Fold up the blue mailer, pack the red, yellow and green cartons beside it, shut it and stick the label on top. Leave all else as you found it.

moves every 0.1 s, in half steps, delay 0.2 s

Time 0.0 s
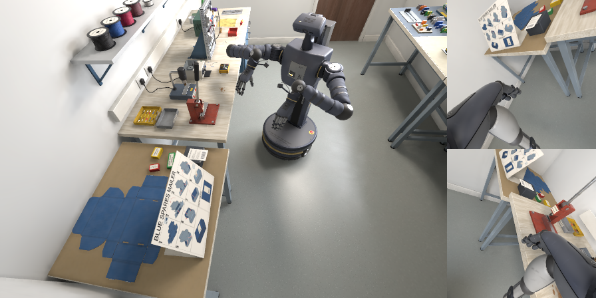C553 R520720540500600500428500430096t515488623i521606624m504606625r487607622l472604602e500696625 L564727465500600500571500570096t515512623i521394624m504394625r487393622l472396602e651715464

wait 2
Li501500500r500511501l500502501
Li502500500m501500500r500542494l502524507
Li502500500m502500500r502563467l506554496
Lr503550448l507561468
Ll505538455
Ll501511465
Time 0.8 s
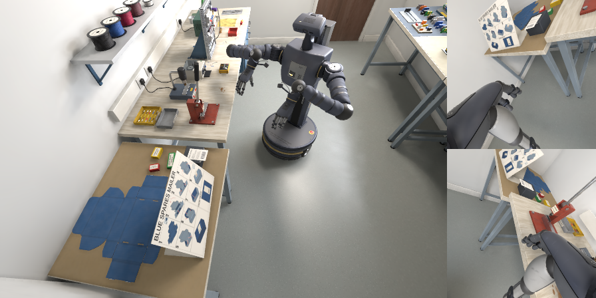C553 R520720540500600500428500430096t515488623i521606624m504606625r487607622l472604602e500696625 L564727465500600500571500570096t515512623i522395624m505394625r487424620l473412608e651715464

Ll500500486
Lr500499495l501500495
Ll501499497
Ri501500500r500489501l500498501 Lr500500498l501499499
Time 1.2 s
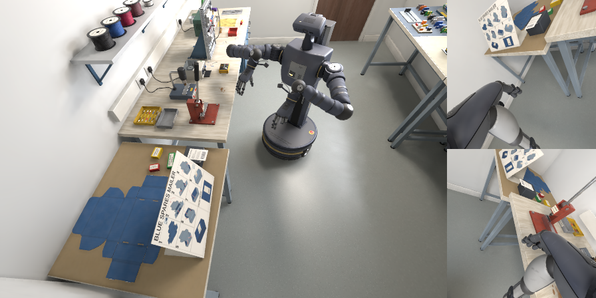C553 R520720540500600500428500430096t515488623i521606624m504606625r487607622l472604602e500696625 L564727465500600500571500570096t515512623i523394624m506394625r490461570l478462563e651715464

Ri502500500m501500500r500458494l502476507 Lr500500499l500499499
Ri502500500m502500500r502437467l506446496
Rm502500500r503450448l507439468
Rl505462455
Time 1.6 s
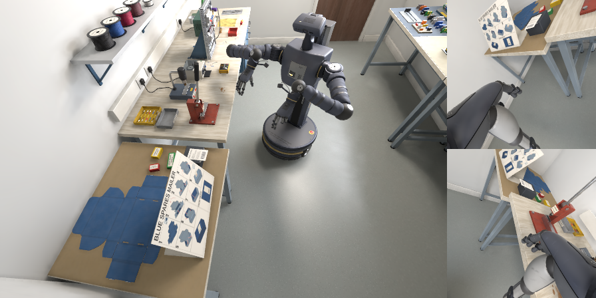C553 R520720540500600500428500430096t515488623i522605624m504606625r487599622l472602603e500696625 L564727465500600500571500570096t515512623i523394624m506394625r490460567l479461561e651715464

Rl501489465
Rl500501487
Rr500501495l501500495
R500498500l501501496 L500498500
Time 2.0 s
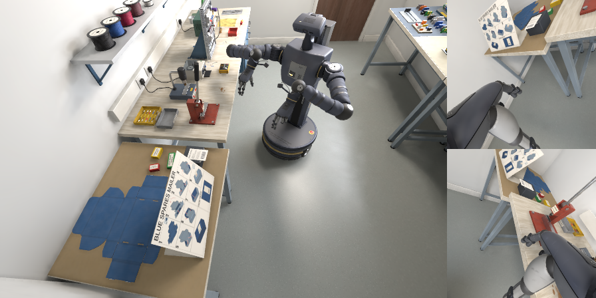C553 R520720540500600500428500430096t515488623i523606624m506606625r490539571l479537566e500696625 L564727465500600500571500570096t515512623i523394624m506394625r490460566l479461560e651715464

R500490500r500500498l501500498e500492500 L500490500e500492500
R500482500r500500499l500501499e500482500 L500482500e500482500
R500472500e500472500 L500472500e500472500
R502466501e500464500 L502466501e500466500
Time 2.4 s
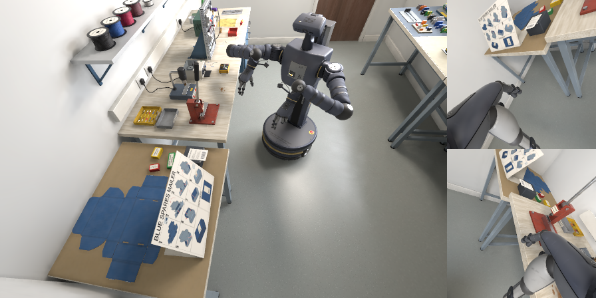C553 R520720540500600500428500430096t515488623i523606624m506606625r490540567l479539560e500695625 L564726465500600500571500570096t515512623i523394624m506394625r490460566l479461560e651714464

R502458501e500458500 L502458501e500458500
R500450500e500454500 L500450500e498454499
R500448500e501456498 L500448500e497454501
R500458500e500460500 L500458500e497460501
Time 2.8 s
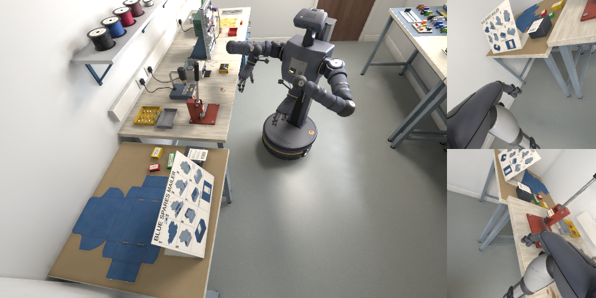C553 R520712540500600500428500430096t515488623i523606624m506606625r490540566l479539560e500688625 L564719465500600500571500570096t515512623i523394624m506394625r490460566l479461560e651707464

R500460500e500460500 L500460500e500460500
R500462500e500460500 L500462500e500460500
R502460501e500460500 L500460500e500460500
R502462501e500462500 L500462500e500462500
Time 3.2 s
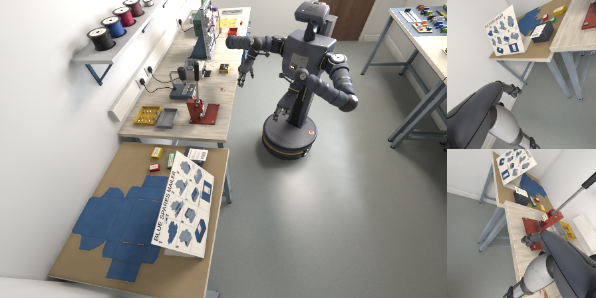C553 R520703540500600500428500430096t515488623i523606624m506606625r490540566l479539560e500679625 L564709465500600500571500570096t515512623i523394624m506394625r490460566l479461560e651698463

R500462500e500462500 L500462500e500462500
R500462500e500462500 L499462502e500462500
R500462500e500462500 L501462503e500462500
R500462500e500462500 L502462501e500462500
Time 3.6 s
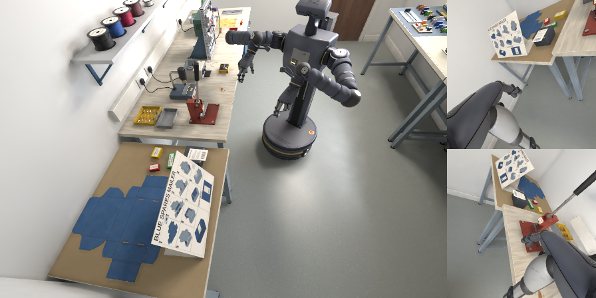C553 R520694540500600500428500430096t515488623i523606624m506606625r490540566l479539560e500670625 L564701465500600500571500570096t515512623i523394624m506394625r490460566l479461560e651689463

R500462500e500462500 L500462500e500462500
R500460500e500462500 L500460500e500462500
R500464500e500464500 L500464500e500464500
R500464500e500464500 L500464500e500464500
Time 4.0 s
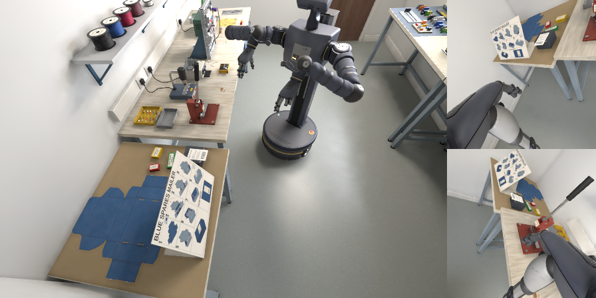C553 R520686540500600500428500430096t515488623i523606624m506606625r490540566l479539560e500662625 L564693465500600500571500570096t515512623i523394624m506394625r490460566l479461560e651681463

R502464501e500464500 L500464500e500464500
R502462501e500462500 L500462500e500462500
R500462500e500462500 L500462500e500462500
R500462500e500462500 L500464500e500462500
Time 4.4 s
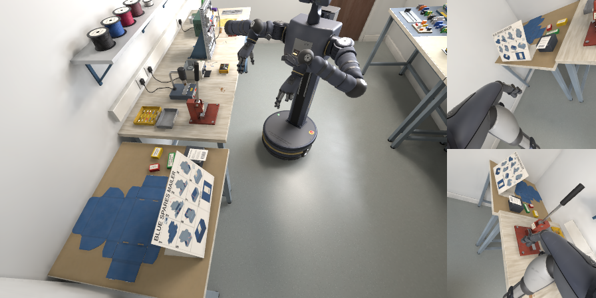C553 R520678540500600500428500430096t515488623i523606624m506606625r490540566l479539560e500654625 L564685465500600500571500570096t515512623i523394624m506394625r490460566l479461560e651673463

R500464500e500464500 L500464500e500464500
R500466500e500466500 L502464501e500466500
R500468500e500466500 L502466501e500466500
R500466500e500464500 L500466500e500464500
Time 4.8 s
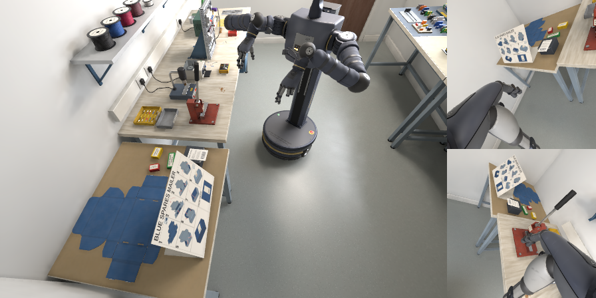C553 R520670540500600500428500430096t515488623i523606624m506606625r490540566l479539560e500646625 L564677465500600500571500570096t515512623i523394624m506394625r490460566l479461560e651665464

R500460500e500462500 L500462500e500462500
R499462502e500464500 L500462500e500464500
R502462501e500462500 L500462500e500462500
R502462501e500462500 L500462500e500462500
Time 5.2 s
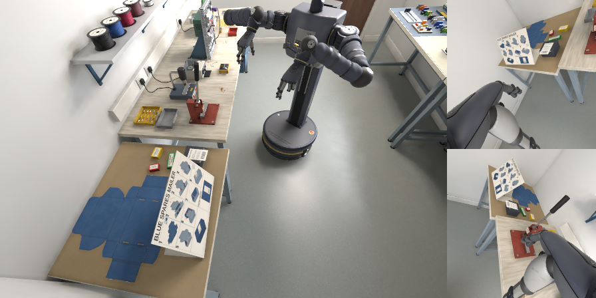C553 R520664540500600500428500430096t515488623i523606624m506606625r490540566l479539560e500639625 L564670465500600500571500570096t515512623i523394624m506394625r490460566l479461560e651658463

R500462500e500462500 L500462500e500462500
R500466500e499464502 L500466500e502464501
R500476500e499468502 L500474500e504468501
R500484500e500480500 L502486501e504480501
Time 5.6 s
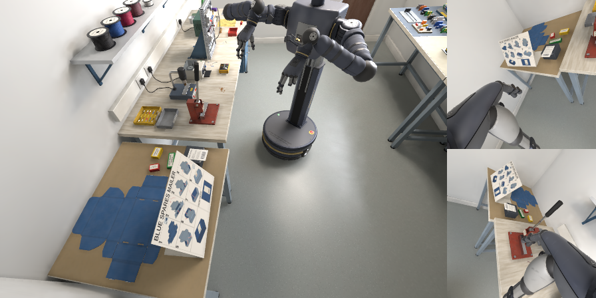C553 R520654540500600500428500430096t515488623i523606624m506606625r490540566l479539560e500631625 L564661465500600500571500570096t515512623i523394624m506394625r490460566l479461560e651650463

Re500492500 L502494501
hold
hold
hold
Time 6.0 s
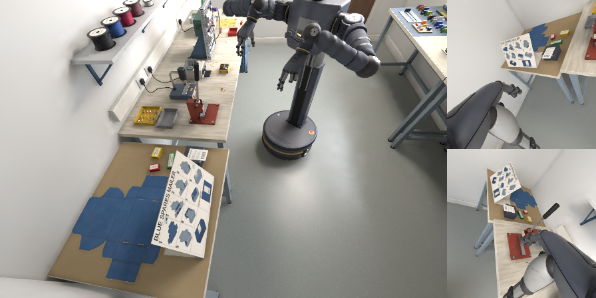C553 R520651540500600500428500430096t515488623i523606624m506606625r490540566l479539560e499626625 L564658465500600500571500570096t515512623i523394624m506394625r490460566l479461560e651645464

L500498500
hold
R503500499499500497500
R507506497499500494500
R514510497496500488500
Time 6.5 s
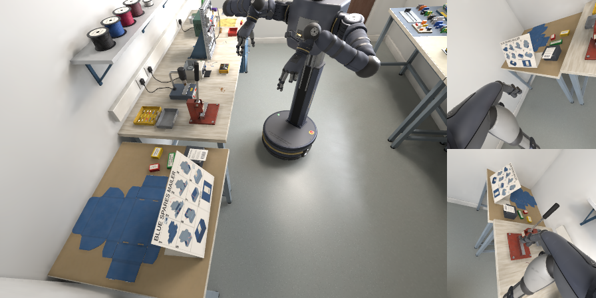C553 R520651540500600500428500430096t515488623i523606624m506606625r490540566l479539560e499626625 L564658465500600500571500570096t515512623i523394624m506394625r490460566l479461560e651645464

R522516495494500480500
R530520494493502471500
R537522491492504466500
R544522491490504457500
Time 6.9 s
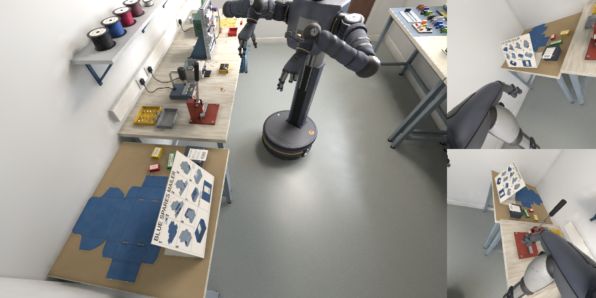C553 R524654539512599497429506430096t515488623i523606624m506606625r490540566l479539560e499628626 L564658465500600500571500570096t515512623i523394624m506394625r490460566l479461560e651645464

R552520491488506449500
R560516489488510439500
R568508485489514430500
R571496480489518423500
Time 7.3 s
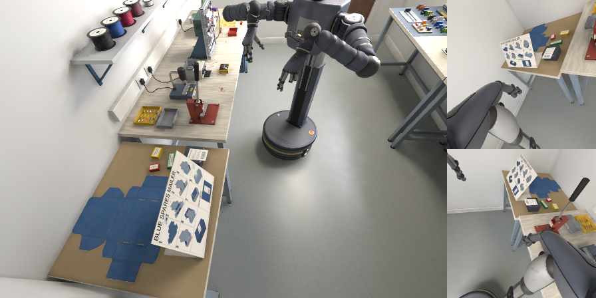C553 R535658536543589489431525432096t515488623i523606624m506606625r490540566l479539560e499635628 L564658465500600500571500570096t515512623i523394624m506394625r490460566l479461560e651645464

R568482470489522419500e502536511
R560468463492524418500e502524504
R549458458496528416500e502518501
R538450453498530412500e501516498
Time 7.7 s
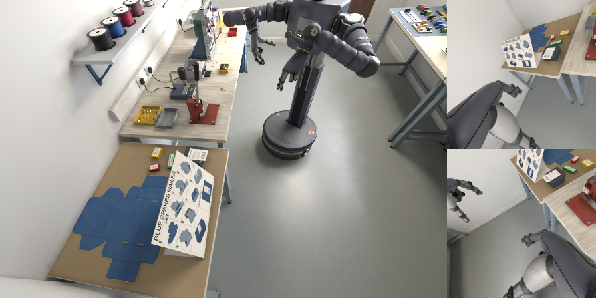C553 R551655531582551474445556438096t515488623i523606624m506606625r490540566l479539560e499644630 L564658465500600500571500570096t515512623i523394624m506394625r490460566l479461560e651645464

R524446449501532407500e502516494
R506444447505534402500e502516494
R486446445508536400500e502516494
R465452444511536397500e502516494
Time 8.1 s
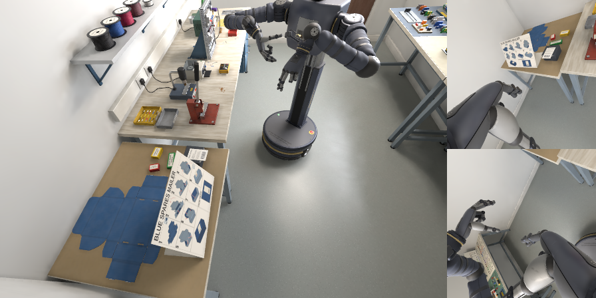C553 R559641519588493453478582447096t515488623i523606624m506606625r490540566l479539560e499647630 L564658465500600500571500570096t515512623i523394624m506394625r490460566l479461560e651645464

R445458445513538393500e502516494
R430468449513538389500e503516492
R423476457514536385500e503518492
R421480464513534382500
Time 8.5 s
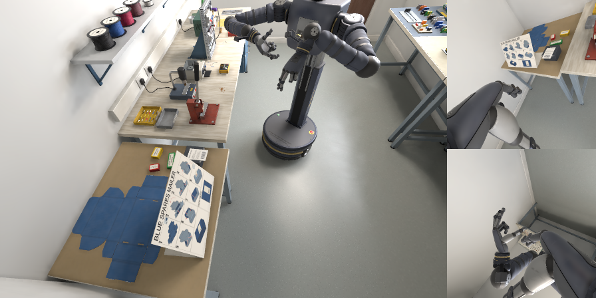C553 R549630507546444431531583453096t515488623i523606624m506606625r490540566l479539560e500650628 L564658465500600500571500570096t515512623i523394624m506394625r490460566l479461560e651645464

R423480478512530381500
R429484491508526378500e502508489
R435492500505522376500e502512494
R441504509502522377500e502512494
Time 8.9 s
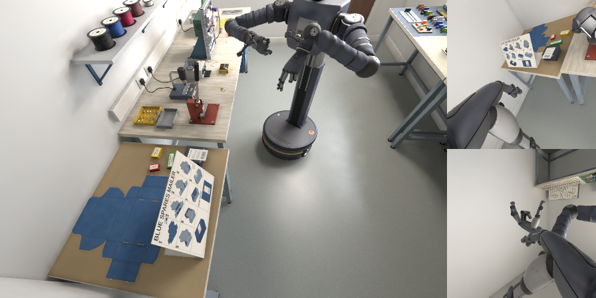C553 R531626500483440422572546448096t515488623i523606624m506606625r490540566l479539560e500653626 L564658465500600500571500570096t515512623i523394624m506394625r490460566l479461560e651645464

R447520515503522380500e502508494
R456538519503522382500e502506494
R466550523503524387500e501506496
R477558528505526395500e502502489
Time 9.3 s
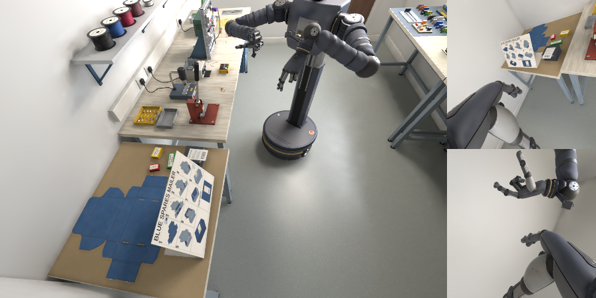C553 R515630502430492429570470435096t515488623i523606624m506606625r490540566l479539560e501655624 L564658465500600500571500570096t515512623i523394624m506394625r490460566l479461560e651645464

R486564532505528402500e502502489
R496566536506530411500e502502489
R505566539507532416500e501504491
R510562543509532425500e502504494
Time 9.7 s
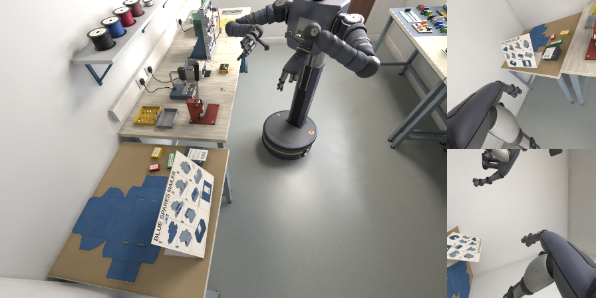C553 R511645509433548444518437425096t515488623i523606624m506606625r490540566l479539560e501656623 L564658465500600500571500570096t515512623i523394624m506394625r490460566l479461560e651645464

R512560547511534433500e501504496
R515556550512534441500e501500496
R514550552514532449500e500498500
R509540552516528458500e498494506
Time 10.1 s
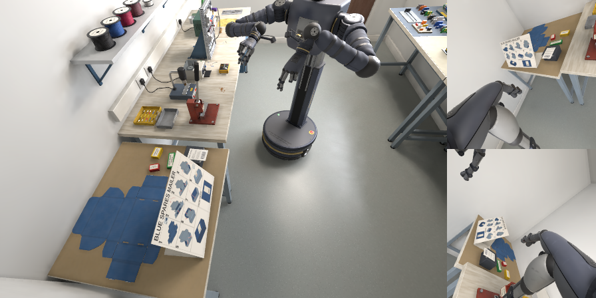C553 R514660519458582461467446423096t515488623i523606624m506606625r490540566l479539560e501657622 L564658465500600500571500570096t515512623i523394624m506394625r490460566l479461560e651645464

R507534548518524466500e497494508
R505524544517520475500e498492503
R503518535513516480500e497490508
R502514530511512483500
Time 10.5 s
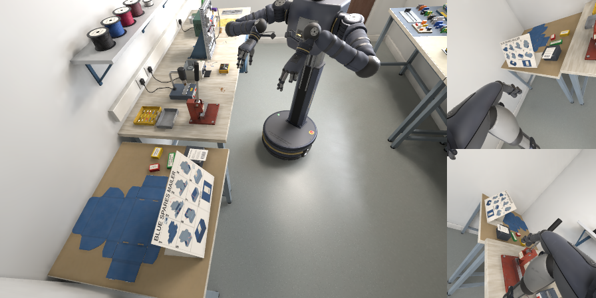C553 R517669530478595478439469427096t515488623i523606624m506606625r490540566l479539560e501657623 L564658465500600500571500570096t515512623i523394624m506394625r490460566l479461560e651645464

R502510523509508489500
R501508517507506493500
R501504510
hold
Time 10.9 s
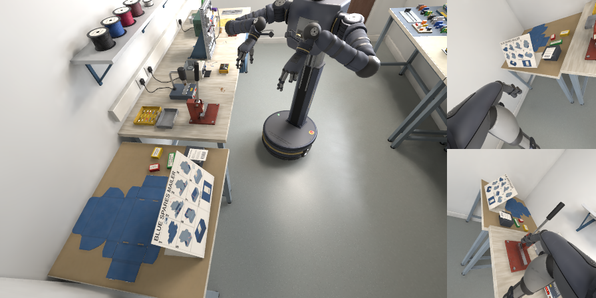C553 R518672536486598486431481431096t515488623i523606624m506606625r490540566l479539560e501655625 L564658465500600500571500570096t515512623i523394624m506394625r490460566l479461560e651645464

R500498500501500498500
R500498500
hold
hold
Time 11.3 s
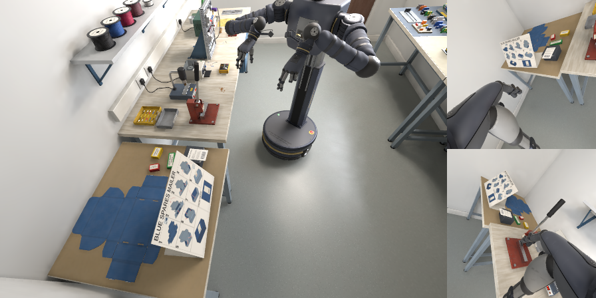C553 R518672537488599488429483431096t515488623i523606624m506606625r490540566l479539560e501655625 L564658465500600500571500570096t515512623i523394624m506394625r490460566l479461560e651645464

B500500505
B500500515
B500500527
R502500497 L504500498 B500500538
B500500548
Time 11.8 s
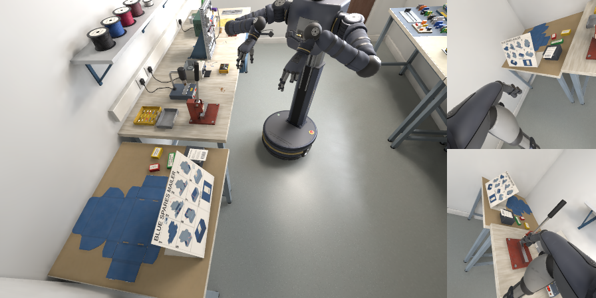C553 R519672535488599488431483430096t515488623i523606624m506606625r490540566l479539560e500655623 L566658464500600500570500571096t515512623i523394624m506394625r490460566l479461560e653645464

R504500498 L504500498 B500500558
L503500499 B500500565
R503498499 L503500499 B500500571
B500500576
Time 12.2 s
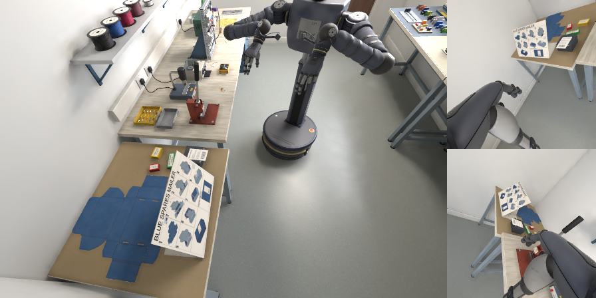C553 R528672520490599486441483421096t515488623i523606624m506606625r490540566l479539560e498655605 L585658456500600500560500580096t515512623i523394624m506394625r490460566l479461560e671645468

B500500579
B500500580
R500500500 L502498501 B500500580
B500500578
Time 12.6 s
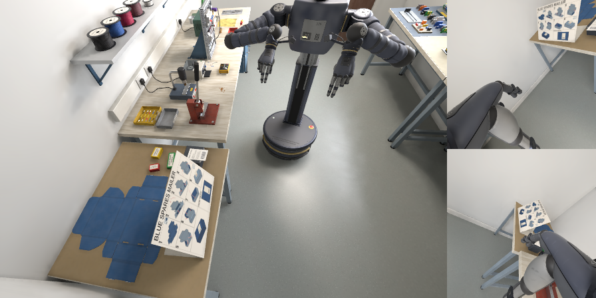C553 R548672499493599484459483410096t515488623i523606624m506606625r490540566l479539560e500655575 L617658449500600500541500591096t515512623i523394624m506394625r490460566l479461560e699645479

B500500574
B500500568
L499500502 B500500562
B500500553
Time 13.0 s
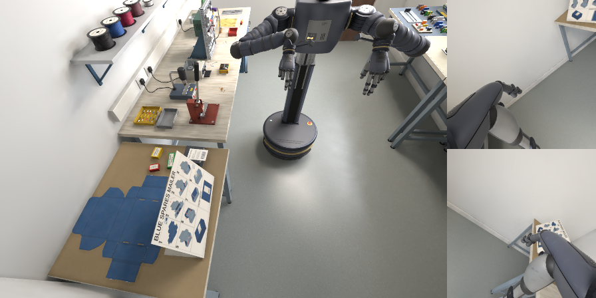C553 R573672482497599483481483403096t515488623i523606624m506606625r490540566l479539560e509655545 L652658449500600500519500598096t515512623i523394624m506394625r490460566l479461560e725645498

L497500501 B500500543
B500500532
R496500502 B500500522
L496500499 B500500510
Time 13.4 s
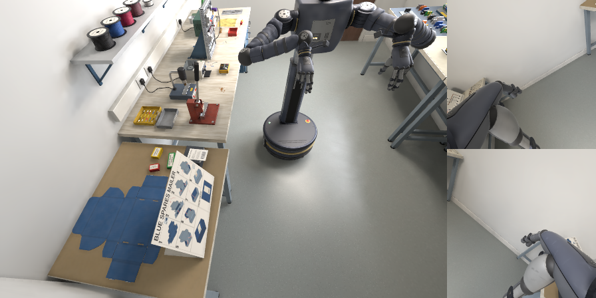C553 R591672474499599483496483402096t515488623i523606624m506606625r490540566l479539560e519655525 L674658453500600500504500600096t515512623i523394624m506394625r490460566l479461560e740645514

R494500501 B503500501
L496498499 B508500494
B515500490
L499502494 B522500486
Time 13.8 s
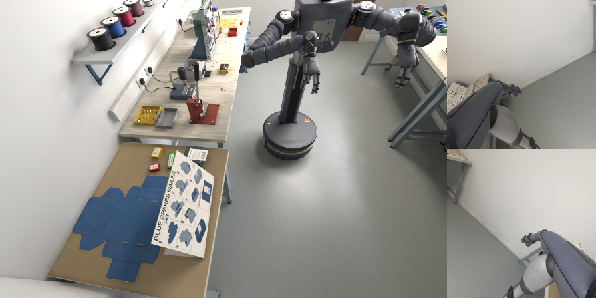C553 R597672472500599483501483401096t515488623i523606624m506606625r490540566l479539560e522655521 L681658456500600500499500600096t515512623i523394624m506394625r490460566l479461560e743645518

B529500483
B535499479
B541499476
B547499473
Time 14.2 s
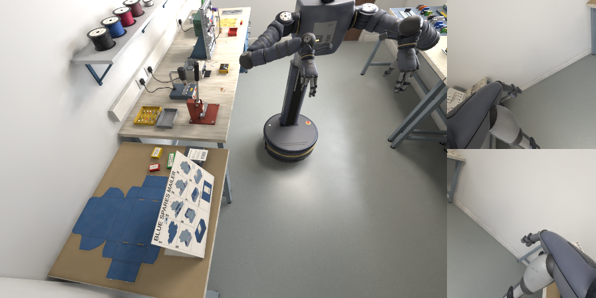C553 R593672465500598483497483402096t515488623i523606624m506606625r490540566l479539560e519655516 L676657445500600500502500600096t515512623i523394624m506394625r490460566l479461560e740645505

L497502498 B552499471
L498502496 B557498467
B561498465
B565498463
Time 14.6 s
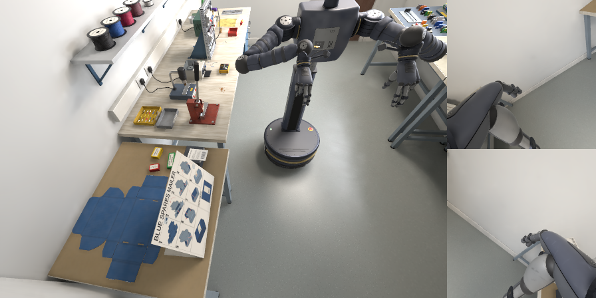C553 R582672449498598483490483402096t515488623i523606624m506606625r490540566l479539560e512655506 L663657423500600500510500599096t515512623i523394624m506394625r490460566l479461560e731645478

B568498462
R497500501 B570497459
B572497458
L497500501 B574497458
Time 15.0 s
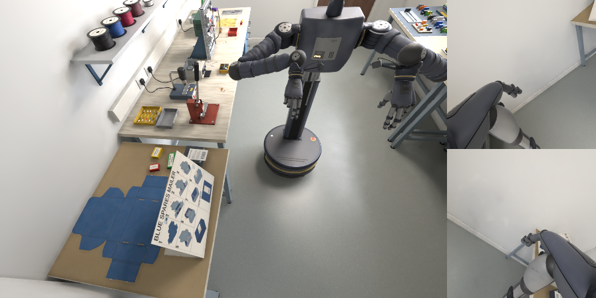C553 R565672428497599483479483404096t515488623i523606624m506606625r490540566l479539560e502655493 L643658393500600500521500598096t515512623i523394624m506394625r490460566l479461560e716645440

B574497459
B574497458
B573497459
B571497460
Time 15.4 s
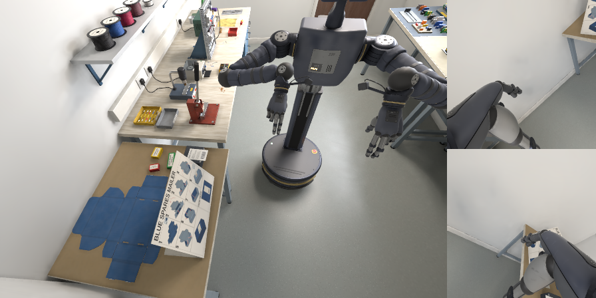C553 R542672407494599484467483407096t515488623i523606624m506606625r490540566l479539560e488655479 L615658363500600500533500594096t515512623i523394624m506394625r490460566l479461560e694645400

B569497461
B567497463
B563498465
B559498467
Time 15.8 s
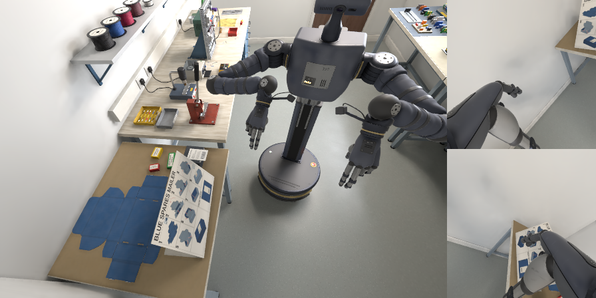C553 R518672389493599485456483412096t515488623i523606624m506606625r490540566l479539560e473655468 L585658336500600501544500590096t515512623i523394624m506394625r490460566l479461560e668645363

B555498469
B550498471
B544498476
B538499480
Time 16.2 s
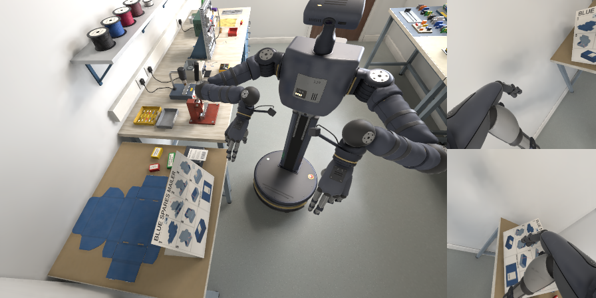C553 R496672376491599486447483417096t515488623i523606624m506606625r490540566l479539560e459655459 L557658317500600501553499585096t515512623i523394624m506394625r490460566l479461560e643645335

R503498502 B532499484
L506498502 B526499486
B519499489
R503498502 B512499494
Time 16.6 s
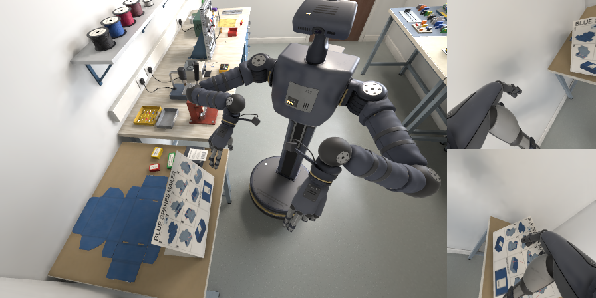C553 R481672369490599486442483420096t515488623i523606624m506606625r490540566l479539560e450655454 L538658306500600501559499581096t515512623i523394624m506394625r490460566l479461560e625645319

hold
hold
hold
hold
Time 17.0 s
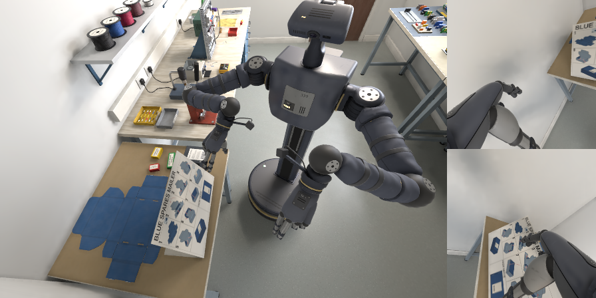C553 R476672366490599486440483422096t515488623i523606624m506606625r490540566l479539560e447655452 L532658302500600501560499580096t515512623i523394624m506394625r490460566l479461560e619645313

hold
hold
hold
hold
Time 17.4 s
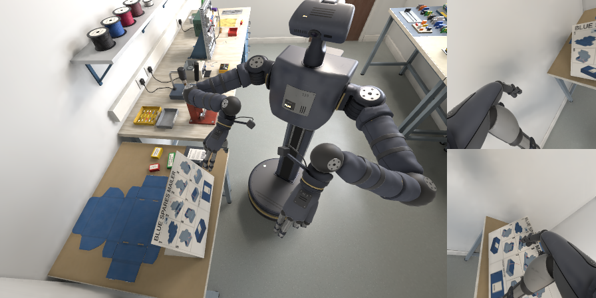C553 R477672367490599486440483422096t515488623i523606624m506606625r490540566l479539560e447655452 L532658302500600500560500580096t515512623i523394624m506394625r490460566l479461560e619645313

hold
R462506489496518488500t500507501i500489501m500493500 B500500500
R423512475495534475500t500512501i500485501m500488500
R397516468493544467500t500512501i500487500m500488500
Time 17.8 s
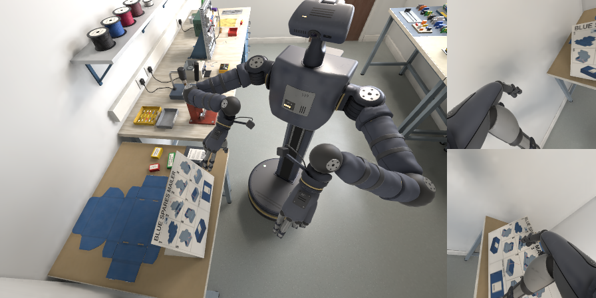C553 R476672367490599486440483422096t515488623i523606624m506606625r490540566l479539560e447655452 L532658302500600500561500580096t515512623i523394624m506394625r490460566l479461560e619645313

R389516465490550465500t500512500i501489500m500488500
R386518466490552465500t500513500i501488500m500488500
R388518467491552463500t500513500i500488500m500488500e504506483
R388518467491554463500t500512500i500489500m500488500e504502476
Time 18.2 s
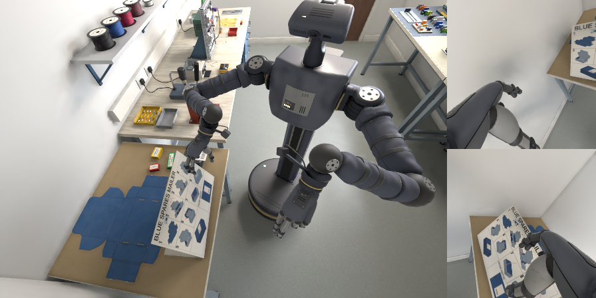C553 R457675361507598482417496444073t515502624i523588625m506592625r490540566l479539560e447658454 L532658302500600500561500580096t515512623i523394624m506394625r490460566l479461560e619645313

R388516467490554465500t500510500i500495500m500489500
R391518466490552465500t500503500i500496500m500495500
R395516467489550466500t500502500m500496500
R411514472493542471500t500501500
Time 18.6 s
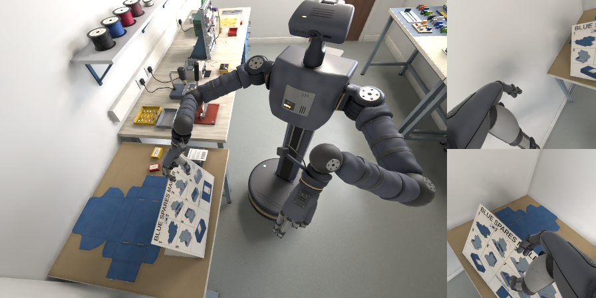C553 R434679353524592470404519479043t515517624i524575625m506577625r490540566l479539560e448659449 L532658302500600500561500580096t515512623i523394624m506394625r490460566l479461560e619645313

R432512479495534478500t501512498i499494499m500493498r500500498l500500498
R463506487496520488500t500503500i500498500m500498500r500500499l500500499
Rt500499500i500501500m500501500r500500501
Rr500500501l500500501
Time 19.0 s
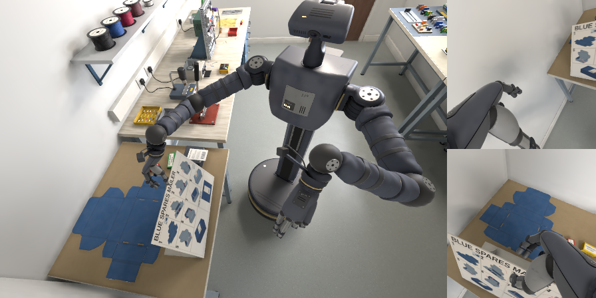C553 R415682347533584456408540507035t515521624i524572625m506572625r490540566l479539560e451657439 L532658302500600500561500580096t515512623i523394624m506394625r490460566l479461560e619645313

hold
R503502499i500501500m500501500
R511522498
R524546497
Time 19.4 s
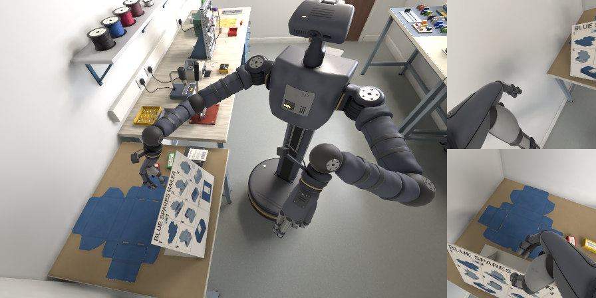C553 R414682346533583454409541510036t515521624i524572625m506572625r490540566l479539559e451657437 L532658302500600500561500580096t515512623i523394624m506394625r490460566l479461560e619645313

R530558498
R530558498
R528554497e505524515
R526546498
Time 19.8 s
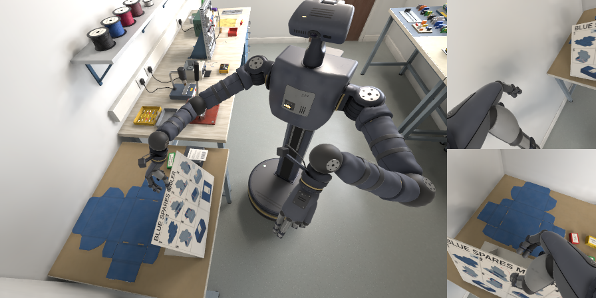C553 R418690346533583454409541509037t515521624i524573625m506573625r490540566l479539560e452662439 L532658302500600500561500580096t515512623i523394624m506394625r490460566l479461560e619645313

R517530499500498500500
hold
Rr499501505
hold
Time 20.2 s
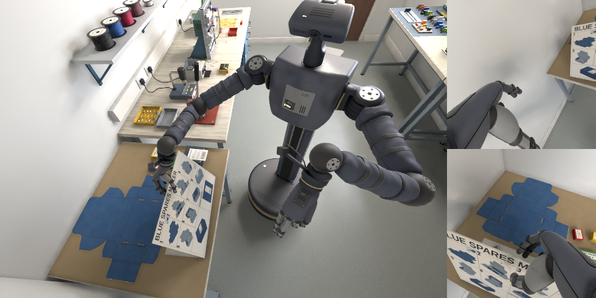C553 R422696346532583454409540509037t515521624i524573625m506573625r491540562l479539560e452665441 L532657303500600500561500580096t515512623i523394624m506394625r490460566l479461560e619645313

Rt500504500i500496500m500496500
hold
Rt500504500i500495500m500496500r500500505
Rt500504500i500495500m500495500
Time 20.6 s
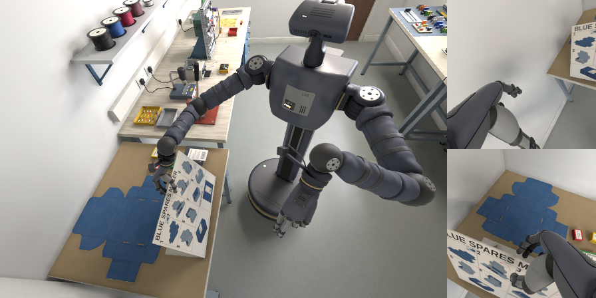C553 R422697346532583455409540509036t515521624i524572625m506572625r490540561l479539560e452665441 L532658303500600500561500580096t515512623i523394624m506394625r490460566l479461560e619645313

Ri500496500
Rt500503500i500495500m500495500
Rt500504500i500495500m500495500
Ri500495500m500495500
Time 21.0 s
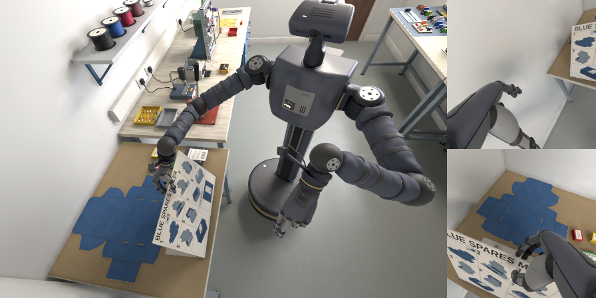C553 R422697346532584455409540509024t515526624i524566625m506566625r490540561l479539559e452665441 L532658303500600500561500580096t515512623i523394624m506394625r490460566l479461560e619645313

Rt500504500i500495500m500495500
Rt499504500i500495500m500495500
Rt499504500i500495500m500495500
Rt500504500i500495500m500495500
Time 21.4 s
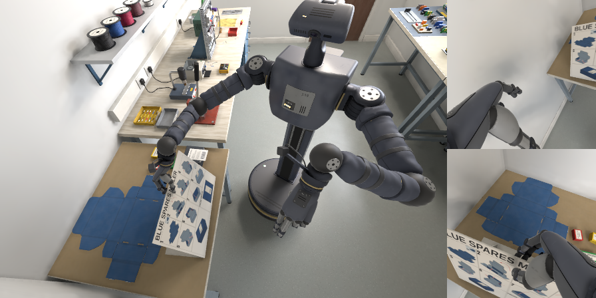C553 R422697346532584455409540509014t516530624i524560625m506560625r490540561l479539559e452665441 L532657303500600500561500580096t515512623i523394624m506394625r490460566l479461560e619645313

Rt500504500i500495500m500495500
Rt500504500i500495500m500495500
Rt500504500
Rt500501499i500498499m500500499
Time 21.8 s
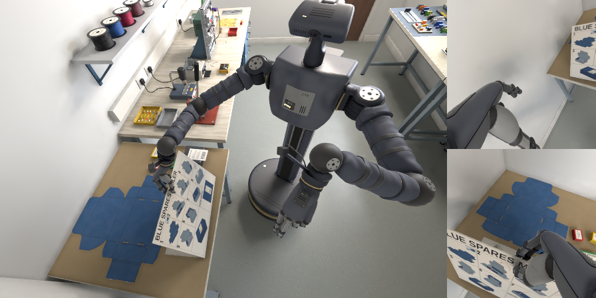C553 R422697346532583455409540509003t515535624i524554626m506554625r490540561l479539559e452665441 L532657303500600500561500580096t515512623i523394624m506394625r490460566l479461560e619645313

Rt501511496i498494497m500495497r500501503l500500499
Rt502521492i497489495m499491495r500501501l501500497
Rt503527488i496486494m499488493r500501499
Rr499501498l501501497
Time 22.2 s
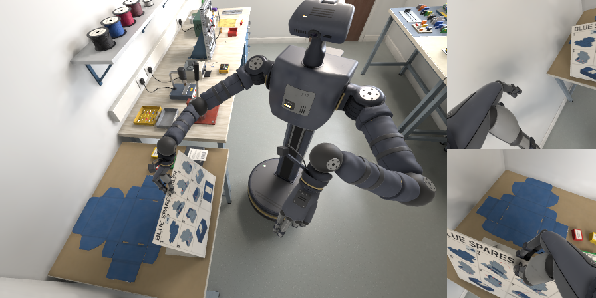C553 R422697346532584455409540509000t515537624i524552626m506552625r490540561l478539559e452665441 L532657303500600500561500580096t515512623i523394624m506394625r490460566l479461560e619645313

Rt503527488r499501498
Rr499501498l500500498
Rr500501498l500500498
R511516495l500500498
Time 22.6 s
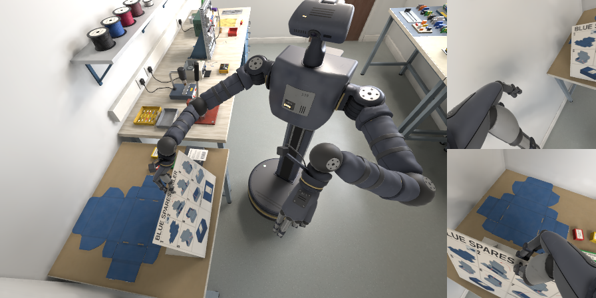C553 R422697346533583455409540508000t515538624i524550625m508549624r490542558l479540556e452665441 L532657303500600500561500580096t515512623i523394624m506394625r490460566l479461560e619645313

R526508493503502507500
R546498492503502514500r500500499l500501498
R557488490502500518500
R556480491502500518500
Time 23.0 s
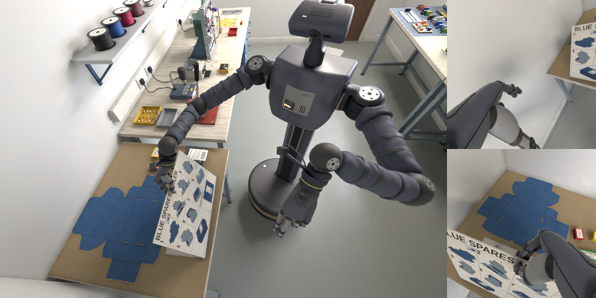C553 R424697346531583454408539509000t516538624i524551625m508550624r490543556l478540554e452666442 L532657303500600500561500580096t515512623i523394624m506394625r490460566l479461560e619645313

R554476495502500518500t502523490i497488494m497490494l500501498
R554476495501500517500t503524489i496487494m497489494
R552478494501500517500t502518493i497490496m497492496
R549478494501500517500
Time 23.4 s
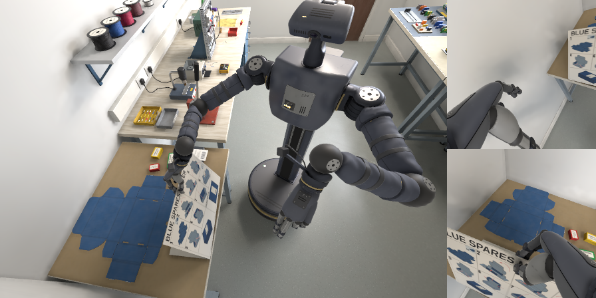C553 R435694344520588456404526510000t516538624i524551625m508550624r490543556l478541552e453667441 L532658302500600500561500580096t515512623i523394624m506394625r490460566l479461560e619645313

R541468496503500514500
R531456497502500511500
R516446498t503521492i497489495m500491495e495474485
R504450501t503523490i497488495m500489494e494472491
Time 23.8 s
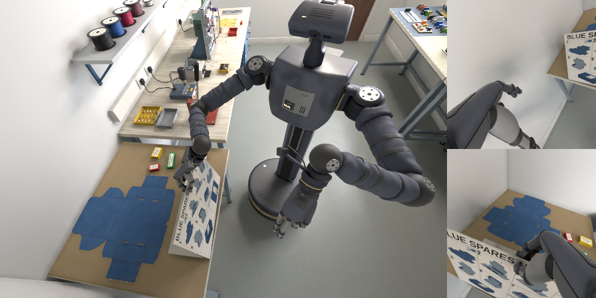C553 R444690343510589456402516510000t515538624i524551626m505551625r490543556l478542551e454667438 L532658302500600500561500580096t515512623i523394624m506394625r490460566l479461560e619645313

R499468502t504526488i496487494m500488493
hold
R502498501
hold
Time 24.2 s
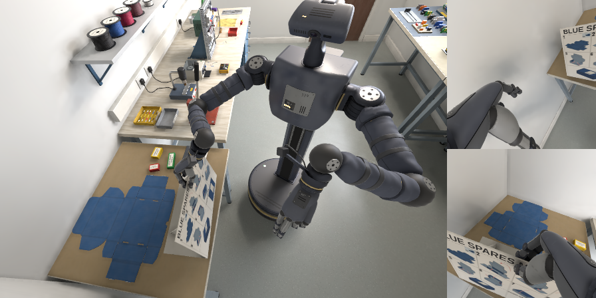C553 R446680343506590457401512510000t515538624i524550625m503550624r490543556l478542551e453662435 L532658302500600500561500580096t515512623i523394624m506394625r490460566l479461560e619645313

R506494502500498500500
R527474506500486500500
R554450509500474500500
R573432512500466500500
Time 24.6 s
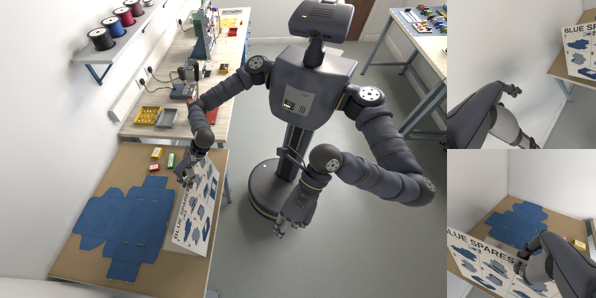C553 R447680343507590457401512510000t516538624i522551625m508550624r490543556l478542551e453662435 L532658302500600500561500580096t515512623i523394624m506394625r490460566l479461560e619645313

R582424513500462500500
R583424512500460500500e494466491
R579428511501462498500e489448495
R566440510501468498500e488446499
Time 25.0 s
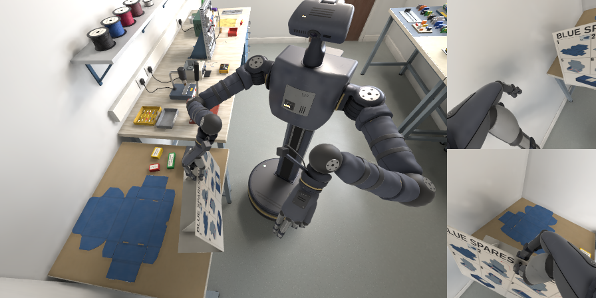C553 R461667345516590460402512487000t516538624i522551625m508550624r490543556l478542551e452658435 L532658302500600500561500580096t515512623i523394624m506394625r490460566l479461560e619645313

R552452508498474499500t502525489m497487493e489450505
R530472505e494466501
R511490502501496498500e498484499
Rm500489494
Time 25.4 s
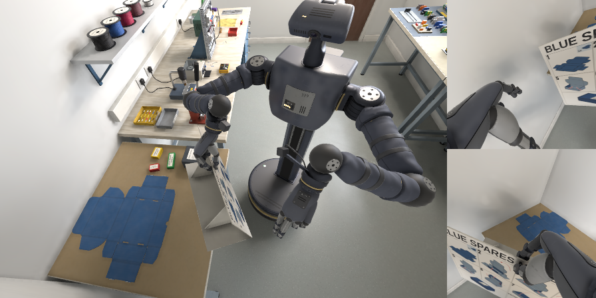C553 R475654347526590465407512464000t516538624i522551625m507550624r490543556l478542551e450648434 L532658302500600500561500580096t515512623i523394624m506394625r490460566l479461560e619645313

R498498499
hold
B496500504
B488500510
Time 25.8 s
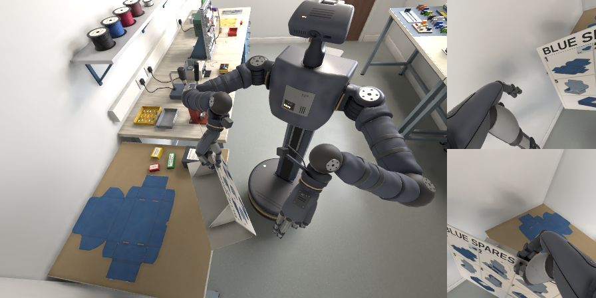C553 R477653347527590466408513462000t515538624i522551625m504550625r490543556l478542551e450646434 L532658302500600500561500580096t515512623i523394624m506394625r490460566l479461560e619645313

B478500518
B470499525
R510492507499498502500 L510494507 B462499532
B455499538
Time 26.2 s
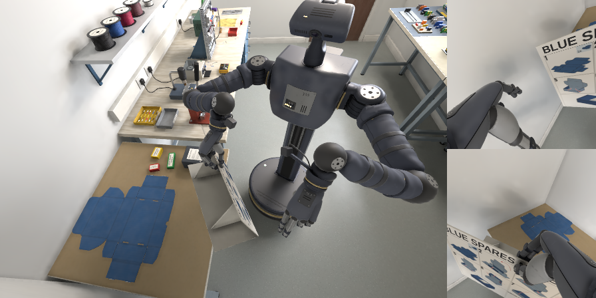C553 R481654348528590466409513460000t515538624i522551625m505550625r490543556l478542551e453646434 L537658304501600501558499581096t515512623i523394624m506394625r490460566l479461560e625645318

B448498543
R501498503 B442497549
Rt502525489m500489493 L504498505 B437497552
B433497554
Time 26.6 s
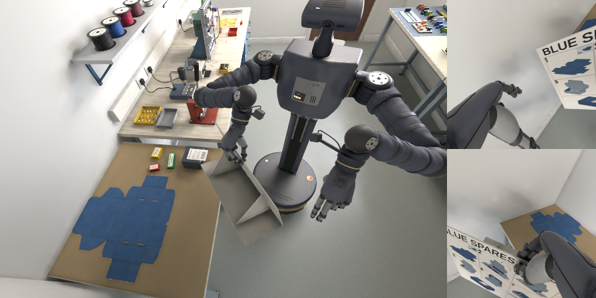C553 R504653353531590470415513449000t515538624i522551625m505550625r490543556l478542551e465646435 L564658315500600501549499587096t515512623i523394624m506394625r490460566l479461560e649645339

B431496558
Rm496487491 B429496561
B428496560
R499498502 B429496558
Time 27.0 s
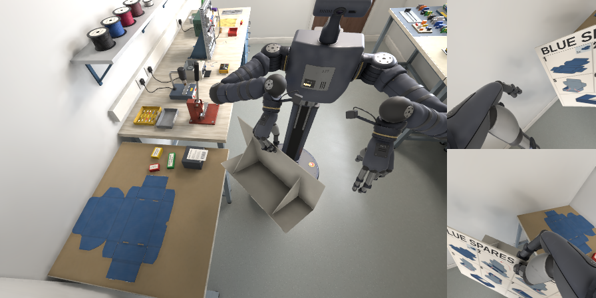C553 R531653363535590474423513438000t515538624i522551625m508550625r490543556l478542551e483646440 L596658335500600501536500593096t515512623i523394624m506394625r490460566l479461560e681645375

B431496558
Rm498488493 B433496555
L498500499 B437497552
B442497548
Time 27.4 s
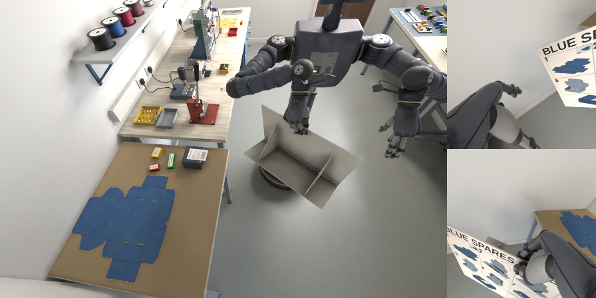C553 R567653384540590482437512424000t515538624i522551625m507550624r490543556l478542551e502646448 L636658369500600500517500599096t515512623i523394624m506394625r490460566l479461560e708645419

Rm501490494 B448497543
R497500498 B455498538
R497500498t501525489m499488493 B462498530
Ri499488494m496486491 L496502495 B470499524
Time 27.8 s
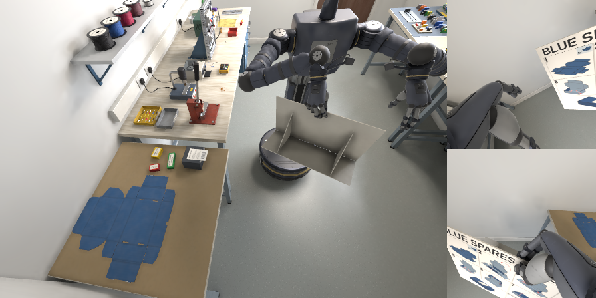C553 R589653403542590488449512415000t514538624i521551625m506550624r490543556l478542551e516646457 L661657399500600500502500600096t515512623i523394624m506394625r490460566l479461560e724645459

B478499517
R495500497 L495502497 B487499510
Ri497491496m498487492 L496502495 B495499503
Ri497493497 B500499494
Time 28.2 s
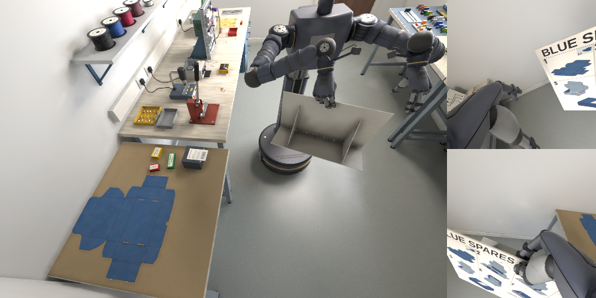C553 R599653415543590491455512412000t515538624i524551625m507550624r490543556l478542551e523646463 L670657416500600500495500600096t515512623i523394624m506394625r490460566l479461560e730646481

B501499483
Rt502525489i497491497m499487493 B501499470
B500499458
R494496506i497489495m499487492 L495496504 B500499447
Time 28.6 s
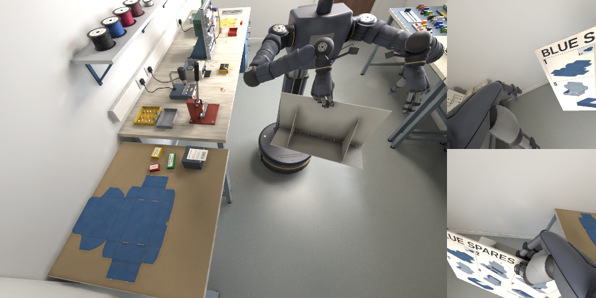C553 R597653416542590490454513412000t514539624i524551625m505551624r490543556l478542551e521646466 L668658416500600500496500600096t515512623i523394624m506394625r490460566l479461560e728646480

R493498503500502500500m497485491 L493498503 B500499438
B500499430
Rt503524489m499486492 B499499426
B499499422
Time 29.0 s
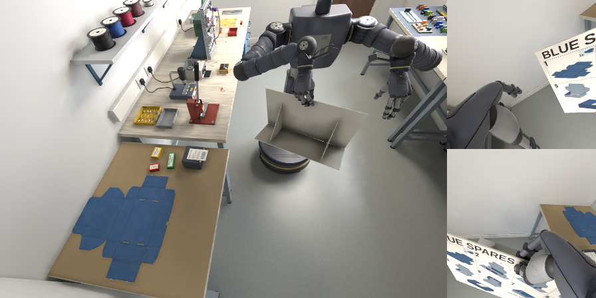C553 R575653421540590484441512421000t514539624i523551625m506551625r490543556l478542551e508646482 L646658410500600500511500599096t515512623i523394624m506394625r490460566l479461560e715645464

B500499420
R499496504 B500499421
L497498501 B499499425
B499499429
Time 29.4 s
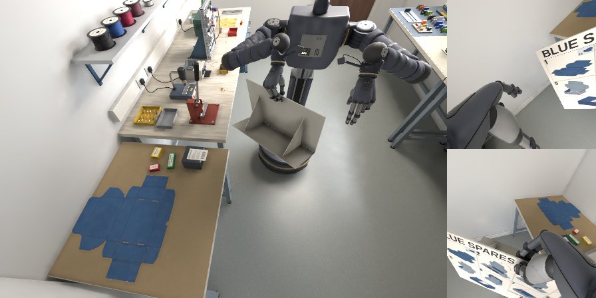C553 R545653434536590475424513436000t514539624i523551625m506551625r490543556l478542551e494646508 L611658407500600500534500594096t515512623i523394624m506394625r490460566l479461560e691645444

B499499435
R503496502 L504498501 B499499444
L504500501 B499499454
B499499464
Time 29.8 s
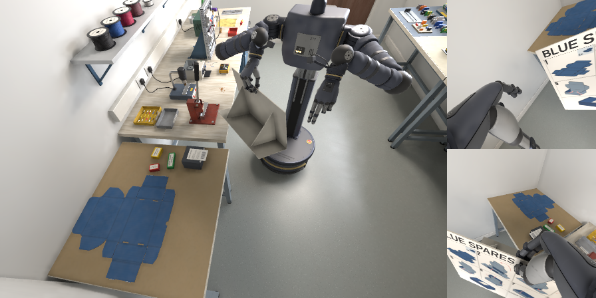C553 R520653452530590468412513454000t514539624i523551625m505551625r490543556l478542551e486646535 L579658412500600500553499585096t515512623i523394624m506394625r490460566l479461560e665645431

R504498498 L506500499 B499499477
R505498496 B500499490
L506500499
R504498498
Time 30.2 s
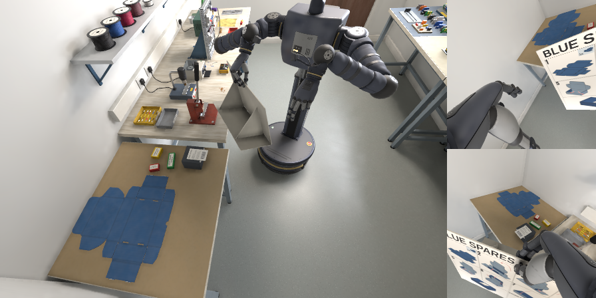C553 R510653463526590465408513464000t514539624i523551625m505550625r490543556l478542551e485646550 L564658417500600500562500579096t515512623i523394624m506394625r490460566l479461560e651645426

hold
hold
hold
hold
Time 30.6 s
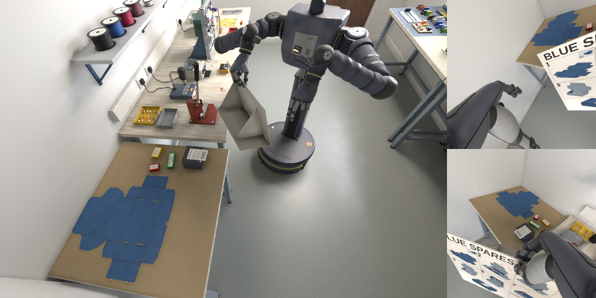C553 R510653463526590465408513464000t514539624i523551625m505551625r490543556l478542551e485646550 L564658416500600500562500578096t515512623i523394624m506394625r490460566l479461560e651646426

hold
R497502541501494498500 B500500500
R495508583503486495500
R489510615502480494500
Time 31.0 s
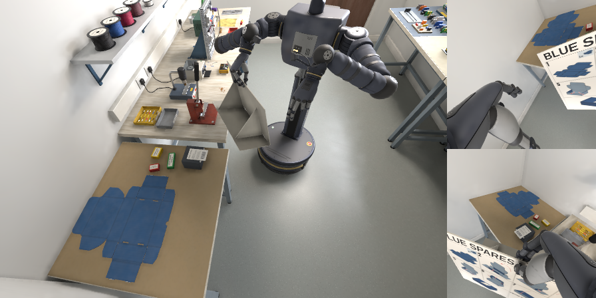C553 R510653463526590465408513464000t514539624i523551625m505551625r490543556l478542551e485646550 L564658417500600500562500579096t515512623i523394624m506394625r490460566l479461560e651646426

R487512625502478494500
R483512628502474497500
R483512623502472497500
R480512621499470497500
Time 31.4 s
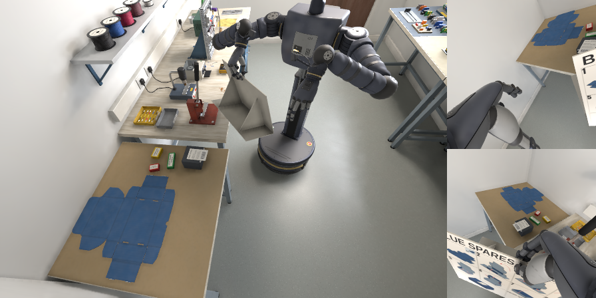C553 R508656484533589470413516453000t514539624i523551625m505551625r490543556l478542551e480650572 L564658417500600500562500578096t515512623i523394624m506394625r490460566l479461560e651646426

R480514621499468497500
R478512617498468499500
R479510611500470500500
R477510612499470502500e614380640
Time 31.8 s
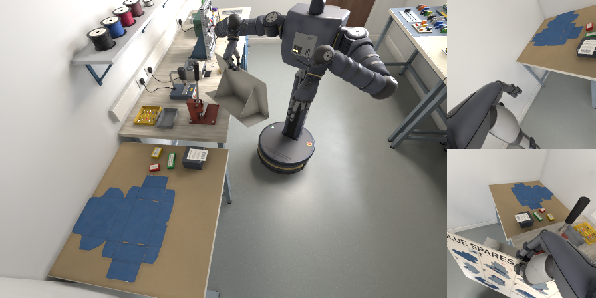C553 R505659507539589476424517438000t514539624i523551625m505551625r490543556l478542551e485646609 L564658416500600501562499578096t515512623i523394624m506394625r490460566l479461560e651646426

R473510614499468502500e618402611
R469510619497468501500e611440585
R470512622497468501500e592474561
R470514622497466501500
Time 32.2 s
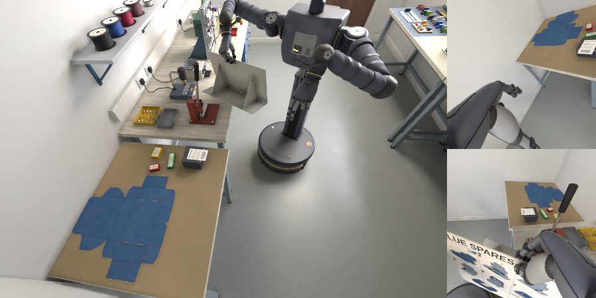C553 R500662534543589486442516420000t514539624i523551625m505551625r490543556l478542551e508624639 L564658417500600500562500578096t515512623i523394624m506394625r490460566l479461560e651645426

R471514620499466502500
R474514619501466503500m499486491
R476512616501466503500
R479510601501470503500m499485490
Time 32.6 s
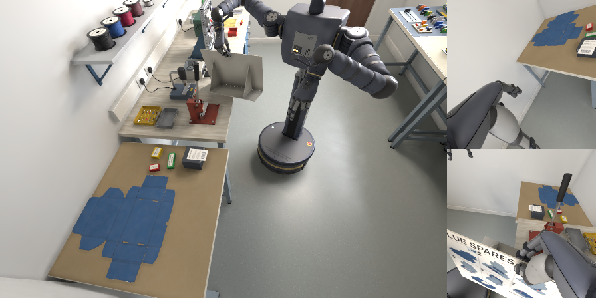C553 R493665560545589494462514409000t514539624i523551625m505551625r490543556l478542551e525621650 L564658417500600500562500579096t515512623i523394624m506394625r490460566l479461560e651646426

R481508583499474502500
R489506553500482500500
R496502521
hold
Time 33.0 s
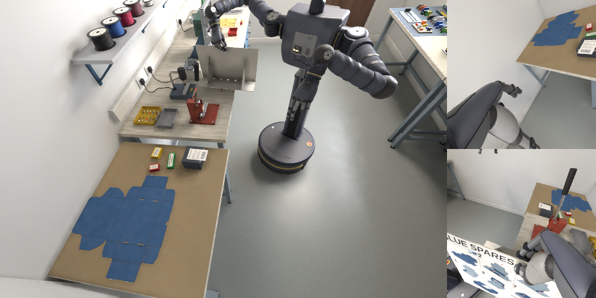C553 R488668582544590502481511403000t515539624i523551625m506550624r490543556l478542551e531623654 L564658417500600500562500579096t515512623i523394624m506394625r490460566l479461560e651646426

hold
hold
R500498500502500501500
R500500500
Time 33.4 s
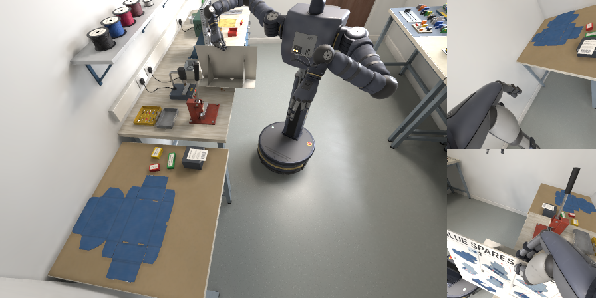C553 R488668585544590504484512402000t515539624i523552625m505550624r490543556l478542551e531623654 L564658417500600500562500579096t515512623i523394624m506394625r490460566l479461560e651646426

R500504500
R500508500
R501510498
R501510498
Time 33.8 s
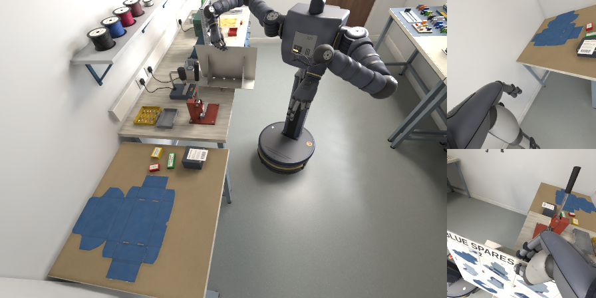C553 R488669585543590504484513402000t515539624i523552625m505550624r490543556l478542551e531623654 L564658417500600500562500579096t515512623i523394624m506394625r490460566l479461560e651646426

R502510501
R502508501
R500508500
R500510500
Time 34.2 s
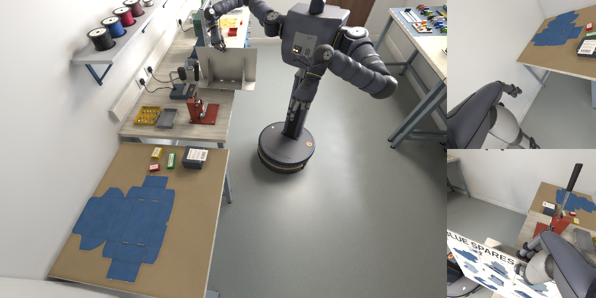C553 R488671585544590505484513402000t515539624i523552625m505550624r490543556l478542551e531623654 L564658417500600500562500579096t515512623i523394624m506394625r490460566l479461560e651646426

R501510498
R500498500
hold
R501498503
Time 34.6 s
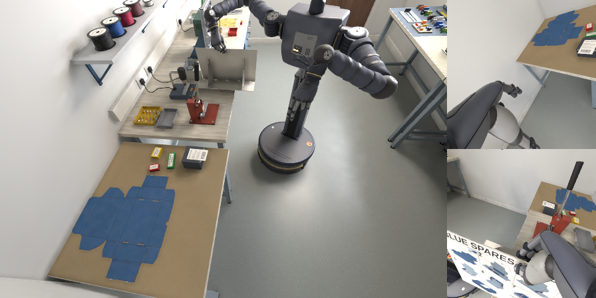C553 R488673585543590504484512402000t515539624i523552625m505550624r490543556l478542551e531623654 L564658417500600500562500579096t515512623i523394624m506394625r490460566l479461560e651645426

hold
hold
hold
R498504477507500500500
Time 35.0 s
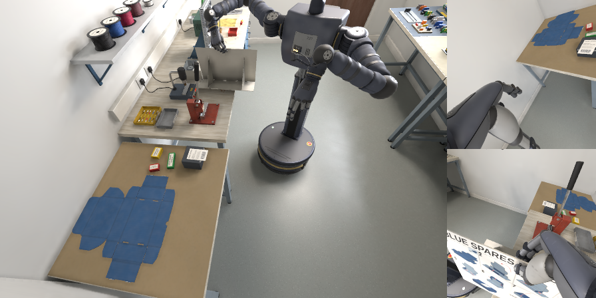C553 R487672585543590505484512402000t515539624i523552625m505550624r490543556l478542551e531623653 L564658417500600500562500579096t515512623i523394624m506394625r490460566l479461560e651646426

R495510456514500497500
R493514445518500495500
R490514446518500498500
R493514450517500499500
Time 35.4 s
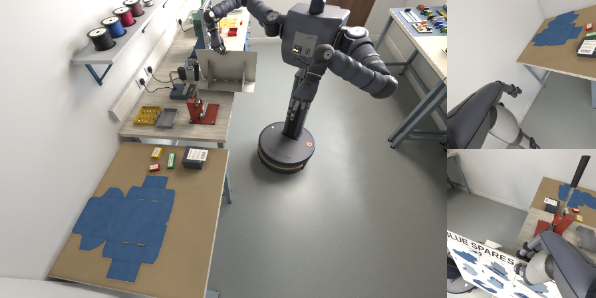C553 R487674579545589510485519403000t515539624i523552625m505550624r490543556l478542550e526623651 L564658417500600500562500579096t515512623i523394624m506394625r490460566l479461560e651646426

R495514453516502498500
R495516456514502497500
R493516460514500497500
R492516461513500499500
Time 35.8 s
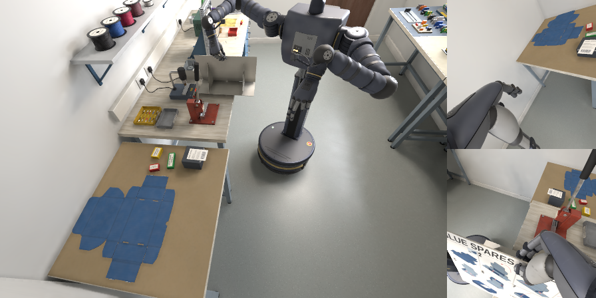C553 R486677569547586521485532406000t515539624i523552625m505550624r490543556l478542550e515624645 L564658417500600500562500579096t515512623i523394624m506394625r490460566l479461560e651646426

R494514465512500501500
R499508480507500500500t503523490
R502502494
hold
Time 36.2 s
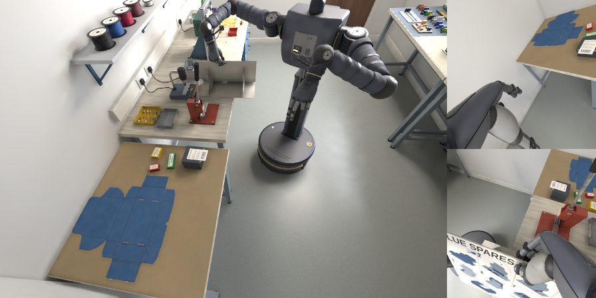C553 R484680562548583529485540410000t514538624i523551625m505550624r490543556l478542550e505628638 L564658417500600500562500579096t515512623i523394624m506394625r490460566l479461560e651646426

hold
R498498499
hold
hold
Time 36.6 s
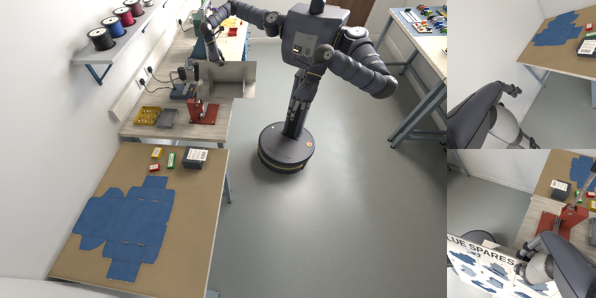C553 R484680562548583529485540410000t514538624i523551625m505550624r490543556l478542550e504629637 L564658417500600500562500579096t515512623i523394624m506394625r490460566l479461560e651646426

R502498501
hold
R502500501t502516494i499493497m500491494
Rt500504499i500498500m500498499
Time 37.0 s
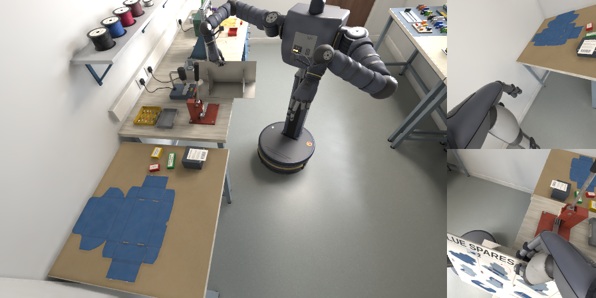C553 R484680562548583529485540410000t514538624i523551625m505550624r490543556l478542550e504629637 L564658417500600500562500579096t515512623i523394624m506394625r490460566l479461560e651646426

Rt500499500i500501500m500501500
Rt500497500i500502500m499502500
Rt500497499i500505500m499503499
Rt500495500i500507500m499506500r500499501l500500501
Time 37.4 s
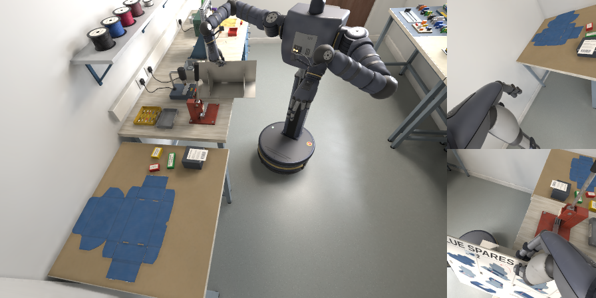C553 R484680562548583529485540410001t515537624i524553626m506553625r490543556l478542550e504629637 L564658417500600500562500579096t515512623i523394624m506394625r490460566l479461560e651646426

Rt500489501i499515500m500515500r500498504l501498504
Rt500492501i500511500m501513501l501497504
Rm501508500r500499507l501499503
Rr500499505l500500502
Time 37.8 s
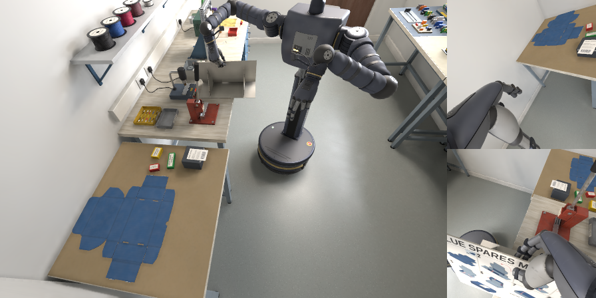C553 R484680562548583529485540410020t514529624i523564626m505564625r490541558l478540553e504629637 L564658417500600500562500579096t515512623i523394624m506394625r490460566l479461560e651646426

Rr500500504l500500502
Rr500500502
Rr500500502l500500502
hold
Rl501500502
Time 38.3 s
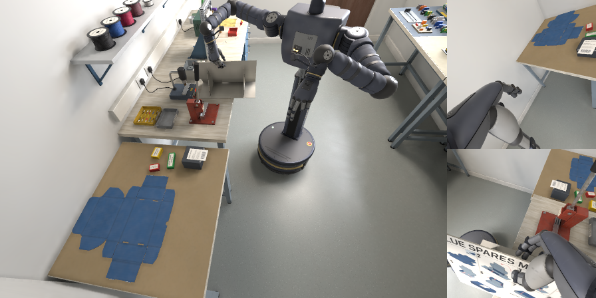C553 R484680562548583529485540410026t515526624i524568626m506568625r490541565l478539557e504629637 L564658417500600500562500579096t515512623i523394624m506394625r490460566l479461560e651646426

Rr500500501
hold
R501494496l500500501
R498472482r500500501
R495450471
R493438464
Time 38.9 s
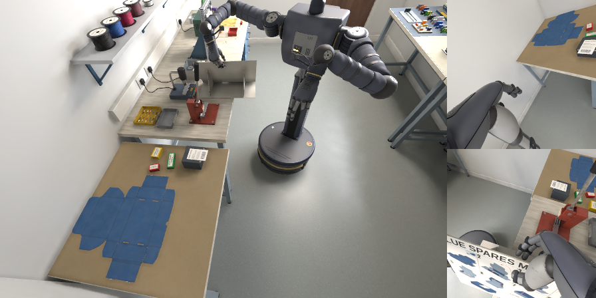C553 R484680561547583529485540410026t515526624i524568626m506568625r490540566l479539559e504629637 L564658417500600500562500579096t515512623i523394624m506394625r490460566l479461560e651646426

R494438462
R495444468r500500499
R497458476
R499476487
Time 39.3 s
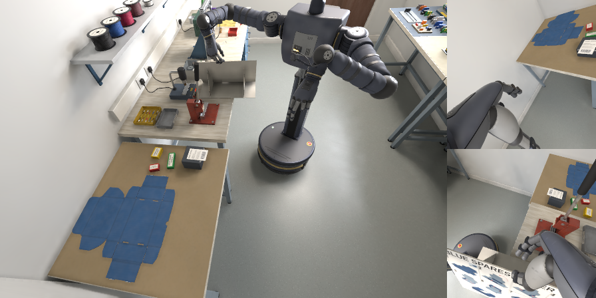C553 R483667553547583529485540410026t515526624i524568626m506568625r490540567l479539559e498633631 L564658417500600500562500579096t515512623i523394624m506394625r490460566l479461560e651646426

hold
hold
R510498466492504509500t500498500i500502500m501501500 L505516529494504506500t500498501i501503501m500502500
R520494427481506521500t500490500i500510500m501510500 L507534558488510511500t500490501i500508501m500510500
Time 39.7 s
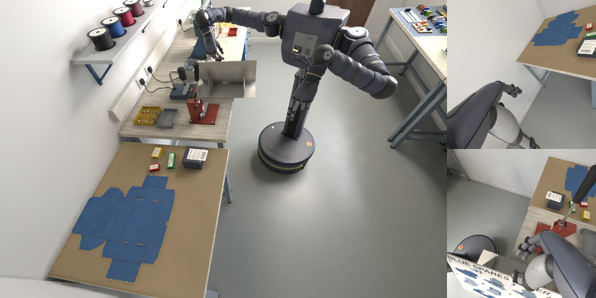C553 R483662551548583529485540410026t515526624i524568626m506568625r490540566l479539559e495635627 L564658417500600500562500579096t515512623i523394624m506394625r490460566l479461560e651646426

R526490402474508528500t500482500i500518500m500518500 L513548575485512516500m500505500
R530490393472510532500t501476500i500523500m500524500 L515550582482514517500i500505500m500505500
R532490389471512533500t501481500i500518500m500518500 L513552585482514517500t500496501m500503500l500500499
R531492388469512532500 L511548581483514518500t499500500i500501500
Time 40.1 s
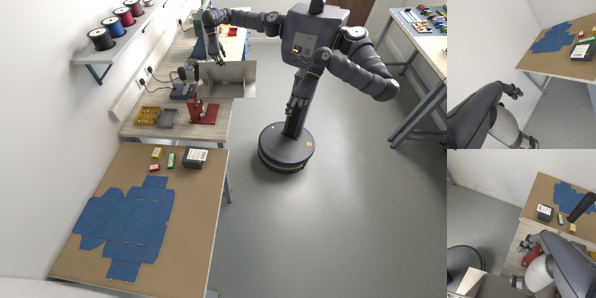C553 R485662538538591518478528407045t514517625i524577626m507578625r490540566l479539559e493637624 L565664426493599493566510575088t515504624i523402625m506401625r490460566l479461560e656650427

R528492389470512531500 L508542568486512514500i500501500
R529492390470510531500 L506532552489510509500t500501500
R529494390471510533500e470524418 L503518528
R529496394472510532500e474522416 L502506508499502502500
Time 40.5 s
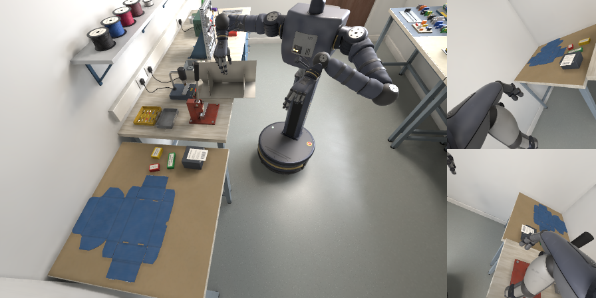C553 R491660511513599493465498406082t515498625i524595626m507595625r490540566l479539559e487642613 L567674444479596480571529564083t515502624i523404625m506404625r490460566l479461559e662659429

R525494411475510527500
R519496431480508520500
R511498462488504511500
hold
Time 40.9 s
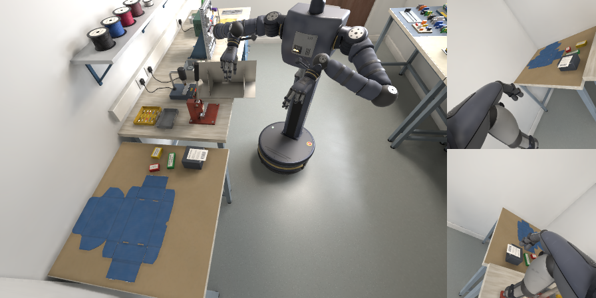C553 R496658489491596475462473411082t515498625i524595626m507595625r490540566l479539559e482647596 L567676446477595479571531563084t515502625i523404625m506404625r490460566l479461559e662661430

hold
hold
hold
hold
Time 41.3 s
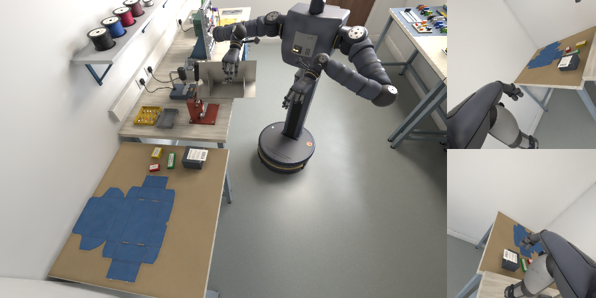C553 R497658486488595471462469413082t515498625i524595626m507595625r490540566l479539559e481648591 L567676446477595479571531563084t515502625i523404625m506404625r490460566l479461559e662661430

Le498512503
Le490542512
Le483568522
Le479578529
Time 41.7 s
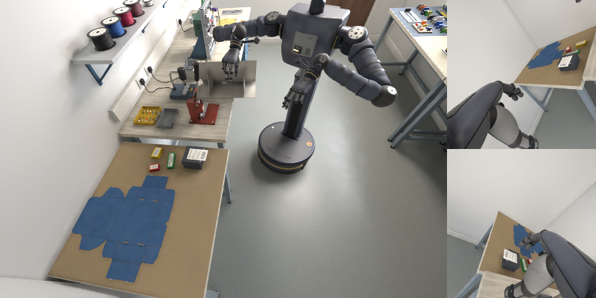C553 R497658486488595471462469413082t515498625i524595626m507595625r490540566l479539559e481648591 L567676446477595479571531563084t515502625i523404625m506404625r490460566l479461559e662661430

Le472578535
Le468578541
Le465578546
Le461574551
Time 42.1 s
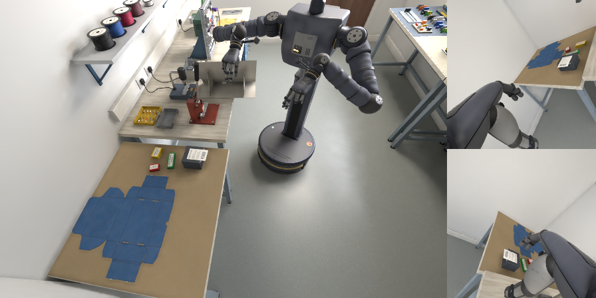C553 R497658486488595471462469413082t515498625i524595626m507595625r490540566l479539559e481649591 L567676446477595480572531563084t515502625i523404625m506404625r490460566l479461559e657677436

Le455572557
Le452568562
Le452558562
Le468534541
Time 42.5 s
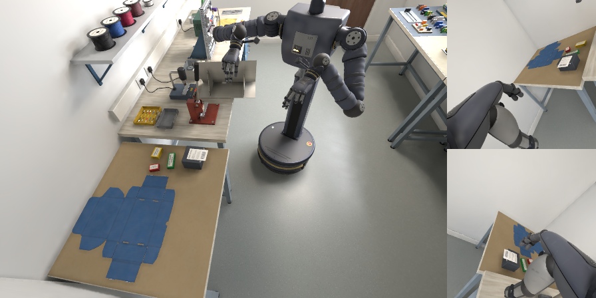C553 R497658486488595471462469413082t515498625i524595626m507595625r490540566l479539559e481649591 L567676446477595480572531563084t515502625i523404625m506404625r490460566l479461559e649693447

hold
hold
hold
B499500504
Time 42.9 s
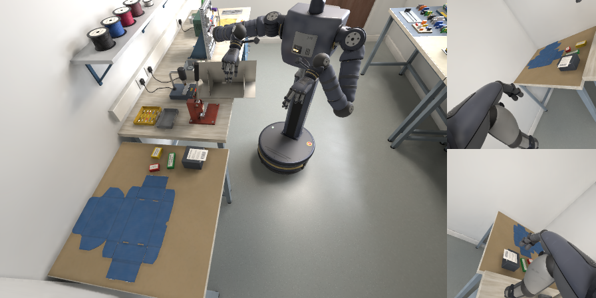C553 R497658486488595471462469413082t515498625i524595626m507595625r490540566l479539559e481648591 L567676446477595480572531563084t515502625i523404625m506404625r490460566l479461559e643701455

B498500513
L502500501 B497500526
R504500498 B495500539
L505500496 B494500550
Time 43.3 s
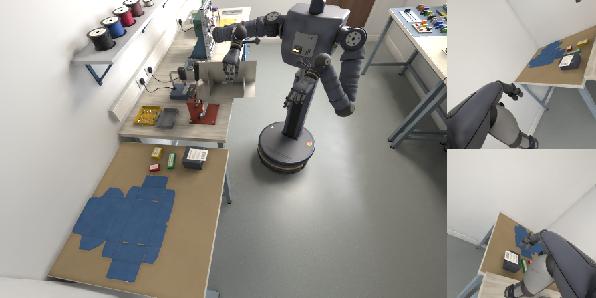C553 R499658484489595471464469412082t515498625i524595626m507595625r490540566l479539559e481649589 L570676446478595479570531564084t515502625i523404625m506404625r490460566l479461559e644700456

B492500560
R503498499 L503500499500498500500 B491499567
B490499573
R502498501 B490499576
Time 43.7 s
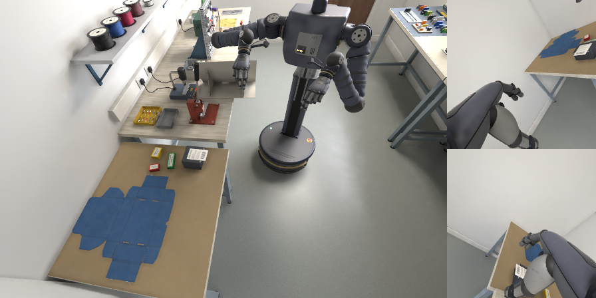C553 R513659468493595470478469407082t515498625i524595626m507595625r490540566l479539559e479649572 L590676442481595476559531575084t515502625i523404625m506404625r490460566l479461559e660700463

L502500501 B490499578
B490499579
L502500501 B490499577
B491499572
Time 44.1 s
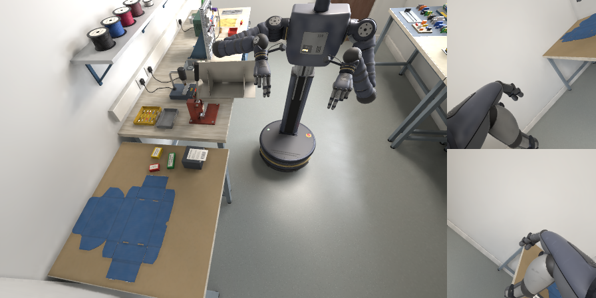C553 R539658451500595469500469405082t515498625i524595626m507595625r490540566l479539559e481649544 L619676442488595472540531586084t515502625i523404625m506404625r490460566l479461559e682700478

B492499566
B493499558
B494499548
B495499537
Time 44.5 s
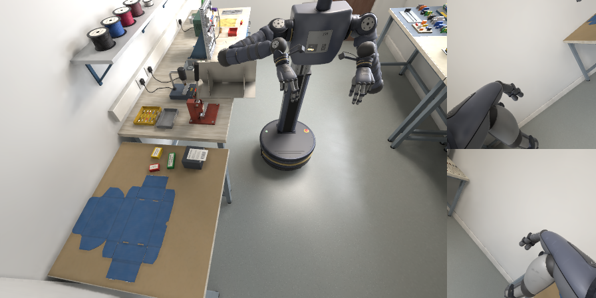C553 R565658440507595470520469407082t515498625i524595626m507595625r490540566l479539559e490649519 L645676449494595470521531593084t515502625i523404625m506404625r490460566l479461559e700700498

R497500501 L496500499 B496500526
B498500513
R494500501 B502500504
B507500500
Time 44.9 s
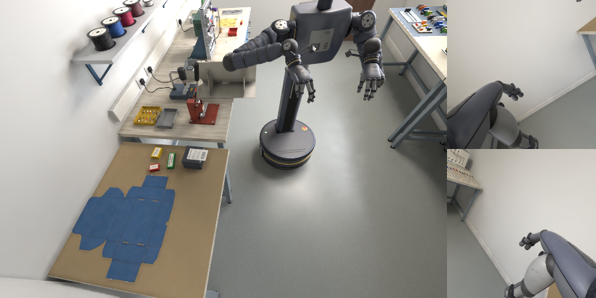C553 R578658437510595471529469409082t515498625i524595626m507595625r490540566l479539559e496649506 L657676454497595469512531594084t515502625i523404625m506404625r490460566l479461559e707700510

L498500496 B512500499
B518500499
R502502497 B525500499
B531500500
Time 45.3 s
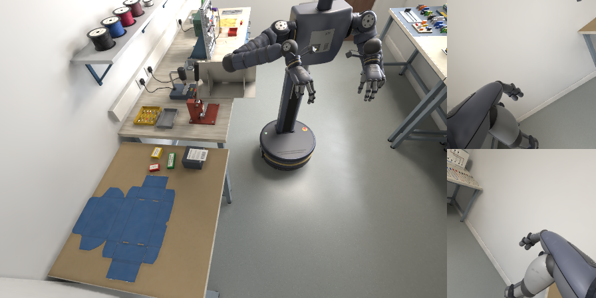C553 R577658435510595470529469409082t515498625i524595626m507595625r490540566l479539559e496649503 L656676451497595469512531594084t515502625i523404625m506404625r490460566l479461559e707700507

B537500499
B542500499
B547500498
B552500497
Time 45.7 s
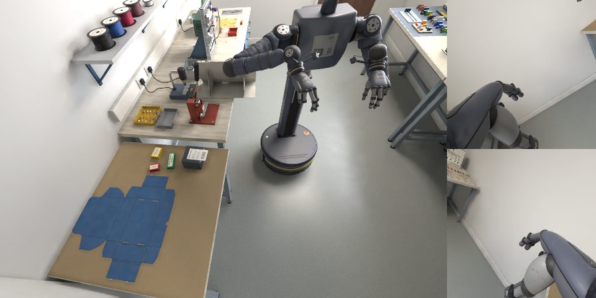C553 R577658421510595470528469409082t515498625i524595626m507595625r490540566l479539559e496649492 L656676436496595469513531594084t515502625i523404625m506404625r490460566l479461559e707700494

B556500496
B560499495
B564499495
B567500496
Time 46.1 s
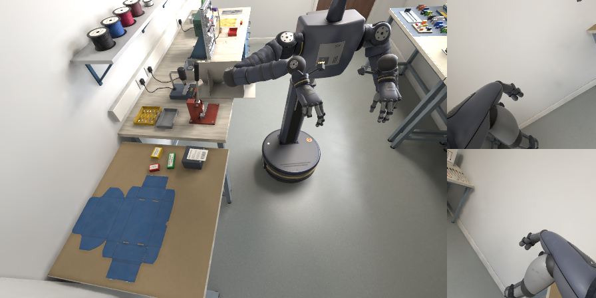C553 R577658399509595470527469409082t515498625i524595626m507595625r490540566l479539559e497649471 L656676413496595469513531594084t515502625i523404625m506404625r490460566l479461559e708700472

B570500497
B572500495
B573499494
B574499495
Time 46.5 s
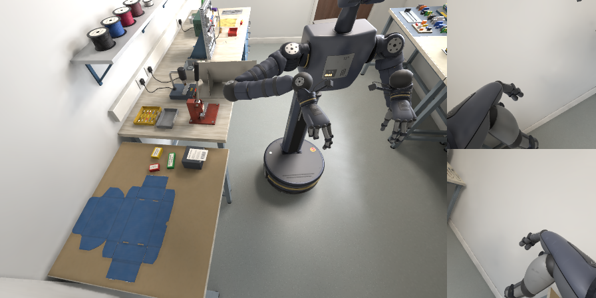C553 R575658374509595470526469409082t515498625i524595626m507595625r490540566l479539559e496649445 L655676388496595470515531594084t515502625i523404625m506404625r490460566l479461559e708700442

B575500495
B576500496
B575500495
B574499494
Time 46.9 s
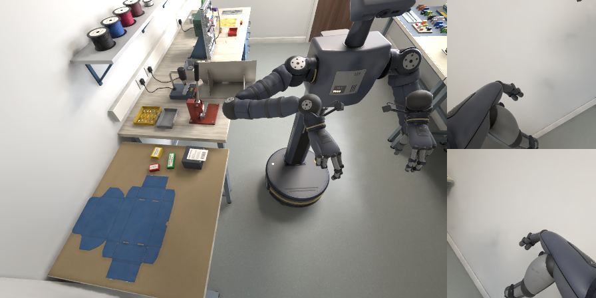C553 R573658339509595470525469408082t515498625i524595626m507595625r490540566l479539559e496649415 L653676352495595470516531594084t515502625i523404625m506404625r490460566l479461559e707700409

B572499495
B570500495
B567500497
B565500495
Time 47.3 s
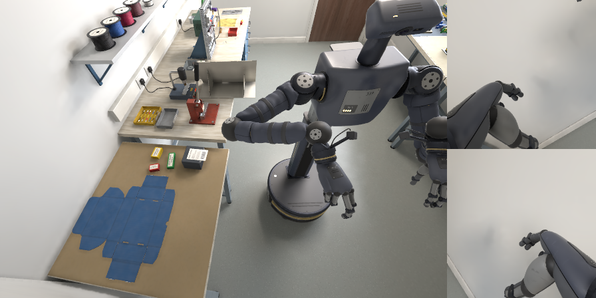C553 R571658309508595470523469408082t515498625i524595626m507595625r490540566l479539559e495649386 L651676320495595470518531594084t515502625i523404625m506404625r490460566l479461559e705700376

B561500495
B557500496
B553500496
B549500496
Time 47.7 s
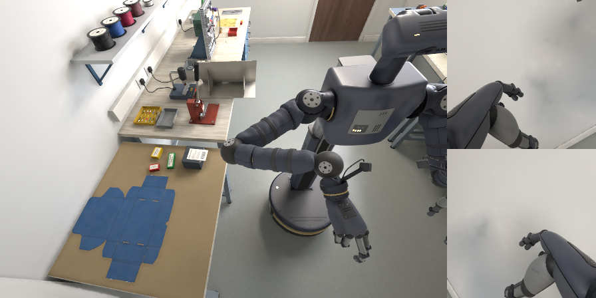C553 R569658285508595470522469408082t515498625i524595626m507595625r490540566l479539559e493649359 L650676295494595470519531593084t515502625i523404625m506404625r490460566l479461559e704700348

B543500496
B537500497
B532500497
B526500498
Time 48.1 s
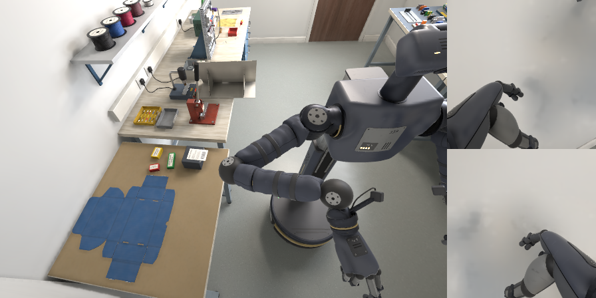C553 R567659264507595470521469407082t515498625i524595626m507595625r490540566l479539559e492649340 L648676274494595470520530593084t515502625i523404625m506404625r490460566l479461559e703700326

B520500498
B514500499
B508500499
B503500498
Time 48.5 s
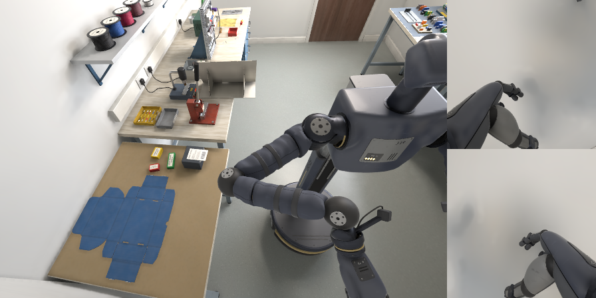C553 R566659252507595470520469407082t515498625i524595626m507595625r490540566l479539559e491649329 L646676261494595470520530593084t515502625i523404625m506404625r490460566l479461559e702700314

B501500494
B502500488
B504500480
B506499474
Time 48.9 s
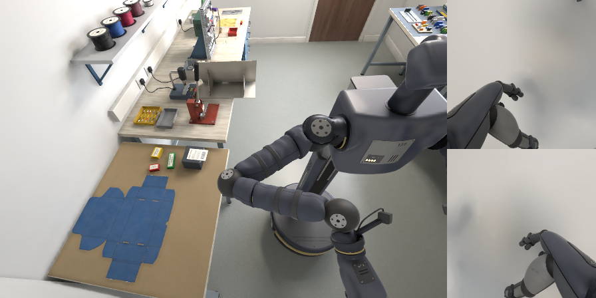C553 R565658252507595470520469407082t515498625i524595626m507595625r490540566l479539559e491649327 L645676260494595470521531593084t515502625i523404625m506404625r490460566l479461559e701700311

R497502498 L497502498500502500500 B508499468
B509499462
B511499456
B512499451
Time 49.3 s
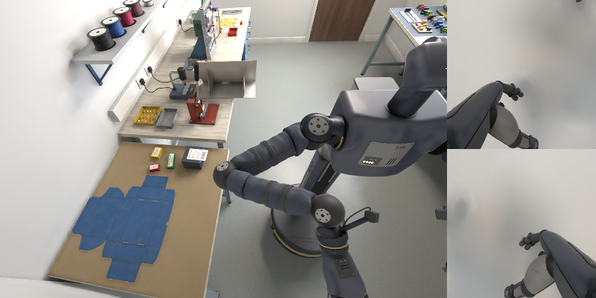C553 R554658254504595469512469406082t515498625i524595626m507595625r490540566l479539559e487649335 L635676256491595471529531590084t515502625i523404625m506404625r490460566l479461559e696700303

B513499446
R498500499 L498500499 B514499441
B515499436
B516499432
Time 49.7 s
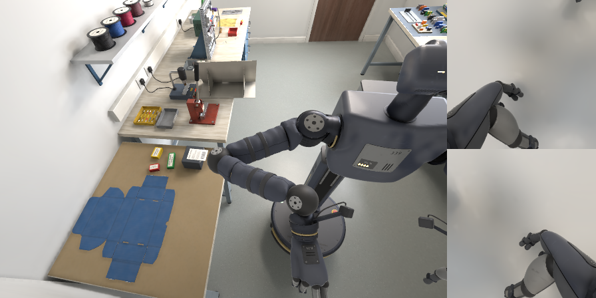C553 R538658260500595469499469405082t515498625i524595626m507595625r490540566l479539559e482649350 L618676251487595472541531586084t515502625i523404625m506404625r490460566l479461559e684700288

R499500502 B517498427
B518498424
L497500501 B519498422
R499500502 B519498420
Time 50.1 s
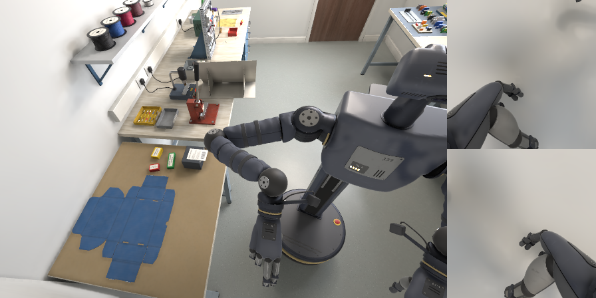C553 R511658275493595470477469408082t515498625i524595626m507595625r490540566l479539559e478648372 L587676247481595476560531574084t515502625i523404625m506404625r490460566l479461559e663700271

B519498417
B520498416
B520498415
B520498414
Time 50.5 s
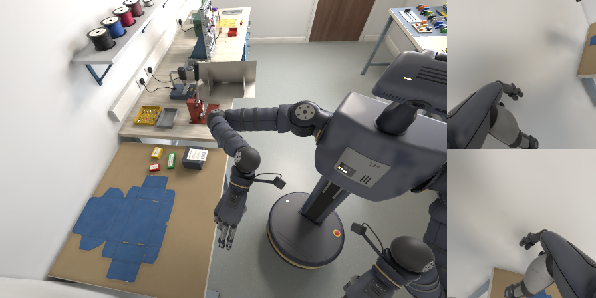C553 R490658293487595472458469414082t515498625i524595626m507595625r490540566l479539559e479648399 L559676250476595480574531560084t515502625i523404625m506404625r490460566l479461559e635700256

B520498414
B520498415
B520498417
B519498418
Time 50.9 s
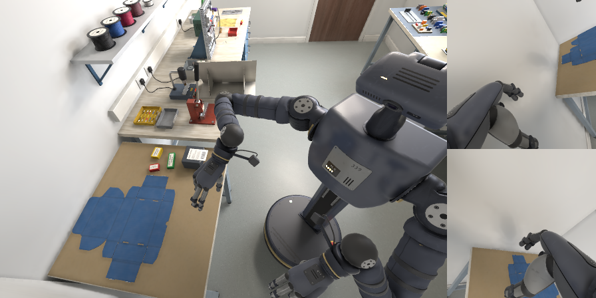C553 R469658324479595477436469430082t515498625i524595626m507595625r490540566l479539559e487648426 L523676264472595488588531536084t515502625i523404625m506404625r490460566l479461559e601700248

B518498420
B518498422
B518498425
B516498429
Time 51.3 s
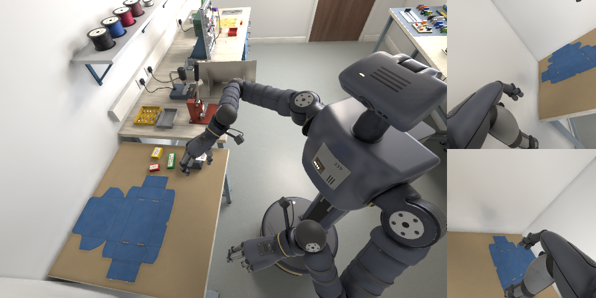C553 R460658351475595482422469445082t515498625i524595626m507595625r490540566l479539559e501648449 L499676280470595494594531516084t515502625i523404625m506404625r490460566l479461559e568700248

B515498434
B514498438
L503498499 B513498443
R501500498 B512498448
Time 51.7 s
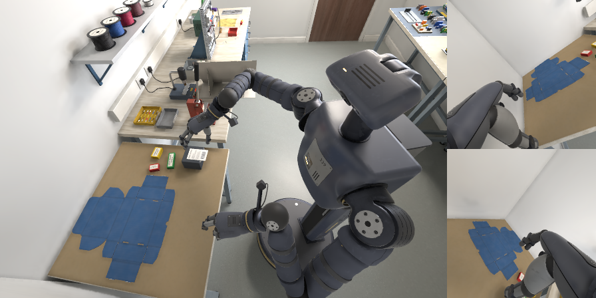C553 R456658379472595487412469463082t515498625i524595626m507595625r490540566l479539559e518648466 L479676301469595501595531496084t515502625i523404625m506404625r490460566l479461559e540700255

B511498453
L501500498 B509498459
B508498465
R501498498 B506498471
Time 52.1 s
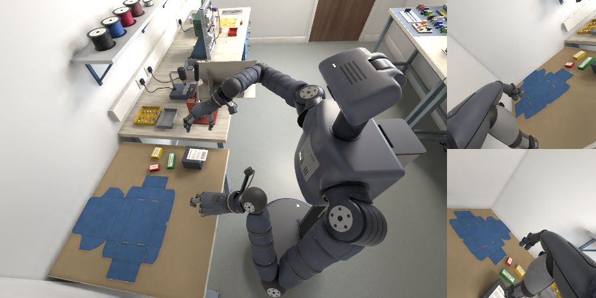C553 R458658399470595492408469477082t515498625i524595626m507595625r490540566l479539559e532648475 L468676319470595506593531481084t515502625i523404625m506404625r490460566l479461559e521700264

B505498477
R499500497 L499500497 B503498483
R501500496 L501500496 B502498489
hold
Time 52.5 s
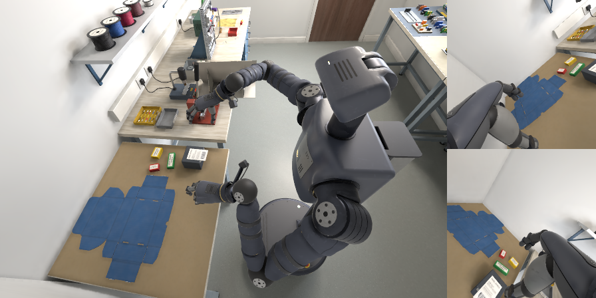C553 R460658411469595495406469486082t515498625i524595626m507595625r490540566l479539559e540649480 L463676330470595508591531472084t515502625i523404625m506404625r490460566l479461559e511700270

R501498498
hold
hold
hold
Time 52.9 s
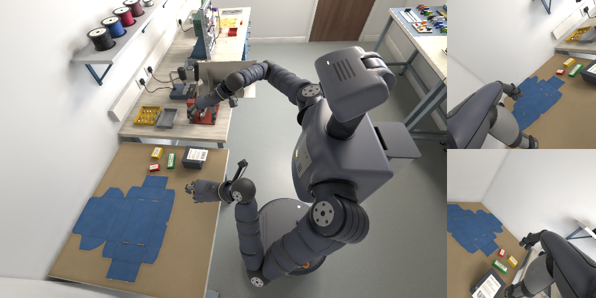C553 R460658412469595495406469487082t515498625i524595626m507595625r490540566l479539559e541649480 L463676331470595509591531472084t515502625i523404625m506404625r490460566l479461559e510700271

hold
hold
hold
R500502500 L500502500 B500500500
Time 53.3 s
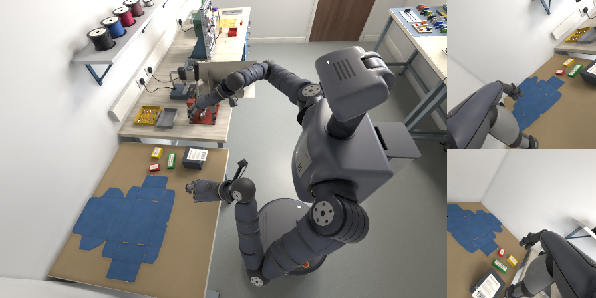C553 R460658413469595495406469487082t515498625i524595626m507595625r490540566l479539559e542649480 L463676331470595509591531471084t515502625i523404625m506404625r490460566l479461559e510700271

R500508500e500508500 L500508500e500508500
R500520500e500520500 L500520500e500520500
R500532500e500532500 L500532500e497532501
R500542500e500542500 L500540500e500542500
R500550500e502546501 L500550500e507546497
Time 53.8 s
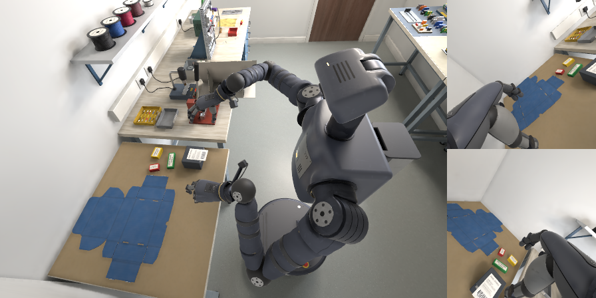C553 R460660413469595495406469487082t515498625i524595626m507595625r490540566l479539559e542650481 L463677332470595509591531471084t515502625i523404625m506404625r490460566l479461559e510702271

R501552498e503546499 L500552500e511548495
R501546498e502544501 L501546498e505544496
R500540500e500542500 L501542498e500542500
R500540500e500542500 L500542500e499542502
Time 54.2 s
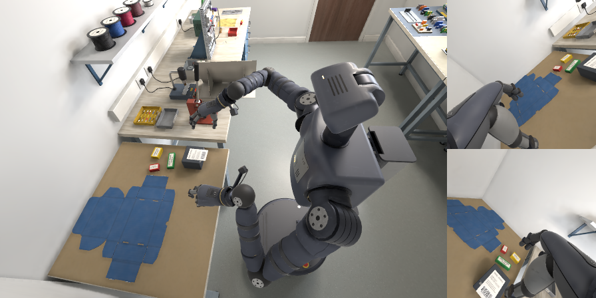C553 R460671413469595495406469487082t515498625i524595626m507595625r490540566l479539559e542660481 L463688332471595509591531471084t515502625i523404625m506404625r490460566l479461559e511712271

R500542500e500542500 L500542500e499542502
R500544500e500542500 L500542500e500542500
R500540500e500542500 L500540500e497542501
R500540500e500542500 L500540500e497542501
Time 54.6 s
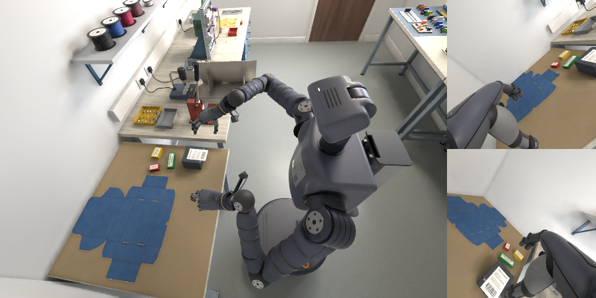C553 R460680412469595495406469487082t515498625i524595626m507595625r490540566l479539559e542669481 L463698331470595509591531471084t515502625i523404625m506404625r490460566l479461559e511721271

R500540500e500542500 L500540500e499542502
R500542500e500542500 L500542500e500542500
R501542498e500544500 L500542500e500542500
R501542498e500542500 L500542500e500542500
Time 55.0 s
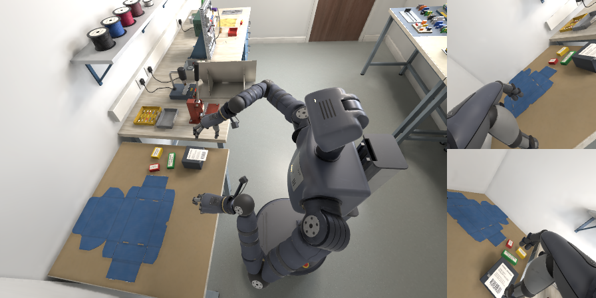C553 R460689413469595495406469487082t515498625i524595626m507595625r490540566l479539559e542678481 L463706331470595509591531471084t515502625i523404625m506404625r490460566l479461559e511730271

R500540500e500540500 L500540500e499540502
R500540500e500540500 L500540500e500542500
R500538500e500540500 L500538500e497540501
R500532500e497540501 L500532500e492538504
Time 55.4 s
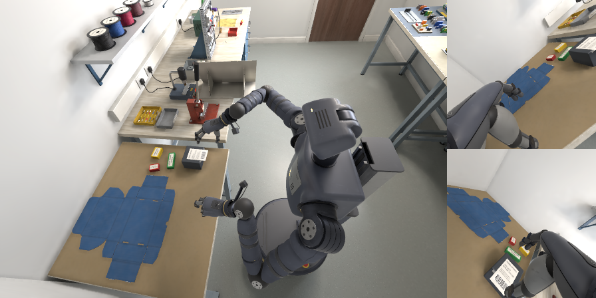C553 R460697412469595495406469487082t515498625i524595626m507595625r490540566l479539559e542687481 L463714331470595509591531471084t515502625i523404625m506404625r490460566l479461559e511739271

R500522500e496530499 L500522500e488528507
Re499514502
hold
L503500499
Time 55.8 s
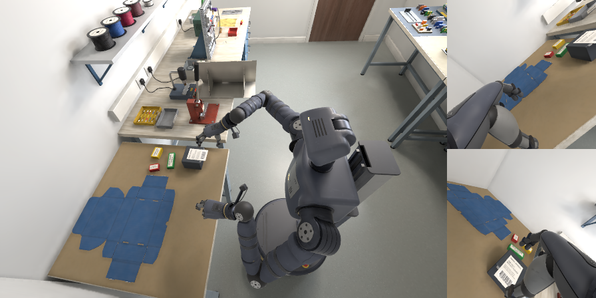C553 R460704412469595495406469487082t515498625i524595626m507595625r490540566l479539559e542695481 L463722331470595509591531471084t515502625i523404625m506404625r490460566l479461559e510747272

hold
hold
R475518479499504494500 L469510482499498494500
R448532459501508488500 L436516463498496489500
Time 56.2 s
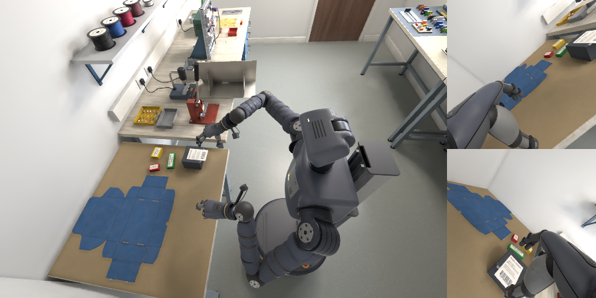C553 R460705412469595495406469487082t515498625i524595626m507595625r490540566l479539559e542695481 L463722331470595509591531471084t515502625i523404625m506404625r490460566l479461559e509747272

R424544440501510484500 L408522447497494483500
R416550435500510481500 L395524441496492481500
R415552432500512481500 L394524439496492481500
R417552433500512481500 L395524441497492483500
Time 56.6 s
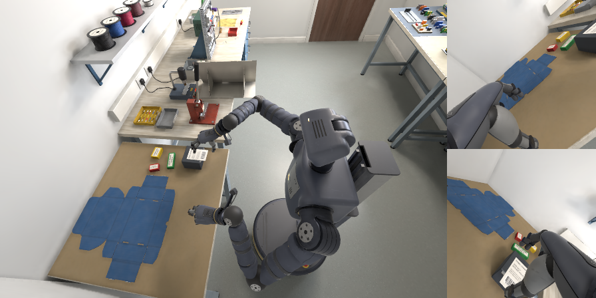C553 R451710405476597496403476492082t515498625i524595626m507595625r490540566l479539559e528698473 L452725325477597507593524473084t515502625i523404625m506404625r490460566l479461559e508745268

R415552432500512481500 L395524441497492483500
R415552432500512481500 L395524438495492482500
R414552434500514481500 L394524439495492482500
R416552435500512481500 L395524441497494483500
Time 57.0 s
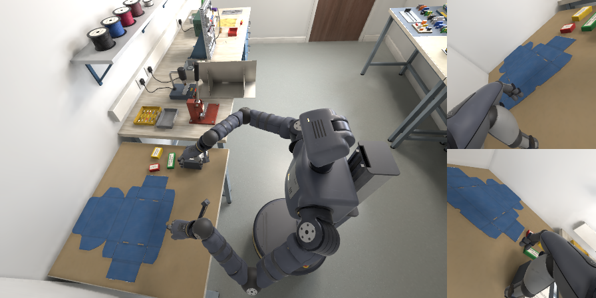C553 R434721391491600498400491500082t515498625i524595626m507595625r490540566l479539559e509701454 L430730312491600503597509478084t515502625i523404625m506404625r490460566l479461559e502738266

R419550437501512484500 L400524444495494485500
R425546443500512486500 L407522448495494485500
R437536454499510490500 L425516458496494488500
R455526466500506493500 L443512470497496493500
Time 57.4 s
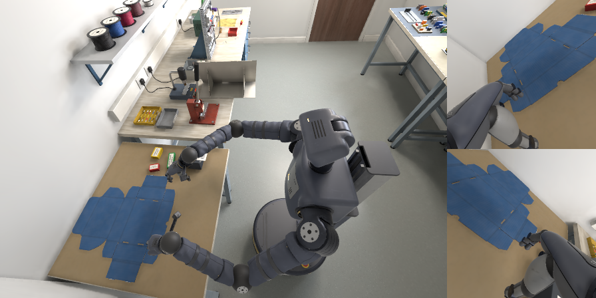C553 R417733377506600499401506509082t515498625i524595626m507595625r490540566l479539559e496701430 L409736299505600500598495483084t515502625i523404625m506404625r490460566l479461559e493727268

R478514483 L471506486497498498500
L491500496
R498500503500500500500
hold
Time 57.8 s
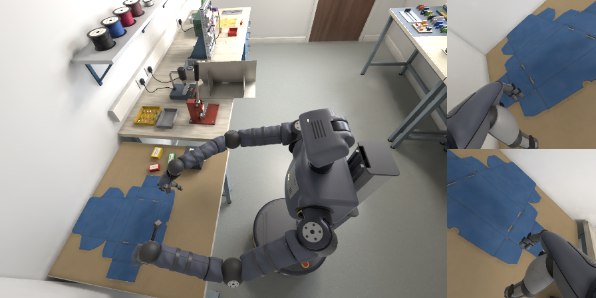C553 R408739369512599499402512513082t515498625i524595626m507595625r490540566l479539559e492698413 L397739292513599499598487486084t515502625i523404625m506404625r490460566l479461559e486718272

hold
hold
B507500500
R502500501 B518500500
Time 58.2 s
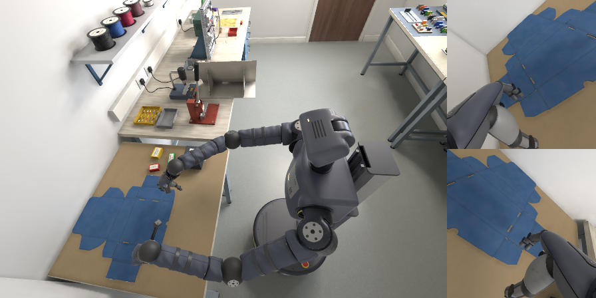C553 R407739369512599499402512513082t515498625i524595626m507595625r490540566l479539559e492698413 L396739292512599498598488486084t515502625i523404625m506404625r490460566l479461559e486718272

B531500501
B542500503
B552500503
B558501503
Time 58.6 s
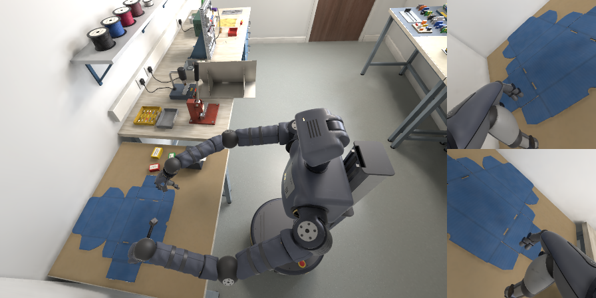C553 R402738371512599499402512514082t515498625i524595626m507595625r490540566l479539559e485698414 L390738294511599498598488485084t515502625i523404625m506404625r490460566l479461559e479718274

B562501502
B563501500
B562500498
B558500499
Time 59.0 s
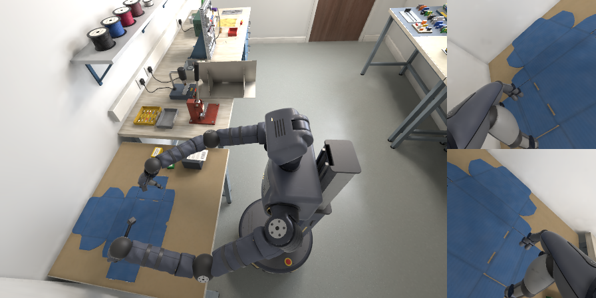C553 R381739373512599499402512513082t515498625i524595626m507595625r490540566l479539559e461698417 L370738295512599498598488486084t515502625i523404625m506404625r490460566l479461559e456718276

B550500500
B540500500
B529500500
B517500500
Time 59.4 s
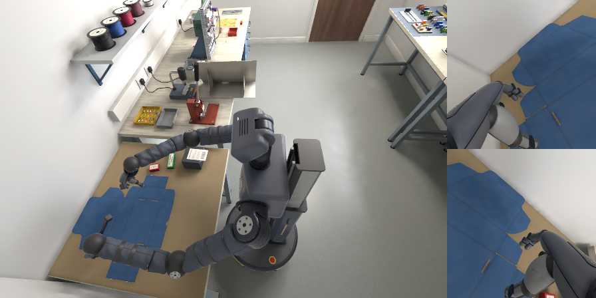C553 R355739377513599499402513514082t515498625i524595626m507595625r490540566l479539559e437698420 L344739299512599498598488486084t515502625i523404625m506404625r490460566l479461559e431718280

hold
hold
hold
hold
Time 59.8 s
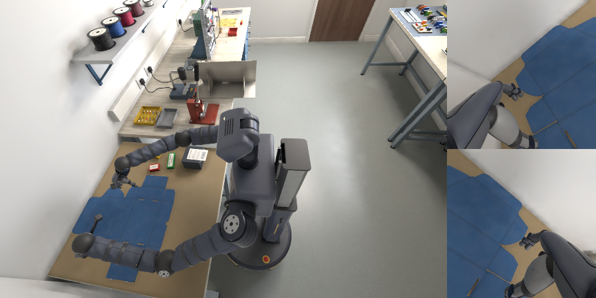C553 R344739378513599499402513513082t515498625i524595626m507595625r490540566l479539559e429698421 L333739300512599498598487486084t515502625i523404625m506404625r490460566l479461559e423718280

hold
hold
hold
hold
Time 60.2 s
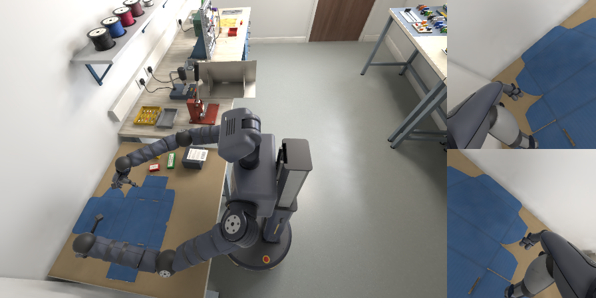C553 R345739378512599499402512514082t515498625i524595626m507595625r490540566l479539559e429698421 L334739300512599498598488486084t515502625i523404625m506404625r490460566l479461559e423718280

hold
hold
R500522500 L500522500
R498542499 L500542500
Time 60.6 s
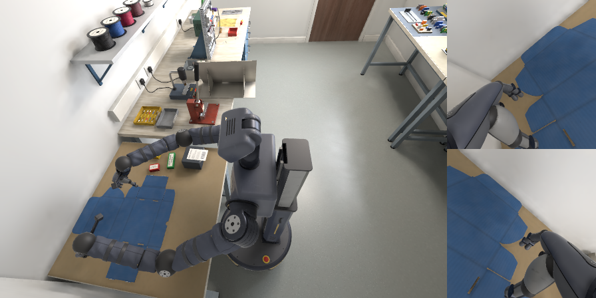C553 R345739378512599499402512514082t515498625i524595626m507595625r490540566l479539559e429698421 L334739301512599498598488486084t515502625i523404625m506404625r490460566l479461559e423718281

R498552499 L500554500
R498552499 L498552499
R497550501 L498550499500498500500
R498544499 L500544500
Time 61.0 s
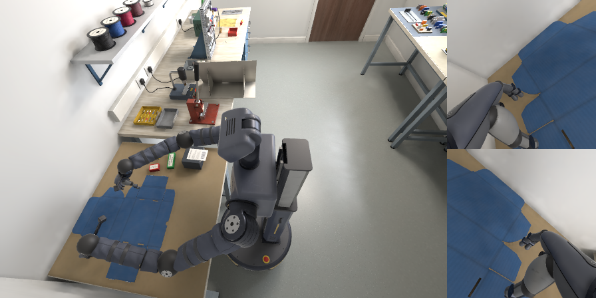C553 R344744378512599499402512514082t515498625i524595626m507595625r490540566l479539559e430702420 L333744301512599498598488486084t515502625i523404625m506404625r490460566l479461559e424721281

R498526499 L500526500
hold
hold
Rm500501501 L500504500m501501500
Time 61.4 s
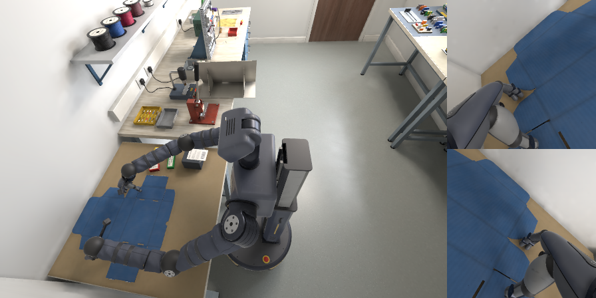C553 R344754378512599499402512514082t515498625i524595626m506595625r490540566l479539559e430705419 L333754300512599498598488487083t515502625i523404625m506404625r490460566l479461559e426724281

R501504498i500501500 L502504501
R508504488i500501499 L509504508
R514504478498500499500 L518504517
R515504481m501501500 L518504512
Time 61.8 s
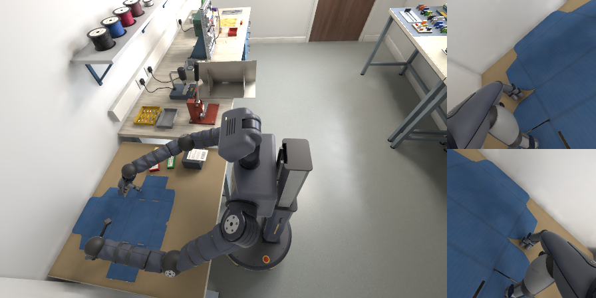C553 R344754377511599499402512514082t515498625i524596626m506595625r490540566l479539559e430705419 L333754300511599498598489487084t515502625i523404625m506403625r490460566l479461559e426724281

R513504492m501500500 L514504504m500501501
L507504500
Rm500498501 Lm500502501
Ri500499501m500497501
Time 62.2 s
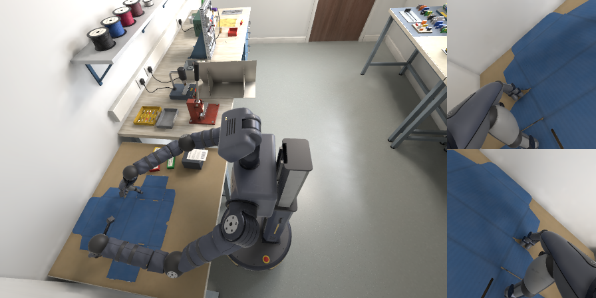C553 R346754374511599498402511514084t515498625i524596625m506598625r490540566l479539559e431707420 L336754302511599498598489487084t515502625i523404625m507403625r490460566l479461559e428727280

Rm500496501 Lm500503501
Lm500504501 B499500500
Rm500496500 B493500499
Ri500499500m500496500 B481500498
Rm500495500 Lm501505500 B467500497
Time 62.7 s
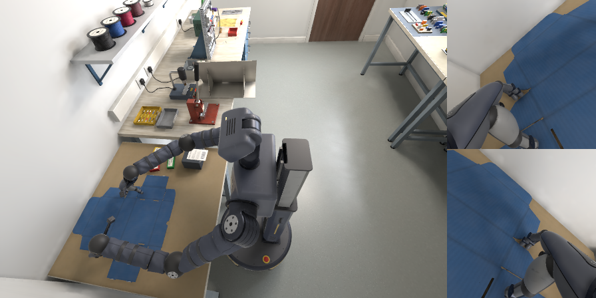C553 R347754374511599498402511514084t515498625i524596626m506598625r490540566l479539559e431707420 L337754303511599498598489487084t515502625i523404625m506402626r490460566l479461559e428727280

B454500495
Lm500505500 B445500494
B439501493
Ri500499500 B437501493
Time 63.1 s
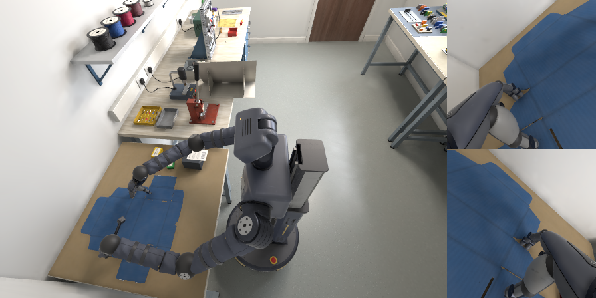C553 R362754373511599498402511514082t515498625i524596625m506595625r490540566l479539559e444707419 L351754302511599498598489486083t515502625i523404625m507404625r490460566l479461559e440727279

B438501494
Lm500502501 B443500497
B451500497
Rm500500501 B461500497
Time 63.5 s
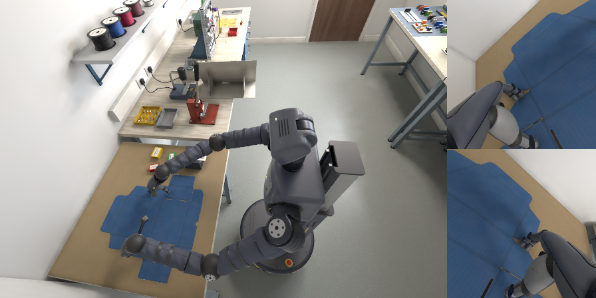C553 R386754374511599498402511516082t515498625i524596625m506594625r490540566l479539559e471707417 L374754302511599498598489484083t515502625i523404625m506406625r490460566l479461559e465727277

Rm500501500 Lm500501500 B474500497
Rm500501500 B487500498
Rm500501500 Lm499500500
Rm500501500 Lm500499500
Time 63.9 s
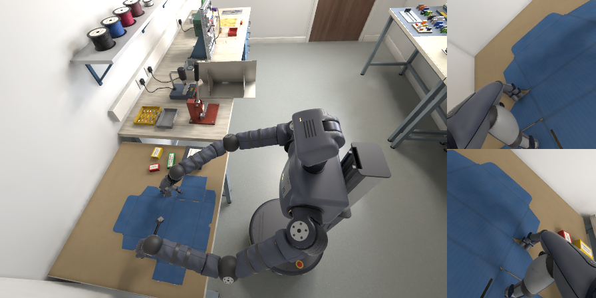C553 R404754372511599498402511517082t515498625i524595625m506595626r490540566l479539559e489707415 L392754301511599498598489483082t515502625i523404625m506406626r490460566l479461559e481727275

Ri500501500m500502500
Rm500504500 Lm501496500
Rm500504500 Lm501495500
Rm500504500 Lm500495501
Rm500504500 Lm500494501
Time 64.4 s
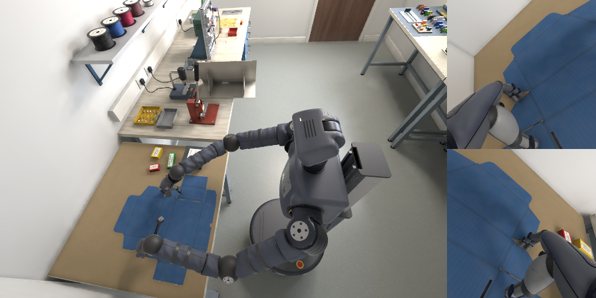C553 R404754372511599498402512517082t515498625i524596625m506594625r490540566l479539559e490707415 L391754301511599498598488483082t515502625i523404625m506408625r490460566l479461559e482727275

Rm500504500
Rm500504501 Lm500494500
Lm500494500
R500502500 L500502500
R501506498 L502504497m500495500
R508506498m500503500 L509508497
R522506500 L522508500
R531506501 L531506501m501500500
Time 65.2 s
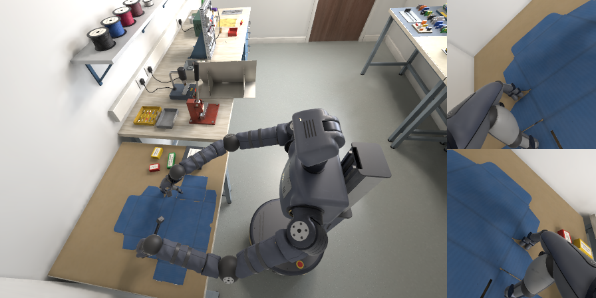C553 R404754372511599498402511517083t515498625i524596625m506596626r490540566l479539559e490707415 L392754301511599498598488483084t515502625i523404625m506402625r490460566l479461559e482727275

R534504506i500499500m500498500 L536506504m501504501
R536504507m500496500 L539504506m500506501
R539502509499498497500m500495500 L542504509m500507501
R545502508m500495500 L545504508m500507501
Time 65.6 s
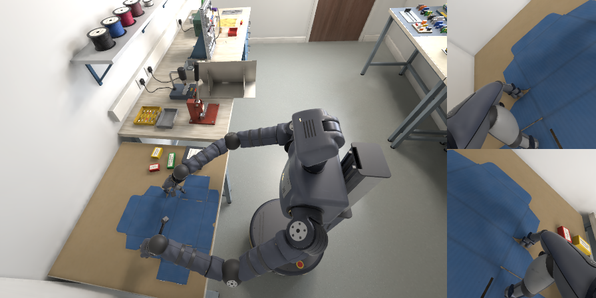C553 R409754372511599498402511517086t515498625i524597625m506601625r490540566l479539559e491710420 L397754301510599498598489483087t515502625i523404625m507397625r490460566l479461559e486731272

R547502509 L549504509m500506500
R548502510m500497501 L553502511501498496500m500505500
R550500511 L553502511m500504500
R548500508i499498501 L551500507
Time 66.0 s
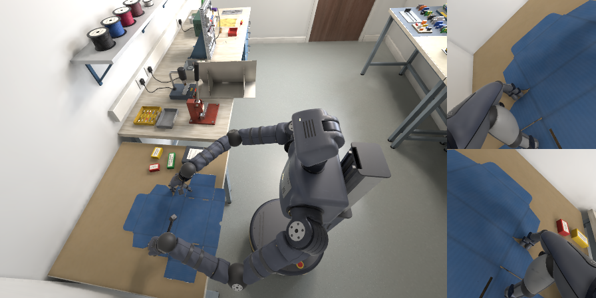C553 R418754374511599498402511516083t515498625i524596625m506596625r490540566l479539559e495713428 L406754303511599498598489483084t515502625i523404625m506403625r490460566l479461559e491736269

R543502500i499499500 L546500499
R537502491m500499500 L540502490
R532502485 L533502483m500501501
R528502483501498498500i501500500 L528502483
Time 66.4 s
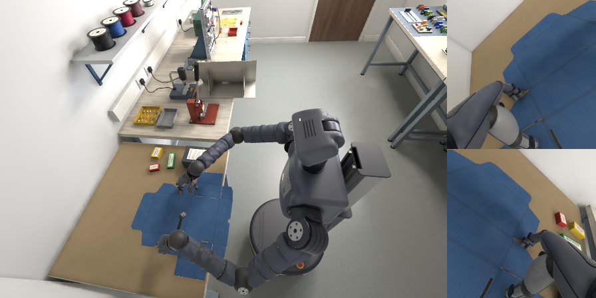C553 R427754376511599498402511516082t515498625i524596626m506595626r490540566l479539559e498716435 L415754304512599498598488484083t515502625i523404625m506406625r490460566l479461559e496740266

R525502488 L525502488m500500501
R519502493m500500499 L519504493
Rm500500499 L510504499
Rm499500500 Lm500501500
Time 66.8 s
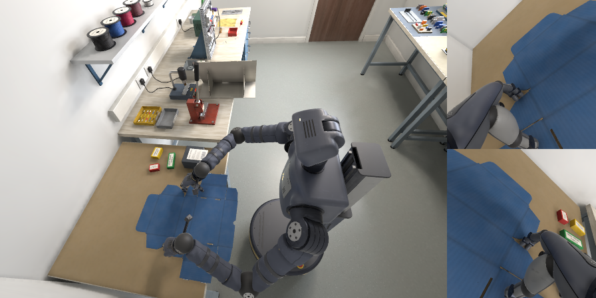C553 R434754373511599498402511516082t515498625i524596625m506595625r490540566l479539559e499718435 L423754301512599498598488484083t515502625i524404625m507405626r490460566l479461559e500742262

R500500500m500500501
Rm500501501 Lm500501500
Le500504507
Le502516526
Ri499500500 Le505524544
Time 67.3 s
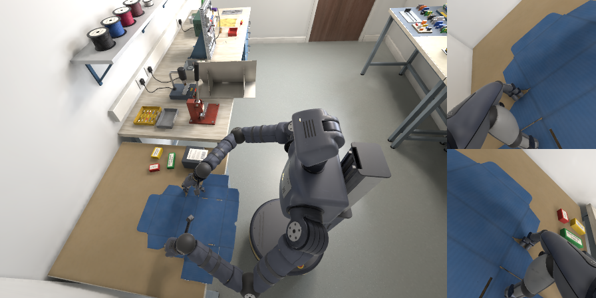C553 R436754373512599498402512516082t515498625i524596625m506595625r490540566l479539559e500718436 L424754301512599498598488484084t515502625i523404625m506404625r490460566l479461559e501743262

Le505526551
L500504500
Lm500501500e501508517
hold
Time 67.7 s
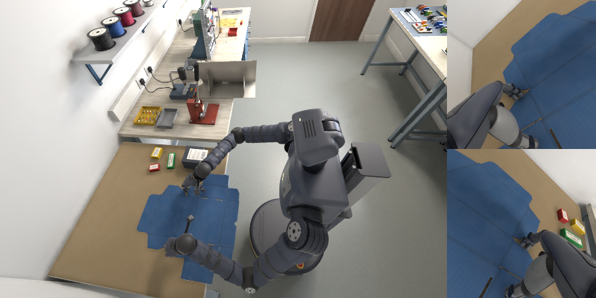C553 R436754373512599498402512516082t515498625i523596625m506596625r490540566l479539559e500718436 L424754301512599498598488484084t515502625i523404625m506404625r490460566l479461559e502747269

Ri501500500
hold
hold
R494472513t500504500i500494500m500496500 L495470504500502500500t500509499i501495501m499491500
R490442527497496501500m500495500 L495442511500508500500t500510499i501492500m499488500
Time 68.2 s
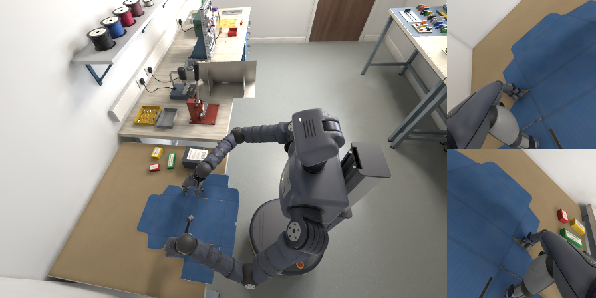C553 R436754373512599498402512516082t515498625i524596625m506596626r490540566l479539559e499718436 L424754301512599498598488484084t515502625i523404625m506404625r490460566l479461559e502748271

R493428536489482505500t500504500i500494500 L523446530501526503500i500493499m500490500
R502434540481466511500t499504500i500494500m500495500 L559472549504546505500i500496499m500497500
R508440539475456517500t499504500i500494500m500495500 L578490556506556506500
R509446537473452518500t500504500i500494500m500495500 L582496557506558506500i500499500m500501500
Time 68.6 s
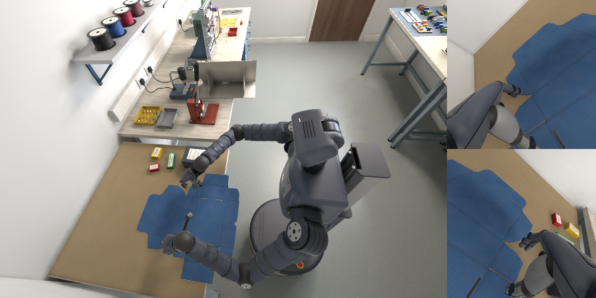C553 R434746376511599497401511513074t516502625i524591625m506592626r490540566l479539559e500714440 L424747302511599498597489480096t515511623i524397625m506394625r490460566l479461559e498745272

R507452536472450517500t500504500i500494500m500495500 L582500557506560506500e530510472
R507454536472450517500t500504500i500495500m500495500 L581502558506560506500e527504463
R509454537472450517500t500504500i500495500m500495500 L582502557506560506500e521496457
R509452537472450517500t500504500i500495500m500495500 L583508555507558504500e521502471
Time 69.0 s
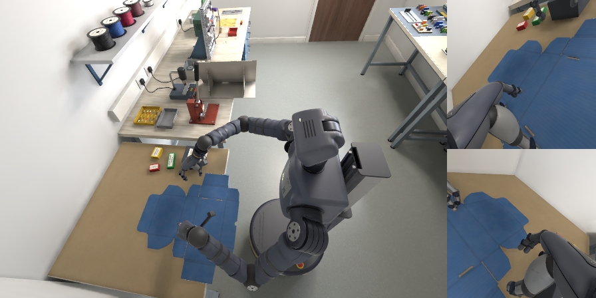C553 R435732384502598479403497475062t515507625i524582625m506585626r490540566l479539559e510714455 L442744316505600498578495438096t515512623i524395625m506393625r490460566l479461559e505749269

R507454536475452517500t500504500i500495500m500495500 L572528540505544503500e537514481
R505458532476454515500t500504500i500495500m500495500 L556550525504528501500
R504464527480460513500t500504500i500495500m500494500 L535554509503514499500
R504472519483468511500t500504500i500495500m500495500 L519544500
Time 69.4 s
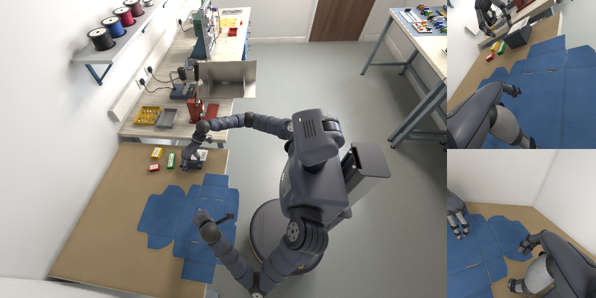C553 R437722392501592461419478445051t515511625i524576625m506579626r490540566l479539559e518715462 L458747327500600500549500413096t515512623i524396625m506394625r490460566l479461559e510750262

R503484509488482507500t500505500i500495500m500494500 L506526499
Rt500505500i500495500m500494500
Rt500505500i500495500m500494500 L500508500m501500500
Rt500505500i500495500m500494500
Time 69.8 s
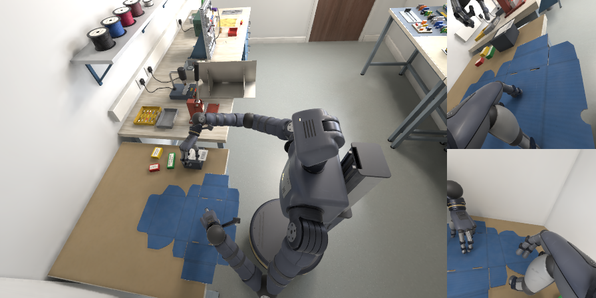C553 R438716395504587450436464432039t515516625i524570625m506572626r490540566l479539559e517716461 L463755328499600502543502410096t515512623i524396625m506393625r490460566l479461559e518752260

Rt500506500i500495500m500494500
Rt500506500i500495500m500494500 Lm501500501
Rt500506500i500495500m500494500
Rt500506500i500495500m500494500 Lm502501501
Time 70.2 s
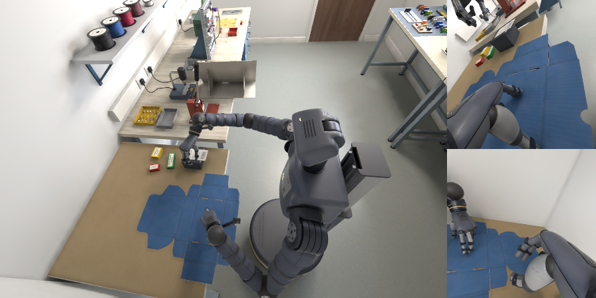C553 R438716395504586450436464432028t515522625i524564625m506565626r490540566l479539559e517716461 L463755328499600502543502410096t515513623i524396625m506393625r490460566l479461559e518753260

Rt500506500i500495500m500494500
R499500502t500506500i500495500m500494500
Rt500506500i500495500m500494500 L502508501498500499500t501499500
Rt500506500i500494500 L503510499501500510500
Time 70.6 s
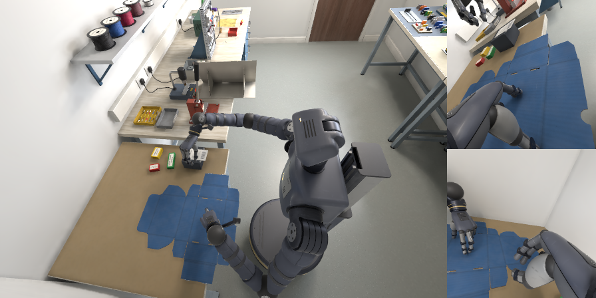C553 R438716395504586450436464432012t515530625i524557625m506557626r490540566l479539559e517716461 L463755328499600502543502410096t515513623i524396625m506393625r490460566l479461559e518753260

Rt500506500i500496500 L506510499502500518500
Rt500506499m500499499 L508510498502500523500t502498501m501500501
Rt500506499 L506512499503500521500
Rt500509497i499496498m500496498 L504512498503500521500t503498501
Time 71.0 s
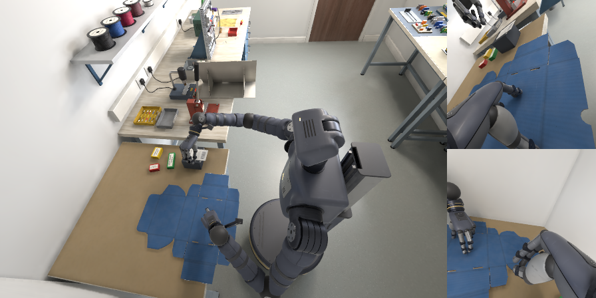C553 R438716396504586450436464432000t515537625i524551626m506551626r490540566l479539559e517716461 L463755328492600503543506410096t514513622i524396625m507394625r490460566l479461559e522753259

Rt502519492i497490496m499491495r500500497l500500498 L504514498505500522500
Rt502522490i496489495m499489494l501500497 L504514498505500522500
Rt501512495i498494497m500494497r500500497l501501497 L504516498505500522500t503497501
Rt501502499i499498499m500499499r500500497l501501497 L504516498505500522500m500501500
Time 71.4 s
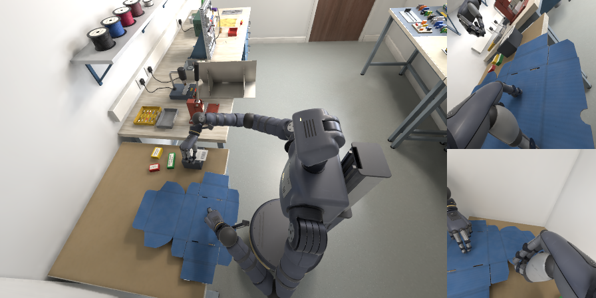C553 R438716396504586450436464432000t515543624i524549625m506549625r490540565l478539559e517716461 L464755328475597505541515410096t514513623i524396625m507394626r490460566l479461559e530755256

Rt500499500i501499500m500501500r500500497 L502516497505500522500t504497501
Rr500500497l500500498 L501516498505500525500
Rt500501499r500501498 L501516498505500525500
L501516498505500522500t505497501
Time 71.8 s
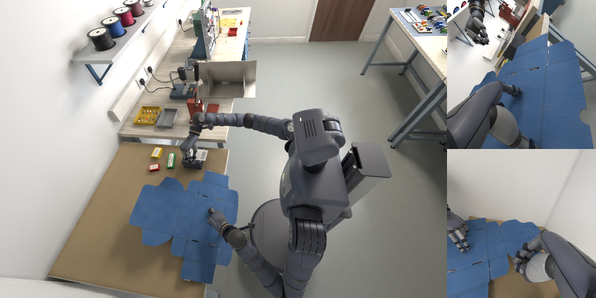C553 R438716396504586450436464432000t515542623i524550625m506550624r490540561l479540555e517716461 L465755328459591508538525411096t514513623i524396625m506393625r490460566l479461559e540755253

Rm500499500r500501500 L500516500505500522500
Rl500500501 L498518499503500524500m501502501
Rr499500501 L498518499505500525500
Rt500502500i499498499 L498518499506500523500t506496501m501503500
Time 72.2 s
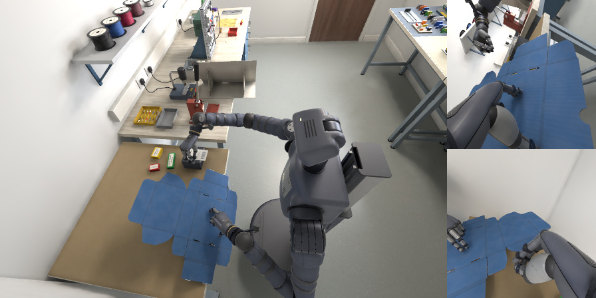C553 R438716396504586450436464432000t515541623i524550626m506550625r490541559l479540554e517716461 L466755328443582510533534412096t514513622i524396625m506393625r490460566l479461559e552755252

Rm500499499 L498518499506500523500
L498520499504500527500
L498520499506500530500
Rm500499500 L496520499506500528500m501504501
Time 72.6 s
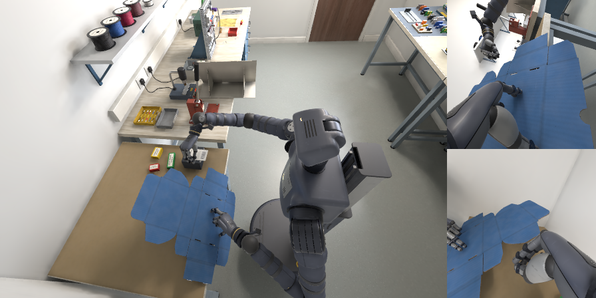C553 R438716396504586450436464432000t515541624i524550625m506549625r490541560l478540555e517716461 L466756328429569513525542413096t514513622i524396625m506393625r490460566l479461559e562753250

L493520500504500519500t507496501m500504502
L492518502502500511500
Lt506496500
Lm501505501
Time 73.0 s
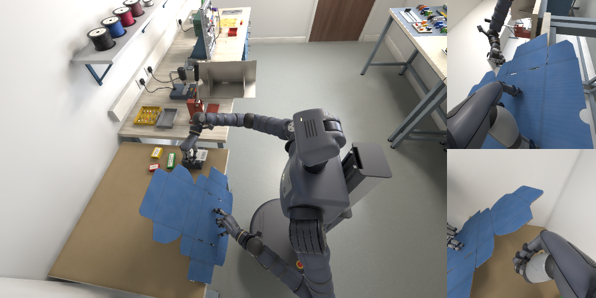C553 R438716395504586450436464432000t515541624i524550625m506550625r490541560l478540555e517716461 L467756327418555514517548414096t514512622i524396625m506392624r490460566l479461559e570751249

Lt507497500
Lt502496501m501506502
Lt504496501
Lt505496501
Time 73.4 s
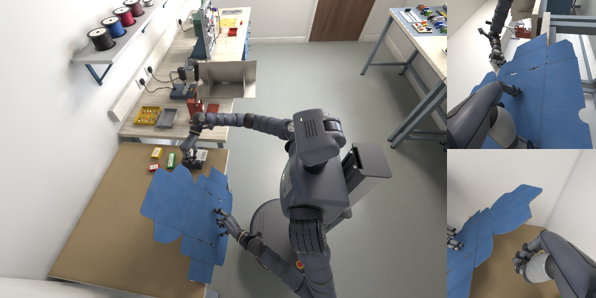C553 R438716395504586450436464432000t515541624i524550625m506549625r490541560l478540555e517716461 L467756327416552514515549414096t513512622i524396625m506392625r490460566l479461559e571750249

Lm502505501
Lt502496501
Lm502505500
Lt506496501
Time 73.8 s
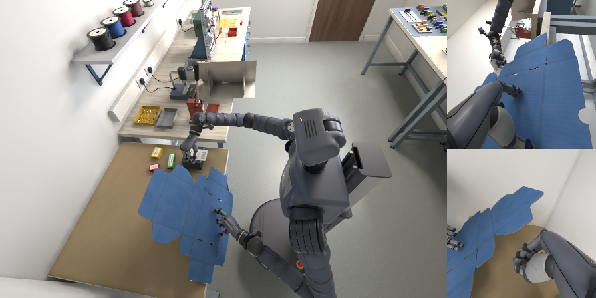C553 R438716396504586450436464432000t515541624i524550625m506549625r490541560l478540555e517716461 L467756328416552514516549414096t512512621i524396625m506393626r490460566l479461559e571751249

R495502497 Lt507496502
R489502473492490494500
R483502443481478490500
R476504420474472485500 Lt505496502
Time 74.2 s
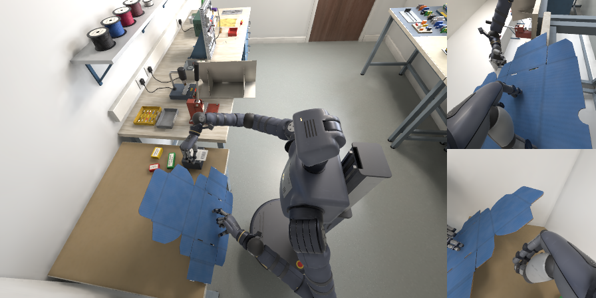C553 R438716395504586450436464432000t515541624i524550625m506549625r490541560l478540555e517716461 L467756328416552514516549414096t512512621i524396625m507394625r490460566l479461559e571751250

R475502414472470484500
R480502415477472485500
R483500417480478487500 Lt506496501
R488498420485482490500e464492438 Lt506496501m500504501
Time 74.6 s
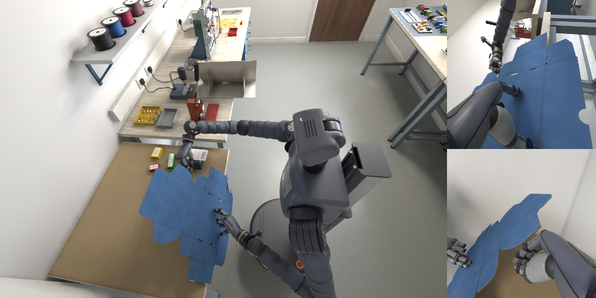C553 R436715380522576439445458428000t515541624i524550625m506549625r490541560l478540555e506718447 L467756328416552514516549414096t513512622i524396625m507394625r490460566l479461559e571751249

R490498424488486492500e470490444 Lt503496501
R491498427490488493500e474490445 L488512499t504496501m500504501
R492500428490488493500 Lt506496501
R491500451494492498500t501511496i498494498m499495497 L488510499499500490500t505496501m500503501
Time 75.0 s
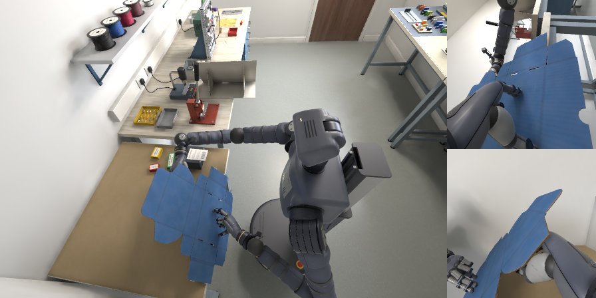C553 R434714363537566434453453426000t515541624i524550625m506549625r490541560l478540555e498717433 L467756328416552515515549414096t513512622i524396625m507394625r490460566l479461559e571751249

R490502482497496505500t503522490i497489495m499490494 L486508500497498479500
R486508503501500510500t504531483i495484492m499485491r500501498l500501498 L482506502493496467500m500504502
R484512506501500513500i495485492 L481504504490494457500
R483518503502498516500t504528485m498487492r500501497l500501498 L479504503484494451500t504497501
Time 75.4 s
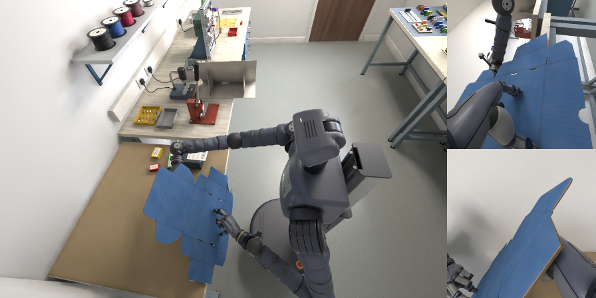C553 R433714353542562434457450425000t515543623i524549625m506548624r490541560l478540555e494715424 L467756328419557515518548414096t514511621i524396625m507393625r490460566l479461559e569751249

R483522503502498518500l500501498 L477504502482492447500t499498501
R487526501505498522500t504525486i496486493r500501498l500501498 L480506501479490445500t497502501m499501502
R492528502506498523500t502517491i498490496m499493496r500501498l500501498 L482506502476488449500t499503501e376522557
R499532502507498522500t500509495i499495498m498497498r500501498l500501498 L483506501474488452500t499503500e379510557
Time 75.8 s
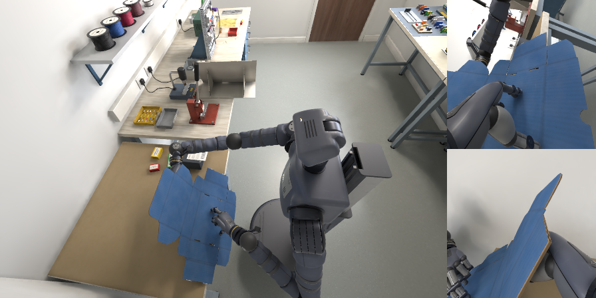C553 R431717353537566435462447424000t515546622i523548625m506547624r490542558l478541553e493714422 L466755328436576509530536412096t517509622i524396625m507395625r490460566l479461559e554757254

R503536499508498520500t499500499i500499500m499501501r500501498l500501498 L484504502475490455500m499500501e384498553
R508540498508500517500t499496501i500502501m500503502l501500499 L487502501477492463500
R514540497507500514500t499497500r500500502l501498502 L493504500477494473500t500501500i500498499m498500501
R517538497508500513500t499498500r500499504l501498504 L496504499480494480500
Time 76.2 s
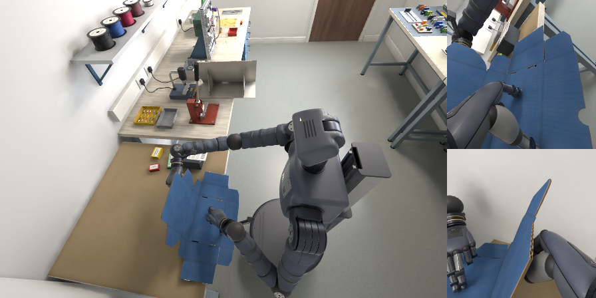C553 R429723354526574438472445422000t515545622i524548625m504547624r490543555l477543550e495716423 L465755329464593495543512410096t515511623i524396625m507395626r490460566l479461559e531759264

R518534495507500512500r500498504l501498504 L496502499482496483500
R530534487512500503500m500501500r500499503 L498508499481496497500i500498499m499501500
R546530473519498496500t499500500 L503512499480496516500
R552534465528496494500r500500501l500500501e506502516 L507514500480496527500i500497499
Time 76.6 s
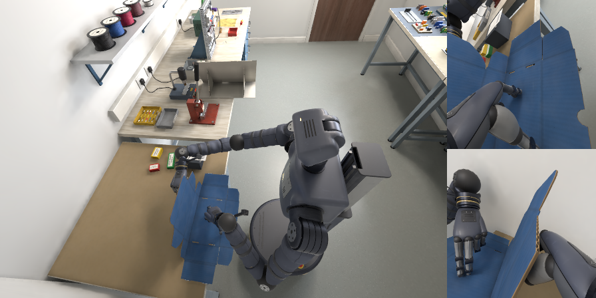C553 R432732353517581443479447418000t514542622i525550626m505550625r490542558l478541553e498722426 L465754329482597481545492411096t515513623i523395625m506393626r490460566l479461559e519757270

R545540460533496498500i500500499 L507514500477496531500m501500500
R538544465530498498500m500499500 L504514501477496531500i501498499m501499499
R531540475524502499500t499501500 L503514502479496532500i502500500
R508514496507502500500i500500501m501499500 L502514501484498521500
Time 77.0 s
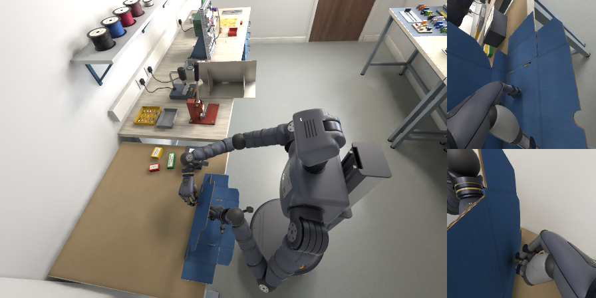C553 R441738348519588456479460411000t514542622i524549625m505550625r490542560l478540554e500723429 L466753329468591472548490413096t515512623i522394624m505395626r490460566l479461559e520757268

R481484514486498500500t500501500 L498512496490498508500i503500500
R462466528472500498500 L495510497l500500501
R454460537467504495500m500499499 Li504501500
R446468539470506495500 Li505501500
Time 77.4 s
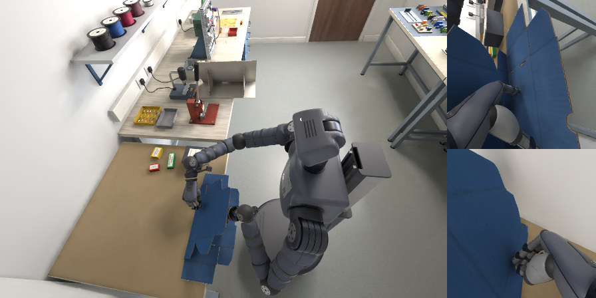C553 R445742346519591464479468407000t514542622i524550625m505550626r490542560l478540554e500724429 L467754330451579464550492414096t515512623i521393624m506394625r490460566l479461559e523757265

R437482533474506495500 Li505501500
R434496524482504495500i499499499 Li505501500
R438508514491500496500 L496510495i506501500
R458510506497498498500
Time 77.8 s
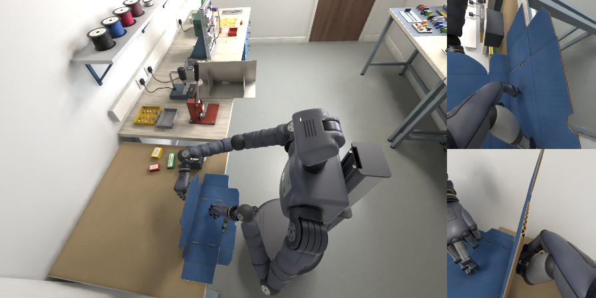C553 R434735352520581445475450417000t514542623i524550626m505550625r490542560l478540554e499723427 L466754330451579464551492414096t515512623i522394624m506394625r490460566l479461560e523757265

Ri499499500
Rm500498499 Li505502500
hold
Ri500498499 L498512496493498496500i506501500
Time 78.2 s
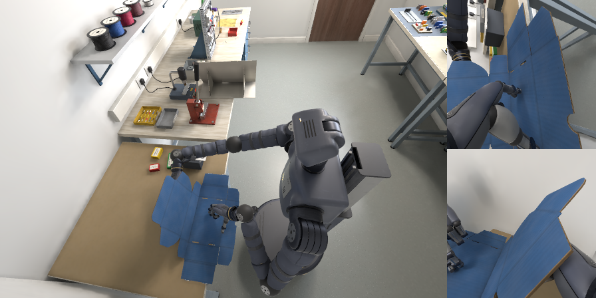C553 R425736354523578441474447420000t514542623i524550625m505550625r490542560l478540554e493716419 L466754330451579464551493414096t515512623i523394624m506394625r490460566l479461560e523757265

hold
Li506500499
R496502499
Li506499499
R498502499 Li507499499
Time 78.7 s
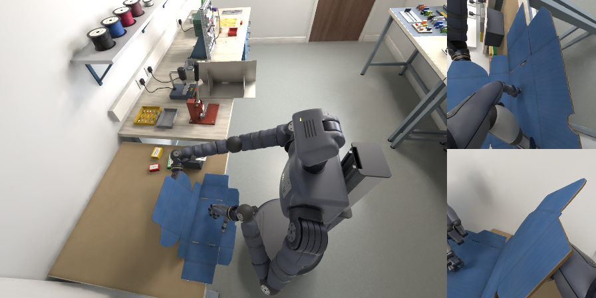C553 R425736354522578441474447419000t514541623i524549625m505550625r490542560l478540554e494716419 L466754330451579464551492414096t515512623i523394624m506394625r490460566l479461560e523757265

Li507499499
Li507499499
L497512498e504506512
Li507498499e520518528
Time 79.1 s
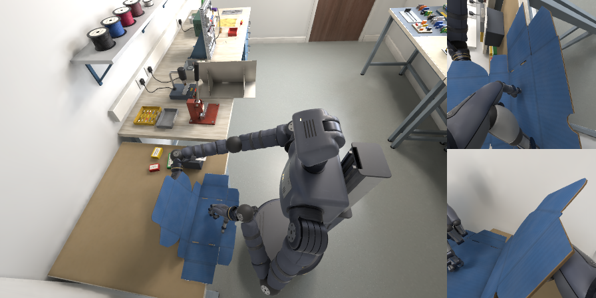C553 R425736354522578441474447419000t514541623i524549625m505550625r490542560l478540554e493716419 L466753330451579464551493414096t515512623i523393624m506394625r490460566l479461560e523757265

Le532526543
Li506498498e537526549
Le526518536
Li506498498
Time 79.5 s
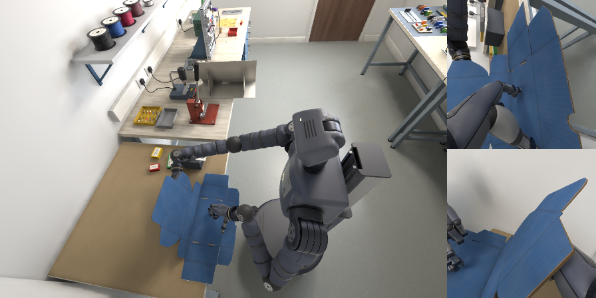C553 R425736354522578441474447419000t514541623i524549625m505550625r490542560l478540554e493716419 L466753330451579464551493414096t515512623i524393624m506394625r490460566l479461560e527760270

hold
hold
L492488487503502481500i507497498
L485466471513502466500
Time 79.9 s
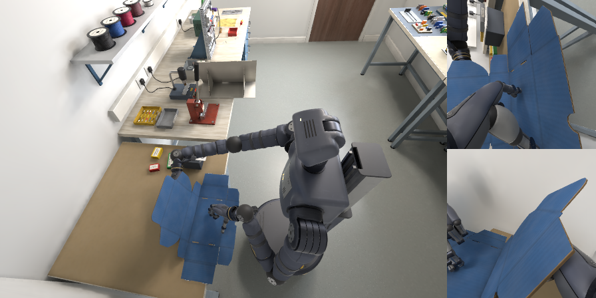C553 R425736354522578441474447419000t514541623i524549625m505550625r490542560l478540554e493716419 L466753330451579464551493414096t515512623i524393624m506394625r490460566l479461560e531762274

L477458444524490463500i504497498
L474466416529478467500i496499500e469486489
L471480392529466474500i494500500e487476432
L467492380528458480500e506462386
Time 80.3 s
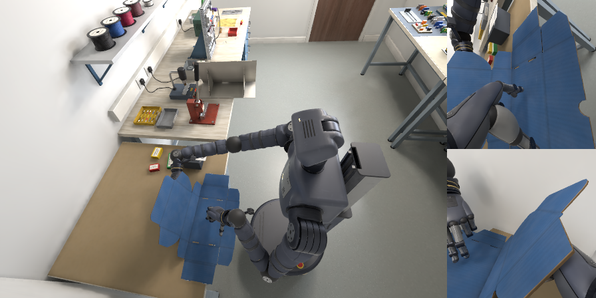C553 R425736354522578441474447419000t514541623i524549625m505550625r490542560l478540554e493716419 L465749326463588470549491414096t515512623i530393624m506394625r490460566l479461560e524761277

L466500374528452480500i498501500e524452370
L466500377527454482500e533454392
L462504384524458485500e528472439
L457514395520466487500
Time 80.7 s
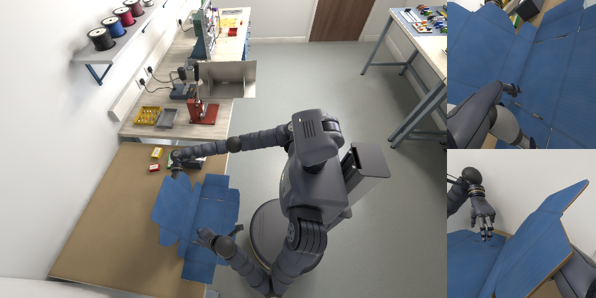C553 R425736354522578441474447419000t514541623i524549625m505550625r490542560l478540554e493716419 L459746303487598485570498428096t515512623i524394624m506394625r490460566l479461560e525754257

L449528421513478492500
L449538447
L465542472
L487540491
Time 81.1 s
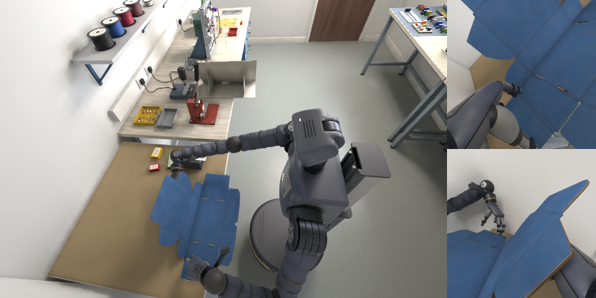C553 R425736354522578441474447419000t514541623i524549625m505550625r490542560l478540554e493716419 L450749279501600501587500451096t515512623i524394624m506394625r490460566l479461560e529750249

L500538500
L502540501
L502540501499500494500m500500502
L500538500
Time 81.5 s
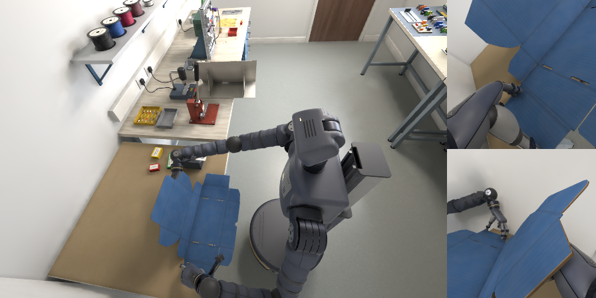C553 R425736354522578441474447419000t514541623i524549625m505550625r490542560l478540554e493716419 L445755275498600502588502452096t515512623i524394624m506394624r490460566l479461560e530751249

Lt502498501
Lm500499503
R498502496 Lt502497501
R519498493502502501500
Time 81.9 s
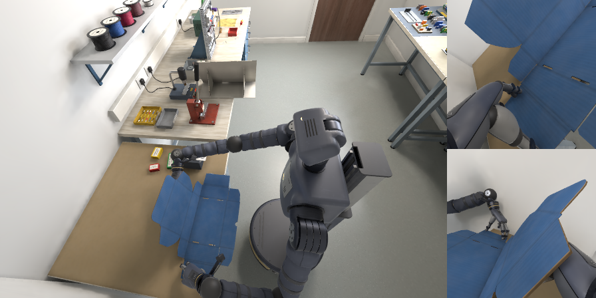C553 R426736355522578441474447419000t514541623i524549625m505550625r490542560l478540554e493716419 L445755275497600501588503453096t514514622i524394624m507395624r490460566l479461560e531751249

R544494488505504503500 Lt502497501m499498502
R559498484511502502500e538542559 Lt502496501
R557508475518500502500
R549522465522496503500 Lt502495502m499497502
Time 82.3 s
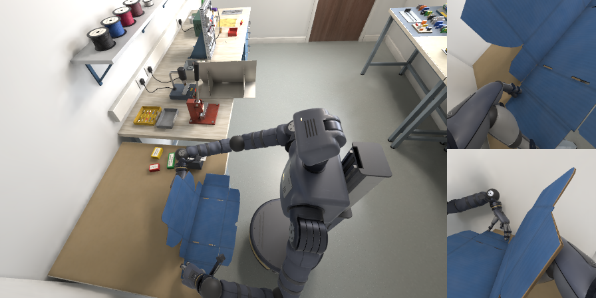C553 R431735354520579442474448419000t514541623i524549625m505550625r490542560l478540554e497722424 L445755275497600501588504452096t515514622i524394624m507395625r490460566l479461560e531751249

R543532461527494503500
R534542463528494502500
R529544467529498500500 Lt502495502
R525544473523500498500
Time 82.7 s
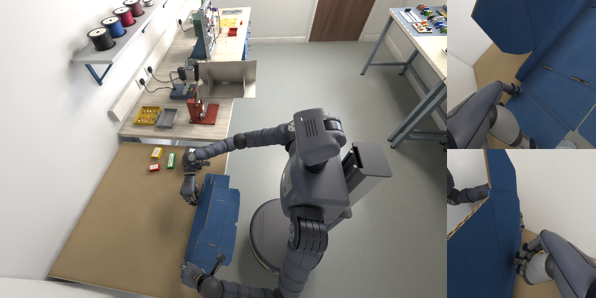C553 R444739348518589458477462410000t514541623i524549625m505550625r490542560l478540554e501725430 L445755275496600502588504452096t515513623i524394624m507394625r490460566l479461560e531751249

R520538480517502497500t499502500
R513532487i500501501 Lt503495501
Lt504495502m498497501
Rt500502499
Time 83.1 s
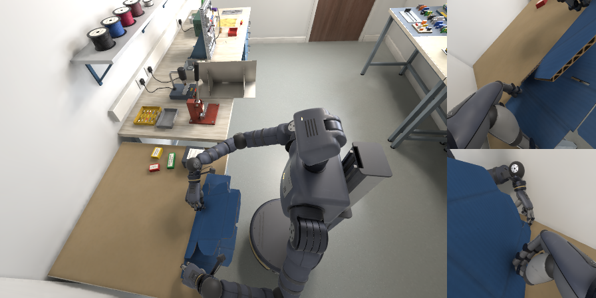C553 R449744344518594471476475406000t513540623i523546624m505549625r490542560l478540554e501724430 L445755275496600501588504452096t513513623i524394624m507394626r490460566l479461560e531751249

Lt506495502
Ri501503501 Lt507495502
hold
Lt508495502m497497501
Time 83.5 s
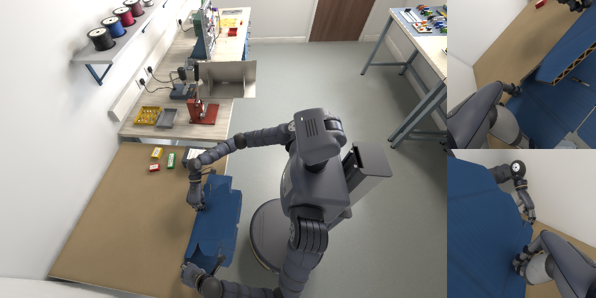C553 R450745344519594471476476406000t513540623i522546624m505549625r490542560l478540554e501725430 L445755275496600501588504452096t512513623i524394624m507394626r490460566l479461560e531751249

R498524496
R498530496 Lt508495502
R499534494 Lt509495502
R499540494
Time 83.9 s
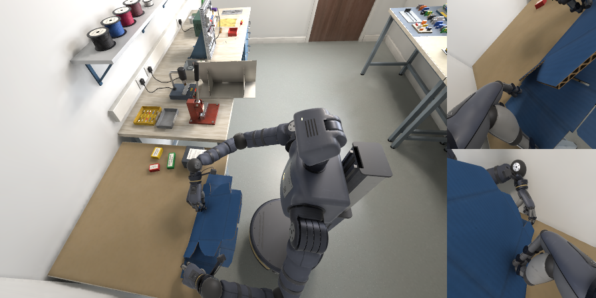C553 R450745344519594471476476406000t513539623i523545624m505549625r490542560l478540554e501725430 L445755275496600501587504452096t513512623i524394624m507394626r490460566l479461560e531751249

R498544496
R498548496t501510497i500501500m500496498r500500501l501500501 Lt510495502
R498550496t503522491i498495497m500490494l501500500 Lm497498500
R498552496506500499500t505532484i497489494m499485491r500500498l500500499
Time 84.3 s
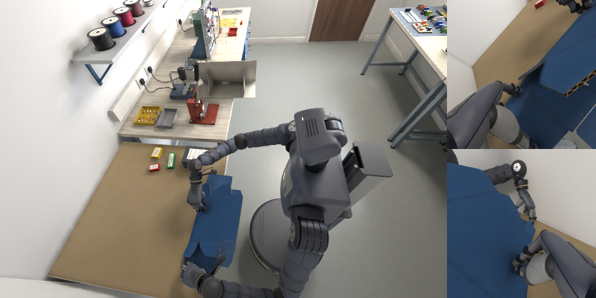C553 R451746344519594470476475406000t513540623i523545624m505549625r490542560l478540554e502726430 L445755275496600501587504451096t513512623i524394624m507393626r490460566l479461560e531751249

R497554498t506531484l500501498 Lt511496501
R497554498l500501498 Lm497499501
R501552498t507530484i499489493m498485490r500501498l500501498 Lt512496501
R505550496i499489494m498484490r500501498l500501498
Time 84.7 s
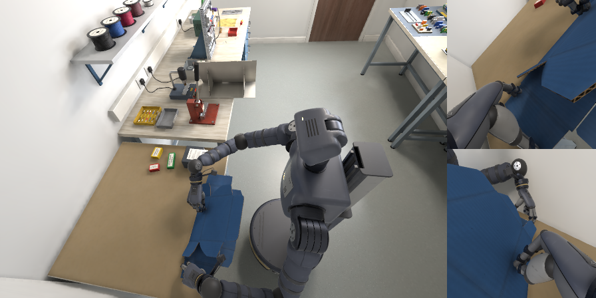C553 R450747343518594470476475406000t511543622i520545623m506550625r490542559l478541553e502726430 L445755275497600501587503451096t513512623i524394624m507393624r490460566l479461560e531751249

R507550497t508530485
R503546499t507528485r499501499 Lt512494502m497502502
R501542498i497491495 Lt513493502m497504502
R503546499t505523488i497493497m498486491r500501498l500500499 Lt513492503m497505503
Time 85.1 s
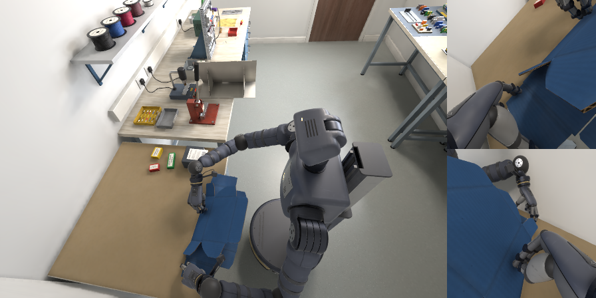C553 R450749343519594471476475406000t513545622i522543622m506550626r490543557l478542551e502727430 L445756275497600501587503451096t514514622i524394624m507389624r490460566l479461560e530751249

R503550499t505515493i499497499m498490494r500501498l500501498 Lm497506503
R504552498t504507497i502501501m498494497r500501498 Lm497507503
R507554497t503498500i503506502m500499499r500501498l500501498 Lt513492502m497508502
R508554498t503496500m503501500r500500501l501499501 Lt513491503m497509503
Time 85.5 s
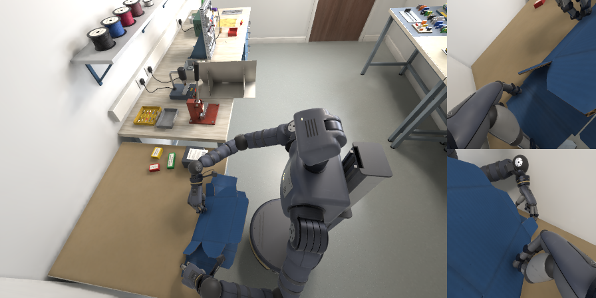C553 R450750343518594470476475406000t512545622i522543623m505551626r490544555l478542550e502727430 L445755275497600501587503451096t514514622i524394624m507389624r490460566l479461560e530751249

R508554498i503507503r500499503l501498503
R508556498i503507503m500499500r500498504l501498504 Lm497510503
Rr500498504l501499503 Lt513490503m497511503
Rt502499500l501499502 Lm497512503
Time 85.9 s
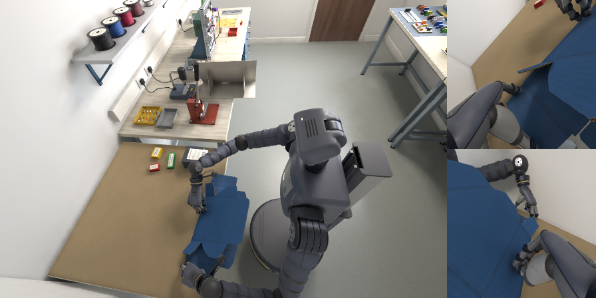C553 R450750343518594470476475406000t512541622i522543623m505551625r490543556l478542551e502728430 L445755275497600501587503451096t515514622i524394624m506389625r490460566l479461560e530751249

Rl501499502
Ri504508503r500500501 Lt513489503m497513503
R507556500m500499499l500500501 Lm497514503
Lm497515503
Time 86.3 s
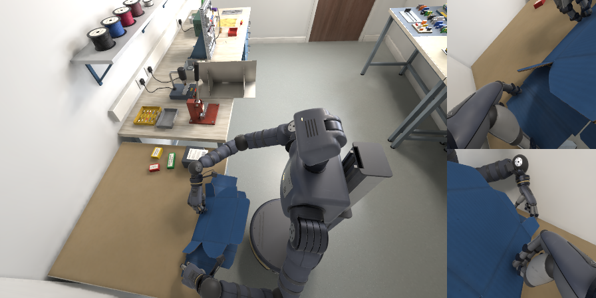C553 R450750343518594470476475406000t512541621i522543622m505551626r490541560l479540554e503728430 L445755275497600501587503451096t515514622i524394624m506390625r490460566l479461560e530751249

Lt513488503m497516503
Rm501498500
Ri504508504 Lm497517503
Lt513487504m497518503
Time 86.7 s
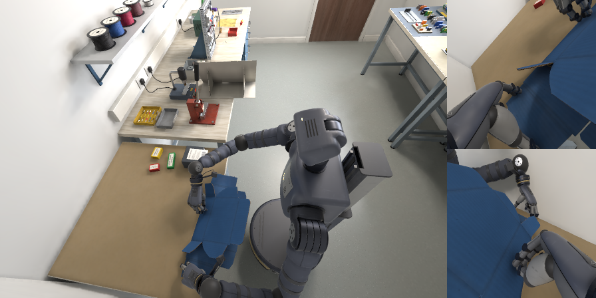C553 R450751343519594470476475406000t512541621i523543622m505551625r490542560l479540555e503728430 L445755275497600501587503450096t515514622i524394624m506390624r490460566l479461560e530751249

R508554498t501499500
Rm500499499 Lt513486504m497519503
Lm497519503
Lt513486504m497520503
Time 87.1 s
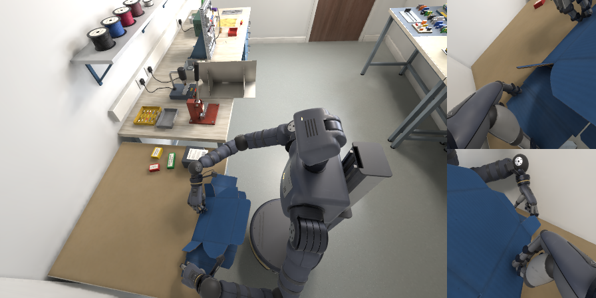C553 R450751343519594470476475406000t512540621i523543623m506550626r490542560l479540555e503728430 L445755275497600501587503450096t515514622i524394624m506390624r490460566l479461560e530751249

Rm500499499 Lt513485504
Ri504509503 Lm497521503
Rt501499500 Lm498522503
Lt513484504
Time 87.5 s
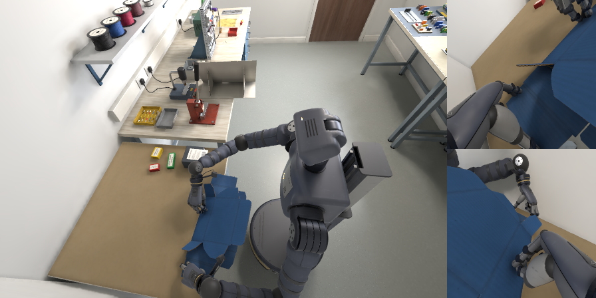C553 R450751343519594470476475406000t512540621i523543623m506550625r490542560l479540555e503728430 L445755275497600501587503450096t515514622i524394624m506390624r490460566l479461560e530751249

Rt502505499i503506502m500496498r500500501 Lm498523503
Rt504518493i501500499m499490494r500499500 Lt512484504
Rt506529486i498494496m498485491r500500498l500500499 Lm498524503
Rt506529486i498495496l500501498 Lt512483504
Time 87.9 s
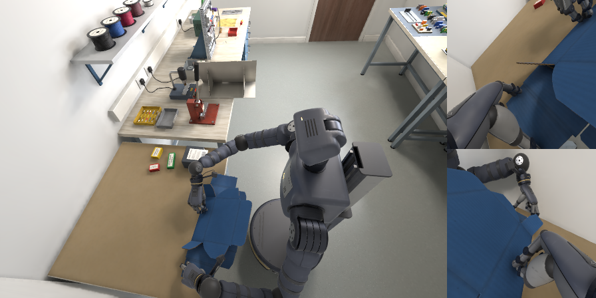C553 R450752343519594470476475406000t512541621i523543623m506550625r490542561l479540555e503728430 L445755275497600501587503450096t516514623i524394624m506391625r490460566l479461560e530751249

Ri498496497m499485491r500501497 Lt511483504m498525503
R507550500l500501498
R509552501r500501498l500501498 Lt510484504
R508554503t505524487i497495497
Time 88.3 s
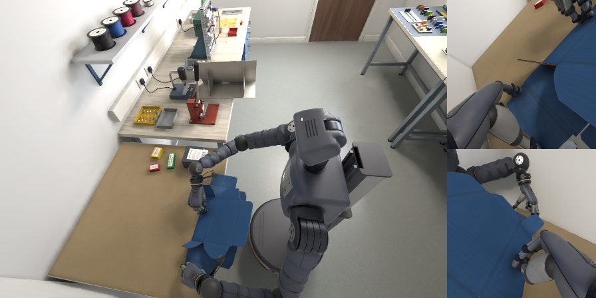C553 R450752342519594470476475406000t513547620i523542622m507551626r490542558l478541553e503728429 L445755275497600501587504451096t517513623i524394624m506395625r490460566l479461560e531751249

Rm498483490r499501499 Lm498518502
R506554502t505523488i497495498m498484491r499501499 Lt508485504
R506556502t504515493i499498500m499488494r500501498l500501498 Lm499513502
Rt503506496i500501501m498491496r500501498 Lm499511502
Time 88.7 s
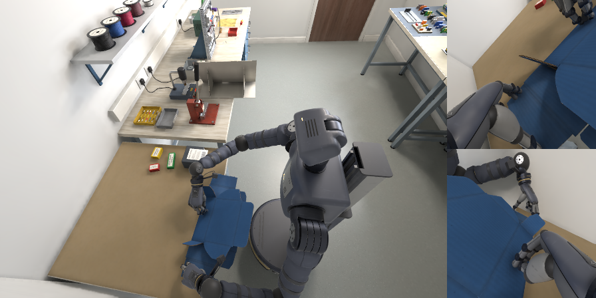C553 R450752342518594470476475406000t514548620i523542622m506552625r490543556l478542551e503729429 L445755275496600501587504451096t517511623i524394624m505401626r490460566l479461560e531751249

R507556500t502498500i501505503m498496499r500501498 Lt508486503m499509502
Rt502494501i502507503m498498500 Lt507487503m499508502
R504556501r500499502l501499502 Lm500507503
R504558501t503496501r500498504l501498504 Lt507488503m500506503
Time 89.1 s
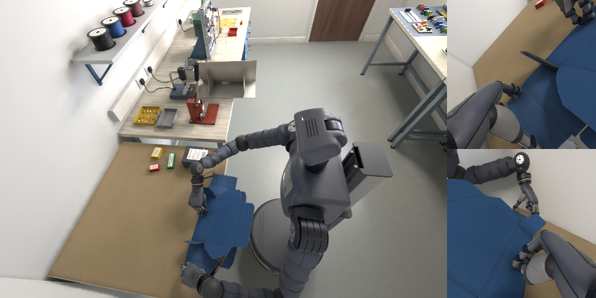C553 R451753343518594470476475406000t513545621i523542622m505552625r490544554l478543549e503729430 L445755275496600501587504451096t517511624i524394624m505400626r490460566l479461560e531751249

Rt503505498i502504501m499495498r500498505l501498504 Lm500504503
R506560499t505517493i500498499m499489495 Lt506489503m500503502
Rt507526487i497493496m499484491r500501500l501500500 Lm500502502
R506560502t506525487r500501498l500501499 Lt505490502m500501502
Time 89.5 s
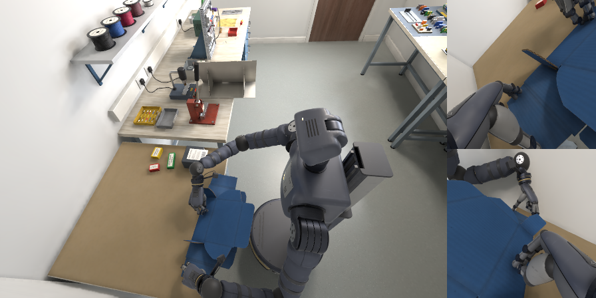C553 R451753343518594470476474406000t513545620i523543622m505551625r490542559l478541553e503729430 L445755274496600501587504452096t517510624i524394624m506400626r490460566l479461560e531751249

Rt506523488l500501498 Lt505491502m500500502
Ri497493496r500500498 Lm500499501
Rt505523487m497485491 Lt505492502m500498501
Ri498492495r500501499 Lt504492502m500497501
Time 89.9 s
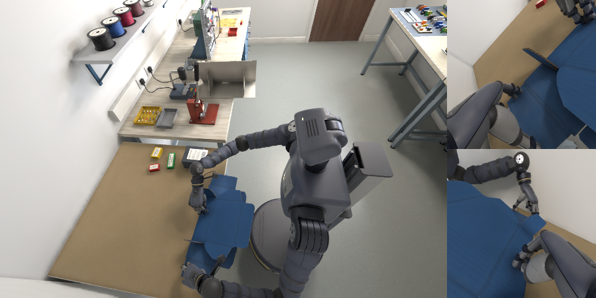C553 R451753343518594470476474406000t515548620i523543622m507550624r490543557l478542552e503729429 L445755274496600501588504452096t517510624i524394624m506399626r490460566l479461560e531751249

Rt507521489i501492496m497484492r500501499l500500499 Lt504493502m500496501
Rt507513494i503496499m497488495r500501498l500501498 Lt504494502m501495501
Rt506505497i505500501m498492497 Lm501494501
Rt506496501i506504503m500496500r499501498l500501498 Lt504495501m501493500
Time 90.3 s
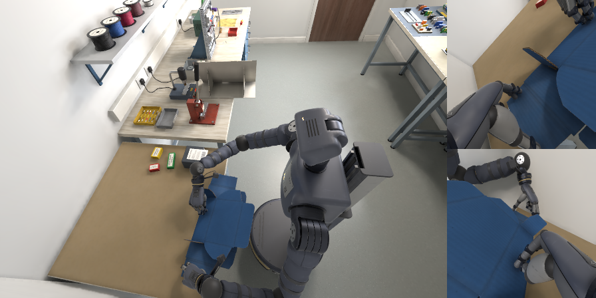C553 R451753343517594470476474406000t510548619i518544622m507553625r490543556l478542551e504729430 L445755274497600501588503452096t516509624i524394624m506399626r490460566l479461560e531751249

Rt504492501i504508503m502500501r499500499l501500500 Lt505495501m500493500
Rr500499502l501499502 Lt505496501m499492500
Rt502494502r500498504l501498504 Lt505496501
Ri504508503r500498504l501498504 Lt506497501m499491500
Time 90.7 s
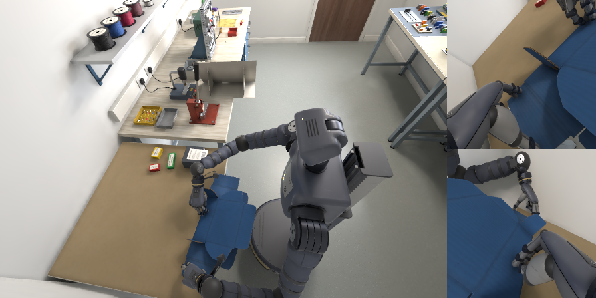C553 R451753343518594470476474406000t513546619i523543623m505552625r490544554l478543549e504729430 L445755275497600501588503452096t515510624i524394624m507397625r490460566l479461560e531751249

Rt502495502m500500501r500499503 Lm499490500
Rl500500502 Lm499489500
Rt501494501r500500501l500500501 Lt506498501
Rr500500501 Lm498490500
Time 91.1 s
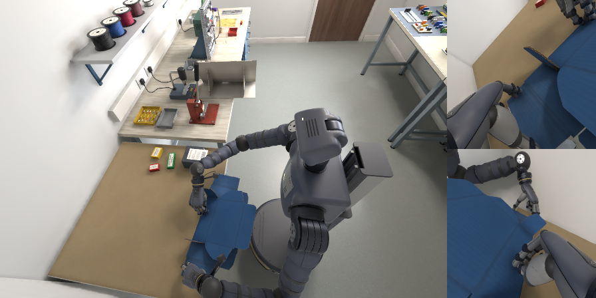C553 R451753343518594470476474406000t513545619i523543622m505552625r490541559l479540553e504729430 L445755275497600501588503452096t515510623i524394624m507397625r490460566l479461560e531751249

hold
R496510502501500498500i505509504
R506518509502502501500 Lm499497500
R515514510498506503500 Lm499499500
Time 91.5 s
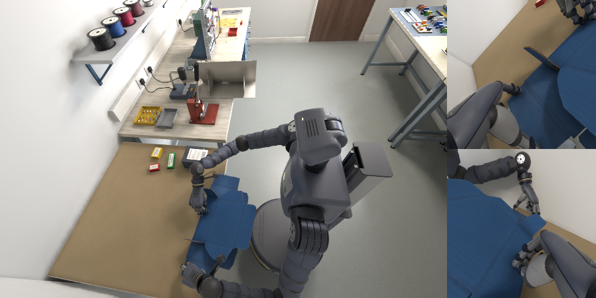C553 R451753343518594470476475406000t513544619i523544623m505552625r490542560l478540554e504729430 L445755275498600501588503452096t515511623i524394624m506389625r490460566l479461560e530751249

R517494514495506504500t502510497i500499500m500493497l501500501 Lm499502501
R502480516489508502500t503523490i496489495m500487492l501500500 Lt507495501m498503501
R480478520479510498500t504527487i493485493m499486491r500501498l500501498 Lm498505501
R463484523475510491500t503520490i496491496m499489493 Lt507494501m498506502
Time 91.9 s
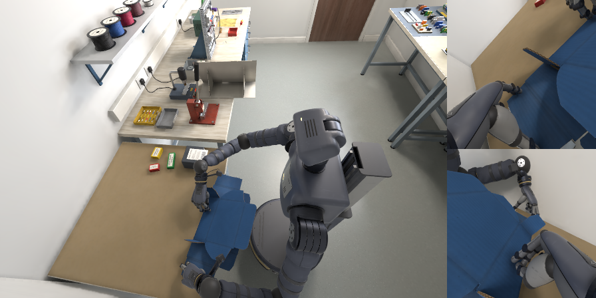C553 R454751345515593467473471408000t515544619i527549625m505549625r490542560l479540555e507731434 L445755275498600501588502452096t514512623i524394624m507386624r490460566l479461560e530751249

R453492524474508485500t500511494i498496498m498493496r500501497l500501498 Lt507493502m498507502
R448498521478504478500t498504498i499500500m496497499l500501498 Li499500500m498509503
R445506519484498473500t497495501i500503501m497501501r500501498l500501498 Lm498511503
R456506512491496477500t498492502i500504501m500502501r500501498 Lt507493502m497512504
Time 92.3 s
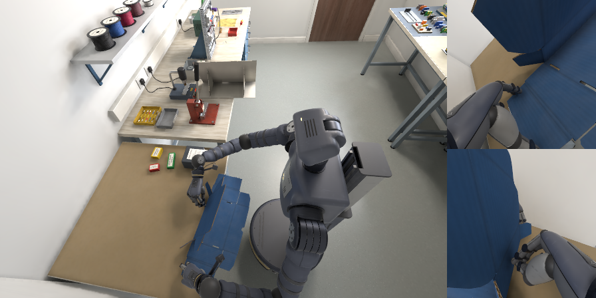C553 R447747350519585450465458416000t516547619i526547624m506549624r490543558l478541552e509733436 L445756275498600501587502451096t515513622i524394624m507386623r490460566l479461560e530751249

R476506503i500503501m501502501r500499500l501499501 Lt508493502m497513504
Rr500499502l501499502 Lt507493502m497514504
R497504498t500503499i499497499m500498499r500498503l501499503 Lm497515504
Rt500493502i500501500m501501501r500498509l501498508 Lt507494501m497516504
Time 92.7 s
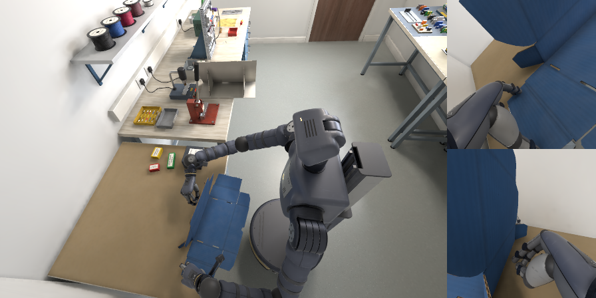C553 R441747352530578446461458418000t514541620i526551626m505551625r490543556l478541551e505731429 L445756275498600501587502451096t515514622i523394624m507387624r490460566l479461560e530751249

Rt500493503i499501501 Lm497517504
Rt500494503l500499505 Lt506494501m497518504
Lt507495501m497520503
Rt501501501i499499500m500499500 Lt506495501m498521504
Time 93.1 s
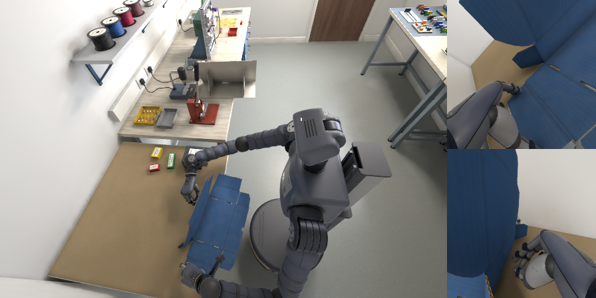C553 R441747352529579446461458418001t514535622i525552626m506552626r490540565l479539559e505731430 L445755275498600501587502451096t515514622i523394624m507388624r490460566l479461560e530751249

Rt501500500i499498499m500498499 Lm498522504
Rt502514495i497492496m499492495r500500498l500500498 Lt504494501m498523504
Rt503526489i496487494m499487492r500500497 Lm498524503
Rt504530486i495486493m499486491r500500497l501500497 Lm498525503
Rt503518492i497491496m500492495r500500497l501501497 Lt504493502m498526503
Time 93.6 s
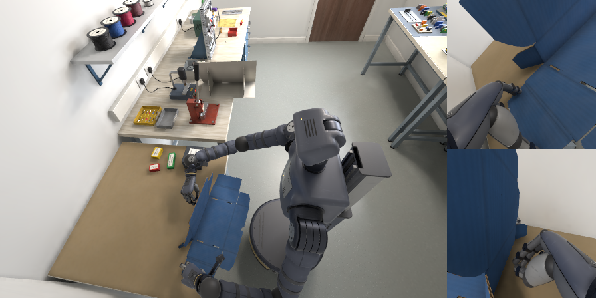C553 R441747352529579446461458418000t515538623i523548624m506549625r490540566l479539559e505731430 L444755275498600501587503451096t515515622i523394624m506388624r490460566l479461560e530751249

Rt501508497i497496499m500496498r500500497
Rt500499500i498500500m500501500r500500497l501500498 Lm498527503
Rt499494502i500502501m501503502r500500497l500500498 Lm498528503
Rl500500498
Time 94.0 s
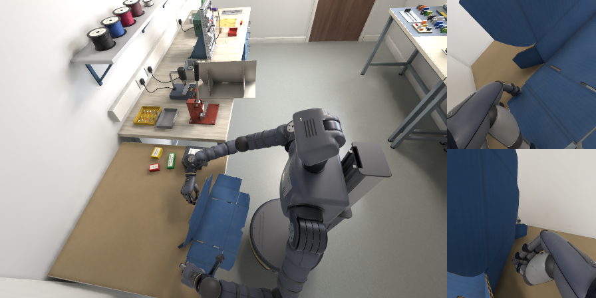C553 R441747352529579446461458418000t515544621i525548625m505546623r490540561l479540556e505731430 L444755275497600501587503451096t515516621i523394624m506389624r490460566l479461560e530751249

Rr499501499l500501499 Lt504492502m498528502
Rt500499500
Rt501513495i498493497m499494496r500501501l500500501 Lm499525502
Rt503525488i496487493m499488492r500501500l500500501
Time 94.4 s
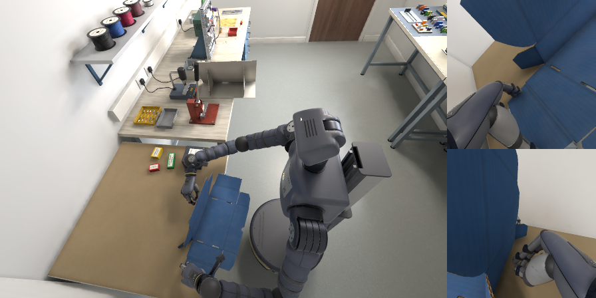C553 R441747352529579446461458418000t514538623i524550626m506549625r490541559l479540553e505731430 L444755275497600502587504451096t515515621i523394624m505394625r490460566l479461560e530751249

Rt504528486i495486493m499486491r500501499l500500499
Rt502517492i496494497m500491495r500501497l500501498 Lm500519502
Rt501506497i497498499m499495498
Rt500498500i499500500m500499500r500501497l500501498 Lm500517503
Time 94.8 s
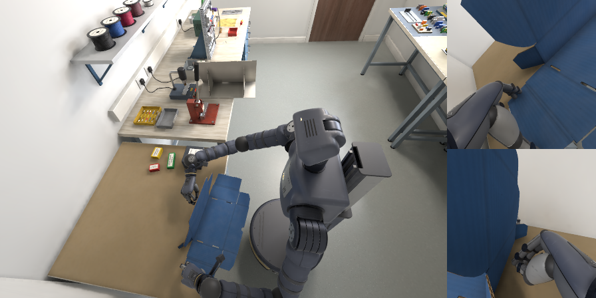C553 R441747352529579446461458418000t515545620i524546624m506547624r490542559l478541553e505731430 L444755275496600502587504452096t515514622i523394624m505398625r490460566l479461560e530751249

Rt500492502i500503501m501503501l500501498
Rr500501500l501500500 Lm499516503
Rr500500502l501499502 Lm499515503
Rr500499503 Lm499514503
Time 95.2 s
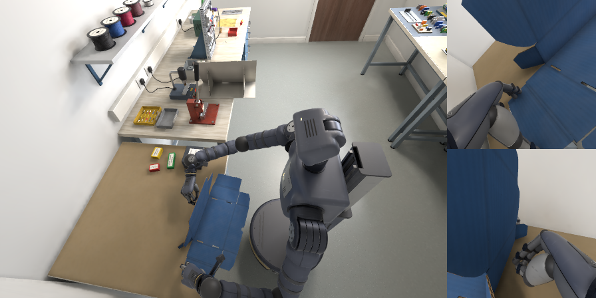C553 R441747352529579446461458418000t515541621i524549625m505549624r490543555l478542551e505731430 L444755275496600502588504452096t515514622i523394624m506398626r490460566l479461560e531751249

Rt501511496i498494497m499494497r500499503l500499503 Lm499513503
Rt500499501i500501500m500501501r500498509l500498507
Lm500512503
Rt500497502 Lm500511502
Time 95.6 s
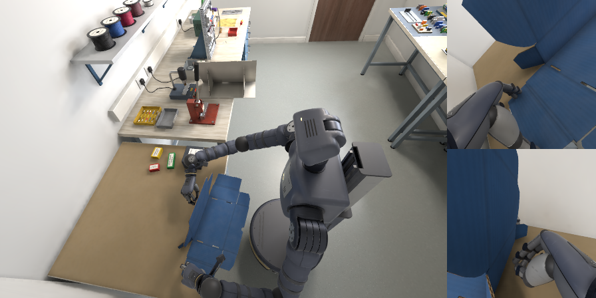C553 R441747352529579446461458418000t515541621i524548624m505548624r490542559l478541554e505731430 L444755275496600502587504452096t515514622i523394624m506398626r490460566l479461560e531751249

Rt500500501m501501500 Lm500510502
Rt501502501i499500500m501500500
Rt501503501 Lm499509502
Rt500504501 Lm499508502
Rt500505500 Lm499507502
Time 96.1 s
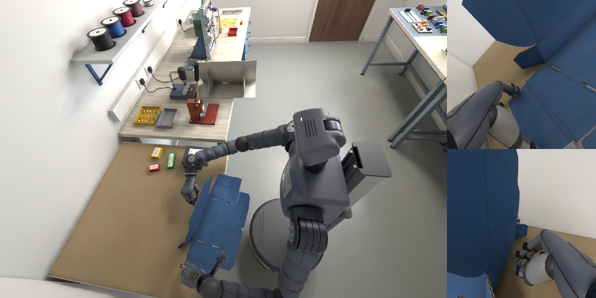C553 R441747352529579446461458418000t515538624i524551625m506551625r490540566l478539560e505731430 L444755275496600502588504452096t515514622i523394624m506397626r490460566l479461560e531751249

Rt501513495i499493498m499493497r500500498l501500499 Lm499507503
Rt503525488i497487495m499487493r500500497l501500497 Lm500506503
Rt502516493i498491496m499491495 Lm500505503
Rt501507497i498496498m501497498r500500497l501500497
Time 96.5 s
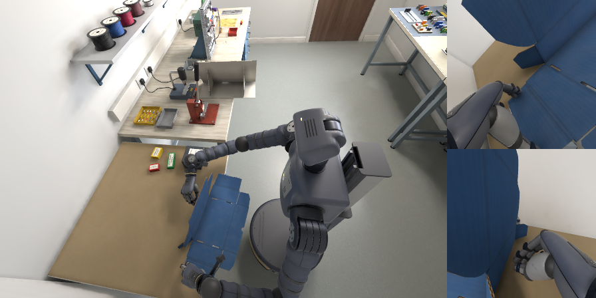C553 R441747352529579446461458418000t515542624i524551625m506551626r490540566l479539559e505731430 L445755275496600501588504452096t515513622i523394624m506397625r490460566l479461560e531751249

Rt500498500i499500500m503502501r500500497l501500497 Lm499504502
Rm501502501r500500497
Rr500501497l500501498 Lm499503502
Rr499501499
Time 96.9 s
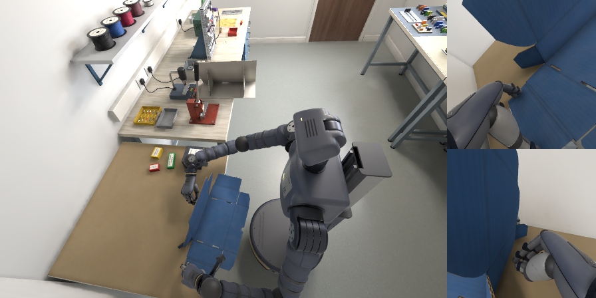C553 R441747352529579446461458418000t515545623i524550625m505548624r490540563l479539556e505731430 L445755275496600501588504452096t515513622i523394624m506397626r490460566l479461560e531751249

Rl499501500 Lm499502502
Rl500500501
Lm499501502
Rt499500499 Lm499500502
hold
Rm500501500
Lm499499501
hold
Lm499498501
hold
Lm500497501
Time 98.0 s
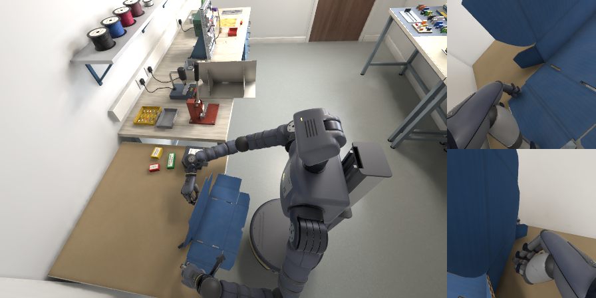C553 R441747352529579446461458418000t516543622i524551626m505548624r490541560l479540554e505731430 L445755275497600501588503452096t515512622i523394624m506396625r490460566l479461560e531751249

Rt499500500
Rt500499500m499502501
Rt500499500 Lm499496501
Rt500500499
Rt500501500
Lm499495501
Rm501500500
Rm501499500
Lm499494501
Ri499498499
Rm500499499
Lm499494501
Rt501502500 Lm499493501
hold
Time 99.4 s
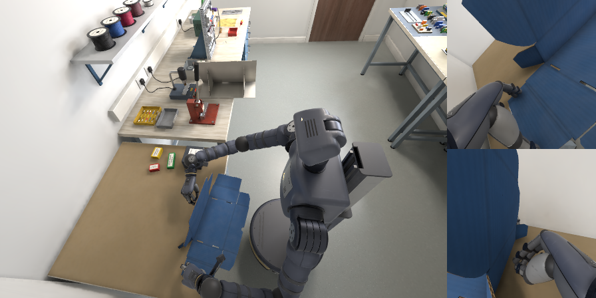C553 R442747352529579446461458418000t515542623i524550625m505550625r490541560l479540554e505731430 L445755275497600501588503452096t515511622i523394624m506395626r490460566l479461560e531751249

Le506512516
Lm499492500e500522536
Le495532554
Rm500498499 Le493532562
Lm499492499e497524548
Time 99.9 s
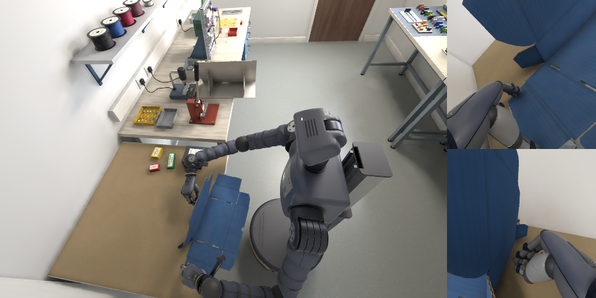C553 R442747352529579446461458418000t515542623i524550625m505550625r490541560l479540554e505731430 L445755274497600501588503452096t515511622i523394624m506395626r490460566l479461560e530752251

hold
hold
hold
Lm499492500
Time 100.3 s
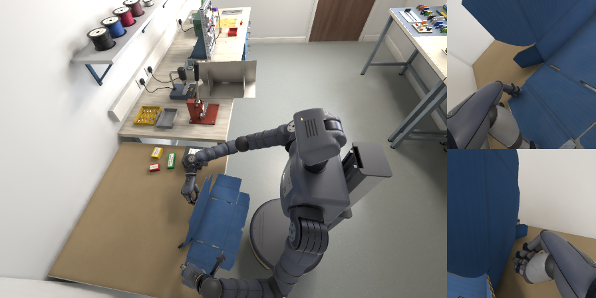C553 R442747352529579446461458418000t515542623i524550625m505550625r490541560l479540554e505731430 L445755275497600501588503452096t515511622i523394624m506394625r490460566l479461560e528756259

hold
Lm499491500
hold
R492492512501506498500
R489470536506516499500 Lm499491499
R486452561513526502500e519478573
R488444576523532505500e524462590
R494446585533538508500 Lm500496500
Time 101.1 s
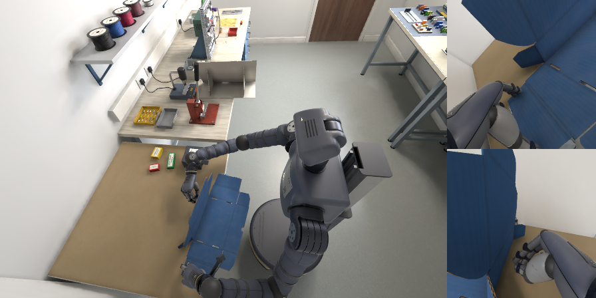C553 R441744356527580446457460419000t515542623i524550625m505550625r490541560l479540554e506730433 L445755274497600501588503452096t515511622i523394624m506392625r490460566l479461560e527756259

R500452587542542509500 Lt504496501m500497501
R517458583542544509500
R539464576538546508500 Lm500498501
R549472564531544508500 Lm500499501
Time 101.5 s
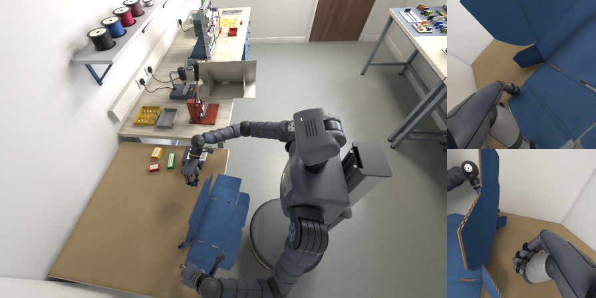C553 R440732374508592461438474426000t515542623i524550625m505550625r490541560l479540554e511720453 L445755275498600501588502452096t515511622i523394624m506390624r490460566l479461560e527756259

R546480550523538508500 Lm500500501
R532488531517526504500 Lm500501502
R512498510507512500500
Lm500502502
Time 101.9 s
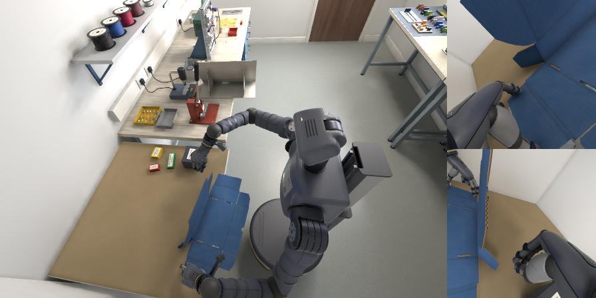C553 R450726390492598482418483445000t515542623i524550625m505550625r490541560l479540554e522712467 L445755275498600501588502452096t515511622i523394624m506390624r490460566l479461560e527756259

R492504497501500498500 Lm500503502
hold
Lm500504502
hold
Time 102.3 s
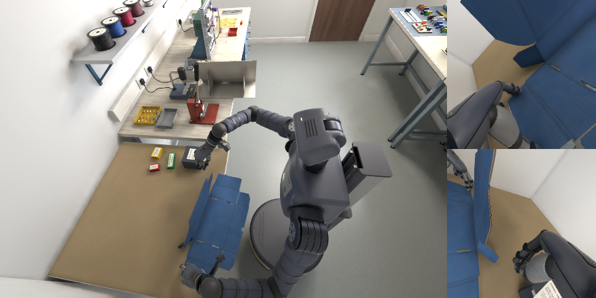C553 R452725391490599486416484449000t515542623i524550625m505550625r490541560l479540554e523711469 L445755275498600501588502452096t515512622i523394624m506390625r490460566l479461560e527756259

Lm500505502
R489506495
Lm500506502
R492506494
Lm500507503
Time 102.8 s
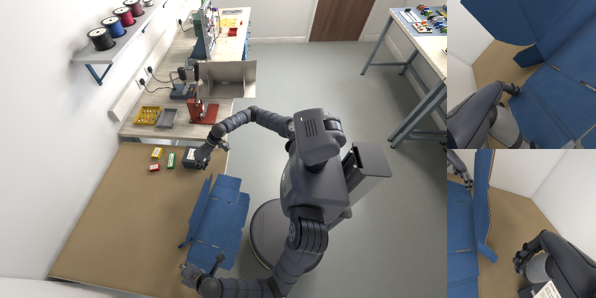C553 R452725391491599486415485449000t515542623i524550625m505550625r490541560l479540554e523711469 L445755275498600501588502452096t515512622i523394624m506391625r490460566l479461560e527756259

hold
Lm500508503
hold
Lm500509503
L501540503
L498540503m500510503 B498500500
L493540503 B496500500
L489540505m500510503 B493500500
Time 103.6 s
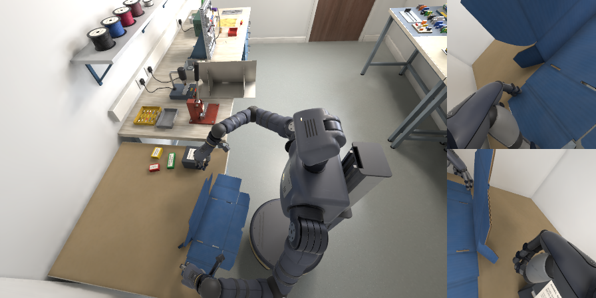C553 R451725391490599486416485449000t515542623i524550625m505550625r490541560l479540554e522711468 L445755275497600501588503452096t515513622i523394624m506391625r490460566l479461560e527756259

L485540505 B492500500
L482540505m500511503 B490500500
L480540506 B488500500
L477540506m500512503 B487500500
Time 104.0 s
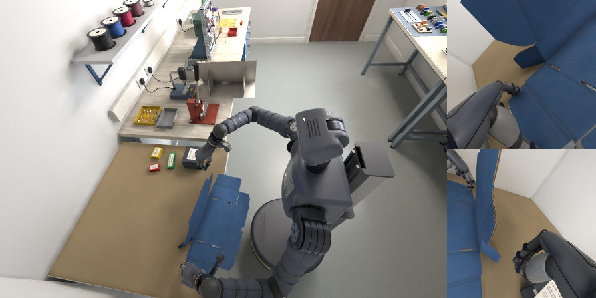C553 R454725391491599486416485449000t515542623i524550625m505550625r490541560l479540554e525711468 L445755275497600501588503452096t515513622i523394624m506392625r490460566l479461560e528755259

L474540507 B486500500
L472540506 B485500500
L471540507m500513503 B484500499
L471540507 B484500499
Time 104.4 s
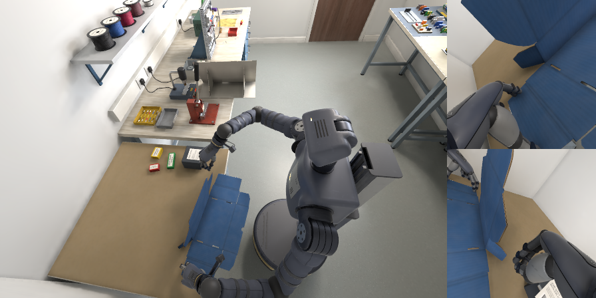C553 R459725390490599486416485449000t515542623i524550625m505550625r490541560l479540554e530711467 L445755275497600501588503452096t515513622i523394624m506392625r490460566l479461560e529754259

L471540507 B483500500
L470540509m500514503 B483500500
L471540507 B484500500
L474540507 B485500500
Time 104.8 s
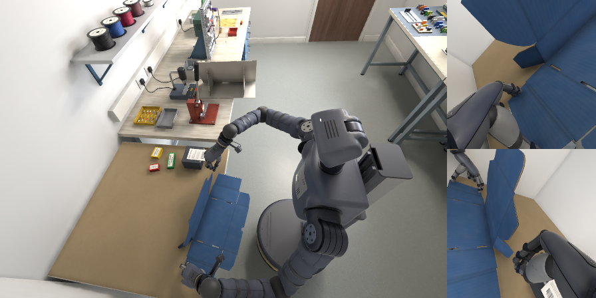C553 R466725389490599486415485449000t515542623i524550625m505550625r490541560l479540554e537711466 L445755275497600501588503452096t515513622i523394624m506392625r490460566l479461560e530752259

L476540508m501515503 B486500500
L478540507e489502517 B487500500
L481540507 B489500500
Rt501502499 L484540506m501516502 B491500500
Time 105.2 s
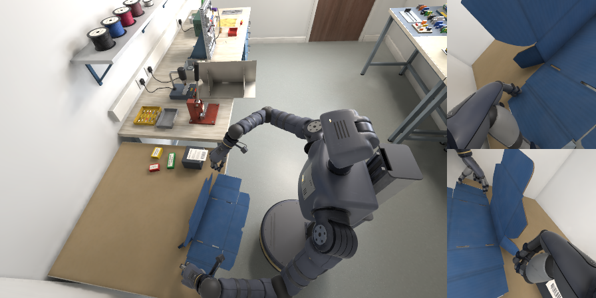C553 R472725388490599486415485449000t515542623i524550625m505550625r490541560l479540554e544711465 L445755275497600501588503452096t515513622i523394624m506392625r490460566l479461560e532750259

L489540505 B492500500
L492540504m501517502 B494500500
L497540505m501517503 B496500500
hold
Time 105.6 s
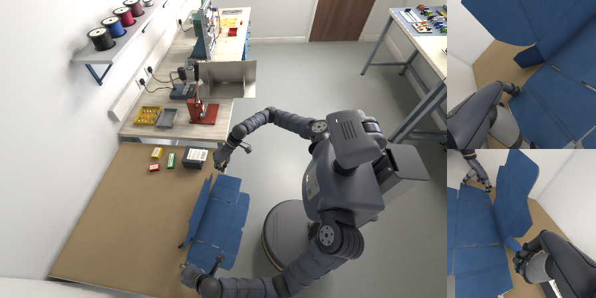C553 R476725387490599486415485449000t515542623i524550625m505550625r490541560l479540554e548711464 L445755275497600501588503452096t515513622i523394624m506392625r490460566l479461560e532749260

Lm500518503
hold
hold
L495504497500500500500m501519503
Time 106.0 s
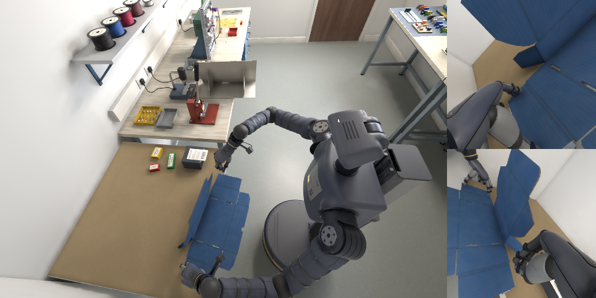C553 R478725387490599486415485449000t515542623i524550625m505550625r490541560l479540554e549711464 L445755275497600501588503452096t515513622i523394624m506392625r490460566l479461560e533748260

hold
hold
L503510502t498500501m499505501
Re498518489 Lm499502500
Re496546473 Lt497501500m499500500
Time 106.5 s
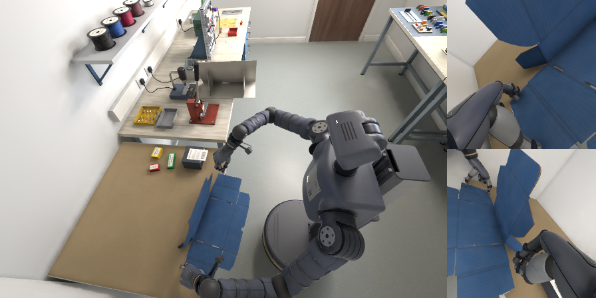C553 R477726387491599487415485449000t515542623i524550625m505550625r490541560l479540554e549711464 L443755274496600502588504452095t519509623i523394624m508405627r490460566l479461560e532748260

Re495566461 Lt498501499m500498500
Re493570452 Lt498501499m499495500
Re491572444 Lm499493499
Re491570434 Lt498500499m499492499
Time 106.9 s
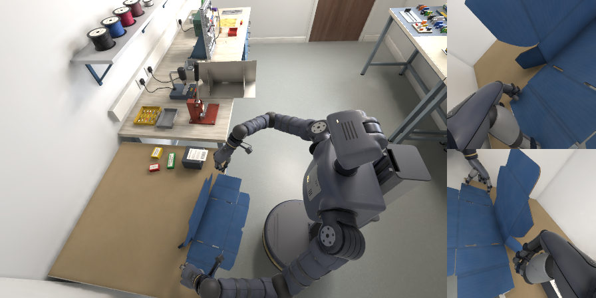C553 R477725387491599486415485449000t515542623i524550625m505550625r490541560l479540554e548719459 L444755274496600502588504452095t517509624i523394624m507404627r490460566l479461560e532748260

Re490564428 Lt498499500m500492499
Re490558424 Lt498498500m500494499
Re489554419 L502508501m500494499
Re490546414
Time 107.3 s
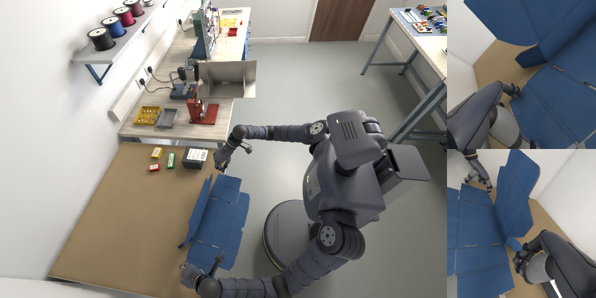C553 R477725387491599486415485449000t515542623i524550625m505550625r490541560l479540554e546734446 L444755274497600501588503453096t516509623i523394624m506397626r490460566l479461560e532748260

Re490540410
R498500499e488532409
Re492520432 Lm501500500
hold
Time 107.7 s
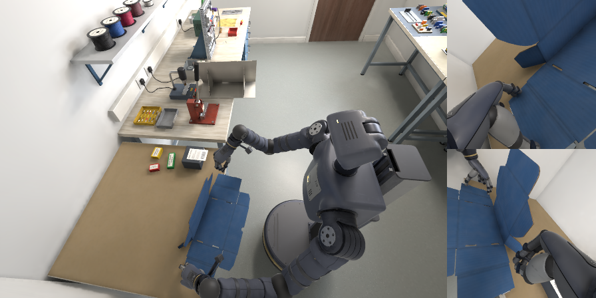C553 R477725387491599486415485449000t515542623i524550625m505550625r490541560l479540554e544744428 L444755274498600501588502453096t516509623i523394624m506392625r490460566l479461560e532748260

hold
Lt497498500m500501500
hold
hold
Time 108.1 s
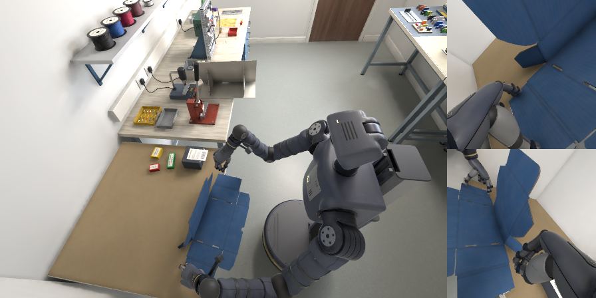C553 R477726387491599486415485449000t515542623i524550625m505550625r490541560l479540555e543746419 L444755274498600501588502453096t516509623i523394624m507392625r490460566l479461560e532748260

Lt497498501m500502501
hold
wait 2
Lm500502500
hold
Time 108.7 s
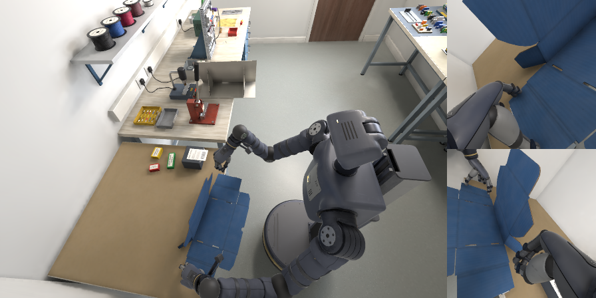C553 R477725387491599487415485449000t515542623i524550625m505550625r490541560l479540554e543746420 L444755274498600501588502453096t516509623i523394624m506394625r490460566l479461560e532748260

hold
hold
hold
hold
Lt497499499
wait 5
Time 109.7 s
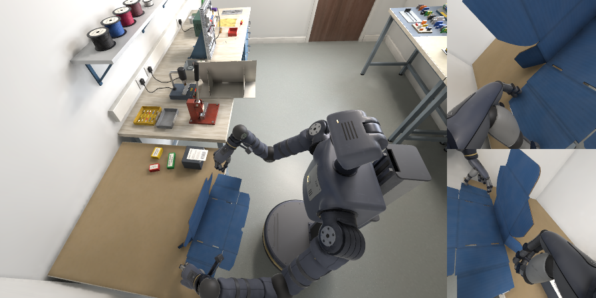C553 R477725387491599487415485449000t515542623i524550625m505550625r490541560l479540555e543746420 L444755274498600501588503453096t516509622i523394624m506394625r490460566l479461560e532748260

hold
hold
hold
Lm499501500
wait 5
Lm500500501
hold
hold
Lt498499501
Lm501500500
hold
Lt498499500m501499499
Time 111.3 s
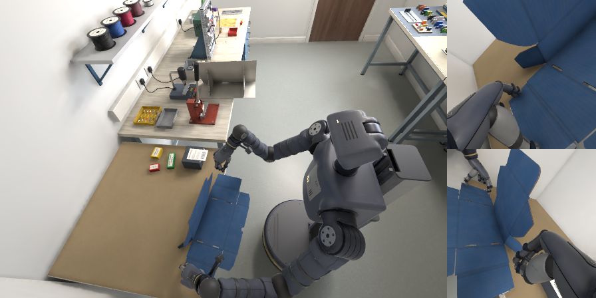C553 R477725387491599487415485449000t515542623i524550625m505550625r490541560l479540555e543746420 L444755274497600501588503453096t515509622i523394624m506394626r490460566l479461560e532748260

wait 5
Lm499500500
hold
hold
hold
hold
R504504498500502500500 Lt499499500
R525522488501512503500e533522515 L500510500
R551542476503522507500e565536536 L500512500
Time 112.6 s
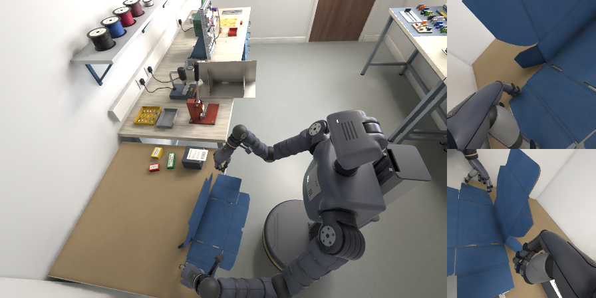C553 R477725387491599487415485449000t515542623i524550625m505550625r490541560l479540555e543746420 L444755274498600501588502453096t515509623i523394624m506393625r490460566l479461560e532748260

R571556468503528509500e591548533 L502514501
R582564463501532510500e604554506 L502516501m500500501
R584566460501534510500 L502518501
R580566462502534511500 L502520501
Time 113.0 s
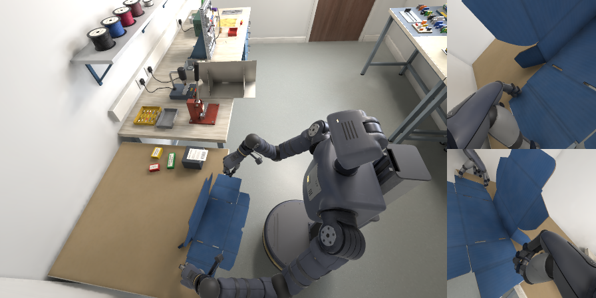C553 R489735382483598490409481463000t515542623i524550625m505550625r490541560l479540555e555753425 L444755274498600501588502453096t515509623i523394624m506393625r490460566l479461560e532748260

R567562468501530510500
R551560476500524507500
R526560486502514504500 Lm501501500
R501558496
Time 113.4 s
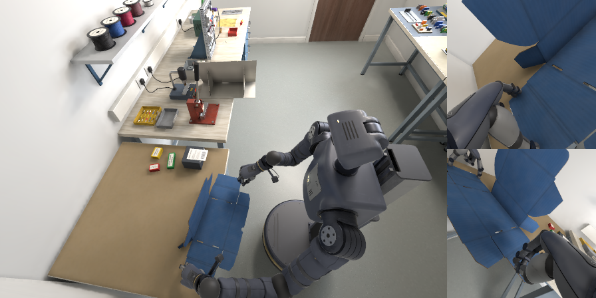C553 R505748375474596495405473485000t515542623i524550625m505550625r490541560l479540555e580763421 L444755274498600501588503453096t515509623i523394624m506393626r490460566l479461560e532748260

R483548501 L500520500
R475534505
R468518512500494500500
R461506520500490500500
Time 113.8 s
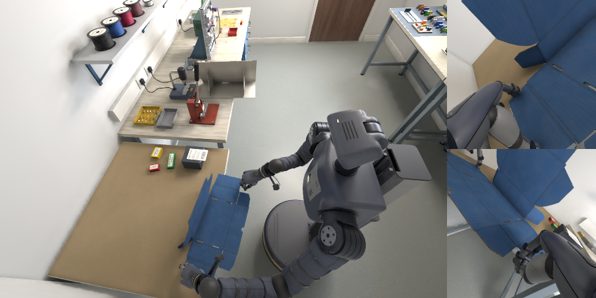C553 R505759374473596497405472489000t515542623i524550625m505550625r490541560l479540555e592764421 L444755274498600501588502453096t516509622i523394624m506393625r490460566l479461560e532748260

R457500522500490500500
R461500520500490500500
R466500516500490500500
R468500515501492498500 Lt497498500
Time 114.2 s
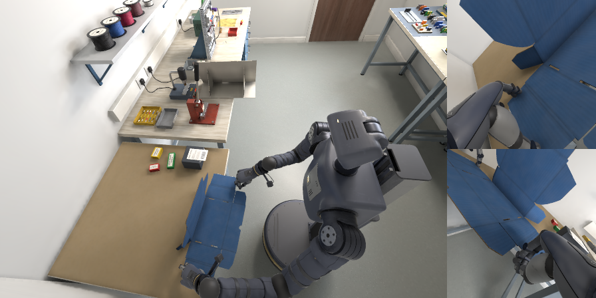C553 R498760378473596495405472484000t515542623i524550625m506549625r490541560l479540555e588763426 L444755274498600501588502453096t516509623i523394624m506393625r490460566l479461560e532748260

R473500511500494500500
R478502507500496500500
R485502505t501503500 Lt496498500
R489502502500498500500
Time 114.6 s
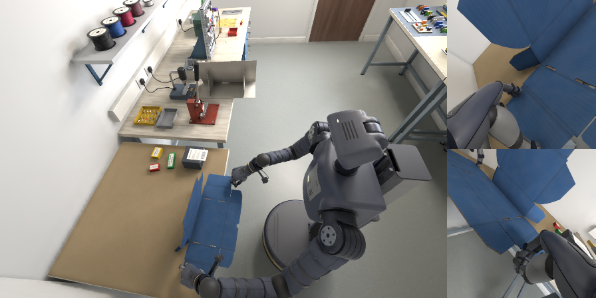C553 R492760381473596494407472477000t515542623i524550625m506549625r490541560l479540555e584761430 L444755274498600501588502453096t517509622i523394624m506393625r490460566l479461560e532748260

Lt495499500
hold
Lm502502501
hold
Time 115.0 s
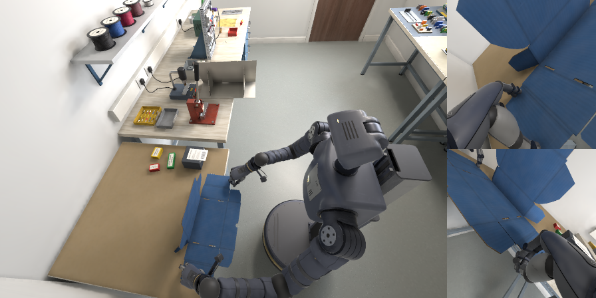C553 R490760382473596493407472476000t515542624i524550625m506549625r490541560l479540555e583760431 L444755274498600501588502453096t517509622i523394624m506393625r490460566l479461560e532748260

Lt494498500
hold
R498500499
R501500498t501502499
Lt494498500m500502500
R498500499
hold
Lt494498500
hold
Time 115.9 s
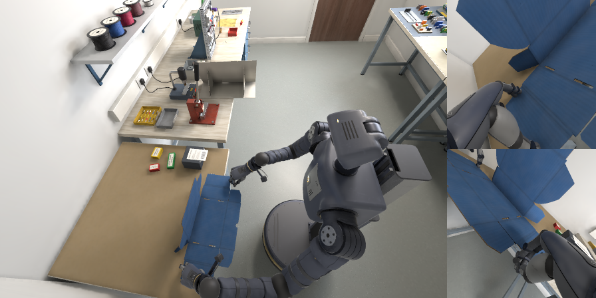C553 R491760382473596493407472476000t515542623i524550625m506550625r490541560l479540555e583760431 L444755275498600501588502453096t516509622i523394624m507394625r490460566l479461560e532748260

hold
hold
Lt493498500
hold
hold
hold
hold
L501520498
Lm500501501
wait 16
Lm500501500
hold
hold
hold
hold
hold
hold
hold
hold
hold
hold
hold
hold
hold
Lm501501500
hold
Lm501501501
R499502497 Lt495495502i500503501m501504501
R524506489499498502500 L499506497t498487503i500510502m500506501
R561510480495494504500 L499486497500502500500t500488502m500505500
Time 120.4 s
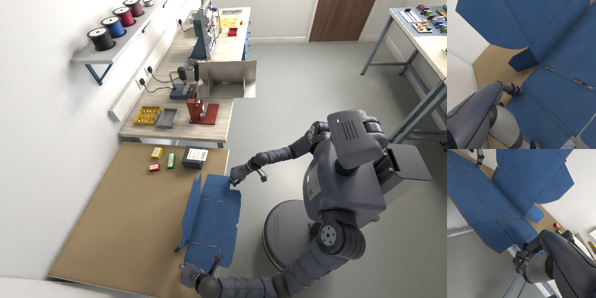C553 R491760382473596493407472476000t515542623i524550625m506550625r490541560l479540555e583760431 L444755275498600501588502453096t516509622i523394624m506394625r490460566l479461560e532748260

R583526469488482514500 L498474499t500492501m499505500
R589544460481466526500 L499468502t501497500i500503500m500504500
R575548441476458530500e614462549 L502470504t500498500i500503500m500505500
R548542412476456530500e551478524 L504474505499502502500m500505500
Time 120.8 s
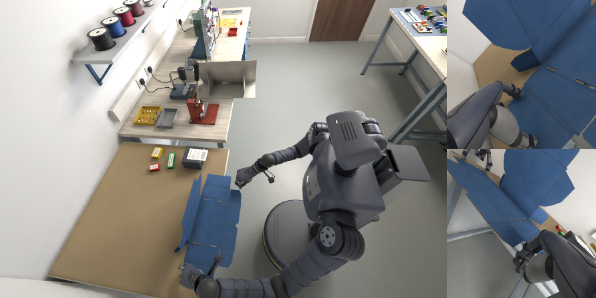C553 R499761379471595490408469474000t515542623i524550625m506550625r490541560l479540555e596760434 L444754274499600501588502453083t514499625i523404626m507398625r490460566l479461560e531747260

R516534388480460527500e490502501 L505482511501508503500t500497500i501503500m500505500
R496530380482466524500e448516487 L511486519502514504500m500505500
R484526379485470523500e424522477 L521486530501520506500t500498500i500503500m500505500
R478524380486472522500e413522469 L524488540500524507500t500497500i500503500m500505500
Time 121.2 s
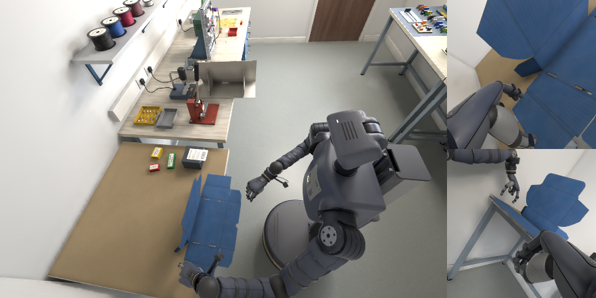C553 R512771360458583462431444455000t515542623i524550625m506550625r490541560l479540555e609756440 L444747275497600501587503451076t515497625i523407626m506405625r490460566l479461560e529745259

R478524380487474523500e411520460 L526490548502530508500m500505500
R480528381487476523500 L527492554502534508500i500503500m500505500
R472534412490486519500 L525492557502534508500t500497500i500503500m500505500
R454538460492498512500 L521488562503534509500m500505500
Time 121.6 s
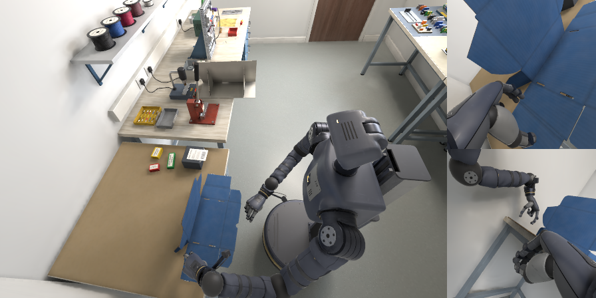C553 R508775334455570445451429449000t515542623i524550625m506550625r490541560l479540555e593760433 L449744283492600503577508436068t515494625i524411626m506411625r490460566l479461560e530747260

R459530492494502506500 L517484564503536509500i500503500m500505500
R478514500 L515482565502536508500t500497500i500503500m500505500
R494504501 L510482564502534508500i500503500m500505500e481496526
L507482562502532508500t500497500i500504500m500505500e477494531
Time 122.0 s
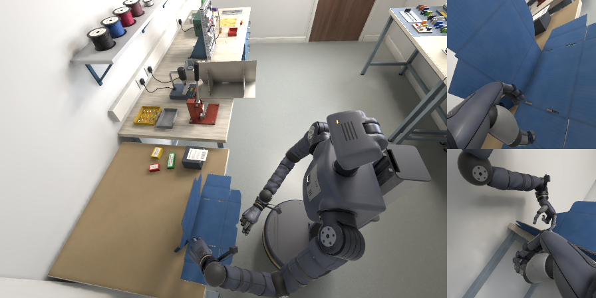C553 R502782322451563439461422451000t515542623i524550625m506550625r490541560l479540555e581762426 L453742295487599506560513421061t515491625i524414626m506417625r490460566l479461560e530748263

L502482559503530507500t500497500i500504500m500505500
L500482558503530507500t500496500i500504500m500505500
L497486551501526506500i500505500m500505500
L497490541501520503500t500496500i500506500m500505500
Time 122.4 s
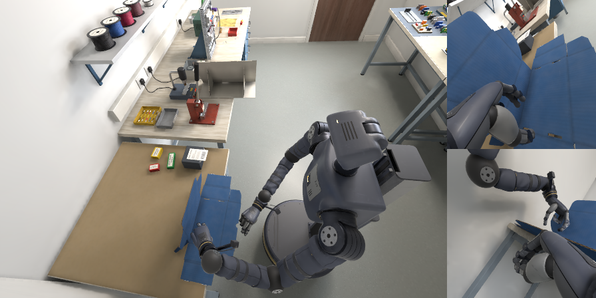C553 R500783322451562438461421452000t515542623i524550625m506550625r490541560l479540555e581762426 L454738308483598511538517409053t515488625i524418626m506423625r490460566l479461560e525746268

L495496533502516501500t500496500i500506500m500505500
L495500526502514501500t500495500i500506500m500505500
L495508518501510503500t500495500i500507500m500505500
L496518509t500495500i500507500m500505500
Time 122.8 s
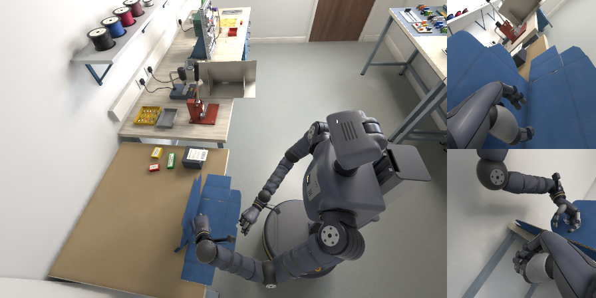C553 R500783322451562439461421452000t515542623i524550625m506550625r490541560l479540555e581762426 L454736319482597515519519404041t515483625i524425626m506430625r490460566l479461560e521743272

L497524505t500494500i500507500m500505500
L496526502t500494500i500507500m500505500
L496526502t500494500i500507500m500505500
L496526502t500494500i500507500m500505500
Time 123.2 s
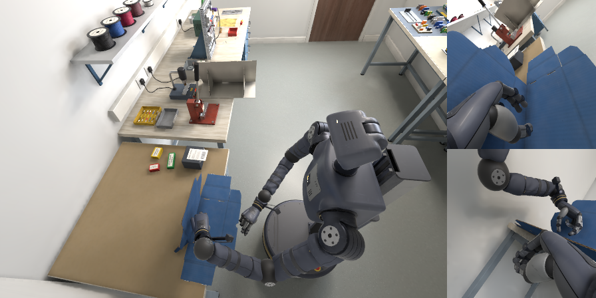C553 R500783322451562439461421452000t515542623i524550625m506550625r490541560l479540555e581762426 L453739322482597516515519403027t515477625i524434626m506436625r490460566l479461560e521744273

L496526499t500494500i500507500m500505500
L496524499t500494499i500507499m500506499
L497524501t500493499i500507499m500506499
L496524502t500494500m500505500
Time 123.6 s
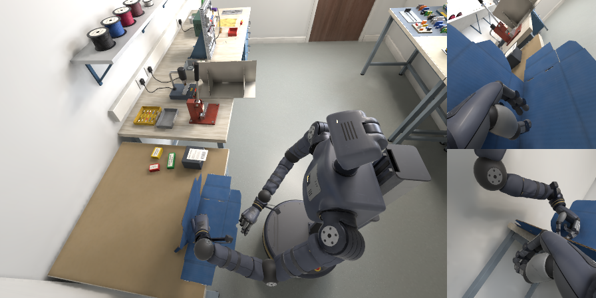C553 R500783322451562439461421452000t515542623i524550625m506550625r490541560l479540555e581762426 L452744322482597516515519403012t515470625i524442626m506443626r490460566l479461560e523746273

L496526502t500496500
L497528501t500496500
L497528501t500495500
L496526499t500495500
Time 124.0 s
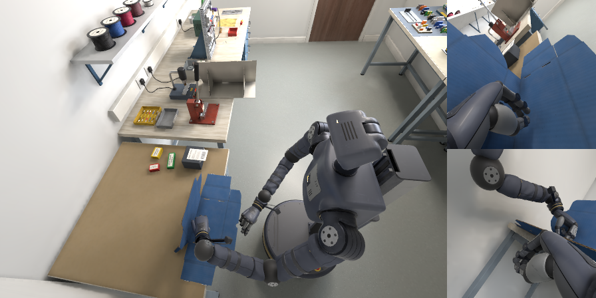C553 R500783322451562439461421452000t515542623i524550625m506550625r490541560l479540555e581762426 L451749322482597516515519403000t515463624i524449625m506449625r490460566l479461560e525747273

L497520501t500493498i499504499m500504498l500500499e504506508
Lt502481492i497510496m499510495r500500497l500500498
Lt504470484i495516493m498515491l501500497
Lt505468482i495516492m498515490r500500497
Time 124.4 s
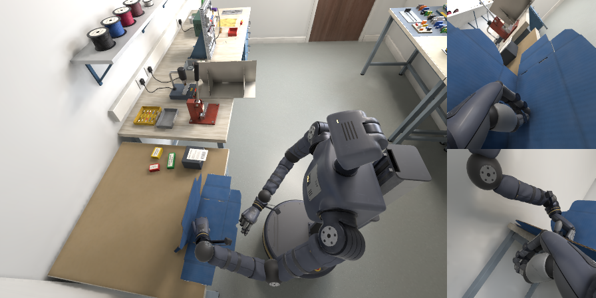C553 R500783322451562439461421452000t515542623i524550625m506550625r490541560l479540555e581762426 L450754322481597516515519403000t515458624i524449625m506449625r490460566l479461560e526748274

Lt505471483i495515493m498514491r500500497l501499497
Lt504472484r500500497
Li495514493r500500497l500500498
R499498502 Li496515492r500500497l500500498
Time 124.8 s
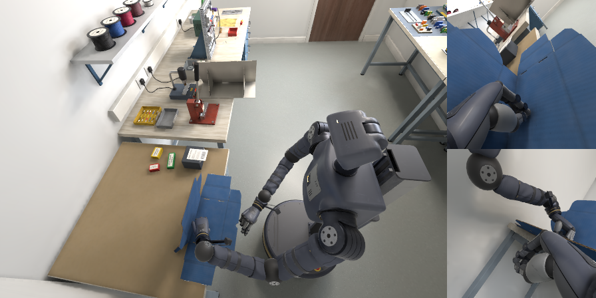C553 R500783322451562439461421452000t515542623i524550625m506550625r490541560l479540555e581762426 L450754323482597516515519403000t515454622i524452625m506452624r490460562l479461557e526748274

Ll500500498
R502500501 Lr500499497l500499498
Ll500499498
Lt504477487i497513494m498511493r499499498l500499498
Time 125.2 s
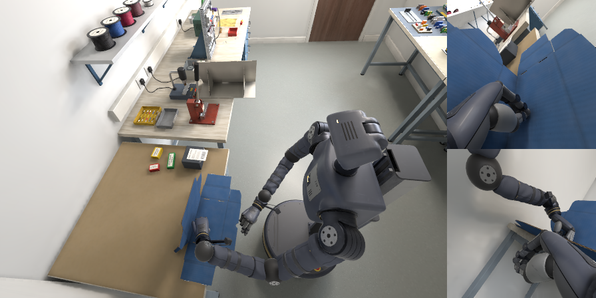C553 R500782322451562439461421452000t515542623i524550625m506550625r490541560l479540555e581762426 L450755323482597517515519403000t515454622i523451625m506452624r491460559l479460554e526749274

L497508501t502485492i498509496m498507496r499499497l500499498
L498512499t501493496i500504498m498503498l500499498
L498516499t500501499i502500500m499499501r500499498l500499498
L501518498t500504500i501499500m501498501r500498500l500499500
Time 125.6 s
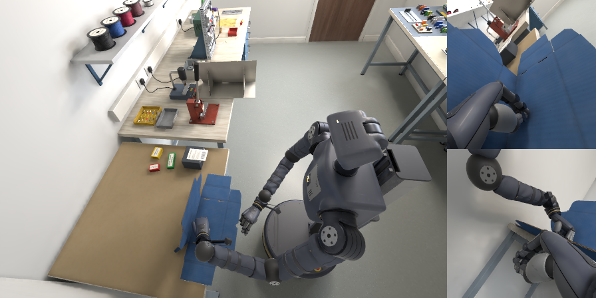C553 R501782322451562439461421452000t515542623i524550625m506550625r490541560l479540555e581762426 L450755323482597517515519403000t515455622i522450625m506452624r490459556l478459551e526749274

R498500499 Li501499501m500498501r500499503l501500502
Lr500500504l501501504
Lr500501504l501502503
Ll500501502
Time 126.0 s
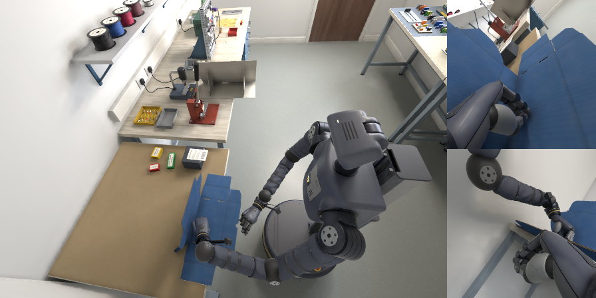C553 R501782322451562439461421452000t515542623i524550625m506550625r490541560l479540555e581762426 L450755323481597517515520403000t514458622i524451625m505450625r490457555l478458550e526749274

L503522499r500501502l500501501
L503526499t500499500m501501500
L503530499l501500501
L503534499
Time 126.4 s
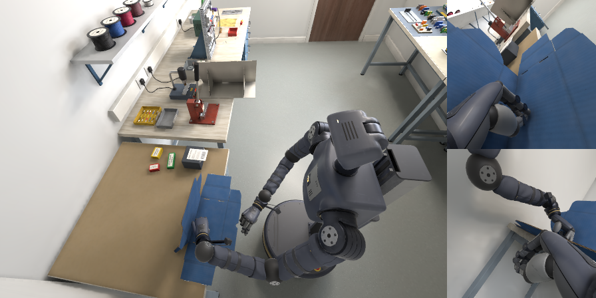C553 R501782322451562439461421452000t515542623i524550625m506550625r490541560l479540555e581762426 L450755323481597517515520403000t514459622i524452625m504449625r490459560l478460554e526749274

L502538497t502487495i499504498m500507496
L502540497t504475489i497510495m499513493r500500499
L502542497t505470485i496513493m499515491r500499498l500499498
L503544495r500499497
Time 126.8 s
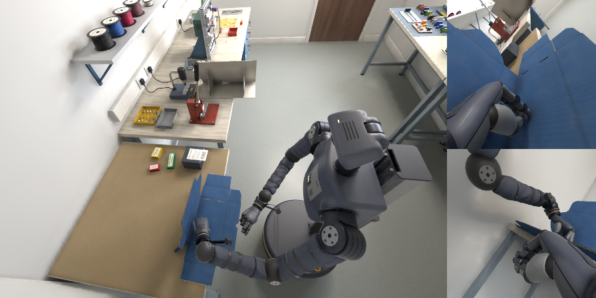C553 R501782322451562438461421452000t515542623i524550625m506550625r490541560l479540555e581762426 L450755323480596518515521403000t514457622i523452625m506450625r490459560l479460555e527749274

L502546494495502497500l500499498
Li498513493m497516489r500499498l500499498
Lt506473486i498514493
L496546495m498517489r499499498l500500499
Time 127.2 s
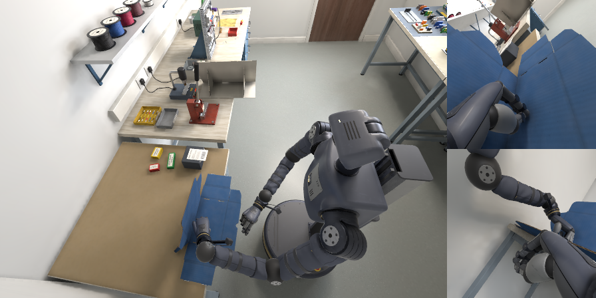C553 R501782322451562439461421452000t515542623i524550625m506550625r490541560l479540555e581762426 L451755323480596518514521403000t513454621i521453624m507449626r490458558l478459552e527749274

Lt506477487i499511494m498515491r499499498l500500499
Lt505485492i500507497m498510494r500499498l500499498
Lt504494497i502503500m499506497r500499498
Lt503503500i504498501m500502499r500499498l500499498
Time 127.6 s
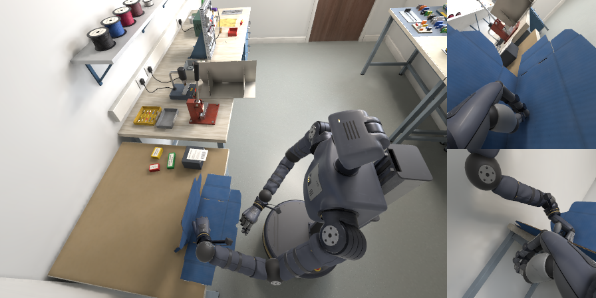C553 R501782322451562438461421452000t515542623i524550625m506550625r490541560l479540555e581762426 L451755323480596518514521403000t512453621i520453624m506449626r490457555l478458551e527749274

Lt502505501i502496502m503500501r500500501l500501501
R490502501 Lm501500500r500501503l501502503
R462498506500502500500 Lt501502500r500502504l501502504
R435488512499504502500 Lt501502500r500502504l501501503
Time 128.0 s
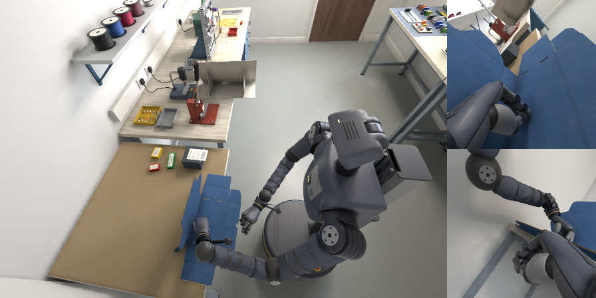C553 R501782322451562438461421452000t515542623i524550625m506550625r490541560l479540555e581762426 L450755323480596518514521403000t513456621i523454624m505449626r490456555l478458550e527749274

R436460510504504498500 Li502495502l501501502
R456436505508504491500 Ll501501502
R476416501512504489500 Li503495502r500500501
R483408501513504487500 Ll500500501
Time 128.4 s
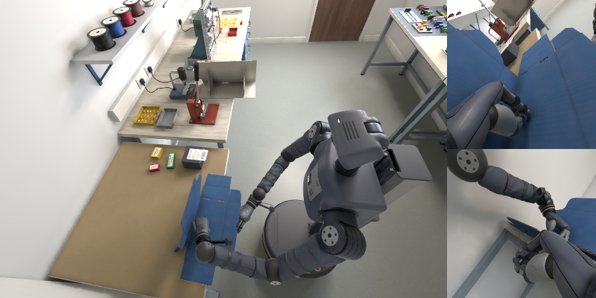C553 R491778324450562440460422452000t515542623i524550625m506550625r490541560l479540555e574760426 L450755323480596518514521403000t513458621i523454624m505449626r490459559l478459553e527749274

R482408505516506487500
R480418513520508484500 Lm500501500
R475428520522512481500 Li502495502
R469438525522514478500
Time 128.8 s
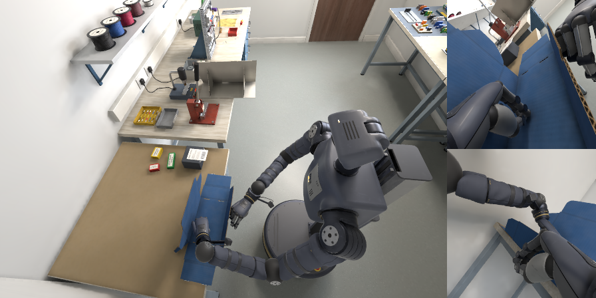C553 R488759326454572449451431447000t515542623i524550625m506550625r490541560l479540555e571760423 L450755323480596518515521403000t513458621i524454624m505449626r490459560l478460555e527749274

R461446527523514477500e419466492
R455458528525514476500e398446509 Lm500501499
R448472528528514480500e401438512 Lt501501500
R442486526527516484500e420446498
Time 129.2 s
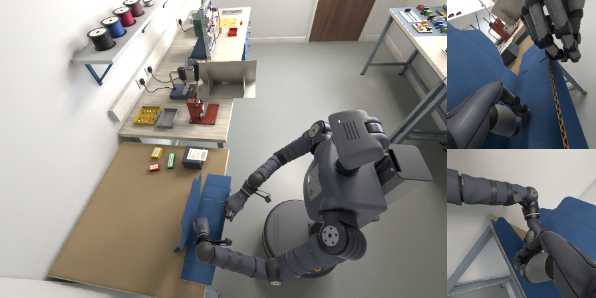C553 R484747330460584463438445443000t515542623i524550625m506549625r490541560l479540554e560757419 L450755323480596518515521403000t513458621i524454624m505449626r490459560l478460555e527749274

R441500521528518487500e437456483
R442512515526516486500
R445522511523514487500
R450526507518512488500
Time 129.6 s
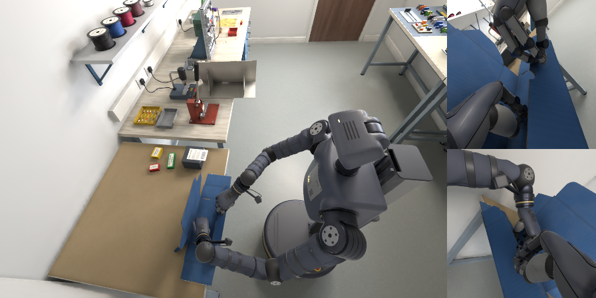C553 R473743337468594487425466443000t515542623i524550625m506548624r490541560l479540555e543746419 L450755323480596518515521403000t513458621i523454624m505449625r490459560l478460555e527749274

R467522502510508492500
R482514505505504496500t501503499m500502502 Lm500501500
Li503495502
hold
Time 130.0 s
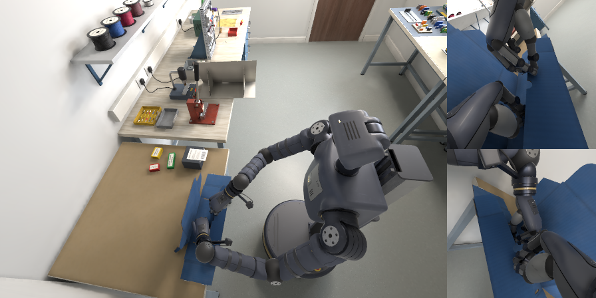C553 R467745338474597498420477445000t516541624i524550625m505545622r490541560l479540555e536741413 L450755323480596518515521403000t513458621i524453624m505449625r490459560l478460555e527749274

R487516506 L502548497m501502499
R487520506m500504502
R484526506t501503499
R484530506
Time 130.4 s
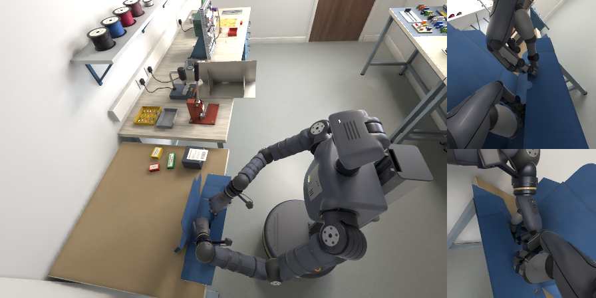C553 R467745338474597498420477445000t516541624i524550625m505545622r490541560l479540555e535741413 L450755323480596518515522403000t513458621i524453625m505450626r490459560l478460555e527749274

R486534507
R485538509
R485542509
R483548508
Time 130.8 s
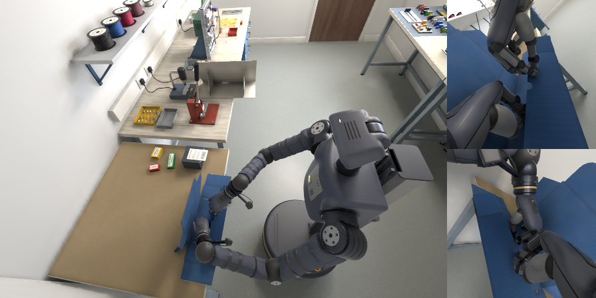C553 R466746338473596498420476445000t516541624i524550625m505544621r490541560l479540555e536741413 L450755323479596518515522403000t513459621i524453625m506450626r490459560l478460555e527749274

R486548507m500504503
R486552507t501503499
R485554509t502515494i498494498m500500501r500500501 L501550498i502496501
R485556509t503527487i497488495m500494497r500501500
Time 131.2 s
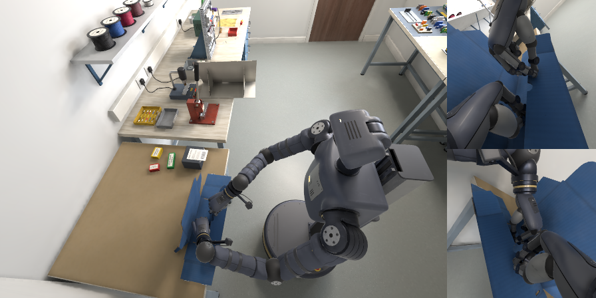C553 R466747338472596497420475445000t516540624i523549625m505544621r490541560l479540555e536742413 L450755323479596518515522403000t513459621i524453625m506450626r490459560l478460555e527749274

R485558509t504533483i496485493m499491495r500501498l500501498 Li502495502
R482558510 L498552496
R477554506t504528486i494488494r500501497
R475554512i496487493l500501498
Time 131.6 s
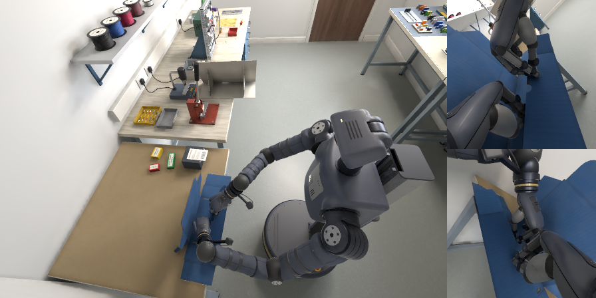C553 R467748338472596497420475445000t516546621i524547624m505543621r490542559l478541554e537742414 L450755323479596518514521403000t513459621i523454624m506450626r490459560l478460555e527749274

R475556512r500501498
hold
Rr500501499 L497554498
hold
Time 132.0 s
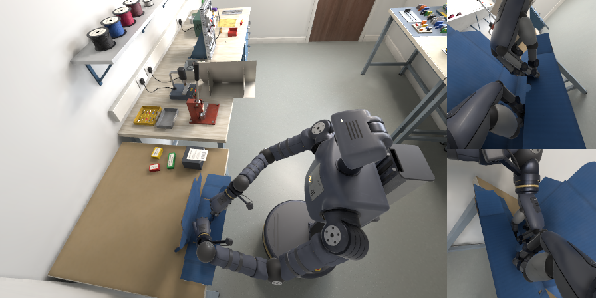C553 R467748337472596497420475445000t516547622i524548624m506543621r490543557l478542551e537742413 L450755323479596518515521403000t513459621i523454624m506450626r490459560l478460555e527749274

hold
R475556512m499492495
hold
R475558512
R472558513
hold
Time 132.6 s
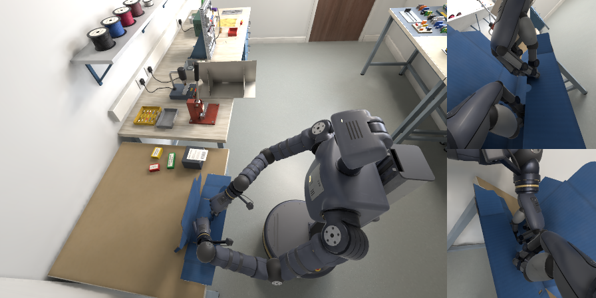C553 R467748337472596497420475445000t516547622i524548624m505543621r490543556l478542551e537742413 L450755323479596518514522403000t513459621i523454624m506450626r490459560l478460555e527749274

hold
hold
R472558513
hold
hold
R472560513
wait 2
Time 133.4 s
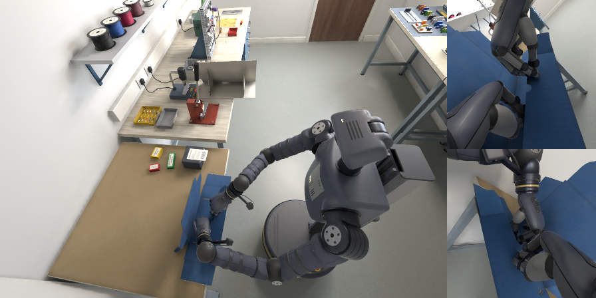C553 R467748337472596497420475445000t515547622i523548624m505543621r490543556l478542551e537742413 L450755323479596518514521403000t513459621i523454624m506450626r490459560l478460555e527749274

L497556498
R472558513
hold
R472560513
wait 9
R472558513 Lt499500500i503494502
Lt499500500
R472560513 Lt500501500
Lt501500500
Lt500499500
Lt500499500
Li503495502
hold
hold
hold
hold
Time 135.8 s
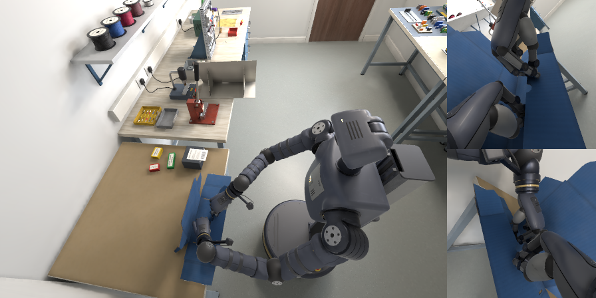C553 R467748337472596497420475445000t515547622i523548624m505543621r490543556l478542551e537742413 L450755323479596518515522403000t513460621i523454624m506450625r490459560l478460555e527749274

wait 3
R472564513
R472566513
R474568514
hold
Li502495502
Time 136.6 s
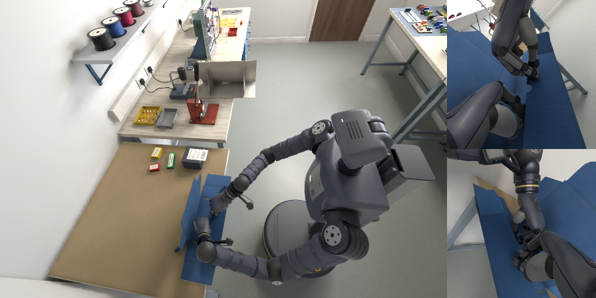C553 R467748337472596496420474445000t515547622i523548624m505543621r490543556l478542551e537743413 L450755323479596518515522403000t513460621i523454624m506450625r490459560l478460555e527749274

hold
hold
hold
hold
hold
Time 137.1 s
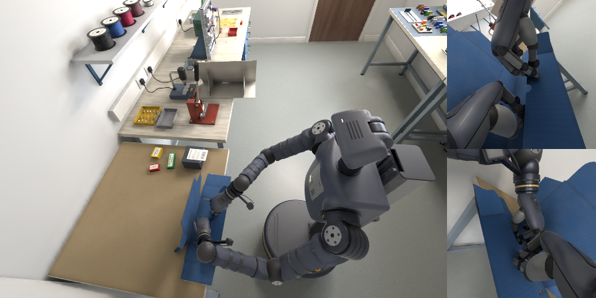C553 R467748337471596496420474445000t515547622i523548624m505543621r490543556l478542551e538743413 L450755323479596518515522403000t513460621i523454624m506450625r490459560l478460555e527749274

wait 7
R475564512
R485550516503502495500
R500534519502502497500
R516516520498502499500
R531498518494502498500 Lt501493499i501499501m500504498r500500501
R547486509487500498500 L499552497t503481493i499505497m499510494
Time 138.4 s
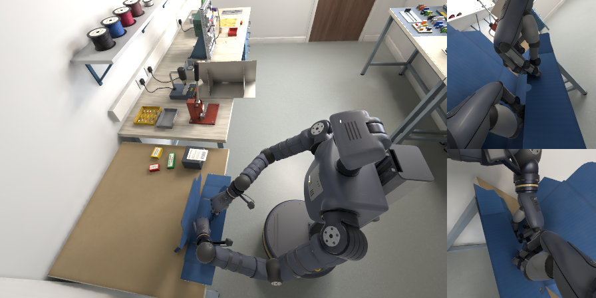C553 R469748338471596496420474446000t516548622i524549625m505544621r490543556l478542551e539744415 L450755323480596519514522403000t513460621i523454624m506450625r490459560l478460555e527749274

R558488503483498496500 Lt505470485i497510494m498515490r500500498l500499499
R567498508485498497500 L499550494t505471485l500499498
R569504519488500499500 Li498510495m498516490r500499497
R557508540492500502500 L492548494i502511495r500499498l500499498
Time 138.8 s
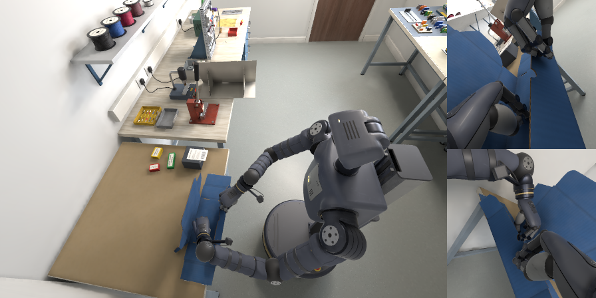C553 R481745341472595487420469448000t516548622i524549625m505544621r490543556l478542551e545748419 L451755324481596518514521403000t511455621i519455623m506450626r490459560l478459554e527749274

R544510557495500504500 Lt509473487r500499498l500499498
R530508563498498503500 Li500511494
R521508555499498502500t503519490i496488494m500495497r500501498l500501498 Lt508473487i500511494r499499499
R507508533t501510495i498493497m500499500 Lt507481491i501507497m498514492r499499498l500499498
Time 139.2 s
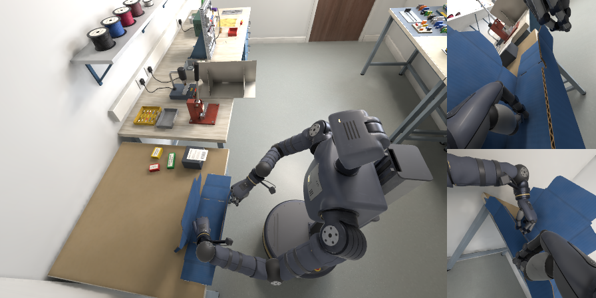C553 R492745348469593482421464450000t516548622i524549625m505544621r490543556l478542551e558752429 L451755323480596518514521403000t511454620i519455623m506449626r490458557l478458552e527749274

Rt500501498i500497499m500502502r499501498 Lt505490495i502502499m499510494r500499498
Rt499494501i501501501m501505504 Lt504498498i502498501m497505497r500499498l500499498
Rr500499502l501499502 Lt502505500i502494503m496502499
Rm500505503r500498503l501498503 Lr500501501l501501502
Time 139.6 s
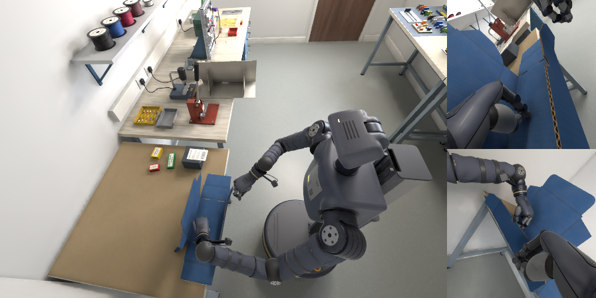C553 R496746356468593480422463450000t515548621i525549625m505544622r490544554l478543549e564752437 L450755323479596518514521403000t513453621i523456623m509447627r490457555l478457550e527749274

R494504498t498497500r500498504l501498504 Li503493503r500502503l501502504
R492506497t498497500r500499503 Lr500502504l501502504
R489508498r500499502l501499502 Lt503502501i504492503r500501504
Rt498497501m499505503r500500502 Lt503501500l501501502
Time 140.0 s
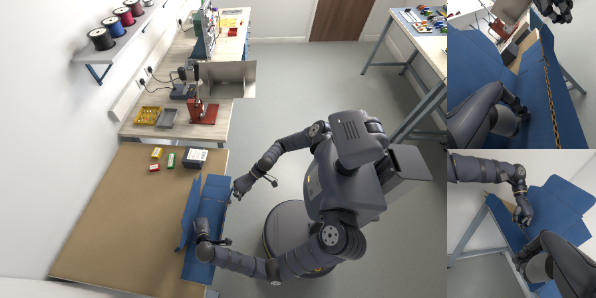C553 R496746356468593481422463450000t516546621i525551626m505545623r490542558l478541553e564752437 L450755323480596518514521403000t512458621i522457623m505448626r490458557l478459552e527749274

Rr500500501 Lt502501500
Rt499497500l500500501 Lt502502500r500500501
Li504491503
R493506500500500500500t499496500
R501514517498502513500 Li505491503m500501499
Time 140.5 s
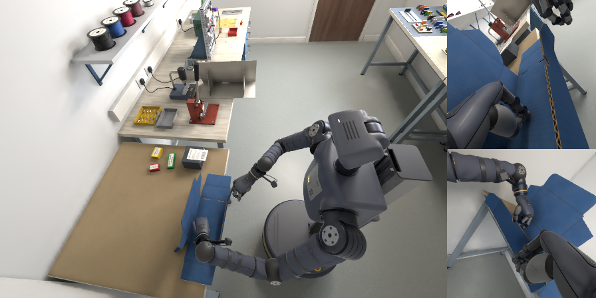C553 R495746356468593481422463450000t516545621i525551626m504545623r490542560l479540554e564752437 L450755323480596518514521403000t512458620i523457623m505449626r490458560l479460554e526749274

R512526544498502535500 Lm500502499
R503534562497500544500t500501500
R479536565497500541500t501514495i498493497m500493496
R449524552496502524500t503526488i496487493m499487491r500500499l501500499 Lt502501500m501501499
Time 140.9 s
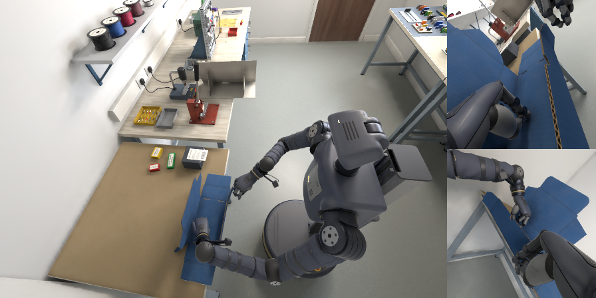C553 R496749360458588480426454451000t515542621i525550626m504550626r490542560l478540555e574753442 L450755323480596518514521403000t512459620i523457623m505449626r490458560l479460554e526749274

R429508532494504501500t504527487i495486493m500487491r500501497l501501498
R417494510494500484500t502516493i496494497m499492495 Lt501501500m500502499
R415488492497490476500t499507496i498496498m496496498r500501497l500501498 Li505490504
R423484475500478474500t499499500i503496500m499501501l500501498 Lt501502501
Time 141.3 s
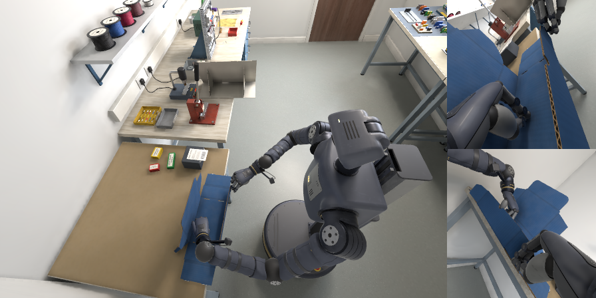C553 R488752371443579478435440453000t517548620i525548625m508547624r490542559l479540554e583749450 L450755323480596518514521403000t512459620i523458623m506449625r490458560l479460554e526749274

R437484465502470475500t499492502i501501501m502504503r500501498
R453484455503468473500m501504502r499500500
R466484446507472468500r500499502l500499502 Lt501501500
R479486441512476467500t498495501r500499503
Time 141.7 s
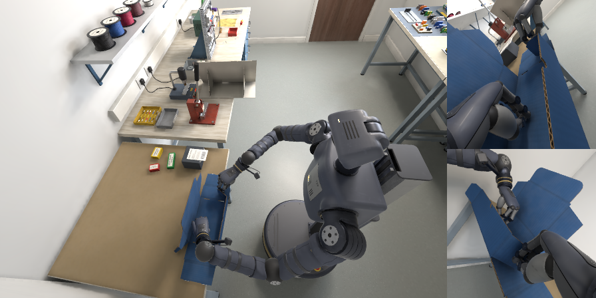C553 R474750368458586473432450447000t515548620i525551625m504547624r490543556l478542551e559738453 L450755323480596518514521403000t511460620i523457623m505450625r490458560l479460554e526749274

R493492438515480469500r500499503l501499503
R505498441518482473500i500501500e433462456
R512502446517486478500
R510504463512490486500
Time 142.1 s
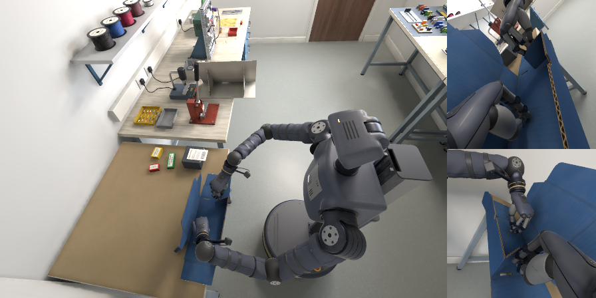C553 R470746356486595474435471430000t515546620i525550626m504547624r490542559l478541553e540727446 L450755323480596518514521403000t511460620i523457623m505450625r490458560l479460554e526749274

Lm501502499
hold
hold
R494504498r500500501
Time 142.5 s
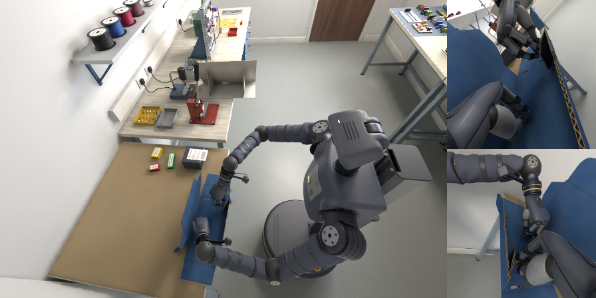C553 R473746349497598482439484423000t514543620i524548625m504550625r490542560l479540554e533723440 L450755323480596518514521403000t512460620i523457623m506450625r490458560l479460554e526749274

Ri502503501
R485498516494506506500t500495501i503509502m500502500l500500501
R472490542487512513500t500487502i503513503m500510501r500499503l500500502
R468474553487512513500t500480502i502519502m501518501r500498504l500500503
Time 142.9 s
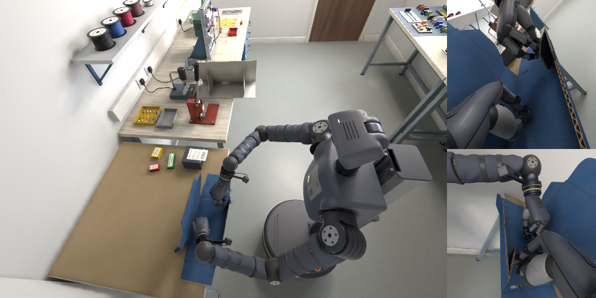C553 R473746349497598481439484423000t514543620i525548625m504550625r490542560l479540554e533723440 L450755323480596518514521403000t512460620i523457623m507450625r490458560l479460554e526749274

R471454548490508508500t500483501i500517501m501518500r500499504l500500502
R480446549494504508500t500490501i500512499m501511500l500500502
R491454561497502512500t500497501i498506499r500500502
R488484583497500515500t501500501i498502499m501501500
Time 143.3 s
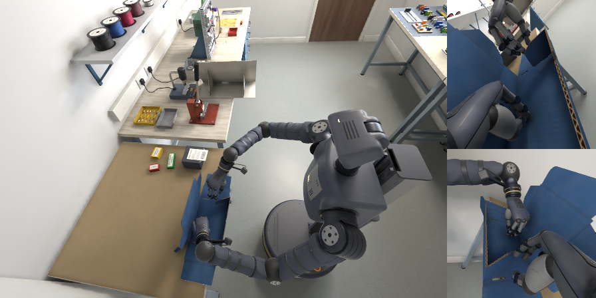C553 R468738359487595473435471430029t514523623i526567628m505568626r490540565l478540557e538723447 L450755323480596518514521403000t512460620i523457623m507450625r490458560l479460554e526749274

R475514603495498518500l500499501
R448532605495498518500i499500499
R422534592497498515500t500501500l501499501
R400530568501496513500
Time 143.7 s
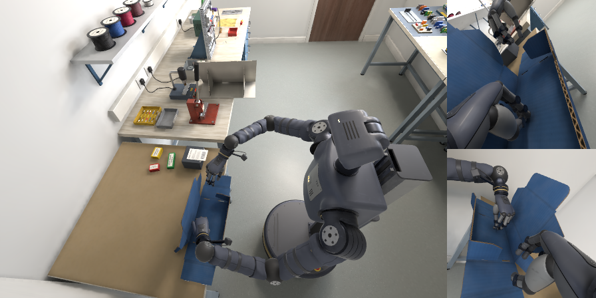C553 R464735378475592470440461431033t514522624i524570626m506571626r490540566l478540559e547721457 L450755323480596518514521403000t512460620i523457623m507450625r490458560l479460554e526749274

R386528545502494511500t501501501m500499500
R386534509505492511500
R396542472508490510500
R443546448511490509500
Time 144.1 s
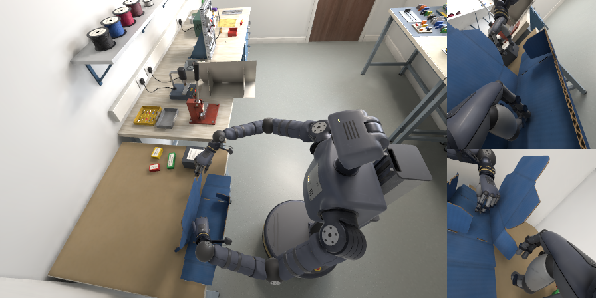C553 R444741391468589469446455429032t515523624i524570626m506570626r490540566l479539560e544722454 L450755323480596518514521403000t512460620i523457623m507450625r490458560l479460554e526749274

R500544445510490507500
R544536469509496497500
R563522499510504485500e536496548
R570512503508508474500e529482550 L505548496
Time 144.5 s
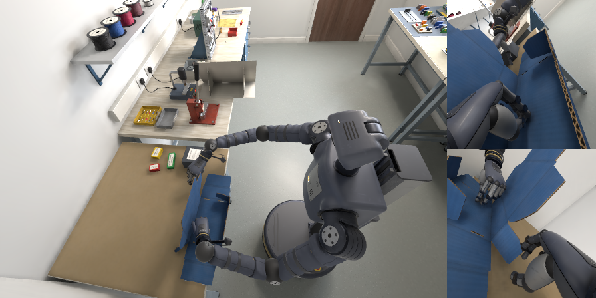C553 R436748383465589471453457423031t515523625i524570626m506570626r490540566l479539560e535724442 L450755323480596518514521403000t512460620i523457623m507450625r490458560l479460554e526749274

R568506487503508466500i500499500
R562502464500512471500
R555496445499520487500
R545496424498524506500i501501500
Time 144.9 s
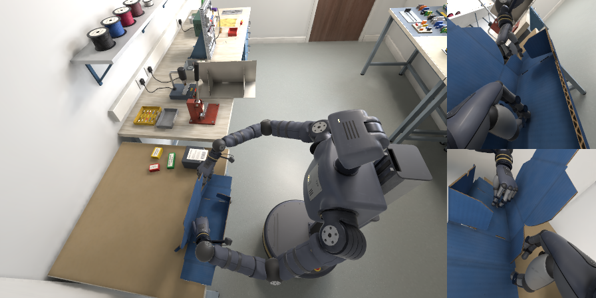C553 R452751382480595477442470424031t515523625i523570626m506570626r490540566l479539560e541722451 L450755323480596518514521403000t512460620i523457623m507450625r490458560l479460554e527749274

R528494411496524517500i502505501
R503492416494526520500i502505500
R482498433492526516500
R474504452493528510500m501501500
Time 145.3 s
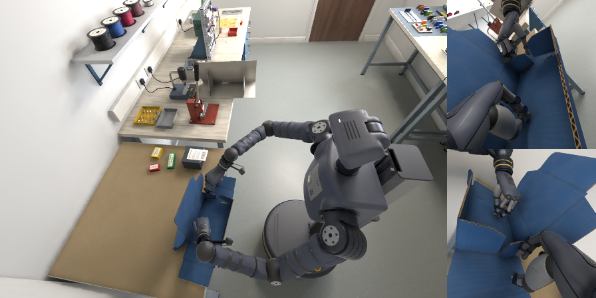C553 R461749370474594480432467435030t515523625i523568625m506570626r490540566l479539560e544726451 L451755323481597517514520403000t511461620i522459622m507450625r490458560l479460554e527749274

R477506466495530504500i500499500m501502500 Li506488504
R480506475497532501500i499499500m501503500 Lt501500500
R481508478498532499500
R482508476498532499500m500503500
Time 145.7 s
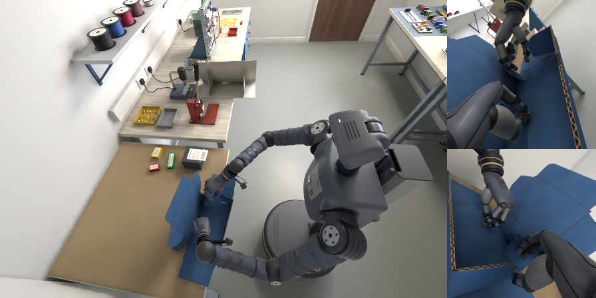C553 R458748359461590483422458454031t515523625i524571625m507568625r490540566l479539560e543736440 L451755323481597517514520403000t511461620i523458622m507450625r490458560l479460554e527749274

R482508476500532500500m500503500
R484508477500530500500 Li506489505
R484508480497528501500
R486506486497520501500
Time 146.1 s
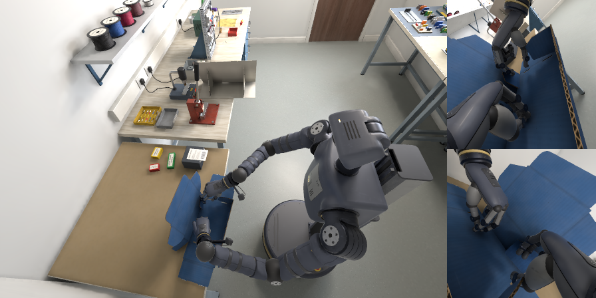C553 R456748355458590490414457472031t515523625i523570625m507570625r490540566l479539560e542742427 L451755323481597517514520403000t511460620i523458621m507451625r490458560l479460554e527749274

hold
R491508499501502498500m499501501
R493508500 Lt501501500
hold
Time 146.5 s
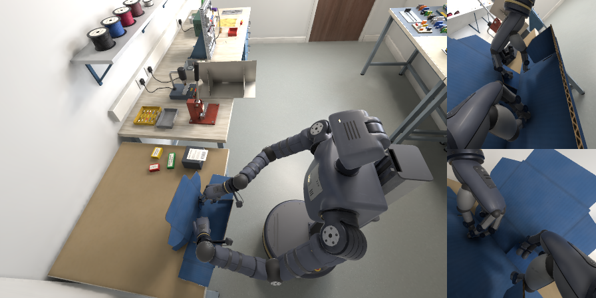C553 R455748352456590494412456485032t515523625i523570625m507571625r490540566l479539560e542745419 L451755323481597517514520403000t511461620i523458622m507451625r490458560l479460554e527749274

R500506507501490498500
R510504518504476498500
R518500527504466498500
R521498526502462497500
R520498525502462497500
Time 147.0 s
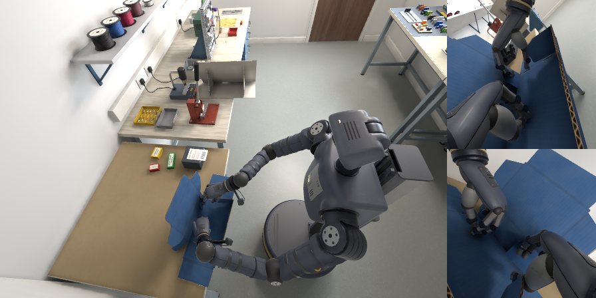C553 R456748353457590493412456480032t515523625i523570625m506571626r490540566l479539560e543744424 L451755323481597518514520403000t511461620i523458622m507451625r490458560l479460554e527749274

R520496525502464497500m501500500
R521480523502470497500e504456567
R522458522501480498500m500499500
R528444509 Li506488505
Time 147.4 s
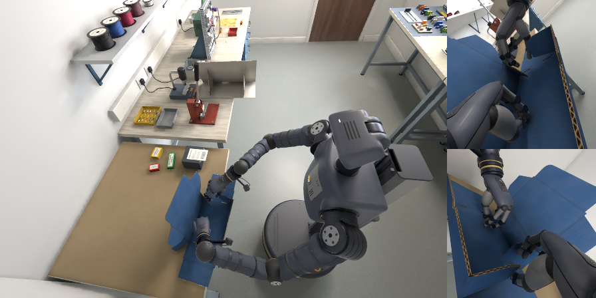C553 R463746359461591483422458454032t515523625i523570625m506571626r490540566l479539560e546738439 L451755323481597517514520403000t511461620i523459622m507451625r490458560l479460554e527749274

R537442491498498499500
R556458465497500501500 Lt500500501
R576482447494502501500
R586506435493502503500
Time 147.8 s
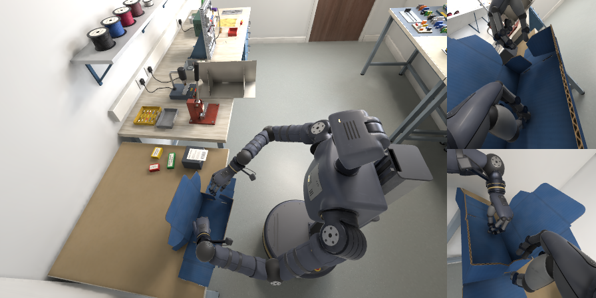C553 R471735361463591480426458447032t515523625i523570625m506570626r490540566l479539560e545732446 L451755323481597517514520403000t511462620i523459622m507451625r490458560l479460554e527749274

R584522431492502504500 Lt501500500
R564546432493504503500
R539568437493504503500
R507570457494502501500e535540473
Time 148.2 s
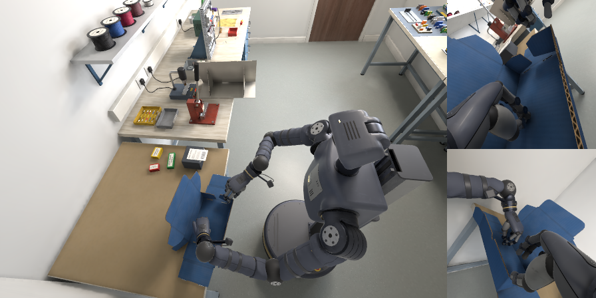C553 R489733348459588476427453450032t515523625i523570625m506570626r490540566l479539560e548741440 L451755323481597517514520403000t511462620i523459622m507451625r490458560l479460554e527749274

R478554478496500499500e518516490
R459526497e497498501
R453502505498500499500e483488503
R460492507
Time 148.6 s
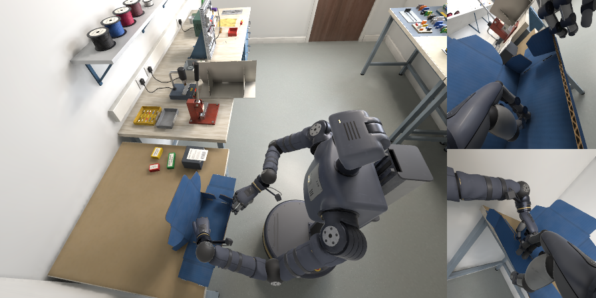C553 R494744339457587474427450453032t515523625i523570625m506570626r490540566l479539560e555749433 L451755323481597517514520403000t511462620i523459622m507451625r490458560l479460554e527749274

R471494507
R494504501m500502500
R520514494m500505500
R525518490m500504500
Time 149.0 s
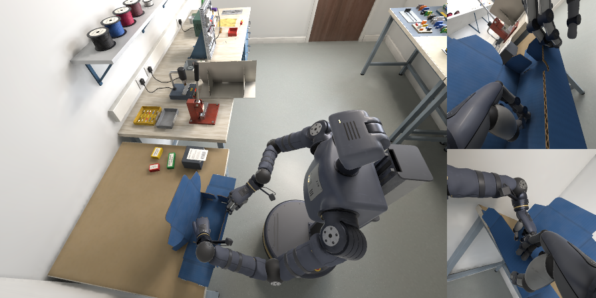C553 R488744339458586473427450453030t515523625i523570625m506566625r490540566l479539560e552747433 L451755323481597517514520403000t511462620i523459622m507451625r490458560l479460554e527749274

Rm500501500
hold
R493504500m500499500
hold
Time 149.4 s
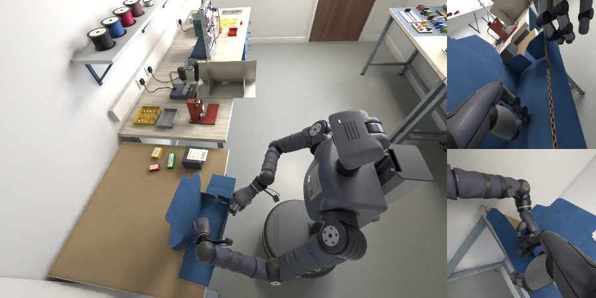C553 R492746338457586473427449454032t515523625i523570625m506571625r490540566l479539560e555750432 L451755323481597517514520403000t511462620i523459622m507451625r490458560l479460554e527749274

hold
hold
hold
R492506502
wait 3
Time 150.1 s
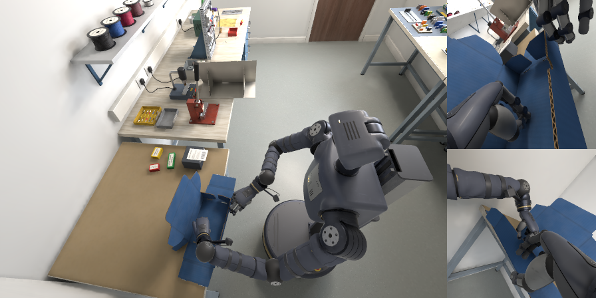C553 R492746339457586473427450454032t515523625i523570625m506570625r490540566l479539560e555749433 L451755323481597517514520403000t511462620i523459622m507451625r490458560l479460554e527749274

R515526529498498503500t500498500i500502500m500502500
R535550559495494511500
R538570580491492513500
R528582588490490512500
R520590590491488511500
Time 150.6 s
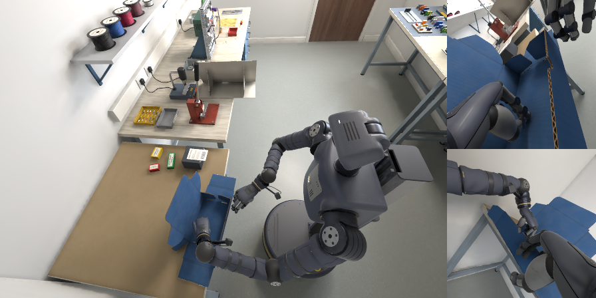C553 R496751344455584471430446453034t515522625i523572625m506572625r490540566l479539560e564750440 L451755323481597518514520403000t511462620i523458623m507451625r490458560l479460554e527749274

R515586582492488509500
R509556552494492506500
hold
R493504500
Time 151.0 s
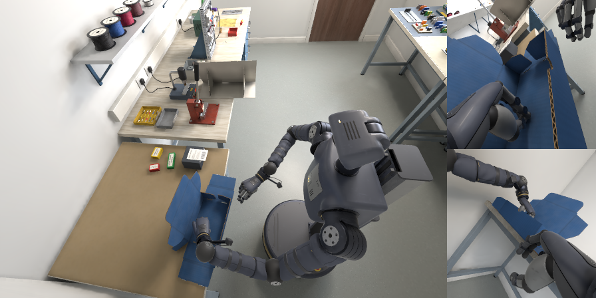C553 R502767363450578462439437452035t515521625i523572625m506572625r490540566l479539560e588744457 L451755323481597517514520403000t511462620i523459622m507451625r490458560l479460554e527749274

hold
hold
Re507508493
Re519518482
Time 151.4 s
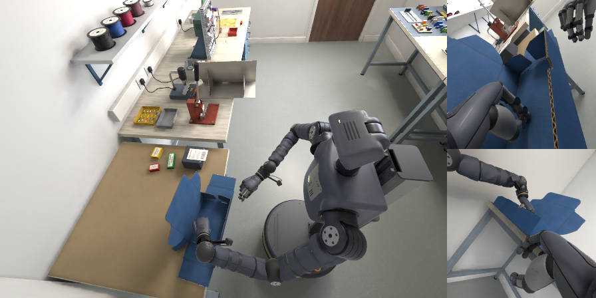C553 R503769365450577460440436452035t515521625i523572625m506572625r490540566l479539560e591744458 L451755323481597517514520403000t511462620i523459622m507451625r490458560l479460554e527749274

Re527522474
Re529524471
Re527524470
Re528524468
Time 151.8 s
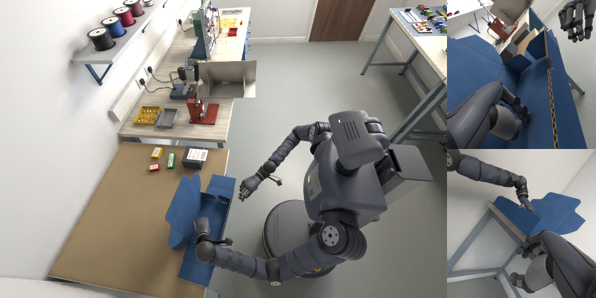C553 R503769365450577460440436452035t515521625i523572625m506572625r490540566l479539560e594747455 L451755323481597517514520403000t511462620i523459622m507451625r490458560l479460554e527749274

Re529524464
Re529524459
Re530526455
Re530526450
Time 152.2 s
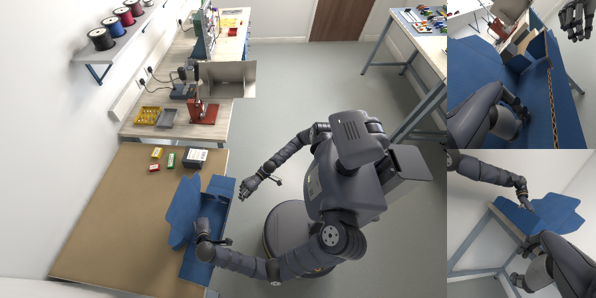C553 R503769365450577460440436452035t515521625i523572625m506572625r490540566l479539560e600752448 L451755323481597517514520403000t511462620i523459622m507451625r490458560l479460554e527749274

Re531528442
Re532528433
Re533528421
Re532526408
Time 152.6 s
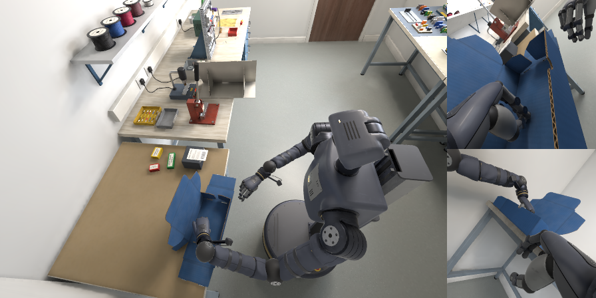C553 R503769365450577460440436452035t515521625i523572625m506572625r490540566l479539560e607757438 L451755323481597517514520403000t511462620i523459622m507451625r490458560l479460554e527749274

Re529522402
Re516514432
hold
hold
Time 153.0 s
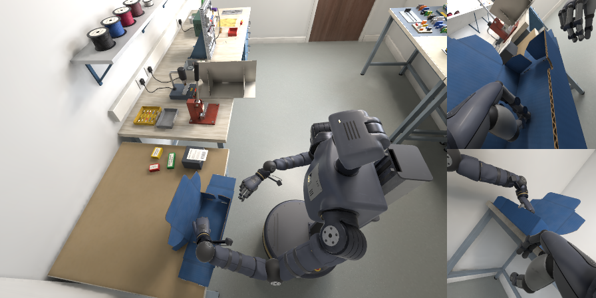C553 R503769365450577460440436452035t515521625i523572625m506572625r490540566l479539560e614762420 L451755323481597517514520403000t511462620i523459622m507451625r490458560l479460554e527749274

hold
hold
R492530523498496503500
R487558549494494506500e493476594
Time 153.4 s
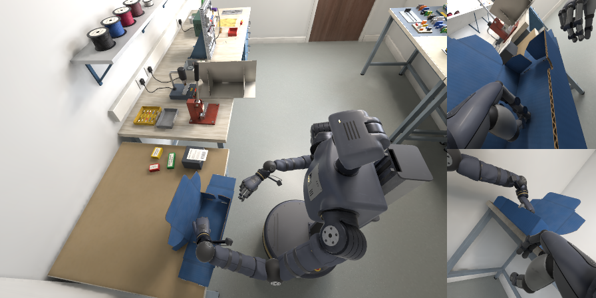C553 R503769365450577460440436452035t515521625i523572625m506572625r490540566l479539560e614763417 L451755323481597517514520403000t511462620i523459622m507451625r490458560l479460554e527749274

R462560554493496507500e470482578
R432542534493500507500e444502527
R432502513495500504500e446506505
R458462501497500501500e465500510
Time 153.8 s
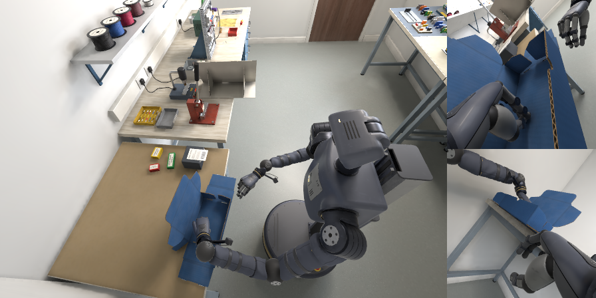C553 R500778372448573456444432453036t515521625i523572625m506572625r490540566l479539560e612760430 L451755323481597517514520403000t511462620i522459622m507451625r490458560l479460554e527749274

R481438500e481496514
R486432500500500500500e485500509 Lt501499500
R481428500500496500500e473500508
R474430500500492500500m500501501e456498512 Li506488504
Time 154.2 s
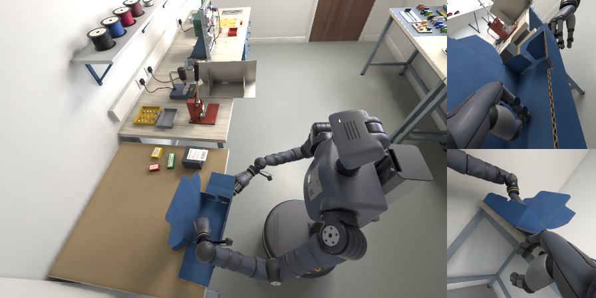C553 R491770374446571454446429454035t515521625i523572625m506572625r490540566l479539560e603760432 L451755323481597517514520403000t511462620i523459622m507451625r490458560l479460554e527749274

R467434495501482498500m500502501e435492522
R463440490502474497500
R472460491502478497500m500502500 Lt502491498i504492503m499505498l500500501
R483486496 Lt504478492i501499500m498510494
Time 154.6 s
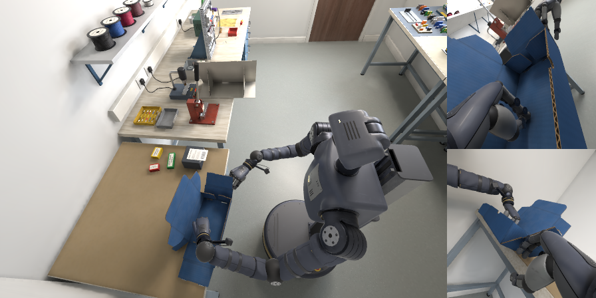C553 R488756373449571451450429451035t515521625i523572625m506572626r490540566l479539560e594760434 L451755323481597517514520403000t511462620i523459622m507451625r490458560l479460554e527749274

Lt506469486i499504497m498515491r500500498l500499499
Rm500502500 Lt507471486i499503497l500499498
R494504498 Lt507473487i499502498r500499497
Li499503497m500515490l500499498
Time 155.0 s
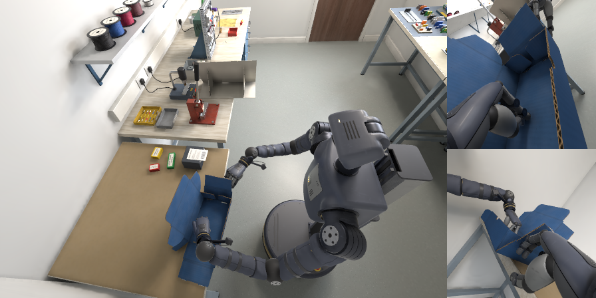C553 R485750372455572447454430445036t515521625i523572625m506573626r490540566l479539560e586758437 L451755323481597517514520403000t511455620i522461621m504451625r490458559l478459554e527749274

R489498498501494498500t500494500i500506500m500507499 Lt506475487m499516490r500499498l500499498
R474480495505480496500t500487500i500513500m500516499 L494546494t505475487i498504498
R461458494509466494500m500517499
R455444492510460492500m500514499 Lt505480490i499502500m499514492r499499498l500500498
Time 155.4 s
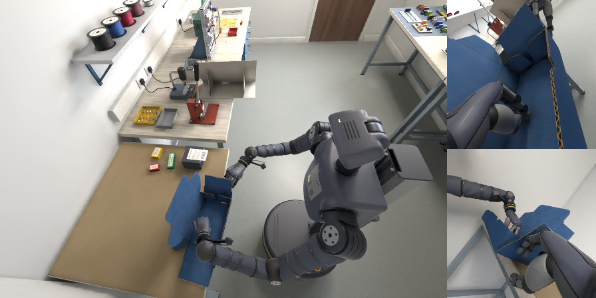C553 R485750372455572446454430445039t515520625i524574625m506575625r490540566l479539560e585758438 L451755324481597517514520403000t513453620i522459621m505450625r490457557l478458552e527749274

R453440488510460492500 Lt504488494i500499501m499510495l500499498
R453444476510466492500 L494548494t503496498i501495503m499506497r500499498
R457454464511474495500m500501500 Lt502505501i503492504m500502499r500499498l500499498
R460468452509484497500m500499501 Li504491504r500500501l501501501
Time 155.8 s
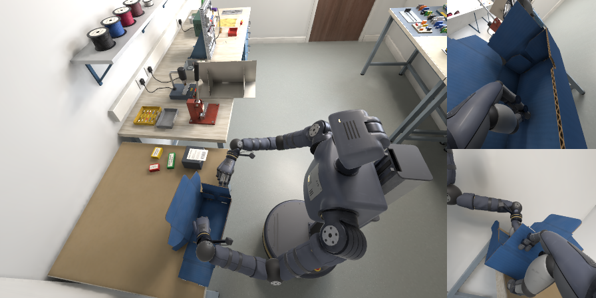C553 R478737370476577442471437428064t515509625i524585625m506592624r490540566l479539560e563749441 L451755323481597517514520403000t513452620i522459621m504449626r490457555l477457550e527749274

R463484444509492497500m500498501 Lt502503501m501501500r500501503l501502503
R468502443513496494500m500498501 Lt502502501r500502504l501502504
R475516447516498494500 Li505490504r500502504l501501503
R480528461522500493500m500500501 Lt503494498i503494503m500506498r500501503l501501503
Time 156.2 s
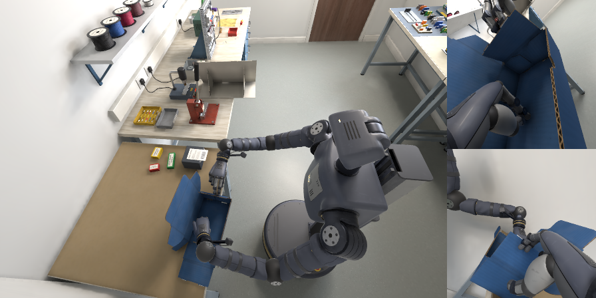C553 R472731362483581444477442422063t515508625i524585625m506589624r490540566l479539560e546741436 L451755323481597517514520403000t512456621i522459622m505448626r490457556l478458550e527749274

R485536476524502492500m500500501 Lt505481492i501500500m499512494
R489536491524502492500 Lt507473485i498505496m499517489r500499499l500500499
R492534502524500492500m500498501 Lt507474486i498504497r500499498
R493528507524500492500 Lt506476487i499505497m502515490r500499497l500499498
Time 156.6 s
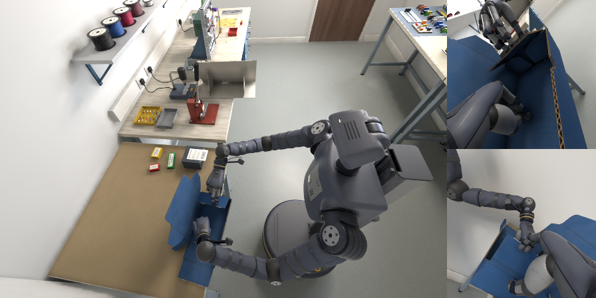C553 R470736354488590459475457413063t515508625i524585625m506589625r490540566l479539560e539737432 L451755323481596518514521403000t512453620i522460622m502450626r490459560l479460554e527749274

R493526507523500491500m500496500 Lt507476487l500499498
R494522506523500491500m499495500 Li499504498r500499498
R494518506523500494500m500495499 Lt507482491i502503499m498515492r500499498l500499498
R494518506524500492500m500494499 Lt507490495i504499501m498512495r500499498l500499498
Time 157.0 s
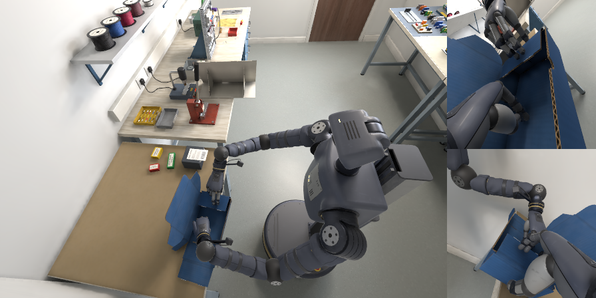C553 R470740356493596474473473407063t515508625i524585625m506589626r490540566l479539560e536733432 L451755323480596517514520403000t510451619i519461621m506447625r490457557l478459552e527749274

R494518506522500493500 Lt505499499i505495503m497508497r499499498l500499498
R495512504m500493499 Lt503507502i505490505m498503500r499499498
Lt503507501m501501500r500500501l501501501
Li506489505m501501500r500501503l501501503
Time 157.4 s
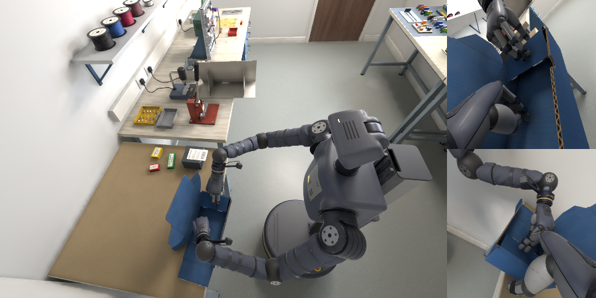C553 R470743357496599489473488404064t515508625i524586625m506588625r490540566l479539560e532728431 L450755323480596518514521403000t512452620i521462620m504448626r490456555l478457549e527749274

Rm500493500 Lt502505502r500502504l501502504
R493508500503500499500t500504500m500498500 Lt502505502i507489505r500502503l501501503
R492512497504500505500m500499500 Lr500501502l501501502
R492514494503500509500t500504500m500501500 Lt502505501r500500502l501500502
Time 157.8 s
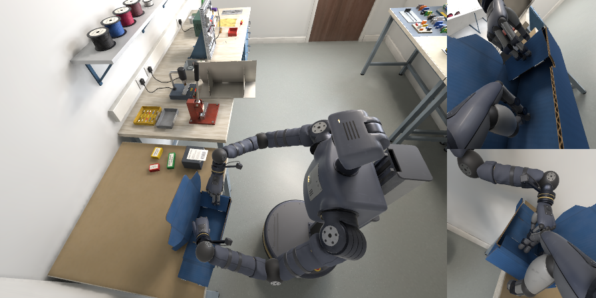C553 R470743357496599489473489404063t515508625i524586625m506587625r490540566l479539560e532728431 L450755323480596518514521403000t511454619i521461621m505447626r490458558l478459552e527749274

R490516493504500512500t500504500m500501500 Li508488505r500500501
R488518492506500513500t500504500 Lt501504501l500500501
R488518492506500513500t500504500 Lm500502500
R488516492506502513500t500503500 Lt501505502m500502500
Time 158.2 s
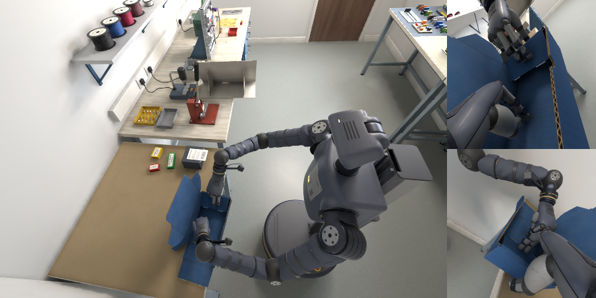C553 R469744357489599492474490404058t515514625i524586625m507587625r490540566l479539560e532729431 L450755323479596518514521403000t511455619i521462621m505447626r490458560l479460555e527749274

R488516492507500512500t500503500 Lt501505501i509488505
R490516493507500512500t500503500
R491516496508502510500t500503500 Lt500505501
R493514500511502509500t500503500
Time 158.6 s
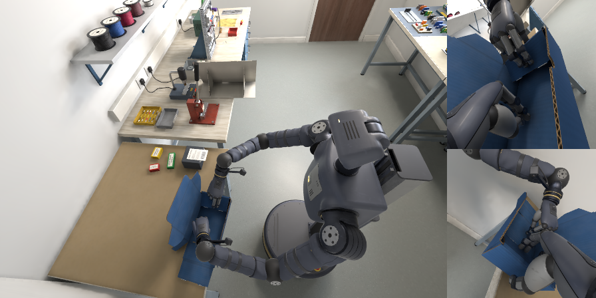C553 R468747355479598497474491404054t515517625i524586625m507587625r490540566l479539560e533730432 L450755323479596517514521403000t511455618i521462621m505447626r490458560l478460555e527749274

R493512503511502509500t500503500 Lm500502500
R493512503511502509500t499503500
R493514503511502509500t499503500i500499500
R494512501512502508500t500503500 Lm501503499
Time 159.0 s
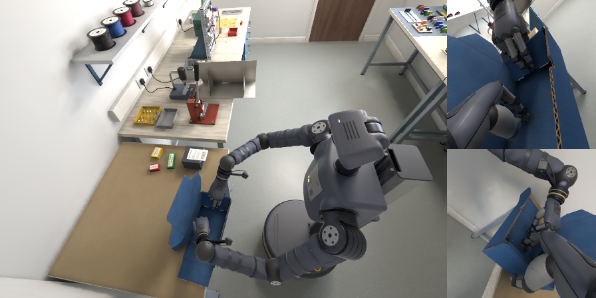C553 R467748356472596503474495404051t516521625i524587625m507587625r490540566l479539560e534731432 L450755323479596518514521403000t510456618i521462621m505447626r490458560l478460555e527749274

R494510501t500503500 Lt500504501
Rt500503499
R493508500t500503499
Rt500502500
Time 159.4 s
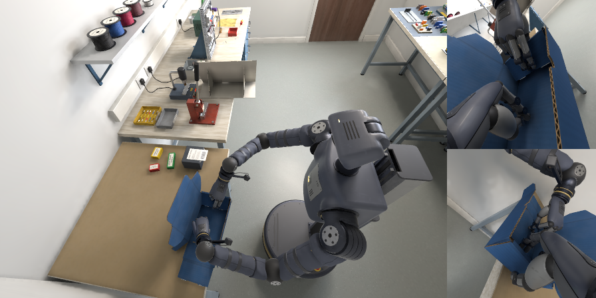C553 R467749356467594509473500404048t515524625i524587625m507587625r490540566l479539560e534731432 L450755323479596518514521403000t510456618i521461621m506447626r490458560l478460555e527749274

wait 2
R493508500t500502500
hold
R494508501t500502500 Lm500503499
Rt500502500
Rt500502500
Rt500502500
R494508501t500502500 Lm500504499
Lt500503501
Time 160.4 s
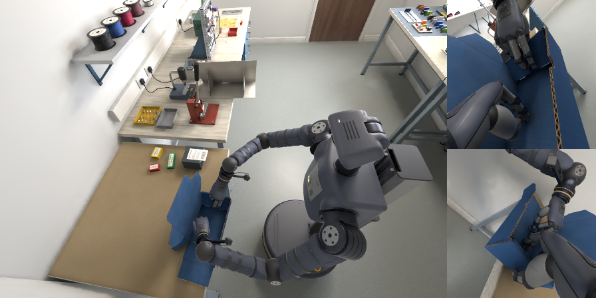C553 R467749357467594509473499404043t515529624i524587625m507587625r490540566l479539560e534731433 L450755323480596518514521403000t510457618i521461621m506448626r490458560l478460555e527749274

hold
R494508501t499501500
Rt500504499i500495501m500496500r500500499
R493508503r500500498l500500499
Rt500503498i500494500l500500498
R494506501r500501498
R494506501t500502499
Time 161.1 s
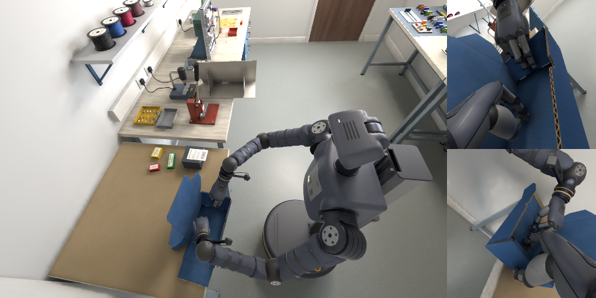C553 R467749357467594509473500404037t515533624i524587626m507584625r490540565l479539559e534731433 L450755323479596518514521403000t510457618i521461621m506448626r490458560l478460555e527749274

Ri499496500m500499500l500500499
hold
hold
hold
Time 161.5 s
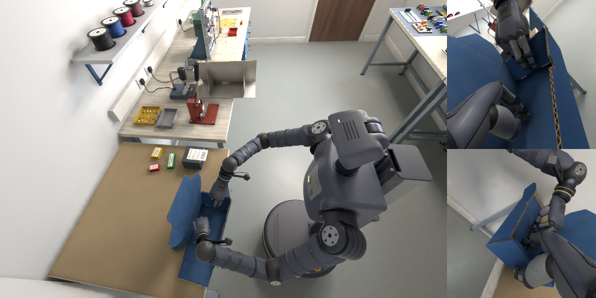C553 R467750357467594509473500404035t515534623i524586625m507584625r490541563l479539558e534731433 L450755323479596518514521403000t510457618i521461621m506448626r490458560l478460555e527749274

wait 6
R494504501t500501500
hold
hold
R494504498t500501500
hold
R493504496t500502500
hold
R493504496t501503499i500495500m500499500r500500499
R493506496t501505499m500498500
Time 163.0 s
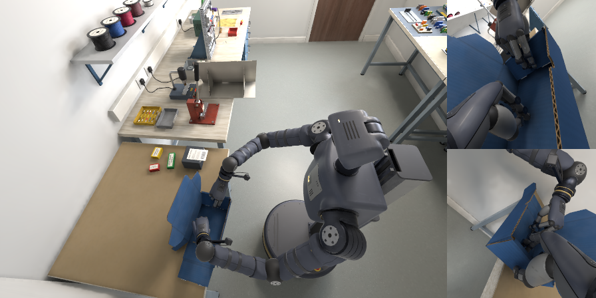C553 R467749357467594509473500404034t515535623i524585625m507583625r490541563l478539557e534731433 L450755323479596518514521403000t510457618i521461621m506448626r490458560l478460555e527749274

Rt501506498i500495500m500497500l500501499 Lt499503502
Rt501508498i499495500r500500499
Rt501510497i499494500m500497499 Li509487505
Rt501511497r500500499l501500499 Lt500503501
R493504496t501512496i500494499m500497499r500500499
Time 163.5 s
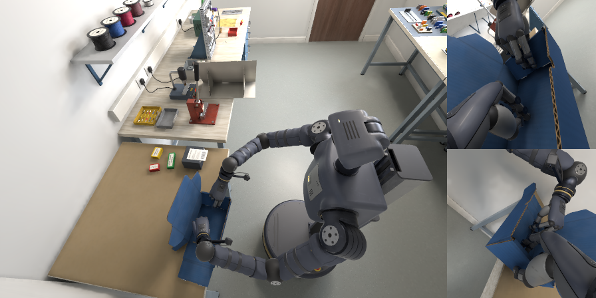C553 R467750357467594509473500404032t515534623i524583625m507581625r490541562l478540556e534731433 L450755323479596518514521403000t510457619i521461621m506448626r490458560l478460555e527749274

Rt501513496i500494500m500497500 Lm500504499
R493504496500500500500t502514495i500493499m500496499r500500499l500500499
Rt502515495i500493500m500496500
Rt502516494i499493499m500496499r500501499
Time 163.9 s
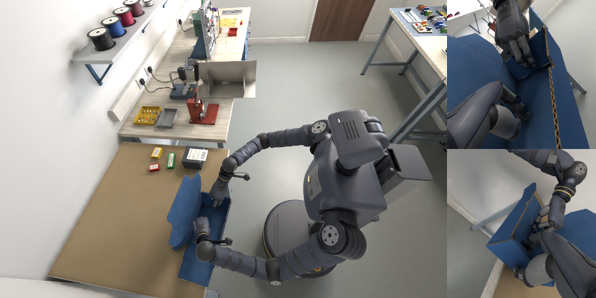C553 R467750357467594509472500404027t515536623i524580625m506578624r490541561l479540555e534731433 L450755323479596518514521403000t510457619i522461620m506448626r490458560l478460555e527749274

Rt502517494m500496500r500501499
Rt502519493i499493499m500496499l500501499
R493500493t502520492m499496499r500500499
R493498493t502521492i500493500m499495499
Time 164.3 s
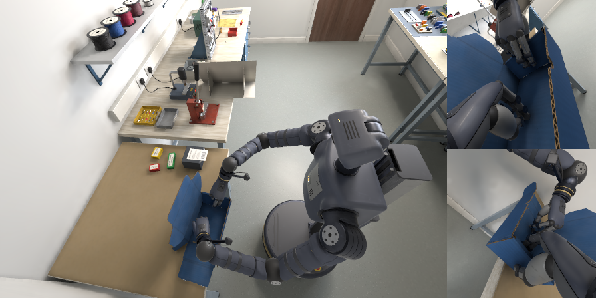C553 R467750357467594510472500404022t516538623i523577625m507575624r490542560l478540555e534731433 L450755323479596518514521403000t510457619i521461620m506448625r490458560l478460555e527749274

R494496491t502522491i500493499m500495499r500500499
R494494491t502523490i500492499m500495499l501500499
R494492491t502524489m500494498r500501499
R494490491i499491498l500500499
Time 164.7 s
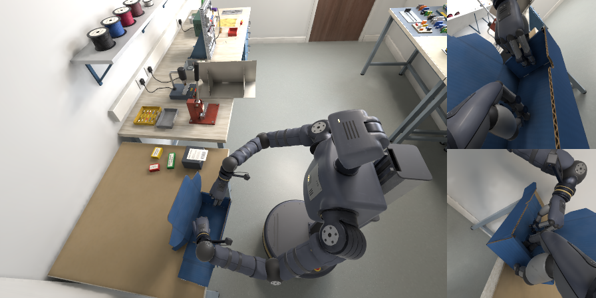C553 R467749358467594510472500404019t516540623i523575625m506573624r490542559l478541554e534731433 L450755323479596517514521403000t510457619i521461620m506448625r490458560l478460555e527749274

Rt502525488m500493498r499500499
Rt502528487i499489498m500491498
Rt502529486i499488498r500500499
Rt502530485l500501499
Rt502531483i499488497m499490497r500501499
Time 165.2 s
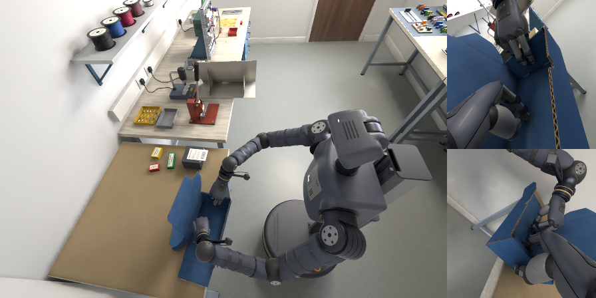C553 R467749358468594510472501404018t516540623i523574625m506572624r490542558l478541553e534730433 L450755323479596518514521403000t510457619i521461620m506448625r490458560l478460555e527749274

Rt502532483i499487497
Rt502532482r500501499
hold
Rm500491497r500500499l501500499
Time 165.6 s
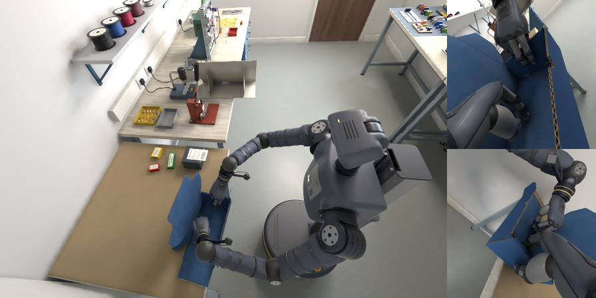C553 R467749358468594510472501404017t516540624i524573625m506571624r490543557l478542552e534730433 L450755323479596517514521403000t510457619i521461620m506448625r490458560l478460555e527749274

hold
hold
R492490490
hold
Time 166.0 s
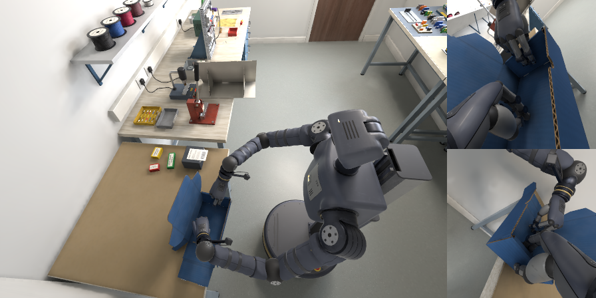C553 R467749358468594510472501404016t516541623i524573625m506571624r490543556l478542551e534730433 L450755323479596517514521403000t510457619i521461620m506448625r490458560l478460555e527749274

R494490491
R494488491
hold
R494488491
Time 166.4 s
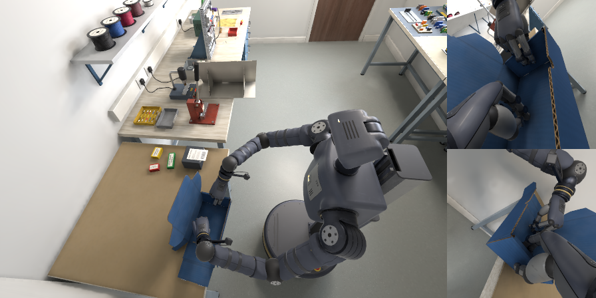C553 R467749358468594510472501404015t516541623i524572625m506571624r490543556l478542551e534730433 L450755323479596517514521403000t510457619i521461620m506448625r490458560l478460555e527749274

Li508488506
Rt501531483
hold
hold
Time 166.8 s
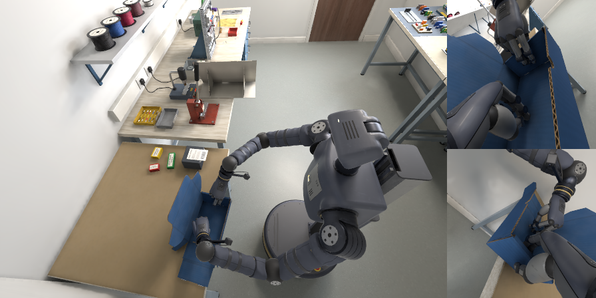C553 R468749358468594510472501404014t516542623i524572625m506570624r490543556l478542551e534730433 L450755323479596517514521403000t510457619i521461620m506448625r490458560l478460555e527749274

Li509487505
hold
hold
Ri499491498
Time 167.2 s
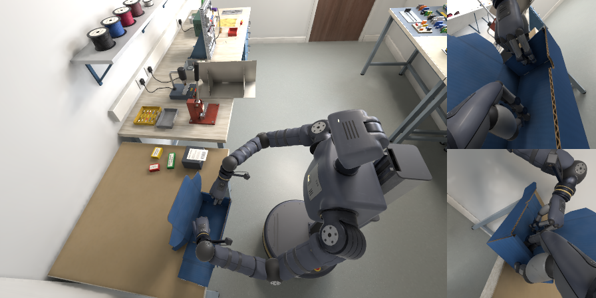C553 R468749358468594510472501404012t516543623i524571625m506569624r490543556l478542551e534730433 L450755323480596517514520403000t510458619i521462621m506448626r490458560l478460555e527749274

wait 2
Rt500530483
R492488490
hold
R493488493
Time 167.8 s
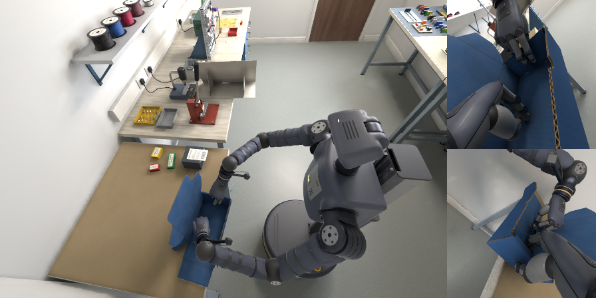C553 R468749358468594510472501404012t516543623i524570625m506569624r490543556l478542551e534730433 L450755323479596517514520403000t510458619i521461620m506448625r490458560l478460555e527749274

hold
hold
hold
hold
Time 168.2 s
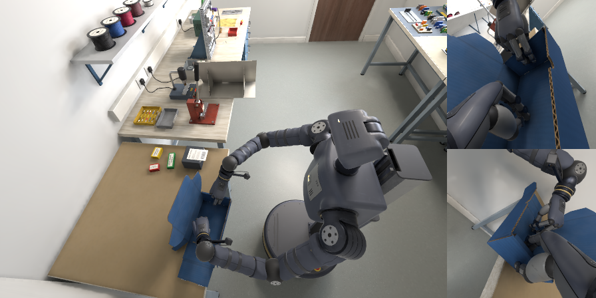C553 R468749359468594510472501404011t516544623i524570625m506569624r490543556l478542551e534730434 L450755323479596517514521403000t510458619i521461620m506448625r490458560l478460555e527749274

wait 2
R493488493
hold
Rt500531483i499488497m500490497
R493488493
hold
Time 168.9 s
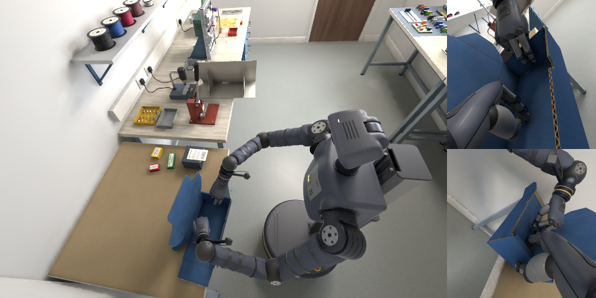C553 R468749359468594510473501404010t516544623i524570625m506569624r490543556l478542551e534730434 L450755323479596517514521403000t510458619i521461620m506448625r490458560l478460555e527749274

R493488493t499531482
Ri498491498m500493498
hold
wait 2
R493488493
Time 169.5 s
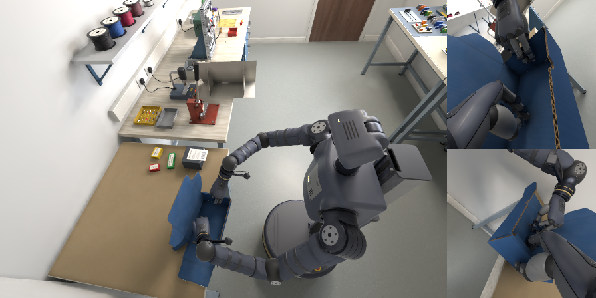C553 R468749359468594510473501404008t516545623i523568625m507568624r490543556l478542551e534730434 L450755323479596517514521403000t510458619i521461620m506448625r490458560l478460555e527749274

hold
hold
R494488494
hold
Rm499492497
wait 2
R493496493501502496500
R494504494502502489500
R493514496502502487500
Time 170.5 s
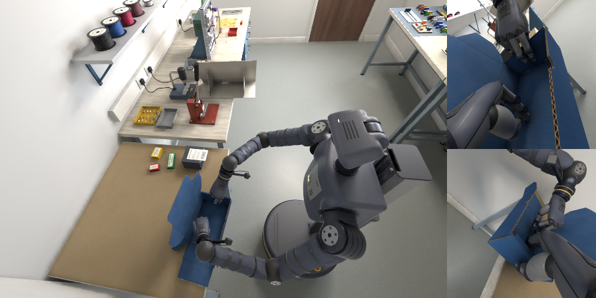C553 R468749359468594510473501404007t515546623i523568625m506568624r490543556l478542551e535730434 L450755323479596518514521403000t510458619i521461620m506448625r490458560l478460555e527749274

R493522496503502485500
R495530497505502482500
R494538498504504479500 L501548496
R496540499t505529483i499489496m500492496
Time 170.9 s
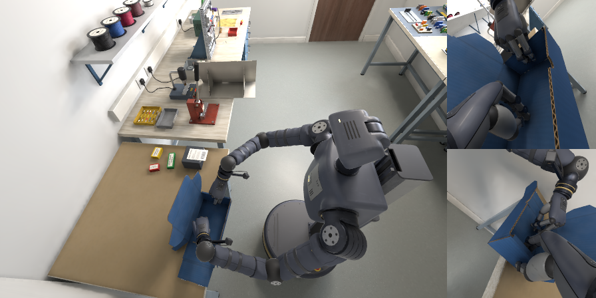C553 R468749359474596513471505404007t514545623i523568625m506567624r490543555l478542550e532729432 L450755323479596517514521403000t510458619i521461620m506448626r490458560l478460555e527749274

Rt506529484 L501550496
hold
Lt501502501i508488506
hold
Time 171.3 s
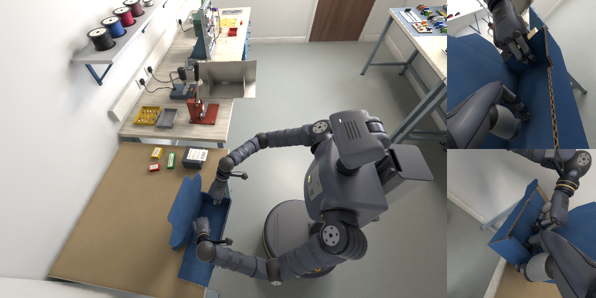C553 R468749358478596515470508405007t514544623i522566624m506566623r490543553l478542550e531728430 L450755323479596518514521403000t510458619i521461620m506448626r490458560l478460555e527749274

R496544502t505530483
R496548502 L501552496
R496552502
R496556502
hold
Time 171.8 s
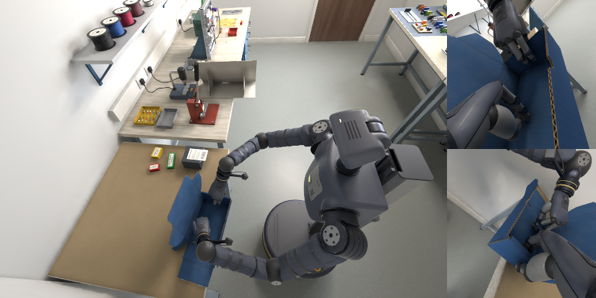C553 R468749358477596514470507405007t514543623i522566624m506565622r490543553l478542550e531728430 L450755323479596518514521403000t510458619i521461621m506448626r490458560l478460555e527749274

hold
R496548502499500490500m499494498
R496540502499498494500
R494532501497498498500
R494524498497500501500 Lt500502501
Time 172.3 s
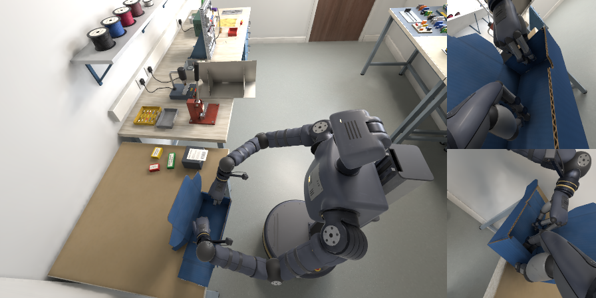C553 R468749358476596514471506405007t514543623i522565624m506565622r490543553l478542550e531728431 L450755323479596518514521403000t510458619i521462620m506448626r490458560l478460555e527749274

R494514498496500502500
R493506496497498505500m500493497
R492498494496498507500
R493490493496498507500t504529484
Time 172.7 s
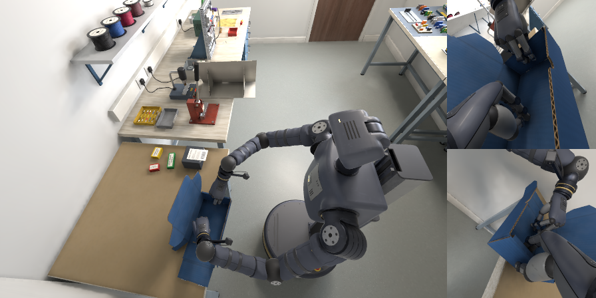C553 R468749359472595512471504404007t515544623i523566624m506566623r490543554l478542551e533729432 L450755323479596517514521403000t509458619i521462620m506448626r490458560l478460555e527749274

R493490493497498505500 L502550494
R491490492t503530483i499490497m500492497
hold
Rt503530484
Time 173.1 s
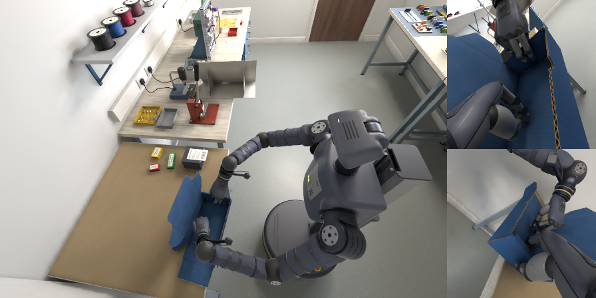C553 R468749359468594510473501404004t516545623i523564623m506565622r490543556l478542551e534730434 L450755323479596517514520403000t509458619i521462620m506448626r490458560l478460555e527749274

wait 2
Rt502530483
hold
R492492490
R494500491499502497500
R493508493501502491500
R493516493502502487500 L501550496
R493526496503502485500
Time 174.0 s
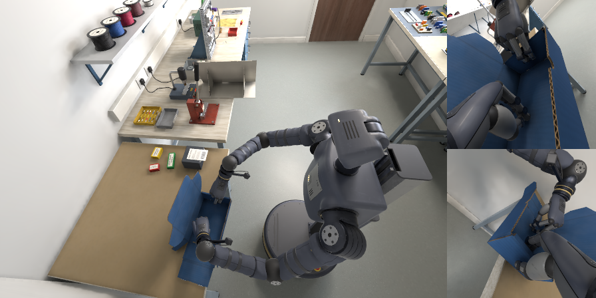C553 R468749359470595511472502404004t516546623i523565624m506565623r490543556l478542551e534730434 L450755323479596517514520403000t509458619i521462620m506448626r490458560l478460555e527749274

R495534497504502483500
R494542498503502481500
R494544498502502482500t505531483
hold
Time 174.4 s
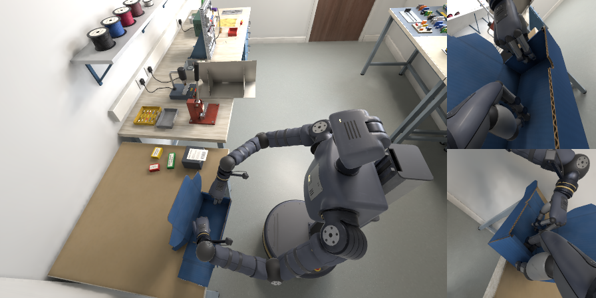C553 R468749359475596513471505404004t514545623i522564624m506564623r490543555l478542550e532728432 L450755323479596517514521403000t509458619i521462620m506448626r490458560l478460555e527749274

L501552496
hold
Li509487506
R493546500
R493550500
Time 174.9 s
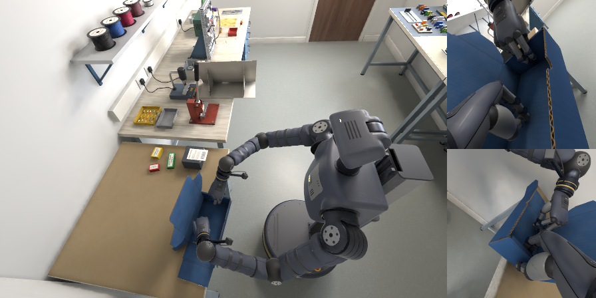C553 R468749359478597513471507405004t514545623i522564624m506564622r490543554l478542550e531728431 L450755323479596517514521403000t509458619i521462620m506448626r490458560l478460555e527749274

R493554500
R494558501
hold
L501554496
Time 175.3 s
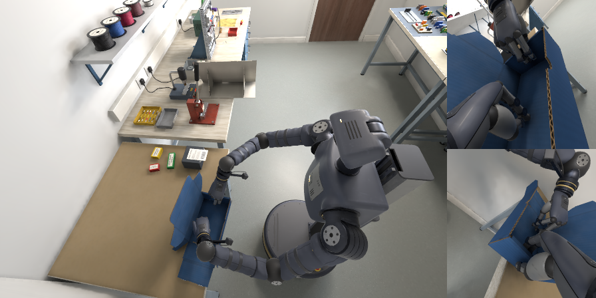C553 R468749359477596513471506405004t514545623i522564624m506564622r490543554l478542550e531728431 L450755323478596517514521403000t509459619i521462621m506448626r490458560l478460555e527749274

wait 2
R494544501 L504520498492492480500t500503500i509487504m500502499r500501501
R494532501 L508486498488486468500t500510501i511478507m501494500r500501503l500500502
R493518500 L501452503489484469500t500518502i509473507m500489500r500502504
R497506505 L492422504494484477500t501517502i503476503m500483500
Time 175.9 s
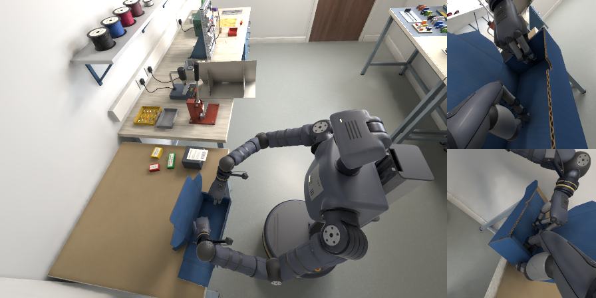C553 R468749359478597513471506405004t514545623i522564624m506564622r490543554l478542550e531728431 L451755323482597515517518403000t509459619i523459622m506449625r490459560l478460555e526748274

R499504523500500493500 L482422505501486484500t502511502i499485500m500487500r500500502l500500502
R499506542501498496500 L473432504509490489500t503504501i498491499r500500502
R500506558499496497500t504528484i499487496m500490496 L472442506513494494500t502500501i499497499
R501506563 L477452506512496496500t502499501i498500499r500500501
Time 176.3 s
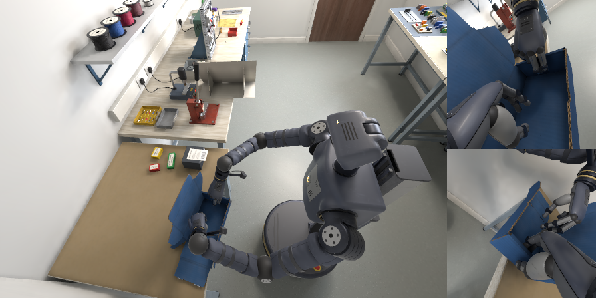C553 R468749359481597514471508405004t515547623i523566624m506566623r490543555l478542551e531727431 L451744323498600509529509405027t510476621i530433628m506435625r490460564l478460557e517741276

R501506563499498497500 L486472503t502499501i497502499l501501501
R501506560499496497500 Li497501499
R501506560499496497500 Lt501499501
R501506560499496497500 Ll500500501
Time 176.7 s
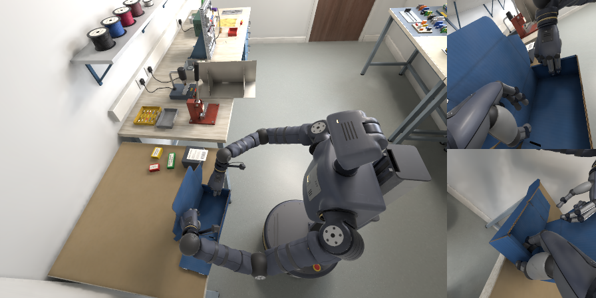C553 R468749370481597514474508404004t515547623i523566624m506566623r490543556l478542551e535727439 L446732324502598517533516407033t512478623i527429627m506430625r490460566l478460558e511735278

R501508560499496497500 Lt501499501i499500500
R501508560499496497500
R500506558 Lt501499500i499500499
R500506550501498496500 L498502499
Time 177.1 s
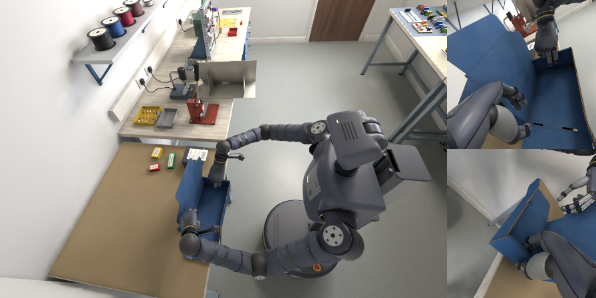C553 R468749384480597513477508403004t515547623i523566624m506566623r490543556l478542551e539726446 L446732324502598517533516407032t514477624i525430626m506430625r490460566l479461560e511735278

R500506533
hold
R501506506499500497500
hold
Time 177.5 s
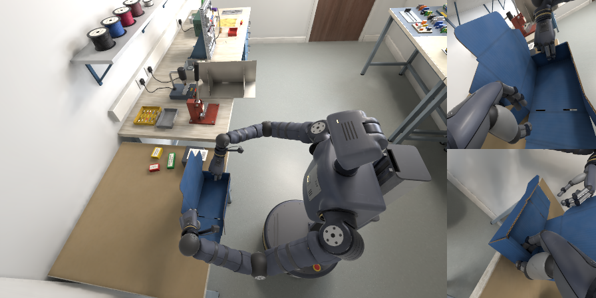C553 R468749393481597512479508403004t514547623i523566624m507566623r490543555l478542551e542725450 L446732324502598517533516407031t515476624i524430625m506430625r490460566l478461560e511734278

hold
hold
hold
R501504503t502515493i499493498m499494498
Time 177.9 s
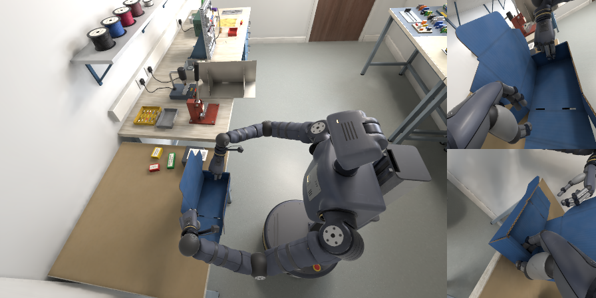C553 R468749393480597512480508402004t514547623i523566624m507566623r490543555l478542551e543725451 L446732324502598517533516407031t515476624i524430625m506430625r490460566l478461560e511734278

R501502503t500501500i500500501m500499500
R501498503t500499500i500502500m500501500
R499492502t500498500i500503500m500503500
R500468500495498497500t500497499i500504499m500504500
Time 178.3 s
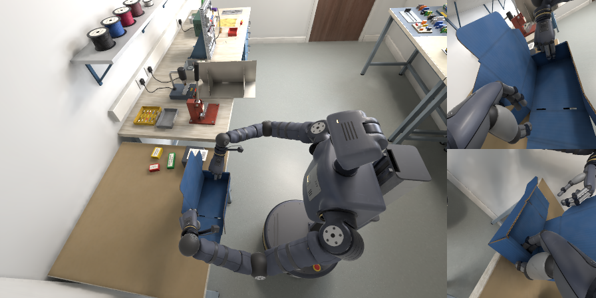C553 R468749394481597512480508402005t514546623i523566624m506566623r490543556l478542551e543725451 L446732324502598517533516407031t515476624i524430625m506430625r490460566l478461560e511734278

R499444497489494495500t500488500i500508500m500509501r500499502l500499501
R498434499486492493500t500482501i501507501r500498504l501497503
R498438499488494492500t501484501i501503501m500504501r500499503l501498505
R500462500493496496500i501498500m500498501r500499506l500499503
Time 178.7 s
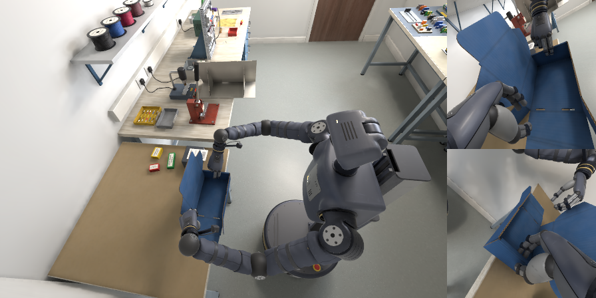C553 R468741393483598507482504402021t514537623i523573624m506574624r490542557l478541551e541722450 L446732324502598517533516407031t515476624i524430625m506430625r490460566l478461560e511735278

Rt501496500i500495500m500496501r500499505l500500502
Rt500498500i500495500m500494501r500500504l500501503
Rm500496500r500500502
Rm500498500r500500502l500500503
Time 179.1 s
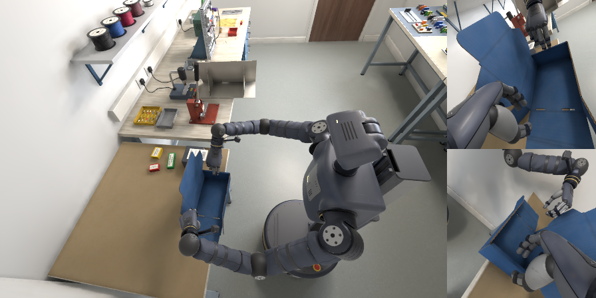C553 R468734393486599502485500401033t515525624i524573625m506574625r490541563l478539555e538719450 L446732324502598517533516407031t515476624i524430625m506430625r490460566l478461560e511735278

hold
R501500498
R506498499
hold
R504498501
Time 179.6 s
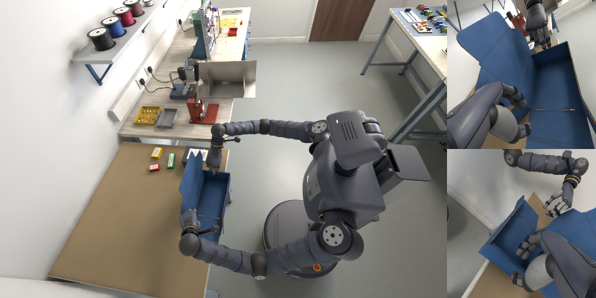C553 R468734393486599502485500401031t515524624i524570625m506570625r490541566l478539559e538719450 L446732324502598517533516407031t515476624i524430625m506430625r490460566l478461560e511735278

hold
hold
hold
Rt500504500i500496500m500495500 L498498470504500501500e506504492
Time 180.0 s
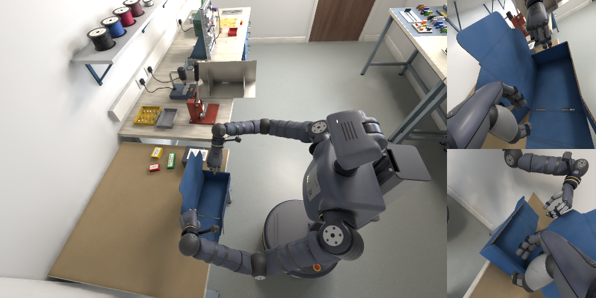C553 R469734393486599502485500401031t515524624i524570625m506570625r490541566l478539559e538719450 L446732324502598517533516407031t515476624i524430625m506430625r490460566l478461560e511735278

R498498496498504499500 L490498443508500503500
R489494476498520496500t500504500i500496500m500495500 L466498439509500501500
R478492454494538494500t500504500i500496500m500495500 L447498458507502500500
R469500439490550493500t500504500i500496500m500495500 L444498490
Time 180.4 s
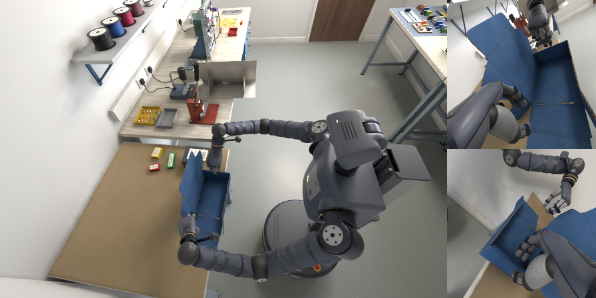C553 R469734392487599502482499402023t515527624i524566625m506566625r490541566l478539559e538719450 L444732317501598521533519408031t515476624i524430625m506430625r490460566l478461560e512735276

R466512435488556492500t500504500i500496500m500495500 L455500518500502500500
R468522433487558494500t500504500i500496500m500495500 L477500521
R469530439489554495500t500504500i500496500m500495500 L493498507
R480552458492536497500t500504500i500496500m500495500 L500500500500500500500
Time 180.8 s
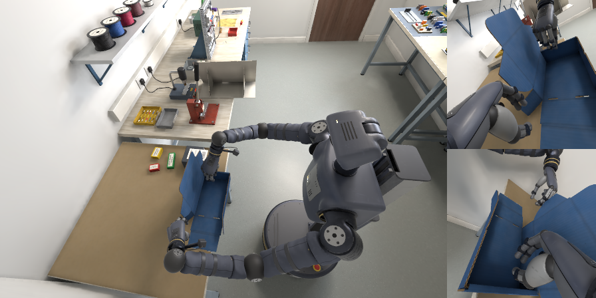C553 R463734381492600500452496412015t515531624i524562625m506560625r490541566l478539559e535721444 L434732315502597523532521408031t515476624i524430625m506430625r490460566l478461560e507727276

R490572482t500504500i500496500m500495500
R497576498500504500500t500504500i500496500m500495500
R499564502t500504500i500495500m500496500
R500548500t500504500i500495500
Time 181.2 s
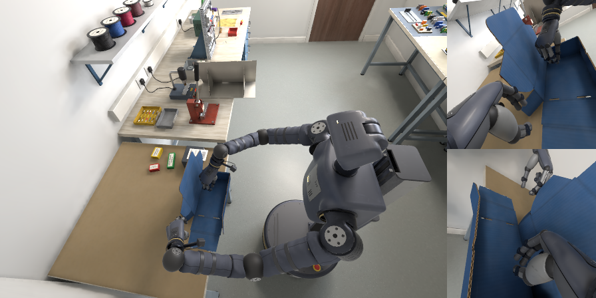C553 R459747372494600496431493428003t515537624i524557625m506553625r490541566l478539559e535727438 L433732316502597523532521408031t515476624i524430625m506430625r490460566l478461560e506726277

R502534501t500504500i500496500
R500526500t500503499i499498499m500498499
R502534501t501515494i498494497m499493496r500500498l501500499 L498500499
R500534500t503526488i497488495m499488493r500500497l501500497
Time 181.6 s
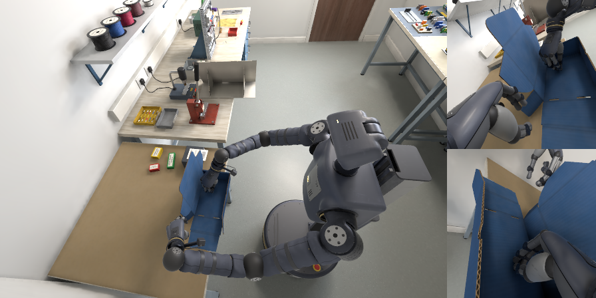C553 R458754372494600496430493429000t516540625i524552625m506551626r490541566l478539559e538731437 L434731316502597523532521408031t515476624i524430625m506430625r490460566l478461560e506726277

R497534501t504532483i496485493m498485491
Rr500500497l501500498
Rr500500497l500500498
R502530501l500500498
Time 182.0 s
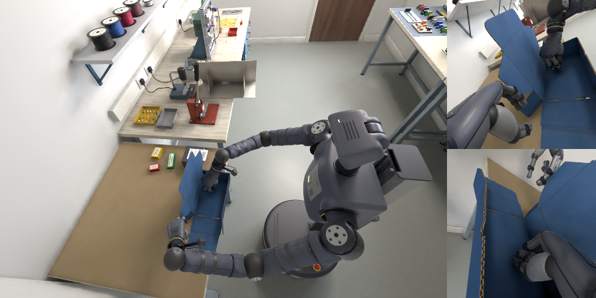C553 R458755372493600495430492429000t515547622i524547624m505546623r490541563l479540556e538732437 L434731316502597523532521408031t515476624i524430625m506430625r490460566l478461560e506726277

Rr500500497l500500498
Rl500501498 L494504501
Ri495489495r500501497l500501498 L492504502
Rl500501498
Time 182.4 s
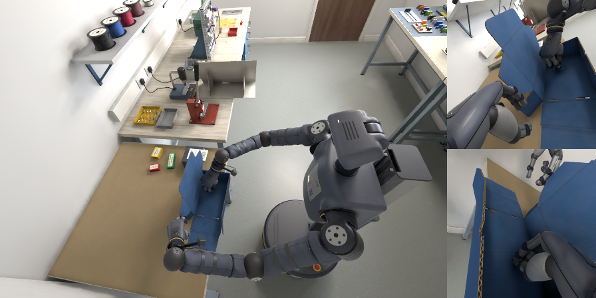C553 R458755372493600495430491429000t516547622i525547623m506546623r490540560l479540554e538732437 L434731316502597523532521408031t515476624i524430625m506430625r490460566l478461560e506726277

hold
Rr499501499l500501499
Ri494491495r499501499
R504532501
R501536503i496489494r500501499 L496504499
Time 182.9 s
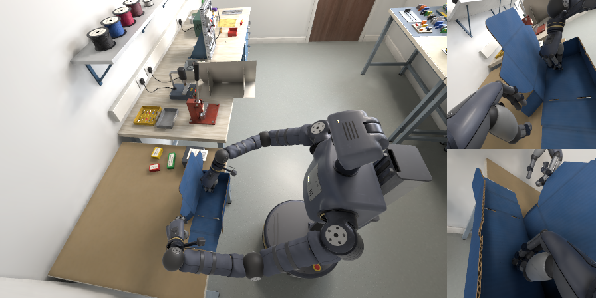C553 R458755372492600495430491429000t516547622i525546623m506546623r490541557l478541552e538732437 L433731316502597523532521408031t515476624i524430625m506430625r490460566l478461560e506726277

R497540505i498485493
Ri500482492r500501499
hold
R506540502
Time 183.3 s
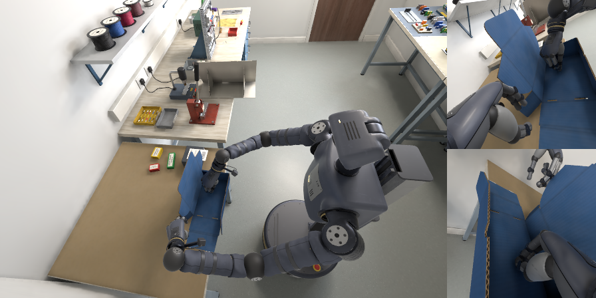C553 R459755372492600494431490429000t516547622i520553625m506546623r490543556l478542551e538732437 L434731316502597523532521408031t515476624i524430625m506430625r490460566l478461560e506726277

Ri494488494
R511540502 L482506505503500502500
R509544504t502520490i495493497m499492495r500501498l500501498 L448516509509502508500
R509546504t500511495i496497499m499496498 L424530524510504514500
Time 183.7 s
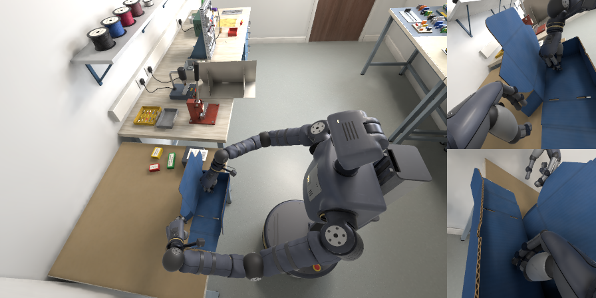C553 R457755372491599494430490429000t516548622i526547624m506546623r490543556l478542551e538732437 L433731316502597523532521408031t515476624i524430625m506430625r490460566l478461560e506726277

R508548506t499503498i498501500m499500500r500501498 L423546548510506518500
Rt499496501i501504502m500504502 L448566557508508520500
Rt500506496i500498499m500498499r500499502l501499502 L492582545506510520500
Rt502519490i498492496m500492495r500499503l501499503 L526578512504510512500
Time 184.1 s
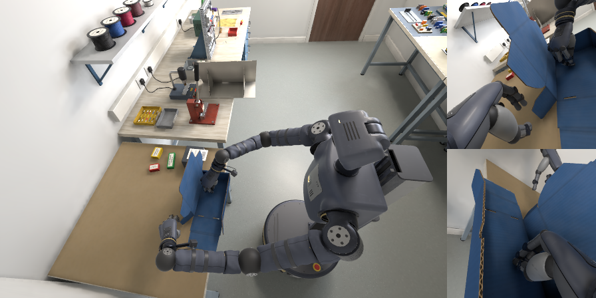C553 R458755371491599494431490429000t515547622i524548624m505546623r490544554l478543549e538732437 L421737321494595530527530409031t515476624i524430625m506430625r490460566l478461560e501719282

R504550505t504526485i496489494m499488492l501499502 L539550473503508499500
L544522455499504487500
Rt502525486r500500499 L556508465495496478500
Rt503525487m497488493 L566504484495490475500
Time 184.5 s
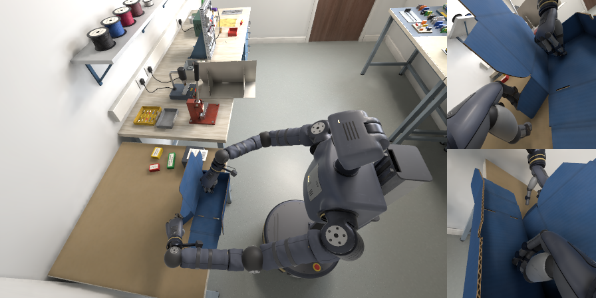C553 R457755372491599494430490429000t517548621i525547623m507547623r490543557l478542552e538732437 L424750324489594533518535408031t515476624i524430625m506430625r490460566l478461560e506728282

Rl500500499 L568500502499492480500
Rt503525486m498488492 L565496521504496491500i500501501
Rt501518490i496494498m498491495r499501498l500501498 L560494540507498507500
Rt500510495i497498500m498494498 L550494547507492519500
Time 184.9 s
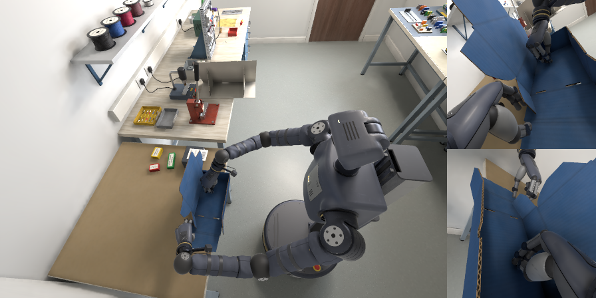C553 R457755371491599494430490429000t517549621i526546623m507547624r490543556l479541551e538732437 L436750319500595531526530408031t515476624i524430625m506430625r490460566l478461560e514738277

Rt499501499i499502502m499499500r500501498l500501498 L534496546503476517500e561554509
Rt498494501i501505503m499503502r500501499l500501499 L519500544503464509500e557544501
Rt499495501r500500502l500499502 L511502541504460505500e550534493
Rt498496500i502506502r500499504l501498504 L506504538504462505500e544528495
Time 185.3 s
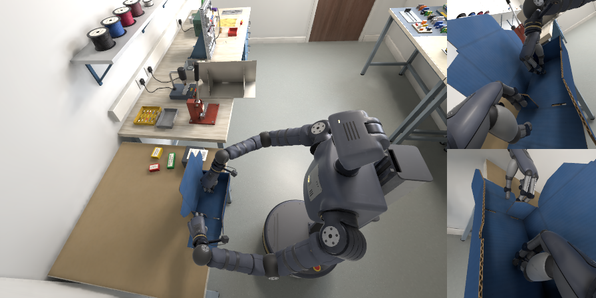C553 R458755371491599494431490429000t515548621i524546623m504546623r490543554l478543549e538732437 L449748328489593534532536412030t515476624i524431626m506430625r490460566l478461560e527750279

Rt498496500i503507502m500504502r500498504l501498504 L502504537506464506500e541524508
Rr500499503l501499503 L497504537506466506500i500499499m500498500e536520511
R504550508i503507503m499504503r500499502 L492504538506468509500e526514508
Rt497496501m499505503l501500502 L487504537505472511500e519512508
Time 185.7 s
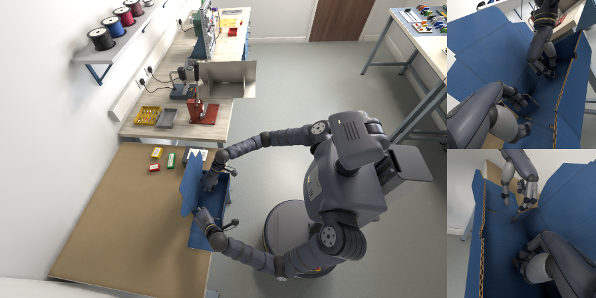C553 R458755371491599494431490429000t514546621i524546624m505547624r490542558l478541552e538733437 L452748336475591532554540426030t515476624i524431626m506431625r490460566l478461560e536756279

Ri504507503r500500501 L487506534505476511500e515510510
Rt497496501i504508503r500500501 L487504527504480508500e511506509
Rt497495500m499506503 L492504516
Rt496495500 Lm501498500
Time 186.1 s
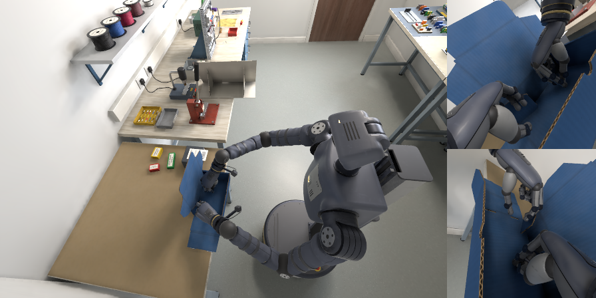C553 R458755371491599494431490429000t514545621i524546624m504546624r490542560l479541555e538733437 L450748343462588529565548440031t515476624i524430625m506431625r490460566l478461560e541759281

Ri504509503 Lm501498501
hold
Ri505509503
Rm498507504 L493506500
Rt497495501 L493508500
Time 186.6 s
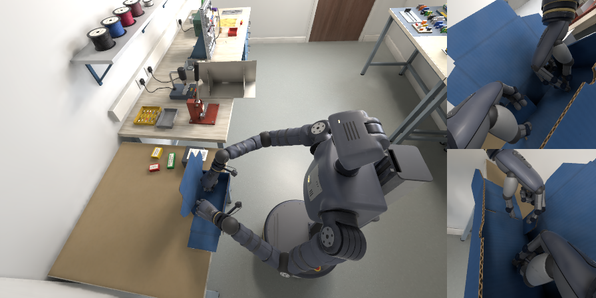C553 R458755371491599494431490429000t514544620i524546624m504546624r490542560l479541555e538733437 L450748345459587528566550444032t515476624i524430625m507429626r490460566l478461560e542759282

L493508500
hold
Lm499500500
hold
Rt497496500 L494506498498502499500t500497500i500502500m499504499
L499502483497512493500t500496500i500504500m500506499
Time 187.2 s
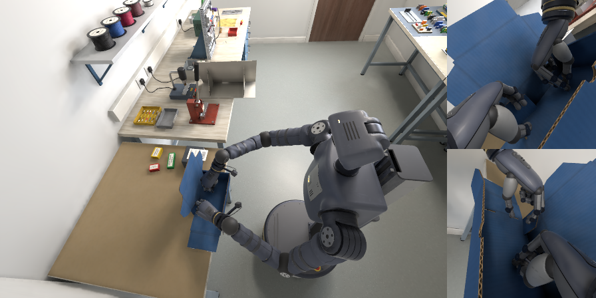C553 R458755372491599494430490429000t513543620i524546624m503546624r490542560l479541555e538732437 L450748345459587528566549444031t515476624i524430625m507429626r490460566l478461560e542759281

Rm498507504 L507494464493524488500m500505500
L512480453494530487500t500497500i500504500m500504500
Rt498497501 L514468454496528488500t500497500i500504500m500504500
Ri504509503 L514446464496518492500t500497500i500504500m500505500
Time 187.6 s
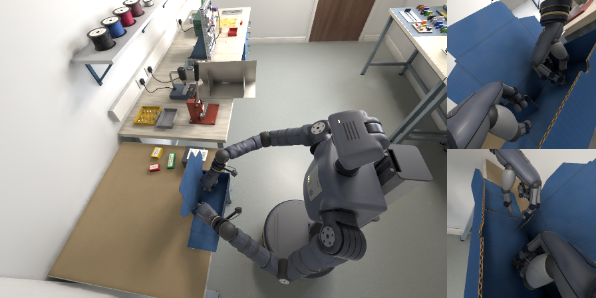C553 R458755372491599494430490429000t513542619i524546624m503547624r490542560l479541555e538732437 L452747339467590530562544435023t515472624i524434625m506435625r490460566l478461560e539757275

L519428474t500497500i500504500m500504500
L550442475502502504500t500496500i500504500m500504500
Rm499507504 L587474469505502511500i500504500m500505500e564522461
Ri504508503 L608506463506504513500t500496500i500504500e607536453
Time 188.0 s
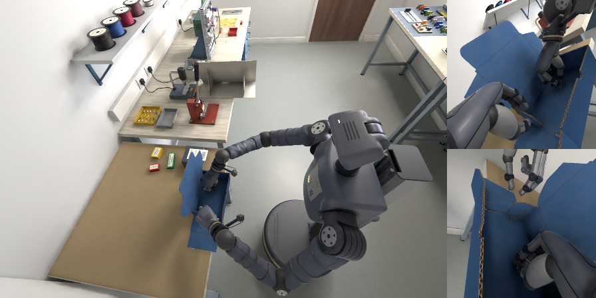C553 R458755372491599494430490429000t513541619i524546624m503547624r490542560l479541555e538732437 L457734332473591531556541428014t515469624i524439625m506441625r490460566l478461560e533750266

L607528461505504515500t500496500i500504500m500505500e636534451
L582562459506504516500t500496500i500504500m500505500e655526454
Ri503507502 L551588455506504516500t500496500i500504500e658514460
Ri502506502 L505594456507500512500t500496500i500505500e614502477
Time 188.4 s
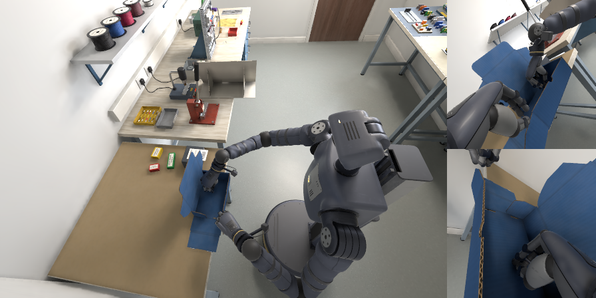C553 R458755372491599494431490429000t513541619i525546624m503547624r490542560l479541555e538732437 L480735325464586535549550428004t515464624i524443625m506446625r490460566l478461560e552756256

Ri501505502 L465578462507498507500t500496500i500504500m500501500e552498491
L436548481506496499500t500496500i500503500
Ri501505501 L420518502503496492500t500497499i499502499m500502499
Ri501505501 L417498524498502484500t501486494i498507497m499507496r500499498l500500498
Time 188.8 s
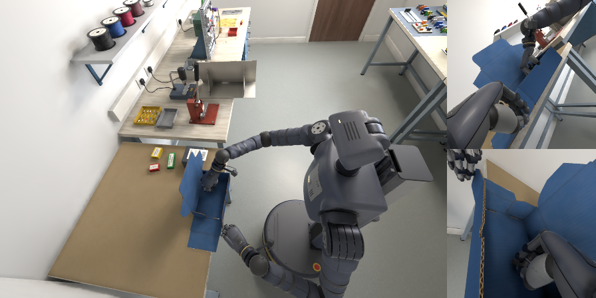C553 R458755372491599494431490429000t513540620i524547624m503547624r490542560l479541555e538732437 L480752316457581540544558431000t515460624i524448625m506449625r490460566l478461560e575758251

L425490541494512480500t502481492i497510496m499509495r500500497l501500497
Ri501504501 L440486551492524480500t501490497i499505499m500504498r500500497
Rt498499500i500503501 L454486558490532479500t500498500i500501500m501500500r500500497l501499497
L472490561488532475500r500500497
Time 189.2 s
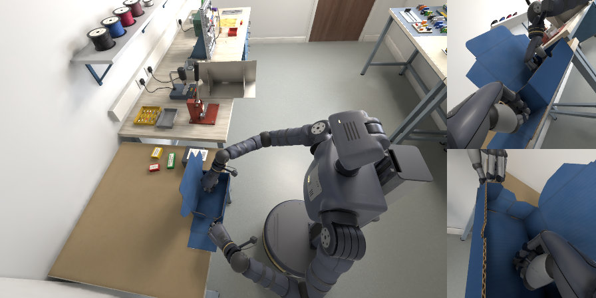C553 R458755371491599495431490429000t512540620i524547624m503547624r490542560l479541555e538733437 L465751322468586540547551428000t515457623i523450625m506452624r490460564l479461558e557756254

L486492558485526471500l500500498e408466538
Rm499506504 L501494556480522472500m499501500r500499498l500500499e426470540
L511498555477518477500
L520500549474516488500r500499500
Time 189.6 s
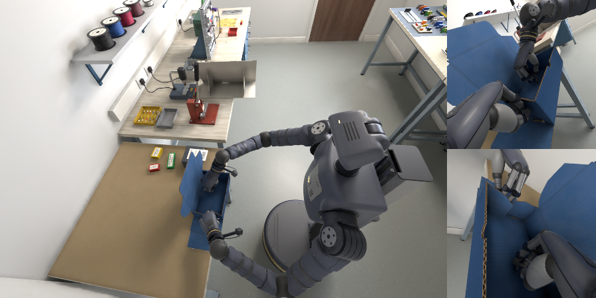C553 R458755371491599495431490429000t512540620i523547623m503547624r490542560l479541555e538733437 L462748332490592538539538416000t515459624i524450625m507450625r490460561l479460555e534749260

L526504541476512496500i499502499m500502499
L517504525486508500500
hold
L494504501498500499500
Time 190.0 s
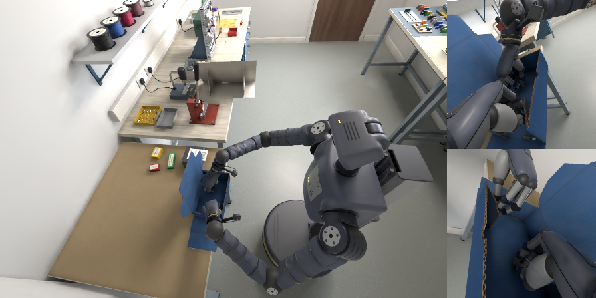C553 R458755371491599495431490429000t512539620i523547623m503547624r490542560l479541555e538733437 L468748342503598520530518406000t515458624i524450625m506450625r490459560l479460555e524744266

L494504501
L493504503500500500500
hold
Ri500503501
L494504501
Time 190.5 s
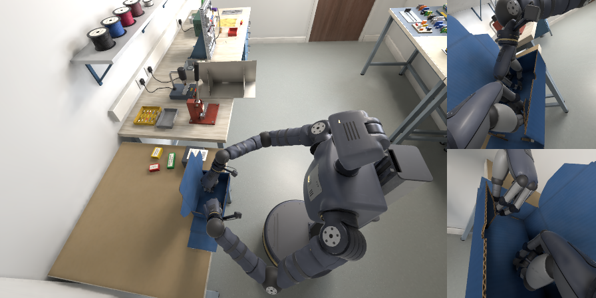C553 R458755371491599495431490429000t512539620i523547623m503547624r490542560l479541555e538733437 L468748343503598518530517406000t515458624i523450625m506450625r490459560l479460555e523743267

hold
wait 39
Le506514523
Le512526544
Le514528552
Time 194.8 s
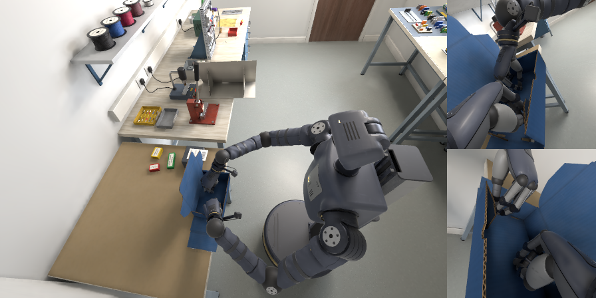C553 R458755371491599495431490429000t512539620i523547623m503547623r490542560l479541555e538733437 L468748342503598519530517406000t515458624i523450625m506450625r490459560l479460555e523744267

Le509518537
hold
hold
hold
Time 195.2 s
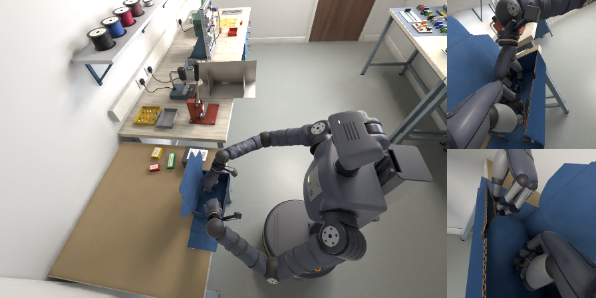C553 R458755371491599495431490429000t512539620i523547623m503547623r490542560l479541555e538733437 L468748343503598519530517406000t515458624i523450625m506450625r490459560l479460555e525748275

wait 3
L474498481513494499500
L454486460524488497500t500500499i500499500m500498500r500500501l500500501
L450466455521488497500t500510500i501490501m501488501r500500502l500501502
L464448464513492499500t500519501i501479502m500483501r500502503l500501504
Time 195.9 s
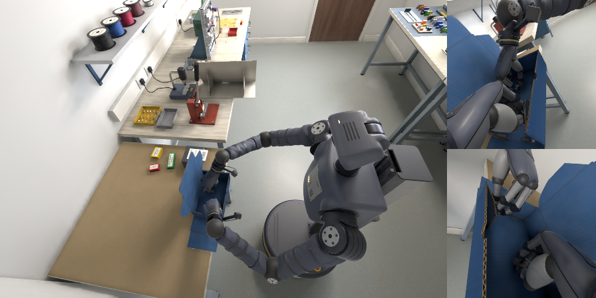C553 R458755371491599494431490429000t512539620i523547623m503547623r490542560l479541555e538733437 L467747341503598522531520407000t515458624i524450625m506450625r490459560l479460555e526749275

L491452458509494504500t500519500i500482500m500481500r500502503l500501504
L522472445513494509500t500512500i499488499r500501503
L550516432517492514500e589548460
L565554430521490516500e633566466
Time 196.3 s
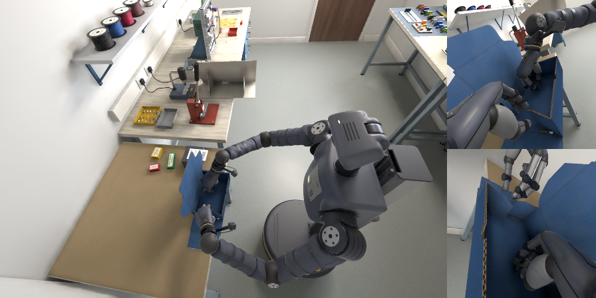C553 R458755371491599494431490429000t512539620i523547623m503547623r490542560l479541555e538733437 L461737332500594534537532413026t515474625i524432627m506434626r490461563l478461558e525747271

L569584435522490517500r500499501e659566478
L565598445521490519500e665554496
L554610454521488519500e655540519
L540616462522488517500e634526533
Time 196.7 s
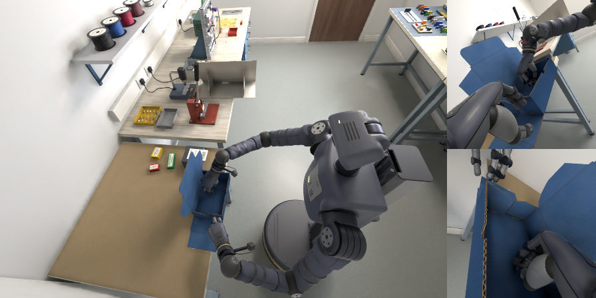C553 R458755371491599495431490429000t512539620i523547623m503547623r490542560l479541555e538733437 L474745318486587547538548421036t515479624i523428625m506428625r490460565l478461559e550758264

L524622468521488516500e604510521
L503616473521490516500e565498500
L467584492516492513500e504498493
L436540510512496508500e453502505
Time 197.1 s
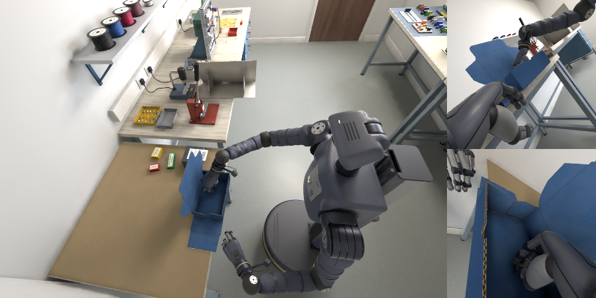C553 R458755371491599495431490429000t512539620i523547623m503547623r490542560l479541555e538733437 L483767310470575559536566434036t515479624i523428625m506428625r490460566l478461559e579764269

R502550508 L440488518507500504500
L465452513
L481434507
L483430508498502499500m500499500
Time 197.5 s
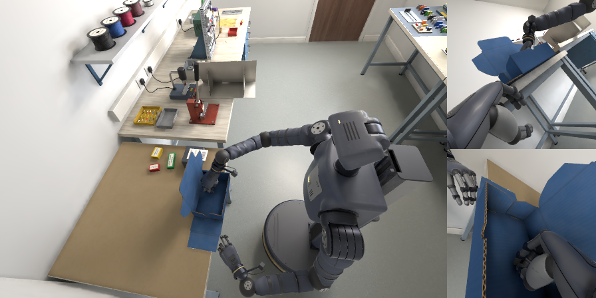C553 R458755371491599494431490429000t512539620i523547623m503547623r490542560l479541555e538733437 L474776310463567565533575442036t515479624i523428625m506428625r490460566l478461559e574764269

L476430511498508499500
L470436516498516499500
L465444520497526498500m500498500
L466456518495530497500m500497500
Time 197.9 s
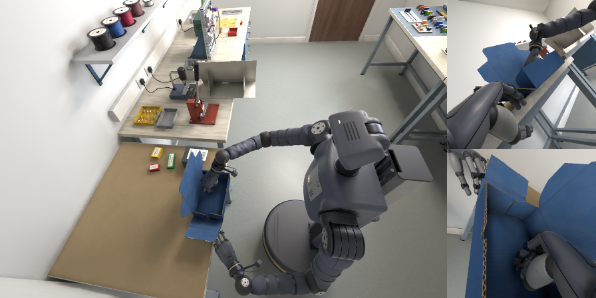C553 R458755371491599495431490429000t512539620i523547623m503547623r490542560l479541555e538733437 L471761312465567565532574441036t515479624i523428625m506429625r490460566l478461559e569763265

L478476512495522497500
L488494507
hold
hold
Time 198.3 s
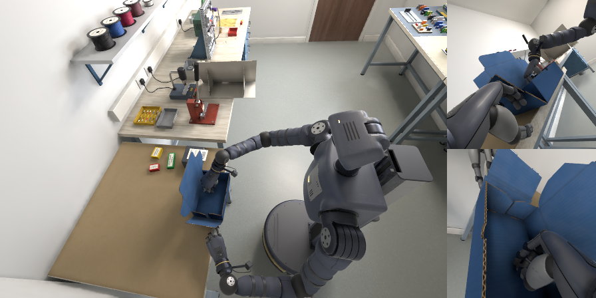C553 R458755371491599495431490429000t512539620i522547623m503547623r490542560l479541555e538733437 L467751315476569569522573435037t515479624i523428625m506427625r490460566l478461559e553758261

hold
hold
Lm500500501
L495504504
hold
hold
Rt499500500 Lm501500499
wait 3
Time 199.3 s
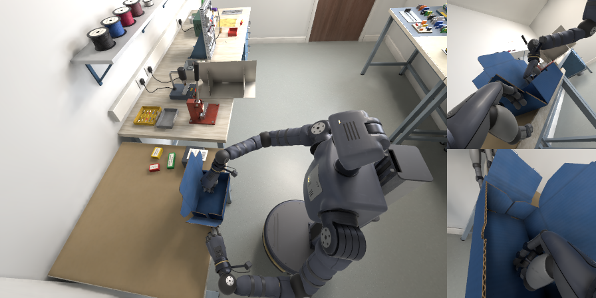C553 R458755371491599495431490429000t512539620i523547623m503547623r490542560l479541555e538733437 L467751315478569569521572434037t515479624i523428625m506427626r490460566l478461559e553758261

Rm498507504
hold
hold
Lm499500500
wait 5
Lm501500501
hold
hold
hold
hold
Lm500500499
hold
hold
Lm500499500
hold
Lm500498500
hold
hold
hold
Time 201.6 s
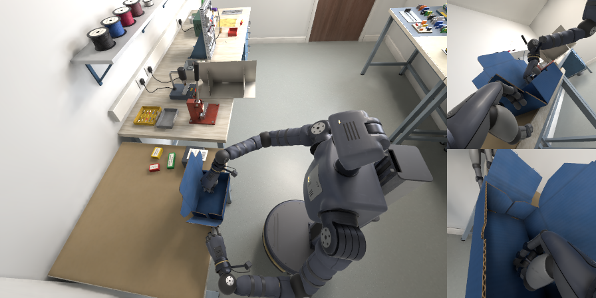C553 R458755371491599494431490429000t512539620i522547623m503547623r490542560l479541555e538733437 L467751315478569569521572434036t515479624i523428625m506428625r490460566l478461559e553758261

hold
hold
hold
hold
Lm499499501
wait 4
Lm501500500
hold
Lm501500499
hold
hold
L483486508494516498500t500502500i500497500m500497500
L471468512489534498500t500511500i500489500m500487500
L461456515485542497500t500513500i500487500m500483500
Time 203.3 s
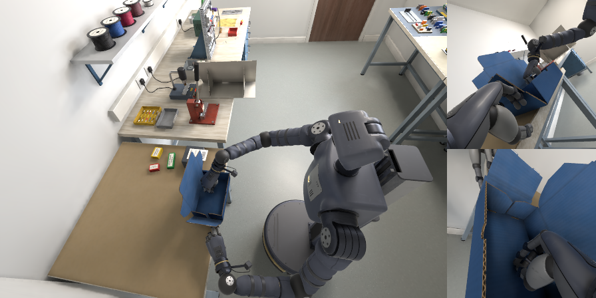C553 R458755371491599494431490429000t512539620i522547623m503547623r490542560l479541555e538733437 L467751315479570569521572434037t515479624i523428625m506427625r490460566l478461559e553758261

L462452521485542497500t500510500i500489500m500484500
Ri501503502 L464444529487540498500i500496500m500489499
L466442537488536499500
L477450549490526501500m500497500
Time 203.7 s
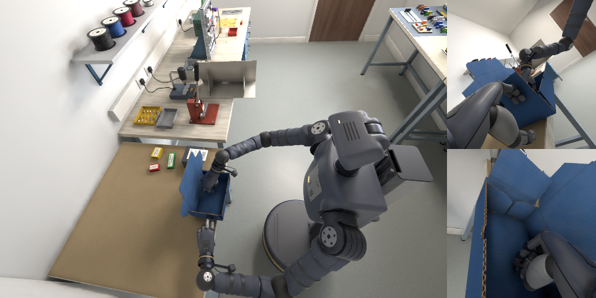C553 R458755371491599494431490429000t512539620i522547623m503547623r490542560l479541555e538733437 L461741319500576565500565424064t515491625i523414625m506411625r490460566l478461559e532748260

L488466562490516501500m500500501
L496488567487508501500m500501501
L500504565484502502500m500501501
L502522554481500504500m500500501
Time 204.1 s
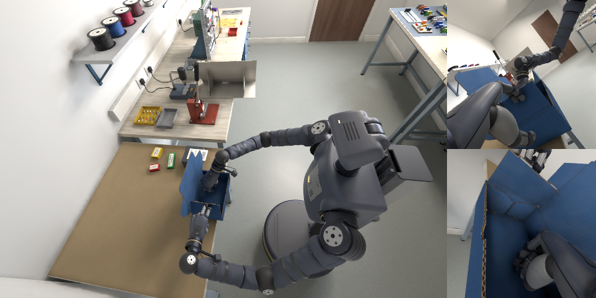C553 R458755371491599494431490429000t512539620i522546623m503547623r490542560l479541555e538733437 L458731329510581558486559420065t515492624i523415625m506411625r490460566l478461559e517737267

L501532539476500503500m500500501
L497534519473500504500m500501500
L494532506473500504500
L492530497476500503500
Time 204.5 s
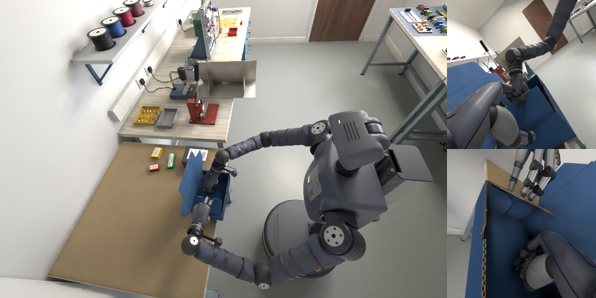C553 R458755371491599494431490429000t512539620i522546623m503547623r490542560l479541555e538733437 L460734338508588547484548414064t515492624i523415625m506412625r490460566l478461559e514736271

L492528494476500503500m500502500
L493524493475498505500m500503500
L492520494473498504500m500504500
L492518494474500502500
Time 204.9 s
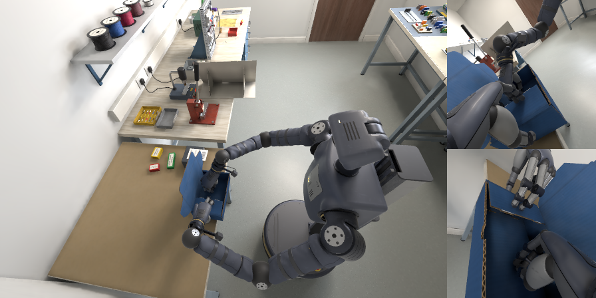C553 R458755371491599494431490429000t512539620i522546623m503547623r490542560l479541555e538733437 L459740337505595530482531406064t515492624i523414625m507411625r490460566l478461559e512734270

Rm499507504 L492514494477500502500m499504500
L493514496484500502500m499506500
hold
Rm499506504 L492508497m500507500
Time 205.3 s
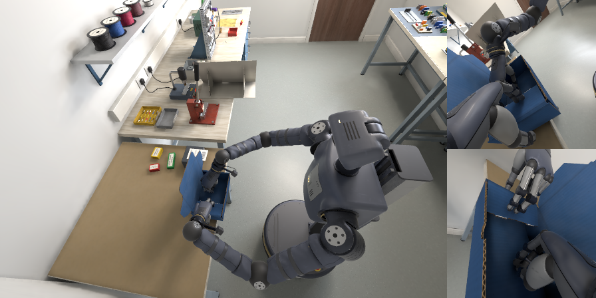C553 R458755371491599494431490429000t512539620i522547623m503547623r490542560l479541555e538733437 L459742335502599513482514403065t515492624i523413625m507411625r490460566l478461559e510731270

Rt499501500 Li501502500m500508500
hold
Lm500508499
Li500502500m500508499
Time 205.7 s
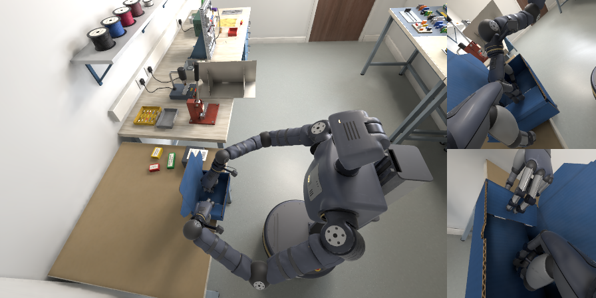C553 R458755371491599494431490429000t512539620i522547623m503547623r490542560l479541555e538733437 L459742335501599511482511402065t515492624i524414625m506412626r490460566l478461559e510730270

Lm500508499
hold
Lm500508499
Rt499501500 Li499501500
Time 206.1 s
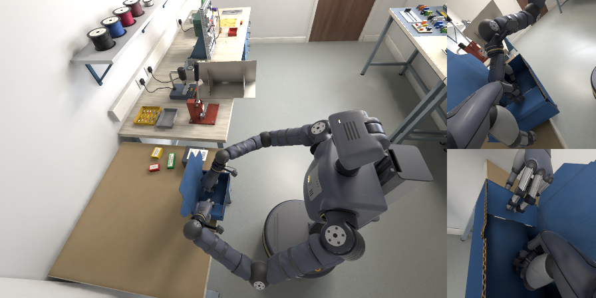C553 R458755371491599494431490429000t512539620i523547623m503547623r490542560l479541555e538733437 L459742335501599511482511402063t515492624i524415625m506414625r490460566l478461559e510730270

hold
Li499500500
Lm500507500
Li500499500
Lm500506500
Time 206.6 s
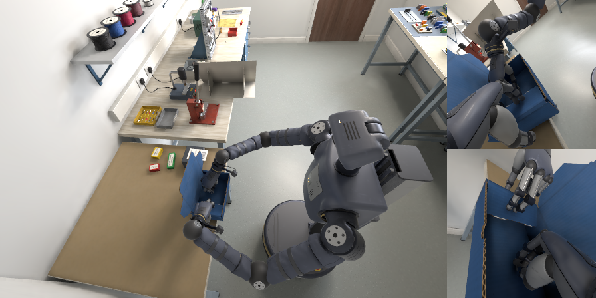C553 R458755371491599494431490429000t512539620i523547623m503547623r490542560l479541555e538733437 L459742335501599511482511402062t515492625i523415625m506415625r490460566l478461559e510730270

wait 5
Lm500505499
hold
hold
L493512503499500504500t500498500i500503500m500504500
L492516504501500510500t500496500i500505500m500501500
L491518506501500513500t500495500
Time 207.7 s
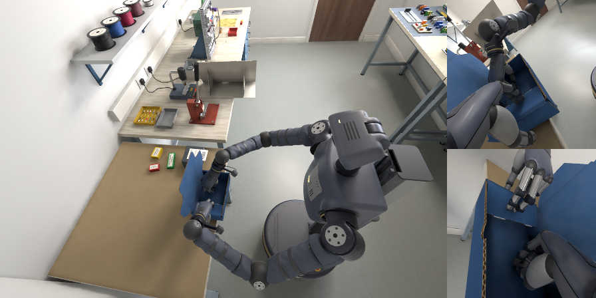C553 R458755371491599494431490429000t512539620i523547623m503547623r490542560l479541555e538733437 L459742335501599511482511402063t515492625i523415625m506415625r490460566l478461559e510730270

L492520509501500513500t500496500i501500500m500499500
L491522511500500514500t500496500i500499500
L491520511500498514500t500496500
L492518509501498513500t500496500
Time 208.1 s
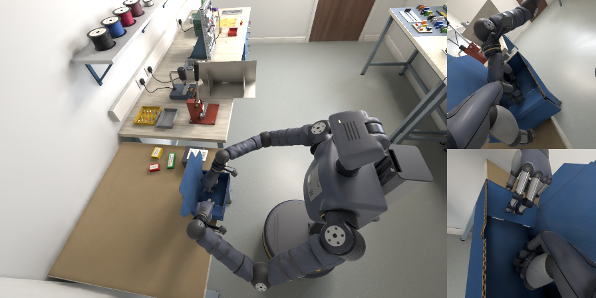C553 R458755371491599494431490429000t512539620i522547623m503547623r490542560l479541555e538733437 L458744336493599512481510402056t515488625i524417625m506416625r490460566l478461559e512732269

L492516509501500513500t500496500
L492514504498500513500t500496500
L492514502496498514500
L493514500496498514500t500497500
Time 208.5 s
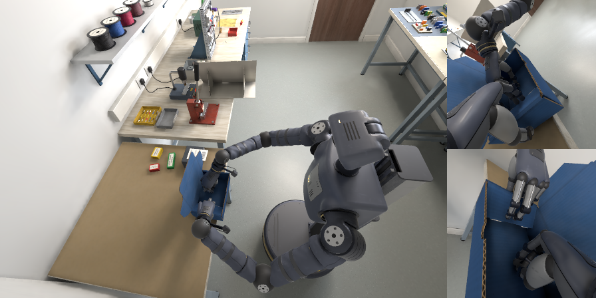C553 R458755371491599494431490429000t512539620i522547623m503547623r490542560l479541555e538733437 L457747338482598512480509402053t515483625i524416625m507415625r490460566l478461559e514735268

L493512500496498514500t500497500
L492512497494498513500t500497500
L491512499495498511500t500497500
L493510500496498507500t500497500
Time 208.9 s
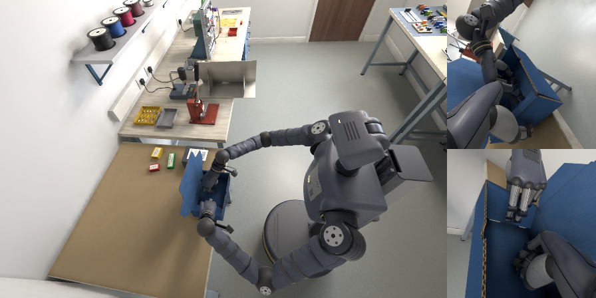C553 R458755371491599494431490429000t512539620i522547623m503547623r490542560l479541555e538733437 L457748337472595509481504402049t515480625i524415625m507415625r490460566l478461559e517737266

L493508500t500497500i500501500
L493508500t500497500
Lt500497500
Lt499497500
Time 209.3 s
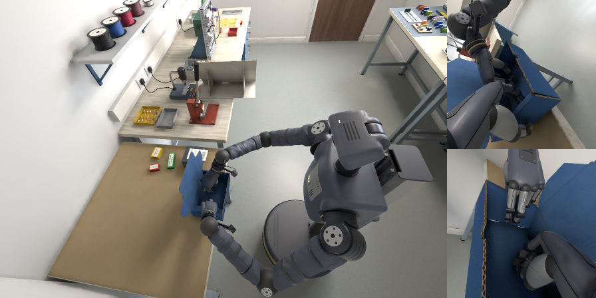C553 R458755371491599494431490429000t512539620i522547623m503547623r490542560l479541555e538733437 L457749337466594506482500402046t515476625i524415625m507415625r490460566l478461559e518737265

Lt499497500
L493508500t500501499
Lt501494498i499505500m500504500r500500499l501500499
L493506500r500500498
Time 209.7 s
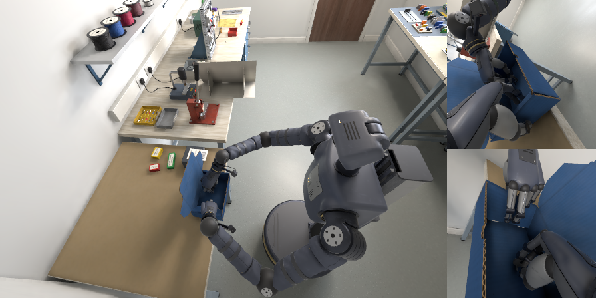C553 R458755371491599494431490429000t512539620i522547623m503547623r490542560l479541555e538733437 L456749337466594506482500402043t515473625i524415625m507415625r490460566l478461559e518737265

Lt500495499l500500498
Lt500495499r500499498
Lt500494499i500505500m500502500l500499498
Lt500493499i500506500r499499498
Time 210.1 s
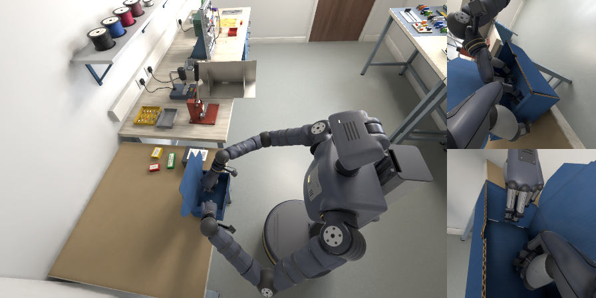C553 R458755371491599494431490429000t512539620i522547623m503547623r490542560l479541555e538733437 L456750337466594506482500402039t515471624i524416625m507419625r491460564l479461558e518737264

L493504500t501491498i500507500m500503500
Lt501490497i499507499m500504499l500500499
L494506501t501489497i499508499m500504499r500500499
Lt500488497i499508500m500504499
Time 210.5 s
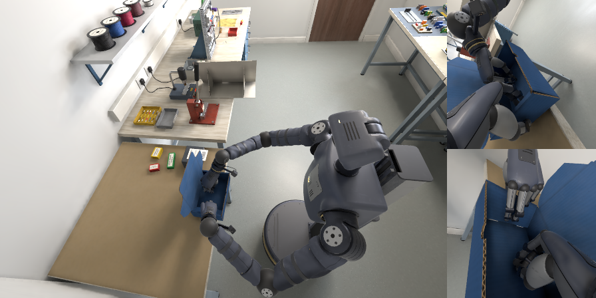C553 R458755371491599494431490429000t512539620i522547623m503547623r490542560l479541555e538733437 L456750336466594506482500402036t515470624i524418625m507421625r490459562l479460556e518737264

Lt501487497i500507500m500504500r500500498l501500499
Lt501486496i500507500m500504500
L495504504t501484495i500508499m500504499l500500499
L495504504t501483495i499508499m499505499
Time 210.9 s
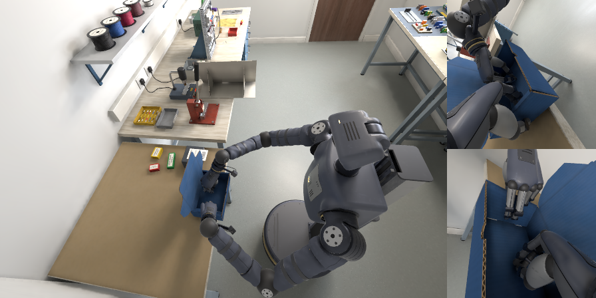C553 R458755371491599494431490429000t512539620i522546623m503547623r490542560l479541555e538733437 L456750336466594506482500402028t515467623i524423625m507425624r490459561l479460555e518737264

Rt500507498i500501500m499503502 L495504504t501482494i499508499l500499499
Rt503520493i499495498m499496498 Lt502481493i499508498m500505499r500499499
Rt505530486i497490495m500490494r500500498l500500499 Lt502480493i500508499m500505499
Rt505529486i497490495r500501497l500500498 Lt502480492i500508498m500505499
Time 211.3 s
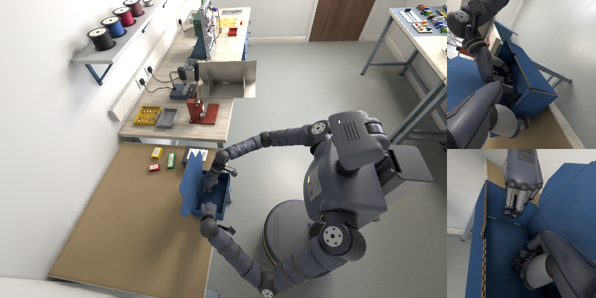C553 R458755371491599494431490429000t512541620i522546623m503547623r490542560l479541555e538733437 L456750335466594506482500402021t515464623i523427625m506429624r490459560l478459554e518737264

Rt505527487m499489494 Lt502479492m500505499r500500499l500500499
Rm496489494r500501498l500501498 Lt502477490i499509498m500506498
Rt503527487i496492496m496488494r500501498l500501498 Lt502476490
Rm496488493 Lt502475489i499509498m500506498r500499499
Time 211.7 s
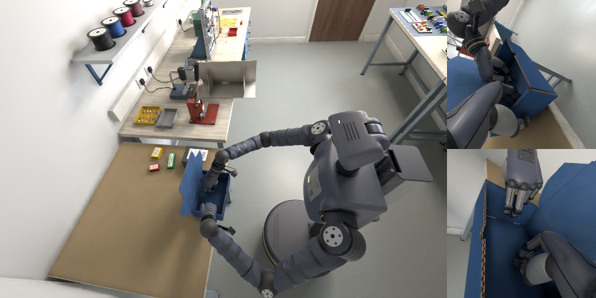C553 R458755371491599495431490429000t515546620i524545622m508548623r490542558l479541553e538733437 L456750335466594506483500402018t515463623i524429625m506430624r490458559l478459553e518737264

Rt502519491i497495498m496491496r499501498l500501498 Li499510498m500507498l501500499
Rr499501498 Lt502474488i499511498r500499499
Rt505525486i498489495m499487493 Lt503473487m499508497r500500499
Ri498490495 Lt503472486i499512497
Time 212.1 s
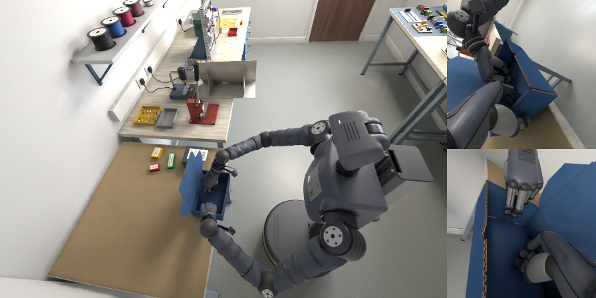C553 R458755371491599495431490429000t513548621i522546623m502548623r490543556l478542551e538733437 L456750335466594506483500402018t515462623i524429625m506431624r490458558l478459552e518737264

Ri499490495r500500501 Lt503471486m500509497r500500499l500499499
Rt507525487i501490495m499485492l500499501 Lt503470485i499513496m500509497
hold
hold
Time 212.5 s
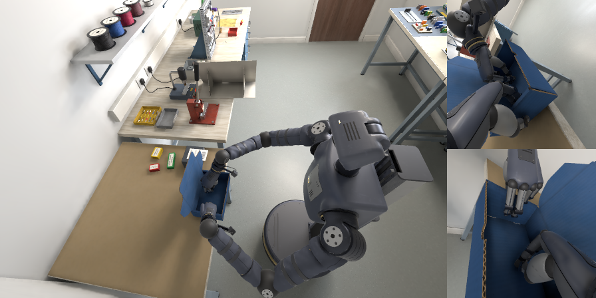C553 R458755371491599495431490429000t512548620i519545623m506549624r490544555l478542550e538733437 L456750335466594506483500402017t515462623i524429625m506431624r490458557l478458552e518737264

Rt504521489i499494497m498488494r500500499l500501499
Rt504524486i498492496m498486493
Rl501500500 L497502508
Rt504525486i496494496 L497498508
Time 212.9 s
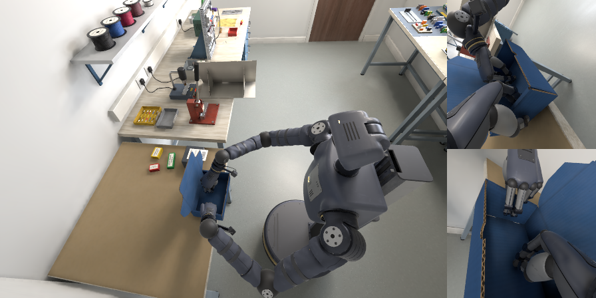C553 R458755371491599495431490429000t515548621i523544622m507549623r490544555l477542550e538732437 L456750335466594506483500402016t515462623i524430624m506431623r490458557l478458551e518737264

Ri496494497 L496496507
L497494508
Ri497492496m498486493r500500501 L497492508r499499499
L497490508
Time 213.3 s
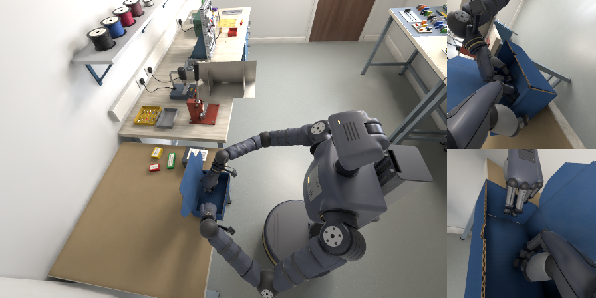C553 R458755371491599495431490429000t514549621i522544622m506549623r490544555l478542550e538732437 L456750335466594506483500402015t516461623i524430624m506432623r490458557l478458551e518737264

Ri498491495 Lt502473486
Lt502471485i498512497m500510497
L498490511i498512497
Lt502471485
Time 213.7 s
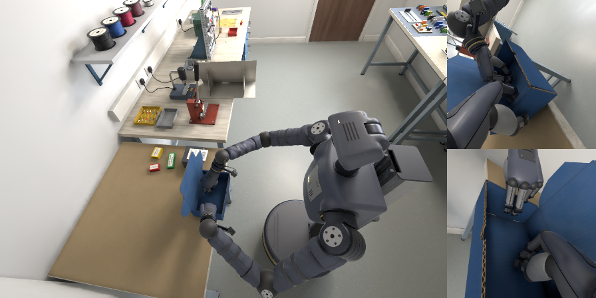C553 R458755371492600495431490429000t514549621i521544622m506549623r490543556l478542551e538732437 L456749334467594505482499402012t516459623i524432624m506433623r489457556l478458551e518737263

Lt502471485
hold
hold
hold
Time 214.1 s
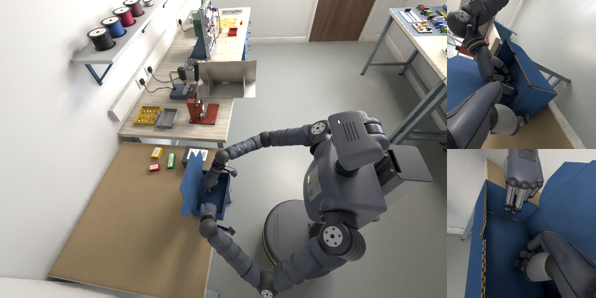C553 R458755371491600495431490429000t514549621i522544622m506549623r490543556l478542551e538732437 L456749334467594505482499402008t516459623i523435624m506436623r489457556l478458551e518737264

Li499508498
hold
L496490509t501471485
hold
L497490508t501471484
hold
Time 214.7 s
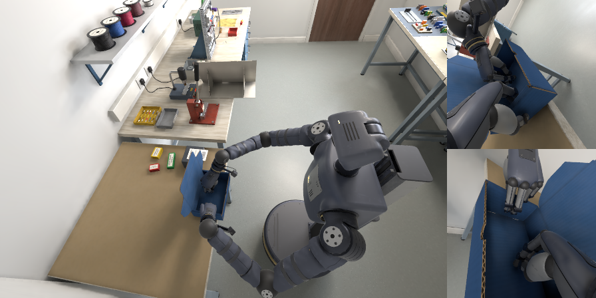C553 R458755371491600495431490429000t514549621i522544622m506549623r490543556l478542551e538732437 L456749334467594505482499402007t516458623i523436624m506436623r489457556l478458551e518737264

L497490508t501469484i499510497m499508498
hold
hold
Lt500469483i499509497m500508497
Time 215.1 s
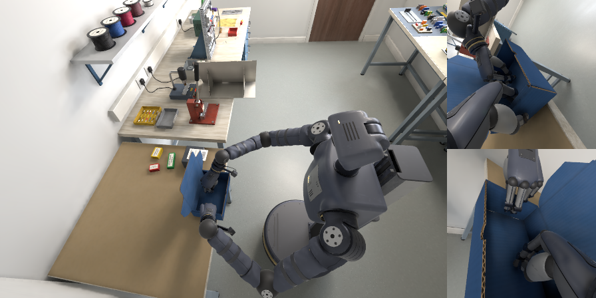C553 R458755371491600495431490429000t514549621i522544622m506549623r490543556l478542551e538732437 L456749334466594505482499402004t516457623i523438624m506437623r489456556l478458551e518737263

hold
hold
L496498509499500494500
L496506509496500492500
L497514508492498490500
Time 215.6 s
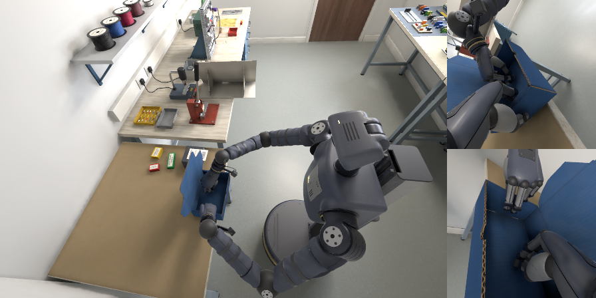C553 R458755371491600495431490429000t514549621i522544622m506549623r490543556l478542551e538732437 L456749334467594505482499402004t516456623i523437624m506437624r489457556l478458551e518737263

L497522508492498487500
L497532508491498485500
L497538505489498483500
R503552507 L497540505t506469483i499510496m499509495
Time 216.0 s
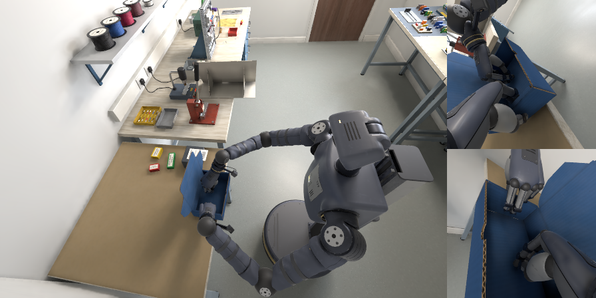C553 R458755371491599495431490429000t514549621i522544622m506549623r490543556l478542551e538732437 L456749334471596500483495402004t514457623i523438624m506438624r489456555l478458551e516735265

hold
hold
Li499510497m500509496
Lr500500502
L495544504
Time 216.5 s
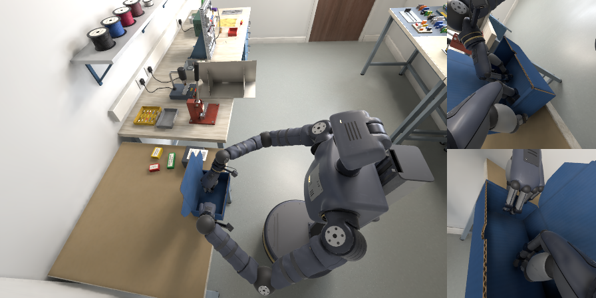C553 R458755371491599495431490429000t514549621i522544622m506549623r490543556l478542551e538733437 L456750334473596497484493402004t513457623i523438623m505438623r489457554l478458551e514734266

L495548504
L495554504496500488500
L495558504
R503554507
L496558502
hold
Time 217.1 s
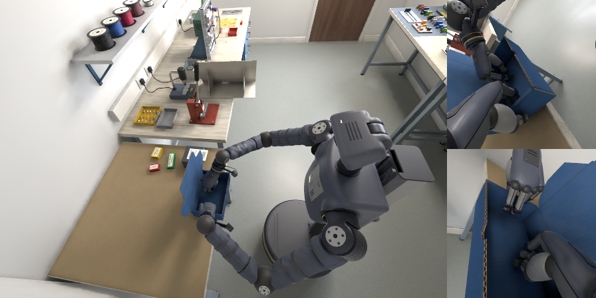C553 R458755371490599495431490429000t514549621i522545622m506549623r490543556l478542551e538733437 L456750334473596498484493402004t513457624i523439624m506439623r490457554l478458551e514734266

hold
R502512508 L496544502
R499470509503498488500 L496530502
R491420506m498485492 L496516502
R494382506501498496500 L493504503
R510384521499500497500 L480502506
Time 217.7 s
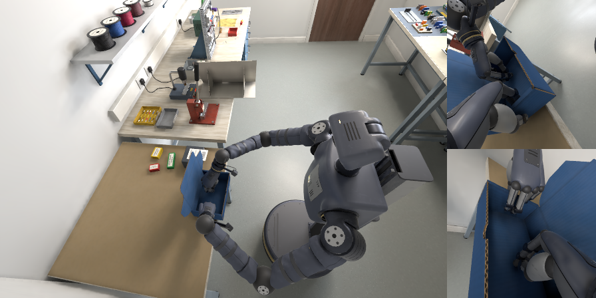C553 R459753372495600496431494428000t514549621i522545623m506549624r490543556l478542551e537731437 L456750334475597497483493402004t514457623i523439624m506439623r490457554l478458551e514734266

R528398545 L460502510
R547426570494502501500 L447504511t504471484i498513495
R558450583493504503500 L442504512t503474487i499512496m500509496
R555470580494504501500t503517491i499494497m498489494r500501498l500501499 L442504512t504473486i499513496m500510496
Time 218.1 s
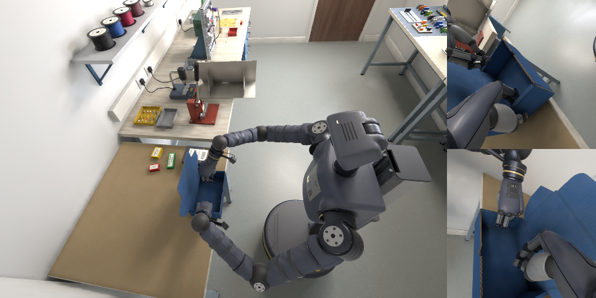C553 R460732375496600496430495428000t514549621i522545623m506549624r490543556l478542551e532721441 L453749335477597496483492402004t515456623i523436624m506437623r490457555l478458551e511731269

R543478562496502502500t502509495i500498500m498493497l500501498 L443504510t504472484i499514495m500511495
R523490534497500501500t499501499i501503502m497498500r500501498 L447504508
R508498510t497494501i501505503m497501502 L457504507
R500502500i502505502r500499502l501499502 L473504504
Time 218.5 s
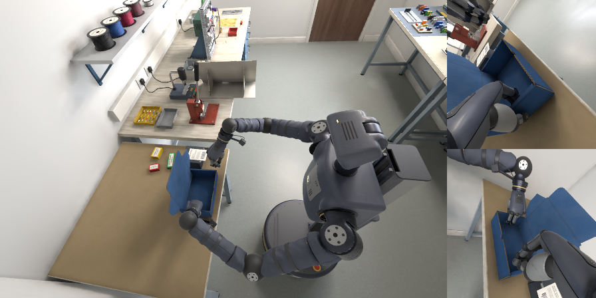C553 R471721391494599492429490430000t516549621i523546623m508549624r490544555l478542550e542720454 L441749337478597496483492402004t515456623i523436624m506437623r490457555l478458551e505725277

Rt499494501i502505502m500502501r500498504l501498504 Lt503475487i498512496m499509496
Ri502505502r500498504l501498504 Lt503472485i498514495m499511495
Rt498495501i502505502r500499503l501499503
Rr500499502 Lt502478489i499510496m500508496
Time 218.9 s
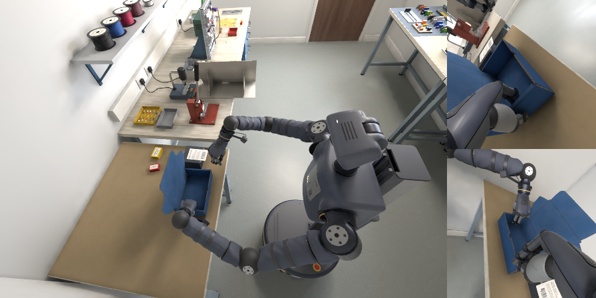C553 R473720394494599491429489430000t514547621i524547624m505549625r490543555l478542550e543720455 L434749338478597496483492402004t515456623i523436624m506437623r490457555l478458551e502721281

Rl500500501 L500500500t501492497i500503499m500503499
Rl500500501 L500498500t500501500i500499500m500499500
Rt498496500r500500501 L500496500t500502500i500498500m500498500
L502488501t500503500i500497500m500497500
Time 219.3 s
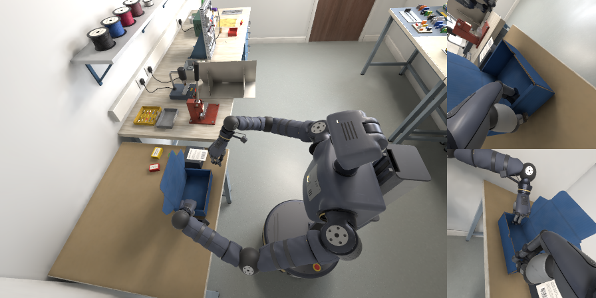C553 R473720394494599491429489430000t515546621i526552626m504550625r490541560l478540554e543720455 L434749338478597496483492402005t515456623i523435624m506436623r490457556l478458551e502721281

Ri499499499 L501466498503500495500t500504500i500496500m500496500
Rt498504499i498496499m499498500 L501444498508502491500t500516500i500491501m500491501r500501502l501502502
Rt500517493i497491496m499492496 L499434497509502489500t500516501i500494501m500494502r500502506l500501503
Rt503527485i496488493m499486491r500500498l500500499 L501440498508502488500i500498500m500498501r500501504l501502506
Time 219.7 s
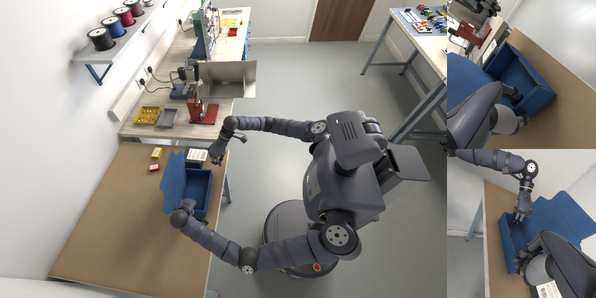C553 R473720394494599491429489430000t514542621i525550626m504551626r490541560l478540554e543720455 L434745338480598497483494402014t515461624i523431625m506432624r490457556l478458551e502719281

Rt502519490i497492495m500490494r500501497l500501498 L501462498i500504500m500503500r501503504
Rt499508496i498499499m499494497 Lt500502500m500503500r500502504l500500503
Rt497500500i499503502m498498500r500501497l500501498 Ll500500502
Rt498489504i501506503m502504502l500501498 Lr500500502l500500502
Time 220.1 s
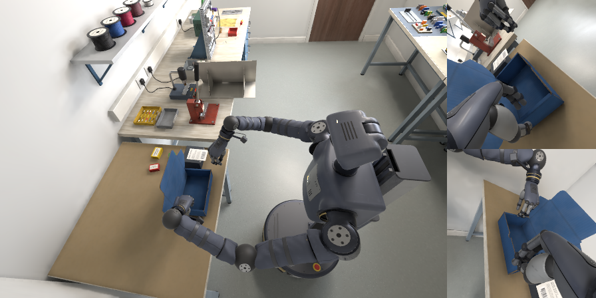C553 R473720394494599491429489430000t514551618i525545623m503549624r490542558l478541553e543720455 L434734338486599502482500402031t515475624i523429625m506429625r490460562l479461557e499713282

Lr500500502
Rt497490503r499500501l501499501 L500500500r500499502
Ri501502501r500499503l501499503 L501498498
Rt496491503r500499503l501499503 L504496498
Rt496491503r500499502
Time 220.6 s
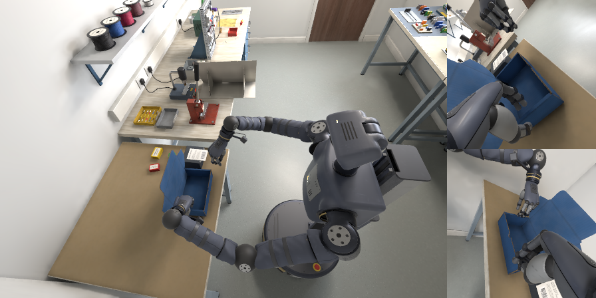C553 R473720394494599491429489430000t515551618i525550625m504549625r490543556l478542551e543720455 L434734338486599502482500402031t515476624i523430625m506430625r490460565l478461559e499713282

Rr500500501l500499501 L503500499
Rr500500501
Rt495491502i501502500
R499500502i502503500
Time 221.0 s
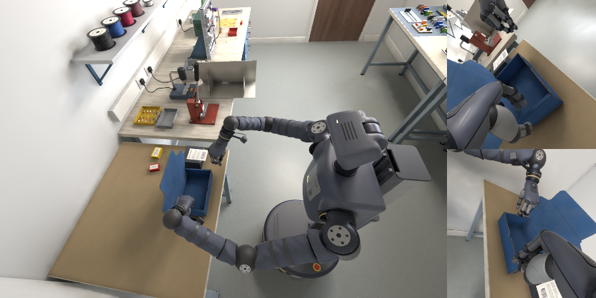C553 R473720394494599491429489430000t515550618i525550626m504549625r490541560l479541554e543720455 L435734338486599502482500402031t515476624i523430625m506430625r490460566l478461559e499713282

R492506523499504502500t495486503i503509502m500507503r500500501l501500501 L510492481508492496500
R480512552497510505500t495472505i503525504m500524505r500499503l501500502 L526480453514482490500
R471518572494516508500t495456504i504539503m500538504r500498504l500500503 L536474430519476486500
R466520581495518511500t499464501i502538500m501534499l500500503 L542472422522472485500
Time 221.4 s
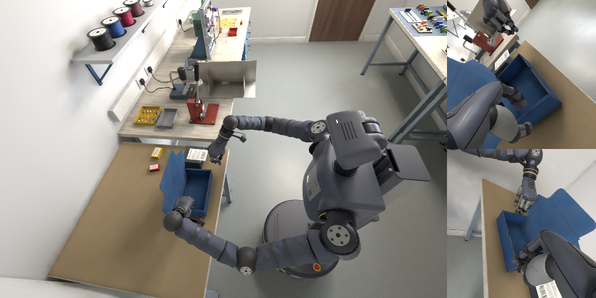C553 R471721397493599491428489432000t513543619i526552626m504552626r490541561l479540555e544720456 L436733335488599505486503401031t515476624i523430625m506430625r490460566l478461559e499714280

R468518577496516509500t501477499i500521499m501521497r500500502 L537476429520474484500
R474516564497512508500t502491500i497506498r500500502 L530478441516480487500
R485510541497508505500t502499501i497505498m501503499l500500501 L519486464511488491500
R495504516i497504498r500500501 L509496487
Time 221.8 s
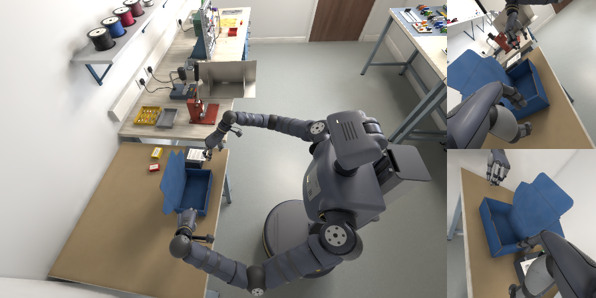C553 R464725413485598488421481441073t511502622i528588629m505590627r490540565l479540558e551722460 L445727321496598518505518402031t515476624i523430625m506430625r490460566l478461559e507723266

Rt502501501i499504498l500499501 L501500498
Ri499503498
hold
Ri500504497m500499499
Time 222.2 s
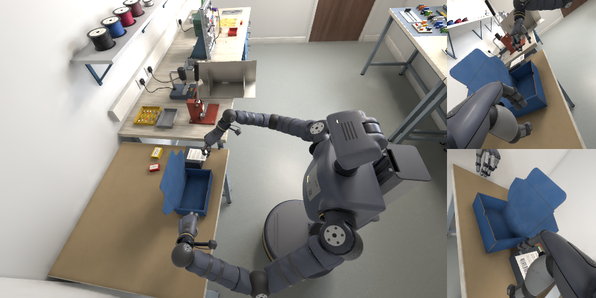C553 R463726417483598488420479443072t513502623i524587629m506592626r490540566l478540559e554723461 L446726318498598521510521403031t515476624i523430625m506430625r490460566l478461559e509725262

Ri500502498
R500494500t501501501 L500494500
R500484500e501480503 L500484500e500484500
R500470500e502464504 L500470500e502470501
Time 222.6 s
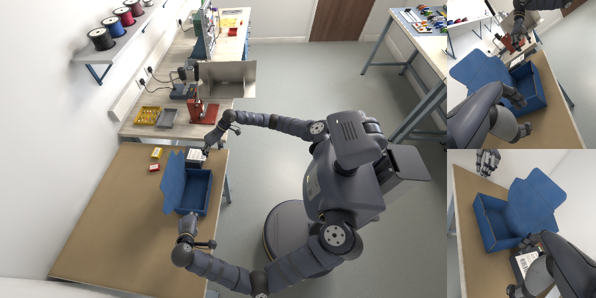C553 R463726416483598488420479443074t514502624i524591626m506591625r490540566l478539560e554723461 L446726318498598521510521403031t515476624i523430625m506430625r490460566l478461559e509724262

R502456501e502456501 L502456501e500458500
R502446501e497454501 L503446499e497454501
R500450500e497456501 L501450498e498454499
R500458500e498458499 L498458499e500458500
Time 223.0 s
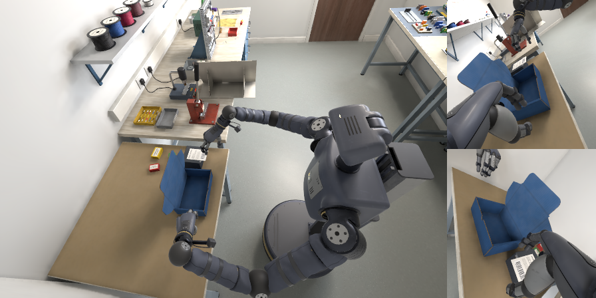C553 R463719417483598488420479443073t514503625i524591626m506591625r490540566l478539560e554716462 L446718318498598521509521403031t515476624i523430625m506430625r490460566l478461559e509719262

R500458500e500458500 L500458500e500458500
R500456500e500458500 L500456500e500458500
R500458500e500458500 L500458500e500460500
R500462500e500460500 L500462500e503462499
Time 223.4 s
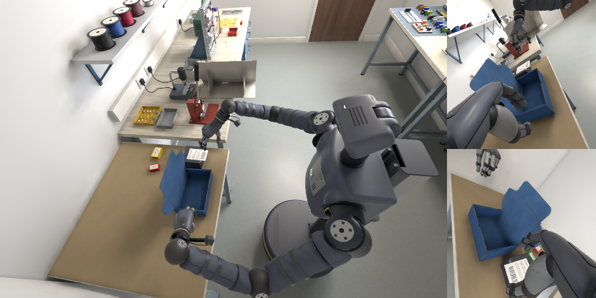C553 R463708417483598488420479443073t514503625i524591626m506591625r490540566l478539560e553707462 L446708318498598521509521403031t515476624i523430625m506430625r490460566l478461559e509709262

R500462500e500460500 L500462500e503462499
R500460500e500460500 L500462500e501460498
R500460500e500460500 L500460500e501460498
R501466498e503462499 L500466500e503464499
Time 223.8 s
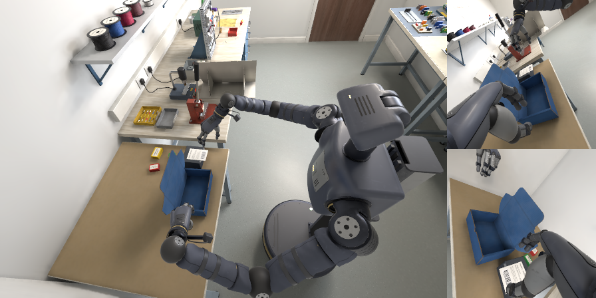C553 R463700417483598488420479443073t514503625i524591626m506591625r490540566l478539560e553698462 L446700318498598521509521403031t515476624i523430625m506430625r490460566l478461559e509701262

R501478498e506472499 L500478500e504472501
L502492501
hold
hold
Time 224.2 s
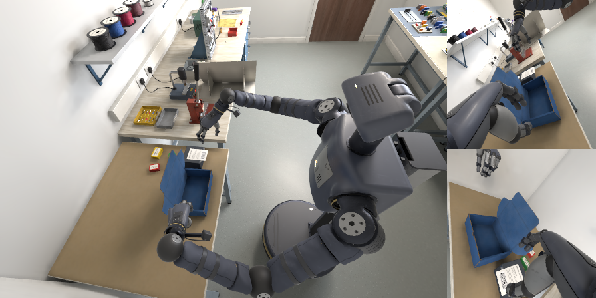C553 R463694416483598488420479443073t514503625i524591626m506591625r490540566l478539560e553691462 L446694318498598521509521403031t515476624i523430625m506430625r490460566l478461559e509693262

hold
hold
B502500500
B510500500
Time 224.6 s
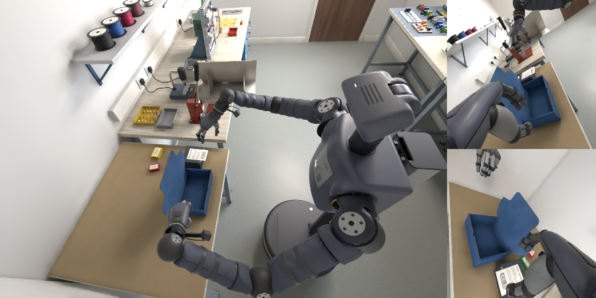C553 R463694416483598488420479443073t514503625i524591626m506591625r490540566l478539560e554690462 L446694318498598521509521403031t515476624i523430625m506430625r490460566l478461559e509693262

R499500502 B522500500
B536500499
B547500499
B556500499
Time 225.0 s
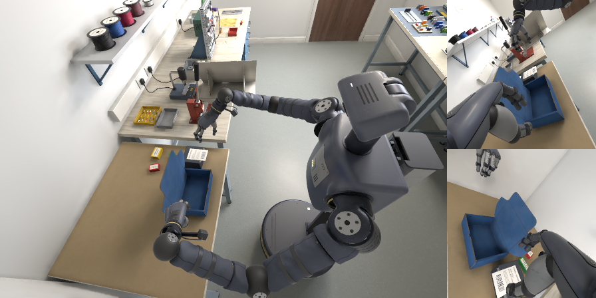C553 R458693417483598488420479443073t514503625i524591626m506591625r490540566l478539560e549690462 L442693319498598521509521403031t515476624i523430625m506430625r490460566l478461559e505693263

B561500499
B564500499
B563500499
B559500499
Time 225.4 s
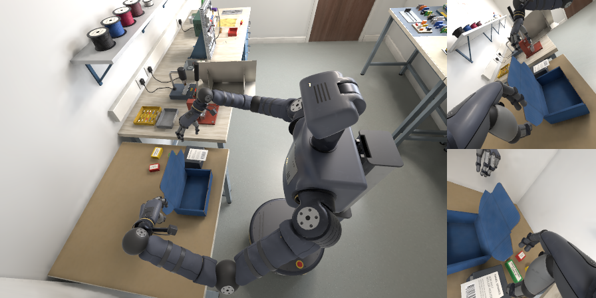C553 R433694422483598488420479444073t514503625i524591626m506591625r490540566l478539560e528690466 L417694323498598521509521403031t515476624i523430625m506430625r490460566l478461559e483693267

B553500499
B544500499
B532500500
B518500500
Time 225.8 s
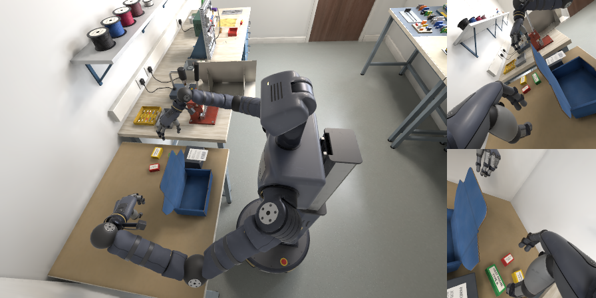C553 R409695426484598488420480444073t514503625i524591626m506591625r490540566l478539560e503690471 L392694328499598521509521403031t515476624i523430625m506430625r490460566l478461559e457693271

hold
hold
hold
hold
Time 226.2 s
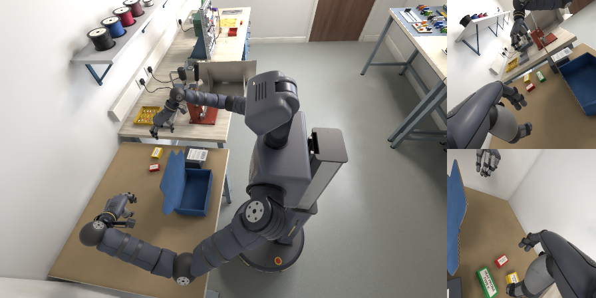C553 R403694428484598488420480444073t514503625i524591626m506591625r490540566l478539560e494690472 L385694329499598521509521403031t515476624i523430625m506430625r490460566l478461559e448693273

hold
hold
hold
hold
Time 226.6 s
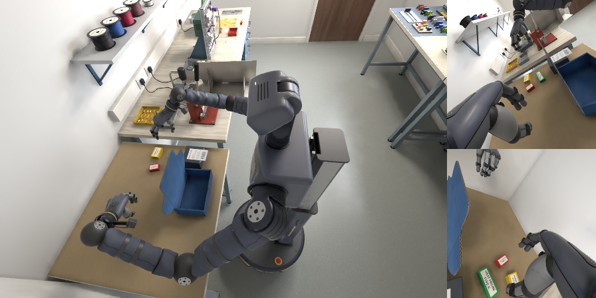C553 R403694428483598488420479444073t514503625i524591626m506591625r490540566l478539560e494690472 L386694329498598521509521403031t515476624i523430625m506430625r490460566l478461559e449693273

R482528491499510494500
R459560482498518489500
R444582475497524486500
R438586474497528486500
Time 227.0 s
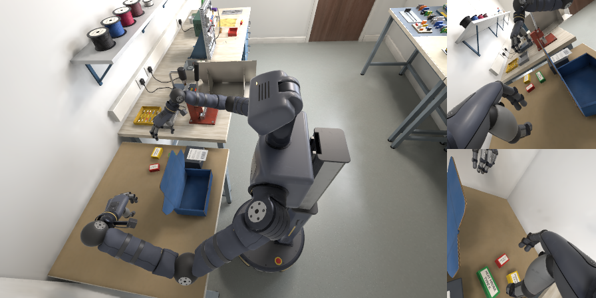C553 R401698426485598488417481448073t514503625i524591626m506591625r490540566l478539560e493691471 L386694329498598521509521403031t515476624i523430625m506430625r490460566l478461559e449693273

R439588472497530486500
R441588473497530486500
R440588475497528486500
R442582476499526487500
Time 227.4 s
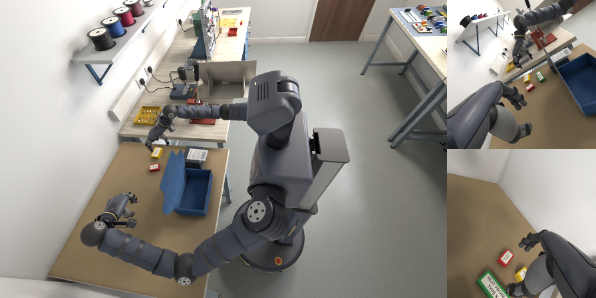C553 R390714422493599488408489463073t514503625i524591626m506591625r490540566l478539560e486696462 L386694329498598521509521403031t515476624i523430625m506430625r490460566l478461559e449693273

R451570480498524489500
R463554483498518492500
R479528491501510496500
R494508498
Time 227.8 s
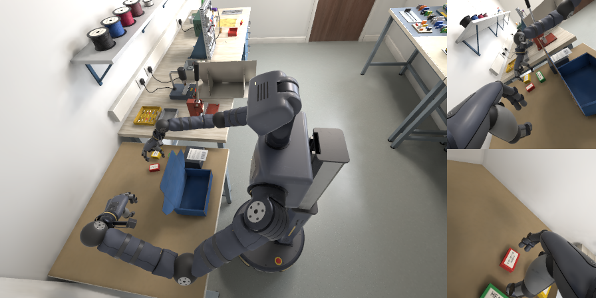C553 R378733416502599486401499483073t514503625i524591626m506591625r490540566l478539560e478698449 L386694329498598521509521403031t515476624i523430625m506430625r490460566l478461559e449693273

hold
hold
hold
hold
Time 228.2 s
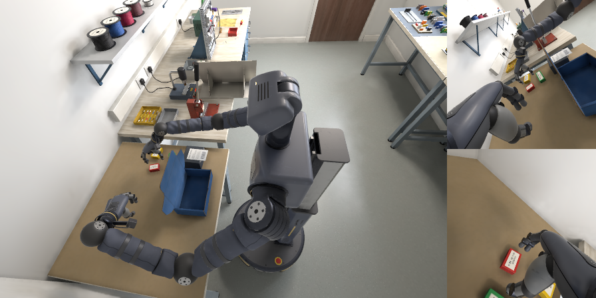C553 R376735416502599486401500486073t514503625i524591626m506591625r490540566l478539560e475698446 L386694329498598521509521403031t515476624i523430625m506430625r490460566l478461559e449693273

R498498499
hold
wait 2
R479524498
R462548496
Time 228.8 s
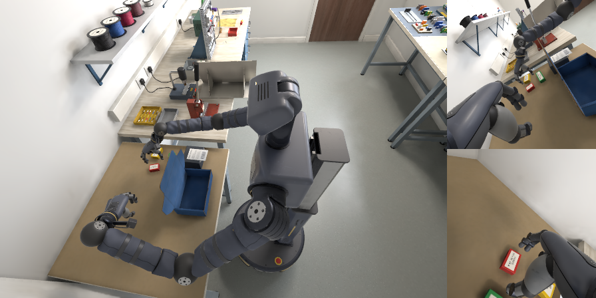C553 R376735415502599486401500486073t514503625i524591626m506591625r490540566l478539560e475698446 L386694329498598521509521403031t515476624i523430625m506430625r490460566l478461559e449693273

R463564495500498500500
R474566495
R489560498
R499548502
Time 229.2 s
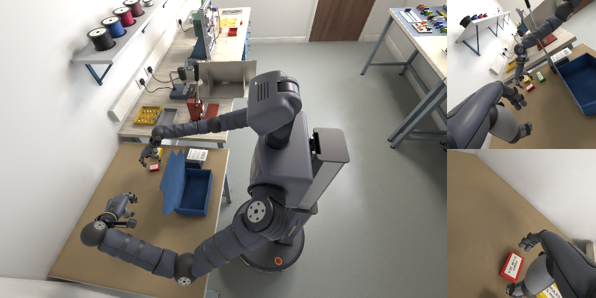C553 R369745415503599486401501485073t514503625i524591626m506591625r490540566l478539560e471697439 L386694329498598521509521403031t515476624i523430625m506430625r490460566l478461559e449693273

R502528501
hold
hold
R500500500
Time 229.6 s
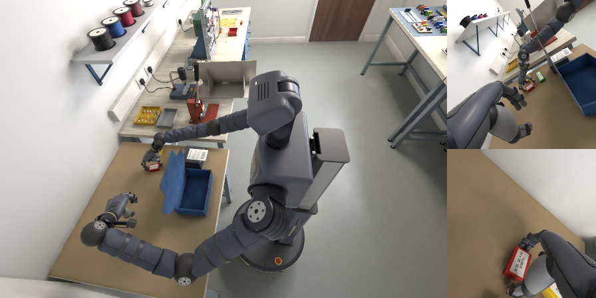C553 R369754415502599486401500485073t514503625i524591626m506591625r490540566l478539560e470697435 L386694329498598521509521403031t515476624i523430625m506430625r490460566l478461559e449693273

hold
Rt501503500i500497500m501496500
Rt501504500i500496500m501495500
Rt500504500m500495500
Rt500504500i500496500m500495500
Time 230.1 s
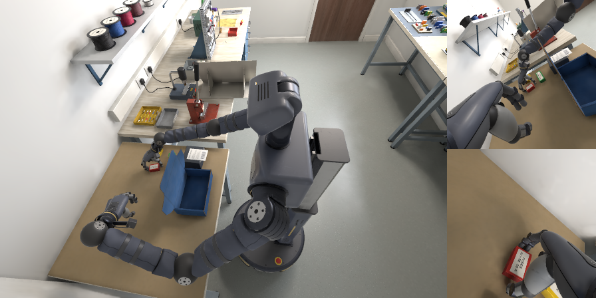C553 R369754415502599486401500485071t515503625i524590626m506590625r490540566l478539560e470698435 L386694329498598521509521403031t515476624i523430625m506430625r490460566l478461559e449693273

Rt500504500i500496500m500495500
Rt500504500i500496500m500495500
Rt500504500i500496500m500495500
Rt500504500i500495500m500495500
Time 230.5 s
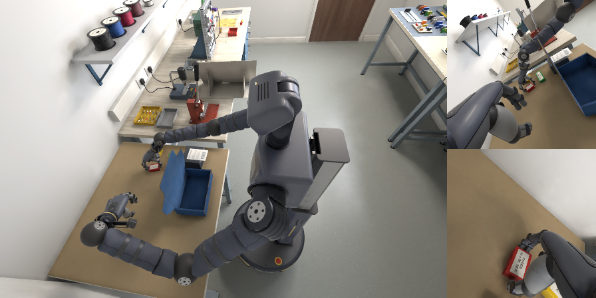C553 R369754415502599486401500485062t515508625i524586626m506584625r490540566l478539560e470698435 L386694329498598521509521403031t515476624i523430625m506430625r490460566l478461559e449693273

Rt500499500i500495500m500501500
Rt500500499i499500500m500499500
Rt500505500i499499500m500497500
Rt500511499i499497499m500495499r500500498l501501498
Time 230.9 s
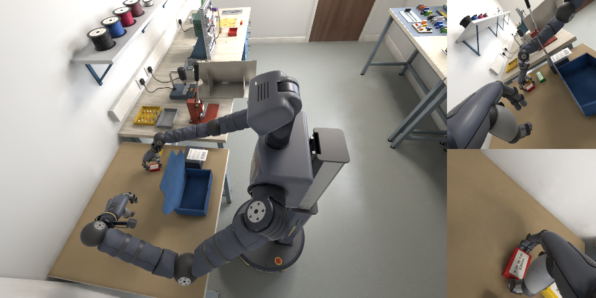C553 R368754415502599486401500485055t515510625i524581626m506580626r490540566l478539560e470697435 L386694329498598521509521403031t515476624i523430625m506430625r490460566l478461559e449693273

R502496501t501513499i500495499m500494498r500500497
R500480500r500500497l501500497
R500462500t501513499i500494500m500493499r500500497l500500498
R500450500t500512499r500500497l500500498
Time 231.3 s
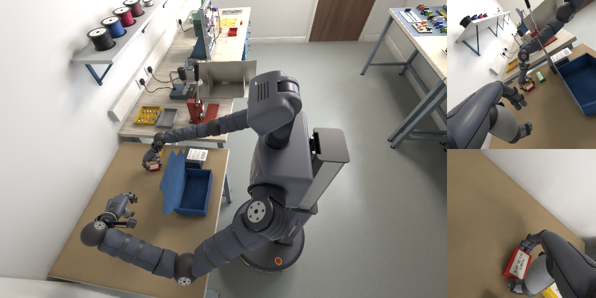C553 R369754415502599486401500485054t515511624i523580625m506580625r490540565l479539558e470698435 L386694329498598521509521403031t515476624i523430625m506430625r490460566l478461559e449693273

R502454501r500500497l500500498
R500470500
Rr500500497l500501498
hold
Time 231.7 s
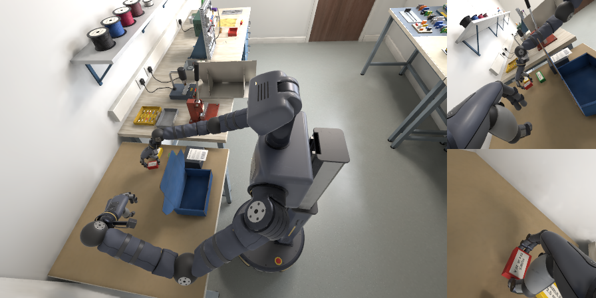C553 R369745415502599486401500485053t515511624i524580626m507579625r490540561l479540555e470696438 L386694329498598521509521403031t515476624i523430625m506430625r490460566l478461559e449693273

Rr500501498l500501498
R504494501499498502500
R528472504499490502500
R557446509498480503500r499501499l500501498
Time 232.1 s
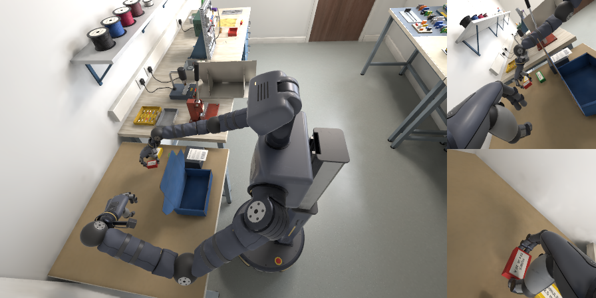C553 R369744415502599486401500485053t515511624i524580626m507579625r491540558l479541553e470696438 L386694329498598521509521403031t515476624i523430625m506430625r490460566l478461559e449693273

R578428513497474505500e555512577
R587418517496472507500
R590414516495470504500r500502499
R588414515495470504500
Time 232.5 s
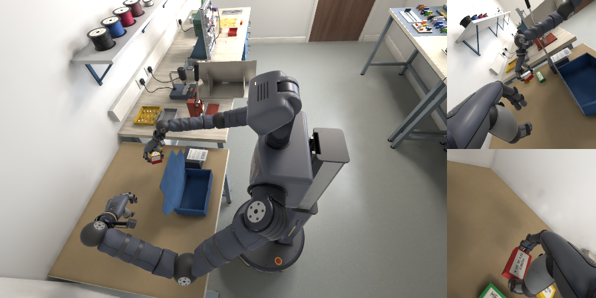C553 R381732417501599485404496471053t515511624i524580626m507579625r490541557l478542551e477699448 L386694329498598521509521403031t515476624i523430625m506430625r490460566l478461559e449693273

R589416513497470505500
R592420513497468505500
R597426506495466504500
R601432500496464502500
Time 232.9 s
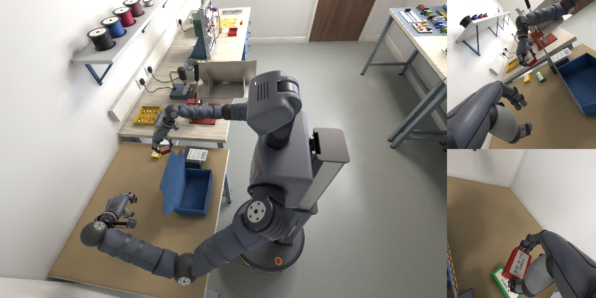C553 R397716419500599483412492454053t515511624i524580626m507579625r490543556l478542551e489698463 L386694329498598521509521403031t515476624i523430625m506430625r490460566l478461559e449693273

R606446484498460503500
R609464469499456502500
R602492450503454499500
R593518435504454498500
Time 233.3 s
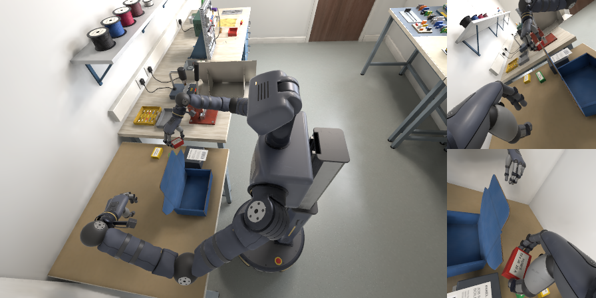C553 R421702418501598481429487430053t515511624i524580626m507579625r490543556l478542551e498695472 L386694329498598521509521403031t515476624i523430625m506430625r490460566l478461559e449693273

R577544419505456496500
R560558413505458496500
R545566410507462497500
R536572409507466497500
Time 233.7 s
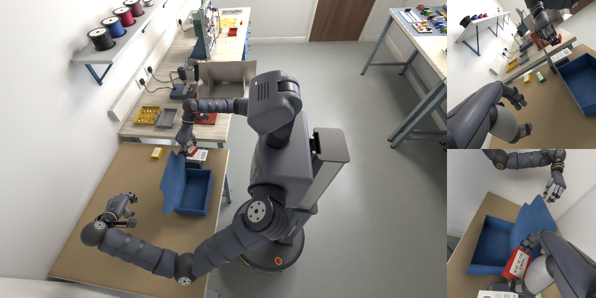C553 R439707404507599486455491411053t515511624i524580626m507579625r490543556l478542551e503697472 L386694329498598521509521403031t515476624i523430625m506430625r490460566l478461559e449693273

R526574409508470496500
R517572413508474496500
R511560426507478497500
R507548442504482498500
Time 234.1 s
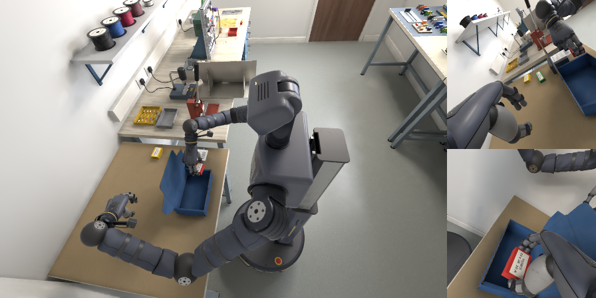C553 R446722385512599494478497403053t515511624i524580626m507579625r490543556l478542551e497705463 L386694329498598521509521403031t515476624i523430625m506430625r490460566l478461559e449693273

R504526469
Rt502513499m499493498
hold
R499498502500500500500
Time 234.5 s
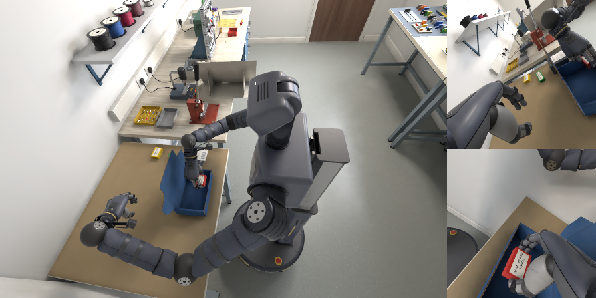C553 R447731375514599498488500401053t515511624i524580626m507579625r490543556l478542551e492709454 L386694329498598521509521403031t515476624i523430625m506430625r490460566l478461559e449693273

R500500500
R500504500
R500524500
R499548502t500513499
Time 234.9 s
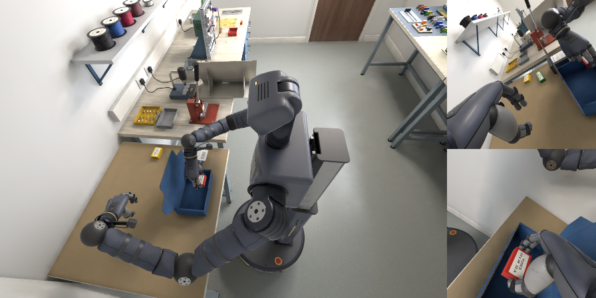C553 R447731375514599498488500401053t516511624i524580626m506579625r490543556l478542551e492709454 L386694329498598521509521403031t515476624i523430625m506430625r490460566l478461559e449693273

R501562503
R499564502
R500562500
R500554500
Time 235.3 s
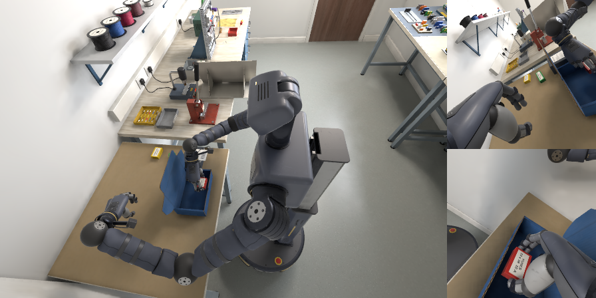C553 R447739376514599498488500401053t516511624i524580626m506579625r490543556l478542551e495711453 L386694329498598521509521403031t515476624i523430625m506430625r490460566l478461559e449693273

R500540500
R500528500
Rt499513499m500494499
R500504500
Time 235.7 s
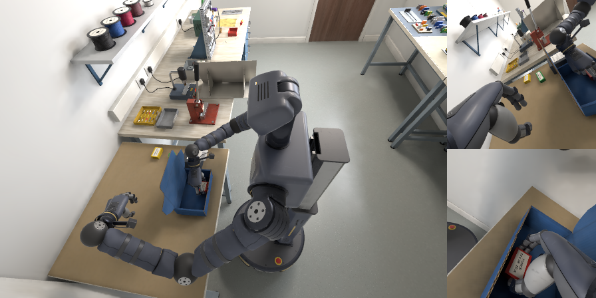C553 R447751376514599498488500401053t516511624i524580626m506579625r490543556l478542551e499714452 L386694329498598521509521403031t515476624i523430625m506430625r490460566l478461559e449693273

R500498500
hold
Rt500509499i500496499m500495499
R500500500t500503500i500499500m500498500
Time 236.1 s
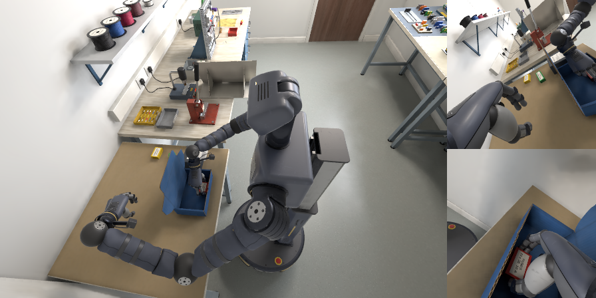C553 R447753376514599498488500401053t514511624i524580626m506579625r490543556l478542551e499715452 L386694329498598521509521403031t515476624i523430625m506430625r490460566l478461559e449693273

Rt500499500i500501500m500501500
Rt500498500i500502500m500502500
Rt500497500i500503500m500503500
Rt500496500i500505500m500504500
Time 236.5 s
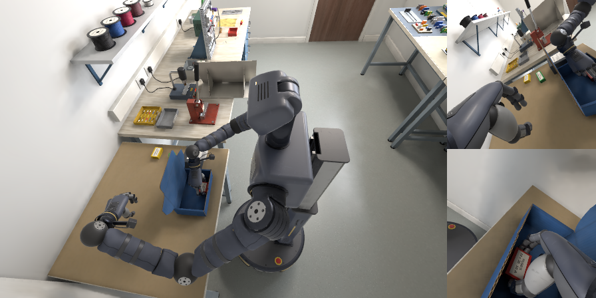C553 R447753376514599498488500401056t514509624i524581625m506581625r490543556l478542551e499715452 L386694329498598521509521403031t515476624i523430625m506430625r490460566l478461559e449693273

Ri500505500m500506500r500500503l500498504
Rt501498500r500499504l500499503
Rr500498507l501498505
hold
R500494500r500500503l500500502
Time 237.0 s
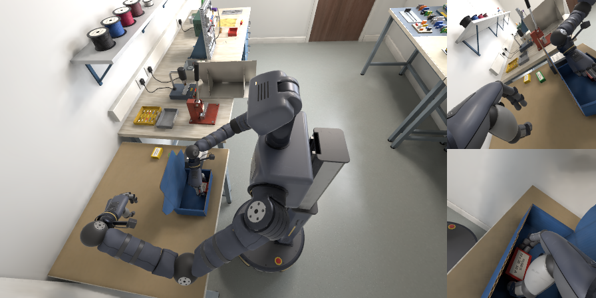C553 R447753376514599498488500401066t515506624i524587625m506587625r490542559l478540553e499715452 L386694329498598521509521403031t515476624i523430625m506430625r490460566l478461559e449693273

R500472500r500500502l500500502
R500446500t500501500r500500502l500499502
R502430501l501499503
R502426501r500499501
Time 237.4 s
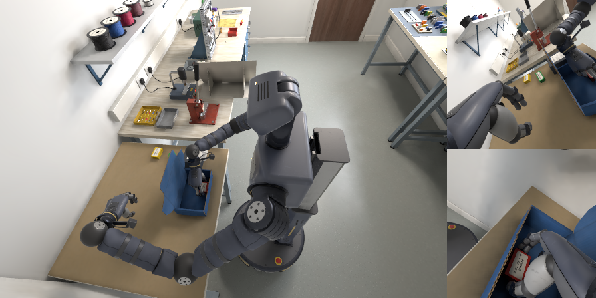C553 R447752376514599498488500401066t515506624i524587625m506587625r490541563l478540556e499714452 L386694329498598521509521403031t515476624i523430625m506430625r490460566l478461559e449693273

R500426500r500499501
R500432500500498500500
R500458500
R500484500
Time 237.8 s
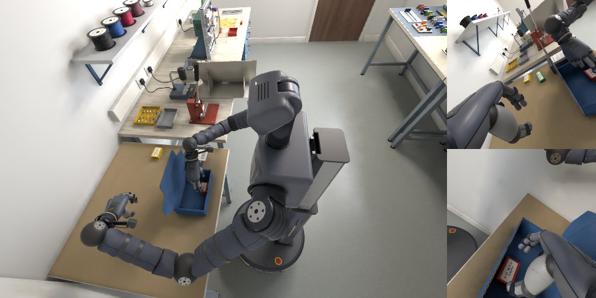C553 R447735376514599498488500401066t515506624i524587625m506587625r490540566l479539559e494710454 L386694329498598521509521403031t515476624i523430625m506430625r490460566l478461559e449693273

hold
hold
R496474531501514503500m500499500
R492444567500526507500
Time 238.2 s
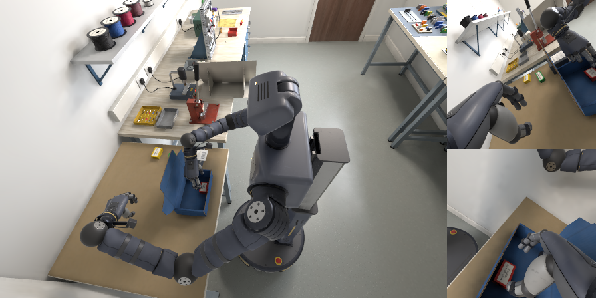C553 R447730376514599498489500401066t515506624i524587625m506587625r490540566l479539560e492708454 L386694329498598521509521403031t515476624i523430625m506430625r490460566l478461559e449693273

R487428589501534510500
R485424595502538508500
R476426599502544508500
R467430598502546508500
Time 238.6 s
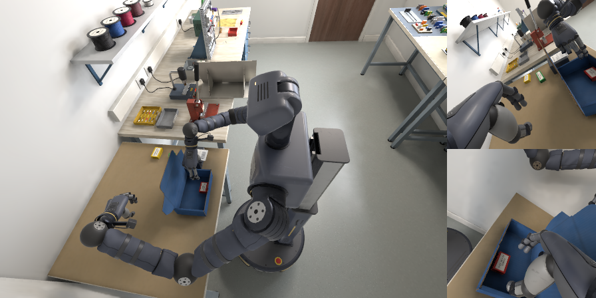C553 R445720387509600497473499404065t515506624i524587625m506587625r490540566l479539560e497704463 L386694329498598521509521403031t515476624i523430625m506430625r490460566l478461559e449693273

R455440597504548508500
R443450597506552509500
R427470593509558508500
R413492584510560507500
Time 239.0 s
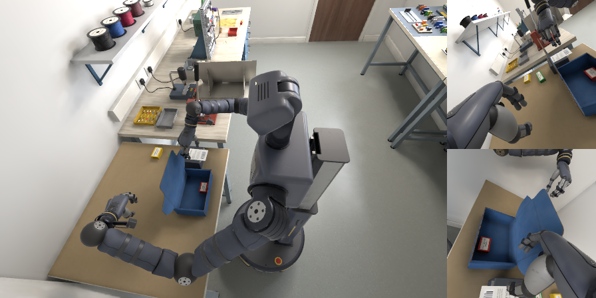C553 R438705408502600496443498418065t515506624i524587625m506587625r490540566l479539560e503695474 L386694329498598521509521403031t515476624i523430625m506430625r490460566l478461559e449693273

R403518570511558505500e472506484
R396540556511556505500
R396558542512554503500
R398568531513550502500
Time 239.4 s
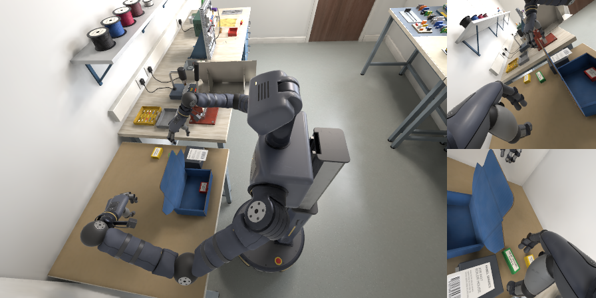C553 R420703427497600503414499449065t515506624i524587625m506587625r490540566l479539560e501692475 L386694329498598521509521403031t515476624i523430625m506430625r490460566l478461559e449693273

R399576522512546501500
R399580519511544502500
R401582516512542501500
R405578517512540501500
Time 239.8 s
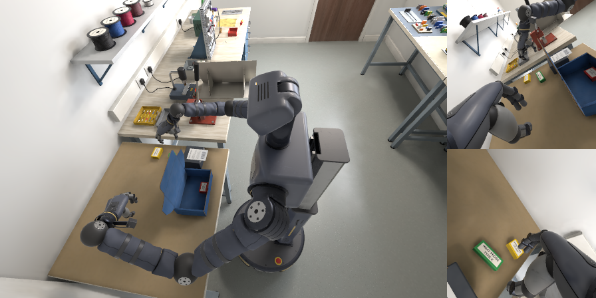C553 R399716435499599512401501484065t515506624i524587625m506587625r490540566l479539560e490696466 L386694329498598521509521403031t515476624i523430625m506430625r490460566l478461559e449693273

R419564514511536502500
R436550510508528503500
R465528503506516502500
R488512499
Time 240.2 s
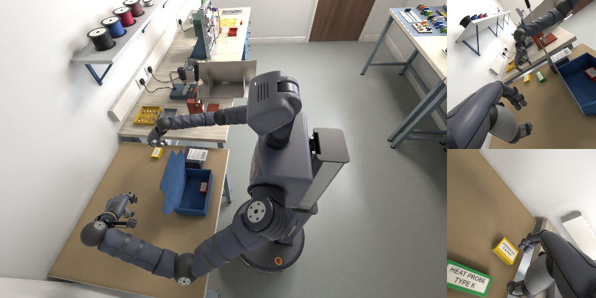C553 R379731439504598518401501514065t515506624i524587625m506587625r490540566l479539560e478697451 L386694329498598521509521403031t515476624i523430625m506430625r490460566l478461559e449693273

hold
hold
hold
hold
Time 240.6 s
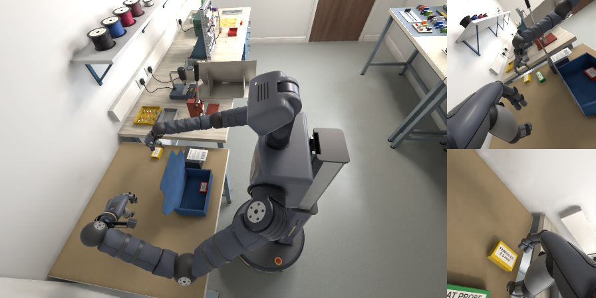C553 R375735440505598520402500521065t515506624i524587625m506587625r490540566l479539560e474696446 L386694329498598521509521403031t515476624i523430625m506430625r490460566l478461559e449693273

R499500497
R499502497
hold
hold
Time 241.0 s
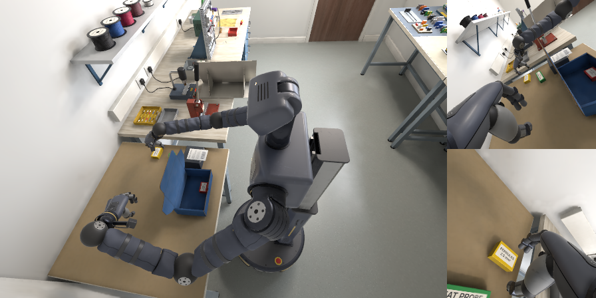C553 R375735440504598520402500521065t515506624i524587625m506587625r490540566l479539560e474696446 L386694329498598521509521403031t515476624i523430625m506430625r490460566l478461559e449693273

hold
R481524504
R463548509
R463564509500502500500
R475564505
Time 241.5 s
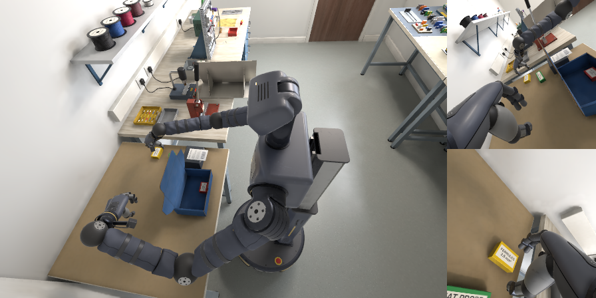C553 R373737440504598520402500521065t515506624i524587625m506587625r490540566l479539560e473696445 L386694329498598521509521403031t515476624i523430625m506430625r490460566l478461559e449693273

R489560502
R496548502
R502528501
R500510500
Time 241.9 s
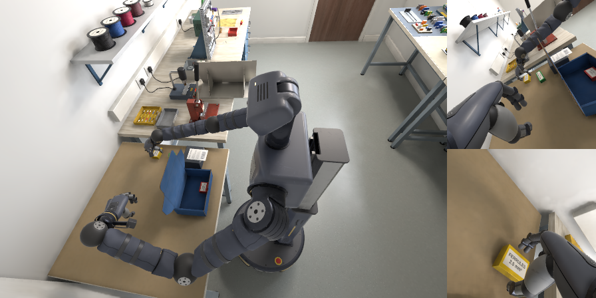C553 R368749441505598520402501521065t515506624i524587625m506587625r490540566l479539560e468695437 L386694329498598521509521403031t515476624i523430625m506430625r490460566l478461559e449693273

hold
hold
hold
hold
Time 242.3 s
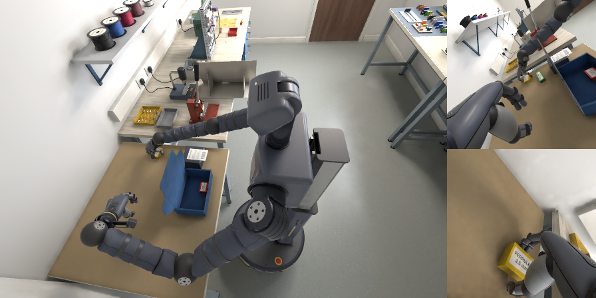C553 R367754441505598520402500521065t515506624i524587625m506587625r490540566l479539560e468695435 L386694329498598521509521403031t515476624i523430625m506430625r490460566l478461559e449693273

R502498501
R501498503
hold
hold
hold
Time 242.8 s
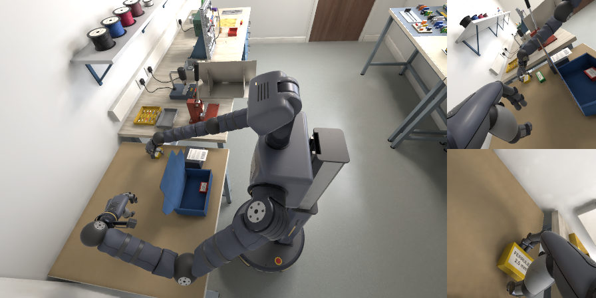C553 R367754442505598520402500522065t515506624i524587625m506587625r490540566l479539560e468695436 L386694329498598521509521403031t515476624i523430625m506430625r490460566l478461559e449693273

Rt500506500i500495500m500495500
hold
Rt500505500i500495500m500495500
Rt500505500i500495500m500495500
Ri500495500m500495500
Rt500504500i500495500m500495500
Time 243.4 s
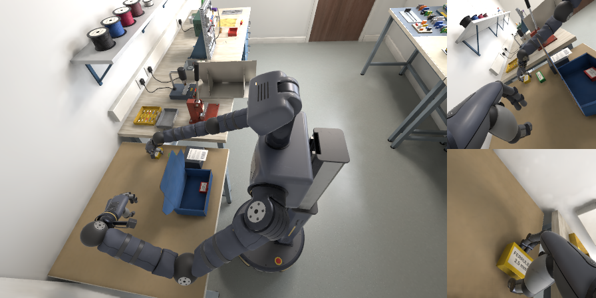C553 R367754442505598520402500521056t515511624i524583625m506582625r490540566l479539560e468695436 L386694329498598521509521403031t515476624i523430625m506430625r490460566l478461559e449693273

Rt500504500i500495500m500495500
Rt500499500i500499500m500499500
Rt500505500i500499500m500498499
Rt500510499i500497500m500497499r500500497l500501498
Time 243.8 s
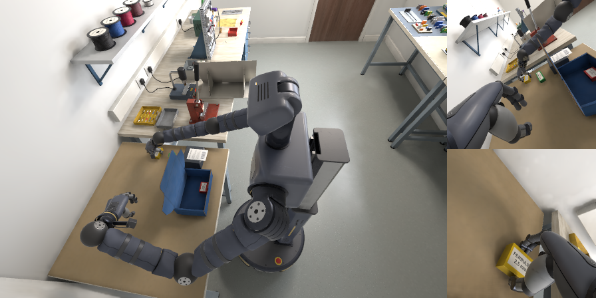C553 R367754442505598520402500521047t515514624i524577626m506577626r490540566l479539560e468695436 L386694329498598521509521403031t515476624i523430625m506430625r490460566l478461559e449693273

Rt501513498i499495499m500495498l501500497
Rr500500497l501500497
R502488501t501512499i499493499m500493499r500500497l501500497
R502470501r500500497
R502456501m500493499r500500497l500500498
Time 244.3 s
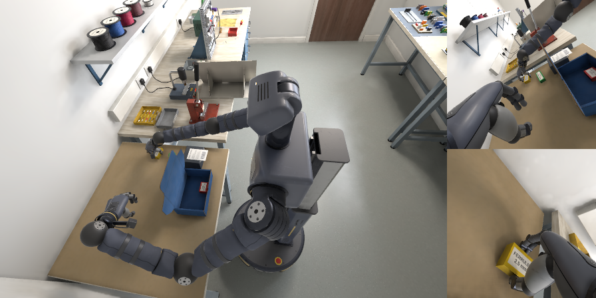C553 R367754442505598520402500521045t516516624i523577625m506577625r490540563l479539557e468695436 L386694329498598521509521403031t515476624i523430625m506430625r490460566l478461559e449693273

R501452498t500512498r500500497l500500498
R501462498
R500480500r500501498l500501498
hold
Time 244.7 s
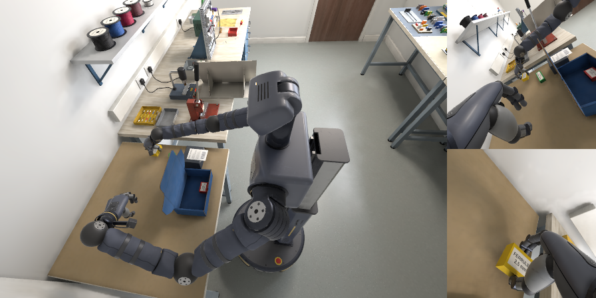C553 R368745442504598520402500521045t515516625i523576625m506576626r491540559l479539554e469694439 L386694329498598521509521403031t515476624i523430625m506430625r490460566l478461559e449693273

hold
Ri500494499r499501499l500501499
R516492498499492502500e518508527
R548480496498480503500
R580472498496470502500r500501499l500501499
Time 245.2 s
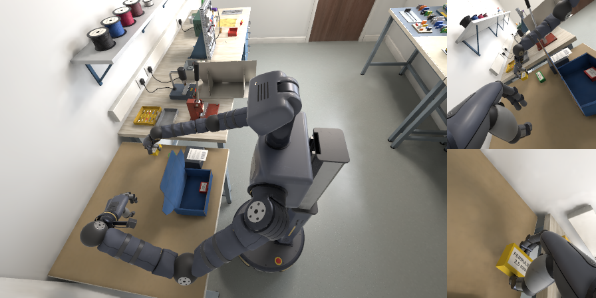C553 R368744442505598520402500522045t515516624i524576625m506576626r490541557l479540552e469694439 L386694329498598521509521403031t515476624i523430625m506430625r490460566l478461559e449693273

R604468499495462504500
R616464498497458505500
R623466495497456505500
R623468492495454504500e611486590
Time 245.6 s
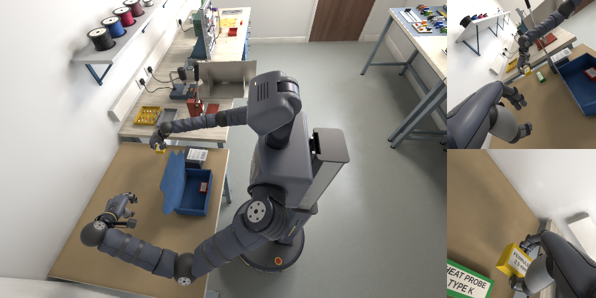C553 R382739441498598519400498502045t515516624i524576625m507576626r490542556l478542551e484700455 L386694329498598521509521403031t515476624i523430625m506430625r490460566l478461559e449693273

R624472491497452505500e612470584
R623474488497452505500e609458574
R622478475498448503500
R615482461499444504500
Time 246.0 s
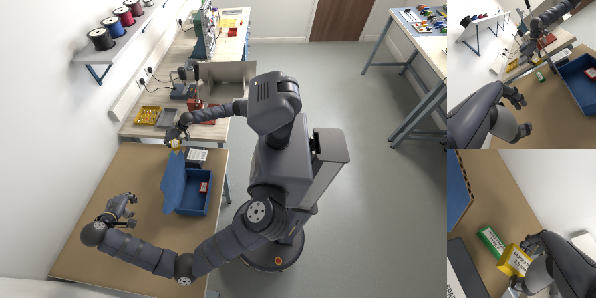C553 R404733440489598515404494473045t515516624i524576625m507576626r490542556l478542551e507699474 L386694329498598521509521403031t515476624i523430625m506430625r490460566l478461559e449693273

R603488438501440503500
R584492419502440501500
R557498399504440501500
R533504385506442499500t502513498r500501500
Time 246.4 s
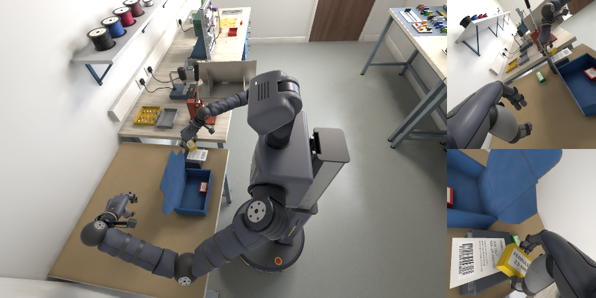C553 R431728431480598509425490435045t515516624i524576625m507576626r490542556l478542551e525688485 L386694329498598521509521403031t515476624i523430625m506430625r490460566l478461559e449693273

R508508378507446497500
R488508380507454497500
R477508382507458497500
R473508391505464496500
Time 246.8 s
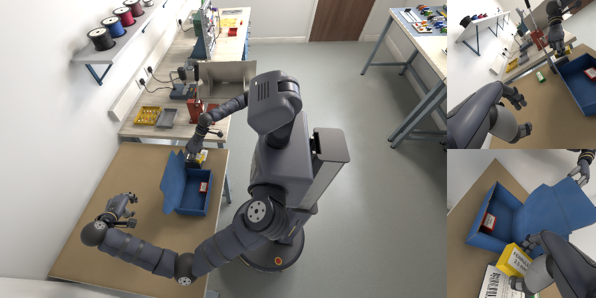C553 R439728411477597504454493412045t516516624i524576625m507576626r490542556l478542551e517694480 L386694329498598521509521403031t515476624i523430625m506430625r490460566l478461559e449693273

R474506409505470496500
R479504434504478498500
R489502466
R498500492500498500500
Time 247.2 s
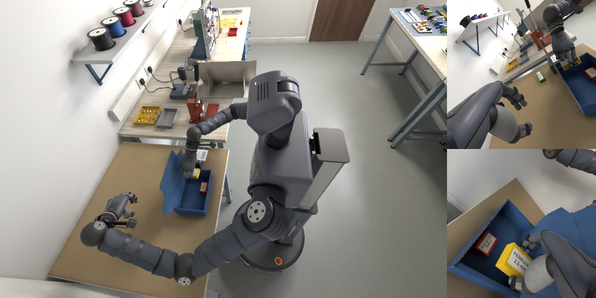C553 R434730387479598502481498402045t516516624i524576625m507576626r490543556l478542551e496701465 L386694329498598521509521403031t515476624i523430625m506430625r490460566l478461559e449693273

Rt500512498
R502498501
R500506500
R498530499
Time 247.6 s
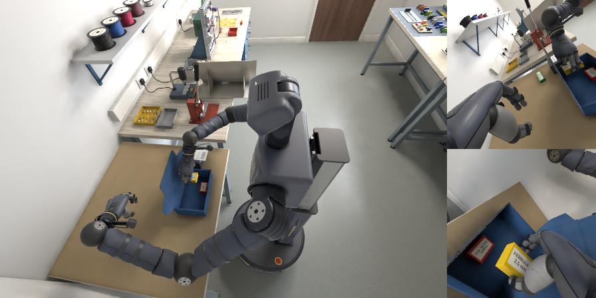C553 R432731381480598502488500401045t516516624i524576625m507576626r490543556l478542551e492702462 L386694329498598521509521403031t515476624i523430625m506430625r490460566l478461559e449693273

R500554500
R500564500
R502564501
R502560501
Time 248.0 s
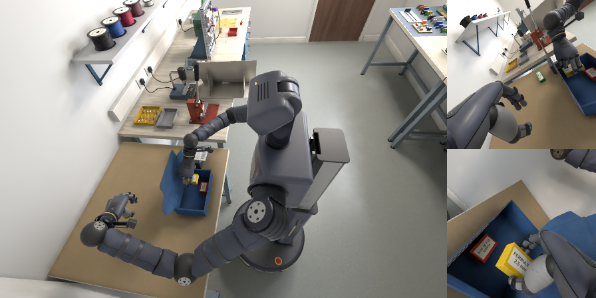C553 R432737381480598502488500401045t516516624i524576625m507576626r490543556l478542551e494704461 L386694329498598521509521403031t515476624i523430625m506430625r490460566l478461559e449693273

R500552500
R500538500
R500524500
hold
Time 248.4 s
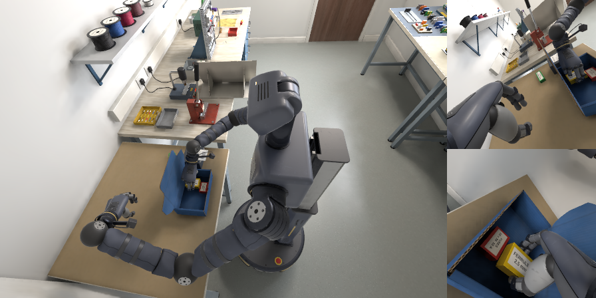C553 R432748381480598502488500401045t516516624i524576625m507576626r490543556l478542551e498708460 L386694329498598521509521403031t515476624i523430625m506430625r490460566l478461559e449693273

hold
R500500500
hold
Rt500508499i500496500m500496499
Rt500502500i500499500m500499500
Rt500499500i500501500m500501500
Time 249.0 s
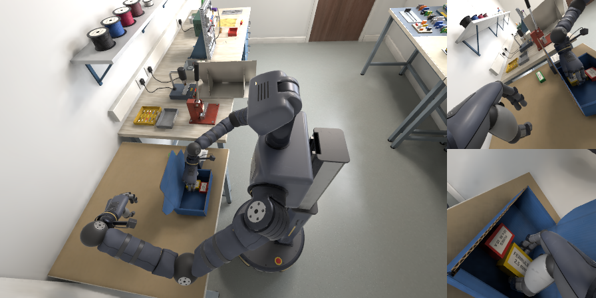C553 R432753381479598502488500401045t516516624i524576625m507576626r490543556l478542551e498709459 L386694329498598521509521403031t515476624i523430625m506430625r490460566l478461559e449693273

Rt500498500i500502500m500502500
Rt500497500i500504500m500504500
Rt500495500i500506500m500506500r500500501l500500501
Rt500497500r500499502l500498504
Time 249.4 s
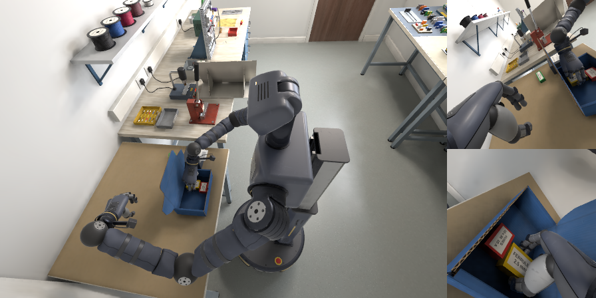C553 R432753381479598502488500401048t516514624i524577626m507577626r490543556l478542551e498709459 L386694329498598521509521403031t515476624i523430625m506430625r490460566l478461559e449693273

Rt499498500r500498506l500499503
Rt499500500r500499504l501498505
Rl500500503
R500492500r500500502l500500503
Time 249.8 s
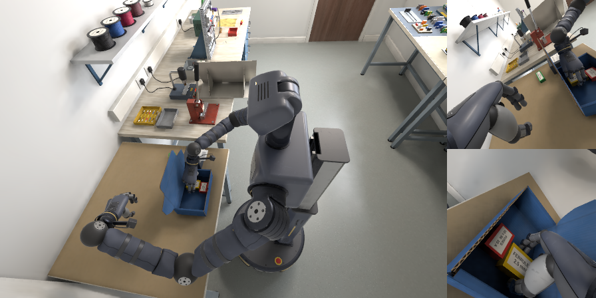C553 R432753381479598502488500401058t516510624i524583626m507583626r490541559l478540554e498709459 L386694329498598521509521403031t515476624i523430625m506430625r490460566l478461559e449693273

R500466500l500500502
R500442500r500500502
R500428500r500500502l501500501
R500424500r500500502l501500501
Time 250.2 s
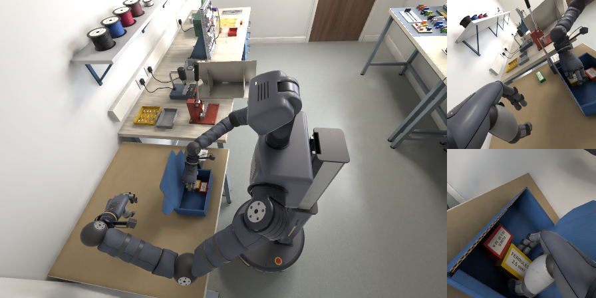C553 R432750381480598502488500401058t515510624i524583626m507583626r490541563l478540557e498708460 L386694329498598521509521403031t515476624i523430625m506430625r490460566l478461559e449693273

R500424500
R502436501r500499501l500499501
R500464500r500499501
R500488500
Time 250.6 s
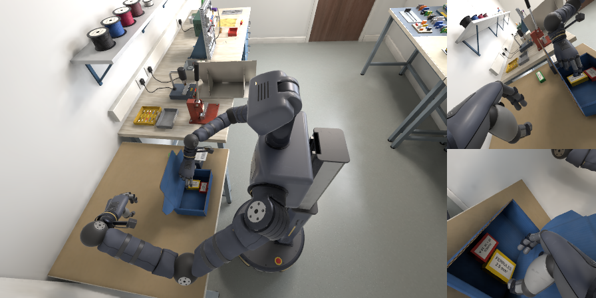C553 R432734381479598502488500401058t515510624i524583626m507583626r490541565l479540559e494703462 L386694329498598521509521403031t515476624i523430625m506430625r490460566l478461559e449693273

hold
hold
R513500535496514499500t500502500i499499500m500499500
R526500573493528500500t500506500i499497500m500497499r500500499l500500499
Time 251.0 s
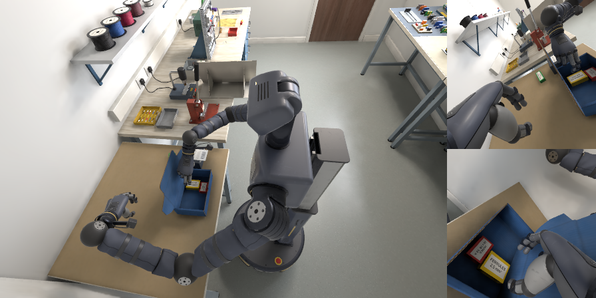C553 R432730381479598502488500401058t515510624i524583626m507583626r490540566l478539560e492701462 L386694329498598521509521403031t515476624i523430625m506430625r490460566l478461559e449693273

R537498601488536499500t500502500i500498500m500498500r500500501l501500500
R535496610487540498500r500500501
R527498616488546497500
R516498614489550495500t500499500
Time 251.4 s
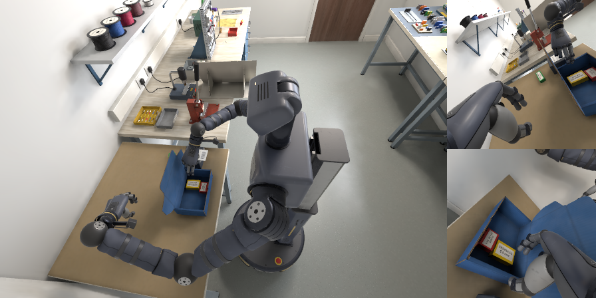C553 R438729397480598500468494405052t515514624i524581626m507581625r490540566l479539559e505700472 L386694329498598521509521403031t515476624i523430625m506430625r490460566l478461559e449693273

R499498607489554491500
R479498597489556488500
R453500575492558487500
R431504553495560485500
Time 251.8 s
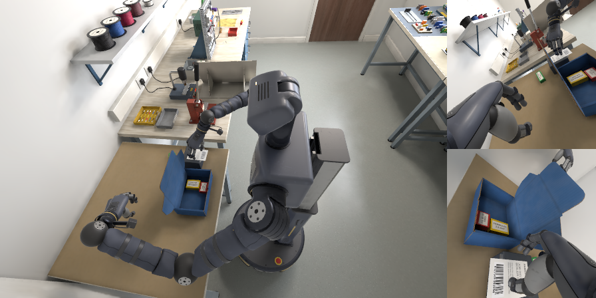C553 R440729418484599498439489421054t515512624i524581626m507581626r490540566l479539560e526689484 L386694329498598521509521403031t515476624i523430625m506430625r490460566l478461559e449693273

R407510525497558483500
R392514503498556482500
R386516487500552481500
R391516481500548481500
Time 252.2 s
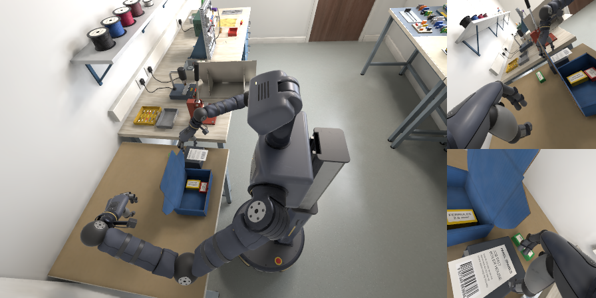C553 R427730430494600498411494455054t515512624i524581626m507581626r490540566l479539560e520693481 L386694329498598521509521403031t515476624i523430625m506430625r490460566l478461559e449693273

R406516479501540484500
R427514483502532489500
R459508490502518497500
hold
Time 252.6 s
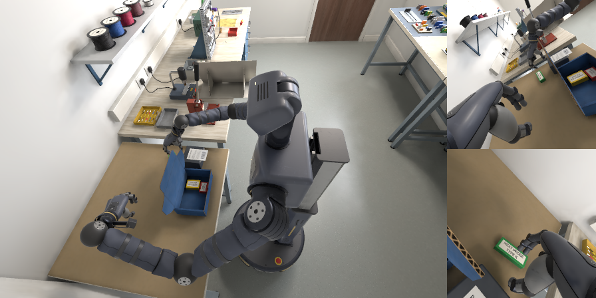C553 R404734427508600496401508491054t515512624i524581626m507581626r490540566l479539560e497700467 L386694329498598521509521403031t515476624i523430625m506430625r490460566l478461559e449693273

hold
R503500499500500500500
R498504499
R479524498
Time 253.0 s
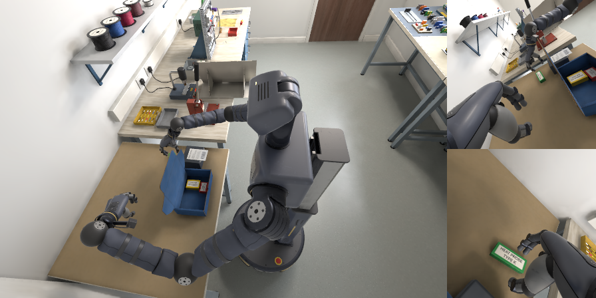C553 R400734426508600497400508496054t515512624i524581626m507581626r490540566l479539560e492701462 L386694329498598521509521403031t515476624i523430625m506430625r490460566l478461559e449693273

R463548497500502500500
R465562498
R475564498
R488560499
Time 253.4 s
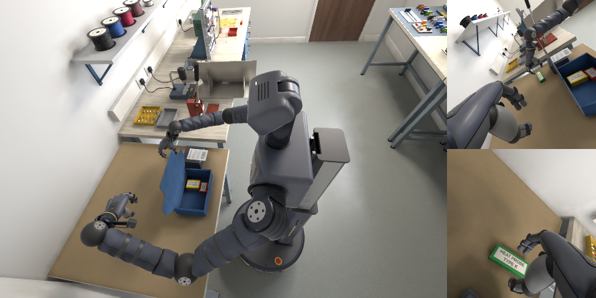C553 R396741426509600496400509497054t515512624i524581626m507581626r490540566l479539560e490702459 L386694329498598521509521403031t515476624i523430625m506430625r490460566l478461559e449693273

R498550499
R503528499
hold
hold
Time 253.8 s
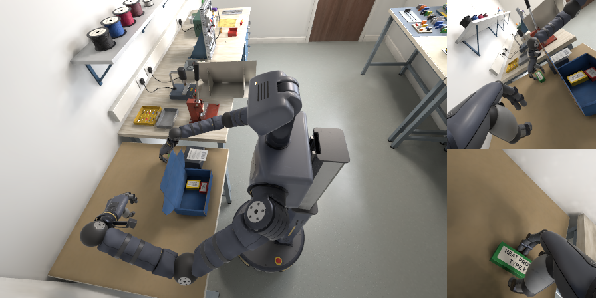C553 R393753425509600496400509497054t515512624i524581626m507581626r490540566l479539560e489705455 L386694329498598521509521403031t515476624i523430625m506430625r490460566l478461559e449693273

hold
Rt500505500i500495500m500494500
R500500500
Rt500505500i500495500m500494500
Rt500504500i500495500m500494500
Rt500504500i500494500m500494500
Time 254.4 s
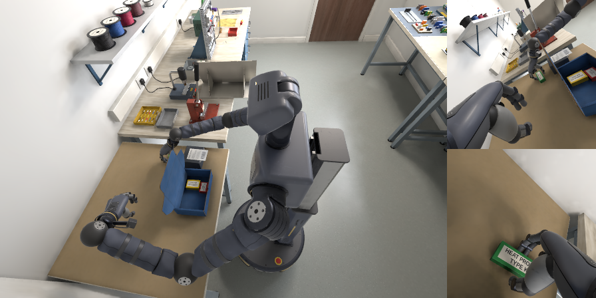C553 R393753426509600496400509497046t515516624i524578626m507577626r490540566l479539560e489706455 L386694329498598521509521403031t515476624i523430625m506430625r490460566l478461559e449693273

Rt500504500i500494500m500494500
Rt500499500i500494500m500499499
Rt500502500i500499500m500498499
Rt500508499i499498499m499496499r500500498l500500499
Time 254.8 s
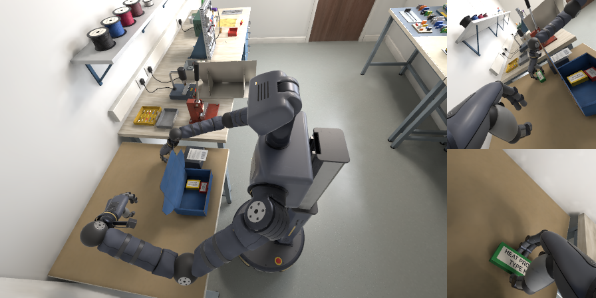C553 R393753426509600496400509497038t515519625i524572626m507571626r490540566l479539560e489706455 L386694329498598521509521403031t515476624i523430625m506430625r490460566l478461559e449693273

Rt501513498i499497499m499494499r500500497l500500497
R500490500t501513498i499495499m500494498
R500470500t501513498i499494499m500493498r500500497l501500497
R500456500r500500497
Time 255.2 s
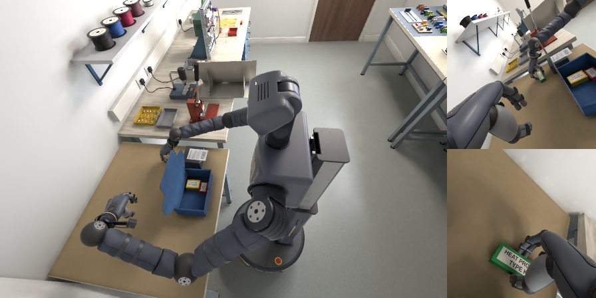C553 R393753426509600496400509497037t515519625i524571625m506570626r490540565l479539559e489706455 L386694329498598521509521403031t515476624i523430625m506430625r490460566l478461559e449693273

R500450500r500500497l501501498
R500460500i500494499r500500497l500500498
R500480500
Rr500500497l500500498
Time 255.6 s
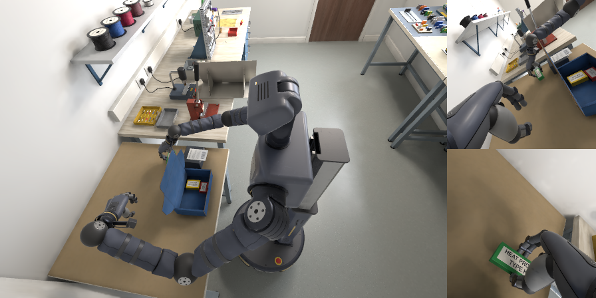C553 R393746426509600496400508497035t515520624i523570626m506570626r491540561l480539555e488704456 L386694329498598521509521403031t515476624i523430625m506430625r490460566l478461559e449693273

hold
hold
R527474510498488503500t500512498r499501499l500501499
R558448521494476506500e549482561
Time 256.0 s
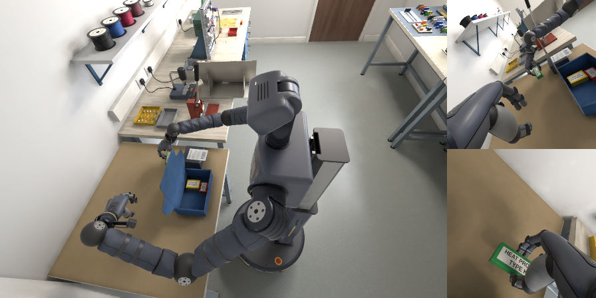C553 R393743426509600496400509497035t515520624i524570626m506570626r491540558l479539553e488703457 L386694329498598521509521403031t515476624i523430625m506430625r490460566l478461559e449693273

R584438529491468506500
R599444527493462507500r500502499l500501499
R609454517494460508500
R613462503496458507500
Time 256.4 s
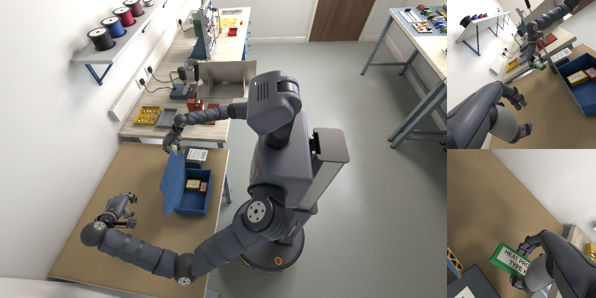C553 R406734430505600494402504480035t515520624i524570626m506570626r490540557l479540552e497700467 L386694329498598521509521403031t515476624i523430625m506430625r490460566l478461559e449693273

R614474484497452505500
R610482465498448506500
R596492439499446504500
R576500414503446502500
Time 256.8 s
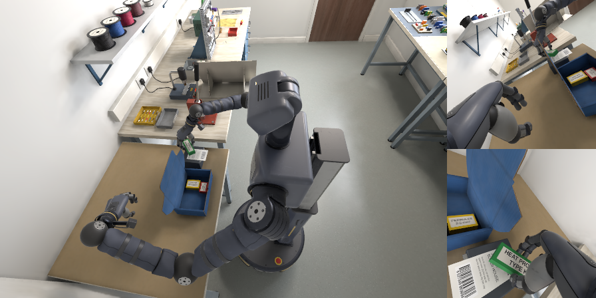C553 R429727429502600493414498449035t515520624i524570626m506570626r490542556l478541551e516694480 L386694329498598521509521403031t515476624i523430625m506430625r490460566l478461559e449693273

R551506394504450501500
R527508383506452499500
R507510380506456499500
R494510381507460497500
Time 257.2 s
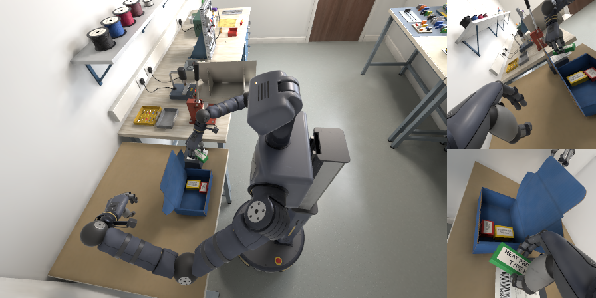C553 R442727414501600496435498424035t515520624i524570626m506570626r490542556l478541551e519694481 L386694329498598521509521403031t515476624i523430625m506430625r490460566l478461559e449693273

R486508383507464497500
R481506384507466497500
R477508386507466497500
R475506390507468497500
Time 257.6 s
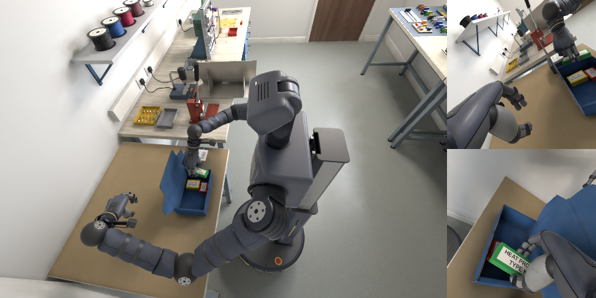C553 R442729389503600501461503408035t515520624i524570626m506570626r490542556l478541551e499702467 L386694329498598521509521403031t515476624i523430625m506430625r490460566l478461559e449693273

R477504408504474498500
R481502430503480499500
R489500462
R499498487500496500500
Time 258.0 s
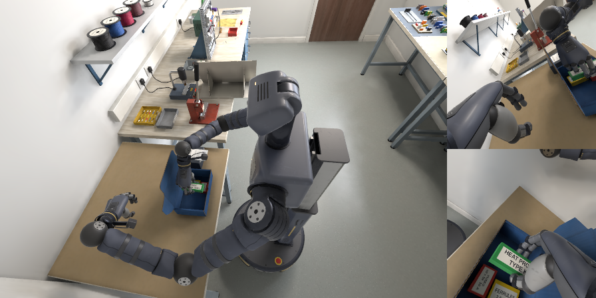C553 R437730365505600508485508402035t515520624i524570626m506570626r490542556l478541551e481704447 L386694329498598521509521403031t515476624i523430625m506430625r490460566l478461559e449693273

R502500501
hold
R500504500
R500524500
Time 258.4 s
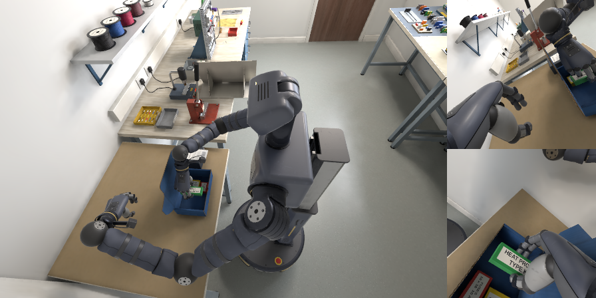C553 R436730361505600508488509401035t515520624i524570626m506570626r490542556l478541551e478703443 L386694329498598521509521403031t515476624i523430625m506430625r490460566l478461559e449693273

R500550500
R500562500
R501564503
R502560501
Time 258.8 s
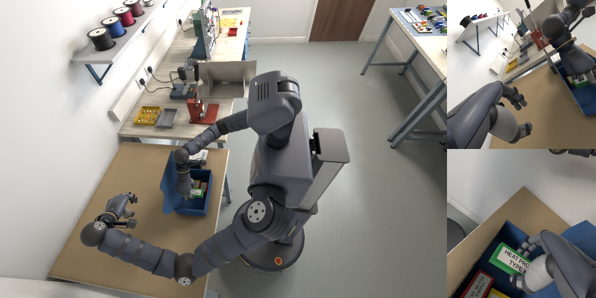C553 R436737361505600508488509401035t515520624i524570626m506570626r490542556l478541551e479705443 L386694329498598521509521403031t515476624i523430625m506430625r490460566l478461559e449693273

R500554500
R500540500
R500528500
R500514500
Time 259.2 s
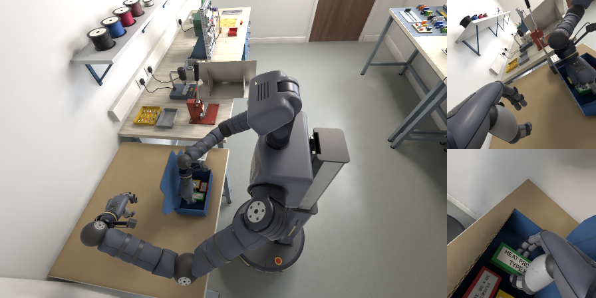C553 R436750362505600508488509401035t515520624i524570626m506570626r490542556l478541551e483709442 L386694329498598521509521403031t515476624i523430625m506430625r490460566l478461559e449693273

hold
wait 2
Rt500506499i500497499m500496499
Rt500501500i500500501m500499500
Rt500499500i500502500m500502500
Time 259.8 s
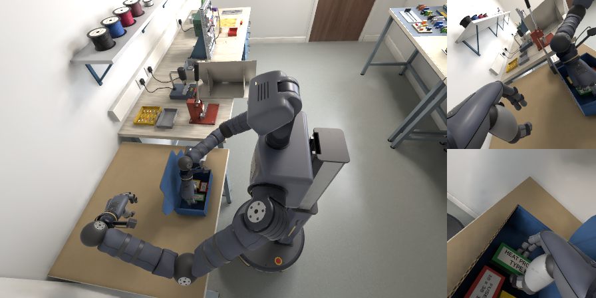C553 R436752361505600508488509401036t515519624i524570625m506570626r490542556l478541551e484710442 L386694329498598521509521403031t515476624i523430625m506430625r490460566l478461559e449693273

Rt500498500i500503500m500503500
Rt500497500i500504500m500504500
Rt500495500i500507500m500507500r500499502l500499501
Rt500497500i500505500m500505500l501497503
Rt501500500r500499506l500499505
Rt500501500r500499504l500499504
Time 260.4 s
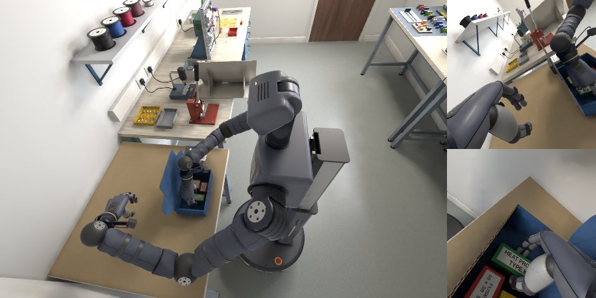C553 R436752362505600508488509401045t515515625i524575626m506575626r490542557l478541551e484710442 L386694329498598521509521403031t515476624i523430625m506430625r490460566l478461559e449693273

Rt500501500
R500486500r500500502l501500502
R500458500r500500502
R500436500r500500502l501500502
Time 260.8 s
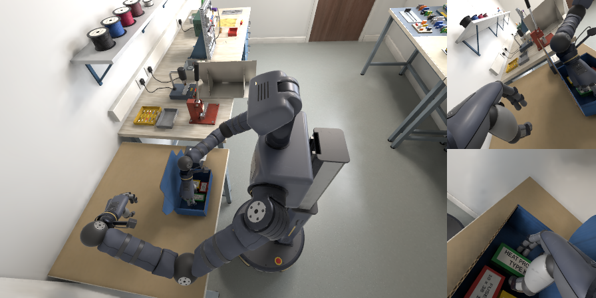C553 R436752362505600508488509401048t515515625i524578626m506578626r490540562l478539556e484710442 L386694329498598521509521403031t515476624i523430625m506430625r490460566l478461559e449693273

R500426500r500500502l500500502
R500424500500498500500r500500502
R500426500l500500501
R502444501
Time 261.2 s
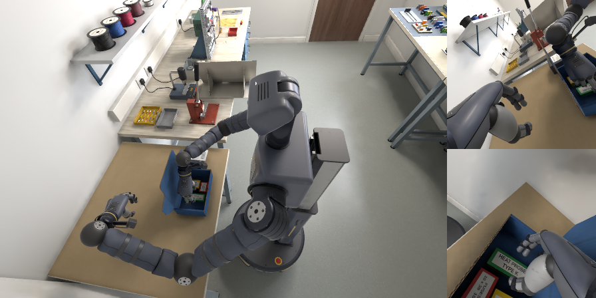C553 R436741361505600508488509401048t515515625i524578626m506578626r490540564l479539558e481707443 L386694329498598521509521403031t515476624i523430625m506430625r490460566l478461559e449693273

R500472500
hold
hold
hold
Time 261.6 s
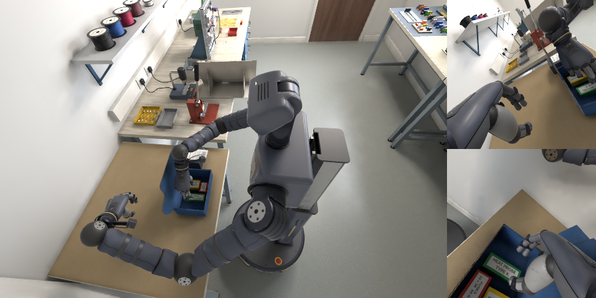C553 R436729362504600508489509401048t515515625i524578626m506578626r490540566l479539559e477703443 L386694329498598521509521403031t515476624i523430625m506430625r490460566l478461559e449693273

hold
B499500500
B492500501
B478500503
B463500505
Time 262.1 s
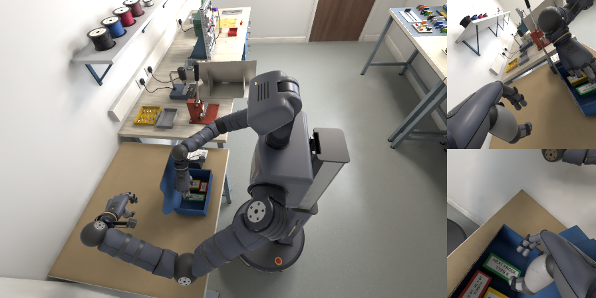C553 R436729361505600508489509401048t515515625i524578626m506578626r490540566l479539559e477703443 L386694329498598521509521403031t515476624i523430625m506430625r490460566l478461559e449693273

B451500507
R516494498 B444500508
B441499508
B443499508
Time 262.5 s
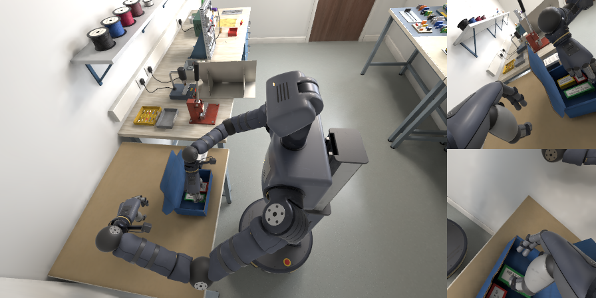C553 R452730357505600508490509401048t515515625i524578626m506578626r490540566l479539559e490703440 L403694324498598521510521403031t515476624i523430625m506430625r490460566l478461559e463693270

B451500506
B463500503
B478500503
hold
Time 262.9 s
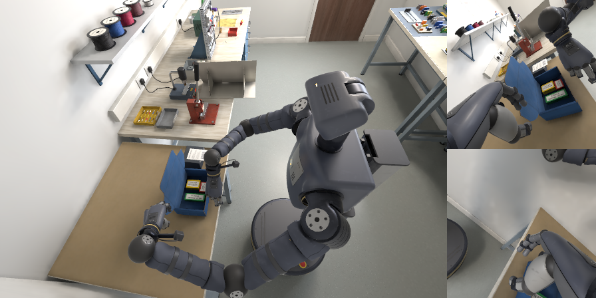C553 R475729352504600508492509401048t515515625i524578626m506578626r490540566l479539559e512703435 L427694317497598521512521403031t515476624i523430625m506430625r490460566l478461559e489693264

hold
hold
hold
hold
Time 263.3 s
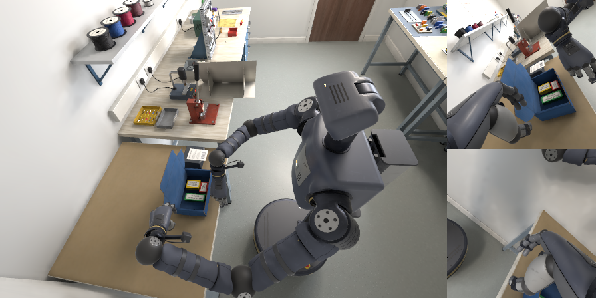C553 R478730351504600508493509401048t515515625i524578626m506578626r490540566l479539559e517703434 L430694316497598521513521403031t515476624i523430625m506430625r490460566l478461559e495693263

hold
hold
hold
R485496523489518495500t500502500i500498500m500499500 L493492522506482506500t500503500i500497500m500497500
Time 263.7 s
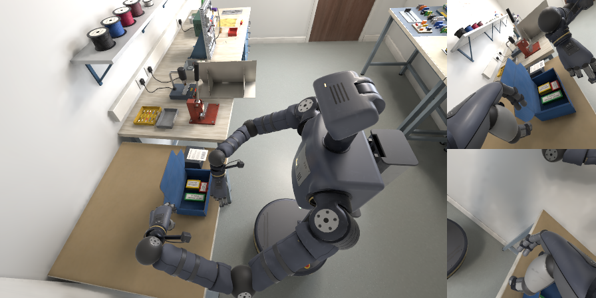C553 R478729351504600508493509401048t515515625i524578626m506578626r490540566l479539559e516703434 L430694316497598521513521403031t515476624i523430625m506430625r490460566l478461559e494693263

R472490546475536491500t500506499i499496499m500496499r500500499l500500499 L493482543511464512500
R463486564466546487500t500503500i500497500m500497500r500500501l500500501 L492476559516452515500
R459486569464550486500t500504500i500498500m500498500r499500500l501500500 L488474566517448518500
R455488571464552486500t500499500i501500500r500500501l500500501 L486474568518446519500
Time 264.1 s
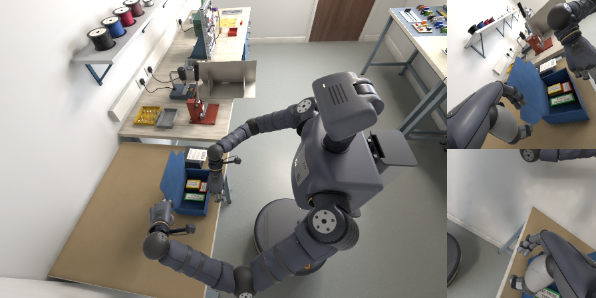C553 R474728356509599496476498403042t515518624i524575625m506576625r490540565l479539559e520704438 L428692322488596525528527408036t515478624i523428625m506428625r490460566l478461559e496696263

R458488568462552485500t500499500i500500499 L488476566518444519500
R458488568462554485500t500499500i500501500 L488476566519444518500e516544559
R459488569464554486500 L485476569518444519500e513542578
R461490570464552486500 L484476571518444519500e513536590
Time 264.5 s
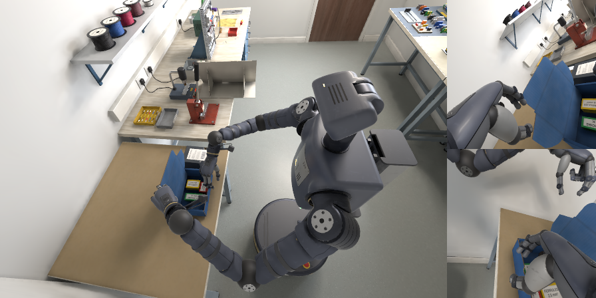C553 R465725370513593464441478422041t515519624i524575625m506575626r490540566l478539560e533708448 L424686336465590527556543430037t515479624i523427625m506427625r490460566l478461559e501704268

R460490567464552486500 L485478569517444518500e505518580
R461490566464552486500i500499500 L485480567517446518500e493500562
R463488564464552486500 L484480564517448518500e483488556
R463490564462552485500 L485484555514456514500e481482554
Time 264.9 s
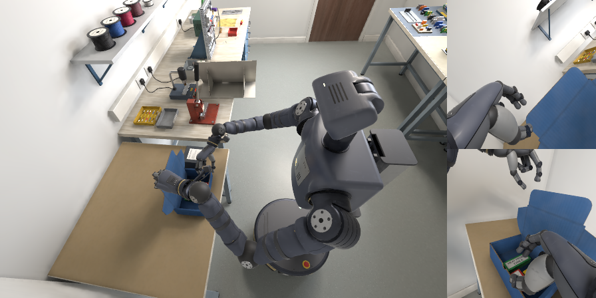C553 R457722382504580441417470453041t515519624i524576626m506575626r490540566l478539560e545712453 L421682349446582522571557458037t515479624i523427625m506427625r490460566l478461559e503711285

R463490564462554485500 L487486544511466512500e485482548
R463490564464554486500 L493492524506480506500e491488528
R465490561464552486500
R464490558464552486500 L501500496500498500500
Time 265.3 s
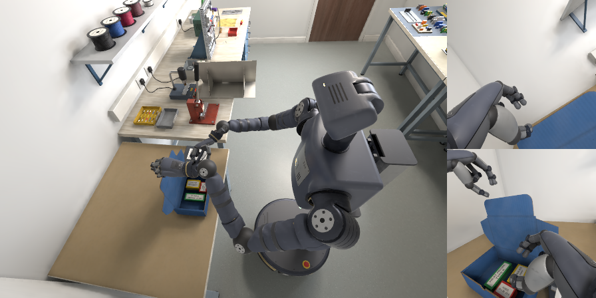C553 R447719397482559421403475503041t515519624i524575626m506575626r490540566l478539560e554716453 L417677362432573509572569490037t515479624i523427625m506427625r490460566l478461559e499708296

R463490557464554486500
R463488560464554486500
R463488560462552485500
R463488557463552483500
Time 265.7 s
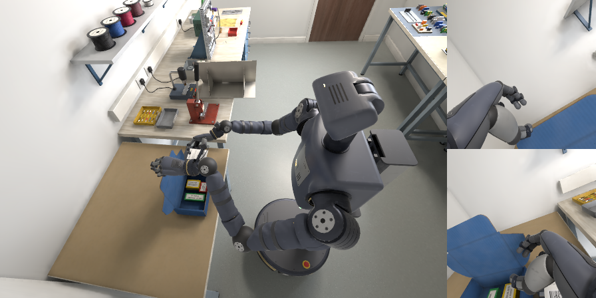C553 R440716408460543419409489539041t515519624i524575626m506575626r490540566l478539560e558721448 L417677361432573508572569491037t515479624i523427625m506427625r490460566l478461559e499707298

R463490552465550484500
R470490542472544488500
R476492532478534490500e471506452
R485494519487520494500e484500485
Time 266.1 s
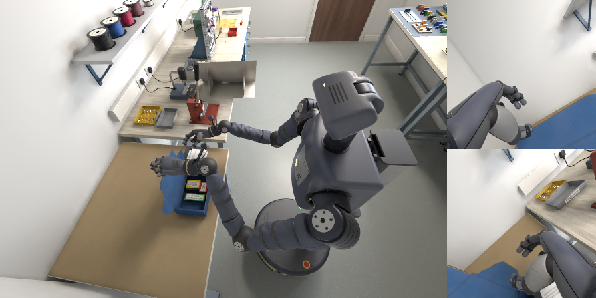C553 R430713423433527431433516572041t515519624i524575626m506575626r490540566l478539560e554728432 L417677361432573508572569491037t515479624i523427625m506427625r490460566l478461559e499707298

hold
R500500500
hold
hold
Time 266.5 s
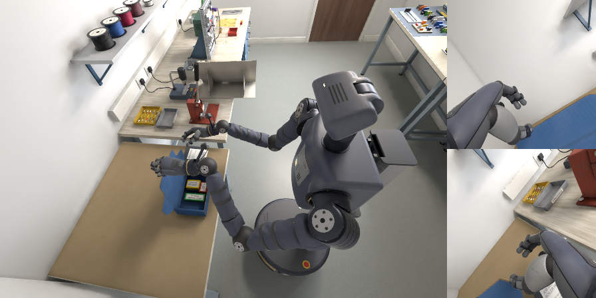C553 R427712426425524438443524578041t515519624i524575626m506575626r490540566l478539560e550728426 L417677361432573508572569491037t515479624i523427625m506427625r490460566l478461559e499708298

L500500500
hold
R499500497
hold
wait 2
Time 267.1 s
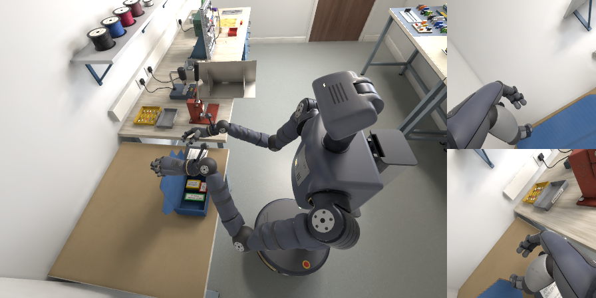C553 R427712426425524438443524578041t515519624i524575626m506575626r490540566l478539560e551728426 L417677361432573508572569491037t515479624i523427625m506427625r490460566l478461559e499707298

Le493492488
Le479478470
Le471466457
Le468458455
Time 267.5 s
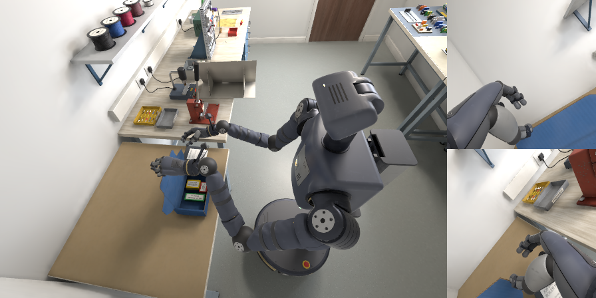C553 R427712426425524438443524578041t515519624i524575626m506575626r490540566l478539560e550728426 L417677361432573508572569491037t515479624i523427625m506427625r490460566l478461559e498707297

Le474462464
hold
hold
hold
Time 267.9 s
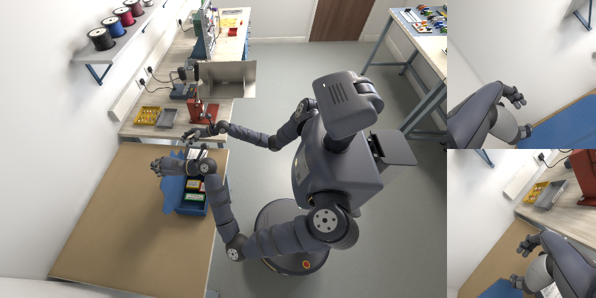C553 R427712426425524438443524578041t515519624i524575626m506575626r490540566l478539560e550728426 L417677361431572508572569491037t515479624i523427625m506427625r490460566l478461559e492699288

Re504494527
Re512484558
Re513474575
Re510470576
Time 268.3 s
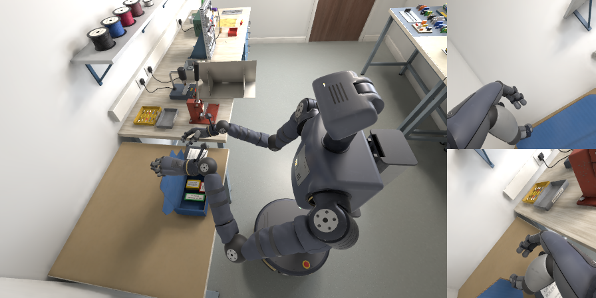C553 R427712426425524438443524578041t515519624i524575626m506575626r490540566l478539560e551728428 L417677361432573508572569491037t515479624i523427625m506427625r490460566l478461559e492699288

Re508466572
Re505462568
Re502458566
Re500466548
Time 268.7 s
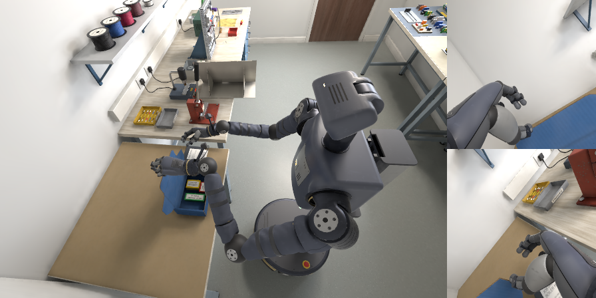C553 R427712426425524438443524578041t515519624i524575626m506575626r490540566l478539560e553722443 L417677361432573508572569491037t515479624i523427625m506427625r490460566l478461559e492699288

hold
hold
hold
L500522500
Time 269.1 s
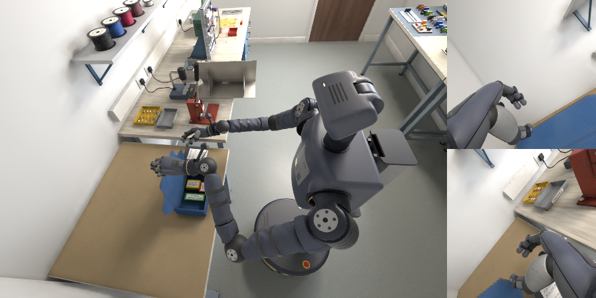C553 R427712426425524438443524578041t515519624i524575626m506575626r490540566l478539560e553716453 L417677361432573508572569491037t515479624i523427625m506427625r490460566l478461559e492699288

L500542500501500503500
L500550500
L500544500
L500542500e511514491
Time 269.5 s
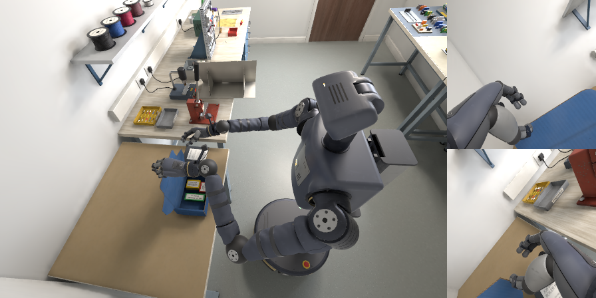C553 R427712426425524438443524578041t515519624i524575626m506575626r490540566l478539560e553716453 L417682361431572508572569491037t515479624i523427625m506427625r490460566l478461559e494701287

L500538500e508510491
L500524500
L500510500
hold
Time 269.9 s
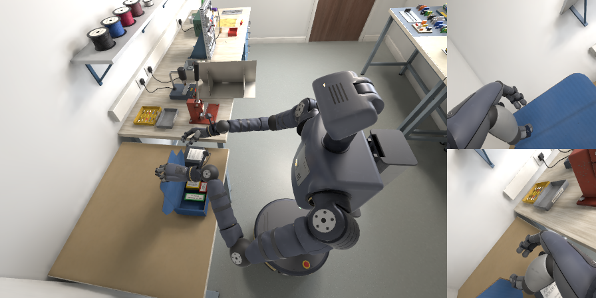C553 R427712426425524438443524578041t515519624i524575626m506575626r490540566l478539560e553716453 L417691361431572508571570491037t515479624i523427625m506427625r490460566l478461559e496705286

hold
Lt500495500i500504500m500504500
Li500505500m500505500
L500498500t500495500
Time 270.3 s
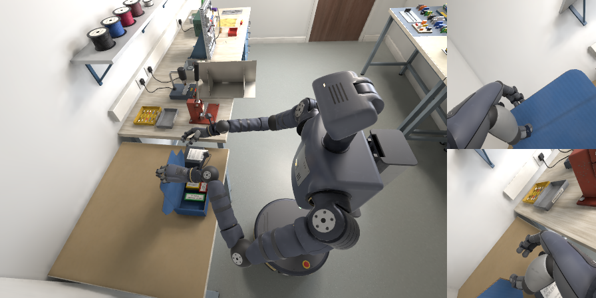C553 R427712426425524438443524578041t515519624i524575626m506575626r490540566l478539560e553716453 L417692361431572508571570491036t515479624i523428625m506427625r490460566l478461559e497705285

Lt500496500i500505500m500505500
Lt500496500i500505500m500505500
Lt500496500i500505500m500505500
Lt500496500i500505500m500505500
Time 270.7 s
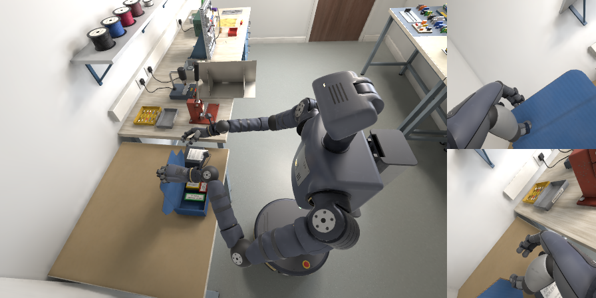C553 R427712426425524438443524578041t515519624i524575626m506575626r490540566l478539560e553716453 L417692361431572508571570491024t515473624i523434625m506434625r490460566l478461559e497705285

Lt500496500i500505500m500505500
Lt500496500i500505500m500505500
Lt500496500i500506500m500505500
Lt500501500i500501500m500505500
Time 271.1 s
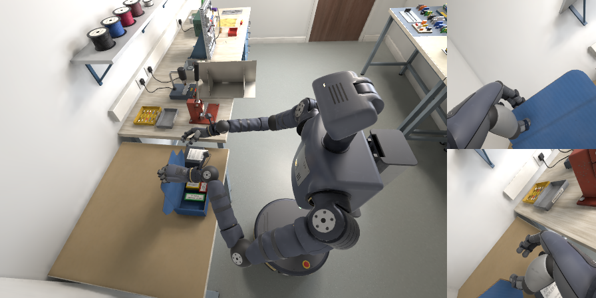C553 R427712426425524438443524578041t515519624i524575626m506575626r490540566l478539560e553716453 L417692361431572508571570491014t515468624i523439626m506440625r490460566l478461559e497705285

Lt500501500i500500499m500505500
Lm500505500
Lt500495499i500504499m500501499
Lt501488497i499507499m500503498r500500498l501500498
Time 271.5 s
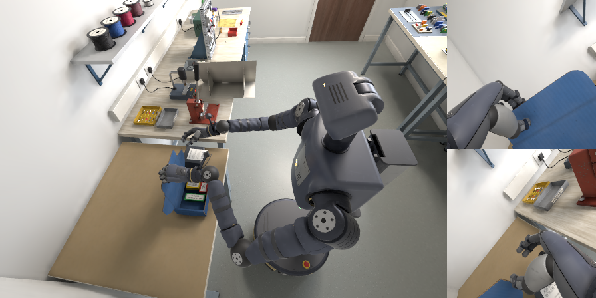C553 R427712426425524438443524578041t515519624i524575626m506575626r490540566l478539560e553716453 L417692361431572508571570491010t515468625i524441626m506446625r490460566l478461559e497705286

Lt502482494i498510497m499505496r500500497
Lt502483494m499506496r500500497l501500497
Lt502483494i498509497m499507496r500500497
L498500499500500500500i499507498r500500497l501500498
Lr500500497l500500498
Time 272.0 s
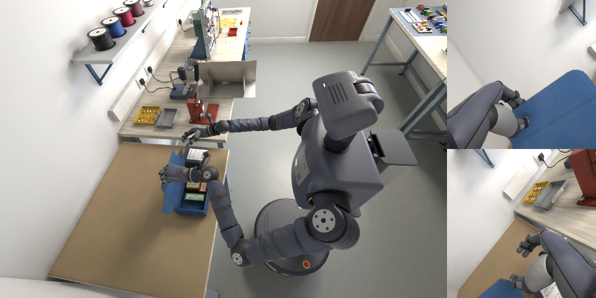C553 R427712426425524438443524578041t515519624i524575626m506575626r490540566l478539560e553716453 L417692361431572508571569491004t515465624i523445625m506447624r490460564l479460557e497705286

Lm500506497r500500497l500500498
hold
Lr500499497l500499498
hold
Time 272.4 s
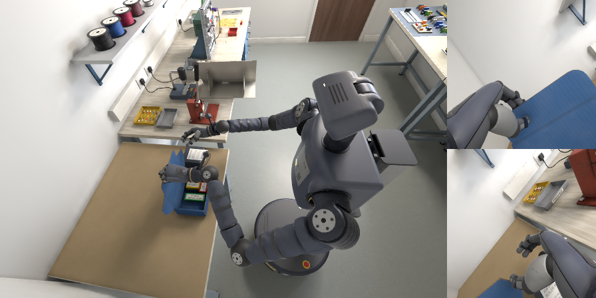C553 R427712426425524438443524578041t515519624i524575626m506575626r490540566l478539560e553716453 L417692361431572508572569491003t515465624i523445625m506448624r490460560l479460554e497705286

hold
Lr500499499l500499498
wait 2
L502502497502500511500r499499499
L507504497503500521500
L509504497502500526500
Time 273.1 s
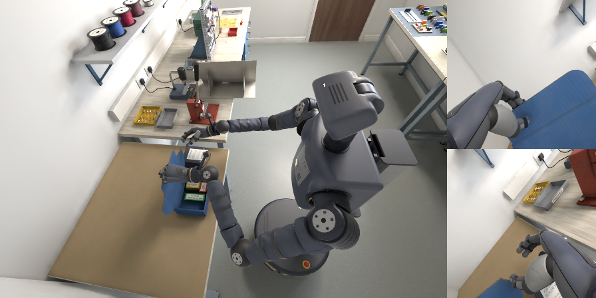C553 R427712426425524438443524578041t515519624i524575626m506575626r490540566l478539560e553716453 L417692361431572508572569491003t515465624i523445625m506448624r490458557l478459551e497705286

L508506498502500526500
L507506500502500526500
L507508500503500524500
L506510499503500524500t501484495i498509497r500499499
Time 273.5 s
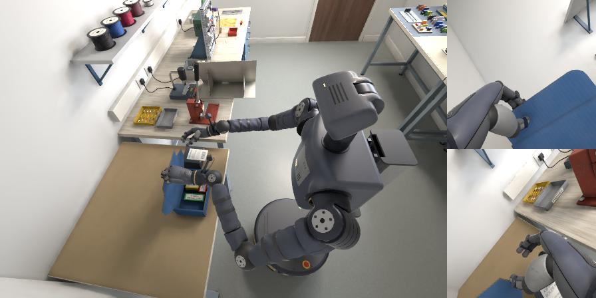C553 R427712426425524438443524578041t515519624i524575626m506575626r490540566l478539560e553716453 L418692361421560510560580493004t515465624i524444625m506448624r490458556l478458551e501709283

L506514499502500526500
L506528499503500528500e518516490
L504546498503500528500
L493560500503500528500t502486495i498512496
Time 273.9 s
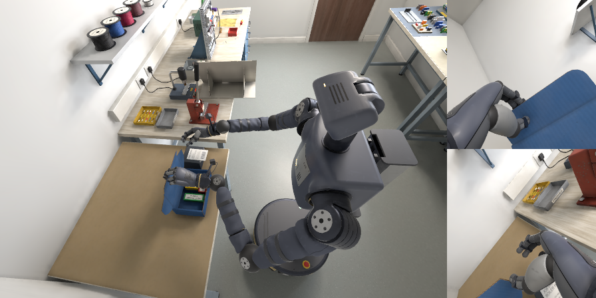C553 R427712426425524438443524578041t515519624i524575626m506575626r490540566l478539560e553716453 L419693361413548511548588495005t515465624i524443626m506447625r490457556l478458551e505713282

L482566502503500528500t501490496m499509496
L469564503502500523500t501494498m499512494
L461558505500500514500
L458544506501500503500
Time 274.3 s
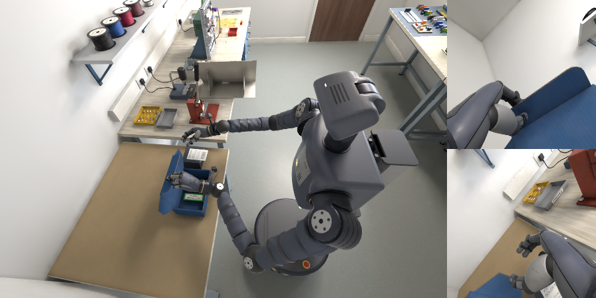C553 R428712426425524438443524578041t515519624i524575626m506575626r490540566l478539560e553716453 L419700361404525512525597497000t515457622i523444625m507444626r490457556l478458551e508716282

L463536505t501490496i499507497m498510495
L477528502500500493500m498508497
hold
L496518499499500494500
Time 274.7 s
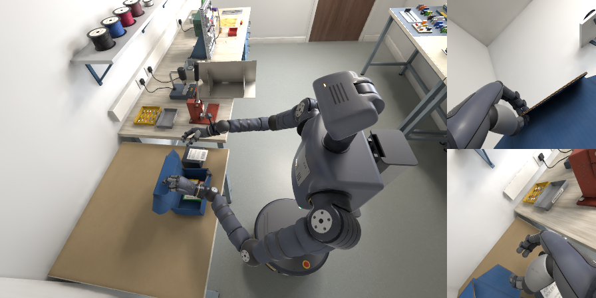C553 R427712426425524438443524578041t515519624i524575626m506575626r490540566l478539560e553716453 L412707362402518512518598498001t515461623i523446625m507445625r490457556l478458551e505714288

L500514500t501492497i498510496m499511495
L517500497498500492500
L532488495498500489500m499512494
L540476493499500487500m499513493
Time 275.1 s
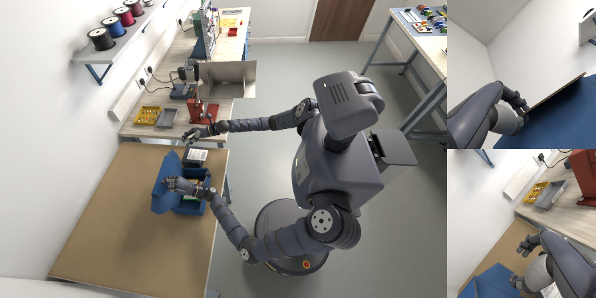C553 R427712426425524438443524578041t515519624i524575626m506575626r490540566l478539560e553716453 L410708362403519512519598498001t515460623i524444625m506443626r490457556l478458551e505714288

L540470493498500484500
L536466493497498479500t501490496i498507497m500509495e512504479
L530466494497498476500
L518476498498500484500
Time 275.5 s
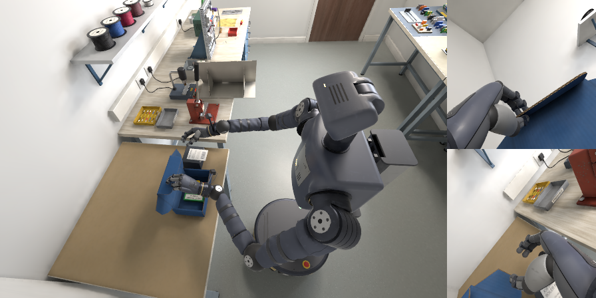C553 R427712426425524438443524578041t515519624i524575626m506575626r490540566l478539560e553716453 L418703361404527512526596497000t515461623i523447624m505447624r490457556l478458551e509717283

hold
L501498498501500498500
hold
L500500500
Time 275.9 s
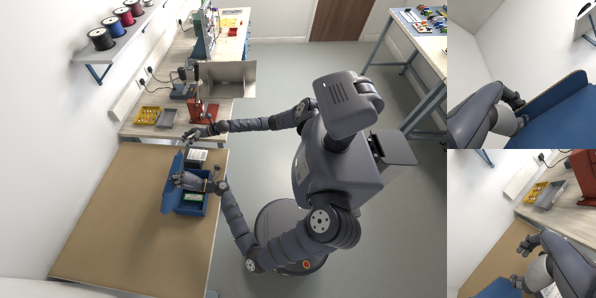C553 R427712426425524438443524578041t515519624i524575626m506575626r490540566l478539560e553716453 L423699360408537511537593495000t515461623i523447624m505447624r490457556l478458551e510717281

R498500499 Lt500493498i499505498m500506497
R483500501 Lt500498499i500502499m500502499
R469502503 Lt500501500i500499500m500499500
R476502503 Lt500502500i500498500m500498500
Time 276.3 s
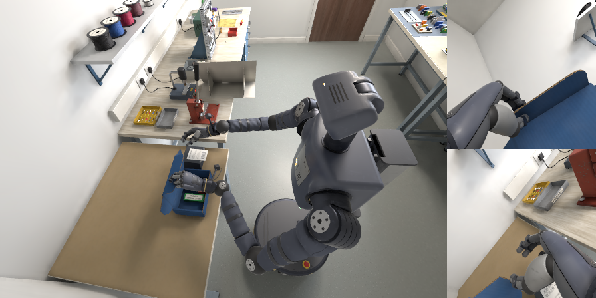C553 R427712426425524438443524578041t515519624i524575626m506575626r490540566l478539560e553716453 L423699360408538511537593496000t515461623i523447624m506447624r490457556l478458551e510717281

R492502502 L503498499t500503500i500497500m500497500
L527486496t500504500i500496500m500496500
L547474490501500498500t500513501i500486501m500485500r500502504l500501504
L548468471514500493500t500516501i500482501m500482500r500501504l500501503
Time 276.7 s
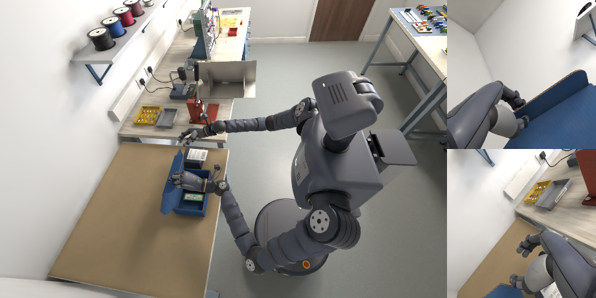C553 R423713426426524438443524578041t515519624i524575626m506575626r490540566l478539560e550715452 L423698360408538511537593496005t515464623i523444624m506444624r490457556l478458551e510717281

L536468452532500485500t500513501m500486501r500502507l501502505
L516478436546500478500i501493500m500493501l500500503e523508465
L496488430554500473500i501497500r500500504l500500503
L481500430556500473500t500502500r500500502l500500502
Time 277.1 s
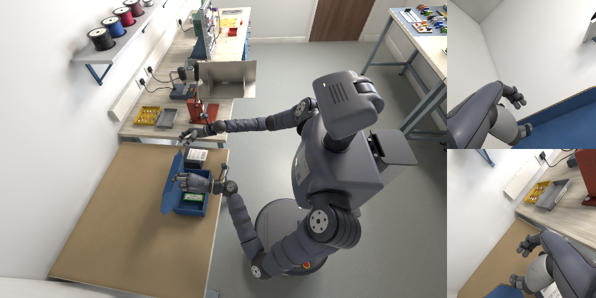C553 R423713426425524438443524578041t515519624i524575626m506575626r490540566l478539560e550715452 L433692353411542518544589510038t515479624i523427625m506427625r490459562l478460555e514719276

L474510435558502471500r500500502
L468520440558502471500l501500501e519502472
L464528442558500471500r500500502l501500501e515500474
L458536444555500471500
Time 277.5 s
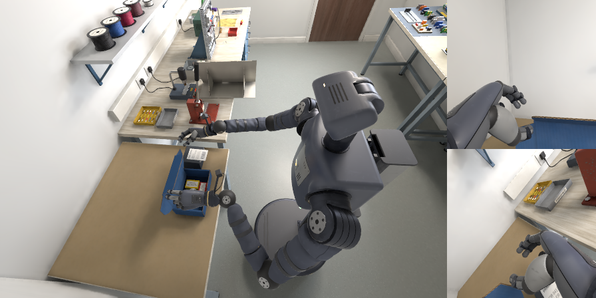C553 R423713426425524438443524578041t515519624i524575626m506575626r490540566l478539560e550715452 L429693340421548538561567542041t515481624i524425625m506425625r490459565l478460558e519721270

L457540445555502471500l500500501
L456544447556502470500l500501501
L455546449558502471500
L456546450555502471500e504490476
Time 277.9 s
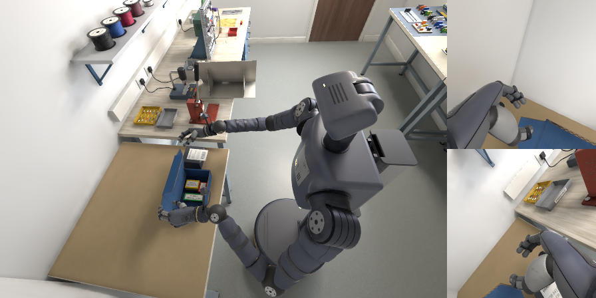C553 R423713426425524438443524578041t515519624i524575626m506575626r490540566l478539560e550715452 L420701329432544559573530562042t515482624i524425625m506425625r490459566l478460559e523721264

L458546451552502472500e499486473
L464536460544502476500e495486478
R500500500 L475528469535502483500e495490482
L486514481519500489500
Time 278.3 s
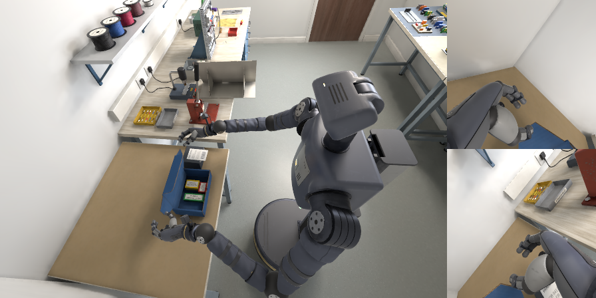C553 R423713426425524438443524578041t515519624i524575626m506575626r490540566l478539560e550715452 L412709320440532573576493565042t515482624i524425625m506425625r490460566l478461560e524719260

hold
L500500500
hold
hold
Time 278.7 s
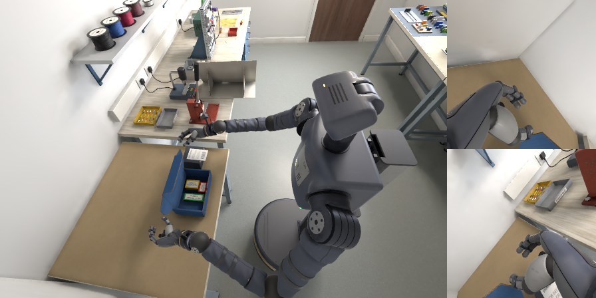C553 R423713426425524438443524578041t515519624i524575626m506575626r490540566l478539560e549715452 L409712316443525578574476562042t515482624i524425625m506425625r490460567l478461560e523718257

hold
L502500501
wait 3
R499502476e494506487 L502500526
R499502451500502500500e489518469 L504502548502502501500
R496502440 L505502558
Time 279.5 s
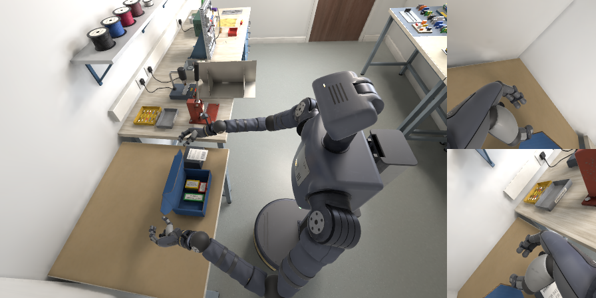C553 R423713426425524438443524578041t515519624i524575626m506575626r490540566l478539560e549715452 L409713316443525578574476562042t515482624i524425625m506425625r490460567l478461560e523718258

R497502443500502500500 L505502554500502500500
R494500448 L506500549
R494500455 L507500543
R496500473 L506500528
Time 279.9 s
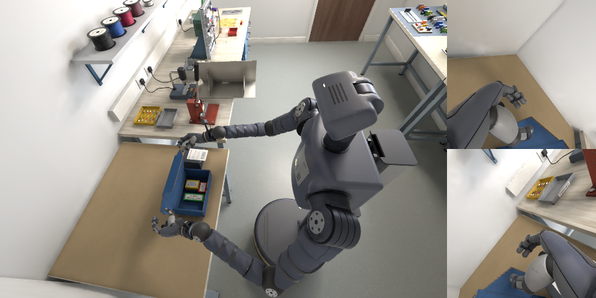C553 R422713416425524439444524579041t515519624i524575626m506575626r490540566l478539560e547719444 L410713327444524579575476561042t515482624i524425625m506425625r490460567l478461560e522721266

R499500490
hold
hold
R503500499501502498500t500505500i500495500m500495500 L501500498498498499500t500496500i500505500m501505500
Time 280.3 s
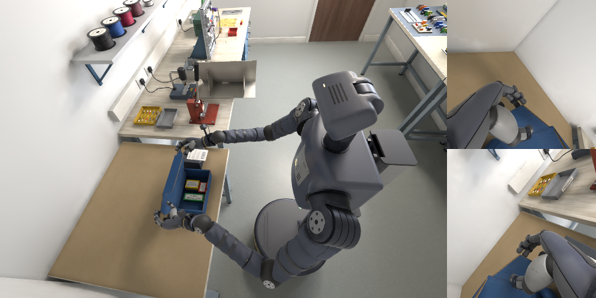C553 R421713409425524439444524579041t515519624i524575626m506575626r490540566l478539560e545721439 L411713333444524579575476561042t515482624i524425625m506425625r490460567l478461560e521722271

R503500499501504498500 L503500499498496499500
R503498499501506498500t500505500i500494500m500494500 L503500502498494499500t500496500i500505500m500505500
R503498499501506498500t500504500i500494500m500494500 L503500502498494499500t500497500i500505500m500505500
R502500497503506499500t500504500i500494500m500494500 L503498502498494499500t500497500i500505500m500505500
R502500497503506499500t500504500i500494500m500494500 L503498499498494499500t500497500i500505500m500506500
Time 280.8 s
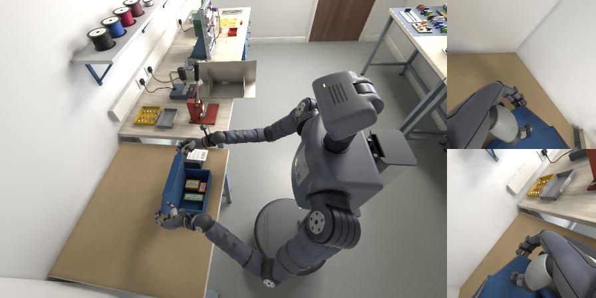C553 R422713409423525441446524581031t515523624i524570626m506570626r490540566l478539560e545722438 L411713333442526577574476563033t515478624i524430625m507430625r490460567l478461560e522723272

R502500497501506498500t500504500i500494500m500494500 L503498499498494499500t500497500i500505500m500506500
R503500499502506497500t500505500i500494500m500494500 L504500501497494501500t500496500i500505500m500506499e500500507
R504500498502506497500t500505500i500494500m500494500 L503500502496494499500t500496500i500505500m500506499
R504498498501506498500t500505500i500494500m500499499 L503500502497494498500t500496500i500505500m500506500
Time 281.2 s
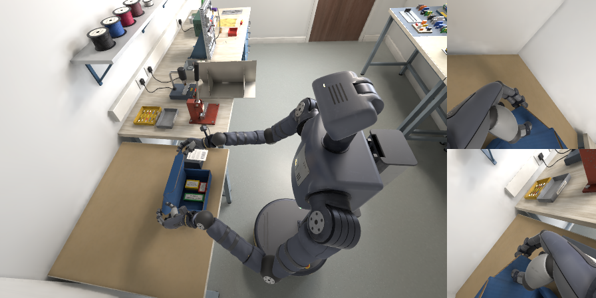C553 R422713409421527445450523583019t515528624i524562626m506562626r490540566l478539560e545723435 L412713333439527574571476567024t515475624i524436625m506436626r490460567l478461560e522724274

R504498498501506498500t500499500i499494500 L503498502498494499500t500496500i500505500m500499500
R503500499503506499500t500504499i499497499m500496498 L503498502498494499500t500499500i500505500
R501500498503506499500t501512496i498495497m499492497r500500498l501501498 L503500499498494499500t500501500i500505500m500499499
R502500497t502521493i498493496m499490496r500500497 L503500499498496499500t500497499i499502499m500504499r500500499
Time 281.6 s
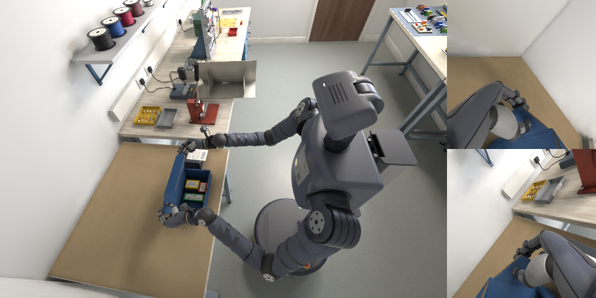C553 R423713409419529449454523586013t515530625i524557626m506560626r490540566l478539560e545724432 L412713333436529571567477570014t515471624i524442625m507441626r490460567l478461560e522724276

R501500498501504498500t503522493i498492497m499490496l501500497e497498501 Lt501488497i498505498m499508498r500500497l501499498
R500500500t503518494i499494498m500490496r500500497l500500497e498498503 Lt502482495i498507497m499509497
Rm500489495r500500497e497500501 L501500503500498500500t501488497i499505498m499507497r500500497l501499497
Rt503517494i499494498r500500497l500500498 Lt502490497i499505498m500507497r500500497
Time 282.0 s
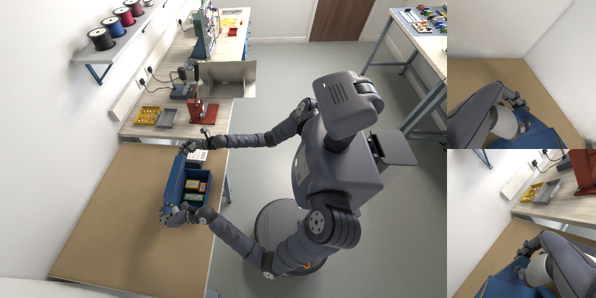C553 R423713408418530452457522587004t514535623i523552624m506557625r490540564l479540558e545724431 L413713333434530569565478572010t515468624i523445625m507441625r490460565l479461559e523725278

Rm499490496r500500497l501501498 L500500500t502488496i499505498m500508496r500500497l500500498
Lr500500497l500500498
Rr500501497l500501498 Lt502486495i499505498m499509496r500500497l500500498
Lt502484495i499506498m499510496l500499498
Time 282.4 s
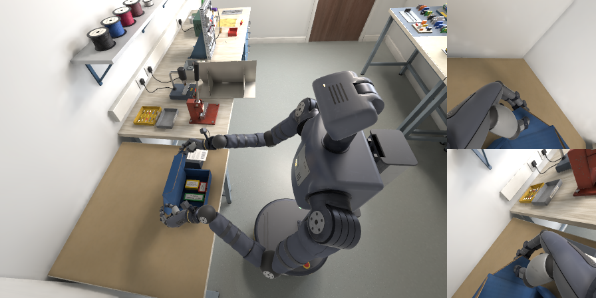C553 R423713409418530452457522588003t514536623i523552624m507556625r491540560l479540555e544724431 L413713333434530568565478573005t515465623i523448624m507443625r490459562l479460556e523725278

R501500503500500500500t503518494i499494498m498490495r499501498l500500498 Lr500499497l500499498
Ll500499498
Lt502483494i499506498m499510495r500499498l500499498
Rr500501499l500501499
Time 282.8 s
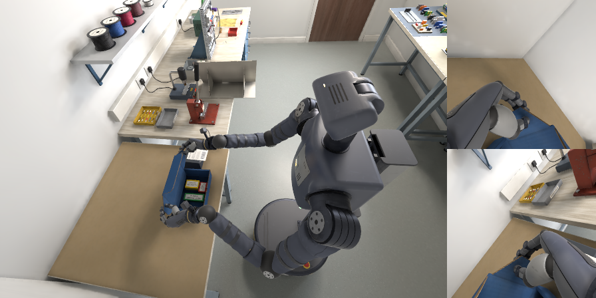C553 R423713409418530452457522587002t514536623i523551624m507556625r490541557l479541552e544724431 L413713333434530568565478573003t515465623i523449624m507444625r490459559l478459553e523725278

hold
R500502500 Lm499510495r500499499
R503502499501504498500 L503500502498496499500
R506500494505510496500 L507498504494490498500
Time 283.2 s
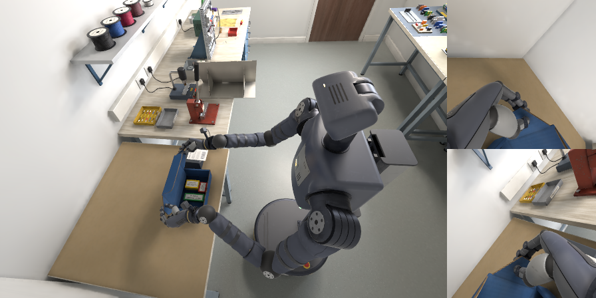C553 R423713409418530451457522587002t514536624i523551624m505556625r490542556l478542551e544724432 L413713333434530569565478573003t515465623i524449624m507445625r490458557l478458551e523725278

R510500492506516494500 L511498505492486497500
R511500491506516494500 L513498506492484497500e497502519
R511500491506516494500 L513498506493484496500e491498513
R511500491506516494500e489500481 L512498508493484496500t502483494i499504499m498511495r499499500e488496514
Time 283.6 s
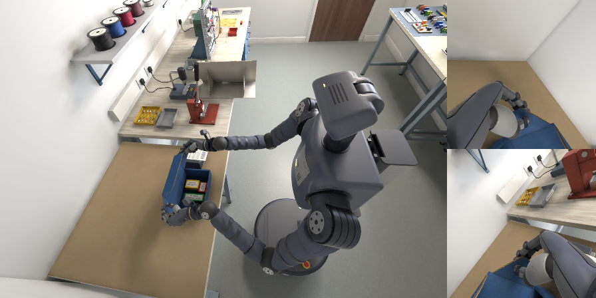C553 R424713408415534459464520591001t514536624i523551624m505556625r490542556l478542551e544725428 L414713334430534563559479578002t515464623i524450624m507445625r490458556l478458551e523726282

R513500487504514491500e486494493 L517498511493486493500e487494513
R517498478502510487500e482492495 L524498518493490488500e485492512
R523498469500506486500i499496499m500488495r500501500e482492495 L530498524495494485500m499513493e489496517
R524500463498502484500e483490503 L532500528498500484500t501486495i498504498
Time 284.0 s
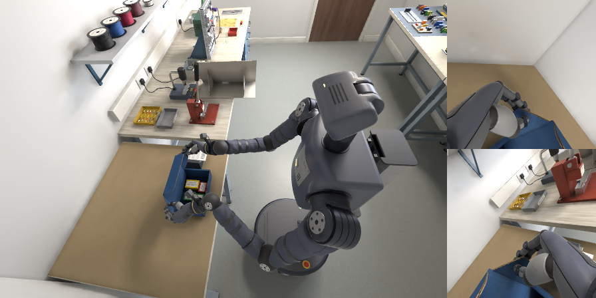C553 R427713406414540469474518595001t515538623i523550624m505556625r490542556l478542551e542726424 L417713335425540553550482585000t515462623i524450624m506444625r490457556l478458551e521725284

R524502461498498489500e487494501 L534502532499502487500
R523506458499498494500e499504483 L535508535
R529516464501500503500t500515494i499494497m500491495e523518472 L538518530501500503500
R536528474501500513500e549524487 L543528514501500513500i499506498m501509496
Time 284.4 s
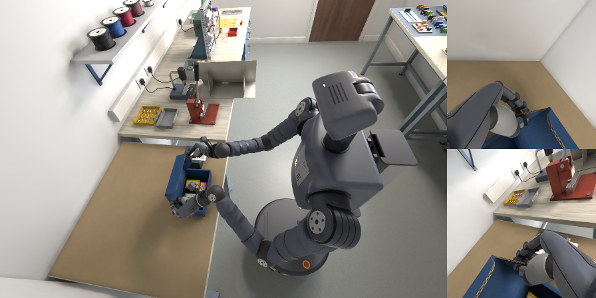C553 R432713400417547470478521595000t516539623i523551625m506554625r490543556l478542551e539724424 L423713339428547551547479586000t515461623i523449624m505446624r489457556l478458551e520725287

R544538481501498520500 L547538505504500519500
R543544485503498524500 L546546504503502524500
R538546487504498527500 L539548502502502526500
R532548488504500527500 L535550502504500527500
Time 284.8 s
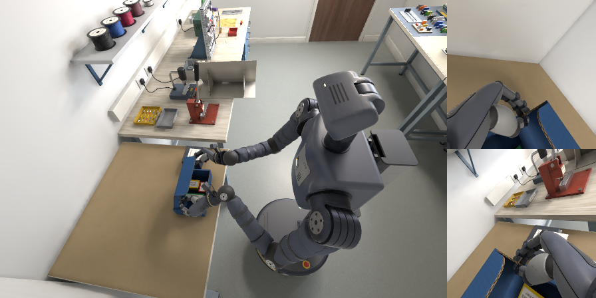C553 R440718396412538473477517596000t516538623i524553625m507554625r490543556l478542551e548729422 L433718341422538550547483587000t515462623i524448625m507446625r489457556l478458551e529729286

R528548490503500524500 L529550503502500526500
R523546491503500524500e544506503 L524548504502500523500e537506484
R514536493502500518500 L514538504501500517500
R506520492502498508500 L507522504
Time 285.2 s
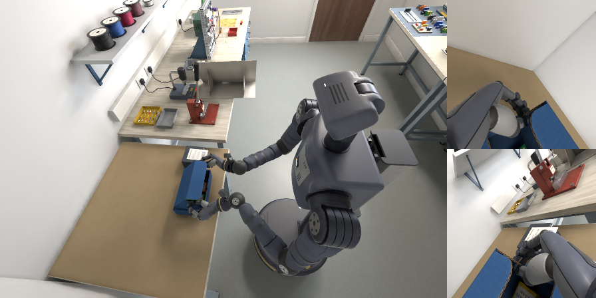C553 R446726395406524475477510597000t515539623i524553625m507554625r490543556l478542551e562732422 L439725340416523549548490587000t514462623i524448625m507447625r489457556l478458551e542732281

hold
hold
hold
Rt500508497i499496498m499496498
Rt501500500i500499500m500499500
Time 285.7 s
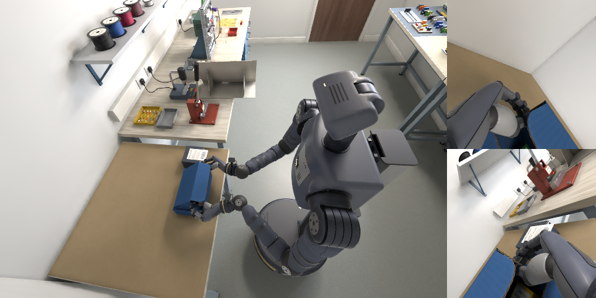C553 R448730394404516476477506597000t515539623i524553625m507554625r490543556l478542551e566732422 L441729340414516548548494588000t514462623i524448625m507447625r489457556l478458551e545733280

Rt500498500i500501500m500502500 Lm498510494
Rt500498500i500503500m500503500
Rt499497500i500503500m500504500
Rt500492500i501509500m500509500r500499502l500499501
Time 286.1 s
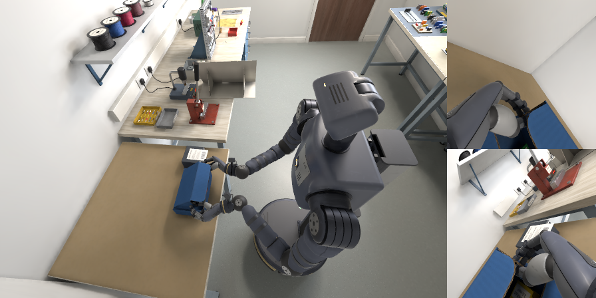C553 R448730394404516476477507597002t516537624i525554625m506555625r490543556l478542551e566733422 L441729340414516548548494588000t514462623i524448625m507447625r489457556l478458551e545733280

R497500501t500492501i501512500m500512500r500498504l501497503
Rt500493501i500511500m500511500r500499503l500498505 L499504504501502498500
Ri498507500m500507500r500499506l500499503 L499504504
Rt500498500i498500500m500501500r500499505l500500502
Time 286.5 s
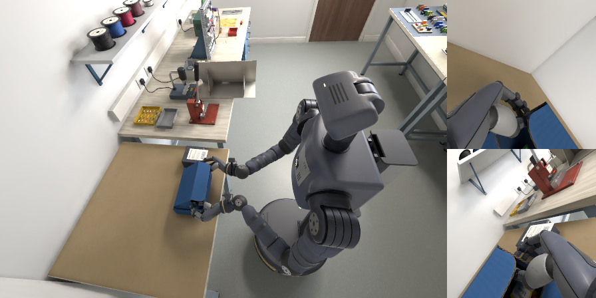C553 R448730394404516475476507597022t515529624i526566625m506566625r490541559l479539553e566732423 L441729340414516548548494587000t514462623i524448625m507447624r489457556l478458551e545733280

Rm500498500r500499505l501500502
Rm500497500
R516498498i500499500l500500502
R543498497i500499500l500500502
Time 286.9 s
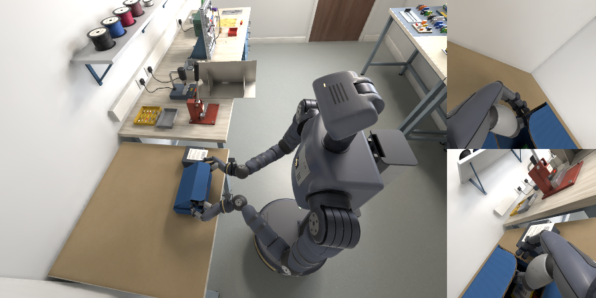C553 R448730394404516475476507597027t515527624i524568625m506569625r490540565l479539557e566732423 L441729341414516549548493587000t514462623i524449625m507447624r489457556l478458551e545733280

R561494502
R564490516l500500502e553494528
R550484533509500497500e541488544
R529482548523498491500
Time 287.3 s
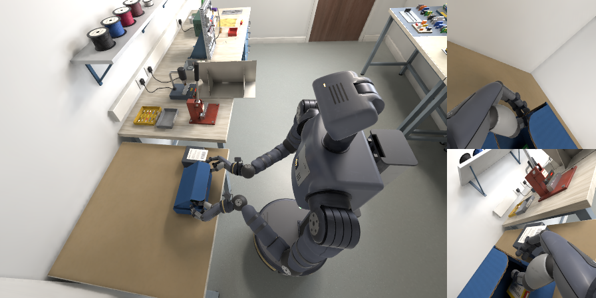C553 R457729394405516475476507597026t515526624i524567625m506567625r490540566l479539559e573733424 L441729341414516549548493587000t514463623i524449625m507447624r489457556l478458551e545733280

R506482545542496484500
R490486527556494480500
R483490511564494475500e460488531
R481494504568494473500e455488528
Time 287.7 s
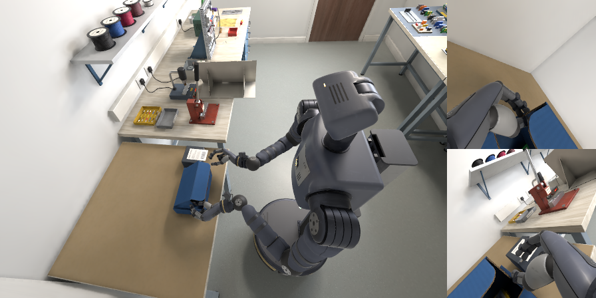C553 R462726403407529478474487596026t515526624i524567625m506567625r490540566l478539560e578730434 L441729341414516549548493587000t514463623i524449625m507447624r489457556l478458551e545733280

R481494504568494473500e453486524
R480494506568494473500
R481494504568494473500
R481496504568494473500 Lt503484494i499505498m499508496
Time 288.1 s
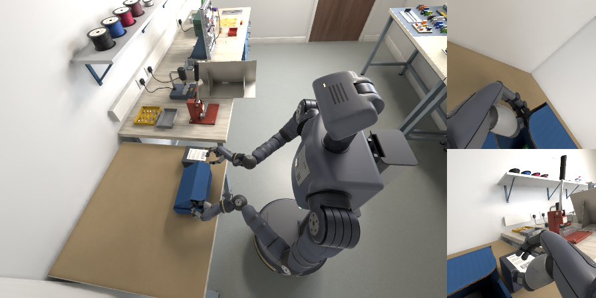C553 R459725404414551492465454581026t515526624i524567625m506567625r490540566l478539560e569727440 L441729341414516549548493587000t514463623i524449625m507448624r489457556l478458551e545733280

R481496504568492473500e455482521
R476494503566488472500e455476525
R467492507551478466500e454468534
R452486507527466455500e448452550
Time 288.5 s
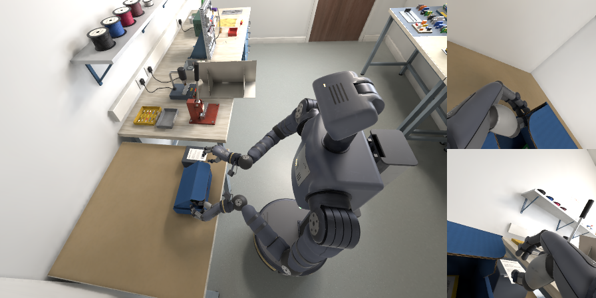C553 R456725406426564518450428549026t515526624i524567625m506567625r490540566l478539560e560724443 L441729341414516549548493587000t515463623i524449625m507447624r489457556l478458551e545733280

R445480507507458449500e446442553
R443478506496454447500e441434550
R445480504492454447500e434426545
R443480503491456448500e428420536
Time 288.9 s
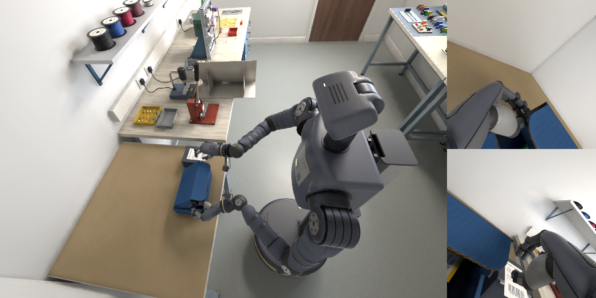C553 R446722407445582518419443514026t515526624i524567625m506567625r490540566l478539560e549715452 L441729341414516549548493587000t515463623i524449625m507447624r489457556l478458551e545733280

R441480502493456450500
R443486491496450452500
R447492475500444457500
R455500456507440464500
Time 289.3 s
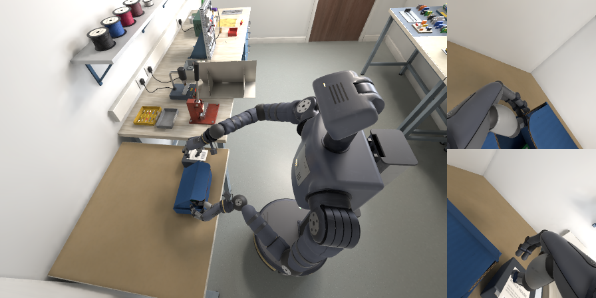C553 R435719407477597502404477486026t515526624i524567625m506567625r490540566l478539560e534699459 L441729341414516549548493587000t515463623i524448625m507447624r489457556l478458551e545733280

R461506443513434470500
R464512435514432476500
R465512436513434477500
R470512444513440480500
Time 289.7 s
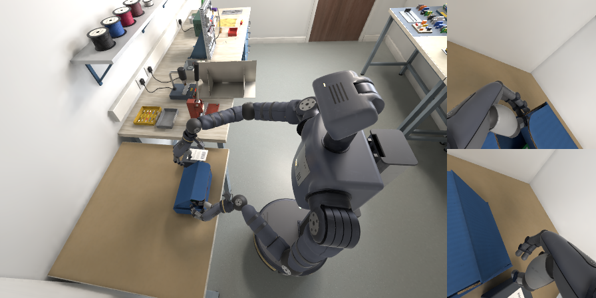C553 R427720400500600502414501450026t515526624i524567625m506567625r490540566l478539560e516687450 L441729341414516549548493587000t515463623i524448625m507447624r489457556l478458551e545733280

R473510451512448482500
R488520461510458485500
R505530470507470490500
R518536483504484493500
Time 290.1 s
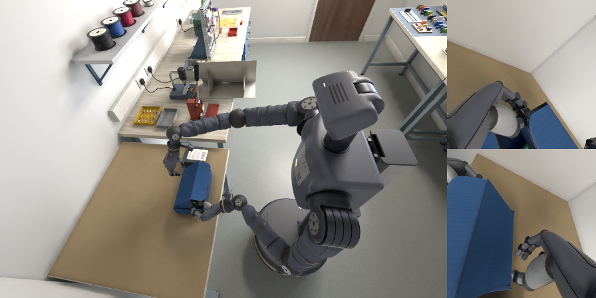C553 R421722388512598514445519419026t515526624i524567625m506567625r490540566l478539560e500677428 L441729341414516549548493587000t515463623i524449625m507447624r489457556l478458551e545733280

R523532494502494497500
R517520499
R509510501
hold
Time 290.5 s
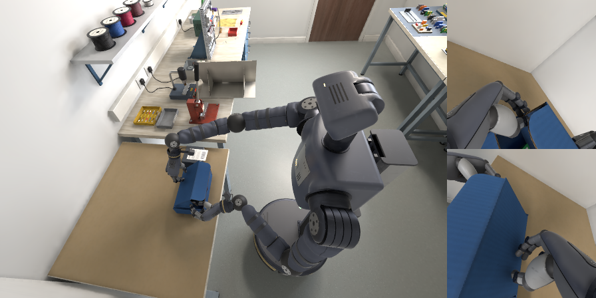C553 R424728383515597520459524412025t515526624i523566625m506567625r490540566l478539560e498677421 L441729341414516549548493587000t515463623i524449625m507448624r489457556l478458551e545733280

Ri501502501
Ri501503501 Lt502485494
Ri501504501 Lt501492497i499502499m499504498
Lt500501500i500499500m500499500
Ri501505501 Lt500501500i500498500m500498500
Ri501505502 Lt500502500i500497500m501497500
Lt500503500i500496500m500496500
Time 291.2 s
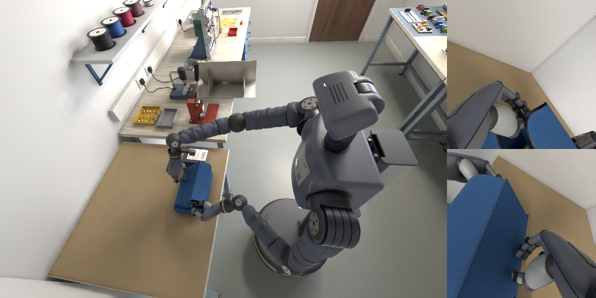C553 R425728383515597519459524412025t515526624i523565625m506567625r490540566l478539560e499678423 L441730341414516549549493587001t514464624i524448625m506448624r489457556l478458551e545733280

Ri502506502 Lt500509500i501488500m500489500r500501502l500501502
R502508501 Li500488501m500489501r500502504l501502503
Lt501505501r501503504l501502506
Ri501507501 Lm500496501r500501505l500500504
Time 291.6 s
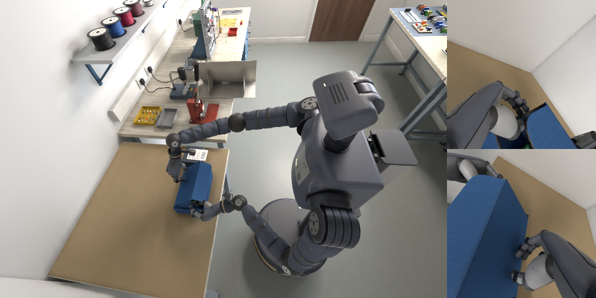C553 R425728383515597519459524412025t515526624i523565625m506567625r490540566l478539560e499678423 L441730341414516549549493587011t514468624i524442625m507442624r490457557l478459552e545733280

Li500498500r500500504l500500503
Li500499500r500500504l500500502
Ri501507501 Lr500500502
L517500497r500500502l501500501
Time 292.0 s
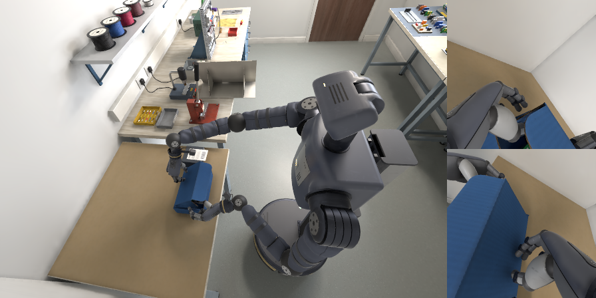C553 R425728383515597519459524412025t515526624i524566625m506567625r490540566l478539560e499678423 L441730341414516549549493587025t515473625i524433625m507433625r490459563l478460557e545733280

Ri502507501 L540500493l501500501
L556498484
Ri501507502 L559494476l500501501
L544490462e534494453
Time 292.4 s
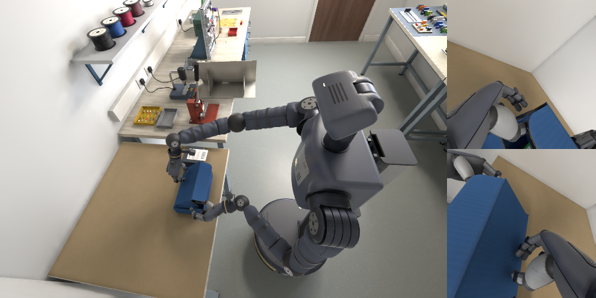C553 R425729383515597519459524412025t515526624i524567625m506567625r490540566l478539560e499678423 L445730340415517549549493587025t515473625i524433625m507433625r490460565l479460559e548733279

Ri500503501 L523484443
L505484448
Ri501502500 L500492474
Ri501501500
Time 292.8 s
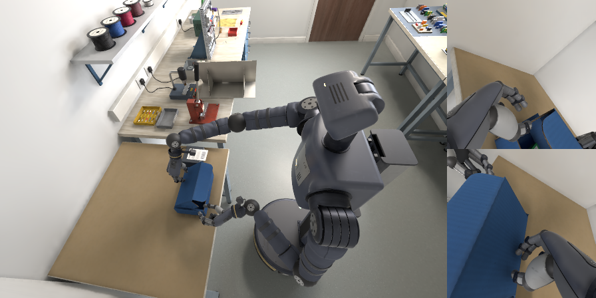C553 R425729383515597519459524412027t515526624i524570626m506567625r490540566l478539560e499678423 L454728334414517549549493587025t515473625i524433625m507433625r490460566l478461560e555732270

hold
Ri501500500 Lt500498500i500501500
Ri500499500 L502486501488506499500t500494500i500505500m500505500
L507462504471516500500
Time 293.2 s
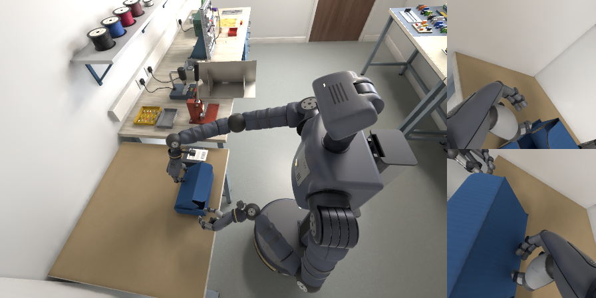C553 R425729383515597519459524412027t515526624i524571626m506567625r490540566l478539560e499679423 L454726329415516549549493587025t515473625i524433625m507433625r490460566l478461560e556731267

Ri499498499 L511446512457526500500t500494500i500505500m500505500e463478451
L513446520448530499500t500495500i500505500m500505500e449474450
Ri500498499 L511452531445532500500t500495500i500505500m500505500e443474463
Ri500498500 L507460540443532499500t500495500i500506500m500505500e438476478
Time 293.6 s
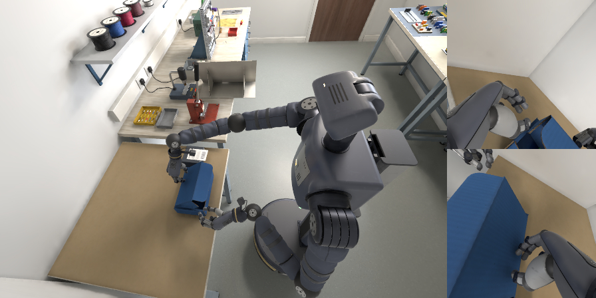C553 R425729383515597519459524412027t515526624i524570626m506567625r490540566l478539560e499679423 L455722330418523553555505583016t515468625i524437625m507437625r490460566l478461560e552729261

L507468548443530499500t500495500i500506500m500505500e432478491
Ri500498500 L505474554442530500500t500495500i500506500m500505500e427478502
L506480559444532501500t500495500i500505500m500505500e425480515
L505486565445532500500t500495498i499503499m499502499e423480526
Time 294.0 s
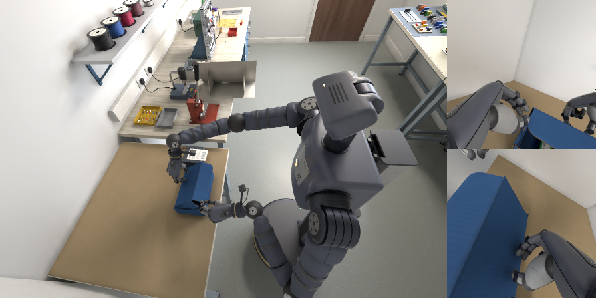C553 R425729383515597519459524412026t515526624i524568625m506567625r490540566l478539560e499679423 L458712338433550555574537557002t515461625i524445626m507444625r490460566l478461560e539724256

L505492568443530499500t501489496i498505498m499504498r500500498l501499498e423478538
L501496570442530500500t501482493i497509496m499507496r500500497l501500497e421474546
L501502570444532501500t501492498i499504499m500503499r500500497l501499497e425474551
L501506570445530500500t501497499i500503499m500501500r500500497l501500497e429472556
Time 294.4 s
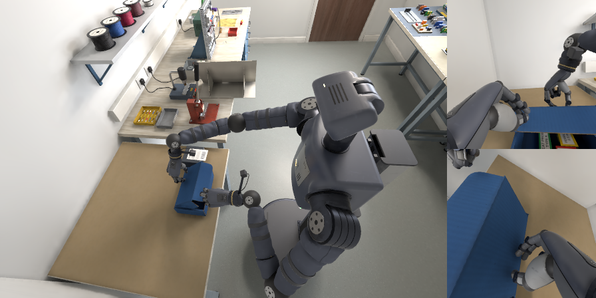C553 R425729383515597520459524412026t515526624i524567625m506567625r490540566l478539560e499679423 L459710350443568546582551525000t515458624i524448626m506447625r490460566l478461560e523719261

L500510562452526500500r500500497l500500498e440472554
L499510552461522501500r500499498l500499498e453474546
L500510533474516500500
Lt500496499
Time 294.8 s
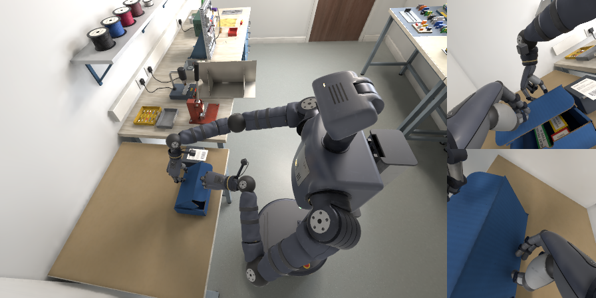C553 R425729383515597519459524412025t515526624i524567625m506567625r490540566l478539560e499679423 L459712365452584524583553481000t515456624i524449626m506448625r490460561l479461555e508714273

hold
Ri500500501
hold
L499512502502500504500
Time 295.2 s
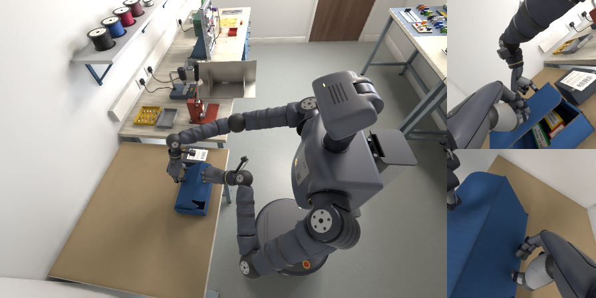C553 R425729383515597519459524412025t515526624i524567625m506567625r490540566l478539560e499679423 L459713369453587517581550469000t515457624i524449625m506448625r490459560l479459554e504711277

R503502502 L496530499506500513500
R506504502i501501500 L497540498507500519500
R508504503 L499534497509500523500l500500501
R508504503 L499528497510500525500
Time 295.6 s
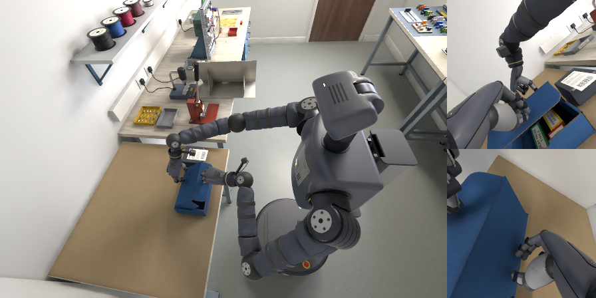C553 R425729383515597519459524412025t515526624i523567626m506567625r490540566l478539560e499679423 L459716369450584519579554470000t515456624i524449625m506448625r490459560l479459554e507713275

R508504503 L498526499510500525500t501488496i498506498m500505498
Ri500500499 L496526499510500525500t502481492i497509496m499508496r500499499l500500499e523512487
R506506502500502500500 L494524501510500525500t502480492i497510496m499508496r500499498l500499498
R508504503 L493524500510500525500t502482492i497509496r500499497
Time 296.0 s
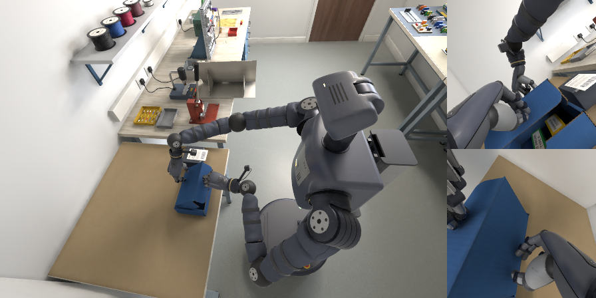C553 R426729384515597519458524412026t515526624i524568626m506567625r490540566l478539560e500680424 L458722369436573524568568474000t515456624i524449625m506449625r490459560l478459555e513717271

R508504503 L493524500511500524500t502482492i497509496l500499498
R506504502i501499500 L490520501510500525500r499499498l500500498
R506506502i501498500 L487518501510500525500t502487495i498508497m500505498r499499498l500499498
R508506503501500498500 L484518502511500524500t501496498i500503499m500501500r500499498l500499498
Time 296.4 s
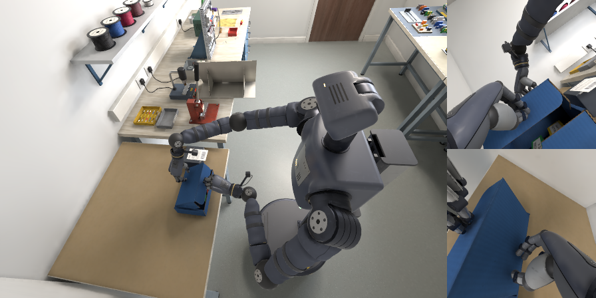C553 R427729384515597519457523413026t515526624i523568625m506567625r490540566l478539560e501681426 L457726369424558529554581479000t515454624i523449625m505450624r490458558l478458553e518720269

R509506504 L484516502511500524500t500499499i500502500m500499501l500500499
L487510501508500517500r500501502l501501501
Lr500501503l501502503
Ri501498500 L492502502i500501499r500501503
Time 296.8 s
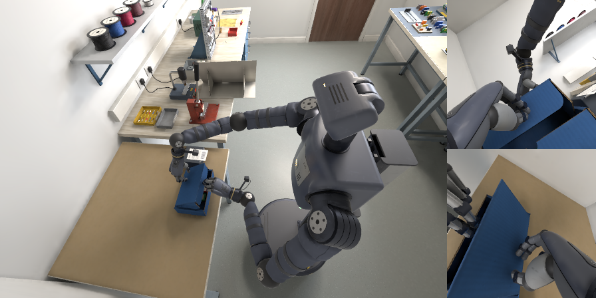C553 R428729384515597519457523413026t515526624i523568625m506567625r490540566l478539560e501681427 L455729370415541533538591485000t515456624i524449626m505450624r490457556l478457551e520721271

L492500502500498500500t501497499m500498501r500501502l501501502
Ri501497500 L493500500r500501502
Lm500498501l500500501
Lt501496498l500500501
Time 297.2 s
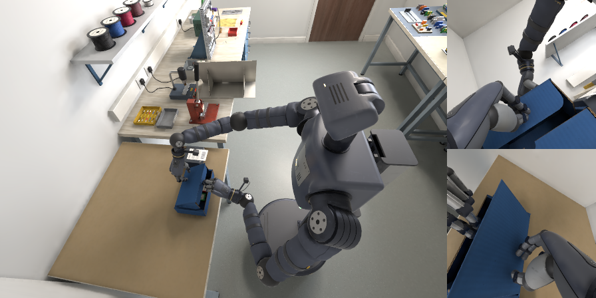C553 R428729384515597519457523413026t515526624i523568625m506567625r490540566l478539560e501681427 L454729370413538533535593486000t515457624i524450625m505450624r490458559l478460554e520722272

Ri501497500
hold
R509510501 L500510500t500497499
R513516502 L510524499e502502501
R515518503i501498500 L513526499
R513518502 L510520499i501498500
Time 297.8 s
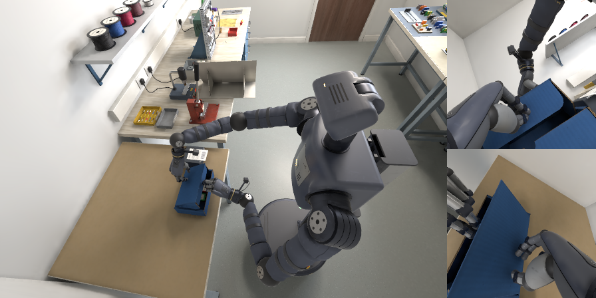C553 R428729384515597519457523413026t515526624i524567626m506567625r490540566l478539560e501682428 L454729370413538533535593486000t515458624i524451625m505450624r490459560l478460555e520722272

R511518502 L508514498
R509520501i501501500 L508508498
R511522502i501503501 L519498493499500497500
R512526503i501504501 L533488490499498494500
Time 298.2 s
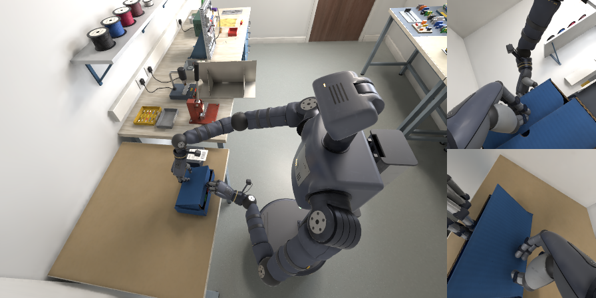C553 R430731384514597519457523413024t515526624i524564625m506567625r490540566l478539560e502683429 L458735369413538533535593486000t514458624i524451625m505451623r490459560l478460555e522723272

R509526504i501505501 L535482480495494485500
R508524503 L528478468492490473500
R506522499i501504501 L517480463490486467500
R504522501 L508482467491486470500e506498487
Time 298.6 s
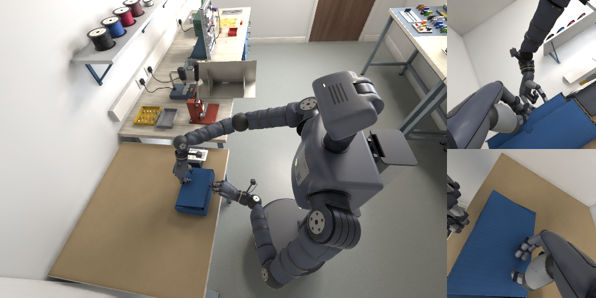C553 R431735384515597519457524413025t515526624i524565625m506567625r490540566l478539560e503685429 L464733367415543531540590485000t514458624i524451625m505448625r490459560l478460555e525724269

R504526501 L502490479493492481500m500501500
R503528502i501506502 L499496494496496492500
R504530505i501507502m500503502
Ri501509503m500505503
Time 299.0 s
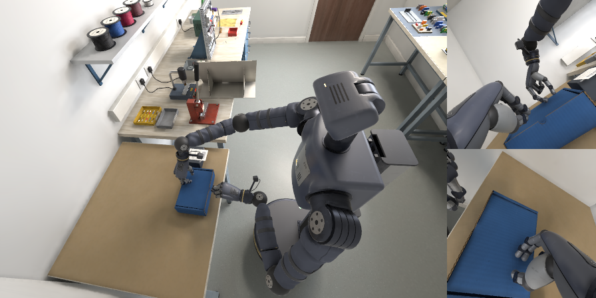C553 R432736383514597519457523413023t515526624i524564624m506565624r490540566l478539560e504686429 L467730360423561521559579484000t514458624i524451625m505448625r490459560l478460555e527723265

Ri501511503m500506503
Ri502512503m500507503 Lm501501499
Ri502513502m501508503
Ri502514503
Ri502515503m501509504 L494502501m500501500
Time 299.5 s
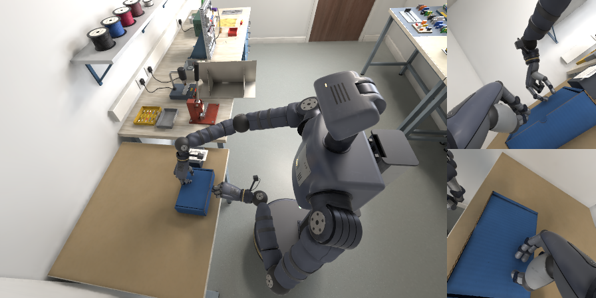C553 R432737383514597518457522412021t515526624i523562624m506564624r490540566l478539560e504686429 L467730360424562520559579484000t514458624i524451625m505449625r490459560l478460555e527724266

Ri502515503m501509504 L492504502
Ri502516503m501509504
R502530504i502516502m501510504
Ri502517502 Lt500497498
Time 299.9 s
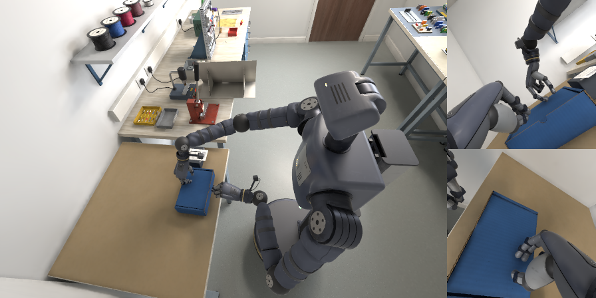C553 R432736383513597518457522412023t515526624i523564625m506565624r490540566l478539560e504686429 L467730360424561520559579484000t514458624i524451625m506449625r490459560l478460555e527724266

Ri502518502
R502528504i502518503m501511505 L494502501501500498500
R498522503i502518503
R491518503i502518503m501511505
R484516502i502517502m500511504
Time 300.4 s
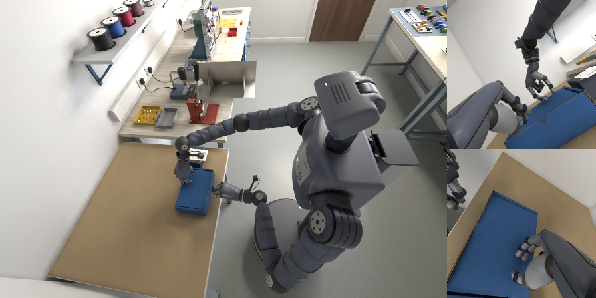C553 R432736384513597518457522412024t515526624i523566625m506566624r490540566l478539560e504686429 L467730360424562520560579484000t514459623i524452625m506449625r490459560l478460555e527724266

R483514501m500511504
R481512500 Lt501496499
R481512500
R487512501i501510501
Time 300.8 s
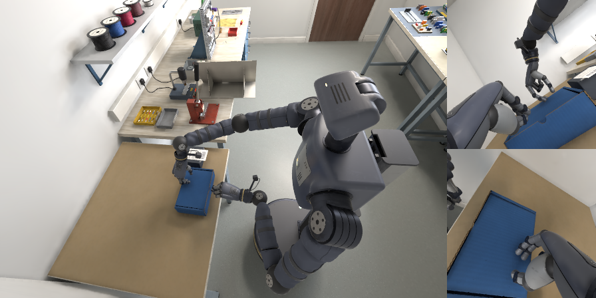C553 R430735384515597519458523412028t515526624i525572626m507568626r490540566l478539560e502685427 L467730360424562520560579484000t514459623i524452625m506449625r490459560l478460555e527724266

Ri500507501m500509502
Ri500505500m499508501
Ri500504500m499507501
Ri499502500 B501500500
Ri499501500m500505501 B508500500
Ri499500500 B521500500
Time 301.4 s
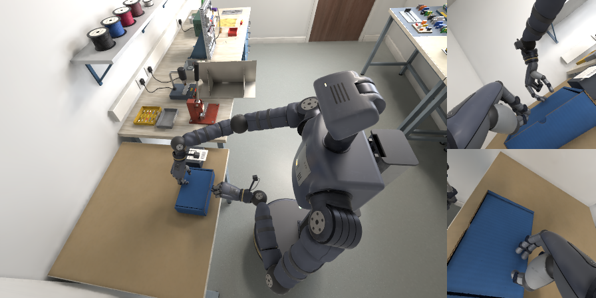C553 R428735383515597519458523412031t515526624i525574626m506570626r490540566l478539560e501683425 L466730360424562520560579484000t514458623i524452625m506449625r490459560l478460555e527724266

Ri499499500m500504501 B536500500
Ri499498500m500502501 B548500499
Ri499499500m500496499 B556500499
R496504499i500496499m500494498 B560500499
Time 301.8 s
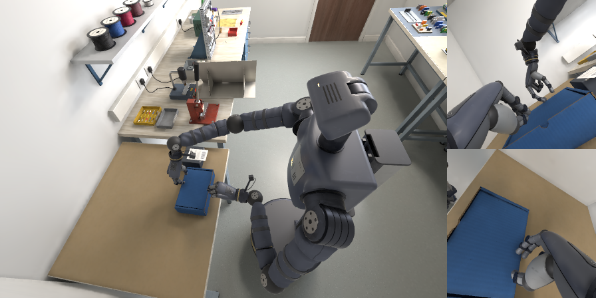C553 R421735384514597519458523412031t515526624i524571626m506574627r490540566l478539560e493684426 L459730361424561520559579485000t514458623i524452625m506449625r490459560l478460555e519724267

Ri500496499m500495498 B560500500
Rm500497499 B555500500
B546500500
Ri500499500 B533500500
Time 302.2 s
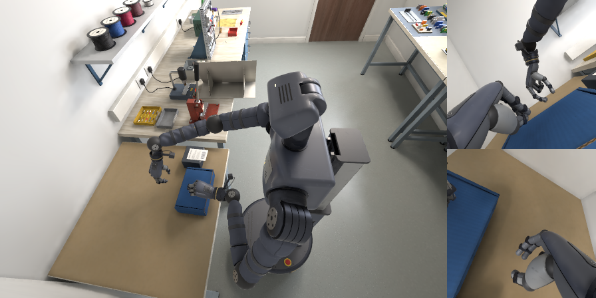C553 R398737388515597519458524413028t515526624i523569626m506569626r490540566l478539560e469684429 L436731364424562520560579484000t514458623i524452625m506449625r490459560l478460555e495724270

B518500500
hold
hold
hold
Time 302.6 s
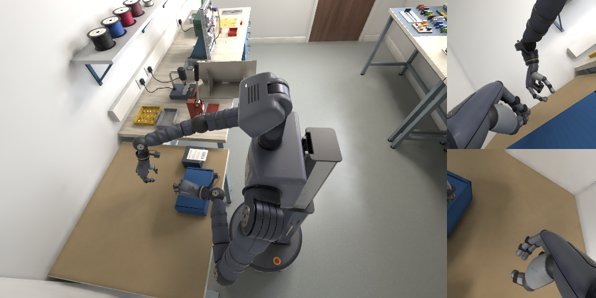C553 R379738390516597519458524413026t515526624i523567625m506567625r490540566l478539560e454684431 L418731367424562520560578484000t514458623i524451625m506449625r490459560l478460555e480724272

hold
hold
hold
hold
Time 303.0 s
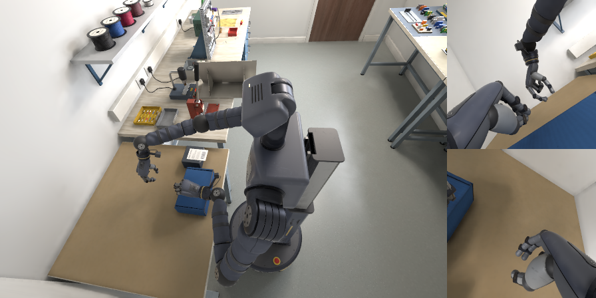C553 R381736390515597519457524413026t515526624i523567625m506567625r490540566l478539560e454684431 L419730366424562520560579484000t514458623i524451625m506449625r490459560l478460555e480724272

hold
hold
hold
R500472500t500504500i500496500m500496500
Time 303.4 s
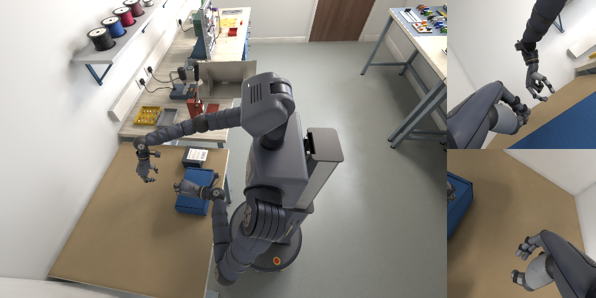C553 R381737390515597519458524413026t515526624i523567625m506567625r490540566l478539560e454684431 L419731366424562520560579484000t514458623i524451625m506449625r490459560l478460555e480724272

R500446500t500505500
R500436500t500505500i500495500m500495500
R503450499t500504500i500495500m500495500
R500470500t500504500i500495500m500495500
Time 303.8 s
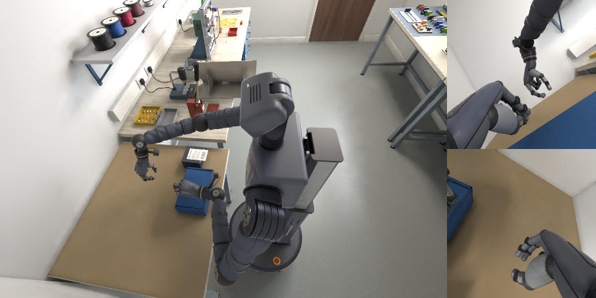C553 R380733390515597519457524413022t515528624i523565625m506565625r490540566l478539560e454682432 L419731367424562520560579484000t514458623i524451625m506449625r490459560l478460555e480724272

R499490502t500504500i500495500m500495500
Rt500504500i500495500m500495500
Rt500504500i500495500m500495500
Rt500505500i500495500m500495500
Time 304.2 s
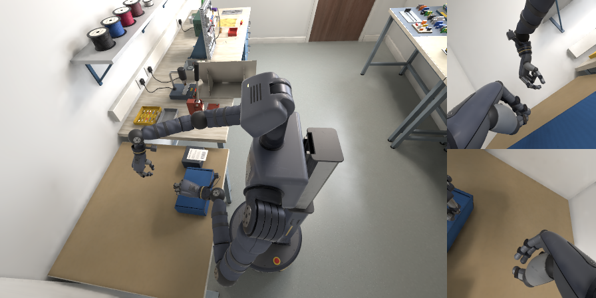C553 R380724390515597519458524413009t515534624i524558625m506559625r490540566l478539560e453679433 L419731366424562520560579484000t514458623i524451625m506449625r490459560l478460555e480724272

Rt500505500i500495500m500495500 B499500499
Rt500505500 B492500491
Rt500503499i500497499m500498499 B479500477
Rt500509497i499494498m500495498r500500499l501500498 B464501460
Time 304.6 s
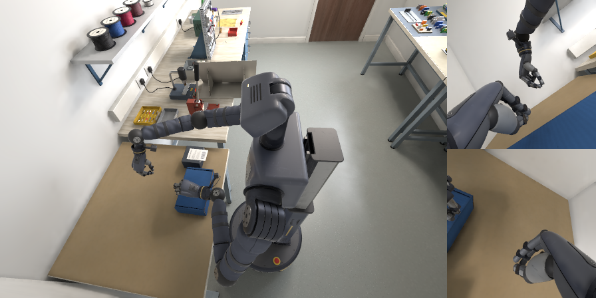C553 R380724390515597519457524413000t515540625i524553626m506552625r490540566l478539560e453679433 L419731367424562520560579484000t514458623i524451625m506449625r490459560l478460555e480724272

R512492503t501516494i498492497m499492496r500500497l501500497 L511494502 B451502446
Rt501508497i499496498m500496498 L512494503 B443503437
R506496502t500503499i499498499m500499499r500500497l501500497 B440504434
R500500500r500500497 B442504436
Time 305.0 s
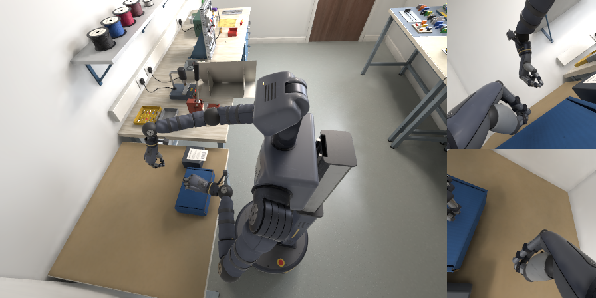C553 R398725404518597518449525418000t515543624i524550625m506550625r490540564l479539558e475679439 L434731376427562528558578478000t514458623i524451625m506449625r490459560l478460555e485724276

Rr500501498l500501498 B447503444
B457502456
R496502495 B471501470
Rr499501500 B486501486
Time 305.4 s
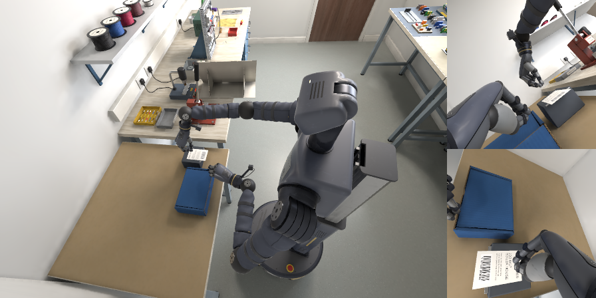C553 R435724424520597514434524429000t515542624i524550625m506550625r491540561l479539555e517679444 L465731390433562541553579468000t514458623i524451625m506449625r490459560l478460555e496724282

R489506498 L490504501
hold
hold
hold
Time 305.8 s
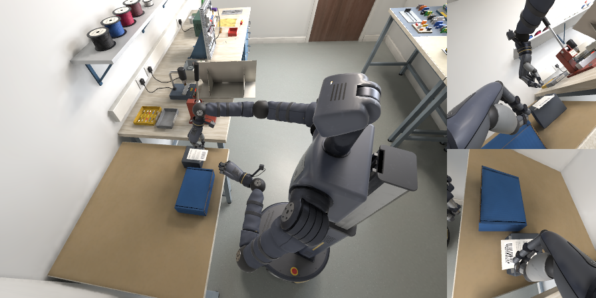C553 R448724428520597513430524433000t515542624i524550625m506550625r490541561l479540555e530679443 L476730393435562545551579465000t514458623i524451625m506449625r490459560l478460555e500724283

Li500498500
hold
hold
L484514535503484507500i501496501 B500500500
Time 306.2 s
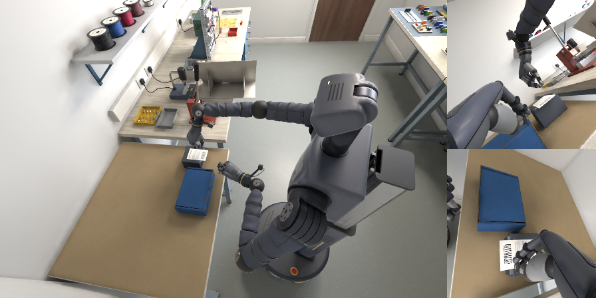C553 R447724427521597513430524432000t515542624i524550625m506550625r490541561l479540555e529679443 L475731393435562545551579465000t514458623i524451625m506449625r490459560l478460555e500724283

L473524571506468513500t500499500i501495501m500498500r500500501l501500501
L467530593506460516500t500507500i503489501m500492500r500500502l500500502
L466532595506458516500t500514501i502484502m500488501r500499503e542504655
L470530586506462513500i501486501m500489501r500500503l500500502e533484649
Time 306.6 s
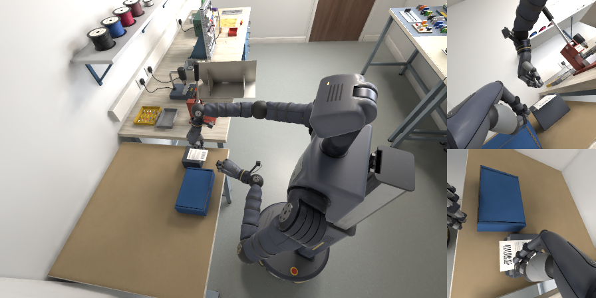C553 R446724427521597513430524433000t515542624i524550625m506550625r490541561l479540555e529679443 L471733399428558538551582472000t514458623i524451625m506449625r490459561l479460555e504727294

L475522570505468511500i499491499e518468632
L484514542503480507500i499498499l500500502e509472585
Li499500499r500501501e502486533
Lr500501501
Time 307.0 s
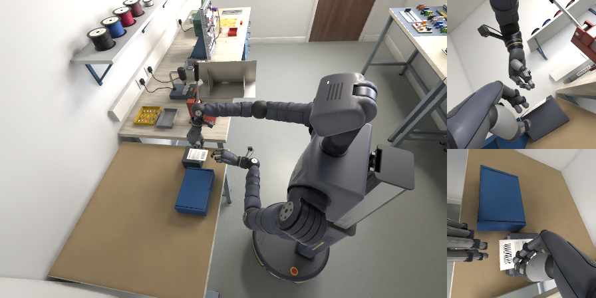C553 R446724428521597513430524433000t515542624i524550625m506550625r490541561l479540555e529679443 L464739417415548519547588490021t514471624i525435627m506436626r490459564l478460557e510724325

Lt500499500r500501501l501501501
Lr500500501
Li499501500
hold
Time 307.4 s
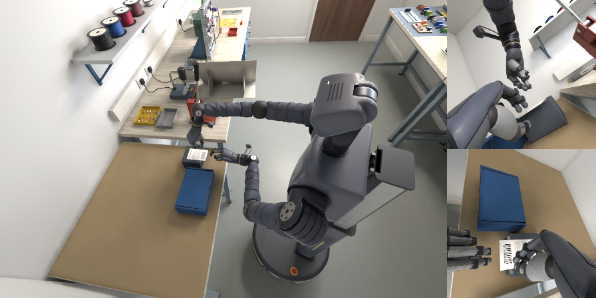C553 R447724427521597513430524433000t515542624i524550625m506550625r490541561l479540555e529679443 L463739418413547516546588492022t514472624i524435626m506436626r490460565l478460559e511723329

L502498497
hold
hold
L502500501
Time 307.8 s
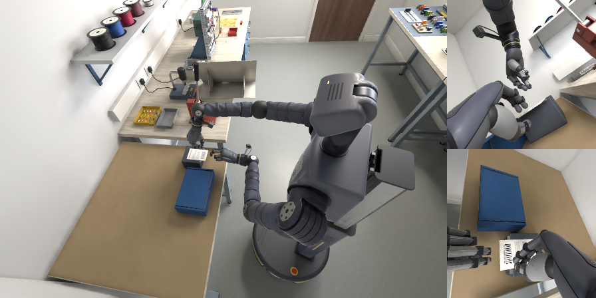C553 R447724428521597513430524432000t515542624i524550625m506550625r490541561l479540555e529679443 L463739418413547516547588491021t515471624i523436626m506436626r490460566l479461560e511723329

hold
R495492504500502500500 L494500501
R481466511499508504500 L475500505e478488507
R462440521497512508500 L457500507e463478512
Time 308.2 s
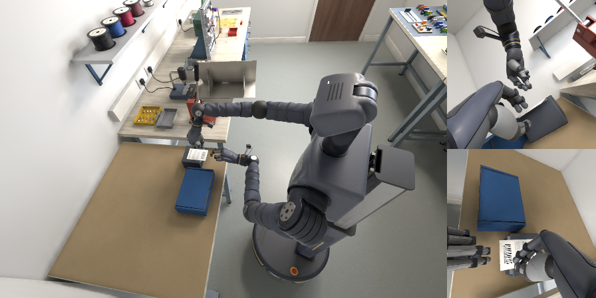C553 R446724428521597513430524433000t515542624i524550625m506550625r490541561l479540555e529679443 L464739418413547516547588491021t515471624i523436626m506436626r490460566l479461560e511723329

R448420528496516509500 L453500510e460474514
R443414532496520509500 L458500509e465474513
R445414533499520509500 L464498507e470474509
R452422529499516509500 L471498505e475478510
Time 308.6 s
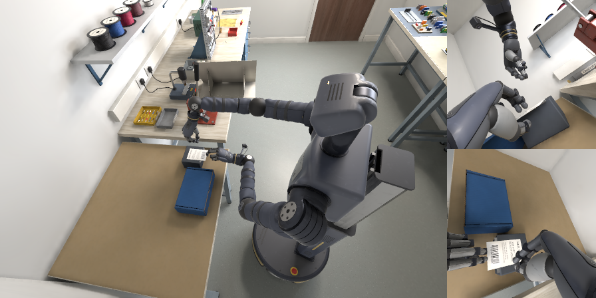C553 R439714432518598510424520438000t515542624i524550625m506550625r490541561l479540555e525672441 L456740420413547516546588491021t515471624i523436626m506436626r490460566l479461560e505719331

R465442520500512507500
R474462514499510504500 L496500499
R485476509501506503500e475436440 L500500500500502500500
Re487464465
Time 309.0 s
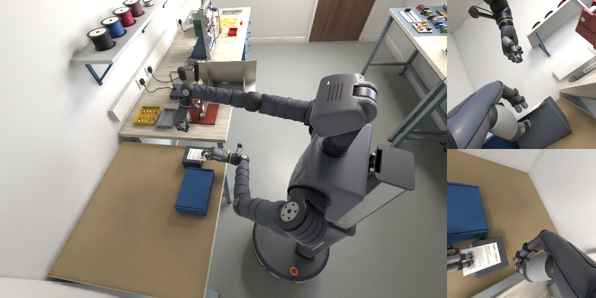C553 R430699437513599506417515447000t515542624i524550625m506550625r490541561l479540555e518656432 L450739421413547516546588491021t515471624i523436626m506436626r490460566l479461560e500715333

R499498502
L502500501
hold
hold
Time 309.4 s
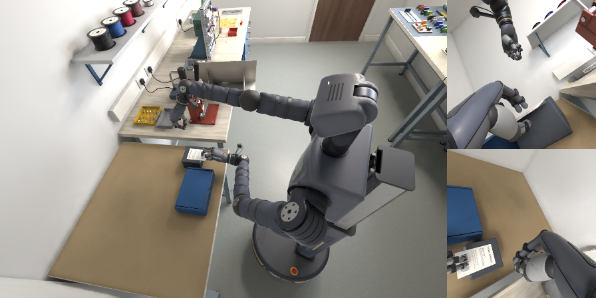C553 R427695438512599506415513450000t515542624i524550625m506550625r490541561l479540555e514647425 L450739420413547517546588491021t515471624i523436626m506436626r490460566l479461560e500715333

hold
hold
L501498498
hold
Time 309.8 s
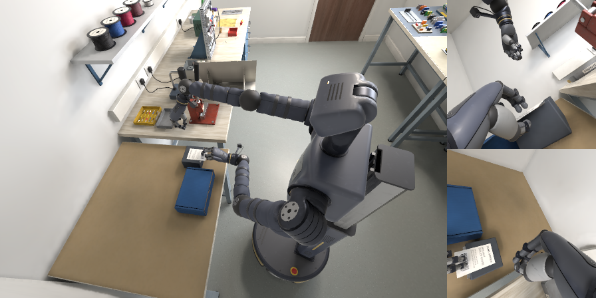C553 R427695438512599506414513450000t515542624i524550625m506550625r490541561l479540555e514647425 L450739421413547517546588491021t515471624i523436626m506436626r490460566l479461560e500715333

hold
hold
L500500500t500495500i500506500m500506500
hold
Lt500495500i500507499m500506499
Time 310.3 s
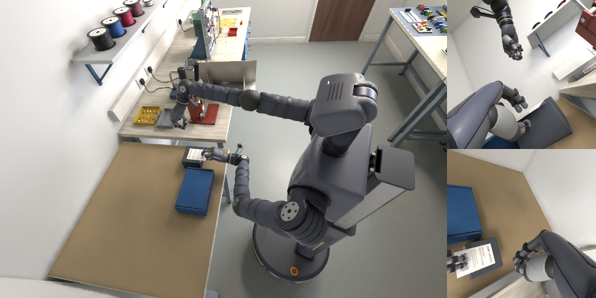C553 R427695438512599506414513450000t515542624i524550625m506550625r490541561l479540555e515647425 L450739420413547517546588491020t515471624i523436626m506436626r490460566l479461560e500715333

Lt500496500i500507499m500506499
Lt500496500i500506500m500505500
Lt500496500i500505500m500504500
Lt500495500i500504500m500505500
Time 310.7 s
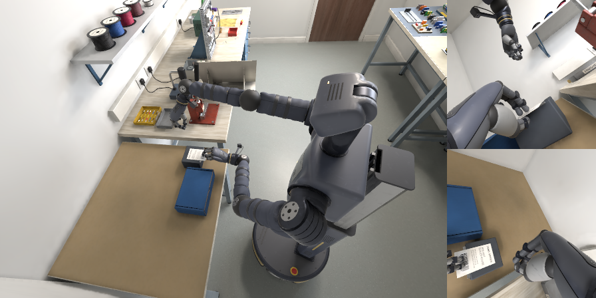C553 R427695439512599506414513450000t515542624i524550625m506550625r490541561l479540555e515647425 L450739420413547517546588491006t515465624i523445625m506444625r490460566l479461560e500715333

Lt501498499i500502499m500501499
Lt501494498i499504499m500502499r500500499l500500499
Lt501490496i498506497m500504497r500500497l500500497
L500494500t501489496
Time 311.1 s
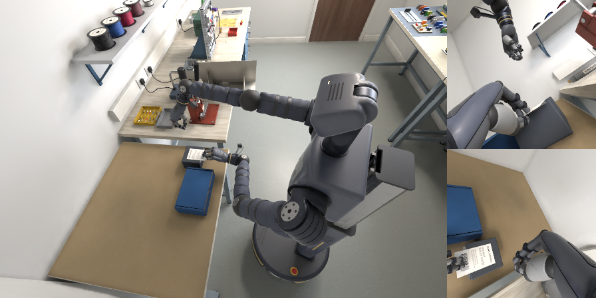C553 R427695438512599506414513450000t515542624i524550625m506550625r490541561l479540555e515647425 L450739420413547517546588491001t515463625i524447626m506447625r490460566l479461560e500715333

L503482499r500500497l501500497e484490499
L508472498t501492497i499507497m499504498r500500497l501499498e475486498
L517464497m499505498r500500497l501499498e480490494
R503498499 L521456497r500500497l500500498e486494493
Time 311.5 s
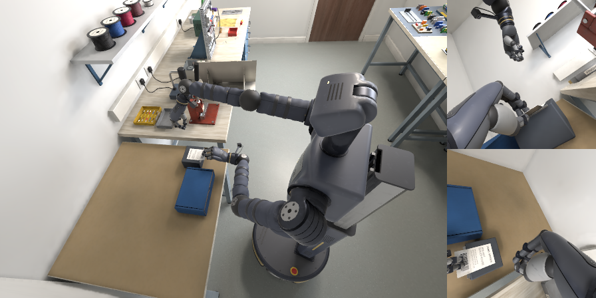C553 R427695439512599506414513450000t515542624i524550625m506550625r490541561l479540555e515647425 L450737420413547517546588491000t515460623i523448625m507447625r490460562l479461556e498714332

L520452494t501493498i499505498r500500497l500500498
L519448496l500500498
L517444497
L514440497r499499498l500499498
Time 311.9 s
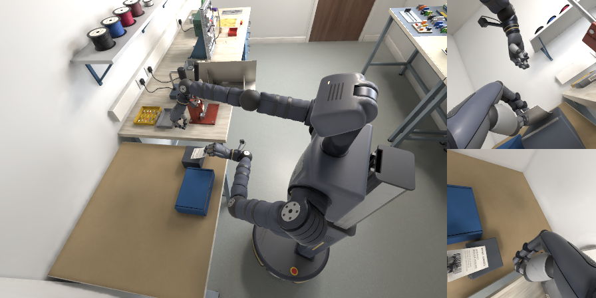C553 R427695438512599506414513450000t515542624i524550625m506550625r490541561l479540555e515647425 L454729420414547517546588491000t515460623i524449625m506448625r491460559l479460554e495713331

L511444498
L508458498
L503478499i498504499r500498499l500499499
L500494500
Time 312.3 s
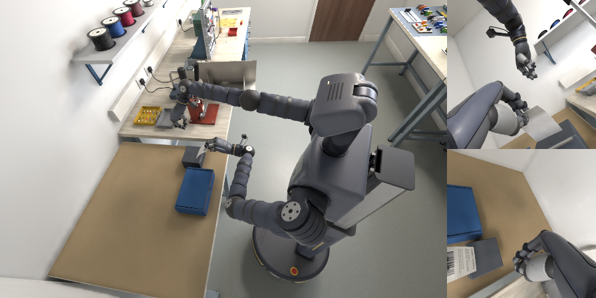C553 R427695439512599506414513450000t515542624i524550625m506550625r490541561l479540555e515647425 L457717419414548517547588491000t515460623i524449625m506448625r490459557l479459552e492711330

hold
hold
hold
R498502496499504502500e513534535 L502500489
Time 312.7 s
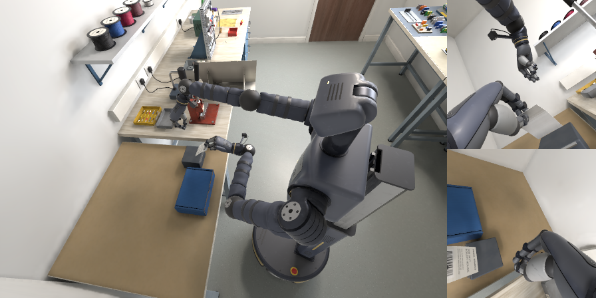C553 R427695439512599506414513450000t515542624i524550625m506550625r490541561l479540555e515647425 L457714419414547517547588491000t515460623i523449625m506448625r490457556l478458551e492711330

R503508488498506503500e529566569 L504500479
R514516483498506503500 L505502474
R516516479498506503500 L504502476
R512514479499506504500 L505502474
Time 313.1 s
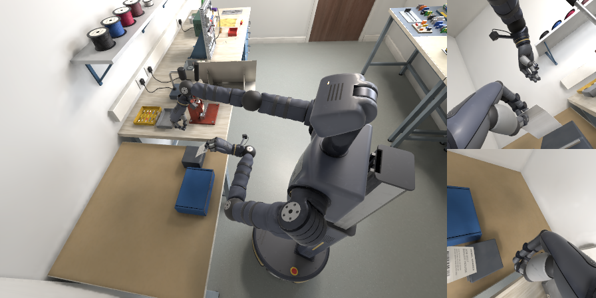C553 R427696437511599505413512452000t515542624i524550625m506550625r490541561l479540555e517654432 L458714416414547517546588491000t515460623i523449625m506448625r490457556l478458551e491711328

R510512478501506503500 L503502473
R512518474498508503500 L503502466500502500500
R523532458497516508500 L501502441
R534546441497522512500 L498502415
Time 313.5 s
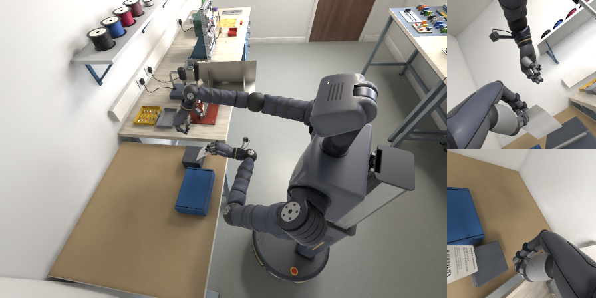C553 R430699432508600504410510456000t515542624i524550625m506550625r490541561l479540555e523664440 L459715411414547517546588491000t515460623i523449625m506448625r490457556l478458551e490713323

R540550428496526514500e552584527 L486500402
R541548424494526513500 L468496400500498500500
R534544434495522511500 L452494406e471482406
R527536448497518508500 L444492415500496500500e472474415
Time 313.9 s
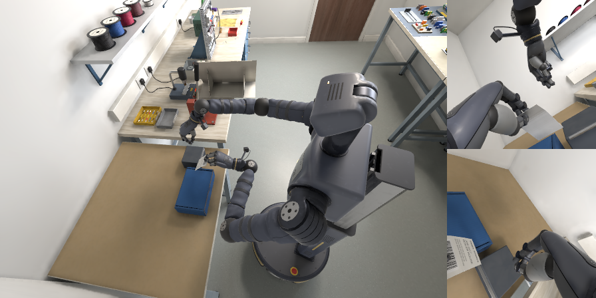C553 R436707422501600502405502469000t515542624i524550625m506550625r490541561l479540555e532679447 L458715396414547518546588490000t515460623i523449625m506448625r490457556l478458551e486714308

R514520471497512505500 L447492431e479474431
R505508489 L459494446500496500500e488480446
R501500498500500500500 L477496470
L492498490
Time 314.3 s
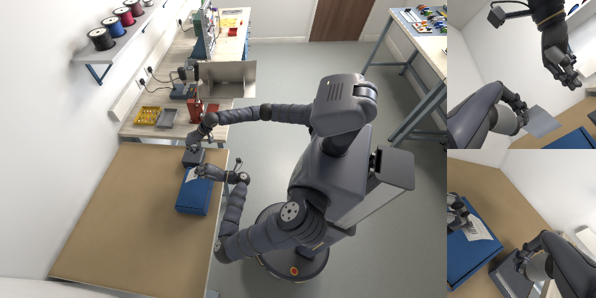C553 R441715411495600499402494483000t515542624i524550625m506550625r490541561l479540555e538689448 L446713376414548516547588491000t515460623i523449625m506448625r490457556l478458551e481710289

L500500500
hold
hold
R500500500
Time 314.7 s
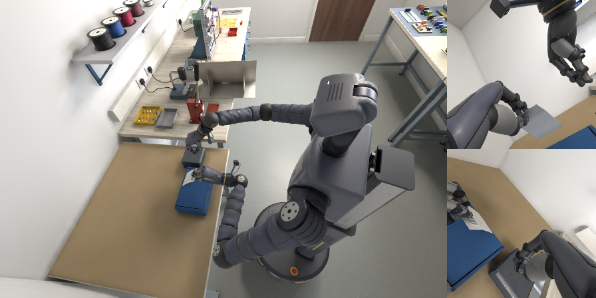C553 R441715411495600499402495483000t515542624i524550625m506550625r490541561l479540555e538689448 L444713374413548515547588492000t515460623i523449625m506448625r490457556l478458551e480708285

L500508500
L499522502
L498534503t500493498
L498540503
R496504488 L501540503
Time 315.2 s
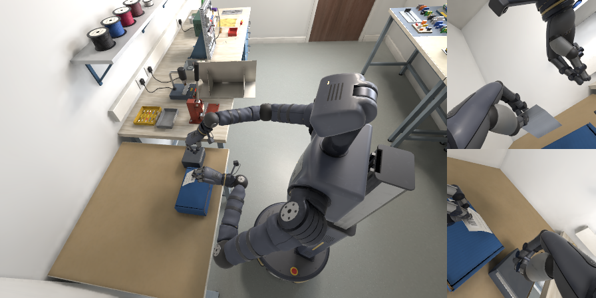C553 R441715411495600499402495483000t515542624i524550625m506550625r490541561l479540555e538689448 L444715374413548515547588492000t515460623i523449625m506448625r490457556l478458551e481709285

R486512460499502497500 L506540499
R477520432502504494500 L511538498e509510504
R473522417502504494500 L515538495e508510506
R471522416502504494500 L515538495e511512505
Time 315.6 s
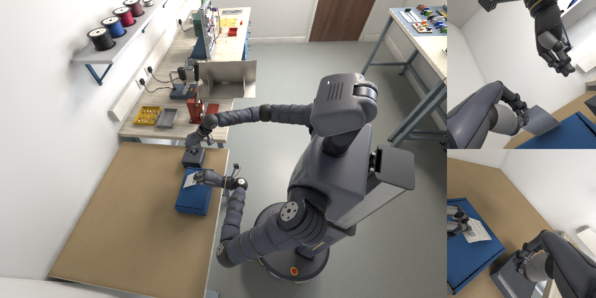C553 R440716408496600499402496483000t515542624i524550625m506550625r490541561l479540555e536689445 L444723374413547515547588492000t515460624i523449625m506448625r490457556l478458551e483712286

R472522419502506494500 L516536498e515512503
R474524420501506496500 L513526499e512510503
R476528424501504496500e465488441 Le506504502
R480536439501502496500e471480457 L503504499
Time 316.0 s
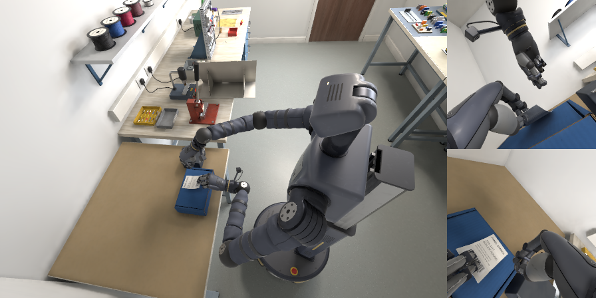C553 R434721390501600500401501487000t515542624i524550625m506550625r490541561l479540555e527689432 L448731374413548515547588492000t515460624i523449625m506448625r490457556l478458551e486714287

R488546463e483484479 L500500500
R495552485500502500500e494494494
R499550497e499496502
R500540500e501498503
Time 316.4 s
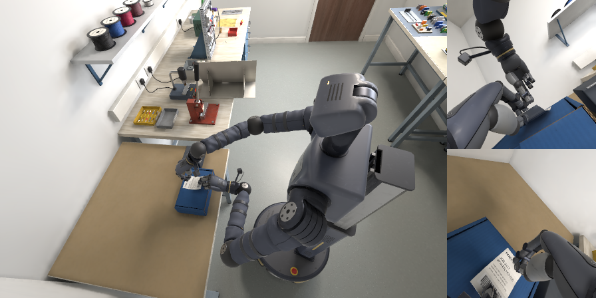C553 R430729377504600501401504489000t515542624i524550625m506550625r490541561l479540555e521686423 L448733373413548515547588492000t515460624i523449625m506448625r490457556l478458551e486715287

R500532500e501498503
R500520500e500498500
R502518501t501508498i499497499m500497499
Rt501512496i499496499m499495498r500501498l500501499
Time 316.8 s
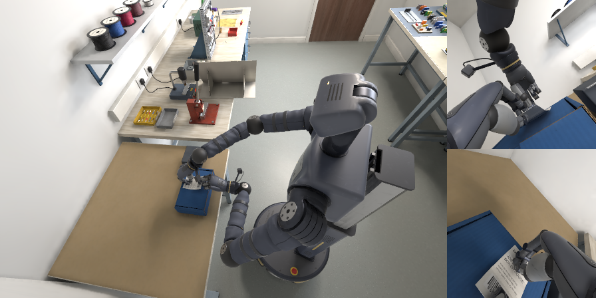C553 R430737377504600500401504489000t515542624i524550625m506550625r490541561l479540555e521685423 L448733374413548515547588492000t514460624i523449625m506448625r490457556l478458551e486715287

Rr500501497l500501498
Rt501511496
Rt501510497r500501498l500500498 Lt500495499i500503499m500502499
Lt500499500i500501500m500501500
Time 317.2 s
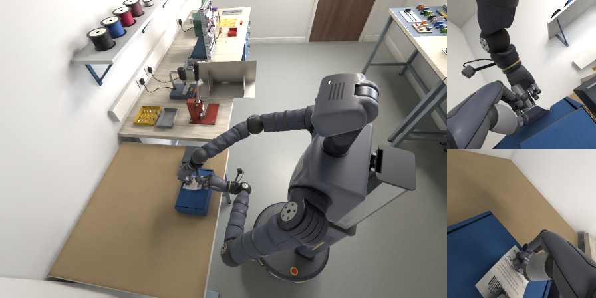C553 R430737377503600500401503489000t515542624i523548625m506549625r490542560l479541554e520684423 L448733373413547515547588492000t514461624i523449625m506448625r490457556l478458551e486714287

Lt500501500i500499500m500499500
Rt501509497i499498499m501497499 Lt500503500i500497500m500497500
Lt500504500i500496500m500496500
Lt500507500i500491500m500492500r500501502l500501501
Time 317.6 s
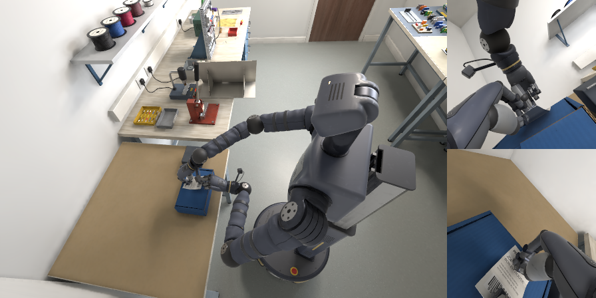C553 R430737377503600500401503489000t515542624i523548625m505549625r490543557l478541552e520684423 L449733373413547515547588492000t514461624i524449626m506448625r490457556l478458551e486715287

Rt501508497m499498499r500499501l501500501 Lt500507500r500501504l500502504
Lt501506500l500501503
Lt501504500m500498501r500501506l501501505
Rt502511497i499497499m500497498 Li500499500
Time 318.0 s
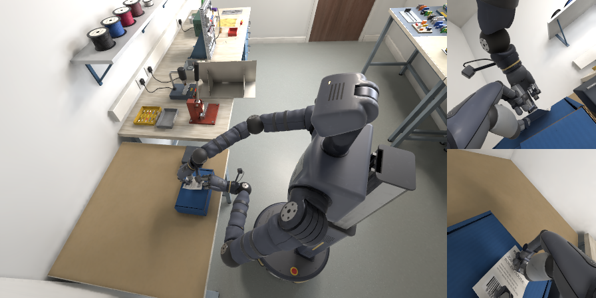C553 R430737377503600500401503489000t514542624i523549625m507549625r490543557l478541552e520684423 L449733373413547515547588492010t514467624i523442625m506442625r490458557l478459551e486715287

Lr500501505l500500503
Rr500501499l500500499 Lr500500502l500500502
Rt502508497i500498499 Lt501499500r500500502l500500502
hold
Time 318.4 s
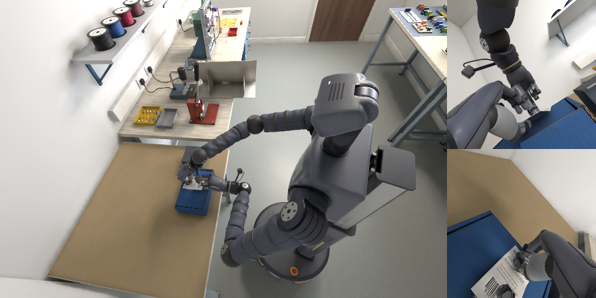C553 R430737377503600500401503489000t514542625i523549625m506549625r490542558l479541553e520684423 L449733373413547515547588492019t515472624i523439625m506439626r490460564l478460557e486715287

Rm500497499r500499501l500500501 Lt501498500
Rt502511496i499497498m500496498r500500501 Ll501501501
hold
Rr500501499l500501499 L496504502t501499500
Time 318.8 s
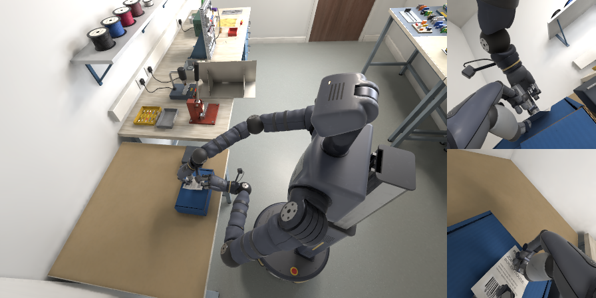C553 R430737377503600500401503489000t515542624i523549625m506549625r490542558l478541552e520684423 L449733373413547515547588492018t515472624i523439625m506439626r490460566l478460559e486715287

hold
Lt501499500
Rt501512496i499495499r499500498
hold
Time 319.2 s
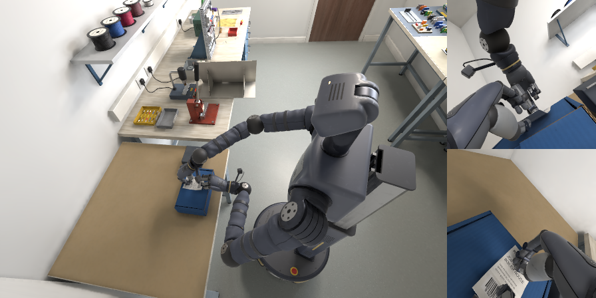C553 R430737377503600500401503489000t515542624i523549624m506549625r490543558l478542552e520684423 L448733373413547515547588492017t515470624i523439625m506439626r490460566l479461560e486715287

Rl500500499 L499500502
Rt501509497i499498499 L510498499
Rt501508497m499497499r500500501l501500500 L525494495t500499500
Rt501509497l501499501 L539494492t499498500
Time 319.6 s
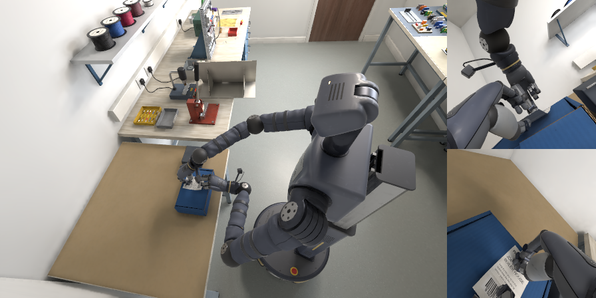C553 R430737377503600500401503489000t515542624i524548625m506549625r489543556l478542551e520684423 L448733374413547515547588492016t515470624i523439625m506439626r490460566l479461560e486715287

Rt501510497i499497499 L548498489
Rm500496498 L552504472499500490500e533522472
R502514504 L550510449497500479500e535518447
R502506504t501508497i499498499m500497498 L545514424494498470500e542510422
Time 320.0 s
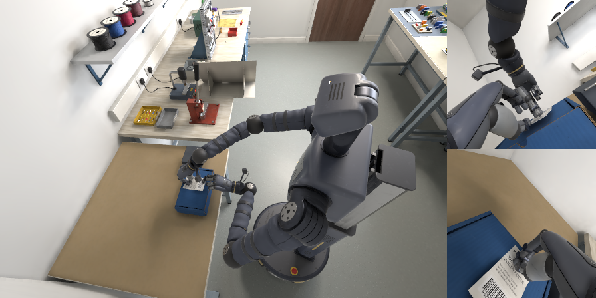C553 R430737377503600500401503489000t514542624i523548625m506549625r490543557l478541552e520684423 L456732372413548515547588492015t515468624i523439625m506439626r490460566l479461560e489717286

R503496502e499486509 L540518414493500464500e538496413
R517490499r500500501l501500501e502480523 L533518424494500465500e525484423
R534488496t501510496i499496498m500496498e510488533 L527512441494500472500
R545496494i499495498r500500499l500501500e517504533 L516506468495500485500
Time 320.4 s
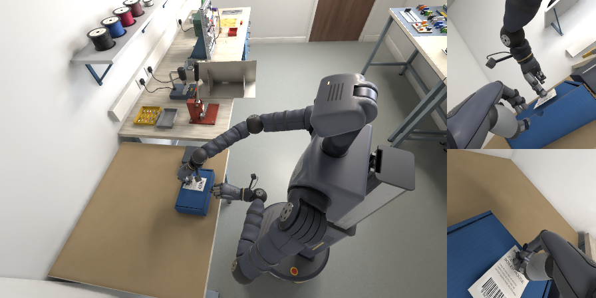C553 R430737377504600500401504489000t515543624i524550625m506550625r490543557l478541552e520683424 L467735358425565513564576489014t515468624i523439625m506439626r490460566l479461560e497719271

R544508495t501511496m500495498l500501499e519510529 L508504488499500494500
R527520496
R509528497t501510496l500500499 L499500502
R501524498t501507498i499497499m499497499r500501499l500500499
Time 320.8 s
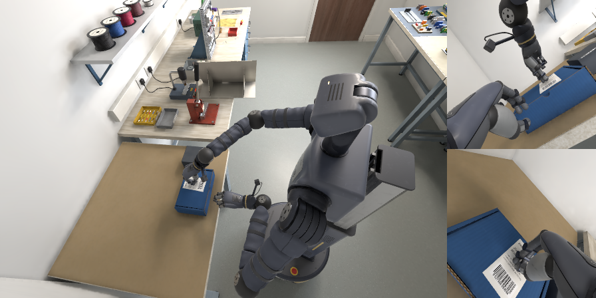C553 R438736376503600501401503489000t515543624i524550625m506550625r490543557l478542552e523683430 L471737349434575512573567487014t515468624i523439625m506439626r490460566l479461560e499716263

Rt501504499i499500500m500499500r500500501l501500501
R503510499t501508497i499498499m500497498l501499502
R504494501t502510497i499497499l501499501
R517488499
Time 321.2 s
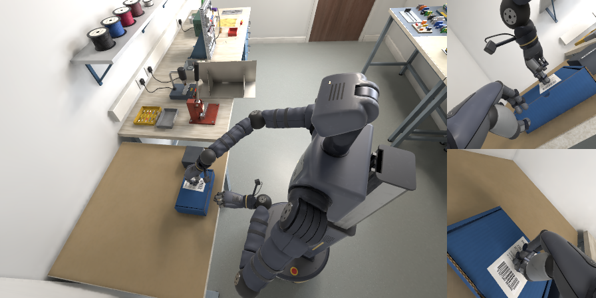C553 R439737375502600500401502489000t514543624i523548625m506549625r490543556l478542551e524684430 L472737350434574512573567487014t515468624i523439625m506439626r490460566l479461560e499716263

R532484495m499496498r500500499l500501499
R542494494t501508497i499496498m499496498
R540508493t501507497
R525522495t501508497l501500500
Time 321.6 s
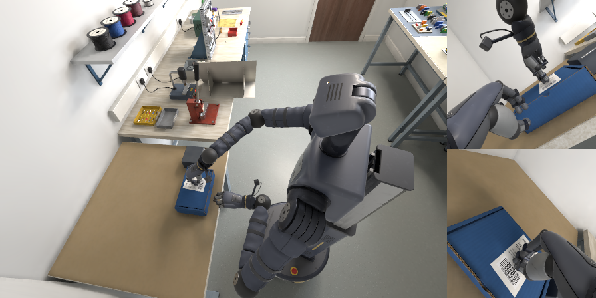C553 R443736375504600501401504489000t515543624i524550625m507550625r490542558l478541552e525684433 L471738350434575512573567487014t515468624i523439625m506439626r490460566l479461560e499716263

R509528497t501510496i498495498m500495498
R500520500t501508497i498496499m500496498r500501499l500500499
R502520501t501505499i499499500m500498500r500501500l500499500
Rt501509497i499497499m499497498r500500501l500499501
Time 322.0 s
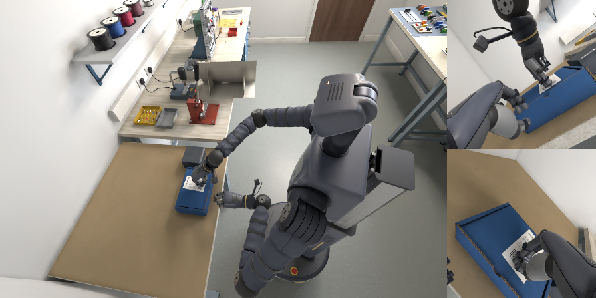C553 R448738374503600500401503489000t515543624i524549625m506550625r490542557l478542552e527686435 L471737350434574512573567487014t515468624i523439625m506439626r490460566l479461560e499716263

Rl501500501
hold
Rt502510496m500496498r500500499
R502518501t502511496i499496498l500500499 L494504501499500497500t500497500i500503500m500504500
R504496501 L476522501497500486500t500495500i500504500m500505500
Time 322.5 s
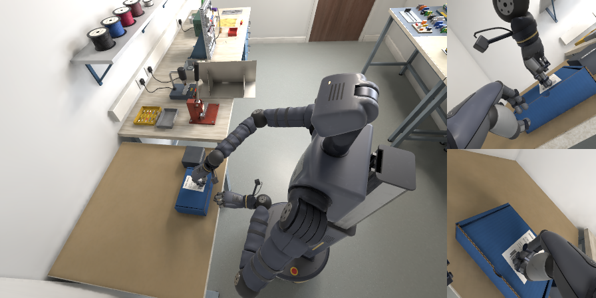C553 R448738374503600500401503489000t515543624i523548625m506549624r490543558l479541552e527687435 L472737350434574512573567487014t515468624i523439625m506439626r490460566l479461560e499716263

R511470498r500500499e497478512 L456540502496500473500i500505500m500506500
R534460506498496506500e517482540 L463532502495500478500t500495500i500505500m500506500
R566474520497490515500l500501500 L487512498t500496500i500505500m500506500
R594508536496484524500 Lt500496500i500505500
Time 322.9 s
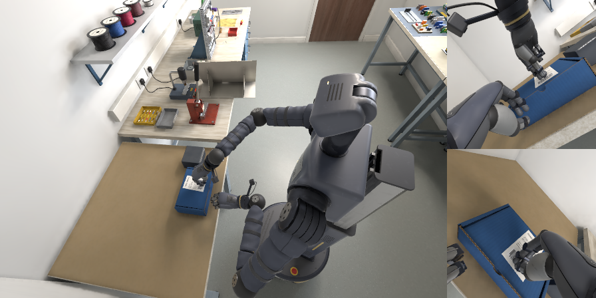C553 R450734373503600500401503489000t515543624i524550625m506549625r490543556l478541551e527685436 L466743350444582510581557486005t515463624i523443625m506444626r490460566l479461560e497714262

R601534543494480527500 Lt500496500i500504500
R583550541495482523500 L501500503t500496499i500502499m500503499
R556554532496486517500 L497502501t501491497i499504498m500505497r500500497l500500498
R513544520498492511500t500503499i499498500m500499500r500501499l500500499 L482510502i499504498l501500497
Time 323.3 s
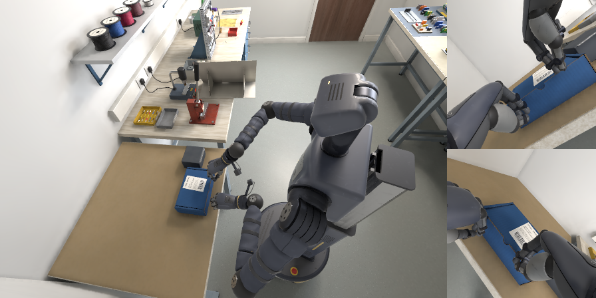C553 R466735380488599497403488479000t515544624i524550625m506549625r490543556l478542551e543689452 L466744350445583509582556485000t515460625i524448626m506449626r490460566l479461560e496714262

R478532512i499499500r500500501l501499501 L465518506t500496499i500502500m500502499r500500497
R456516509t501502499m500499500r500499502l501499502 L454516508t500497499r500500497l500500497
R450506507t501501499i500499499m500500499r500498504l501499504e469486489 L451508509
R441500509r500499504l501499504 L444500509i499502499r500499498l500499499
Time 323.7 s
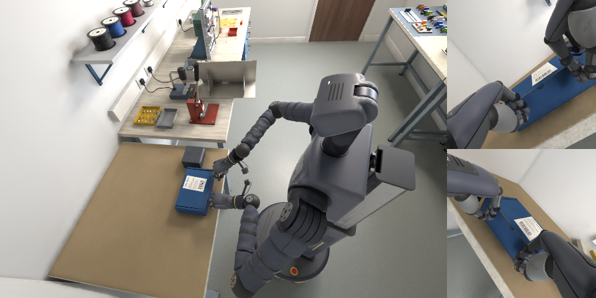C553 R469745385480598494406479473000t515542624i523550625m506550625r490543557l478541551e554694457 L461746351445583509582556485000t515458624i524449625m507450625r490460563l480461557e496713262

R432500513t501504499r500499503 L433498511l500499499e473484508
R425500515m500499500 L425500513e471482512
R424500514m500499500 L422502513e474484514
R424500514t501504498r500500499l500500499 L424500514e478486515
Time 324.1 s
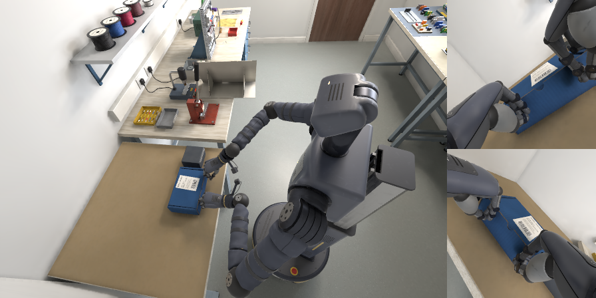C553 R456745387480598494406479473000t515541624i523548625m506550624r490541561l479540556e546692453 L448746353445583509582556486000t515458624i524449625m506450625r490459561l479460555e492711264

R425500513t501503498i501502500m499500500r499500500 L425498513e477488516
R425500513m499500500l500499500 L425500513e478488519
R425500513t501504499m500499500l500500501 L424500514e478490522
R424500514m501500500l501500500 L424500514e480490523
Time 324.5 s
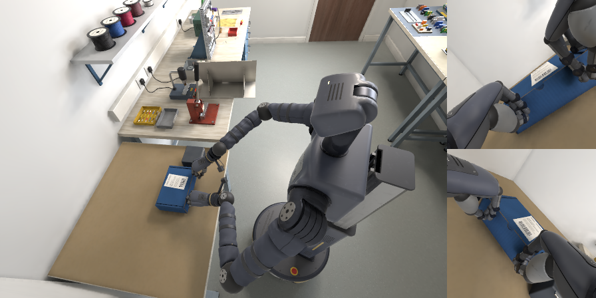C553 R440745390480598494406479473000t515541624i524548625m505549625r490541561l479540555e537687447 L432747356445583509582556486000t515458624i524449625m506450625r490459561l479460555e486708267

R425500515500500500500r500500499 L425500513e479490525
R431500514l500500499 L430500511
R440500511 L440500511
R462498506 L464500507
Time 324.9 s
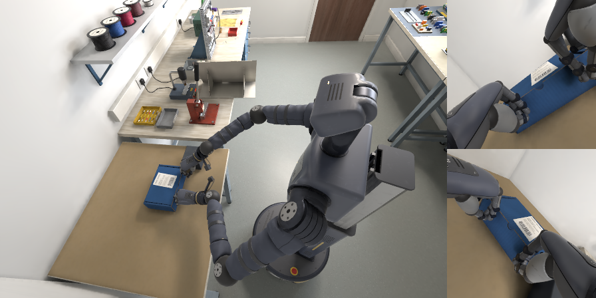C553 R426745392480598494406480473000t515541624i524548625m506549625r490541561l479540555e527682437 L417747358445583509582556486000t515458624i524449625m506450625r490459561l479460555e482706272

R486500503 L486498503
hold
Rt500504498
hold
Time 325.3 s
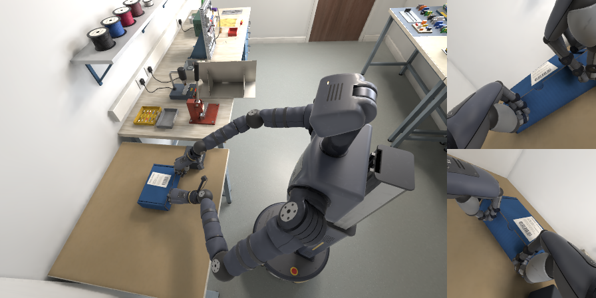C553 R417745393480598494406480473000t515541624i524548625m506549625r490541560l478540555e522681429 L409747360445583510582556486000t515458624i524449625m506450625r490459561l479460555e480705275

R500500500
Rt500503499 L503502499
hold
L503500499
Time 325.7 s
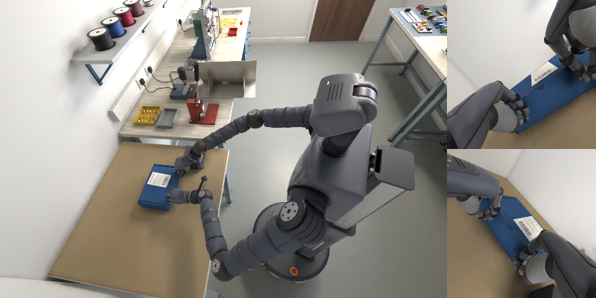C553 R417745394480598494406480473000t514541623i524548625m506550625r490541560l478540555e522681429 L409746360445583510582556486000t515458624i524449625m506450625r490459561l479460555e480705275

hold
Rm500499500
hold
R513490499t500502499i502507502m500501500 L513490499
R540470493t500493501i502510502m500509501r500500502l501500502 L538470494
R564448497501496496500t500482501i502521502m500515501r500501503l500500503 L561450495499504497500
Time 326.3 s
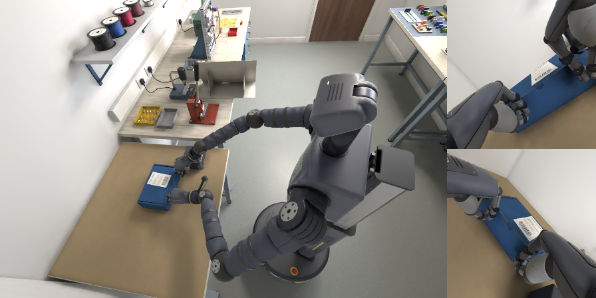C553 R417745394480598494406479473000t514540624i524548625m506549625r490541560l478540555e522681429 L409747359445583509582556486000t515458624i524449625m506450625r490459561l479460555e480705275

R580432510500488486500t500479500i501523500m500517500r500500504 L574434504496512492500e493476467
R586424526498482477500m500516500r500500502l500500502 L581426515493520488500e484466473
R587424536498478470500t500494500i499509499m500510500r500500502 L582424525491528485500
R586424540499474466500i499503499r500500502l501500501 L581422530489532481500
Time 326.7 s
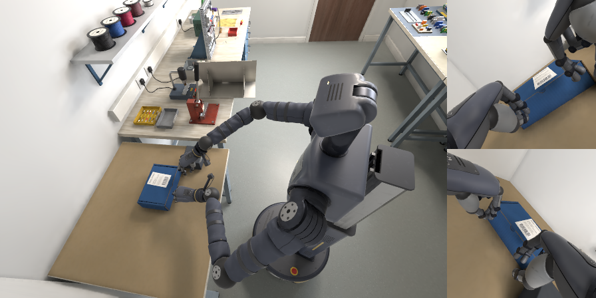C553 R429736394484599494406483470023t514526624i525565627m506563626r490541563l478540557e528676443 L420737359447584511582554482000t515458624i524449625m506450625r490459561l479460555e480703269

R588422541500472464500 L582420532488532478500
R590422542500472464500r500499501e528446538 L583418533490532479500
R588422541499472466500t501501500i499499500l500499501 L583418533490532479500e466460523
R588422541497472465500 L582420532490532479500
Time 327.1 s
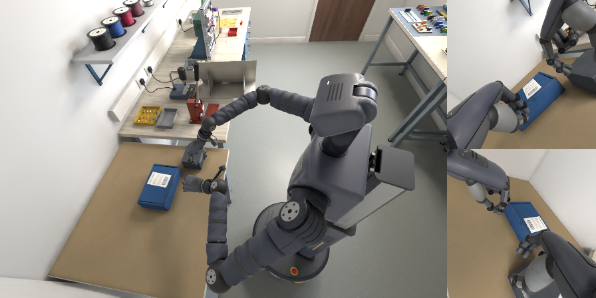C553 R446722401504600493410501457039t514520624i524574626m506573626r490541566l478540559e535664455 L436723364459590514583543464000t515458624i524449625m506450625r490459561l479460555e476695267

R589422540498472463500 L579422533489532481500
R588424541500472464500 L574430530490530482500
R584422539499474466500 L560440525493524486500
R578430535498476467500 L543458519495516489500
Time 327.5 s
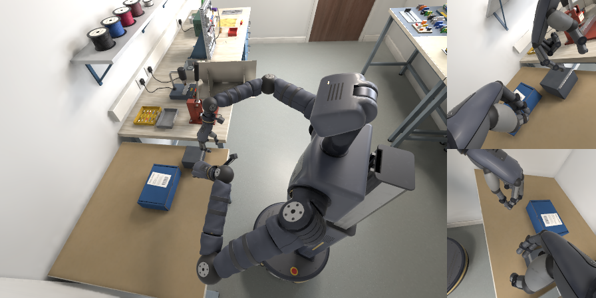C553 R468704411533594497425524439037t515520624i524573625m506573626r490540566l478539560e541655462 L456705372478597514576526440000t515458624i524449625m506450625r490459561l479460555e469688274

R567442530499478473500 L521480509497508493500
R546460521499484480500
R521480509
R504492501
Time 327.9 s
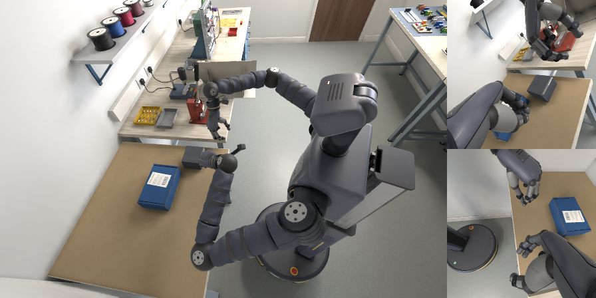C553 R485689419552585504443539427037t515520624i523573625m506573626r490540566l478539560e545649464 L466696376488598512569517430000t515458624i524449625m506450625r490459561l479460555e465684281

hold
hold
hold
R500500500
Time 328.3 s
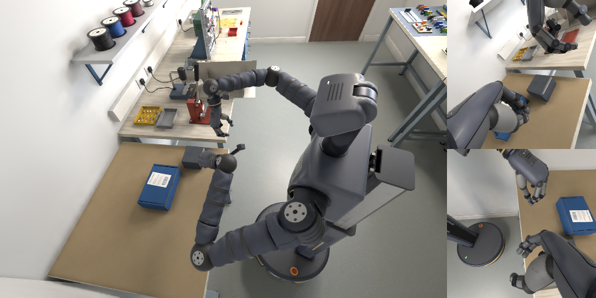C553 R488687420556583506447541426037t515520624i523573625m506573626r490540566l478539560e545648464 L466696376488599512569517430000t515458624i524449625m506450625r490459561l479460555e465684281

L500498500
hold
hold
L500500500
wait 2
R500494500e500488500 L500494500e498488499
R500482500e500476500 L500482500e498476499
R500466500e500464500 L500466500e500466500
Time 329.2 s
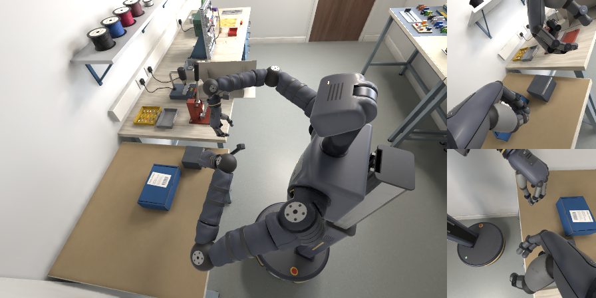C553 R488687420556583506447541425037t515520624i523573625m506573626r490540566l478539560e545648464 L466696376488599512569517430000t515458624i524449625m506450625r490459561l479460555e465684281

R503456499e500458500 L500456500e499458502
R503446499e498454499 L500446500e497452505
R500450500e498456499 L501450498e498456503
R500456500e498458499 L502456501e499458502
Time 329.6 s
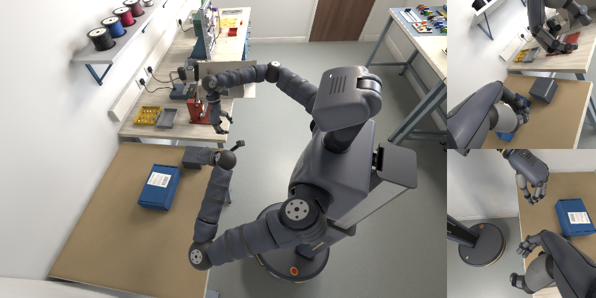C553 R488680420556583506447541425037t515520624i523573625m506573626r490540566l478539560e545641464 L466689376488599512569517430000t515458624i524449625m506450625r490459561l479460555e465677281

R500460500e498460499 L502462501e500460500
R500462500e498462499 L500462500e501462498
R500462500e498462499 L500462500e501462498
R500460500e498458499 L500458500e500458500
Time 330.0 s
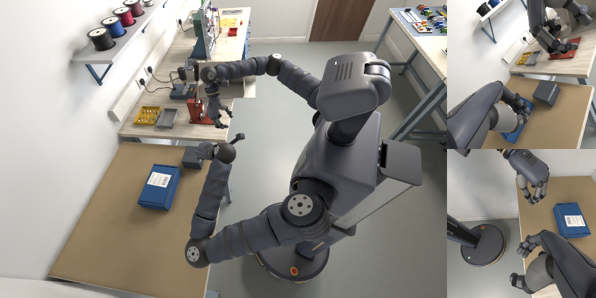C553 R488671420556583506447541425037t515520624i523573625m506573626r490540566l478539560e545632464 L466680376488599512569517430000t515458624i524449625m506450625r490459561l479460555e464668282

R500460500e500458500 L500458500e500458500
R500458500e500458500 L501458498e500458500
R500460500e500460500 L501460498e500460500
R500462500e500462500 L500462500e500462500
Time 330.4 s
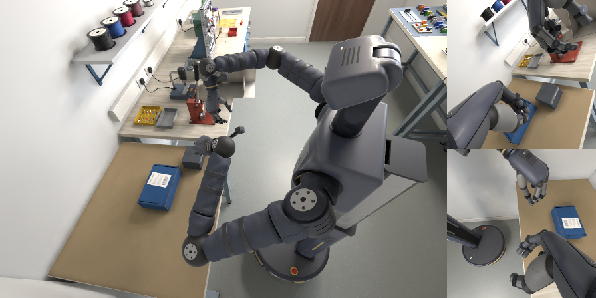C553 R488662420556583506447541425037t515520624i523573625m506573626r490540566l478539560e545623464 L466671376488599512569517430000t515458624i524449625m506450625r490459561l479460555e464659282

R500470500e500466500 L500470500e503466499
R500480500e500472500 L500480500e505474496
Le504488498
L500500500
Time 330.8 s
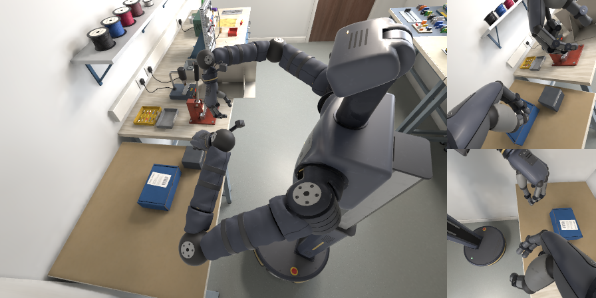C553 R488654420556583506447541425037t515520624i523573625m506573626r490540566l478539560e545615464 L466663376488599512569517430000t515458624i524449625m506450625r490459561l479460555e464651282

hold
R500498500
hold
B500500499
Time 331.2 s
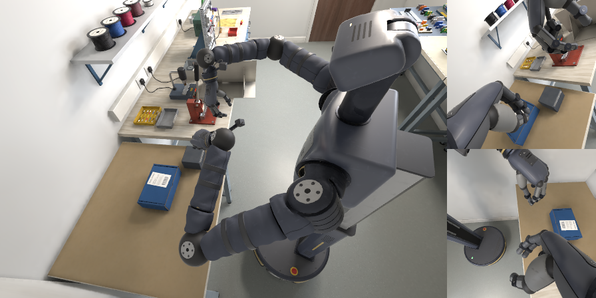C553 R488653420556583506447541425037t515520624i523573625m506573626r490540566l478539560e545613464 L466662376488599512569517430000t515458624i524449625m506450625r490459561l479460555e465650281

B501500495
B502500489
B503500481
B504500475
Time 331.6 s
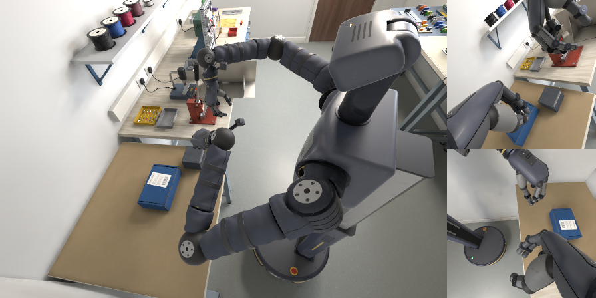C553 R488653421556583505447541426037t515520624i523573625m506573626r490540566l478539560e546613465 L466662377488599513569517429000t515458624i524449625m506450625r490459561l479460555e465650282

R502500504 B505500468
L501498503 B506500462
B507500456
B508500450
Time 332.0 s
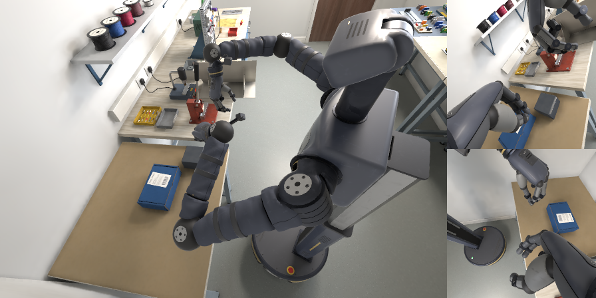C553 R494653429556583501441541430037t515520624i523573625m506573626r490540566l478539560e553613468 L468662387489599513563517424000t515458624i524449625m506450625r490459561l479460555e460650291

R502500501 L502500501 B508500445
B509499440
L503500502 B510499435
B511499431
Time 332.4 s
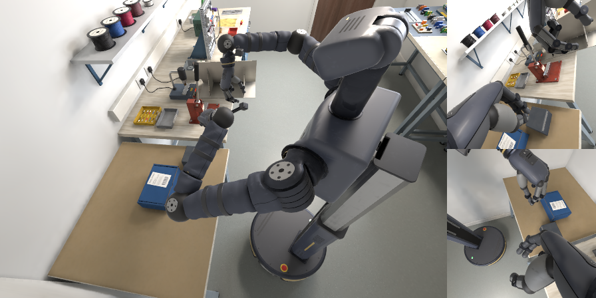C553 R506653443556583492431541440037t515520624i523573625m506573626r490540566l478539560e569613472 L473662405492599515551517415000t515458624i524449625m506450625r490459561l479460555e451650311

B512499427
B512499424
B513499420
R503498499 B513499418
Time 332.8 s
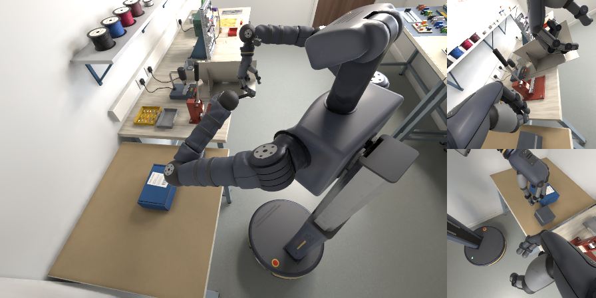C553 R523653457553583482421541454037t515520624i523573625m506573626r490540566l478539560e593613474 L484662426494599516535517408000t515458624i524449625m506450625r490459561l479460555e445650340

B513499416
B513499415
B514499414
B514499413
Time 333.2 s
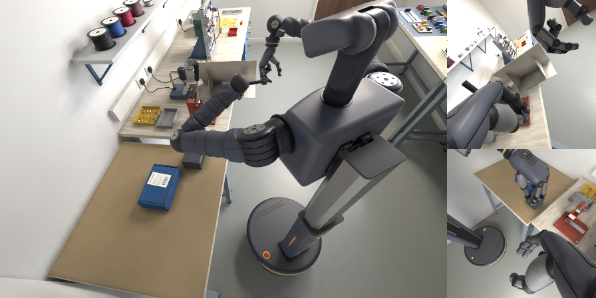C553 R548653471547583470412541474037t515520624i523573625m506573626r490540566l478539560e621613471 L503662450498599517511517402000t515458624i524449625m506450625r490459561l479460555e444650376

B513499413
B513499414
B514499415
R501500498 B513499417
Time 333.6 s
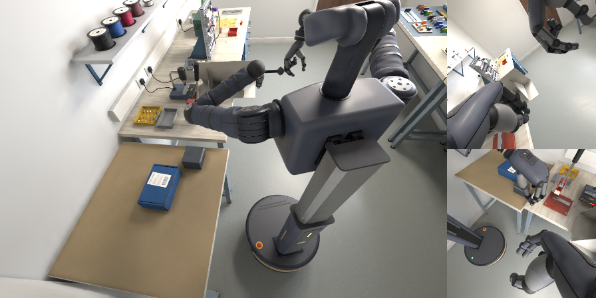C553 R582653479537583458409541500037t515520624i523573625m506573626r490540566l478539560e648613459 L533662472503599517483517403000t515458624i524449625m506450625r490459561l479460555e454650413

B513499419
B512499422
B512499425
B511499429
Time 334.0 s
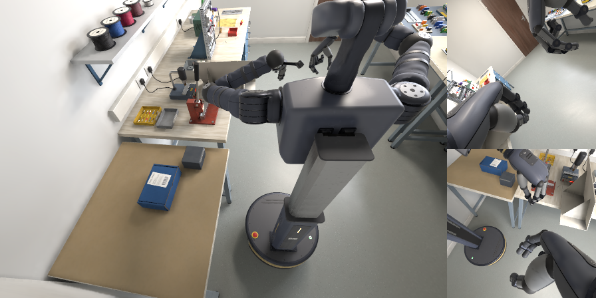C553 R612653478525583450411541522037t515520624i523573625m506573626r490540566l478539560e671613443 L562662482507599515460517410000t515458624i524449625m506450625r490459561l479460555e471650445

B511499433
B510499438
B509499443
B508499449
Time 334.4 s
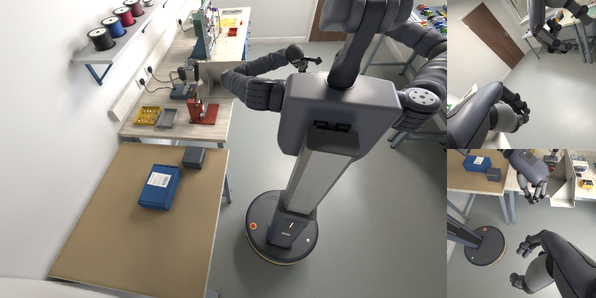C553 R634653472516583446417541538037t515520624i523573625m506573626r490540566l478539560e687613424 L586662486510599514444517419000t515458624i524449625m506450625r490459561l479460555e493650469

B507499454
R497498501 B506499460
B505499466
L497500501 B504499472
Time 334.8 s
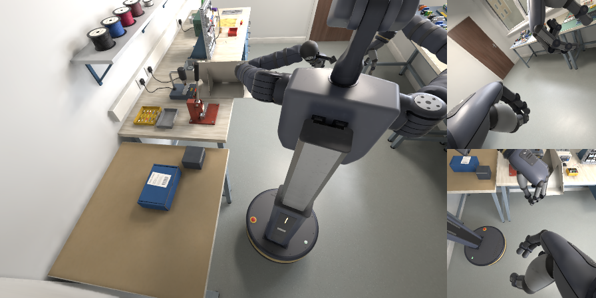C553 R653653463506583444425541552037t515520624i523573625m506573626r490540566l478539560e696613408 L608662485512599512431517430000t515458624i524449625m506450625r490459561l479460555e511650483

B503499479
B503499486
R496500499 L496498499 B502499492
B502499498
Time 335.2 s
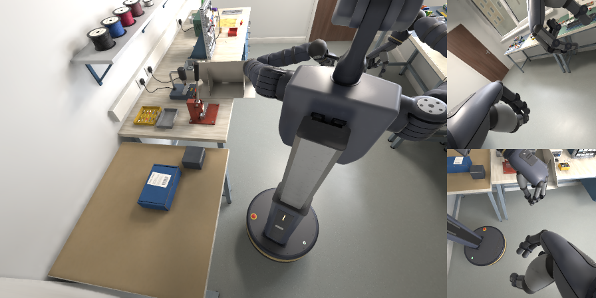C553 R660653459502583444428541557037t515520624i523573625m506573626r490540566l478539560e700613399 L617662483513599511426517435000t515458624i524449625m506450625r490459561l479460555e522650490

R497500501 B506499501
B514499504
B523499506
B531500510
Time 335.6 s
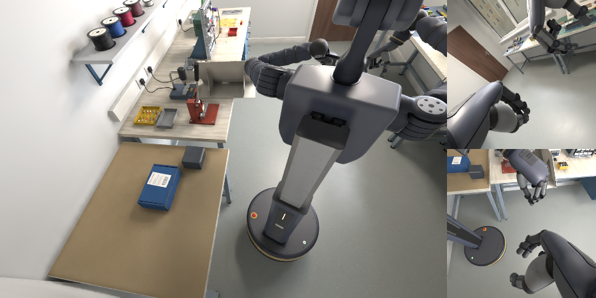C553 R661653458502583444429541558037t515520624i523573625m506573626r490540566l478539560e701613398 L618662484513599511425517436000t515458624i524449625m506450625r490459561l479460555e524650492

B539500514
B545500515
B551501515
B556501517
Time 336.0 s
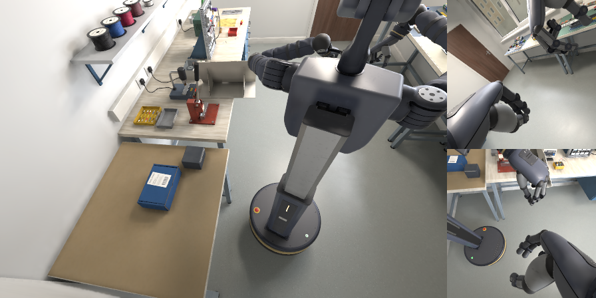C553 R668653472502583444429541557037t515520624i523573625m506573626r490540566l478539560e707613410 L625662497513599511426517435000t515458624i524449625m506450625r490459561l479460555e530650502

B560501517
B564502516
B567502518
B569502516
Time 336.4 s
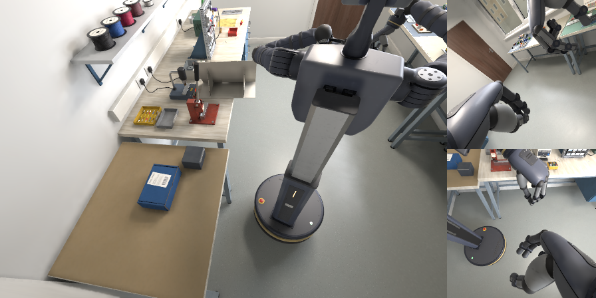C553 R675653493504583444427541555037t515520624i523573625m506573626r490540566l478539560e718613435 L631662516513599512428517433000t515458624i524449625m506450625r490459561l479460555e537650520

B570502515
B571502515
B570502513
B567502512
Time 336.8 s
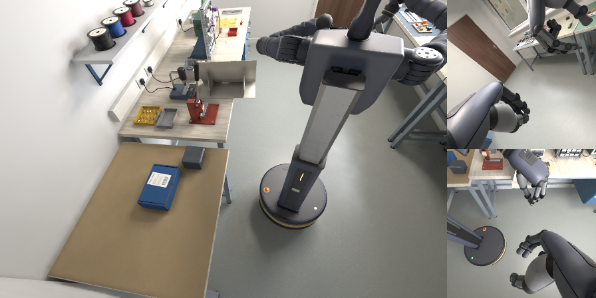C553 R686653527507583444424541551037t515520624i523573625m506573626r490540566l478539560e730613467 L640662548512599512432517429000t515458624i524449625m506450625r490459561l479460555e545650543

B564502511
B561501510
B557501509
B552501509
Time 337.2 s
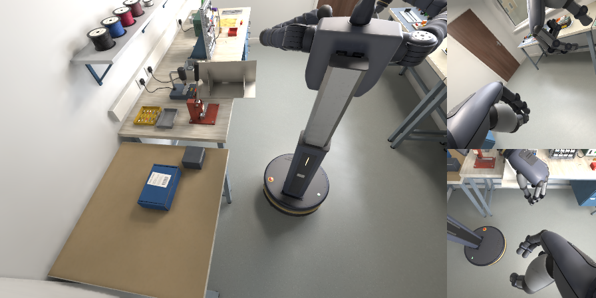C553 R694653556509583445422541548037t515520624i523573625m506573626r490540566l478539560e740613498 L648662575511599512435517426000t515458624i524449625m506450625r490459561l479460555e552650566

B545501509
B539501506
B532501505
B524501503
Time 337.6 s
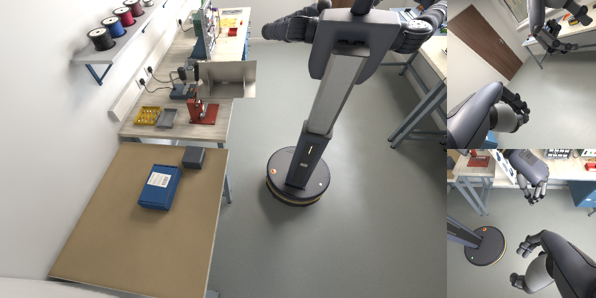C553 R699653578511583445421541545037t515520624i523573625m506573626r490540566l478539560e748613522 L653662596511599513437517424000t515458624i524449625m506450625r490459561l479460555e558650585

B516501502
B508501500
L499498494 B503501502
B501501506
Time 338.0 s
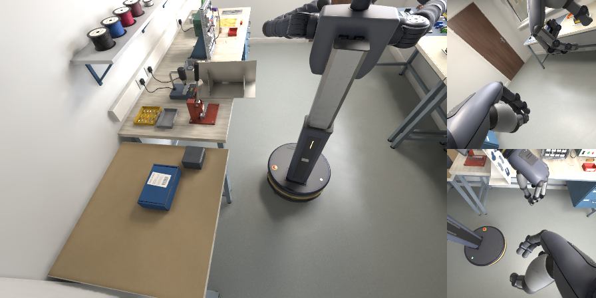C553 R701653587512583445420541544037t515520624i523573625m506573626r490540566l478539560e751613534 L655662605511599513438517424000t515458624i524449625m506450625r490459561l479460555e560650594

B502501513
B503501519
B505501525
B506501530
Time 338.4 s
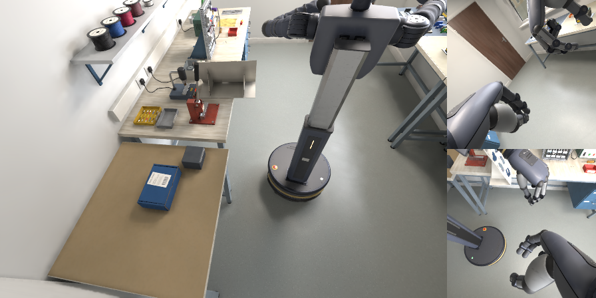C553 R700653588512583446420540544037t515520624i523573625m506573626r490540566l478539560e751613537 L653662604511599513439517423000t515458624i524449625m506450625r490459561l479460555e559650594

R499500502 L497500501 B507501535
B507501539
B509501544
R497500501 B510501550
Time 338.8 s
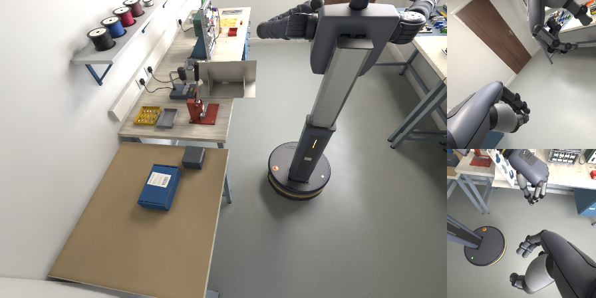C553 R690653598518583447416541535037t515520624i523573625m506573626r490540566l478539560e747613550 L642662609509599514447517417000t515458624i524449625m506450625r490459561l479460555e551650590

B511501555
B511501558
L497500501 B512501562
R498498499500498500500 B513502567
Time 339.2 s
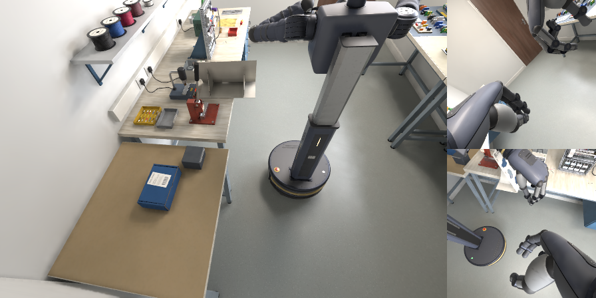C553 R673653610526583450411541521037t515520624i523573625m506573626r490540566l478539560e737613570 L623662614507599515460517410000t515458624i524449625m506450625r490459561l479460555e537650581

B514502571
B514502573
B514502575
B515502579
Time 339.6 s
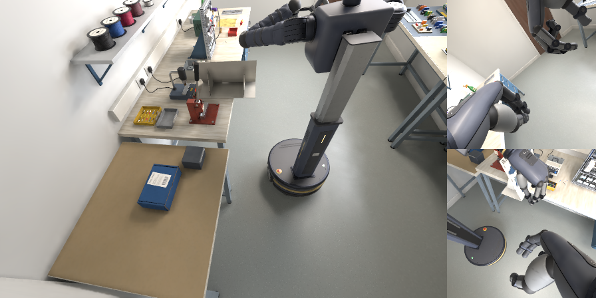C553 R648653622536583457409540502037t515520624i523573625m506573626r490540566l478539560e719613596 L599662615504599517480517404000t515458624i524449625m506450625r490459561l479460555e521650566

B516502581
B516502583
B516502584
R499500497 L498500499 B516502585
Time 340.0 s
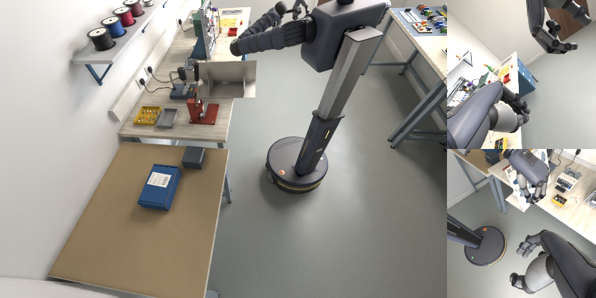C553 R621653628544583465410541483037t515520624i523573625m506573626r490540566l478539560e692613620 L574662612500599517500517401000t515458624i524449625m506450625r490459561l479460555e507650545

B516502586
B516503587
B517503586
B516503584
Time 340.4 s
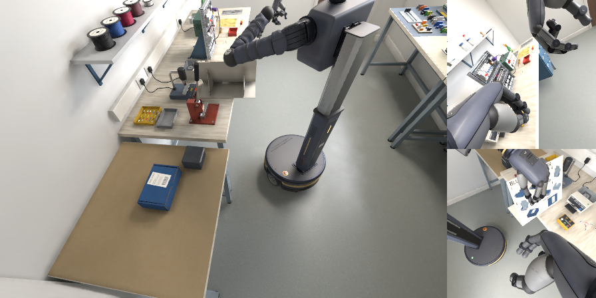C553 R582653628552583479419541458037t515520624i523573625m506573626r490540566l478539560e658613638 L542662599495599516529517406000t515458624i524449625m506450625r490459561l479460555e498650519

R498500499 B516503582
B515503581
B515503579
B515503576
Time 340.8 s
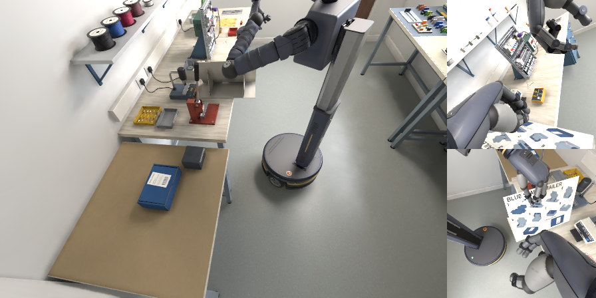C553 R548653618556583494433541438037t515520624i523573625m506573626r490540566l478539560e619613647 L517662579491599515552517416000t515458624i524449625m506450625r490459561l479460555e495650490

B514503574
B513503569
B513503567
B512503564
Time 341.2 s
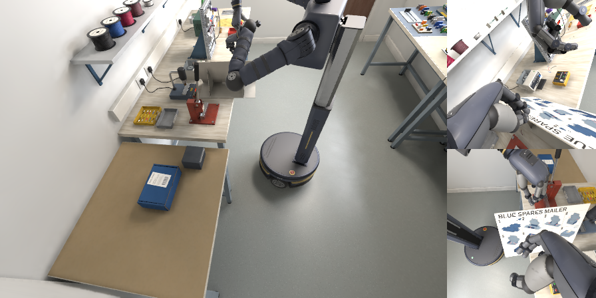C553 R521653601556583507449541424037t515520624i523573625m506573626r490540566l478539560e581613647 L500662556488599512570517431000t515458624i524449625m506450625r490459561l479460555e500650464

B511503559
B510503556
B509503553
R502498501 B508503549
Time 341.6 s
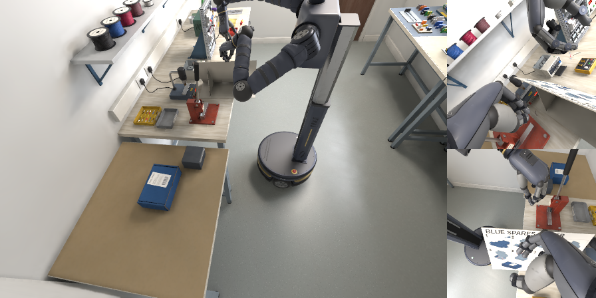C553 R502653583553583518465541416037t515520624i523573625m506573626r490540566l478539560e552613639 L490662535486599510582517446000t515458624i524449625m506450625r490459561l479460555e508650444

B508503545
B507503540
R502500501 L501500503 B506502534
B505502529
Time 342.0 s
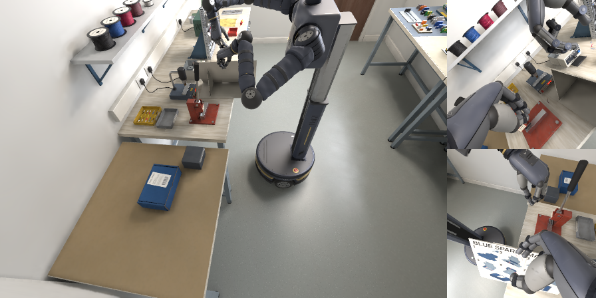C553 R490653568550583525477541411037t515520624i523573625m506573626r490540566l478539560e530613630 L485662518485599508589517458000t515458624i524449625m506450625r490459561l479460555e517650431

B504502525
B503502520
R502500501 B502502514
R501500503500502500500 L502498501 B501502508
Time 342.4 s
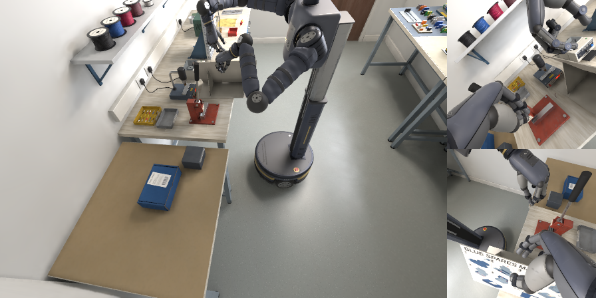C553 R485653559548583529484541410037t515520624i523573625m506573626r490540566l478539560e519613623 L484662509484599506592517465000t515458624i524449625m506450625r490459561l479460555e522650424

hold
hold
hold
L500500500
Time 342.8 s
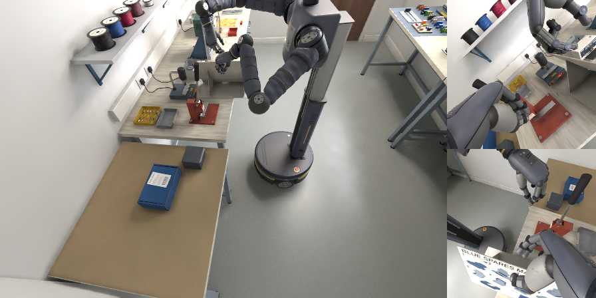C553 R484653557548583529485541410037t515520624i523573625m506573626r490540566l478539560e516613622 L484662507484599506593517467000t515458624i524449625m506450625r490459561l479460555e524650422

R501500498
hold
hold
hold
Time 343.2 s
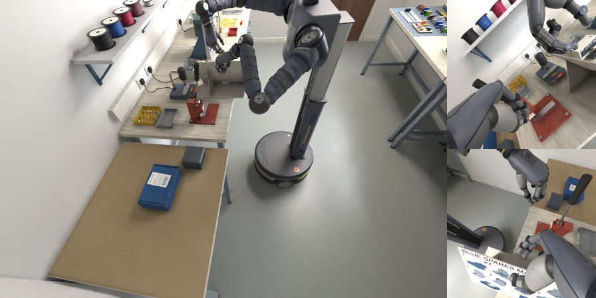C553 R484653557548583530485541410037t515520624i523573625m506573626r490540566l478539560e516613621 L484662507484599506593517467000t515458624i524449625m506450625r490459561l479460555e524650422

R498532496500498500500 L498524474501496503500 B500500500
R497564491500494500500 L493552445501492506500
R494572487500494500500 L491570422501490506500
R494558487500496500500 L491574415503490507500
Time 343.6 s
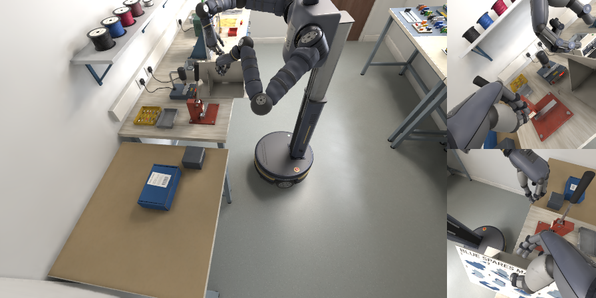C553 R484658557548583530486541410037t515520624i523573625m506573626r490540566l478539560e516615621 L483665504483598506593518469000t515458624i524449625m506450625r490459561l479460555e526650420

R497536493 L491576415503488507500
R500514500500498500500 L492578418502488508500
L491578420500488507500
L491576420500488507500e568482459
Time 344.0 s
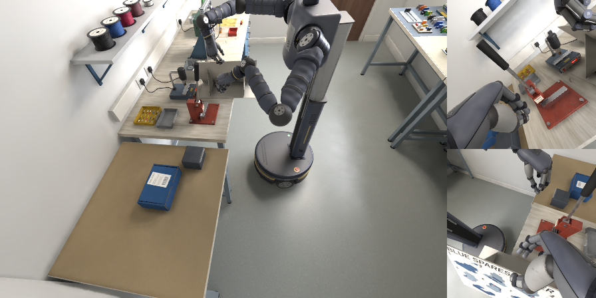C553 R483668554547583531489541409037t515520624i523573625m506573626r490540566l478539560e515621619 L481681486478597506595523477000t515458624i524449625m506450625r490459561l479460555e544653405

L489574419502490508500e558478466
L490572421503490507500
R501498498 L494562433501490506500
L494548451499492504500
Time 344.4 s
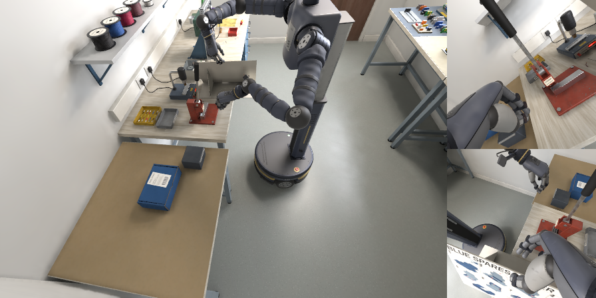C553 R483668555547583532489541409037t515520624i523573625m506573626r490540566l478539560e515621619 L479697469472596504595528485000t515458624i524449625m506450625r490459561l479460555e559650396

L496526473
L498508492
L500500500
hold
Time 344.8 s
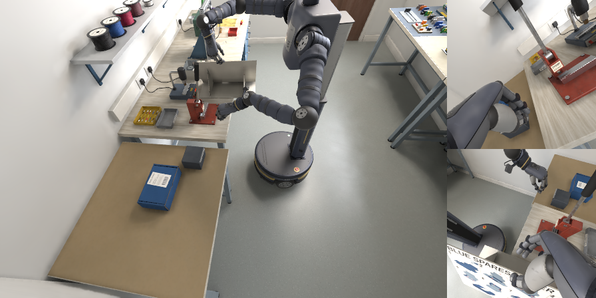C553 R483668554547583532489541409037t515520624i523573625m506573626r490540566l478539560e515621619 L478706460469595503595531489000t515458624i524449625m506450625r490459561l479460555e565649394

R501504503
R501522513e507500512
R502542526e513510520
R505552532
R505554532
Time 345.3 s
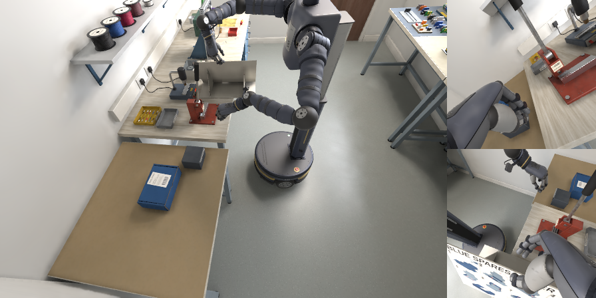C553 R483669555547583532489541409037t515520624i523573625m506573626r490540566l478539560e515621620 L478706460470595503595531489000t515458624i524449625m506450625r490459561l479460555e565649394

R503552531
R503542524
R502526516
hold
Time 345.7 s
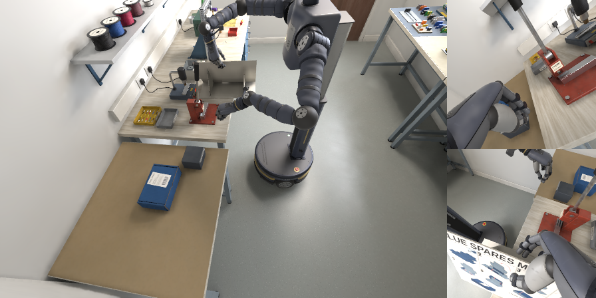C553 R484681562547583531490540409037t515520624i523573625m506573626r490540565l478539560e518626624 L478706460470595503595531489000t515458624i524449625m506450625r490459561l479460555e565649394

Rr500500503 L497500505500500500500
Rr500500504
R502518516t500504500i500496500m500495500r500501506
Rt500505500i500495500m500494500r500501505
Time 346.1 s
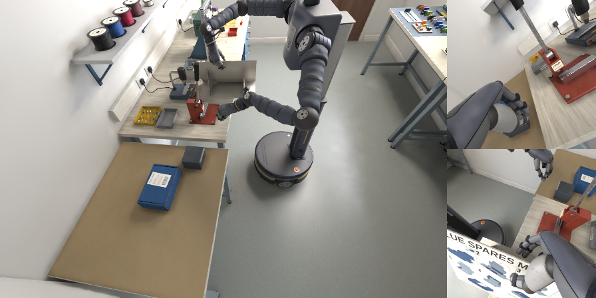C553 R484682562544584532489540409037t515520624i523573625m506573626r490540561l478539560e518627625 L478706459469595504594531489000t515458624i524449625m506450625r490459561l479460555e566649394

Ri500495500m500494500
Rt500504500i500495500m500494500
Rt500504500i500495500m500494500
Rt500504500i500495500m500494500
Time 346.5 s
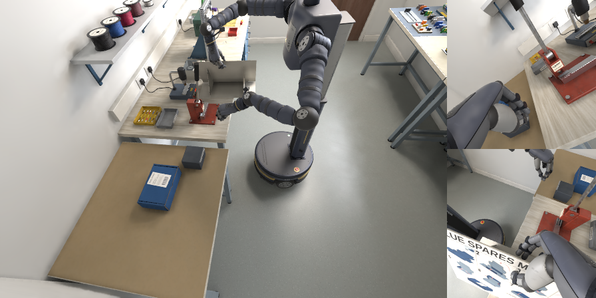C553 R484682563544584532489540409029t515524624i523569625m506568626r490540561l478539560e519627625 L478706459469595504594531489000t515458624i524449625m506450625r490459561l479460555e566649394

Rt500504500i500495500m500494500
Rt500504500i500495500m500494500
Rt500504500i500495500m500494500
Rt499505500i500495500m500494500
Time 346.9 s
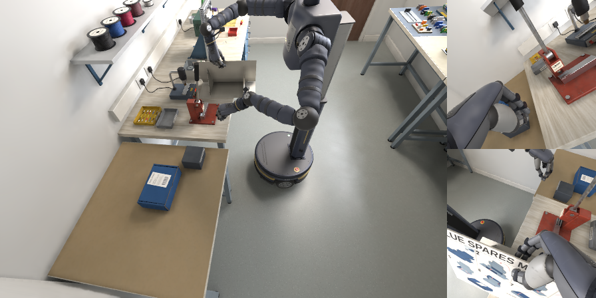C553 R484682563544584532489540409017t515529624i523562625m506560626r491540561l478539560e519627625 L478706459469595504594531489000t515458624i524449625m506450625r490459561l479460555e565649394

Rt499505500i500495500m500494499
Rt500505500i500494500
Rt500503500i500494500
Rt501508497i499497498m500497498r500500504l501501499
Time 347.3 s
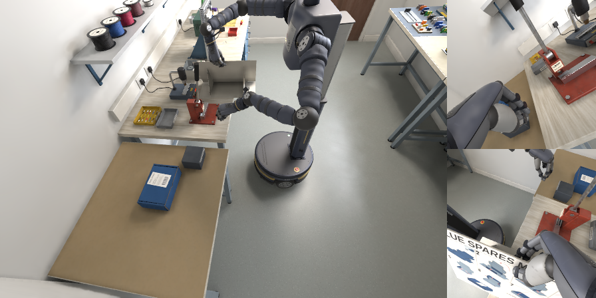C553 R484682563544584532489540409005t515534625i524556626m506553626r491540561l478539560e519627625 L478706459469595504594531489000t515458624i524449625m506450625r490459561l479460555e565649394

Rt502518493i498494496m499492496r499501502l501501498
Rt503527488i497490494m499488493r499501499l501501497
R502516511r499501498
Rt503527488m500489494r500501498l501500498
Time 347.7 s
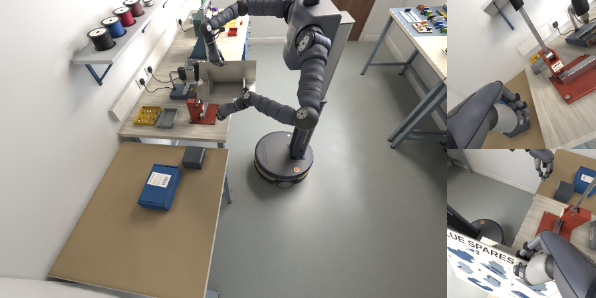C553 R484682563544584532490540409000t515537624i523551625m506550624r490541560l479539559e519627625 L478706459469595504594531489000t515458624i524449625m506450625r490459561l479460555e565649394

Rr500501498l500500498
Rl500500498
Rr500500498l500500498
R504510512
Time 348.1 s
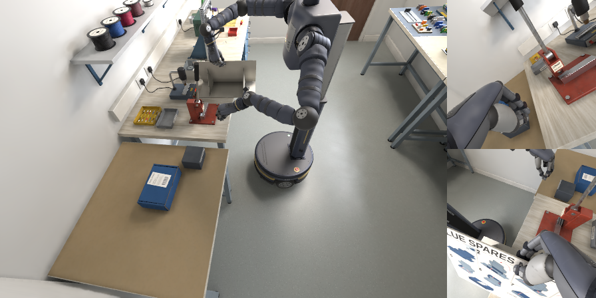C553 R484682563545583532490541409000t515537624i522550624m508549624r490543558l479540556e518627625 L478706460469595504594531489000t515458624i524449625m506450625r490459561l479460555e565649394

R506502530491504499500l500501498
R509490552483504501500
R511480563480502501500
R510472562479500503500t501522490i499491496m497490494l500501498
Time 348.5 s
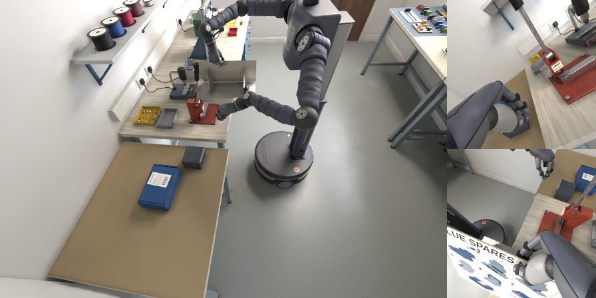C553 R484682564546583532490540409000t516538624i522550624m508549624r490543556l478540554e520627626 L478706459469595504594531489000t515458624i524449625m506450625r490459561l479460555e565649394

R507474558479500503500t500517493i499494497m497492495e540496545
R506476557480502501500t500520492i498492497m497490494e539492543
R507472555480500501500t499517493i498493497m497491495
R505464551483500501500
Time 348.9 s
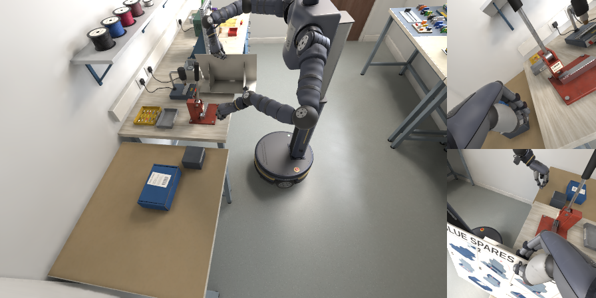C553 R486678577544588517489525404000t516538624i524552624m508550625r490543556l478542551e529628638 L478705460469595503594531489000t515458624i524449625m506450625r490459561l479460555e565649394

R504450534490500501500t500520492i498492497m498490494
R503438514496500499500t501523490i498491496m499488493
R502434501t502525489i498490496m498487493
R499442497
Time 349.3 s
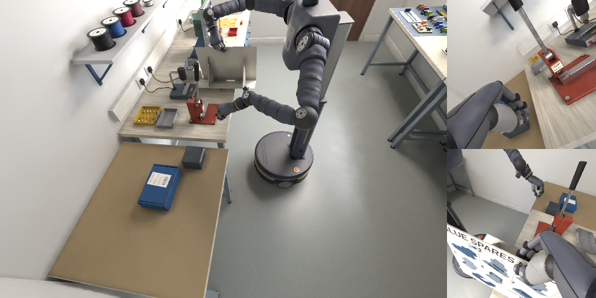C553 R487671587543590506488513402000t515538624i523552624m507550625r490543556l478542551e535626644 L478705460469595503595531489000t515458624i524449625m506450625r490459561l479460555e565649394

R499464497
Rm497487492
hold
hold
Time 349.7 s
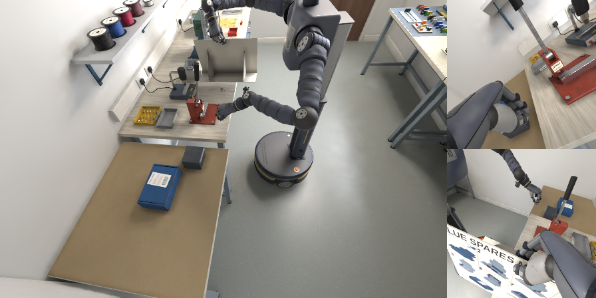C553 R487659587544590506488512401000t516538624i524551625m508550625r490543556l478542551e535623644 L478706460469595503594531489000t515458624i524449625m506450625r490459561l479460555e565649394

B499500500
B493500505
B481500514
B467499525
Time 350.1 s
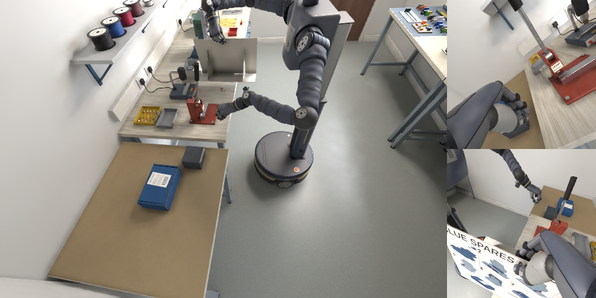C553 R487659588544590506488512401000t516538624i524551625m506549625r490543556l478542551e535623644 L478706460469595503595531489000t515458624i524449625m506450625r490459561l479460555e566649394

R512492496 B454498535
L515494495 B445498541
L511496495 B440497543
B438497545
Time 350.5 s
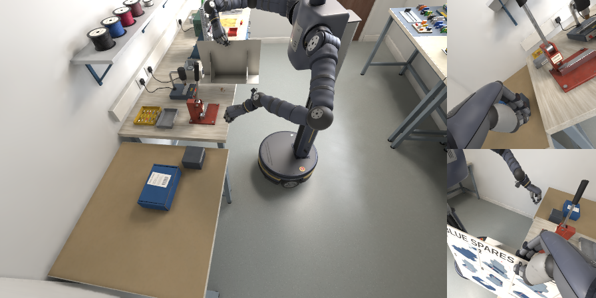C553 R492660582544589508493512401000t516538624i524551625m506549624r490543555l478542551e540623640 L489706455470595502595530493000t515458624i524449625m506450625r490459561l479460555e586649392

B439497544
B443498539
B451498533
B462499526
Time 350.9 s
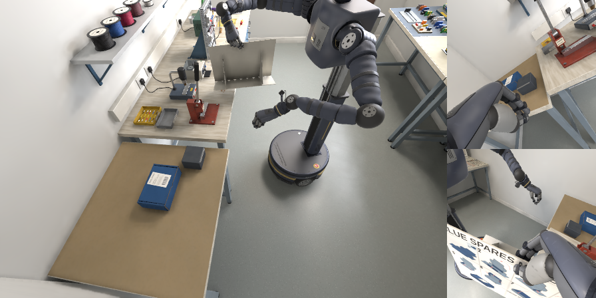C553 R516659566542590514507513401000t515538624i524551625m506550625r490543556l478542551e552623631 L531706439469595498595531507000t515458624i524449625m506450625r490459561l479460555e629649391

B475499517
R490502501500500500500 L492504502 B488499508
L489504502 B498499506
B501499512
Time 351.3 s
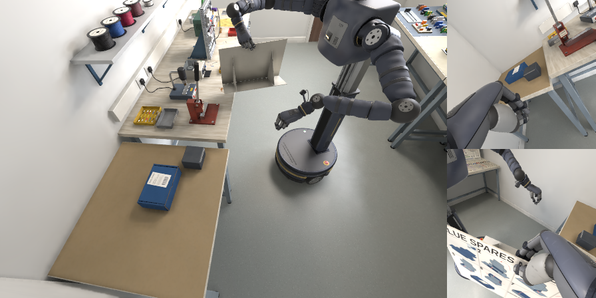C553 R530659560540590517515512402000t515538624i524551625m506549625r490543556l478542551e560623627 L555705434469595495594531514000t515458624i524449625m506450625r490459561l479460555e657649394

B501499523
L505500496 B500499535
B500499544
R506496494 B500499553
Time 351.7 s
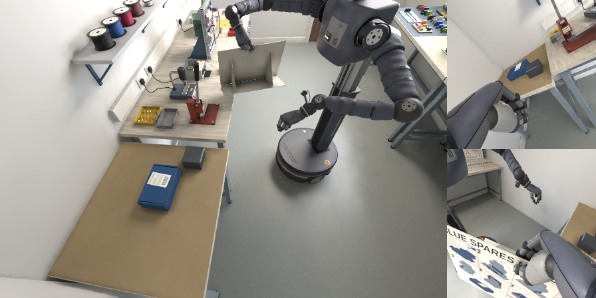C553 R528660555540590519519512403000t515538624i524551625m506549624r490543555l478542551e557623624 L558706431470595494593531518000t515458624i524449625m506450625r490459561l479460555e662649394

L501500498 B500499560
B500499567
R498500499 B500499573
B500499577
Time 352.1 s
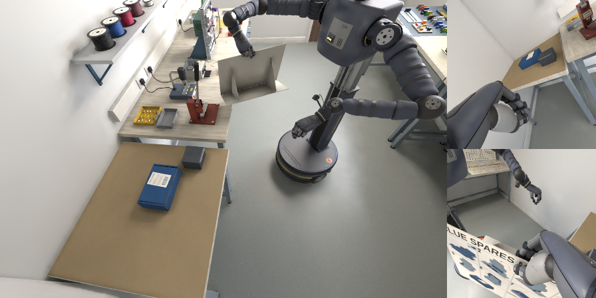C553 R527659535536590525533512406000t515538624i524551625m506549625r490543555l478542551e545623607 L575706416471595489590531532000t515458624i524449625m506450625r490459561l479460555e683649396

L506500499 B500499580
Rt500525489i497491496 B500499581
B500499582
B501499581
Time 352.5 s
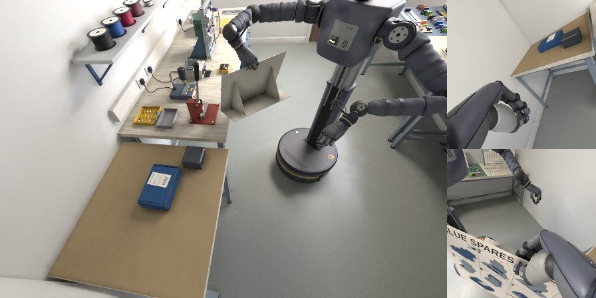C553 R529659505530590532553512416000t515538624i524551625m506549625r490543555l478542551e530623579 L603706400474595483580531551000t515458624i524449625m506450625r490459561l479460555e713649405

B501499579
B501499575
B500499570
B500499563
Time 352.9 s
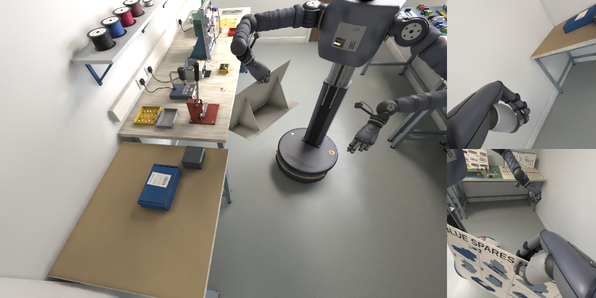C553 R539659474521590538572512431000t515538624i523551625m506549625r490543555l478542551e523623547 L636706391479595478566531569000t515458624i524449625m506450625r490459561l479460555e741649421

B501499556
L499498502 B501499547
B501499539
R497498501 B500499529
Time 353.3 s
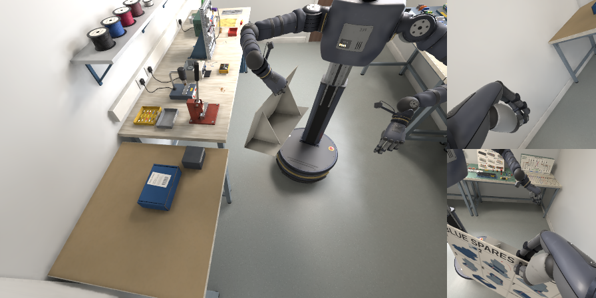C553 R552659452513590542583513446000t515538624i523551625m506549625r490543555l478542551e522623521 L663706389483595474551531580000t515458624i524449625m506450625r490459561l479460555e761649439

R498498503m499486491 L497498501 B501499518
B501499508
R498498503 B504499500
L497500501 B510499497
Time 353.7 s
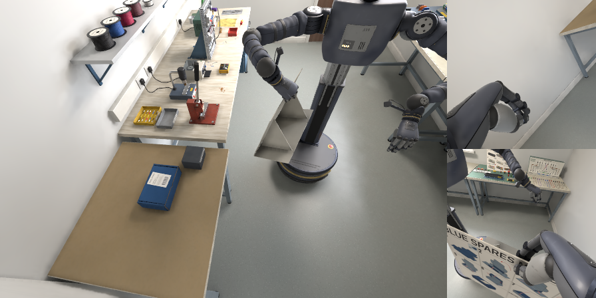C553 R560659443510590543588513454000t515538624i523551625m506549625r490543555l478542551e523623508 L676706389486595473544531585000t515458624i524449625m506450625r490459561l479460555e768649448

B518499495
B526499497
B534499498
B541500497
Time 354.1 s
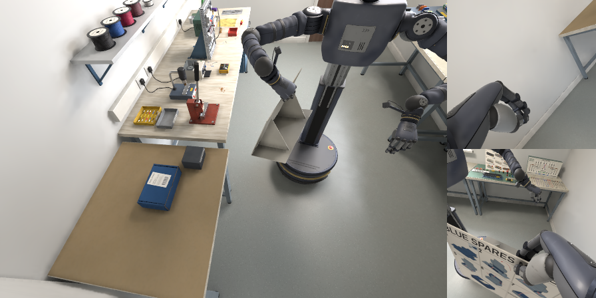C553 R556659443510590542587512452000t515538624i523551625m505549624r490543555l478542551e521623508 L671705386485595472545531583000t515458624i524449625m506450625r490459561l479460555e765649442

B547500495
B553500492
B558500489
B562500487
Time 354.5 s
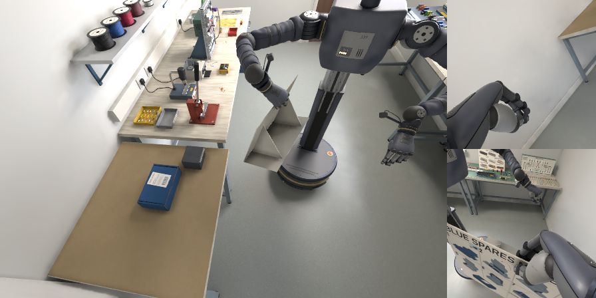C553 R546659430512590542585512449000t515538624i523551625m505549624r490543555l478542551e514623497 L659706370484595473548531582000t515458624i524449625m506450625r490459561l479460555e755649423

B566500484
B570500482
B572500481
B573500479
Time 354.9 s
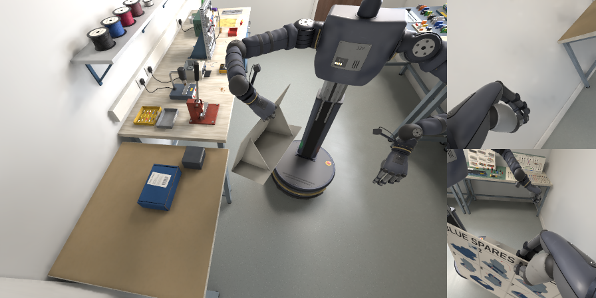C553 R530659413514590541582512445000t515538624i523551625m505549624r490543555l478542551e501623481 L640706347483595474553531579000t515458624i524449625m506450625r490459561l479460555e738649395

R499498502 L497500501 B573500478
B572500477
B571500476
B569500476
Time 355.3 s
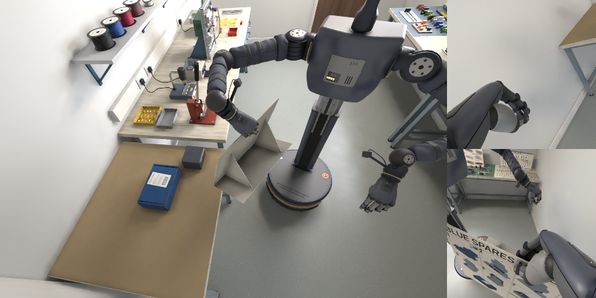C553 R510659392517590541579512440000t515538624i523551625m505549624r490543555l478542551e486623463 L615706320482595475557531576000t515458624i524449625m506450625r490459561l479460555e717649362

B565500477
B561500478
Rt500525489 B557500479
B552500481
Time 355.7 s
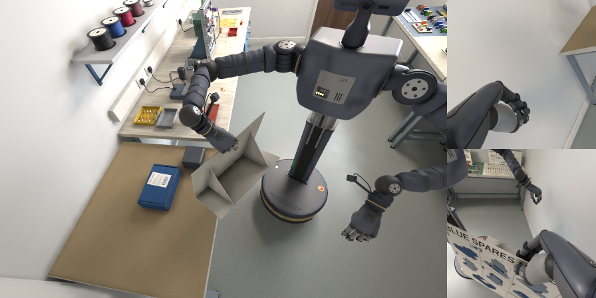C553 R492659377519590540575512436000t515538624i523551625m505549624r490543555l478542551e470623447 L593706299480595476562531573000t515458624i524449625m506450625r490459561l479460555e694649332

R503498502 L503498502 B545500483
B538500486
B531500488
B524500491
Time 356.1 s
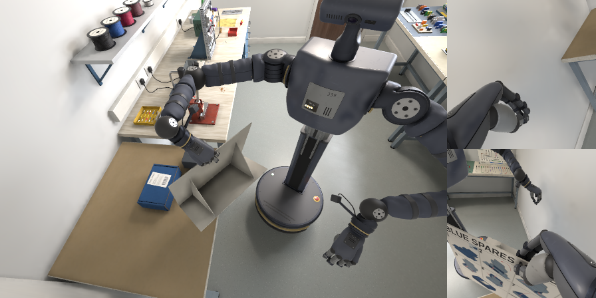C553 R473660363521590538571512431000t514538624i523551625m505549624r490543555l478542551e457623437 L569706279479595478566531569000t515458624i524449625m506450625r490459561l479460555e675649310

B517500494
B509500498
hold
hold
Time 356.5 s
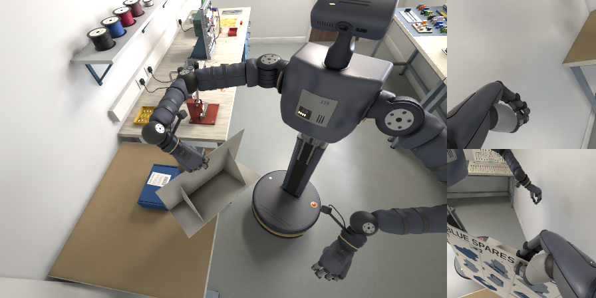C553 R465660358522590538570512429000t514538624i523551625m505549624r490543555l478542551e451623432 L558706271478595478568531567000t515458624i524449625m506450625r490459561l479460555e665649299

hold
hold
hold
hold
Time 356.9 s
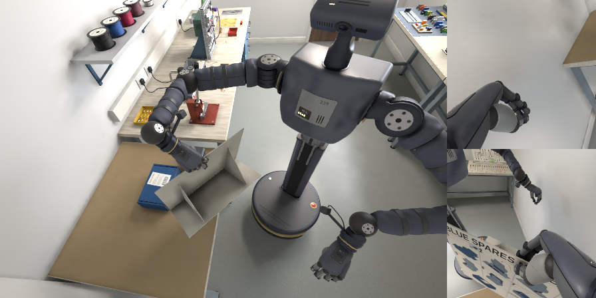C553 R465659359522590538569512429000t514538624i523551625m505549624r490543555l478542551e450623432 L558706272478595478568531567000t515458624i524449625m506450625r490459561l479460555e664649298

hold
Rt499524489m499486490
R502496501
hold
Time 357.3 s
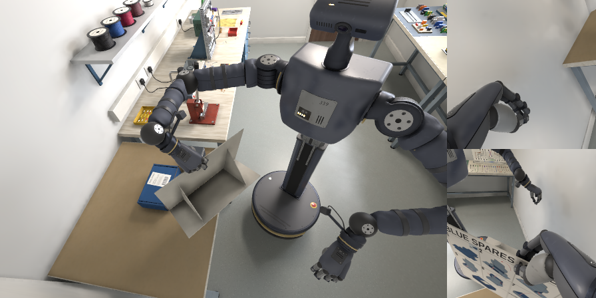C553 R464660358522590538570512429000t514538624i523551625m505549624r490543555l478542551e450623431 L558706271478595478568531567000t515458624i524449625m506450625r490459561l479460555e665649299

R498500499500504500500m498487492
R493506496500522500500
R486514493500542500500
R480518494500556500500
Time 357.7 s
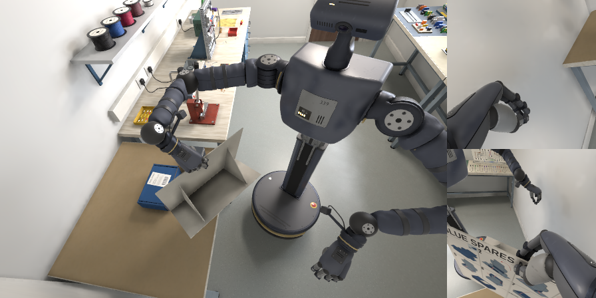C553 R464659358523590537569512429000t514538624i523551625m507549624r490543555l478542551e450623432 L558706271478595478568531567000t515458624i524449625m506450625r490459561l479460555e665649299

R478520493500562500500
R479518491500564500500
R479518491499564502500e507496555
R481520490499564502500e507492550
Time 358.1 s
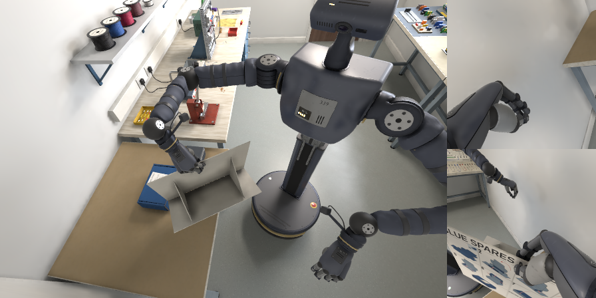C553 R461663356535590527538513409000t514538624i523551625m507550624r490543555l478542551e451624441 L558706271478595478568531567000t515458624i524449625m506450625r490459561l479460555e665649299

R481520490500564500500
R481520492500564500500
R481518492500564500500m498486491
R482518491500562500500
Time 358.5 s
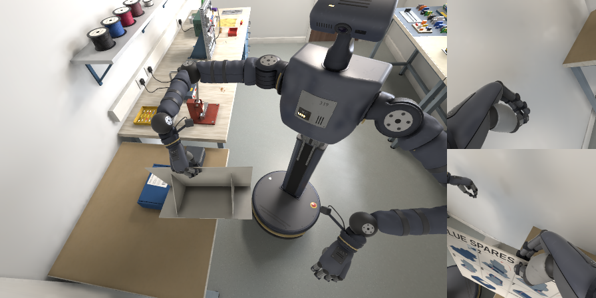C553 R457668353543590509493513401000t514538624i523551625m507550624r490543555l478542551e452624451 L558706271478595478568531567000t515458624i524449625m506450625r490459561l479460555e665650298

R484520492500564500500
R484520492500564500500
R485520490500564500500
R483518489499564502500
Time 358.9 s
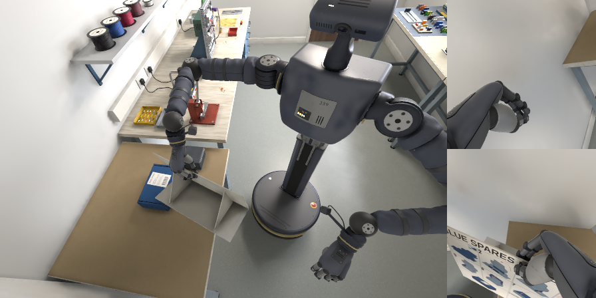C553 R453673351542590488449513415000t514538624i523551625m506550624r490543555l478542551e454624457 L558706271478595478568531567000t515458624i524449625m506450625r490459561l479460555e665650298

R483520489500564500500
R483520489500566500500e493506471
R483520489500566500500e491508463
R486518488499562502500e490508453
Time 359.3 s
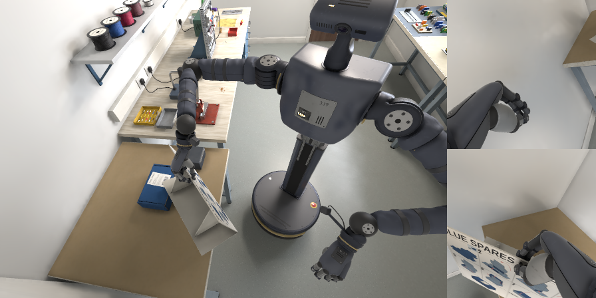C553 R449677348532590471416513447000t514538624i523551625m506550624r490543555l478542551e454625456 L558706271478595478568531567000t515458624i524449625m506450625r490459561l479460555e665650298

R488518490500560500500
R488514490500552500500
R491512492500540500500
R495504497500520500500
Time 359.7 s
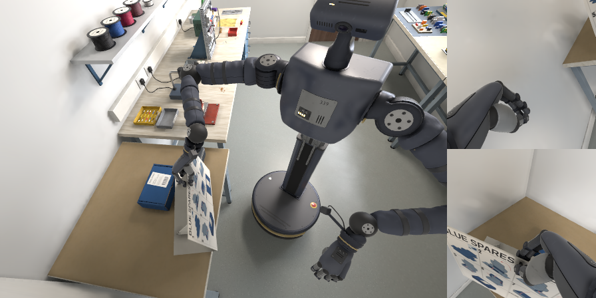C553 R445682345516590459401512489000t514538624i523551625m506550624r490543555l478542551e452627447 L558706271478595478568531567000t515458624i524449625m506450625r490459561l479460555e665649299

R500500500500506500500
hold
hold
hold
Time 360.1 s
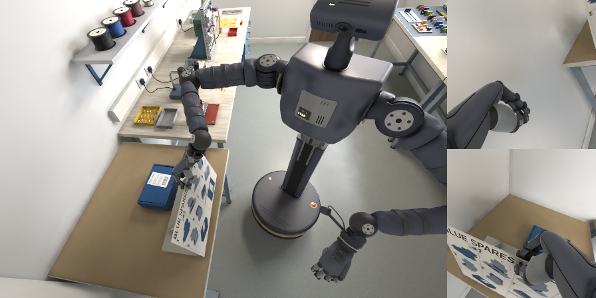C553 R444683344508590457401512507000t514538624i523551625m506549624r490543555l478542551e451629442 L558706271478595478568531567000t515458624i524449625m506450625r490459561l479460555e665649299

hold
R498500499
R497504498t500524489i498492496m498485490
R497506498
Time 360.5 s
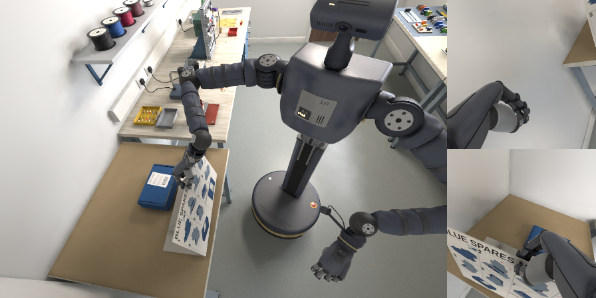C553 R444684344508590457401512507000t514538624i523551625m506550624r490543555l478542551e451629442 L558706271478595478568531567000t515458624i524449625m506450625r490459561l479460555e665649299

R497508498
R497508498
R497510498
R498510499
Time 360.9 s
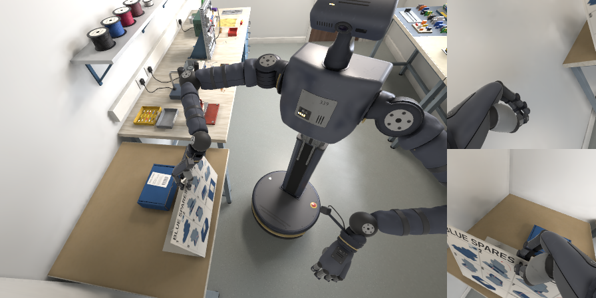C553 R443685343508590457401512507000t514538624i522551624m507549624r490543555l478542551e451629441 L558706271478595478568531567000t515458624i524449625m506450625r490459561l479460555e665649299

R502510501
R502508501
R502508501
R500510500
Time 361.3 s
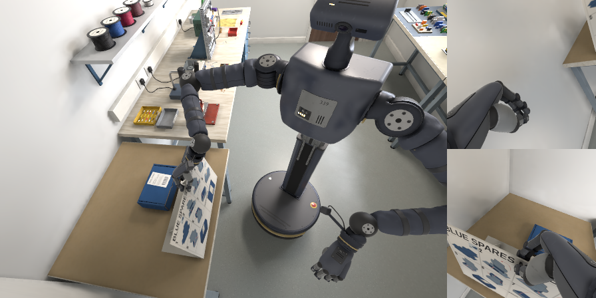C553 R443688343508590457401512507000t514538624i522551624m507549624r490543555l478542551e451630441 L558706271478595478568531567000t515458624i524449625m506450625r490459561l479460555e665649299

R500510500
R500510500
R502512501
R502498501
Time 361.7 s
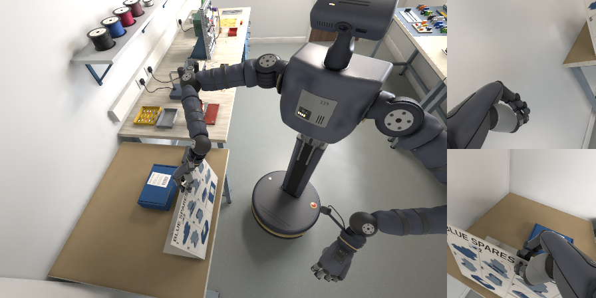C553 R443690343508590457401512507000t514538624i522551624m507549624r490543555l478542551e451631441 L558706271478595478568531567000t515458624i524449625m506450625r490459561l479460555e665649299

hold
hold
hold
hold
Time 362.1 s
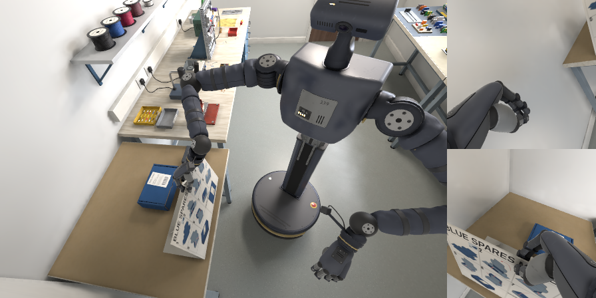C553 R443690343508590457401513507000t515538624i522551624m507549624r490543555l478542551e451631441 L558706271478595478568531567000t515458624i524449625m506450625r490459561l479460555e665649299

hold
R481504504500500493500
R461510505499500487500
R450512507497500483500
R452514507497500483500
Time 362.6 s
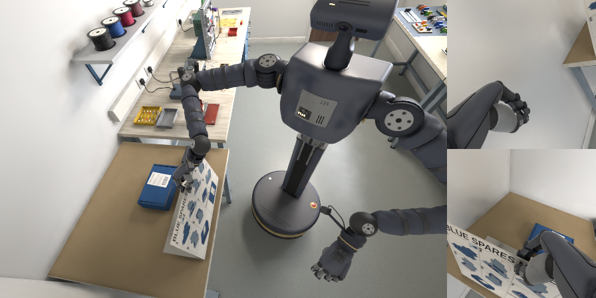C553 R441690343510590457401514507000t515538624i522551624m507549624r490543555l478542551e451631441 L558706271478595478568531567000t515458624i524449625m506450625r490459561l479460555e665649299

R455516506498500484500
R459516504498500484500
R461516505497500486500
R463518505499500487500
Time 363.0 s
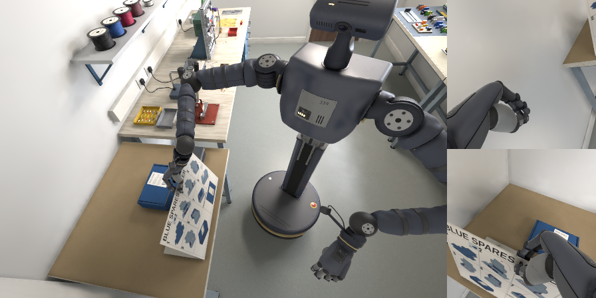C553 R432693344521587455404526507000t515538623i522552624m507549624r490543555l478542551e452632444 L558706271478595478568531567000t515458624i524449625m506450625r490459561l479460555e665649299

R465516506499500487500
R471514505498500489500
R483508503499502494500
R493506503501502498500i499493497
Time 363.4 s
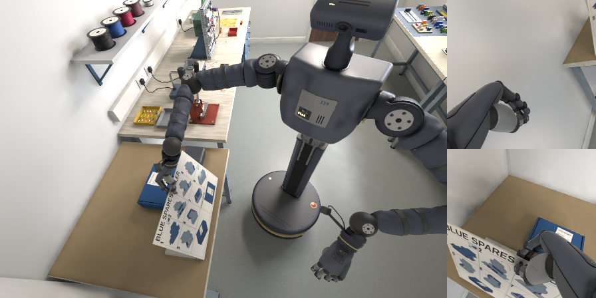C553 R425697345529584455407535506000t515538623i522552624m507549624r490543555l478542551e452633443 L558706271478595478568531567000t515458624i524449625m506450625r490459561l479460555e665649299

hold
hold
R497502501500500500500
hold
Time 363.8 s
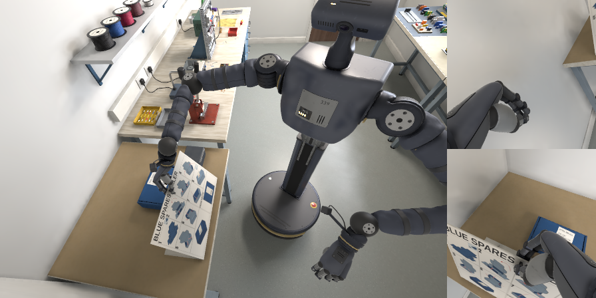C553 R422697345532582453408539506000t515538624i522551624m507549624r490543555l478542551e452633443 L559706271478595478568531567000t515458624i524449625m506450625r490459561l479460555e665649299

hold
hold
R500500500500500500500
hold
hold
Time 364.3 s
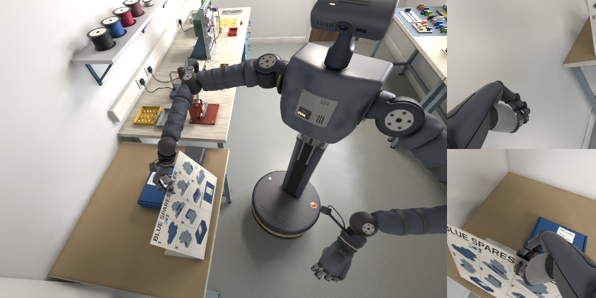C553 R422697345532582453408539506000t515538624i523551624m507549624r490543555l478542551e452633443 L558706271478595478568531567000t515458624i524449625m506450625r490459561l479460555e665649299

hold
hold
Rt500519493i499495498m498488493
Rt500506498i500498499m499496498
Rt500499500i500501500m500501500
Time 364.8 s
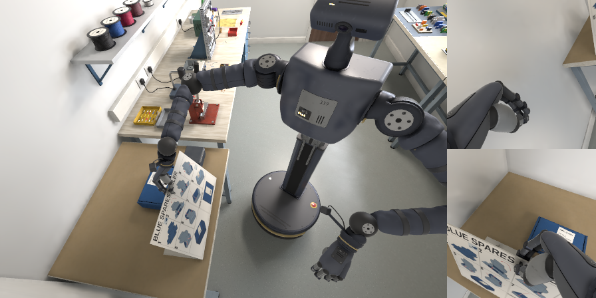C553 R422697345532582453408539506000t515538624i523552624m507549624r490543555l478542551e452633443 L558706271478595478568531567000t515458624i524449625m506450625r490459561l479460555e665649299

Rt500498500i500502500m500502500
Rt500497500i500503500m500503500
Rt499496500i500504500m500504500
Rt500489500i500512500m500516500r500498504l501498502
R500500500t500492501i501512501m500514501r500499503l500499503
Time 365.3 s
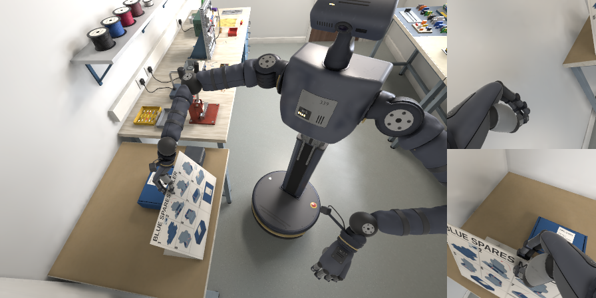C553 R422697345532582453408539506004t515535624i523555624m507553624r490543555l478542551e452633443 L558706271478595478568531567000t515458624i524449625m506450625r490459561l479460555e665649299

Rr500498507l501498505
Rt500499500
Rm500501500r500499505
Ri500501500m500501500r500500505l500500502
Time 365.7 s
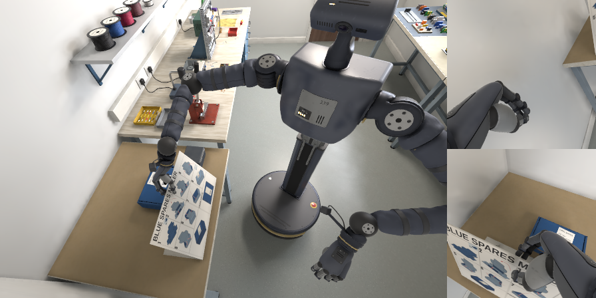C553 R422697345532582453408539506026t515526625i524567625m507567625r490541560l478540555e452633443 L558706271478595478568531567000t515458624i524449625m506450625r490459561l479460555e665649299

Rr500500506
Rr500500507l500500502
Rr499500507
Rr499501507l501500501
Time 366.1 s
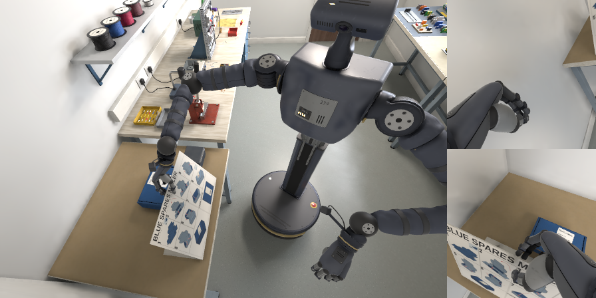C553 R422696345532582453408539506026t515526624i524568625m507568625r490540563l478539557e452633443 L558706271478595478568531567000t515458624i524449625m506450625r490459561l479460555e665649299

Rl501500501
R498506499t500495500i500504500m500505500 Lt500497499i500501500m500501499
R487488501503500499500t500487500i500513500m500513500 Lt499510502i502488503m501488503r500500501l500500501
R471466505t500479500i500520500m500520500r500501503 Lt499535503i502465504m502463504r500501503l500500502
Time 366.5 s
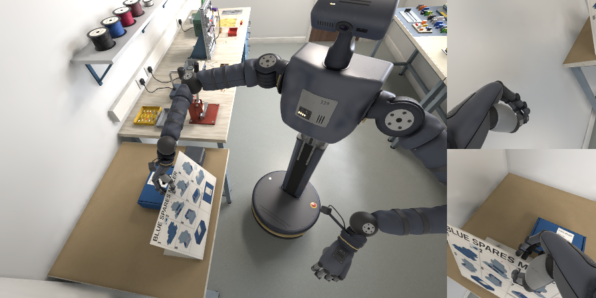C553 R422696345532583454408539506026t515526624i524568625m507568625r490540567l479539559e452633443 L558706271478595478568531567000t515458624i524449625m506450625r490459561l479460555e665649299

R462442506t500475500i500524500m500524500 Lt500551499i500452499m500453501r500501505
R470434509t500474499i500525499m500525500r501499497 Lt501542496i500461496m499458496l500500502
R503434509m500518500r500499496 Li498478495l500500502
R542442509t501491498r500499497 Lm499490498
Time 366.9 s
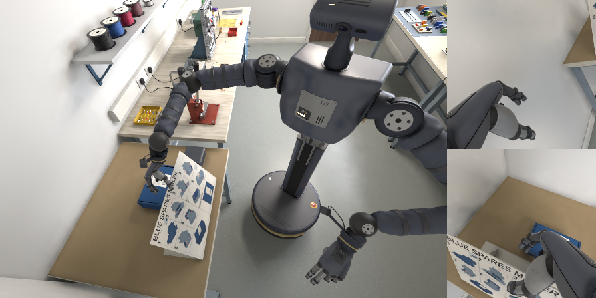C553 R416687346532583455408539506076t515502625i524593626m507593626r490541571l479539559e451630442 L558706271478595478568531567074t515498626i525409628m508409629r491460564l478460556e665649299

R571454509i500502499r500500498 Ll501501502
R585462508t500499500 Ll500500501
R590470509t500499500e503484524 Ll500500501
R587472510i500503499
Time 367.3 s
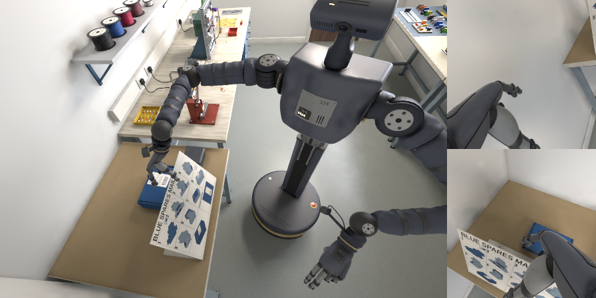C553 R425676348532583454408539506096t515488623i524604625m507606626r490540567l479539559e452627447 L558706271478595478568531567096t515512623i524395624m506393625r490460566l479461559e665649299

R574476508
R556482506
R529490503
R510496499
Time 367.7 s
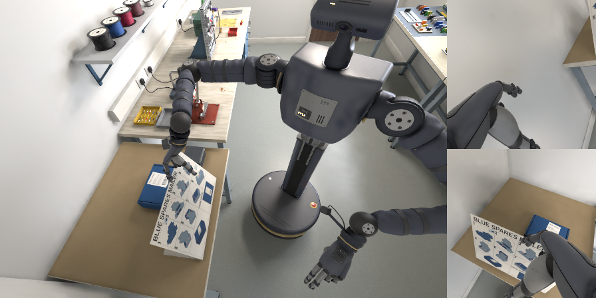C553 R442670350532583454408539506096t515488623i524604625m507606626r490540567l479539559e452624451 L558706271478595478568531567096t515512623i524394624m506393625r490460566l478461559e665649299

hold
hold
hold
hold
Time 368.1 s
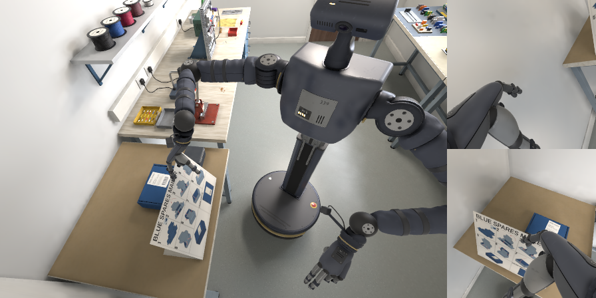C553 R445670350532583454408539506096t515488623i524605625m507606626r490540567l479539559e452624451 L558706271478595478568531567096t515512623i524394624m506393625r490460566l478461559e665649299

hold
hold
hold
hold
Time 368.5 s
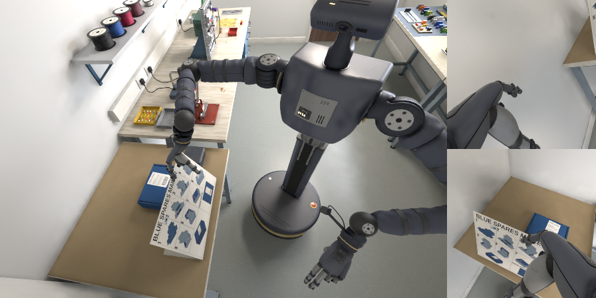C553 R445670350532583454408539506096t515488623i524605625m507606626r490540567l479539559e452624451 L558706271478595478568531567096t515512623i524394624m506393625r490460566l478461559e665649299

hold
hold
hold
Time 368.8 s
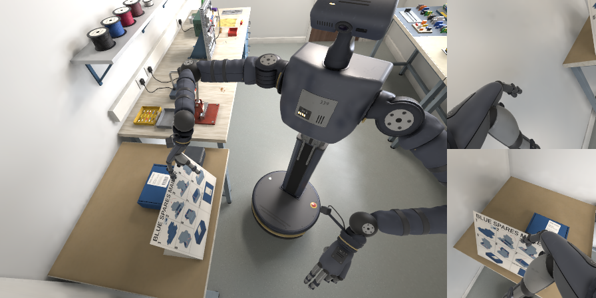C553 R445670350532583454408539506096t515488623i524605625m507606626r490540567l479539559e452624451 L558706271478595478568531567096t515512623i524394624m506393625r490460566l478461559e665649299

hold
hold
hold
hold
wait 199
done
